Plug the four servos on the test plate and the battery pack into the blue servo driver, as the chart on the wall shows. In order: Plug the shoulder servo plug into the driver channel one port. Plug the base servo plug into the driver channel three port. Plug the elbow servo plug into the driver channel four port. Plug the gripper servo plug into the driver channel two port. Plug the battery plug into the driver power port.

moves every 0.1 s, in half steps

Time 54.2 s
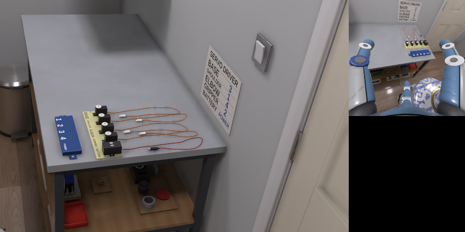C532 R363651611591541499485531406142t500418647i571541647m429541647e336601541

hold
B502495500
B506483500
B509472500
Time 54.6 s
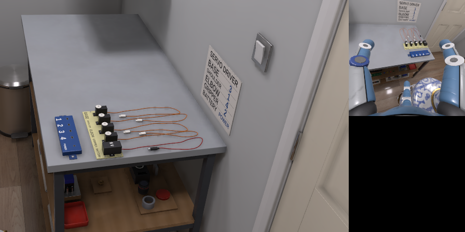C532 R366652608591541499485531406142t500418647i571541647m429541647e338601538

B510469499
B508478499
hold
hold
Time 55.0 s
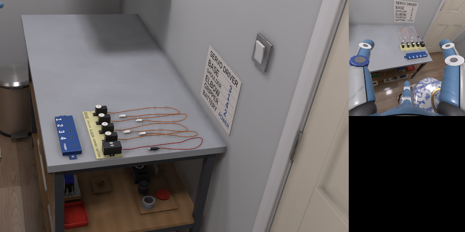C532 R371651602591541499485531406142t500418647i571541647m429541647e344601531

hold
hold
hold
hold
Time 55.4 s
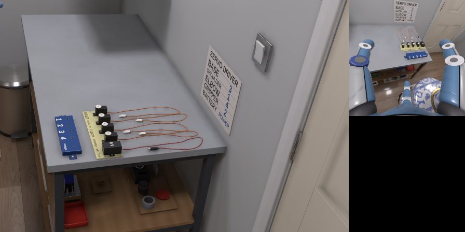C532 R371651602591541499485531406142t500418647i571541647m429541647e344601531

R500496500
R500488500e500488500
R500474500e500472500
R500460500e500460500
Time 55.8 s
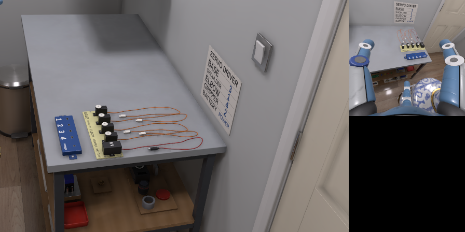C532 R371648602591541499485531406142t500418647i571541647m429541647e344598531

R501450499e500456497
R501446499e499456496
R500450500e499456499
R499454501e500456500
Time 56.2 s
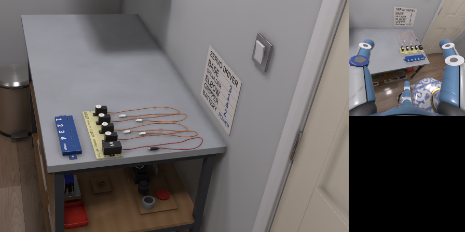C532 R371637602591541499485531406142t500418647i571541647m429541647e344589530

R500456500e500456500
R501458499e500456500
R500456500e500456500
R500456500e500456500
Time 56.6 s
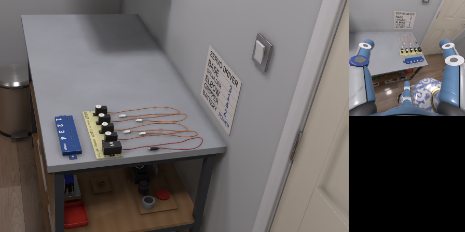C532 R371628602591541499485531406142t500418647i571541647m429541647e344580530

R500458500e500456500
R500458500e501456501
R500462500e503456503
R500474500e503462506
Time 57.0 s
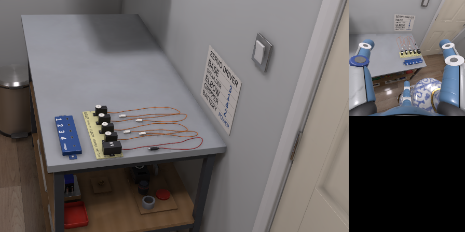C532 R371620602591541499485531406142t500418647i571541647m429541647e344571531

hold
hold
hold
hold
hold
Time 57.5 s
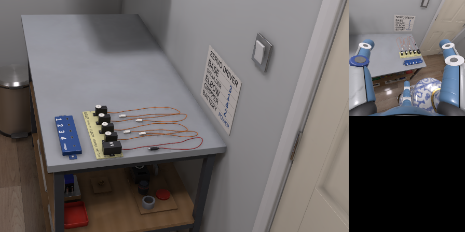C532 R371619602591541499485531406142t500418647i571541647m429541647e344568531

hold
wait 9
R508510503503502503500
R526532511511510512500
R547564519520520522500
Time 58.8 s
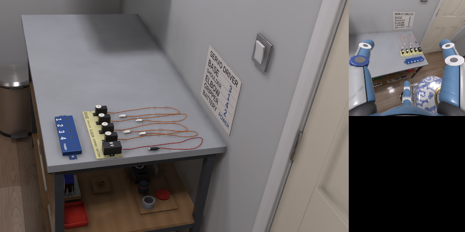C532 R374624603589546497478535409142t500418647i571541647m429541647e345568532

R568598524532534533500
R583628522546548542500
R596650516557566548500
R600664503567584550500
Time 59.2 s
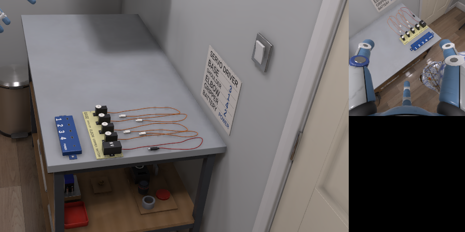C532 R391652606567572486435549441142t500418647i571541647m429541647e352569542

R604672489576602547500
R603668476579618542500e563514540
R605654464579632536500e566518534
R607636454578640526500
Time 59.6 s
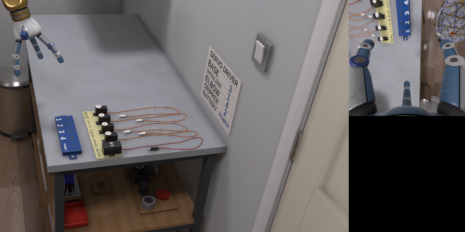C532 R412687601532594489415533540142t500418647i571541647m429541647e366572552

R610616443571640516500
R606594433563632510500
R600574425555620504500
R586554425544604498500
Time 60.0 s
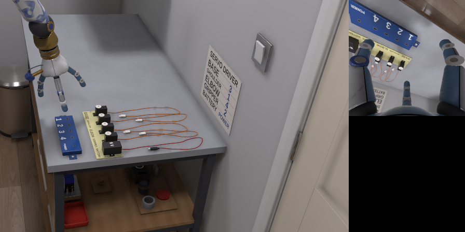C532 R432706587524597506483498599142t500418647i571541647m429541647e381577554

R567538434533580494500
R548522451523556495500
R527510470511530498500
hold
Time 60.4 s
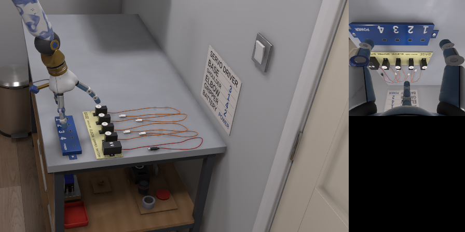C532 R441711578529595510518485597142t500418647i571541647m429541647e387580553

hold
hold
hold
R514500506t500504500i496498500m504498500
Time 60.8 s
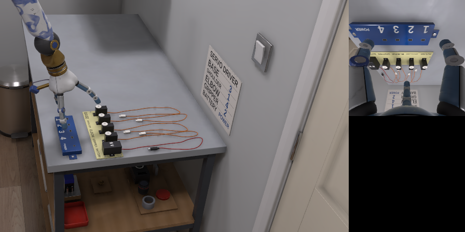C532 R441711578529595510517485597142t500418647i571541647m429541647e387580554

R529500511500502503500t500510500i491495500m509495500
R535500514500502506500t500512500i490494500m510494500
R536498513t500510500i491495500m509495500
R535498514498502504500t500507500i491495500m509495500
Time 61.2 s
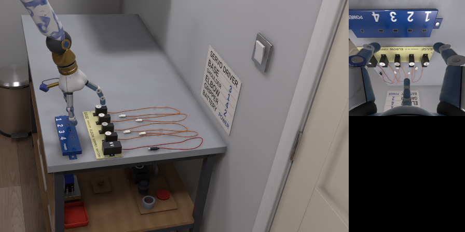C532 R448711581526596509519486597121t500431647i559534647m441534647e392582552

R536500516498502504500t500506500i491495500m509495500
R536500516498500504500t500505500i491495500m509495500
R538498514500500503500t500506500i491494500m509494500
R536498516500502503500t500507500i490494500m509494500
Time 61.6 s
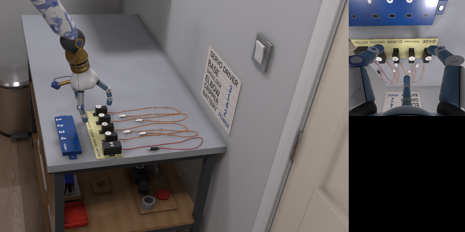C532 R456711584523597507520488597099t500439647i548528647m452528647e397585552

R536500516500502503500t500508500i490494500m510494500
R536500516498502504500t500508499i490494498m510495498
R536500513498502504500t500508500i490494494m510494494
R538498514501500504500t500508500i490494490m510494490
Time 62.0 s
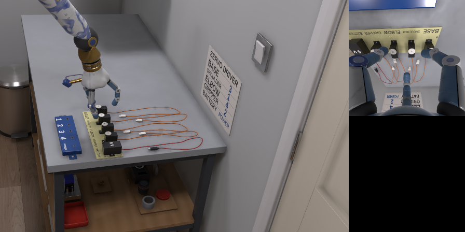C532 R463711587520598506522490597073t500449647i535520643m464520643e403589553

R536500516501500504500t500508500i489494488m511494488
R535500514498502504500t500511494i490495491m510494491
R536500516498502504500t500512490i491495495m510495495
R536500516t500511488i492495498m509495498
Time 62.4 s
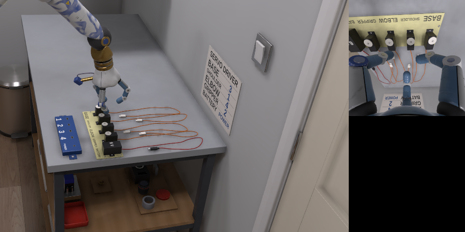C532 R471711590517598505523491597045t500463639i524514633m477514633e408595553

R536500516500500503500t500512491i495497499m505497499
R535498514498502504500t500509495i496497500m504497500
R536498513498502504500t500507498i496498500m504498500
R538500514500502503500t500505499
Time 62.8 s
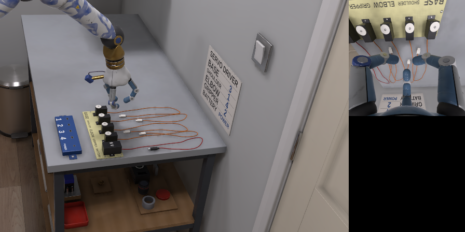C532 R478711593514599504524493597029t500473633i518510633m482510633e413600555

R536500516500502503500t500505500m502499500
R536500516500500503500t500505500
R536502516498500504500t500503499i498499499m502499499
R536504513498502504500t500506497i492496495m508495495
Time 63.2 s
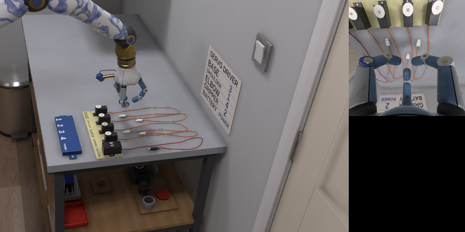C532 R486711596511599503525494597023t500479632i516509632m484509632e418608557

R535506514500502503500t500501500i500499500m500499500
R535510514500502503500t500503499i496498498m504498498
R533514513500500503500t500500502i504502503m496503503
R532518511500500503500m497502502
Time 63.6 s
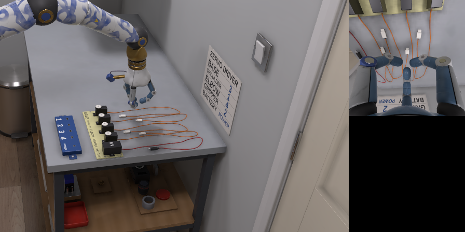C532 R493714599508600502526496596018t500481632i514508631m486508631e422618559

R529522511500502503500
R525526510498502504500
R524530508498502504500
R521530505
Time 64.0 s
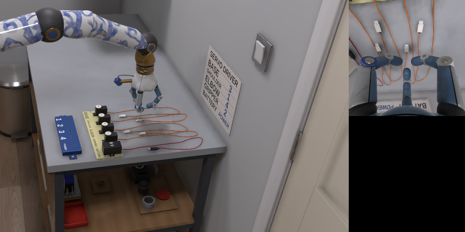C532 R498719601505600501528497596021t500481633i516509633m484509633e426631562

R518528505500502503500
R511518503
R504508502500500500500
hold
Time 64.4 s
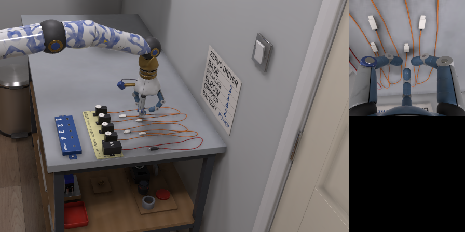C532 R500722602503600501528498596021t500481633i516509633m484509633e428641564

R500498500
R500500500
R497510500
R494520497
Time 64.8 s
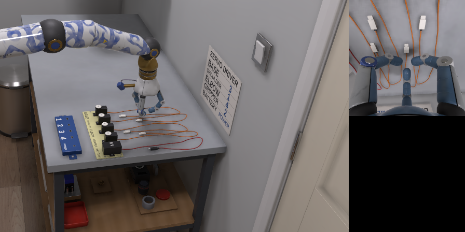C532 R499724602504600501528498596021t500481633i516509633m484509633e428640564

R493526495500498500500
R493522495
R494514497
hold
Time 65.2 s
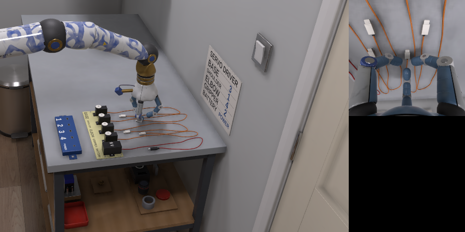C532 R498728601504600501527498596021t500481633i516509633m484509633e428640563

hold
hold
R500508500
R500516500
R499520499
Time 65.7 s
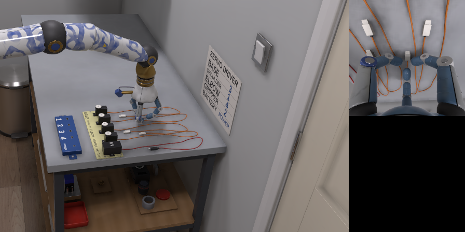C532 R498730601504600501527498596021t500481633i516509633m484509633e428641563

R499520499
R499520499
R500516500
R500510500
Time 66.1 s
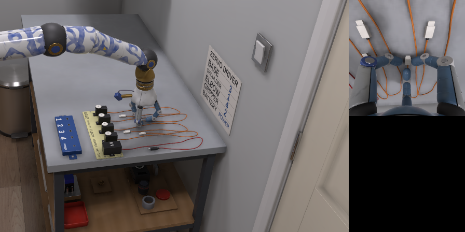C532 R498733601504600501527498596021t500481632i516509632m484509632e428643564

hold
hold
R500500500m499501501
R500496500t500499501
R501494501
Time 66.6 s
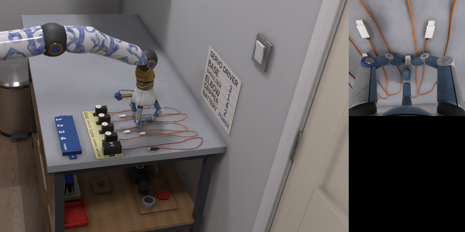C532 R498733601504600501527498596022t500481633i517509632m484509632e428643564

R501496501
R501502501
R500508500
R500506500
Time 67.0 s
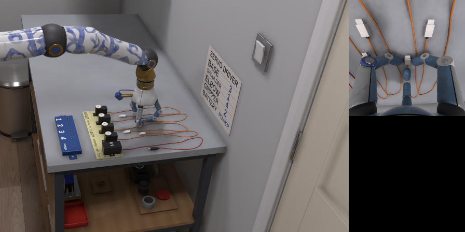C532 R498733601504600501527498596022t500481633i517509633m483510633e428644564

hold
hold
Rt500505500i496498500m504497500
hold
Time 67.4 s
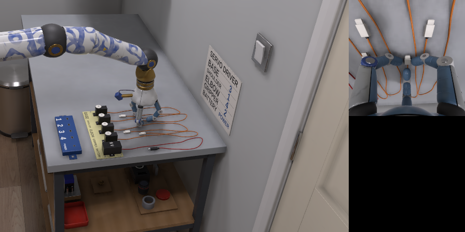C532 R499733601504600501527498596019t500483633i516509632m485509633e428644564

Rt500505500i496498500m504497500
Rt500504500i496498500m505498500
Rt500501499i498499499m502499499
Rt500504497i494497496m506497496
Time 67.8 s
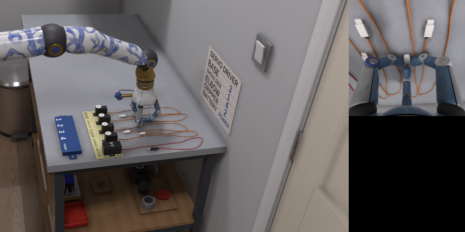C532 R498733601504600501527498596013t500486633i514508632m488507632e428644564

Rt500507495i489494493m510495493
Rt500509495i488493493m510494493
R501502499t500508495
Rt500508495m503498499
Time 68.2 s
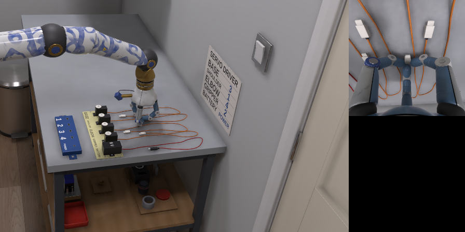C532 R498733601504600501527498596005t500487633i513509632m497502626e428644564

Ri488492492
hold
Ri489492493
R503494500500498497500t500507496i490493494m499500501
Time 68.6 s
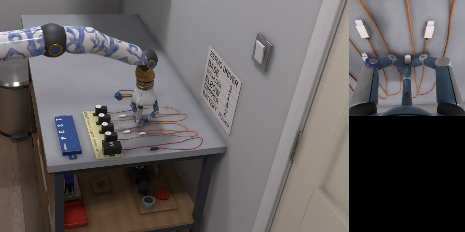C532 R498733601504600501527498596005t500487633i513509632m498502627e428644564

R500476500502496493500
R486466497503494486500i491493494
R464464490505492482500t500506497i494493496m498501502
R444472483505490482500t500505497i496493496m497502502
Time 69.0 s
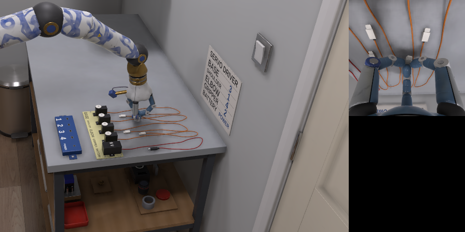C532 R494727600514599505521492597005t500487633i510510633m496502627e425627561

R434484481505490482500t500504497i497494497m497502503
R434494481506492483500t500503498i498495498m496502503
R440498484505494485500i499495498
R459498488503494492500t500502498m497501502
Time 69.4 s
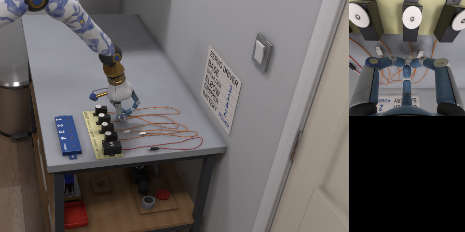C532 R482725597526596510514486598008t500487633i510510633m493504630e417608559

R479498495
hold
Rt500504497i497496497m501500499
Rt500505497i495495496m503499498
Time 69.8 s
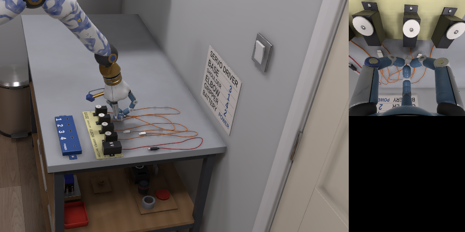C532 R480725596526596511513486598009t500487633i511509633m492504631e416606558

Rm500500502
Ri496495497m494504505
hold
R500500500i497494497m493504504
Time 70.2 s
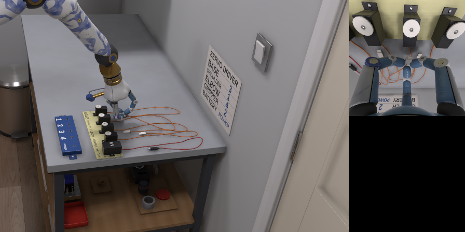C532 R481725596526596511513486598011t500487633i510510633m488507635e416606558

Rm493504504
Rm493504504
R500500500m493504503
hold
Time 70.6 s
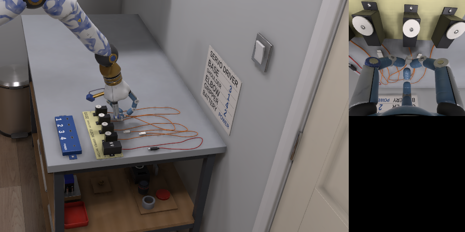C532 R481725596525596510513486598017t500487633i510510633m480512639e416606558

hold
hold
R492504497499490487500m492504505
R485508495500480476500m493504505
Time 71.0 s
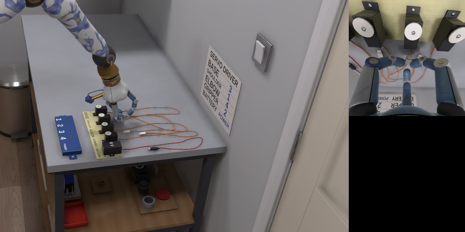C532 R480725596530595512508486599021t500487633i510510633m475514642e415606559

R480508493501476472500m493504505
R480506493503476473500m494504504
R483502494502484482500
R485498495500494494500
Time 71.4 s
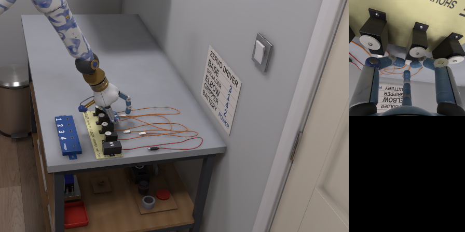C532 R476726595542589518492484598027t500487633i510510633m468519647e409602565

R489496497495500507500
R493494495492500518500
R494492497490500528500
R496492496489500532500
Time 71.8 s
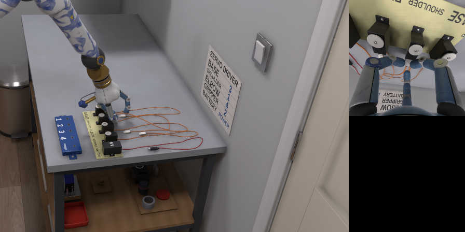C532 R475725594529595513494489599027t500487633i509511632m468519647e412602559

R496492498488500535500
R496494498488500538500
R496494498488500538500
R496492498488500535500
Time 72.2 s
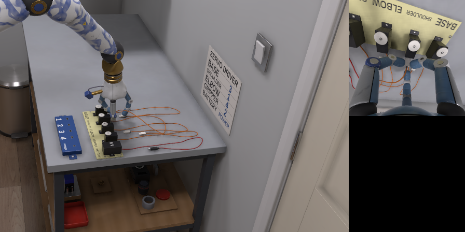C532 R473724594504600504496496600027t500487633i509511632m468519647e420609552

R497490500492500527500
R499488501495500518500
R503488500
R503488500500500503500
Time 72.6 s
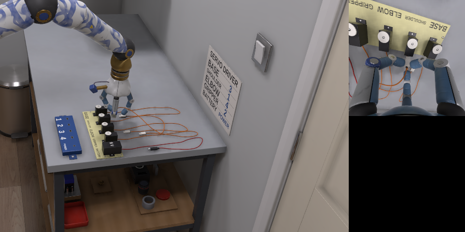C532 R473722594493600501496499600027t500487633i509511632m468519647e423614553

R504486502
R504486502
R504490502
hold
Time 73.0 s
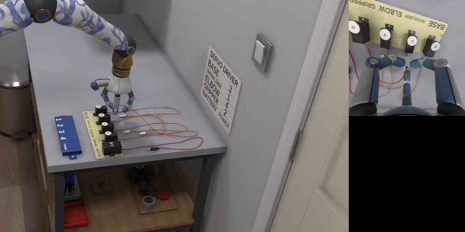C532 R474719594493600501497499600027t500487633i509511632m468519647e423613552

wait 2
Rm510494501
Rm509495502
Rm509494502
Rm511493499
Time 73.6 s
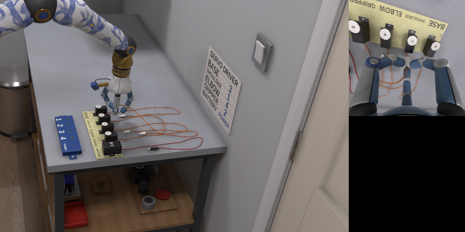C532 R474719594493600501496499600021t500487633i509511632m475515649e423613552

Rm513492498
hold
hold
hold
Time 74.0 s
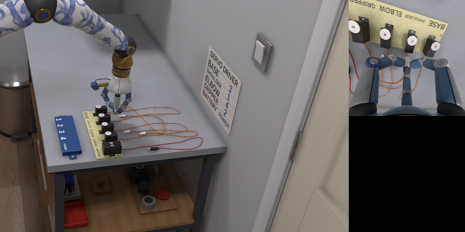C532 R474719594493600501496499600011t500487633i509511632m487507647e423613552

hold
Rt500503498i499494498m516491482
Rt500506496i495491495m521488477
Rt500509494i491489492m521488476
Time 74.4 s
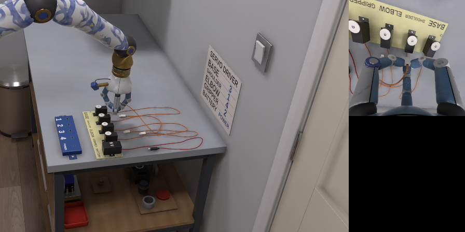C532 R474719594493600501496499600003t500487633i510510633m499501635e423613552

Rt500508494i491491492m510495490
Rt500508495i492491493m504498497
Rt500505497i494494496m507496494
Rt500506497i493493495m508495493
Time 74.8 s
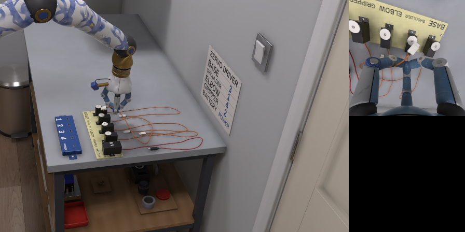C532 R474719594493600501496499600000t500488632i508507631m501499632e423613552

Rt500504500i498496501m499501500
hold
Rt500505500i497496501
Rt500506499i496495499m501500499
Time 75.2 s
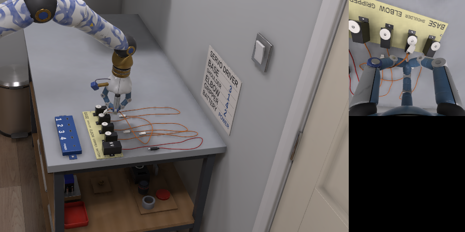C532 R474719594493600501496499600000t500490634i509507635m498502634e423613552

Rt500506499i494495498
Rt500507499i493495498
Rt500507498i493495497
Rt500508498i492495497
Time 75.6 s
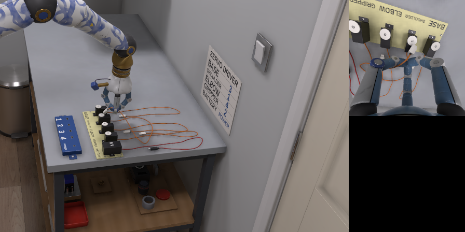C532 R474719594493600501496499600000t500493635i509505636m497504635e423613552

Rt500504496i494496495m504495496
Rt500507494i489494491m509492492
Rt500511491i485492487m513490488
Rt500512491i484492486m514489487
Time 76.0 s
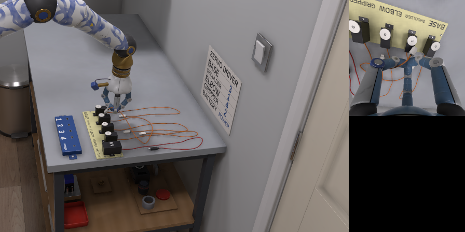C532 R474719594493600501496499600000t500494634i508503635m498504635e423613552

Ri484492487
Rt500511492
hold
hold
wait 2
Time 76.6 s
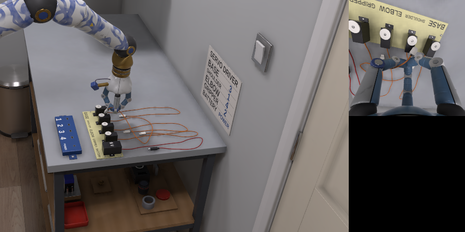C532 R474719594493600501496499600000t500494634i508503635m498504634e423613552

hold
hold
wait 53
R514500501501498499500
R528498501500498497500
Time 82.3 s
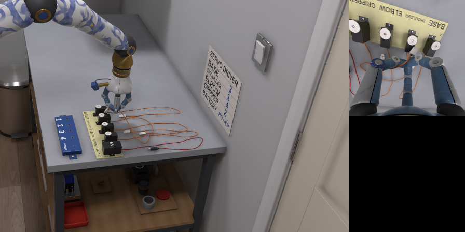C532 R475719594493600501496498600000t500494634i508503635m498504634e423614552

R537498502500496494500
R541498503
R542504502500496494500
R542508502500496494500
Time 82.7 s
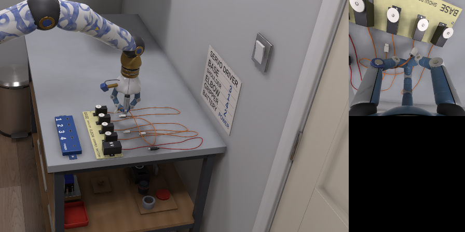C532 R483719594496600501493499600000t500494634i508503635m498504634e425619553

R540514502502498493500
R537520502502498493500
R537524502502496493500
R534526502500496494500
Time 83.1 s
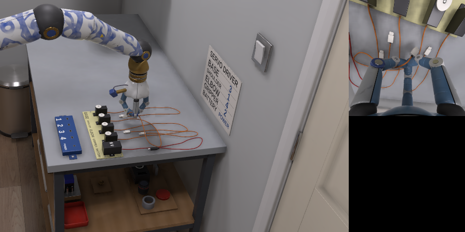C532 R491723595500600502491498600000t500494634i508503635m498504634e428627555

R530524500500498494500
R524522500502498496500
R516512499502498496500
hold
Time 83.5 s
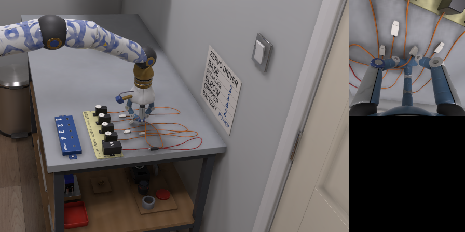C532 R496728595503600502489498599000t500494634i508503635m498504634e429634556

R500500500
hold
hold
hold
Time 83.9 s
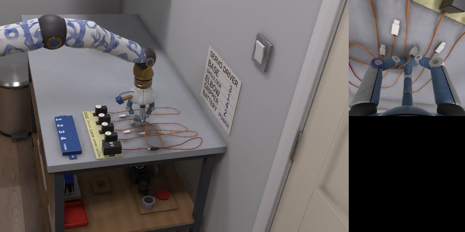C532 R496728595503600502489498599000t500494634i508503635m498504634e429633556

Rt500496501i495499500m503495500
Rt500494501i506505504m492502505
Rt500494501i506506504
Rt500494501i506506504m492503505
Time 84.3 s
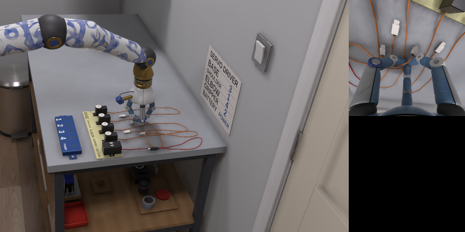C532 R496728595503600502489498599006t500489635i512506638m493505638e429633556

Rt500494501i507505503m492504504
Rt500494502i507504504m492504504
Rt500494501i508504503m492504503
Rt500494501i508504503m492504503
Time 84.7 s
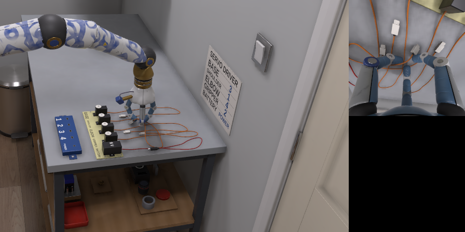C532 R496728595503600502489498599024t500481637i520511643m484509643e429633556

Rt500493501i508505503m492505503
Rt500489504m492505503
Rt500489505i505503502m493504502
Rt500491505m494504501
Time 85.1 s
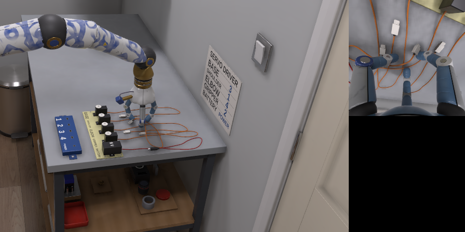C532 R496728595503600502489498599044t500470641i527516646m475514646e429633556

Rt500493503i502501501m494503500
Rt500494503m494503500
Rt500494503
Rt500495502m497502500
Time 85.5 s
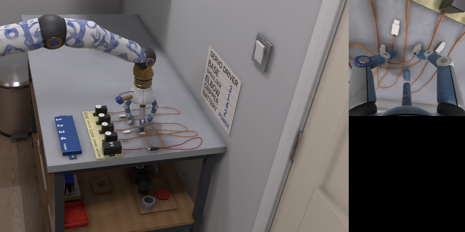C532 R496728595503600502489498599056t500462645i529517647m469518646e429633556

Rt500497501
hold
hold
hold
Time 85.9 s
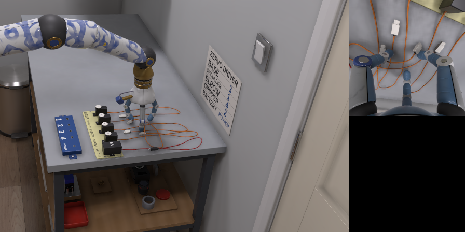C532 R496728595503600502489498599059t500459646i529517647m467519646e429633556

R497492500500506500500
R494484500500512500500
R492478500500516500500
R493478501500516500500
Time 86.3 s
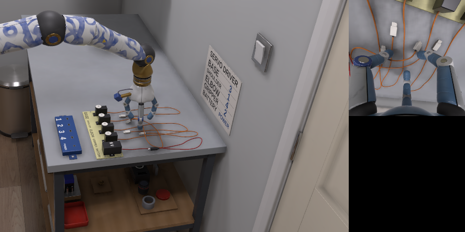C532 R495725595504600502496498600059t500459646i529517647m467519646e428630556

R493480501500516500500
R493480501500516500500
R492480500500516503500
R494480500500514503500
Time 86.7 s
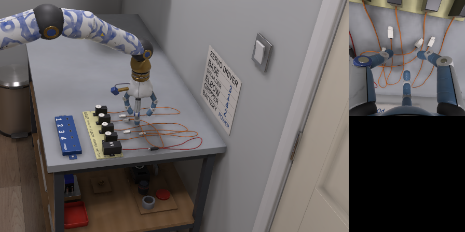C532 R494721595504600502508498600059t500459646i529517647m467519646e427626556

R497488500500508500500
R497496500
hold
hold
Rm505497500
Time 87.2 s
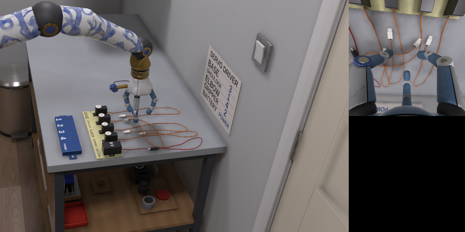C532 R493720595504600502511498599059t500459646i529517647m467519646e426624556

Rm503498501
Rm508495498
Rm508495498
Rm508495497
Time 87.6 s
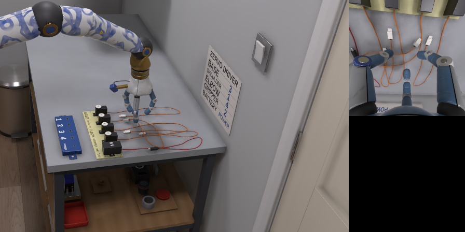C532 R493720595504600502511498599054t500459646i529517647m474515645e426625556

Rm508496497
Rm508496497
Rm508496497
Rm507496496
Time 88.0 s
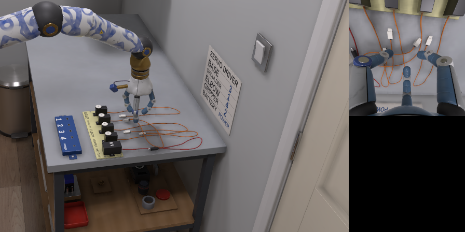C532 R493720595504600502511498599047t500459646i529517647m483510642e426625556

Rm507496496
Rm507496496
Rm507496496
R500500500500504500500t500500497i506504497m495503494
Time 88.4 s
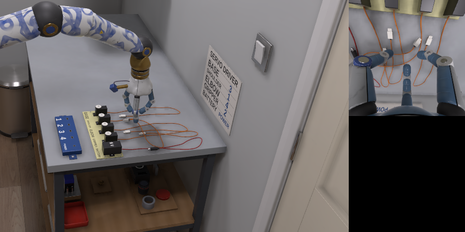C532 R493720595504600502511498599041t500459646i529517647m491505638e426625556

R496502501500516500500t500505492i501501490m492504495
R491504502500528500500t500509489i498499487
R490504504500534500500t500511489i494496489
R489506502500534500500t500509494i492495495m498501500
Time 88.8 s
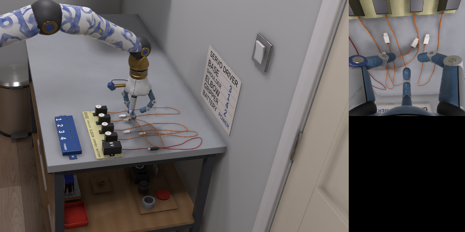C532 R492720596504600501528498596039t500468635i528516634m484509633e426623557

R489508502501536501500i491495498
R490506504500536500500t500504499
R488506505499536501500t500506499
R489506502499534501500t500507500i496498500
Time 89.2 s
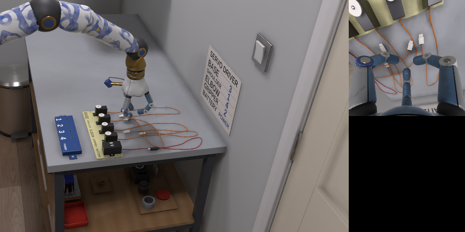C532 R490722596504600500552498585028t500475633i519511633m484509633e424622560

R490506504501534501500t500505500i497498500
R490506504500534500500t500499500i499499500m501500500
R490510504500530500500t500502498i496497497m505498497
R491512502500524500500t500502500i499500500m500501500
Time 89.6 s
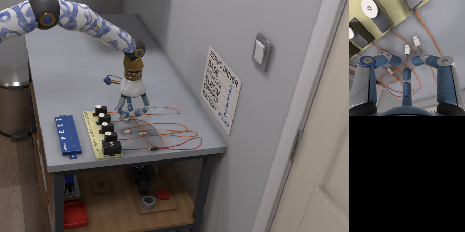C532 R488723597504600499571498571023t500478632i517510632m485509632e423622562

R494516500500514500500t500503499i497498498m502499498
R497518500t500501501i501501501m497501501
R499512501
hold
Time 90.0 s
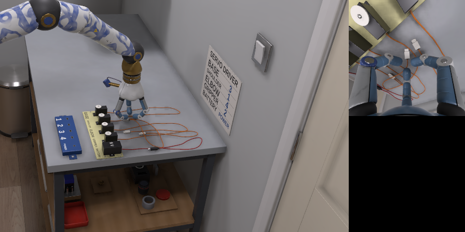C532 R487727597504600499575498566021t500481632i516509632m484509632e423623563

hold
hold
R501508499500498500500
R500516500
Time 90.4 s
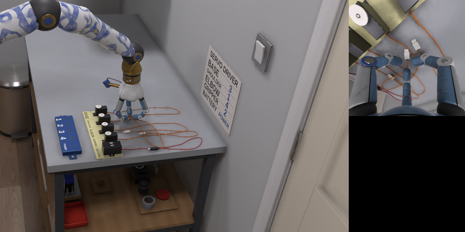C532 R487728597504600499574498567022t500481633i516510632m483509632e423623563

R500522500500498500500
R500522500500498500500
R500520500
R499516499
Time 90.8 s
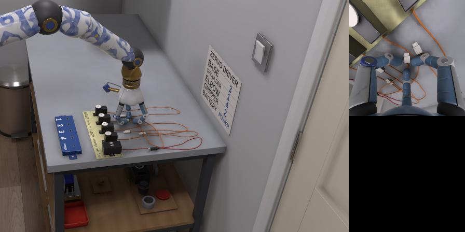C532 R487732597504600499574498567022t500481633i516510632m483509632e424626563

R499510499
hold
Ri501500501
Rm500500501
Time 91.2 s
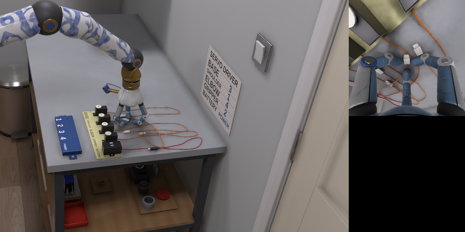C532 R487733597504600499574498568022t500481633i516510632m483509632e424627563

hold
Rt500503500i499499501m502499501
Rt500505500i497498501m504498500
Rt500505500m504498500
Rt500504500i496498500m504498500
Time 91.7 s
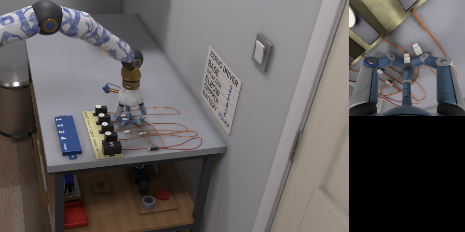C532 R487733597504600499574498568016t500485633i515509633m486508632e424627563

Rt500503500i496497500m504498500
Rt500500499i498498500m501500500
Rt500503498i496497497m505497497
Rt500506496i491495494m509495494
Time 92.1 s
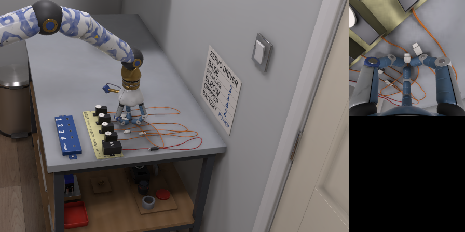C532 R487732597504600499574498568013t500486632i513508633m488507633e424627563

Rt500509495i489493492m511493492
Rm508496494
Rm504498498
Ri492492495
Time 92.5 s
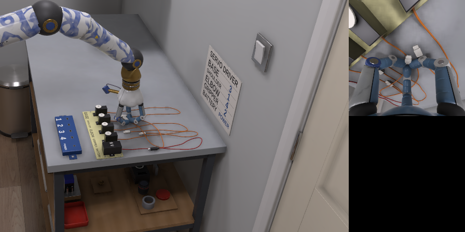C532 R487733597504600499574498568003t500489632i510509630m497502627e424627563

Ri493492495
R500500500500498500500t500506497i494493496m501499500
R500494500500486494500i495493496m500500501
R500486500500476492500t500505498i496494498m499500501e495474486
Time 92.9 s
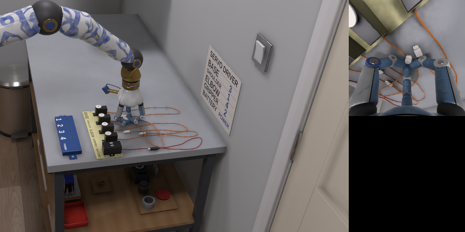C532 R487732597505600499571497570003t500488632i509509631m497502628e424626563

R499480499501470489500i497494498m498500501
R499478499501470489500t500503498i498495498m497501501
R496480501501470489500t500503498i499495499m497501502
R494482500501470489500t500502499i499496499m497502502
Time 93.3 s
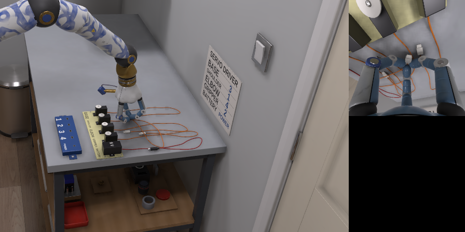C532 R487729597513599501554492584005t500488633i510509632m494503629e422619560

R490482498501470489500i500496499
R486486497501470489500
R480490496501470489500i499497499m498501501
R479494498501470489500t500502499i499497499
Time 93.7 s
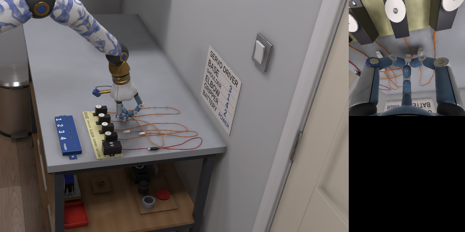C532 R484726597520598505533488593008t500488633i511509633m492505631e420612558

R480494496501468489500
R483496496501470489500
R489498497499482493500t500502498
R494498500500494497500i498497498
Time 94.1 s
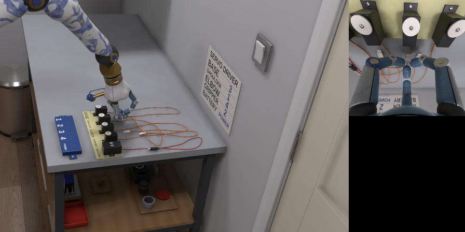C532 R481725596526596510514486598009t500488634i511509633m491505631e417607556

Rm501500500
Rt500503498i497497498m502499500
Rt500504497i496496497m503498498
Ri495496497
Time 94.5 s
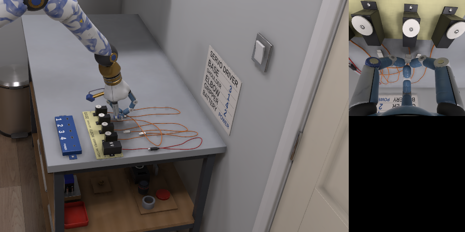C532 R481725596526596510513486598007t500488633i511509632m492504631e417607556

Ri496496497m498501503
Rt500504498m494504505
hold
Rm493504504
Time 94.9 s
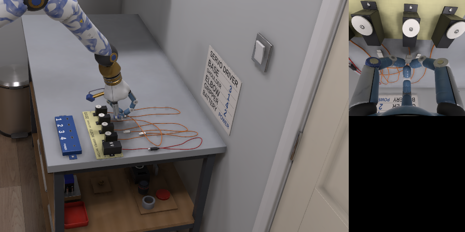C532 R481725596526596510513486598010t500488633i510509632m489507634e417607556

Rm493504504
Ri498495498m493504504
Rm493504504
hold
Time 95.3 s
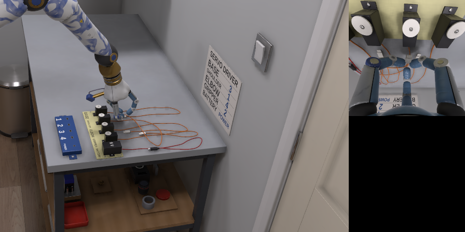C532 R481725596526596510513486598015t500488633i510509632m481511639e417607556

hold
hold
R494504497496496487500t500503498i498496498m497502501
R487510495494492476500
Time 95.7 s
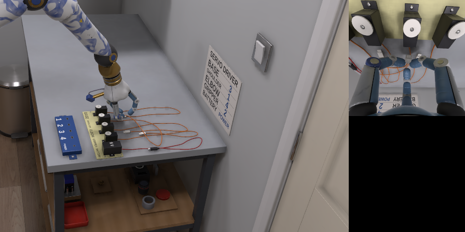C532 R481725596529595510512486598018t500488633i510509632m478513641e416606558

R480510496494492470500m497502501
R482508495494492473500m497502501
R487502495497494481500m497501501
R490500498i499498499
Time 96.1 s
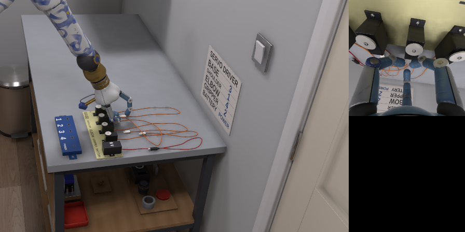C532 R478726595544589509504488599020t500488633i509509632m475515642e406604572

R493500498
R494500500
R492500500
R492502500
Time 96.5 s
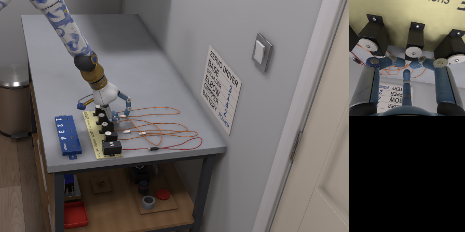C532 R477726594545589509504488599021t500488633i508510632m474515642e404603574

R492502500
hold
hold
R507500505500502503500m498502502
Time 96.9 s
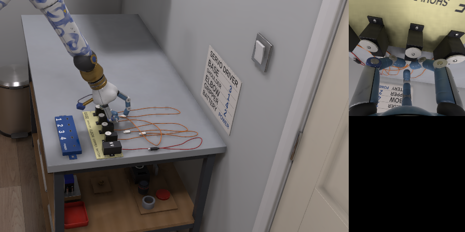C532 R477726594545589509504488599021t500488633i507511632m474515642e404603574

R518500508503502506500
R532500509505500509500m498502502
R538502506505500512500i499498499m497501502
R541504500505500512500m497501502
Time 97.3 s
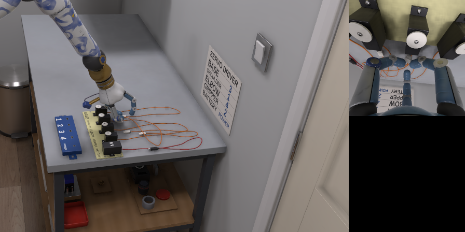C532 R482727596539591511505486599023t500488633i509510632m471517645e412605564

R538510498505500512500m497501502
R537514496507500510500
R534516496505500509500
R523520498
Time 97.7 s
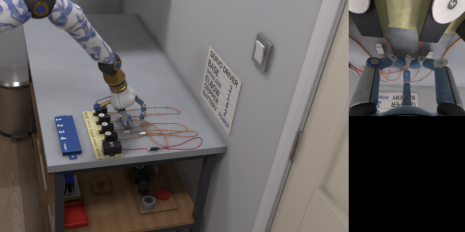C532 R489730596532594514507483598025t500489633i509510632m468518646e421613554

R511522498
R503514500
hold
R500506500501502501500
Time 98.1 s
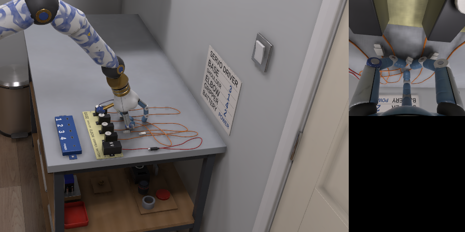C532 R490732595532594514507483598025t500490631i508511631m468518646e423615554

hold
R499506499500500500500t500500501
hold
hold
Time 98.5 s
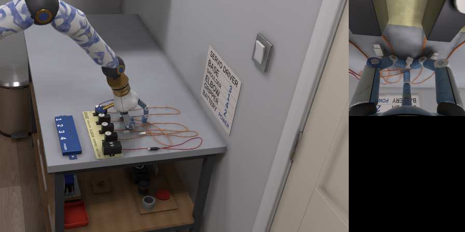C532 R490732596532594515507482598025t500490631i508511632m468518646e423615553

R500504497t500497502i504496501m496502497
R501502499m501500490
Ri503496501m505497487
Rt500498501m508496490
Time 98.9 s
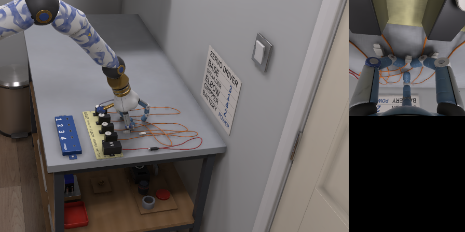C532 R491732596532594514507482598026t500487632i512509633m470517638e423615553

R499500499i501498500m509495495
Rm509495498
Rm505497499
Rt500499500m505497499
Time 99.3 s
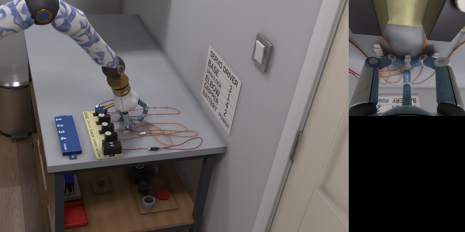C532 R490732595532594514507483598019t500486633i513509633m479512633e423615554

Rt500500499i498498499m502499499
Rt500503498i494495496m505497497
Rt500504497i493495495m506497496
Rt500503499i496496497m503498498
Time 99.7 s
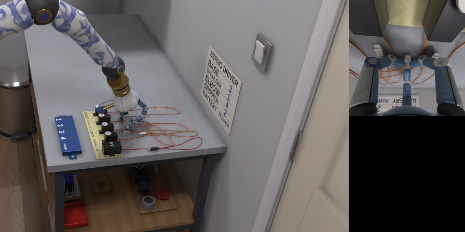C532 R490732595532594514507483598014t500487632i510508632m484509630e423615553

Rt500502499i498497498m500500501
Rt500501500i499497500m498501502
Ri500497500m497501502
R500500500499500501500t500501500i500498500m498501501
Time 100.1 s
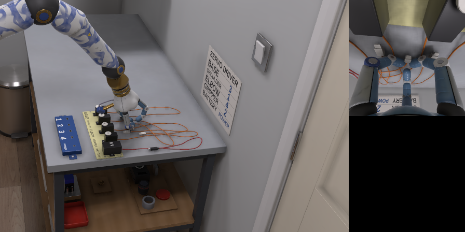C532 R490732595532594514507483598014t500487632i510508632m484509631e423615553

R500498500497504511500
R499494501492508521500m499501501
R497490500490510525500t500501500
R496488501489510526500i500498500
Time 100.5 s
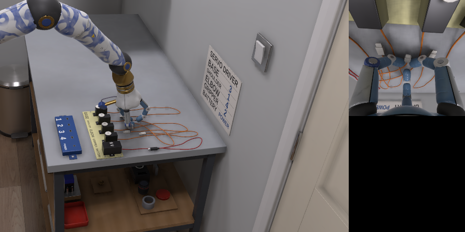C532 R490731595521597509513489598016t500486633i511508632m482510632e425619553

R497490500490510528500
R499492501492508527500t500495500i505502500m503498500
R499496501494504517500t500494500i506503500m501499500
R499498501
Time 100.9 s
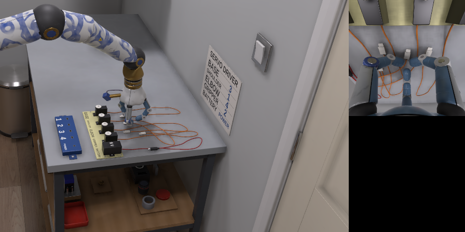C532 R489729595504600502520497598018t500483632i514508632m484509632e428626554

hold
Rt500499500
hold
hold
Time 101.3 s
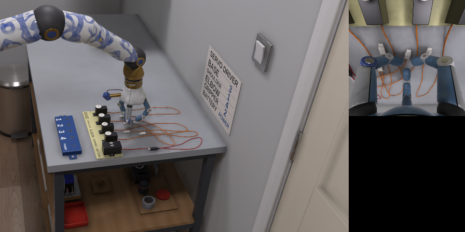C532 R489729595504600501520498598022t500481632i517509632m483509632e428626554

hold
R497502497500512500500
R494504497500524500500
R494506497500528500500
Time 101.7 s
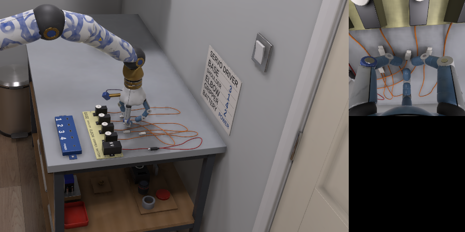C532 R488730595504600501528498596022t500481632i517509632m483509632e427626555

R494510497500524500500
R497512497500514500500
R499514499
hold
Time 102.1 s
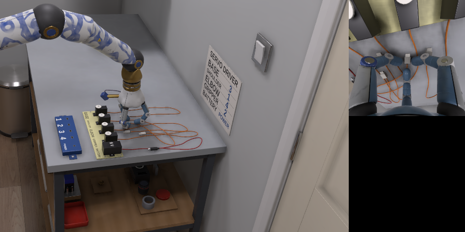C532 R488732594504600500539498592022t500481632i517509632m483509632e427626556

R500504500
Ri500500501
hold
Rt500503500i499499501m502499500
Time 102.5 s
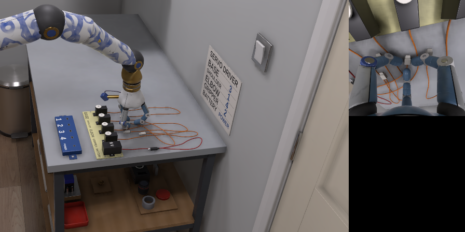C532 R488732594504600501539498592022t500481632i516509632m483509632e427627556

Rt500505500i496498500m504498500
Ri496498500
Rt500504500i496498500m504498500
R500502500t500499500i500501500m501500500
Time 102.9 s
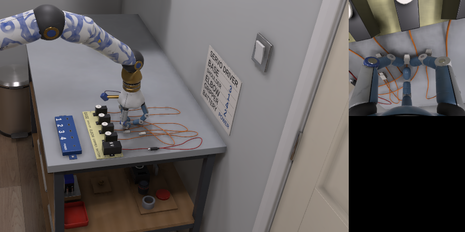C532 R488732594504600501539498592014t500485633i514507632m487508632e427627555

Rt500503498i495498497m505497497
Rt500507496i491495494m508495494
Rt500509495i489494493m510494493
hold
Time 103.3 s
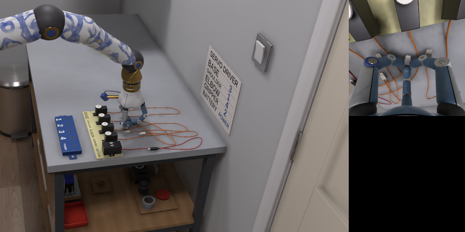C532 R488732594504600501539498592007t500486632i511509632m494503628e427626556

Ri491492493m504498498
hold
hold
hold
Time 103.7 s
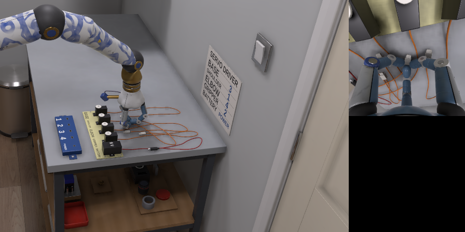C532 R488733594504600501539498592006t500486633i509510631m494503628e427627556

R500486500502492493500
R497470500505484485500
R486464502505478479500
R473466506505476476500
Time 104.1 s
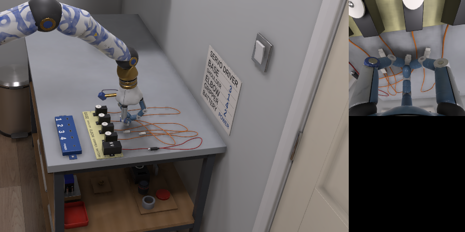C532 R487728595513599504529492595006t500486632i509510631m494503628e425618554

R466478510505476476500i494491495
R463488510505480479500t500507496i495491495m503499498
R474496507502488487500
Rt500506496m502499498
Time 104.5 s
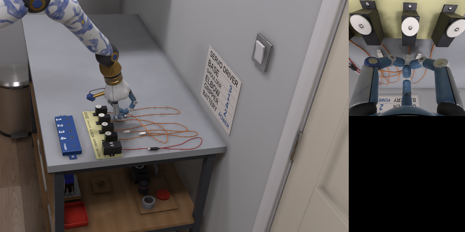C532 R481725597526596510514486598006t500487633i508510631m495503628e418607555

Ri496492495
Ri497492496m501500499
hold
Rt500505497m494504505
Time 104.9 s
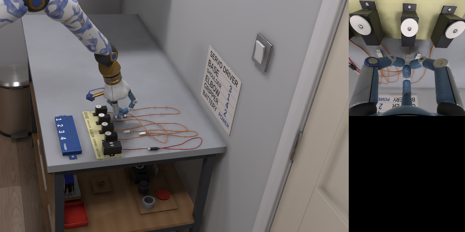C532 R481725597526596510514486598006t500487632i508510631m494503628e418607555

Rm495503502
Rm494504505
Rm493504504
Rm493504504
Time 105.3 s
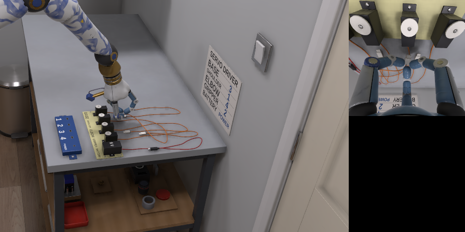C532 R481725597526596510514486598011t500487633i508510631m488507633e418607555

Rm493504504
Rm493504504
Rm493504503
hold
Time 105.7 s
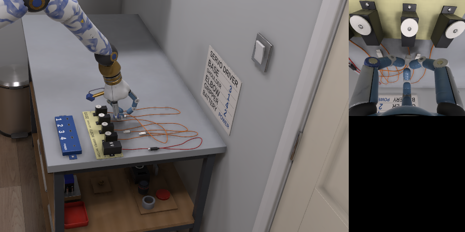C532 R481725597526596510514486598017t500487633i508510631m480512637e418607555

hold
hold
hold
hold
hold
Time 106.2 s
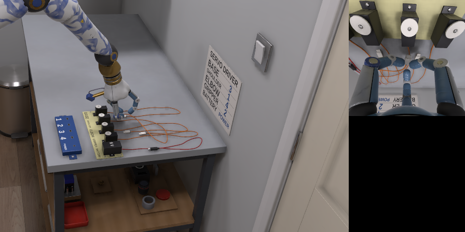C532 R481725597526596510514486598019t500486633i508510631m477513638e418607555

R489502497500488494500
R480504493501478489500
R476504492499474484500
R479504495499476487500
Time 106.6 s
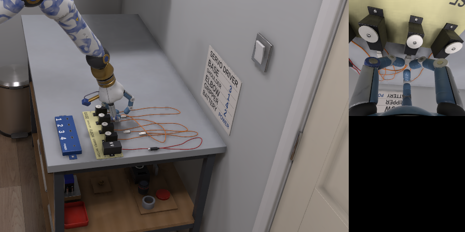C532 R477726596532594514498486599019t500486633i508510631m477513638e416604556

R482504495499484493500
R486500494
R487496495498500504500
R489496497495502510500
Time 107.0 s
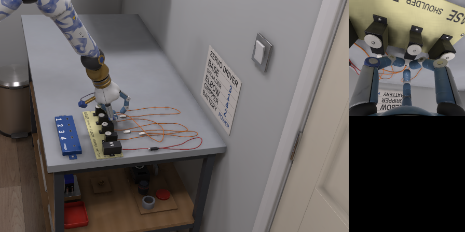C532 R474725595531594515494487599019t500486633i508510631m477513638e414602556

R492494497492500521500
R493494498490500528500
R497494497490500534500
R496494498490500534500
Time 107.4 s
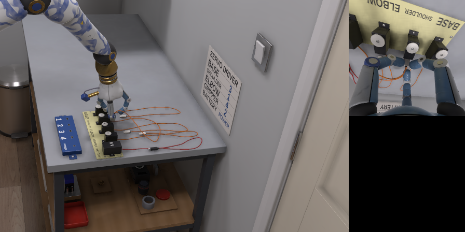C532 R473724594512599508496493600019t500486633i508510631m477513638e419607549

R496494498490500534500
R494494500490500531500
R497492500493500522500
R500488500497500511500
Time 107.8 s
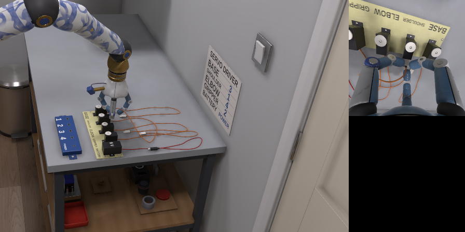C532 R471723594494600502497498600019t500486633i508510631m477513638e424614548

R503486500
R504486502
R504486502
R504488502
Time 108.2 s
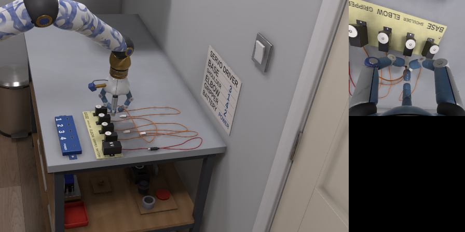C532 R472720594493600502497498600019t500486633i508510631m477513638e424614548

R503492500
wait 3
Rm502499501
hold
Rm502499502
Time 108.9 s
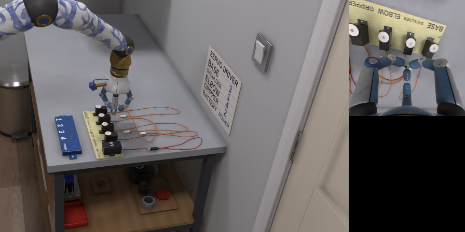C532 R472720594493600502497498600018t500486633i508510631m478513639e424614548

Rm500500502
hold
Rm498501502
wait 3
Rm503498501
Rm506496498
Rm506496498
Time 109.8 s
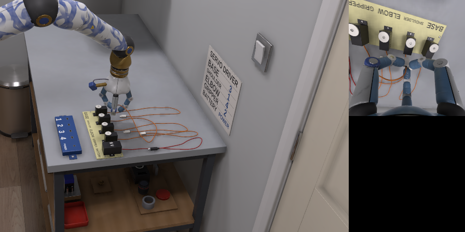C532 R472720594493600502497498600018t500486633i508510631m479512642e424614548

Rm507496497
Rm506497498
Rm506497498
Rm505497498
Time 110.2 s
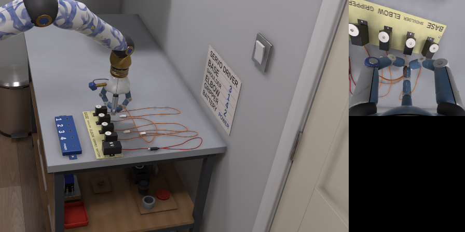C532 R472720594493600502497498600012t500486633i508510631m486508639e424614548

hold
hold
hold
R492484500502500496500
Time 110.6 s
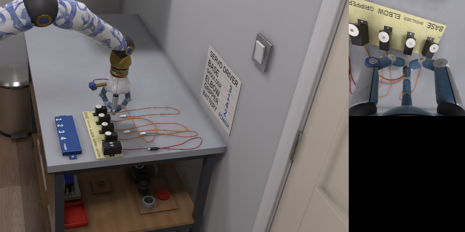C532 R472720594493600502497498600010t500486633i508510631m489506638e424614548

R482470498503500489500
R454472494505500482500
R428484490507500478500e446418482
R411492486508502476500e435416491
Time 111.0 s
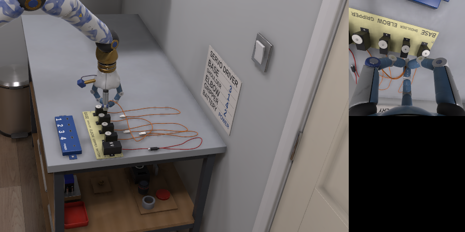C532 R464715593505600505497495600006t500489631i507504629m489507638e416601545

R406496486510502475500m505496498
R406500486510500475500
R407504484508500476500i499500500m506496497
R416516485505500485500
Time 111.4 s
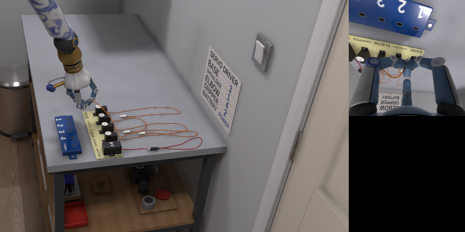C532 R445715590524596512496489599005t500489631i507503628m489507639e399586552

R427530488503502492500t500502499
R454538491
R476534495499500499500
R493522495
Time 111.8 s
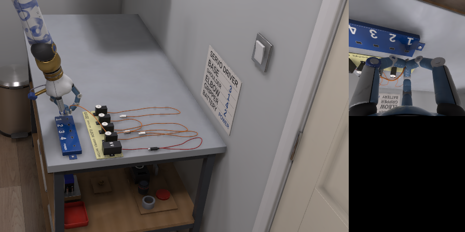C532 R435721589527595514496487599005t500489631i507503629m489507639e389586567

hold
hold
hold
hold
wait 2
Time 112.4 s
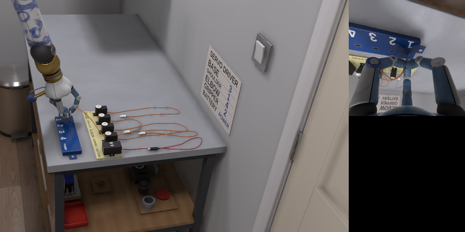C532 R435722588528595513496488599005t500489631i507503629m489507639e388587568

R499498501497514500500
R497498503494528503500
R496500504491532502500
R497500503490532504500
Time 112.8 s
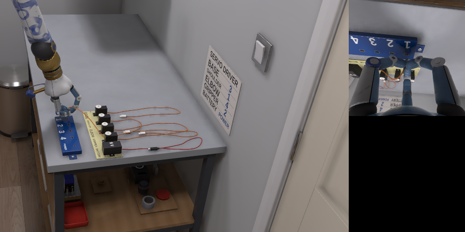C532 R434722589528596504514492599005t500489631i507503629m489507639e387587571

R497498503490534504500
R500498503491534502500
R498500504491532502500
R498500504493532504500
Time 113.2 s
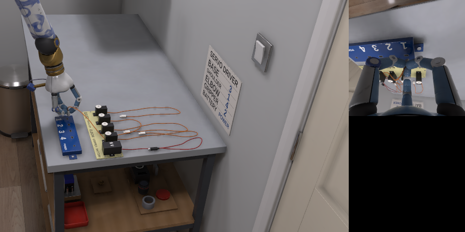C532 R434722589525596491537499593005t500489631i507503629m489507639e386589573

R500500503491534505500
R500500503490534504500
R500500503491534502500
R500502503491532502500
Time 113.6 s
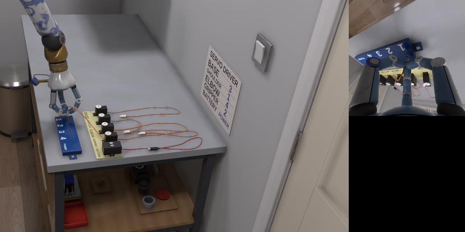C532 R434722589519596480559505581005t500489631i507503629m489507639e387591576

R501502501491532502500
R500502503493530504500
R499500501494520503500
hold
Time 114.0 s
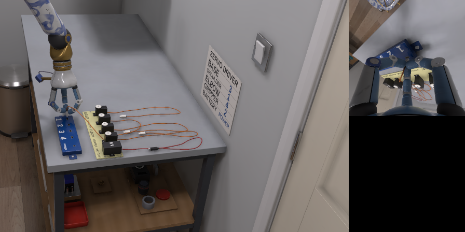C532 R433722589513595472572510569005t500489631i507503629m489507639e388595579

hold
R504504496503502503500
R505508493507504505500
R503510494507504505500
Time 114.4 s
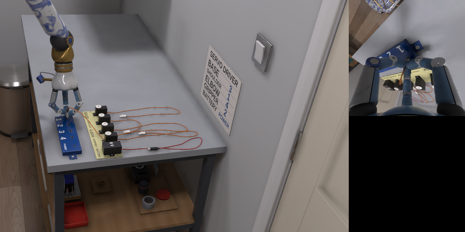C532 R434723588511596474573510568005t500489631i507503629m489507639e390595578

R500510497503502503500
R500508500
hold
hold
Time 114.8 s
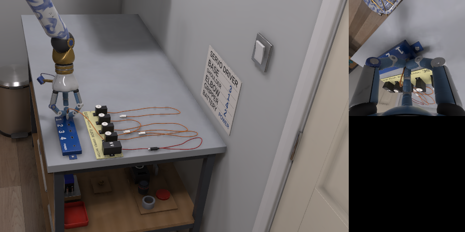C532 R434724588510596475573510567005t500489631i507503629m489507639e392596578

hold
R500504500
R501508499
R500510497
R499508499
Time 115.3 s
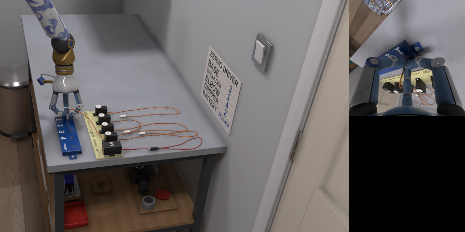C532 R434725588510596475573510567004t500489631i506503629m490507638e392596578

R500506500
R500504500
hold
hold
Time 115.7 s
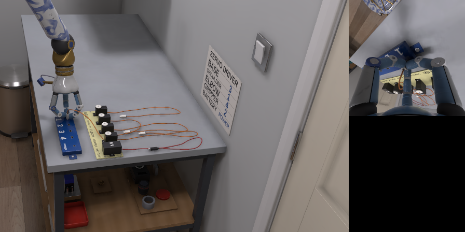C532 R434726588510596475573510567004t500489631i506503629m490507638e392597579

hold
Ri499500501m512492490
Rt500506496i494497497m517489485
Rt500510494i490495493m521486480
Rm519486482
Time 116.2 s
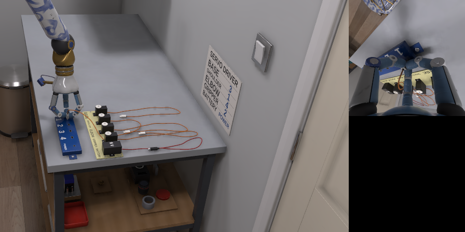C532 R434726588510596475573510567003t500489632i505503629m493508636e392597579

Rm517485483
Rt500510493i492496494m514484484
hold
hold
Rm513483485
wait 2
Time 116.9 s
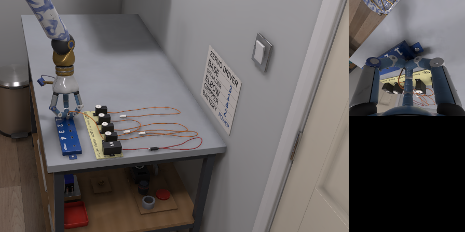C532 R434726588510596475573510567001t500489632i505502628m495509636e392597579

Rm512482486
hold
hold
R497502500494502497500
R496502501488504492500t500510492m511481486
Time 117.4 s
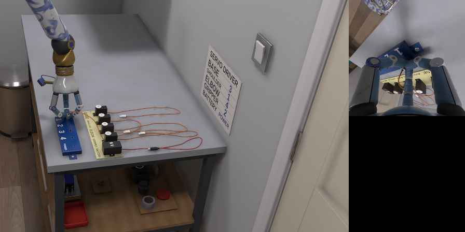C532 R434726588511596474574510567001t500489632i505502628m495509636e392597579

R494502503483506491500
R494504500483506491500
R494506500483506491500
R493506501485504492500m510480486
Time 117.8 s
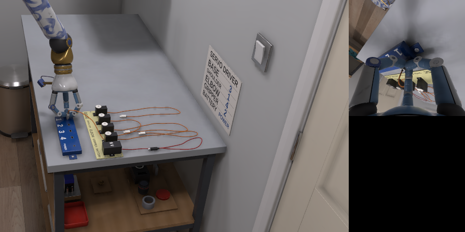C532 R434726589515591463577512562001t500489632i505502628m494509636e387601586

R494506500490502495500
Rt500509494m513483484
hold
Rm513483485
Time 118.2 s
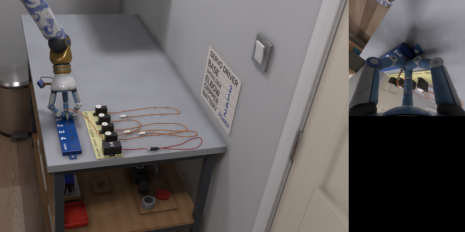C532 R434726589517590459578513561001t500489631i505501628m494508635e385602589

hold
hold
R499486499500498500500
R500468497501494501500
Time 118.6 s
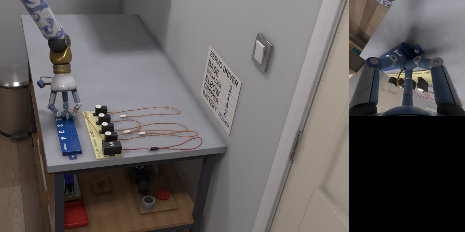C532 R434726589517589459578513562001t500489631i505501628m494508636e385602588

R509454498505484506500t500510493m512482486
R521452500508472509500t500507496i496499498m508485490
R537466502509466513500t500508495i495499497m509484489
R551482505509466513500t500509494i494498496m510483488
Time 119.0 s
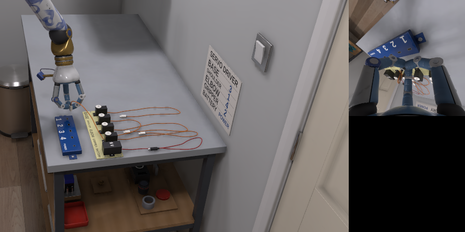C532 R438717589518592467565514575001t500489632i505501629m495507636e387594580

R559494506509466513500t500511493i492497495m511483487
R559498506511466512500t500510493i494498496m509483488
R559498506511466512500t500508495i496499497m508485490
R561498507512466513500t500509494i494499496m509484489
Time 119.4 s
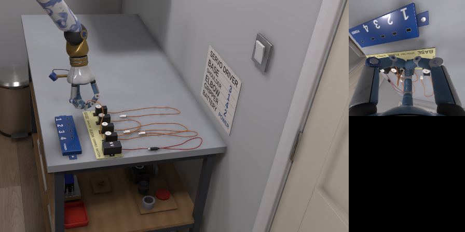C532 R450717590516596477543514589001t500489632i505501629m495507636e396595572

R561498507512466513500i495499497m508485490
R561496504511464512500
R558496504511464512500t500510493i494498495m509484488
R559496506511466512500t500509493i495499496m508484489
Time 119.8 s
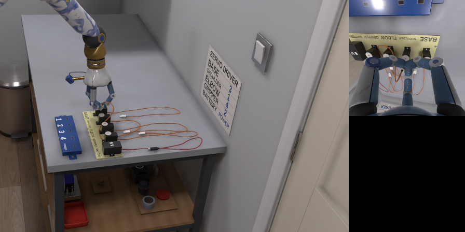C532 R462716592511599488518510598001t500489632i505501629m495507636e407599564

R561498504511466512500t500510492i494498495m509483488
R562500506511466512500t500509494i495499497m508485490
R559506506512466510500t500510493i494498496m509484489
R555516507512470510500t500511492i492497494m510483487
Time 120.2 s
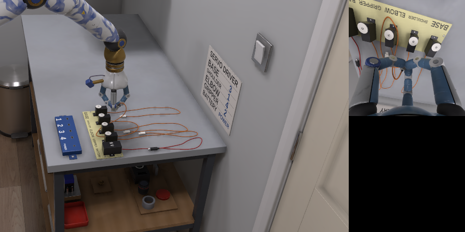C532 R474717593503600497493503600001t500489632i505501629m495507636e418607556

R542538505508480506500t500512491m511482486
R531558504i491497494
R518558505t500511492i492497495m510482488
R510544505t500512492i491497494m511482487
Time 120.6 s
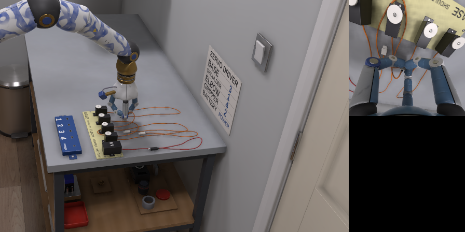C532 R481726594500600500484500599001t500489632i505501629m495507636e425619556

R504524502t500511492i493498495m509483489
Rt500509493i495499496m508485490
hold
Rt500510493i495499497
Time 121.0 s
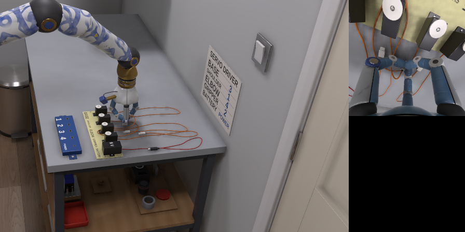C532 R482730595501600501484500599001t500488632i505501629m495507636e425621556

hold
hold
R499480496501506499500
R496460493503512494500
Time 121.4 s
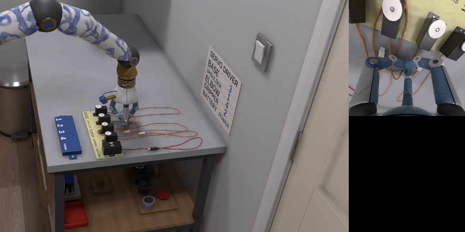C532 R482728594501600501486499599001t500489632i505501629m495507636e425620556

R487442485506518489500
R473436476508522488500
R451450467508524488500
R430474461508524488500t500511492i494499496
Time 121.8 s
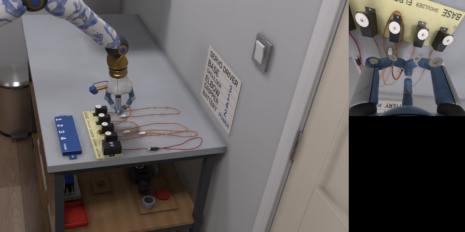C532 R477717590511599505500495600001t500489632i505501629m495507636e417603551

R415492466505522493500t500510492
R409500475503520500500t500511491i494498495m509484489
R408506492500518506500t500512491i492497495m510483488
R412510510498518510500t500513490i491497493m511482486
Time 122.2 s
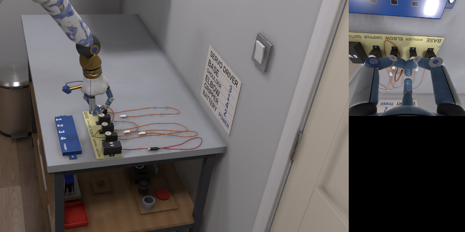C532 R458716585515599506515491598001t500489632i505501629m495507636e406592551

R426512540497518511500
R440512565495516513500t500512491i492498495m510483488
R452512581495516513500t500513490i491497494m511482487
R462510586497516511500
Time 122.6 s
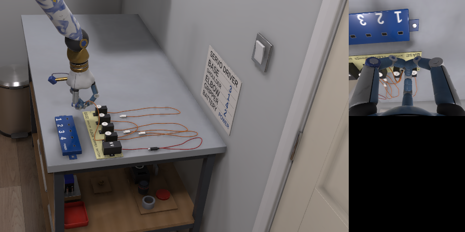C532 R445718597508600502528496596001t500489632i505501629m495507636e402592561

R465510586498516510500i491497493
R466514585498514510500
R468528575500512508500
R475542558
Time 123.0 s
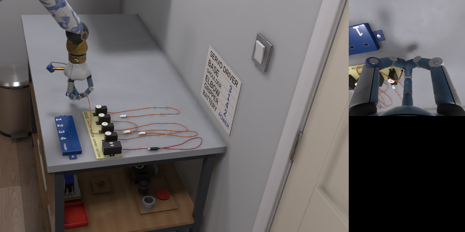C532 R438722614501600500538500592001t500489632i505501629m495507636e401599572

R484544536501502501500t501512490i492498494m509483488
R492536518t501513489i491497493m511482487
R497520506t501512491i493498495m509483489
Rt500510493i495499497m508485491
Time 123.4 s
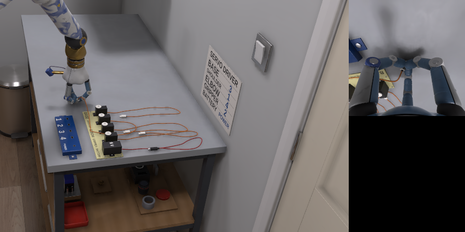C532 R436730619500600500539500592001t500489632i505501629m495507636e402605577

Rm508485490
hold
Rt500511492
hold
R500500500
R500502500
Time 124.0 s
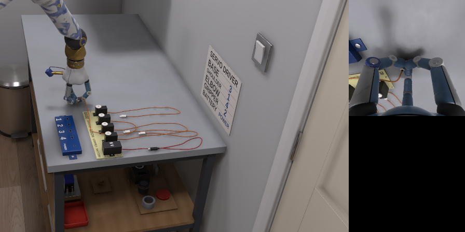C532 R436730619501600501539499592001t500489632i505501629m494507637e402605577

R500504500
hold
Rt500511491i494498495m509484488
Rt500512490i492497494m510483487
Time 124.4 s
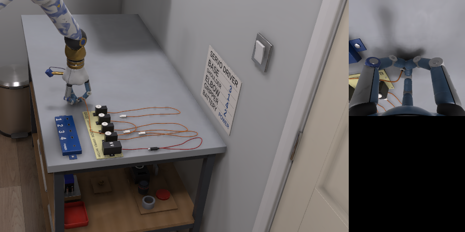C532 R436730619501600501539499592001t500489631i505501629m495507636e403605577

Rt501513490i491497493m512482486
Rm511482486
hold
Rt500510493i493498495m511489490
Rt500504497i498499498m503495497
Rt500499500i501500500m499500500
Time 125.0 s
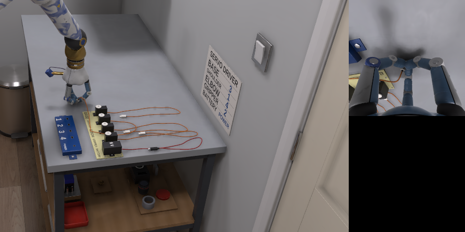C532 R436730619501600501539499592001t500489631i505501629m495508636e403605577

Rt500498500i501501500m499500500
Rt500498500i502501500m498500500
Rt500497500i502502500m498501500
Rt500495500i505503501m495502499
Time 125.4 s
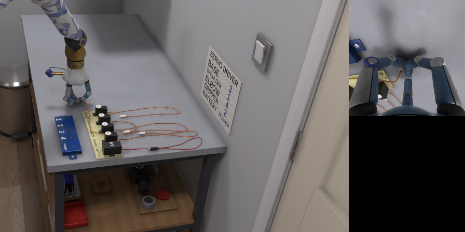C532 R436730619501600500539499592005t500486632i506502629m493508637e403605577

Ri505504502m492502497
Rt500499501i505504503m494500497
Rt500502501m497499498
Ri502502502
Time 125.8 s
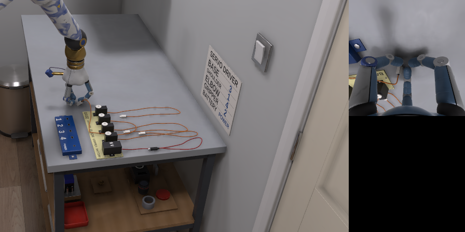C532 R436730619501600500539499592015t500483632i512506631m487509633e403605577

Rm500499499
Rt500501500i501501501
hold
hold
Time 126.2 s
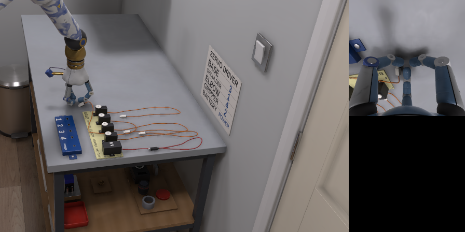C532 R436730619501600501539499592014t500485633i513507632m487508633e403605577

hold
hold
hold
hold
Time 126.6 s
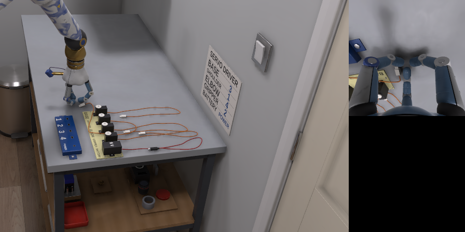C532 R436730619501600501539499592014t500485632i513507633m487508633e403605577

hold
hold
hold
hold
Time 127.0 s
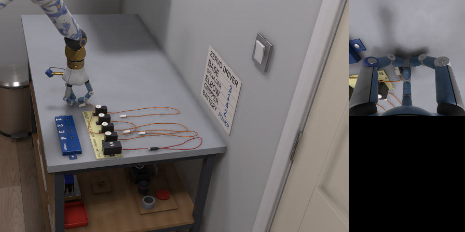C532 R436730619501600501539499592014t500485632i513507633m487508633e403605577

hold
hold
hold
hold
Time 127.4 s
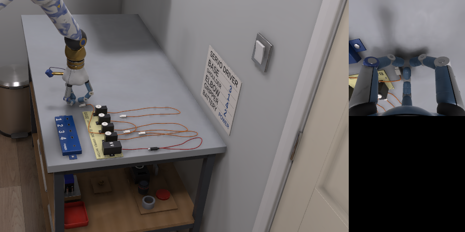C532 R436730619501600501539499592014t500485632i513507633m487508633e403605577

hold
hold
hold
hold
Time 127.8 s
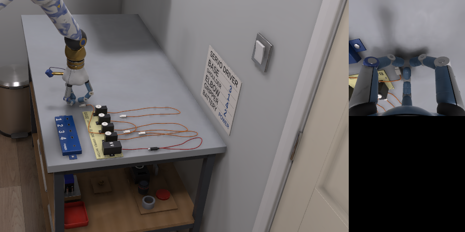C532 R436730619501600501539499592014t500485632i513507633m487508633e403605577

hold
hold
R503486497499492499500t500498500i502501500m499500500
R507476496500484497500t500496500i504502500m497502500
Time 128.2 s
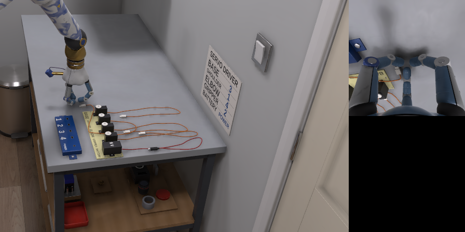C532 R436729619501600500537499593015t500485633i513507633m487508633e402604577

R517480492500480497500
R529490490500478497500
R535498487500478497500i501501500
R533504486502478496500m499500500
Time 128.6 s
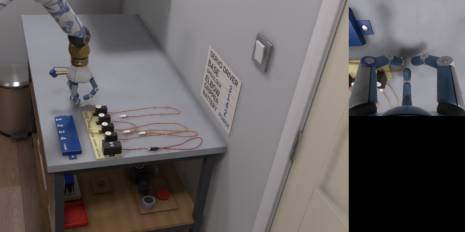C532 R441727617503600501523499597022t500481632i517509633m484510633e404604574

R526510490501486499500
R519514494501494499500
R510512496
hold
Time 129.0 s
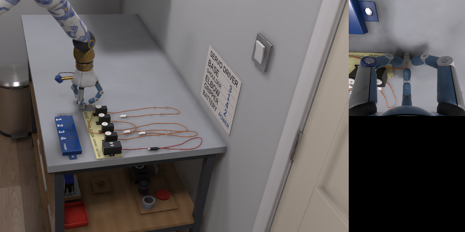C532 R445729615504600502516498599022t500481632i517509633m483510633e407606573

hold
hold
R501506499
R502512496
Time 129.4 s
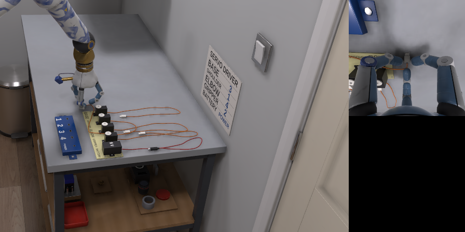C532 R446730615504600502516498599022t500481632i517509633m483510633e407606573

R502516496
R499516499
hold
R500502500
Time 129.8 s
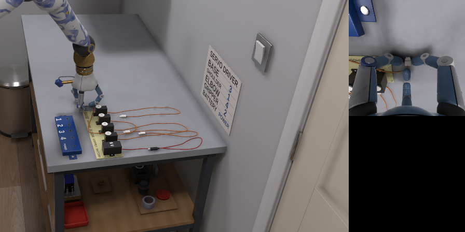C532 R446732615504600502516498599022t500481632i517509633m483509632e408608573

hold
hold
hold
hold
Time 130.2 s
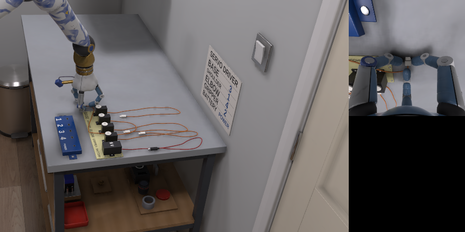C532 R446732615504600502516498599022t500481632i517509633m483510632e408608573

Rt500505500i496498500m504498500
hold
Rt500505500i496498500
Rt500504500i496498500m504498500
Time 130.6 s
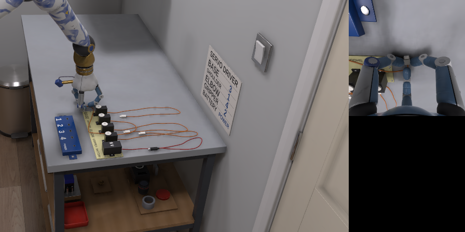C532 R446732615504600502516498599015t500486633i514508633m486508632e408608573

Rt500501499i497498498m502499499
Rt500504497i493496495m507496496
Rt500507495i489493492m511494493
Rt500508495i489493492m510494493
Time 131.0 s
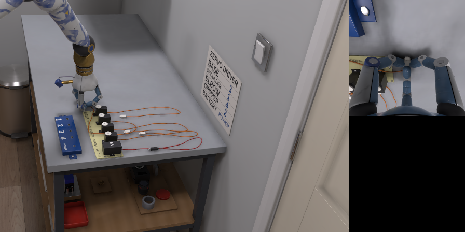C532 R446733615504600502516498599006t500487631i510508631m493504629e408608573

Rm506496496
hold
Rt500506497i493493495m503499499
Rt500505498i494494496m501499500
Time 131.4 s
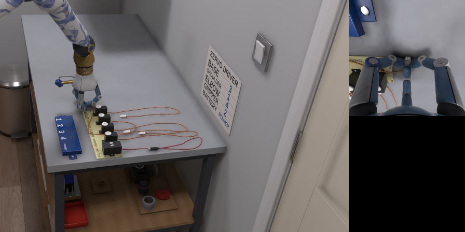C532 R446732615504600502516498599005t500488632i510508632m494504628e408608573

hold
R500492500
R501478499500498497500i495494496m501500500
R503460497502498496500
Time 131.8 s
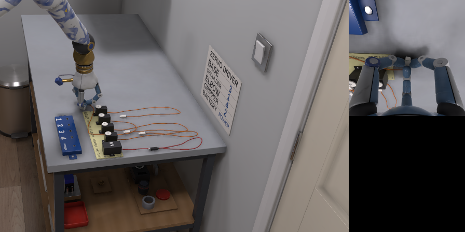C532 R446730615505600502515497599006t500488632i510509632m494504629e408606573

R503444497502500493500t500504498i496494497m500500501
R510436496503500492500
R520436495503500492500i496495497
R536448492503500492500m499501501
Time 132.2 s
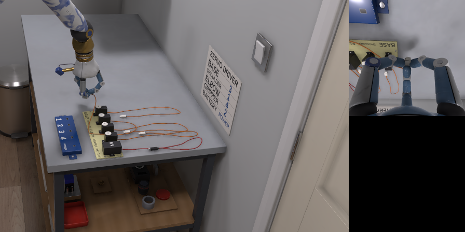C532 R449717614511599505515494599006t500487633i510509633m494504629e403598569

R553470490503500492500t500503498i497495497
R566486489503498492500
R573494488505498490500i498495498
R571498489503500489500m499500501
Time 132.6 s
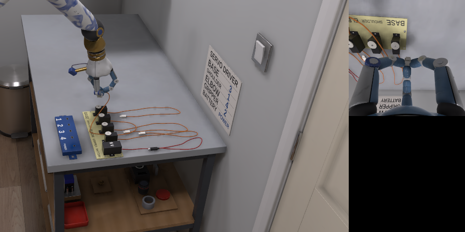C532 R463714611517598507514490599007t500487633i510509633m493504630e406598565

R568502489503500489500
R561516490505500490500i497495497
R549536491505500490500
R531548493503500492500
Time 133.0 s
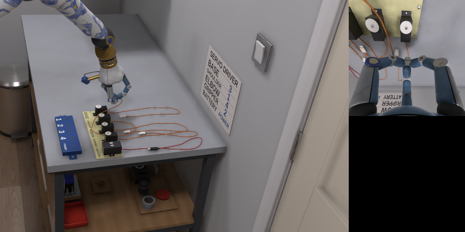C532 R475719610523597509513487598007t500487633i510509633m492504631e411604565

R516546496503500492500
R506532497
R500516500
R500504500
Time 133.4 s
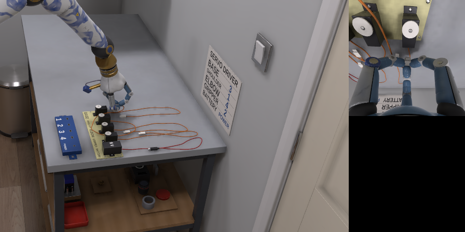C532 R476725609526596511513486598007t500487633i510509633m492504631e413608566

hold
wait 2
Rm504498500
Rm494504504
hold
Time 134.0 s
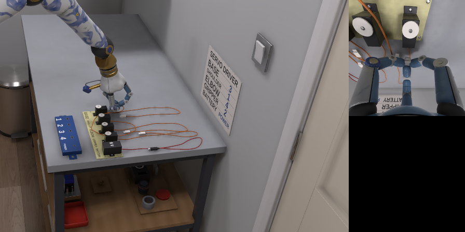C532 R476725609526596511513486598007t500487633i510509633m493504632e413608566

Rm494504504
Rm493504504
hold
hold
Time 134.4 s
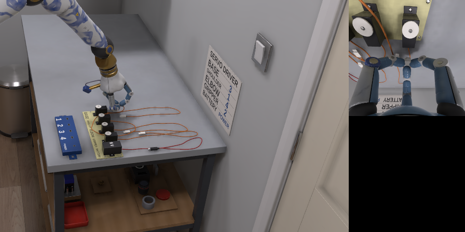C532 R476725609526596511513486598010t500487633i510509633m489507633e413608566

Rm493504504
hold
hold
hold
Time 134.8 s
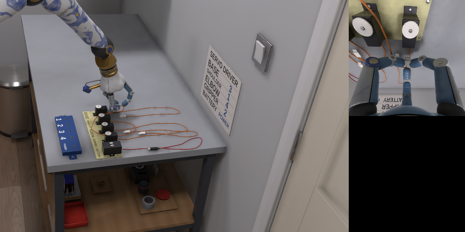C532 R476725609526596511513486598015t500487632i510509633m482510637e413608566

hold
R492504497501498489500
R482508492501494480500
R476508492504494478500
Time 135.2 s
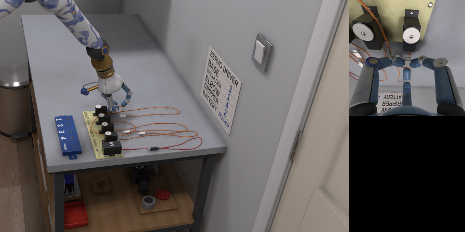C532 R474725609532594512510485598015t500487632i510509633m482511637e410606569

R479508492504496480500
R482504495502498487500
R485500495499498496500
R490496495497500508500m494504503
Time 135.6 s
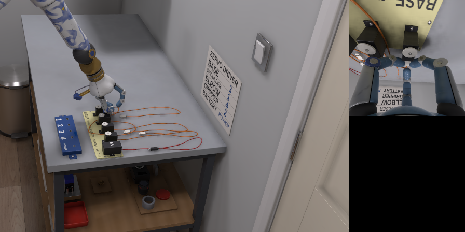C532 R471726608540590514506482598015t500488632i509509633m482511637e403603575

R493494495492500518500
R496492496490500525500m495503502
R496494498489500532500m496502503
R496492498488500535500i499494498
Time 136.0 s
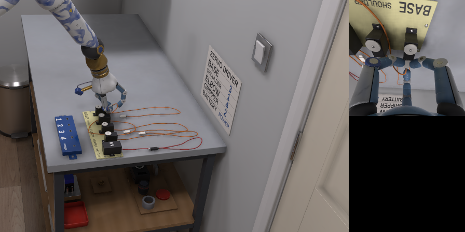C532 R470725607525597508508490599020t500487633i509509632m476514640e410605567

R496492498490498536500m498501502
R496492498490498536500
R496492498490500534500
R496490498492500524500
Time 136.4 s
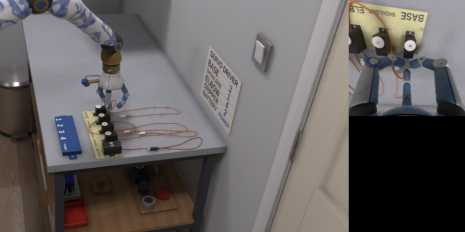C532 R468724606500600500509500600021t500487633i508510632m474515642e418613563

R497488500497500514500
R503486500
R506486500499500501500
R506486500
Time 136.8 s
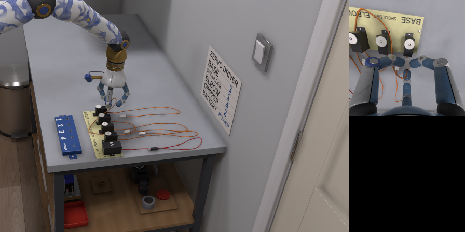C532 R468721606494600498509502600022t500487633i510509633m474515642e419615563

R504488502
R504492502
R501496501
hold
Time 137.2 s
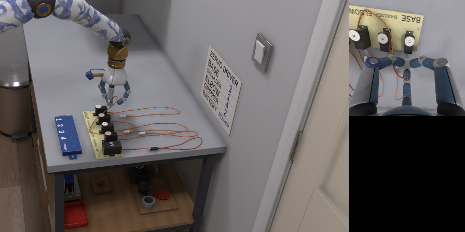C532 R469720607494600498509503600022t500487633i510509633m474515642e419615563

hold
R504502510505502487500
R508504520511504476500
R506504527511506471500
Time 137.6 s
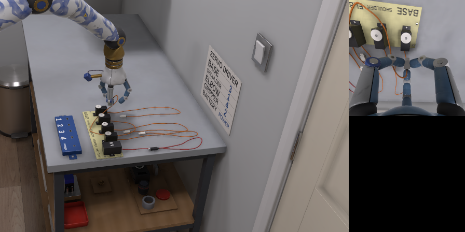C532 R470720610505600502511497599022t500487633i510509633m474515642e417612564

R509504527511506471500
R507508526511506471500
R507510526511504471500
R504520529508502479500
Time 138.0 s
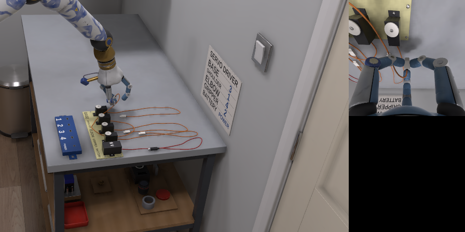C532 R472722615525596509513487598022t500487633i510508633m474515642e412608568

R503530530505502487500
R502534526
R499530520
R500522508
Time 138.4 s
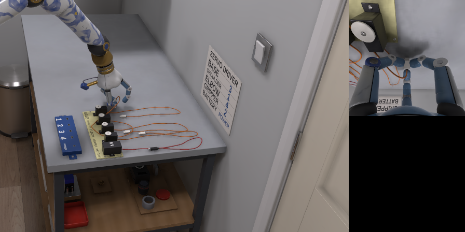C532 R473729620528595510513486598022t500487633i510508633m474515642e411612574

R500518503
R503514500
R506512500
R508510503
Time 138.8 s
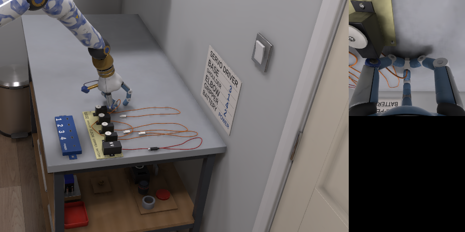C532 R474732621528595510513486598022t500487633i510508633m474515642e412615575

R508506503
R507504502
hold
hold
R500502500
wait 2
Rt500498500i501498500m496502494
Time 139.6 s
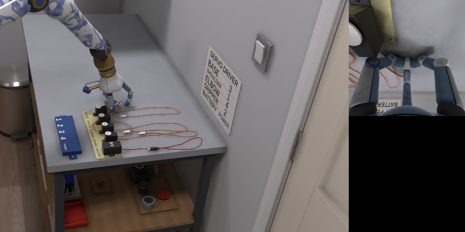C532 R475732621528595510513486598022t500487632i510508633m474515642e412616575

Rm500500490
Rm502499491
Rt500499501m506496496
Rt500499501m506497499
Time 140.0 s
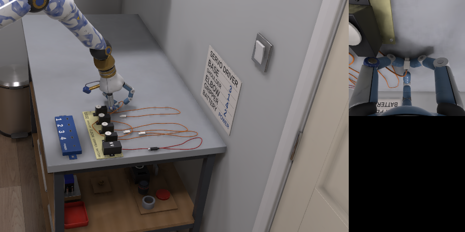C532 R475732621528595510513485598022t500485632i511508633m475514633e412616575

Rm505497500
Rm505497500
Rm502498500
Rt500501499i497496498m503498498
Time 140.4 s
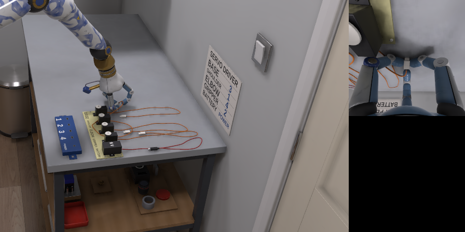C532 R475732621528595510513485598017t500485632i511508633m481511633e412616575

Rt500504498i494495496m505497496
Rt500503499i496496497m503498498
Rt500502500i497497498m501500500
Rt500501500i499496499m499501501
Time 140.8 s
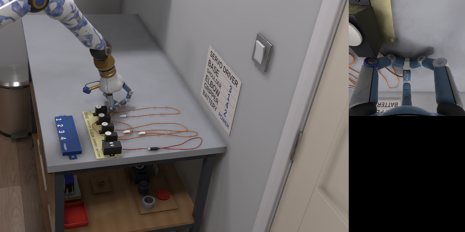C532 R475732621528595510513486598013t500486632i509508632m484509631e413616575

Ri499497499m498501501
hold
Ri499497499
hold
Rt500500501m499501501
Ri500497500
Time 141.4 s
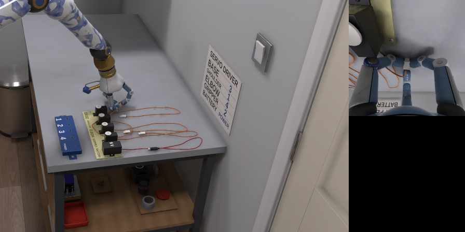C532 R475732621528595510513486598015t500486632i509508633m482510632e413616575

hold
hold
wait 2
R500500500
hold
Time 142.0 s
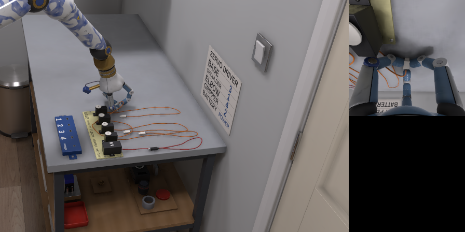C532 R475732621528595510513486598016t500485632i510508633m482510632e412616575

hold
R500500500
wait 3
Ri500498499
Rt500498500i503500499
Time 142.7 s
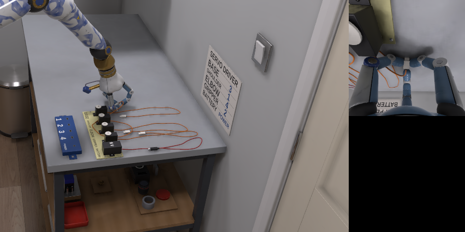C532 R475732621528595510513486598016t500485633i510508634m482510632e412616575

Rt500495500i507502499
Rt500494500i507502499
Rt500494500i506502500
hold
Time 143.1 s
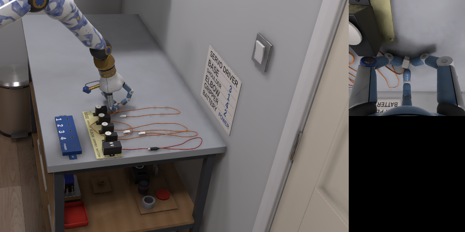C532 R475732621528595510513486598024t500480632i517510632m482510632e412616575

Rt500496500
Rt500498501
hold
Ri501501501
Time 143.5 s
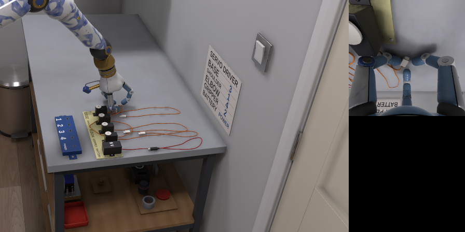C532 R475732621528595510513486598026t500478632i518510632m482510632e412616575

hold
Rt500499501
Ri501501500
Rt500500501
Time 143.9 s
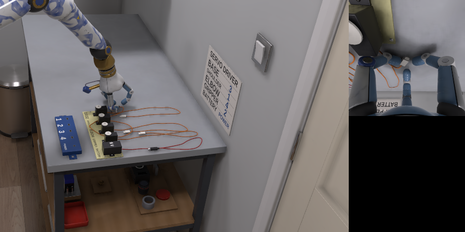C532 R475732621528595510513486598026t500478632i518510633m482510632e412616575

hold
hold
Rt500500501
Ri500499500
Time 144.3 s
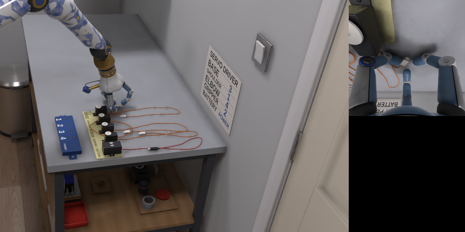C532 R475732621528595510513486598027t500479632i518511632m482510632e412616575

R500500500501502501500t500500501
R501498499500510508500
R503498497498520513500t500500501
R506496497498524515500
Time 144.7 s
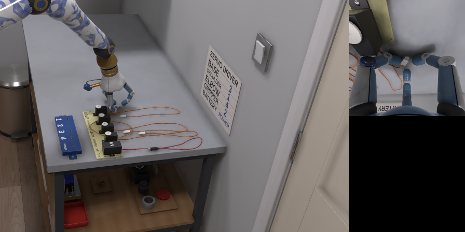C532 R475732620523597507523488596026t500479633i518510632m482510632e414617575

R506494497498524518500
R504496496498526518500t500500499
R503500494498526518500
R503502494498526518500
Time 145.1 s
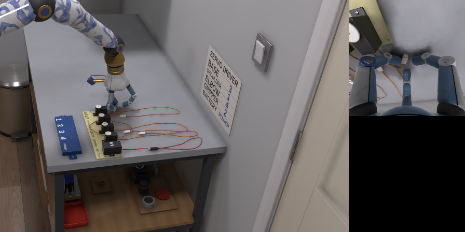C532 R475731619511599502542493591026t500479633i518510632m482511632e416622574

R504504496496524517500
R504506496498520513500
R503508497499516511500
hold
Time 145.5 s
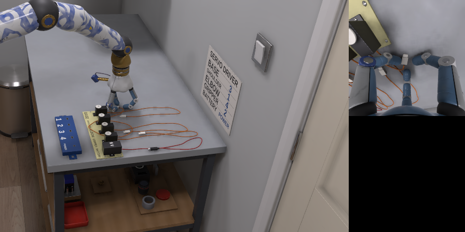C532 R476732619502600500554499584026t500479633i518510632m482511632e419629574

R500502500500504503500
hold
hold
R501500499
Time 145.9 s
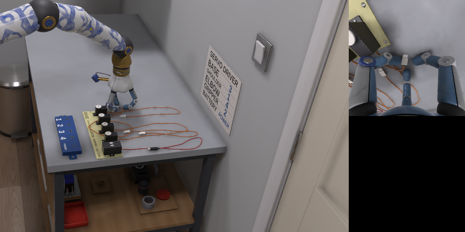C532 R476733619501600500555499583026t500479633i518510632m482511632e419630575

hold
hold
hold
R506500497500508497500
R509500495499518496500
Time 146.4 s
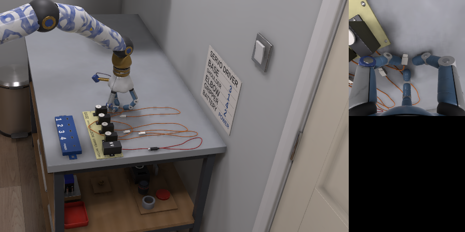C532 R476733618502600500557499582026t500479633i518510632m482511632e419630575

R506498495499514496500
R503498497
hold
hold
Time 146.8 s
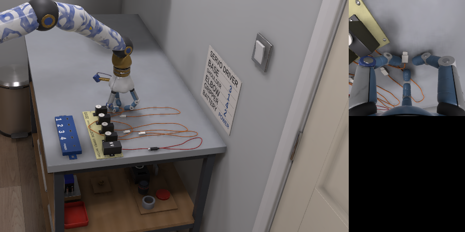C532 R477732618504600499562498579026t500479632i518510632m482511632e419629575

R497502500500500503500
R494502500500498503500
hold
hold
hold
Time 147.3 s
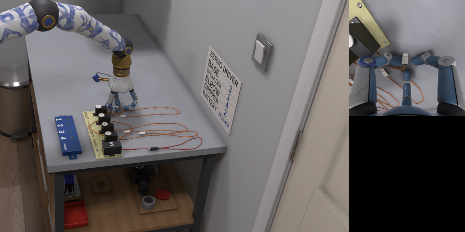C532 R477733618503600499561499579026t500479632i518510632m482511632e419629575

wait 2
Rt500505500i496498500m504498500
hold
Ri496498500m504498500
Rt500504500i496498500m504497500
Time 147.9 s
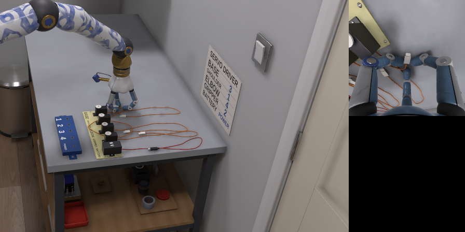C532 R477733618503600499561499579017t500484632i515508632m486509632e419629575

R500500500i496498500m504497500
Rt500504500i496498500m504498500
Rt500501499i497498498m503499498
Rt500505497i493496495m507496495
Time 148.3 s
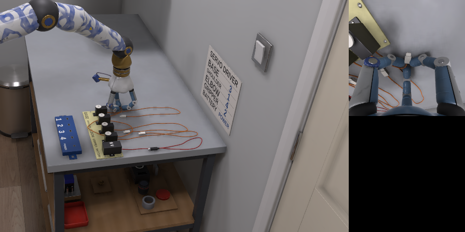C532 R477733618503600499561499579012t500486632i512507633m489507632e419629575

Rt500508495i489493492m510494492
Ri489493492m510494493
R500500500m507496496
Rt500504498i496495497m502499500
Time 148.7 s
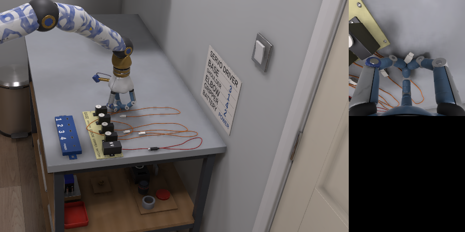C532 R477733618503600499561499579001t500489631i507506629m495502628e419630575

Rt500501500i499498501m499502502
Ri500498501m499502502
Rt500501500
Rm499501502
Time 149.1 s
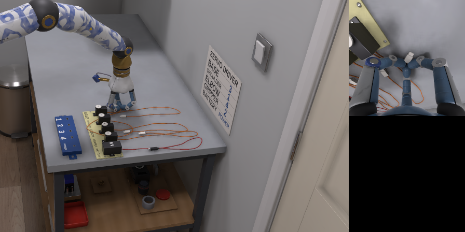C532 R477733618503600499561499579003t500489632i508506631m494503630e419630575

hold
Rt500501499i500498500m498501501
R500498500t500497500i504501501m495503501
Rt500492501i508503502m491506502
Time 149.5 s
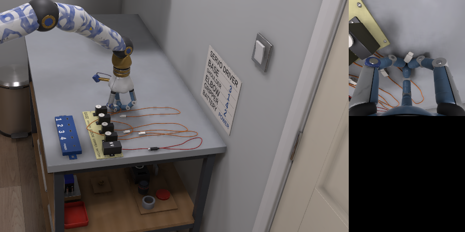C532 R477733618503600499561499579007t500487632i509507632m491505631e419630575

Rt500492501i510504501m490506502
Rt500493500
hold
hold
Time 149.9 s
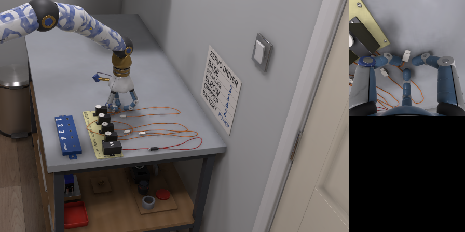C532 R477733618503600499561499579025t500479632i518510632m482510633e419629575

Rt500501500
Rt500501500
hold
hold
R507500505
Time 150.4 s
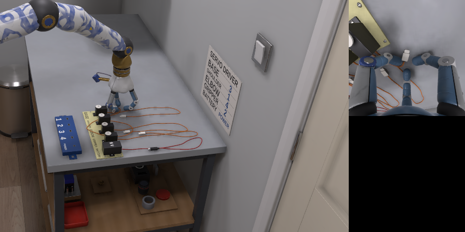C532 R477733618503600499561499579025t500480632i518510632m482510633e419629575

R512500510
R515500516
R516500518
R518500516
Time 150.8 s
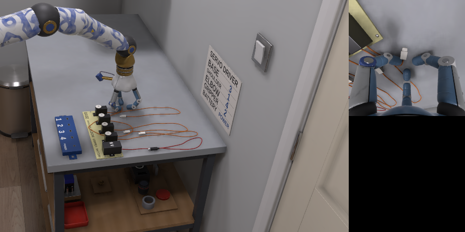C532 R480733621503600499561499579025t500480632i518510632m482510633e420635576

R515500513
R507500507
hold
R500500500
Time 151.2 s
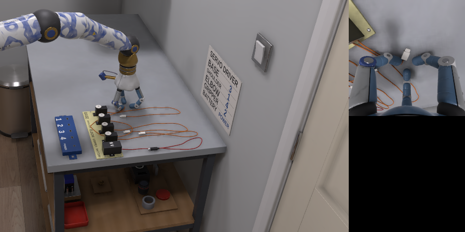C532 R481733623503600499561499579025t500480632i518510632m482510633e420639577

hold
hold
hold
R499494501498512491500
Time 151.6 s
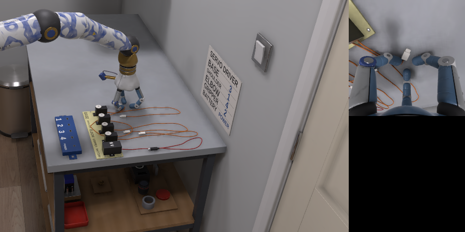C532 R482733623503600499561499579025t500480632i518510632m482510633e420639577

R497490503495522483500
R496486501493526477500
R493486498491528478500
R490490495493528477500
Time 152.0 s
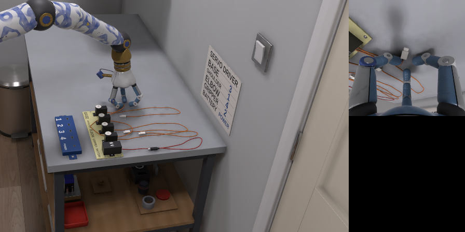C532 R481730622516598493574493567025t500480632i518510632m482510633e414631582

R489492497493526477500
R487494495493526477500
R487494495491526478500
R492496497495516486500
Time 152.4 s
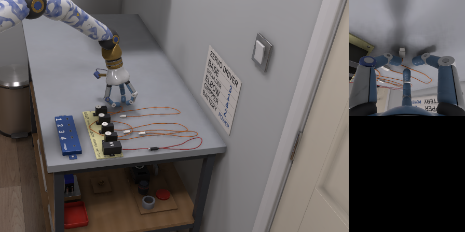C532 R479729621530594484583483553025t500480632i518510632m482510633e406627589

R496498498497506494500
hold
R500500500
hold
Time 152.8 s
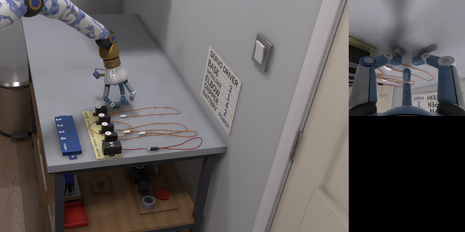C532 R479729621532593482584481551025t500480632i518510632m482510633e404626590

hold
hold
hold
hold
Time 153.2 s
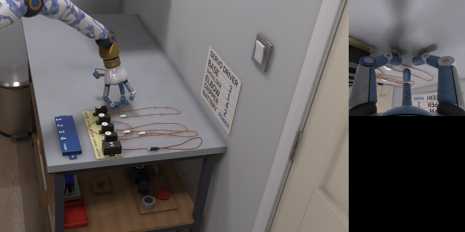C532 R479729621532593482584482551025t500480632i518510632m482510633e404626590

hold
hold
R497496497504492510500t500501500i498499500m501499499
R495494491506484522500t500505498i493496497m507496496
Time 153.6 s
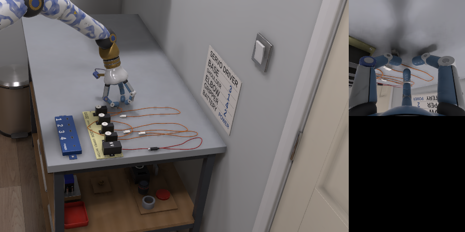C532 R479728621530594483583483553025t500480632i518510632m482510633e405626589

R495494486507480526500t500502500i498499500m502499500
R495496488509480524500t500503499i496498498m504498498
R495500491510480526500t500509495i489494492m511494492
R495504491510480526500t500501500i499499500m501499500
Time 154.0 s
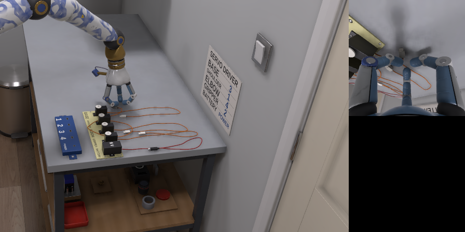C532 R477728619514599492577494564012t500485630i512507630m488507630e413625581

R495506491510478526500t500504498i494496497m507496497
R496506493509480524500t500496504i506503506m494504506
R499504493506488516500i505503504m495503504
R500502497
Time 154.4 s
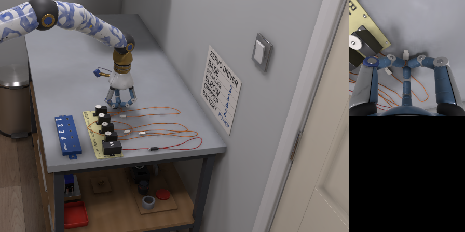C532 R476729618499600499568502573012t500485632i512507631m488507631e419629575

hold
Rt500499500
hold
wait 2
R499506499
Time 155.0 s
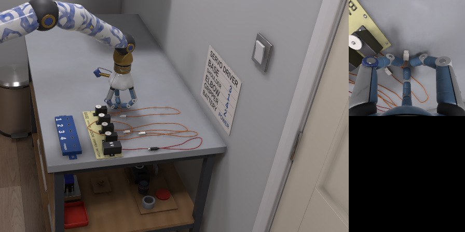C532 R476730618499600499568502573017t500484632i514508633m486508633e419629574

R500512497
R500516497
R500514500
R500510500
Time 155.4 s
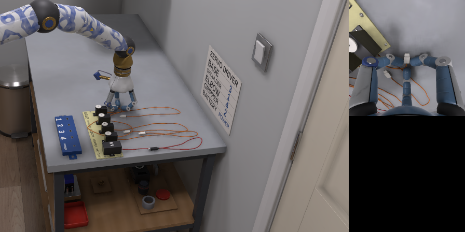C532 R476732617498600499568502573017t500484632i514508633m486508633e419630575

hold
hold
hold
hold
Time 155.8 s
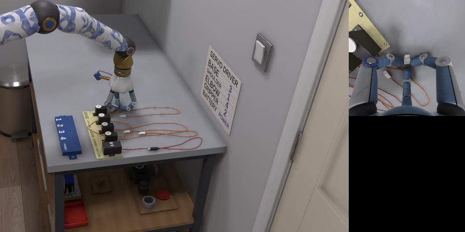C532 R476732617498600499568502573016t500484632i514508633m486508632e420631575

hold
R497504500493500501500
R497506500487500504500
R499504501489500502500
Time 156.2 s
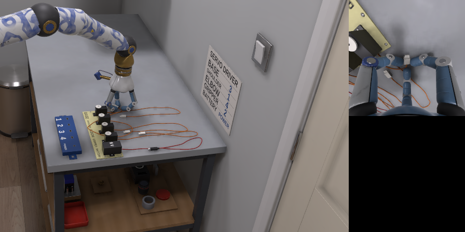C532 R476733617497600493568507573017t500484632i514508632m486508632e419634576

Rm499500501
hold
hold
hold
Rt500505500i496498501m503498501
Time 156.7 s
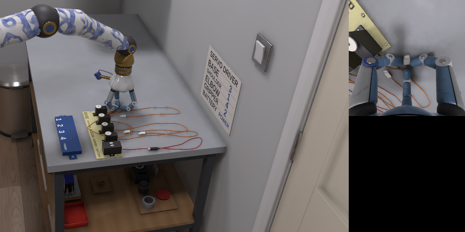C532 R476733617497600492568508573017t500484632i514508632m486508632e419636577

hold
Rt500502500i499499500m502499500
Rt500503498i495497497m505497497
Rt500507495i491495494m509495494
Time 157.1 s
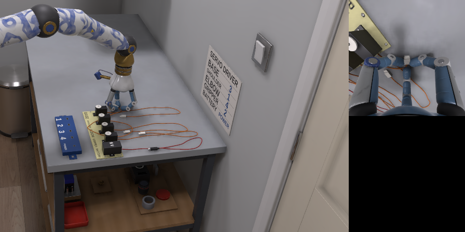C532 R476733617497600492568508573012t500486633i512507632m487507632e419635577

Rt500509494i488493492m512493492
hold
Rm506497496
Ri492492494m503499499
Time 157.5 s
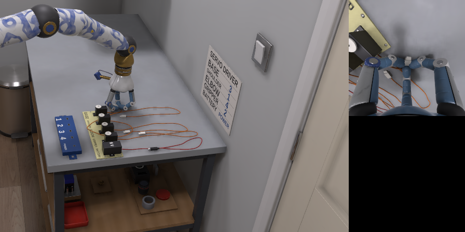C532 R475733617497600492568508573004t500488632i509509631m495503627e419636577

Rt500507496
Ri493492495m502499499
Ri494493495m502499499
Rt500506497i494493496m501500500
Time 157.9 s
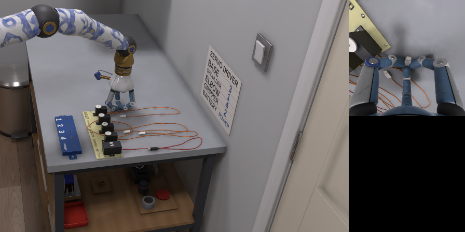C532 R475733617497600492568508573004t500488632i509509631m495503628e419636577

R499498499500494497500i495494497m500500501
R499490499503484492500t500505497
R497482500506476486500t500505497i496494497
R497476500506472483500t500504498i497494497m499501501
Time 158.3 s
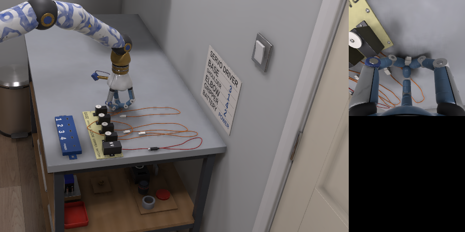C532 R475731617504600495559502581005t500488633i509509632m495503629e418629577

R497476497505472485500i498495498m498501502
R497478494505472485500t500503498
R499482487505472485500i499495499m498501502
R499484484505472485500t500503499i499496499
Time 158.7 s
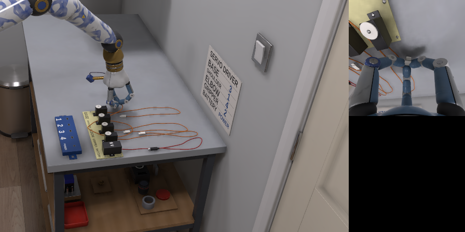C532 R475727615516599500541493591006t500487633i509509633m493504630e415618574

R499488482505472485500m498502502
R498492480505470485500t500502499i499496499
R500494479505472485500m498501501
R501494477505472485500
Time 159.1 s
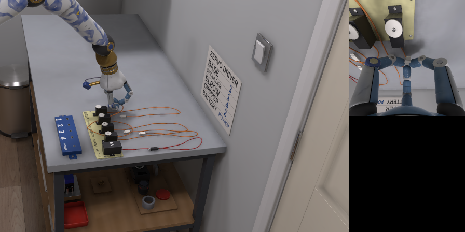C532 R476725612526596508520486597008t500487634i510509633m491505632e413610569

R499496482505478487500
hold
hold
Ri499497499
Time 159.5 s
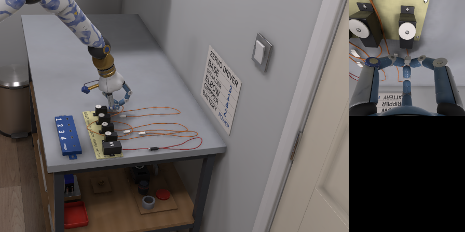C532 R475725610529595512512484598009t500487634i510509633m491505632e412607567

hold
Rm499501503
Rm493504504
Rm493504504
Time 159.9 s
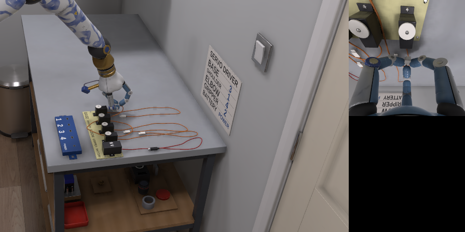C532 R475725610529595512512484598011t500487634i510509634m488507634e412607567

Rm493504504
Rm493504504
Rm493504504
Rm493504503
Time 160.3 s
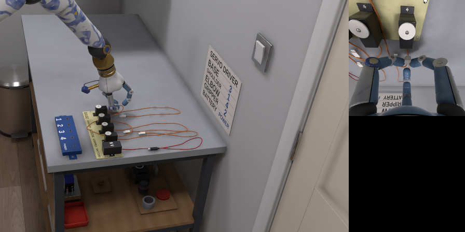C532 R475725610529595512512484598018t500487634i510509634m480512639e412607567

hold
hold
hold
R496502498498498489500
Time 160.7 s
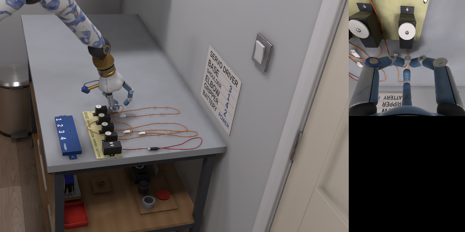C532 R476725610530595512512484598020t500486634i510509634m476514640e412607567

R490504498497496479500
R487502498498494474500
R489502497500496473500
R489504497498496474500
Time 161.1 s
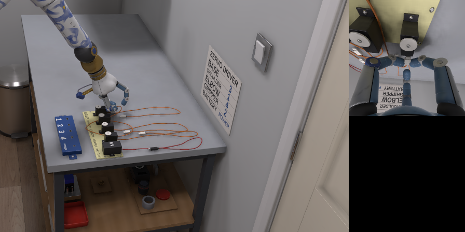C532 R474725609545588512506483598020t500486634i510509634m476514640e402605578

R487506498497496473500
R489506497497496473500
R490502495498496474500
R490498495498498483500
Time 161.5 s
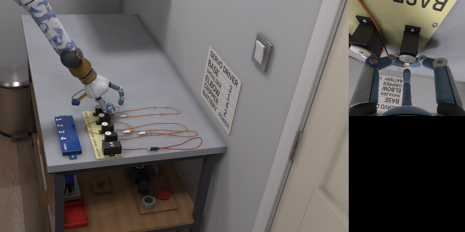C532 R472725609559579513499484599020t500486634i510509634m476514640e386610595

R490496495499500493500
R492496497503502503500
R493492495507504510500
R494490497508500520500
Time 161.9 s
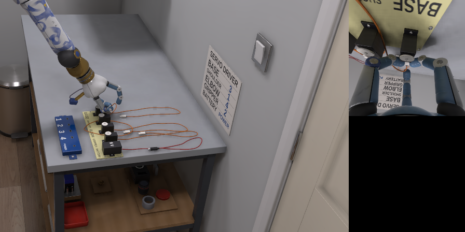C532 R470724608557581514502482598020t500487634i510509634m476514640e385609594

R497488497507496526500
R501486499506496519500
R501490499502498509500
R499498501
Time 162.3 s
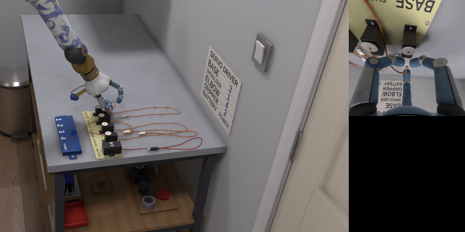C532 R470723608548586518502479598020t500487634i510509634m476514640e396602581

hold
Rm497502502
hold
R499500499500500503500
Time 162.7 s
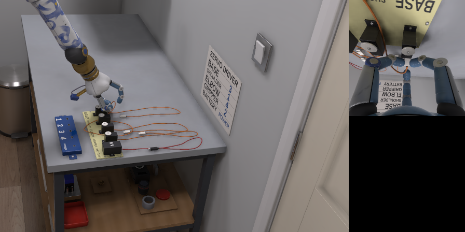C532 R470723608547586518502479598022t500487634i510509634m474515642e396602580

R499500499497502514500m498501502
R499500499495506527500m498501502
R500496497493504531500m498501502
R499494499493502534500
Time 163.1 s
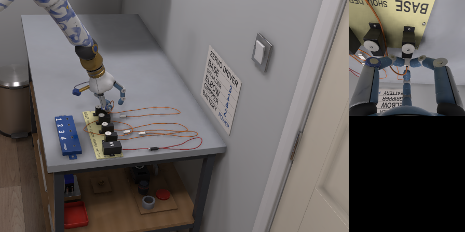C532 R469724608532594513508484598024t500487634i510509634m471517644e407601568

R500494500491500535500
R500496500491498535500
R500500500491498535500
R499500499491498535500
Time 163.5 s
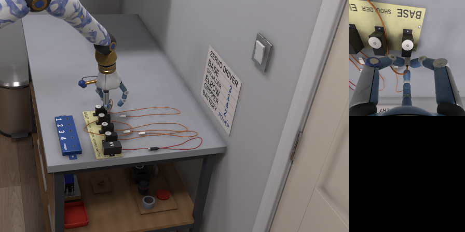C532 R468723607508600506511493599024t500487634i510510634m471517644e418609558

R499496499492498529500
R500494500493498522500
R501490501
R506486500498500504500
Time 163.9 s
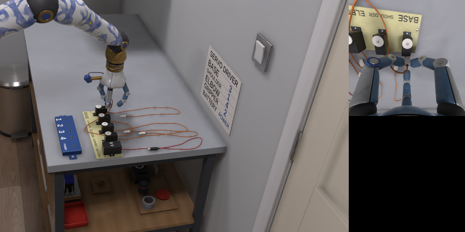C532 R468722607495600502510498599025t500487634i510510634m471517644e422616558

R507484502
R506486503
hold
R500496500
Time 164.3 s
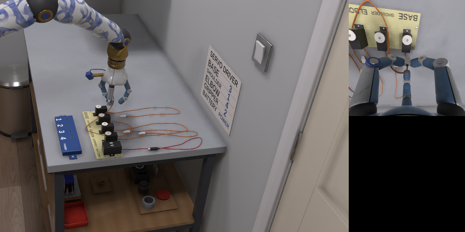C532 R469719608494600502511499599025t500487634i510510634m471517644e422615558

hold
hold
R496482496502500496500
R486468491503500492500
R463470474503498486500
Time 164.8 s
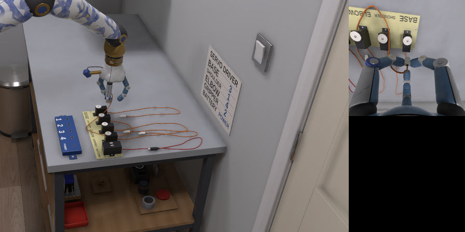C532 R467715607498600504510497599025t500487634i510509634m471517644e420611556

R440486460502498485500
R423494451504500483500
R420498448504500483500
R420500448504498483500
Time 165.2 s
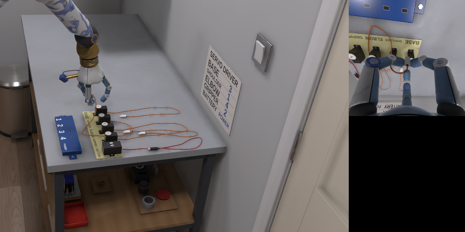C532 R452714597511599507509492599025t500487634i510509634m471517644e409594552

R422504450505498485500
R426514457503500489500
R435526464500500494500
R454534477
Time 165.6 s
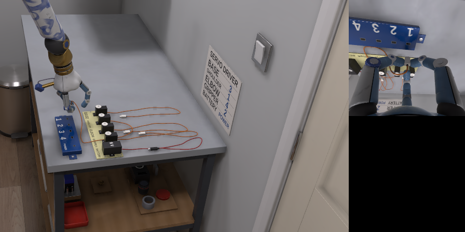C532 R438718589519598509507489599025t500487634i510509634m471517644e397586554

R474534489
R487522495
hold
hold
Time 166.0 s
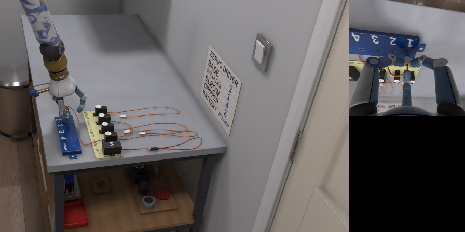C532 R435721588518598509507490599025t500487634i510509634m471517644e397587558

hold
hold
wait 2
R501506501500504500500
R503512503500506500500
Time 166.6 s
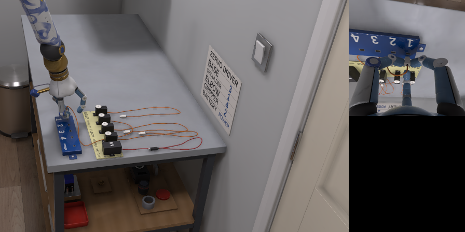C532 R436722588518598508509490599025t500487634i510509634m471517644e397587558

R501514504500506500500
R501512504500506500500
R500512503
R500512500
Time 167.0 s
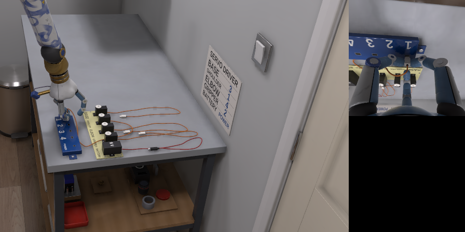C532 R436725589519598507512490599025t500487634i510509634m471517644e398589562

hold
hold
hold
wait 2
R500502500497498500500
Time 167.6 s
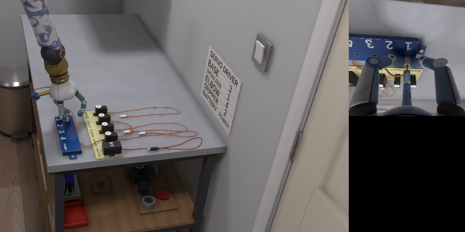C532 R436725588519598508512490599025t500487634i510510634m471517644e398590562

R500504500497496500500
R500506500
hold
hold
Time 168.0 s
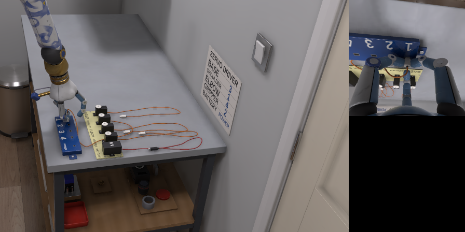C532 R436726588519598507511491599025t500487633i510510634m471517644e398590563

hold
hold
hold
hold
R501498499t500500499i500496499m496502495
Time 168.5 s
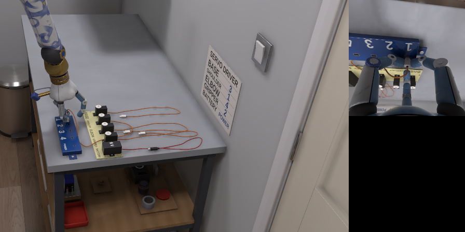C532 R436726588519598507511491599025t500487633i510510634m471517644e398590563

R501496499
R500496500m497502495
Rt500500499m501500494
R500498500m503498494
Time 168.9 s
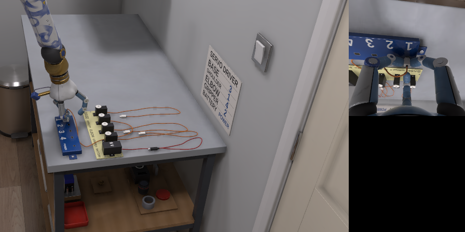C532 R436726588519598507511491599027t500485633i511508634m469518638e398590562

Rt500500499m504498494
Rm504498497
Rt500499500m504498499
Rm504498500
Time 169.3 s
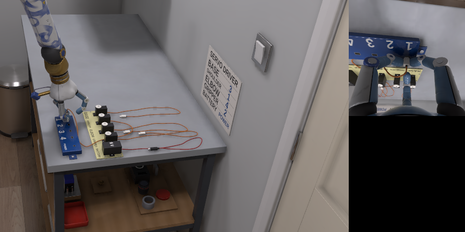C532 R436725588519598507511491599024t500484633i511507634m474516633e398590562

Rm505497500
Rm505497500
Rm505497500
Rm505497500
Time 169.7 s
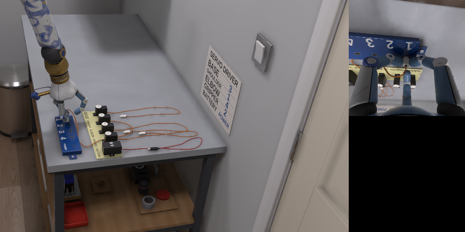C532 R436725588519598507511491599020t500483633i511507634m479512633e398590562

Rm505497500
Rm505497500
Rm505497499
Rm505497499
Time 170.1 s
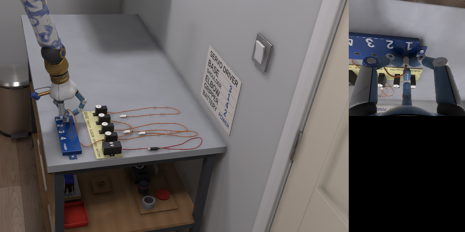C532 R436725588519598507511491599016t500483633i511507634m485509633e398590562

Rm505497500
hold
Rm504497500
Rm504497500
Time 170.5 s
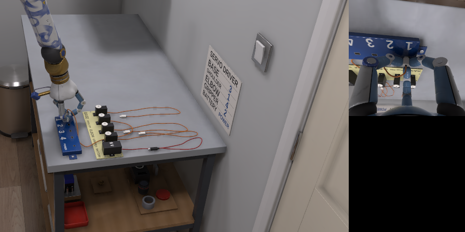C532 R436725588519598507511491599012t500483633i511507634m490506633e398590562

Rm505497500
Rm505498500
Rt500501499i498499498m501500499
Rt500506496i492495494m506497495
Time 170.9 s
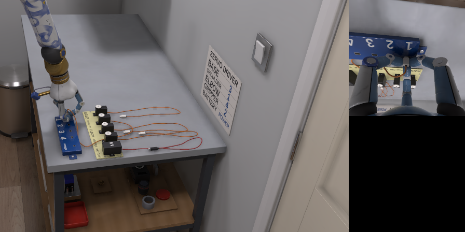C532 R436725588519598507511491599008t500483633i511507633m494503633e398590562

Rt500511493i486491489m511494489
Rt500514491i483488485m514491486
Rm511493489
Rt500509495i491491493m507497495
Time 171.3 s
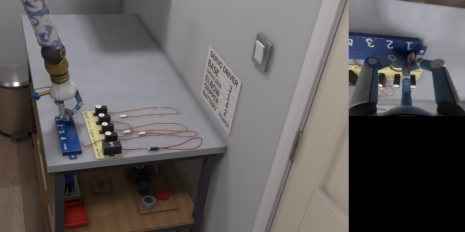C532 R436725588519598507511491599000t500488630i504507629m499499628e398590562

Rt500509495i491491493m508497494
Rt500500502i503497503m498503504
Rt500503502i500495503
Rm500502503
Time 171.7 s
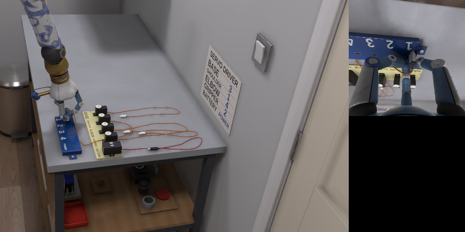C532 R436725588519598507511491599001t500487633i507507634m497500631e398590562

Rt500505500i496494499m503500502
Rt500506499i494494498
Rt500507498i493494497
Rt500505496i493494494m502500497
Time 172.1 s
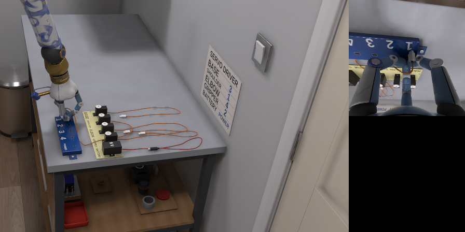C532 R436725588519598507511491599000t500489635i507506637m497501634e398590562

Rt500505496i494495494
Rt500507495i491493492m508497495
Rt500512492i485489487m514493490
Rt500516488i480486480m520490483
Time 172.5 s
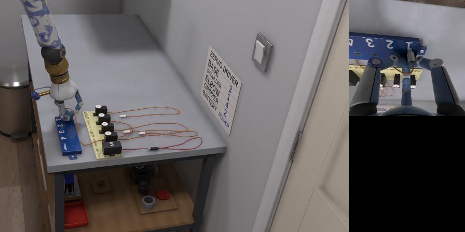C532 R436725588519598507511491599000t500490634i506506635m497501634e398590562

Rt500516488i479486479m520490481
hold
hold
hold
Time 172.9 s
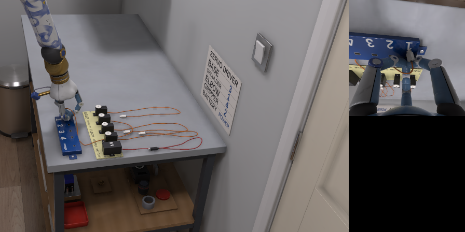C532 R436725588519598507511491599000t500491634i505505635m496500634e398590562

hold
hold
hold
hold
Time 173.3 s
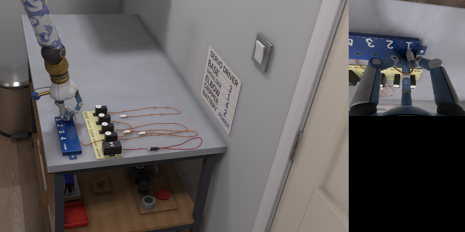C532 R436725588519598507511491599000t500491634i505505635m496500634e398590562

hold
hold
hold
hold
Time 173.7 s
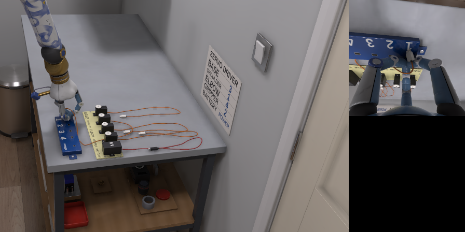C532 R436725588519598507511491599000t500491634i505505635m496500634e398590562

hold
hold
hold
hold
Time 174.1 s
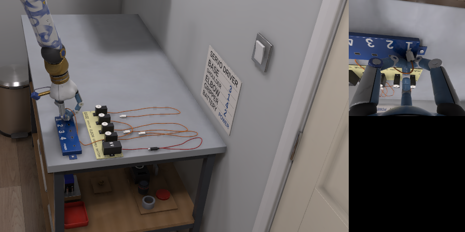C532 R436725588519598507511491599000t500491634i505505635m496500634e398590562

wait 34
Rt500511491i485490485m515493486
Rt500500496i499497493m501501494
Rt500490498i510504497m489509498
Rt500489500i512505499m486510500
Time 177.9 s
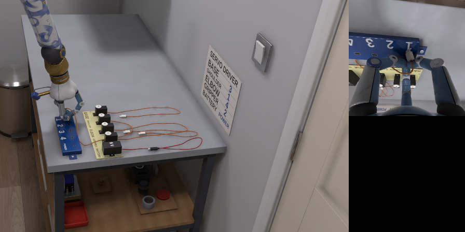C532 R436725588519598507511491599002t500488632i507505632m494502631e398590562

Rt500491501
Ri506503501
hold
hold
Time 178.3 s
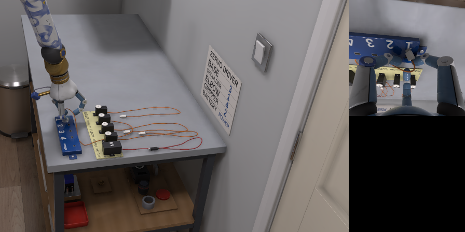C532 R436725588519598507511491599024t500480633i517510633m482510633e398590562

hold
hold
R499500501
R496500504
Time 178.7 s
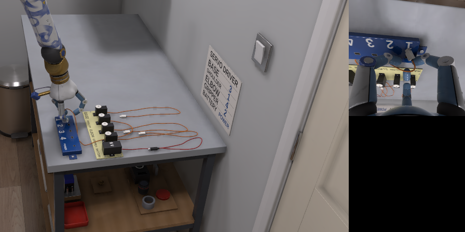C532 R436725589519598507511491599025t500479633i517510633m482510633e398590562

hold
hold
R499500501
R496500501
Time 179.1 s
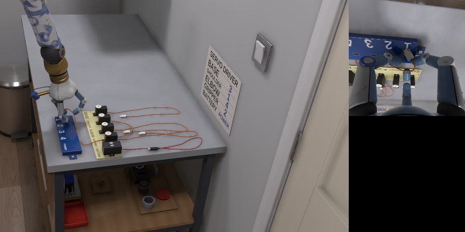C532 R435726589519598507511491599025t500479633i517510633m482510633e397590563

R494500500
R493498498
R492498500
R492500500
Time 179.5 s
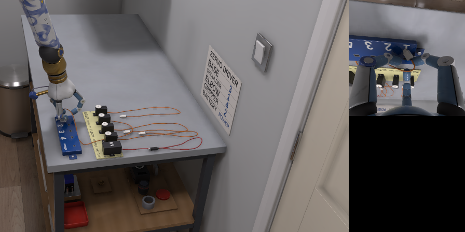C532 R434725589519598507511491599025t500479633i517510633m482510633e396589564

R493500498
R494500500
hold
R497500500
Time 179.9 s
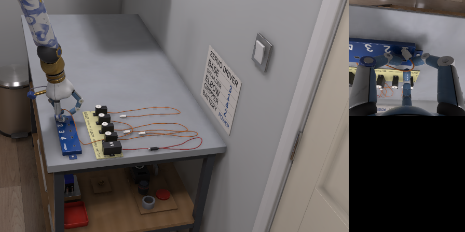C532 R433725589519598507511491599025t500479633i517510633m482510633e396589564

hold
hold
hold
R507502505
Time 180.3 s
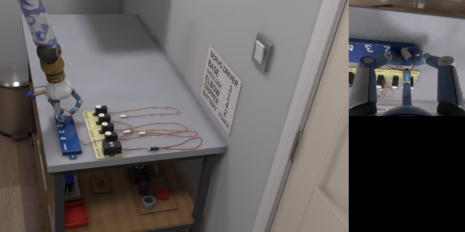C532 R433726589519598507511491599025t500479633i517510633m482510633e395589564

R511504509
R509502513
R508500515
R506500516
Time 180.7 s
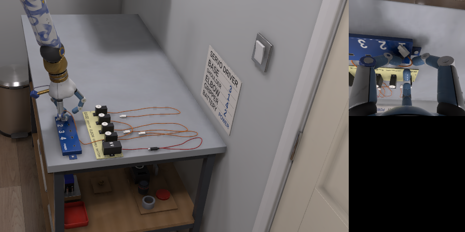C532 R435726592519598507511491599025t500479633i517510633m482510633e397590565

R504498516
R501492513
R502486509
R503484503
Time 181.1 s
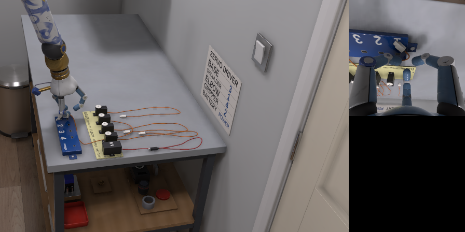C532 R435724594519598507510491599025t500479633i517510633m482510633e397590565

R503484500
R500488500
hold
R500500500
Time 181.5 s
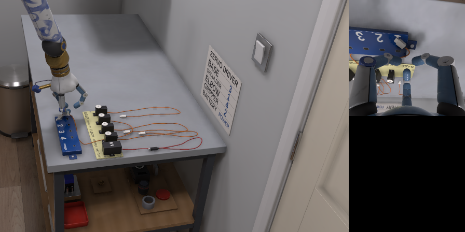C532 R435722594519598507511491599025t500479633i517510633m482510633e396589563

hold
hold
hold
hold
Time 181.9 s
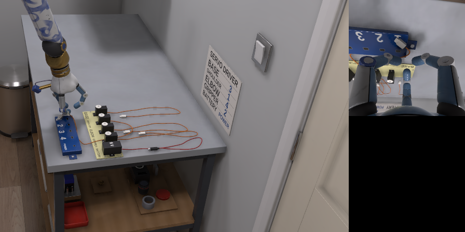C532 R436722594519598507511491599025t500479633i517510633m482510633e396589563

hold
hold
hold
hold
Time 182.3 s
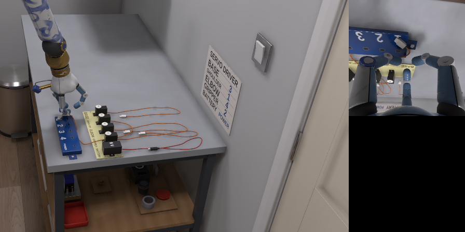C532 R436722594519598507511491599025t500479633i517510633m482510633e396589563

Rt500505504i492495502
Rt500511506
Rt500514503i492495502
Rt500517497i491495501
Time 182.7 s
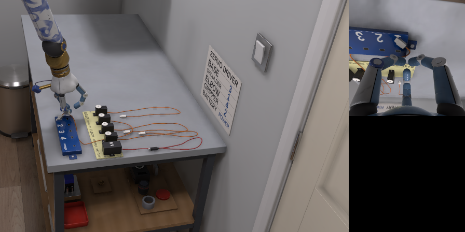C532 R436722594519598507511491599011t500491638i510505635m482510633e396589563

Rt500519494i491495501
Rt500516494i491495501
Rt500512495i492494501
Rt500509495i491492498
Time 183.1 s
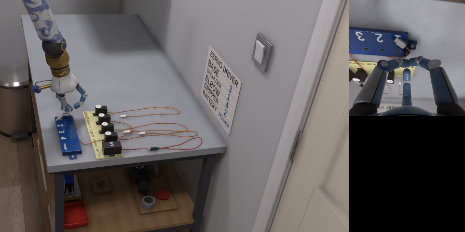C532 R436722594519598507511491599005t500500639i507508641m482510633e396589563

Rt500509495i490490496
Ri489490494
Rt500509494
Ri489490493
R500500500500498500500t500499494i498495491m511494500
R497498497497486503500t500488492i508501493m506496499
R493496495496474504500t500485494i509502491m502499499
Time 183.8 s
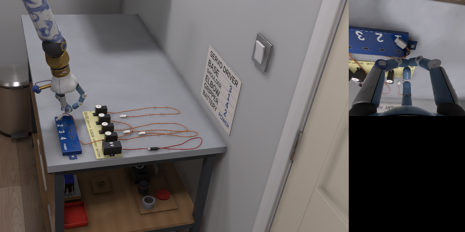C532 R435722594518598507507492599003t500495636i508506638m488507633e397589562

R493494493496468504500t500487496
R490496492496466504500
R490498492494466505500
R490500492494466505500
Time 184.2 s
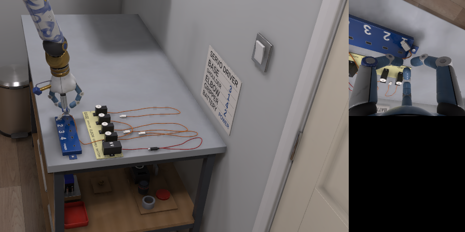C532 R433722593513599507483496598018t500483632i515509633m486508632e400589556

R492502494495466507500i500499500
R490504492495466507500t500501500
R492504494496468504500e522512474
R493506495496468504500e522514477
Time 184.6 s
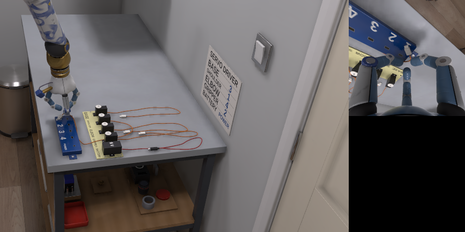C532 R431722591507600506460498592018t500483632i515508633m486508632e404590551

R493510495494466505500e522516483
R496510496495466507500e520516487
R494510497497466506500e520514487
R494508497496470504500
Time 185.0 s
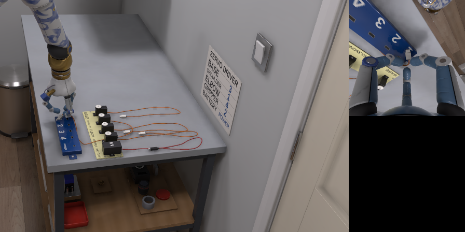C532 R430724590502600504439499579017t500484632i515508633m486508632e409593548

R497506497497480503500
R499502499
hold
hold
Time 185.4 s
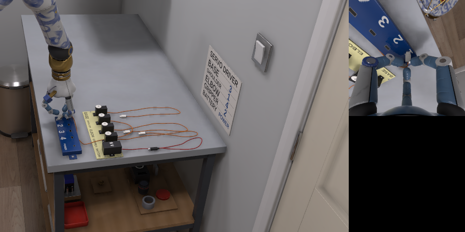C532 R429725590501600502432499573017t500484632i515508633m486508632e410595547

hold
R499506501
R497510503
R497512503
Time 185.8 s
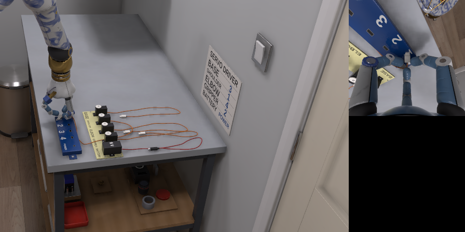C532 R429727590501600502432499573017t500484632i515508633m486508632e411595548

R499512501
hold
hold
R500500500
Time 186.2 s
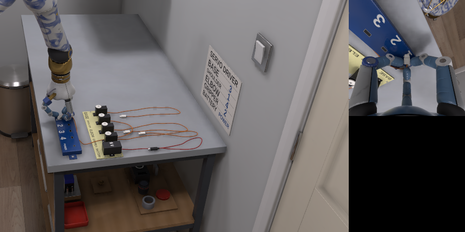C532 R429728591501600502432499573017t500484632i515508633m486508632e411596549

hold
hold
hold
hold
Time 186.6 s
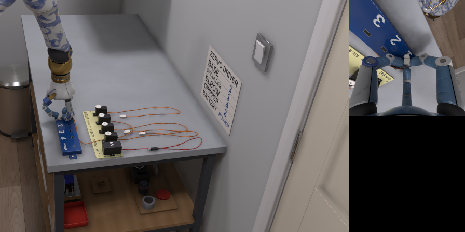C532 R429728591501600502432499573017t500484632i515508633m486508632e411596549

R500504500
R500506500
hold
hold
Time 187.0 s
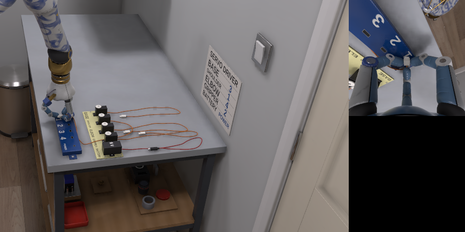C532 R429729591501600502432499573017t500484632i515508632m486508632e411597549

R501502501
Rt500499501i500501501
hold
hold
R501500501
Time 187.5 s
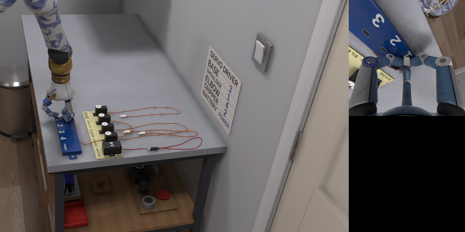C532 R429729591501600502432499573017t500484632i515508632m486508632e411597549

R501498501
R501498504
hold
R500502503
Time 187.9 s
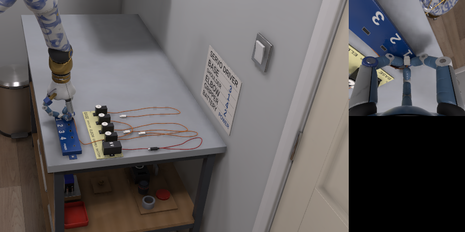C532 R429728591501600502432499573018t500483633i515509633m486508632e411597549

hold
hold
R500502500
hold
Rt500501500
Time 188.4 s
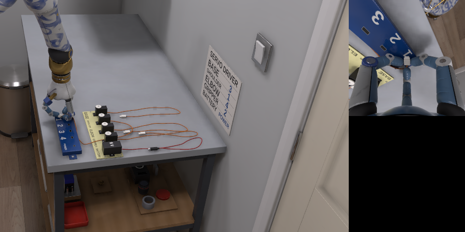C532 R429728591501600502432499573018t500483633i515509633m486508632e412597550

Ri500499500
hold
hold
hold
R500502497t500499500
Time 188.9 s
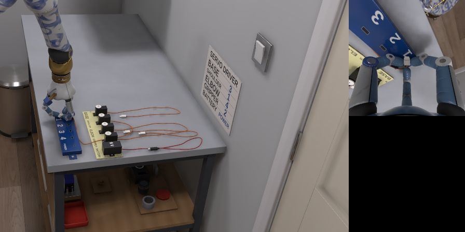C532 R429728591501600502432499573017t500484633i515508633m486508632e412597550

R500502494
R499502493
R499500493i501500500
R499494496
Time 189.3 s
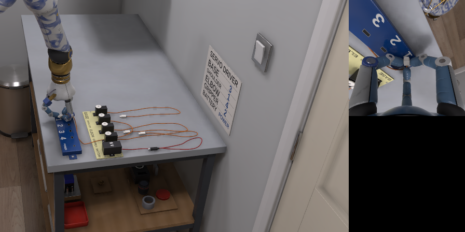C532 R429729590501600502432499573017t500483632i514508632m486508632e411597549

R499488499
R500490503
R501496504
R501504504
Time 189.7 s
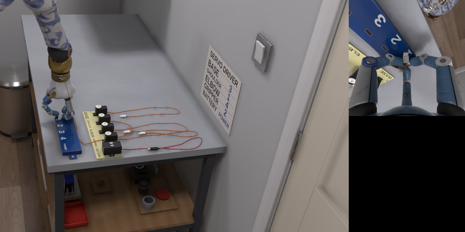C532 R429727591501600502432499573018t500483632i515508632m486508632e411596549

R501508501
R500508500
R500508500
hold
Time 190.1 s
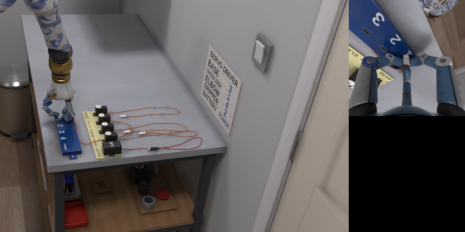C532 R429729591501600502432499573018t500483632i515508632m486508632e412597549

hold
hold
Rt500500501i500501501
hold
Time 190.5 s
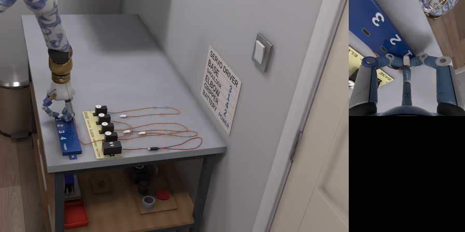C532 R429729591501600502432499573018t500483632i515508632m486508632e412597550

hold
Rt500504500i496498500m504498500
hold
Rt500504500m504498500
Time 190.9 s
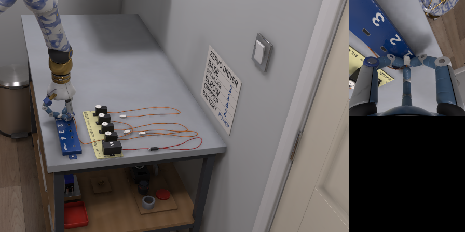C532 R429729591501600502432499573013t500486632i513508632m488507633e412597550

Rt500502499i497498498m503498498
Rt500505497i492495495m507496495
Rt500508495i489493492m510494492
Rm508495494
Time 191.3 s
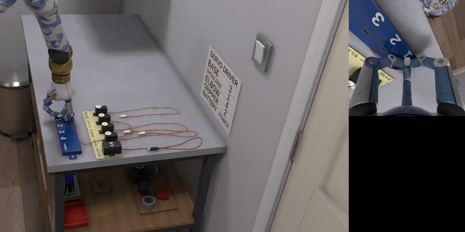C532 R429729591501600502432499573006t500487631i510508631m494504629e412597550

hold
Rt500507496m504498498
Rt500505498i494494496m501499500
hold
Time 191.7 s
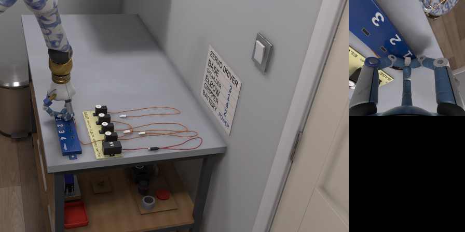C532 R429729591501600502432499573005t500488632i510508631m495503628e412597550

hold
R500484500501508499500t500506497i493493495m502499499
R503468500503518497500
R515456508506528497500
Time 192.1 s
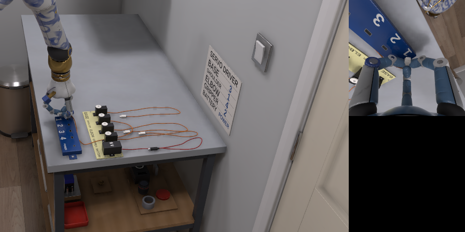C532 R429726591502600503437499577005t500488632i510508632m495503629e409594549

R529456517507532496500i494494495
R546468526507536496500t500505497i495494496m501499500
R555482531507536496500t500504498
R561490534509536498500i496495497m500500501
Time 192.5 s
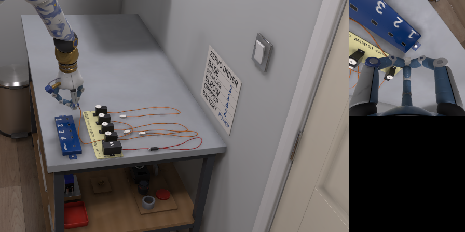C532 R438719596506600507458496591005t500487632i510509632m494503629e408592548

R564492534509536495500
R565492533507534493500t500504498i497495498m499500501
R568496530509534492500t500503498m499501500
R571498527508532490500i498496498m498501501
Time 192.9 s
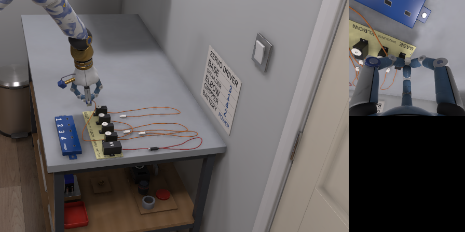C532 R452718603512599510481492598006t500487633i510509633m494504630e410596552

R572500526506530489500t500502499
R572498526506530489500i499496498m498501501
R574502525506530489500i498496498
R570510523506526489500t500503498
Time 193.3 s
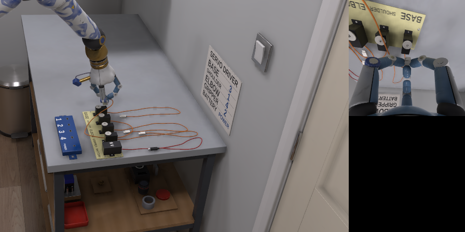C532 R467718608521597511503489599008t500487633i510508633m492505631e413602557

R561520523506522489500m501499500
R535530512505514490500t500504497i496495497m502499499
R510536502503506492500
R496526498503500494500
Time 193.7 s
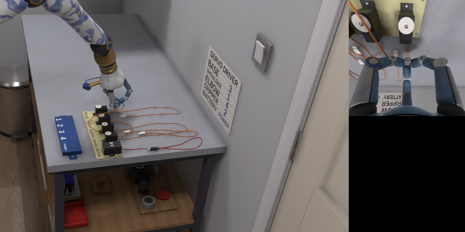C532 R476723610528595511513485598007t500487633i510508633m493504630e415608563

Rt500504498
R500500500
hold
Rm504498500
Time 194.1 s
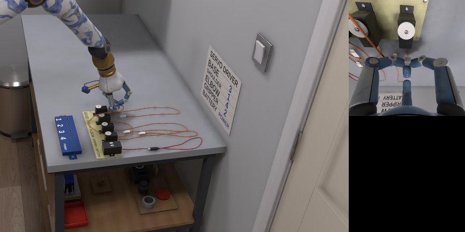C532 R475725610529595512512484598006t500487633i510509633m493504630e414608564

Rm494504504
hold
Rm493504505
Ri497495497m493504504
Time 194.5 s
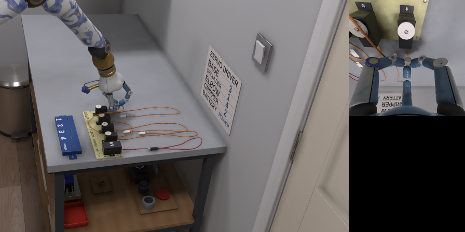C532 R475725610529595512512484598010t500487633i510509633m489507633e414608564

Rm493504504
Rm493504504
Rm493504504
hold
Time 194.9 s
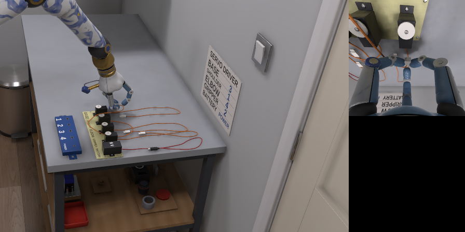C532 R475725610529595512512484598016t500487633i510509633m482511638e414608564

hold
R496504498496500487500
R490506498496498474500
R485506498494498470500
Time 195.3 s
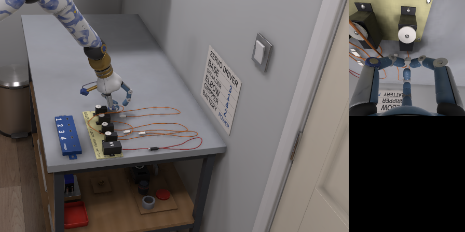C532 R475725610537592510510485598018t500487633i510509633m479513640e409606570

R485506495494498470500
R487508495493498469500
R487506498494498467500
R489504497494498467500
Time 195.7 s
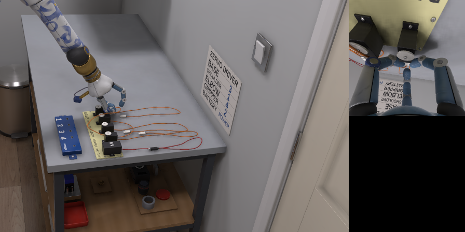C532 R473727609555583508505487599018t500487633i510509633m479513640e389610593

R490500495496498469500
R490496498497500479500
R490492498500502492500
R493492495504504504500
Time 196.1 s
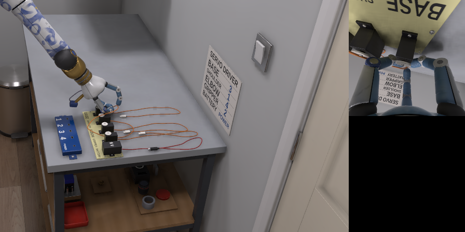C532 R471725609566575507503488599018t500487633i510509633m479513640e372621605

R495492494508504515500
R496492496507502523500
R497494497506498530500
R499494499501496531500
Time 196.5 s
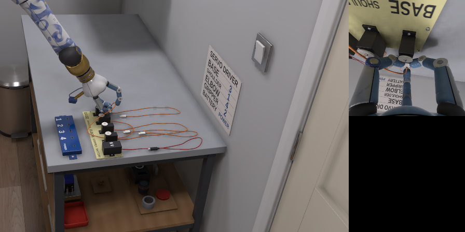C532 R470725608555583510506484599017t500487633i510509633m479513640e386608593

R500490500497496532500m495503502
R503488500496498531500
R503486500494498532500m495502502
R500492500496498534500m497502502
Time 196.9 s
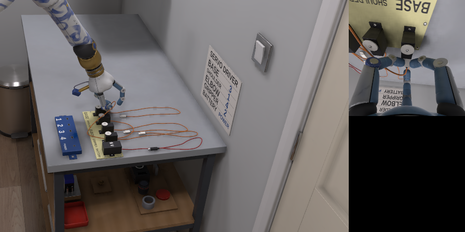C532 R469724608536593507508489599021t500487633i510509632m475515641e408603568

R499498499496498534500m498501502e567536428
R499500499494498532500m498501502
R497500500493498534500
R496500501493498534500
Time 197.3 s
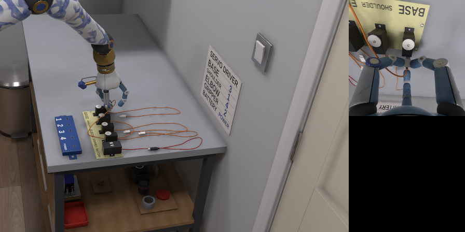C532 R469724608513599503509496600023t500487633i509509632m472516644e420611557

R494500500493498531500
R494496500495498521500
R494492500497498514500m497502502
R501488501
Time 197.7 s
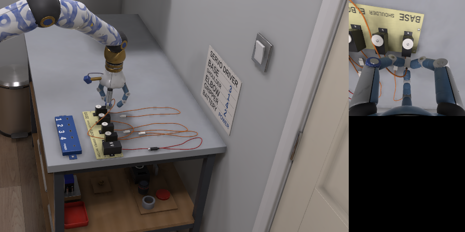C532 R468723608496600500508501600023t500487633i509509632m471517644e424618556

R506488500
R504488502m498501501
R504488502
R504492502
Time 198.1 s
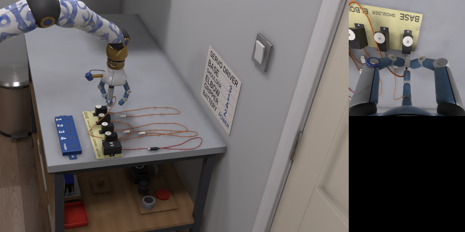C532 R469720608495600499508501600025t500487633i509509632m468518646e424618556

hold
hold
hold
hold
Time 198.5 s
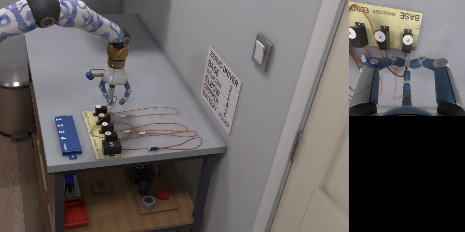C532 R469720608495600499508501600026t500487633i509509632m468519646e424618556

R499506499499500490500
R497512500500498479500
R497514500497498473500
R499514501498500474500
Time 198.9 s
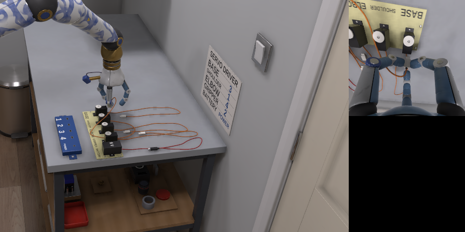C532 R469722608507600498507501600026t500487633i509509632m468519646e421614558

R499514501499500482500
R497514500499500490500
R494508500499500499500
R492504497498500504500
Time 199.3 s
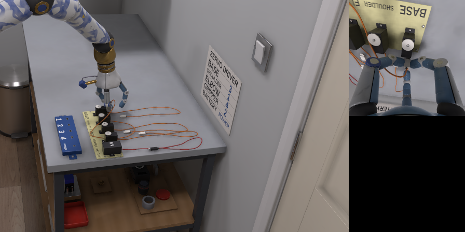C532 R469725608515599498507501600026t500487633i509509632m468519646e418612561

R493498495495500513500
R493498495492500521500
R493498498492500524500
R493496498493498520500
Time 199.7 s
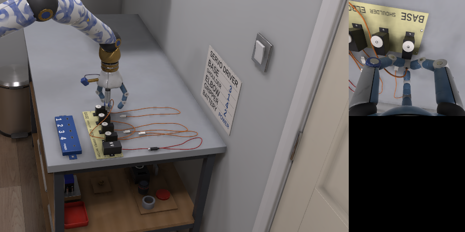C532 R468725607503600493507506600025t500487633i506511631m468519646e421616560

R494492500495498513500
R497490500
R501490499
R503488500
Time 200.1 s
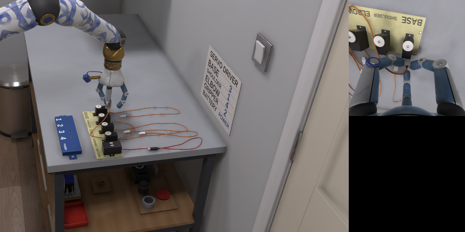C532 R467723607498600491506509599026t500487633i506511631m468519646e422619560

R503488500
R503490500
R503494500i499494498
hold
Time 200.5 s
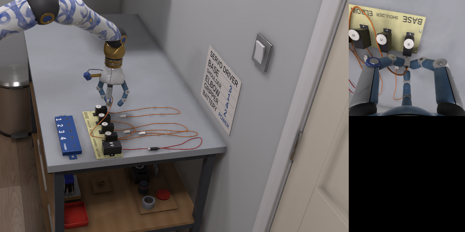C532 R468721607498600491506509599025t500487633i507510632m468519646e422618560

hold
hold
R501492501
R503484500
R504480502
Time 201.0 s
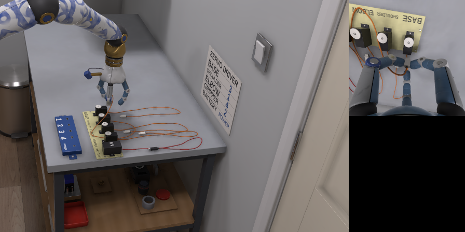C532 R468720608498600491506509599025t500487633i507510632m468519646e422617560

R504480502
hold
R500494500
hold
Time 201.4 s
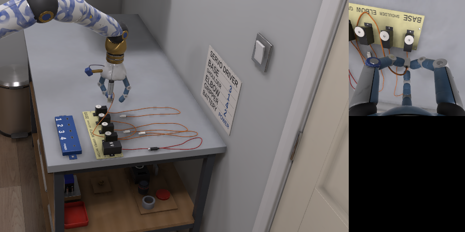C532 R469717608498600491506509599025t500487633i507510632m468519646e421617560

hold
Rt500508503i496490501
Rt500510504i499486501
hold
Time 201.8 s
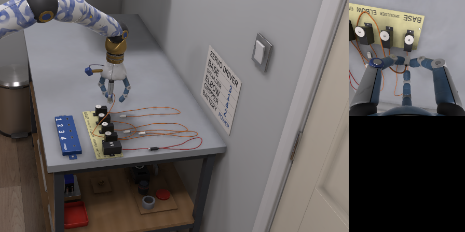C532 R469717608498600491506509599025t500488641i509508637m468519646e421616560

R500500500t500509498i499486500
Ri499486500
Ri499486500
Ri498487500
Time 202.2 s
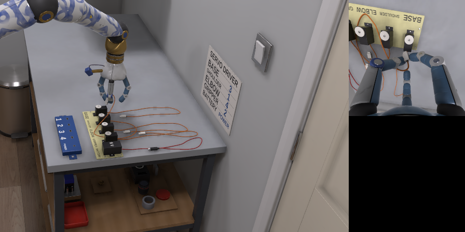C532 R469717608498600491506509599024t500493639i515499641m468519646e421617560

hold
Ri488505501
Ri487505499
Ri488504499
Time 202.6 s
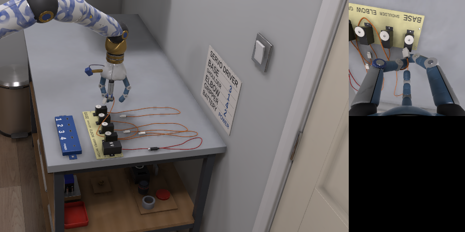C532 R469717608498600491506509599018t500497637i511499644m468519646e421617560

hold
hold
hold
R507502510503504497500
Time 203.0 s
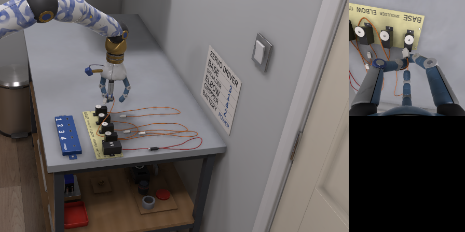C532 R469717608498600491506509599018t500496637i510499645m468519646e421617560

R515506519506506495500
R519510526509506492500
R520512531508508490500
R517514533508508490500
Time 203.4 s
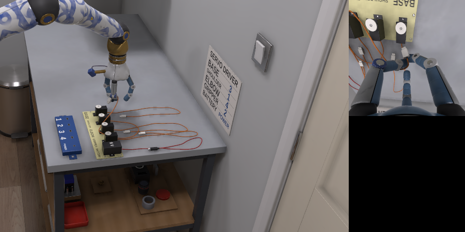C532 R473719614503600496512503599018t500496637i510499645m468519646e422619562

R514516533509508489500
R510518532509508489500
R507520531509508489500
R506522533509508492500
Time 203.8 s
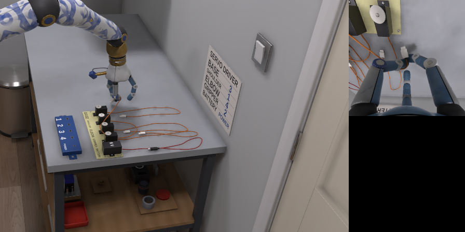C532 R475724621510599502517496598018t500496637i510499645m468519646e421622566

R506522530509506492500
R504524526
R503524519
R502514511
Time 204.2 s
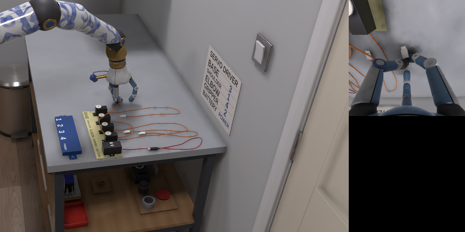C532 R476728626513599505519493598018t500496637i510499645m468519646e421626569

hold
hold
hold
hold
Rt500475503i515513497m499501494
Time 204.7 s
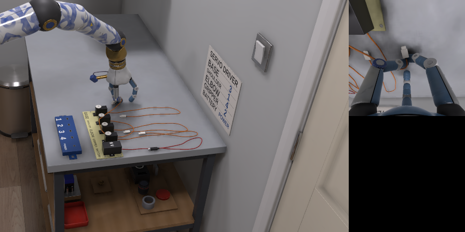C532 R476728626513599505519493598018t500496637i510499645m468519646e421627569

R500500500t500463509i528523502m494504500
Rt500463509i528522503m493504502
Rm494503503
Rt500491501
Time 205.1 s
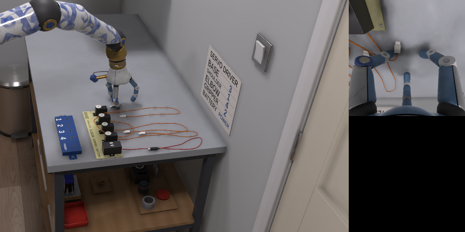C532 R476728626513599505519493598068t500459646i536521647m462522646e421627569

Rt500494500i504502500
hold
Rt500496500
Rt500497501
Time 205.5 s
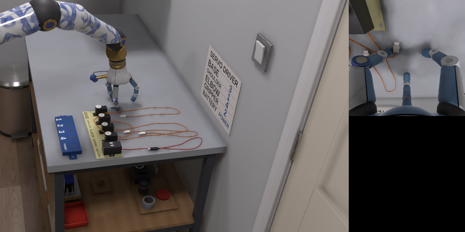C532 R476728626513599505519493598073t500455646i538522647m461522646e421627569

Ri502501500
hold
R500498500i501500500
R499490499i499500500
R500484500t500499500
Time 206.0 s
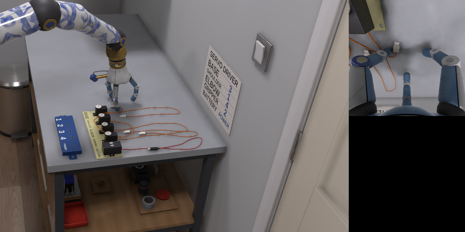C532 R476728626513599505519493598076t500453647i540523647m461522646e421626569

R500480500t500502499
R500486500
Rt500502500
hold
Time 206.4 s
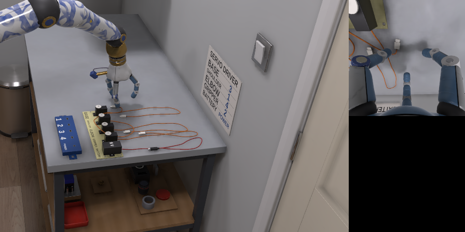C532 R476725626513599505519493598074t500455647i539523647m461522646e421624569

R500498500
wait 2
Rt500507500i496497500m497502500
Rt500504501i498498501
Rt500504501i498498501m497502500
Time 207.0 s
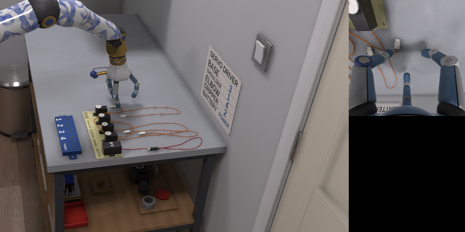C532 R476725626513599505519493598071t500459647i537521647m460523646e421624569

Rt500504501i498499501
Rt500505501i497498501
Rt500506500
Rt500506500i496498500
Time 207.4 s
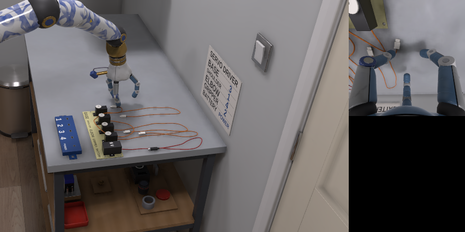C532 R476725626513599505519493598067t500464648i535520648m458524646e421624569

Rt500507499i496498500
Rt500506499i496498500
Rt500506499i496498500
Rt500506500i496498500
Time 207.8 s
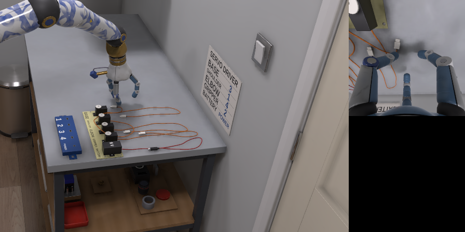C532 R476725626513599505519493598058t500472647i530518648m458524646e421624569

Rt500505500i496498500
R500500497500502500500t500505500i496498500
R496502484500512503500i496497499
R491504473498522507500i496497499
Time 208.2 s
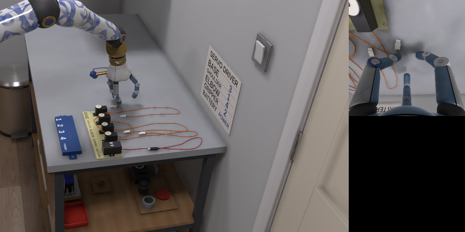C532 R476725625513599504522493597051t500478647i526515648m458524646e421624568

R490506468498528510500i496497499
R491506470498526510500i496498500
R495504480497518506500i496498500
Ri496498499
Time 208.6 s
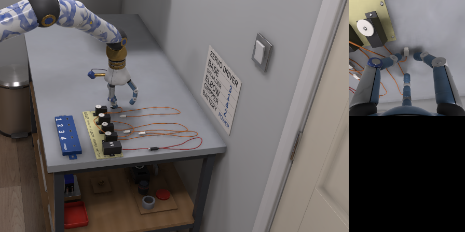C532 R474726619508600501539496592047t500479647i521512647m458524646e421623567

Ri497498499
hold
hold
R499506499
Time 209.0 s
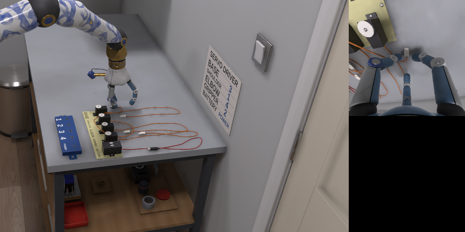C532 R474726619508600501539496592045t500479647i519511646m458524646e421623567

R499512499
R499516499
R500514500
R500508500
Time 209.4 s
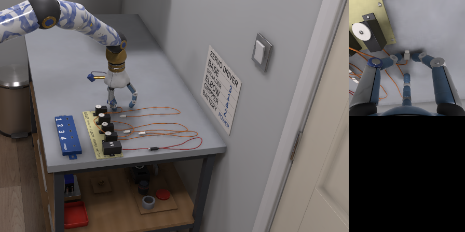C532 R474729619508600501539496592045t500479647i519510646m458524646e421624567

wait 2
R500504500
R500506500
hold
Rt500500499
Rt500499500
Rt500499500
Rt500501500i499501501
Ri498500501
hold
Ri498501501
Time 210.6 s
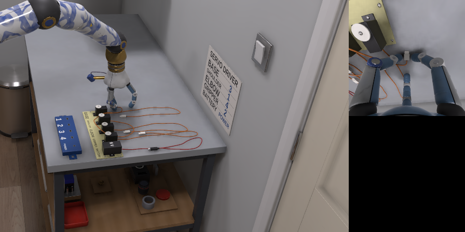C532 R474729619508600501539496592042t500480646i517509646m458524646e421624568

Rt500503501i497500501
R501504499500500500500i496500500
hold
Ri499500500
Ri499500500
hold
Ri498500500
hold
Ri498500500
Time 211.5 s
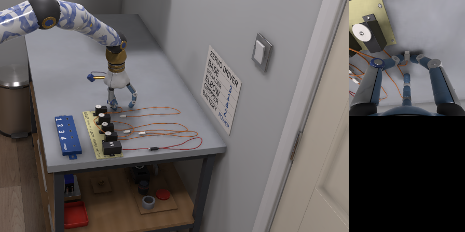C532 R474729619507600501539497592038t500483646i512509647m458524646e421624567

Ri498500500
hold
hold
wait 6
R503502500
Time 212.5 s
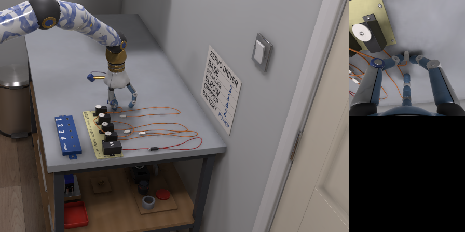C532 R474729619507600500539497592037t500483646i511509647m458524646e421624567

hold
hold
R500500500
R500498500
R500496500e505500493
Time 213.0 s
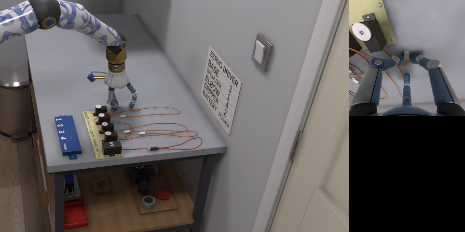C532 R474729619507600501539497592037t500483647i511509647m458524646e421624567

R500494500
R500490500
R500488500
hold
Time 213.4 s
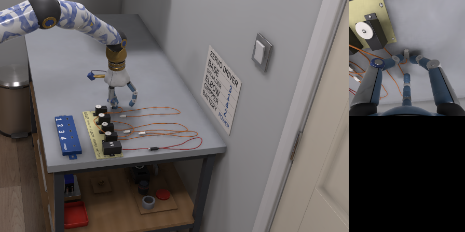C532 R474727619508600501539496592037t500483647i511509647m458524646e422623566

R500498500
hold
hold
hold
R500504500500496500500
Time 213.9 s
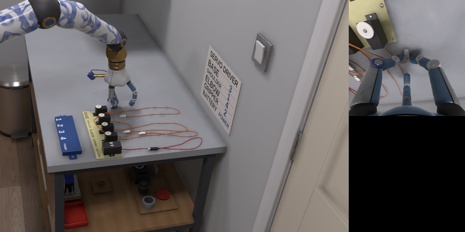C532 R474727619508600501539496592037t500483647i511509647m458524646e422623566

R499508501500492500500
R499510501500490500500
R499510501500490500500
hold
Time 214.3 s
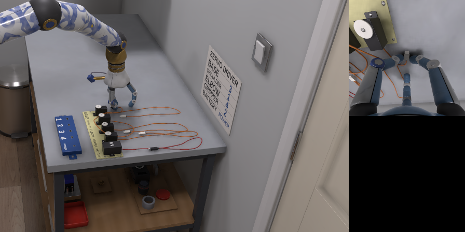C532 R474729619507600501533496594037t500483647i511509647m458524646e422625566

hold
hold
Rt500505501i497496500
Ri497495500
R500502500
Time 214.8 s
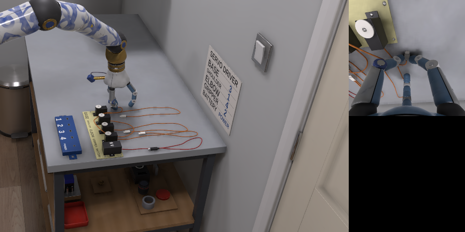C532 R474728619507600501533497594034t500486648i510508648m458524646e422625566

Ri498494500
Rt500503499i499492500
Ri499491499
Ri497489497
Ri495488495
hold
Ri494489495
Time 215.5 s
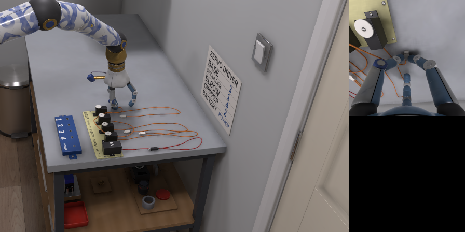C532 R474728619507600501533496594034t500485649i509505648m458524646e422625566

Ri494489495
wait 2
R500504497
R500502497
hold
R499500499
R500498500
R501496499
R501494499i497500498
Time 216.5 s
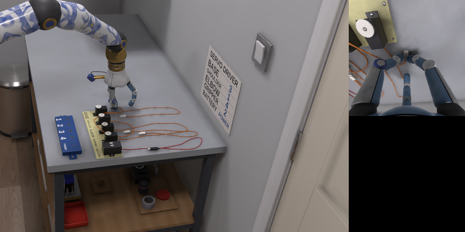C532 R474728619507600501533496594033t500484649i508503647m458524646e422624566

R499494499i497503498
R500494500i497505498
R500496500i496502497
Rt500503500i496498498
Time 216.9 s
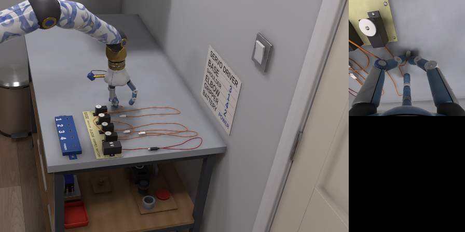C532 R474727619507600501533496594032t500488648i506508646m458524646e422623566

Rt500503500i497493498
hold
hold
Ri500494499
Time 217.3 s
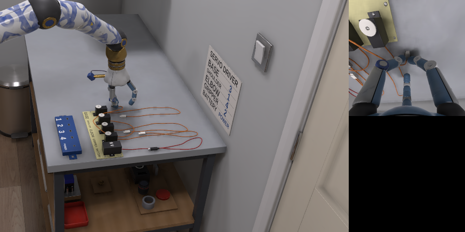C532 R474727619507600501533496594031t500488649i507507647m458524646e422623566

Ri499492499
R500502500i498490498
R500504500i496490497
R500506500i492492495
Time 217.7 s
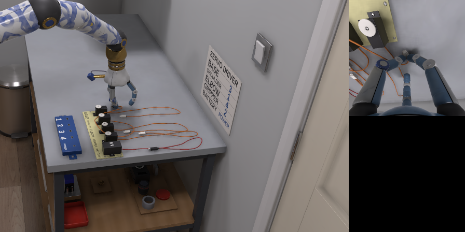C532 R474727619507600501533496594031t500488649i511502648m458524646e422624566

R500506500i491496495
R500506500
Ri495503498
Ri494505498
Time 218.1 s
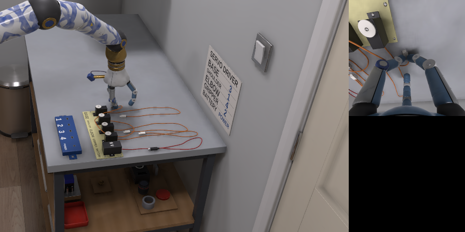C532 R474727619507600501533496594031t500488649i511503648m458524646e422624566

Ri493505497
Ri492503496
Rt500489501i493493487m502498501
Rt500467498i495491486m507496495
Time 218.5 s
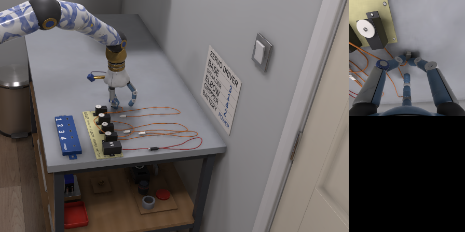C532 R474728619507600501533497594031t500486649i503509644m458524646e422624566

Rm510494491
Rm510494488
Ri500499499m511494490
Rm510494494
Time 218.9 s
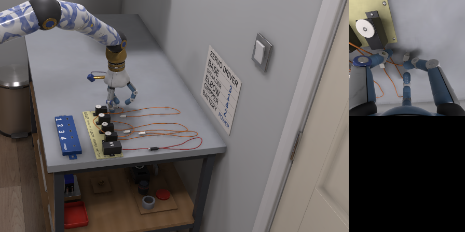C532 R474728619507600501533496594035t500457646i500500632m471517635e422624566

Rm510495497
Rm505497499
Rt500482500m505497500
Rt500473500m499500500
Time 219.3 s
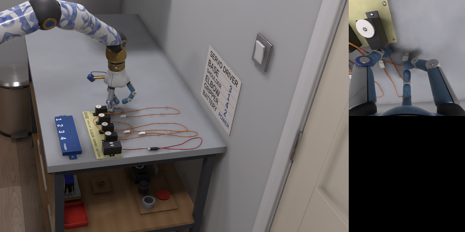C532 R474728619507600501533496594031t500453647i500500632m480512632e422624566

Rt500504499i509505500m507496500
Rt500541480i518510501m503499500
Rt500548476i516509500
Rt500527483
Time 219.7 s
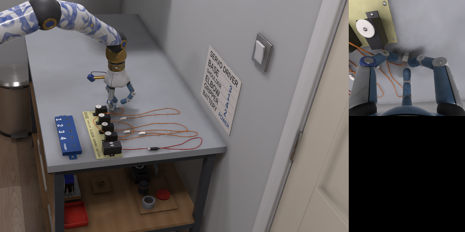C532 R474728619507600501533496594020t500480633i513507633m483510633e422624566

Rt500502497
Rt500494504
Rt500495505
Rt500497503
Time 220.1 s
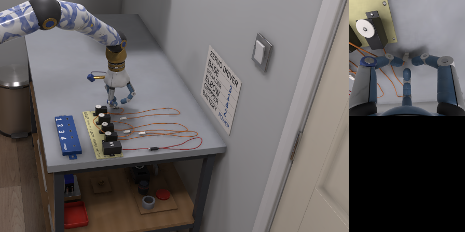C532 R474728619507600501533496594023t500481632i517510632m483510633e422624566

hold
Rt500503500i498499500m502498500
R500494500t500505500i496498500m504497500
R500490500t500505500i496498500m504497500
R500490500t500504500i496498500m504497500
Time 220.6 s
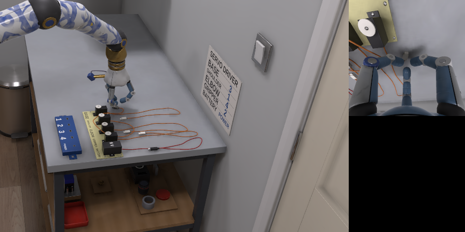C532 R474727619507600501533496594015t500485632i514508632m487508633e422624566

Rt500501500i498499500m502499500
Rt500501499i497498498m503498498
Rt500501500i498499500m502499500
Rt500501499i498499498m503499498
Rt500504498i495497497m506497497
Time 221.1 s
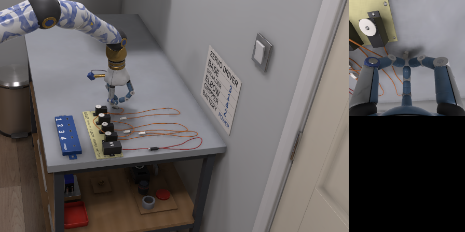C532 R474726619507600501533496594009t500487632i511506632m490506632e422623566

Rt500501500i499500500m501500500
Rt500502499i497498499m503498498
Rt500499502i502501503m497502503
Rm497501502
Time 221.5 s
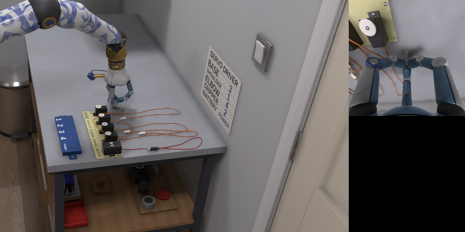C532 R474727619507600501533496594005t500489632i509505631m492505631e422623566

Rm503498501
Rm493504504
Rm493504504
Rm493504504
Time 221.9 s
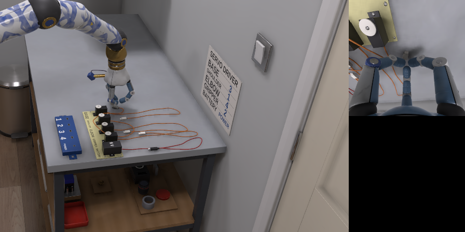C532 R474727619507600501533496594010t500488633i510506633m486508635e422623566

Rm493504504
Rm493504504
Rm493504504
Rm493504503
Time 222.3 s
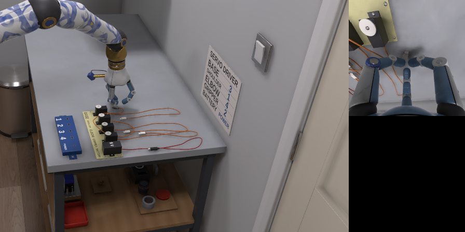C532 R474727619507600501533496594016t500488633i510506633m479512640e422623566

Rm494504503
Rm495503503
Rm496502502
Rm497502502
Rm497502502
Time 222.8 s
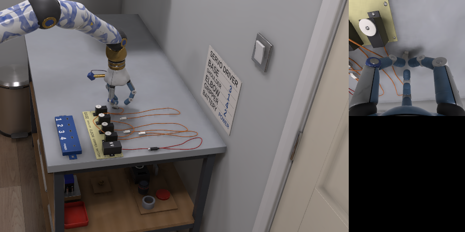C532 R474727619507600501533496594021t500488633i510506633m472516644e422623566

Rt500502500i498499500m494504498
Rm496502495
hold
Rm500500495
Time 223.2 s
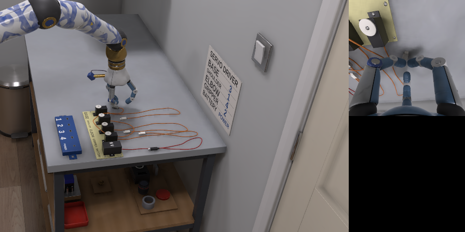C532 R474727619507600501533496594021t500490633i508505633m469518639e422623566

Rm502499495
Rm503498494
Rm504498496
Rm504498498
Rm504498499
hold
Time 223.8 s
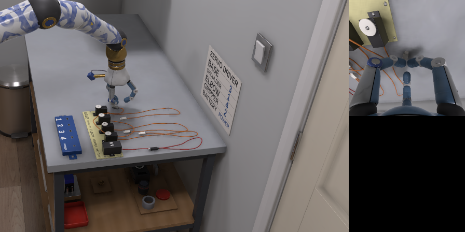C532 R474727619507600501533496594017t500490633i508505633m474515633e422623566

Rm505497500
Rm505497500
Rm505497500
Rm505497500
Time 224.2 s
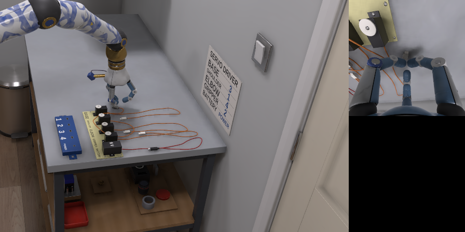C532 R474727619507600501533496594013t500490633i508505633m479512633e422623566

Rm505497500
Rm505497500
Rm505497500
Rm505497500
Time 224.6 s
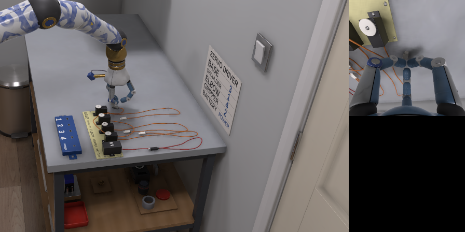C532 R474727619507600501533496594009t500490633i508505633m485509633e422623566

Rm505497500
Rm505497500
hold
hold
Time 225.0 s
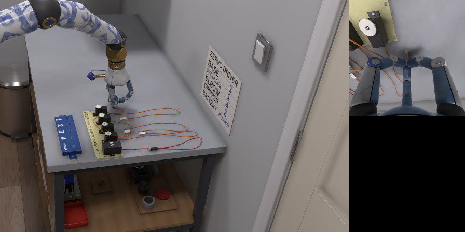C532 R474727619507600501533496594005t500490633i508505633m490506633e422623566

Rm501499499
R501500499500502500500t500497500i503501500m498501500
R503502497500510503500t500493500i506504500m494503500
R507506496500520506500
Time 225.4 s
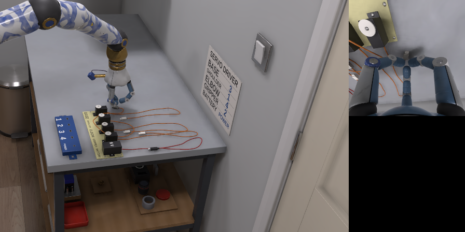C532 R474727619506600501537497593012t500486633i512507633m488507633e422624566

R510510496500526506500m496502500
R510510496500526506500i502501500
R507512496501522504500
R506512497500516503500
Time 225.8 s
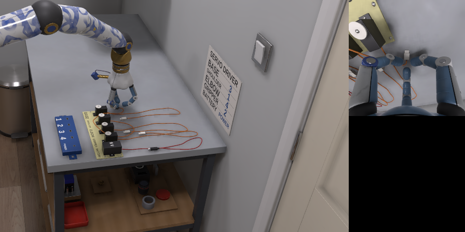C532 R476729618503600500553498585018t500483633i514508633m485508633e423628567

R503508497
hold
hold
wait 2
R500504500500496500500
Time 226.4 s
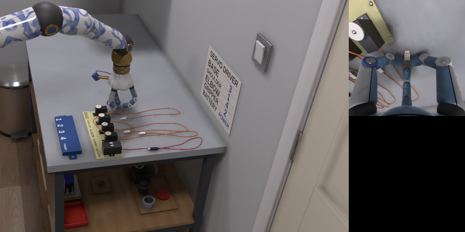C532 R476730618502600500554499584018t500483633i514508633m485508633e423629567

R500510500500492500500
R501514501500492500500
R501512501500492500500
R499508501500494500500
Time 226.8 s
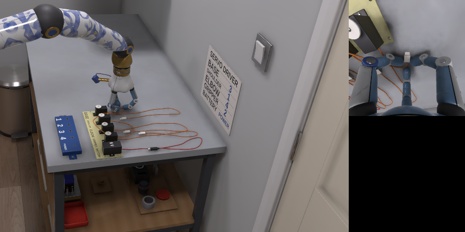C532 R476732618502600500549499587018t500483633i514508633m485508633e424631568

hold
hold
hold
hold
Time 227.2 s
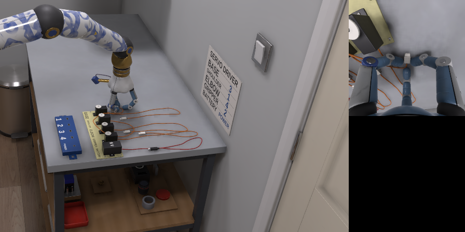C532 R476733618502600500548499588018t500483633i514508633m485508633e424631568

R499502499
R497502500
R497502500
hold
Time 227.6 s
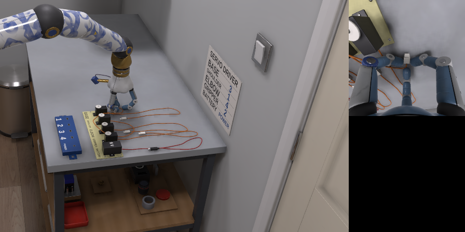C532 R476733618502600500548499587017t500484632i514508632m485508633e424631568

hold
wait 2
Rt500505500i496497500m504498499
Rt500503499i496498498m504498498
Rt500506497i492495495m508495495
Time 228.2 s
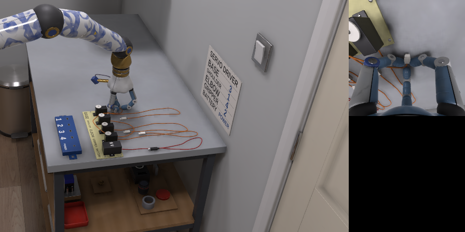C532 R476733618502600500548499588013t500486632i512508632m488507632e424631568

Rt500508495i489494492m511494492
hold
Rm508496495
Ri493492494
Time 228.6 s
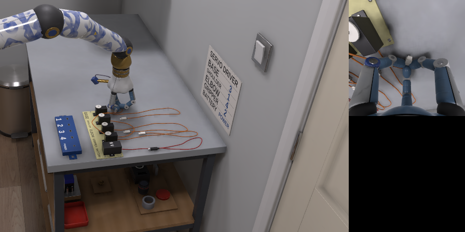C532 R476733618502600500548499587003t500488631i508509630m496502626e424631568

R500500500t500507497m502499500
Ri493491494
R500494500502496496500
R500482500503486489500i493491495
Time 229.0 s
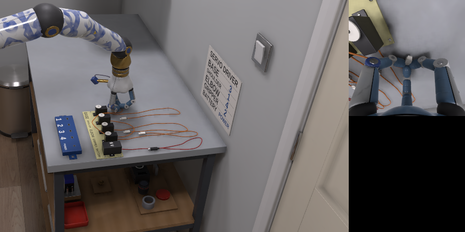C532 R476732618504600501547497588003t500488632i508509631m496502627e424630567

R499474496504478483500t500506497i494492496m501499500
R499472487504476480500t500505497i495493496m500500501
R498476480504476478500t500505498i496493497m499500502
R497480476504474478500t500504498i497494498m498501502
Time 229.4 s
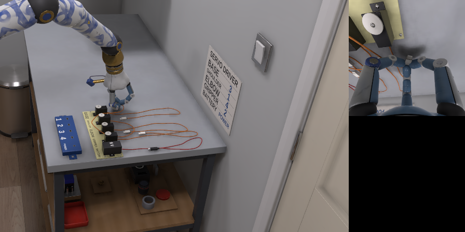C532 R476727616519598505529489595004t500488633i508509632m496502629e421619564

R496484471505474479500t500503498i498495498m497501502
R496488469504476480500t500503498i499495498m497502502
R495490477502482485500t500503499i499495499
R496494490
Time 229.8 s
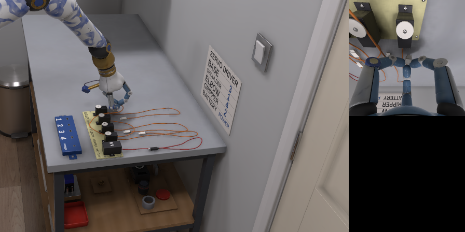C532 R475725610529595512512484598006t500487633i510509633m493504630e417609561

Rt500502499i499496499m498501502
hold
hold
Rm499501502
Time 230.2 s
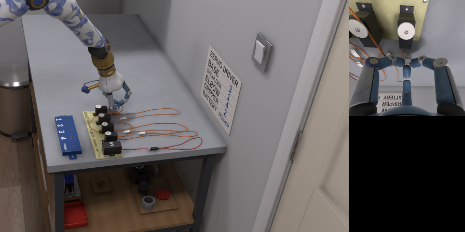C532 R475725610529595511513484598008t500487634i510509634m492504632e416609561

Rm493504504
Rm493504504
Rm493504504
Rm493504504
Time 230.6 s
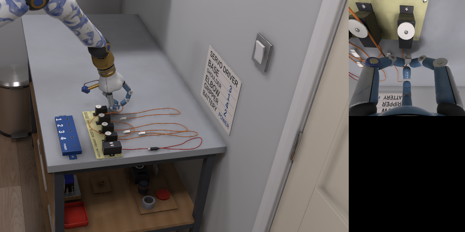C532 R475725610529595511513484598013t500487633i510509634m485508636e416609561

Rm493504504
Rm493504503
hold
hold
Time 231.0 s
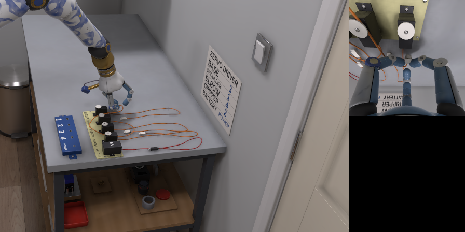C532 R475725610529595511513484598018t500487633i510509634m478512639e416609561

R496502498498498489500
R492504497497496479500
R487502498497494473500
R489504497496494474500
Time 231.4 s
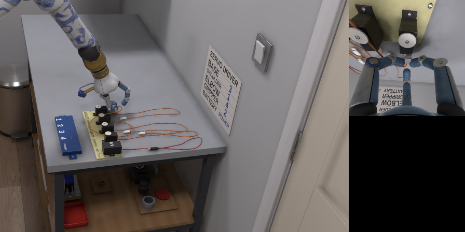C532 R474725610542590511507485599019t500487633i510509634m478513639e409606570

R489504497494496473500
R487506495494496473500
R487502498494496473500
R492498500496496474500
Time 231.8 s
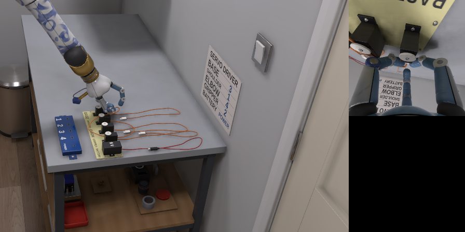C532 R472726609557582510501488599019t500487633i510509634m478513639e387610593

R494496500498498480500
R493498498
R492500497
R492500497
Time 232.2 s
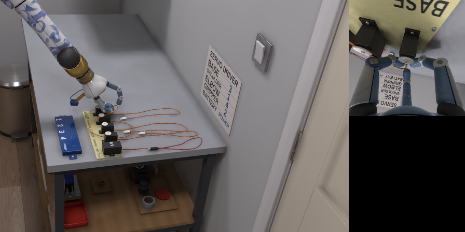C532 R471725609562578510500488599019t500487633i510509634m478513639e375618603

R492496497503502503500
R493494495505502509500
R495494494505502520500
R493496495503500527500
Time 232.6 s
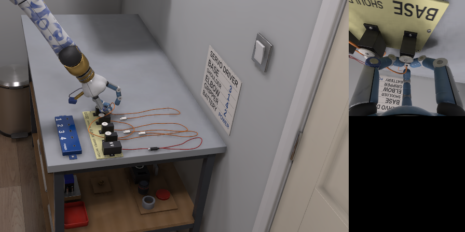C532 R469725608554583511503485599019t500487634i510509633m478513639e381612597

R497494497500498527500m496502502
R500490500500496524500
R503486500499496523500
R503488500497498527500m497502502
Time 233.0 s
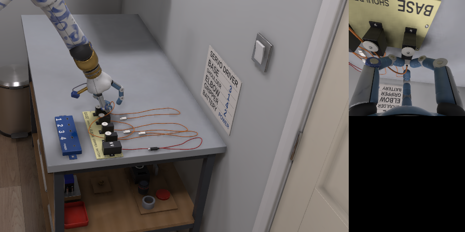C532 R469724608540591511503487599022t500487634i510509634m474515641e405602570

R500494500494498532500
R499498499493498534500m498501502
R499498499494498532500m498501502
R497500500494498532500i500495499m498501502
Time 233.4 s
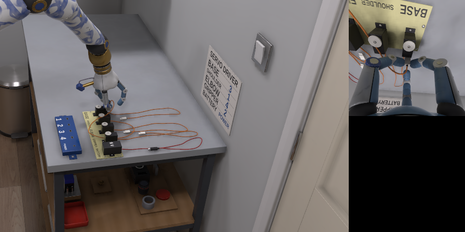C532 R469723608518598506505493600024t500487633i509510633m471516644e418608555

R497500500494496532500m498501502
R497500500491496532500
R500498500493498528500
R501496501495500518500
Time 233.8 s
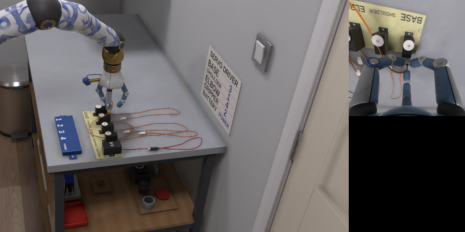C532 R468723608497600501504499600025t500487634i510510634m470517645e425618552

R503490500498500510500
R504486502
R504488502
R504488502
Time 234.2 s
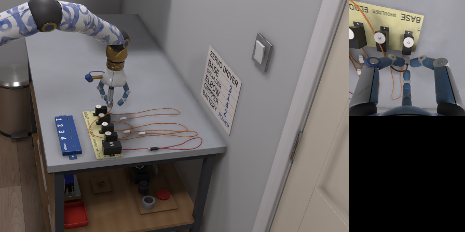C532 R468721608495600501504499600026t500487634i511509634m470517645e425619553

R504488502
R503492500
hold
hold
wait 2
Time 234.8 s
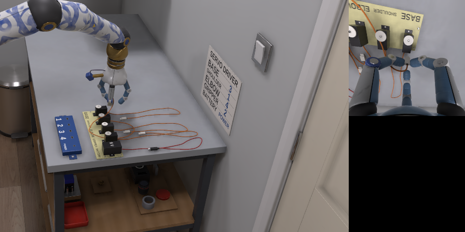C532 R469720608495600501504499600026t500487634i511509634m470517645e425619553

R494482497500500497500e498484489
R486468491502500493500
R464470476503502489500
R441484462503504489500
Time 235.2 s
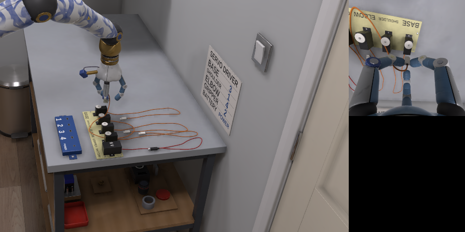C532 R464715605501600503505497600026t500487634i511509634m470517645e423611549

R427494453503504489500
R422498450505504487500
R419500450505504487500
R420502451503504489500
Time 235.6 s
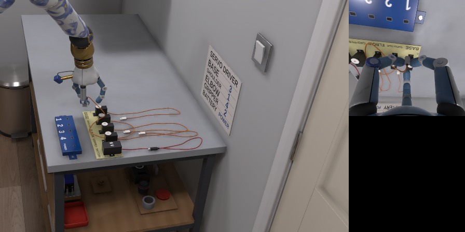C532 R448715595511599506508493599026t500487634i511509634m470517645e412595544

R426514457502502490500
R435526464
R453532478
R472530487
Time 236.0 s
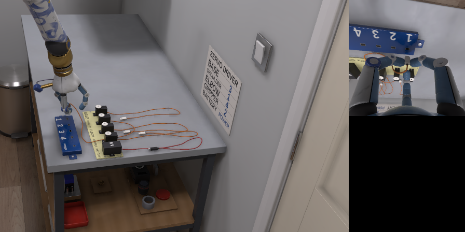C532 R436720589514599507508492599026t500487634i511509634m470517645e404588547

R487520495500500500500
hold
hold
hold
R500504500
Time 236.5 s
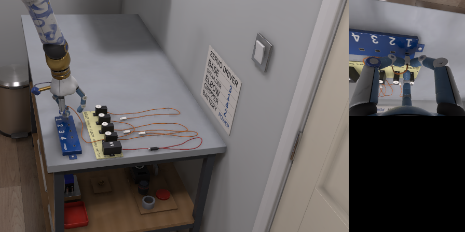C532 R435721588514599507508492599026t500487634i511509634m470517645e404589549

R500510500
hold
hold
hold
hold
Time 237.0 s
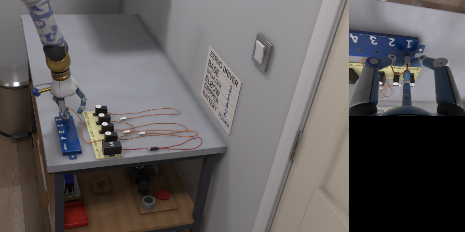C532 R435723588514599507508492599026t500487634i511509634m470517645e404590550

hold
R500504500500506494500
R501508501502510493500
R500508503502508493500
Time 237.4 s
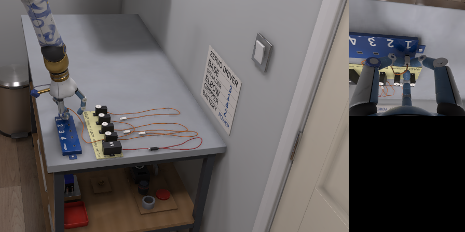C532 R435724589518598507512491599026t500487634i511509634m470517645e402589554

R501508499
R500508500
R500508500
hold
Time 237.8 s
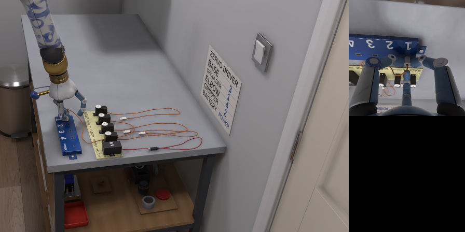C532 R435725588519598507513490599026t500487634i511509634m470517645e401590557

hold
R500502500
hold
hold
Rt500504503i498496501m498502501
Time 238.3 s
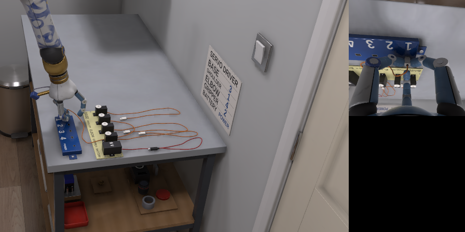C532 R435725588519598507513491599026t500487633i511509634m470517645e401590558

hold
hold
Ri497495499
Rt500504500
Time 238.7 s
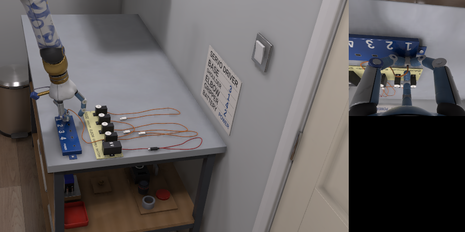C532 R435725588519598507513491599026t500488638i511509637m468519646e401590558

hold
hold
hold
hold
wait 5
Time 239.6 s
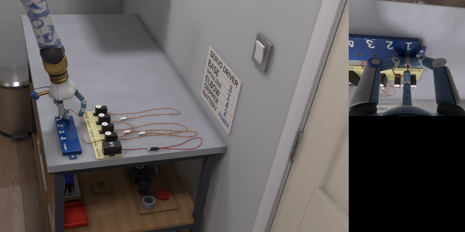C532 R435725588519598507513491599026t500488639i511509637m468519646e401590557

R500504500500504500500
R500508500500508500500
R500506500500508500500
R500504500
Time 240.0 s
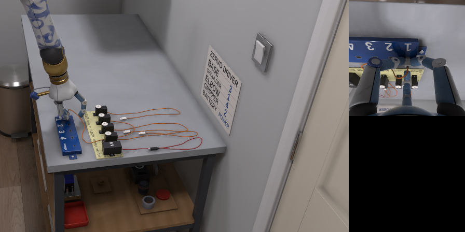C532 R436726588519598506517491598026t500488639i511509637m468519646e401590559

hold
hold
hold
R500496500
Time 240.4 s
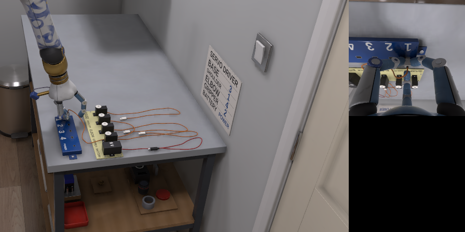C532 R435726588519598506517491598026t500488639i511509637m468519646e401590559

R500490500
R500486500e504494478
R500486500e504494478
Rt500504500e501496486
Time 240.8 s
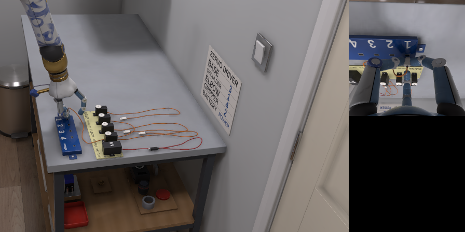C532 R435723588519598506517490598026t500488640i511509637m468519646e401589556

hold
hold
hold
Rt500500504i493493501
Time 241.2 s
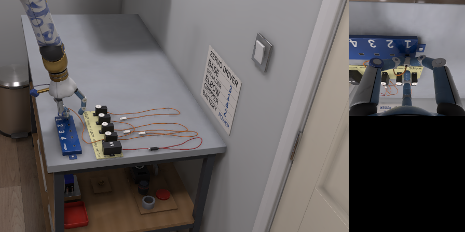C532 R435723588519598506517491598026t500488642i511509637m468519646e401589555

Rt500515498i490491497
Ri491492496
hold
Ri493489493
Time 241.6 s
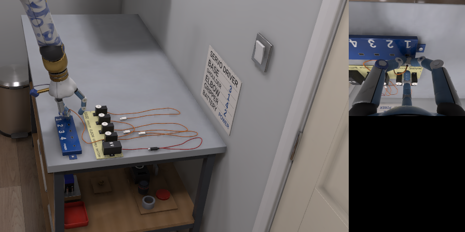C532 R435723588519598506517491598024t500492645i509512640m468519646e401589555

Rt500511494i494487493
hold
hold
hold
hold
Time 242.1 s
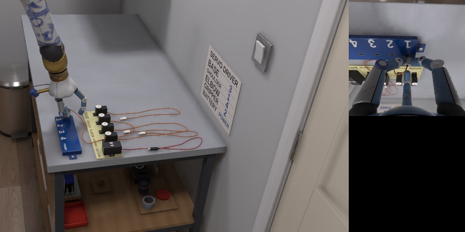C532 R435723588519598506517491598024t500492645i509512640m468519646e401589555

hold
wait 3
R497498500492498497500
R497498500485496492500
R496498501482496489500
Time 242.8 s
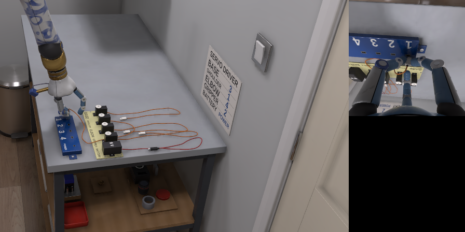C532 R435723588522597500515497599024t500492645i509512640m468519646e399589558

R496500501482496489500
R497500500481496491500
R497500500481496491500
R497500500488498492500
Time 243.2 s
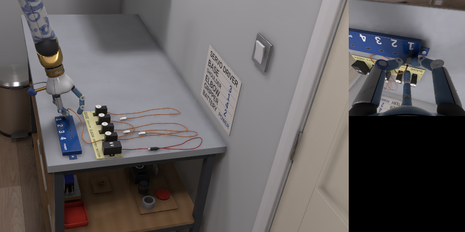C532 R435723588529595488512509599024t500492645i509512640m468519646e395590566

hold
hold
hold
hold
R500502497500504497500
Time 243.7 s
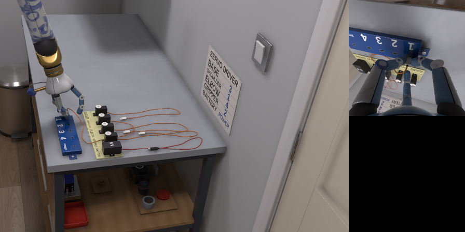C532 R435723588530595487512509599024t500492645i509512640m468519646e394590567

R500506497500508494500
R499508499
R500508500
R500506500500502500500
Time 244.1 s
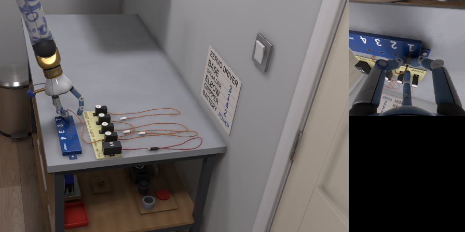C532 R435724587532594487516509598024t500492645i509512640m468519646e393591570

R500504500
hold
hold
hold
R500504500
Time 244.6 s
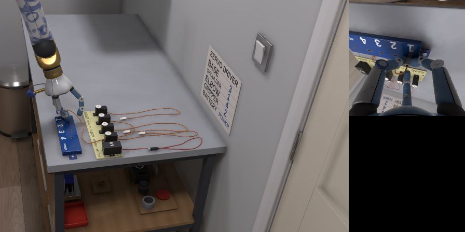C532 R435725587532594486517509598024t500492645i509512640m468519646e393591570

R500506500
R500508500
R500510500
hold
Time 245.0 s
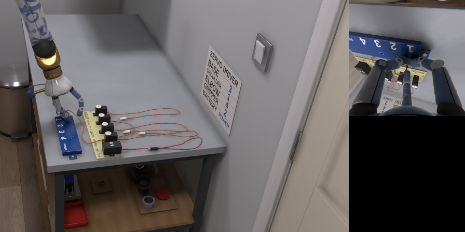C532 R435725587532594486517509598024t500492645i508512639m468519646e393592570

hold
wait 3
R501510501500496500500
R501512501500492500500
hold
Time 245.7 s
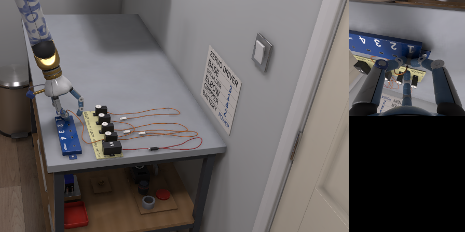C532 R435725587533594487514509599024t500492645i508512639m468519646e393592571

hold
R503512503
hold
R504512502501498501500
hold
R503512503501500501500
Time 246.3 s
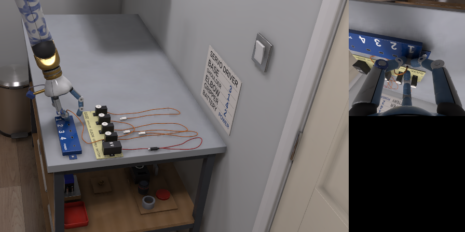C532 R435725587532594487513509599024t500492644i508512639m468519646e393591571

hold
hold
R503510503
R503506503
R501504501
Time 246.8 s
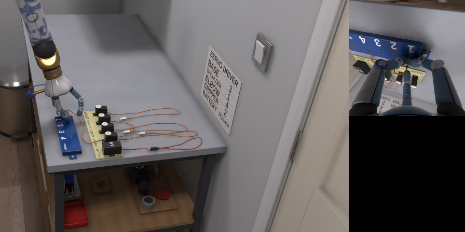C532 R435725587532594487513509599024t500492645i508512639m468519646e393591570

R501502501
R501500501
R501498501
hold
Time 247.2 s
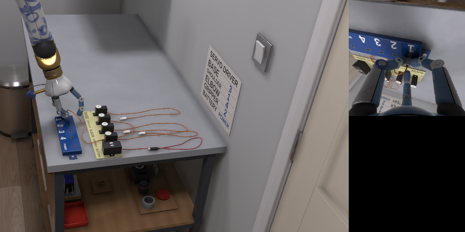C532 R435725587532594487513509599024t500491645i509512640m468519646e393591570

R500498500
hold
hold
hold
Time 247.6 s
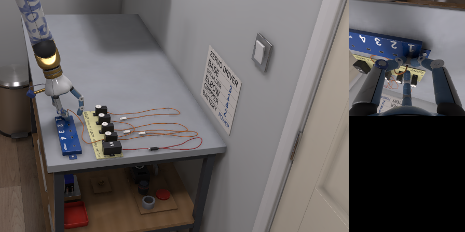C532 R435724587532594488513509599024t500491645i509512640m468519646e393591570

hold
R500496500
R500490500
R500486500
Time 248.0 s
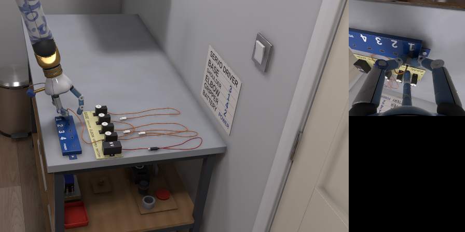C532 R435723587532594488513509599024t500491645i509512640m468519646e393590569

R500486500
hold
hold
hold
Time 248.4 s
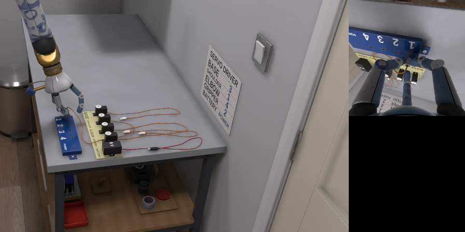C532 R435722587532594488513509599024t500491645i509512640m468519646e392589568

Rt500501502i497486500
Rt500501503i499482500
Rt500505502i499482500
Rt500510499i499482499
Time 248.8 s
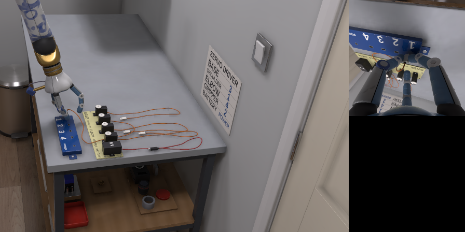C532 R435722587532594488513509599028t500486651i514503645m468519646e392589568

Rt500517494i496487499
Rt500521488i493492500
hold
hold
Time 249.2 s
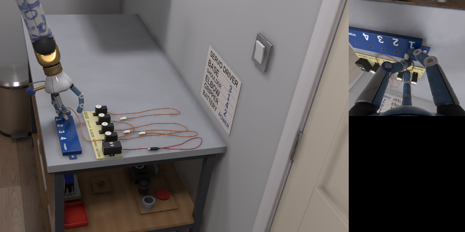C532 R435722587532594488513509599027t500506640i521497650m468519646e392589568

hold
hold
hold
hold
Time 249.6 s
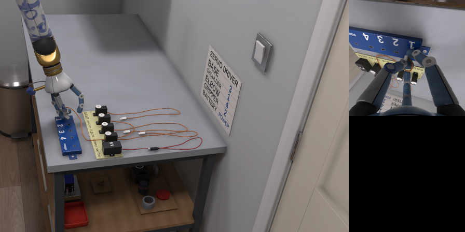C532 R435722587532594488513509599028t500509638i520496650m468519646e392589568

hold
hold
R503498497497512506500
R503498494495524513500
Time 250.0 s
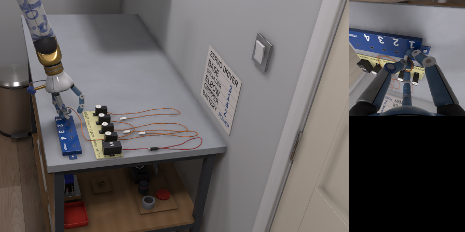C532 R435722587529594485518510598028t500509638i520496650m468519646e393590567

R503498494496530517500
R503498494496530517500
R502500493495530515500
R503502494495528515500
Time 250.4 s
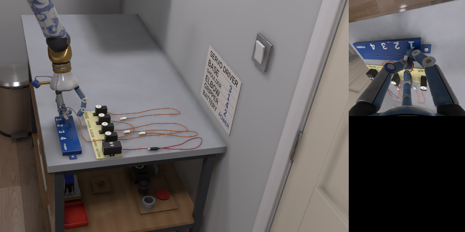C532 R435722586514596477538516591028t500509638i520496650m468519646e400592563

R503502494495530518500
R503504494495530518500
R503504494496530517500
R503504497495528515500
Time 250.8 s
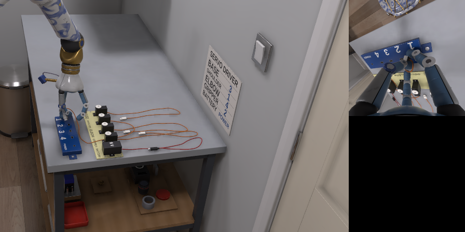C532 R435722585497596473554525581028t500509638i519496650m468519646e407597561

R503506494495528515500
R503506494495528515500
R502502496498518510500
hold
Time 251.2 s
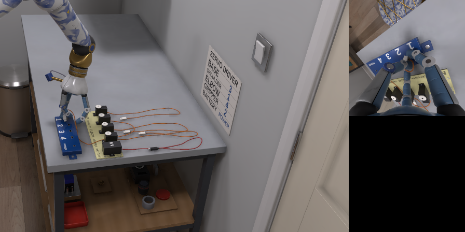C532 R435723584485595472563531571028t500509638i519496650m468519646e411602560

R500500500
R500500500500500500500
Rt500481501i489506489m518489489
Rt500464495i500515480m515491486
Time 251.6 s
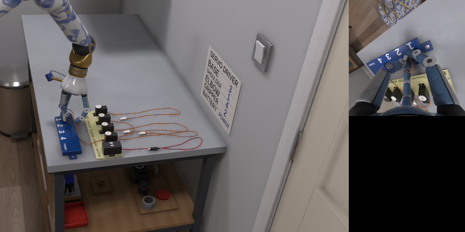C532 R435723584485595472563531571019t500504635i521497647m476514642e412602560

Rt500460491i505522476m507495488
Rt500471489i512522480m495503494
Rt500490497i510509498
Rt500499503i504500505
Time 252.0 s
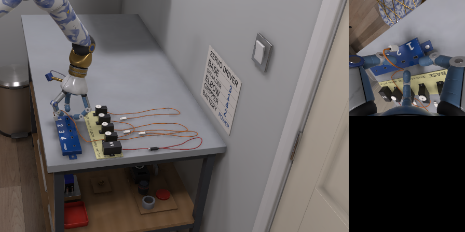C532 R435723584485595472563531571046t500469628i528519628m476514633e412602560

Rt500503505i498495506
Rt500503504
Rt500502501
hold
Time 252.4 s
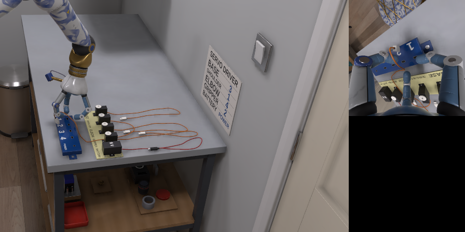C532 R435723584485595472563531571041t500472633i525515632m475514633e412602560

hold
hold
hold
hold
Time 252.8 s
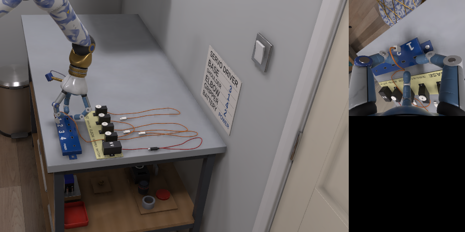C532 R435723584485595472563531571041t500472633i525514632m475514633e412602560

R503486492
R506472483
R505466482500492500500
R502470487499482499500
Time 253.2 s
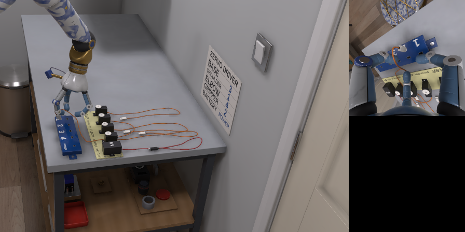C532 R436718581486595471560531573041t500472633i525514632m475514633e410598557

R499476493499472496500
R496482496499466496500
R493484498499462499500
R493486498497460497500
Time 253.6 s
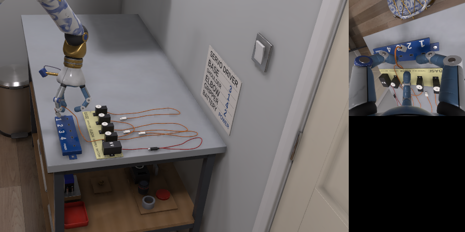C532 R436714580495595468541531586041t500472633i525514632m475514633e406594557

R490488498499462496500
R489488499499462496500
R487490498499462496500
R486492499499460496500
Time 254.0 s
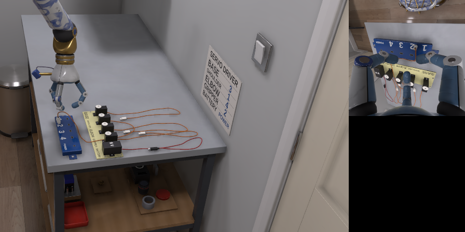C532 R434712580507595468516530594041t500472633i525514632m475514633e401590557

R483496496500462497500
R483496496500462497500
R485496498499462496500
R485496498499462496500
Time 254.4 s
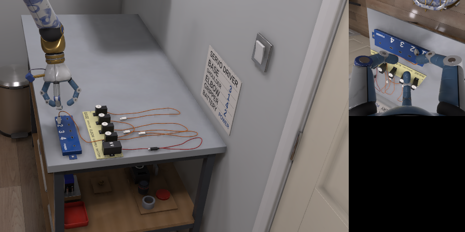C532 R430711579518594471490531595041t500472633i525514632m475514633e396586556

R485498498499462496500
R483498496499462496500
R483496496499462496500
R483496496497460497500
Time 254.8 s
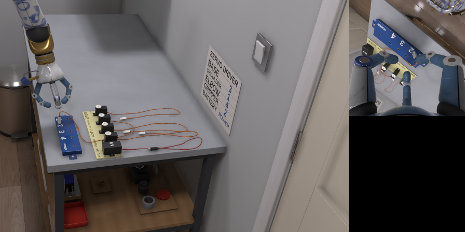C532 R427711579528593477465532588041t500472633i525514632m475515633e391583556

R485496498499462499500
R485498498500462497500
R483498496499462496500
R483496496499462496500
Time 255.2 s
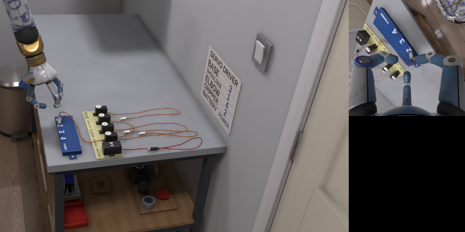C532 R424710579535592485443534575041t500472633i525514632m475515633e386580555

R486496497500462497500
R485498495500462497500
R485498495499462496500
R486496497499464496500
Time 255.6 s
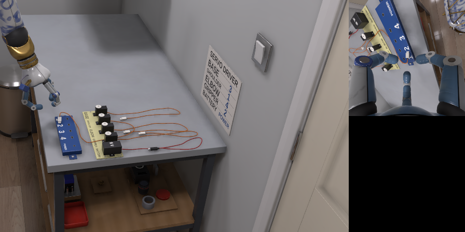C532 R421710578540591496425536556041t500472633i525514632m475515633e382577553

R490496498500476497500
R496500498500492500500
hold
hold
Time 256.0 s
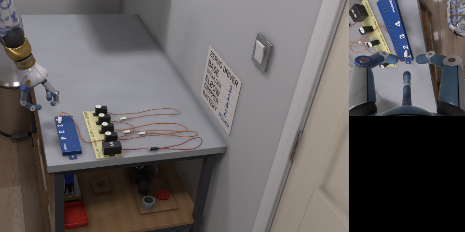C532 R420709578541591498422536551041t500472633i525514632m475515633e381576552

hold
hold
Rt500499500
Rt500494505i504503505m495502505
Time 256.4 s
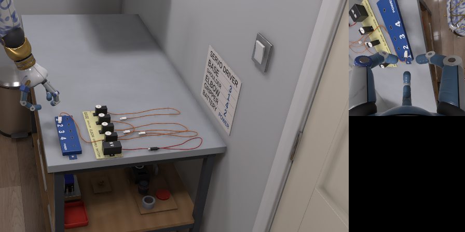C532 R420709578541591498422536551042t500471633i525514632m475515633e381576552

Rt500479513i518510513m482510513
Rt500464515i534520515m466520515
Rt500456509i539523509m460523509
Rt500468502i528516502
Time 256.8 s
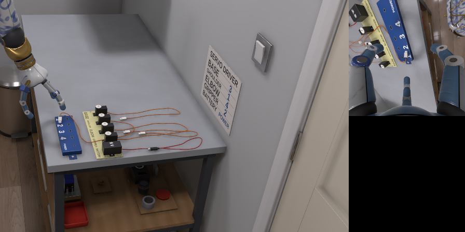C532 R420709578541591498422536551126t500430649i562536648m438536649e381576552

Rt500481498i515509498m485509498
Rt500493498
hold
Rt500504500i499499500m501499500
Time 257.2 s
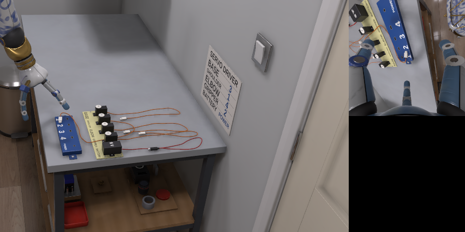C532 R420709578541591498422536551142t500418647i570541647m430541647e381576552

R503500500t500511500i493496500m506496500
Rt500512500i490494500m510494500
R503502500t500510499i491494499m509495499
R500504500t500507500i491495500m508495499
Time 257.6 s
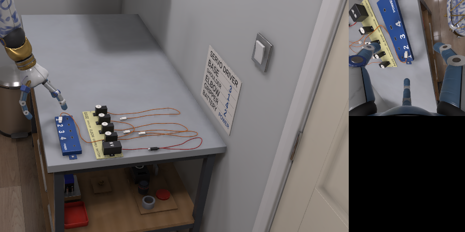C532 R421710578541591498422536551121t500432647i560534647m440535647e381577552

Rt500505500i490494500m508495499
R500502500t500505500i490494500m510495500
R501502499t500505500i490494500m510494500
R503504500t500506500i490494500m511494500
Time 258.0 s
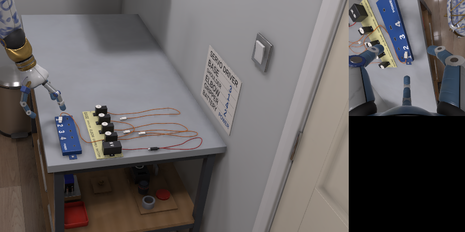C532 R421710578541591498422536551100t500438647i548528647m451528647e382577553

Rt500507500i490494500m510494500
R503502500t500508500i490494500m510494500
R501502499t500508500i490494500m510494500
Rt500509500i490494500m510494500
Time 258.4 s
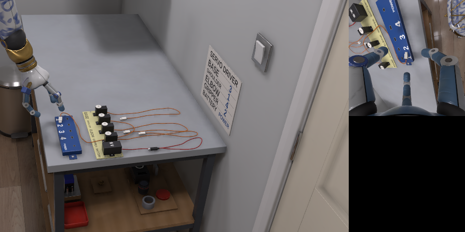C532 R421711578541591498422536551075t500448647i536521647m463521647e383578553

R500502500t500508500i489494500m510494500
R501504501t500511500i489494500m511494500
Rt500512500i489494500m511494500
R501502499t500512500i495497500m510494500
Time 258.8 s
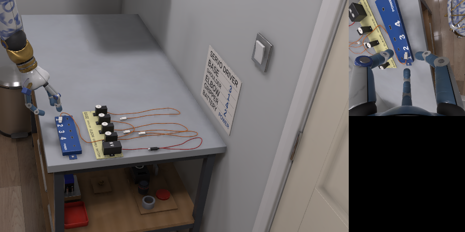C532 R421712579541591498422536551048t500461647i524514647m475514647e383578553

R501502499t500513500i495497500m505497500
R501504499t500513500i496498500m504498500
Rt500503499i495497498m505497498
R500502500t500511495i483490492m517490492
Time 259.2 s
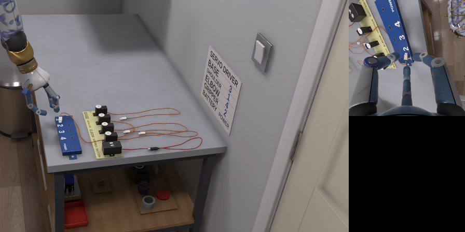C532 R422712578541591498422536551031t500473646i519511646m481511646e384578554

R501502501t500504500i499500500m501500500
R501504501t500510498i492495497m507496497
Rt500496503i508505504m491505504
R501502499t500498501
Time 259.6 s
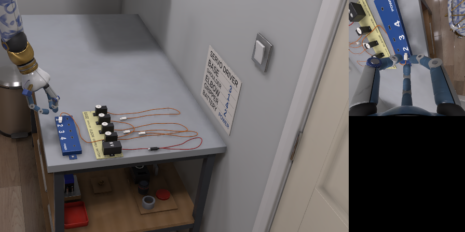C532 R422713579541591498422536551021t500478646i515508645m485509645e385579554

R501502499m493504503
R503502500
R503502500
R500504500
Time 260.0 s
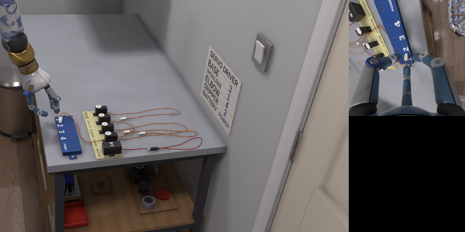C532 R422714578541591498422536551029t500477646i519511647m480511647e385579554

R500502500
hold
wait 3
Rt500504500i497498500m488507500
Rm487507500
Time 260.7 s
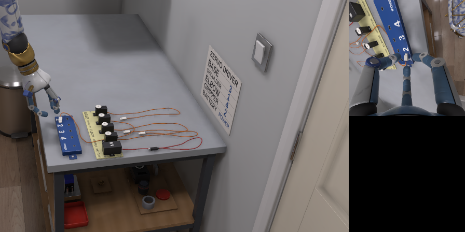C532 R422714579541591498422536551030t500478646i519511647m479512647e386579555

Rm487507500
Rm486508500
Rm489507500
hold
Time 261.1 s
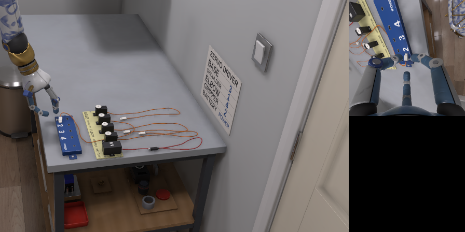C532 R422714579541591498422536551039t500481646i517510647m462522647e386579555

hold
hold
hold
R505502506495498510500e510502496
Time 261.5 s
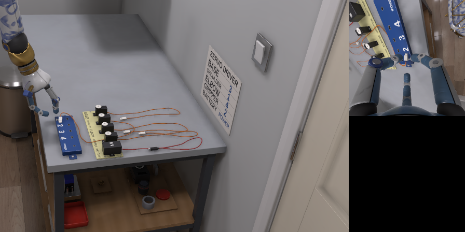C532 R422714579540592498421535551042t500481646i517510647m459524647e386579555

R512506513490496522500
R518506519490494528500
R517506522492494529500
R515506519490494531500
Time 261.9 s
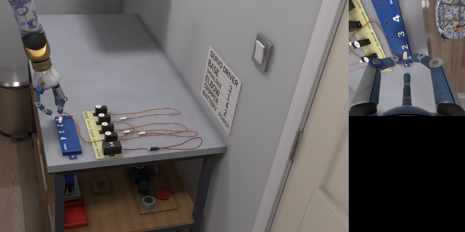C532 R425715582522597493414523546042t500481646i516510647m458524647e392582552

R515506519490494531500
R515508519492492529500
R513510518493494528500
R509518513495496518500
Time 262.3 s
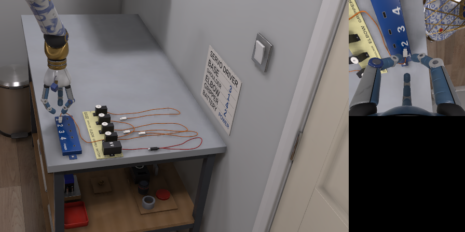C532 R428717586502599487409508541042t500481646i516510647m458524647e405590548

R505522509
R501516504
hold
hold
hold
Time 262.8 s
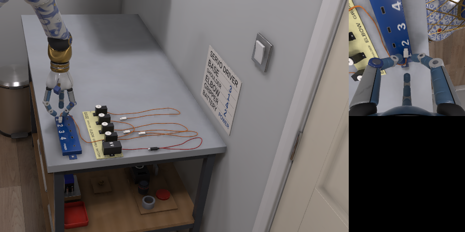C532 R428720587501599486409507540042t500481646i516510647m458524647e408593549

hold
R501506501500498500500
R501512501500496500500
R501516501500496500500
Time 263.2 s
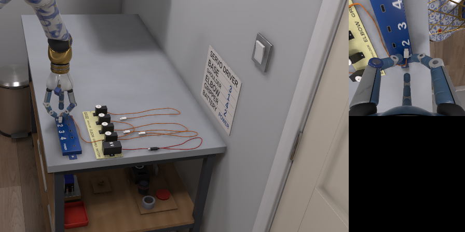C532 R428722587502599486408507539042t500481646i516510647m458524647e409594549

R503516500
R501514499500498500500
R500514500
hold
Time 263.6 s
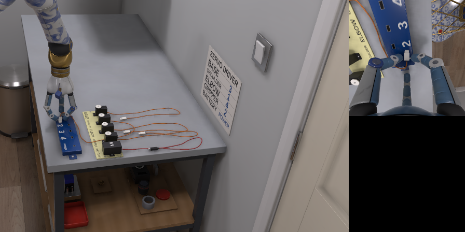C532 R428725587502599486408507538042t500481646i516510647m458524647e411596551

R500502500
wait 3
Rt500506501i492495500
Rt500506501
Rt500505500i491494499
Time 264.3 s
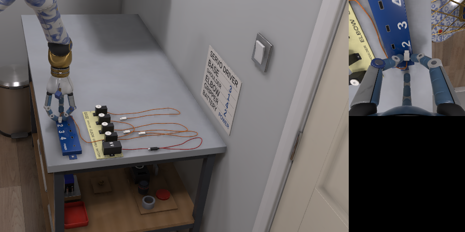C532 R428725587502599486408507538038t500485647i515509648m458524647e411596551

Ri489493496
Rt500501499i487492494
Rt500501499i485492492
Rt500502498i487492492
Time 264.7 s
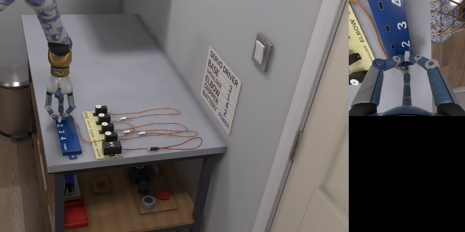C532 R428725587501599486408507538034t500484647i509507647m458524647e411596551

Ri493494494
Rt500507497i499494495
Rt500509496i504494497
Rt500512496i509493499
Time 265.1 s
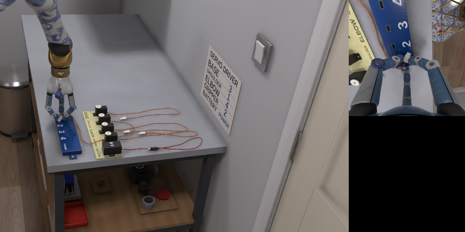C532 R428725587502599486408507538034t500485646i509507644m458524647e411596551

Rt500512496i511492501
Rt500511497i508492502
hold
hold
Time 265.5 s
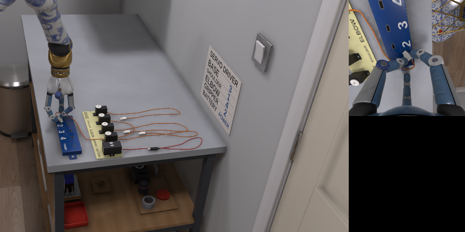C532 R428725587502599486408507538035t500496644i524502648m458524647e411596551

R500498500t500483505i479507497
R500496500t500478506i478506496
R500492500t500479505
R500492500t500486502
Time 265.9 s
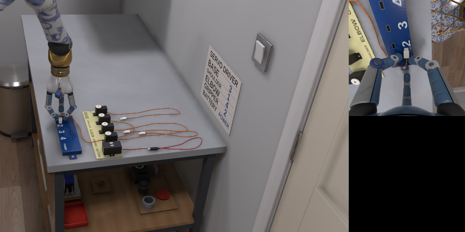C532 R428724587502599486408507538038t500477649i506508645m458524647e410596551

R500492500t500504499
Rt500511498
R501498499t500513498
Ri499500500
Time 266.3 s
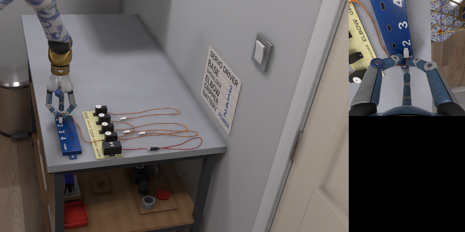C532 R428723587502599487408507538033t500483648i503508644m458524647e410595550

Rt500503499
hold
hold
hold
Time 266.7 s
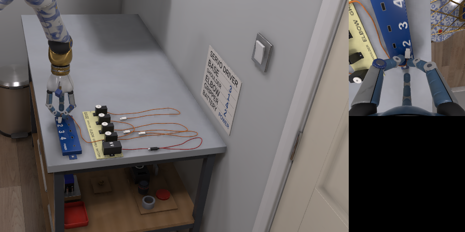C532 R429723587502599486408507538031t500486647i502508644m458524647e410595550

hold
hold
Rt500495500i509504501
Ri513503502
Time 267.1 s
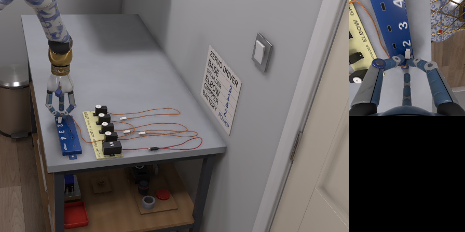C532 R429723587502599486408507538034t500484647i505509645m458524647e410595550

Ri513502502
hold
Ri504500501
hold
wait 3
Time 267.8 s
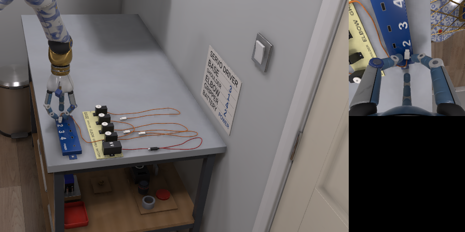C532 R429723587502599486408507538041t500481647i516510647m458524647e410595550

R497504497500504500500
R497508494500506500500
R499510496
R499510499500502500500
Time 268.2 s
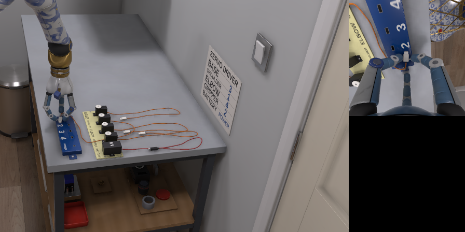C532 R428725586501599486409507540041t500481647i516510647m458524647e410596550

hold
R500502500
hold
Rt500499500
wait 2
R501500504t500498501
R503500506
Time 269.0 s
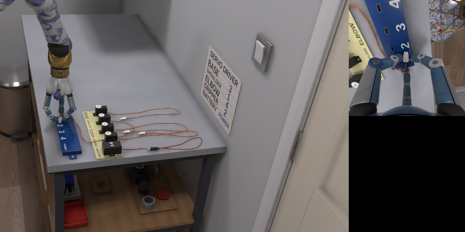C532 R428725586501599486409507541041t500481646i516510647m458524647e411596551

Rt500499501
Rt500500501i500499500
hold
Rt500501500
hold
Rt500500499
Rt500503500i498499500
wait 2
Rt500503500
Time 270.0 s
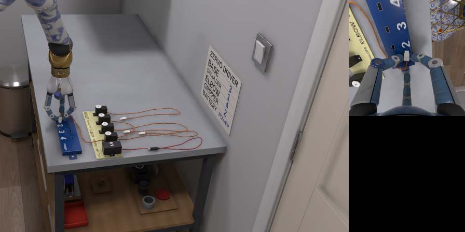C532 R428725587501599486409507541040t500483647i516509647m458524647e411596551

Rt500503500
hold
Rt500503500
hold
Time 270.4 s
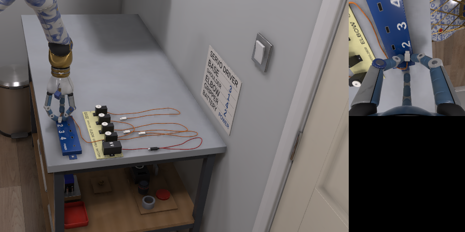C532 R429725587502599486409507541038t500485647i516509647m458524647e411596551

Rt500503500
hold
hold
R499504501
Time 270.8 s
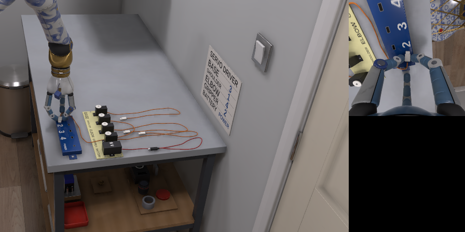C532 R429725587502599486409507541037t500486648i515509647m458524647e410596551

R499504501501500501500
hold
Ri499499500
hold
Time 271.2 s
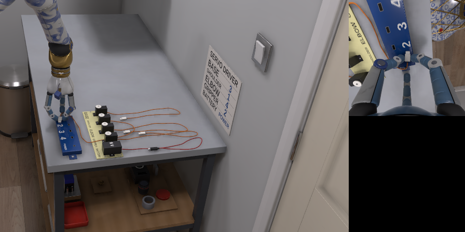C532 R429725587502599486409507541037t500486648i515509647m458524647e411596551

Rt500501500
Ri499499500
Ri498499500
hold
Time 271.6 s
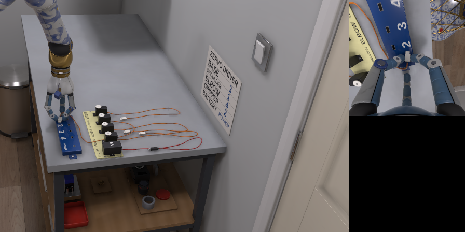C532 R429725587502599486409507541037t500486648i515508648m458524647e411596551

hold
hold
Rt500498500i500501500
hold
hold
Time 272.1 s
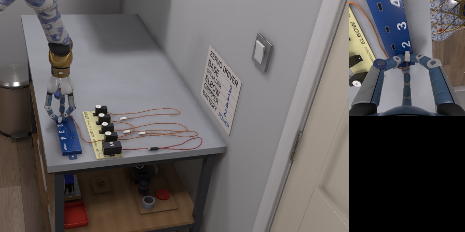C532 R429725587501599486409507541037t500485648i514508647m458524647e411596551

Rt500498500
hold
Rt500498500
hold
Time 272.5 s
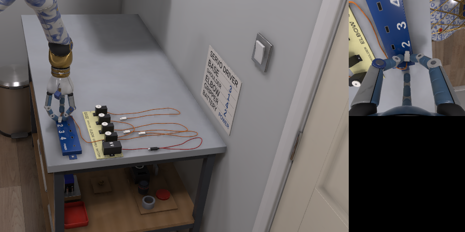C532 R428725587501599486409507541037t500484647i515507647m458524647e411596551

hold
Rt500497500i500501501
Ri499502501
Ri498502501
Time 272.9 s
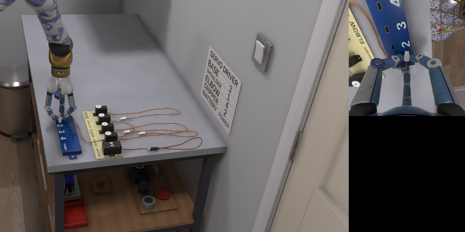C532 R428725587501599486409506541039t500482647i514507647m458524647e411596551

Rt500496501
Ri498503501
R500502503i499503501
R501500504i500503501
Ri501504501
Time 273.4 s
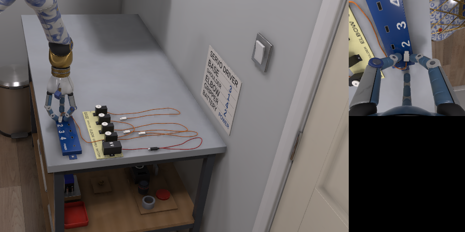C532 R428725587501599486409506541041t500478648i514508648m458524647e411596551

R500502503i501504500
Ri501503500
hold
Rt500501500
Ri501501501
Ri501500501
Rt500502499i500499501
Ri500498501
Rt500500499
R500502500t500499500i501498500
Ri501499500
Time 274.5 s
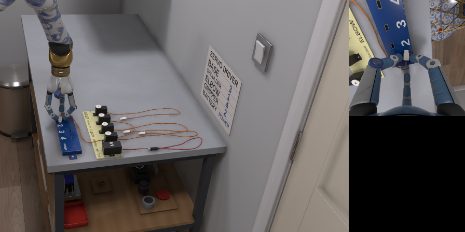C532 R428725588501599487409506541041t500479647i514508648m458524647e411596551

Rt500499501i502500500
hold
Ri502501500
Rt500502501
Rt500503500
Rt500502500i501501500
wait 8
R497500500
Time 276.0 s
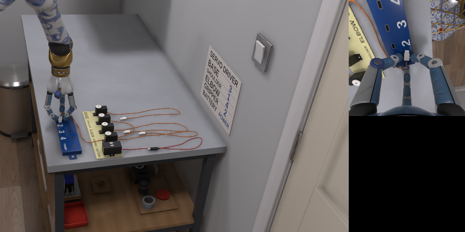C532 R428725587501599487409507541041t500480648i516509647m458524647e411596551

hold
R499500501
Rt500501500
hold
Rt500505499i498499501
Rt500503500i498499500
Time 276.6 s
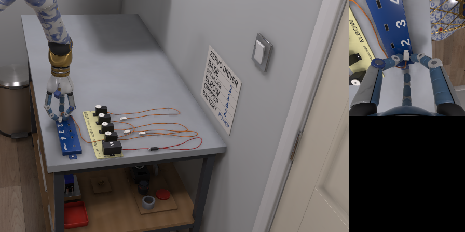C532 R428725588501599487409507541039t500483648i516509648m458524647e411596551

Rt500503500i498499500
Rt500503500i498499500
R500500500t500504499
Rt500504499
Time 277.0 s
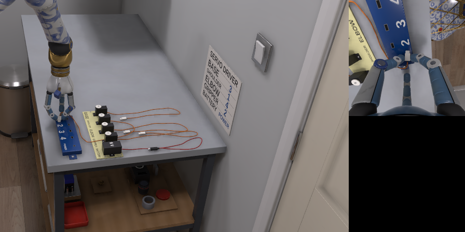C532 R428724588501599487409506541036t500487648i515508648m458524647e411596551

Rt500505499
hold
Rt500505498
Rt500505498
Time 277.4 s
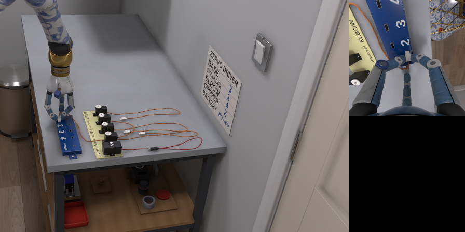C532 R428724588501599487409506541035t500490647i515509649m458524647e411596551

Rt500505497
hold
Rt500503498
Rt500501499
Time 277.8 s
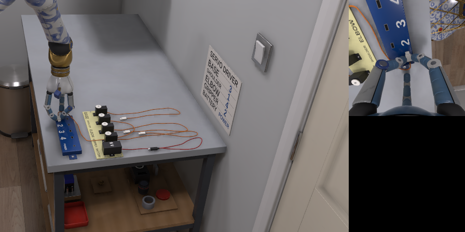C532 R428724588501599487409506541034t500491646i516510649m458524647e411596551

R500498500t500499500
R503488500
R503478500500502500500t500499501
R508478500504512499500t500501501
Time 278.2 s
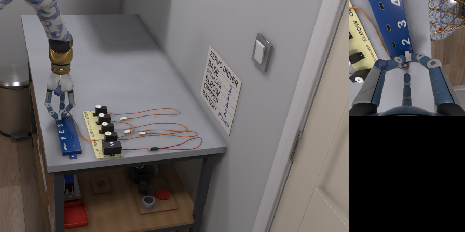C532 R429722588501599487409507542035t500489647i515510649m458524647e410595550

R511486501509524498500t500502500i498499500
R514492501509530498500t500503499
R514496501509532498500t500503499
R514498501511534498500t500503499
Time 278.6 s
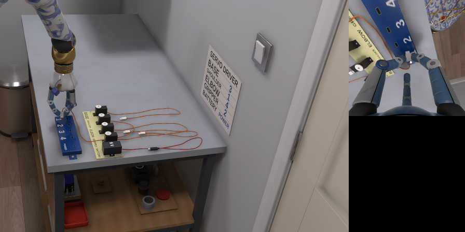C532 R431720588501600493421505561035t500491647i516511650m458524647e409593548

R514498501511534498500
R514496501511532498500
R513496502510532496500
R513498502510532496500
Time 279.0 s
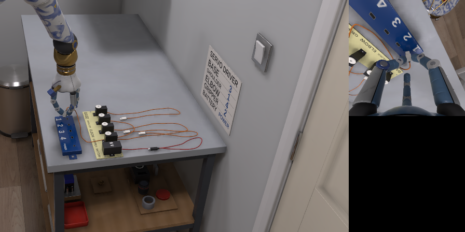C532 R434720588503600500438501578035t500491647i516511650m458524647e408592546

R513498502511534498500
R514498501511534498500
R513498499511532498500
R513498502510532496500
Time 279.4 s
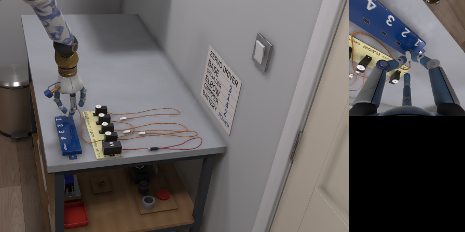C532 R437719589506600508458495591035t500491647i516511650m458524647e407591545

R513498502510532496500
R513498502510532499500
R513498499510532499500
R514498501510534496500
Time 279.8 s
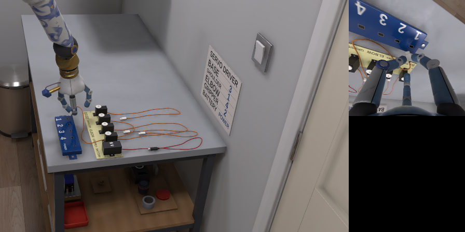C532 R440719589510599513481489598035t500491647i516511650m458524647e405590546

R511498503510532496500
R511500503511532498500
R511504501511532498500
R510508502510532496500
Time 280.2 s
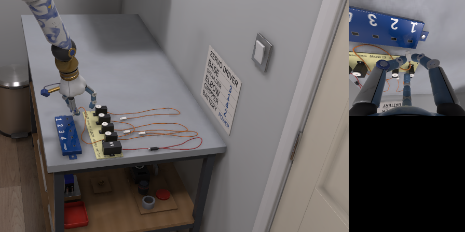C532 R443720590515597517504482598035t500491647i516511650m458524647e404589548

R508508503510534496500
R508510503510534496500
R507510502510530496500
R504506502507518499500
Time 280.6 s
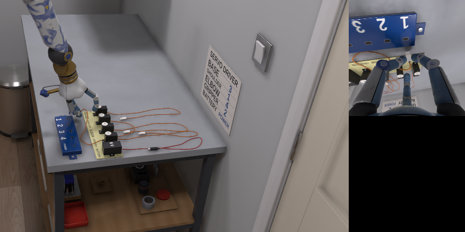C532 R444722591522596520525475594035t500491647i516511650m458524647e402589553

hold
R501498499500502500500
hold
hold
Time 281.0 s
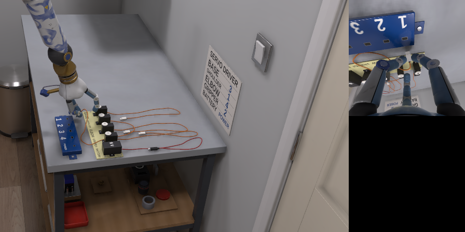C532 R445721591522595520527475593035t500491647i516511650m458524647e402589554

R500500500
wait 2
R497508497507500502500
R496514496511500503500
R496516496513500505500
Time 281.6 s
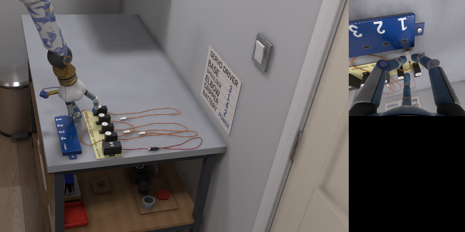C532 R444723590521595523527471592035t500491647i516511650m458524647e404590551

R494514497510500505500
R493510495504500504500
R492502497500500508500
R493498498495500515500
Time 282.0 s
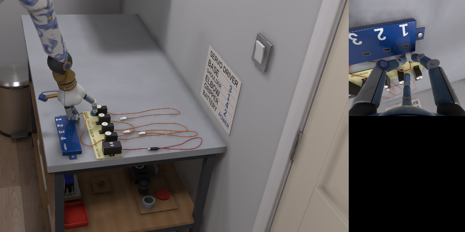C532 R443725590517595527528469591035t500491647i516511650m458524647e408592546

R496496498492500524500
R497494497492500527500
R497494497492500527500
R496496498492500527500
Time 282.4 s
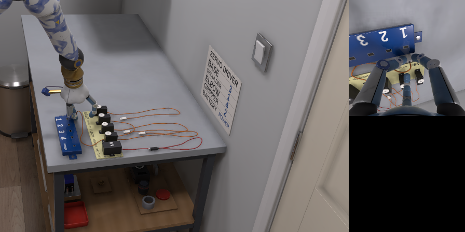C532 R441724589501598521533480592035t500491647i516511650m458524647e413595539

R499496501492500524500
R501494501495500515500
R501492501
R501488499
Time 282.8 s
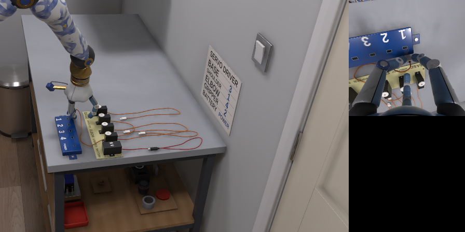C532 R441723589489598517535487593035t500491647i516511650m458524647e416598537

R501486499
R500486500
R500488500
R500492500
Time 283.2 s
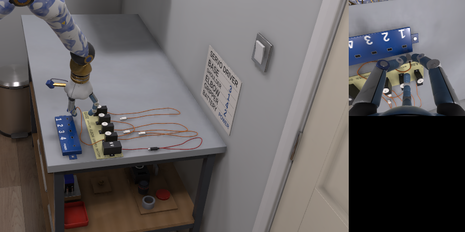C532 R441720589490598517535487593035t500491647i516511650m458524647e414597537

hold
hold
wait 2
R492500497502500490500t500497500
R482498492504502478500i498498500
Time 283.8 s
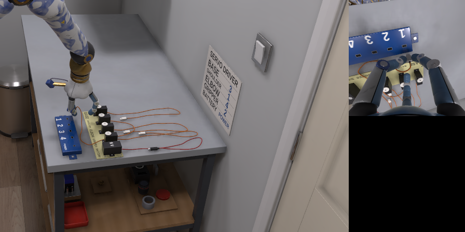C532 R441720589492598518535486593035t500491647i516511650m458524647e413596537

R475498490504502472500t500496499i498499500
R478498490504502472500
R479502492504502472500t500500499
R478502493503502473500t500502500
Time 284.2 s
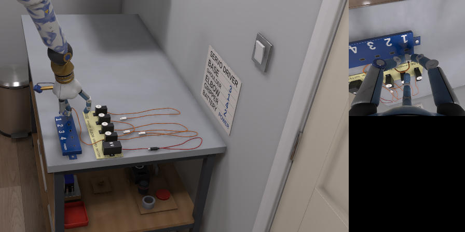C532 R437720587512597521532476592036t500487646i514510650m458524647e403588544

R485500495504502483500t500503501
R496498498502500493500t500503501
Rt500504501i499499500
R500500500t500505500
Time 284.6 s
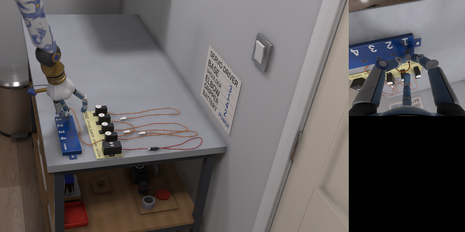C532 R435720587519595523530472591035t500490648i514511650m458524647e399585550

Rt500505499
Rt500504497
Rt500499498
Rt500504496i493493497m507496500
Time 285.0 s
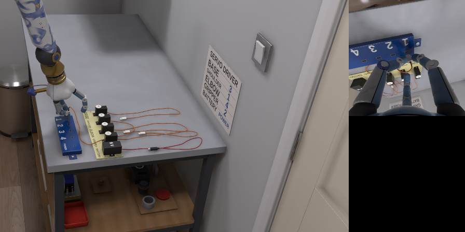C532 R435720587519596522530473591034t500492646i515512651m458524647e399585550

Rt500508495i493492497m503498502
Rt500513493m503498502
Ri494493497m503498502
Rt500511494m505497500
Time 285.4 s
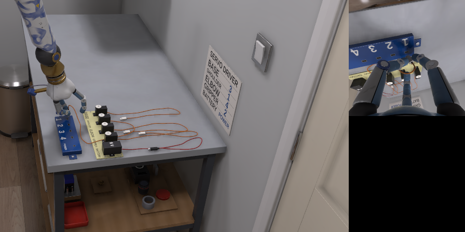C532 R435720587519596522530473591029t500497643i516512652m462522649e399585550

Rt500509496m506496500
Rt500505499m506496500
Rt500498502m506497500
Rt500494503m506497500
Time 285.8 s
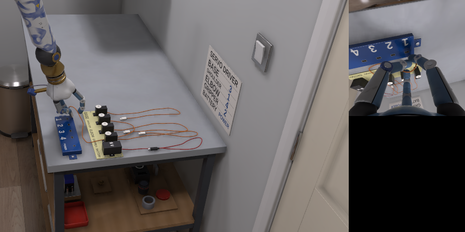C532 R435720587519596522530473591019t500504641i512506649m469518649e399585550

Rt500496501m506497500
Rt500495501m506496499
Rt500496501m506496499
Rm506496499
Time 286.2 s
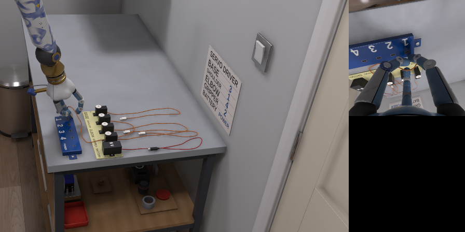C532 R435720587519596522530473591012t500499643i511505649m476514648e399585550

Rt500499499m506497499
Rt500501499m506497499
Rt500499501m506497499
Rt500499502
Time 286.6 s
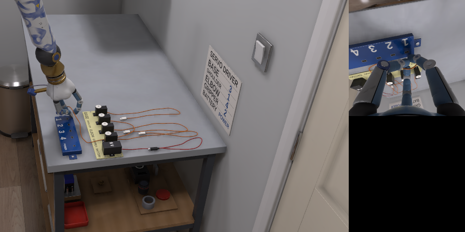C532 R435720587519596522530473591006t500499642i511504649m483510647e399585550

hold
hold
hold
hold
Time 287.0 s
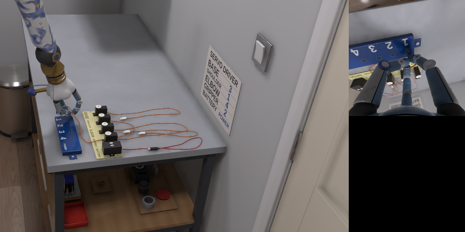C532 R435720587519596522530473591004t500498643i511504649m485509647e399585550

hold
hold
hold
hold
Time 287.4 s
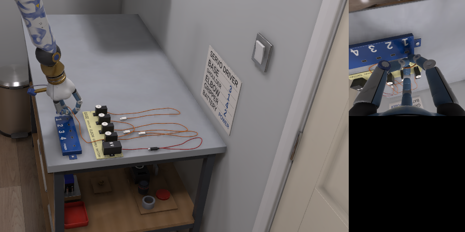C532 R435720587519596522530473591004t500498643i511504649m485509647e399585550

hold
hold
hold
hold
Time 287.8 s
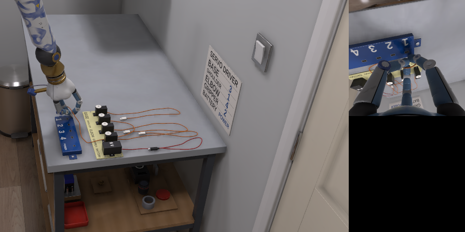C532 R435720587519596522530473591004t500498643i511504649m485509647e399585550

hold
hold
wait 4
R499494499
R497488497
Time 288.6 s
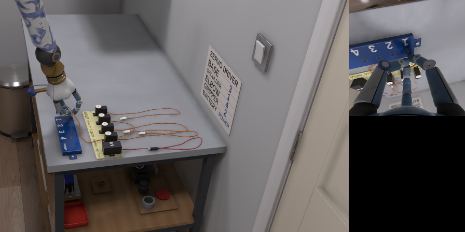C532 R435720587519596522530473591004t500498643i511504649m485509647e398585550

R496490493
R493496490
R492500488
R491500487
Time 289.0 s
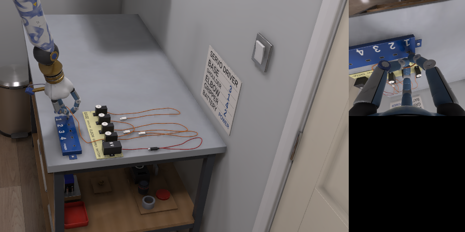C532 R434718585519596522530472591004t500498643i511504649m485509647e397584548

R489500485
R491500487
R491502487
R491502487
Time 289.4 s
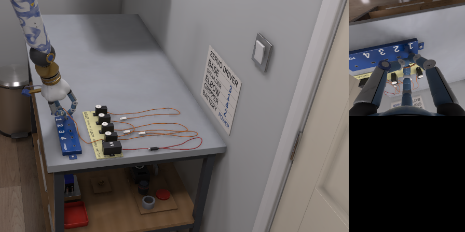C532 R431719582519596522530472591004t500498643i511504649m485509647e396583547

R492500485
R494500487
R495500491
hold
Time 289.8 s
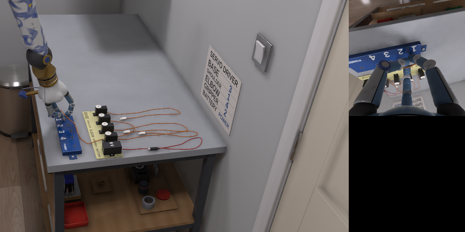C532 R430719580519595522531472591004t500498643i511504649m485509647e396583546

hold
hold
hold
Rt500492504
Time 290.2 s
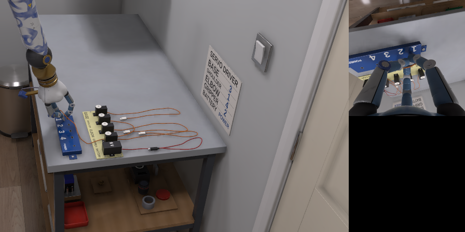C532 R430719580519596522530472591004t500498643i511504649m485509647e396583546

Ri498501499
Rt500493503
Ri499500499
Ri500500499
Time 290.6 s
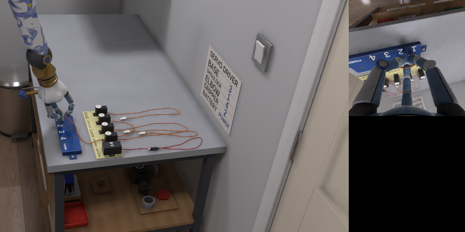C532 R430719580519596522530473591009t500490647i509505648m485509647e396583546

Ri500500499
hold
hold
hold
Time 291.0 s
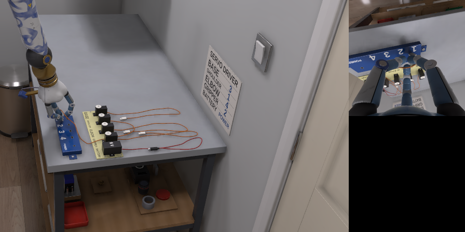C532 R430719580519596522530473591009t500490647i509505647m485509647e396583546

R494500505
R488498511
R488498516
R491498517
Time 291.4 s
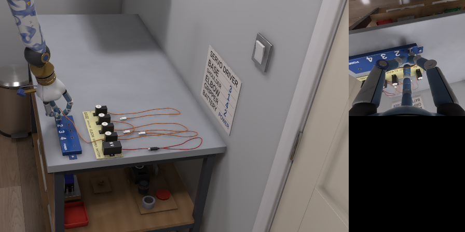C532 R428718582519596522530472591009t500490647i509505647m485509647e394582548

R494498517
R496498517497498500500
R505498512491494502500
R513498505484492504500
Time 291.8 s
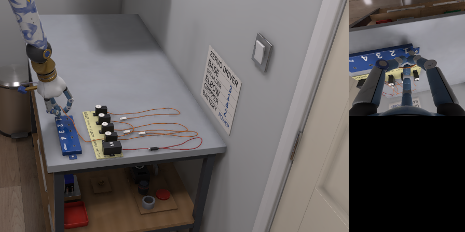C532 R428718585518597519528477593009t500490647i509505647m485509647e393582551

R517498501481490503500
R515498502481488503500
R517498501483488502500
R516498499484490504500
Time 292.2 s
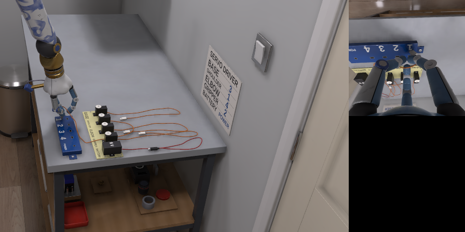C532 R432718584515599508521489597009t500490647i509505647m485509647e394584553

R508500500489494502500
hold
hold
hold
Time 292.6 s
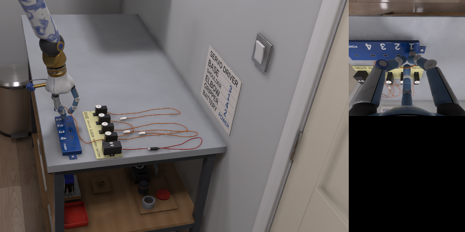C532 R432718584514599504519493598009t500490647i509505647m485509647e395585555

Rm496502499
hold
hold
Rm496502500
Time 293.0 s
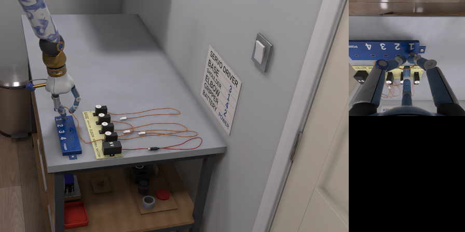C532 R432718584514599504519493598011t500490647i509505647m482511646e395584555

Rm495503500
Rm495503500
Rm495503500
Rm494503501
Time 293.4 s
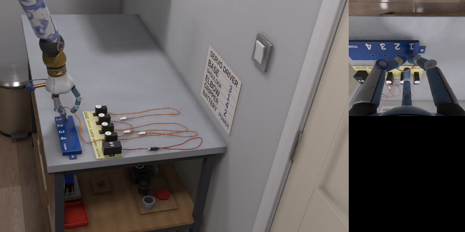C532 R432718584514599504519493598016t500490647i509505647m476514646e395584555

Rm494503501
Rm494503501
Rm494503500
Rm495503500
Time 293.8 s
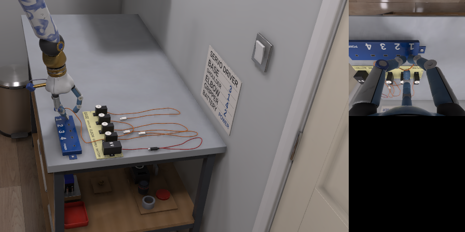C532 R432718584514599504519493598021t500490647i509505647m469517647e395584555

Rm496503500
R503500497
R506500492
R508500488
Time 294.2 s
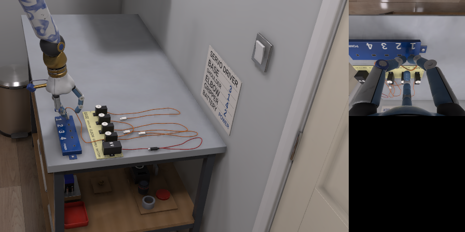C532 R433718583514599504519493598023t500490647i509505647m467520647e395585554

R509500486
R509502486
R510504488
R510506488
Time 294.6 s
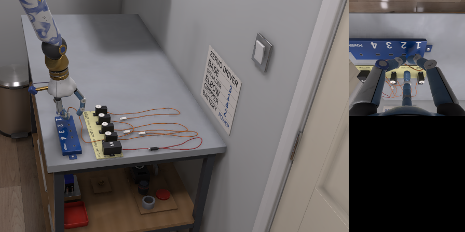C532 R435719581514599504519493598023t500490647i509505647m466520647e397585552

R512506489
R512508489
R512508489
R509508489
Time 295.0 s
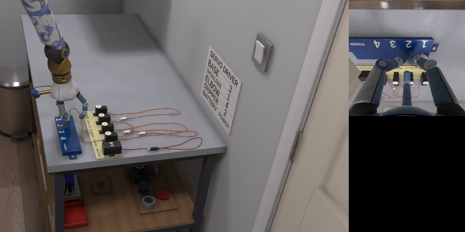C532 R438720578514599504519493598023t500490647i509505647m466520647e399586551

R509508489
R509506492
hold
hold
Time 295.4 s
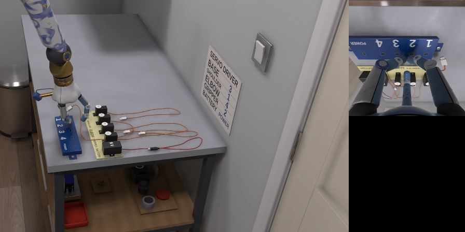C532 R439722577514599504519493598023t500490647i509505647m466520647e400587551

hold
hold
hold
hold
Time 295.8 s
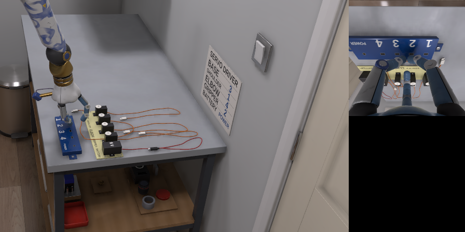C532 R439722577514599504519493598023t500490647i509505647m466520647e400587551

hold
hold
hold
hold
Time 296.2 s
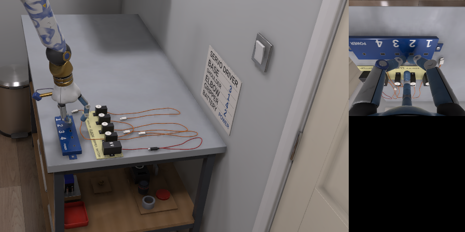C532 R439722577514599504519493598023t500490647i509505647m466520647e400587551

hold
hold
R499498501
R495488515500496503500
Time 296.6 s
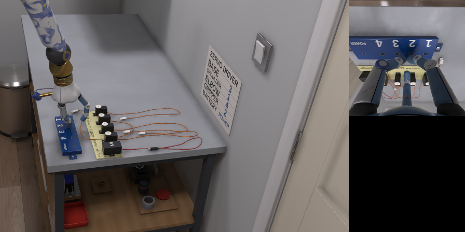C532 R439721577513599504519493598023t500490647i509505647m466520647e400587551

R493480536498492504500
R499484561498488507500
R505492580497484508500
R510500588495482510500
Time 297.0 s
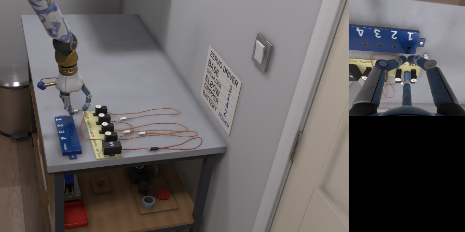C532 R439719591508600503510496599023t500490647i509505647m466520647e401589553

R510504585495484510500
R511506574497486508500
R509504554498490507500
R504502531500494503500
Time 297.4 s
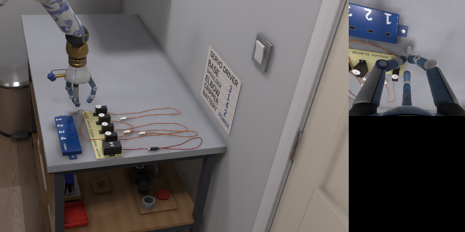C532 R441720604502600501501499600023t500490647i509505647m466520647e407596559

hold
hold
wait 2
Rm499500500
Rt500490504i509505504m494503502
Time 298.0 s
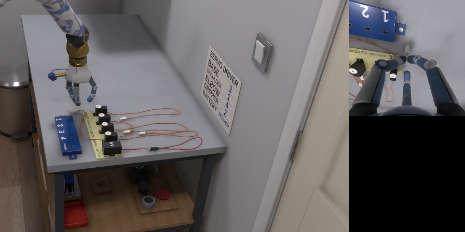C532 R441720605502600501501499600023t500490647i509505647m466520647e407597560

Rt500466507i529517507m482510503
Rt500446504i549529503m471517501
Rt500446498i552530496m469518498
Rt500459493i538522493
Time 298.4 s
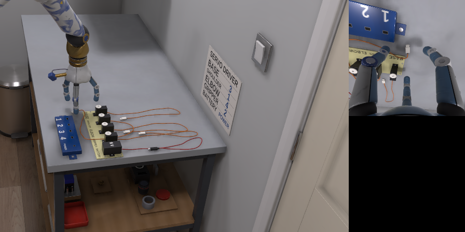C532 R441720605502600501501499600109t500440653i551530653m440535649e407597560

Rt500476494
hold
hold
R500504500t500505500i499499500m502499500
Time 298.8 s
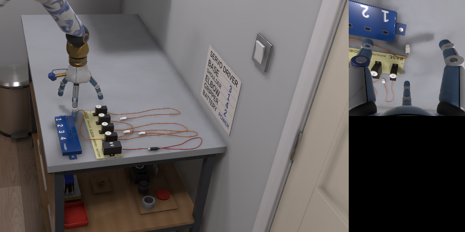C532 R441720605502600501501499600142t500416647i570541647m430541647e407597560

R500508500t500511500i493496500m507496500
R500508500t500513500i490494500m510494500
R500508500t500510499i491495499m509495499
R500510500t500507499i491495499m509495499
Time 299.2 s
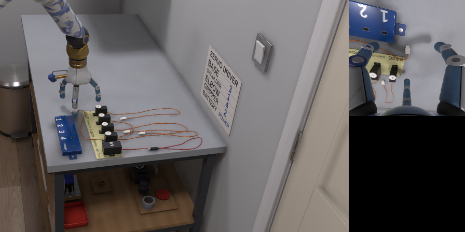C532 R441721605502600501501499600124t500430647i561535647m439535647e408598560

R501510499t500506500i491495500m509495500
Rt500505500i490494500m510494500
Rt500506500i489494500m510494500
Rt500507500i490494500m510494500
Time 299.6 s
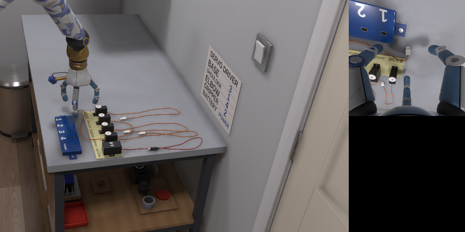C532 R441723605502600501501499600102t500437647i549529647m451529647e408598561

Rt500508500i490494500m510494500
Rt500508500i490494497m510494497
Rt500508500i490494494m510494494
Rt500509500i490494490m510494490
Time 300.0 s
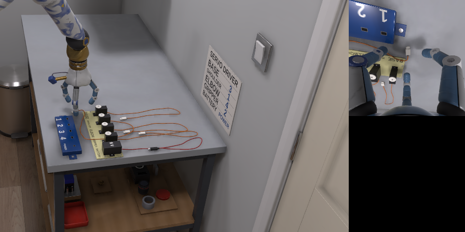C532 R441723605502600501501499600076t500447647i537521644m463521644e408598561

Rt500509500i489494489m511494489
Rt500511495i490494492m510494492
Rt500512490i491495495m509495495
Rt500512487i492495498m508495498
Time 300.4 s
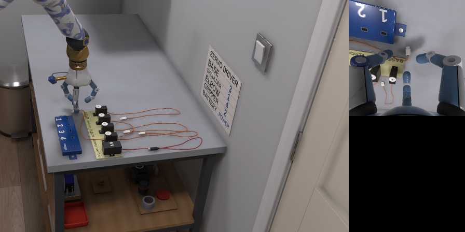C532 R441723605502600501501499600048t500461642i525514633m475514633e408598561

Rt500512490i490494499m510494499
Rt500509495i496497500m504497500
Rt500507499i496498500m504498500
Rt500505500i497499500m503499500
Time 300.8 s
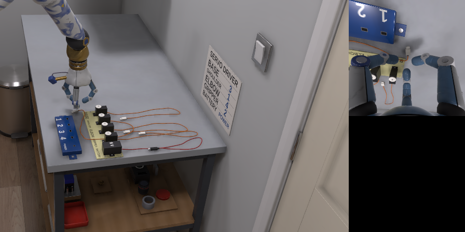C532 R441723605502600501501499600028t500473633i517510633m483510633e408598561

Rt500505500
Rt500506500m502499500
Rt500506500
Rt500505500
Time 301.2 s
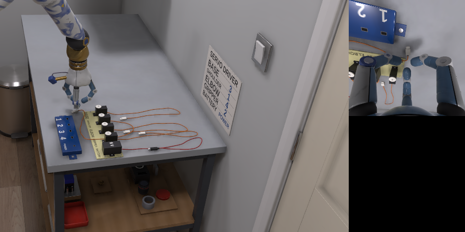C532 R441723605502600501501499600020t500480633i515509632m485509633e408598561

Rt500502498i497498498m503498498
Rt500500499i499499500m501499500
Rt500501500i501500500m499500500
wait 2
Rm506497502
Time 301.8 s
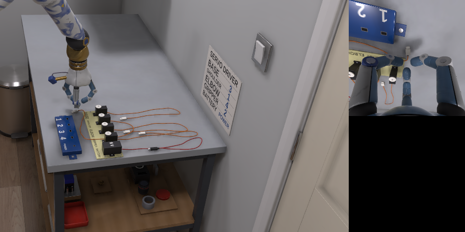C532 R441723605502600501501499600018t500483632i515509632m485508632e408598561

hold
Rm506497502
Rm501499504
Rm498501505
Rm497502505
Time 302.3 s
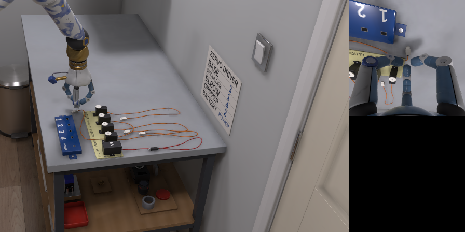C532 R441723605502600501501499600015t500483632i515509632m489506638e408598561

Rm496502505
Rm496502505
Rm496503505
Rm496503504
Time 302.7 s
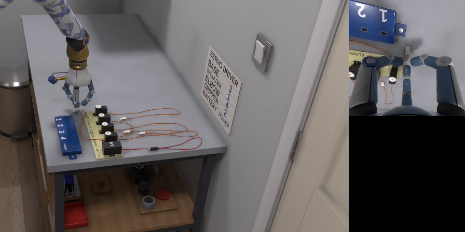C532 R441723605502600501501499600019t500483632i515509632m484510645e408598561

Rm497502503
hold
Rm486508499
R500502500m487507490
Rm492504486
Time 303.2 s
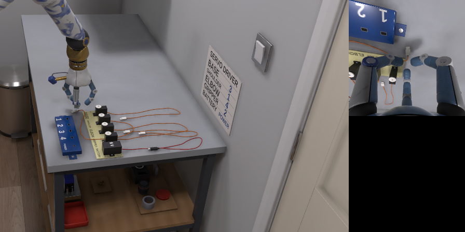C532 R441723605502600501501499600027t500483632i515509632m473516641e408598561

R500502500m499500488
Rm505497494
Rm508495498
Rm511494500
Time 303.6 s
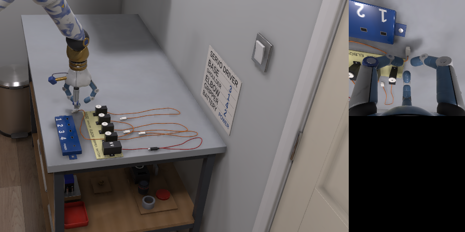C532 R441723605502600501501499600023t500483632i515509632m478512632e408599561

Rt500501499i497498499m502499499
R500500500t500499500i500500501m501500500
R500508500m503498500
R500518500t500502499i496498498m506496498
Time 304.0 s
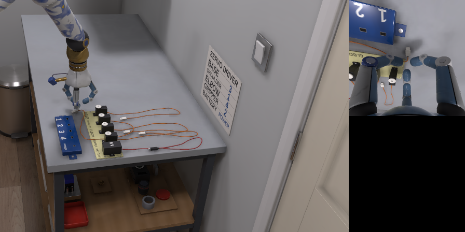C532 R441724605502600501501499600020t500483632i514508633m482510632e409599561

R500524500t500500501i501501500m501500500
R499524501i501501500m502499500
R499516501t500499501
R500506500m501499501
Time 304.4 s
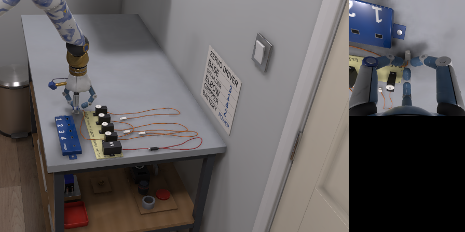C532 R441729605502600501501499600018t500483633i514509632m485509632e410602563

hold
hold
hold
R500506503505492493500
R500514503508486488500
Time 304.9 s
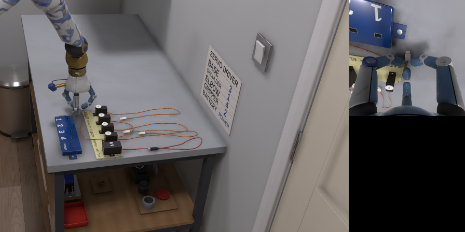C532 R441730605505600503497497600018t500483633i515509632m485509633e410602563

R499518501506488492500
R499516501
R500512500
hold
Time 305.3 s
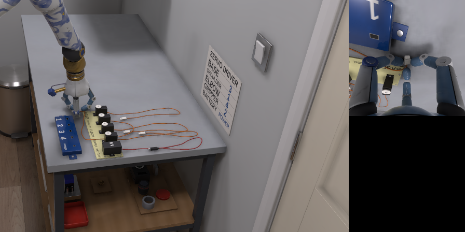C532 R441732606507600505493495600018t500483633i515509632m485509633e410602564

hold
hold
R500502500
Rt500499500
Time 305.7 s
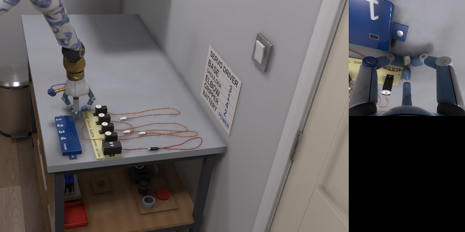C532 R441732606507600505493495600018t500483632i515509632m485509633e410603564

hold
R500502500
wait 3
Rt500499501
hold
hold
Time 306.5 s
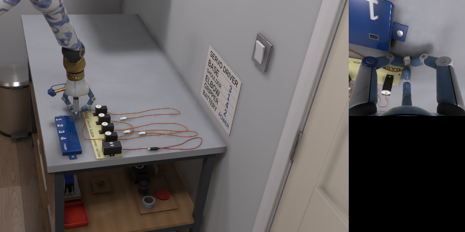C532 R441732606507600505493495600018t500483632i515509632m485509633e410603565

Rt500504500i496497500m504498500
hold
Rt500504500m504497500
Rt500501499i498498498m503498498
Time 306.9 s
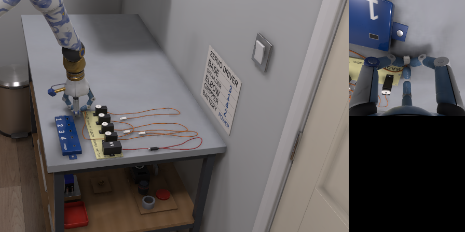C532 R441732606507600505493495600013t500486633i512507633m487508633e410603565

Rt500505497i493496495m507496495
Rt500508495i489494492m511494492
Rm510494493
Ri491493494
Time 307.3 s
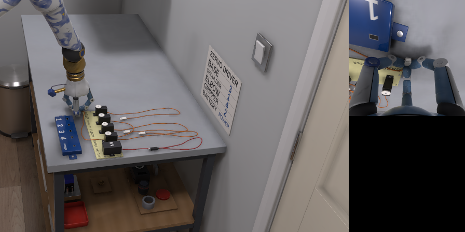C532 R441733606507600505493495600004t500487631i508509630m496503627e410603565

Rt500507496
hold
Rm503498499
hold
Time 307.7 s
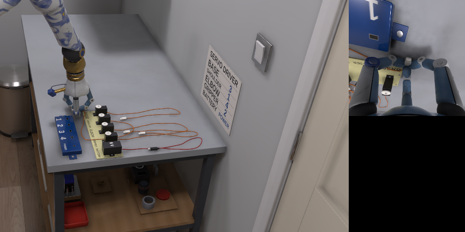C532 R441733606507600505493495600003t500487632i508509631m496502628e410603565

Rt500507496i494492495m502499499
R500494500500500497500t500505498i496493497m500500501
R503480500502502496500t500504499i498494499m499501502
R504460502503504494500m498501502
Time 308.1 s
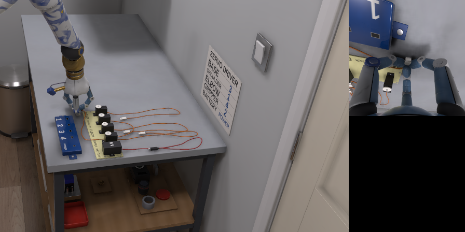C532 R441730606509599506494495600004t500487633i508509632m495503629e409601565

R507444502505506493500t500504498i498495498
R514440503505508490500t500503498i498495498m498501501
R527444505506508489500m498501501
R545458508506508489500i499495498
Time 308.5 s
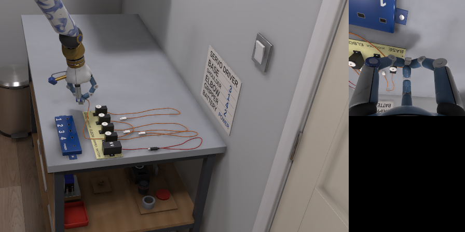C532 R446718607517598509499491600006t500487633i509509632m493504630e403594562

R559478508505510490500i499496499m498501502
R567492512505510490500t500502499i500496499
R570498512506508489500
R569498510506508489500
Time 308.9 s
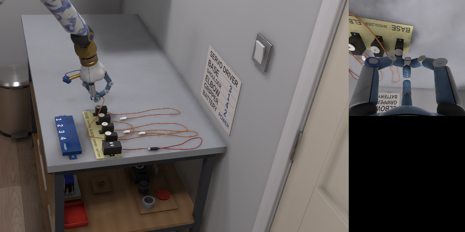C532 R460716609524596511505487599008t500486634i510508633m492504632e405596562

R569498510506508489500i499497499m499501500
R565510509506508489500
R556526505506508489500
R541536503505508490500
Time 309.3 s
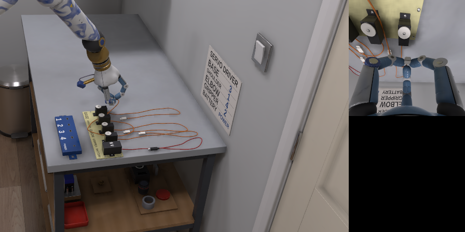C532 R473720610531594513509483598009t500486634i510509633m491505632e409602564

R525540501505506490500i498497498m501500500
R511532498503504492500t500503498i497497498m501499500
R503514497502502496500
hold
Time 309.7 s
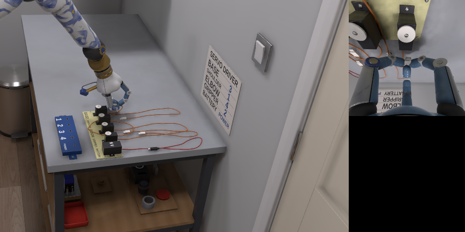C532 R475725610535593514511481598008t500487633i509509633m492505632e410606568

hold
Ri499496499
Rm499501502
R500500500m493504504
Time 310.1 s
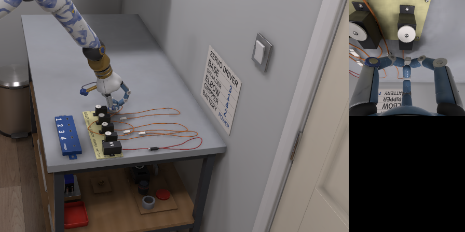C532 R475725610535592514511481598008t500487633i510509633m491505633e410606568

Rm493504504
Ri498496498m493504504
Rm493504504
Rm493504504
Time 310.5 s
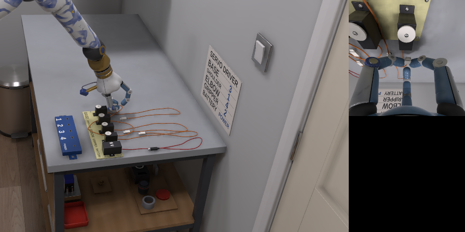C532 R475725610535592514511481598015t500487633i510509633m483510638e410606568

Rm493504504
hold
hold
hold
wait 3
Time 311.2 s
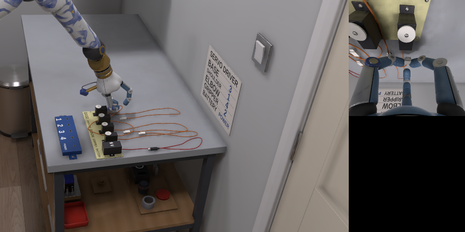C532 R475725610535592514511481598019t500486633i510509633m477513641e410606568

R496504498498500489500
R492506500494498478500
R487506501494496473500
R490506498494498473500
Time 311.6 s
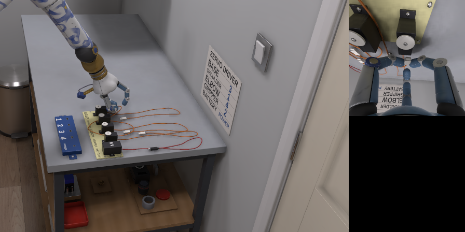C532 R474726610546588512507483598019t500486633i510509633m477513641e401606580

R492504497494498473500
R492504500493498471500
R492504500494498470500
R492502500494498470500
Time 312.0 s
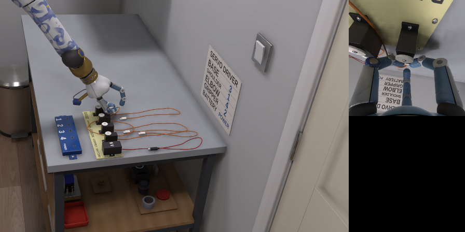C532 R473726609561579510502486599019t500486633i510509633m477513641e382615599

R492498497495500480500
R492496497
R493494495504504502500
R493492495507506507500
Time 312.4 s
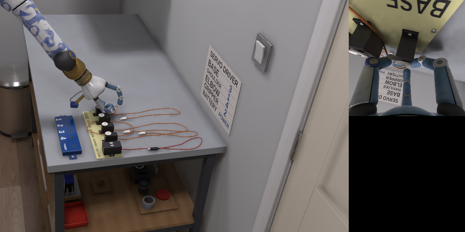C532 R472725609567574509502486599019t500487633i510509633m477513641e373620605

R494490497508504517500
R497490497507500529500
R501490499504498534500
R501488499501498534500
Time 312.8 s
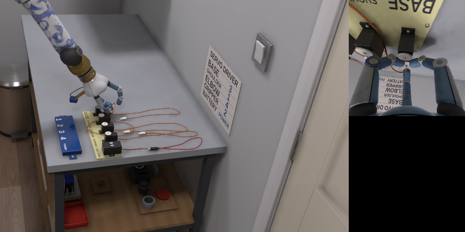C532 R470725608554584511506483598019t500487633i510509633m477513641e388607591

R501486501497498532500
R503486500496498534500
R503488500494498535500e594508387
R501492499494498535500
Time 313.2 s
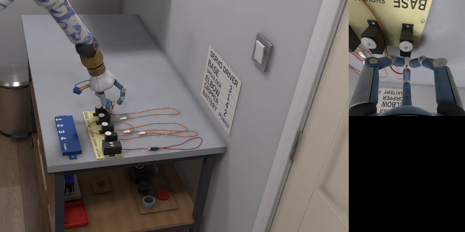C532 R470723609533594508509488599019t500486633i510509633m477513641e408603568

R499494499494498535500m495503502
R497496500494498535500
R499498499491496535500m496503502
R499498499493496534500m497502502
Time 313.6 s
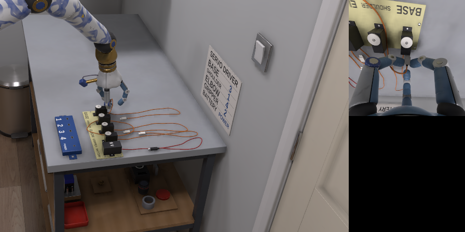C532 R469723608509600503510496599023t500486633i509509633m473516643e419611559

R499494499495498527500
R500492500496498517500m498501502
R501488501497498508500
R504486502498500504500
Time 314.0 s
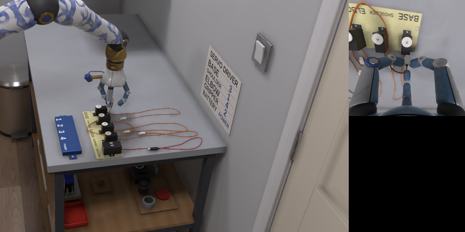C532 R469721608495600500509500600025t500486633i509509633m470517645e422617558

R506484500
R506486500
hold
hold
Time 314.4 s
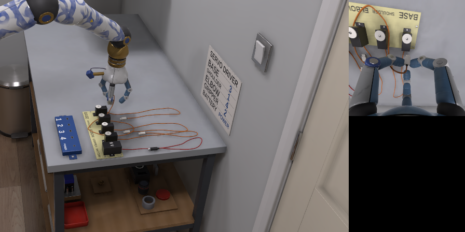C532 R470719608495600500509500600025t500486633i509509633m470517645e422617558

R500500500
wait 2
R492488494502500493500
R479478486504500483500
R455478471504500475500
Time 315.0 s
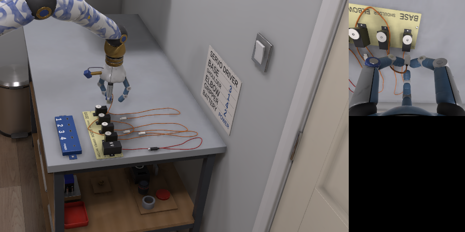C532 R468717607500600501509499600025t500486633i509509633m470517645e420611556

R434488460504500469500
R423496451506500468500
R422498450506502468500
R431500457504502472500
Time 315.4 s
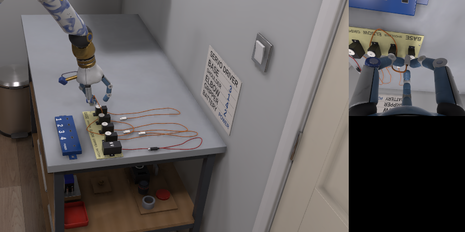C532 R454715598524597506508492599025t500486633i509509633m470517645e403592557

R443500468502500479500
R453504472502500482500
R450514472502500485500
R445526475
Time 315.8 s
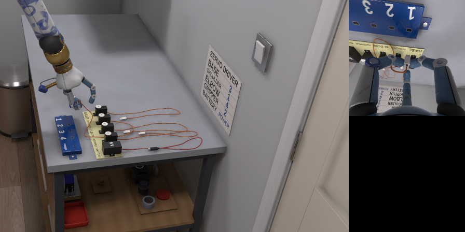C532 R443716592537593509507488599025t500486633i509509633m470517645e384586570

R453534478499500496500e418536600
R472536485e444542581
R486526494e469534552
R497514497499502499500e490516522
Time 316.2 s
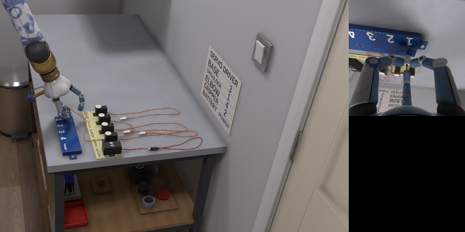C532 R436722589539592508506488599025t500486633i509509633m470517645e372593586

Re498504507
R500500500
hold
hold
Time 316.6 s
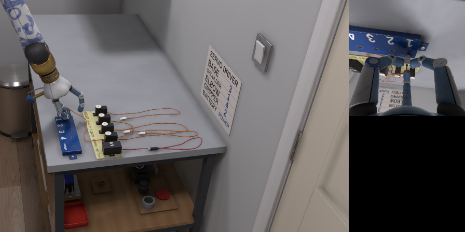C532 R436722589539592508507488599025t500486633i509509633m470517645e372594587

R496506498502500496500
R496510498505500490500
R499508501
R503506500502500496500
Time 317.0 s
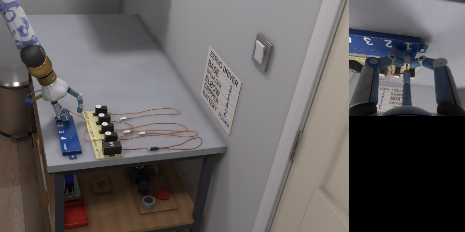C532 R436724589543590510507486599025t500486633i509509633m470517645e367598593

hold
R499502499
hold
hold
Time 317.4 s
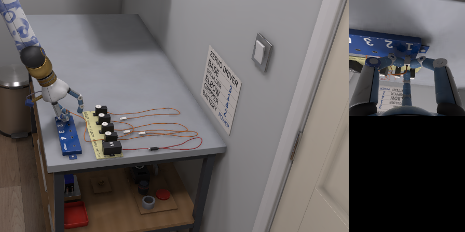C532 R436724589543590510507486599024t500486633i509509633m470517645e366599594

hold
R499502499495500510500
R499504499492500521500
R503502500492500524500
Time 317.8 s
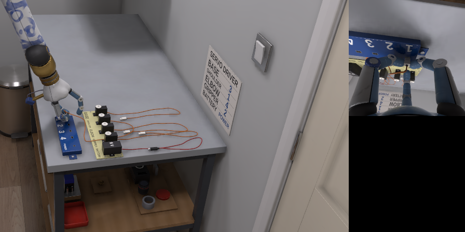C532 R436725588535593506508490599024t500487633i508510632m470517645e374595587

R506498500492500521500
R507496502493500520500
R508494500493500522500
R503496500495498521500
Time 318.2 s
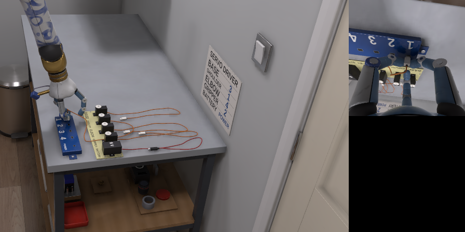C532 R436725588521598501509498600024t500486633i508509633m470517645e398590562

R499498501498498515500
hold
hold
hold
hold
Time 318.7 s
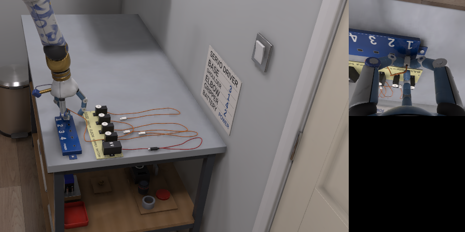C532 R436725589517599500508498600024t500486633i508509633m470517645e403591556

R500502500
R500504500
hold
R501502499
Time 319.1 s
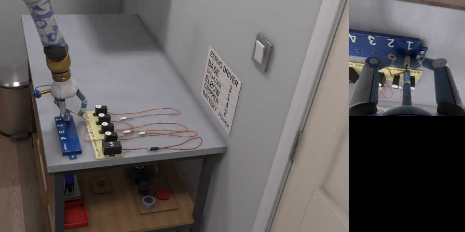C532 R436725589517599500508498600024t500486633i508509633m470517645e404592556

R501502499
R500502500
R497500500
R496500498
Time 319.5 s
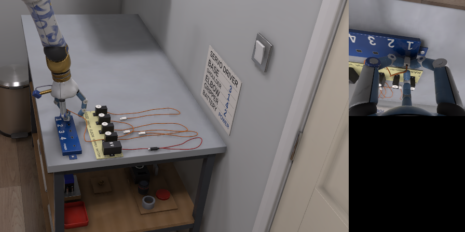C532 R436726589517599500508498600024t500486633i508509633m470517645e404592556

hold
hold
hold
hold
hold
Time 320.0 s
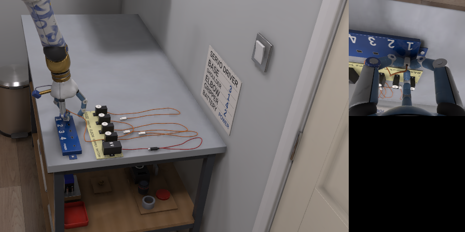C532 R436726588517599500508498600024t500486633i508509632m470517645e403592556

Rm503498501
hold
Rm503498501
Rm503498501
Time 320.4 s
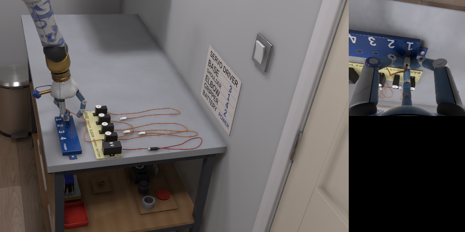C532 R436726588517599500508498600022t500486633i508509632m473516646e403592556

Rm503498501
Rm504498501
hold
hold
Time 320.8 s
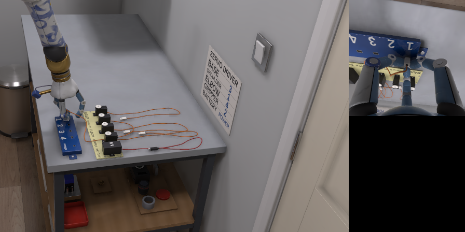C532 R436726588517599500508498600019t500486633i508510632m477514647e403592556

hold
Rm505497500
hold
Rm505497500
Rm505497499
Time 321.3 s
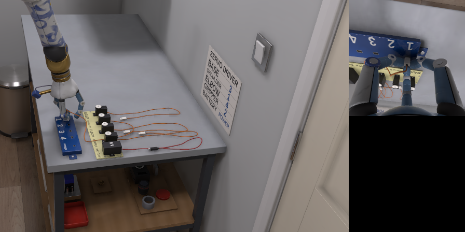C532 R436726588517599500508498600016t500486633i508510632m481511648e403592556

hold
hold
hold
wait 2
Rt500501499i500497499
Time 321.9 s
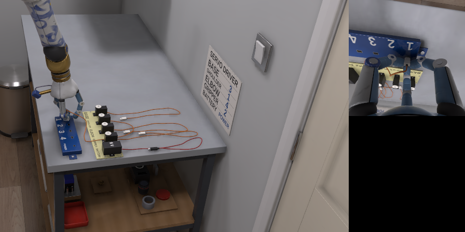C532 R436726588517599500508498600013t500486633i508510632m485509647e403592556

Rt500500501i499500500
Rt500499500i501500500m499501500
Rt500498500i502501500m498501500
Rt500497499i503501500m497502499
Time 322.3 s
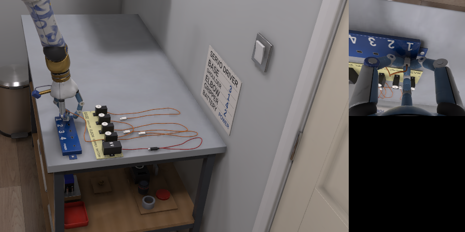C532 R436726588517599500508498600016t500485633i509511632m484510647e403592557

Rt500497500i504501500
R500500500t500495499i507501500m497502493
Rt500498499i505499500m499501490
Rt500500499i503498500m501499490
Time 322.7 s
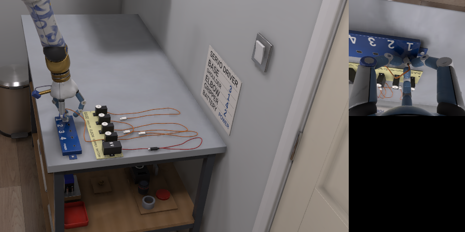C532 R436726588517599500508498600023t500481632i515511632m482511638e403592557

Rt500502500m502499493
Rm502499496
Rm501499498
Rm501499499
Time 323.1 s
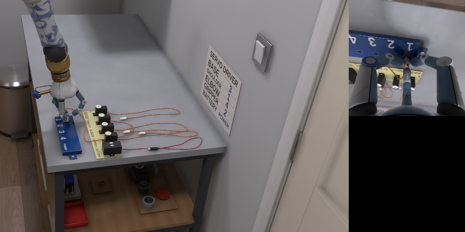C532 R436726588517599500508498600019t500482633i515509632m484509633e403592557

Ri500499500
hold
hold
R496500498
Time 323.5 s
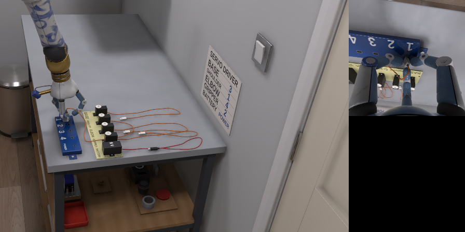C532 R436726588517599500508498600019t500482633i515509632m485509633e403592557

R492498497
R492498497
R493498498
hold
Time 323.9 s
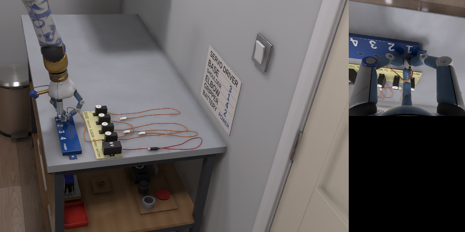C532 R434726588517599500508498600019t500482633i515509632m485509633e402591557

hold
hold
Rt500502500i499500501m502499500
Rt500505500i496498501m505497500
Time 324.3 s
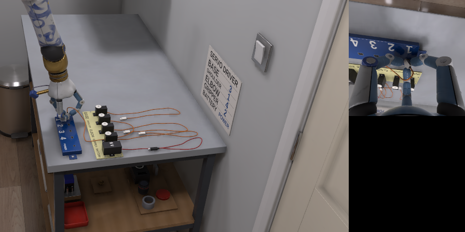C532 R434726588517599500508498600017t500483633i515509633m486508633e402591557

Ri496498500
Rt500505500i495497500m505497500
Rt500504500i500500499m500500499
Rt500504500
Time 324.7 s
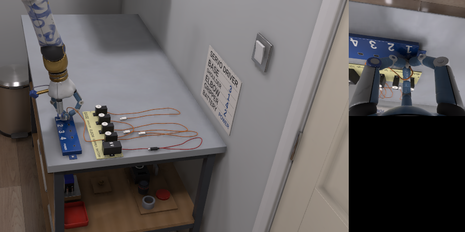C532 R434725588517599500508498600010t500490633i513507633m487506634e402591557

Rt500505500
Rt500505500
R500500500t500505500
Rt500501499i497499499m503499499
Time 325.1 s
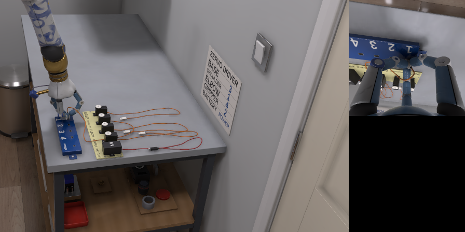C532 R434726588517599500508498600008t500495633i514508633m487507633e402591557

Rt500503497i493496496m508496496
Rt500506495i489494493m511494493
Rt500505497i491495495m509495494
hold
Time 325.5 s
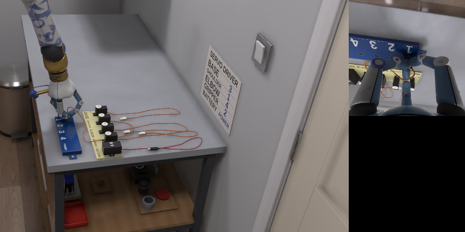C532 R434726588517599500508498600005t500497631i513506632m487505633e402591557

Rm510496494
Ri491497494
Rt500503498i490497494m511496494
Ri490496494
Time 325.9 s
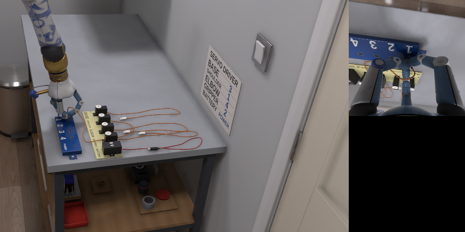C532 R434726588517599500508498600004t500497630i513505633m487505633e402591557

Rm511496493
Rt500504498
Rt500504497i489496493m512495492
hold
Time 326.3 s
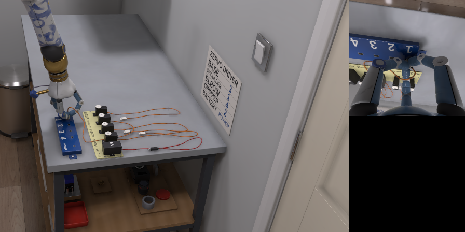C532 R434726588517599500508498600003t500498630i513505633m487505633e402591557

Rt500504497i488496492m513495492
hold
Ri488496492
Rm513495491
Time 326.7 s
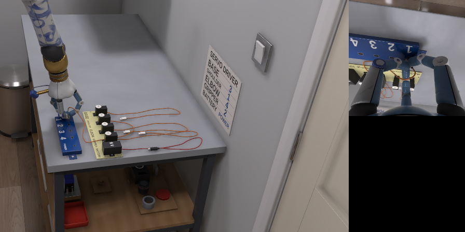C532 R434726588517599500508498600003t500499629i513505633m487505633e402591557

Rt500504498i487495492m514495491
hold
R500498497
R500498494
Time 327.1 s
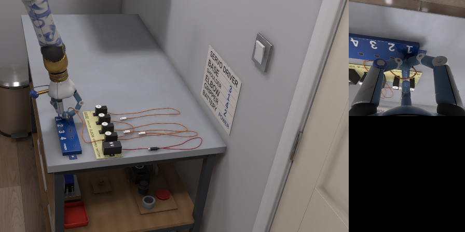C532 R434725588517599500508498600002t500500629i513503633m488504633e402591557

Rt500504498i486496491m514495491
R500498497
R500498497
R502498496m515495490
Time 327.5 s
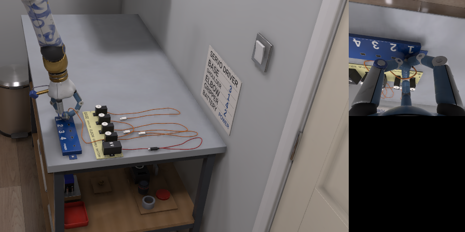C532 R434725587517599500508498600002t500501629i513503633m488504634e402590556

R502500496
R500500497
hold
hold
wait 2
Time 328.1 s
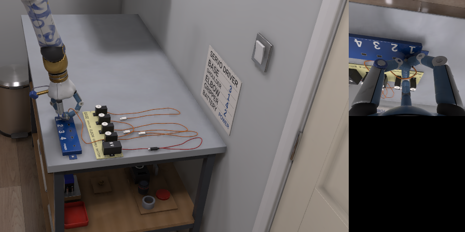C532 R434725586517599500508498600002t500501629i513503633m488504634e402590556

R502490509m515495490
R505482517
R504486526500502503500
R504492531501502507500
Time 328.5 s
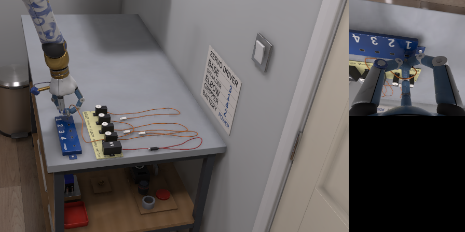C532 R435723590516599500509498600002t500501629i513503633m488504634e402590555

R504498537502502509500
R504498537502502509500
R504500537502500509500
R504500537501500507500
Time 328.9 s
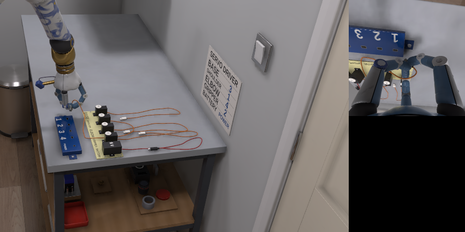C532 R435723597510599501510498599002t500501629i513503633m488503634e407594554

R505502536503502506500
R504504537504502507500
R504512531
R504520529
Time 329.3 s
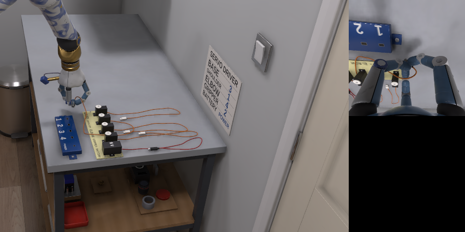C532 R436724604505600502511497599002t500501629i513503633m488503634e411598556

R502524523500500500500
R501522516
R501514507
hold
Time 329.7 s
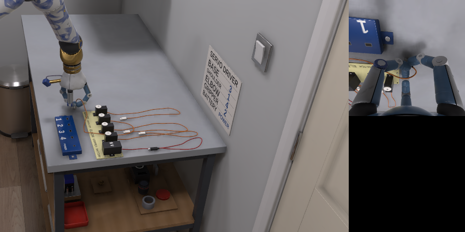C532 R437728608505600502511497599002t500501629i513503633m488503634e412602560

R500500500
hold
hold
Rt500500501i489497494m512496493
Rt500486508i501504503m499504502
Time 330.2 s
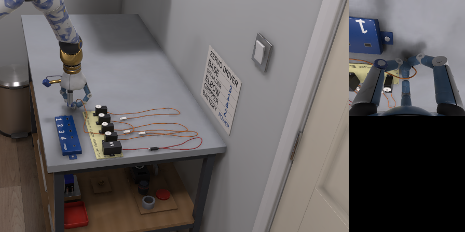C532 R437728608505600502511497599002t500501629i513503633m488503634e412602560

Rt500469513i517513509m483513508
Rt500465512i523517509m476517509
Rt500472506i521514507m478514507
Rt500484502m488508503
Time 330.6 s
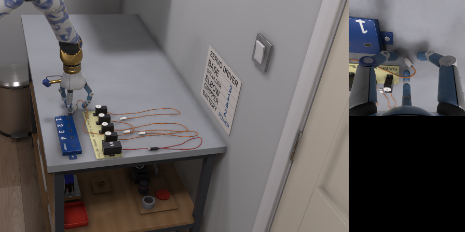C532 R437728608505600502511497599055t500466643i531518643m468518643e412602560

hold
Rt500497500
hold
hold
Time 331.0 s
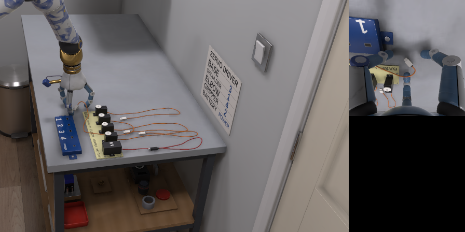C532 R437728608505600502511497599066t500459643i536521643m464521644e412602560

hold
hold
hold
hold
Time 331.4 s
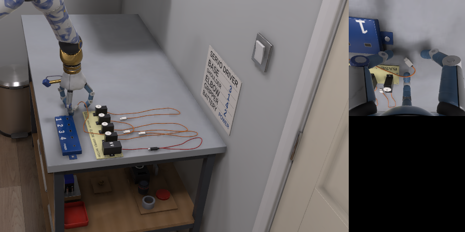C532 R437728608505600502511497599066t500459643i536521643m464521644e412602560

hold
hold
hold
Rm486508502
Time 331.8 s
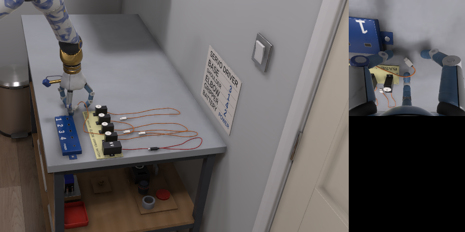C532 R437728608505600502511497599066t500459643i536521643m464521644e412602560

Rm485508501
Rm486508501
Rm490506501
Rm492505501
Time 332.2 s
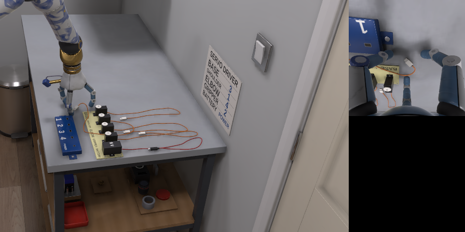C532 R437728608505600502511497599078t500459643i536521643m448530646e412602560

Rm493504501
Rm493504500
Rm495503500
hold
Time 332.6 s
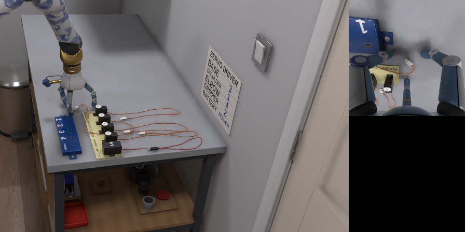C532 R437728608505600502511497599085t500459643i536521643m440535646e412602560

hold
R507496502
R511490503
R511486503
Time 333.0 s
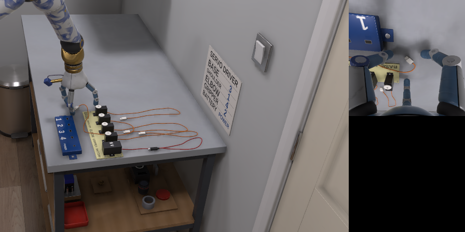C532 R438727608505600502511497599086t500459643i536521643m439535646e413602559

R506482503
R501480501
R500482500
R500488500
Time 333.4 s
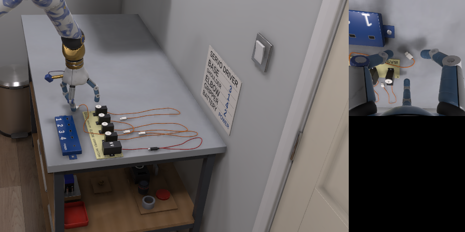C532 R439724609506600502511497599086t500459643i536521643m439535646e412601558

hold
hold
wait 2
R501500501500488500500t500504495i495497493m505497500
R500500503499478501500t500508491i490494489m510494500
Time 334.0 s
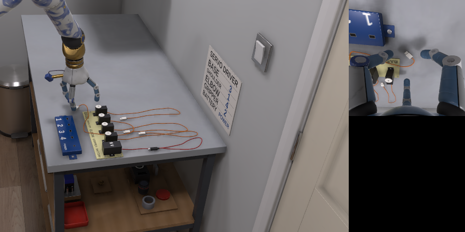C532 R439723609505600503508497600084t500460643i535520642m440535646e412601557

R501500504499474501500t500512490i490494490m511494500
R501502504499472501500i491495495m511494500
R500502506500472500500i492495498m511494500
R500502506500472500500i490494499m511494500
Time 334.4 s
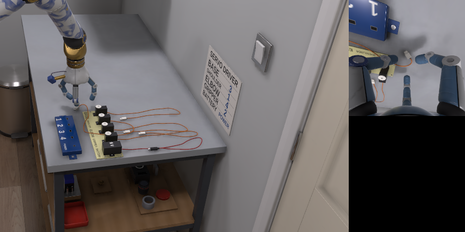C532 R439724610504600503488498599056t500472633i523513633m453527646e414602556

R501500504499472501500i496497500m511494498
R501500504499472501500t500501500i496498500m510494493
R500502506500472500500t500502500i497498500m510494490
R500502506500474500500t500503500m511493488
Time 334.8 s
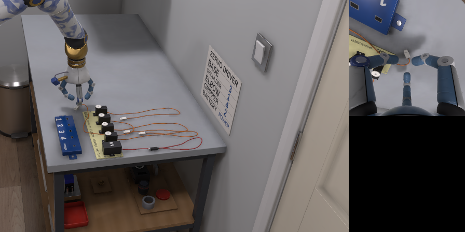C532 R439724611503600503468498595040t500473633i517509632m467519640e416604555

R501502504499474501500t500504500i498499500m510494492
R501502504499472501500t500504500m509494496
R500502506500472500500t500506500m508495499e513514491
R498504504500474500500t500504500m510495500
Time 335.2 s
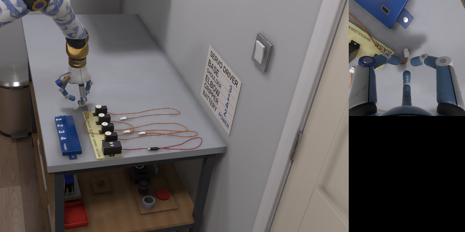C532 R439725612502600502450499587027t500478633i515508632m478512633e418607554

R501506504500480500500t500503500m505498500
R501512504499486501500t500503500m505497500
R500516503t500501499i497498499m502498498
R500518503500498500500t500505497i492495495m508495495
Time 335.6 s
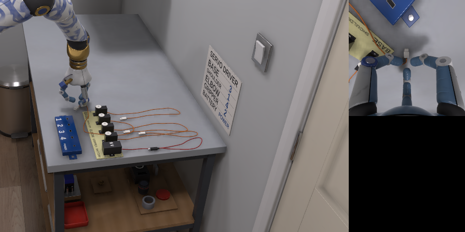C532 R439727613501600502441499581019t500482632i514508632m485509633e420610554

R500514500t500500499i499499499m502499499
Rt500504498i496498497m505497497
Rt500499502i505503503m497502503
hold
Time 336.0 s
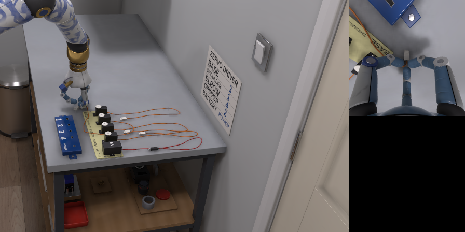C532 R439729613501600502441499581011t500485631i510506630m489506630e420611555

hold
hold
hold
hold
R500508500
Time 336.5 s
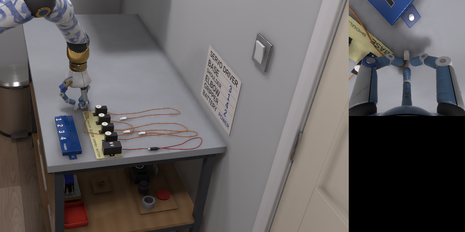C532 R439729613501600502441499581018t500483633i515508632m486508633e420611555

R500516500
R500518500
R500514500
R501510499
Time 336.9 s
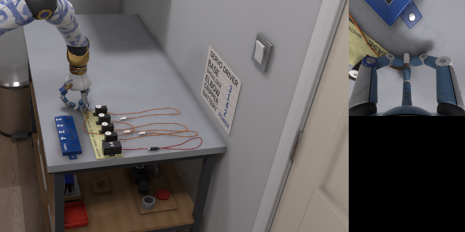C532 R439732613501600502441499581018t500483633i515508633m485508633e421613556

R501504499
hold
hold
hold
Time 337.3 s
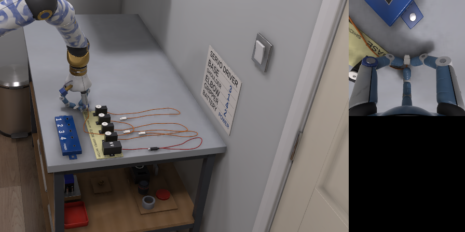C532 R439732613501600502441499581018t500483633i515508633m486509633e421613556

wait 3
Rt500505500i496498500m504497500
hold
Rt500501500i499500500m500499500
Rt500504498i495497497m505497497
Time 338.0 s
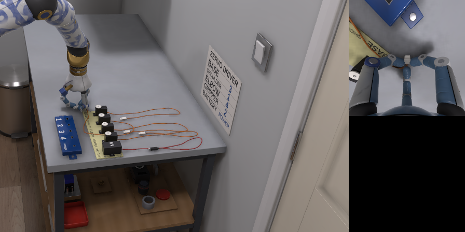C532 R439732613501600502441499581013t500486633i513508633m488507633e421613556

Rt500507495i491494493m509495493
Rt500509494i488493491m511494492
Rt500508495m508496495
Ri491492493m504498498
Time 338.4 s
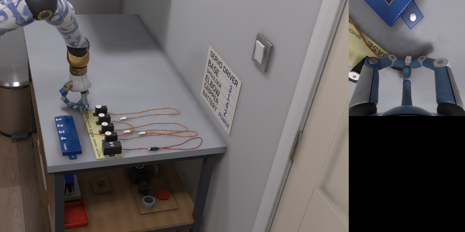C532 R439733613501600502441499581005t500488632i509509631m495503627e421613556

Rt500507497i493493495m502499500
Rt500505497i495494496m500500501
Ri495494497
R500492500501504499500t500504498i496494497m499500501
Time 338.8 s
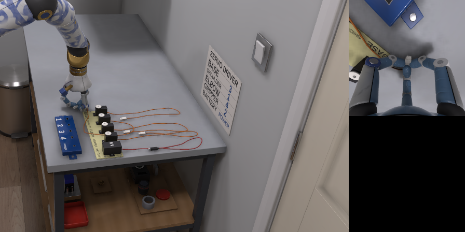C532 R439732613501600502441499581005t500488632i510509632m495503628e421613556

R500478500503510497500
R503460500506516495500t500503499i497495498m498501502
R504444502509522492500i498495498
R514440501510528491500
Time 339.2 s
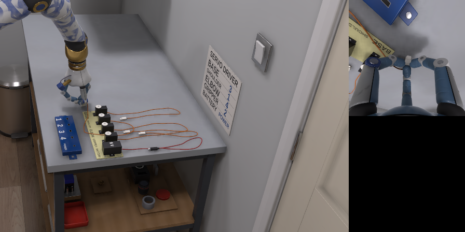C532 R440725613505600506450498587006t500488633i510509633m493504630e417606554

R530444500510530491500
R550460498509530489500t500503498i498496498m499501501
R562480497509530489500m498501501
R568494497510530491500t500502499i499496499
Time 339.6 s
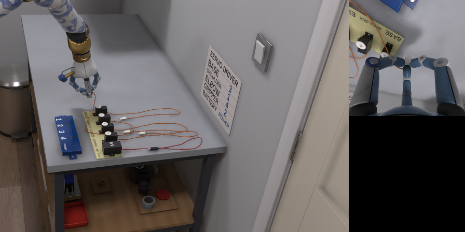C532 R449717613515598510470494595007t500487633i510509633m493504631e413600552

R571498498510530491500
R571500498510530488500
R569500499510530488500
R567508496510530488500
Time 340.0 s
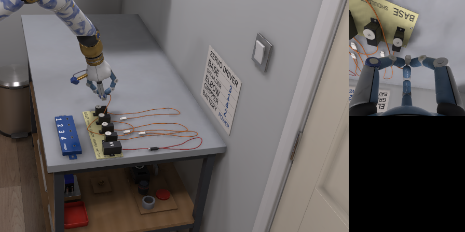C532 R464717613524596514490489599009t500487634i511509634m491505631e414602554

R560524491510530488500
R544534492509526489500
R527536494509522492500
R513528494506514495500
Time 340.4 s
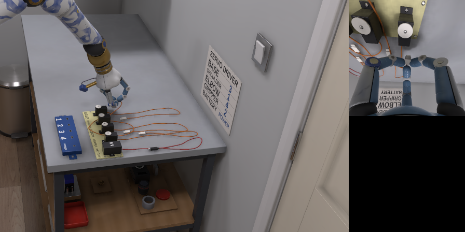C532 R474723611533593514508482598009t500487634i511509634m491505631e415606559

R504514496
R499504499500502497500
hold
hold
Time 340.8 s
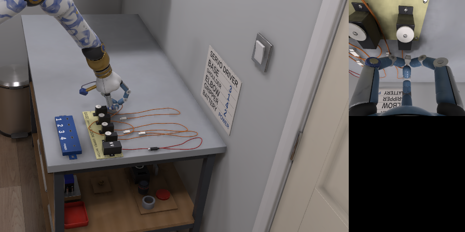C532 R475724611535592514511481598009t500487634i511509634m491505631e414606562

hold
Rm499501502
Rm493504504
hold
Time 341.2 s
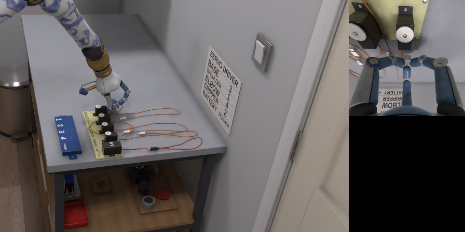C532 R475724611536592514511481598011t500487634i511509634m488507633e414606562

Rm493504504
Rm493504504
Rm493504503
Rm493504503
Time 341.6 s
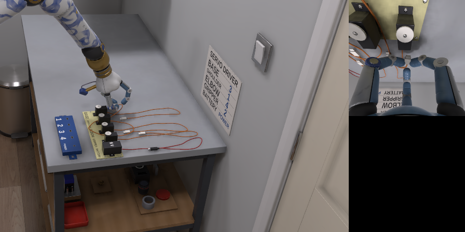C532 R475724611536592514511481598017t500487634i511509634m480511638e414606562

hold
hold
R496504498495502488500
R492508497490502477500e438490586
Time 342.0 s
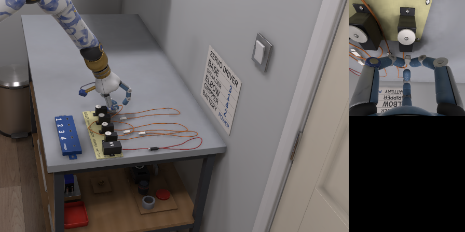C532 R475725610540591512510483598020t500487634i511508634m477513639e412606565

R486506499487502471500
R485506495486502470500
R486508494486504470500
R487502498487504471500
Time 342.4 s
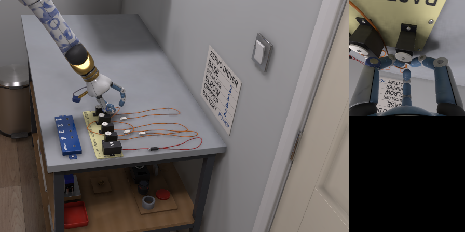C532 R472726609557582503509490599020t500487634i511508634m477513639e390610592

R490494501491502478500
R492492500
R492494494501504501500
R493494493505504512500
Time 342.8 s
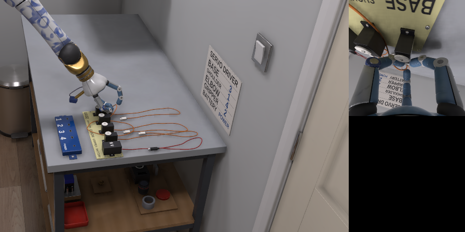C532 R471725608561579501510491599020t500487634i511508634m477513639e376616602

R495494494506502519500
R499488499506500522500
R503484500504498526500
R500484500500496530500
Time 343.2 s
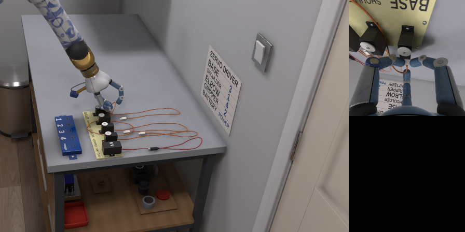C532 R470724608548588503512490599020t500487634i511509634m477513639e398603580

R500490497497496535500
R497494497495498537500
R496496498495498537500
R496498498493498536500
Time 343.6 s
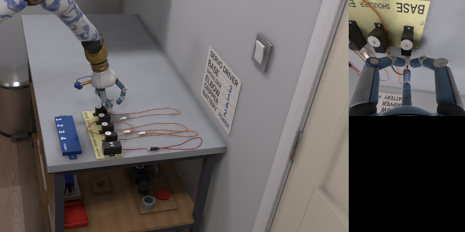C532 R469722608525597500512496599020t500487634i510510634m477513639e414606562

R496500498493496536500
R496500498491496535500
R496498498493498531500
R497496500495498524500
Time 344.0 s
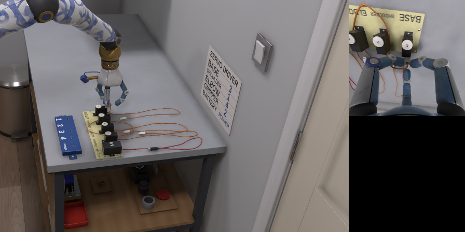C532 R468722608502600495510505599020t500487634i510510633m477513639e422615557

R500492500496498517500
R503488500m498501502
R504486502
R504484502m498501502
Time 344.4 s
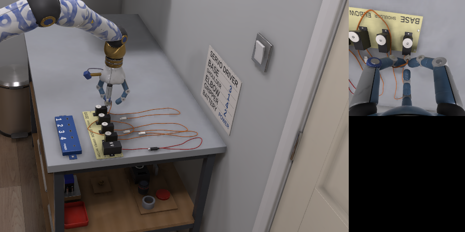C532 R468720608497600494509506599018t500489632i509505632m475514641e423618557

R504488502m498501502
Rm498501502
Rm498502502
Rm497502502
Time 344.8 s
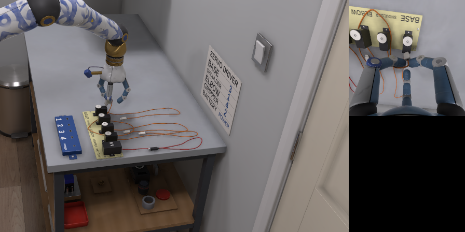C532 R468719608497600494509506599019t500489632i509505632m473516643e423618557

hold
Rm497501502
R500498500m497501502
hold
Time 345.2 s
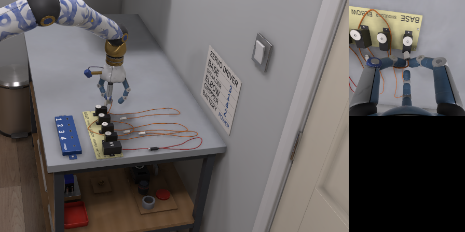C532 R468719608497600494509506599022t500489632i509505632m469518646e423618557

Rm498501501
hold
hold
hold
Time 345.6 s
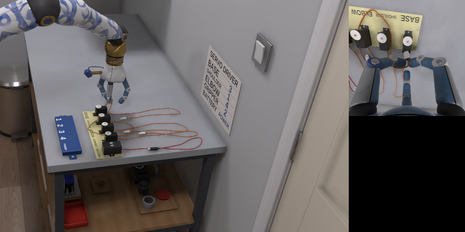C532 R468719608497600494509506599023t500489632i509505632m468518646e423618557

R506500500
R511500501
R513502502
R513502502
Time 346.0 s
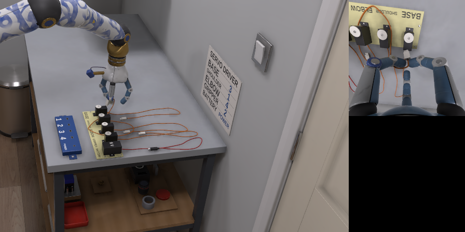C532 R470719608497600494509506599023t500489632i509505632m468518646e424619558

R510506502
R506512500
R501514501
R500514500
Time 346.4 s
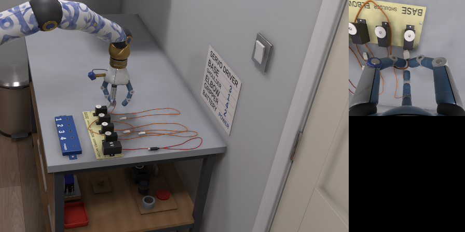C532 R472721608497600494509506599023t500489632i509505632m468518646e424621558

R500512500
R499514499
hold
Ri502499501
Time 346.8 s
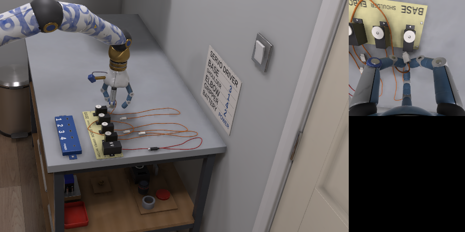C532 R471723608497600494509506599023t500489632i509505632m468518646e425623559

Ri501500500
hold
R500500500
hold
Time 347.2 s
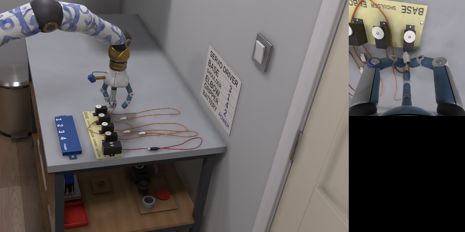C532 R471723608497600494509506599023t500489632i510505632m468518646e425623559

hold
hold
hold
hold
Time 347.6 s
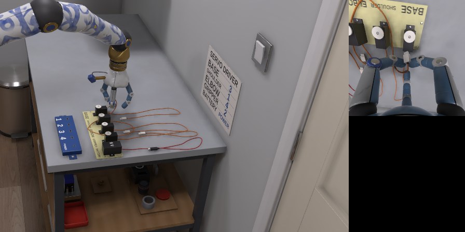C532 R471724608497600494509506599023t500489632i510505632m468518646e425623559

hold
hold
hold
hold
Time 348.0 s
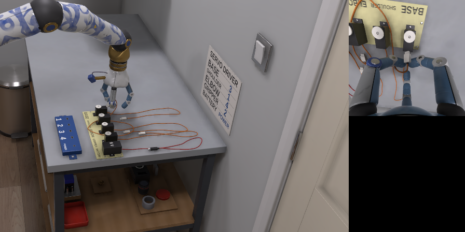C532 R471724608497600494509506599023t500489632i510505632m468518646e425623559

hold
hold
hold
R497496500
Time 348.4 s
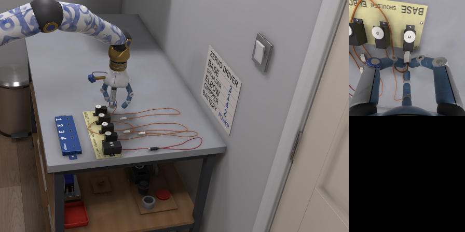C532 R471723608497600494509506599023t500489632i510505632m468518646e425623559

R496494498
R494492497
R494490497
R496490498
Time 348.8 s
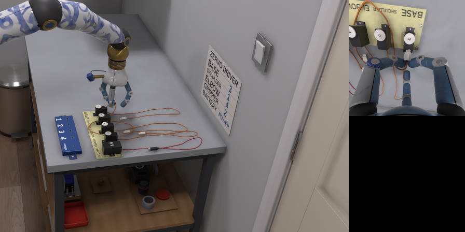C532 R470722608497600494509506599023t500489632i510505632m468518646e424621558

R496490498
R496490498
R497490500
R497490500
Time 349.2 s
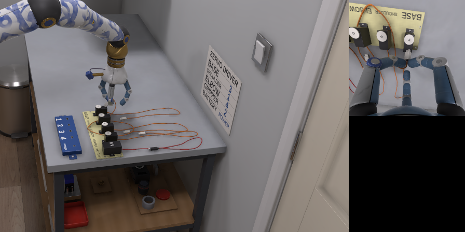C532 R470720608497600494509506599023t500489632i510505632m468518646e424619558

R497492500
R499494499
hold
hold
hold
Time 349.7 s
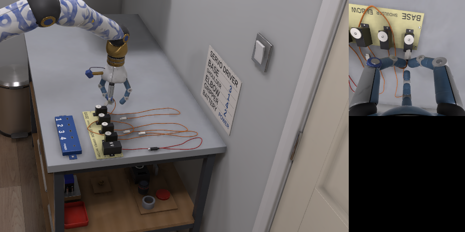C532 R469719608497600494509506599023t500489632i510505632m468518646e423618557

hold
R499500499
R497498500
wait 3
Rt500503502i497499500
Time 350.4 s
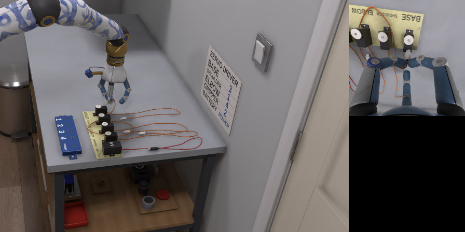C532 R469719608497600494509506599023t500489632i510505632m468518646e423618557

Rt500507498
Rt500508496
Rt500508496i497498501
Rt500508495i498497500
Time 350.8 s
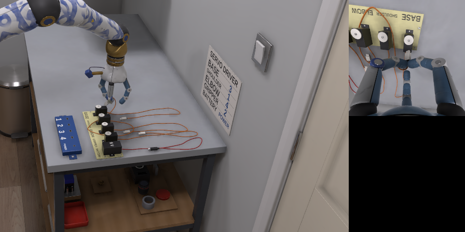C532 R469719608497600494509506599019t500494632i507506632m468518646e423618557

hold
Rt500508495i498497500
hold
hold
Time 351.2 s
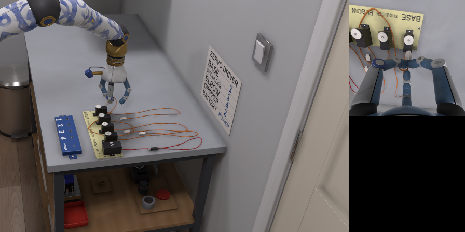C532 R469719608497600494509506599018t500496633i507507633m468518646e423618557

Rt500508495i498496500
Ri499496500
hold
Rt500508495i499495500
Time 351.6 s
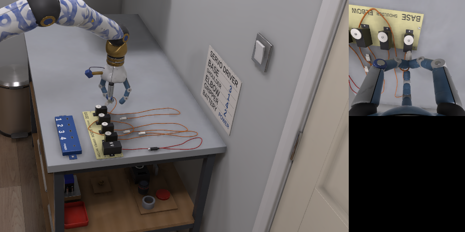C532 R469719608497600494509506599017t500498633i507508634m468518646e423618557

hold
R499494499i499495500
R499488499t500508495
R500484500e500496492
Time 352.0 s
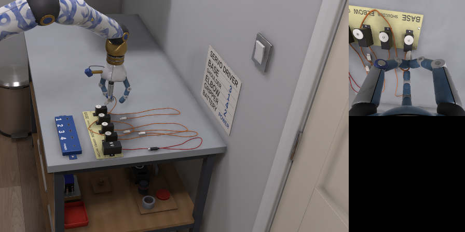C532 R469717607497600494509506599017t500499634i507509635m468518646e423617557

R500484500i499494500
R501484499t500508495
R500484500
R500488500t500508495i498494499
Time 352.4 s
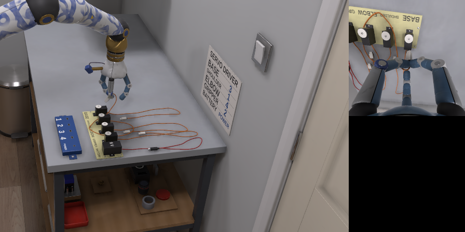C532 R469714608497600494509506599017t500499635i507510636m468518646e423616556

Rt500508495
hold
hold
Rt500508495
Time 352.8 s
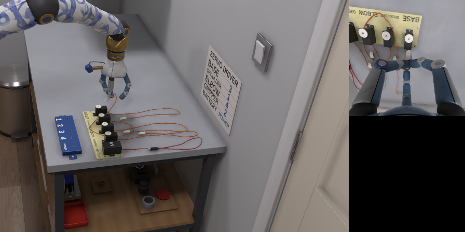C532 R469714607497600494509506599018t500500636i507511637m468518646e423616556

Rt500508493i497493497
hold
hold
Rt500507495
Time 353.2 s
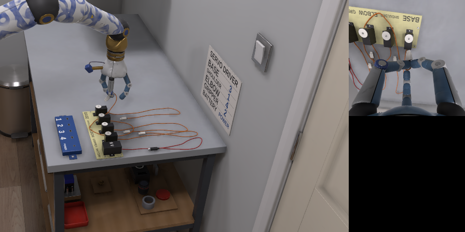C532 R469714607497600494509506599019t500501635i507512637m468518646e423616556

Ri498493498
hold
Rt500508494
Rt500508493
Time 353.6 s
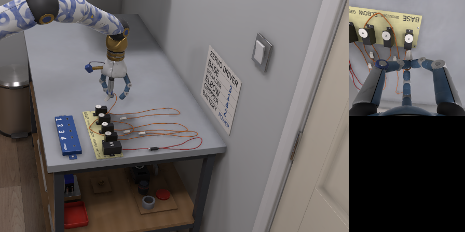C532 R469714607497600494509506599019t500501636i507512637m468518646e423616556

hold
Rt500508493
Rt500508494
hold
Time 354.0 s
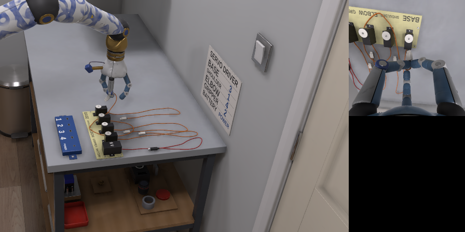C532 R469714607497600494509506599019t500502635i507513637m468518646e423616556

Rm498501500
hold
Rt500508493
hold
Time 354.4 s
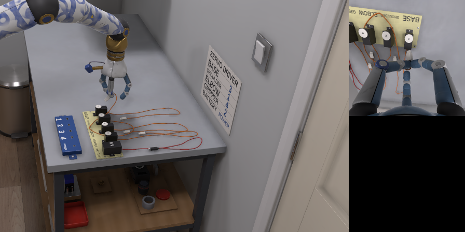C532 R469714607497600494509506599021t500502635i507513637m466519646e423616556

hold
Ri497493497
hold
hold
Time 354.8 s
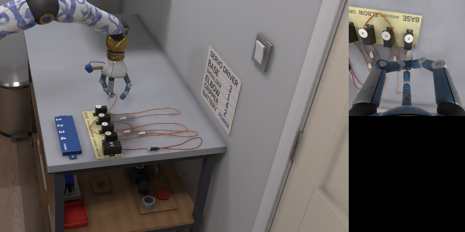C532 R469714607497600494509506599021t500502635i507513636m466519646e423616556

Ri498493498
hold
hold
R492494494502510493500
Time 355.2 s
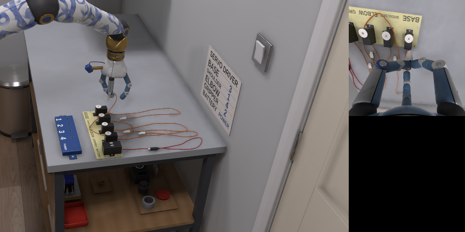C532 R469714607497600494510506599021t500502635i507513636m466519646e423616556

R482488489502520485500
R475488485502524482500t500508493
R471494483502524482500
R471498480504524483500
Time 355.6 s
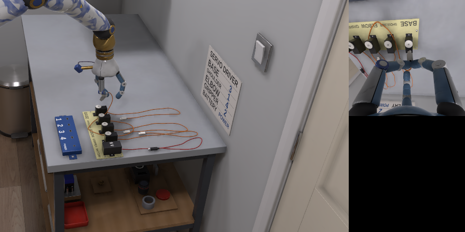C532 R464712604510599495527502596021t500502635i507513636m466519646e417605554

R470496479504524483500
R471496480504524483500
R471498483501524483500
R471498483501524483500
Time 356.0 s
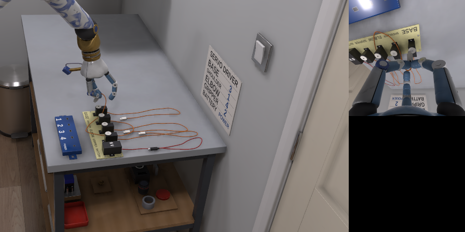C532 R458712600522598495544495590021t500502635i507513636m466519646e408596556

R470498482502524482500
R470498482502526482500
R470498482502526482500
R471498483502524482500
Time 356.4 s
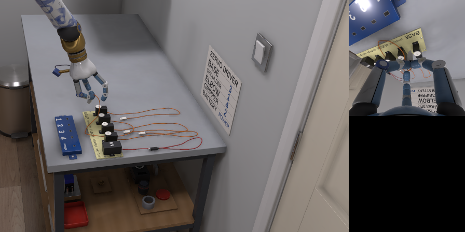C532 R453711596533594492558486581021t500502635i507513636m466519646e398590562

R471498483502524482500
R471500483502526482500
R470500482501526483500
R470500482501524483500t500508494
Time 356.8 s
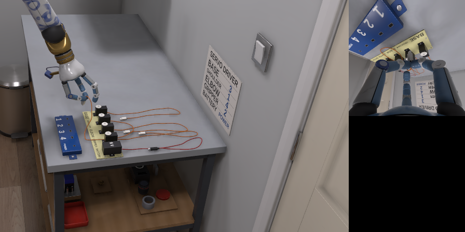C532 R447711593543589487569477569021t500502635i507513636m466519646e388587569

R471500480502524482500
R471502483502526482500
R470506484502524482500e469504528
R464516481501516489500e475508526
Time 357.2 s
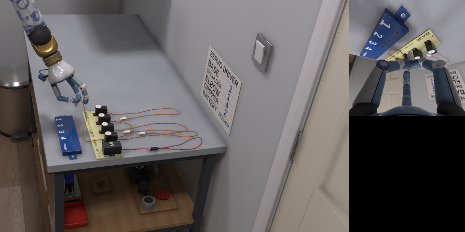C532 R441711589551584481575467557022t500503635i507513637m466519646e380587575

R460528480500508494500e478510526
R467532484t500508493
R479532492t500508492
R490520498
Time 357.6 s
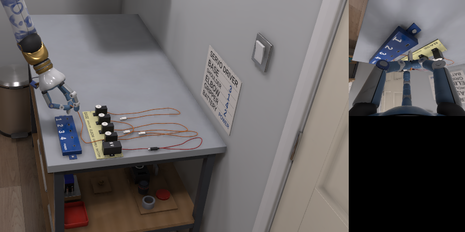C532 R435718586552583479576466555022t500503635i507514636m466519646e376590580

R497508500t500508492i498493498
hold
hold
hold
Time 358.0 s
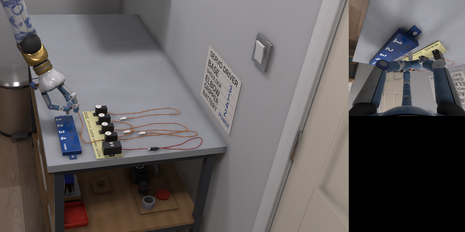C532 R435718586552583479576466555022t500503634i507514636m466519646e377590581

hold
Rt500508494
hold
Rt500508495
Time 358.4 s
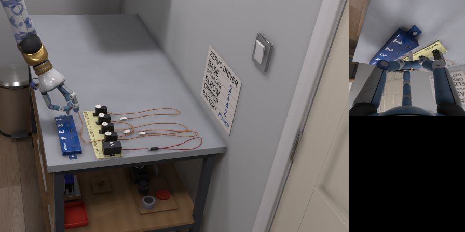C532 R435718586552583479576466555022t500503635i507514636m466519646e377590581

hold
R499500499500502500500
R499500499500510500500i498493498
R500500500497518500500t500508494
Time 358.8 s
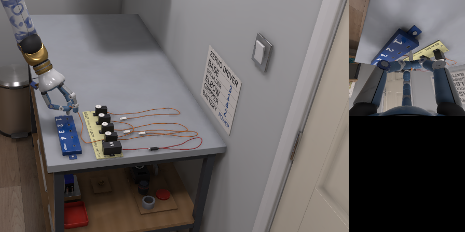C532 R435718586551583477579466551024t500504635i507515637m466519646e377591581

R499502501497522500500t500508493
R497502500497522500500t500509492i498493498
R497502500496522498500
R500502500496524498500t500509491
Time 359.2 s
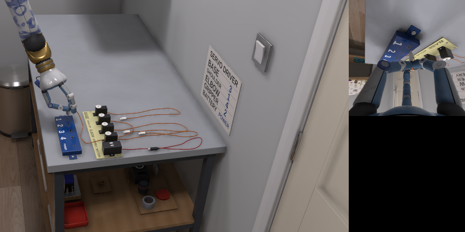C532 R434719586547581467586466539025t500505635i507515637m466519646e379593583

R499502501497524500500
R497500500497522500500i498493498
R497502500496522498500
R500502500496522498500
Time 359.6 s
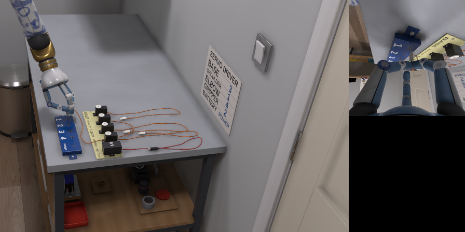C532 R433719586542580457591466525025t500505634i507516636m466519646e382595584

R500502500497522500500i498493499
R499502499497522500500t500508493
R499502501497522500500t500507494
R499502501497522500500
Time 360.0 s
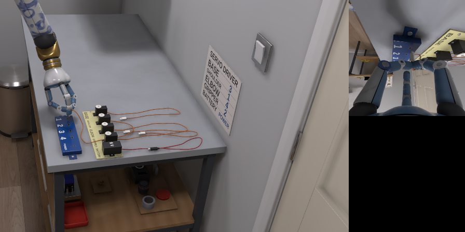C532 R433719586535579450593466511025t500505635i507516636m466519646e384598586

R500502500496522498500t500508494
R500502500496524498500
R500500500497522500500t500508495
R499500499497520500500
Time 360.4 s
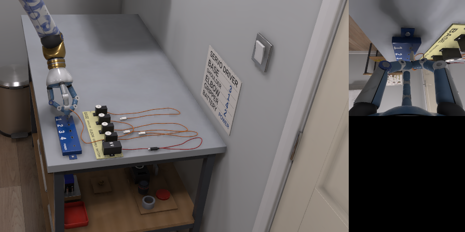C532 R433719585527578443594466497026t500506635i507516637m466519646e387602587

R499500499499512499500
Ri498493498
Rt500508494
hold
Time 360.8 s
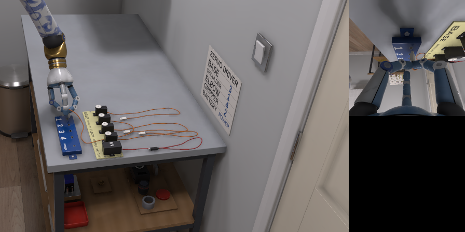C532 R433720585525577442593465494026t500506636i507517637m466519646e388603588

Rt500508494
hold
Ri498493498
hold
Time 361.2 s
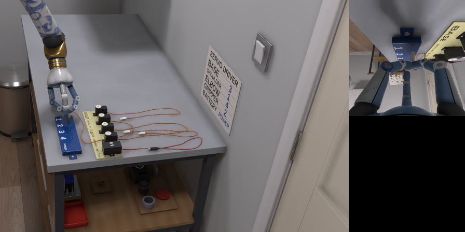C532 R433720585525577442593465494027t500507636i507517637m466519646e388603588

R500500500499502501500
R500500503497508503500t500508494i498493498
R500502506496514504500
R500502506494516503500t500507495
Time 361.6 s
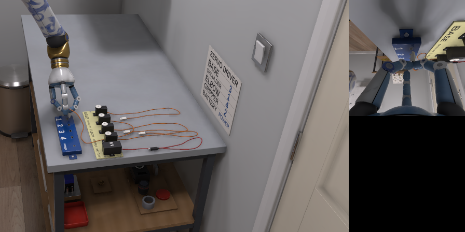C532 R432720586520576438593466488028t500508636i507518637m466519646e389605588

R498502504493518504500t500506496
R498500504494518505500
R498502504494516505500
R498502504494516505500i498493498
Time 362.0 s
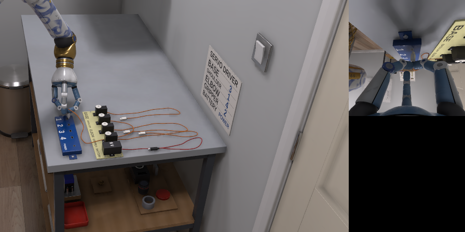C532 R432720587509574433592469478028t500508636i507518637m466519646e392609590

R497502506494516505500
hold
R500500500
hold
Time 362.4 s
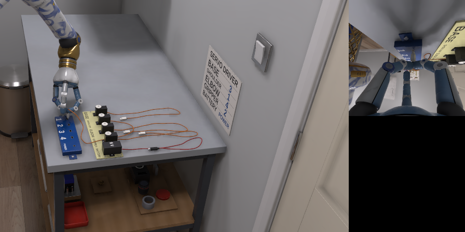C532 R431720587504572431592470474029t500508636i507519637m466519646e394612590

Rt500506496
hold
hold
hold
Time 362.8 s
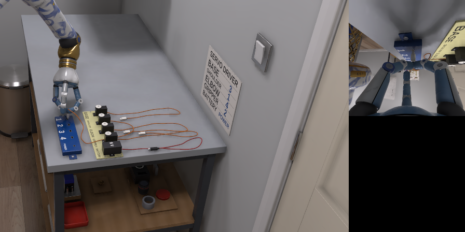C532 R431720587504572431592470474030t500509637i507519637m466519646e394612590

Ri497493498
Rt500504497
hold
R500500500500502500500
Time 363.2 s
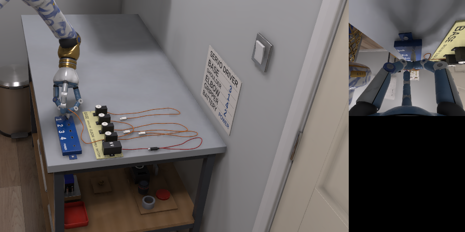C532 R431720587504572431592470474029t500509637i507519637m466519646e394612590

R499500501497510503500
R498500504497516506500
R498504504498514504500t500503497
R499506501
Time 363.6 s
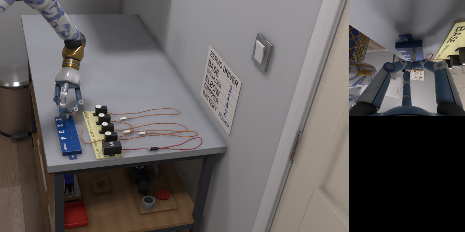C532 R431721588496571430590471466029t500508637i507519637m466519646e397615590

Rt500504497
R500502500i497492497
hold
hold
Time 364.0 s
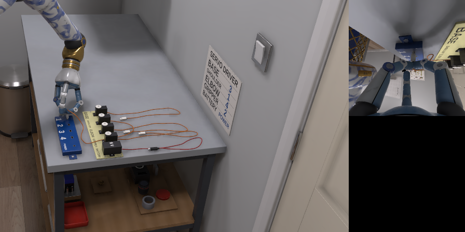C532 R431721588496571430590471466029t500509637i507519637m466519646e397616591

Rt500505496
hold
hold
R501500501500506500500t500505496
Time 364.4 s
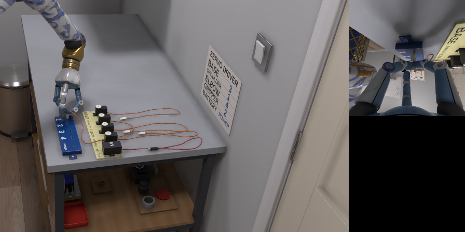C532 R431721588496571430590471466030t500509637i507519637m466519646e397616591

R501502504501512501500
R501504504501510501500t500504497
R501504501500506500500
R500504500
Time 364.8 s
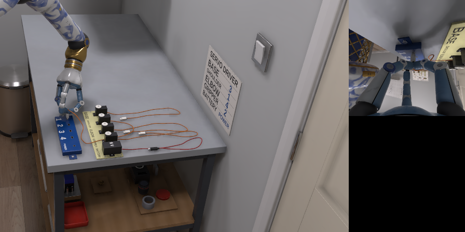C532 R431721589492572431587471460029t500509636i506519637m466519646e398617591

hold
hold
hold
hold
R500504497500502503500
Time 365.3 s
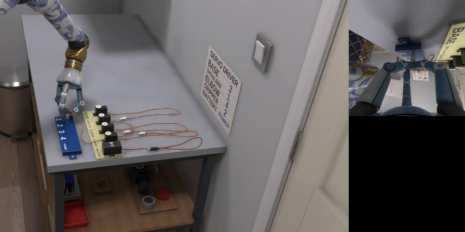C532 R431722589492572431587471460030t500509636i506520637m466519646e398617591

R500506497500504503500
hold
R499504499500502500500t500504497
hold
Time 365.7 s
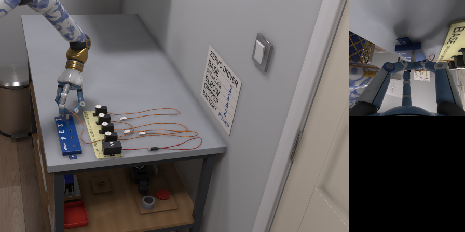C532 R431722588490571431586471458031t500510636i506520636m466519646e399618590

hold
hold
hold
R499498501t500505496
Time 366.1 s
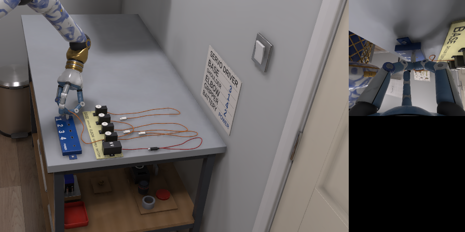C532 R431722588490571431586471458031t500510636i507520636m466519646e399618590

R499494501497500500500
R499494501493500498500t500503498
R500498500489500497500i497492498
R500500500492500497500
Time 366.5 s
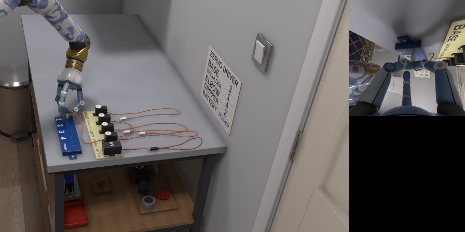C532 R431721588491568427586468460030t500509637i507519637m466519646e398619592

hold
hold
hold
hold
hold
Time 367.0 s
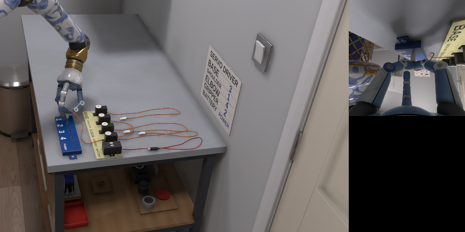C532 R431721588492567427586467460030t500509637i507520637m466519646e398620592

R500502500
R500504500
R500506500
Rt500504497
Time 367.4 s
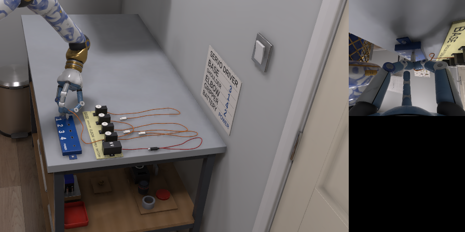C532 R431722589492567426586467460030t500509637i507520637m466519646e398621593

R500502500499500501500
hold
Rt500505496
hold
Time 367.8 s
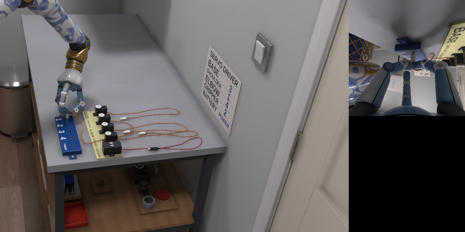C532 R431721589491567426586467460030t500509637i507520637m466519646e398621593

hold
R499504499t500503497
R500506500t500503498
R500506500
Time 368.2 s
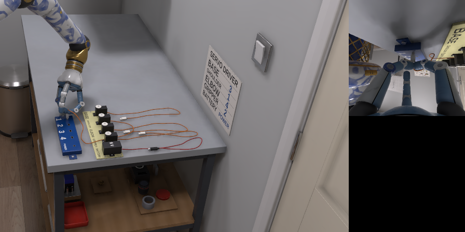C532 R431722589491567426586467460030t500509636i506520636m466519646e398621593

Rt500503498
hold
hold
Rt500504497
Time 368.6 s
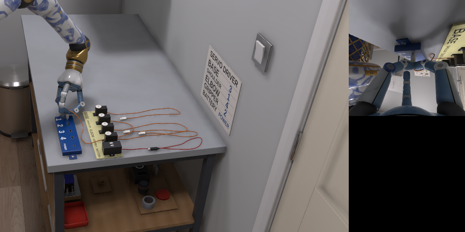C532 R431722589491567426586467460031t500510636i506520637m466519646e398622593

Rt500505497
Rt500505496
Rt500505496
Rt500505496
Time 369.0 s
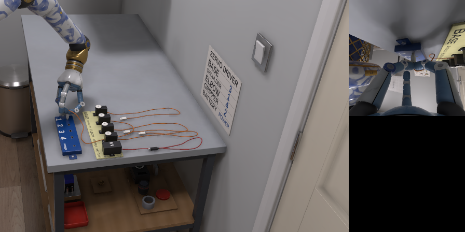C532 R431722589491567426586467460032t500511636i507521637m466519646e398622593

R497506500500496500500t500504497
R497506500500494500500
R499508501
R500508500t500504497
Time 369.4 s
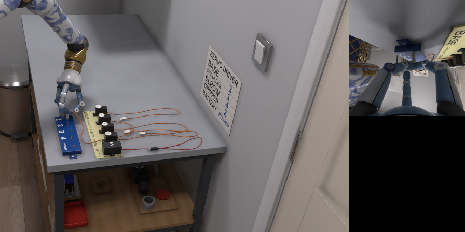C532 R431722589494567426586466463033t500512635i506522636m466519646e397621593

Rt500505496
hold
Rt500503497
Rt500501498
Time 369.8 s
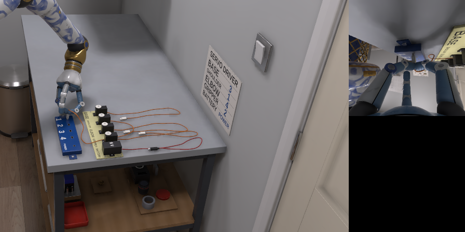C532 R431722589494567426586466463033t500512635i506522636m466519646e397621594

Rt500499500
Rt500499500
hold
hold
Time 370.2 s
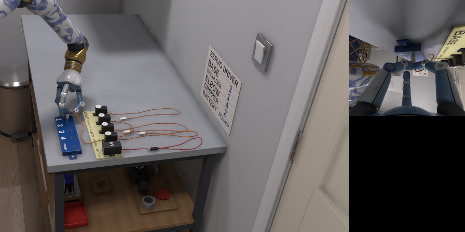C532 R431722589494567426586466463031t500510635i506521636m466519646e397621593

hold
R496508501501492501500
R494508503501486501500
R496508504501488501500
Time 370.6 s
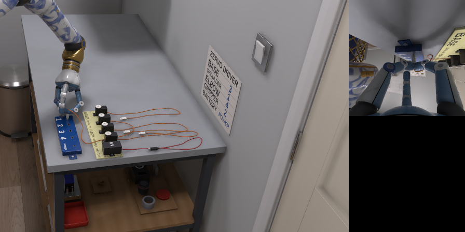C532 R431722589498567426588466468032t500511635i506521635m466519646e396620594

Rt500504496
Rt500506495
hold
Rt500505496i499495500
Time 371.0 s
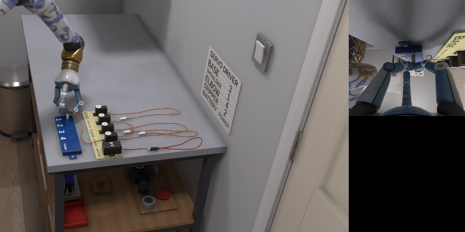C532 R431723589499567426589467469032t500511635i505521635m466519646e395620594

Ri499494500
hold
Rt500504497
Rt500503498
R500506497t500502498
R500508497t500501499
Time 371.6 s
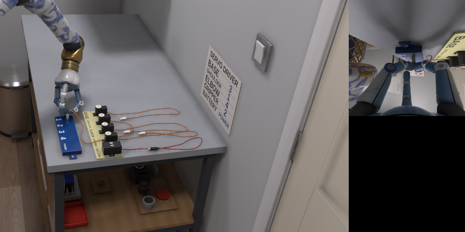C532 R431723589499567426589467469033t500511635i505522635m466519646e395620594

R500510497
R500510497
hold
Rt500502498
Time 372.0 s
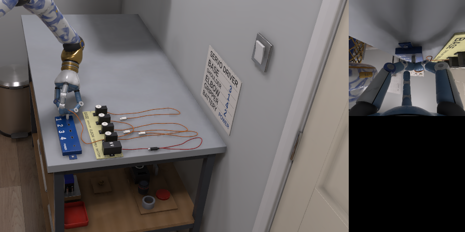C532 R431723589499567426589467469032t500511635i505521635m466519646e396621594

R500508497
Rt500503497
Rt500504497
Rt500505496
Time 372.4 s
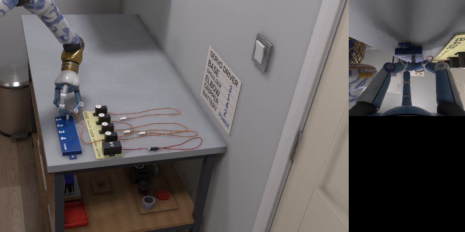C532 R431724589499567426589466469033t500512634i506522635m466519646e396621594

Rt500506495
Rt500507495
hold
hold
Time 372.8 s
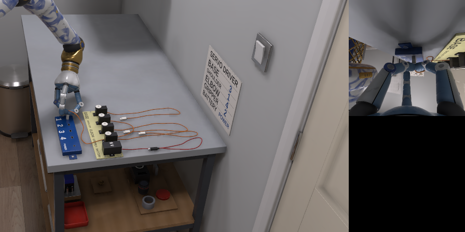C532 R431724589499567426589467469035t500513634i506523635m466519646e396621594

R500508500t500501499
R501510499t500498501i499492500
Rt500496502i499493500
Rt500496502
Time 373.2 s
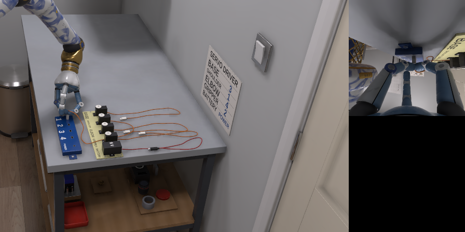C532 R431724589499567426589466469034t500512634i506523635m466519646e396621594

Rt500496502i499494500
hold
Rt500497501
hold
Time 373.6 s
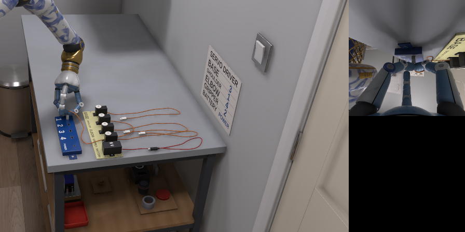C532 R431724589499567426589466469033t500511634i506522635m466519646e396621594

hold
R499502501
R499496501
R500492500t500508494
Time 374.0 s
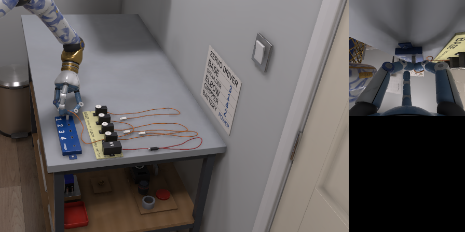C532 R431724589499567426589467469031t500509634i505521636m466519646e396621594

R500490500t500508494
R500492500
Rt500505496
hold
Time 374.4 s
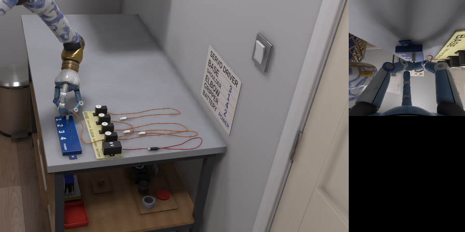C532 R431722589499567426589467469032t500510635i505522636m466519646e396620594

hold
Rt500505496
Rt500504497
Rt500503498
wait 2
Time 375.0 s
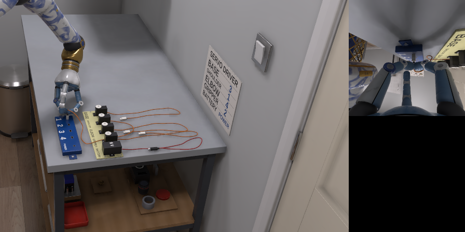C532 R431722589499567426589467469031t500510636i506522637m466519646e396620594

hold
hold
Rt500491498i507486495m518490489
Rt500465493i514488494m516491486
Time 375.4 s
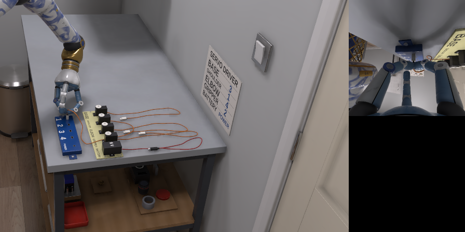C532 R431722589499567426589467469025t500507636i507518636m469517645e396620594

Rt500458490i519491493m508496488
Rt500473494i515499497
Rt500492501i506504501
Rt500503504i500504503
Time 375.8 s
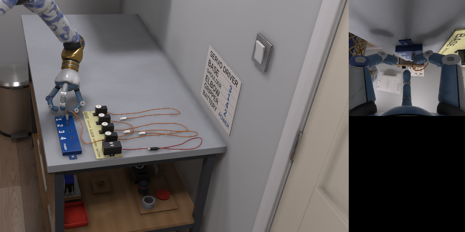C532 R431722589499567426589467469038t500471629i525510630m478513633e395620594

hold
Ri498501501
Rt500501501
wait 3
R500498500
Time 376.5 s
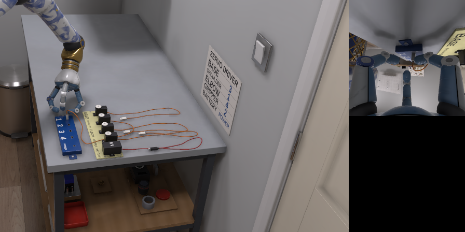C532 R431722589499567426589467469036t500474633i523513632m477513633e395620594

R499488511
R500478521
R500468530
R500462530
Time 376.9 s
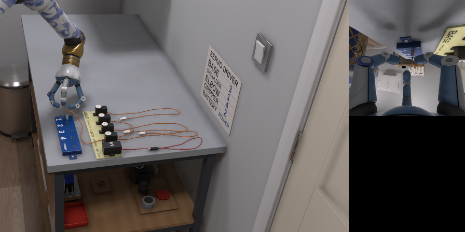C532 R431718593499567426589467469036t500474633i523513632m477513633e394619594

R500458530
R499460525
R499474517
hold
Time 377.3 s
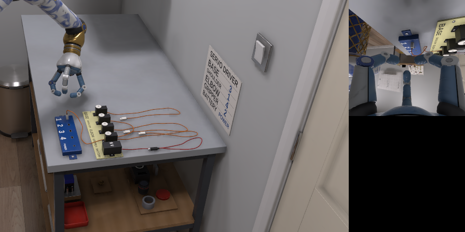C532 R431711598499567426589467469036t500474633i523513632m477513633e393617594

hold
hold
R510496502504486504500t500502500i498499500m502498500
R521492502508472509500t500505500i496498500m504497500e505478485
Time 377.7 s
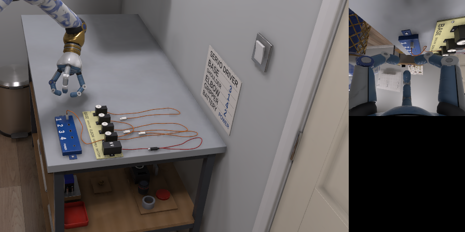C532 R432711598500568426590468471035t500475633i522513632m478513633e393616594

R527490503511466509500i496498500m504497500
R528490504511466509500t500504500i496498500m505498500
R527490505512466510500t500503500i496498500m505498500
R525490504512466510500t500503500i496498500m504498500
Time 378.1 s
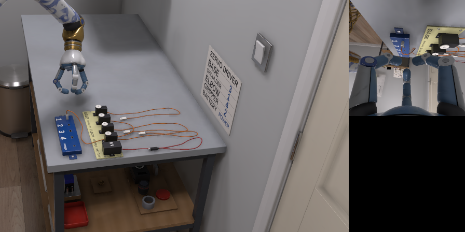C532 R437709599512574434597477492024t500480633i518510633m483510633e393610590

R527490503511466509500t500499500i499500500m501499500
R527490503511466509500t500503497i494497496m506496496
R527492503511468509500t500502500i499499500m501500500
R527492503512468510500t500503499i496497498m504498498
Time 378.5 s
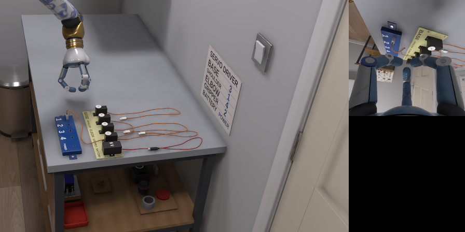C532 R443707600522580444598484514016t500483631i513508631m487507631e393604585

R528494501512466510500t500506497i493495496m508496495
R530494500511466509500t500500501i501501501m498501501
R528496501511466509500
R528496501512466510500
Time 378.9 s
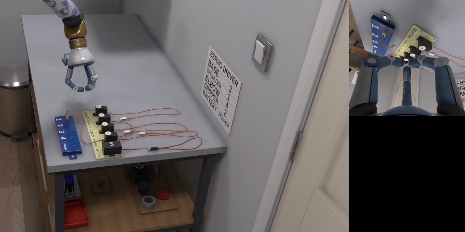C532 R449707601527586456592489537013t500484632i512507631m488507631e395599579

R530496500512466510500
R531496499511468509500
R530498500511468509500
R528498498512466510500
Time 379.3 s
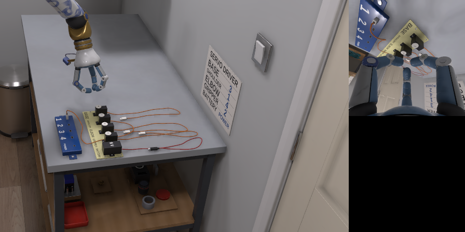C532 R456706601530591470582492557017t500483633i514509632m486508632e398596572

R530500497512466510500
R530500497512466510500
R531502499512466510500
R531504499512466510500
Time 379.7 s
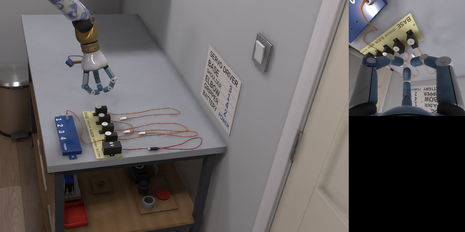C532 R462707601528595485566492575017t500483633i514509632m485508632e403595564

R530508497512468510500
R528512498512468510500
R534516499509468510500
R543524499506466513500
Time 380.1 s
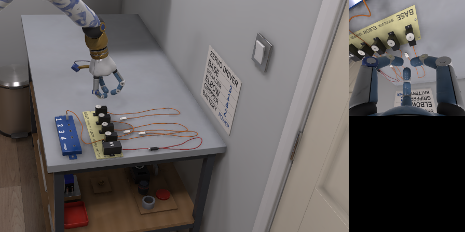C532 R468709602522597498548491587017t500483633i514509632m485508632e410598556

R550540501504468516500
R551554502499468517500
R551560502496468517500
R545558502498470515500
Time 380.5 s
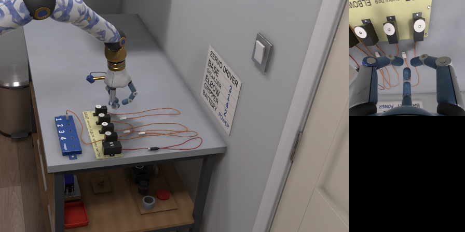C532 R478720602510600501527496596017t500483633i514509632m485508632e423614552

R537550502498476513500
R527538503500482508500
R514520501498490504500
hold
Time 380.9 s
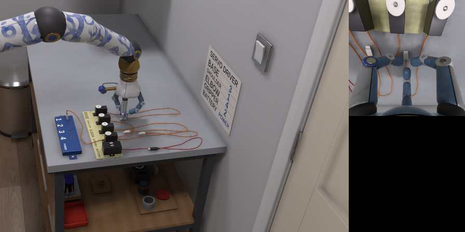C532 R483728602501600501514499599017t500483633i514509632m485509632e428627553

hold
hold
hold
R503510500
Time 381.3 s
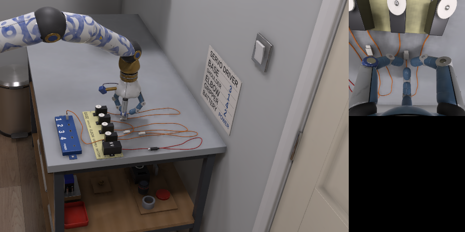C532 R483728602502600501514499599017t500483633i514509632m485509632e428627554

R504520499501498499500
R504526499
R504520499
R501512499
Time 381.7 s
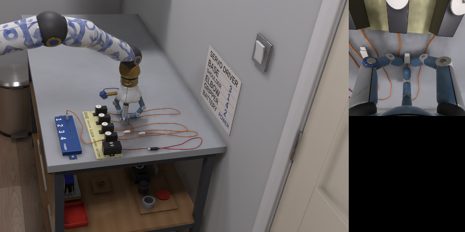C532 R484732602502600501513498599017t500483633i514509632m485508632e429630554

hold
hold
R500500500
hold
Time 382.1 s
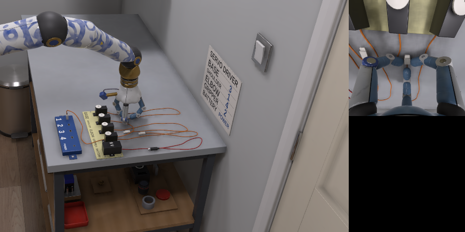C532 R484733602502600501513498599017t500483633i514509632m485509632e429631554

hold
R500502500m500500501
hold
R500502500
hold
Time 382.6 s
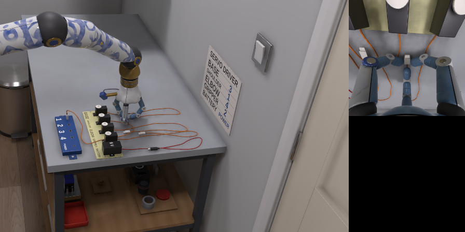C532 R484733602503600501513498599017t500483633i514509632m486508632e429631554

hold
Rt500505500i496498501m504497501
hold
Ri496497500m504498500
R497504500t500503498i496497497m505497497
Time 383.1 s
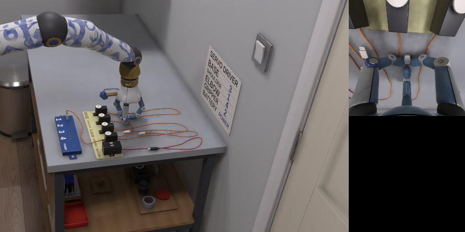C532 R485733602503600502513498599012t500487633i512508634m487507633e429631554

R497504500499500501500t500507495i491494493m509495493
Rt500508494i489493491m511494492
Rm508495494
Rt500507496i492492494m504498498
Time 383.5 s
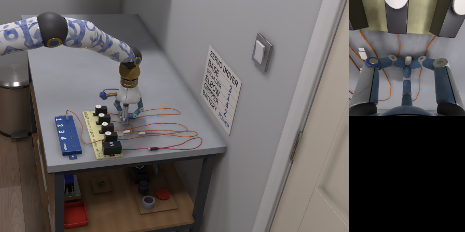C532 R484733602502600501513499599004t500488632i509509631m496503627e429631554

Rt500506497i494492495m502499500
Rm501499500
Ri494493495m501499500
R500496500t500505498i496494497m499500501
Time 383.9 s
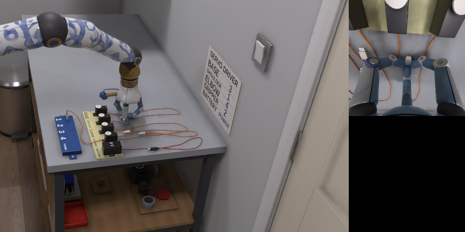C532 R484733602502600501513499599004t500488632i509509632m496503628e429631554

R500486500t500504498i497494497m499501502
R500476500t500503498i497494498m498501502
R499472499t500503498i498495498m497501502
R499478499t500503499
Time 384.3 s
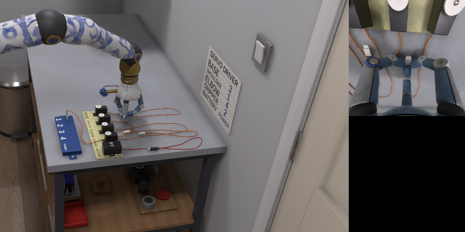C532 R484729602502600501513499599006t500488633i509509633m494503630e429629554

R500488500t500502499i499495499m498501502
Ri499496499m498501502
Ri499496499
Rm499501501
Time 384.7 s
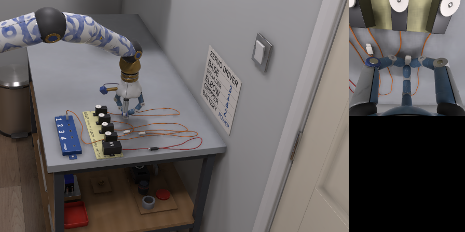C532 R484728602502600501513499599008t500487633i510509633m492504632e428628554

Rt500502499
Ri499496498
R496492496501498499500m499501500e501490486
R491476487502494496500
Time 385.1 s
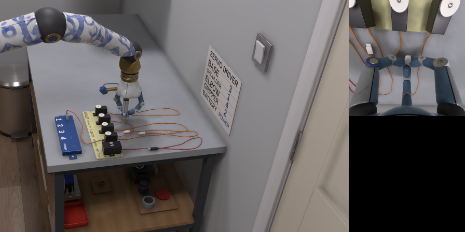C532 R484727602502600501512499599008t500487633i511509633m491505632e428627553

R486460475505492493500i499497499
R479448468506488489500
R471452456506486489500i498497498
R466466445506486489500m501499500
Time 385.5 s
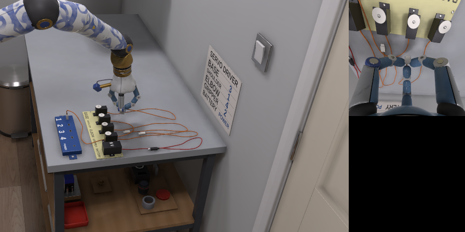C532 R480718596510599505504494600009t500487633i511509634m491505632e424613544

R459482440506488489500i498496498
R447494442505490490500t500503498
R440500449503492492500
R435502456502496493500
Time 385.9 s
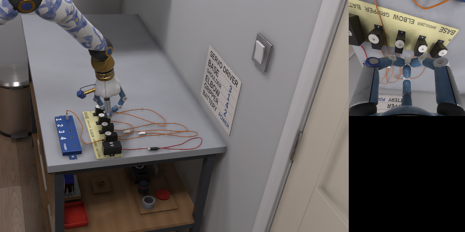C532 R469716584517598511496490599008t500487633i511509633m492505632e416599535

R432504461500500494500t500502499i498497499m499500500
R431504466502500496500
R431506466503500494500m499501500
R431510466502498493500
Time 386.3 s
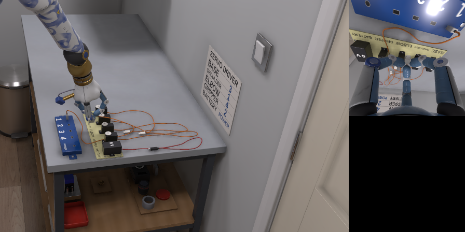C532 R455717577522597513495488599009t500487633i511509634m491505632e407590536

R432520470500500494500
R437528476502500496500
R460530485500500497500i498497498
R490526495
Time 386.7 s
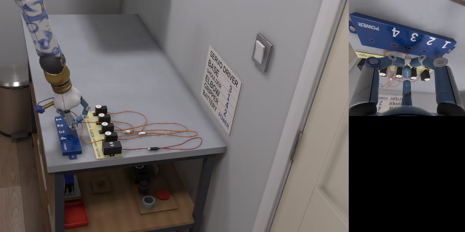C532 R443721572526596514494487599009t500487633i511509634m491505632e399586551

R510518502m501500500
R510508502
Rm501499500
hold
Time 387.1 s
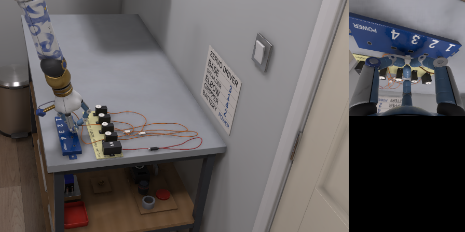C532 R444724572525596513494488599009t500487633i511509634m491505632e400588553

hold
hold
R501508499503498500500m499501500
R503514500504498499500
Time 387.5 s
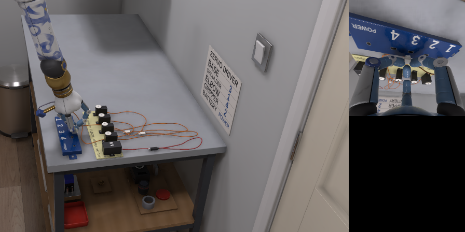C532 R445725572525596515493487599009t500487633i511509634m491505632e401588553

R503516500504500499500
R501514501
R501510499
Rm501499500
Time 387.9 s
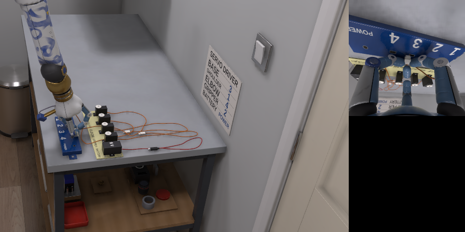C532 R445727572526595516493485599009t500487633i511509634m491506632e402591557

hold
Rt500503499i497496498
hold
Ri498496498
hold
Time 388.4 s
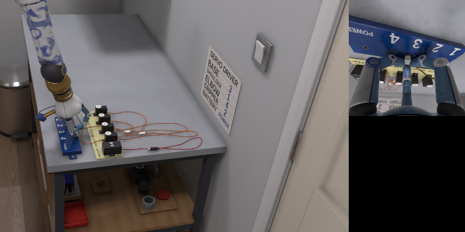C532 R445727572526595516494486599008t500487634i511509634m492505632e402591557

Ri498497498m499500500
hold
R499502501m499501500
Rt500502498
R500504500t500502499i499497499
hold
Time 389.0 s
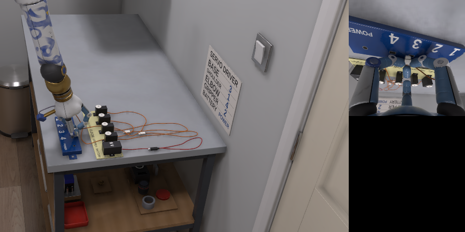C532 R445728572526595516493486599009t500488633i511509633m491505632e402591557

Rt500502499i498496498m501499500
R501502501t500503498i497495497m502499499
hold
Rm502499499
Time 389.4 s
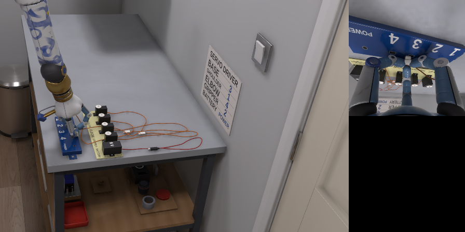C532 R445728572526595516494486599008t500488633i511509633m492505632e402591557

Ri496495498
Ri497496498m501499499
Rt500500499i500497499m498501500
Rt500496500i503499500m494503501
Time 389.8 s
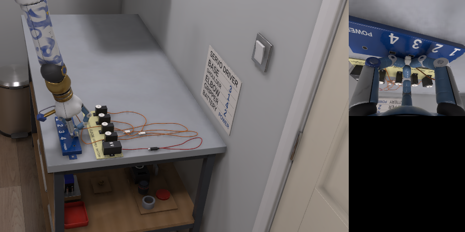C532 R445728572526595516493486599008t500488633i511509633m492505631e402591557

Rt500495500i504500500m493504501
Ri505500500
Rt500496501
Ri504500501
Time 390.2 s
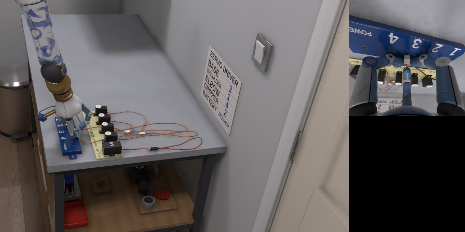C532 R445728572526595516493485599017t500484632i514508632m485508632e402591557

Ri504500501
hold
hold
Rt500498502i503500502
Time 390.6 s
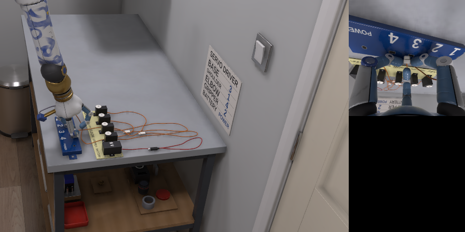C532 R445728572526595516494485599019t500483632i515508632m485509632e402591557

hold
Ri502501502
Ri502501502
hold
Rt500504501i497498501m504498500
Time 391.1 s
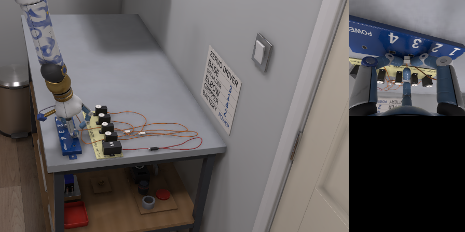C532 R445727572526595516493486599019t500483632i515508632m485509632e402591557

hold
Rt500505500i496498500
Rt500501499i498499499m501499499
Rt500502497i496497496m503498497
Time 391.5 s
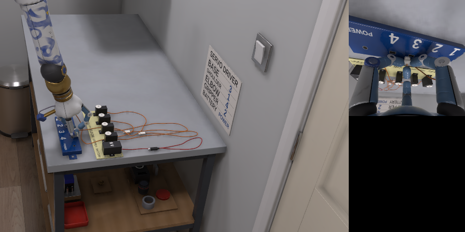C532 R445728572526595516493486599012t500486633i513508632m489506632e402591557

Rt500503497i495496496m504498497
Rt500504498m504498498
Rt500502499i498496498m501500500
Rt500501500i499496499m498501501
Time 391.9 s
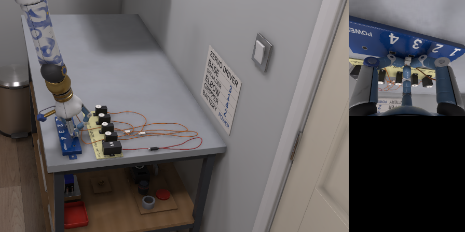C532 R445728572526595516494486599009t500486632i512509632m492505630e402591557

hold
Rt500502500m499500501
Rt500503499i497496498m501499500
R504502502m502499499
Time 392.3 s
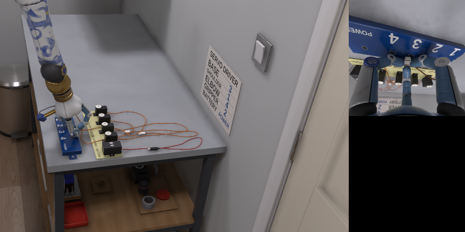C532 R445728572526595516494486599010t500486632i512508632m491505631e402591557

R506502503i496495497
R507500505t500504498m502499499
hold
Rt500503498i497495497m500500501
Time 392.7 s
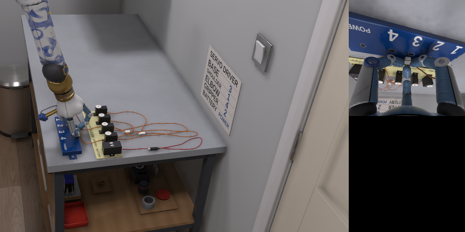C532 R446728573526595516494486599009t500486632i512509632m493504629e403591557

Rt500502499i498495498m499501501
Rt500501499i499496498m497502501
Ri499496499m498501501
Rt500502499
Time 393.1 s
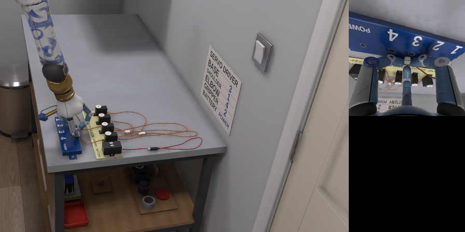C532 R446728573526595516493486599011t500486632i512508632m491506631e403591557

hold
Rt500501500i499498500
Rt500500499i500500499
Rt500499500i501500500m499501500
Rt500498500i502501500m498501500
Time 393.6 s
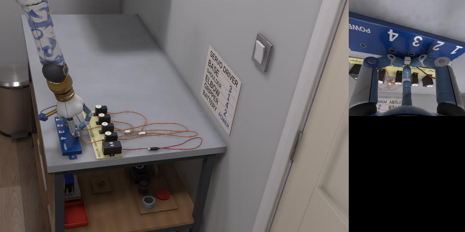C532 R446728573526595516494485599011t500485632i513508632m490506631e403591557

Rt500498500
Rt500498500i502501500
Rt500498500
hold
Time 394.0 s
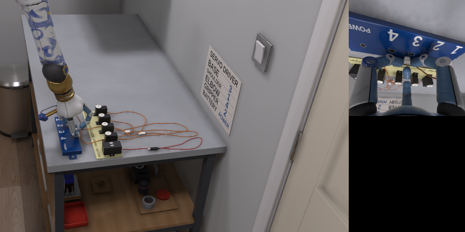C532 R446728573526595516494486599015t500483632i514509632m489507631e403591557

Ri502501501
Rt500499501
hold
R500496500
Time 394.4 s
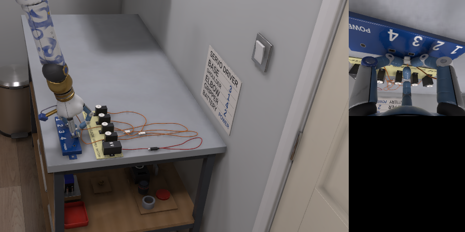C532 R446728573526595516494486599016t500483632i515510632m488507631e403591557

R500486500
R500484500498500507500i500499500m498501500
R503486500492500512500m497502501
R511488501489502518500t500501500
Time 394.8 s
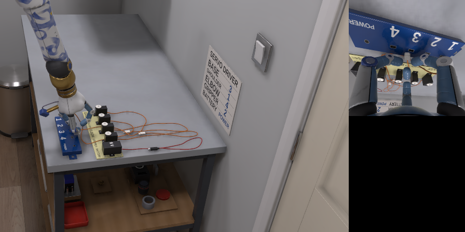C532 R446725573521597512494489599018t500482633i515509632m487508631e405590546

R511492503486502523500
R508494503485502528500
R505498506483502532500e546548458
R505500506483504532500e545552478
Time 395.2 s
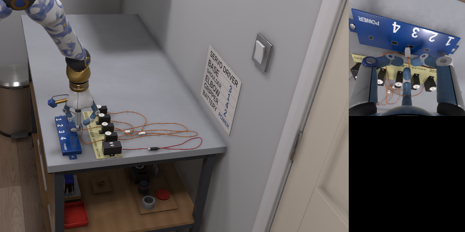C532 R447724573501600500498500600018t500483632i515509632m486508632e415597531

R507500505483504532500
R505500506483504532500
R505500506482502530500
R507502505482502530500
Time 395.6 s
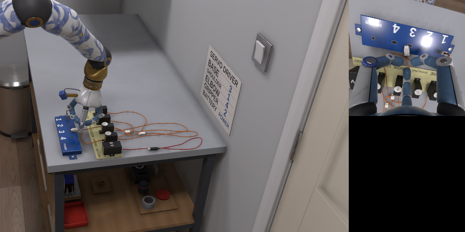C532 R448724574479597488499512599018t500483632i515509632m486508632e423608532

R506502503482504530500
R506502503485504528500
R503500503491502517500
hold
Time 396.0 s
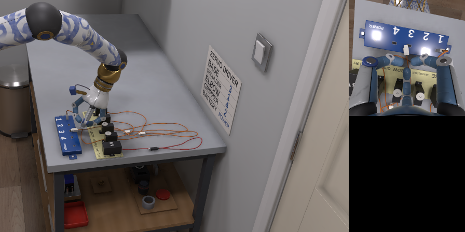C532 R449724574463591481498520598018t500483632i515509632m486508632e428618537

hold
hold
Rt500503503i497498501m503498501
Rm503498500
Rt500503503m505497497
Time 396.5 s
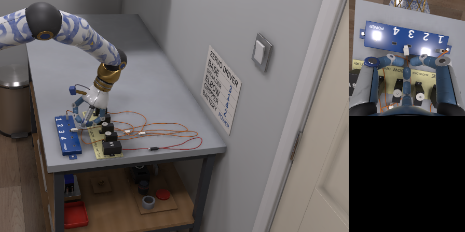C532 R449724574463591481498520598014t500485635i514508633m487507633e428618538

Rt500504502i497498501m505497497
Rt500504501m505497496
Rt500505500i497498500m505497496
Rt500505499i497499500m505497496
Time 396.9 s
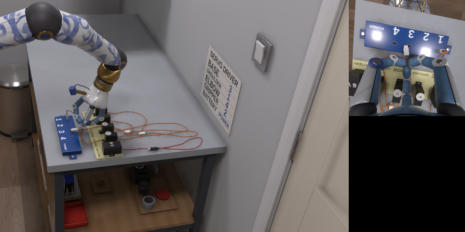C532 R449724574463591481498520598004t500490636i511506634m493504628e428618538

Rt500504500i497499501m504497496
Ri497499500m504497496
Rt500502500i497498500m504497496
Ri497498500
Rt500501500m504497496
Rt500498500i497499500m504497496
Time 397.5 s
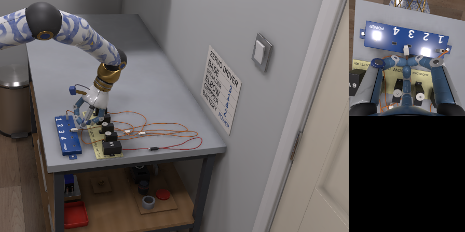C532 R449724574463591481498520598000t500491638i509504636m496502625e428618538

Ri500501502m504498496
Rm504498496
Rm504498496
Ri502501502m504498496
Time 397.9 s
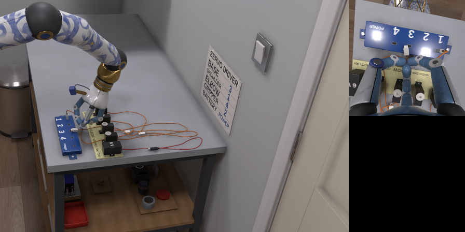C532 R449724574463591481498520598000t500490638i508505638m500500620e428618538

Rm504498496
Rm504498495
Ri501501502m504498495
Ri501501502m503498495
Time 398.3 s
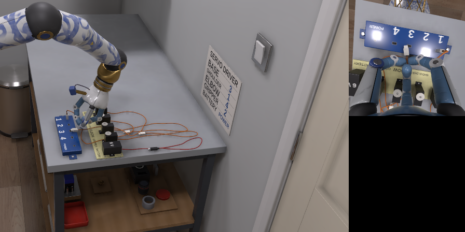C532 R449724574463591481498520598003t500490638i510506640m505497615e428618538

Ri501501502m503498495
Ri502501502m503498495
Rm503498495
Ri502501502m503498495
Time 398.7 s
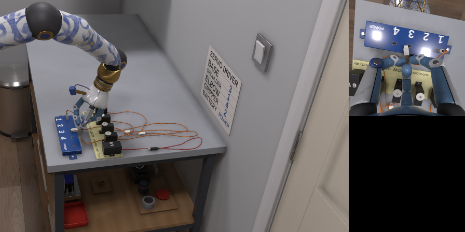C532 R449724574463591481498520598007t500490638i512507642m508495609e428618538

Rm503499495
Ri502501502m503499495
Rm503499496
Ri502501502m502498497
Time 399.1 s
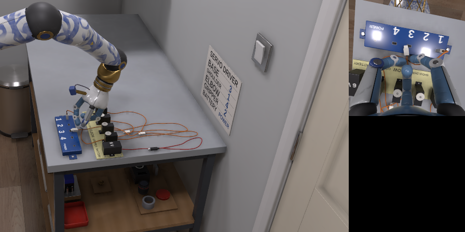C532 R449724574463591481498520598010t500490638i514508644m512494604e428618538

Rm502498497
Ri502501502m502498497
Rm502499497
Rm502499497
Rm502499497
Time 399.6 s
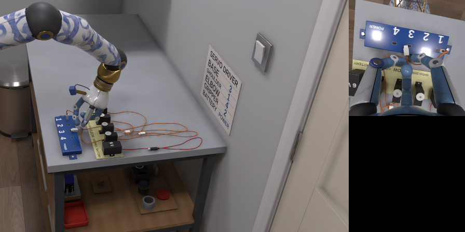C532 R449724574463591481498520598014t500490638i516509646m514492600e428618538

Rm502499497
Rm502499497
Rt500496500m502499497
Rm502499497
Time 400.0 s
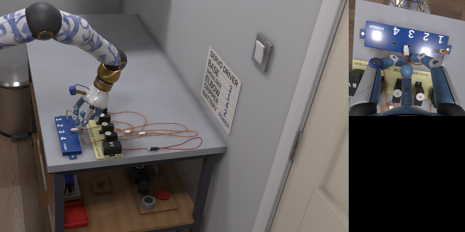C532 R449724574463591481498520598017t500488638i516510646m516490597e428618538

Rt500497500
hold
hold
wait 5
R503496500497500506500t500504495i492496486m478513532
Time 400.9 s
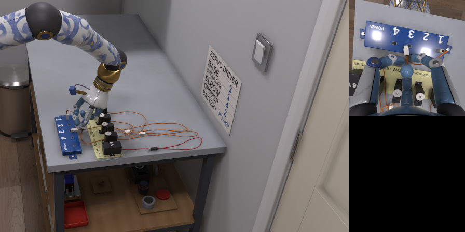C532 R449724574463591480498521598019t500486638i516509646m517490596e428618538

R503494500494500508500t500498495i498499488m472516533
R504494502494500511500t500492496i505503489m470517528
R503492503494500511500t500485499i513507496m472516514
R503492503494498511500t500483500i515509499m477513508
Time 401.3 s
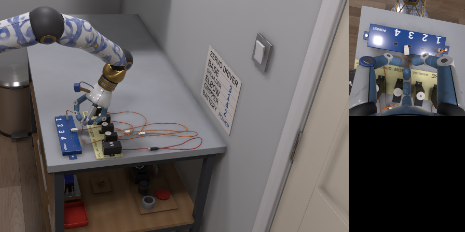C532 R449722575456587476497525597026t500477633i519511633m484509630e429622540

R503492503495498510500t500487501i512507501m483510505
R503492500495500510500t500493501
R503492500494500511500
R504494502494500511500
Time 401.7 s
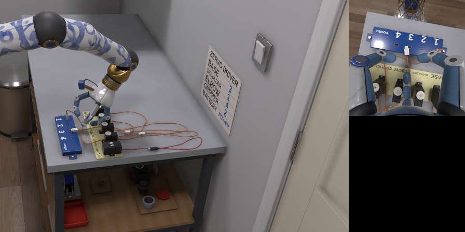C532 R450720575450582473494528596050t500467634i528517634m471516634e430626543

R504494502494500511500
R503492500494500511500
R501492501492500510500
R501496501
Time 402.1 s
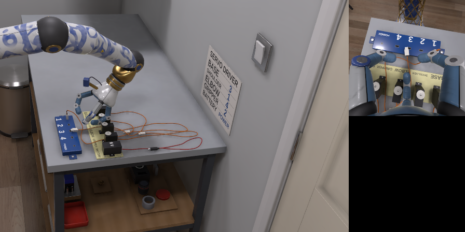C532 R450719575444577470492532595050t500467634i529517634m471517634e431631547

hold
hold
Rt500503499m503499501
R500500500501500501500t500508498
Rt500508499
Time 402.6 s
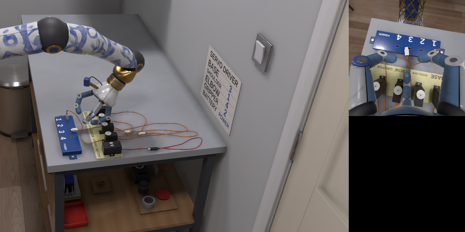C532 R450719575444577470492532595047t500470633i529517634m473516634e431632547

Rt500506500m505497498
Rt500505501m505497498
Rm505497498
Rt500502500m505497497
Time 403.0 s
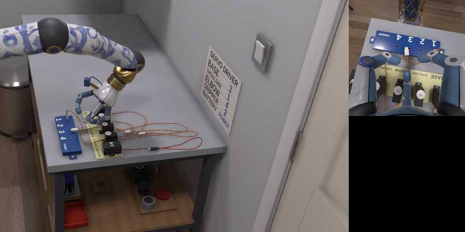C532 R450719575444577470492531595038t500478633i529517634m478513633e431632547

Rt500501499m505497497
Rm505497497
Rm505497497
Rm505497497
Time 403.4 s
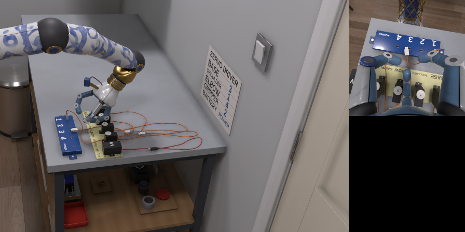C532 R450719575444577470492531595033t500479633i529517634m483510629e431632547

Rm505497497
Rm504497497
Rm504497496
Rm504497496
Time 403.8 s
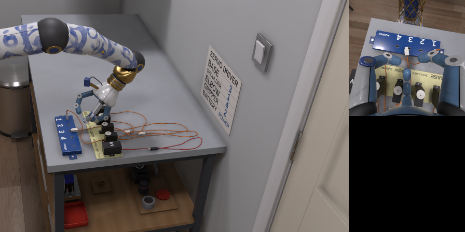C532 R450719575444577470492531595029t500479632i529517634m489506626e431632547

Rt500500501m504498496
Rm504498496
Rm504498496
Rm504498496
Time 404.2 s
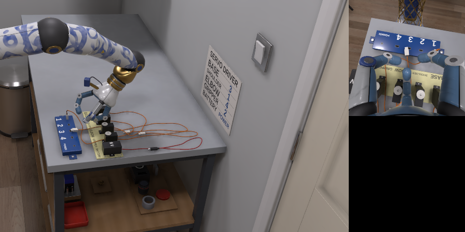C532 R450719575444577470492531595026t500479633i529517634m493504621e431632547

Rm504498496
Rm504498496
Rm503498496
Rt500499501m503498497
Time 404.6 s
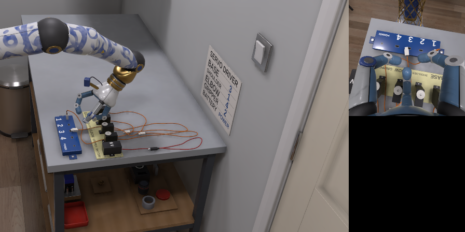C532 R450719575444577470492531595022t500479634i529517634m498502616e431632547

Rm503498497
Rm503498498
Rm503498498
Rm503498498
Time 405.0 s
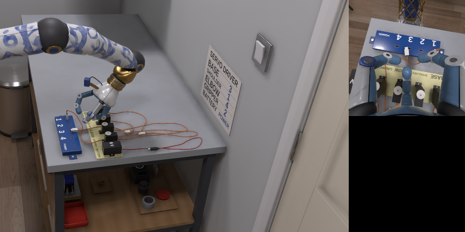C532 R450719575444577470492531595022t500478634i529517634m501499613e431632547

Rm503498498
Rm503498498
Rm503498497
Rm503499497
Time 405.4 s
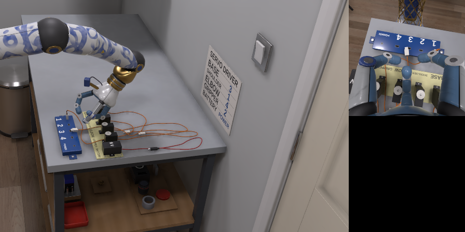C532 R450719575444577470492531595024t500478635i529517634m504497611e431632547

Rm503499497
Rm503499497
Rm503498498
Ri498498501m503498497
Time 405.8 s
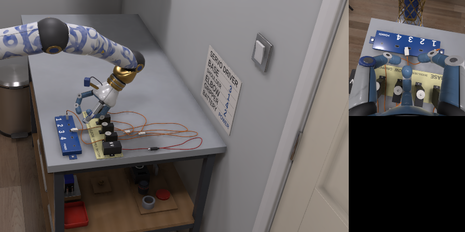C532 R450719575444577470492531595027t500478635i529517634m508496608e431632547

hold
Rt500500501m503498497
Ri497499501m502498497
Ri497499501m502498497
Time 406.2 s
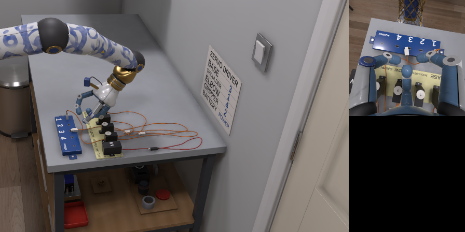C532 R450719575444577470492531595028t500478635i526515635m511494605e431632547

Ri497499501m503499497
Ri497498501m503499497
Rm503499497
Ri498498501m502499497
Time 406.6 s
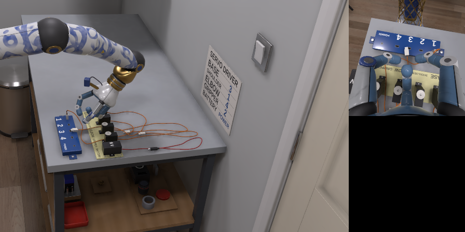C532 R450719575444577470492531595027t500478636i523513636m514492601e431632547

Ri497498501m502499496
Rm502499497
Ri497499501m502499497
Ri497499501m502498497
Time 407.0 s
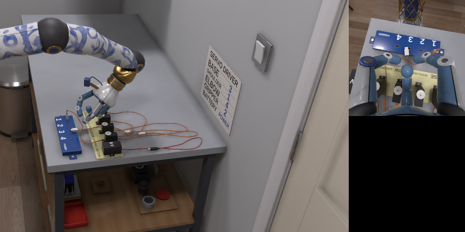C532 R450719575444577470492531595027t500478636i520512638m516491598e431632547

Rt500499501i497499501
Ri497498501
Rm501500499
Ri497498501
hold
Ri497498501
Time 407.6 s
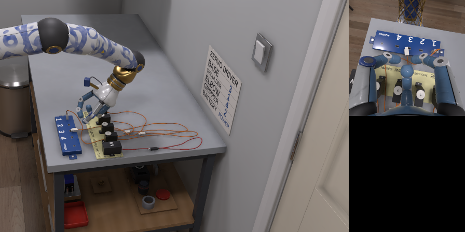C532 R450719575444577470492531595025t500477636i516509640m518490595e431632547

Ri497498501
hold
Ri497498500
Ri497498500
hold
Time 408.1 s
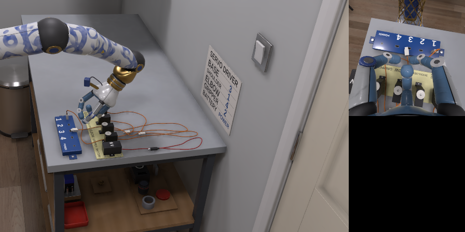C532 R450719575444577470492531595022t500477636i512507640m518490595e431632547

Ri497498500
hold
Ri497498500
Ri497499500
Ri497499500
Ri497499500
Ri497498500
hold
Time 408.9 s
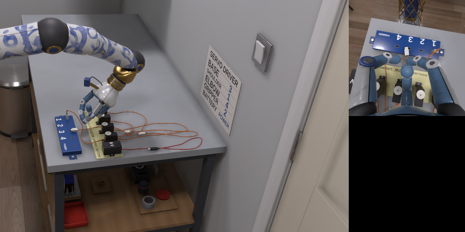C532 R450719575444577470492531595017t500477637i505503641m518490595e431632547

Ri497498500
Ri497498500
hold
Ri497498500
Ri497498499
hold
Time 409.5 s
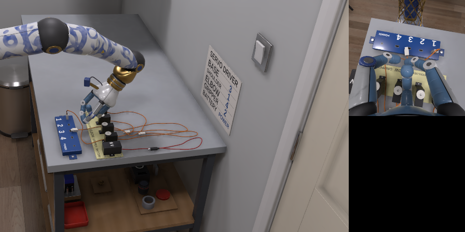C532 R450719575444577470492531595014t500477637i501500640m518490595e431632547

Ri498499499
hold
R500500500500498500500
R497506500507492505500
R493510501515484511500
R493512501521478514500
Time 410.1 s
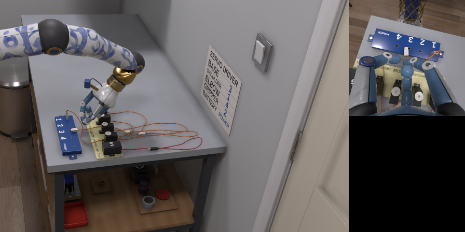C532 R450720575443576470486526595014t500477637i499500640m518490595e432633546

R493512501522478515500
R493514501521478514500
R493514501521480514500
R491512502521480514500
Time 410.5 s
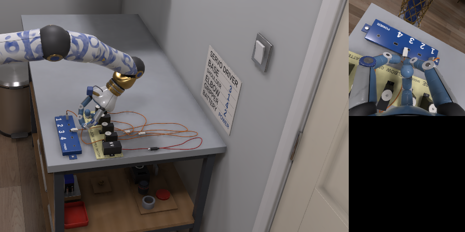C532 R448723576439575473469509595014t500477637i499500640m518490595e433637545

R491514502519478515500
R491514502519478515500
R493512504518480514500
R496508501512488508500
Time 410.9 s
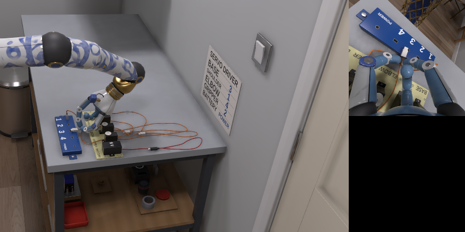C532 R446725576436572473455492589014t500477637i499500640m518490595e434642545

R497502500506496503500
R499500499
hold
hold
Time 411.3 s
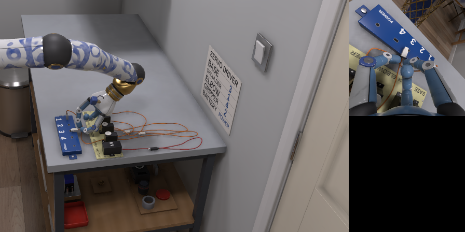C532 R446726576435572474453489588014t500477637i499500640m518490595e434642544

R499504499501498501500
R499506499504498502500
R499508499504498502500
R499508499504500502500
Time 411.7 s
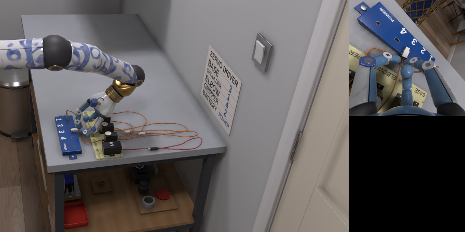C532 R446727576435571475452487587014t500477637i499500640m518490595e434643544

R497510497506498503500
R497508497
R496504496
R495500494
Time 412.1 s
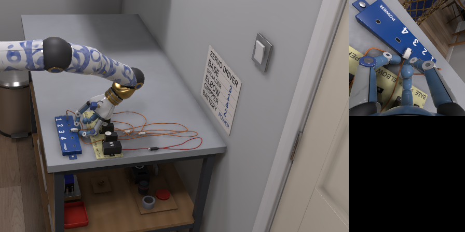C532 R445729575434571476452484586014t500477637i499500639m518490595e434644543

R496500496
Ri502500501
Ri504500503
Ri505500503
Ri506500503
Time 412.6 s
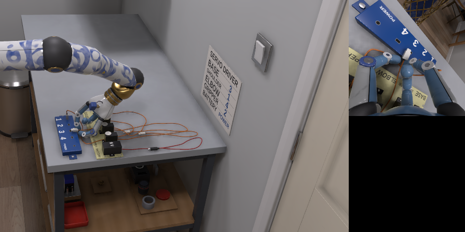C532 R445729575434571476452484586015t500477637i498499639m518490595e434643542

Ri507501504
Ri507501504
Ri507501504
R499498499501502501500
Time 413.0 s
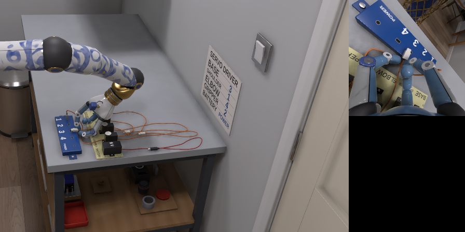C532 R445729575434571476452484586014t500477637i498499639m518490595e434643542

R499498499501506501500
R499498499500512500500
R499498499500516500500i507502504
R499498499500518500500i506503504
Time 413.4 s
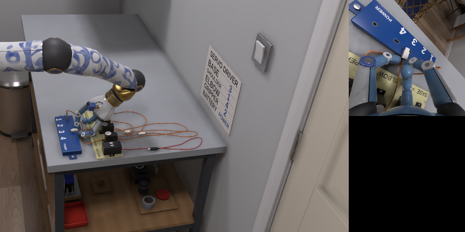C532 R445729575432571482459484590015t500477637i499498639m518490595e435643540

hold
Ri505504504
Ri505505504
hold
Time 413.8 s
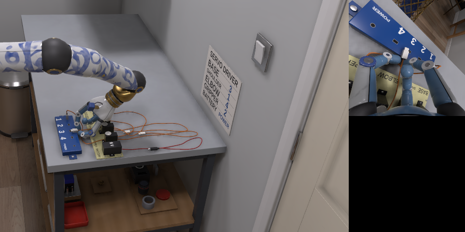C532 R445728575432571484462484591014t500477637i499499639m518490595e435643539

Ri504505504
Rt500505501
hold
Rt500505501i505504503
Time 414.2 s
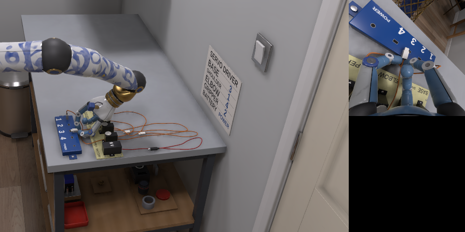C532 R445728575432571484462484591011t500481637i499500640m518490595e435643539

Rt500506500i505503503
Rt500506499
Rt500505499i505502503
Ri505501503
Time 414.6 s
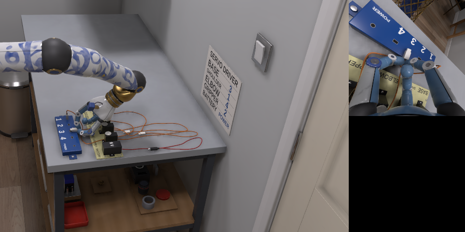C532 R445728575432571484462484591008t500486638i499501640m518490595e435643539

Ri505500503
Ri505499503
Ri505498502
Ri505497502
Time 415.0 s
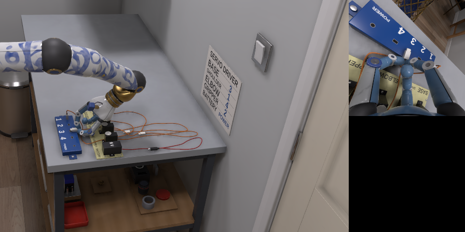C532 R445728575432571484462484591008t500486638i499500640m518490595e435643539

hold
Ri504497502
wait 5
Ri505498502
hold
hold
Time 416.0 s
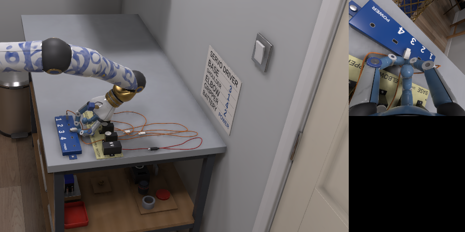C532 R445728575431571484462484591008t500486638i499500640m518490595e435643539

R499496499
R501492499
R503488500i505498502
R504488502i502499501e499498496
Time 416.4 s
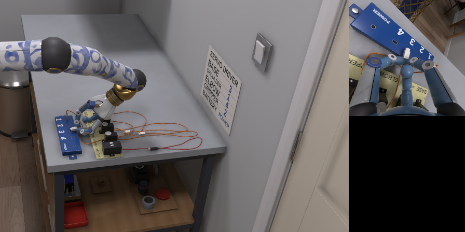C532 R445727575431571484462484591008t500485638i500500640m518490595e435642539

R501486501i501500500e502500493
R500488500i499500500e499494496
R500492500e500496500
hold
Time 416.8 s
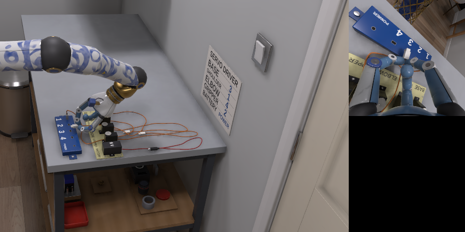C532 R446725575431571484462484591008t500486638i499501641m518490595e435642538

R500498500
hold
hold
hold
Rt500504499
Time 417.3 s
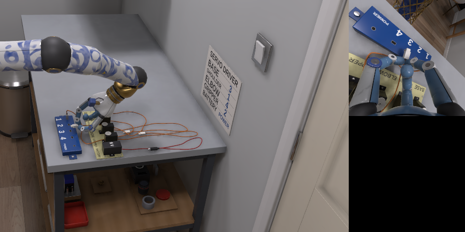C532 R446725575431571484462484591008t500486638i499501641m518490595e435642538

hold
hold
Rt500503499
hold
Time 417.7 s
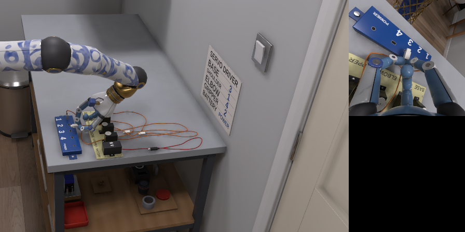C532 R446725575431571484462484591007t500487638i499502641m518490595e435642538

hold
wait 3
R499496499508502488500
R497494497512506475500
R495490494516506470500
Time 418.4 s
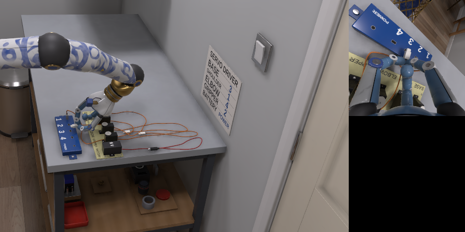C532 R445724575437577488462483591007t500487638i499502641m518490595e434636533

R494490497516506470500
R496490498516506470500
R496490496517506468500
R496490496517506468500
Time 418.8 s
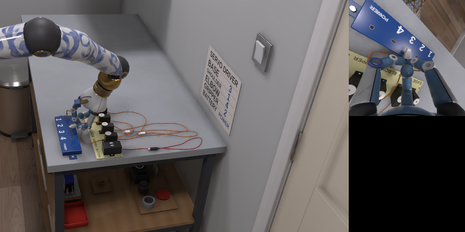C532 R445723575456590500462482591007t500487638i499502641m518490595e430621523

R496492496516506470500
R494492497516506470500
R494492497516506470500
R493492495517506471500
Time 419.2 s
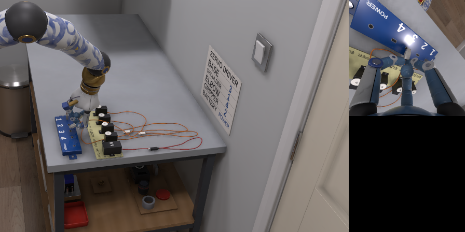C532 R444722575477597512461480590007t500487638i499502641m518490595e423610516

R496494496517506471500
R496494496516506470500
R494494497516506470500
R493496495516506470500
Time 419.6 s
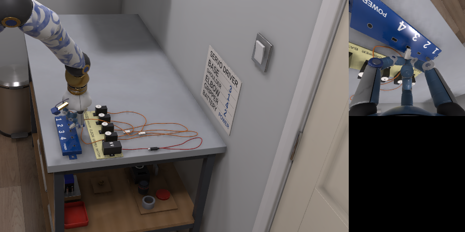C532 R444721574499597523460478589007t500487638i499502641m518490595e415599514

R493496495516506470500
R493496498516506470500
R492496500517506471500
R493494501517506471500
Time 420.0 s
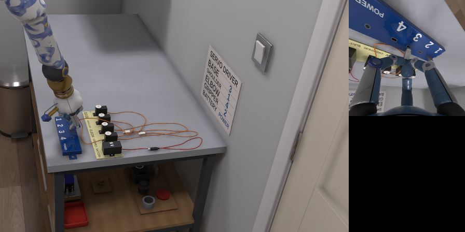C532 R443720574520592534459477588007t500487638i499502641m518490595e406588529

R497490500516506470500
R503492497510504478500
R504496496
hold
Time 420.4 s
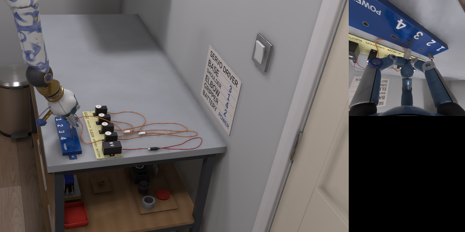C532 R443719574534585540458476588007t500488638i499502641m518490595e402586542

hold
R500500500
hold
hold
R496504501500502494500
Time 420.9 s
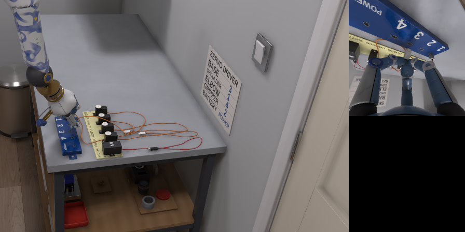C532 R443719574534585539458476588007t500488638i499502641m518490595e402586543

R494508500499504487500
R494510500499504484500
R496512498499504487500
R497512497500502492500
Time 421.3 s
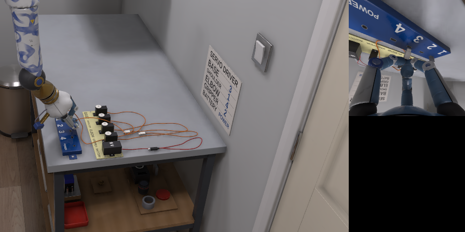C532 R442720574543582538459480589007t500488638i499502641m518490595e403588550

R499508499
R500504500i500497498
Rt500503498i501495498
Rt500504498
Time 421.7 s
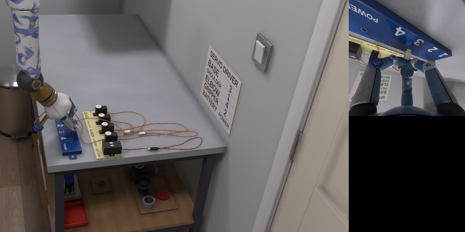C532 R442721574544581538458481589007t500488638i499502640m518490595e404590551

Rt500504498i500494498
Ri499494498
Ri498493497
Rt500504498i498493498
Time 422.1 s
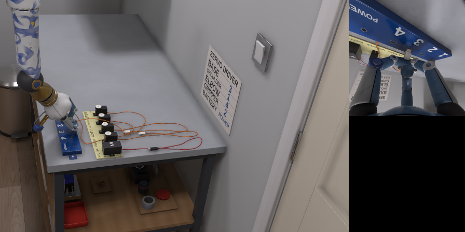C532 R442721574544581538458481589007t500488638i499502640m518490595e404590551

hold
hold
hold
hold
hold
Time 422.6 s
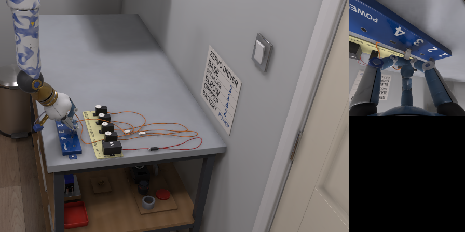C532 R442721574544581538458481589007t500488638i499501640m518490595e404590551

hold
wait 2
Rt500502498i501498499
Ri502497499
Rt500503498i502496498
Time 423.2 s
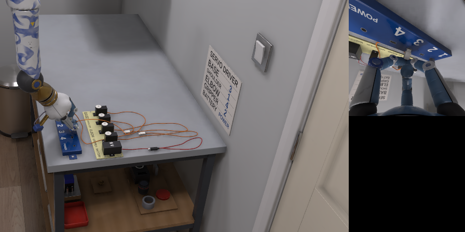C532 R442721574544581538458481589007t500488637i499501640m518490595e404590551

Rt500504498
Ri501495499
R499500499t500505497i501495500
R496500498i500494500
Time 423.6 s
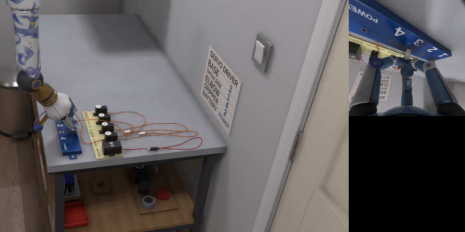C532 R442721574544581538458481589006t500489637i499502639m518490595e404590551

R496500498
R496500498
R496498498t500506497
R496500498i499494499
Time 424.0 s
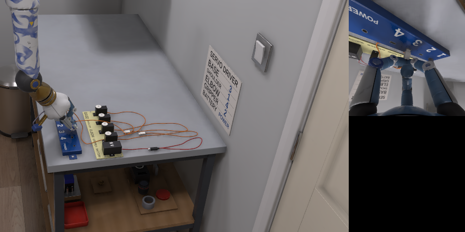C532 R441721573544581538458481589006t500489637i499502641m518490595e403589551

R496500498t500502499i500497499
R496500498t500502498
R496500498i501496498
R496500498t500503498i500497499
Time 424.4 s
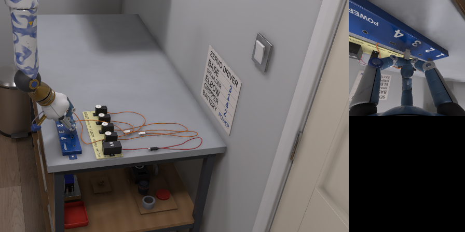C532 R441721573544581538458481589007t500489637i499502641m518490595e403589551

R494500500t500504498
R496500498t500505497
Rt500505497
Rt500505497
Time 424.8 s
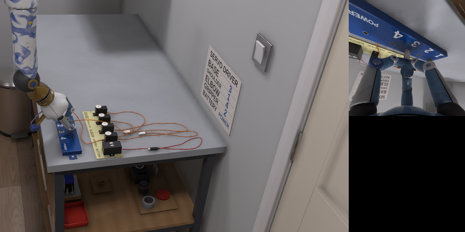C532 R440721573544581538458481589006t500490636i499503641m518490595e403589551

Rt500505497i500494498
Ri499494498
Ri498493497
hold
Rt500504498i497493497
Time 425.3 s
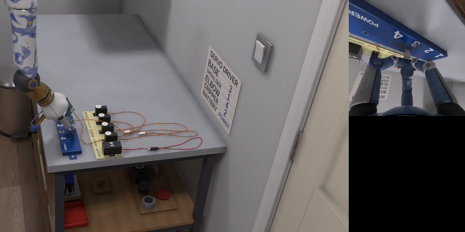C532 R440721573544581538458481589006t500490636i499503640m518490595e403589551

hold
R499502501500502500500
R497502500500506500500
R499504499500508500500
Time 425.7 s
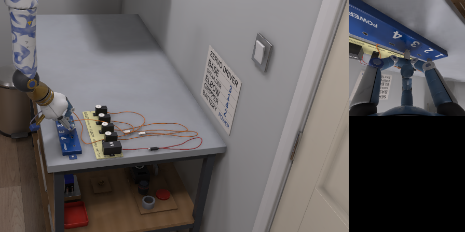C532 R440721573545581537460481590006t500490636i499503641m518490595e403589552

R499506499t500500501i501495498
R500508500i500495498
hold
Ri499494497
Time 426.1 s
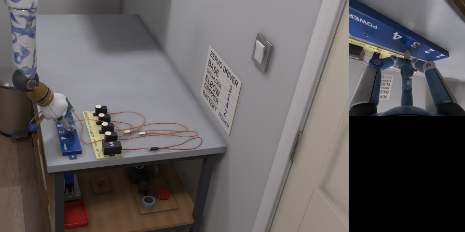C532 R440721573546581537462481590006t500490636i499503640m518490595e403589552

hold
Ri498493496
hold
hold
R499506501
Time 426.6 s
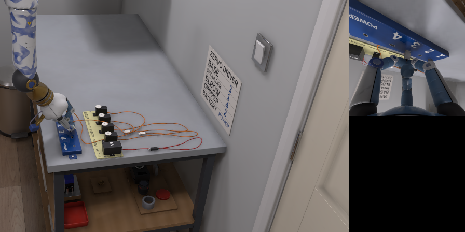C532 R440721573546581536462481590006t500490636i499502640m518490595e403589552

R499508501
R499510501
R499512501
hold
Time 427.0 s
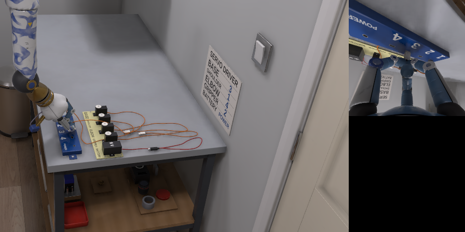C532 R440722573546581536462481590006t500490636i499502640m518490595e404590553

Ri501496500
Ri501495500
hold
Ri500494500
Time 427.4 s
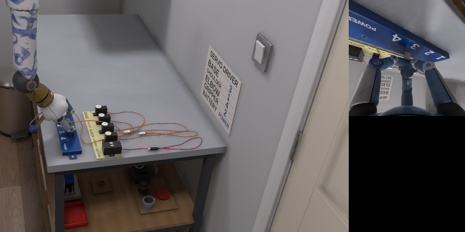C532 R440722573546581536462481590006t500490637i499502640m518490595e404590553

Ri499494499
Ri499494498
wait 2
R499508501
hold
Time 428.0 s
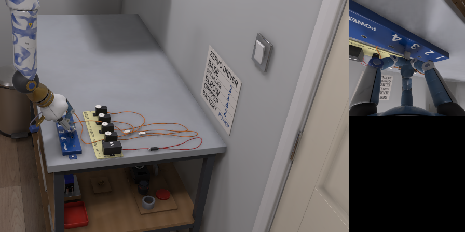C532 R440722573546581537462481590006t500489637i499502641m518490595e404590553

R497508500
hold
R497504500
R497500500
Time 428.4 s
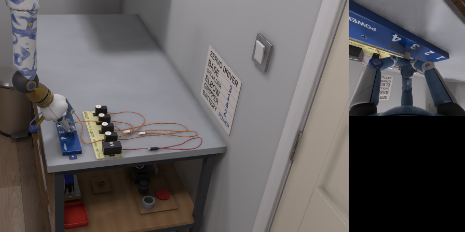C532 R440722573546581536462481590006t500489637i499502641m518490595e404590553

R500496500
R500494500i501497498
R500494500i502497499
Ri501497498
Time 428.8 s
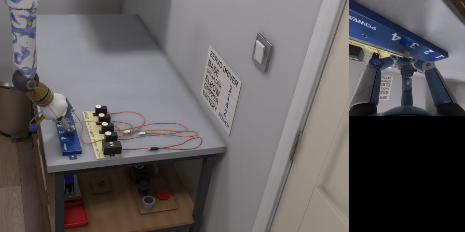C532 R440722573546581536462481590006t500488638i501502641m518490595e403590553

Ri499498498
Ri497496497
Ri497497497
Ri497497498
hold
Ri498498498
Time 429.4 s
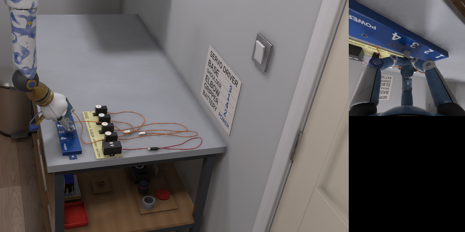C532 R440722573546581537462481590007t500488638i501501642m518490595e403590553

Rt500506494i504501491m490505524
Rt500501493i511505488m475514536
Rt500494493i517508487m471517532
Rt500487495i519510489m472517518
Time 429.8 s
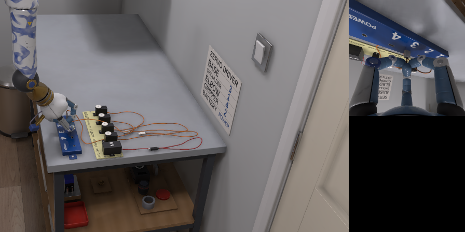C532 R440721573546581537462481590006t500486632i513508630m497502626e403590553

Rt500489498i512506496m478513510
Rt500495501i503502504m489506504
Rt500499502i498499506
Rt500501502
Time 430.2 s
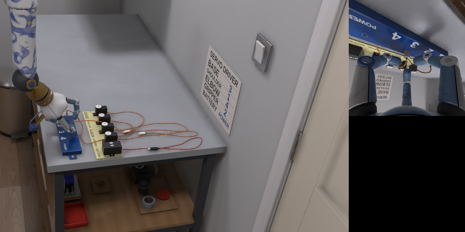C532 R440721573546581537462481590027t500479632i520511631m482510633e403589552

hold
Ri499499501
R500498500
R499490499
R497480497
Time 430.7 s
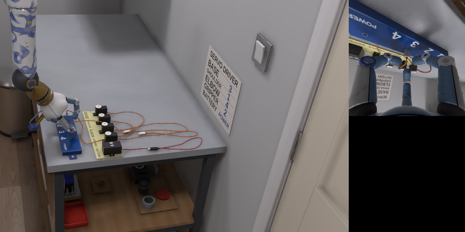C532 R440721573546581537462481590026t500479633i518510633m482510633e402589552

R497476497499500501500
R499482499
R500492500
hold
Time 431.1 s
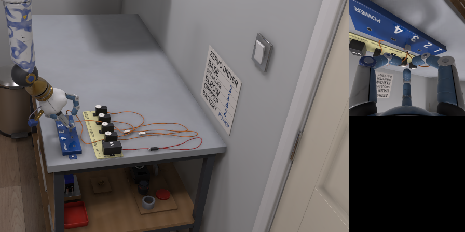C532 R440717572545581536462481591026t500479633i518510633m482510633e399585550

hold
hold
R500484500497506511500t500502500i498500500m501499500
R500466503492510524500t500505497i493497496m507496496
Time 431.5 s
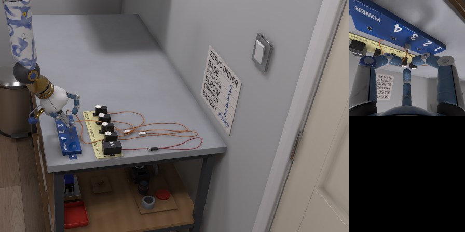C532 R440715573542584534465481592024t500480633i517510633m483510633e397584549

R501456501490514531500t500502500i498499500m502499500
R510458502487516531500t500502499i496498498m504498498
R535464503488516525500t500508496i490494493m510494493
R559470508489516521500t500501500i499499500m501499500
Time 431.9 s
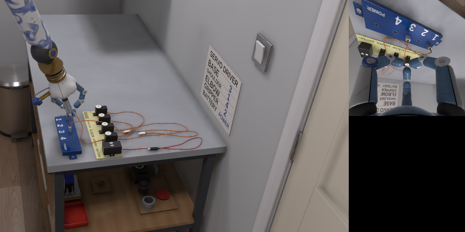C532 R443708573528593522480483596008t500486629i510506628m491505628e392578536

R580484514492518518500t500504498i494496497m506496497
R591496517495520515500t500496503i506503505m494504505
R597504520495520513500
R597506517495520510500
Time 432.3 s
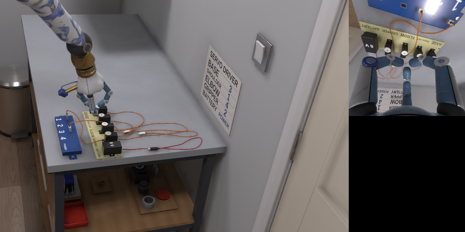C532 R462707576520597515495486599015t500484632i513507632m487508632e404587530

R595512519494520508500t500499501
R592520521494520508500
R587538524494520508500
R577552522494520508500e561586534
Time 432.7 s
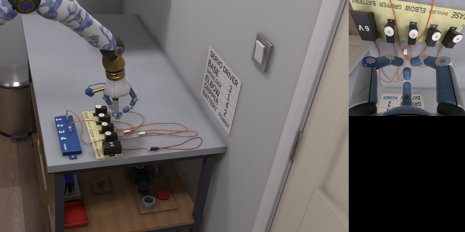C532 R481713580514599508510491599018t500483632i515508632m486509633e418600535

R560562521495516507500
R546564518496512504500
R526556511
R510544505
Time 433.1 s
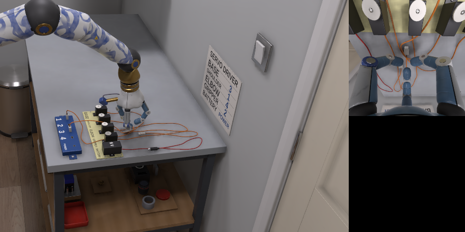C532 R489725583510599504518494598018t500483632i515508632m486509633e427617541

R501524501
hold
hold
hold
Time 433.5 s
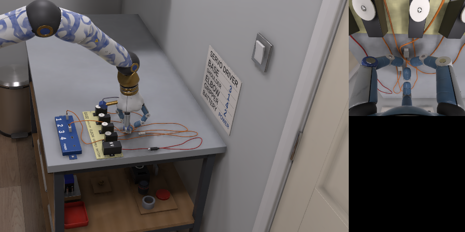C532 R489727583511599504518494598018t500483632i515508632m486509633e427618542

hold
R497502503
R493506507
R491510508
R493510507
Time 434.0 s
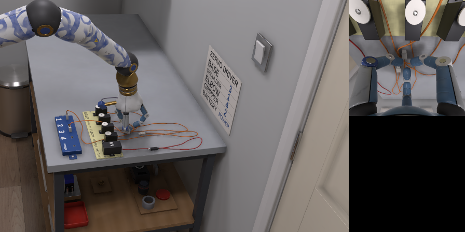C532 R488729584512599504518494598018t500483632i515508632m486509633e427618542

R496512501
R499512499
R502510493
R505508490
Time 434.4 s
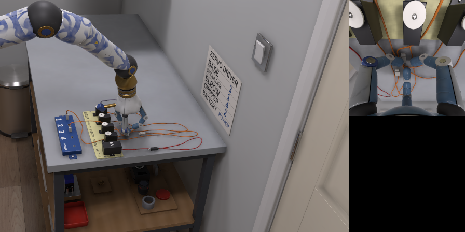C532 R488731584512599504517494598017t500484632i515508632m486509633e428619543

R503512489
R503514492t500498502
Rt500496504
Rm500499500
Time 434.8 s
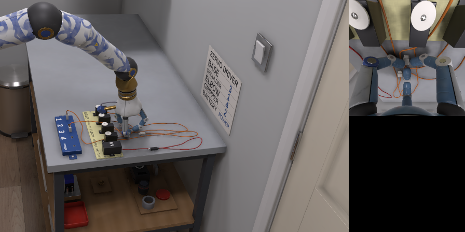C532 R488732582512599504517494598015t500487628i515508632m486509633e428620542

Rt500494506
Rt500493507
Rt500492508
Rt500492508
Rt500491509
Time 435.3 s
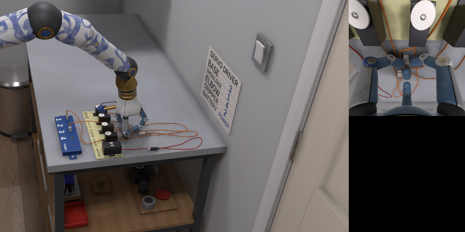C532 R488732582512599504517494598015t500486629i515508632m486509633e428620542

Rt500490509
hold
R500508497t500489509
R500504497t500488510
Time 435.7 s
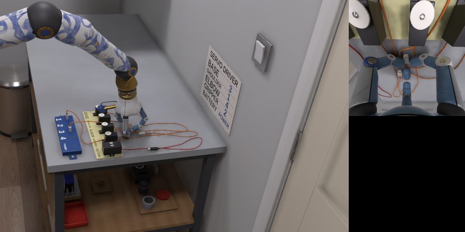C532 R488731582512599504517494598016t500485631i515508632m486508633e428620542

R502502496
R502502496t500488509
R500504497
Rt500497501
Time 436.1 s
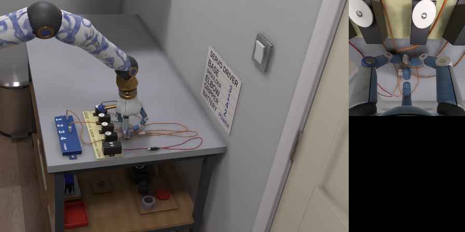C532 R488731582512599504517494598021t500477638i515508632m486508632e428619542

Rt500499499
Rt500501498
Rt500502498
Rt500503498
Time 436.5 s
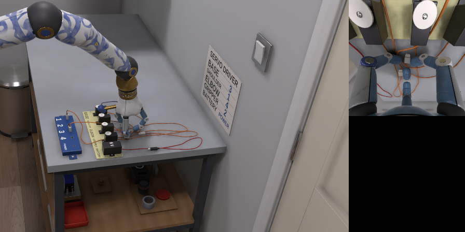C532 R488731582511599504517494598020t500479636i515508632m486508632e428619542

Rt500503498
Rt500503498
Rt500503498
hold
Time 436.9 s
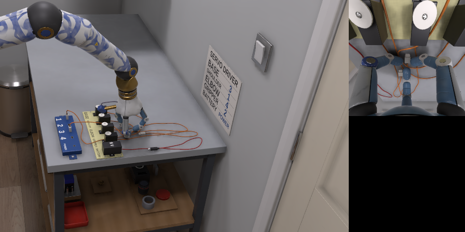C532 R488731582511599504517494598018t500482633i515508632m486508632e428619542

R500500500501502499500
R504502502502508496500
R508504500503512494500
R507508502502508496500
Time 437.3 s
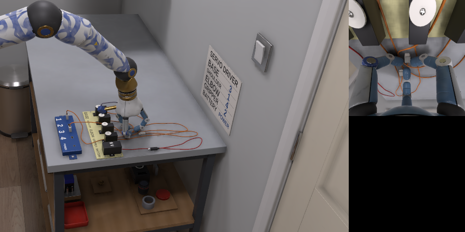C532 R489732582514599505523492597017t500483633i515508632m486508632e428619542

R503510500
hold
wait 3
Rt500499502
hold
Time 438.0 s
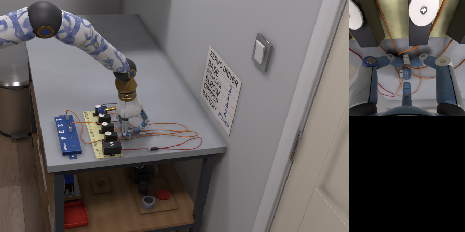C532 R489732582515599505523492597017t500484632i515508632m486508632e428619543

hold
Rt500499501i499500500m501500500
Rt500502499i496498498m504498498
Rt500501501i498499500m502499500
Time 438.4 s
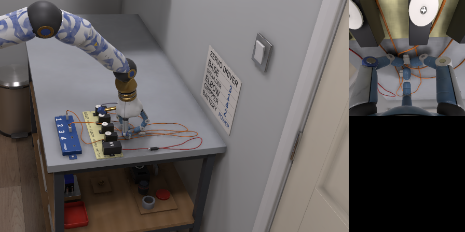C532 R489732582515599505523492597016t500484632i514508632m486508632e428619543

Rt500501500i498499499m502499499
Rt500504498i494497496m505497496
Rt500507496i490494493m509494493
Rm509495494
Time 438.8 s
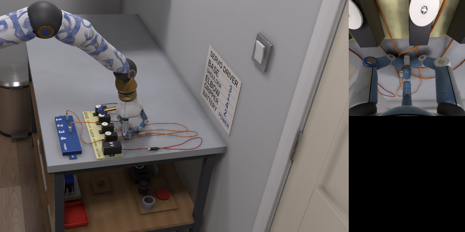C532 R489733582515599505523492597010t500485631i510509631m491505629e428619543

Rt500507497
Rm503497499
Rt500506498i495493496m502498500
Ri496494496m501498500
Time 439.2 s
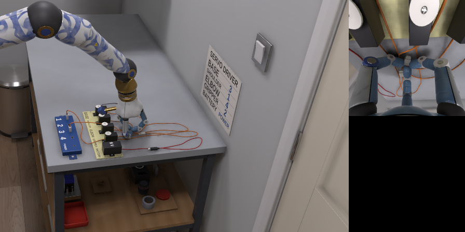C532 R489732582515599505523492597007t500485631i509509631m494504628e428619543

R500500503t500504499i498495498m499499501
R500494503i499495498m498500501
R501488501t500503500i500496499m497501502
R500484500i500496499
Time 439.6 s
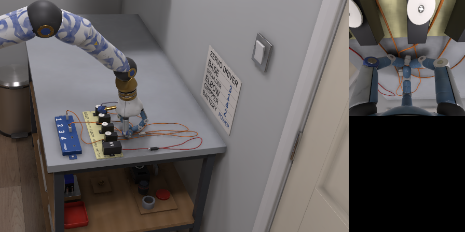C532 R490731582515599505523492597008t500486632i510509632m493505630e427619543

R500482500t500502500m498501502
R500484500i500497499
R500488500
hold
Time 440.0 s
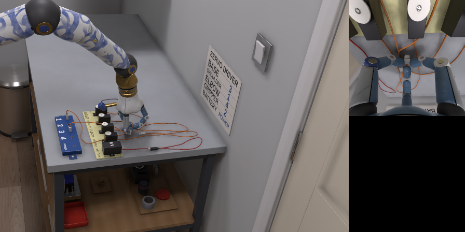C532 R490728582515599505523492597010t500486633i511509633m491505631e427617542

Ri499497499
R500498500t500501499
hold
Rm499500501
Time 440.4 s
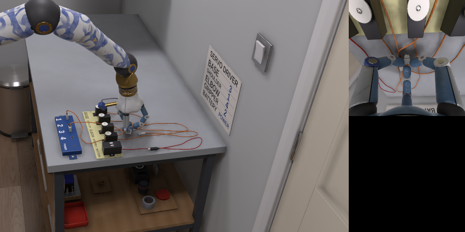C532 R490728582515599505523492597010t500486633i512508633m491505632e427617542

hold
hold
R499492499502500493500
R496482498503498486500
R494478500505496482500
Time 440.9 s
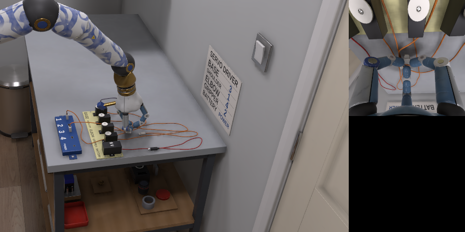C532 R489726582519598506522490597011t500486633i512508633m490505632e425613542

R496478498506496483500
R496478498506496483500
R497478497505496485500
R497486500502498490500
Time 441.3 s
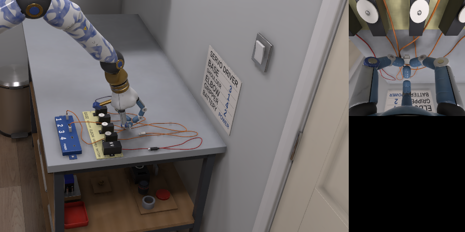C532 R489721582531594511517483597011t500486633i512508633m490505632e420606542

hold
hold
hold
hold
R496492501
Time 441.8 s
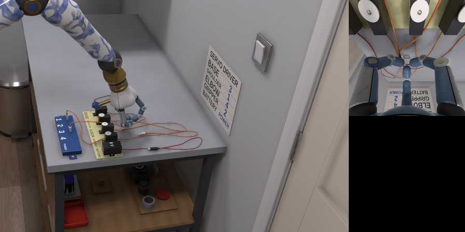C532 R489721582532594511517483597011t500486633i512508633m490505632e420605543

R490486501
R482488501
R479494500
R477498499
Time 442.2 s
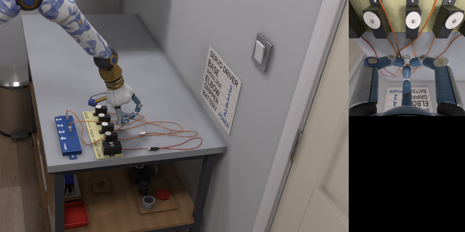C532 R485719582532594511517483597011t500486633i512508633m490505632e417602543

R477502499
R477504499
R477506499
R482510498
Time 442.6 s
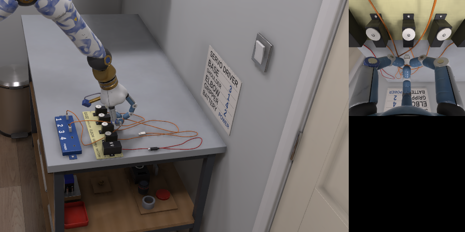C532 R481720582533594511517483597011t500486633i512508633m490505632e415600545

R486512497
R492508500
hold
hold
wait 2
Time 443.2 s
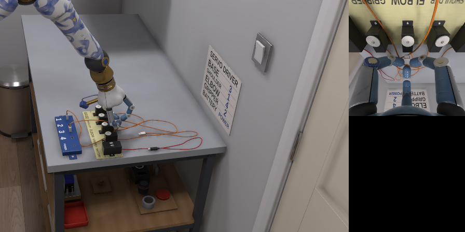C532 R479721582532594511517483597011t500485633i512508633m490505632e415600546

R499504499
R497508500
R497510500
R497508500
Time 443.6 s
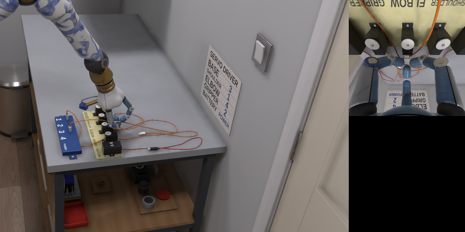C532 R479723582532594511517483597011t500485633i512508633m490505632e415600547

R500508500
R500508500
R500506500
hold
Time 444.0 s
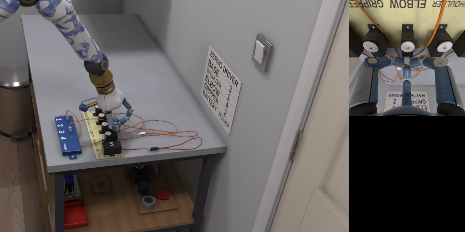C532 R479724582532594511517483597011t500486633i512508633m490505632e416601548

hold
hold
hold
R499486499
R494474497
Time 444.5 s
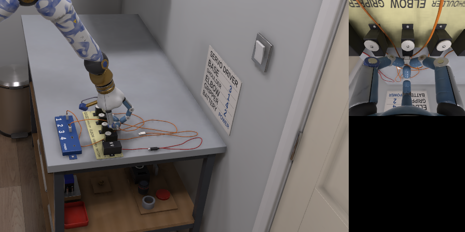C532 R479723581532594511517483597011t500486633i512508633m490505632e415600547

R486470494
R479472489
R474480483
R470486479
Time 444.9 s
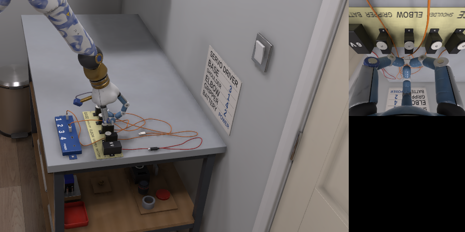C532 R474718579533594511517483597011t500486633i512508633m490505632e411595545

R468494477
R467498476
R470500476
R475500479
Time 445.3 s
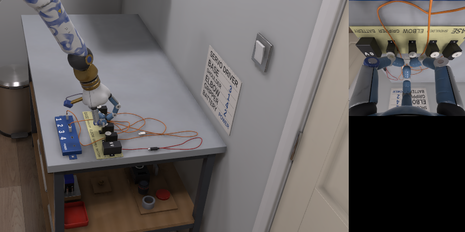C532 R467717574533594511517483597011t500486633i512508633m490505632e407591545

R486500488
hold
hold
hold
hold
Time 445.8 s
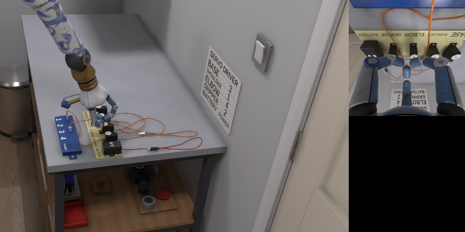C532 R466717573532594511517483597011t500486633i512508633m490505632e406590544

R488500490500496500500
R475502479500492500500
R466502469499490501500
R465504467500490503500
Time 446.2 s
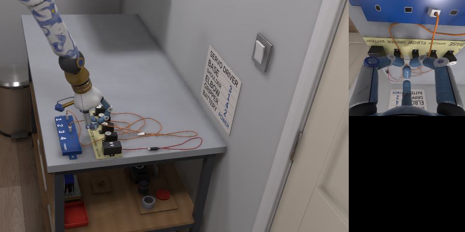C532 R461717569531594512512483598011t500486633i512508633m490505632e405588543

R463508469500488503500
R463512469500488503500
R465518470499492501500
R469526474499494501500
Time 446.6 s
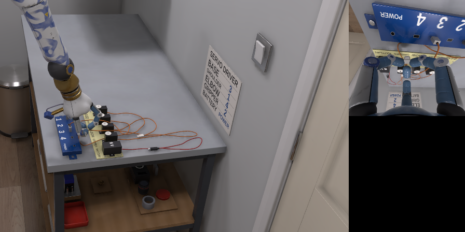C532 R453720562529595514505483598011t500486633i512508633m490505632e403587540

R473528482500494500500
R481524485500496500500
R489514491
hold
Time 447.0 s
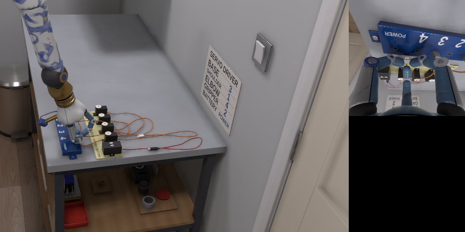C532 R450725560529595515503483599011t500486633i512508633m490505632e404588544

hold
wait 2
R500504500501498501500
R500510500504496502500
R500514500504496502500
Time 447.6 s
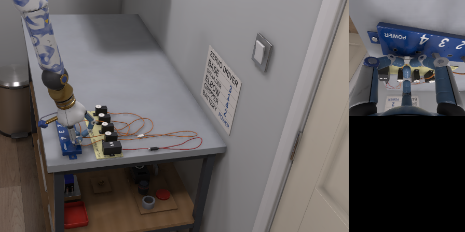C532 R450726560528595517501482598011t500486633i512508633m490505632e405589543

R500514500504496502500
R500508500
R500502500501500501500
R500500500
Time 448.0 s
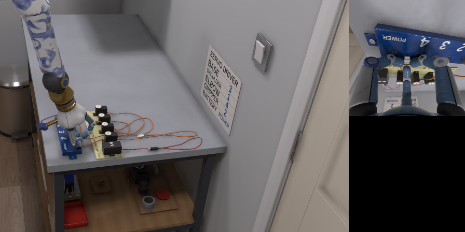C532 R450727560527595519500480598011t500486633i512508633m490505632e408591541

hold
hold
hold
Rt500501500i499499500
Rt500501500i499500500
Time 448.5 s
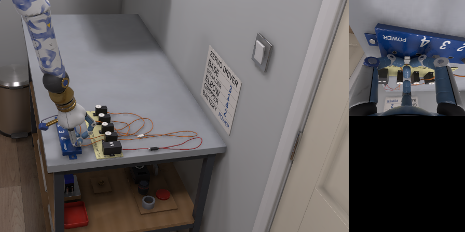C532 R450727560526595519500480598011t500486633i512508633m490505632e408591541

Rt500499500i501500500m499501500
Rt500498500i502501500m498501500
Rt500496500i503501500m497502500
Ri503501500
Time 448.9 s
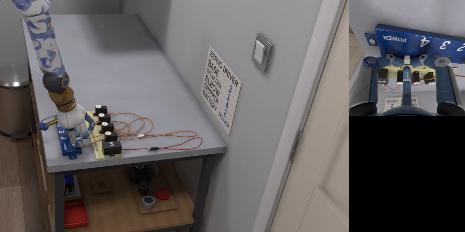C532 R450727560526595519500480598015t500484632i513510633m488507632e408591541

Rt500497500
Rt500497501
hold
hold
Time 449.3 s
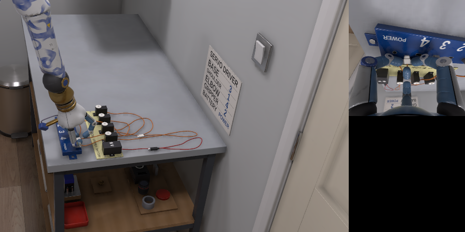C532 R450727560526595519500480598018t500482632i515510633m487507632e408591541

R500488500
R499478501499498501500t500498501
R497478503498492507500t500501500m498501500
R500486503495484513500i500499499
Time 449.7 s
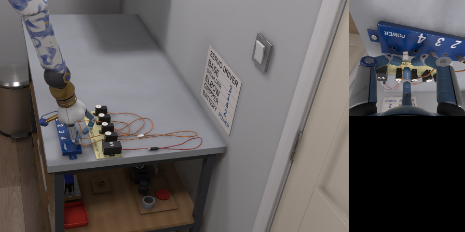C532 R449724561523596518497482598019t500481633i515510633m486508632e407589534

R506488500494478517500e529532368
R506488503492474518500e528544380
R504488504493474520500t500501500
R500492506495474521500
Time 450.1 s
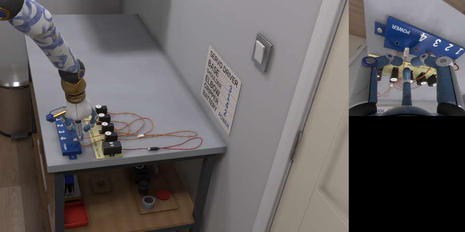C532 R450722561507599515482486597019t500482633i515509633m485508633e412596512

R500494506495474521500
R500494506493474520500
R501494507492472521500
R501494507492472521500
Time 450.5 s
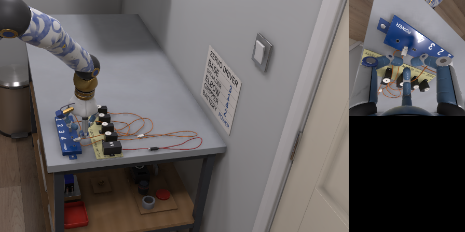C532 R449720562490599510465487593019t500483633i515509632m485508633e417604507

R501494507492474521500
R500494506493476520500
R498496504495484513500
hold
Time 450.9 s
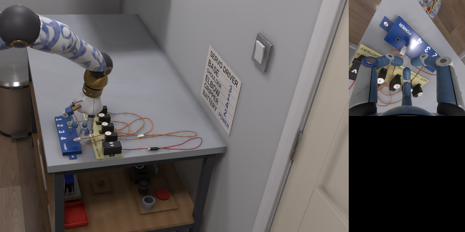C532 R449719563478597504454486587019t500483633i515509632m485508633e421611509

hold
hold
Rt500495502m503499501
hold
Rm505497497
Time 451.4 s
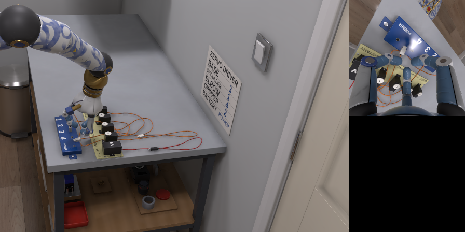C532 R449719563478597504454486588020t500479634i515509632m487508633e422611509

Rm505497496
Rm505497496
Rm505497496
Rm505497496
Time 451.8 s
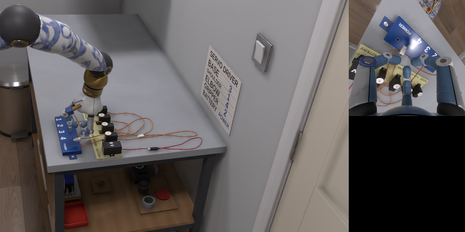C532 R449719563478597504454486588016t500478635i515509632m492505629e422611509

Rm505497496
Rm504497496
Rm504497496
Rt500500501m504498496
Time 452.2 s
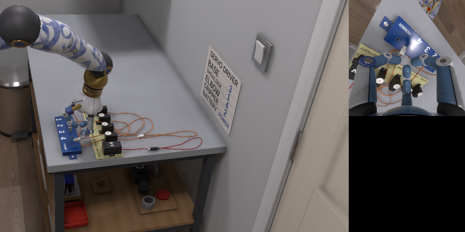C532 R449719563478597504454486588012t500478635i515509632m498501624e422611509

Rm504498496
Rm504498495
R501500501498500504500m504498495
R501500501497500506500m504498495
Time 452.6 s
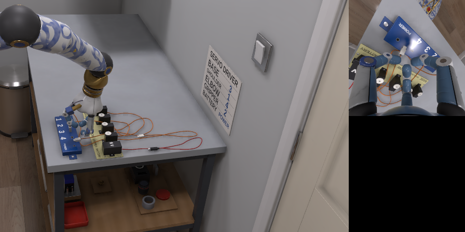C532 R449719563477597503454486588012t500478636i515509632m502499619e422611509

R503502500495500507500m504498495
R503502500494500508500m503498495
R501502501495500510500m503498495
R501500501495500510500m503498495
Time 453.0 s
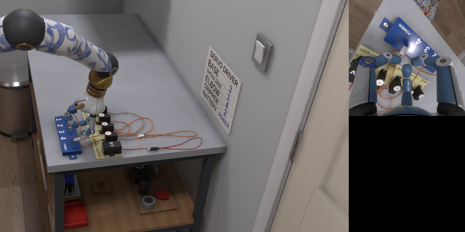C532 R449720563471596500455486588015t500478636i515509632m506496613e424614512

R501500501495500507500t500499500m503498495
R501500501495500507500m503498495
R501502501494500508500m503499495
R503502500495500510500m503499495
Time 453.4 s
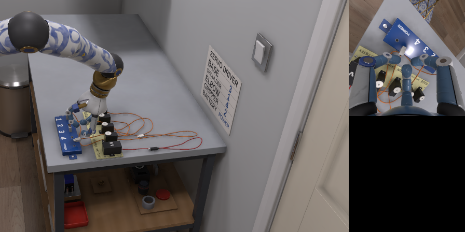C532 R449720563466594497456487589018t500477636i515509632m510494607e426616514

R504502502497500508500m503499495
R501500501495500507500m502498496
R501500501494500508500m502498496
R501500501494500508500m502498497
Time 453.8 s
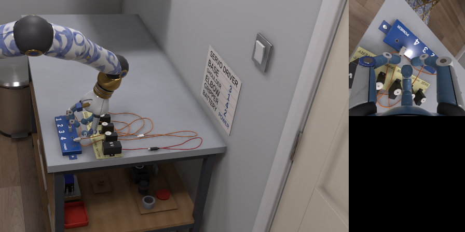C532 R450720564460591494457487589021t500477636i515509632m512493602e428620517

R501502501495500510500m502499497
R501502501497500508500m503499497
R501502501497500508500
R501500501494500508500m502499497
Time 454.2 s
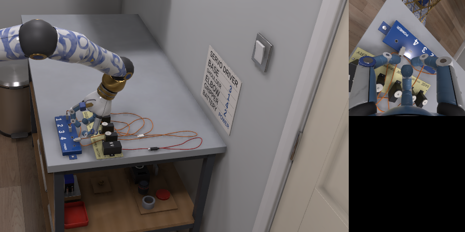C532 R450720564454589491458487590023t500477636i515509632m515491599e430623519

R501500501494500508500m502499497
R503502500495500507500t500500501m502499497
Rm502499498
R500500500499500501500
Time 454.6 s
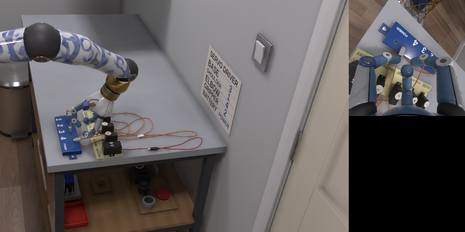C532 R450721564450586489458488590024t500477636i515509632m517490596e431626522

hold
hold
Ri497498501
hold
hold
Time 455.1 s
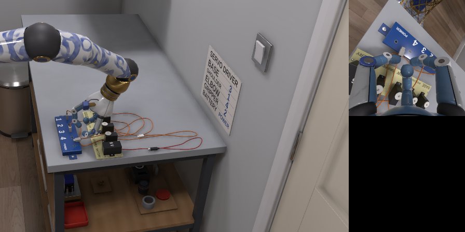C532 R450721564450586488458488590023t500477637i512508633m518490596e431626522

Ri497498501
hold
Ri497498501
hold
Ri497498501
hold
Ri497498500
Ri497498500
hold
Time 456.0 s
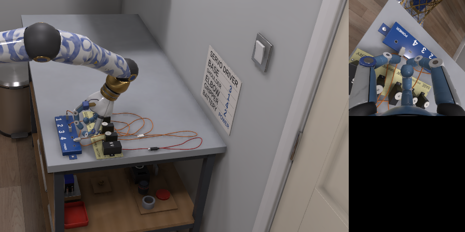C532 R450721564450586488458488590018t500477637i506504635m518490596e431626522

R500500500i497498500
R500502500498500504500
R501504501497500506500i497498500
R501504501497500506500i497499500
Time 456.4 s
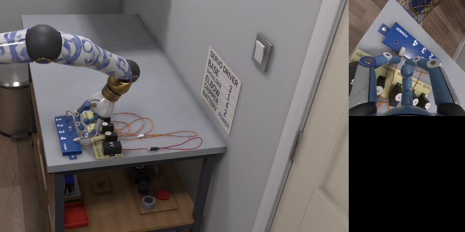C532 R450721564448584487459488590016t500477637i503502635m518490596e431627523

R501504501497498506500i497499500
R500504500495498507500i497498500
R500504500495500507500i497498500
R500504500495500507500i497498500
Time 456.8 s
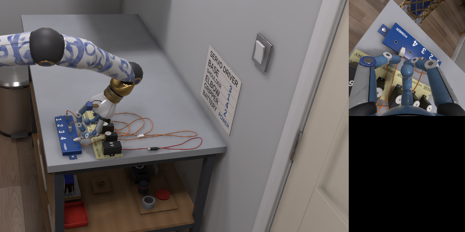C532 R450722564444581485459489590013t500477637i500500636m518490596e433630526

R503504500497500506500i497498500
R501506501497500506500i497498500
R500504500495500507500
R501504501495500507500i499500501
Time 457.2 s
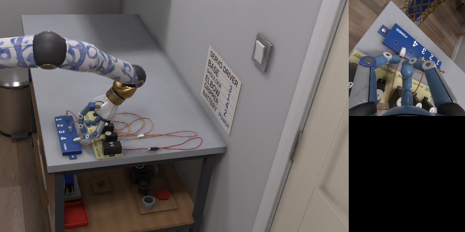C532 R451723564440578482459489591015t500477637i497498636m518490596e434634528

R501504501497500508500
R500504500498500507500i501501502
R500504500497500506500
R500504500495500507500i501500502
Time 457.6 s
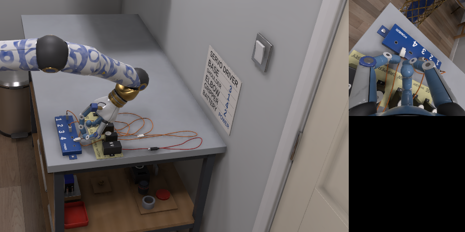C532 R451723564436575481460489591015t500477637i498499638m518490596e434638531

R501504501495500507500i501500502
R503504500497500506500
R500506500497500506500
Ri501500501
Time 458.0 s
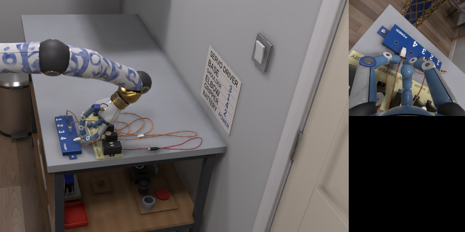C532 R451724564433571479461490591014t500477637i499499640m518490596e435641534

hold
hold
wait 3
R499504499504496502500
R499508499506494503500
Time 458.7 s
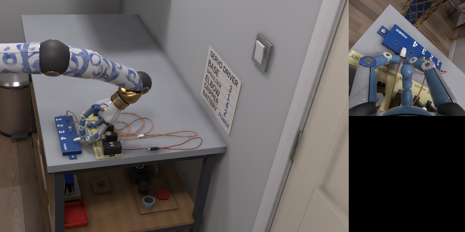C532 R451725564433571479460489591014t500477637i500499640m518490596e435642534

R497510500506494503500
R497512500
R499510499503502500500
R500508497500506500500
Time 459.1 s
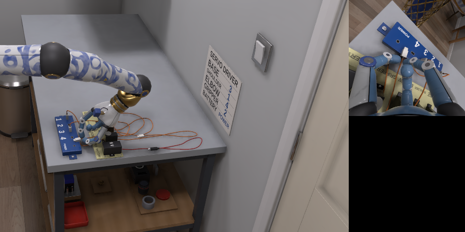C532 R450727564432571480458485590014t500477637i500499640m518490596e435644534

R499504496500510500500
R497502497500512500500
R496498496500512500500
R497498497500512500500
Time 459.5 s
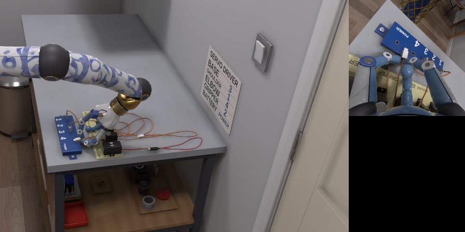C532 R450728563431571485465486593014t500477637i500499640m518490596e435644531

R500500497500508500500
R501500499500504500500
R500500500
hold
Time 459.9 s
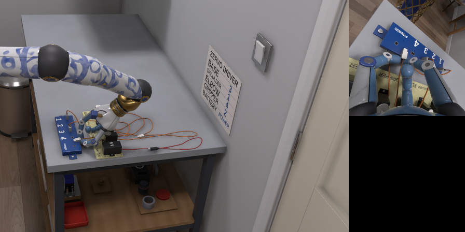C532 R450728563430571488469486594014t500477637i500499640m518490596e435644530

hold
hold
Rt500505501
hold
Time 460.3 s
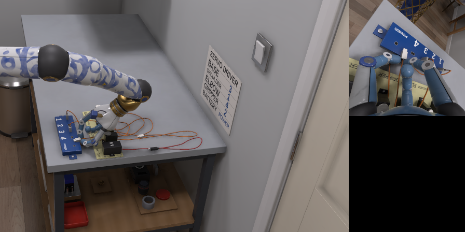C532 R450728563430571488469486594013t500478637i500499640m518490596e435644530

Rt500505501
Rt500506499i500500499
Rt500507498i499500499
Rt500508497i499499498
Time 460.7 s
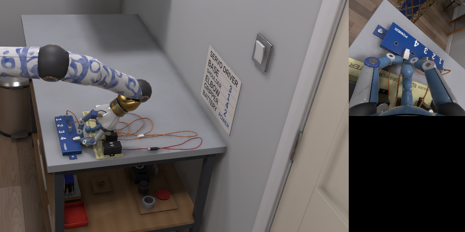C532 R450728563430571488469486594010t500483638i500502640m518490596e435644530

Rt500508497i499497498
Rt500508497i499494498
Rt500508496i498493497
hold
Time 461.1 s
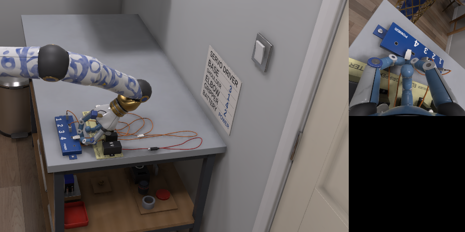C532 R450728563430571488469486594008t500487638i499502640m518490596e435644530

hold
hold
R500494500
R500490500
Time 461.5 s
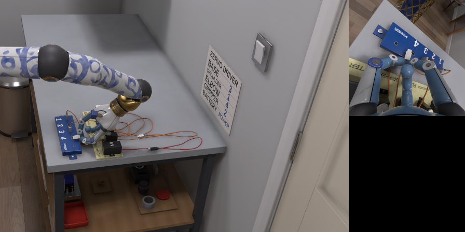C532 R450727563430571488469486594007t500488637i499502639m518490596e435643530

R499486499
R499486499
R500486500
R500488500e500500492
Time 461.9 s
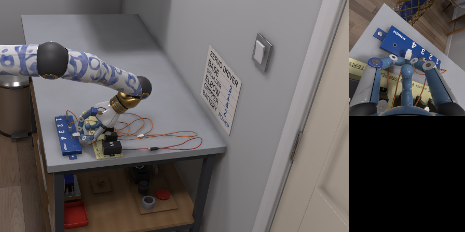C532 R450725563431571488469486594007t500488637i499502639m518490596e435641529

R500492500e500500494
hold
hold
hold
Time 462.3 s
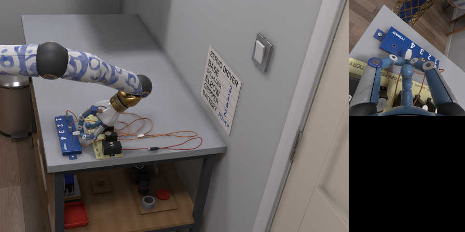C532 R450724563430571488469486594007t500488637i499502639m518490596e435641529

hold
R500504500
R500510500
R501512499
R500512497
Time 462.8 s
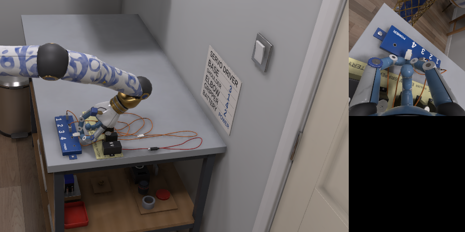C532 R450725563430571488469486594007t500488637i498502639m518490596e435642529

R500512497
R500512497
hold
R500502500
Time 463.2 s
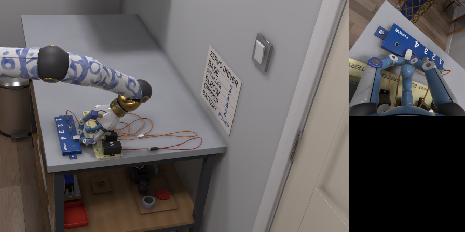C532 R450728563430571488469486594007t500488637i498502639m518490596e435644529

hold
hold
Rt500496500i502496501
Ri502495501
Rt500496500
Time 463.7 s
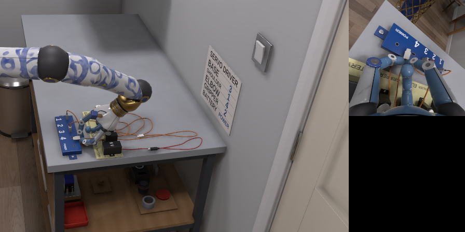C532 R450728563430571488469486594009t500484638i500499640m518490596e435644529

Rt500496500i500496500
Rt500496500i500499500
Rt500496500i500501500
Rt500498500
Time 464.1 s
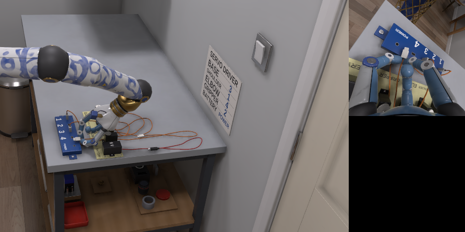C532 R450728563430571488469486594013t500479638i500497641m518490596e435644529

Ri499502499
Rt500501499
hold
hold
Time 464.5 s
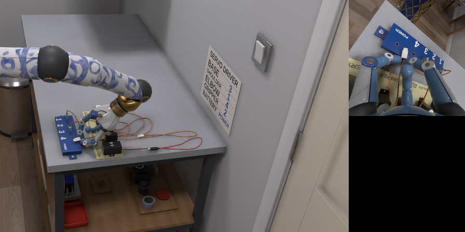C532 R450728563430571488469486594012t500479637i499499640m518490596e435644529

hold
hold
hold
hold
hold
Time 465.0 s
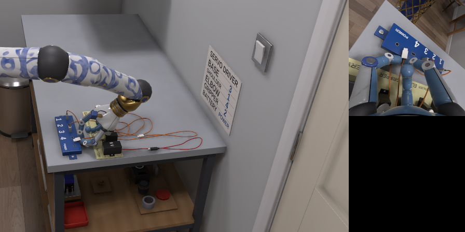C532 R450728563430571488469486594012t500479637i499499640m518490596e435644529

R500498500510498502500
R499498501518494505500
R499498501521494508500
R500498503521494508500
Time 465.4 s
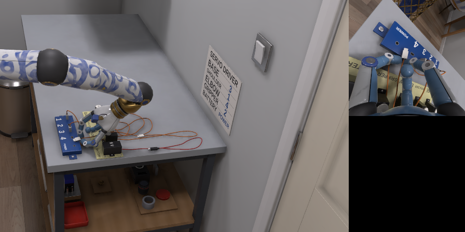C532 R449727563428569493466473590012t500479637i499499640m518490596e435645527

R501498499521494505500
R500498497521494505500
R500498497522494507500
R500500497521494508500
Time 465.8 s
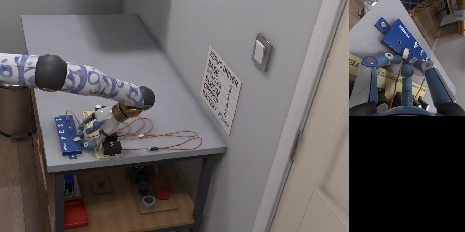C532 R450727563425566501464458583012t500479637i499499640m518490596e435648524

R500500497521494508500
R499498499520494507500
R500498500514496503500t500501499
hold
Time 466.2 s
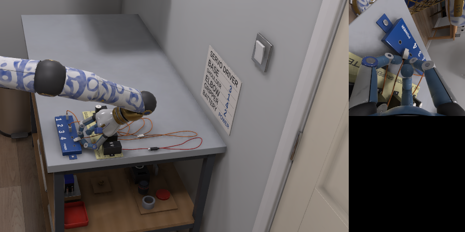C532 R449726563423563506463448577012t500480637i499499640m518490596e435650522

Rt500500499
Rt500499499
Rt500498499
hold
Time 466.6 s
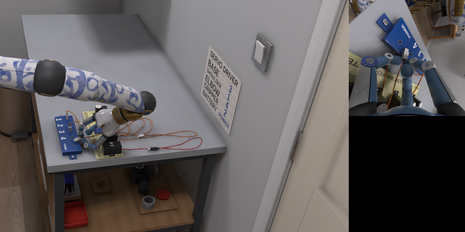C532 R449726563423564506463448577012t500480635i499499640m518490596e435650521

R501502499
Rt500500499
Rt500501499
Rt500502499
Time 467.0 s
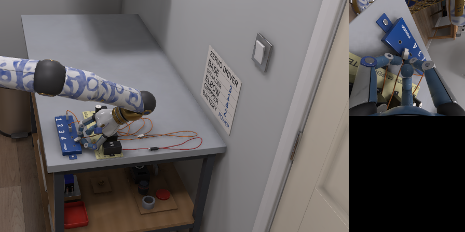C532 R449726563423564506463448577012t500481634i499499640m518490596e435650521

Rt500503499
Rt500502500
hold
Rt500498502
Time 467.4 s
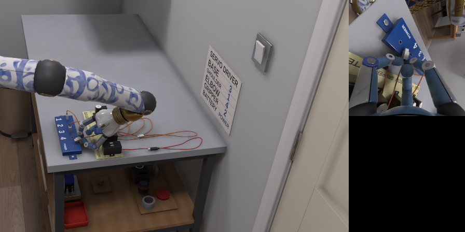C532 R449726563423564506463448577010t500483634i499499640m518490596e435650521

Rt500496502
Rt500494502
Rt500494502
hold
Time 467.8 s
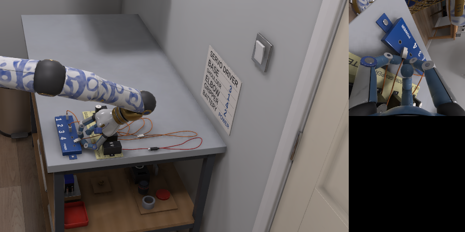C532 R449726563423564506463448577013t500478636i499499640m518490596e435650521

Rt500499500
Rt500501499
Rt500503498
Rt500505498
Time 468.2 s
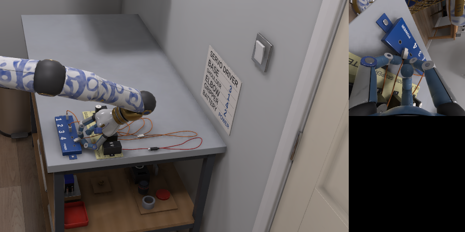C532 R449726563423564506463448577012t500480635i499499640m518490596e435650521

Rt500506498
hold
Rt500501499
Rt500498500
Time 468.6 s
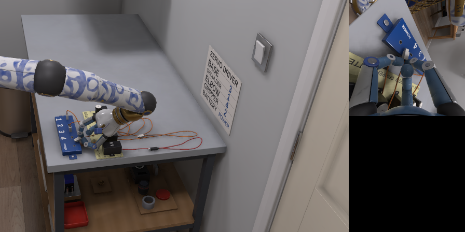C532 R449726563423564506463448577009t500484634i499500640m518490596e435650521

Rt500495501
Rt500495501
Rt500495501
Rt500495501
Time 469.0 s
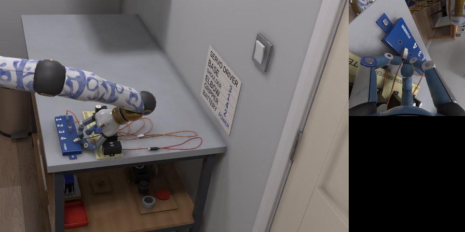C532 R449726563423564506463448577012t500480635i499500640m518490596e435650521

Rt500497501
Rt500499501
Rt500502500
R503502500497498500500t500505500
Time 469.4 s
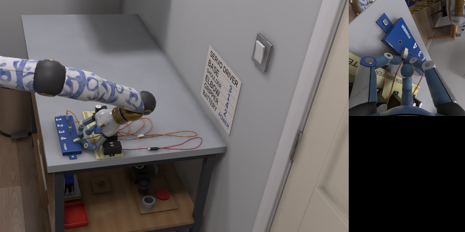C532 R449727563423564506463448577012t500480635i499500640m518490596e435650521

R501502501494496497500t500506499
R503500503492494494500t500505499
R501500504490492492500t500502499
R500500503492492491500t500498500
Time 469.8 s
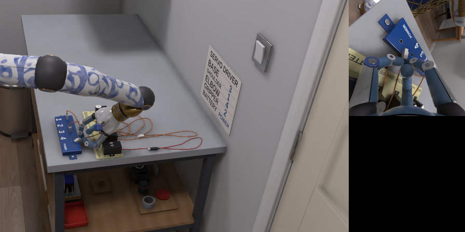C532 R450727563426568499457455578009t500484634i499500640m518490596e435648523

R500500503492492491500t500496500
R501500501493494493500t500496500
Rt500496500
R500500500t500496500
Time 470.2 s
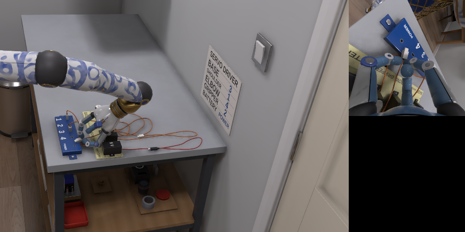C532 R450727563429571495453459578012t500480634i499500640m518490596e435645525

hold
Rt500499500
Rt500502500
Rt500505500
Rt500505500
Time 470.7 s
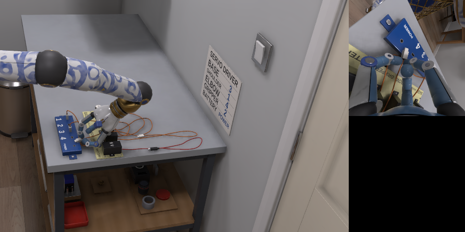C532 R450727563430571495453459578011t500482634i499500640m518490596e435645524

Rt500505500
Rt500502501
Rt500499501
Rt500497501
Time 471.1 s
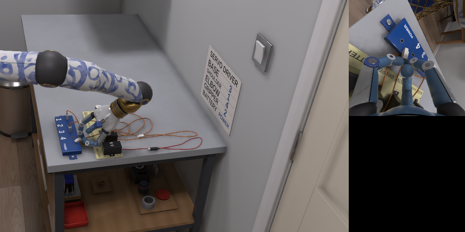C532 R450727563429571494453459578009t500484635i499500640m518490596e435645525

Rt500496501
Rt500496501
Rt500496500
Rt500496500
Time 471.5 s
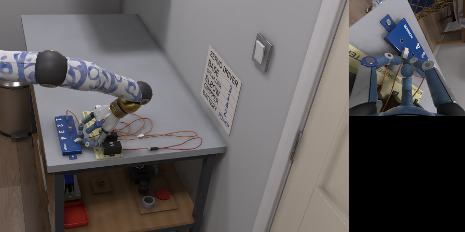C532 R450727563430571494453459578012t500479636i499500640m518490596e435645525

hold
Rt500499499
Rt500502498
Rt500506500
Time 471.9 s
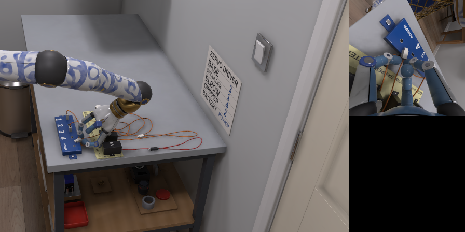C532 R450727563430571495453459578012t500479634i499500640m518490596e435645524

Rt500504501
Rt500503501
Rt500502500
Rt500503500
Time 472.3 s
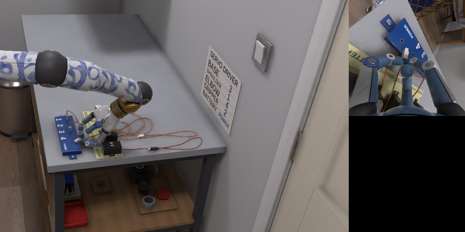C532 R450727563429571495453459578009t500483636i499500640m518490596e435645525

hold
hold
hold
hold
hold
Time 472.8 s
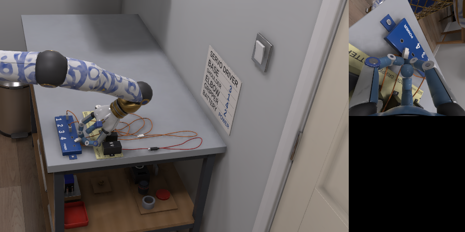C532 R450727563429571494453459578008t500485636i499500640m518490596e435645525

R500494500
R500490500
R500486500
R500486500
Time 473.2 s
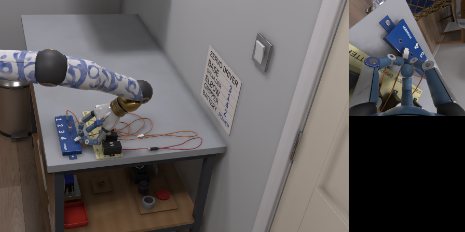C532 R450725563430571494453459578008t500485636i499500640m518490596e435644524

R500486500
R500488500
hold
hold
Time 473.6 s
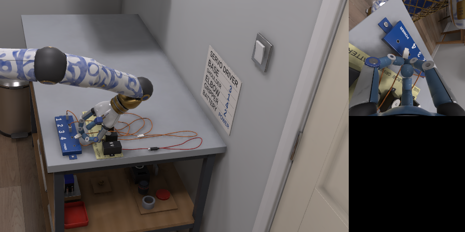C532 R450723563430571494453459578008t500485636i499500640m518490596e435643524

hold
hold
hold
R497494500502504493500e498488480
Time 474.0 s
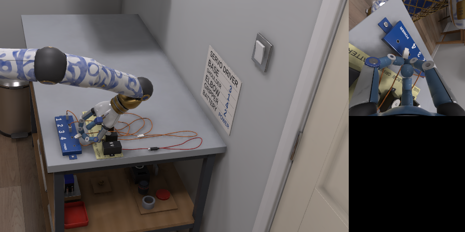C532 R450723563429571494453459578008t500485636i499500640m518490596e435643524

R494492500502508485500
R493488498504512478500
R494486500505514473500
R494486500508516471500
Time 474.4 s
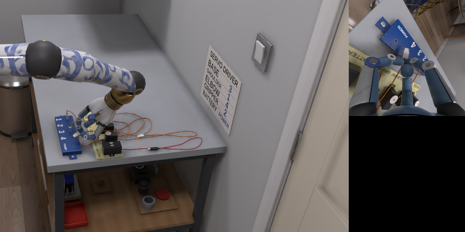C532 R449722564440580501453464581009t500485636i499500640m518490595e432633515

R493486501508516471500
R493488501508516471500
R493488501508516471500
R492490500508516471500
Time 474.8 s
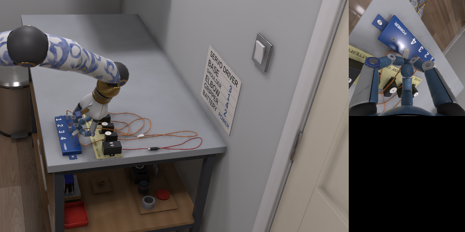C532 R448720564460591512455469584009t500485636i499500640m518490595e426620506

R492492500508516471500
R493494501508516471500
R493494501507516472500
R493496501507516472500e464454484
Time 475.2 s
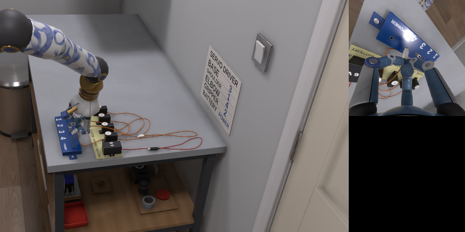C532 R447718565481596520459474587009t500485636i499500640m518490595e418609501

R492498500508516471500
R492500500508516471500
R493500501508516471500
R493502501508514471500
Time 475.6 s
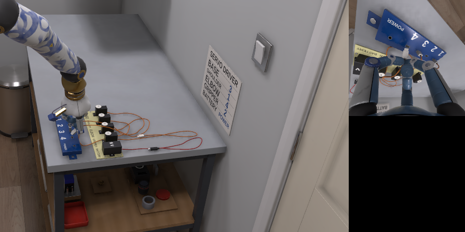C532 R446718565504596526464477590009t500485636i499500640m518490595e411599503

R490506501507514472500
R487508504507514475500
R490504507508514476500e459446678
R495496507508512476500
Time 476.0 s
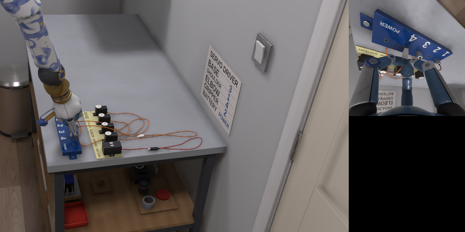C532 R444720566524592530469478592009t500485636i499500640m518490595e404586529

R501494501504512478500
R503498497501508483500
R503500497499504490500
hold
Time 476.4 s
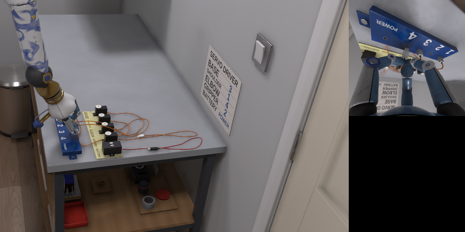C532 R445719566537588531472479594009t500485636i499500640m518490595e400585544

hold
hold
hold
R500502500499506499500
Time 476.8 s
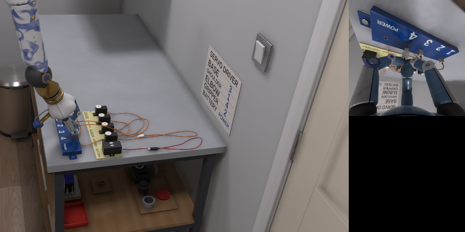C532 R445719566537588530472480594009t500485636i499500640m518490595e400585545

R500502500497512497500
R500502503494516497500
R499502501493516495500
R499502501493516495500
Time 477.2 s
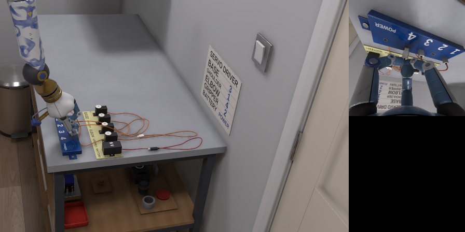C532 R445720566542588522482484597009t500485636i499500640m518490595e398586552

R500502500494516497500
R501502501496516496500
R501502501495516494500
R499502501493516495500
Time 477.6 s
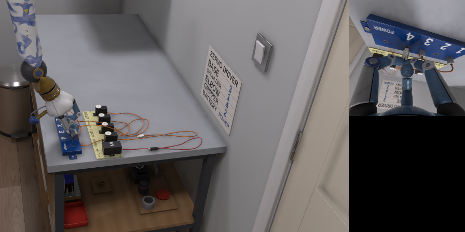C532 R445720566547587514493488599009t500485636i499500640m518490595e395587560

R499502501493516495500
R500502500496516496500
R501502501496514496500
hold
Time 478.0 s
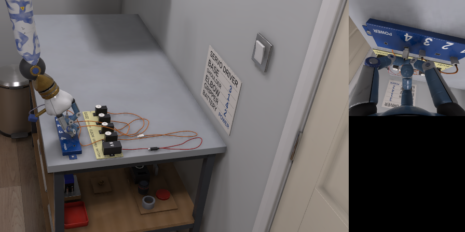C532 R445720566551586506502491600009t500485636i499500640m518490595e391588567

R500500500499504499500
hold
hold
hold
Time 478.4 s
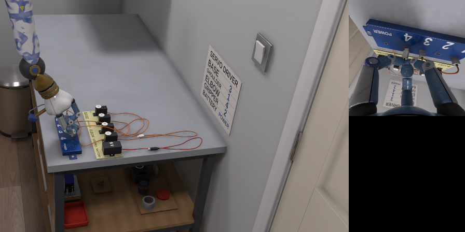C532 R445720565551586506503491600009t500485636i499500640m518490595e390588569

hold
R499500499503494500500
R500500497506486500500
R502498496508484500500
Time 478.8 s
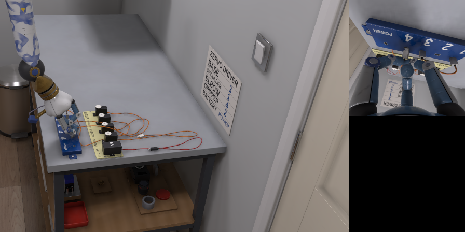C532 R445721565551586511497489599009t500485636i499500640m518490595e392588566

R500498497508484500500
R500498497508482500500
R500498497508482500500
R502498496510484499500
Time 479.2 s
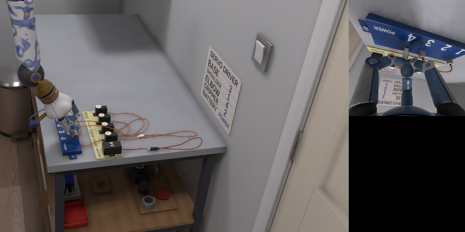C532 R445720565548585522486483598009t500485636i499500640m518490595e397587558

R500498497510484499500
R500500497508482500500
R500500497508484500500
R500500497506490500500
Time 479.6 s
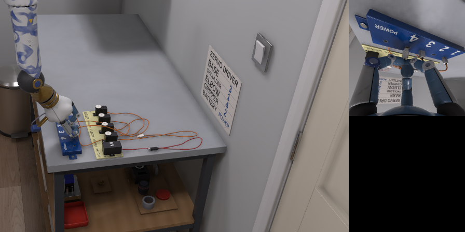C532 R445720565546583532475477594009t500485636i499500640m518490595e401588551

hold
hold
hold
hold
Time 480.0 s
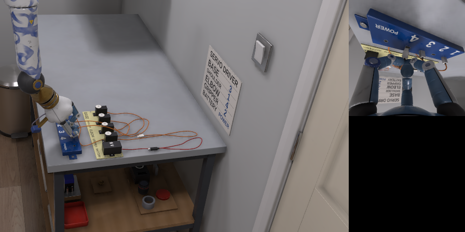C532 R445720565545583533474477594009t500485636i499500640m518490595e402588550

R499498501
R497498500
R494498500
R496500498
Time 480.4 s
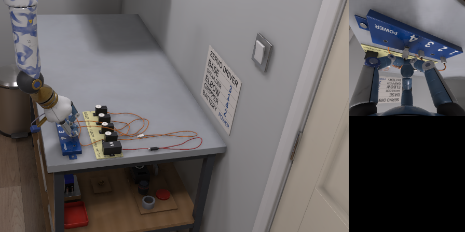C532 R444720565545583533474477594009t500485636i499500640m518490595e401588550

R497502500
R499504499
R500502500
R503502500
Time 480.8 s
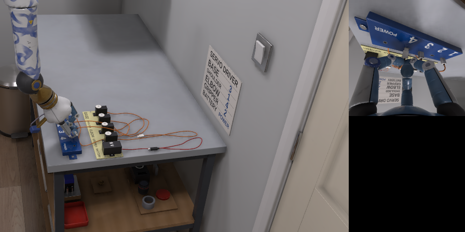C532 R444721565545583533474477594009t500485636i499500640m518490595e402588550

R504500502
R504500502
hold
hold
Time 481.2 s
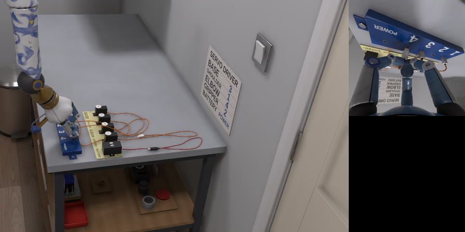C532 R445721565545583533474477594008t500485636i499500640m518490595e402588551

hold
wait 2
R500500500497504500500
R500502503496510498500
R500502503496514498500
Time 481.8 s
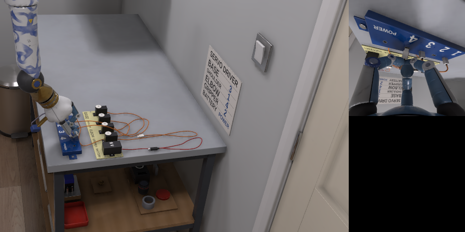C532 R445721565547583529478479595008t500485636i499500640m518490595e401588553

R499500501494514500500
R499500501493514498500t500502500
R500500503493514498500
R500502503493514498500t500503500
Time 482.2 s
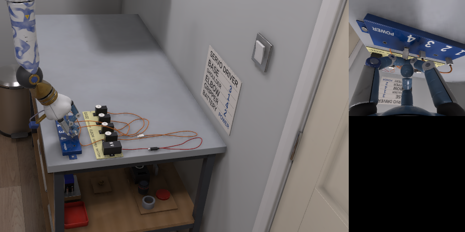C532 R445721565550584521488483598008t500486636i499501640m518490595e398588558

R500502503494512500500
R499502501494512500500t500503500
R499502501494512500500
R500502500496508498500
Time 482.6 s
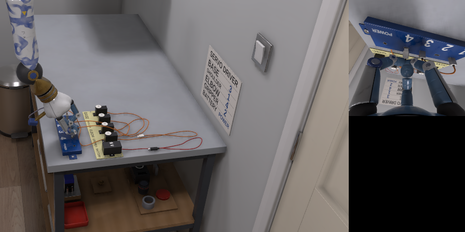C532 R445721565552584513496487599007t500488636i499501640m518490595e395589564

R500502500499504499500
hold
hold
hold
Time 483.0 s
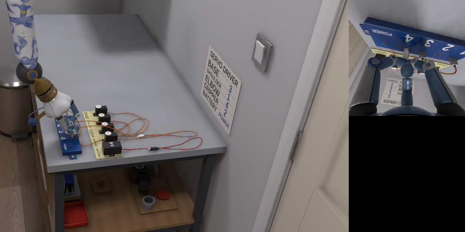C532 R445721565553584512497487599007t500488636i499502640m518490595e394589565

R500502500500506500500
R500502500500514500500
R499502499500516500500
R499502499500516500500
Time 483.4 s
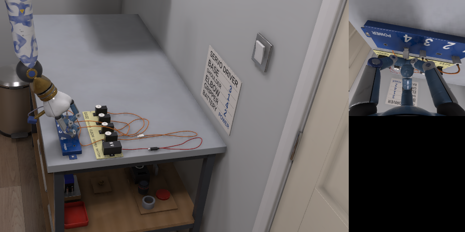C532 R445721565554584508505488599007t500488636i499502640m518490595e393589567

R499502499500516500500
R497502500501518501500
R499502499501518501500
R499502499499516501500
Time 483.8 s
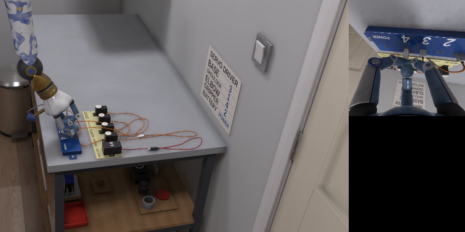C532 R445721564554584501518487598007t500488636i499502640m518490595e390589570

R499502499499516501500
R500502500500516500500
R500502500
R500502500500504500500
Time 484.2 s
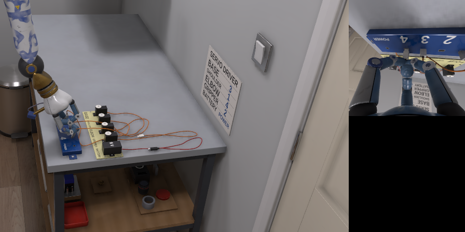C532 R445721564554584496526488596007t500488636i499502640m518490595e388590574

hold
hold
hold
R497502500
hold
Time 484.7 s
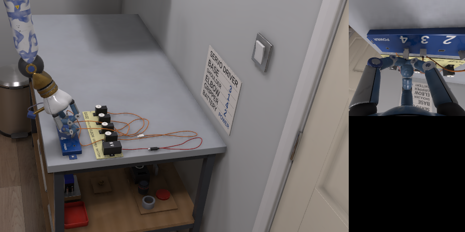C532 R445721564554584496526488596007t500488636i499502640m518490595e387590574

R496500498
R496500498
R496500498
R496502498
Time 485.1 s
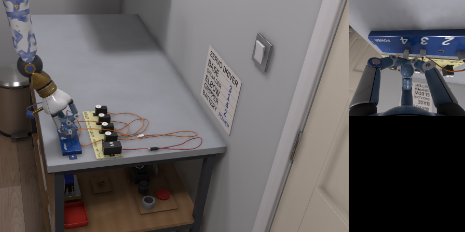C532 R444720564554584496526488596007t500488636i499502640m518490595e387590574

R496502498
R496500498i501497500
R496500498i501495500
R496500498
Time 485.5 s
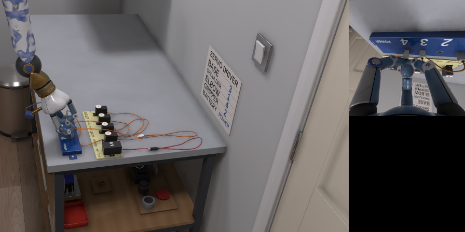C532 R443720564554584496526488596007t500488637i499501640m518490595e387590574

hold
Ri501495499
hold
hold
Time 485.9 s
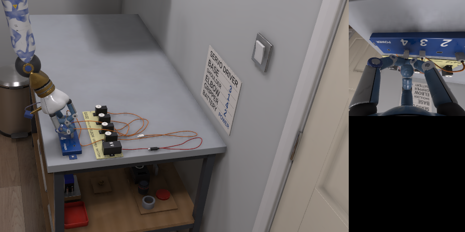C532 R443720564554584496526488596007t500488637i499500640m518490595e386590574

hold
R499502501500498500500i502495498
R499502501500494500500i502496499
R499502501500492500500
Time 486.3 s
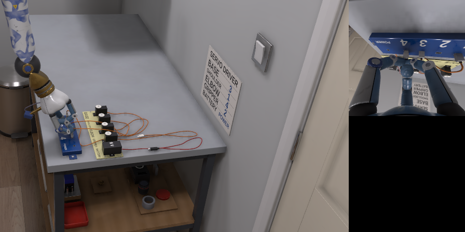C532 R443720564554584498524488596006t500488636i499500639m518490595e387590574

R500502503500494500500i502496500
R498502504500494500500
R498502504500494500500
Ri502496501
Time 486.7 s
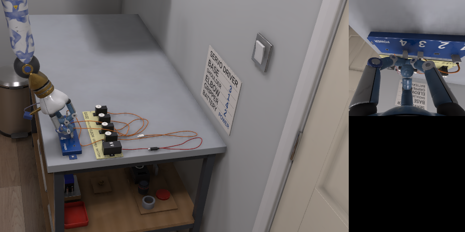C532 R443721565554584499520488597006t500488636i499500640m518490595e387589573

R500502500500498500500
hold
hold
Ri503496501
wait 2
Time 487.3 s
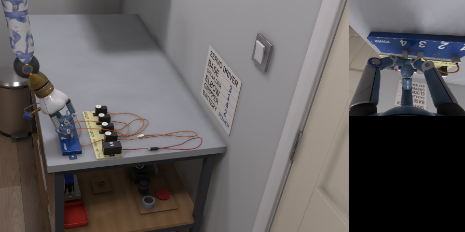C532 R442721565554584500519488597007t500488637i499500640m518490595e387589573

R501500501
hold
R501500499i500500499
R502500496i501500499
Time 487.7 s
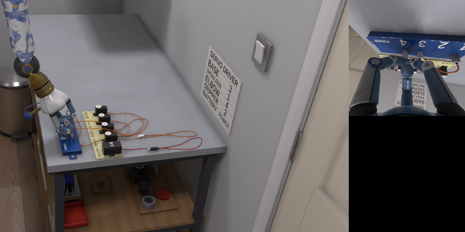C532 R443720565554584500519488597007t500488637i499500640m518490595e387589573

Ri502501499
R503500497i501499500
R503500497
R503500494
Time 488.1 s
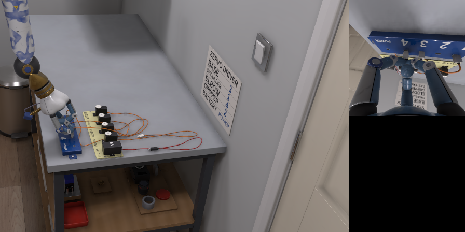C532 R443720564554584500519488597007t500489636i499502640m518490595e388589572

Ri501496501
R502500496i501495500
R500502497i500494500
hold
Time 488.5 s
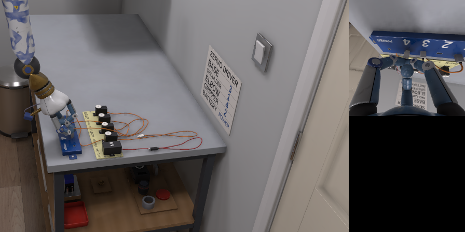C532 R443720563554584500519488597007t500488637i499500640m518490595e388589571

R500504500
Ri501495499
Ri503496499
Ri505498500
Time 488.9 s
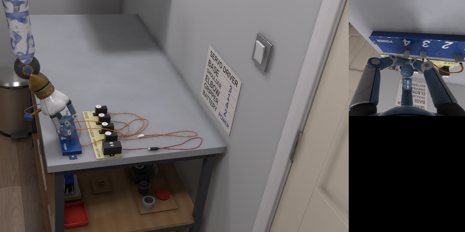C532 R443720563554584500519488597007t500488637i498499640m518490595e388589572

hold
hold
Ri505497501
hold
Ri506498503
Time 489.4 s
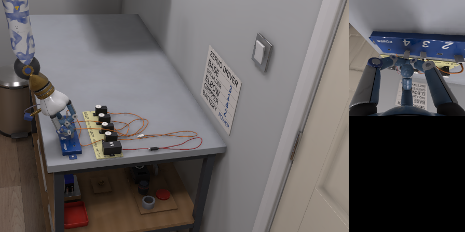C532 R443721563554584500519488597006t500488636i499500639m518490595e388589572

R500502503
R498504504i505497502
R500506503
R500506500i505497502
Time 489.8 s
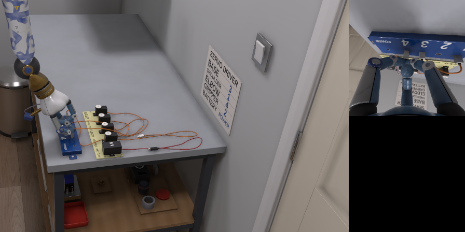C532 R443721564554584500519488597006t500488636i499500639m518490595e388590572

R500508500
hold
Ri505497502
hold
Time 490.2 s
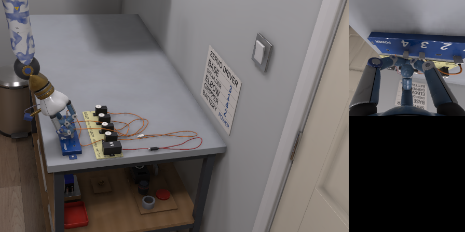C532 R443721564554584500519488597006t500489636i498500639m518490595e389590572

hold
hold
hold
R500506497
R502506496
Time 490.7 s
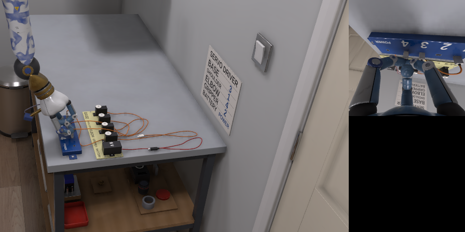C532 R443721564554584500519488597007t500489636i498500639m518490595e389590572

R500508497
Ri502499502
R499510499i503499502
R501510499i503498502
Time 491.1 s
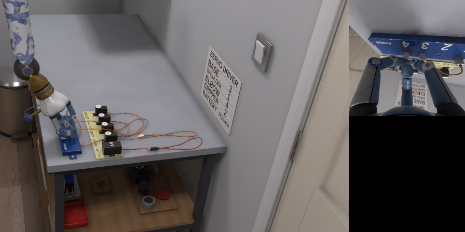C532 R443722563554584500519488597007t500489636i497501639m518490595e389590572

R501510499i505497502
Ri506498503
hold
hold
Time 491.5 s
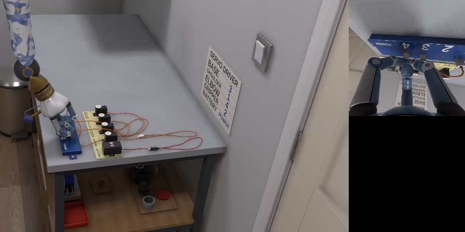C532 R443722563554584500519488597007t500489636i497501639m518490595e390591573

hold
R500506500
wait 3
R500504500
R500500500
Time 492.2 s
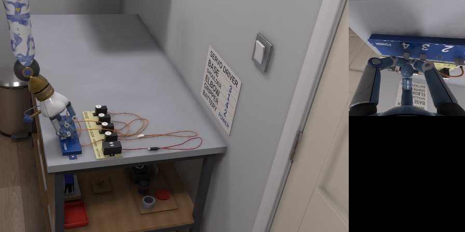C532 R443722563554584500519488597007t500489636i497501639m518490595e390591573

R500496500
R500494500i503498501
Ri503498501
Ri501499500
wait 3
R500496500
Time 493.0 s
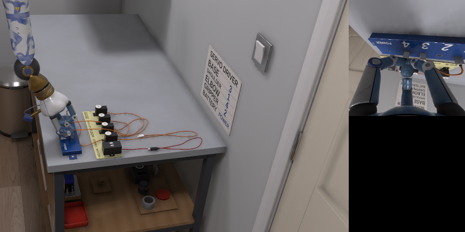C532 R443721563554584500519488597007t500488637i499501640m518490595e389590572

R500494500
R500494500
hold
Ri499498499
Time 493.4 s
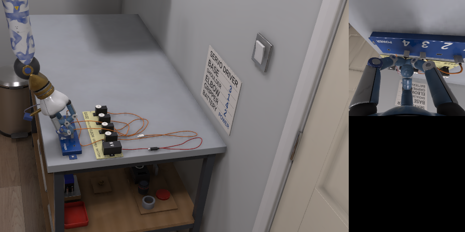C532 R443721563554584500519488597007t500488637i500502641m518490595e388589572

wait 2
Rt500503495i509504489m478513532
Rt500497494i517508488m472516533
Rt500494494i520509487m474515528
Rt500494499i511505497m480511514
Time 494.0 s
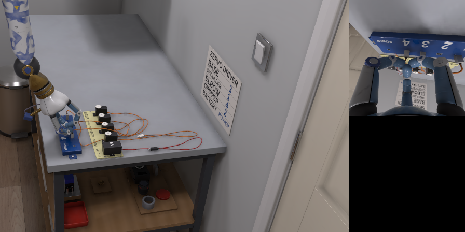C532 R443721563554584500519488597006t500486631i513508630m497502625e388589572

Rt500497501i502501502
hold
Ri497499503
hold
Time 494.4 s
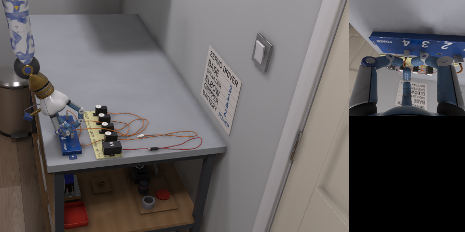C532 R443721563554584500519488597018t500483632i516509632m486508632e388589572

R499496499501498504500
R497488497501494510500
R497478494502492514500
R500472494503492519500
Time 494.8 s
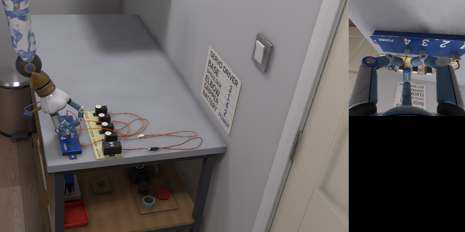C532 R442718563549587502517488598018t500483632i515509633m486508632e388586566

R503466494503490521500
R507462496502490520500
R518462499502490517500
R535466506502492517500
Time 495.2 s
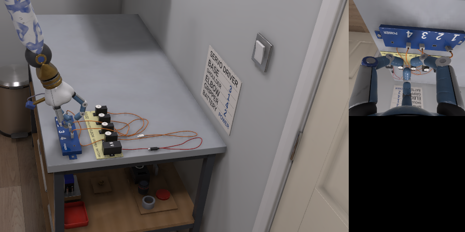C532 R444711563537593507512488599018t500483632i514509633m485508632e387579552

R538476506501494513500
R522488504
hold
hold
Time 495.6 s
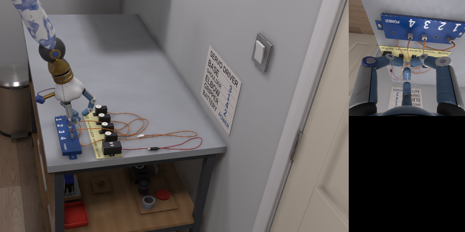C532 R448708563531595508510489599018t500483632i514509633m485508632e389579546

R534500510501498504500
R570500520502496509500
R588500522502496509500
R587498524502496509500
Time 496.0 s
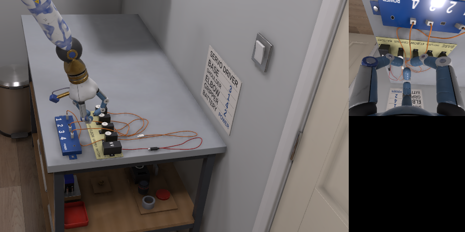C532 R460709566526596509509488599018t500483632i514509633m485508632e397583543

R582500525501496507500
R584506524501496507500
R582516525500498508500
R582524525498498507500
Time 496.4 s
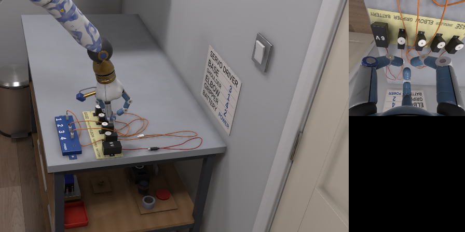C532 R477710571520598510507489599018t500483632i514509633m485508632e409593543

R579530528497498506500e555570528
R578530526497498506500
R574532525497498506500
R568536522497498506500
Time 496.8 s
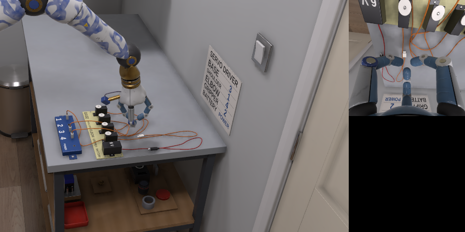C532 R493717576514599507506492599018t500483632i514509633m485508632e421609548

R549540518
R532542511
R520538507
R511530503
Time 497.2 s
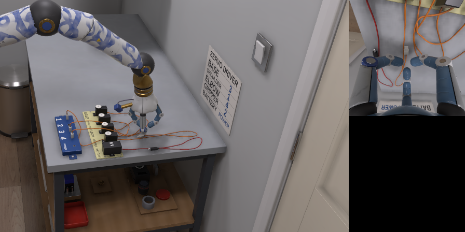C532 R501725579512599506506493600018t500483632i514509633m485508632e427622551

R504518502
hold
hold
hold
hold
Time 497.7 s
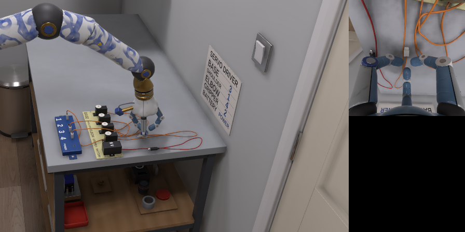C532 R502727579513599506506493600018t500483632i514509633m485508632e428624551

R499510499497502506500
R497520497495504510500
R497526497497504508500
R497524497
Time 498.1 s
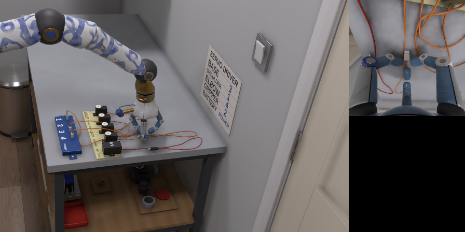C532 R501731579508600504508495600018t500483632i514509633m485508632e429629552

R499514499
hold
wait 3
R500502500t500500501
hold
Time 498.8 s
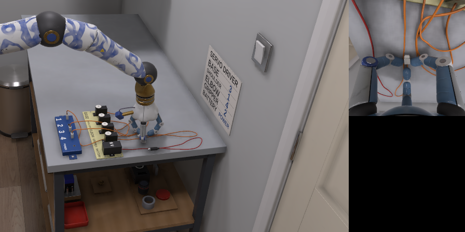C532 R501733578508600504508495600018t500483632i514509632m486508632e429630552

hold
Rt500504500i496498500m504498500
Rt500503499i496497498m504498498
Rt500506497i492495495m508495495
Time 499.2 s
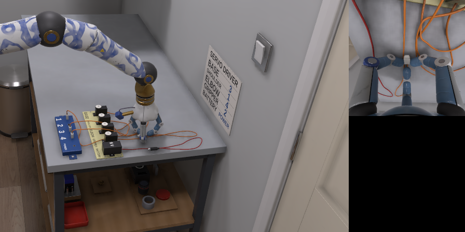C532 R501733578508600504508495600013t500485632i513508633m487507632e429630552

Rt500508495i489493492m511494492
Rt500506496i492494494m507496495
Rt500503498i496496497m501499500
Rt500504498i496495497
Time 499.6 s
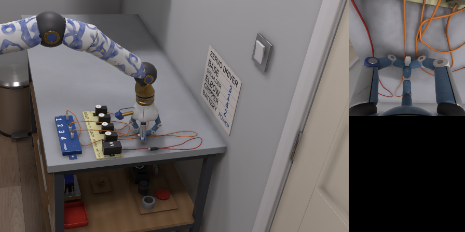C532 R501733578508600504508495600005t500487631i509508631m495503627e429630552

Rt500505498i495494496m500500501
hold
Ri495494497
R500494500t500504498i496494497m500500501
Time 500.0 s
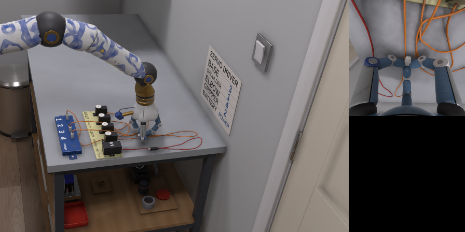C532 R501733578508600504508495600005t500487631i509509631m495503628e429630552

R500486500
R500482500t500504498i497495497m499500501
R499480499t500503499i497495498m499501502
R499480499i498496498m498501502
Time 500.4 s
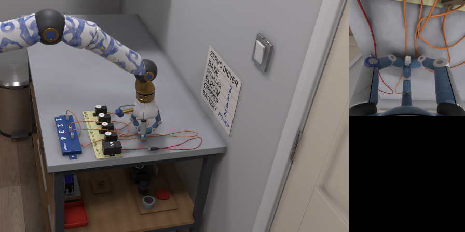C532 R501730578508600504508495600006t500487632i509509632m494503629e429628552

R500480500
R500486500t500503499i498496498
Rm498501501
Rt500502499i499496499
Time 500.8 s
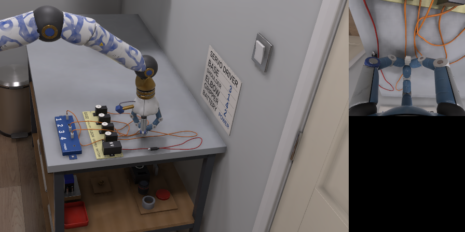C532 R501727578508600504508495600007t500487633i510509632m493504630e428626552

Rm498501502
Rt500502499
Ri499497499m498501501
hold
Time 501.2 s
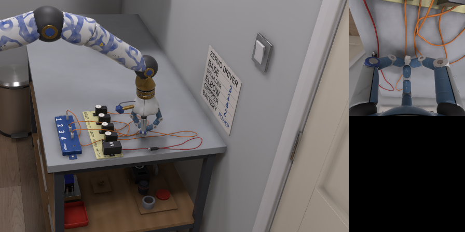C532 R501727578508600504508495600008t500487633i510509633m492505631e428626552

Rt500502499
Ri499497499
R492488494500498494500
R482476486502498490500
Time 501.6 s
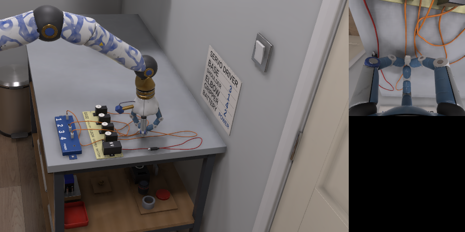C532 R501726578509599504508495600009t500487633i511509633m490506632e428624551

R470462476501496486500
R458458468501496483500
R449464462501498483500
R445474455503502486500
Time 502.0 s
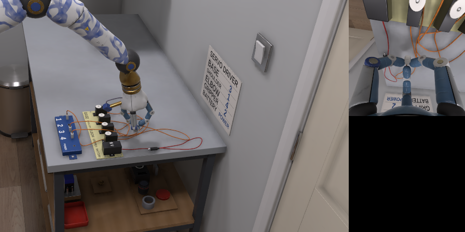C532 R493719572521598506505493600010t500487633i511508633m490506632e419606548

R444486454503504489500
R443492455503504492500
R440496458503502494500
R437500463
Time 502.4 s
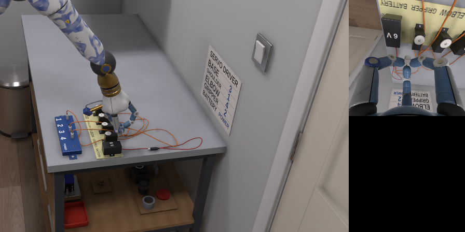C532 R481716563528596508506490599010t500487633i511508633m490506632e412595542

R434504466500500500500
R432508470
R433512471499498501500
R435516473
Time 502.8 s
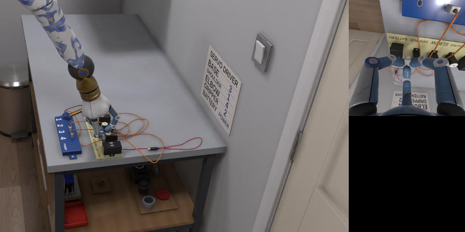C532 R467718557529595508506489599010t500487633i511508633m490506632e406589539

R440524476498498504500
R447532481497498508500
R458532484497496508500
R469524490497498506500
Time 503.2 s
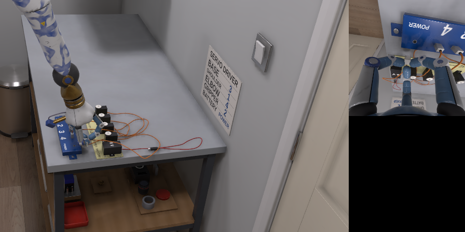C532 R456723552525596508504491600010t500487633i511508633m490506632e406589538

R483514494
R493506498500500503500
hold
hold
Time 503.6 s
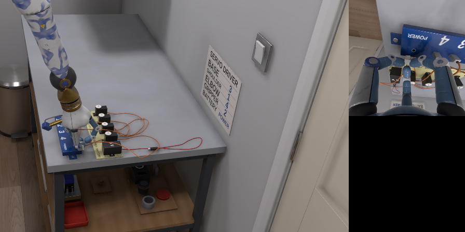C532 R453725552524597507504492600010t500487633i511508633m490506632e407590539

R501498501
hold
hold
hold
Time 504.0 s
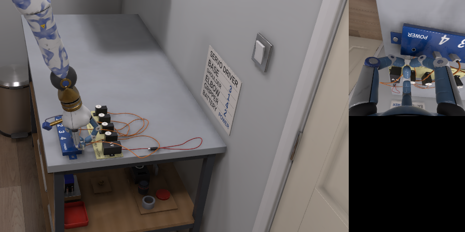C532 R454725552523597507504492600010t500487633i511508633m490506632e407590538

R499506501501508499500
R499512501501516499500
R499514501503520500500
R499512501503518500500
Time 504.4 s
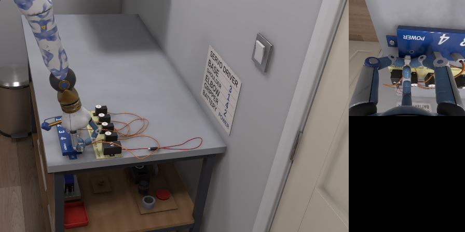C532 R453727552525597506515490598010t500487633i511508633m490506632e408591541

R497508500500512500500
R499504499500504500500
R500504500i499496499m501500500
Rt500503499i498496499m502499500
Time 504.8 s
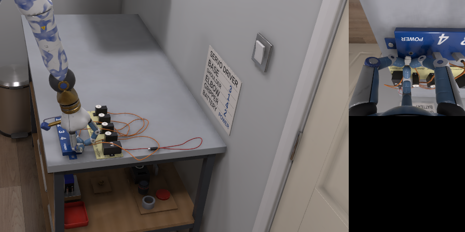C532 R453728552525597506518490598009t500487633i510509633m490506632e408591542

Ri498496498m502499499
hold
Rt500502499m501500500
R500502500i499496499
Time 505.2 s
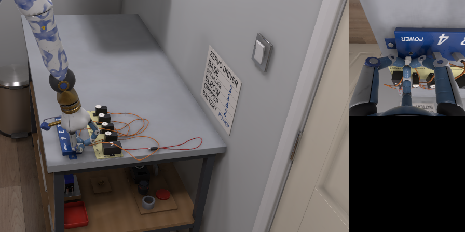C532 R453728552525597506518490598009t500487633i510509633m491505632e408591542

hold
R501500499m500500499
hold
Rm499500500
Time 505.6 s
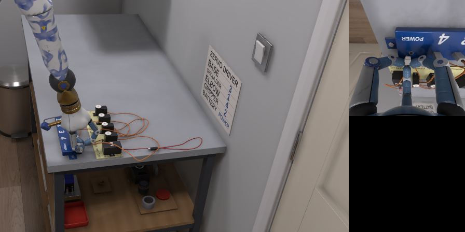C532 R453728552525597506518490598009t500487633i510509633m491505631e408591542

R500502500i499497499
hold
Rt500500499i500497499m499501500
Rt500498500i503499500m497502501
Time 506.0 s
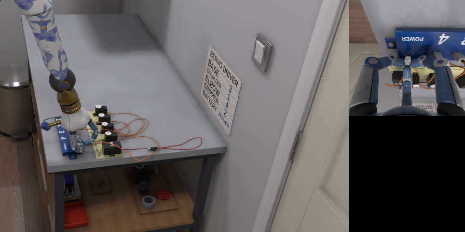C532 R453728552525597506518490598010t500486633i510509633m490506631e408591542

Rt500497500i504500500m495503501
Rt500497500i504500500
Rt500497500i504500500m496502501
Ri504500501m498501501
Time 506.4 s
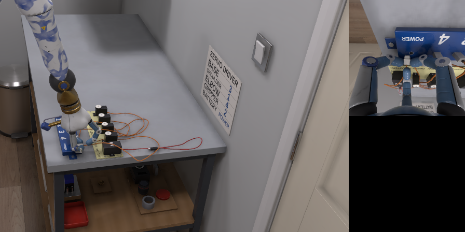C532 R453728552525597506518490598016t500484632i513509632m486508632e408591542

Ri504500501
Rt500498501
Ri504500502
hold
R500498500t500499501
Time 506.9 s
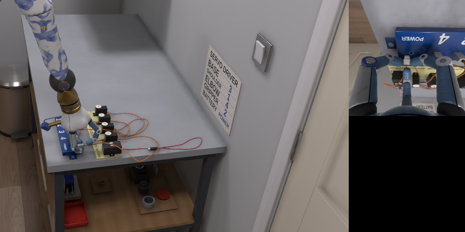C532 R453728552525597506518490598018t500483632i514508632m485509633e408591542

R500488500
R499476501t500500501
R499476501500490508500t500501500i499500500
R503480503501480516500
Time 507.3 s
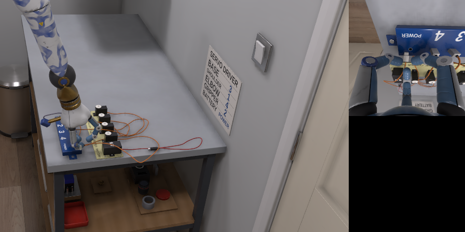C532 R453724552523597506516490598020t500482633i517508633m485509633e406589540

R504486502500474521500i498500499
R503488503500472524500
R503490503500470524500
R504490504502470523500i499500500e521518473
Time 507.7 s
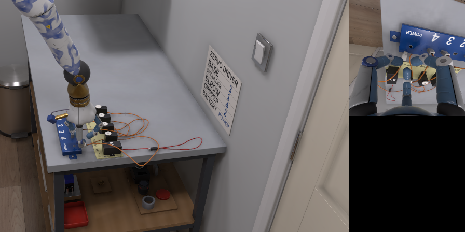C532 R453722553505599509498491600019t500483633i515508632m485509633e409591531

R503490506503470524500
R503488506503470524500
R503490503500470524500
R503492503500474521500
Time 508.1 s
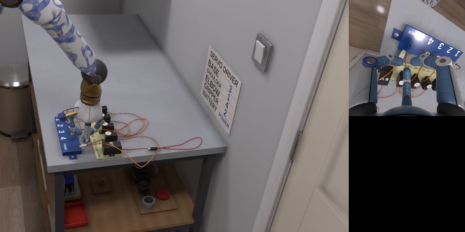C532 R453719554486599509478488597018t500483633i515508633m485509633e413595527

R501496504501484513500
R500498500500494506500
hold
hold
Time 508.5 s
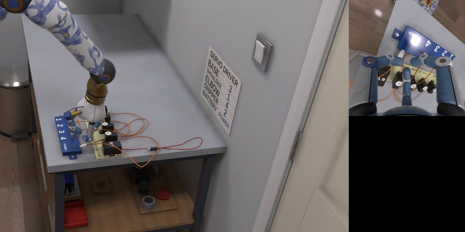C532 R453719554479598508472486595018t500483633i515508633m485509633e415598527

Rt500495502m503499501
hold
Rm505497497
Rm505497497
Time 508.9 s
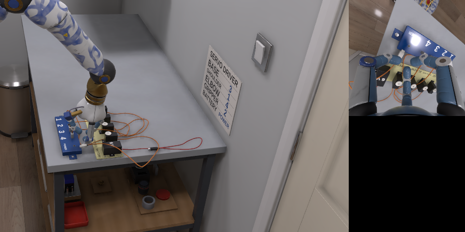C532 R453719554479598508472486595019t500478635i515508633m489507632e415598527

Rm505497496
Rm505497496
Rm505497496
Rm505497496
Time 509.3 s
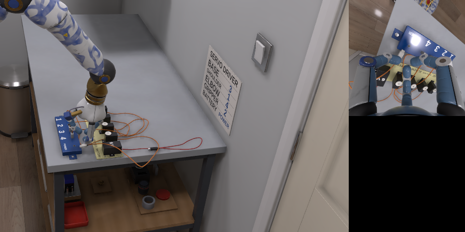C532 R453719554479598508472486595014t500478635i515508633m494503628e415598527

Rm504497496
Rm504497496
Rm504497496
Rm504498496
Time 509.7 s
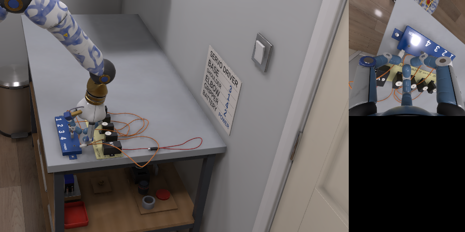C532 R453719554479598508472486595011t500478635i515508633m499500623e415598527

Rt500500501m504498496
R501500501500502503500m504498495
R504500502500502506500m504498495
R504500502498504507500m504498495
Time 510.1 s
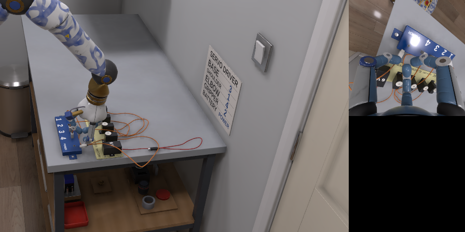C532 R454719554477597508474486595013t500478636i515508633m504498618e416598527

R507500502498504507500m504498495
R506500500500504506500t500499500m503498495
R506500500500504506500m503498495
R504502502497504506500m503498495
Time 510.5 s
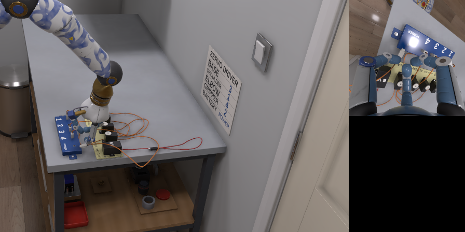C532 R455719554473596508477486596016t500477636i515508633m508496612e418601527

R504502502497504506500m503498495
R506500500498504507500m503498495
R506500500498504507500m503499495
R504500502500504506500m503499495
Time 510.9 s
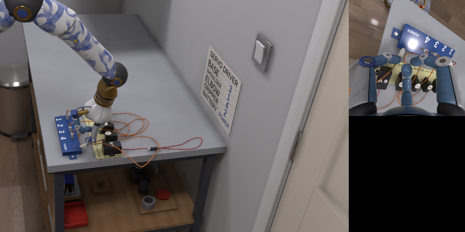C532 R455719555469595507481486597019t500477636i515508633m511494606e420603528

R504500502500504506500m502499495
R506500500498504507500m502498495
R504500502498504507500m502498496
R504500502498504507500m502499497
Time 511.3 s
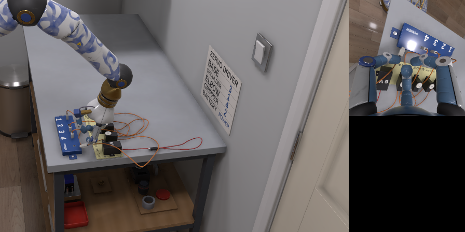C532 R456719555465593507484486598021t500477636i515508633m513492601e422606529

R506500500498506504500m502499497
R506502500498506504500m502499497
R504502502500504506500m502499497
Rm502499497
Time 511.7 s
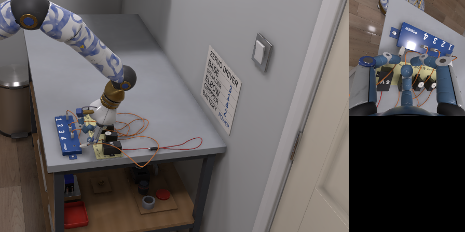C532 R457719555461592508488487598023t500477636i515508633m516491598e423608529

R501498501499500501500m502499497
R500498500
R500500500
Ri497498501
hold
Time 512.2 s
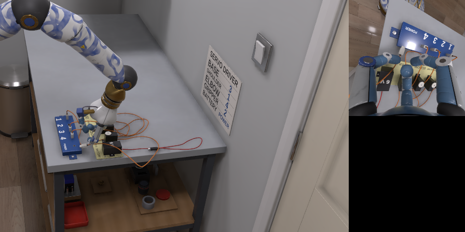C532 R457719555461592507488487598024t500477636i514508633m517490596e423609529

hold
Ri497499501
Rt500500501i497499501
Ri497499501
Ri497498500
Ri497498500
hold
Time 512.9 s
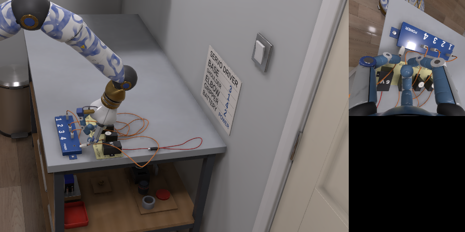C532 R457719555461592507488487598019t500477637i508505635m517490596e423609529

Ri497498500
hold
Ri497498500
Ri497498500
hold
R500502500500500503500i497498500
R501504499500500506500i497498500
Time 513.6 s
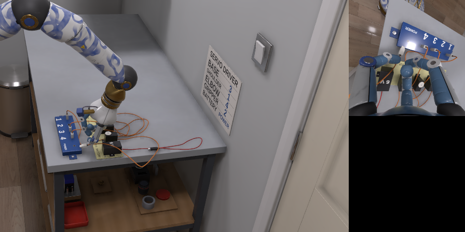C532 R457720555461592507488487598015t500477637i503502635m517490596e424609529

R501504499500500506500
R501504499498500504500i497498500
R500504500498500504500i497498500
R501506501500500506500
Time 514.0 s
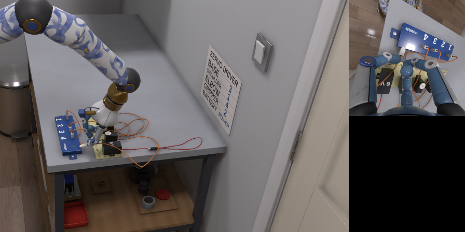C532 R457720555457590506489488599013t500477637i500500635m517490596e425612530

R500506500500500506500i497499500
R501504499500500506500i497499500
R501504499498500504500
R500506500498500504500i499499501
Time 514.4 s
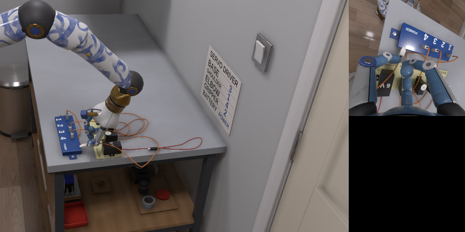C532 R458722555454588506489487599015t500477637i497498635m517490596e427615530

R500506500500500506500i500500502
R501506499500500506500i501500502
R501504499500500506500i502501502
R501504501498500504500i502501502
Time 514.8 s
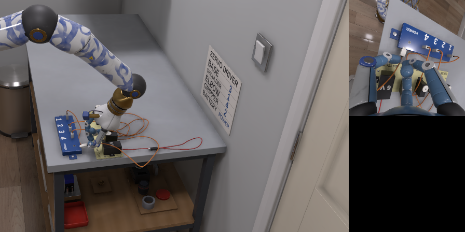C532 R458723555450587506490487599015t500477637i497498637m517490596e428618531

R501504501498500504500i502501502
R500506500500500506500i501501502
hold
hold
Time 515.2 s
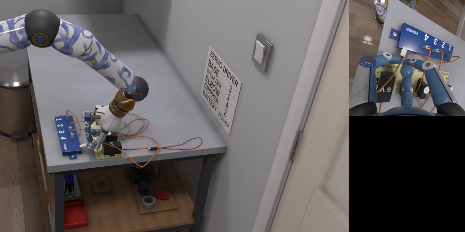C532 R458724555448585505490488599013t500477637i499500640m517490596e429620531

hold
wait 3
R500504500503496500500
R500508500506494500500
R501510499507492499500
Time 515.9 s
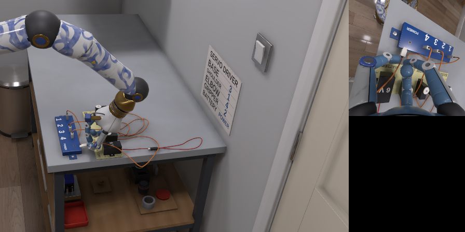C532 R458724555447585506488486598013t500477637i499500640m517490596e430621531

R500510497509492498500
R497508497507494499500
R494506497504496499500
hold
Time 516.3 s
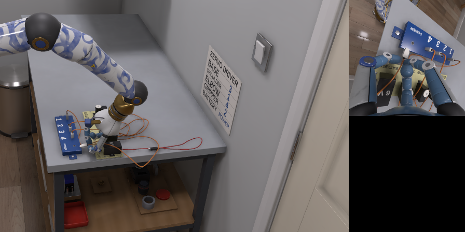C532 R457726554448585507483481597013t500477637i499500640m517490596e430622529

hold
hold
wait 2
Rt500505501
hold
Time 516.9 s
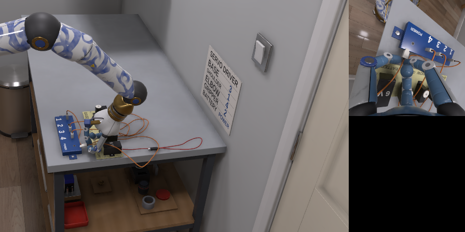C532 R457726554448585507483481597012t500479637i499500640m517490596e430622529

Rt500505500
Rt500506499
Rt500506499
Rt500506499
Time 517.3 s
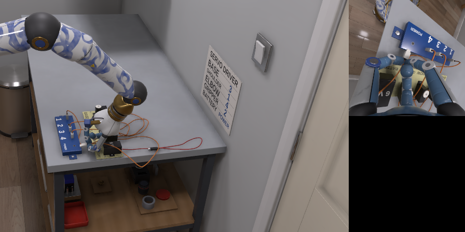C532 R457726554448585507483481597008t500485637i499501640m517490596e430622529

Rt500505499
Rt500507497
Rt500507497
hold
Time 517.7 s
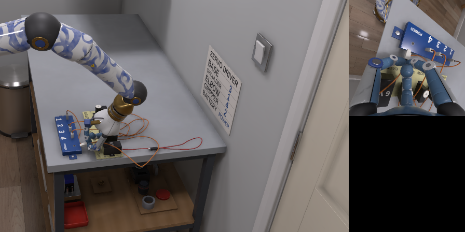C532 R457726554448585507483481597006t500489637i499502640m517490596e430622529

Ri501497500
Rt500502498i501495499
Rt500499499
Rt500497500i500494499
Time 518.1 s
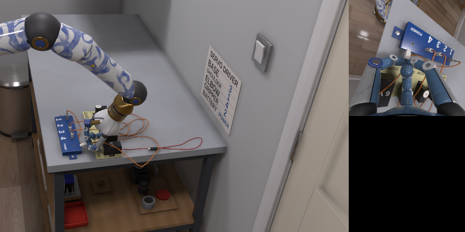C532 R457726554448585507483481597007t500488637i499501640m517490596e430622529

Rt500497500i499494498
Ri500494498
Rt500501499
Rt500504498i500496498
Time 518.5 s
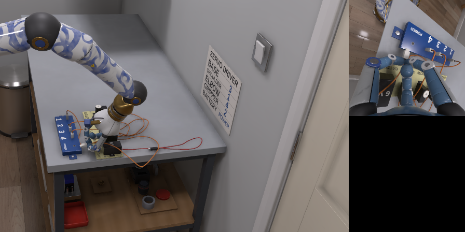C532 R457726554448585507483481597008t500485637i499498640m517490596e430622529

Rt500507497i501498499
Rt500508496i501499499
Rt500508496i501499499
Rt500508496i502498500
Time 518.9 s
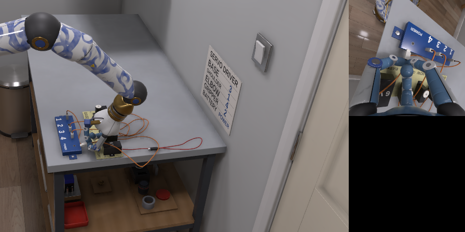C532 R457726554448585507483481597006t500489636i499501639m517490596e430622529

Ri502497501
hold
Rt500497501i501495500
Rt500496501i500494500
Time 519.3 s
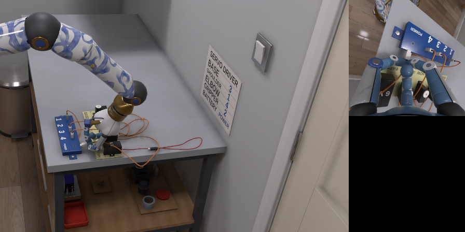C532 R457726554448585507483481597007t500488636i499502640m517490596e430622529

R500494500t500496500
R500490500i499494499
R500488500t500501499
R500488500t500504498i500497498
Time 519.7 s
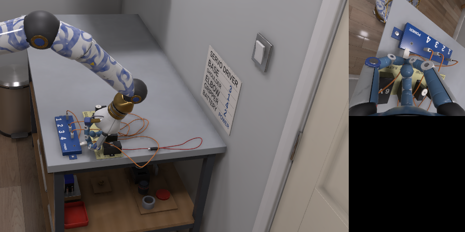C532 R457725554448585508483481597009t500485636i499498641m517490596e429620529

R500486500t500508496i501499499
R499486499i503501500
Rt500508496
Rt500508497i503499500
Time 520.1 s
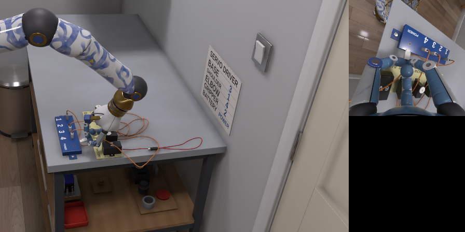C532 R457722554448585508483481597006t500489635i499502640m517490596e429619529

Rt500507497i503497500
Rt500505497i502495499
Rt500502498i500494499
Rt500499499
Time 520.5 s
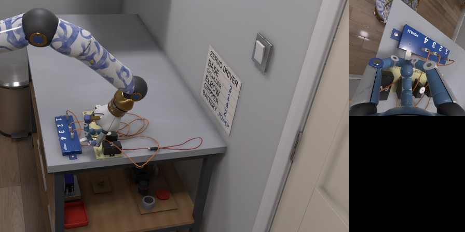C532 R457723554448585508483481597006t500491635i499503640m517490596e429619529

hold
hold
R500484503502502493500
R498466507503504486500
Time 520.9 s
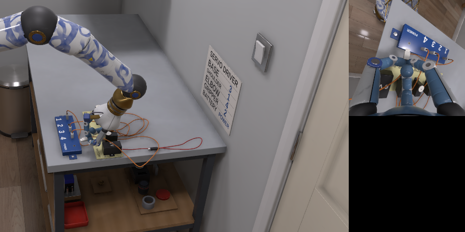C532 R457721555451587509483481597006t500489635i499501640m517490596e428617528

R495452510504504480500
R495448515504504478500
R492450527505504473500
R486458535506506471500
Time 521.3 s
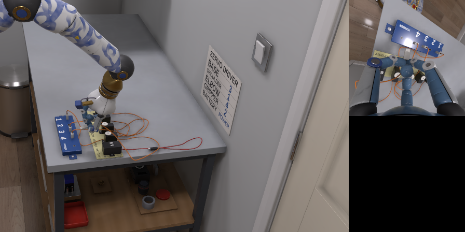C532 R456711559467594513483481597006t500489635i499501640m517490596e419603527

R480468540506506471500
R477476546506506471500t500500501i500498499
R475482547506506471500t500501501i500497499
R472486547507506469500i499496499
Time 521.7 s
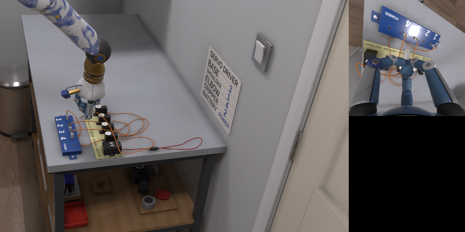C532 R452706569489598517483481597006t500489636i500501640m517490596e408590529

R471492545507506469500t500502500i499494498
R470498541506506468500i498493498
R469504537506506468500t500502499i498493497
R467508535506506471500t500502498i497494496
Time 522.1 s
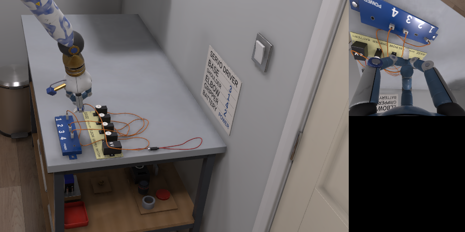C532 R447706577512597521482481597006t500488636i500500641m517490596e398582534

R466516534506506471500i498495497
R467522530506506471500
R474528519505506476500t500503498i498496497
R481528506504504483500t500504498
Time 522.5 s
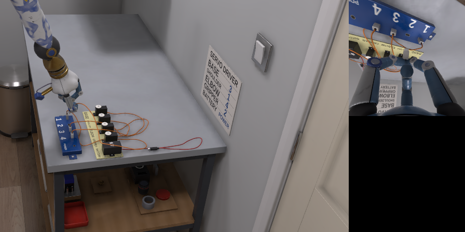C532 R441711583531592524483481597006t500488636i500500640m517490596e392580545

R490520498502502490500i499497498
Rt500505497i499497497
Rt500505497
Ri498496497
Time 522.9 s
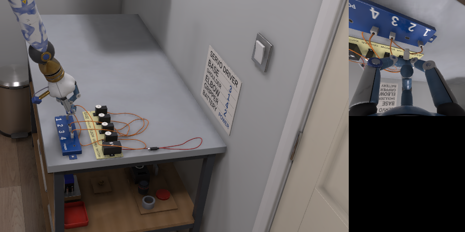C532 R441713582534591524483481597005t500489635i500501639m517490596e392581549

Ri498495498
Ri499495500
Ri500494500
Rt500503499
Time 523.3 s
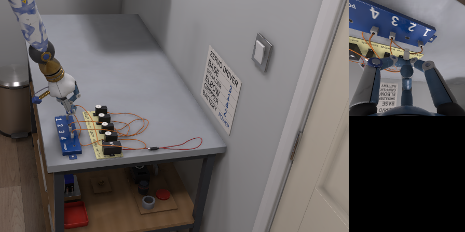C532 R441713582533591524483481597005t500489635i500500641m517490596e392581549

R500502500500502497500t500502499i499494499
R499508499500510492500i499494498
R497516500502518485500
R497520500504522480500
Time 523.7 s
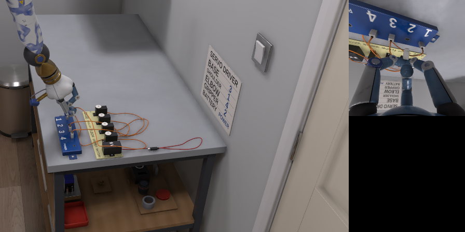C532 R441715582542588522489480597005t500489636i500500641m517490596e391582554

R499520499504522480500
R500520497502520482500
R499520496501516486500
R499520499500510492500
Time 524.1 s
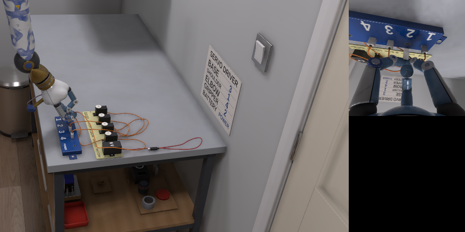C532 R441719582554582518499480598005t500489636i500500641m517490596e391587566

R499518499
R500512500
hold
hold
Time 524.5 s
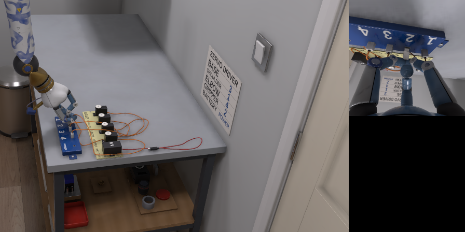C532 R441721582555582517500480598005t500489636i500500641m517490596e392589568

hold
hold
R499500501
hold
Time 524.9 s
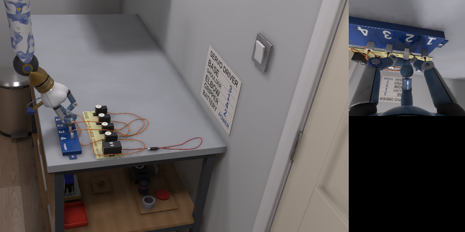C532 R441721582555582517500480598005t500489636i500500641m517490596e392589568

R499502501
R500504500
hold
R500502500
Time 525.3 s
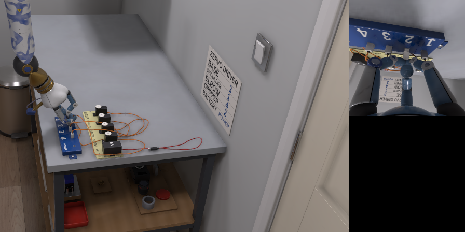C532 R441722582555582517500480598005t500489636i500500641m517490596e392590569

R500502500
hold
hold
hold
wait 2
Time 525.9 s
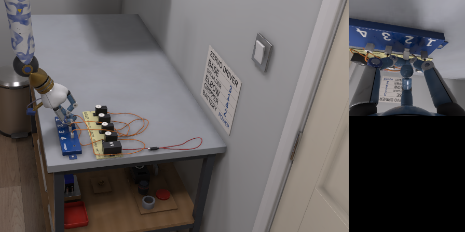C532 R441722582555582517500480598005t500489636i500500641m517490596e393590569

R501498501
hold
R504498502
hold
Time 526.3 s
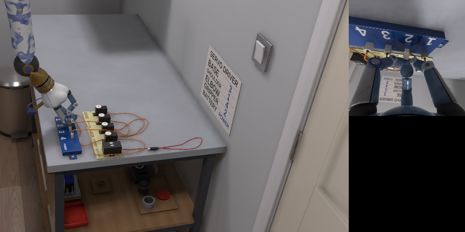C532 R441721582555582517500480598005t500489635i500500641m517490596e392590569

hold
hold
hold
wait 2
R500502497
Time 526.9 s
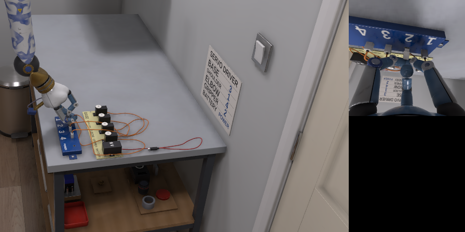C532 R441721582555582517500480598005t500489635i500500641m517490596e392590569

R500504497
R499504499t500500501i500500499
Ri501501500
Ri502501500
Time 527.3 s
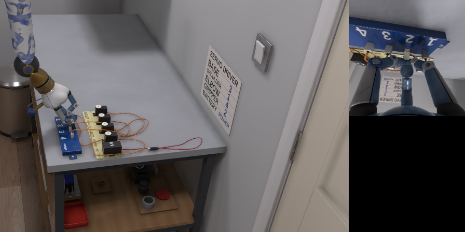C532 R441722582555582517500480598005t500489635i500501641m517490596e393590569

Rt500499500i502499499
Ri502497499
Rt500498500i500495498
hold
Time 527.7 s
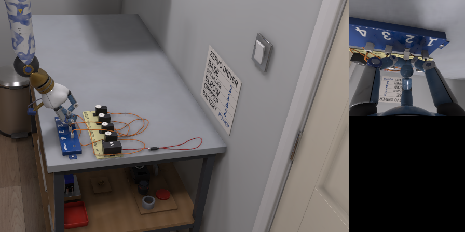C532 R441722582555582517500480598006t500489635i500501640m517490596e393590569

hold
hold
hold
R497502500
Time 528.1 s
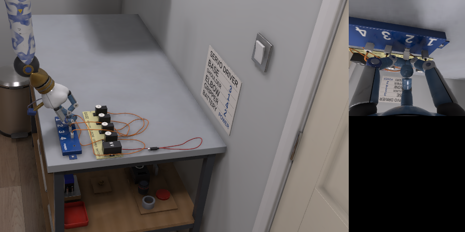C532 R441722582555582517500480598006t500488635i500500640m517490596e393590569

R496502498
R493500498
Rt500501502i499499500
R493502498i499498500
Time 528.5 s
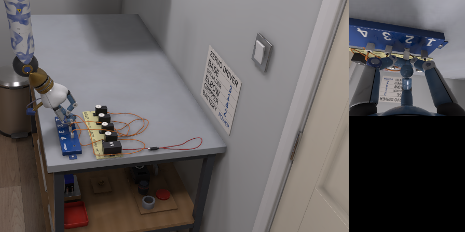C532 R441722582555582517500480598005t500489635i500501641m517490596e392590569

R493502498t500502502i498497500
R493502498i497495498
R493502498t500500501i497494497
R492502500t500499500i498493497
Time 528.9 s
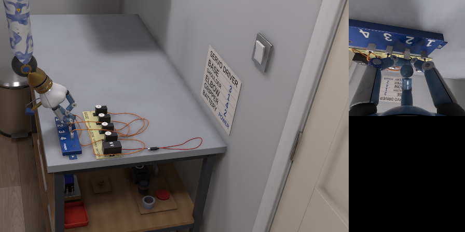C532 R440721581555582517500480598005t500490636i500501642m517490596e392589569

R492504500
hold
hold
R497504500
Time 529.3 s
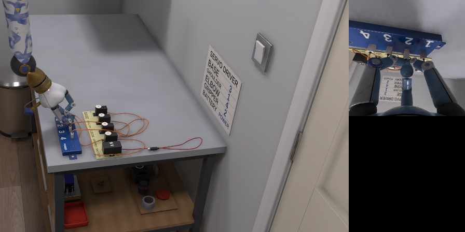C532 R439721581555582517500480598006t500489636i499500641m517490596e392589569

Ri501500499
Ri502501499
Ri503501500
Rt500500499i503499500
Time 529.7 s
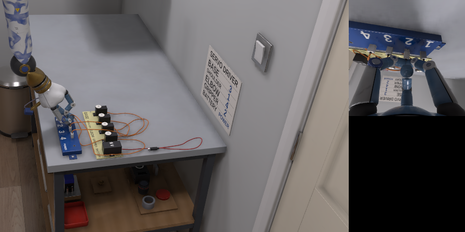C532 R439721581555582517500480598005t500490635i500502640m517490596e392589569

Rt500499500i502497500
Ri501495500
hold
hold
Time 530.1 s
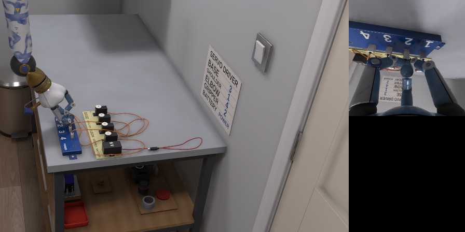C532 R439721581555582517500480598005t500489635i499500640m517490596e392589569

R499504499500494500500
R497504497500486500500
R497504497500482500500
R497502497500484500500
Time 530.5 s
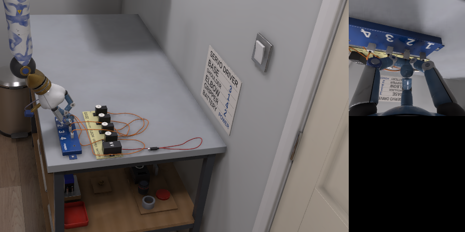C532 R439721581554582522491480598006t500489635i499500640m517490596e393589567

R499502499500490500500t500500502i501500501
R499502499t500501502i502500501e510500488
Ri503499501e509500492
Rt500501501
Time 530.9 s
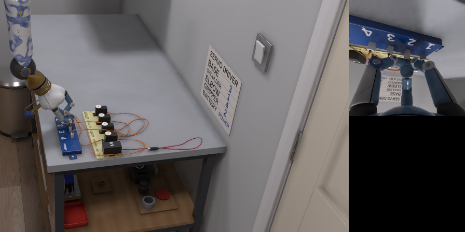C532 R439721581553582523488480597005t500490636i499501640m517490596e395589564

Rt500499501i503496500
hold
hold
R497502500499496501500
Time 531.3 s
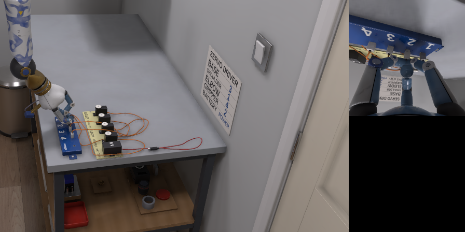C532 R439721581553582524488480597005t500490635i499501640m517490596e395589564

R499502499499494501500
R499502499501492501500
R499500499501494501500t500498501i500498500
R499500499500496500500t500498500i500496499
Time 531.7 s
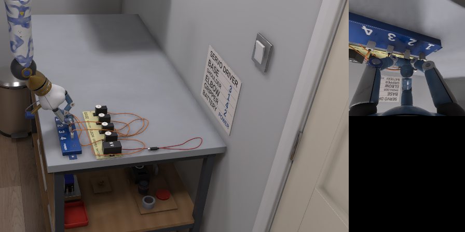C532 R438721581551582526483480596006t500489636i499501640m517490596e396589562

Rt500498500
Ri501495498
Rt500500499
Rt500502499
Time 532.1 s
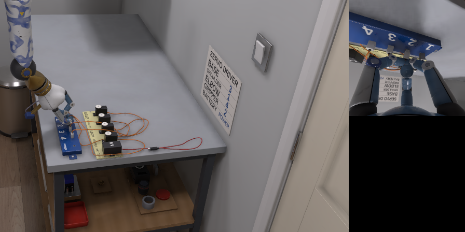C532 R438721581551582526483480596007t500487635i499499639m517490596e396589562

hold
Rt500503501i501502502
Rt500504500
Rt500505500i502502502
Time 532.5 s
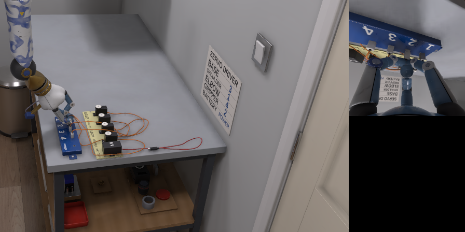C532 R438721581551582526483480596006t500489636i499501640m517490596e396589562

R500502503500498500500i502499502
R500502503500496500500i503497501
R500502503500494500500t500500499i502496499
R499502501t500496500i501495498
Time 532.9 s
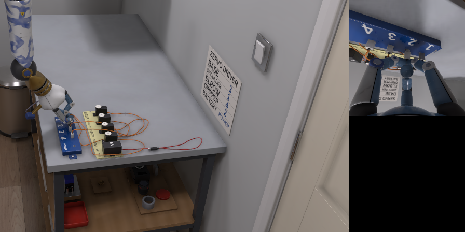C532 R438721581551582527480480596005t500491635i499502641m517490596e396589562

R498502504500496500500
R498502504500496500500t500496500i500494497
R499502501500496500500
R500502500
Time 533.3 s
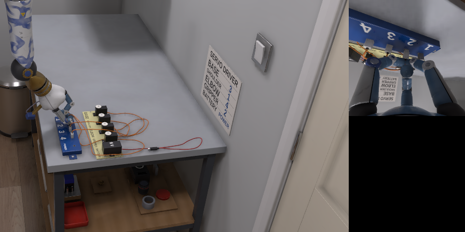C532 R438721582550582529478480595007t500487634i499499639m517490596e397589562

hold
hold
hold
R499502501
R498502504501502501500
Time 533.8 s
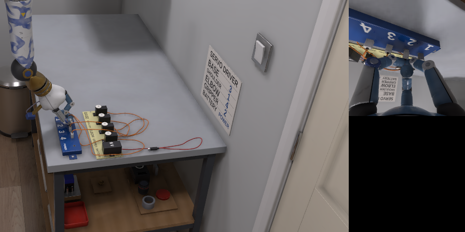C532 R438721582550582529478480595007t500487634i499498638m517490596e397589562

hold
R498504504500502500500
R498504504500502500500t500504502i500502502
R498504504500502500500t500503503i499503502
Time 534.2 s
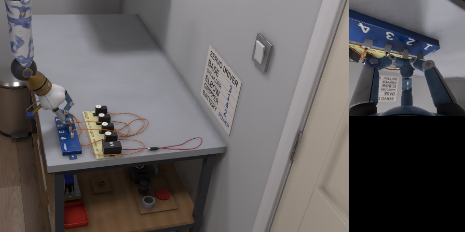C532 R438721582550582528480480596007t500487634i499499639m517490596e396589562

R498506504500502500500i500502502
Rt500500501i500499500
hold
hold
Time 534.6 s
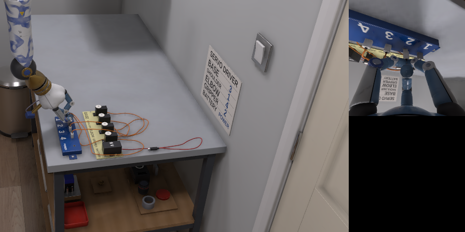C532 R438721582551582527480480596005t500491634i499502641m517490596e396589563

hold
R499504501
R499504499
R500504497
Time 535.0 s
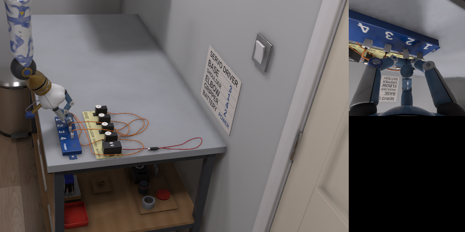C532 R438721582551582527480480596005t500490634i499502641m517490596e396589563

R500502497
R501500499
Ri500497499
R501500499i500498499
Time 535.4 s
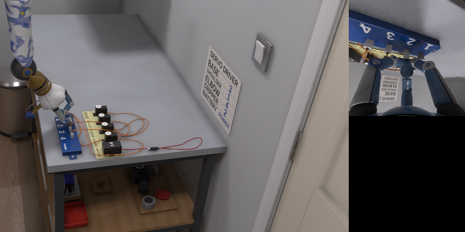C532 R438721582551582527480480596005t500490635i500501641m517490596e396589562

hold
hold
Ri499497499
Ri500498499
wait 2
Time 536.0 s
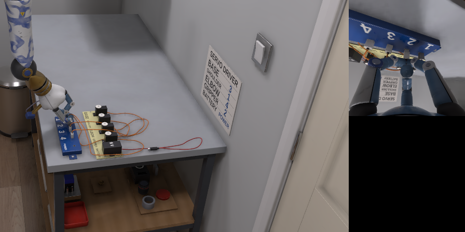C532 R438721582551582528480480596005t500490635i500501641m517490596e396589562

R499500499500502500500
R500498497500506500500
R501498499500508500500
R501498499500508500500i499496499
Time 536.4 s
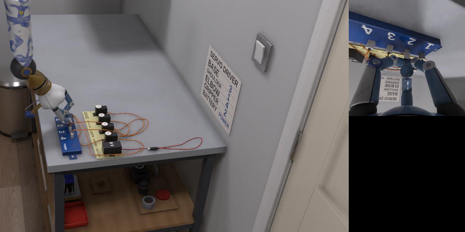C532 R438721581552582525484480597005t500490635i500501641m517490596e395588563

Ri499495498
Ri498493497
hold
Ri498494496
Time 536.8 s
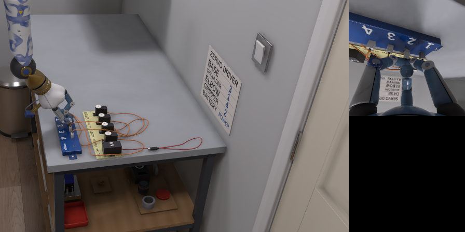C532 R438720581552582525485480597006t500489636i499499640m517490596e395588563

hold
Ri498496497
Ri499499499
Ri499500500
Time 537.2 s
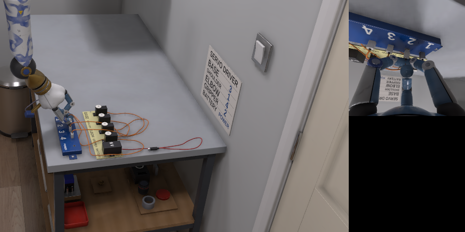C532 R438721581552582525485480597006t500489636i499499640m517490596e395588563

hold
hold
Ri500499500
R500502500
R500504500
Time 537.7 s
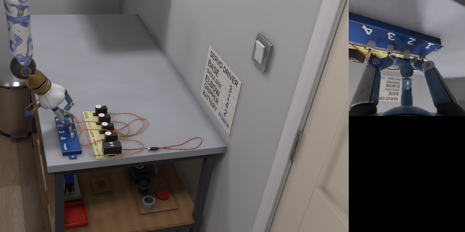C532 R438721581552582525485480597005t500489636i499500640m517490596e395588563

R500506500
Ri500498499
R499504499
Ri501498499
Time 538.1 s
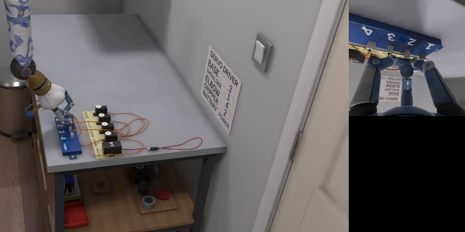C532 R438721581552582525485480597005t500489636i499500640m517490596e395589564

hold
Ri501497499
Ri502496500
Ri502495500
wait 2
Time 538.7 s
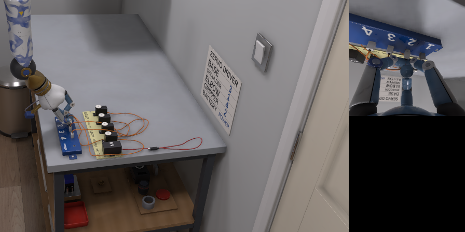C532 R438721581552582525485480597005t500489636i499500640m517490596e395589564

hold
R500500500
R500498500
Ri500500501
R500500497i500501500
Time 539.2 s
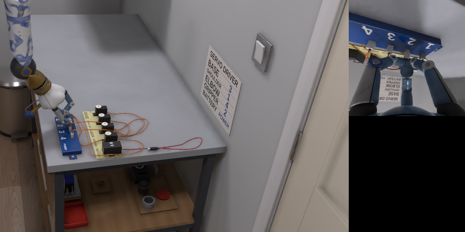C532 R438721581552582525485480597006t500489636i500499640m517490596e395588563

hold
hold
Ri500499500
hold
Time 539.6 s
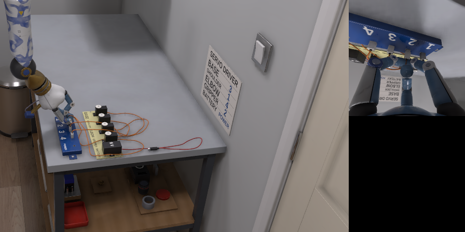C532 R438721581552582525485480597006t500489636i499501640m517490596e395588563

hold
R500498500
hold
hold
R500500497
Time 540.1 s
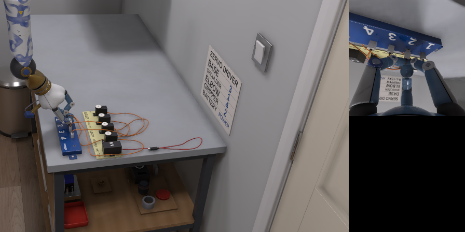C532 R438721581552582525485480597006t500489636i499501640m517490596e395588563

hold
hold
Ri501497499
Ri502495499
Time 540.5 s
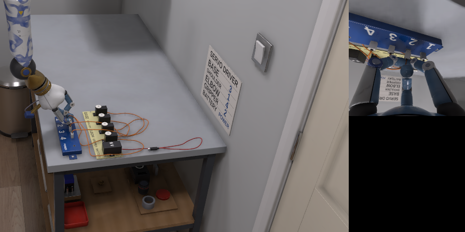C532 R438721580552582525485480597006t500489636i499501640m517490596e395588563

hold
hold
hold
R501500499
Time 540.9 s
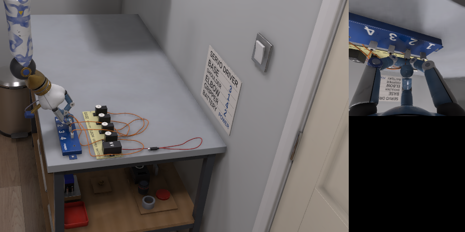C532 R438721580552582525485480597006t500488636i499499639m517490596e395588563

hold
R501502499i502497501
R501504499i502498501
hold
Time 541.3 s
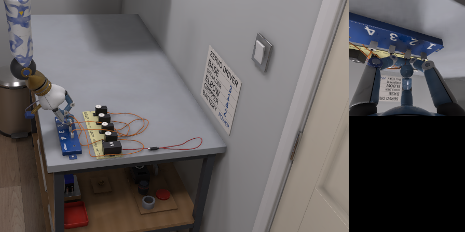C532 R439721580552582525485480597006t500488636i499499640m517490596e396588563

R499502499i503498502
Ri503499502
Ri504499502
Ri504499501
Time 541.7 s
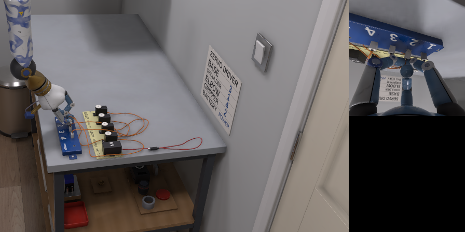C532 R439721580552582525485480597006t500488637i499500640m517490596e396588563

R500502500i502499500
Ri501499500
hold
hold
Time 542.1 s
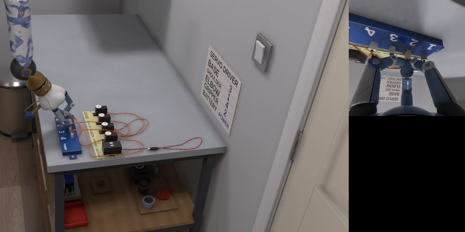C532 R439721580552582525485480597006t500488636i499501640m517490596e396589563

R499502501
R498502504i502498500
R498502504i503497500
R498504504i503496500
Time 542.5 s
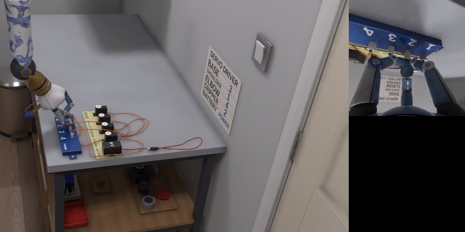C532 R438721581552582525485480597006t500489636i498500639m517490596e396589563

Ri504496501
hold
Ri504497502
hold
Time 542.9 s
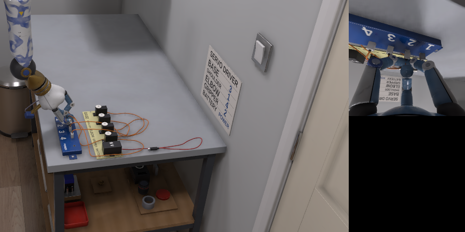C532 R438721581552582525485480597006t500488636i499500639m517490596e395589564

hold
R500504500500498500500
R500504500500496500500
R501504501501496501500
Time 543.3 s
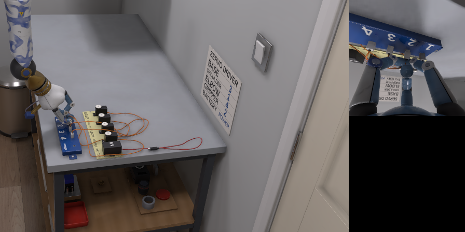C532 R438721581552582525484480597006t500488636i499500640m517490596e396589563

R501504501501496501500
R500504500500494500500
R500504500
hold
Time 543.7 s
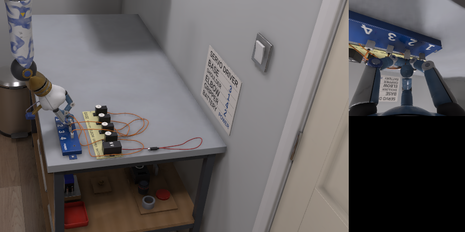C532 R438721581551582527481480596006t500488636i499500640m517490596e397589562

R499504501500498500500
hold
R500504500
Ri501500500
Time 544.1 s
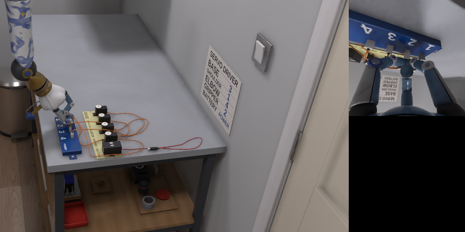C532 R438721581551582528480480596006t500488636i499500640m517490596e397589562

hold
Rt500500501
hold
hold
R500502500
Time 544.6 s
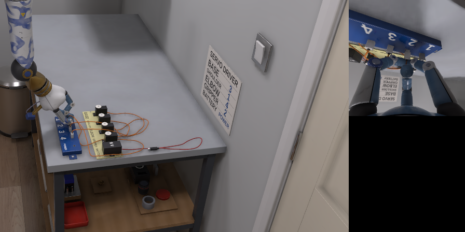C532 R438721581551582528480480596006t500489636i499501640m517490596e397589562

R499500499
R499498496
R500498494
hold
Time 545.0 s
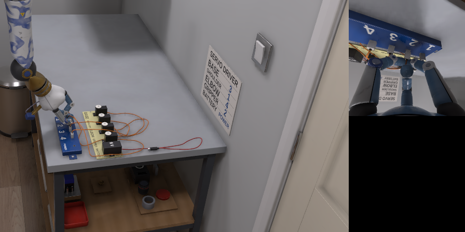C532 R438721581551582528480480596006t500488637i499501640m517490596e397589562

hold
hold
hold
hold
R500502500
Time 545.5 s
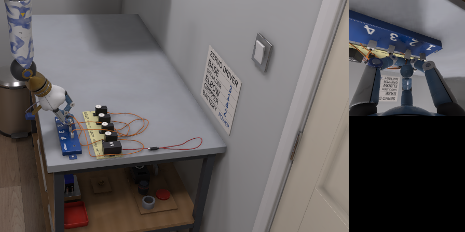C532 R438721581551582528480480596006t500488637i499501640m517490596e397589561

hold
R501502501494500500500i501498500
R500502503490500498500
R498502504489500497500
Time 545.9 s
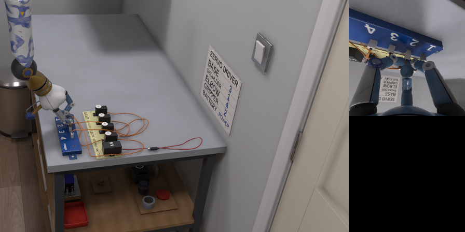C532 R439721581551582525480483597007t500488637i498501640m517490596e395589563

R498502504489500497500i502497501
R498504504489500497500
R497504506487500495500
R497504506487500495500i502498500
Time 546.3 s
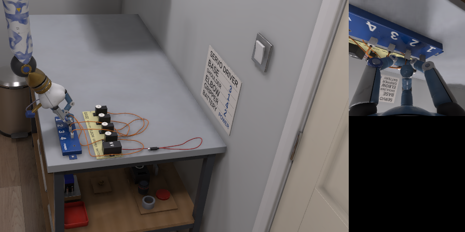C532 R438721581553583519479491597007t500488637i498501640m517490596e391589569

R498502504489502497500i503497500
Ri502498500
R499502501
R499502501499500499500
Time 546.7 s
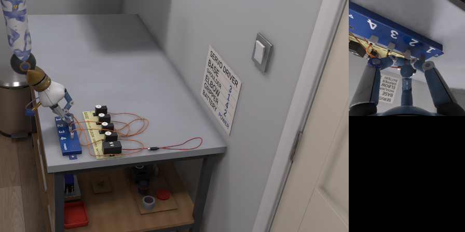C532 R438721582555582514480496598007t500488637i498500640m517490596e388589573

hold
hold
hold
Rt500495501i501499500
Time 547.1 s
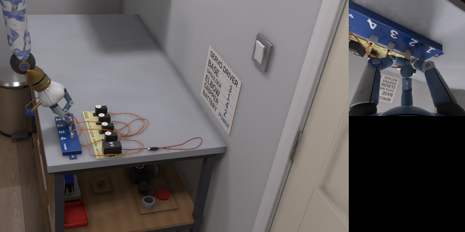C532 R438721582555582514480497598006t500488637i498501640m517490596e387590573

Rt500496500
Rt500496500
Rt500496500i502499501
Rt500496500i503499502
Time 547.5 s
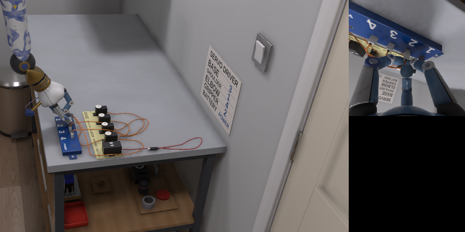C532 R438721582555582514480497598010t500483637i498500639m517490596e387590573

Rt500499500i504498503
Rt500502500i506498503
Ri507499503
hold
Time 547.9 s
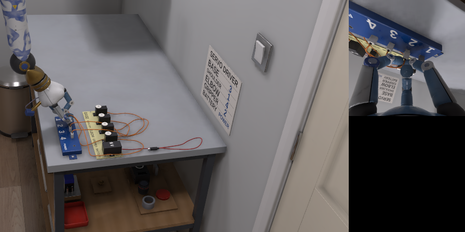C532 R438721582555582514480497598010t500483637i498498639m517490596e387590573

hold
Ri507500503
Ri507500504
R500504500i507501504
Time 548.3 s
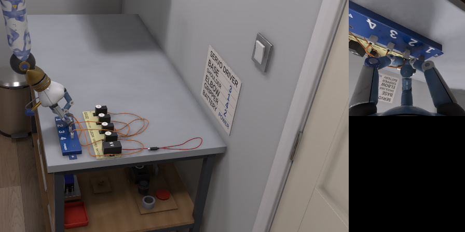C532 R438721582555582514480497598010t500484637i498499639m517490596e387590573

hold
R500504500
R500504500
Rt500501500i508500504
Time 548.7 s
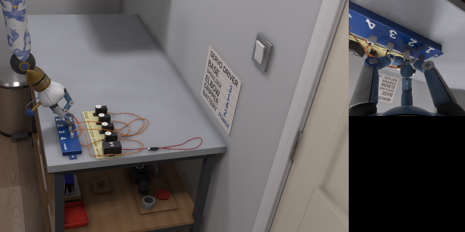C532 R438721582555582514480497598009t500484637i498500639m517490596e387590574

Rt500502499i508499504
hold
Rt500501499
Rt500500499
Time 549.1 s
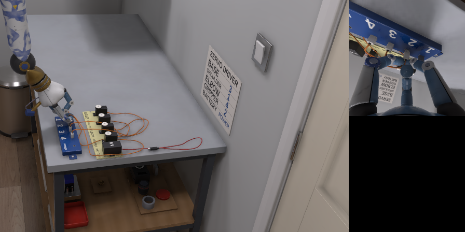C532 R438721582555582514480497598009t500484636i498500639m517490596e387590574

hold
hold
hold
R500504497
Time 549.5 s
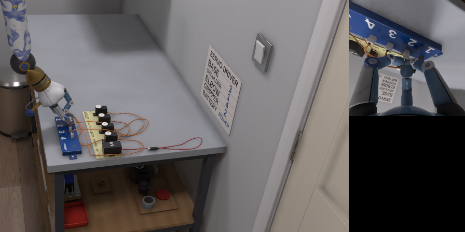C532 R438721582555582514480497598009t500484636i498500639m517490596e387590574

R500504497503500503500
R500504497506500503500
R502504496508500503500t500500501i502500501
R502504496508500503500t500501501
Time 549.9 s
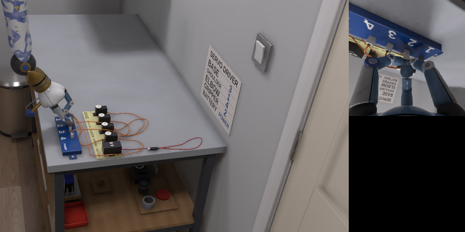C532 R438722582554582517480493598009t500484636i498500639m517490596e390590571

R500504494508500503500i504500502
R500502494508500503500t500502500i506499503
R500502497508498503500t500501499i507498504
R501504499508498503500t500500499i508499504
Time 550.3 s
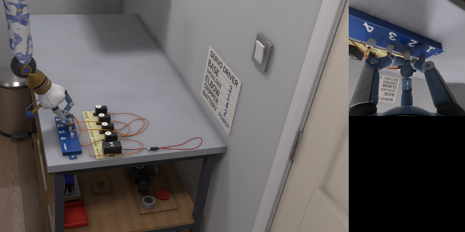C532 R438722582553582522480487597009t500485636i498501639m517490596e393589567

hold
R500504497
Rt500499501i503498501
Ri504497502
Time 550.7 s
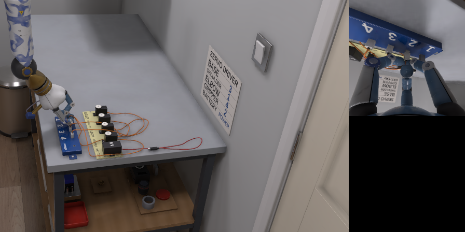C532 R438722581552582524480485597009t500485636i498500639m517490596e395589566

Ri505497502
Rt500499500i507498503
Rt500499499i508499503
hold
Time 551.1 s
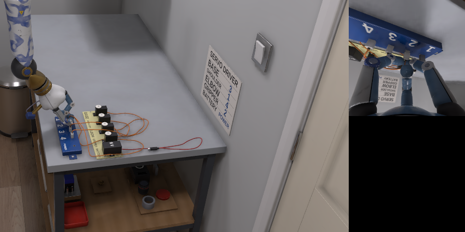C532 R438722581552582524480485597010t500484636i497500639m517490596e395589566

hold
Rt500501501i502500502
R499504499t500502501i503500503
R499506499t500503501i504499503
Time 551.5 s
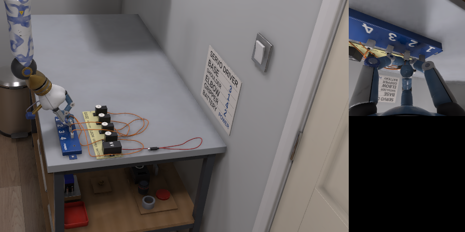C532 R438722581552582524480485597010t500484636i497500639m517490596e395589566

R499508499i507498503
Rt500502499i508499504
Rt500500499
hold
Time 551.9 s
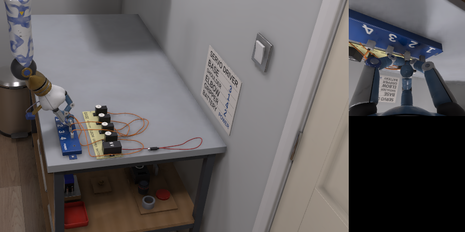C532 R438722581552582524480485597009t500486636i497501639m517490596e395590566

hold
hold
hold
R497506497497500500500
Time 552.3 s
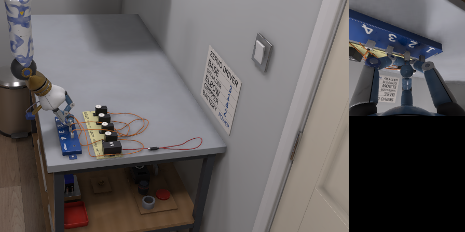C532 R438722581552582524480485597009t500485636i497501639m517490596e395590566

hold
R497506497496500498500
R497508497494502500500
hold
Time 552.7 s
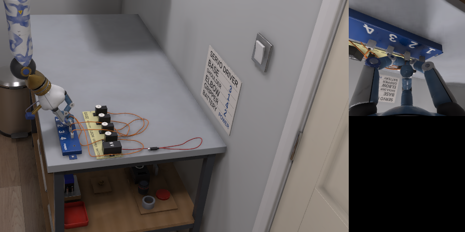C532 R438722581553582521480488597010t500485636i496501639m517490596e394590568

R496508496497500500500t500498501i504498502
R496508496496500498500i506498503
Rt500498500i508499504
Ri508499504
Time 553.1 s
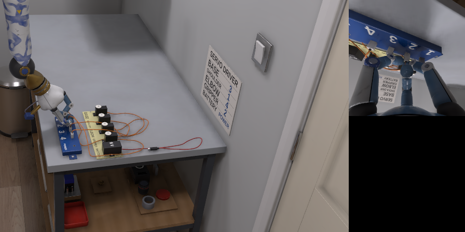C532 R438723581554582520480490597012t500484636i494501637m517490596e393590569

Rt500499499
Rt500500499
hold
Rt500501500
Rt500501501
hold
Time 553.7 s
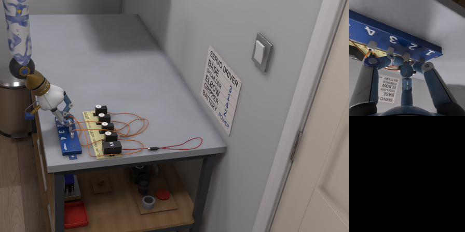C532 R438723581554582519480490597012t500484636i494501637m517490596e393590569

R501504499
Rt500502500
R501500499t500502499
R500496500t500503498
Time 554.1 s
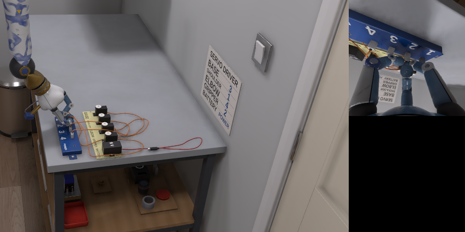C532 R438722581554582519480490598010t500485636i495501638m517490596e392590569

R500494500t500501498i508499504
R499494501501500501500t500500499i508499504
R499496501504504502500t500499500i508499504
R499498501506506503500t500498500i507498503
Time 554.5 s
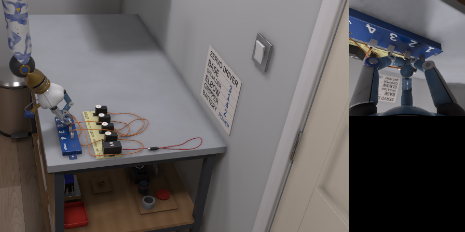C532 R438721581553582520482488598007t500485635i500500641m517490596e392589568

R499500501507506502500t500499501
R499500501507504502500t500499501i504498501
R500500500508506503500i502499501
R500500500507506502500t500500501i500500499
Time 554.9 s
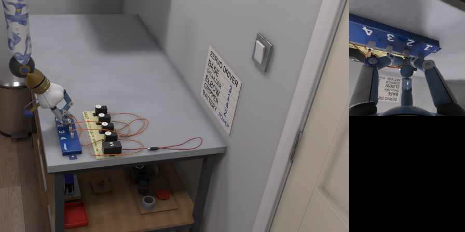C532 R437721581553582522486482598010t500484636i502499641m517490596e393589566

R500500500504504502500i498501499
Ri496502499
R501500501i496502499
Ri498500499
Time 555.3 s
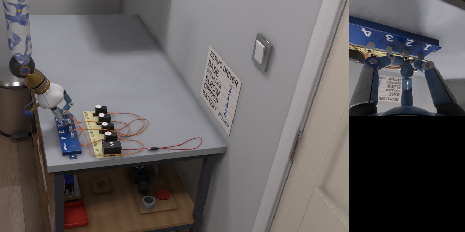C532 R437721582553582522487481597009t500484637i498501640m517490596e393589566

Rt500501500i501499500
hold
hold
hold
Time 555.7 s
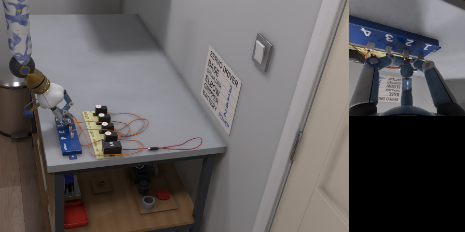C532 R437721582553582522487482597008t500485637i499500640m517490596e393589566

hold
R500502500
R503502500
hold
R504500499t500500499
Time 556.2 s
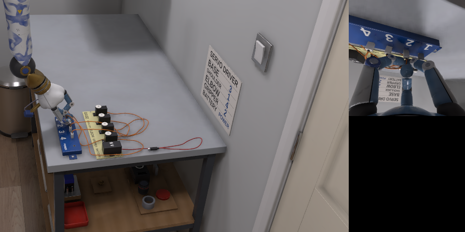C532 R438721582553582522487482597008t500485637i499500640m517490596e394589566

hold
R503500500t500501500
R504500502t500500501
hold
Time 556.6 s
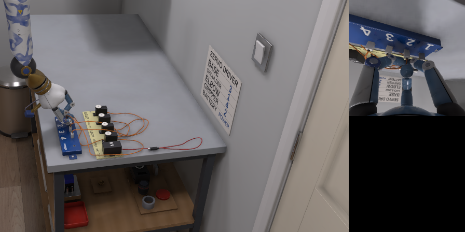C532 R439721582553582522487482597008t500485636i499500640m517490596e394589566

R503500500
hold
hold
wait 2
R500496500
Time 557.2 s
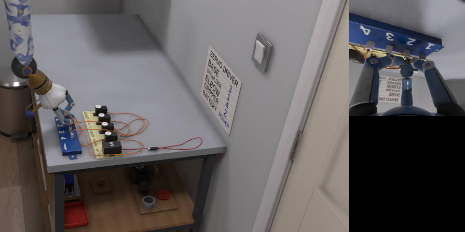C532 R439721582553582522487482597008t500485637i499500640m517490596e394589566

R499492501
hold
R500498500
hold
hold
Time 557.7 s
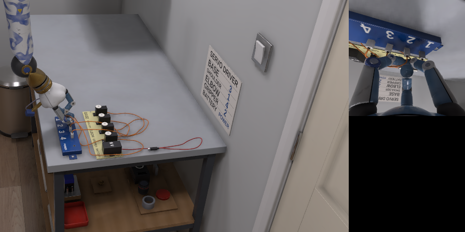C532 R439720582553582522487482597008t500485637i499500640m517490596e393588565

Rt500496500
hold
Rt500496500
hold
hold
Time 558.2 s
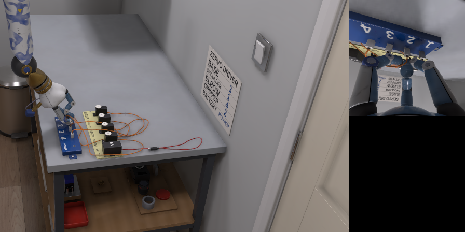C532 R439720582553582522487482597011t500480637i499499640m517490596e393588565

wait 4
R496500501
R490502501
R487502501
R489502499
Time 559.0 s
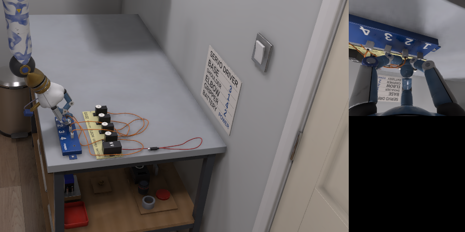C532 R437721582553582522487482597011t500480637i499499640m517490596e393588566

R490502498
R492502497
R494500497
hold
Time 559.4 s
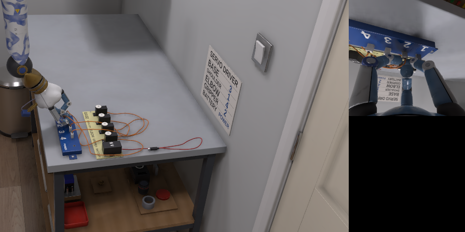C532 R436721582553582522487481597011t500480637i499499640m517490596e393588566

hold
hold
R500500500
hold
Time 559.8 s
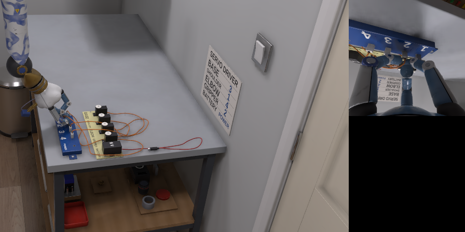C532 R435721582553582522487481597011t500480637i499499640m517490596e393588566

hold
hold
R500502500
hold
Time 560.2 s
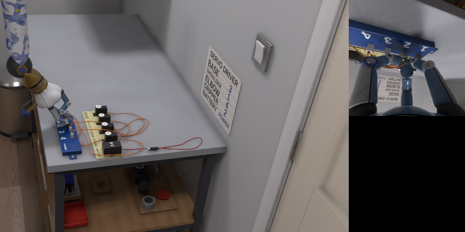C532 R435721582553582522487482597011t500480637i499499640m517490596e393589567

R501502501
R503500500
R503500500
R504500499
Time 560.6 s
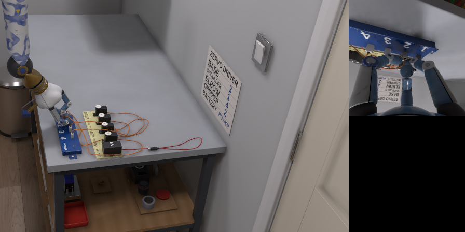C532 R436721582553582522487482597011t500480637i499499640m517490596e393589567

R503500500
hold
hold
hold
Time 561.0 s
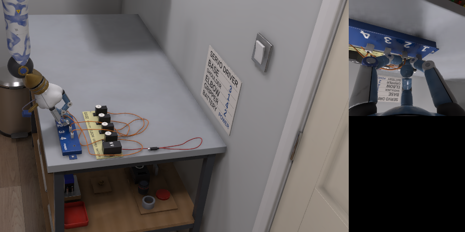C532 R436721582553582522487482597011t500480637i499499640m517490596e393589567

hold
Rt500496500
hold
Rt500496500
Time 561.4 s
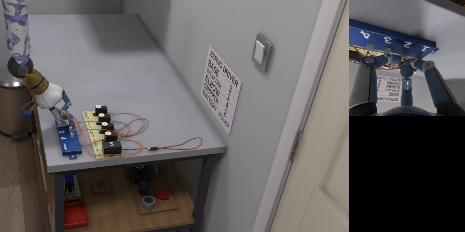C532 R436721582553582522487482597013t500477637i499499640m517490596e393589567

Rt500496500
hold
hold
hold
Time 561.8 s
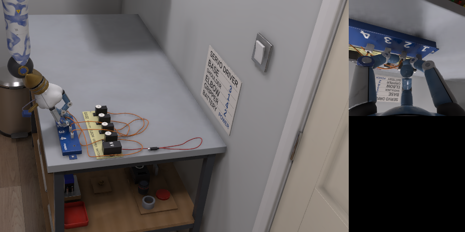C532 R436721582553582522487482597016t500473637i499499640m517490596e393589567

hold
hold
R500496503
R498492504500498503500
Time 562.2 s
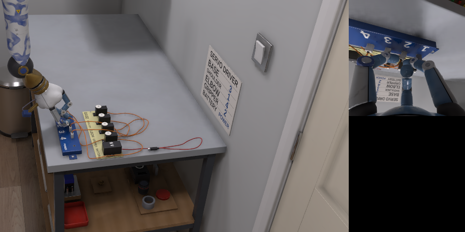C532 R436721582553582522487482597016t500473637i499499640m517490596e393589567

R497492506501494507500
R497494503501492513500
R499496501501490516500
R499498499501488516500
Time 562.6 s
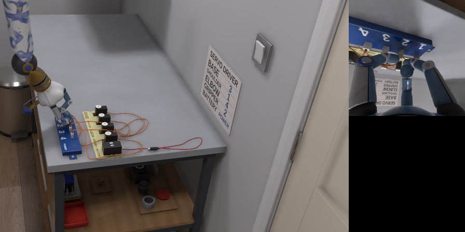C532 R435720583545586525484480597016t500473637i499499640m517490596e393586561

R499498499502488517500
R499498499502490517500
R497498500502490517500
R497498500501488516500
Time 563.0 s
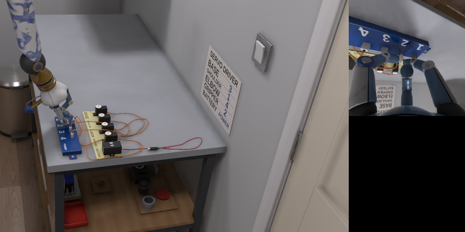C532 R434720583533590529480477595016t500473637i499499640m517490596e397585552

R497498500501488516500
R499496499502490514500
R500498497502494509500
hold
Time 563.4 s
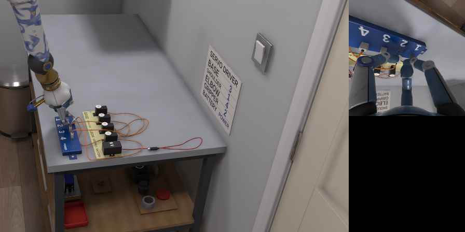C532 R434720583523592532476474593016t500473637i499499640m517490596e401585542

hold
hold
hold
hold
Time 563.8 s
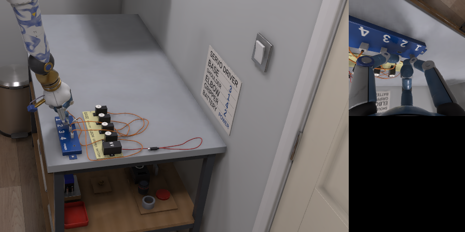C532 R434720583522592532475474593016t500473637i499499640m517490596e401585542

hold
hold
hold
hold
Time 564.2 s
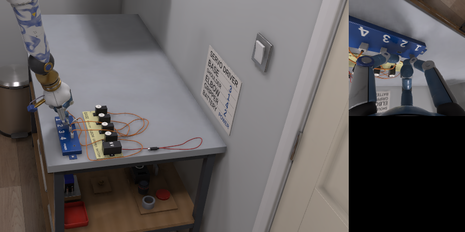C532 R434720583522592532475474593016t500473637i499499640m517490596e401585542

hold
hold
Rt500504499
hold
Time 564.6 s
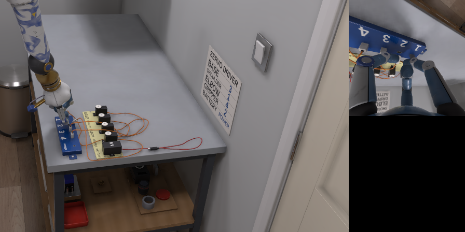C532 R434720583522592532475474593015t500474637i499499640m517490596e401585542

Rt500503500
hold
hold
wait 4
R503496500497508506500
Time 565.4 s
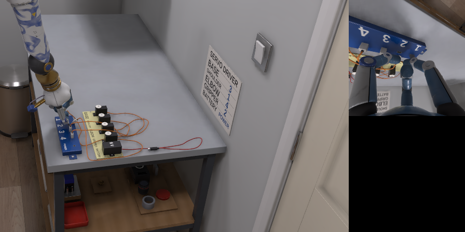C532 R434720583522592532476474593013t500477637i499499640m517490596e401585542

R506494503494516511500
R508492503494518514500
R510492502495520513500
R510494502495520513500
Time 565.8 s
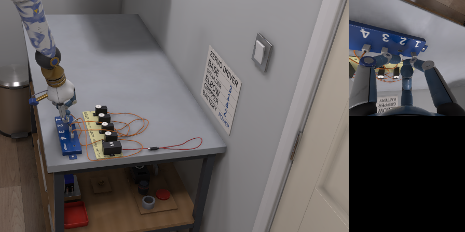C532 R435719583517595525492476597013t500477637i499499640m517490596e401585542

R508498503494520514500
R510500505492518512500
R511500503494518511500
R510500505495520513500
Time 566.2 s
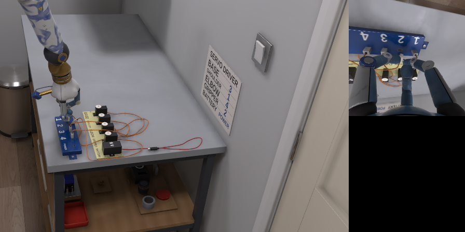C532 R437719583512598519507480598013t500477637i499499640m517490596e401586544

R510502502495520513500
R510502502492520512500
R510502502492520512500
R510502505495518513500
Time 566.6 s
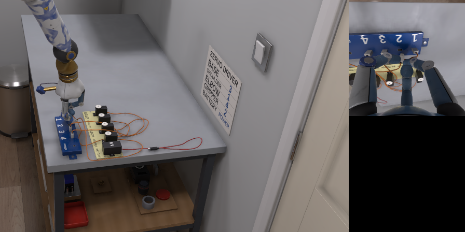C532 R439719584505599513523486596013t500477637i499499640m517490596e403588546

R511502503495520513500
R510502502492520512500
R510504502492520512500
R511502503495518513500
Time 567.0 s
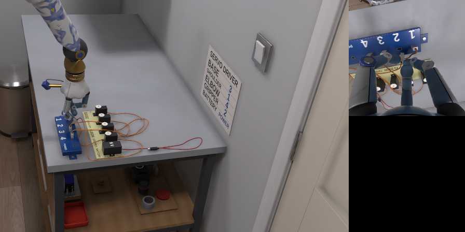C532 R441720584497600508537493593013t500477637i499499640m517490596e405590549

R511502503495518513500
R510502502494518511500
R508504503494518511500
R506502503497512508500
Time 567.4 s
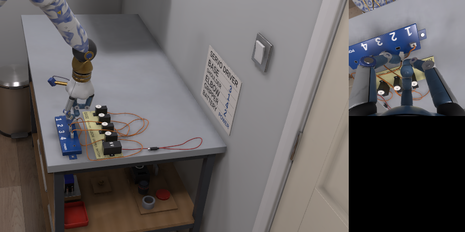C532 R443720585490599505549500587013t500477637i499499640m517490596e408594550

hold
hold
hold
hold
R501502499497494500500
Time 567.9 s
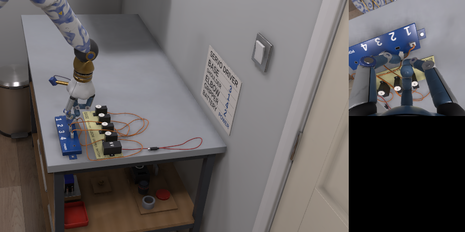C532 R443720585489599505550501587013t500477637i499499640m517490596e409594551

R504502499494488500500
R504504499494486500500
R504504499494484500500
R504504499494484500500
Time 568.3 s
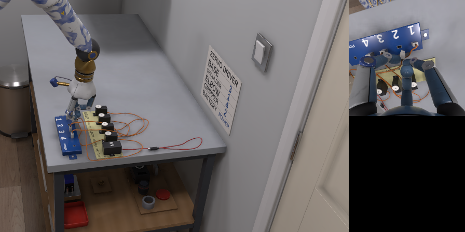C532 R444721584489599500541504591013t500477637i499499640m517490596e410596552

R504504499494484500500
R504504499493484501500
R504504499493486501500
R504506499
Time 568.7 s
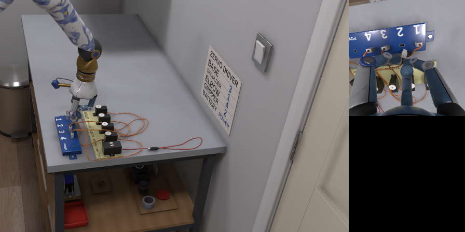C532 R445722584488599495531509595013t500477637i499499640m517490596e410597555

R504506499499496499500
R503506497500498500500
R500506497
hold
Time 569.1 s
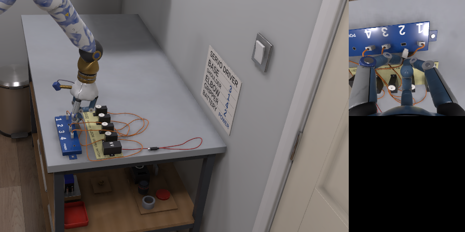C532 R445724583489599494529509595013t500477637i499499640m517490596e411599555

hold
R500500500
hold
hold
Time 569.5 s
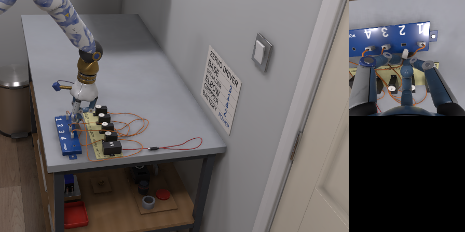C532 R445724583489599494529509595013t500477637i499499640m517490596e411599555

hold
Rt500505501
hold
Rt500505500
Rt500506499
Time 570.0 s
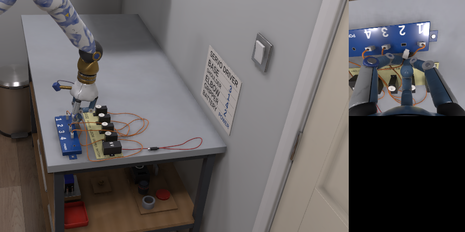C532 R445724583489599494529509595010t500481638i499500640m517490596e411599555

Rt500507498
Rt500508497
Rt500508497i500497500
hold
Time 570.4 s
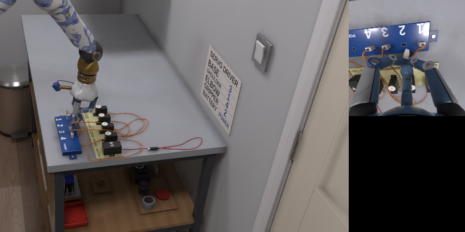C532 R445724583489599494529509595006t500488636i499501640m517490596e411599555

Rt500502500i500498500
Rt500501500
Rt500500501
hold
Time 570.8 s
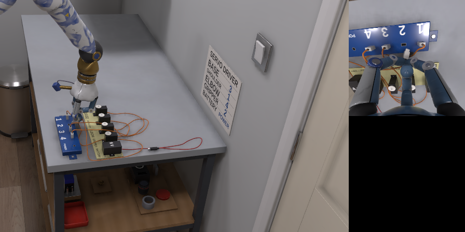C532 R445724583489599494529509595006t500488637i499501641m517490596e411599555

hold
R500496500
R500492500
R500490500
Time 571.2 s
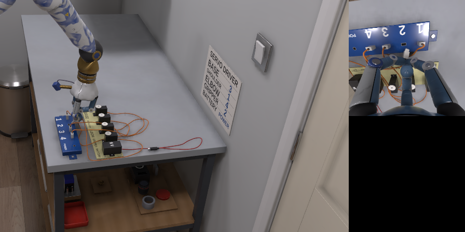C532 R445723583489599494529509595006t500488638i500501641m517490596e411598555

R501490501
hold
hold
hold
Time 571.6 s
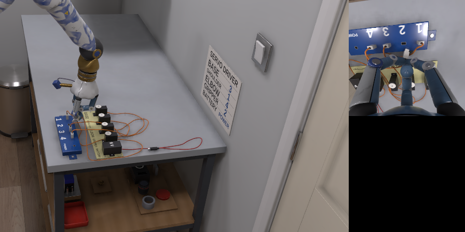C532 R446722583489599494529509595006t500488638i500501641m517490596e411598555

hold
hold
R496496498502494493500
R494494497505490485500
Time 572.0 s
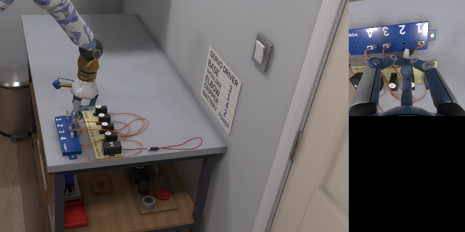C532 R446722583490599494528508596006t500488638i500501641m517490596e410597555

R493492498505488482500
R493494498505488482500
R493494498505488482500
R492494497506488483500
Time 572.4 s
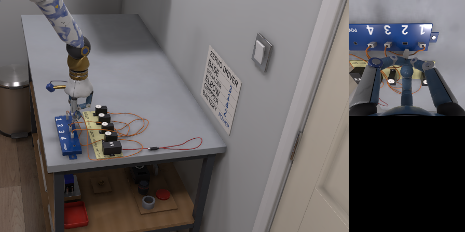C532 R444720583504600498520501598006t500488638i500501641m517490596e404592555

R490494498506488483500
R492494497505488482500
R493494498505488482500
R492496497505488482500
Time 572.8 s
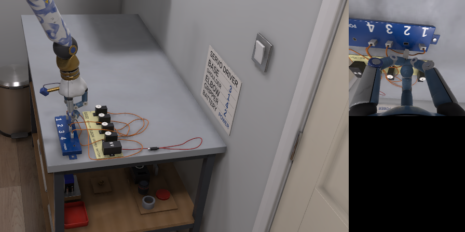C532 R443719583516599503511495599006t500488638i500501641m517490596e399588556

R492498497505488482500
R489498497505488482500
R490498495505488482500
R492500497505488482500
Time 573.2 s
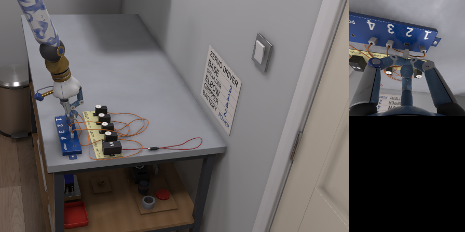C532 R441719582528596509501490600006t500488638i500501641m517490596e392585561

R492500497505488482500
R492500497505488482500
R490500495505488482500
R490502495505488482500
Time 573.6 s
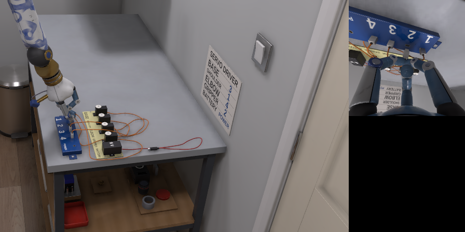C532 R440719582539591516490487599006t500488638i500501641m517490596e385586570

R492502497505488482500
R492502497505488482500
R490500495505488482500
R492502494505488482500
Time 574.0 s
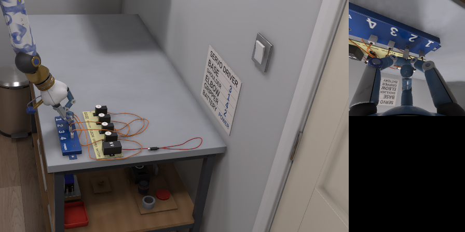C532 R438719581548585523480485597006t500488638i500501641m517490596e380589578

hold
R499500499502498496500
hold
hold
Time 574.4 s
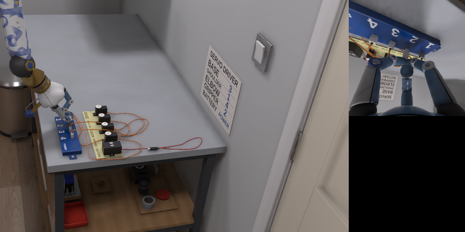C532 R438719581552582526476485596006t500488638i500501641m517490596e380591581

hold
R500502500501490501500
R500504500501480501500
R500504497501476501500
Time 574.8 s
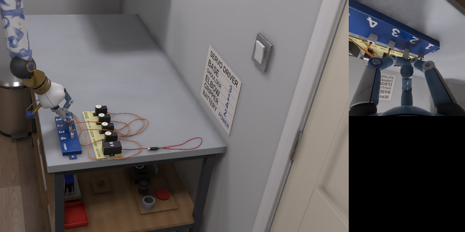C532 R438719581549582530470484594006t500488638i500501641m517490596e383592579

R500502497501478501500
R500500500501486501500
hold
hold
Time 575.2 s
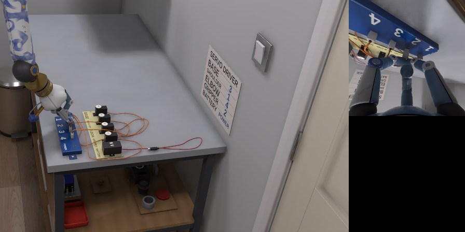C532 R438719581545582535460483590006t500488638i500501641m517490596e386592577

hold
hold
hold
R500500500501496501500
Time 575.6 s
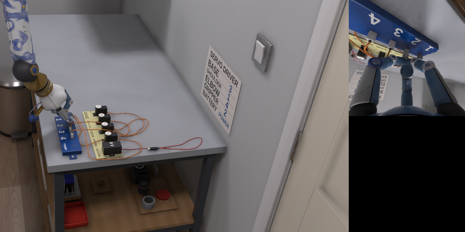C532 R438719581545582535460483590006t500488638i500501641m517490596e386592577

R499502499500492500500
R499502499500490500500
R499502501500490500500
hold
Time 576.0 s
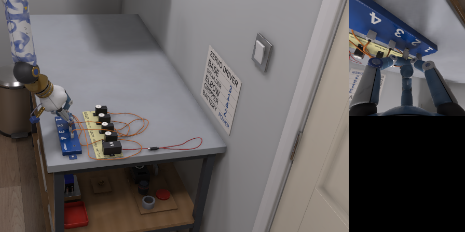C532 R437720581543582538454483587006t500488638i500501641m517490596e388592576

hold
hold
hold
hold
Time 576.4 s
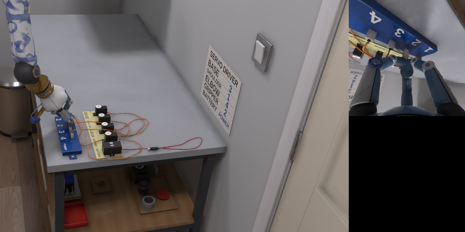C532 R437720582542582539454483587006t500488638i500501641m517490596e388592576

R499500501
hold
R499502501t500501499
R499504501t500500499
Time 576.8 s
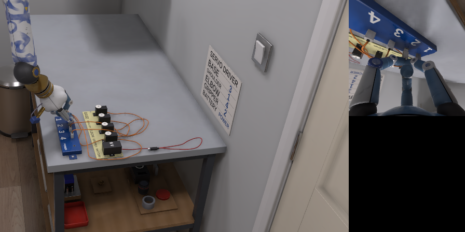C532 R437720582542582538454483587006t500488638i500501641m517490596e388592576

Rt500498500
R500502500t500498500
Rt500499499i500499499
Rt500501499
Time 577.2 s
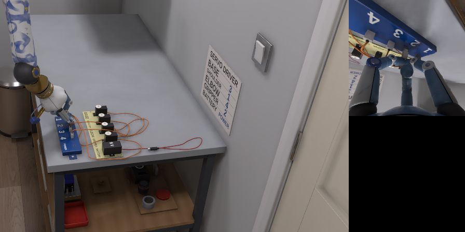C532 R437720582542582538454483587007t500486637i500500640m517490596e388593577

Rt500503498
Rt500505498
Rt500506497
Rt500507497
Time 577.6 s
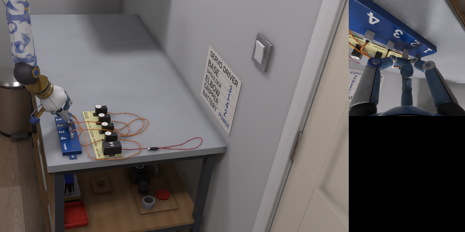C532 R437720582542582538454483587006t500489636i499502640m517490596e388593577

hold
hold
Rt500502499
Rt500500499
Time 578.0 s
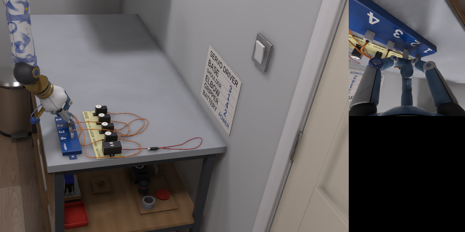C532 R437720582542582538454483587006t500490636i499503640m517490596e388593577

Rt500498500
Rt500496500
R500502500
R501504499
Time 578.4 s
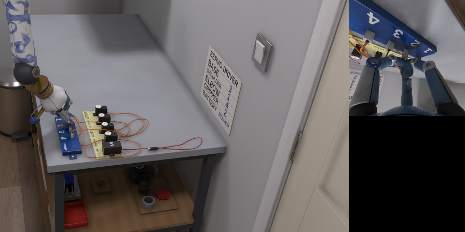C532 R437721582542582539454483587007t500487635i499501640m517490596e388593577

Rt500500499
R502502496t500503499
R502502496t500505498
R503502494t500506498
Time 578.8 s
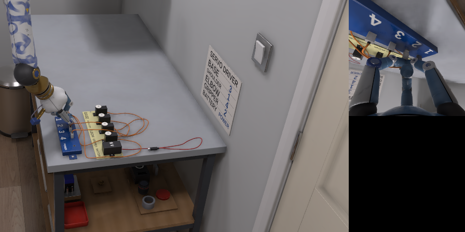C532 R437721581542582539454483587006t500488635i499502640m517490596e389593577

Rt500504500i501497501
R502500496t500500501i501495500
Rt500499501
R501502499t500499501i500494499
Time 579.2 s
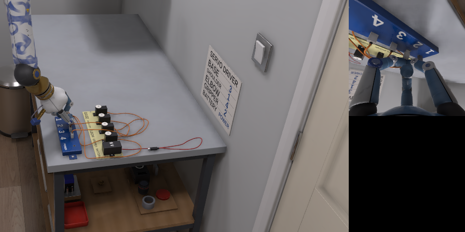C532 R438721581542582539454483587007t500489636i499502640m517490596e390593576

hold
hold
Ri500494498
Rt500501499i501495498
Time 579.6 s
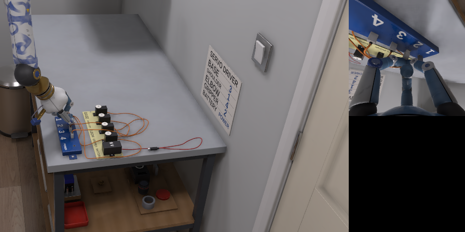C532 R438721581542582539454483587007t500488636i498501641m517490596e390593576

Ri502495499
Ri503496499
hold
Rt500500501
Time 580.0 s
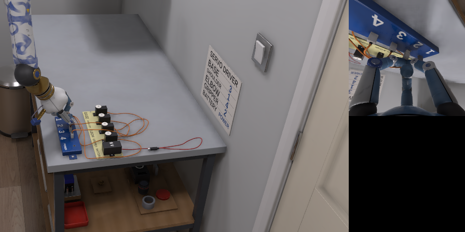C532 R438721581542582539454483587007t500489635i498502640m517490596e390593576

R501502499
R504502499
R506502500i501495500
R506502500
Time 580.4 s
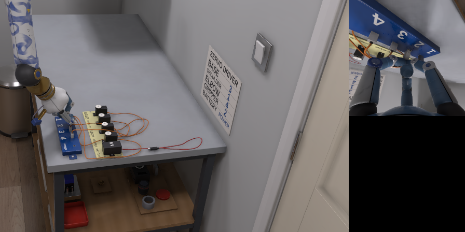C532 R439721581542582539454483587007t500488636i499502640m517490596e390593576

R506502500
R506502500
R506504500
hold
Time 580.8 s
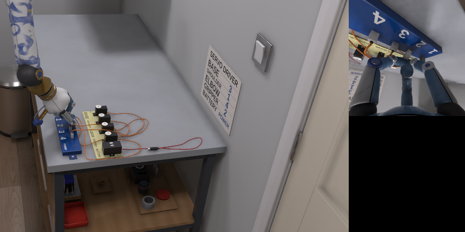C532 R440721581542582539454483587007t500488637i498501640m517490596e390594576

R504502499
R504502499t500502499
R503502500t500501499
Rt500501500
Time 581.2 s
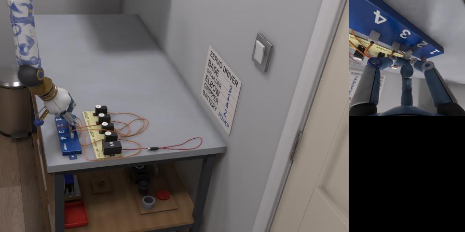C532 R440722581542582538454483587007t500487637i498501640m517490596e391594576

hold
hold
hold
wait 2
R500498500
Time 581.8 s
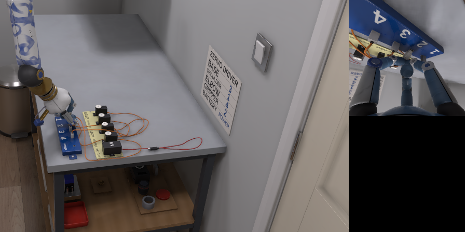C532 R440721581542582538454483587007t500487638i498501640m517490596e391594576

R501496501
R501494501
R500494503
hold
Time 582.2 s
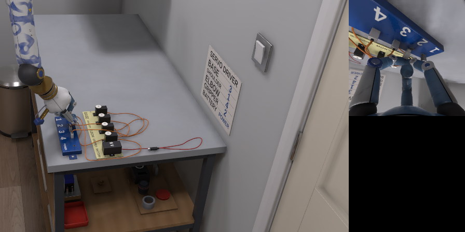C532 R440721581542582538454483587007t500487638i499500640m517490596e390593576

hold
R500498500
hold
hold
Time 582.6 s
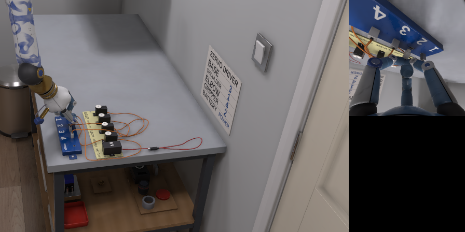C532 R440720581542582539454483587007t500487638i499500640m517490596e390593575

hold
R500500500503492500500
R500498500507486499500
R499498499509484498500
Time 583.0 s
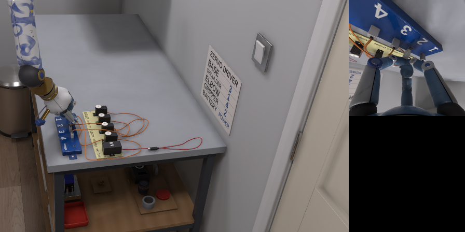C532 R440720582540581544448481583007t500487638i499500640m517490596e392593574

R497498497509484498500
R497500497507482499500
R499500499508482500500
R499500499510482499500
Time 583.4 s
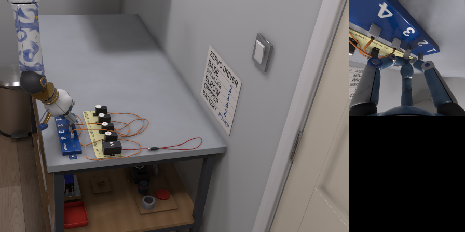C532 R439720582535578553439477575007t500487638i499500640m517490596e397595572

R499500499510484499500
R499500499506490500500
hold
hold
hold
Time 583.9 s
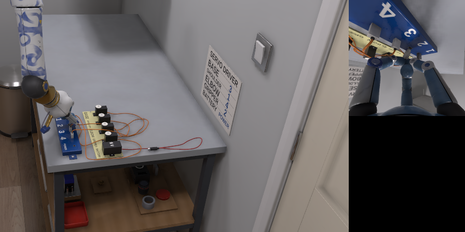C532 R439720582532576557434474571007t500487638i499500640m517490596e400597570

hold
R499500501496508498500
R497500503490516495500
R496500504487520495500
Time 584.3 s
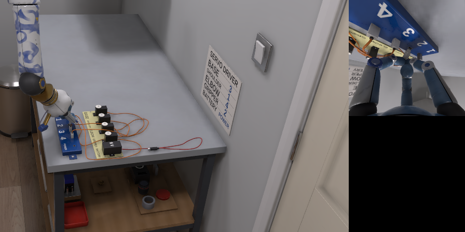C532 R439720582537577552439479576007t500487638i499500640m517490596e398596572

R497500503489520497500
R497500503489520497500
R498498504487520495500
R498500504486522497500
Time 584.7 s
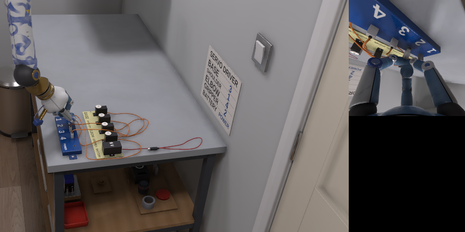C532 R439720582546580539450487585007t500487638i499500640m517490596e390594577

R498500504486522497500
R498500504487520495500
R498500504487520495500
R498502504487520495500
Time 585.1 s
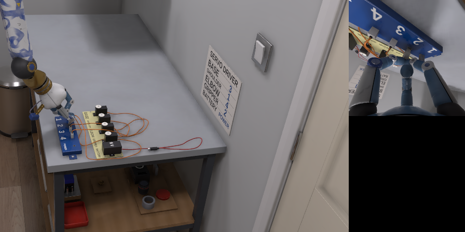C532 R439720582552582524463496593007t500487638i499500640m517490596e381593582

R498502504489520497500
R500500503493514498500
hold
hold
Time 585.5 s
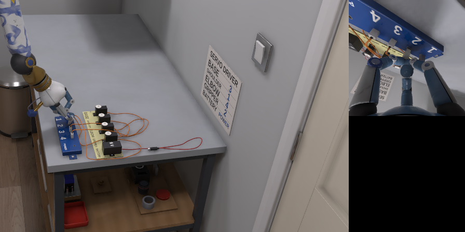C532 R439720582555582517470500595007t500487638i499500640m517490596e375594586

R500500500499500499500
hold
hold
hold
R500502500
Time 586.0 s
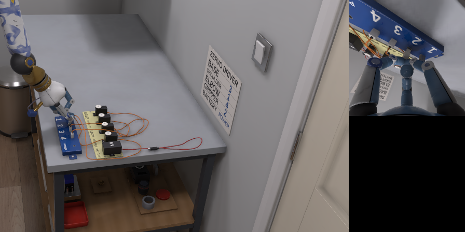C532 R439720582555582516470501595007t500487638i499500640m517490596e374594587

R500504500
R500504500
R500504500t500502499
hold
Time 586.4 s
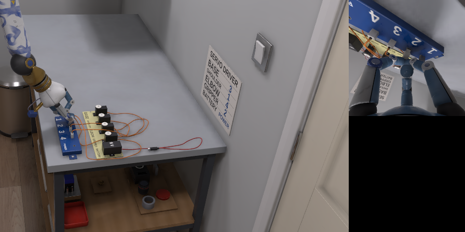C532 R439721583556581516470501595007t500487638i499500640m517490596e375595587

R499502499
R499502499
hold
hold
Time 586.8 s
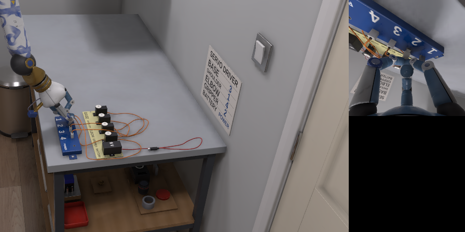C532 R439721583556581516470501595007t500487638i499500640m517490596e375595587

R499502499501496501500
R497502497504492502500
R496500496504490502500
R496500496504490502500
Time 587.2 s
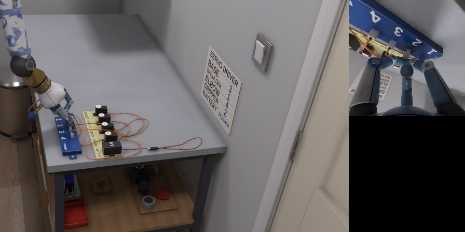C532 R439721582554581521465499594007t500487638i498500640m517490596e377594586

R497502497504490502500
R497502497504490502500
R496500496504488502500
R496500496504490502500t500501499
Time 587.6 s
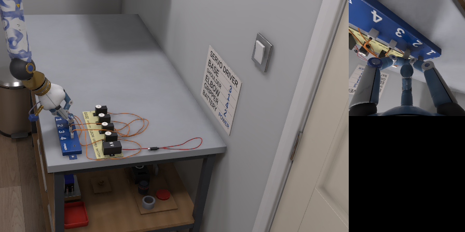C532 R438721582552581527458496591007t500487638i498500640m517490596e381594583

R497502494506490503500
R497502497504490502500t500502499
R497502497t500502498
Rt500503498
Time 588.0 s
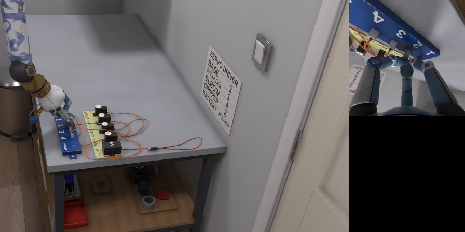C532 R437721582550581532454494589007t500487637i498499640m517490596e384594581

hold
Rt500504498
hold
hold
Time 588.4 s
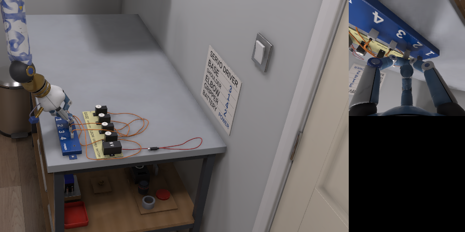C532 R437721581550581532454493589007t500488637i498500639m517490596e384594581

R499502499500500503500
R499502499498500504500
R499502499498500504500
R499502499498500504500
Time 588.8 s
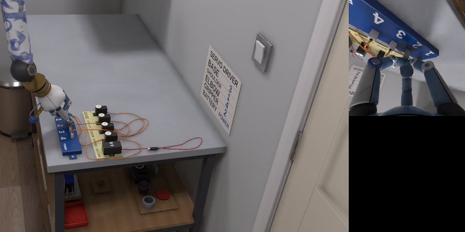C532 R437721581548582531454493589007t500488637i498500639m517490596e384593580

R499504499498498504500
R497504500498498504500
R497504500498500504500
R497504500498500504500
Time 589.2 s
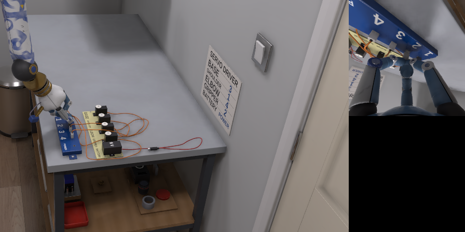C532 R437721581546583531454493589007t500488636i498500639m517490596e385592579

R499504499498500504500t500501500
R499504499498500504500t500501499
hold
R500506500500500503500
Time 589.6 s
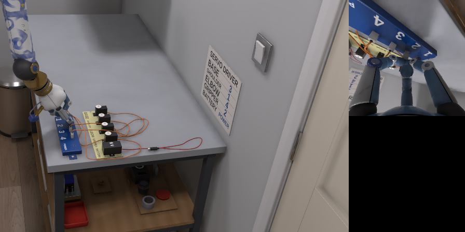C532 R436721581544585530454492589007t500488636i497500639m517490596e385591578

R500504500
Rt500502498
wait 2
Rt500501501
Rt500503500
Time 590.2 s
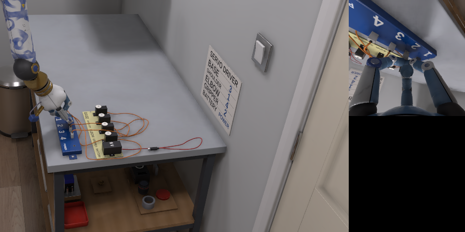C532 R436721581544585530454492589008t500488636i497499639m517490596e385591577

Rt500504500
R500504500t500505499
Rt500505498
R499506501t500503498
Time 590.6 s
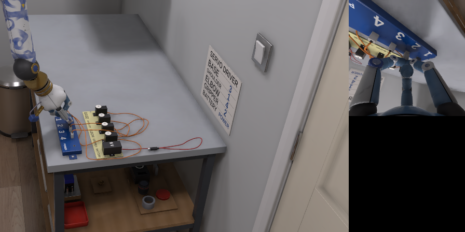C532 R437721581544585530455492589006t500490636i497501639m517490596e385591577

R497506500t500501499
R497506500t500499499
Rt500498500
R497506500t500497500
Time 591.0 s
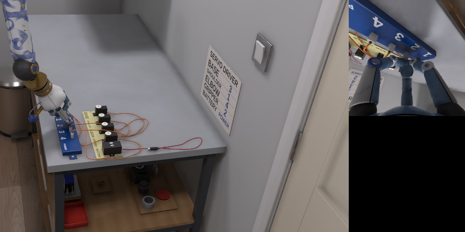C532 R436721581544585530455492589007t500488635i497499639m517490596e385592578

hold
R497506500t500499500
R499506499t500502499
Rt500504499
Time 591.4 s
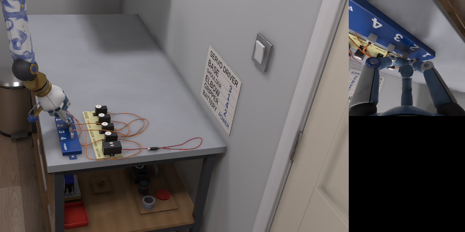C532 R436722581544585530455492589009t500487635i496498638m517490596e385592578

R500506500t500506499
Rt500505500
Rt500505500
hold
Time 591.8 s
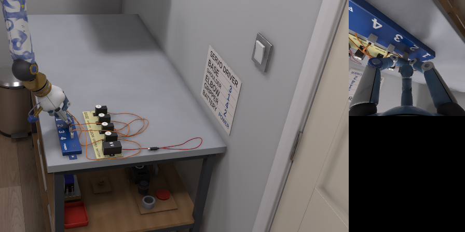C532 R436722581544585530455492589007t500490636i496500638m517490596e385592578

hold
Rt500502499
Rt500499499
R500506500499500501500
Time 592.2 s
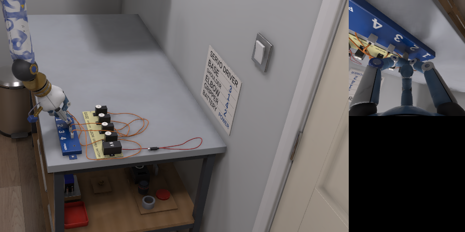C532 R436722581544585530455492589007t500490636i496501638m517490596e385592578

R500504500496500504500
R501504499494500505500t500499501
R503504500493502507500t500500501
R501504501494502508500t500501500
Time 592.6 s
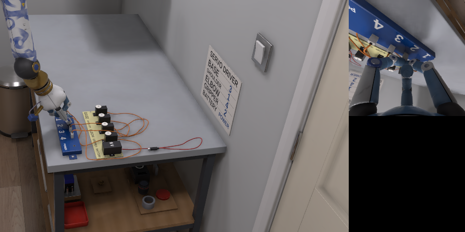C532 R436722580541587527455494589009t500488636i495499638m517490596e385591577

R501504501494502508500t500502500
R501504499493502507500t500502499
R500504500493502507500t500503499
R501506501493502507500
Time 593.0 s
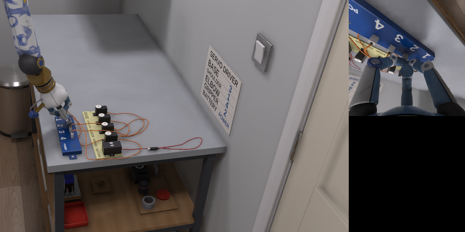C532 R436722581537590522457496590008t500488636i495499638m517490596e385589574

R503504500494502505500t500501501
R503504500496500504500t500501500
R501504499497500503500
Rt500501499
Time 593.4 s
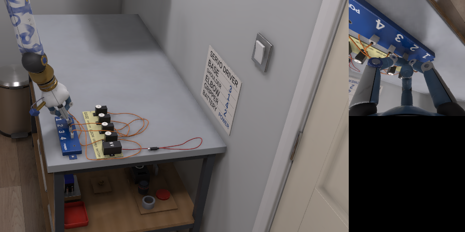C532 R436722580535592519458497591008t500489636i495500638m517490596e385588573

hold
Rt500501499
R500504500
hold
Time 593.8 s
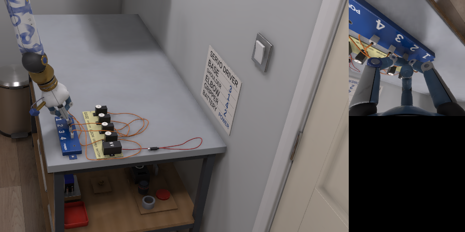C532 R436722580535592519458498591009t500488636i495499637m517490596e385588573

Rt500502498
hold
Rt500503498
R499506499t500502500
R499506499500502500500t500501501
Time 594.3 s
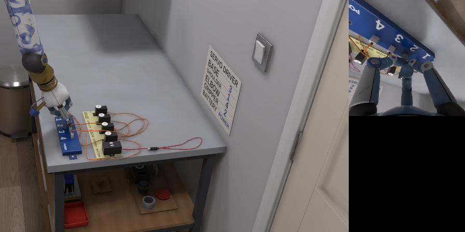C532 R436722580535592519458497591009t500488635i494499637m517490596e385588573

hold
R497506500499502501500
R497506500499502501500t500502500
hold
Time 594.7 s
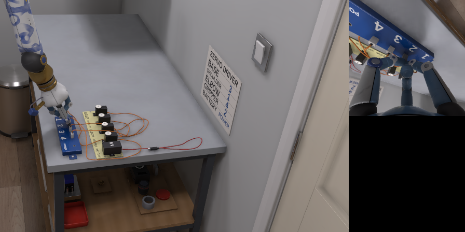C532 R435722580535592518460498591009t500489636i495499637m517490596e385588573

R500508500500502500500t500502499
Rt500503499
hold
hold
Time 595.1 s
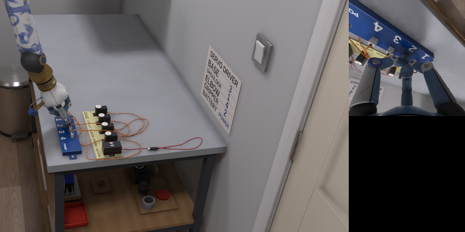C532 R435722580536592518460498592008t500489635i494500637m517490596e384588574

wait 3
R501508499
hold
R501508499
R501508499
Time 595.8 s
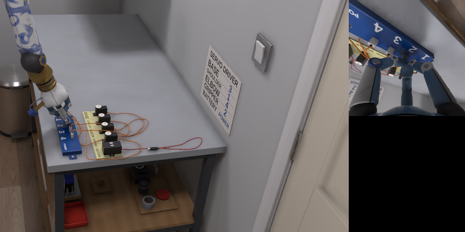C532 R435723580536592518460498592008t500490635i494499637m517490596e384589574

R501508499
Rt500498501
R500506500
Rt500497501
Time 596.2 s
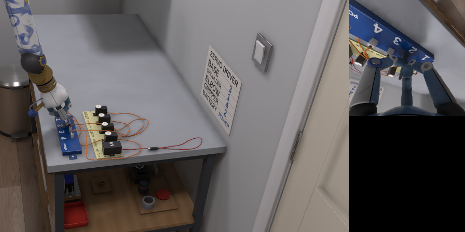C532 R435723580536592518460498592009t500489635i494499637m517490596e385589575

hold
hold
Rt500499500
hold
hold
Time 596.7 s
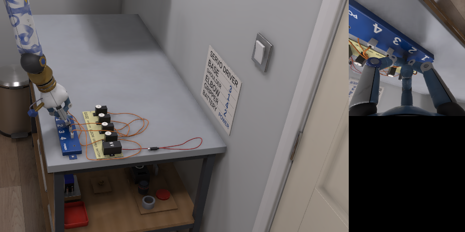C532 R435723580536592518460498592010t500488635i493498636m517490596e385589575

hold
R501506499t500501502i505499503
Rt500501501
Rt500502501
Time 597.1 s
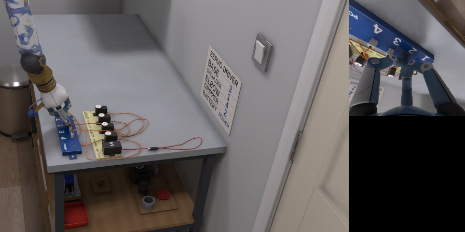C532 R435723580536592518460498592010t500488635i493499636m517490596e385589575

R503502500t500502501
R503498500t500502501
R503494500
R500492500
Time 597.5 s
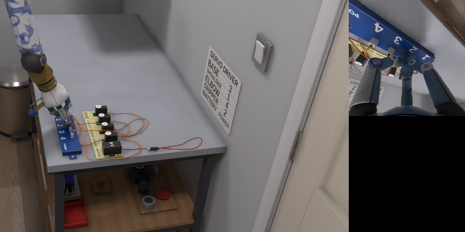C532 R435723580535592518460498592009t500489636i494499637m517490596e385589574

Rt500499500
Rt500499500
hold
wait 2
Rt500503495i516507495m478513532
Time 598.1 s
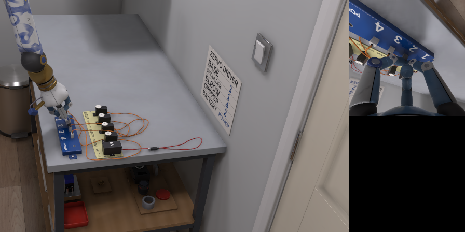C532 R435722580535592518460498592009t500487637i496500639m517490596e384588573

Rt500497496i523511491m473516532
Rt500495497i523511495m475514528
R500498500t500495499i510505498m481511514
R497486497501502504500i501500501
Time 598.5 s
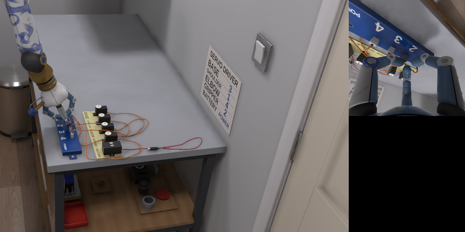C532 R435722580535592518460498592014t500484633i517510632m492505629e384588573

R495474494501506510500
R497468494501508513500
R502470496502510514500
R506470497502510517500
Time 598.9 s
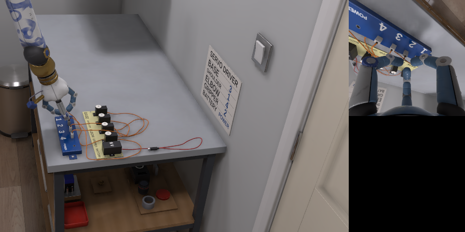C532 R434717579529594517466494594017t500483633i515508632m486508632e387582559

R510468496502512517500
R512464495504512516500
R507466499504510516500
R504478502
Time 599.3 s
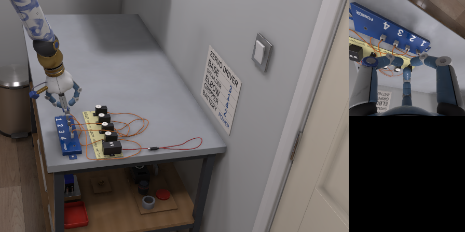C532 R436710578520597516475489596017t500483633i515508632m486508632e394580537

R501494501503502506500
hold
hold
R522498494501502501500
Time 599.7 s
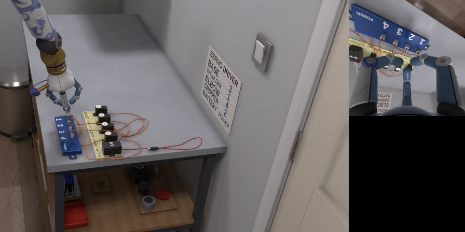C532 R436709579518597517476488596017t500483633i515508632m486508632e395580534

R547496487503506503500
R572494478503510503500
R585494474503514503500
R595492473503516506500
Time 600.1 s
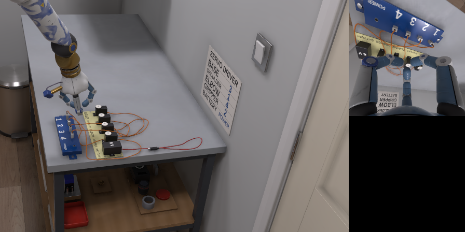C532 R449708575517597517483486597017t500483633i515508632m486508632e402585526

R600492471503516506500e547544454
R605494469504516504500
R603498471503516503500
R603508474503516503500
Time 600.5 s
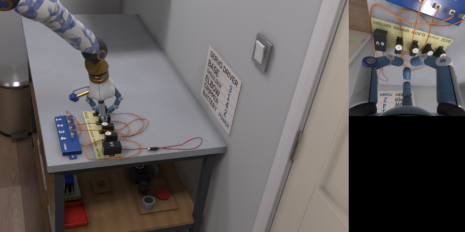C532 R470707568514597517495483598017t500483633i515508632m486508632e412595518

R603518476503516503500
R603528479504516504500
R600534482503518503500
R598538483503518503500
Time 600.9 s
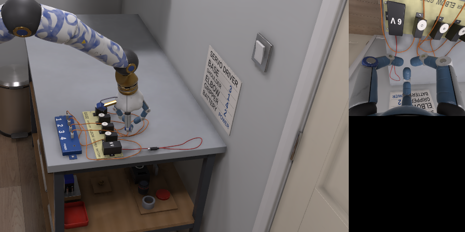C532 R492712563512598518507481598017t500483633i515508632m486508632e423610517

R597540485503516503500
R588544490503514503500
R572548496501514501500
R548546502500512500500
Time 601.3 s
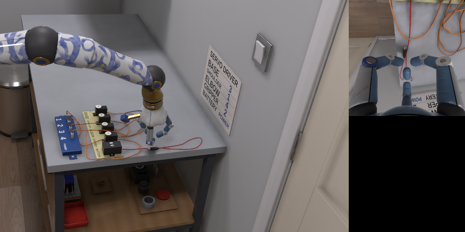C532 R509721561510598518518480596017t500483633i515508632m486508632e432630523

R528540504501508499500
R513524505
hold
hold
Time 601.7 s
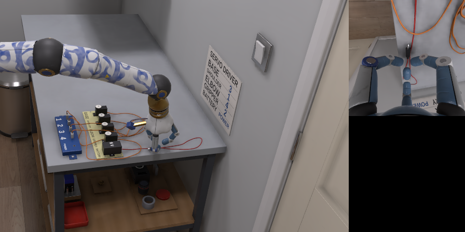C532 R513727561511598519521479595017t500483633i515508632m486508632e434637525

hold
hold
R498508504
R497518508
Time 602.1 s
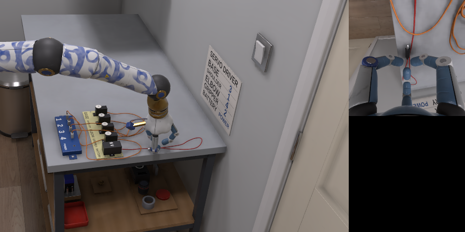C532 R513728562511598519521479595017t500483633i515508632m486508632e434637525

R497524508
R497522503
R500514500
R500504500
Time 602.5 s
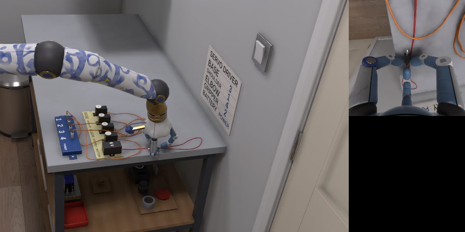C532 R513732563511598519521479595017t500483633i515508632m486508632e435639526

hold
hold
hold
R500502500
hold
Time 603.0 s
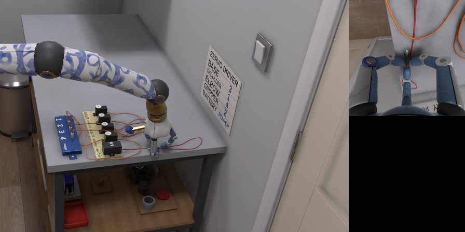C532 R513732563511598519521479595017t500483633i515508632m486508632e435639526

R500502500
hold
hold
R500502500
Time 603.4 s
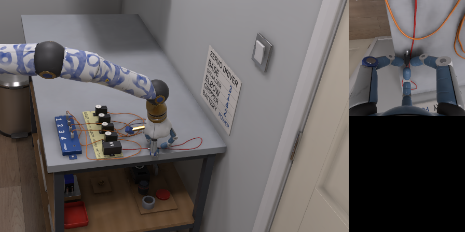C532 R513732563511598519521479595017t500483632i515508632m486508632e435639526

hold
R500502500
hold
hold
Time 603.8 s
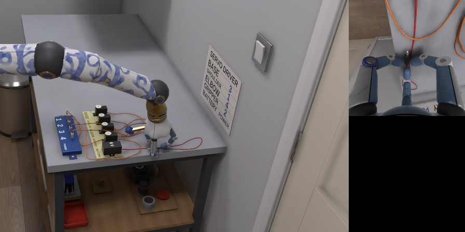C532 R513732563511598519521479596017t500484632i515508632m486508632e435640526

Rt500499501
Rt500504500i496498500m504498500
R500500500
R500498500i496498500
Rt500502499i497498498m503498498
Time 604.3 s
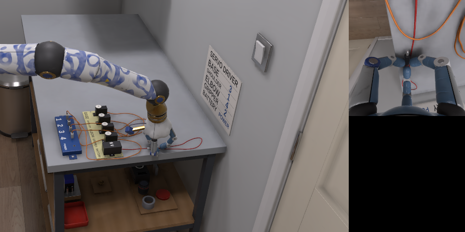C532 R513732563511598519521479596011t500487632i512507633m489507633e435639526

Rt500505497i493496495m507496495
Rt500508495i489493492m510494492
hold
Rm505497497
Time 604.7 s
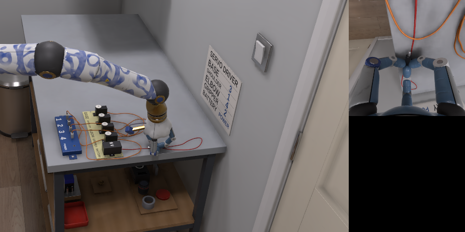C532 R513732563511598519521479595003t500488632i509508632m495503628e435639526

Ri493493494m503498499
Rt500505497i494494495m502499500
Rt500505498i495495496m501499500
R500492500t500503498i496496497m499500501
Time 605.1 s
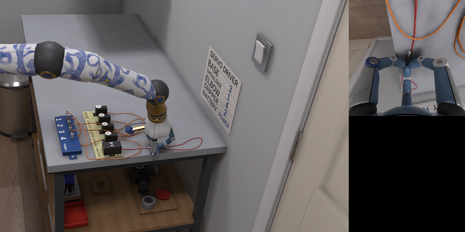C532 R513732563511598519521479595003t500488632i509508632m495503629e435639526

R499482501t500503499i497496498m498501502
R496472501t500502499i498496498
R490468501i499497499m498501502
R490474501
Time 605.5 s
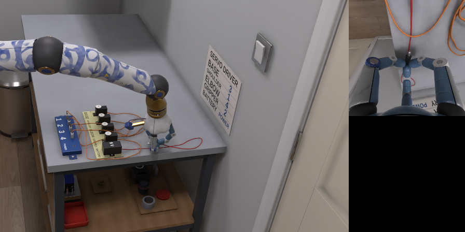C532 R512727563511598519521479595005t500488632i509508633m494504630e434635525

R494486500t500501499i499497499m498501501
Rm498501501
hold
Rt500502500i499498499
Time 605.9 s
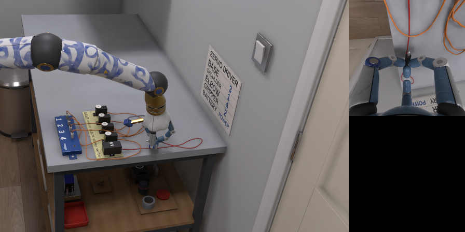C532 R511726563511598519521479595007t500488633i510508633m492505631e433633525

hold
hold
R483492502499500499500
R466484504497498497500t500501499
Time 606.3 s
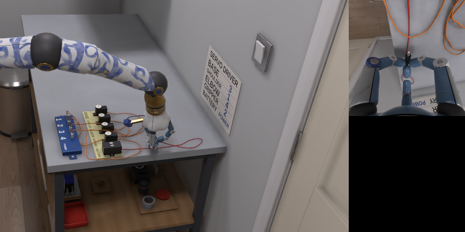C532 R510725563512598518521479596007t500488633i510508633m492505631e433632524

R450476502497496497500
R443474503497494497500i499498499e474436475
R439474501497494497500
R436478498497494497500
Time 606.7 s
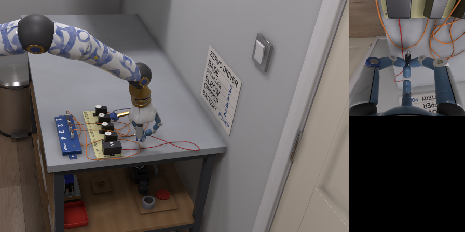C532 R499720564514598517517481597007t500488633i510508633m492505631e428618520

R435484494499494496500
R435492489499494496500
R434496484497496497500
R436498483499496499500
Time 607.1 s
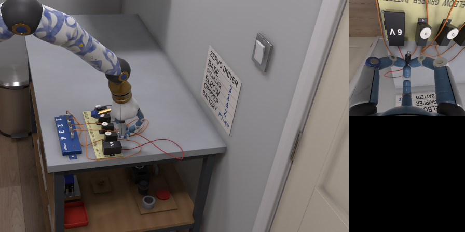C532 R485718562517597516513481597007t500488633i510508633m492505631e421606518

R436500480497494497500
R434500479497494497500
R434500481497494497500
R437502482497494497500
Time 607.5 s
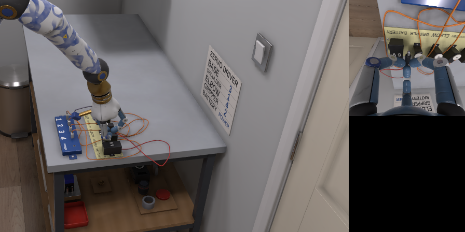C532 R472718558520597516509482598007t500488633i510508633m492505631e414597518

R436504480497494497500
R437508482497494497500
R439516480497496497500
R444524480497496497500
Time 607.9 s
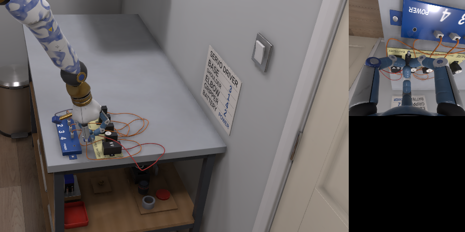C532 R459720554522596515505484599007t500488633i510508633m492505631e408590521

R455524484497496497500
R465520488499496499500
R480510493
hold
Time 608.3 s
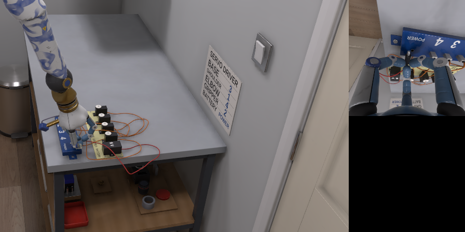C532 R451723551523596515502484599007t500488633i510508633m492505631e407589526

R500500500
hold
hold
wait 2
R501506501500506497500
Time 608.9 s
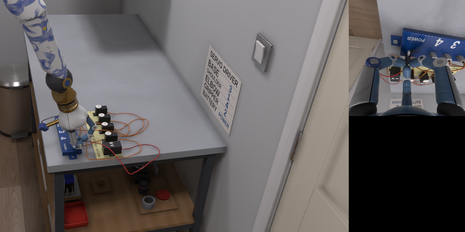C532 R451724551523596515502484599007t500488633i510508633m492505631e407589526

R503510503502510496500
R504512504502514496500
R504510502502514496500
R503510503502512496500
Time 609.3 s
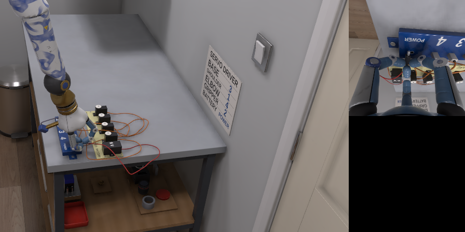C532 R452726552527595514511483598007t500488633i510508633m492505631e407590535

R501510501500512494500
hold
hold
hold
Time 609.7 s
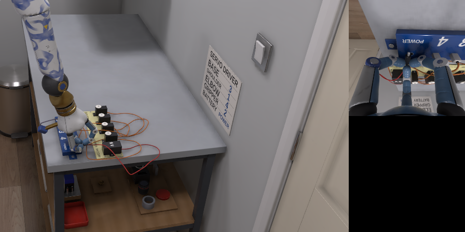C532 R452727552530595512515483597007t500488633i510508633m492505631e407590541

hold
hold
R500500500
R500502500
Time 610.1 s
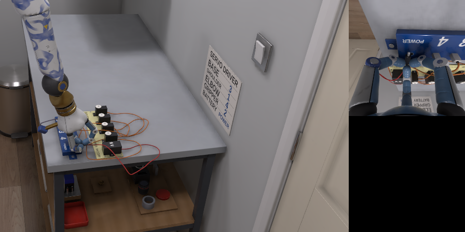C532 R452727552530595512515483597007t500488633i510508633m492505631e407590541

hold
hold
hold
Ri500499500
Rt500500499i499500500
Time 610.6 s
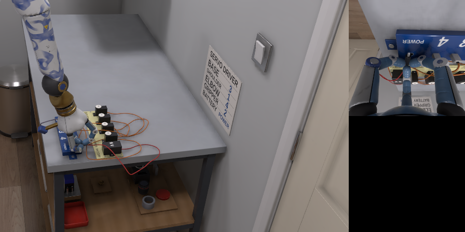C532 R452727552530595512515483597007t500488633i510508633m492505631e408590541

Rt500499500i501501500m499501500
Rt500498500i502501500m498501500
Rt500497501i503501500m497502500
Rt500496500i503501500m497502500
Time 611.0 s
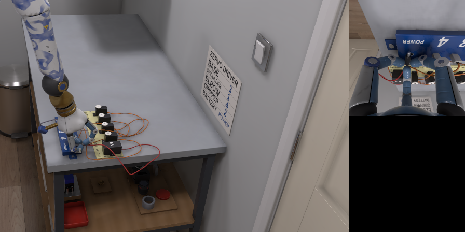C532 R452727552530595512515483597012t500486633i512509633m490506631e408591541

hold
Rt500497500m498501500
hold
hold
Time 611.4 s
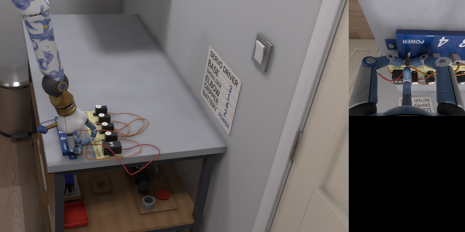C532 R452727552530595512515483597016t500483632i514510633m488507631e408591541

hold
Rt500499501
hold
hold
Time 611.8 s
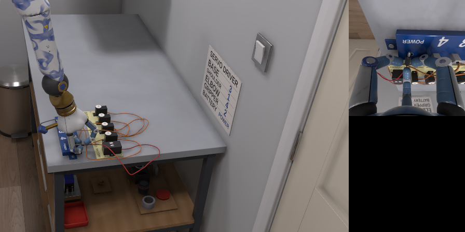C532 R452727552530595512515483597016t500483633i514510633m487507631e408590541

hold
hold
R500488500
R499478501
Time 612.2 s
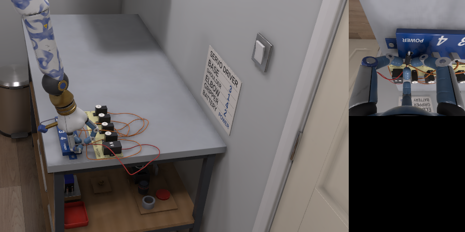C532 R452726552530595512515483597017t500482633i514510633m487507631e407590541

R498476504500494506500t500501500
R500480503499488514500i500499500m499501501
R504482502496482520500
R504484502496476522500
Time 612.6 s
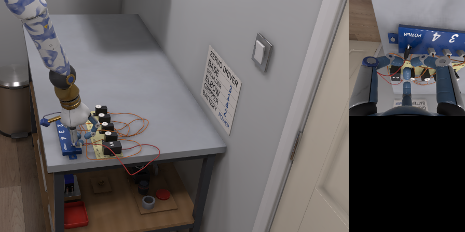C532 R452722553519597512507486599017t500483633i514509633m487508632e407589526

R504488504499474525500
R504488504499474525500i500499499m499500500e524544413
R503490506499474525500e525546439
R501490507499474525500
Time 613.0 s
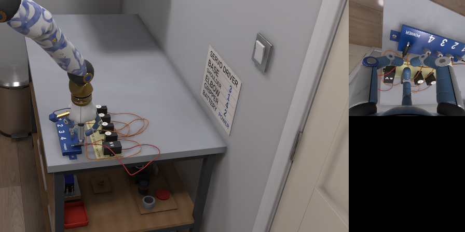C532 R452720554499599513491487599017t500483633i514508632m486508632e411597509

R501490507499474525500
R503492506497476524500
R501496504499484517500
R500498503
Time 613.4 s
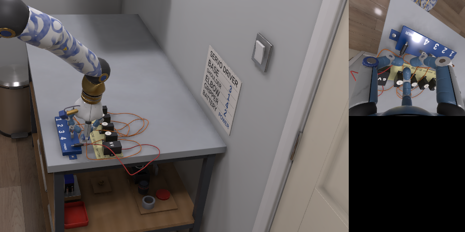C532 R452718555483598511479486597017t500483633i514508632m486508632e416604506

hold
hold
Rt500494502m503499500
hold
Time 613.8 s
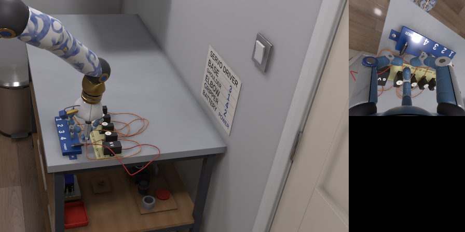C532 R452718555483598511479486597018t500481634i514508632m487508632e416604506

Rt500494502m505497496
Rt500494501m505497496
Rt500495501m505497496
R500500500t500495501m505497496
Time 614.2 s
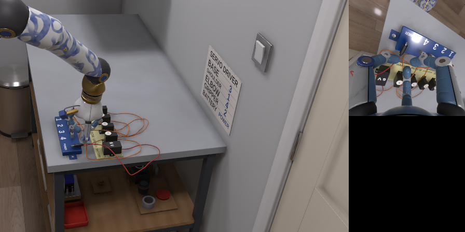C532 R452718555483598511479486597018t500474636i514508632m492505628e416604506

Rm504497496
Rm504497496
Rm504497496
Rm504498496
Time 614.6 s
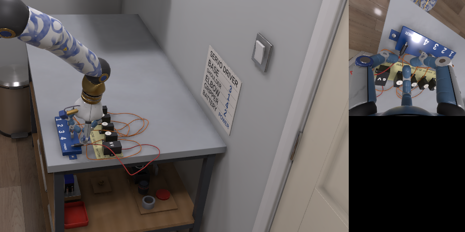C532 R452718555483598511479486597016t500472636i514508632m497501624e416604506

Rm504498496
Rm504498496
Rm504498495
R500500500500500503500m504498495
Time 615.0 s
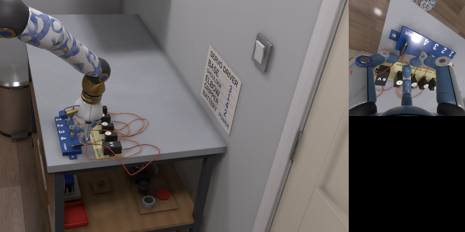C532 R452718555483598511479486597015t500471636i514508632m502499618e416604506

R501500501498502507500m504498495
R503502503498502510500m503498495
R503502500497502511500m503498495
R503502500497500511500m503498495
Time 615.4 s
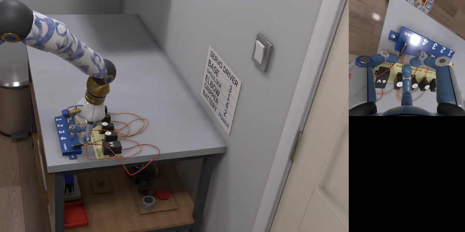C532 R452718555476597509481486597018t500471636i514508632m505497613e418607507

R503502500498500510500m503498495
R503502500498502510500m503498495
R503502500498502510500t500499500m503499495
R501502501498500510500m503499496
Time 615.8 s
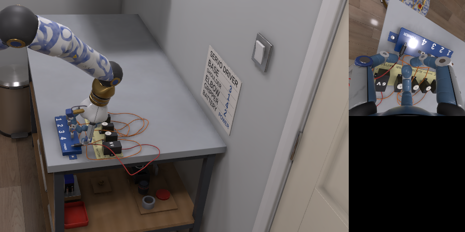C532 R452719555469595508483486598021t500471636i514508632m509495607e421610508

R501502501498500510500m503499496
R501500501498502510500m502498497
R503502500497502511500m502498497
R504502502497502511500m502498497
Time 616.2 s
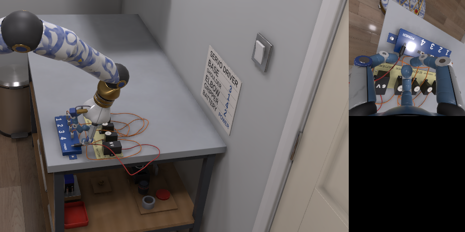C532 R453719555462592507485487598023t500471636i514508632m512493603e423614509

R503502503498500510500m503499497
Rm503499497
Rt500500501m503499497
Rm502499497
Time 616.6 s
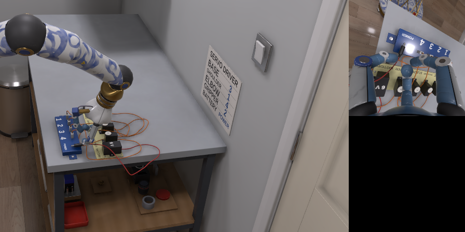C532 R453719555459591506485487598026t500470637i514508632m515492600e425616511

Rm502499497
Ri497498501m502499497
Rm502499497
Rm502499497
Ri497498501m501499498
hold
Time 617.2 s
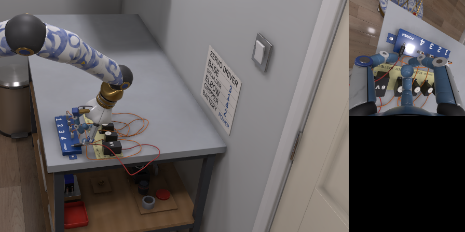C532 R453719555459591506485487598025t500470637i510506634m518490595e425616511

Ri497498500
Ri497498500
hold
Ri497499500
Ri497499500
Ri497498500
Ri497498500
Ri497498500
Ri497498500
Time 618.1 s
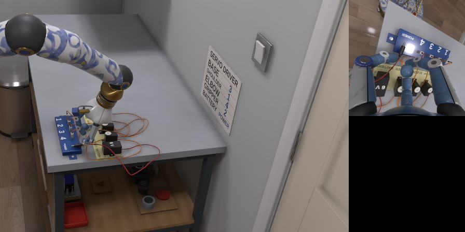C532 R453719555459591506485487598020t500470637i504502634m518490595e425616511

R500500500500500503500i497498500
R500502500498500507500i497498500
R501504499498500507500i497498500
R500504500498500507500i497498500
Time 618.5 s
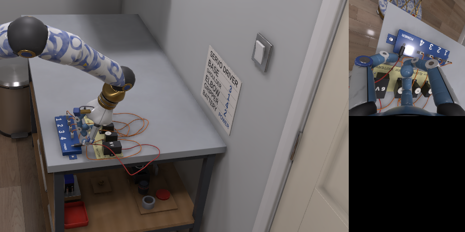C532 R453720555456590506486487598017t500470637i500500634m518490595e426618511

R501502501498500507500i497499500
R501502501498500507500i497499500
R501504501498500507500i497499500
R500502500498500507500
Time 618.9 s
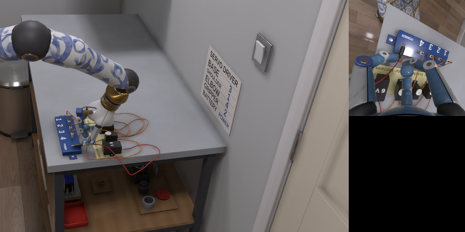C532 R453720555452587505487487598019t500470637i497499635m518490595e428621513

R500502500498500507500i499499501
R500504500498500507500i500500502
R501504501498500507500i501500502
R500504500498500507500i502501502
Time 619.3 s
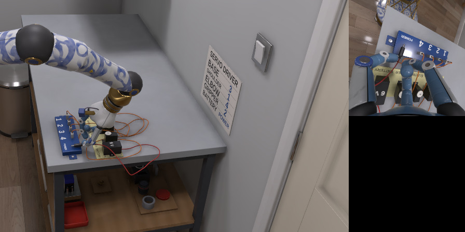C532 R453721555447585504487488598020t500471637i497498636m518490595e429624514

R500502500498500507500i502501502
R500502500498500507500
R501502501498500507500i501501502
R501504501498500507500
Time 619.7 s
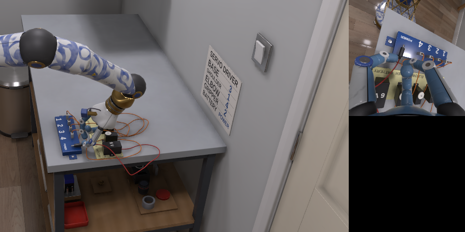C532 R453722555443582503488488599018t500471637i498499638m518490595e431627516

R500504500498500507500i501500502
R500504500498500507500
R500502500500500508500
R501502501500500508500
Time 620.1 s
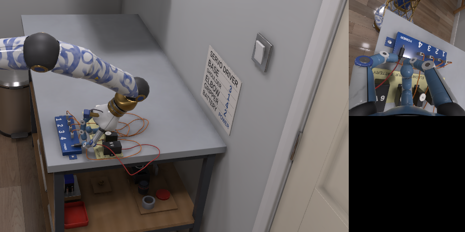C532 R453722555439579502489489599018t500471637i499499640m518490595e432631518

R500504500498500507500
R500504500498500507500
hold
hold
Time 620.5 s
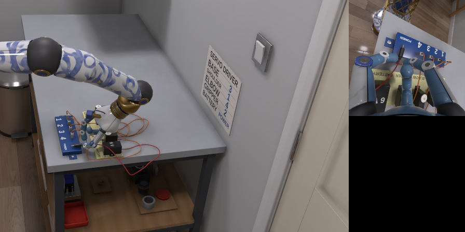C532 R453723555435576502489489599018t500471637i499499640m518490595e433634519

hold
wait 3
R499504499503500500500
R499510499508500500500
R496512498511502501500
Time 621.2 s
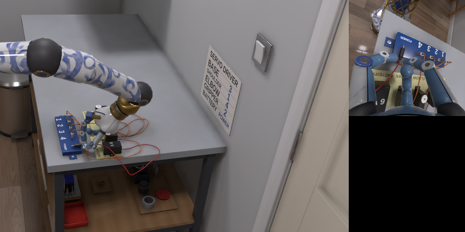C532 R453724555435576503489486598018t500471637i499499640m518490595e433635518

R496512498510502502500
R497510497507502502500
R500510497504500504500
R499506499
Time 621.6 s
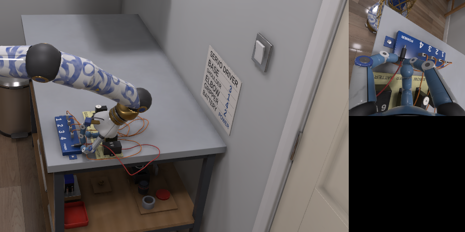C532 R452726555434574508490481598018t500471637i499499640m518490595e433637516

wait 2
Rt500500499
Rt500499499
Rt500498499
Rt500499500
Rt500501501
Rt500501501
R501498499
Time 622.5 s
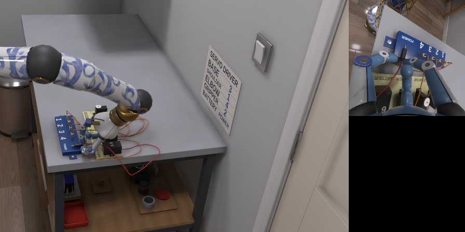C532 R452726555433574508490481598018t500470637i499499640m518490595e433638516

Rt500501500
hold
Rt500500501
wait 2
Rt500505501
Rt500504502
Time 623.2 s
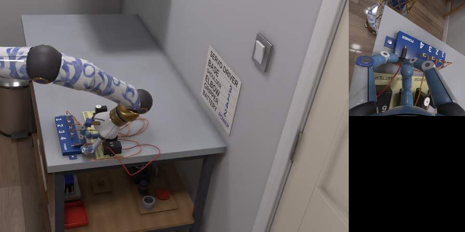C532 R452726555433574508490481598016t500473638i499499640m518490595e433638516

Rt500504502
Rt500506500
Rt500507499
Rt500506498
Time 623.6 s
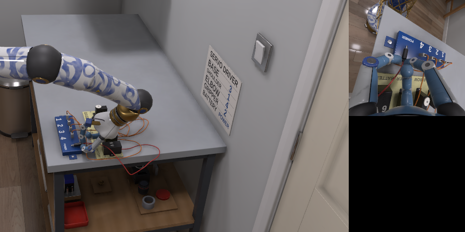C532 R452726555433574508490481598011t500480639i499499640m518490595e433638516

hold
hold
hold
hold
hold
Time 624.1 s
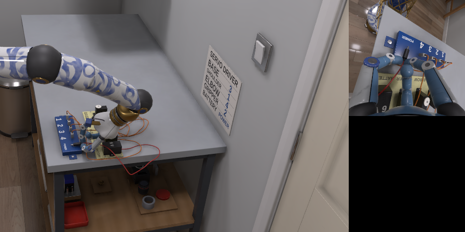C532 R452726555433574508490481598010t500482638i499499640m518490595e433638516

R499498499
R499496499
R500496500
R500494500
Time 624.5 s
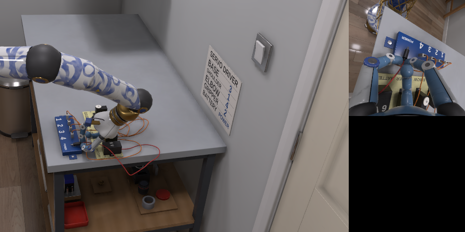C532 R452726555433574508490481598010t500482638i499499640m518490595e433637516

R500494500
R500494500
hold
hold
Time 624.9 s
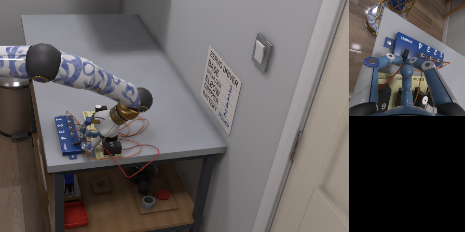C532 R452725555433574508490481598010t500482638i499499640m518490595e433637516

hold
hold
hold
hold
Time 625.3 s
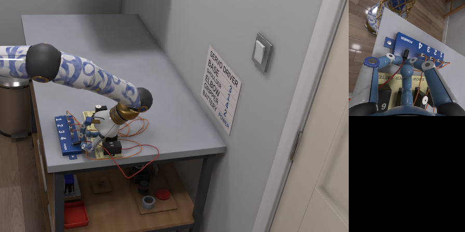C532 R452725555433574508490481598010t500482638i499499640m518490595e433637516

hold
hold
hold
hold
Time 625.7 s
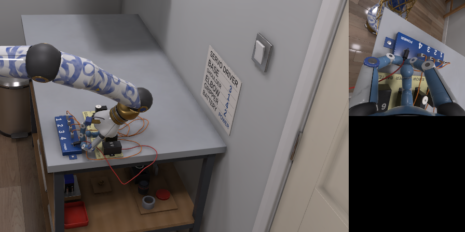C532 R452725555433574508490481598010t500482638i499499640m518490595e433637516

hold
hold
hold
hold
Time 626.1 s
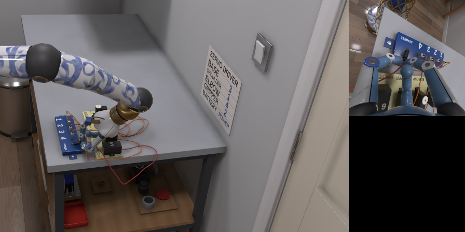C532 R452725555433574508490481598010t500482638i499499640m518490595e433637516

hold
hold
hold
hold
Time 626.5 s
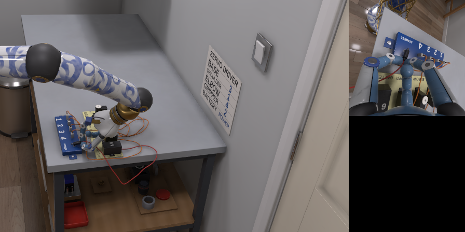C532 R452725555433574508490481598010t500482638i499499640m518490595e433637516

hold
hold
hold
hold
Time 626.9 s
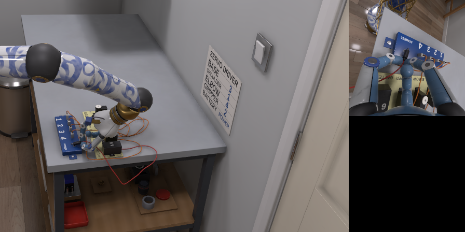C532 R452725555433574508490481598010t500482638i499499640m518490595e433637516

hold
hold
hold
hold
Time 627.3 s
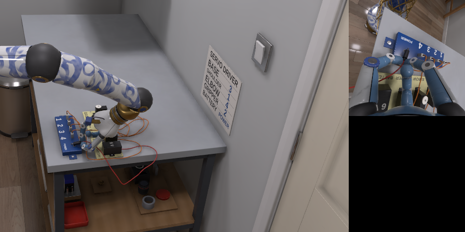C532 R452725555433574508490481598010t500482638i499499640m518490595e433637516

hold
R500502500500504500500
R501506501500506500500
R503506500500506500500
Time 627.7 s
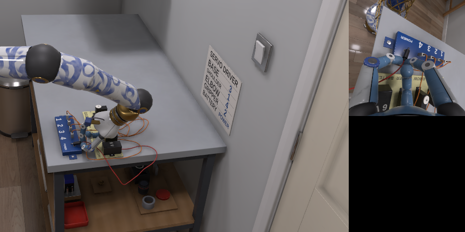C532 R452726555433574510493481598010t500482638i499499640m518490595e433637516

R503506500500506500500
R501506501500506500500
R501506501500506500500
hold
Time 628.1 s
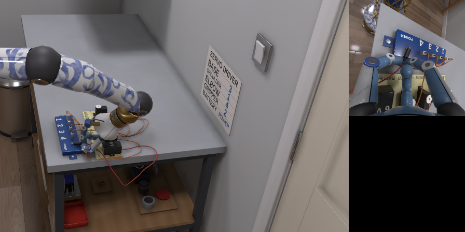C532 R453727555434574512497481598010t500482638i499499640m518490595e433638515

R500500500500502500500
hold
hold
hold
Rt500496500
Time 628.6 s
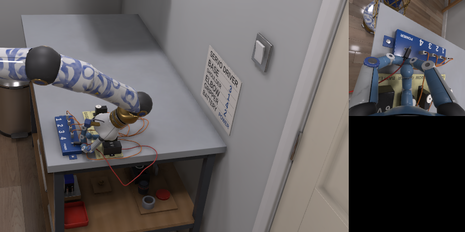C532 R453727555434574513497481598010t500482638i499499640m518490595e433638515

hold
Rt500496500
hold
hold
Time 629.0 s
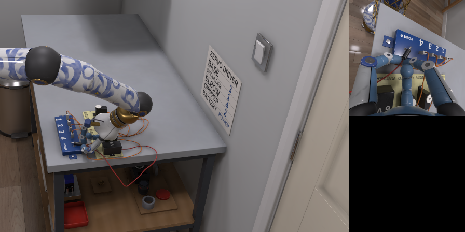C532 R453727555434574513497481598013t500478638i499499640m518490595e433638515

hold
hold
hold
hold
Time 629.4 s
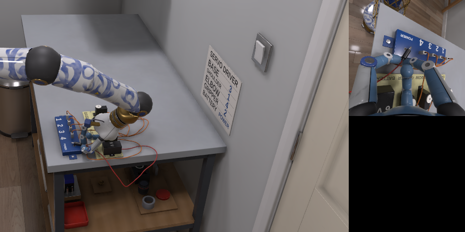C532 R453727555434574513497481598013t500477638i499499640m518490595e433638515

R500502500494502500500
R501504499490502501500
R501504499489502502500
R500504500489502502500
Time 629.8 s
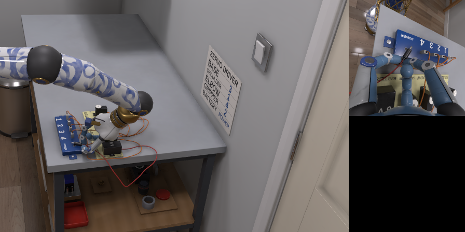C532 R453727555433574509499486599013t500477638i499499640m518490595e433638517

R500502503493502501500
Rt500498500
hold
Rt500500499
Rt500499499
Rt500500499
Rt500505501
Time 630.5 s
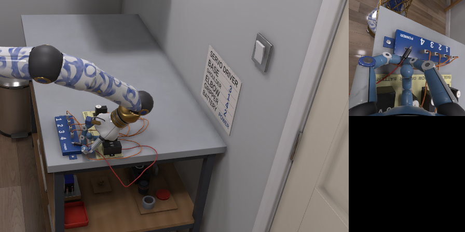C532 R453728555433574508500489599014t500476636i499499640m518490595e434639518

Rt500504502
Rt500504502
Rt500505500
Rt500506500
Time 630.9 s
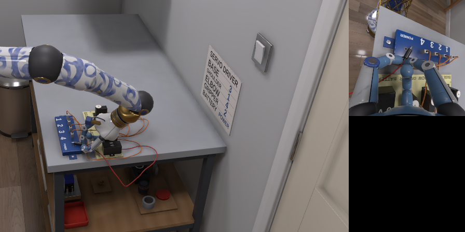C532 R453728555433574508500489599010t500482638i499499640m518490595e434639518

Rt500506499
Rt500507499
hold
Rt500504499
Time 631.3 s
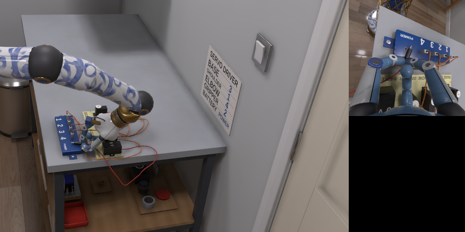C532 R453728555433574508500489599007t500487639i499501641m518490595e434639518

hold
Rt500503498
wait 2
R500492497t500502499
R502486496
R502482496t500503498
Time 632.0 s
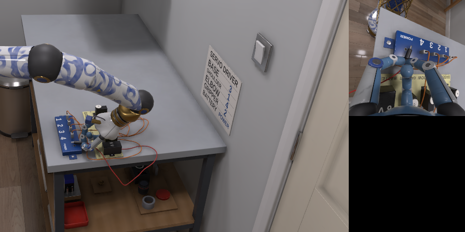C532 R453726555433574508500489599007t500487639i499501641m518490595e433638518

R500484497
R500490497499500501500t500504498
hold
Rt500505497
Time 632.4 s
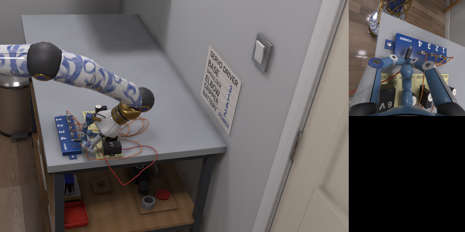C532 R453724554433574507500490599007t500488638i499502641m518490595e433636518

Ri500498499
hold
hold
R499494501505496487500t500503498i500497499
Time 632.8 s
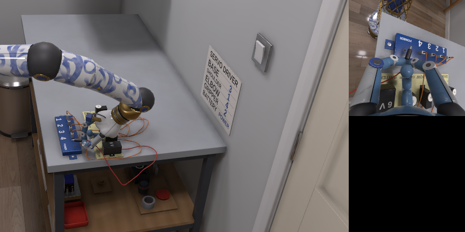C532 R453724554433574507500490599006t500489638i499502640m518490595e433636518

R497488503511490476500
R496484501514488471500t500502499e479444462
R499486501511488471500e476448462
R499488501511488471500t500501499i500498500e475450466
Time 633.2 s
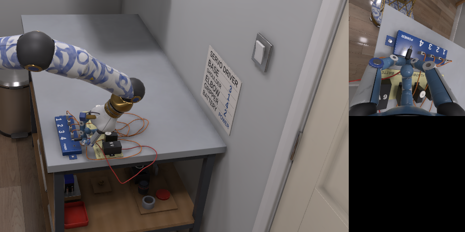C532 R453722555447584509489483598006t500489638i499502640m518490595e429626511

R496488501514488471500e472448469
R494488500514488471500t500500499e469450469
R494488500514488471500
R494490500513488472500
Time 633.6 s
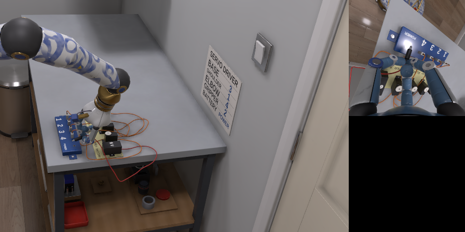C532 R453720555464593513477477595007t500488638i499502641m518490595e423616505

R494490500513488472500t500502499
R493492498513488472500t500503498
R493492498514488471500t500504498
R492492497514488471500t500505498
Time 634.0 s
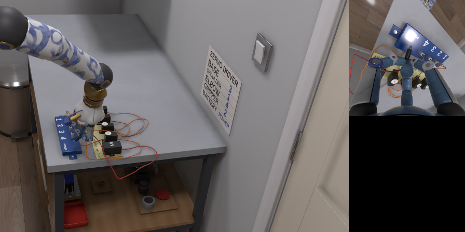C532 R452719555483597520463475590007t500488638i499502641m518490595e416608500

R492492497513488472500t500506497
R492494497513488472500
R492496497513488472500t500504498
R490496495514490471500t500503498
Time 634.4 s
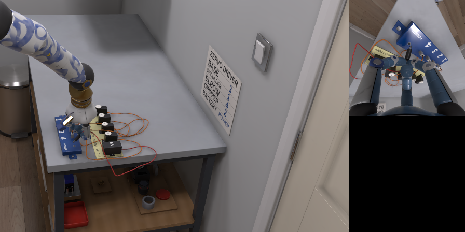C532 R451718555500596528450476583007t500490637i499503641m518490595e409602495

R489496497514488471500t500502498
R489496497513488469500t500501499
R490498495511488471500t500500499
R489500494513488472500t500500499
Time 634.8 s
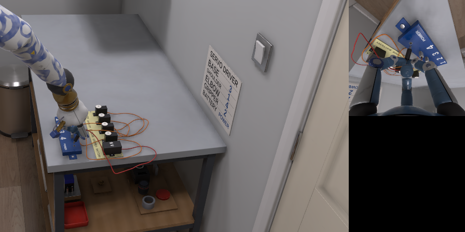C532 R449717555518591537439481577007t500489637i499503641m518490595e403597493

R489500494513488472500t500500499
R487500495514488471500
R489500497514488471500t500502498
R489502494514488471500t500502499
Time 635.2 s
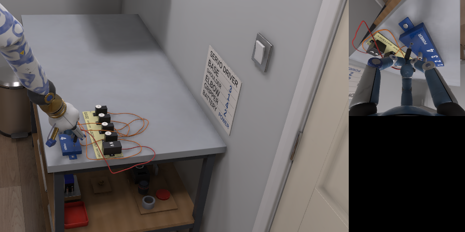C532 R447716554532582548429487569007t500488637i499502641m518490595e401593496

R489502494513488472500t500502500
R490502492513488472500
R490502492513490472500
R495502494508494482500
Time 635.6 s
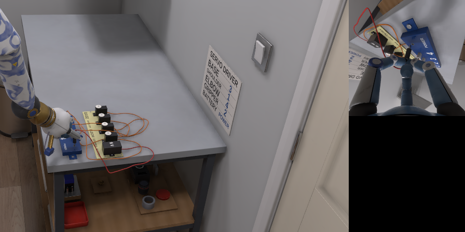C532 R445716553543570558422497562007t500489637i499502641m518490595e403596495

hold
hold
hold
hold
R500500503503500503500
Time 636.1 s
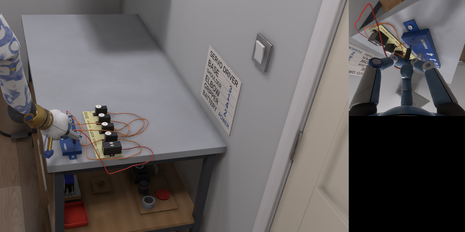C532 R445717553544568559421498561007t500489637i499502641m518490595e403597494

R500502503505498506500
R500502503507498507500
R501502501507500507500
R501504501507500507500
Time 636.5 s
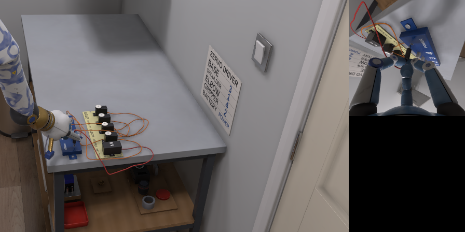C532 R445717554541567562421492561007t500489637i499502641m518490595e403599491

R503504500507500505500
hold
R499500501501500501500
hold
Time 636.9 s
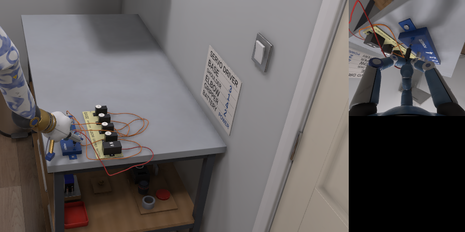C532 R445717554539566564421488560007t500489637i499502641m518490595e403600488

R500500500
hold
hold
R500500503
R500502503
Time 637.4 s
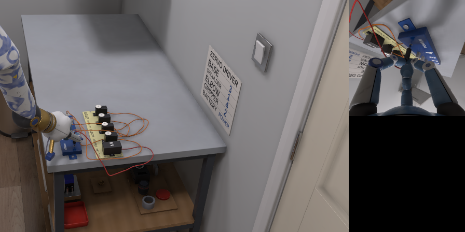C532 R445718554539566564421488560007t500489637i499502641m518490595e403601488

R500502503
hold
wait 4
R500500500
R500502500
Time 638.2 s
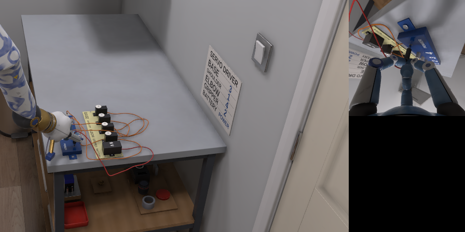C532 R445718554539566564421488560007t500489637i499502641m518490595e404601489

R499504499
hold
R499504499t500502499
Rt500502498
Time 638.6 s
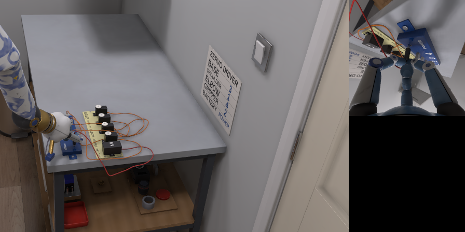C532 R445718554539566564421488560007t500489637i499502641m518490595e404601489

R500506500t500502498
Rt500502498
Rt500502498i501496499
Ri501495499
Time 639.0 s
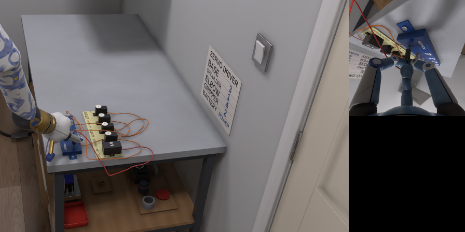C532 R445719554539566564421488560006t500491635i499503640m518490595e404601489

Rt500502499i500495498
Ri500494498
hold
Rt500502500i500494498
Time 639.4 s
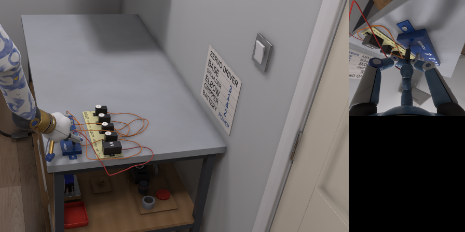C532 R445719554539566564421488560005t500491635i498502640m518490595e404601489

hold
hold
R501500499
hold
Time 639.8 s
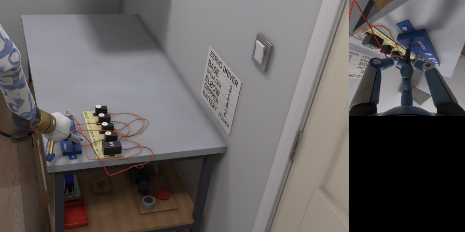C532 R445719554539566564421488560005t500491635i498502640m518490595e404601489

R500498500
R499496501t500498502i502496500
R498496504
R500498506i502495500
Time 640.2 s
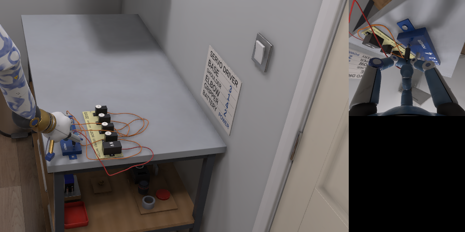C532 R445718555539566564421488560005t500489636i500500640m518490595e404601489

hold
Rt500501500i499499499
hold
Ri498500499
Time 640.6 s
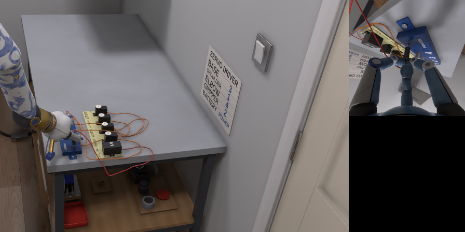C532 R445718555539566564421488560006t500489637i501500641m518490595e404601489

hold
hold
Ri499499499
hold
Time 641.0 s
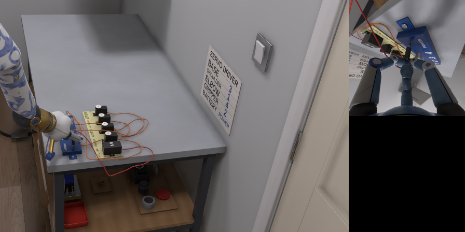C532 R445718555539566564421488560005t500489637i500501641m518490595e404601489

hold
hold
R499498501
R499496501
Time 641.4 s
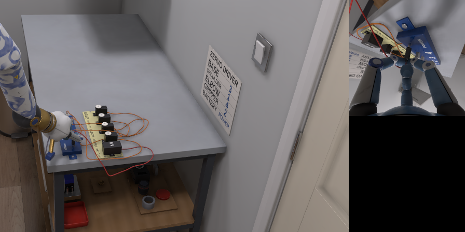C532 R445718555539566564421488560005t500489637i500501641m518490595e404601489

R500496503
R503498506
R501500507
R501500507
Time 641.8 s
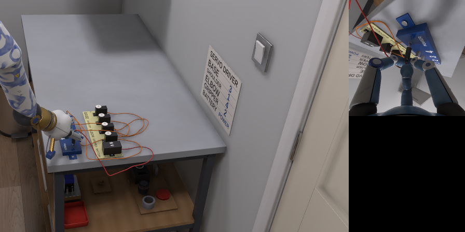C532 R445718556539566564421488560005t500489637i500501641m518490595e404600490

R501500507
R501498507
hold
hold
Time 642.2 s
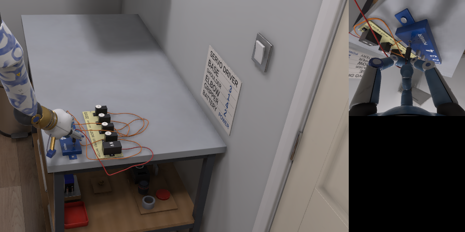C532 R445717557539566564421488560005t500489637i500501641m518490595e405600491

R500500500
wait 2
R501500499
R503502500
R503502500
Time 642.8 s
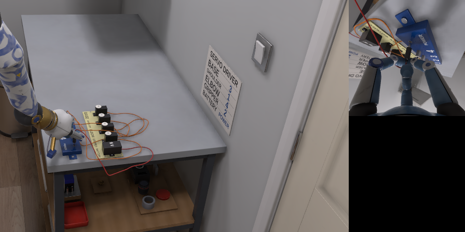C532 R446718557539566564421488560005t500489637i500501641m518490595e405601491

R503502500
hold
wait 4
R499500499
hold
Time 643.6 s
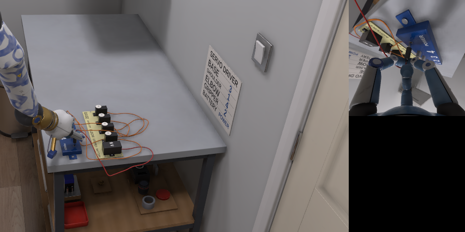C532 R446718557539566564421488560005t500489637i500501641m518490595e405601491

R500502497
hold
R500502500
R500502500
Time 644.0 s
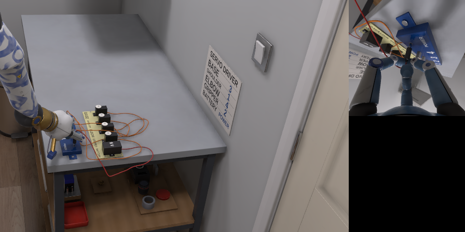C532 R446718557539566564421488560006t500489637i500501641m518490595e406601491

hold
hold
hold
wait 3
R499502499
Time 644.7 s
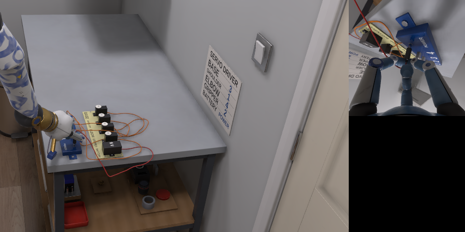C532 R446719557539566564421488560006t500489637i500501641m518490595e406601491

hold
R500502497
hold
R501502499i500498499
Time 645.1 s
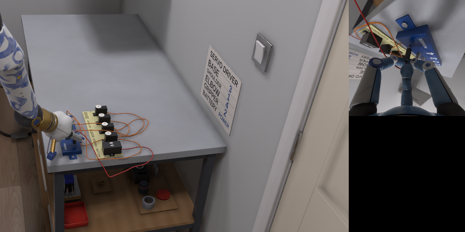C532 R446719556539566564421488560006t500489637i499501640m518490595e406602490

R500502500i500496499
Ri501495499
Ri500495499
Rt500502499i501495499
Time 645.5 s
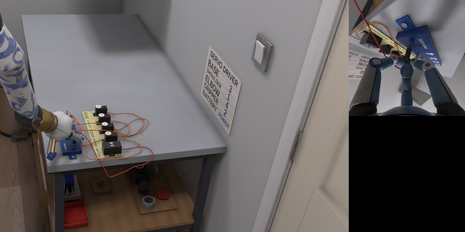C532 R446719556539566564421488560006t500489637i499500640m518490595e406602490

Rt500501499i501495499
Rt500501500
hold
hold
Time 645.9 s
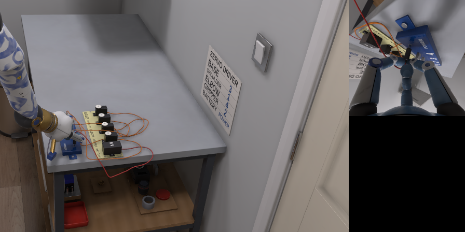C532 R446719556539566564421488560006t500488637i499500640m518490595e406602490

R500502497i502496500
Ri501498500
R499502496i501499500
R499502496
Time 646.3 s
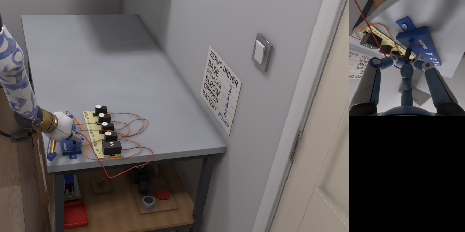C532 R446719556539566564421488560006t500488638i499501640m518490595e406602490

R499502496
Rt500502499
R499502499t500502498i501498500
hold
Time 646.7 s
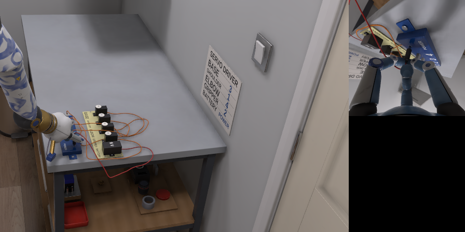C532 R446719555539566564421488560006t500489637i499502640m518490595e405602490

Rt500502498
Rt500503498
Rt500504498
Rt500504498
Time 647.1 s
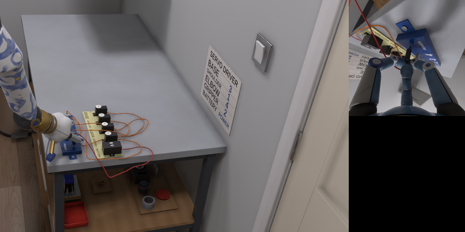C532 R445719555539566564421488560006t500490636i499502640m518490595e405602489

Rt500504498
hold
Rt500501500
R500500500t500500501
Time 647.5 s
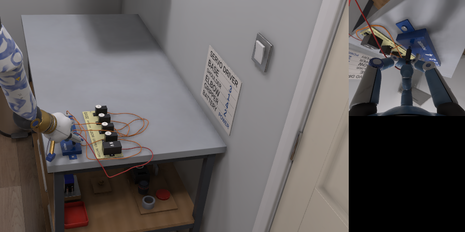C532 R445719555539566564421488560006t500490636i499502640m518490595e405602489

R499498501
Rt500500499
R500498503t500501499
Rt500501500
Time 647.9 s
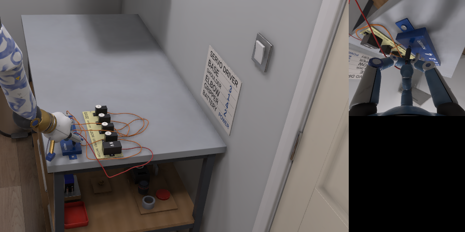C532 R445719555539566564421488560006t500489637i499502641m518490595e405602490

Rt500501500
Rt500501500
hold
Ri500498499
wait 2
Rt500496501
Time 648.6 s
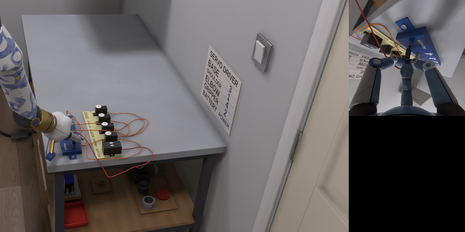C532 R445719556539566564421488560006t500489637i499502640m518490595e405601490

Rt500496500
Rt500496500
Rt500496500
Rt500496500i500499500
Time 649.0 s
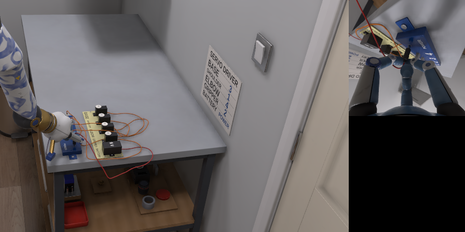C532 R445719556539566564421488560008t500485637i500500640m518490595e405601490

Rt500496500
Rt500496500
Rt500496500
Rt500496500
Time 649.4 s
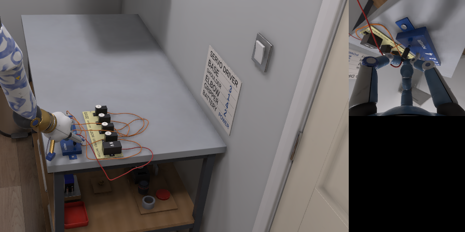C532 R445719556539566564421488560011t500480637i500500640m518490595e405602490

Rt500496500
Rt500496500
hold
Rt500501499
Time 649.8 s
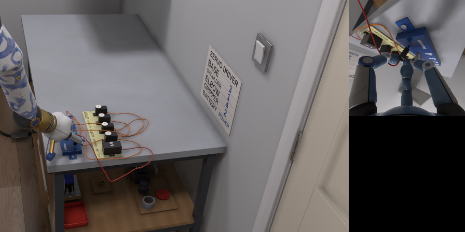C532 R445719556539566564421488560015t500475637i500500640m518490595e405602490

Rt500503499
hold
R497500500t500502500
Rt500503499
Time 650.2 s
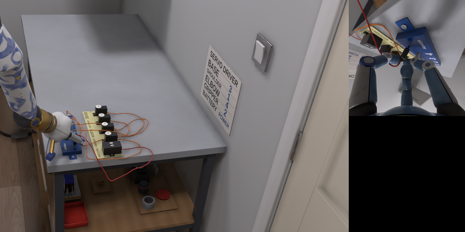C532 R445719556539566564421488560013t500478636i500500640m518490595e405602490

Rt500504498
R497500503
hold
R496500501t500500499
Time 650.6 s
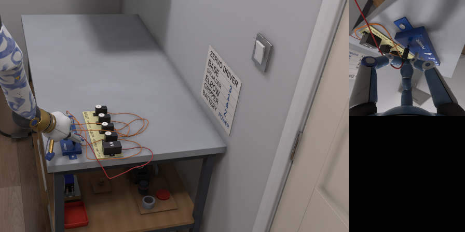C532 R445719556539566564421488560010t500481634i500500640m518490595e405601490

R496500501t500498500
R496500501t500497501
hold
R499500501t500498502
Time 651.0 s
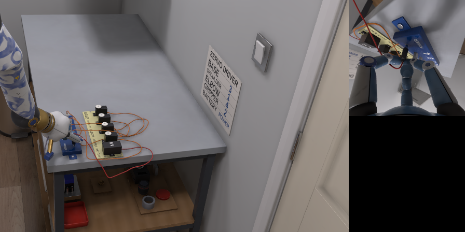C532 R444719556539566564421488560012t500479635i500500640m518490595e405601490

R499500501
Rt500500501
hold
hold
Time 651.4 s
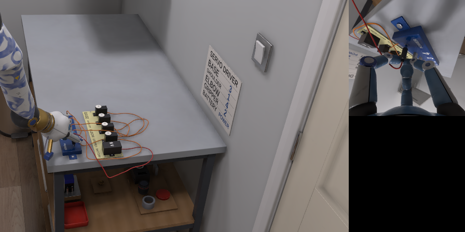C532 R444719556539566564421488560012t500478636i500500640m518490595e406601490

hold
R500498500
R500496500
R501494501
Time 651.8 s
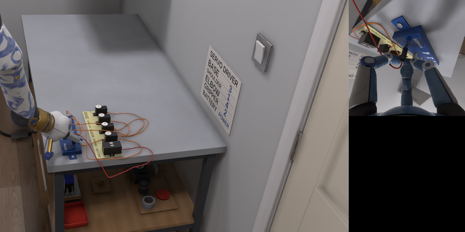C532 R444719556539566564421488560012t500478636i500500640m518490595e405601490

R504494502
hold
R503498500
R501498501
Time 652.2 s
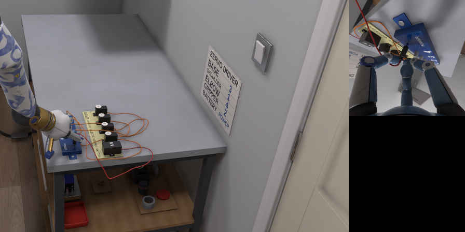C532 R444718556539566564421488560012t500478636i500500640m518490595e405600491

hold
hold
hold
hold
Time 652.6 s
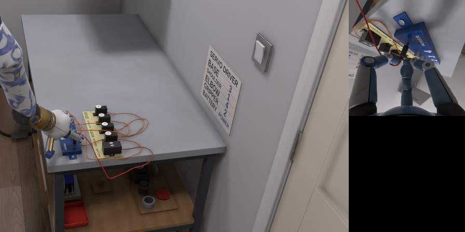C532 R444718557539566564421488560012t500478636i500500640m518490595e405600491

Ri504503502
hold
Ri505503502
Ri505502502
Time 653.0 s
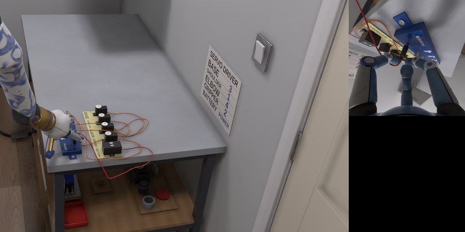C532 R444718557539566564421488560015t500478636i504502642m518490595e405600491

Ri505502502
Ri505503502
Ri505503502
Ri505503502
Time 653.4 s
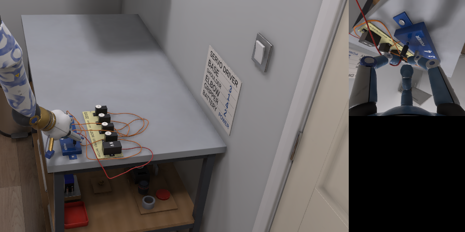C532 R444718557539566564421488560019t500478636i509505644m518490595e405600491

Ri505503502
Ri505503501
Ri504503501
Ri504503501
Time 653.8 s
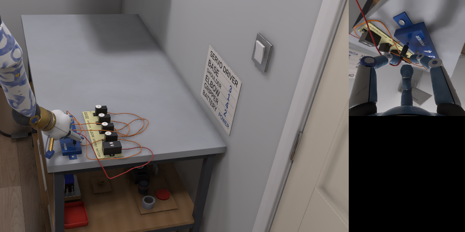C532 R444718557539566564421488560023t500478636i515509646m518490595e405600491

Ri504502501m499501505
Rm498501506
hold
Rm498501505
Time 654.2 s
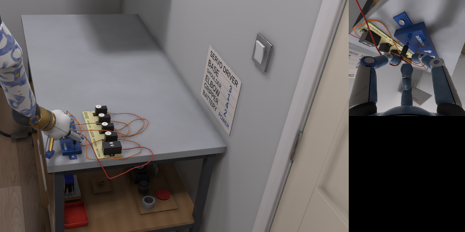C532 R444718557539566564421488560024t500478636i518510646m516491601e405600491

Rm498501505
Rm498501505
Rm498501505
Rm497502505
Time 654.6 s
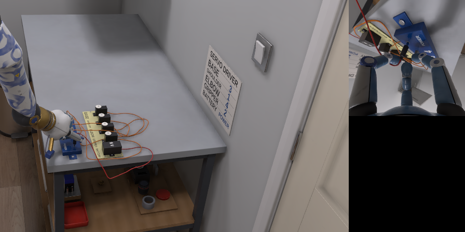C532 R444718557539566564421488560023t500478636i518510646m514492606e405600491

Rm497502505
Rm497502505
Rm498501504
Rm499501503
Rm499500503
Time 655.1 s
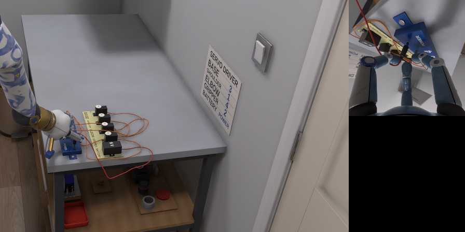C532 R444718557539566564421488560020t500478636i518510646m511494613e405600491

Rm503498499
Rm499500502
Rm499501503
hold
Rm499501503
Rm499500502
Rm500500502
Rm500500502
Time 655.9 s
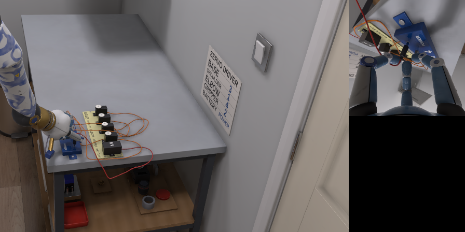C532 R444718557539566564421488560020t500478636i518510646m510494619e405600491

Rm500500502
Rm499500502
Rm499500502
Rm499501502
Rm500501502
Rm502499500
Rm500500502
Rm499500502
Rm498501503
Rm499501503
hold
Rm499501502
Rm499500502
Rm499500502
Rm499500502
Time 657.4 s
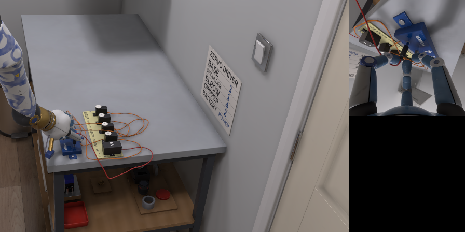C532 R444718557539566564421488560018t500478636i518510646m507496627e405600491

Rm499501502
Rm499501502
Rm499501502
Rt500504500i497499501m503498500
Rm503498499
Rt500503500m503498498
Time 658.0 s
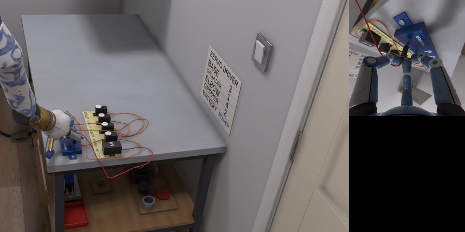C532 R444718557539566564421488560015t500482636i516510647m509495628e405600491

Ri497498500
Ri497498500
hold
Ri497498500
Ri497498500m501500500
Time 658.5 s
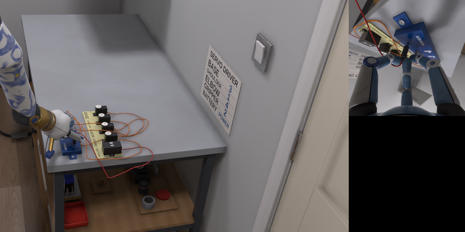C532 R444718557539566564421488560013t500482636i513508647m509494627e405600491

Ri496498499
Ri497498499
hold
hold
Rt500505500i498499500
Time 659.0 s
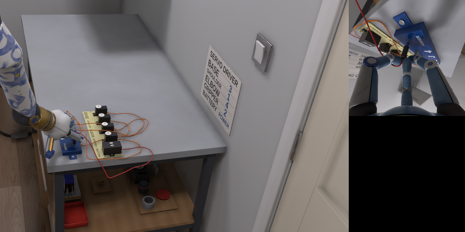C532 R444718557539566564421488560011t500482636i509505647m510494627e405600491

Ri498499500
hold
Rt500501500
hold
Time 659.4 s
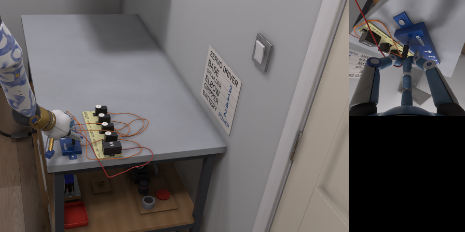C532 R444718557539566564421488560007t500486636i507504647m510495627e405600491

hold
hold
hold
hold
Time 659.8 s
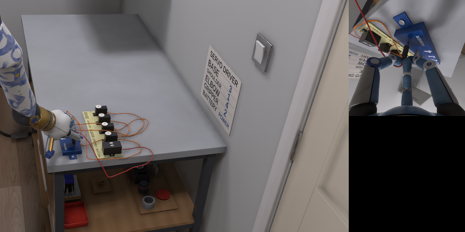C532 R444718557539566564421488560007t500486636i507504647m510495627e405600491

hold
R500498500503500500500
R500498500508500500500
R500498500510500499500
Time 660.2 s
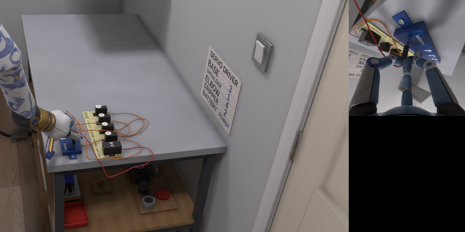C532 R444718557539564566421486560007t500486636i507504647m510495627e405601489

R501498501508500500500
R500498503506500500500
hold
hold
hold
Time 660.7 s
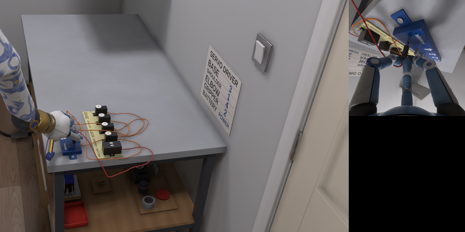C532 R444717557539562568421484559007t500486636i507504647m510495627e405603487

hold
R503500500
hold
hold
R500500500
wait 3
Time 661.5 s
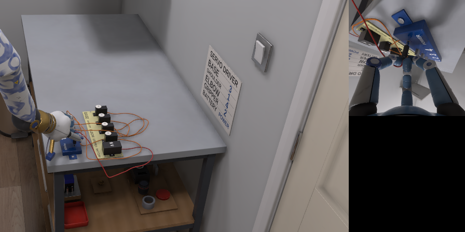C532 R445717557539562568421484559007t500486636i507504647m510495627e405603487

R499500501
R499502501
hold
R500502500
R500502500
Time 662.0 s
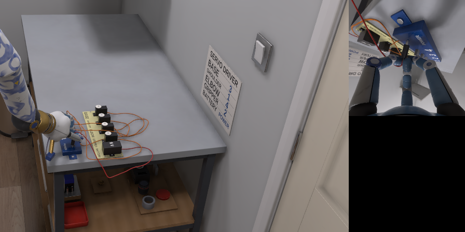C532 R445718557539562568421484559007t500486636i507504647m511495627e405604487

hold
hold
Rm499499499
Rm499498499
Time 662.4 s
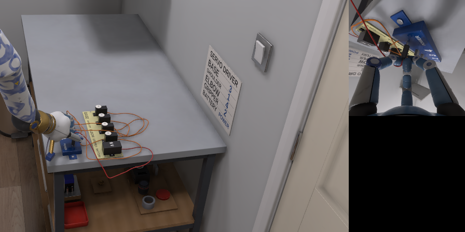C532 R445718557539562568421484559006t500486636i507504647m510494627e405604487

hold
hold
hold
R500496500m501500500
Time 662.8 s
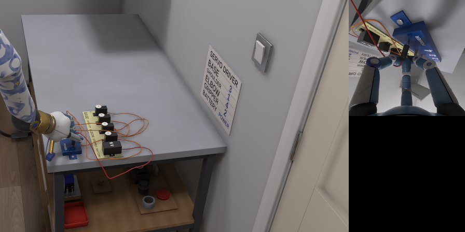C532 R445718557539562568421484559007t500486637i507504647m510493626e405604487

R500492500
hold
hold
hold
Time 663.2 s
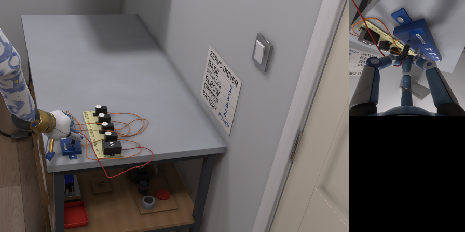C532 R445717557539562568421484560007t500486637i507504647m510494626e405603487

Rm500501500
hold
hold
Ri503502500m503498496
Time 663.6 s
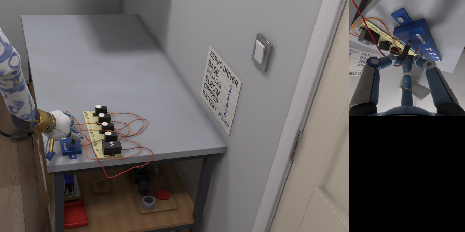C532 R445717557539562568421484559007t500486637i507504647m511494626e405603487

hold
hold
Ri503502500m501499497
Ri503502500
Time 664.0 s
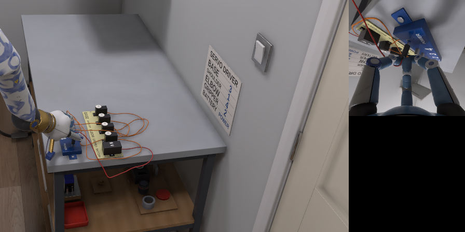C532 R445717557539562568421484559012t500486637i511506647m513492622e405603487

Rm500500498
Ri503501500m500500498
Ri503501499m501500497
Ri503502500
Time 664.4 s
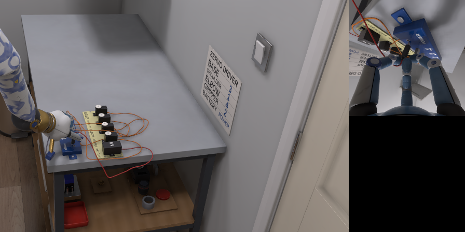C532 R445717557539562568421484559014t500486637i514508646m514492619e405603487

Ri503502500
hold
hold
Rt500504501m501499497
hold
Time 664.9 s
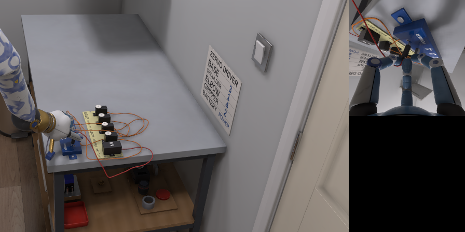C532 R445717557539562568421484559016t500488637i516510646m515492617e405603487

Rt500505500m501499497
Rt500504500m501499498
hold
Rm500500499
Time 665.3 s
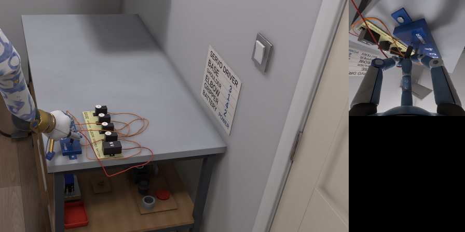C532 R445717557539562568421484559014t500493637i516510646m516491615e405603487

hold
hold
hold
Rt500503502
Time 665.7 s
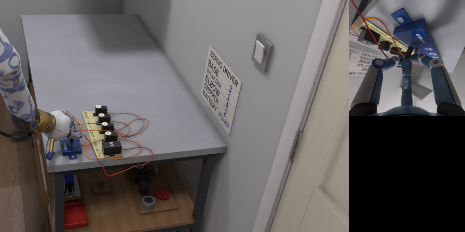C532 R445717557539562568421484559013t500493637i516510646m515491614e405603487

hold
Rt500504501
Rt500505499
hold
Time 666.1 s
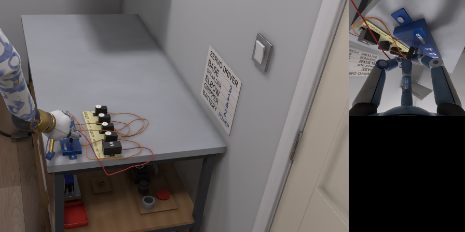C532 R445717557539562568421484559010t500498639i516510646m515491614e405603487

hold
hold
hold
hold
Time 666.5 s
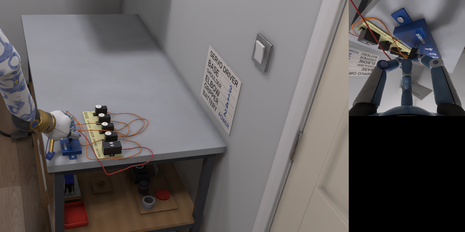C532 R445717557539562568421484559009t500500638i516510646m515491614e405603487

Rt500496501
hold
Rt500496501
Rt500496501
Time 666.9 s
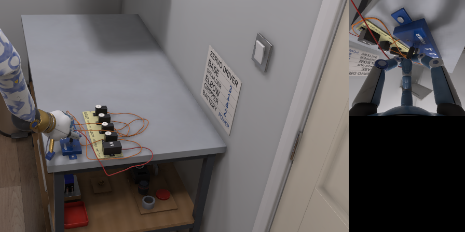C532 R445717557539562568421484559012t500495639i516510646m515491614e405603487

Rt500496501
Rt500496501
Rt500496501
Rt500497500
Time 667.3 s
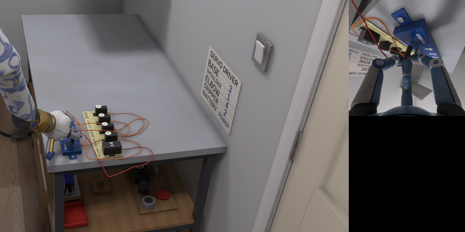C532 R445717557539562568421484559015t500490641i516510646m515491614e405603487

hold
hold
Rt500500499i497498500m498501504
Rt500501499
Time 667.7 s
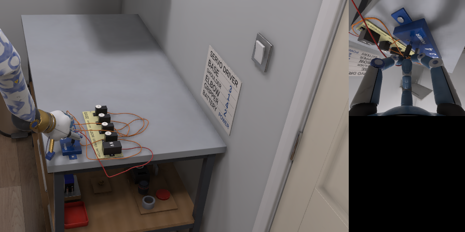C532 R445717557539562568421484559014t500489640i515509646m515492616e405603487

Rt500501499
Rt500501499i497498500m499501503
Rt500501499
Rt500501499m499500503
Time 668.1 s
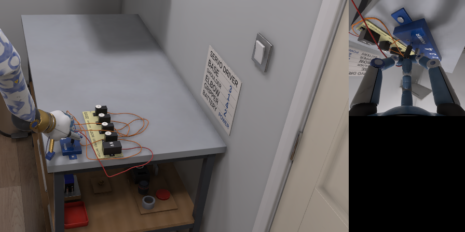C532 R445717557539562568421484559010t500490639i512507646m513493619e405603487

Rt500501499
hold
hold
Rm499501503
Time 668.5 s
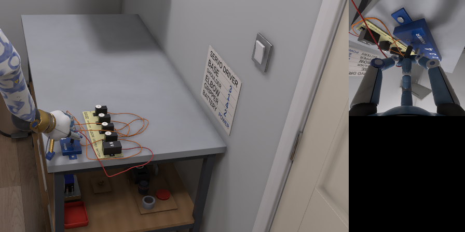C532 R445717557539562568421484559009t500491638i512507646m513492621e405603487

hold
Rm499501503
Rm499501502
hold
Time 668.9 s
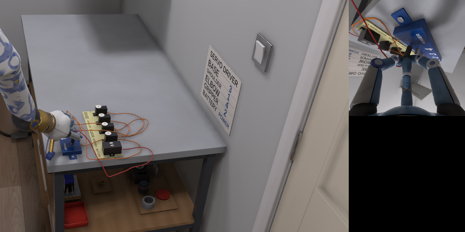C532 R445717557539562568421484559008t500491638i512507646m512493624e405603487

hold
hold
hold
hold
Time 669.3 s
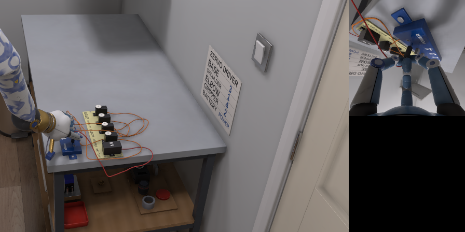C532 R445717557539562568421484559008t500491638i512507646m512493624e405603487

hold
R503500497
R509500495
R510500493
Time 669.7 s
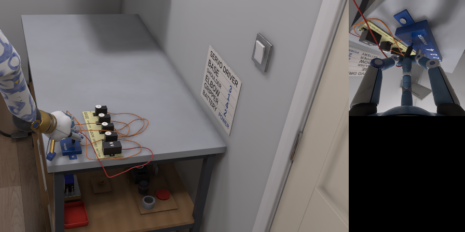C532 R446717557539562568421484559008t500491638i512507646m512493624e404603487

R509500495
R504500496
hold
hold
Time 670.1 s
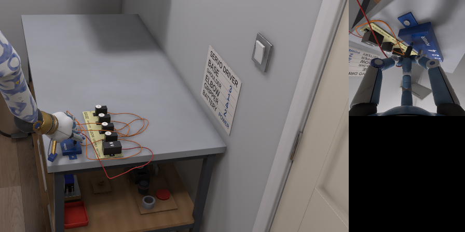C532 R447717556539562568421484559008t500491638i512507646m512493624e404604486

hold
hold
R500502500
hold
R500502500
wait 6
R500502500
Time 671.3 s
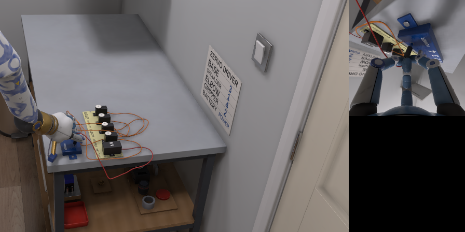C532 R447718556539562568421484559008t500491638i512507646m512493624e405604486

hold
hold
hold
R499502501
hold
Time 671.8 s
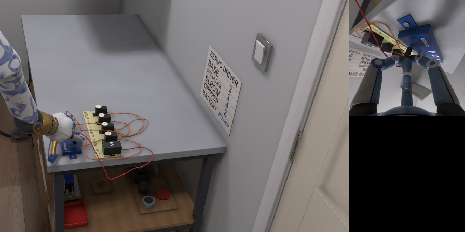C532 R447718556539562568421484560008t500491638i512507646m512493624e405604486

R500500500
hold
hold
hold
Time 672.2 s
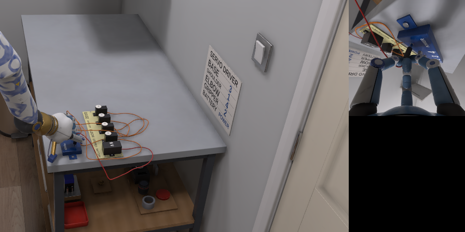C532 R447718556539562568421484559008t500491638i512507646m512493624e405604486

R499500501
hold
R496500501
hold
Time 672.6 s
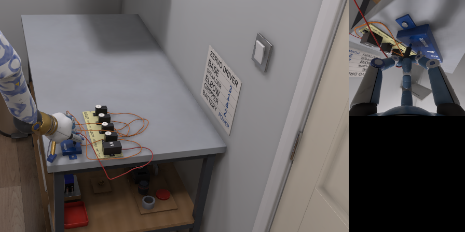C532 R446718556539562568421484559008t500491638i512507646m512493624e405604486

hold
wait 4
R499500501
R497502503
R496502501
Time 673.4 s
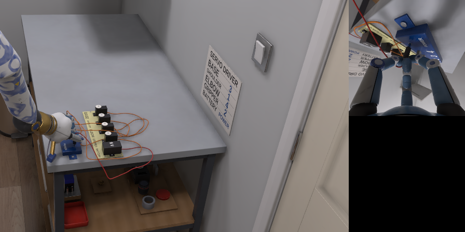C532 R446718556539562568421484559008t500491638i512507646m512493624e405604486

hold
Rm499500502
Rm499500501
hold
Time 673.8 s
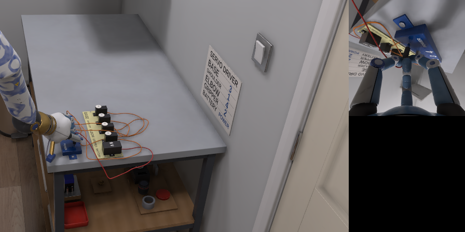C532 R445718556539562568421484559008t500491638i512507646m511493625e405604486

Rm499501501
Rm499501502
Rm498501503
hold
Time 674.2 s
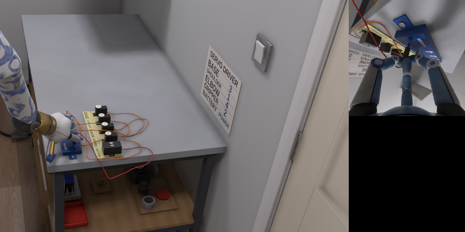C532 R445718556539562568421484559008t500491638i512507646m511493625e405604486

hold
hold
R499502501m498502503
R499504501
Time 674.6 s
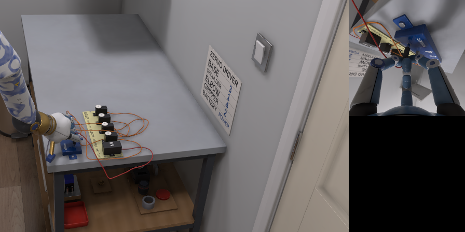C532 R445718556539562568421484560007t500491638i512507646m511494625e405604486

hold
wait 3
Rm499502503
hold
hold
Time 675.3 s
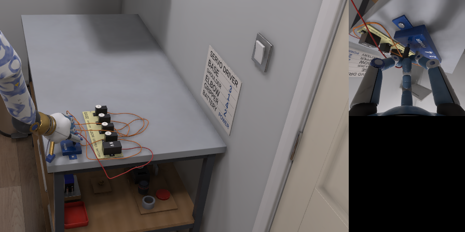C532 R445719556539562568421484560007t500491638i512507646m511494625e405604486

R501504501
R501508501
hold
Rt500500499m498501503
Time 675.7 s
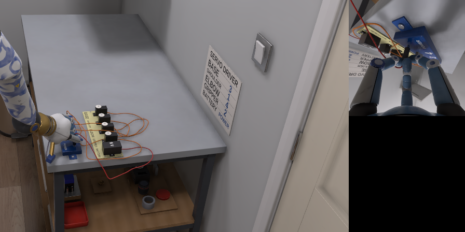C532 R445719556539562568421484560007t500491638i512507646m511494625e406605486

Rt500499500
Rt500498500
Rt500498500
Rt500498500
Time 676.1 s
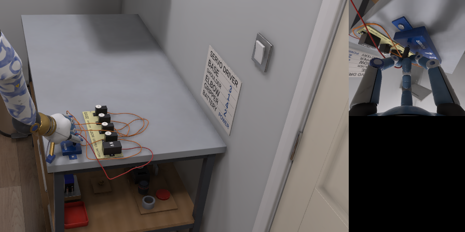C532 R445719556539562568421484560008t500490637i512507646m511493624e406605486

hold
hold
R500506500
R499508499
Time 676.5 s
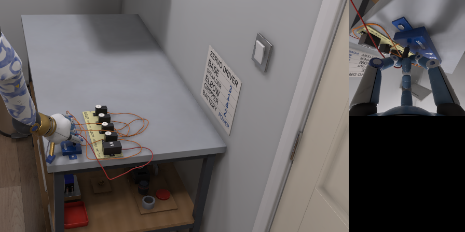C532 R445720556539562568421484559009t500490637i512507646m511493624e406605486

R499508499
Rt500504498
Rt500506497
Rt500507496
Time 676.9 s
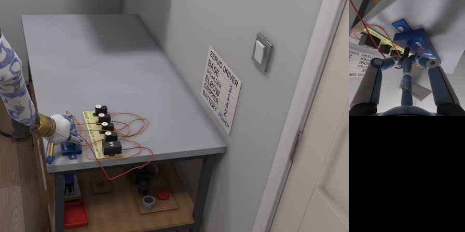C532 R445720556539562568421484560007t500492636i512507646m512494624e406606486

Rt500506497
Rt500504497
Rt500502498
hold
Rt500495505
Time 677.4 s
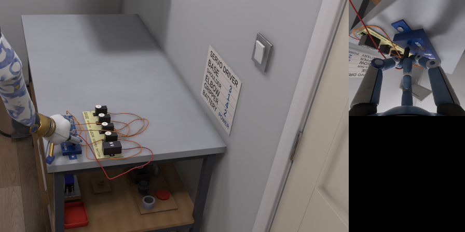C532 R445720556539562568421484560006t500494635i512507646m512494624e406606486

R504504504t500494505
R505506506t500493505
R503506506t500493502
Rt500495500
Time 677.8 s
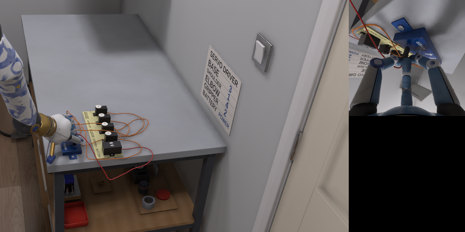C532 R445720557539562568421484560009t500489638i512507646m511493624e407606487

Rt500498497
hold
hold
Rt500504503
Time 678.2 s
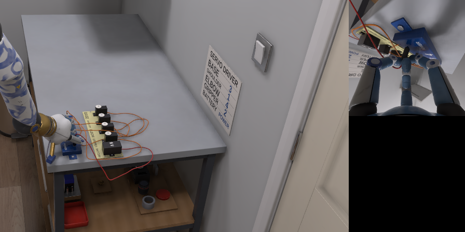C532 R445720557539562568421484560011t500488636i512507646m512492623e407606487

Rt500509501
Rt500512500
R501504501t500511497
Rt500507496
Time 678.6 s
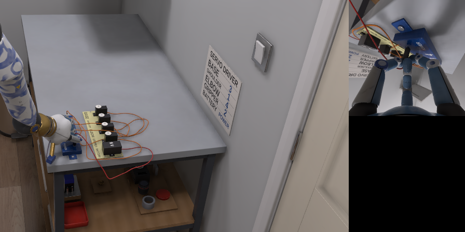C532 R445720556539562568421484560003t500497638i512507646m512495624e407606487

Rt500498498
Rt500495500
Rt500494502
Rt500494502
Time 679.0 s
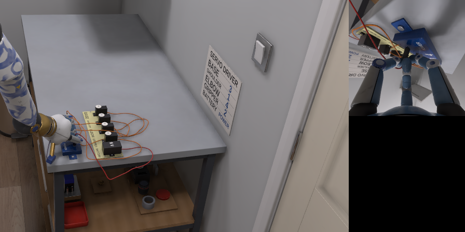C532 R445720557539562568421484560007t500493638i512507646m512493623e407606487

Rt500493501
R500504500t500493499
R500504497t500493499
Rt500496498
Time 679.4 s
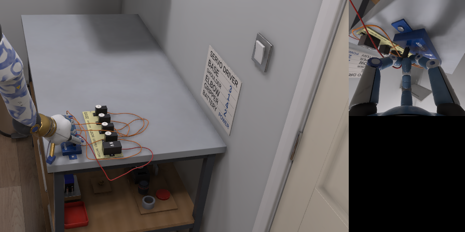C532 R445720556539562568421484560011t500487637i512507646m512492623e407606486

Rt500502496
hold
hold
Rt500505504
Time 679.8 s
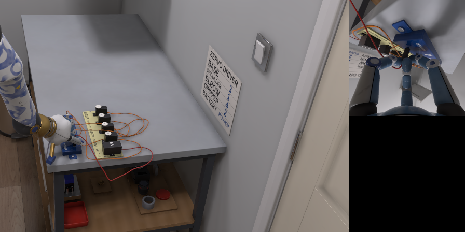C532 R445720556539562568421484560011t500488635i512507646m512493623e406606486

Rt500510504
Rt500512503
Rt500511500
Rt500506498
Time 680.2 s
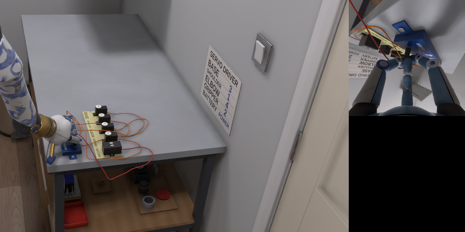C532 R445720556539562568421484560003t500498640i512507646m512495625e406606486

Rt500496499
hold
R501504501
R500508500t500492500
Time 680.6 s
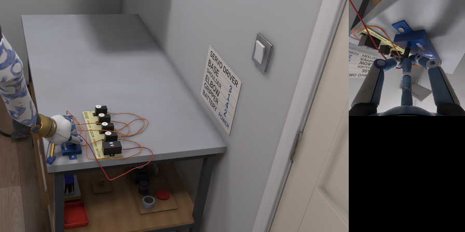C532 R445720556539562568421484560006t500494638i512507646m512493624e407606486

R500508500t500489500
Rt500487501
Rt500487500
Rt500494498
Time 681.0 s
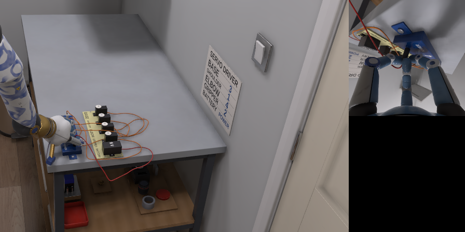C532 R445721556539562568421484560014t500481638i512507646m511493624e407606486

Rt500505496
Rt500517492
R501504501t500520493
Rt500518495
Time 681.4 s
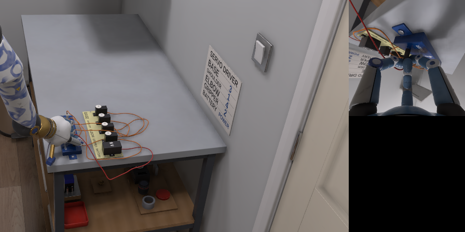C532 R445721556539562568421484560006t500493633i512507646m512496624e407607486

Rt500511499
Rt500501503
Rt500495505
Rt500490505
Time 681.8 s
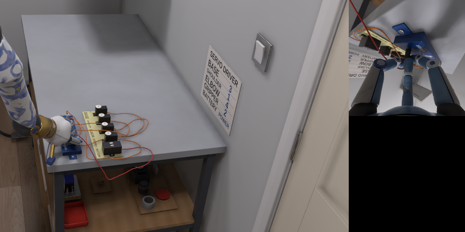C532 R445721556539562568421484560005t500496636i512507646m513495624e407607486

Rt500486504
R501508501t500485503
R504510502t500487500
R506510500t500494498
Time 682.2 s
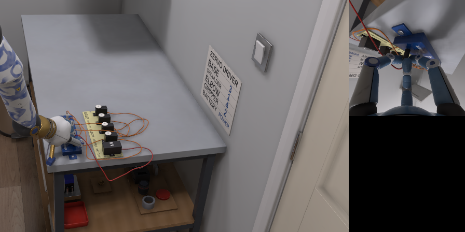C532 R445721556539562568421484560015t500481638i512507646m512493623e407607486

hold
Rt500510501
hold
Rt500515500
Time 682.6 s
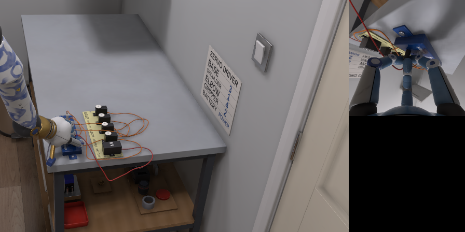C532 R446721555539562568421484560011t500486640i512507646m512494623e407607486

Rt500518496
Rt500521491
Rt500520488
R498506504t500510493
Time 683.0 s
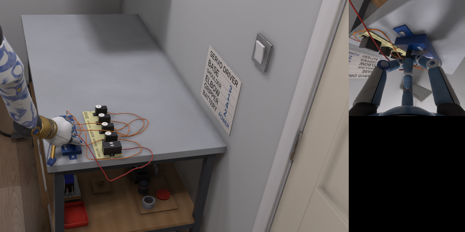C532 R446722556539562568421484560005t500503635i512507646m514495622e407607486

Rt500493500
hold
R501500501t500483506
R501494501t500483505
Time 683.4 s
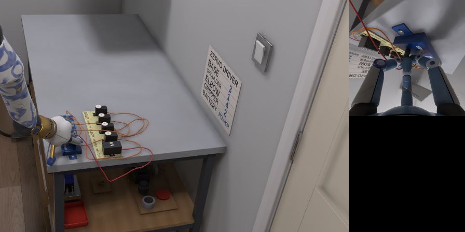C532 R446721556539562568421484560007t500494636i512507646m513492622e407607486

R501494501t500484505
Rt500485502
Rt500497499
R501500501t500506500
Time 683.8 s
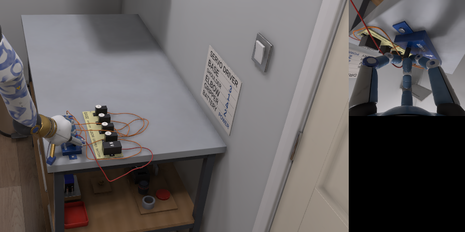C532 R446720556539562568421484560015t500480639i512507646m512494625e407606486

Rt500510500m498501503
Rt500508501
Rt500504501
hold
Rt500503498
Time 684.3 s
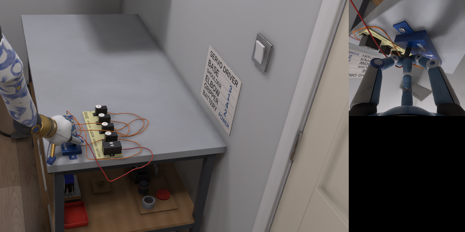C532 R446720556539562568421484560009t500489640i512507646m512494625e407606486

R499500501t500501498
R497498503t500500499
Rt500500499
R499500501t500502498
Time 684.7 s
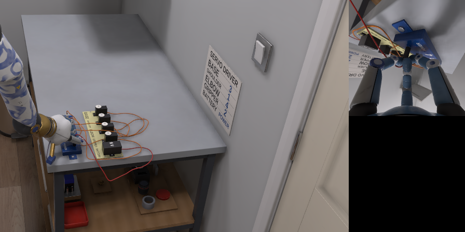C532 R445720556539562568421484560009t500489639i512507646m512494626e406606486

hold
Rt500502499
hold
R500500500
hold
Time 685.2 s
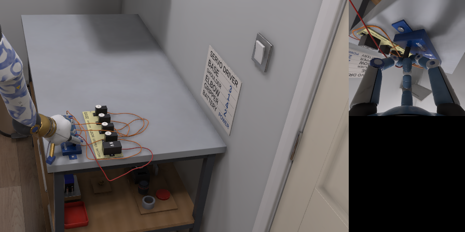C532 R445720556539562568421484560008t500490638i512507646m511494626e406606486

hold
Rm498500502
Rm497500503
Rm496500504
Rm495500504
Rm494500505
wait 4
R500496500
R500494500
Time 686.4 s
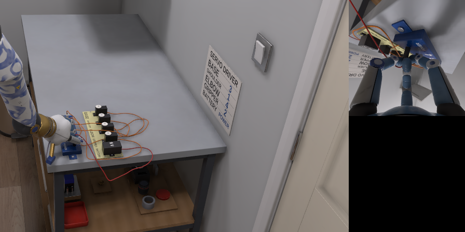C532 R445720556539562568421484560008t500490639i512507646m511494626e406606486

hold
hold
Rm498500501
Rm499500501
Rm499500500
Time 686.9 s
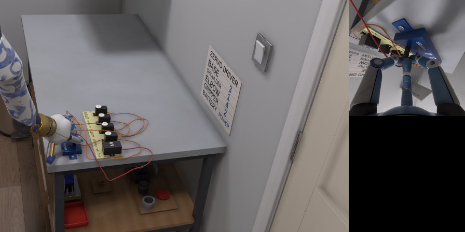C532 R445720556539562568421484559008t500490639i512507646m511494626e406606486

hold
hold
Rt500496500i503502500m502498496
hold
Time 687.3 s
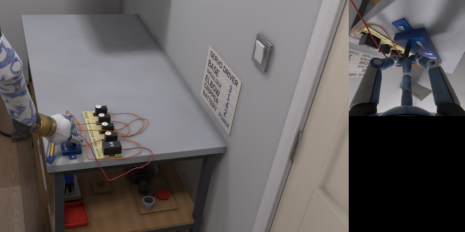C532 R445720556539562568421484559011t500488639i513507646m512493624e406605486

Rt500496500
Rt500496500m502499497
Rt500496500m501500497
Rt500496500
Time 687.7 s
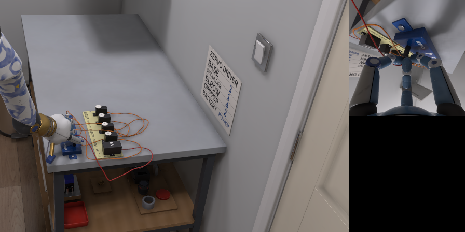C532 R445719556539562568421484559017t500483639i515508646m514492620e406605486

Rt500496500m501500497
Rt500496500
Rt500496500
Rt500496500
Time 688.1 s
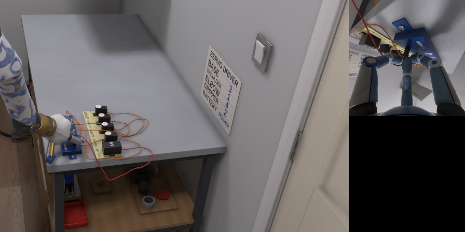C532 R445720556539562568421484559020t500479639i515508647m514492618e406605486

Rt500496500
Rt500495500
hold
Rt500495500
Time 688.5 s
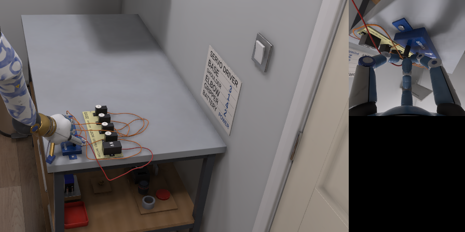C532 R445720556539562568421484559024t500473639i515508647m514492618e406605486

Rt500495500
Rt500495500
Rt500495500
Rt500495500
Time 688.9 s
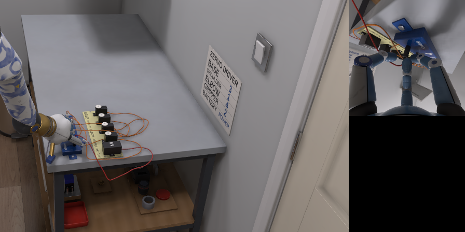C532 R445720556539562568421484559028t500467639i515508647m514492618e406605486

Rt500494500
hold
hold
hold
R493498490t500497502
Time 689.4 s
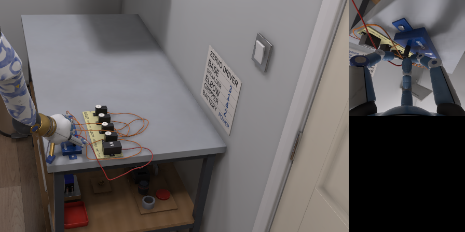C532 R445720556539562568421484559031t500462639i515508647m514492618e406605486

R487494480499500501500e481492485
R485482478495504507500t500498502
R488468484491506511500
R489458491488506516500t500500501
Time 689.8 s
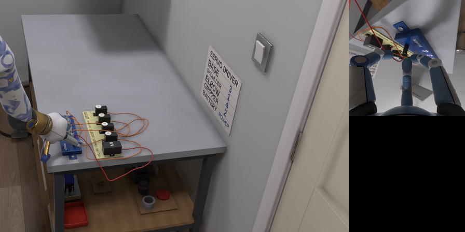C532 R443716552538565565423483562033t500459641i515508647m514492618e401599486

R493454495486508518500
R496458498486508518500
R496466501487508515500
R497480500
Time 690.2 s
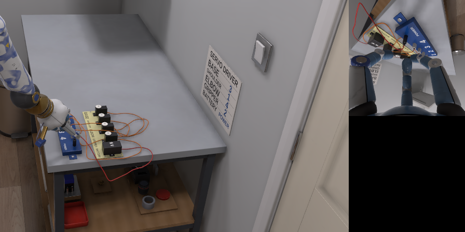C532 R441708551533576556430480568033t500459642i515509647m514492618e392587495

hold
R501500499
hold
hold
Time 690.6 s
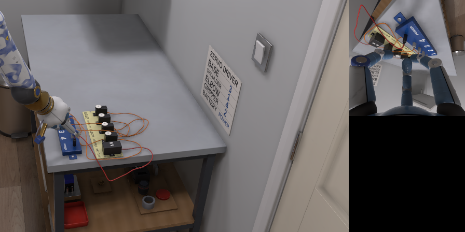C532 R441707551532577555430480569033t500459642i515509647m514492618e391586496

R496480496495506507500t500515495i501501492m488507508
R492458494491512511500t500515491i507504486m467519513
R488442492488514514500t500506492i513507489m464520513
R488438492488516516500t500494499i517510499m468518513
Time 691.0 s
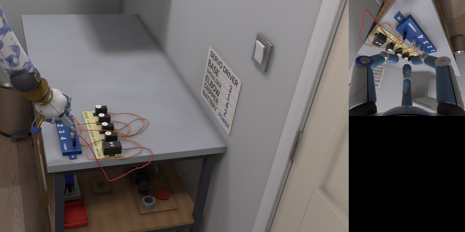C532 R440700550531581549436480574024t500473634i519511635m490506630e383577507

R489436491486516518500t500488508i518510510m476514513
R488436492486516518500t500483513i515509511m481511512
R489434491486516518500t500481510i516509508m480512509
R489436491486516518500t500483505i516509504m481511505
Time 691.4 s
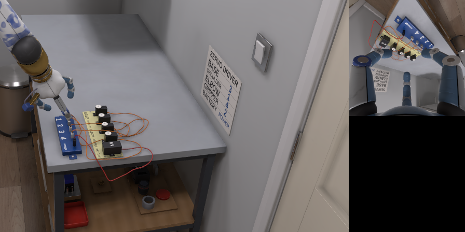C532 R437687547526589537448480583074t500453646i540523645m463522645e367570525

R489442491488516516500t500488501i512507501m485508502
R490452492490514512500
R496470496494508508500t500496500
R499490499t500498500m499501500
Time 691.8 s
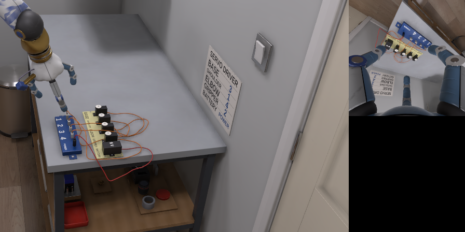C532 R435677545521594528458483589102t500441647i551529647m448529647e357568531

hold
hold
hold
hold
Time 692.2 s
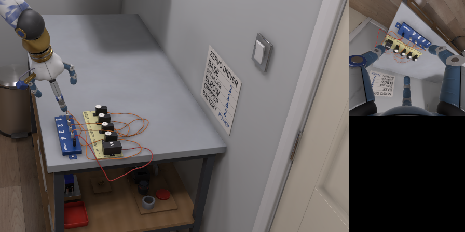C532 R435677545521594528458482589103t500440647i551530647m448530647e358568531

hold
hold
hold
hold
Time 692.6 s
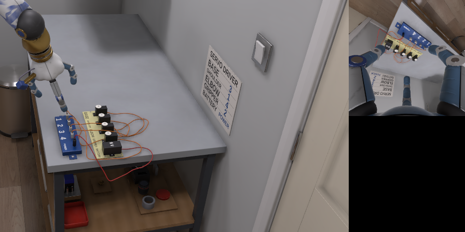C532 R435677545521594528458482589103t500440647i551530647m448530647e358568531

hold
hold
hold
hold
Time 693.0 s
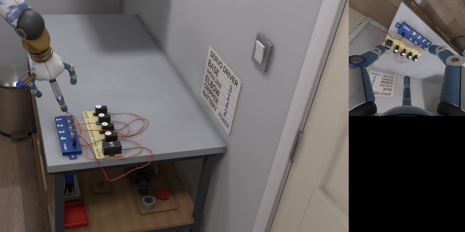C532 R435677545521594528458482589103t500440647i551530647m448530647e358568531

done
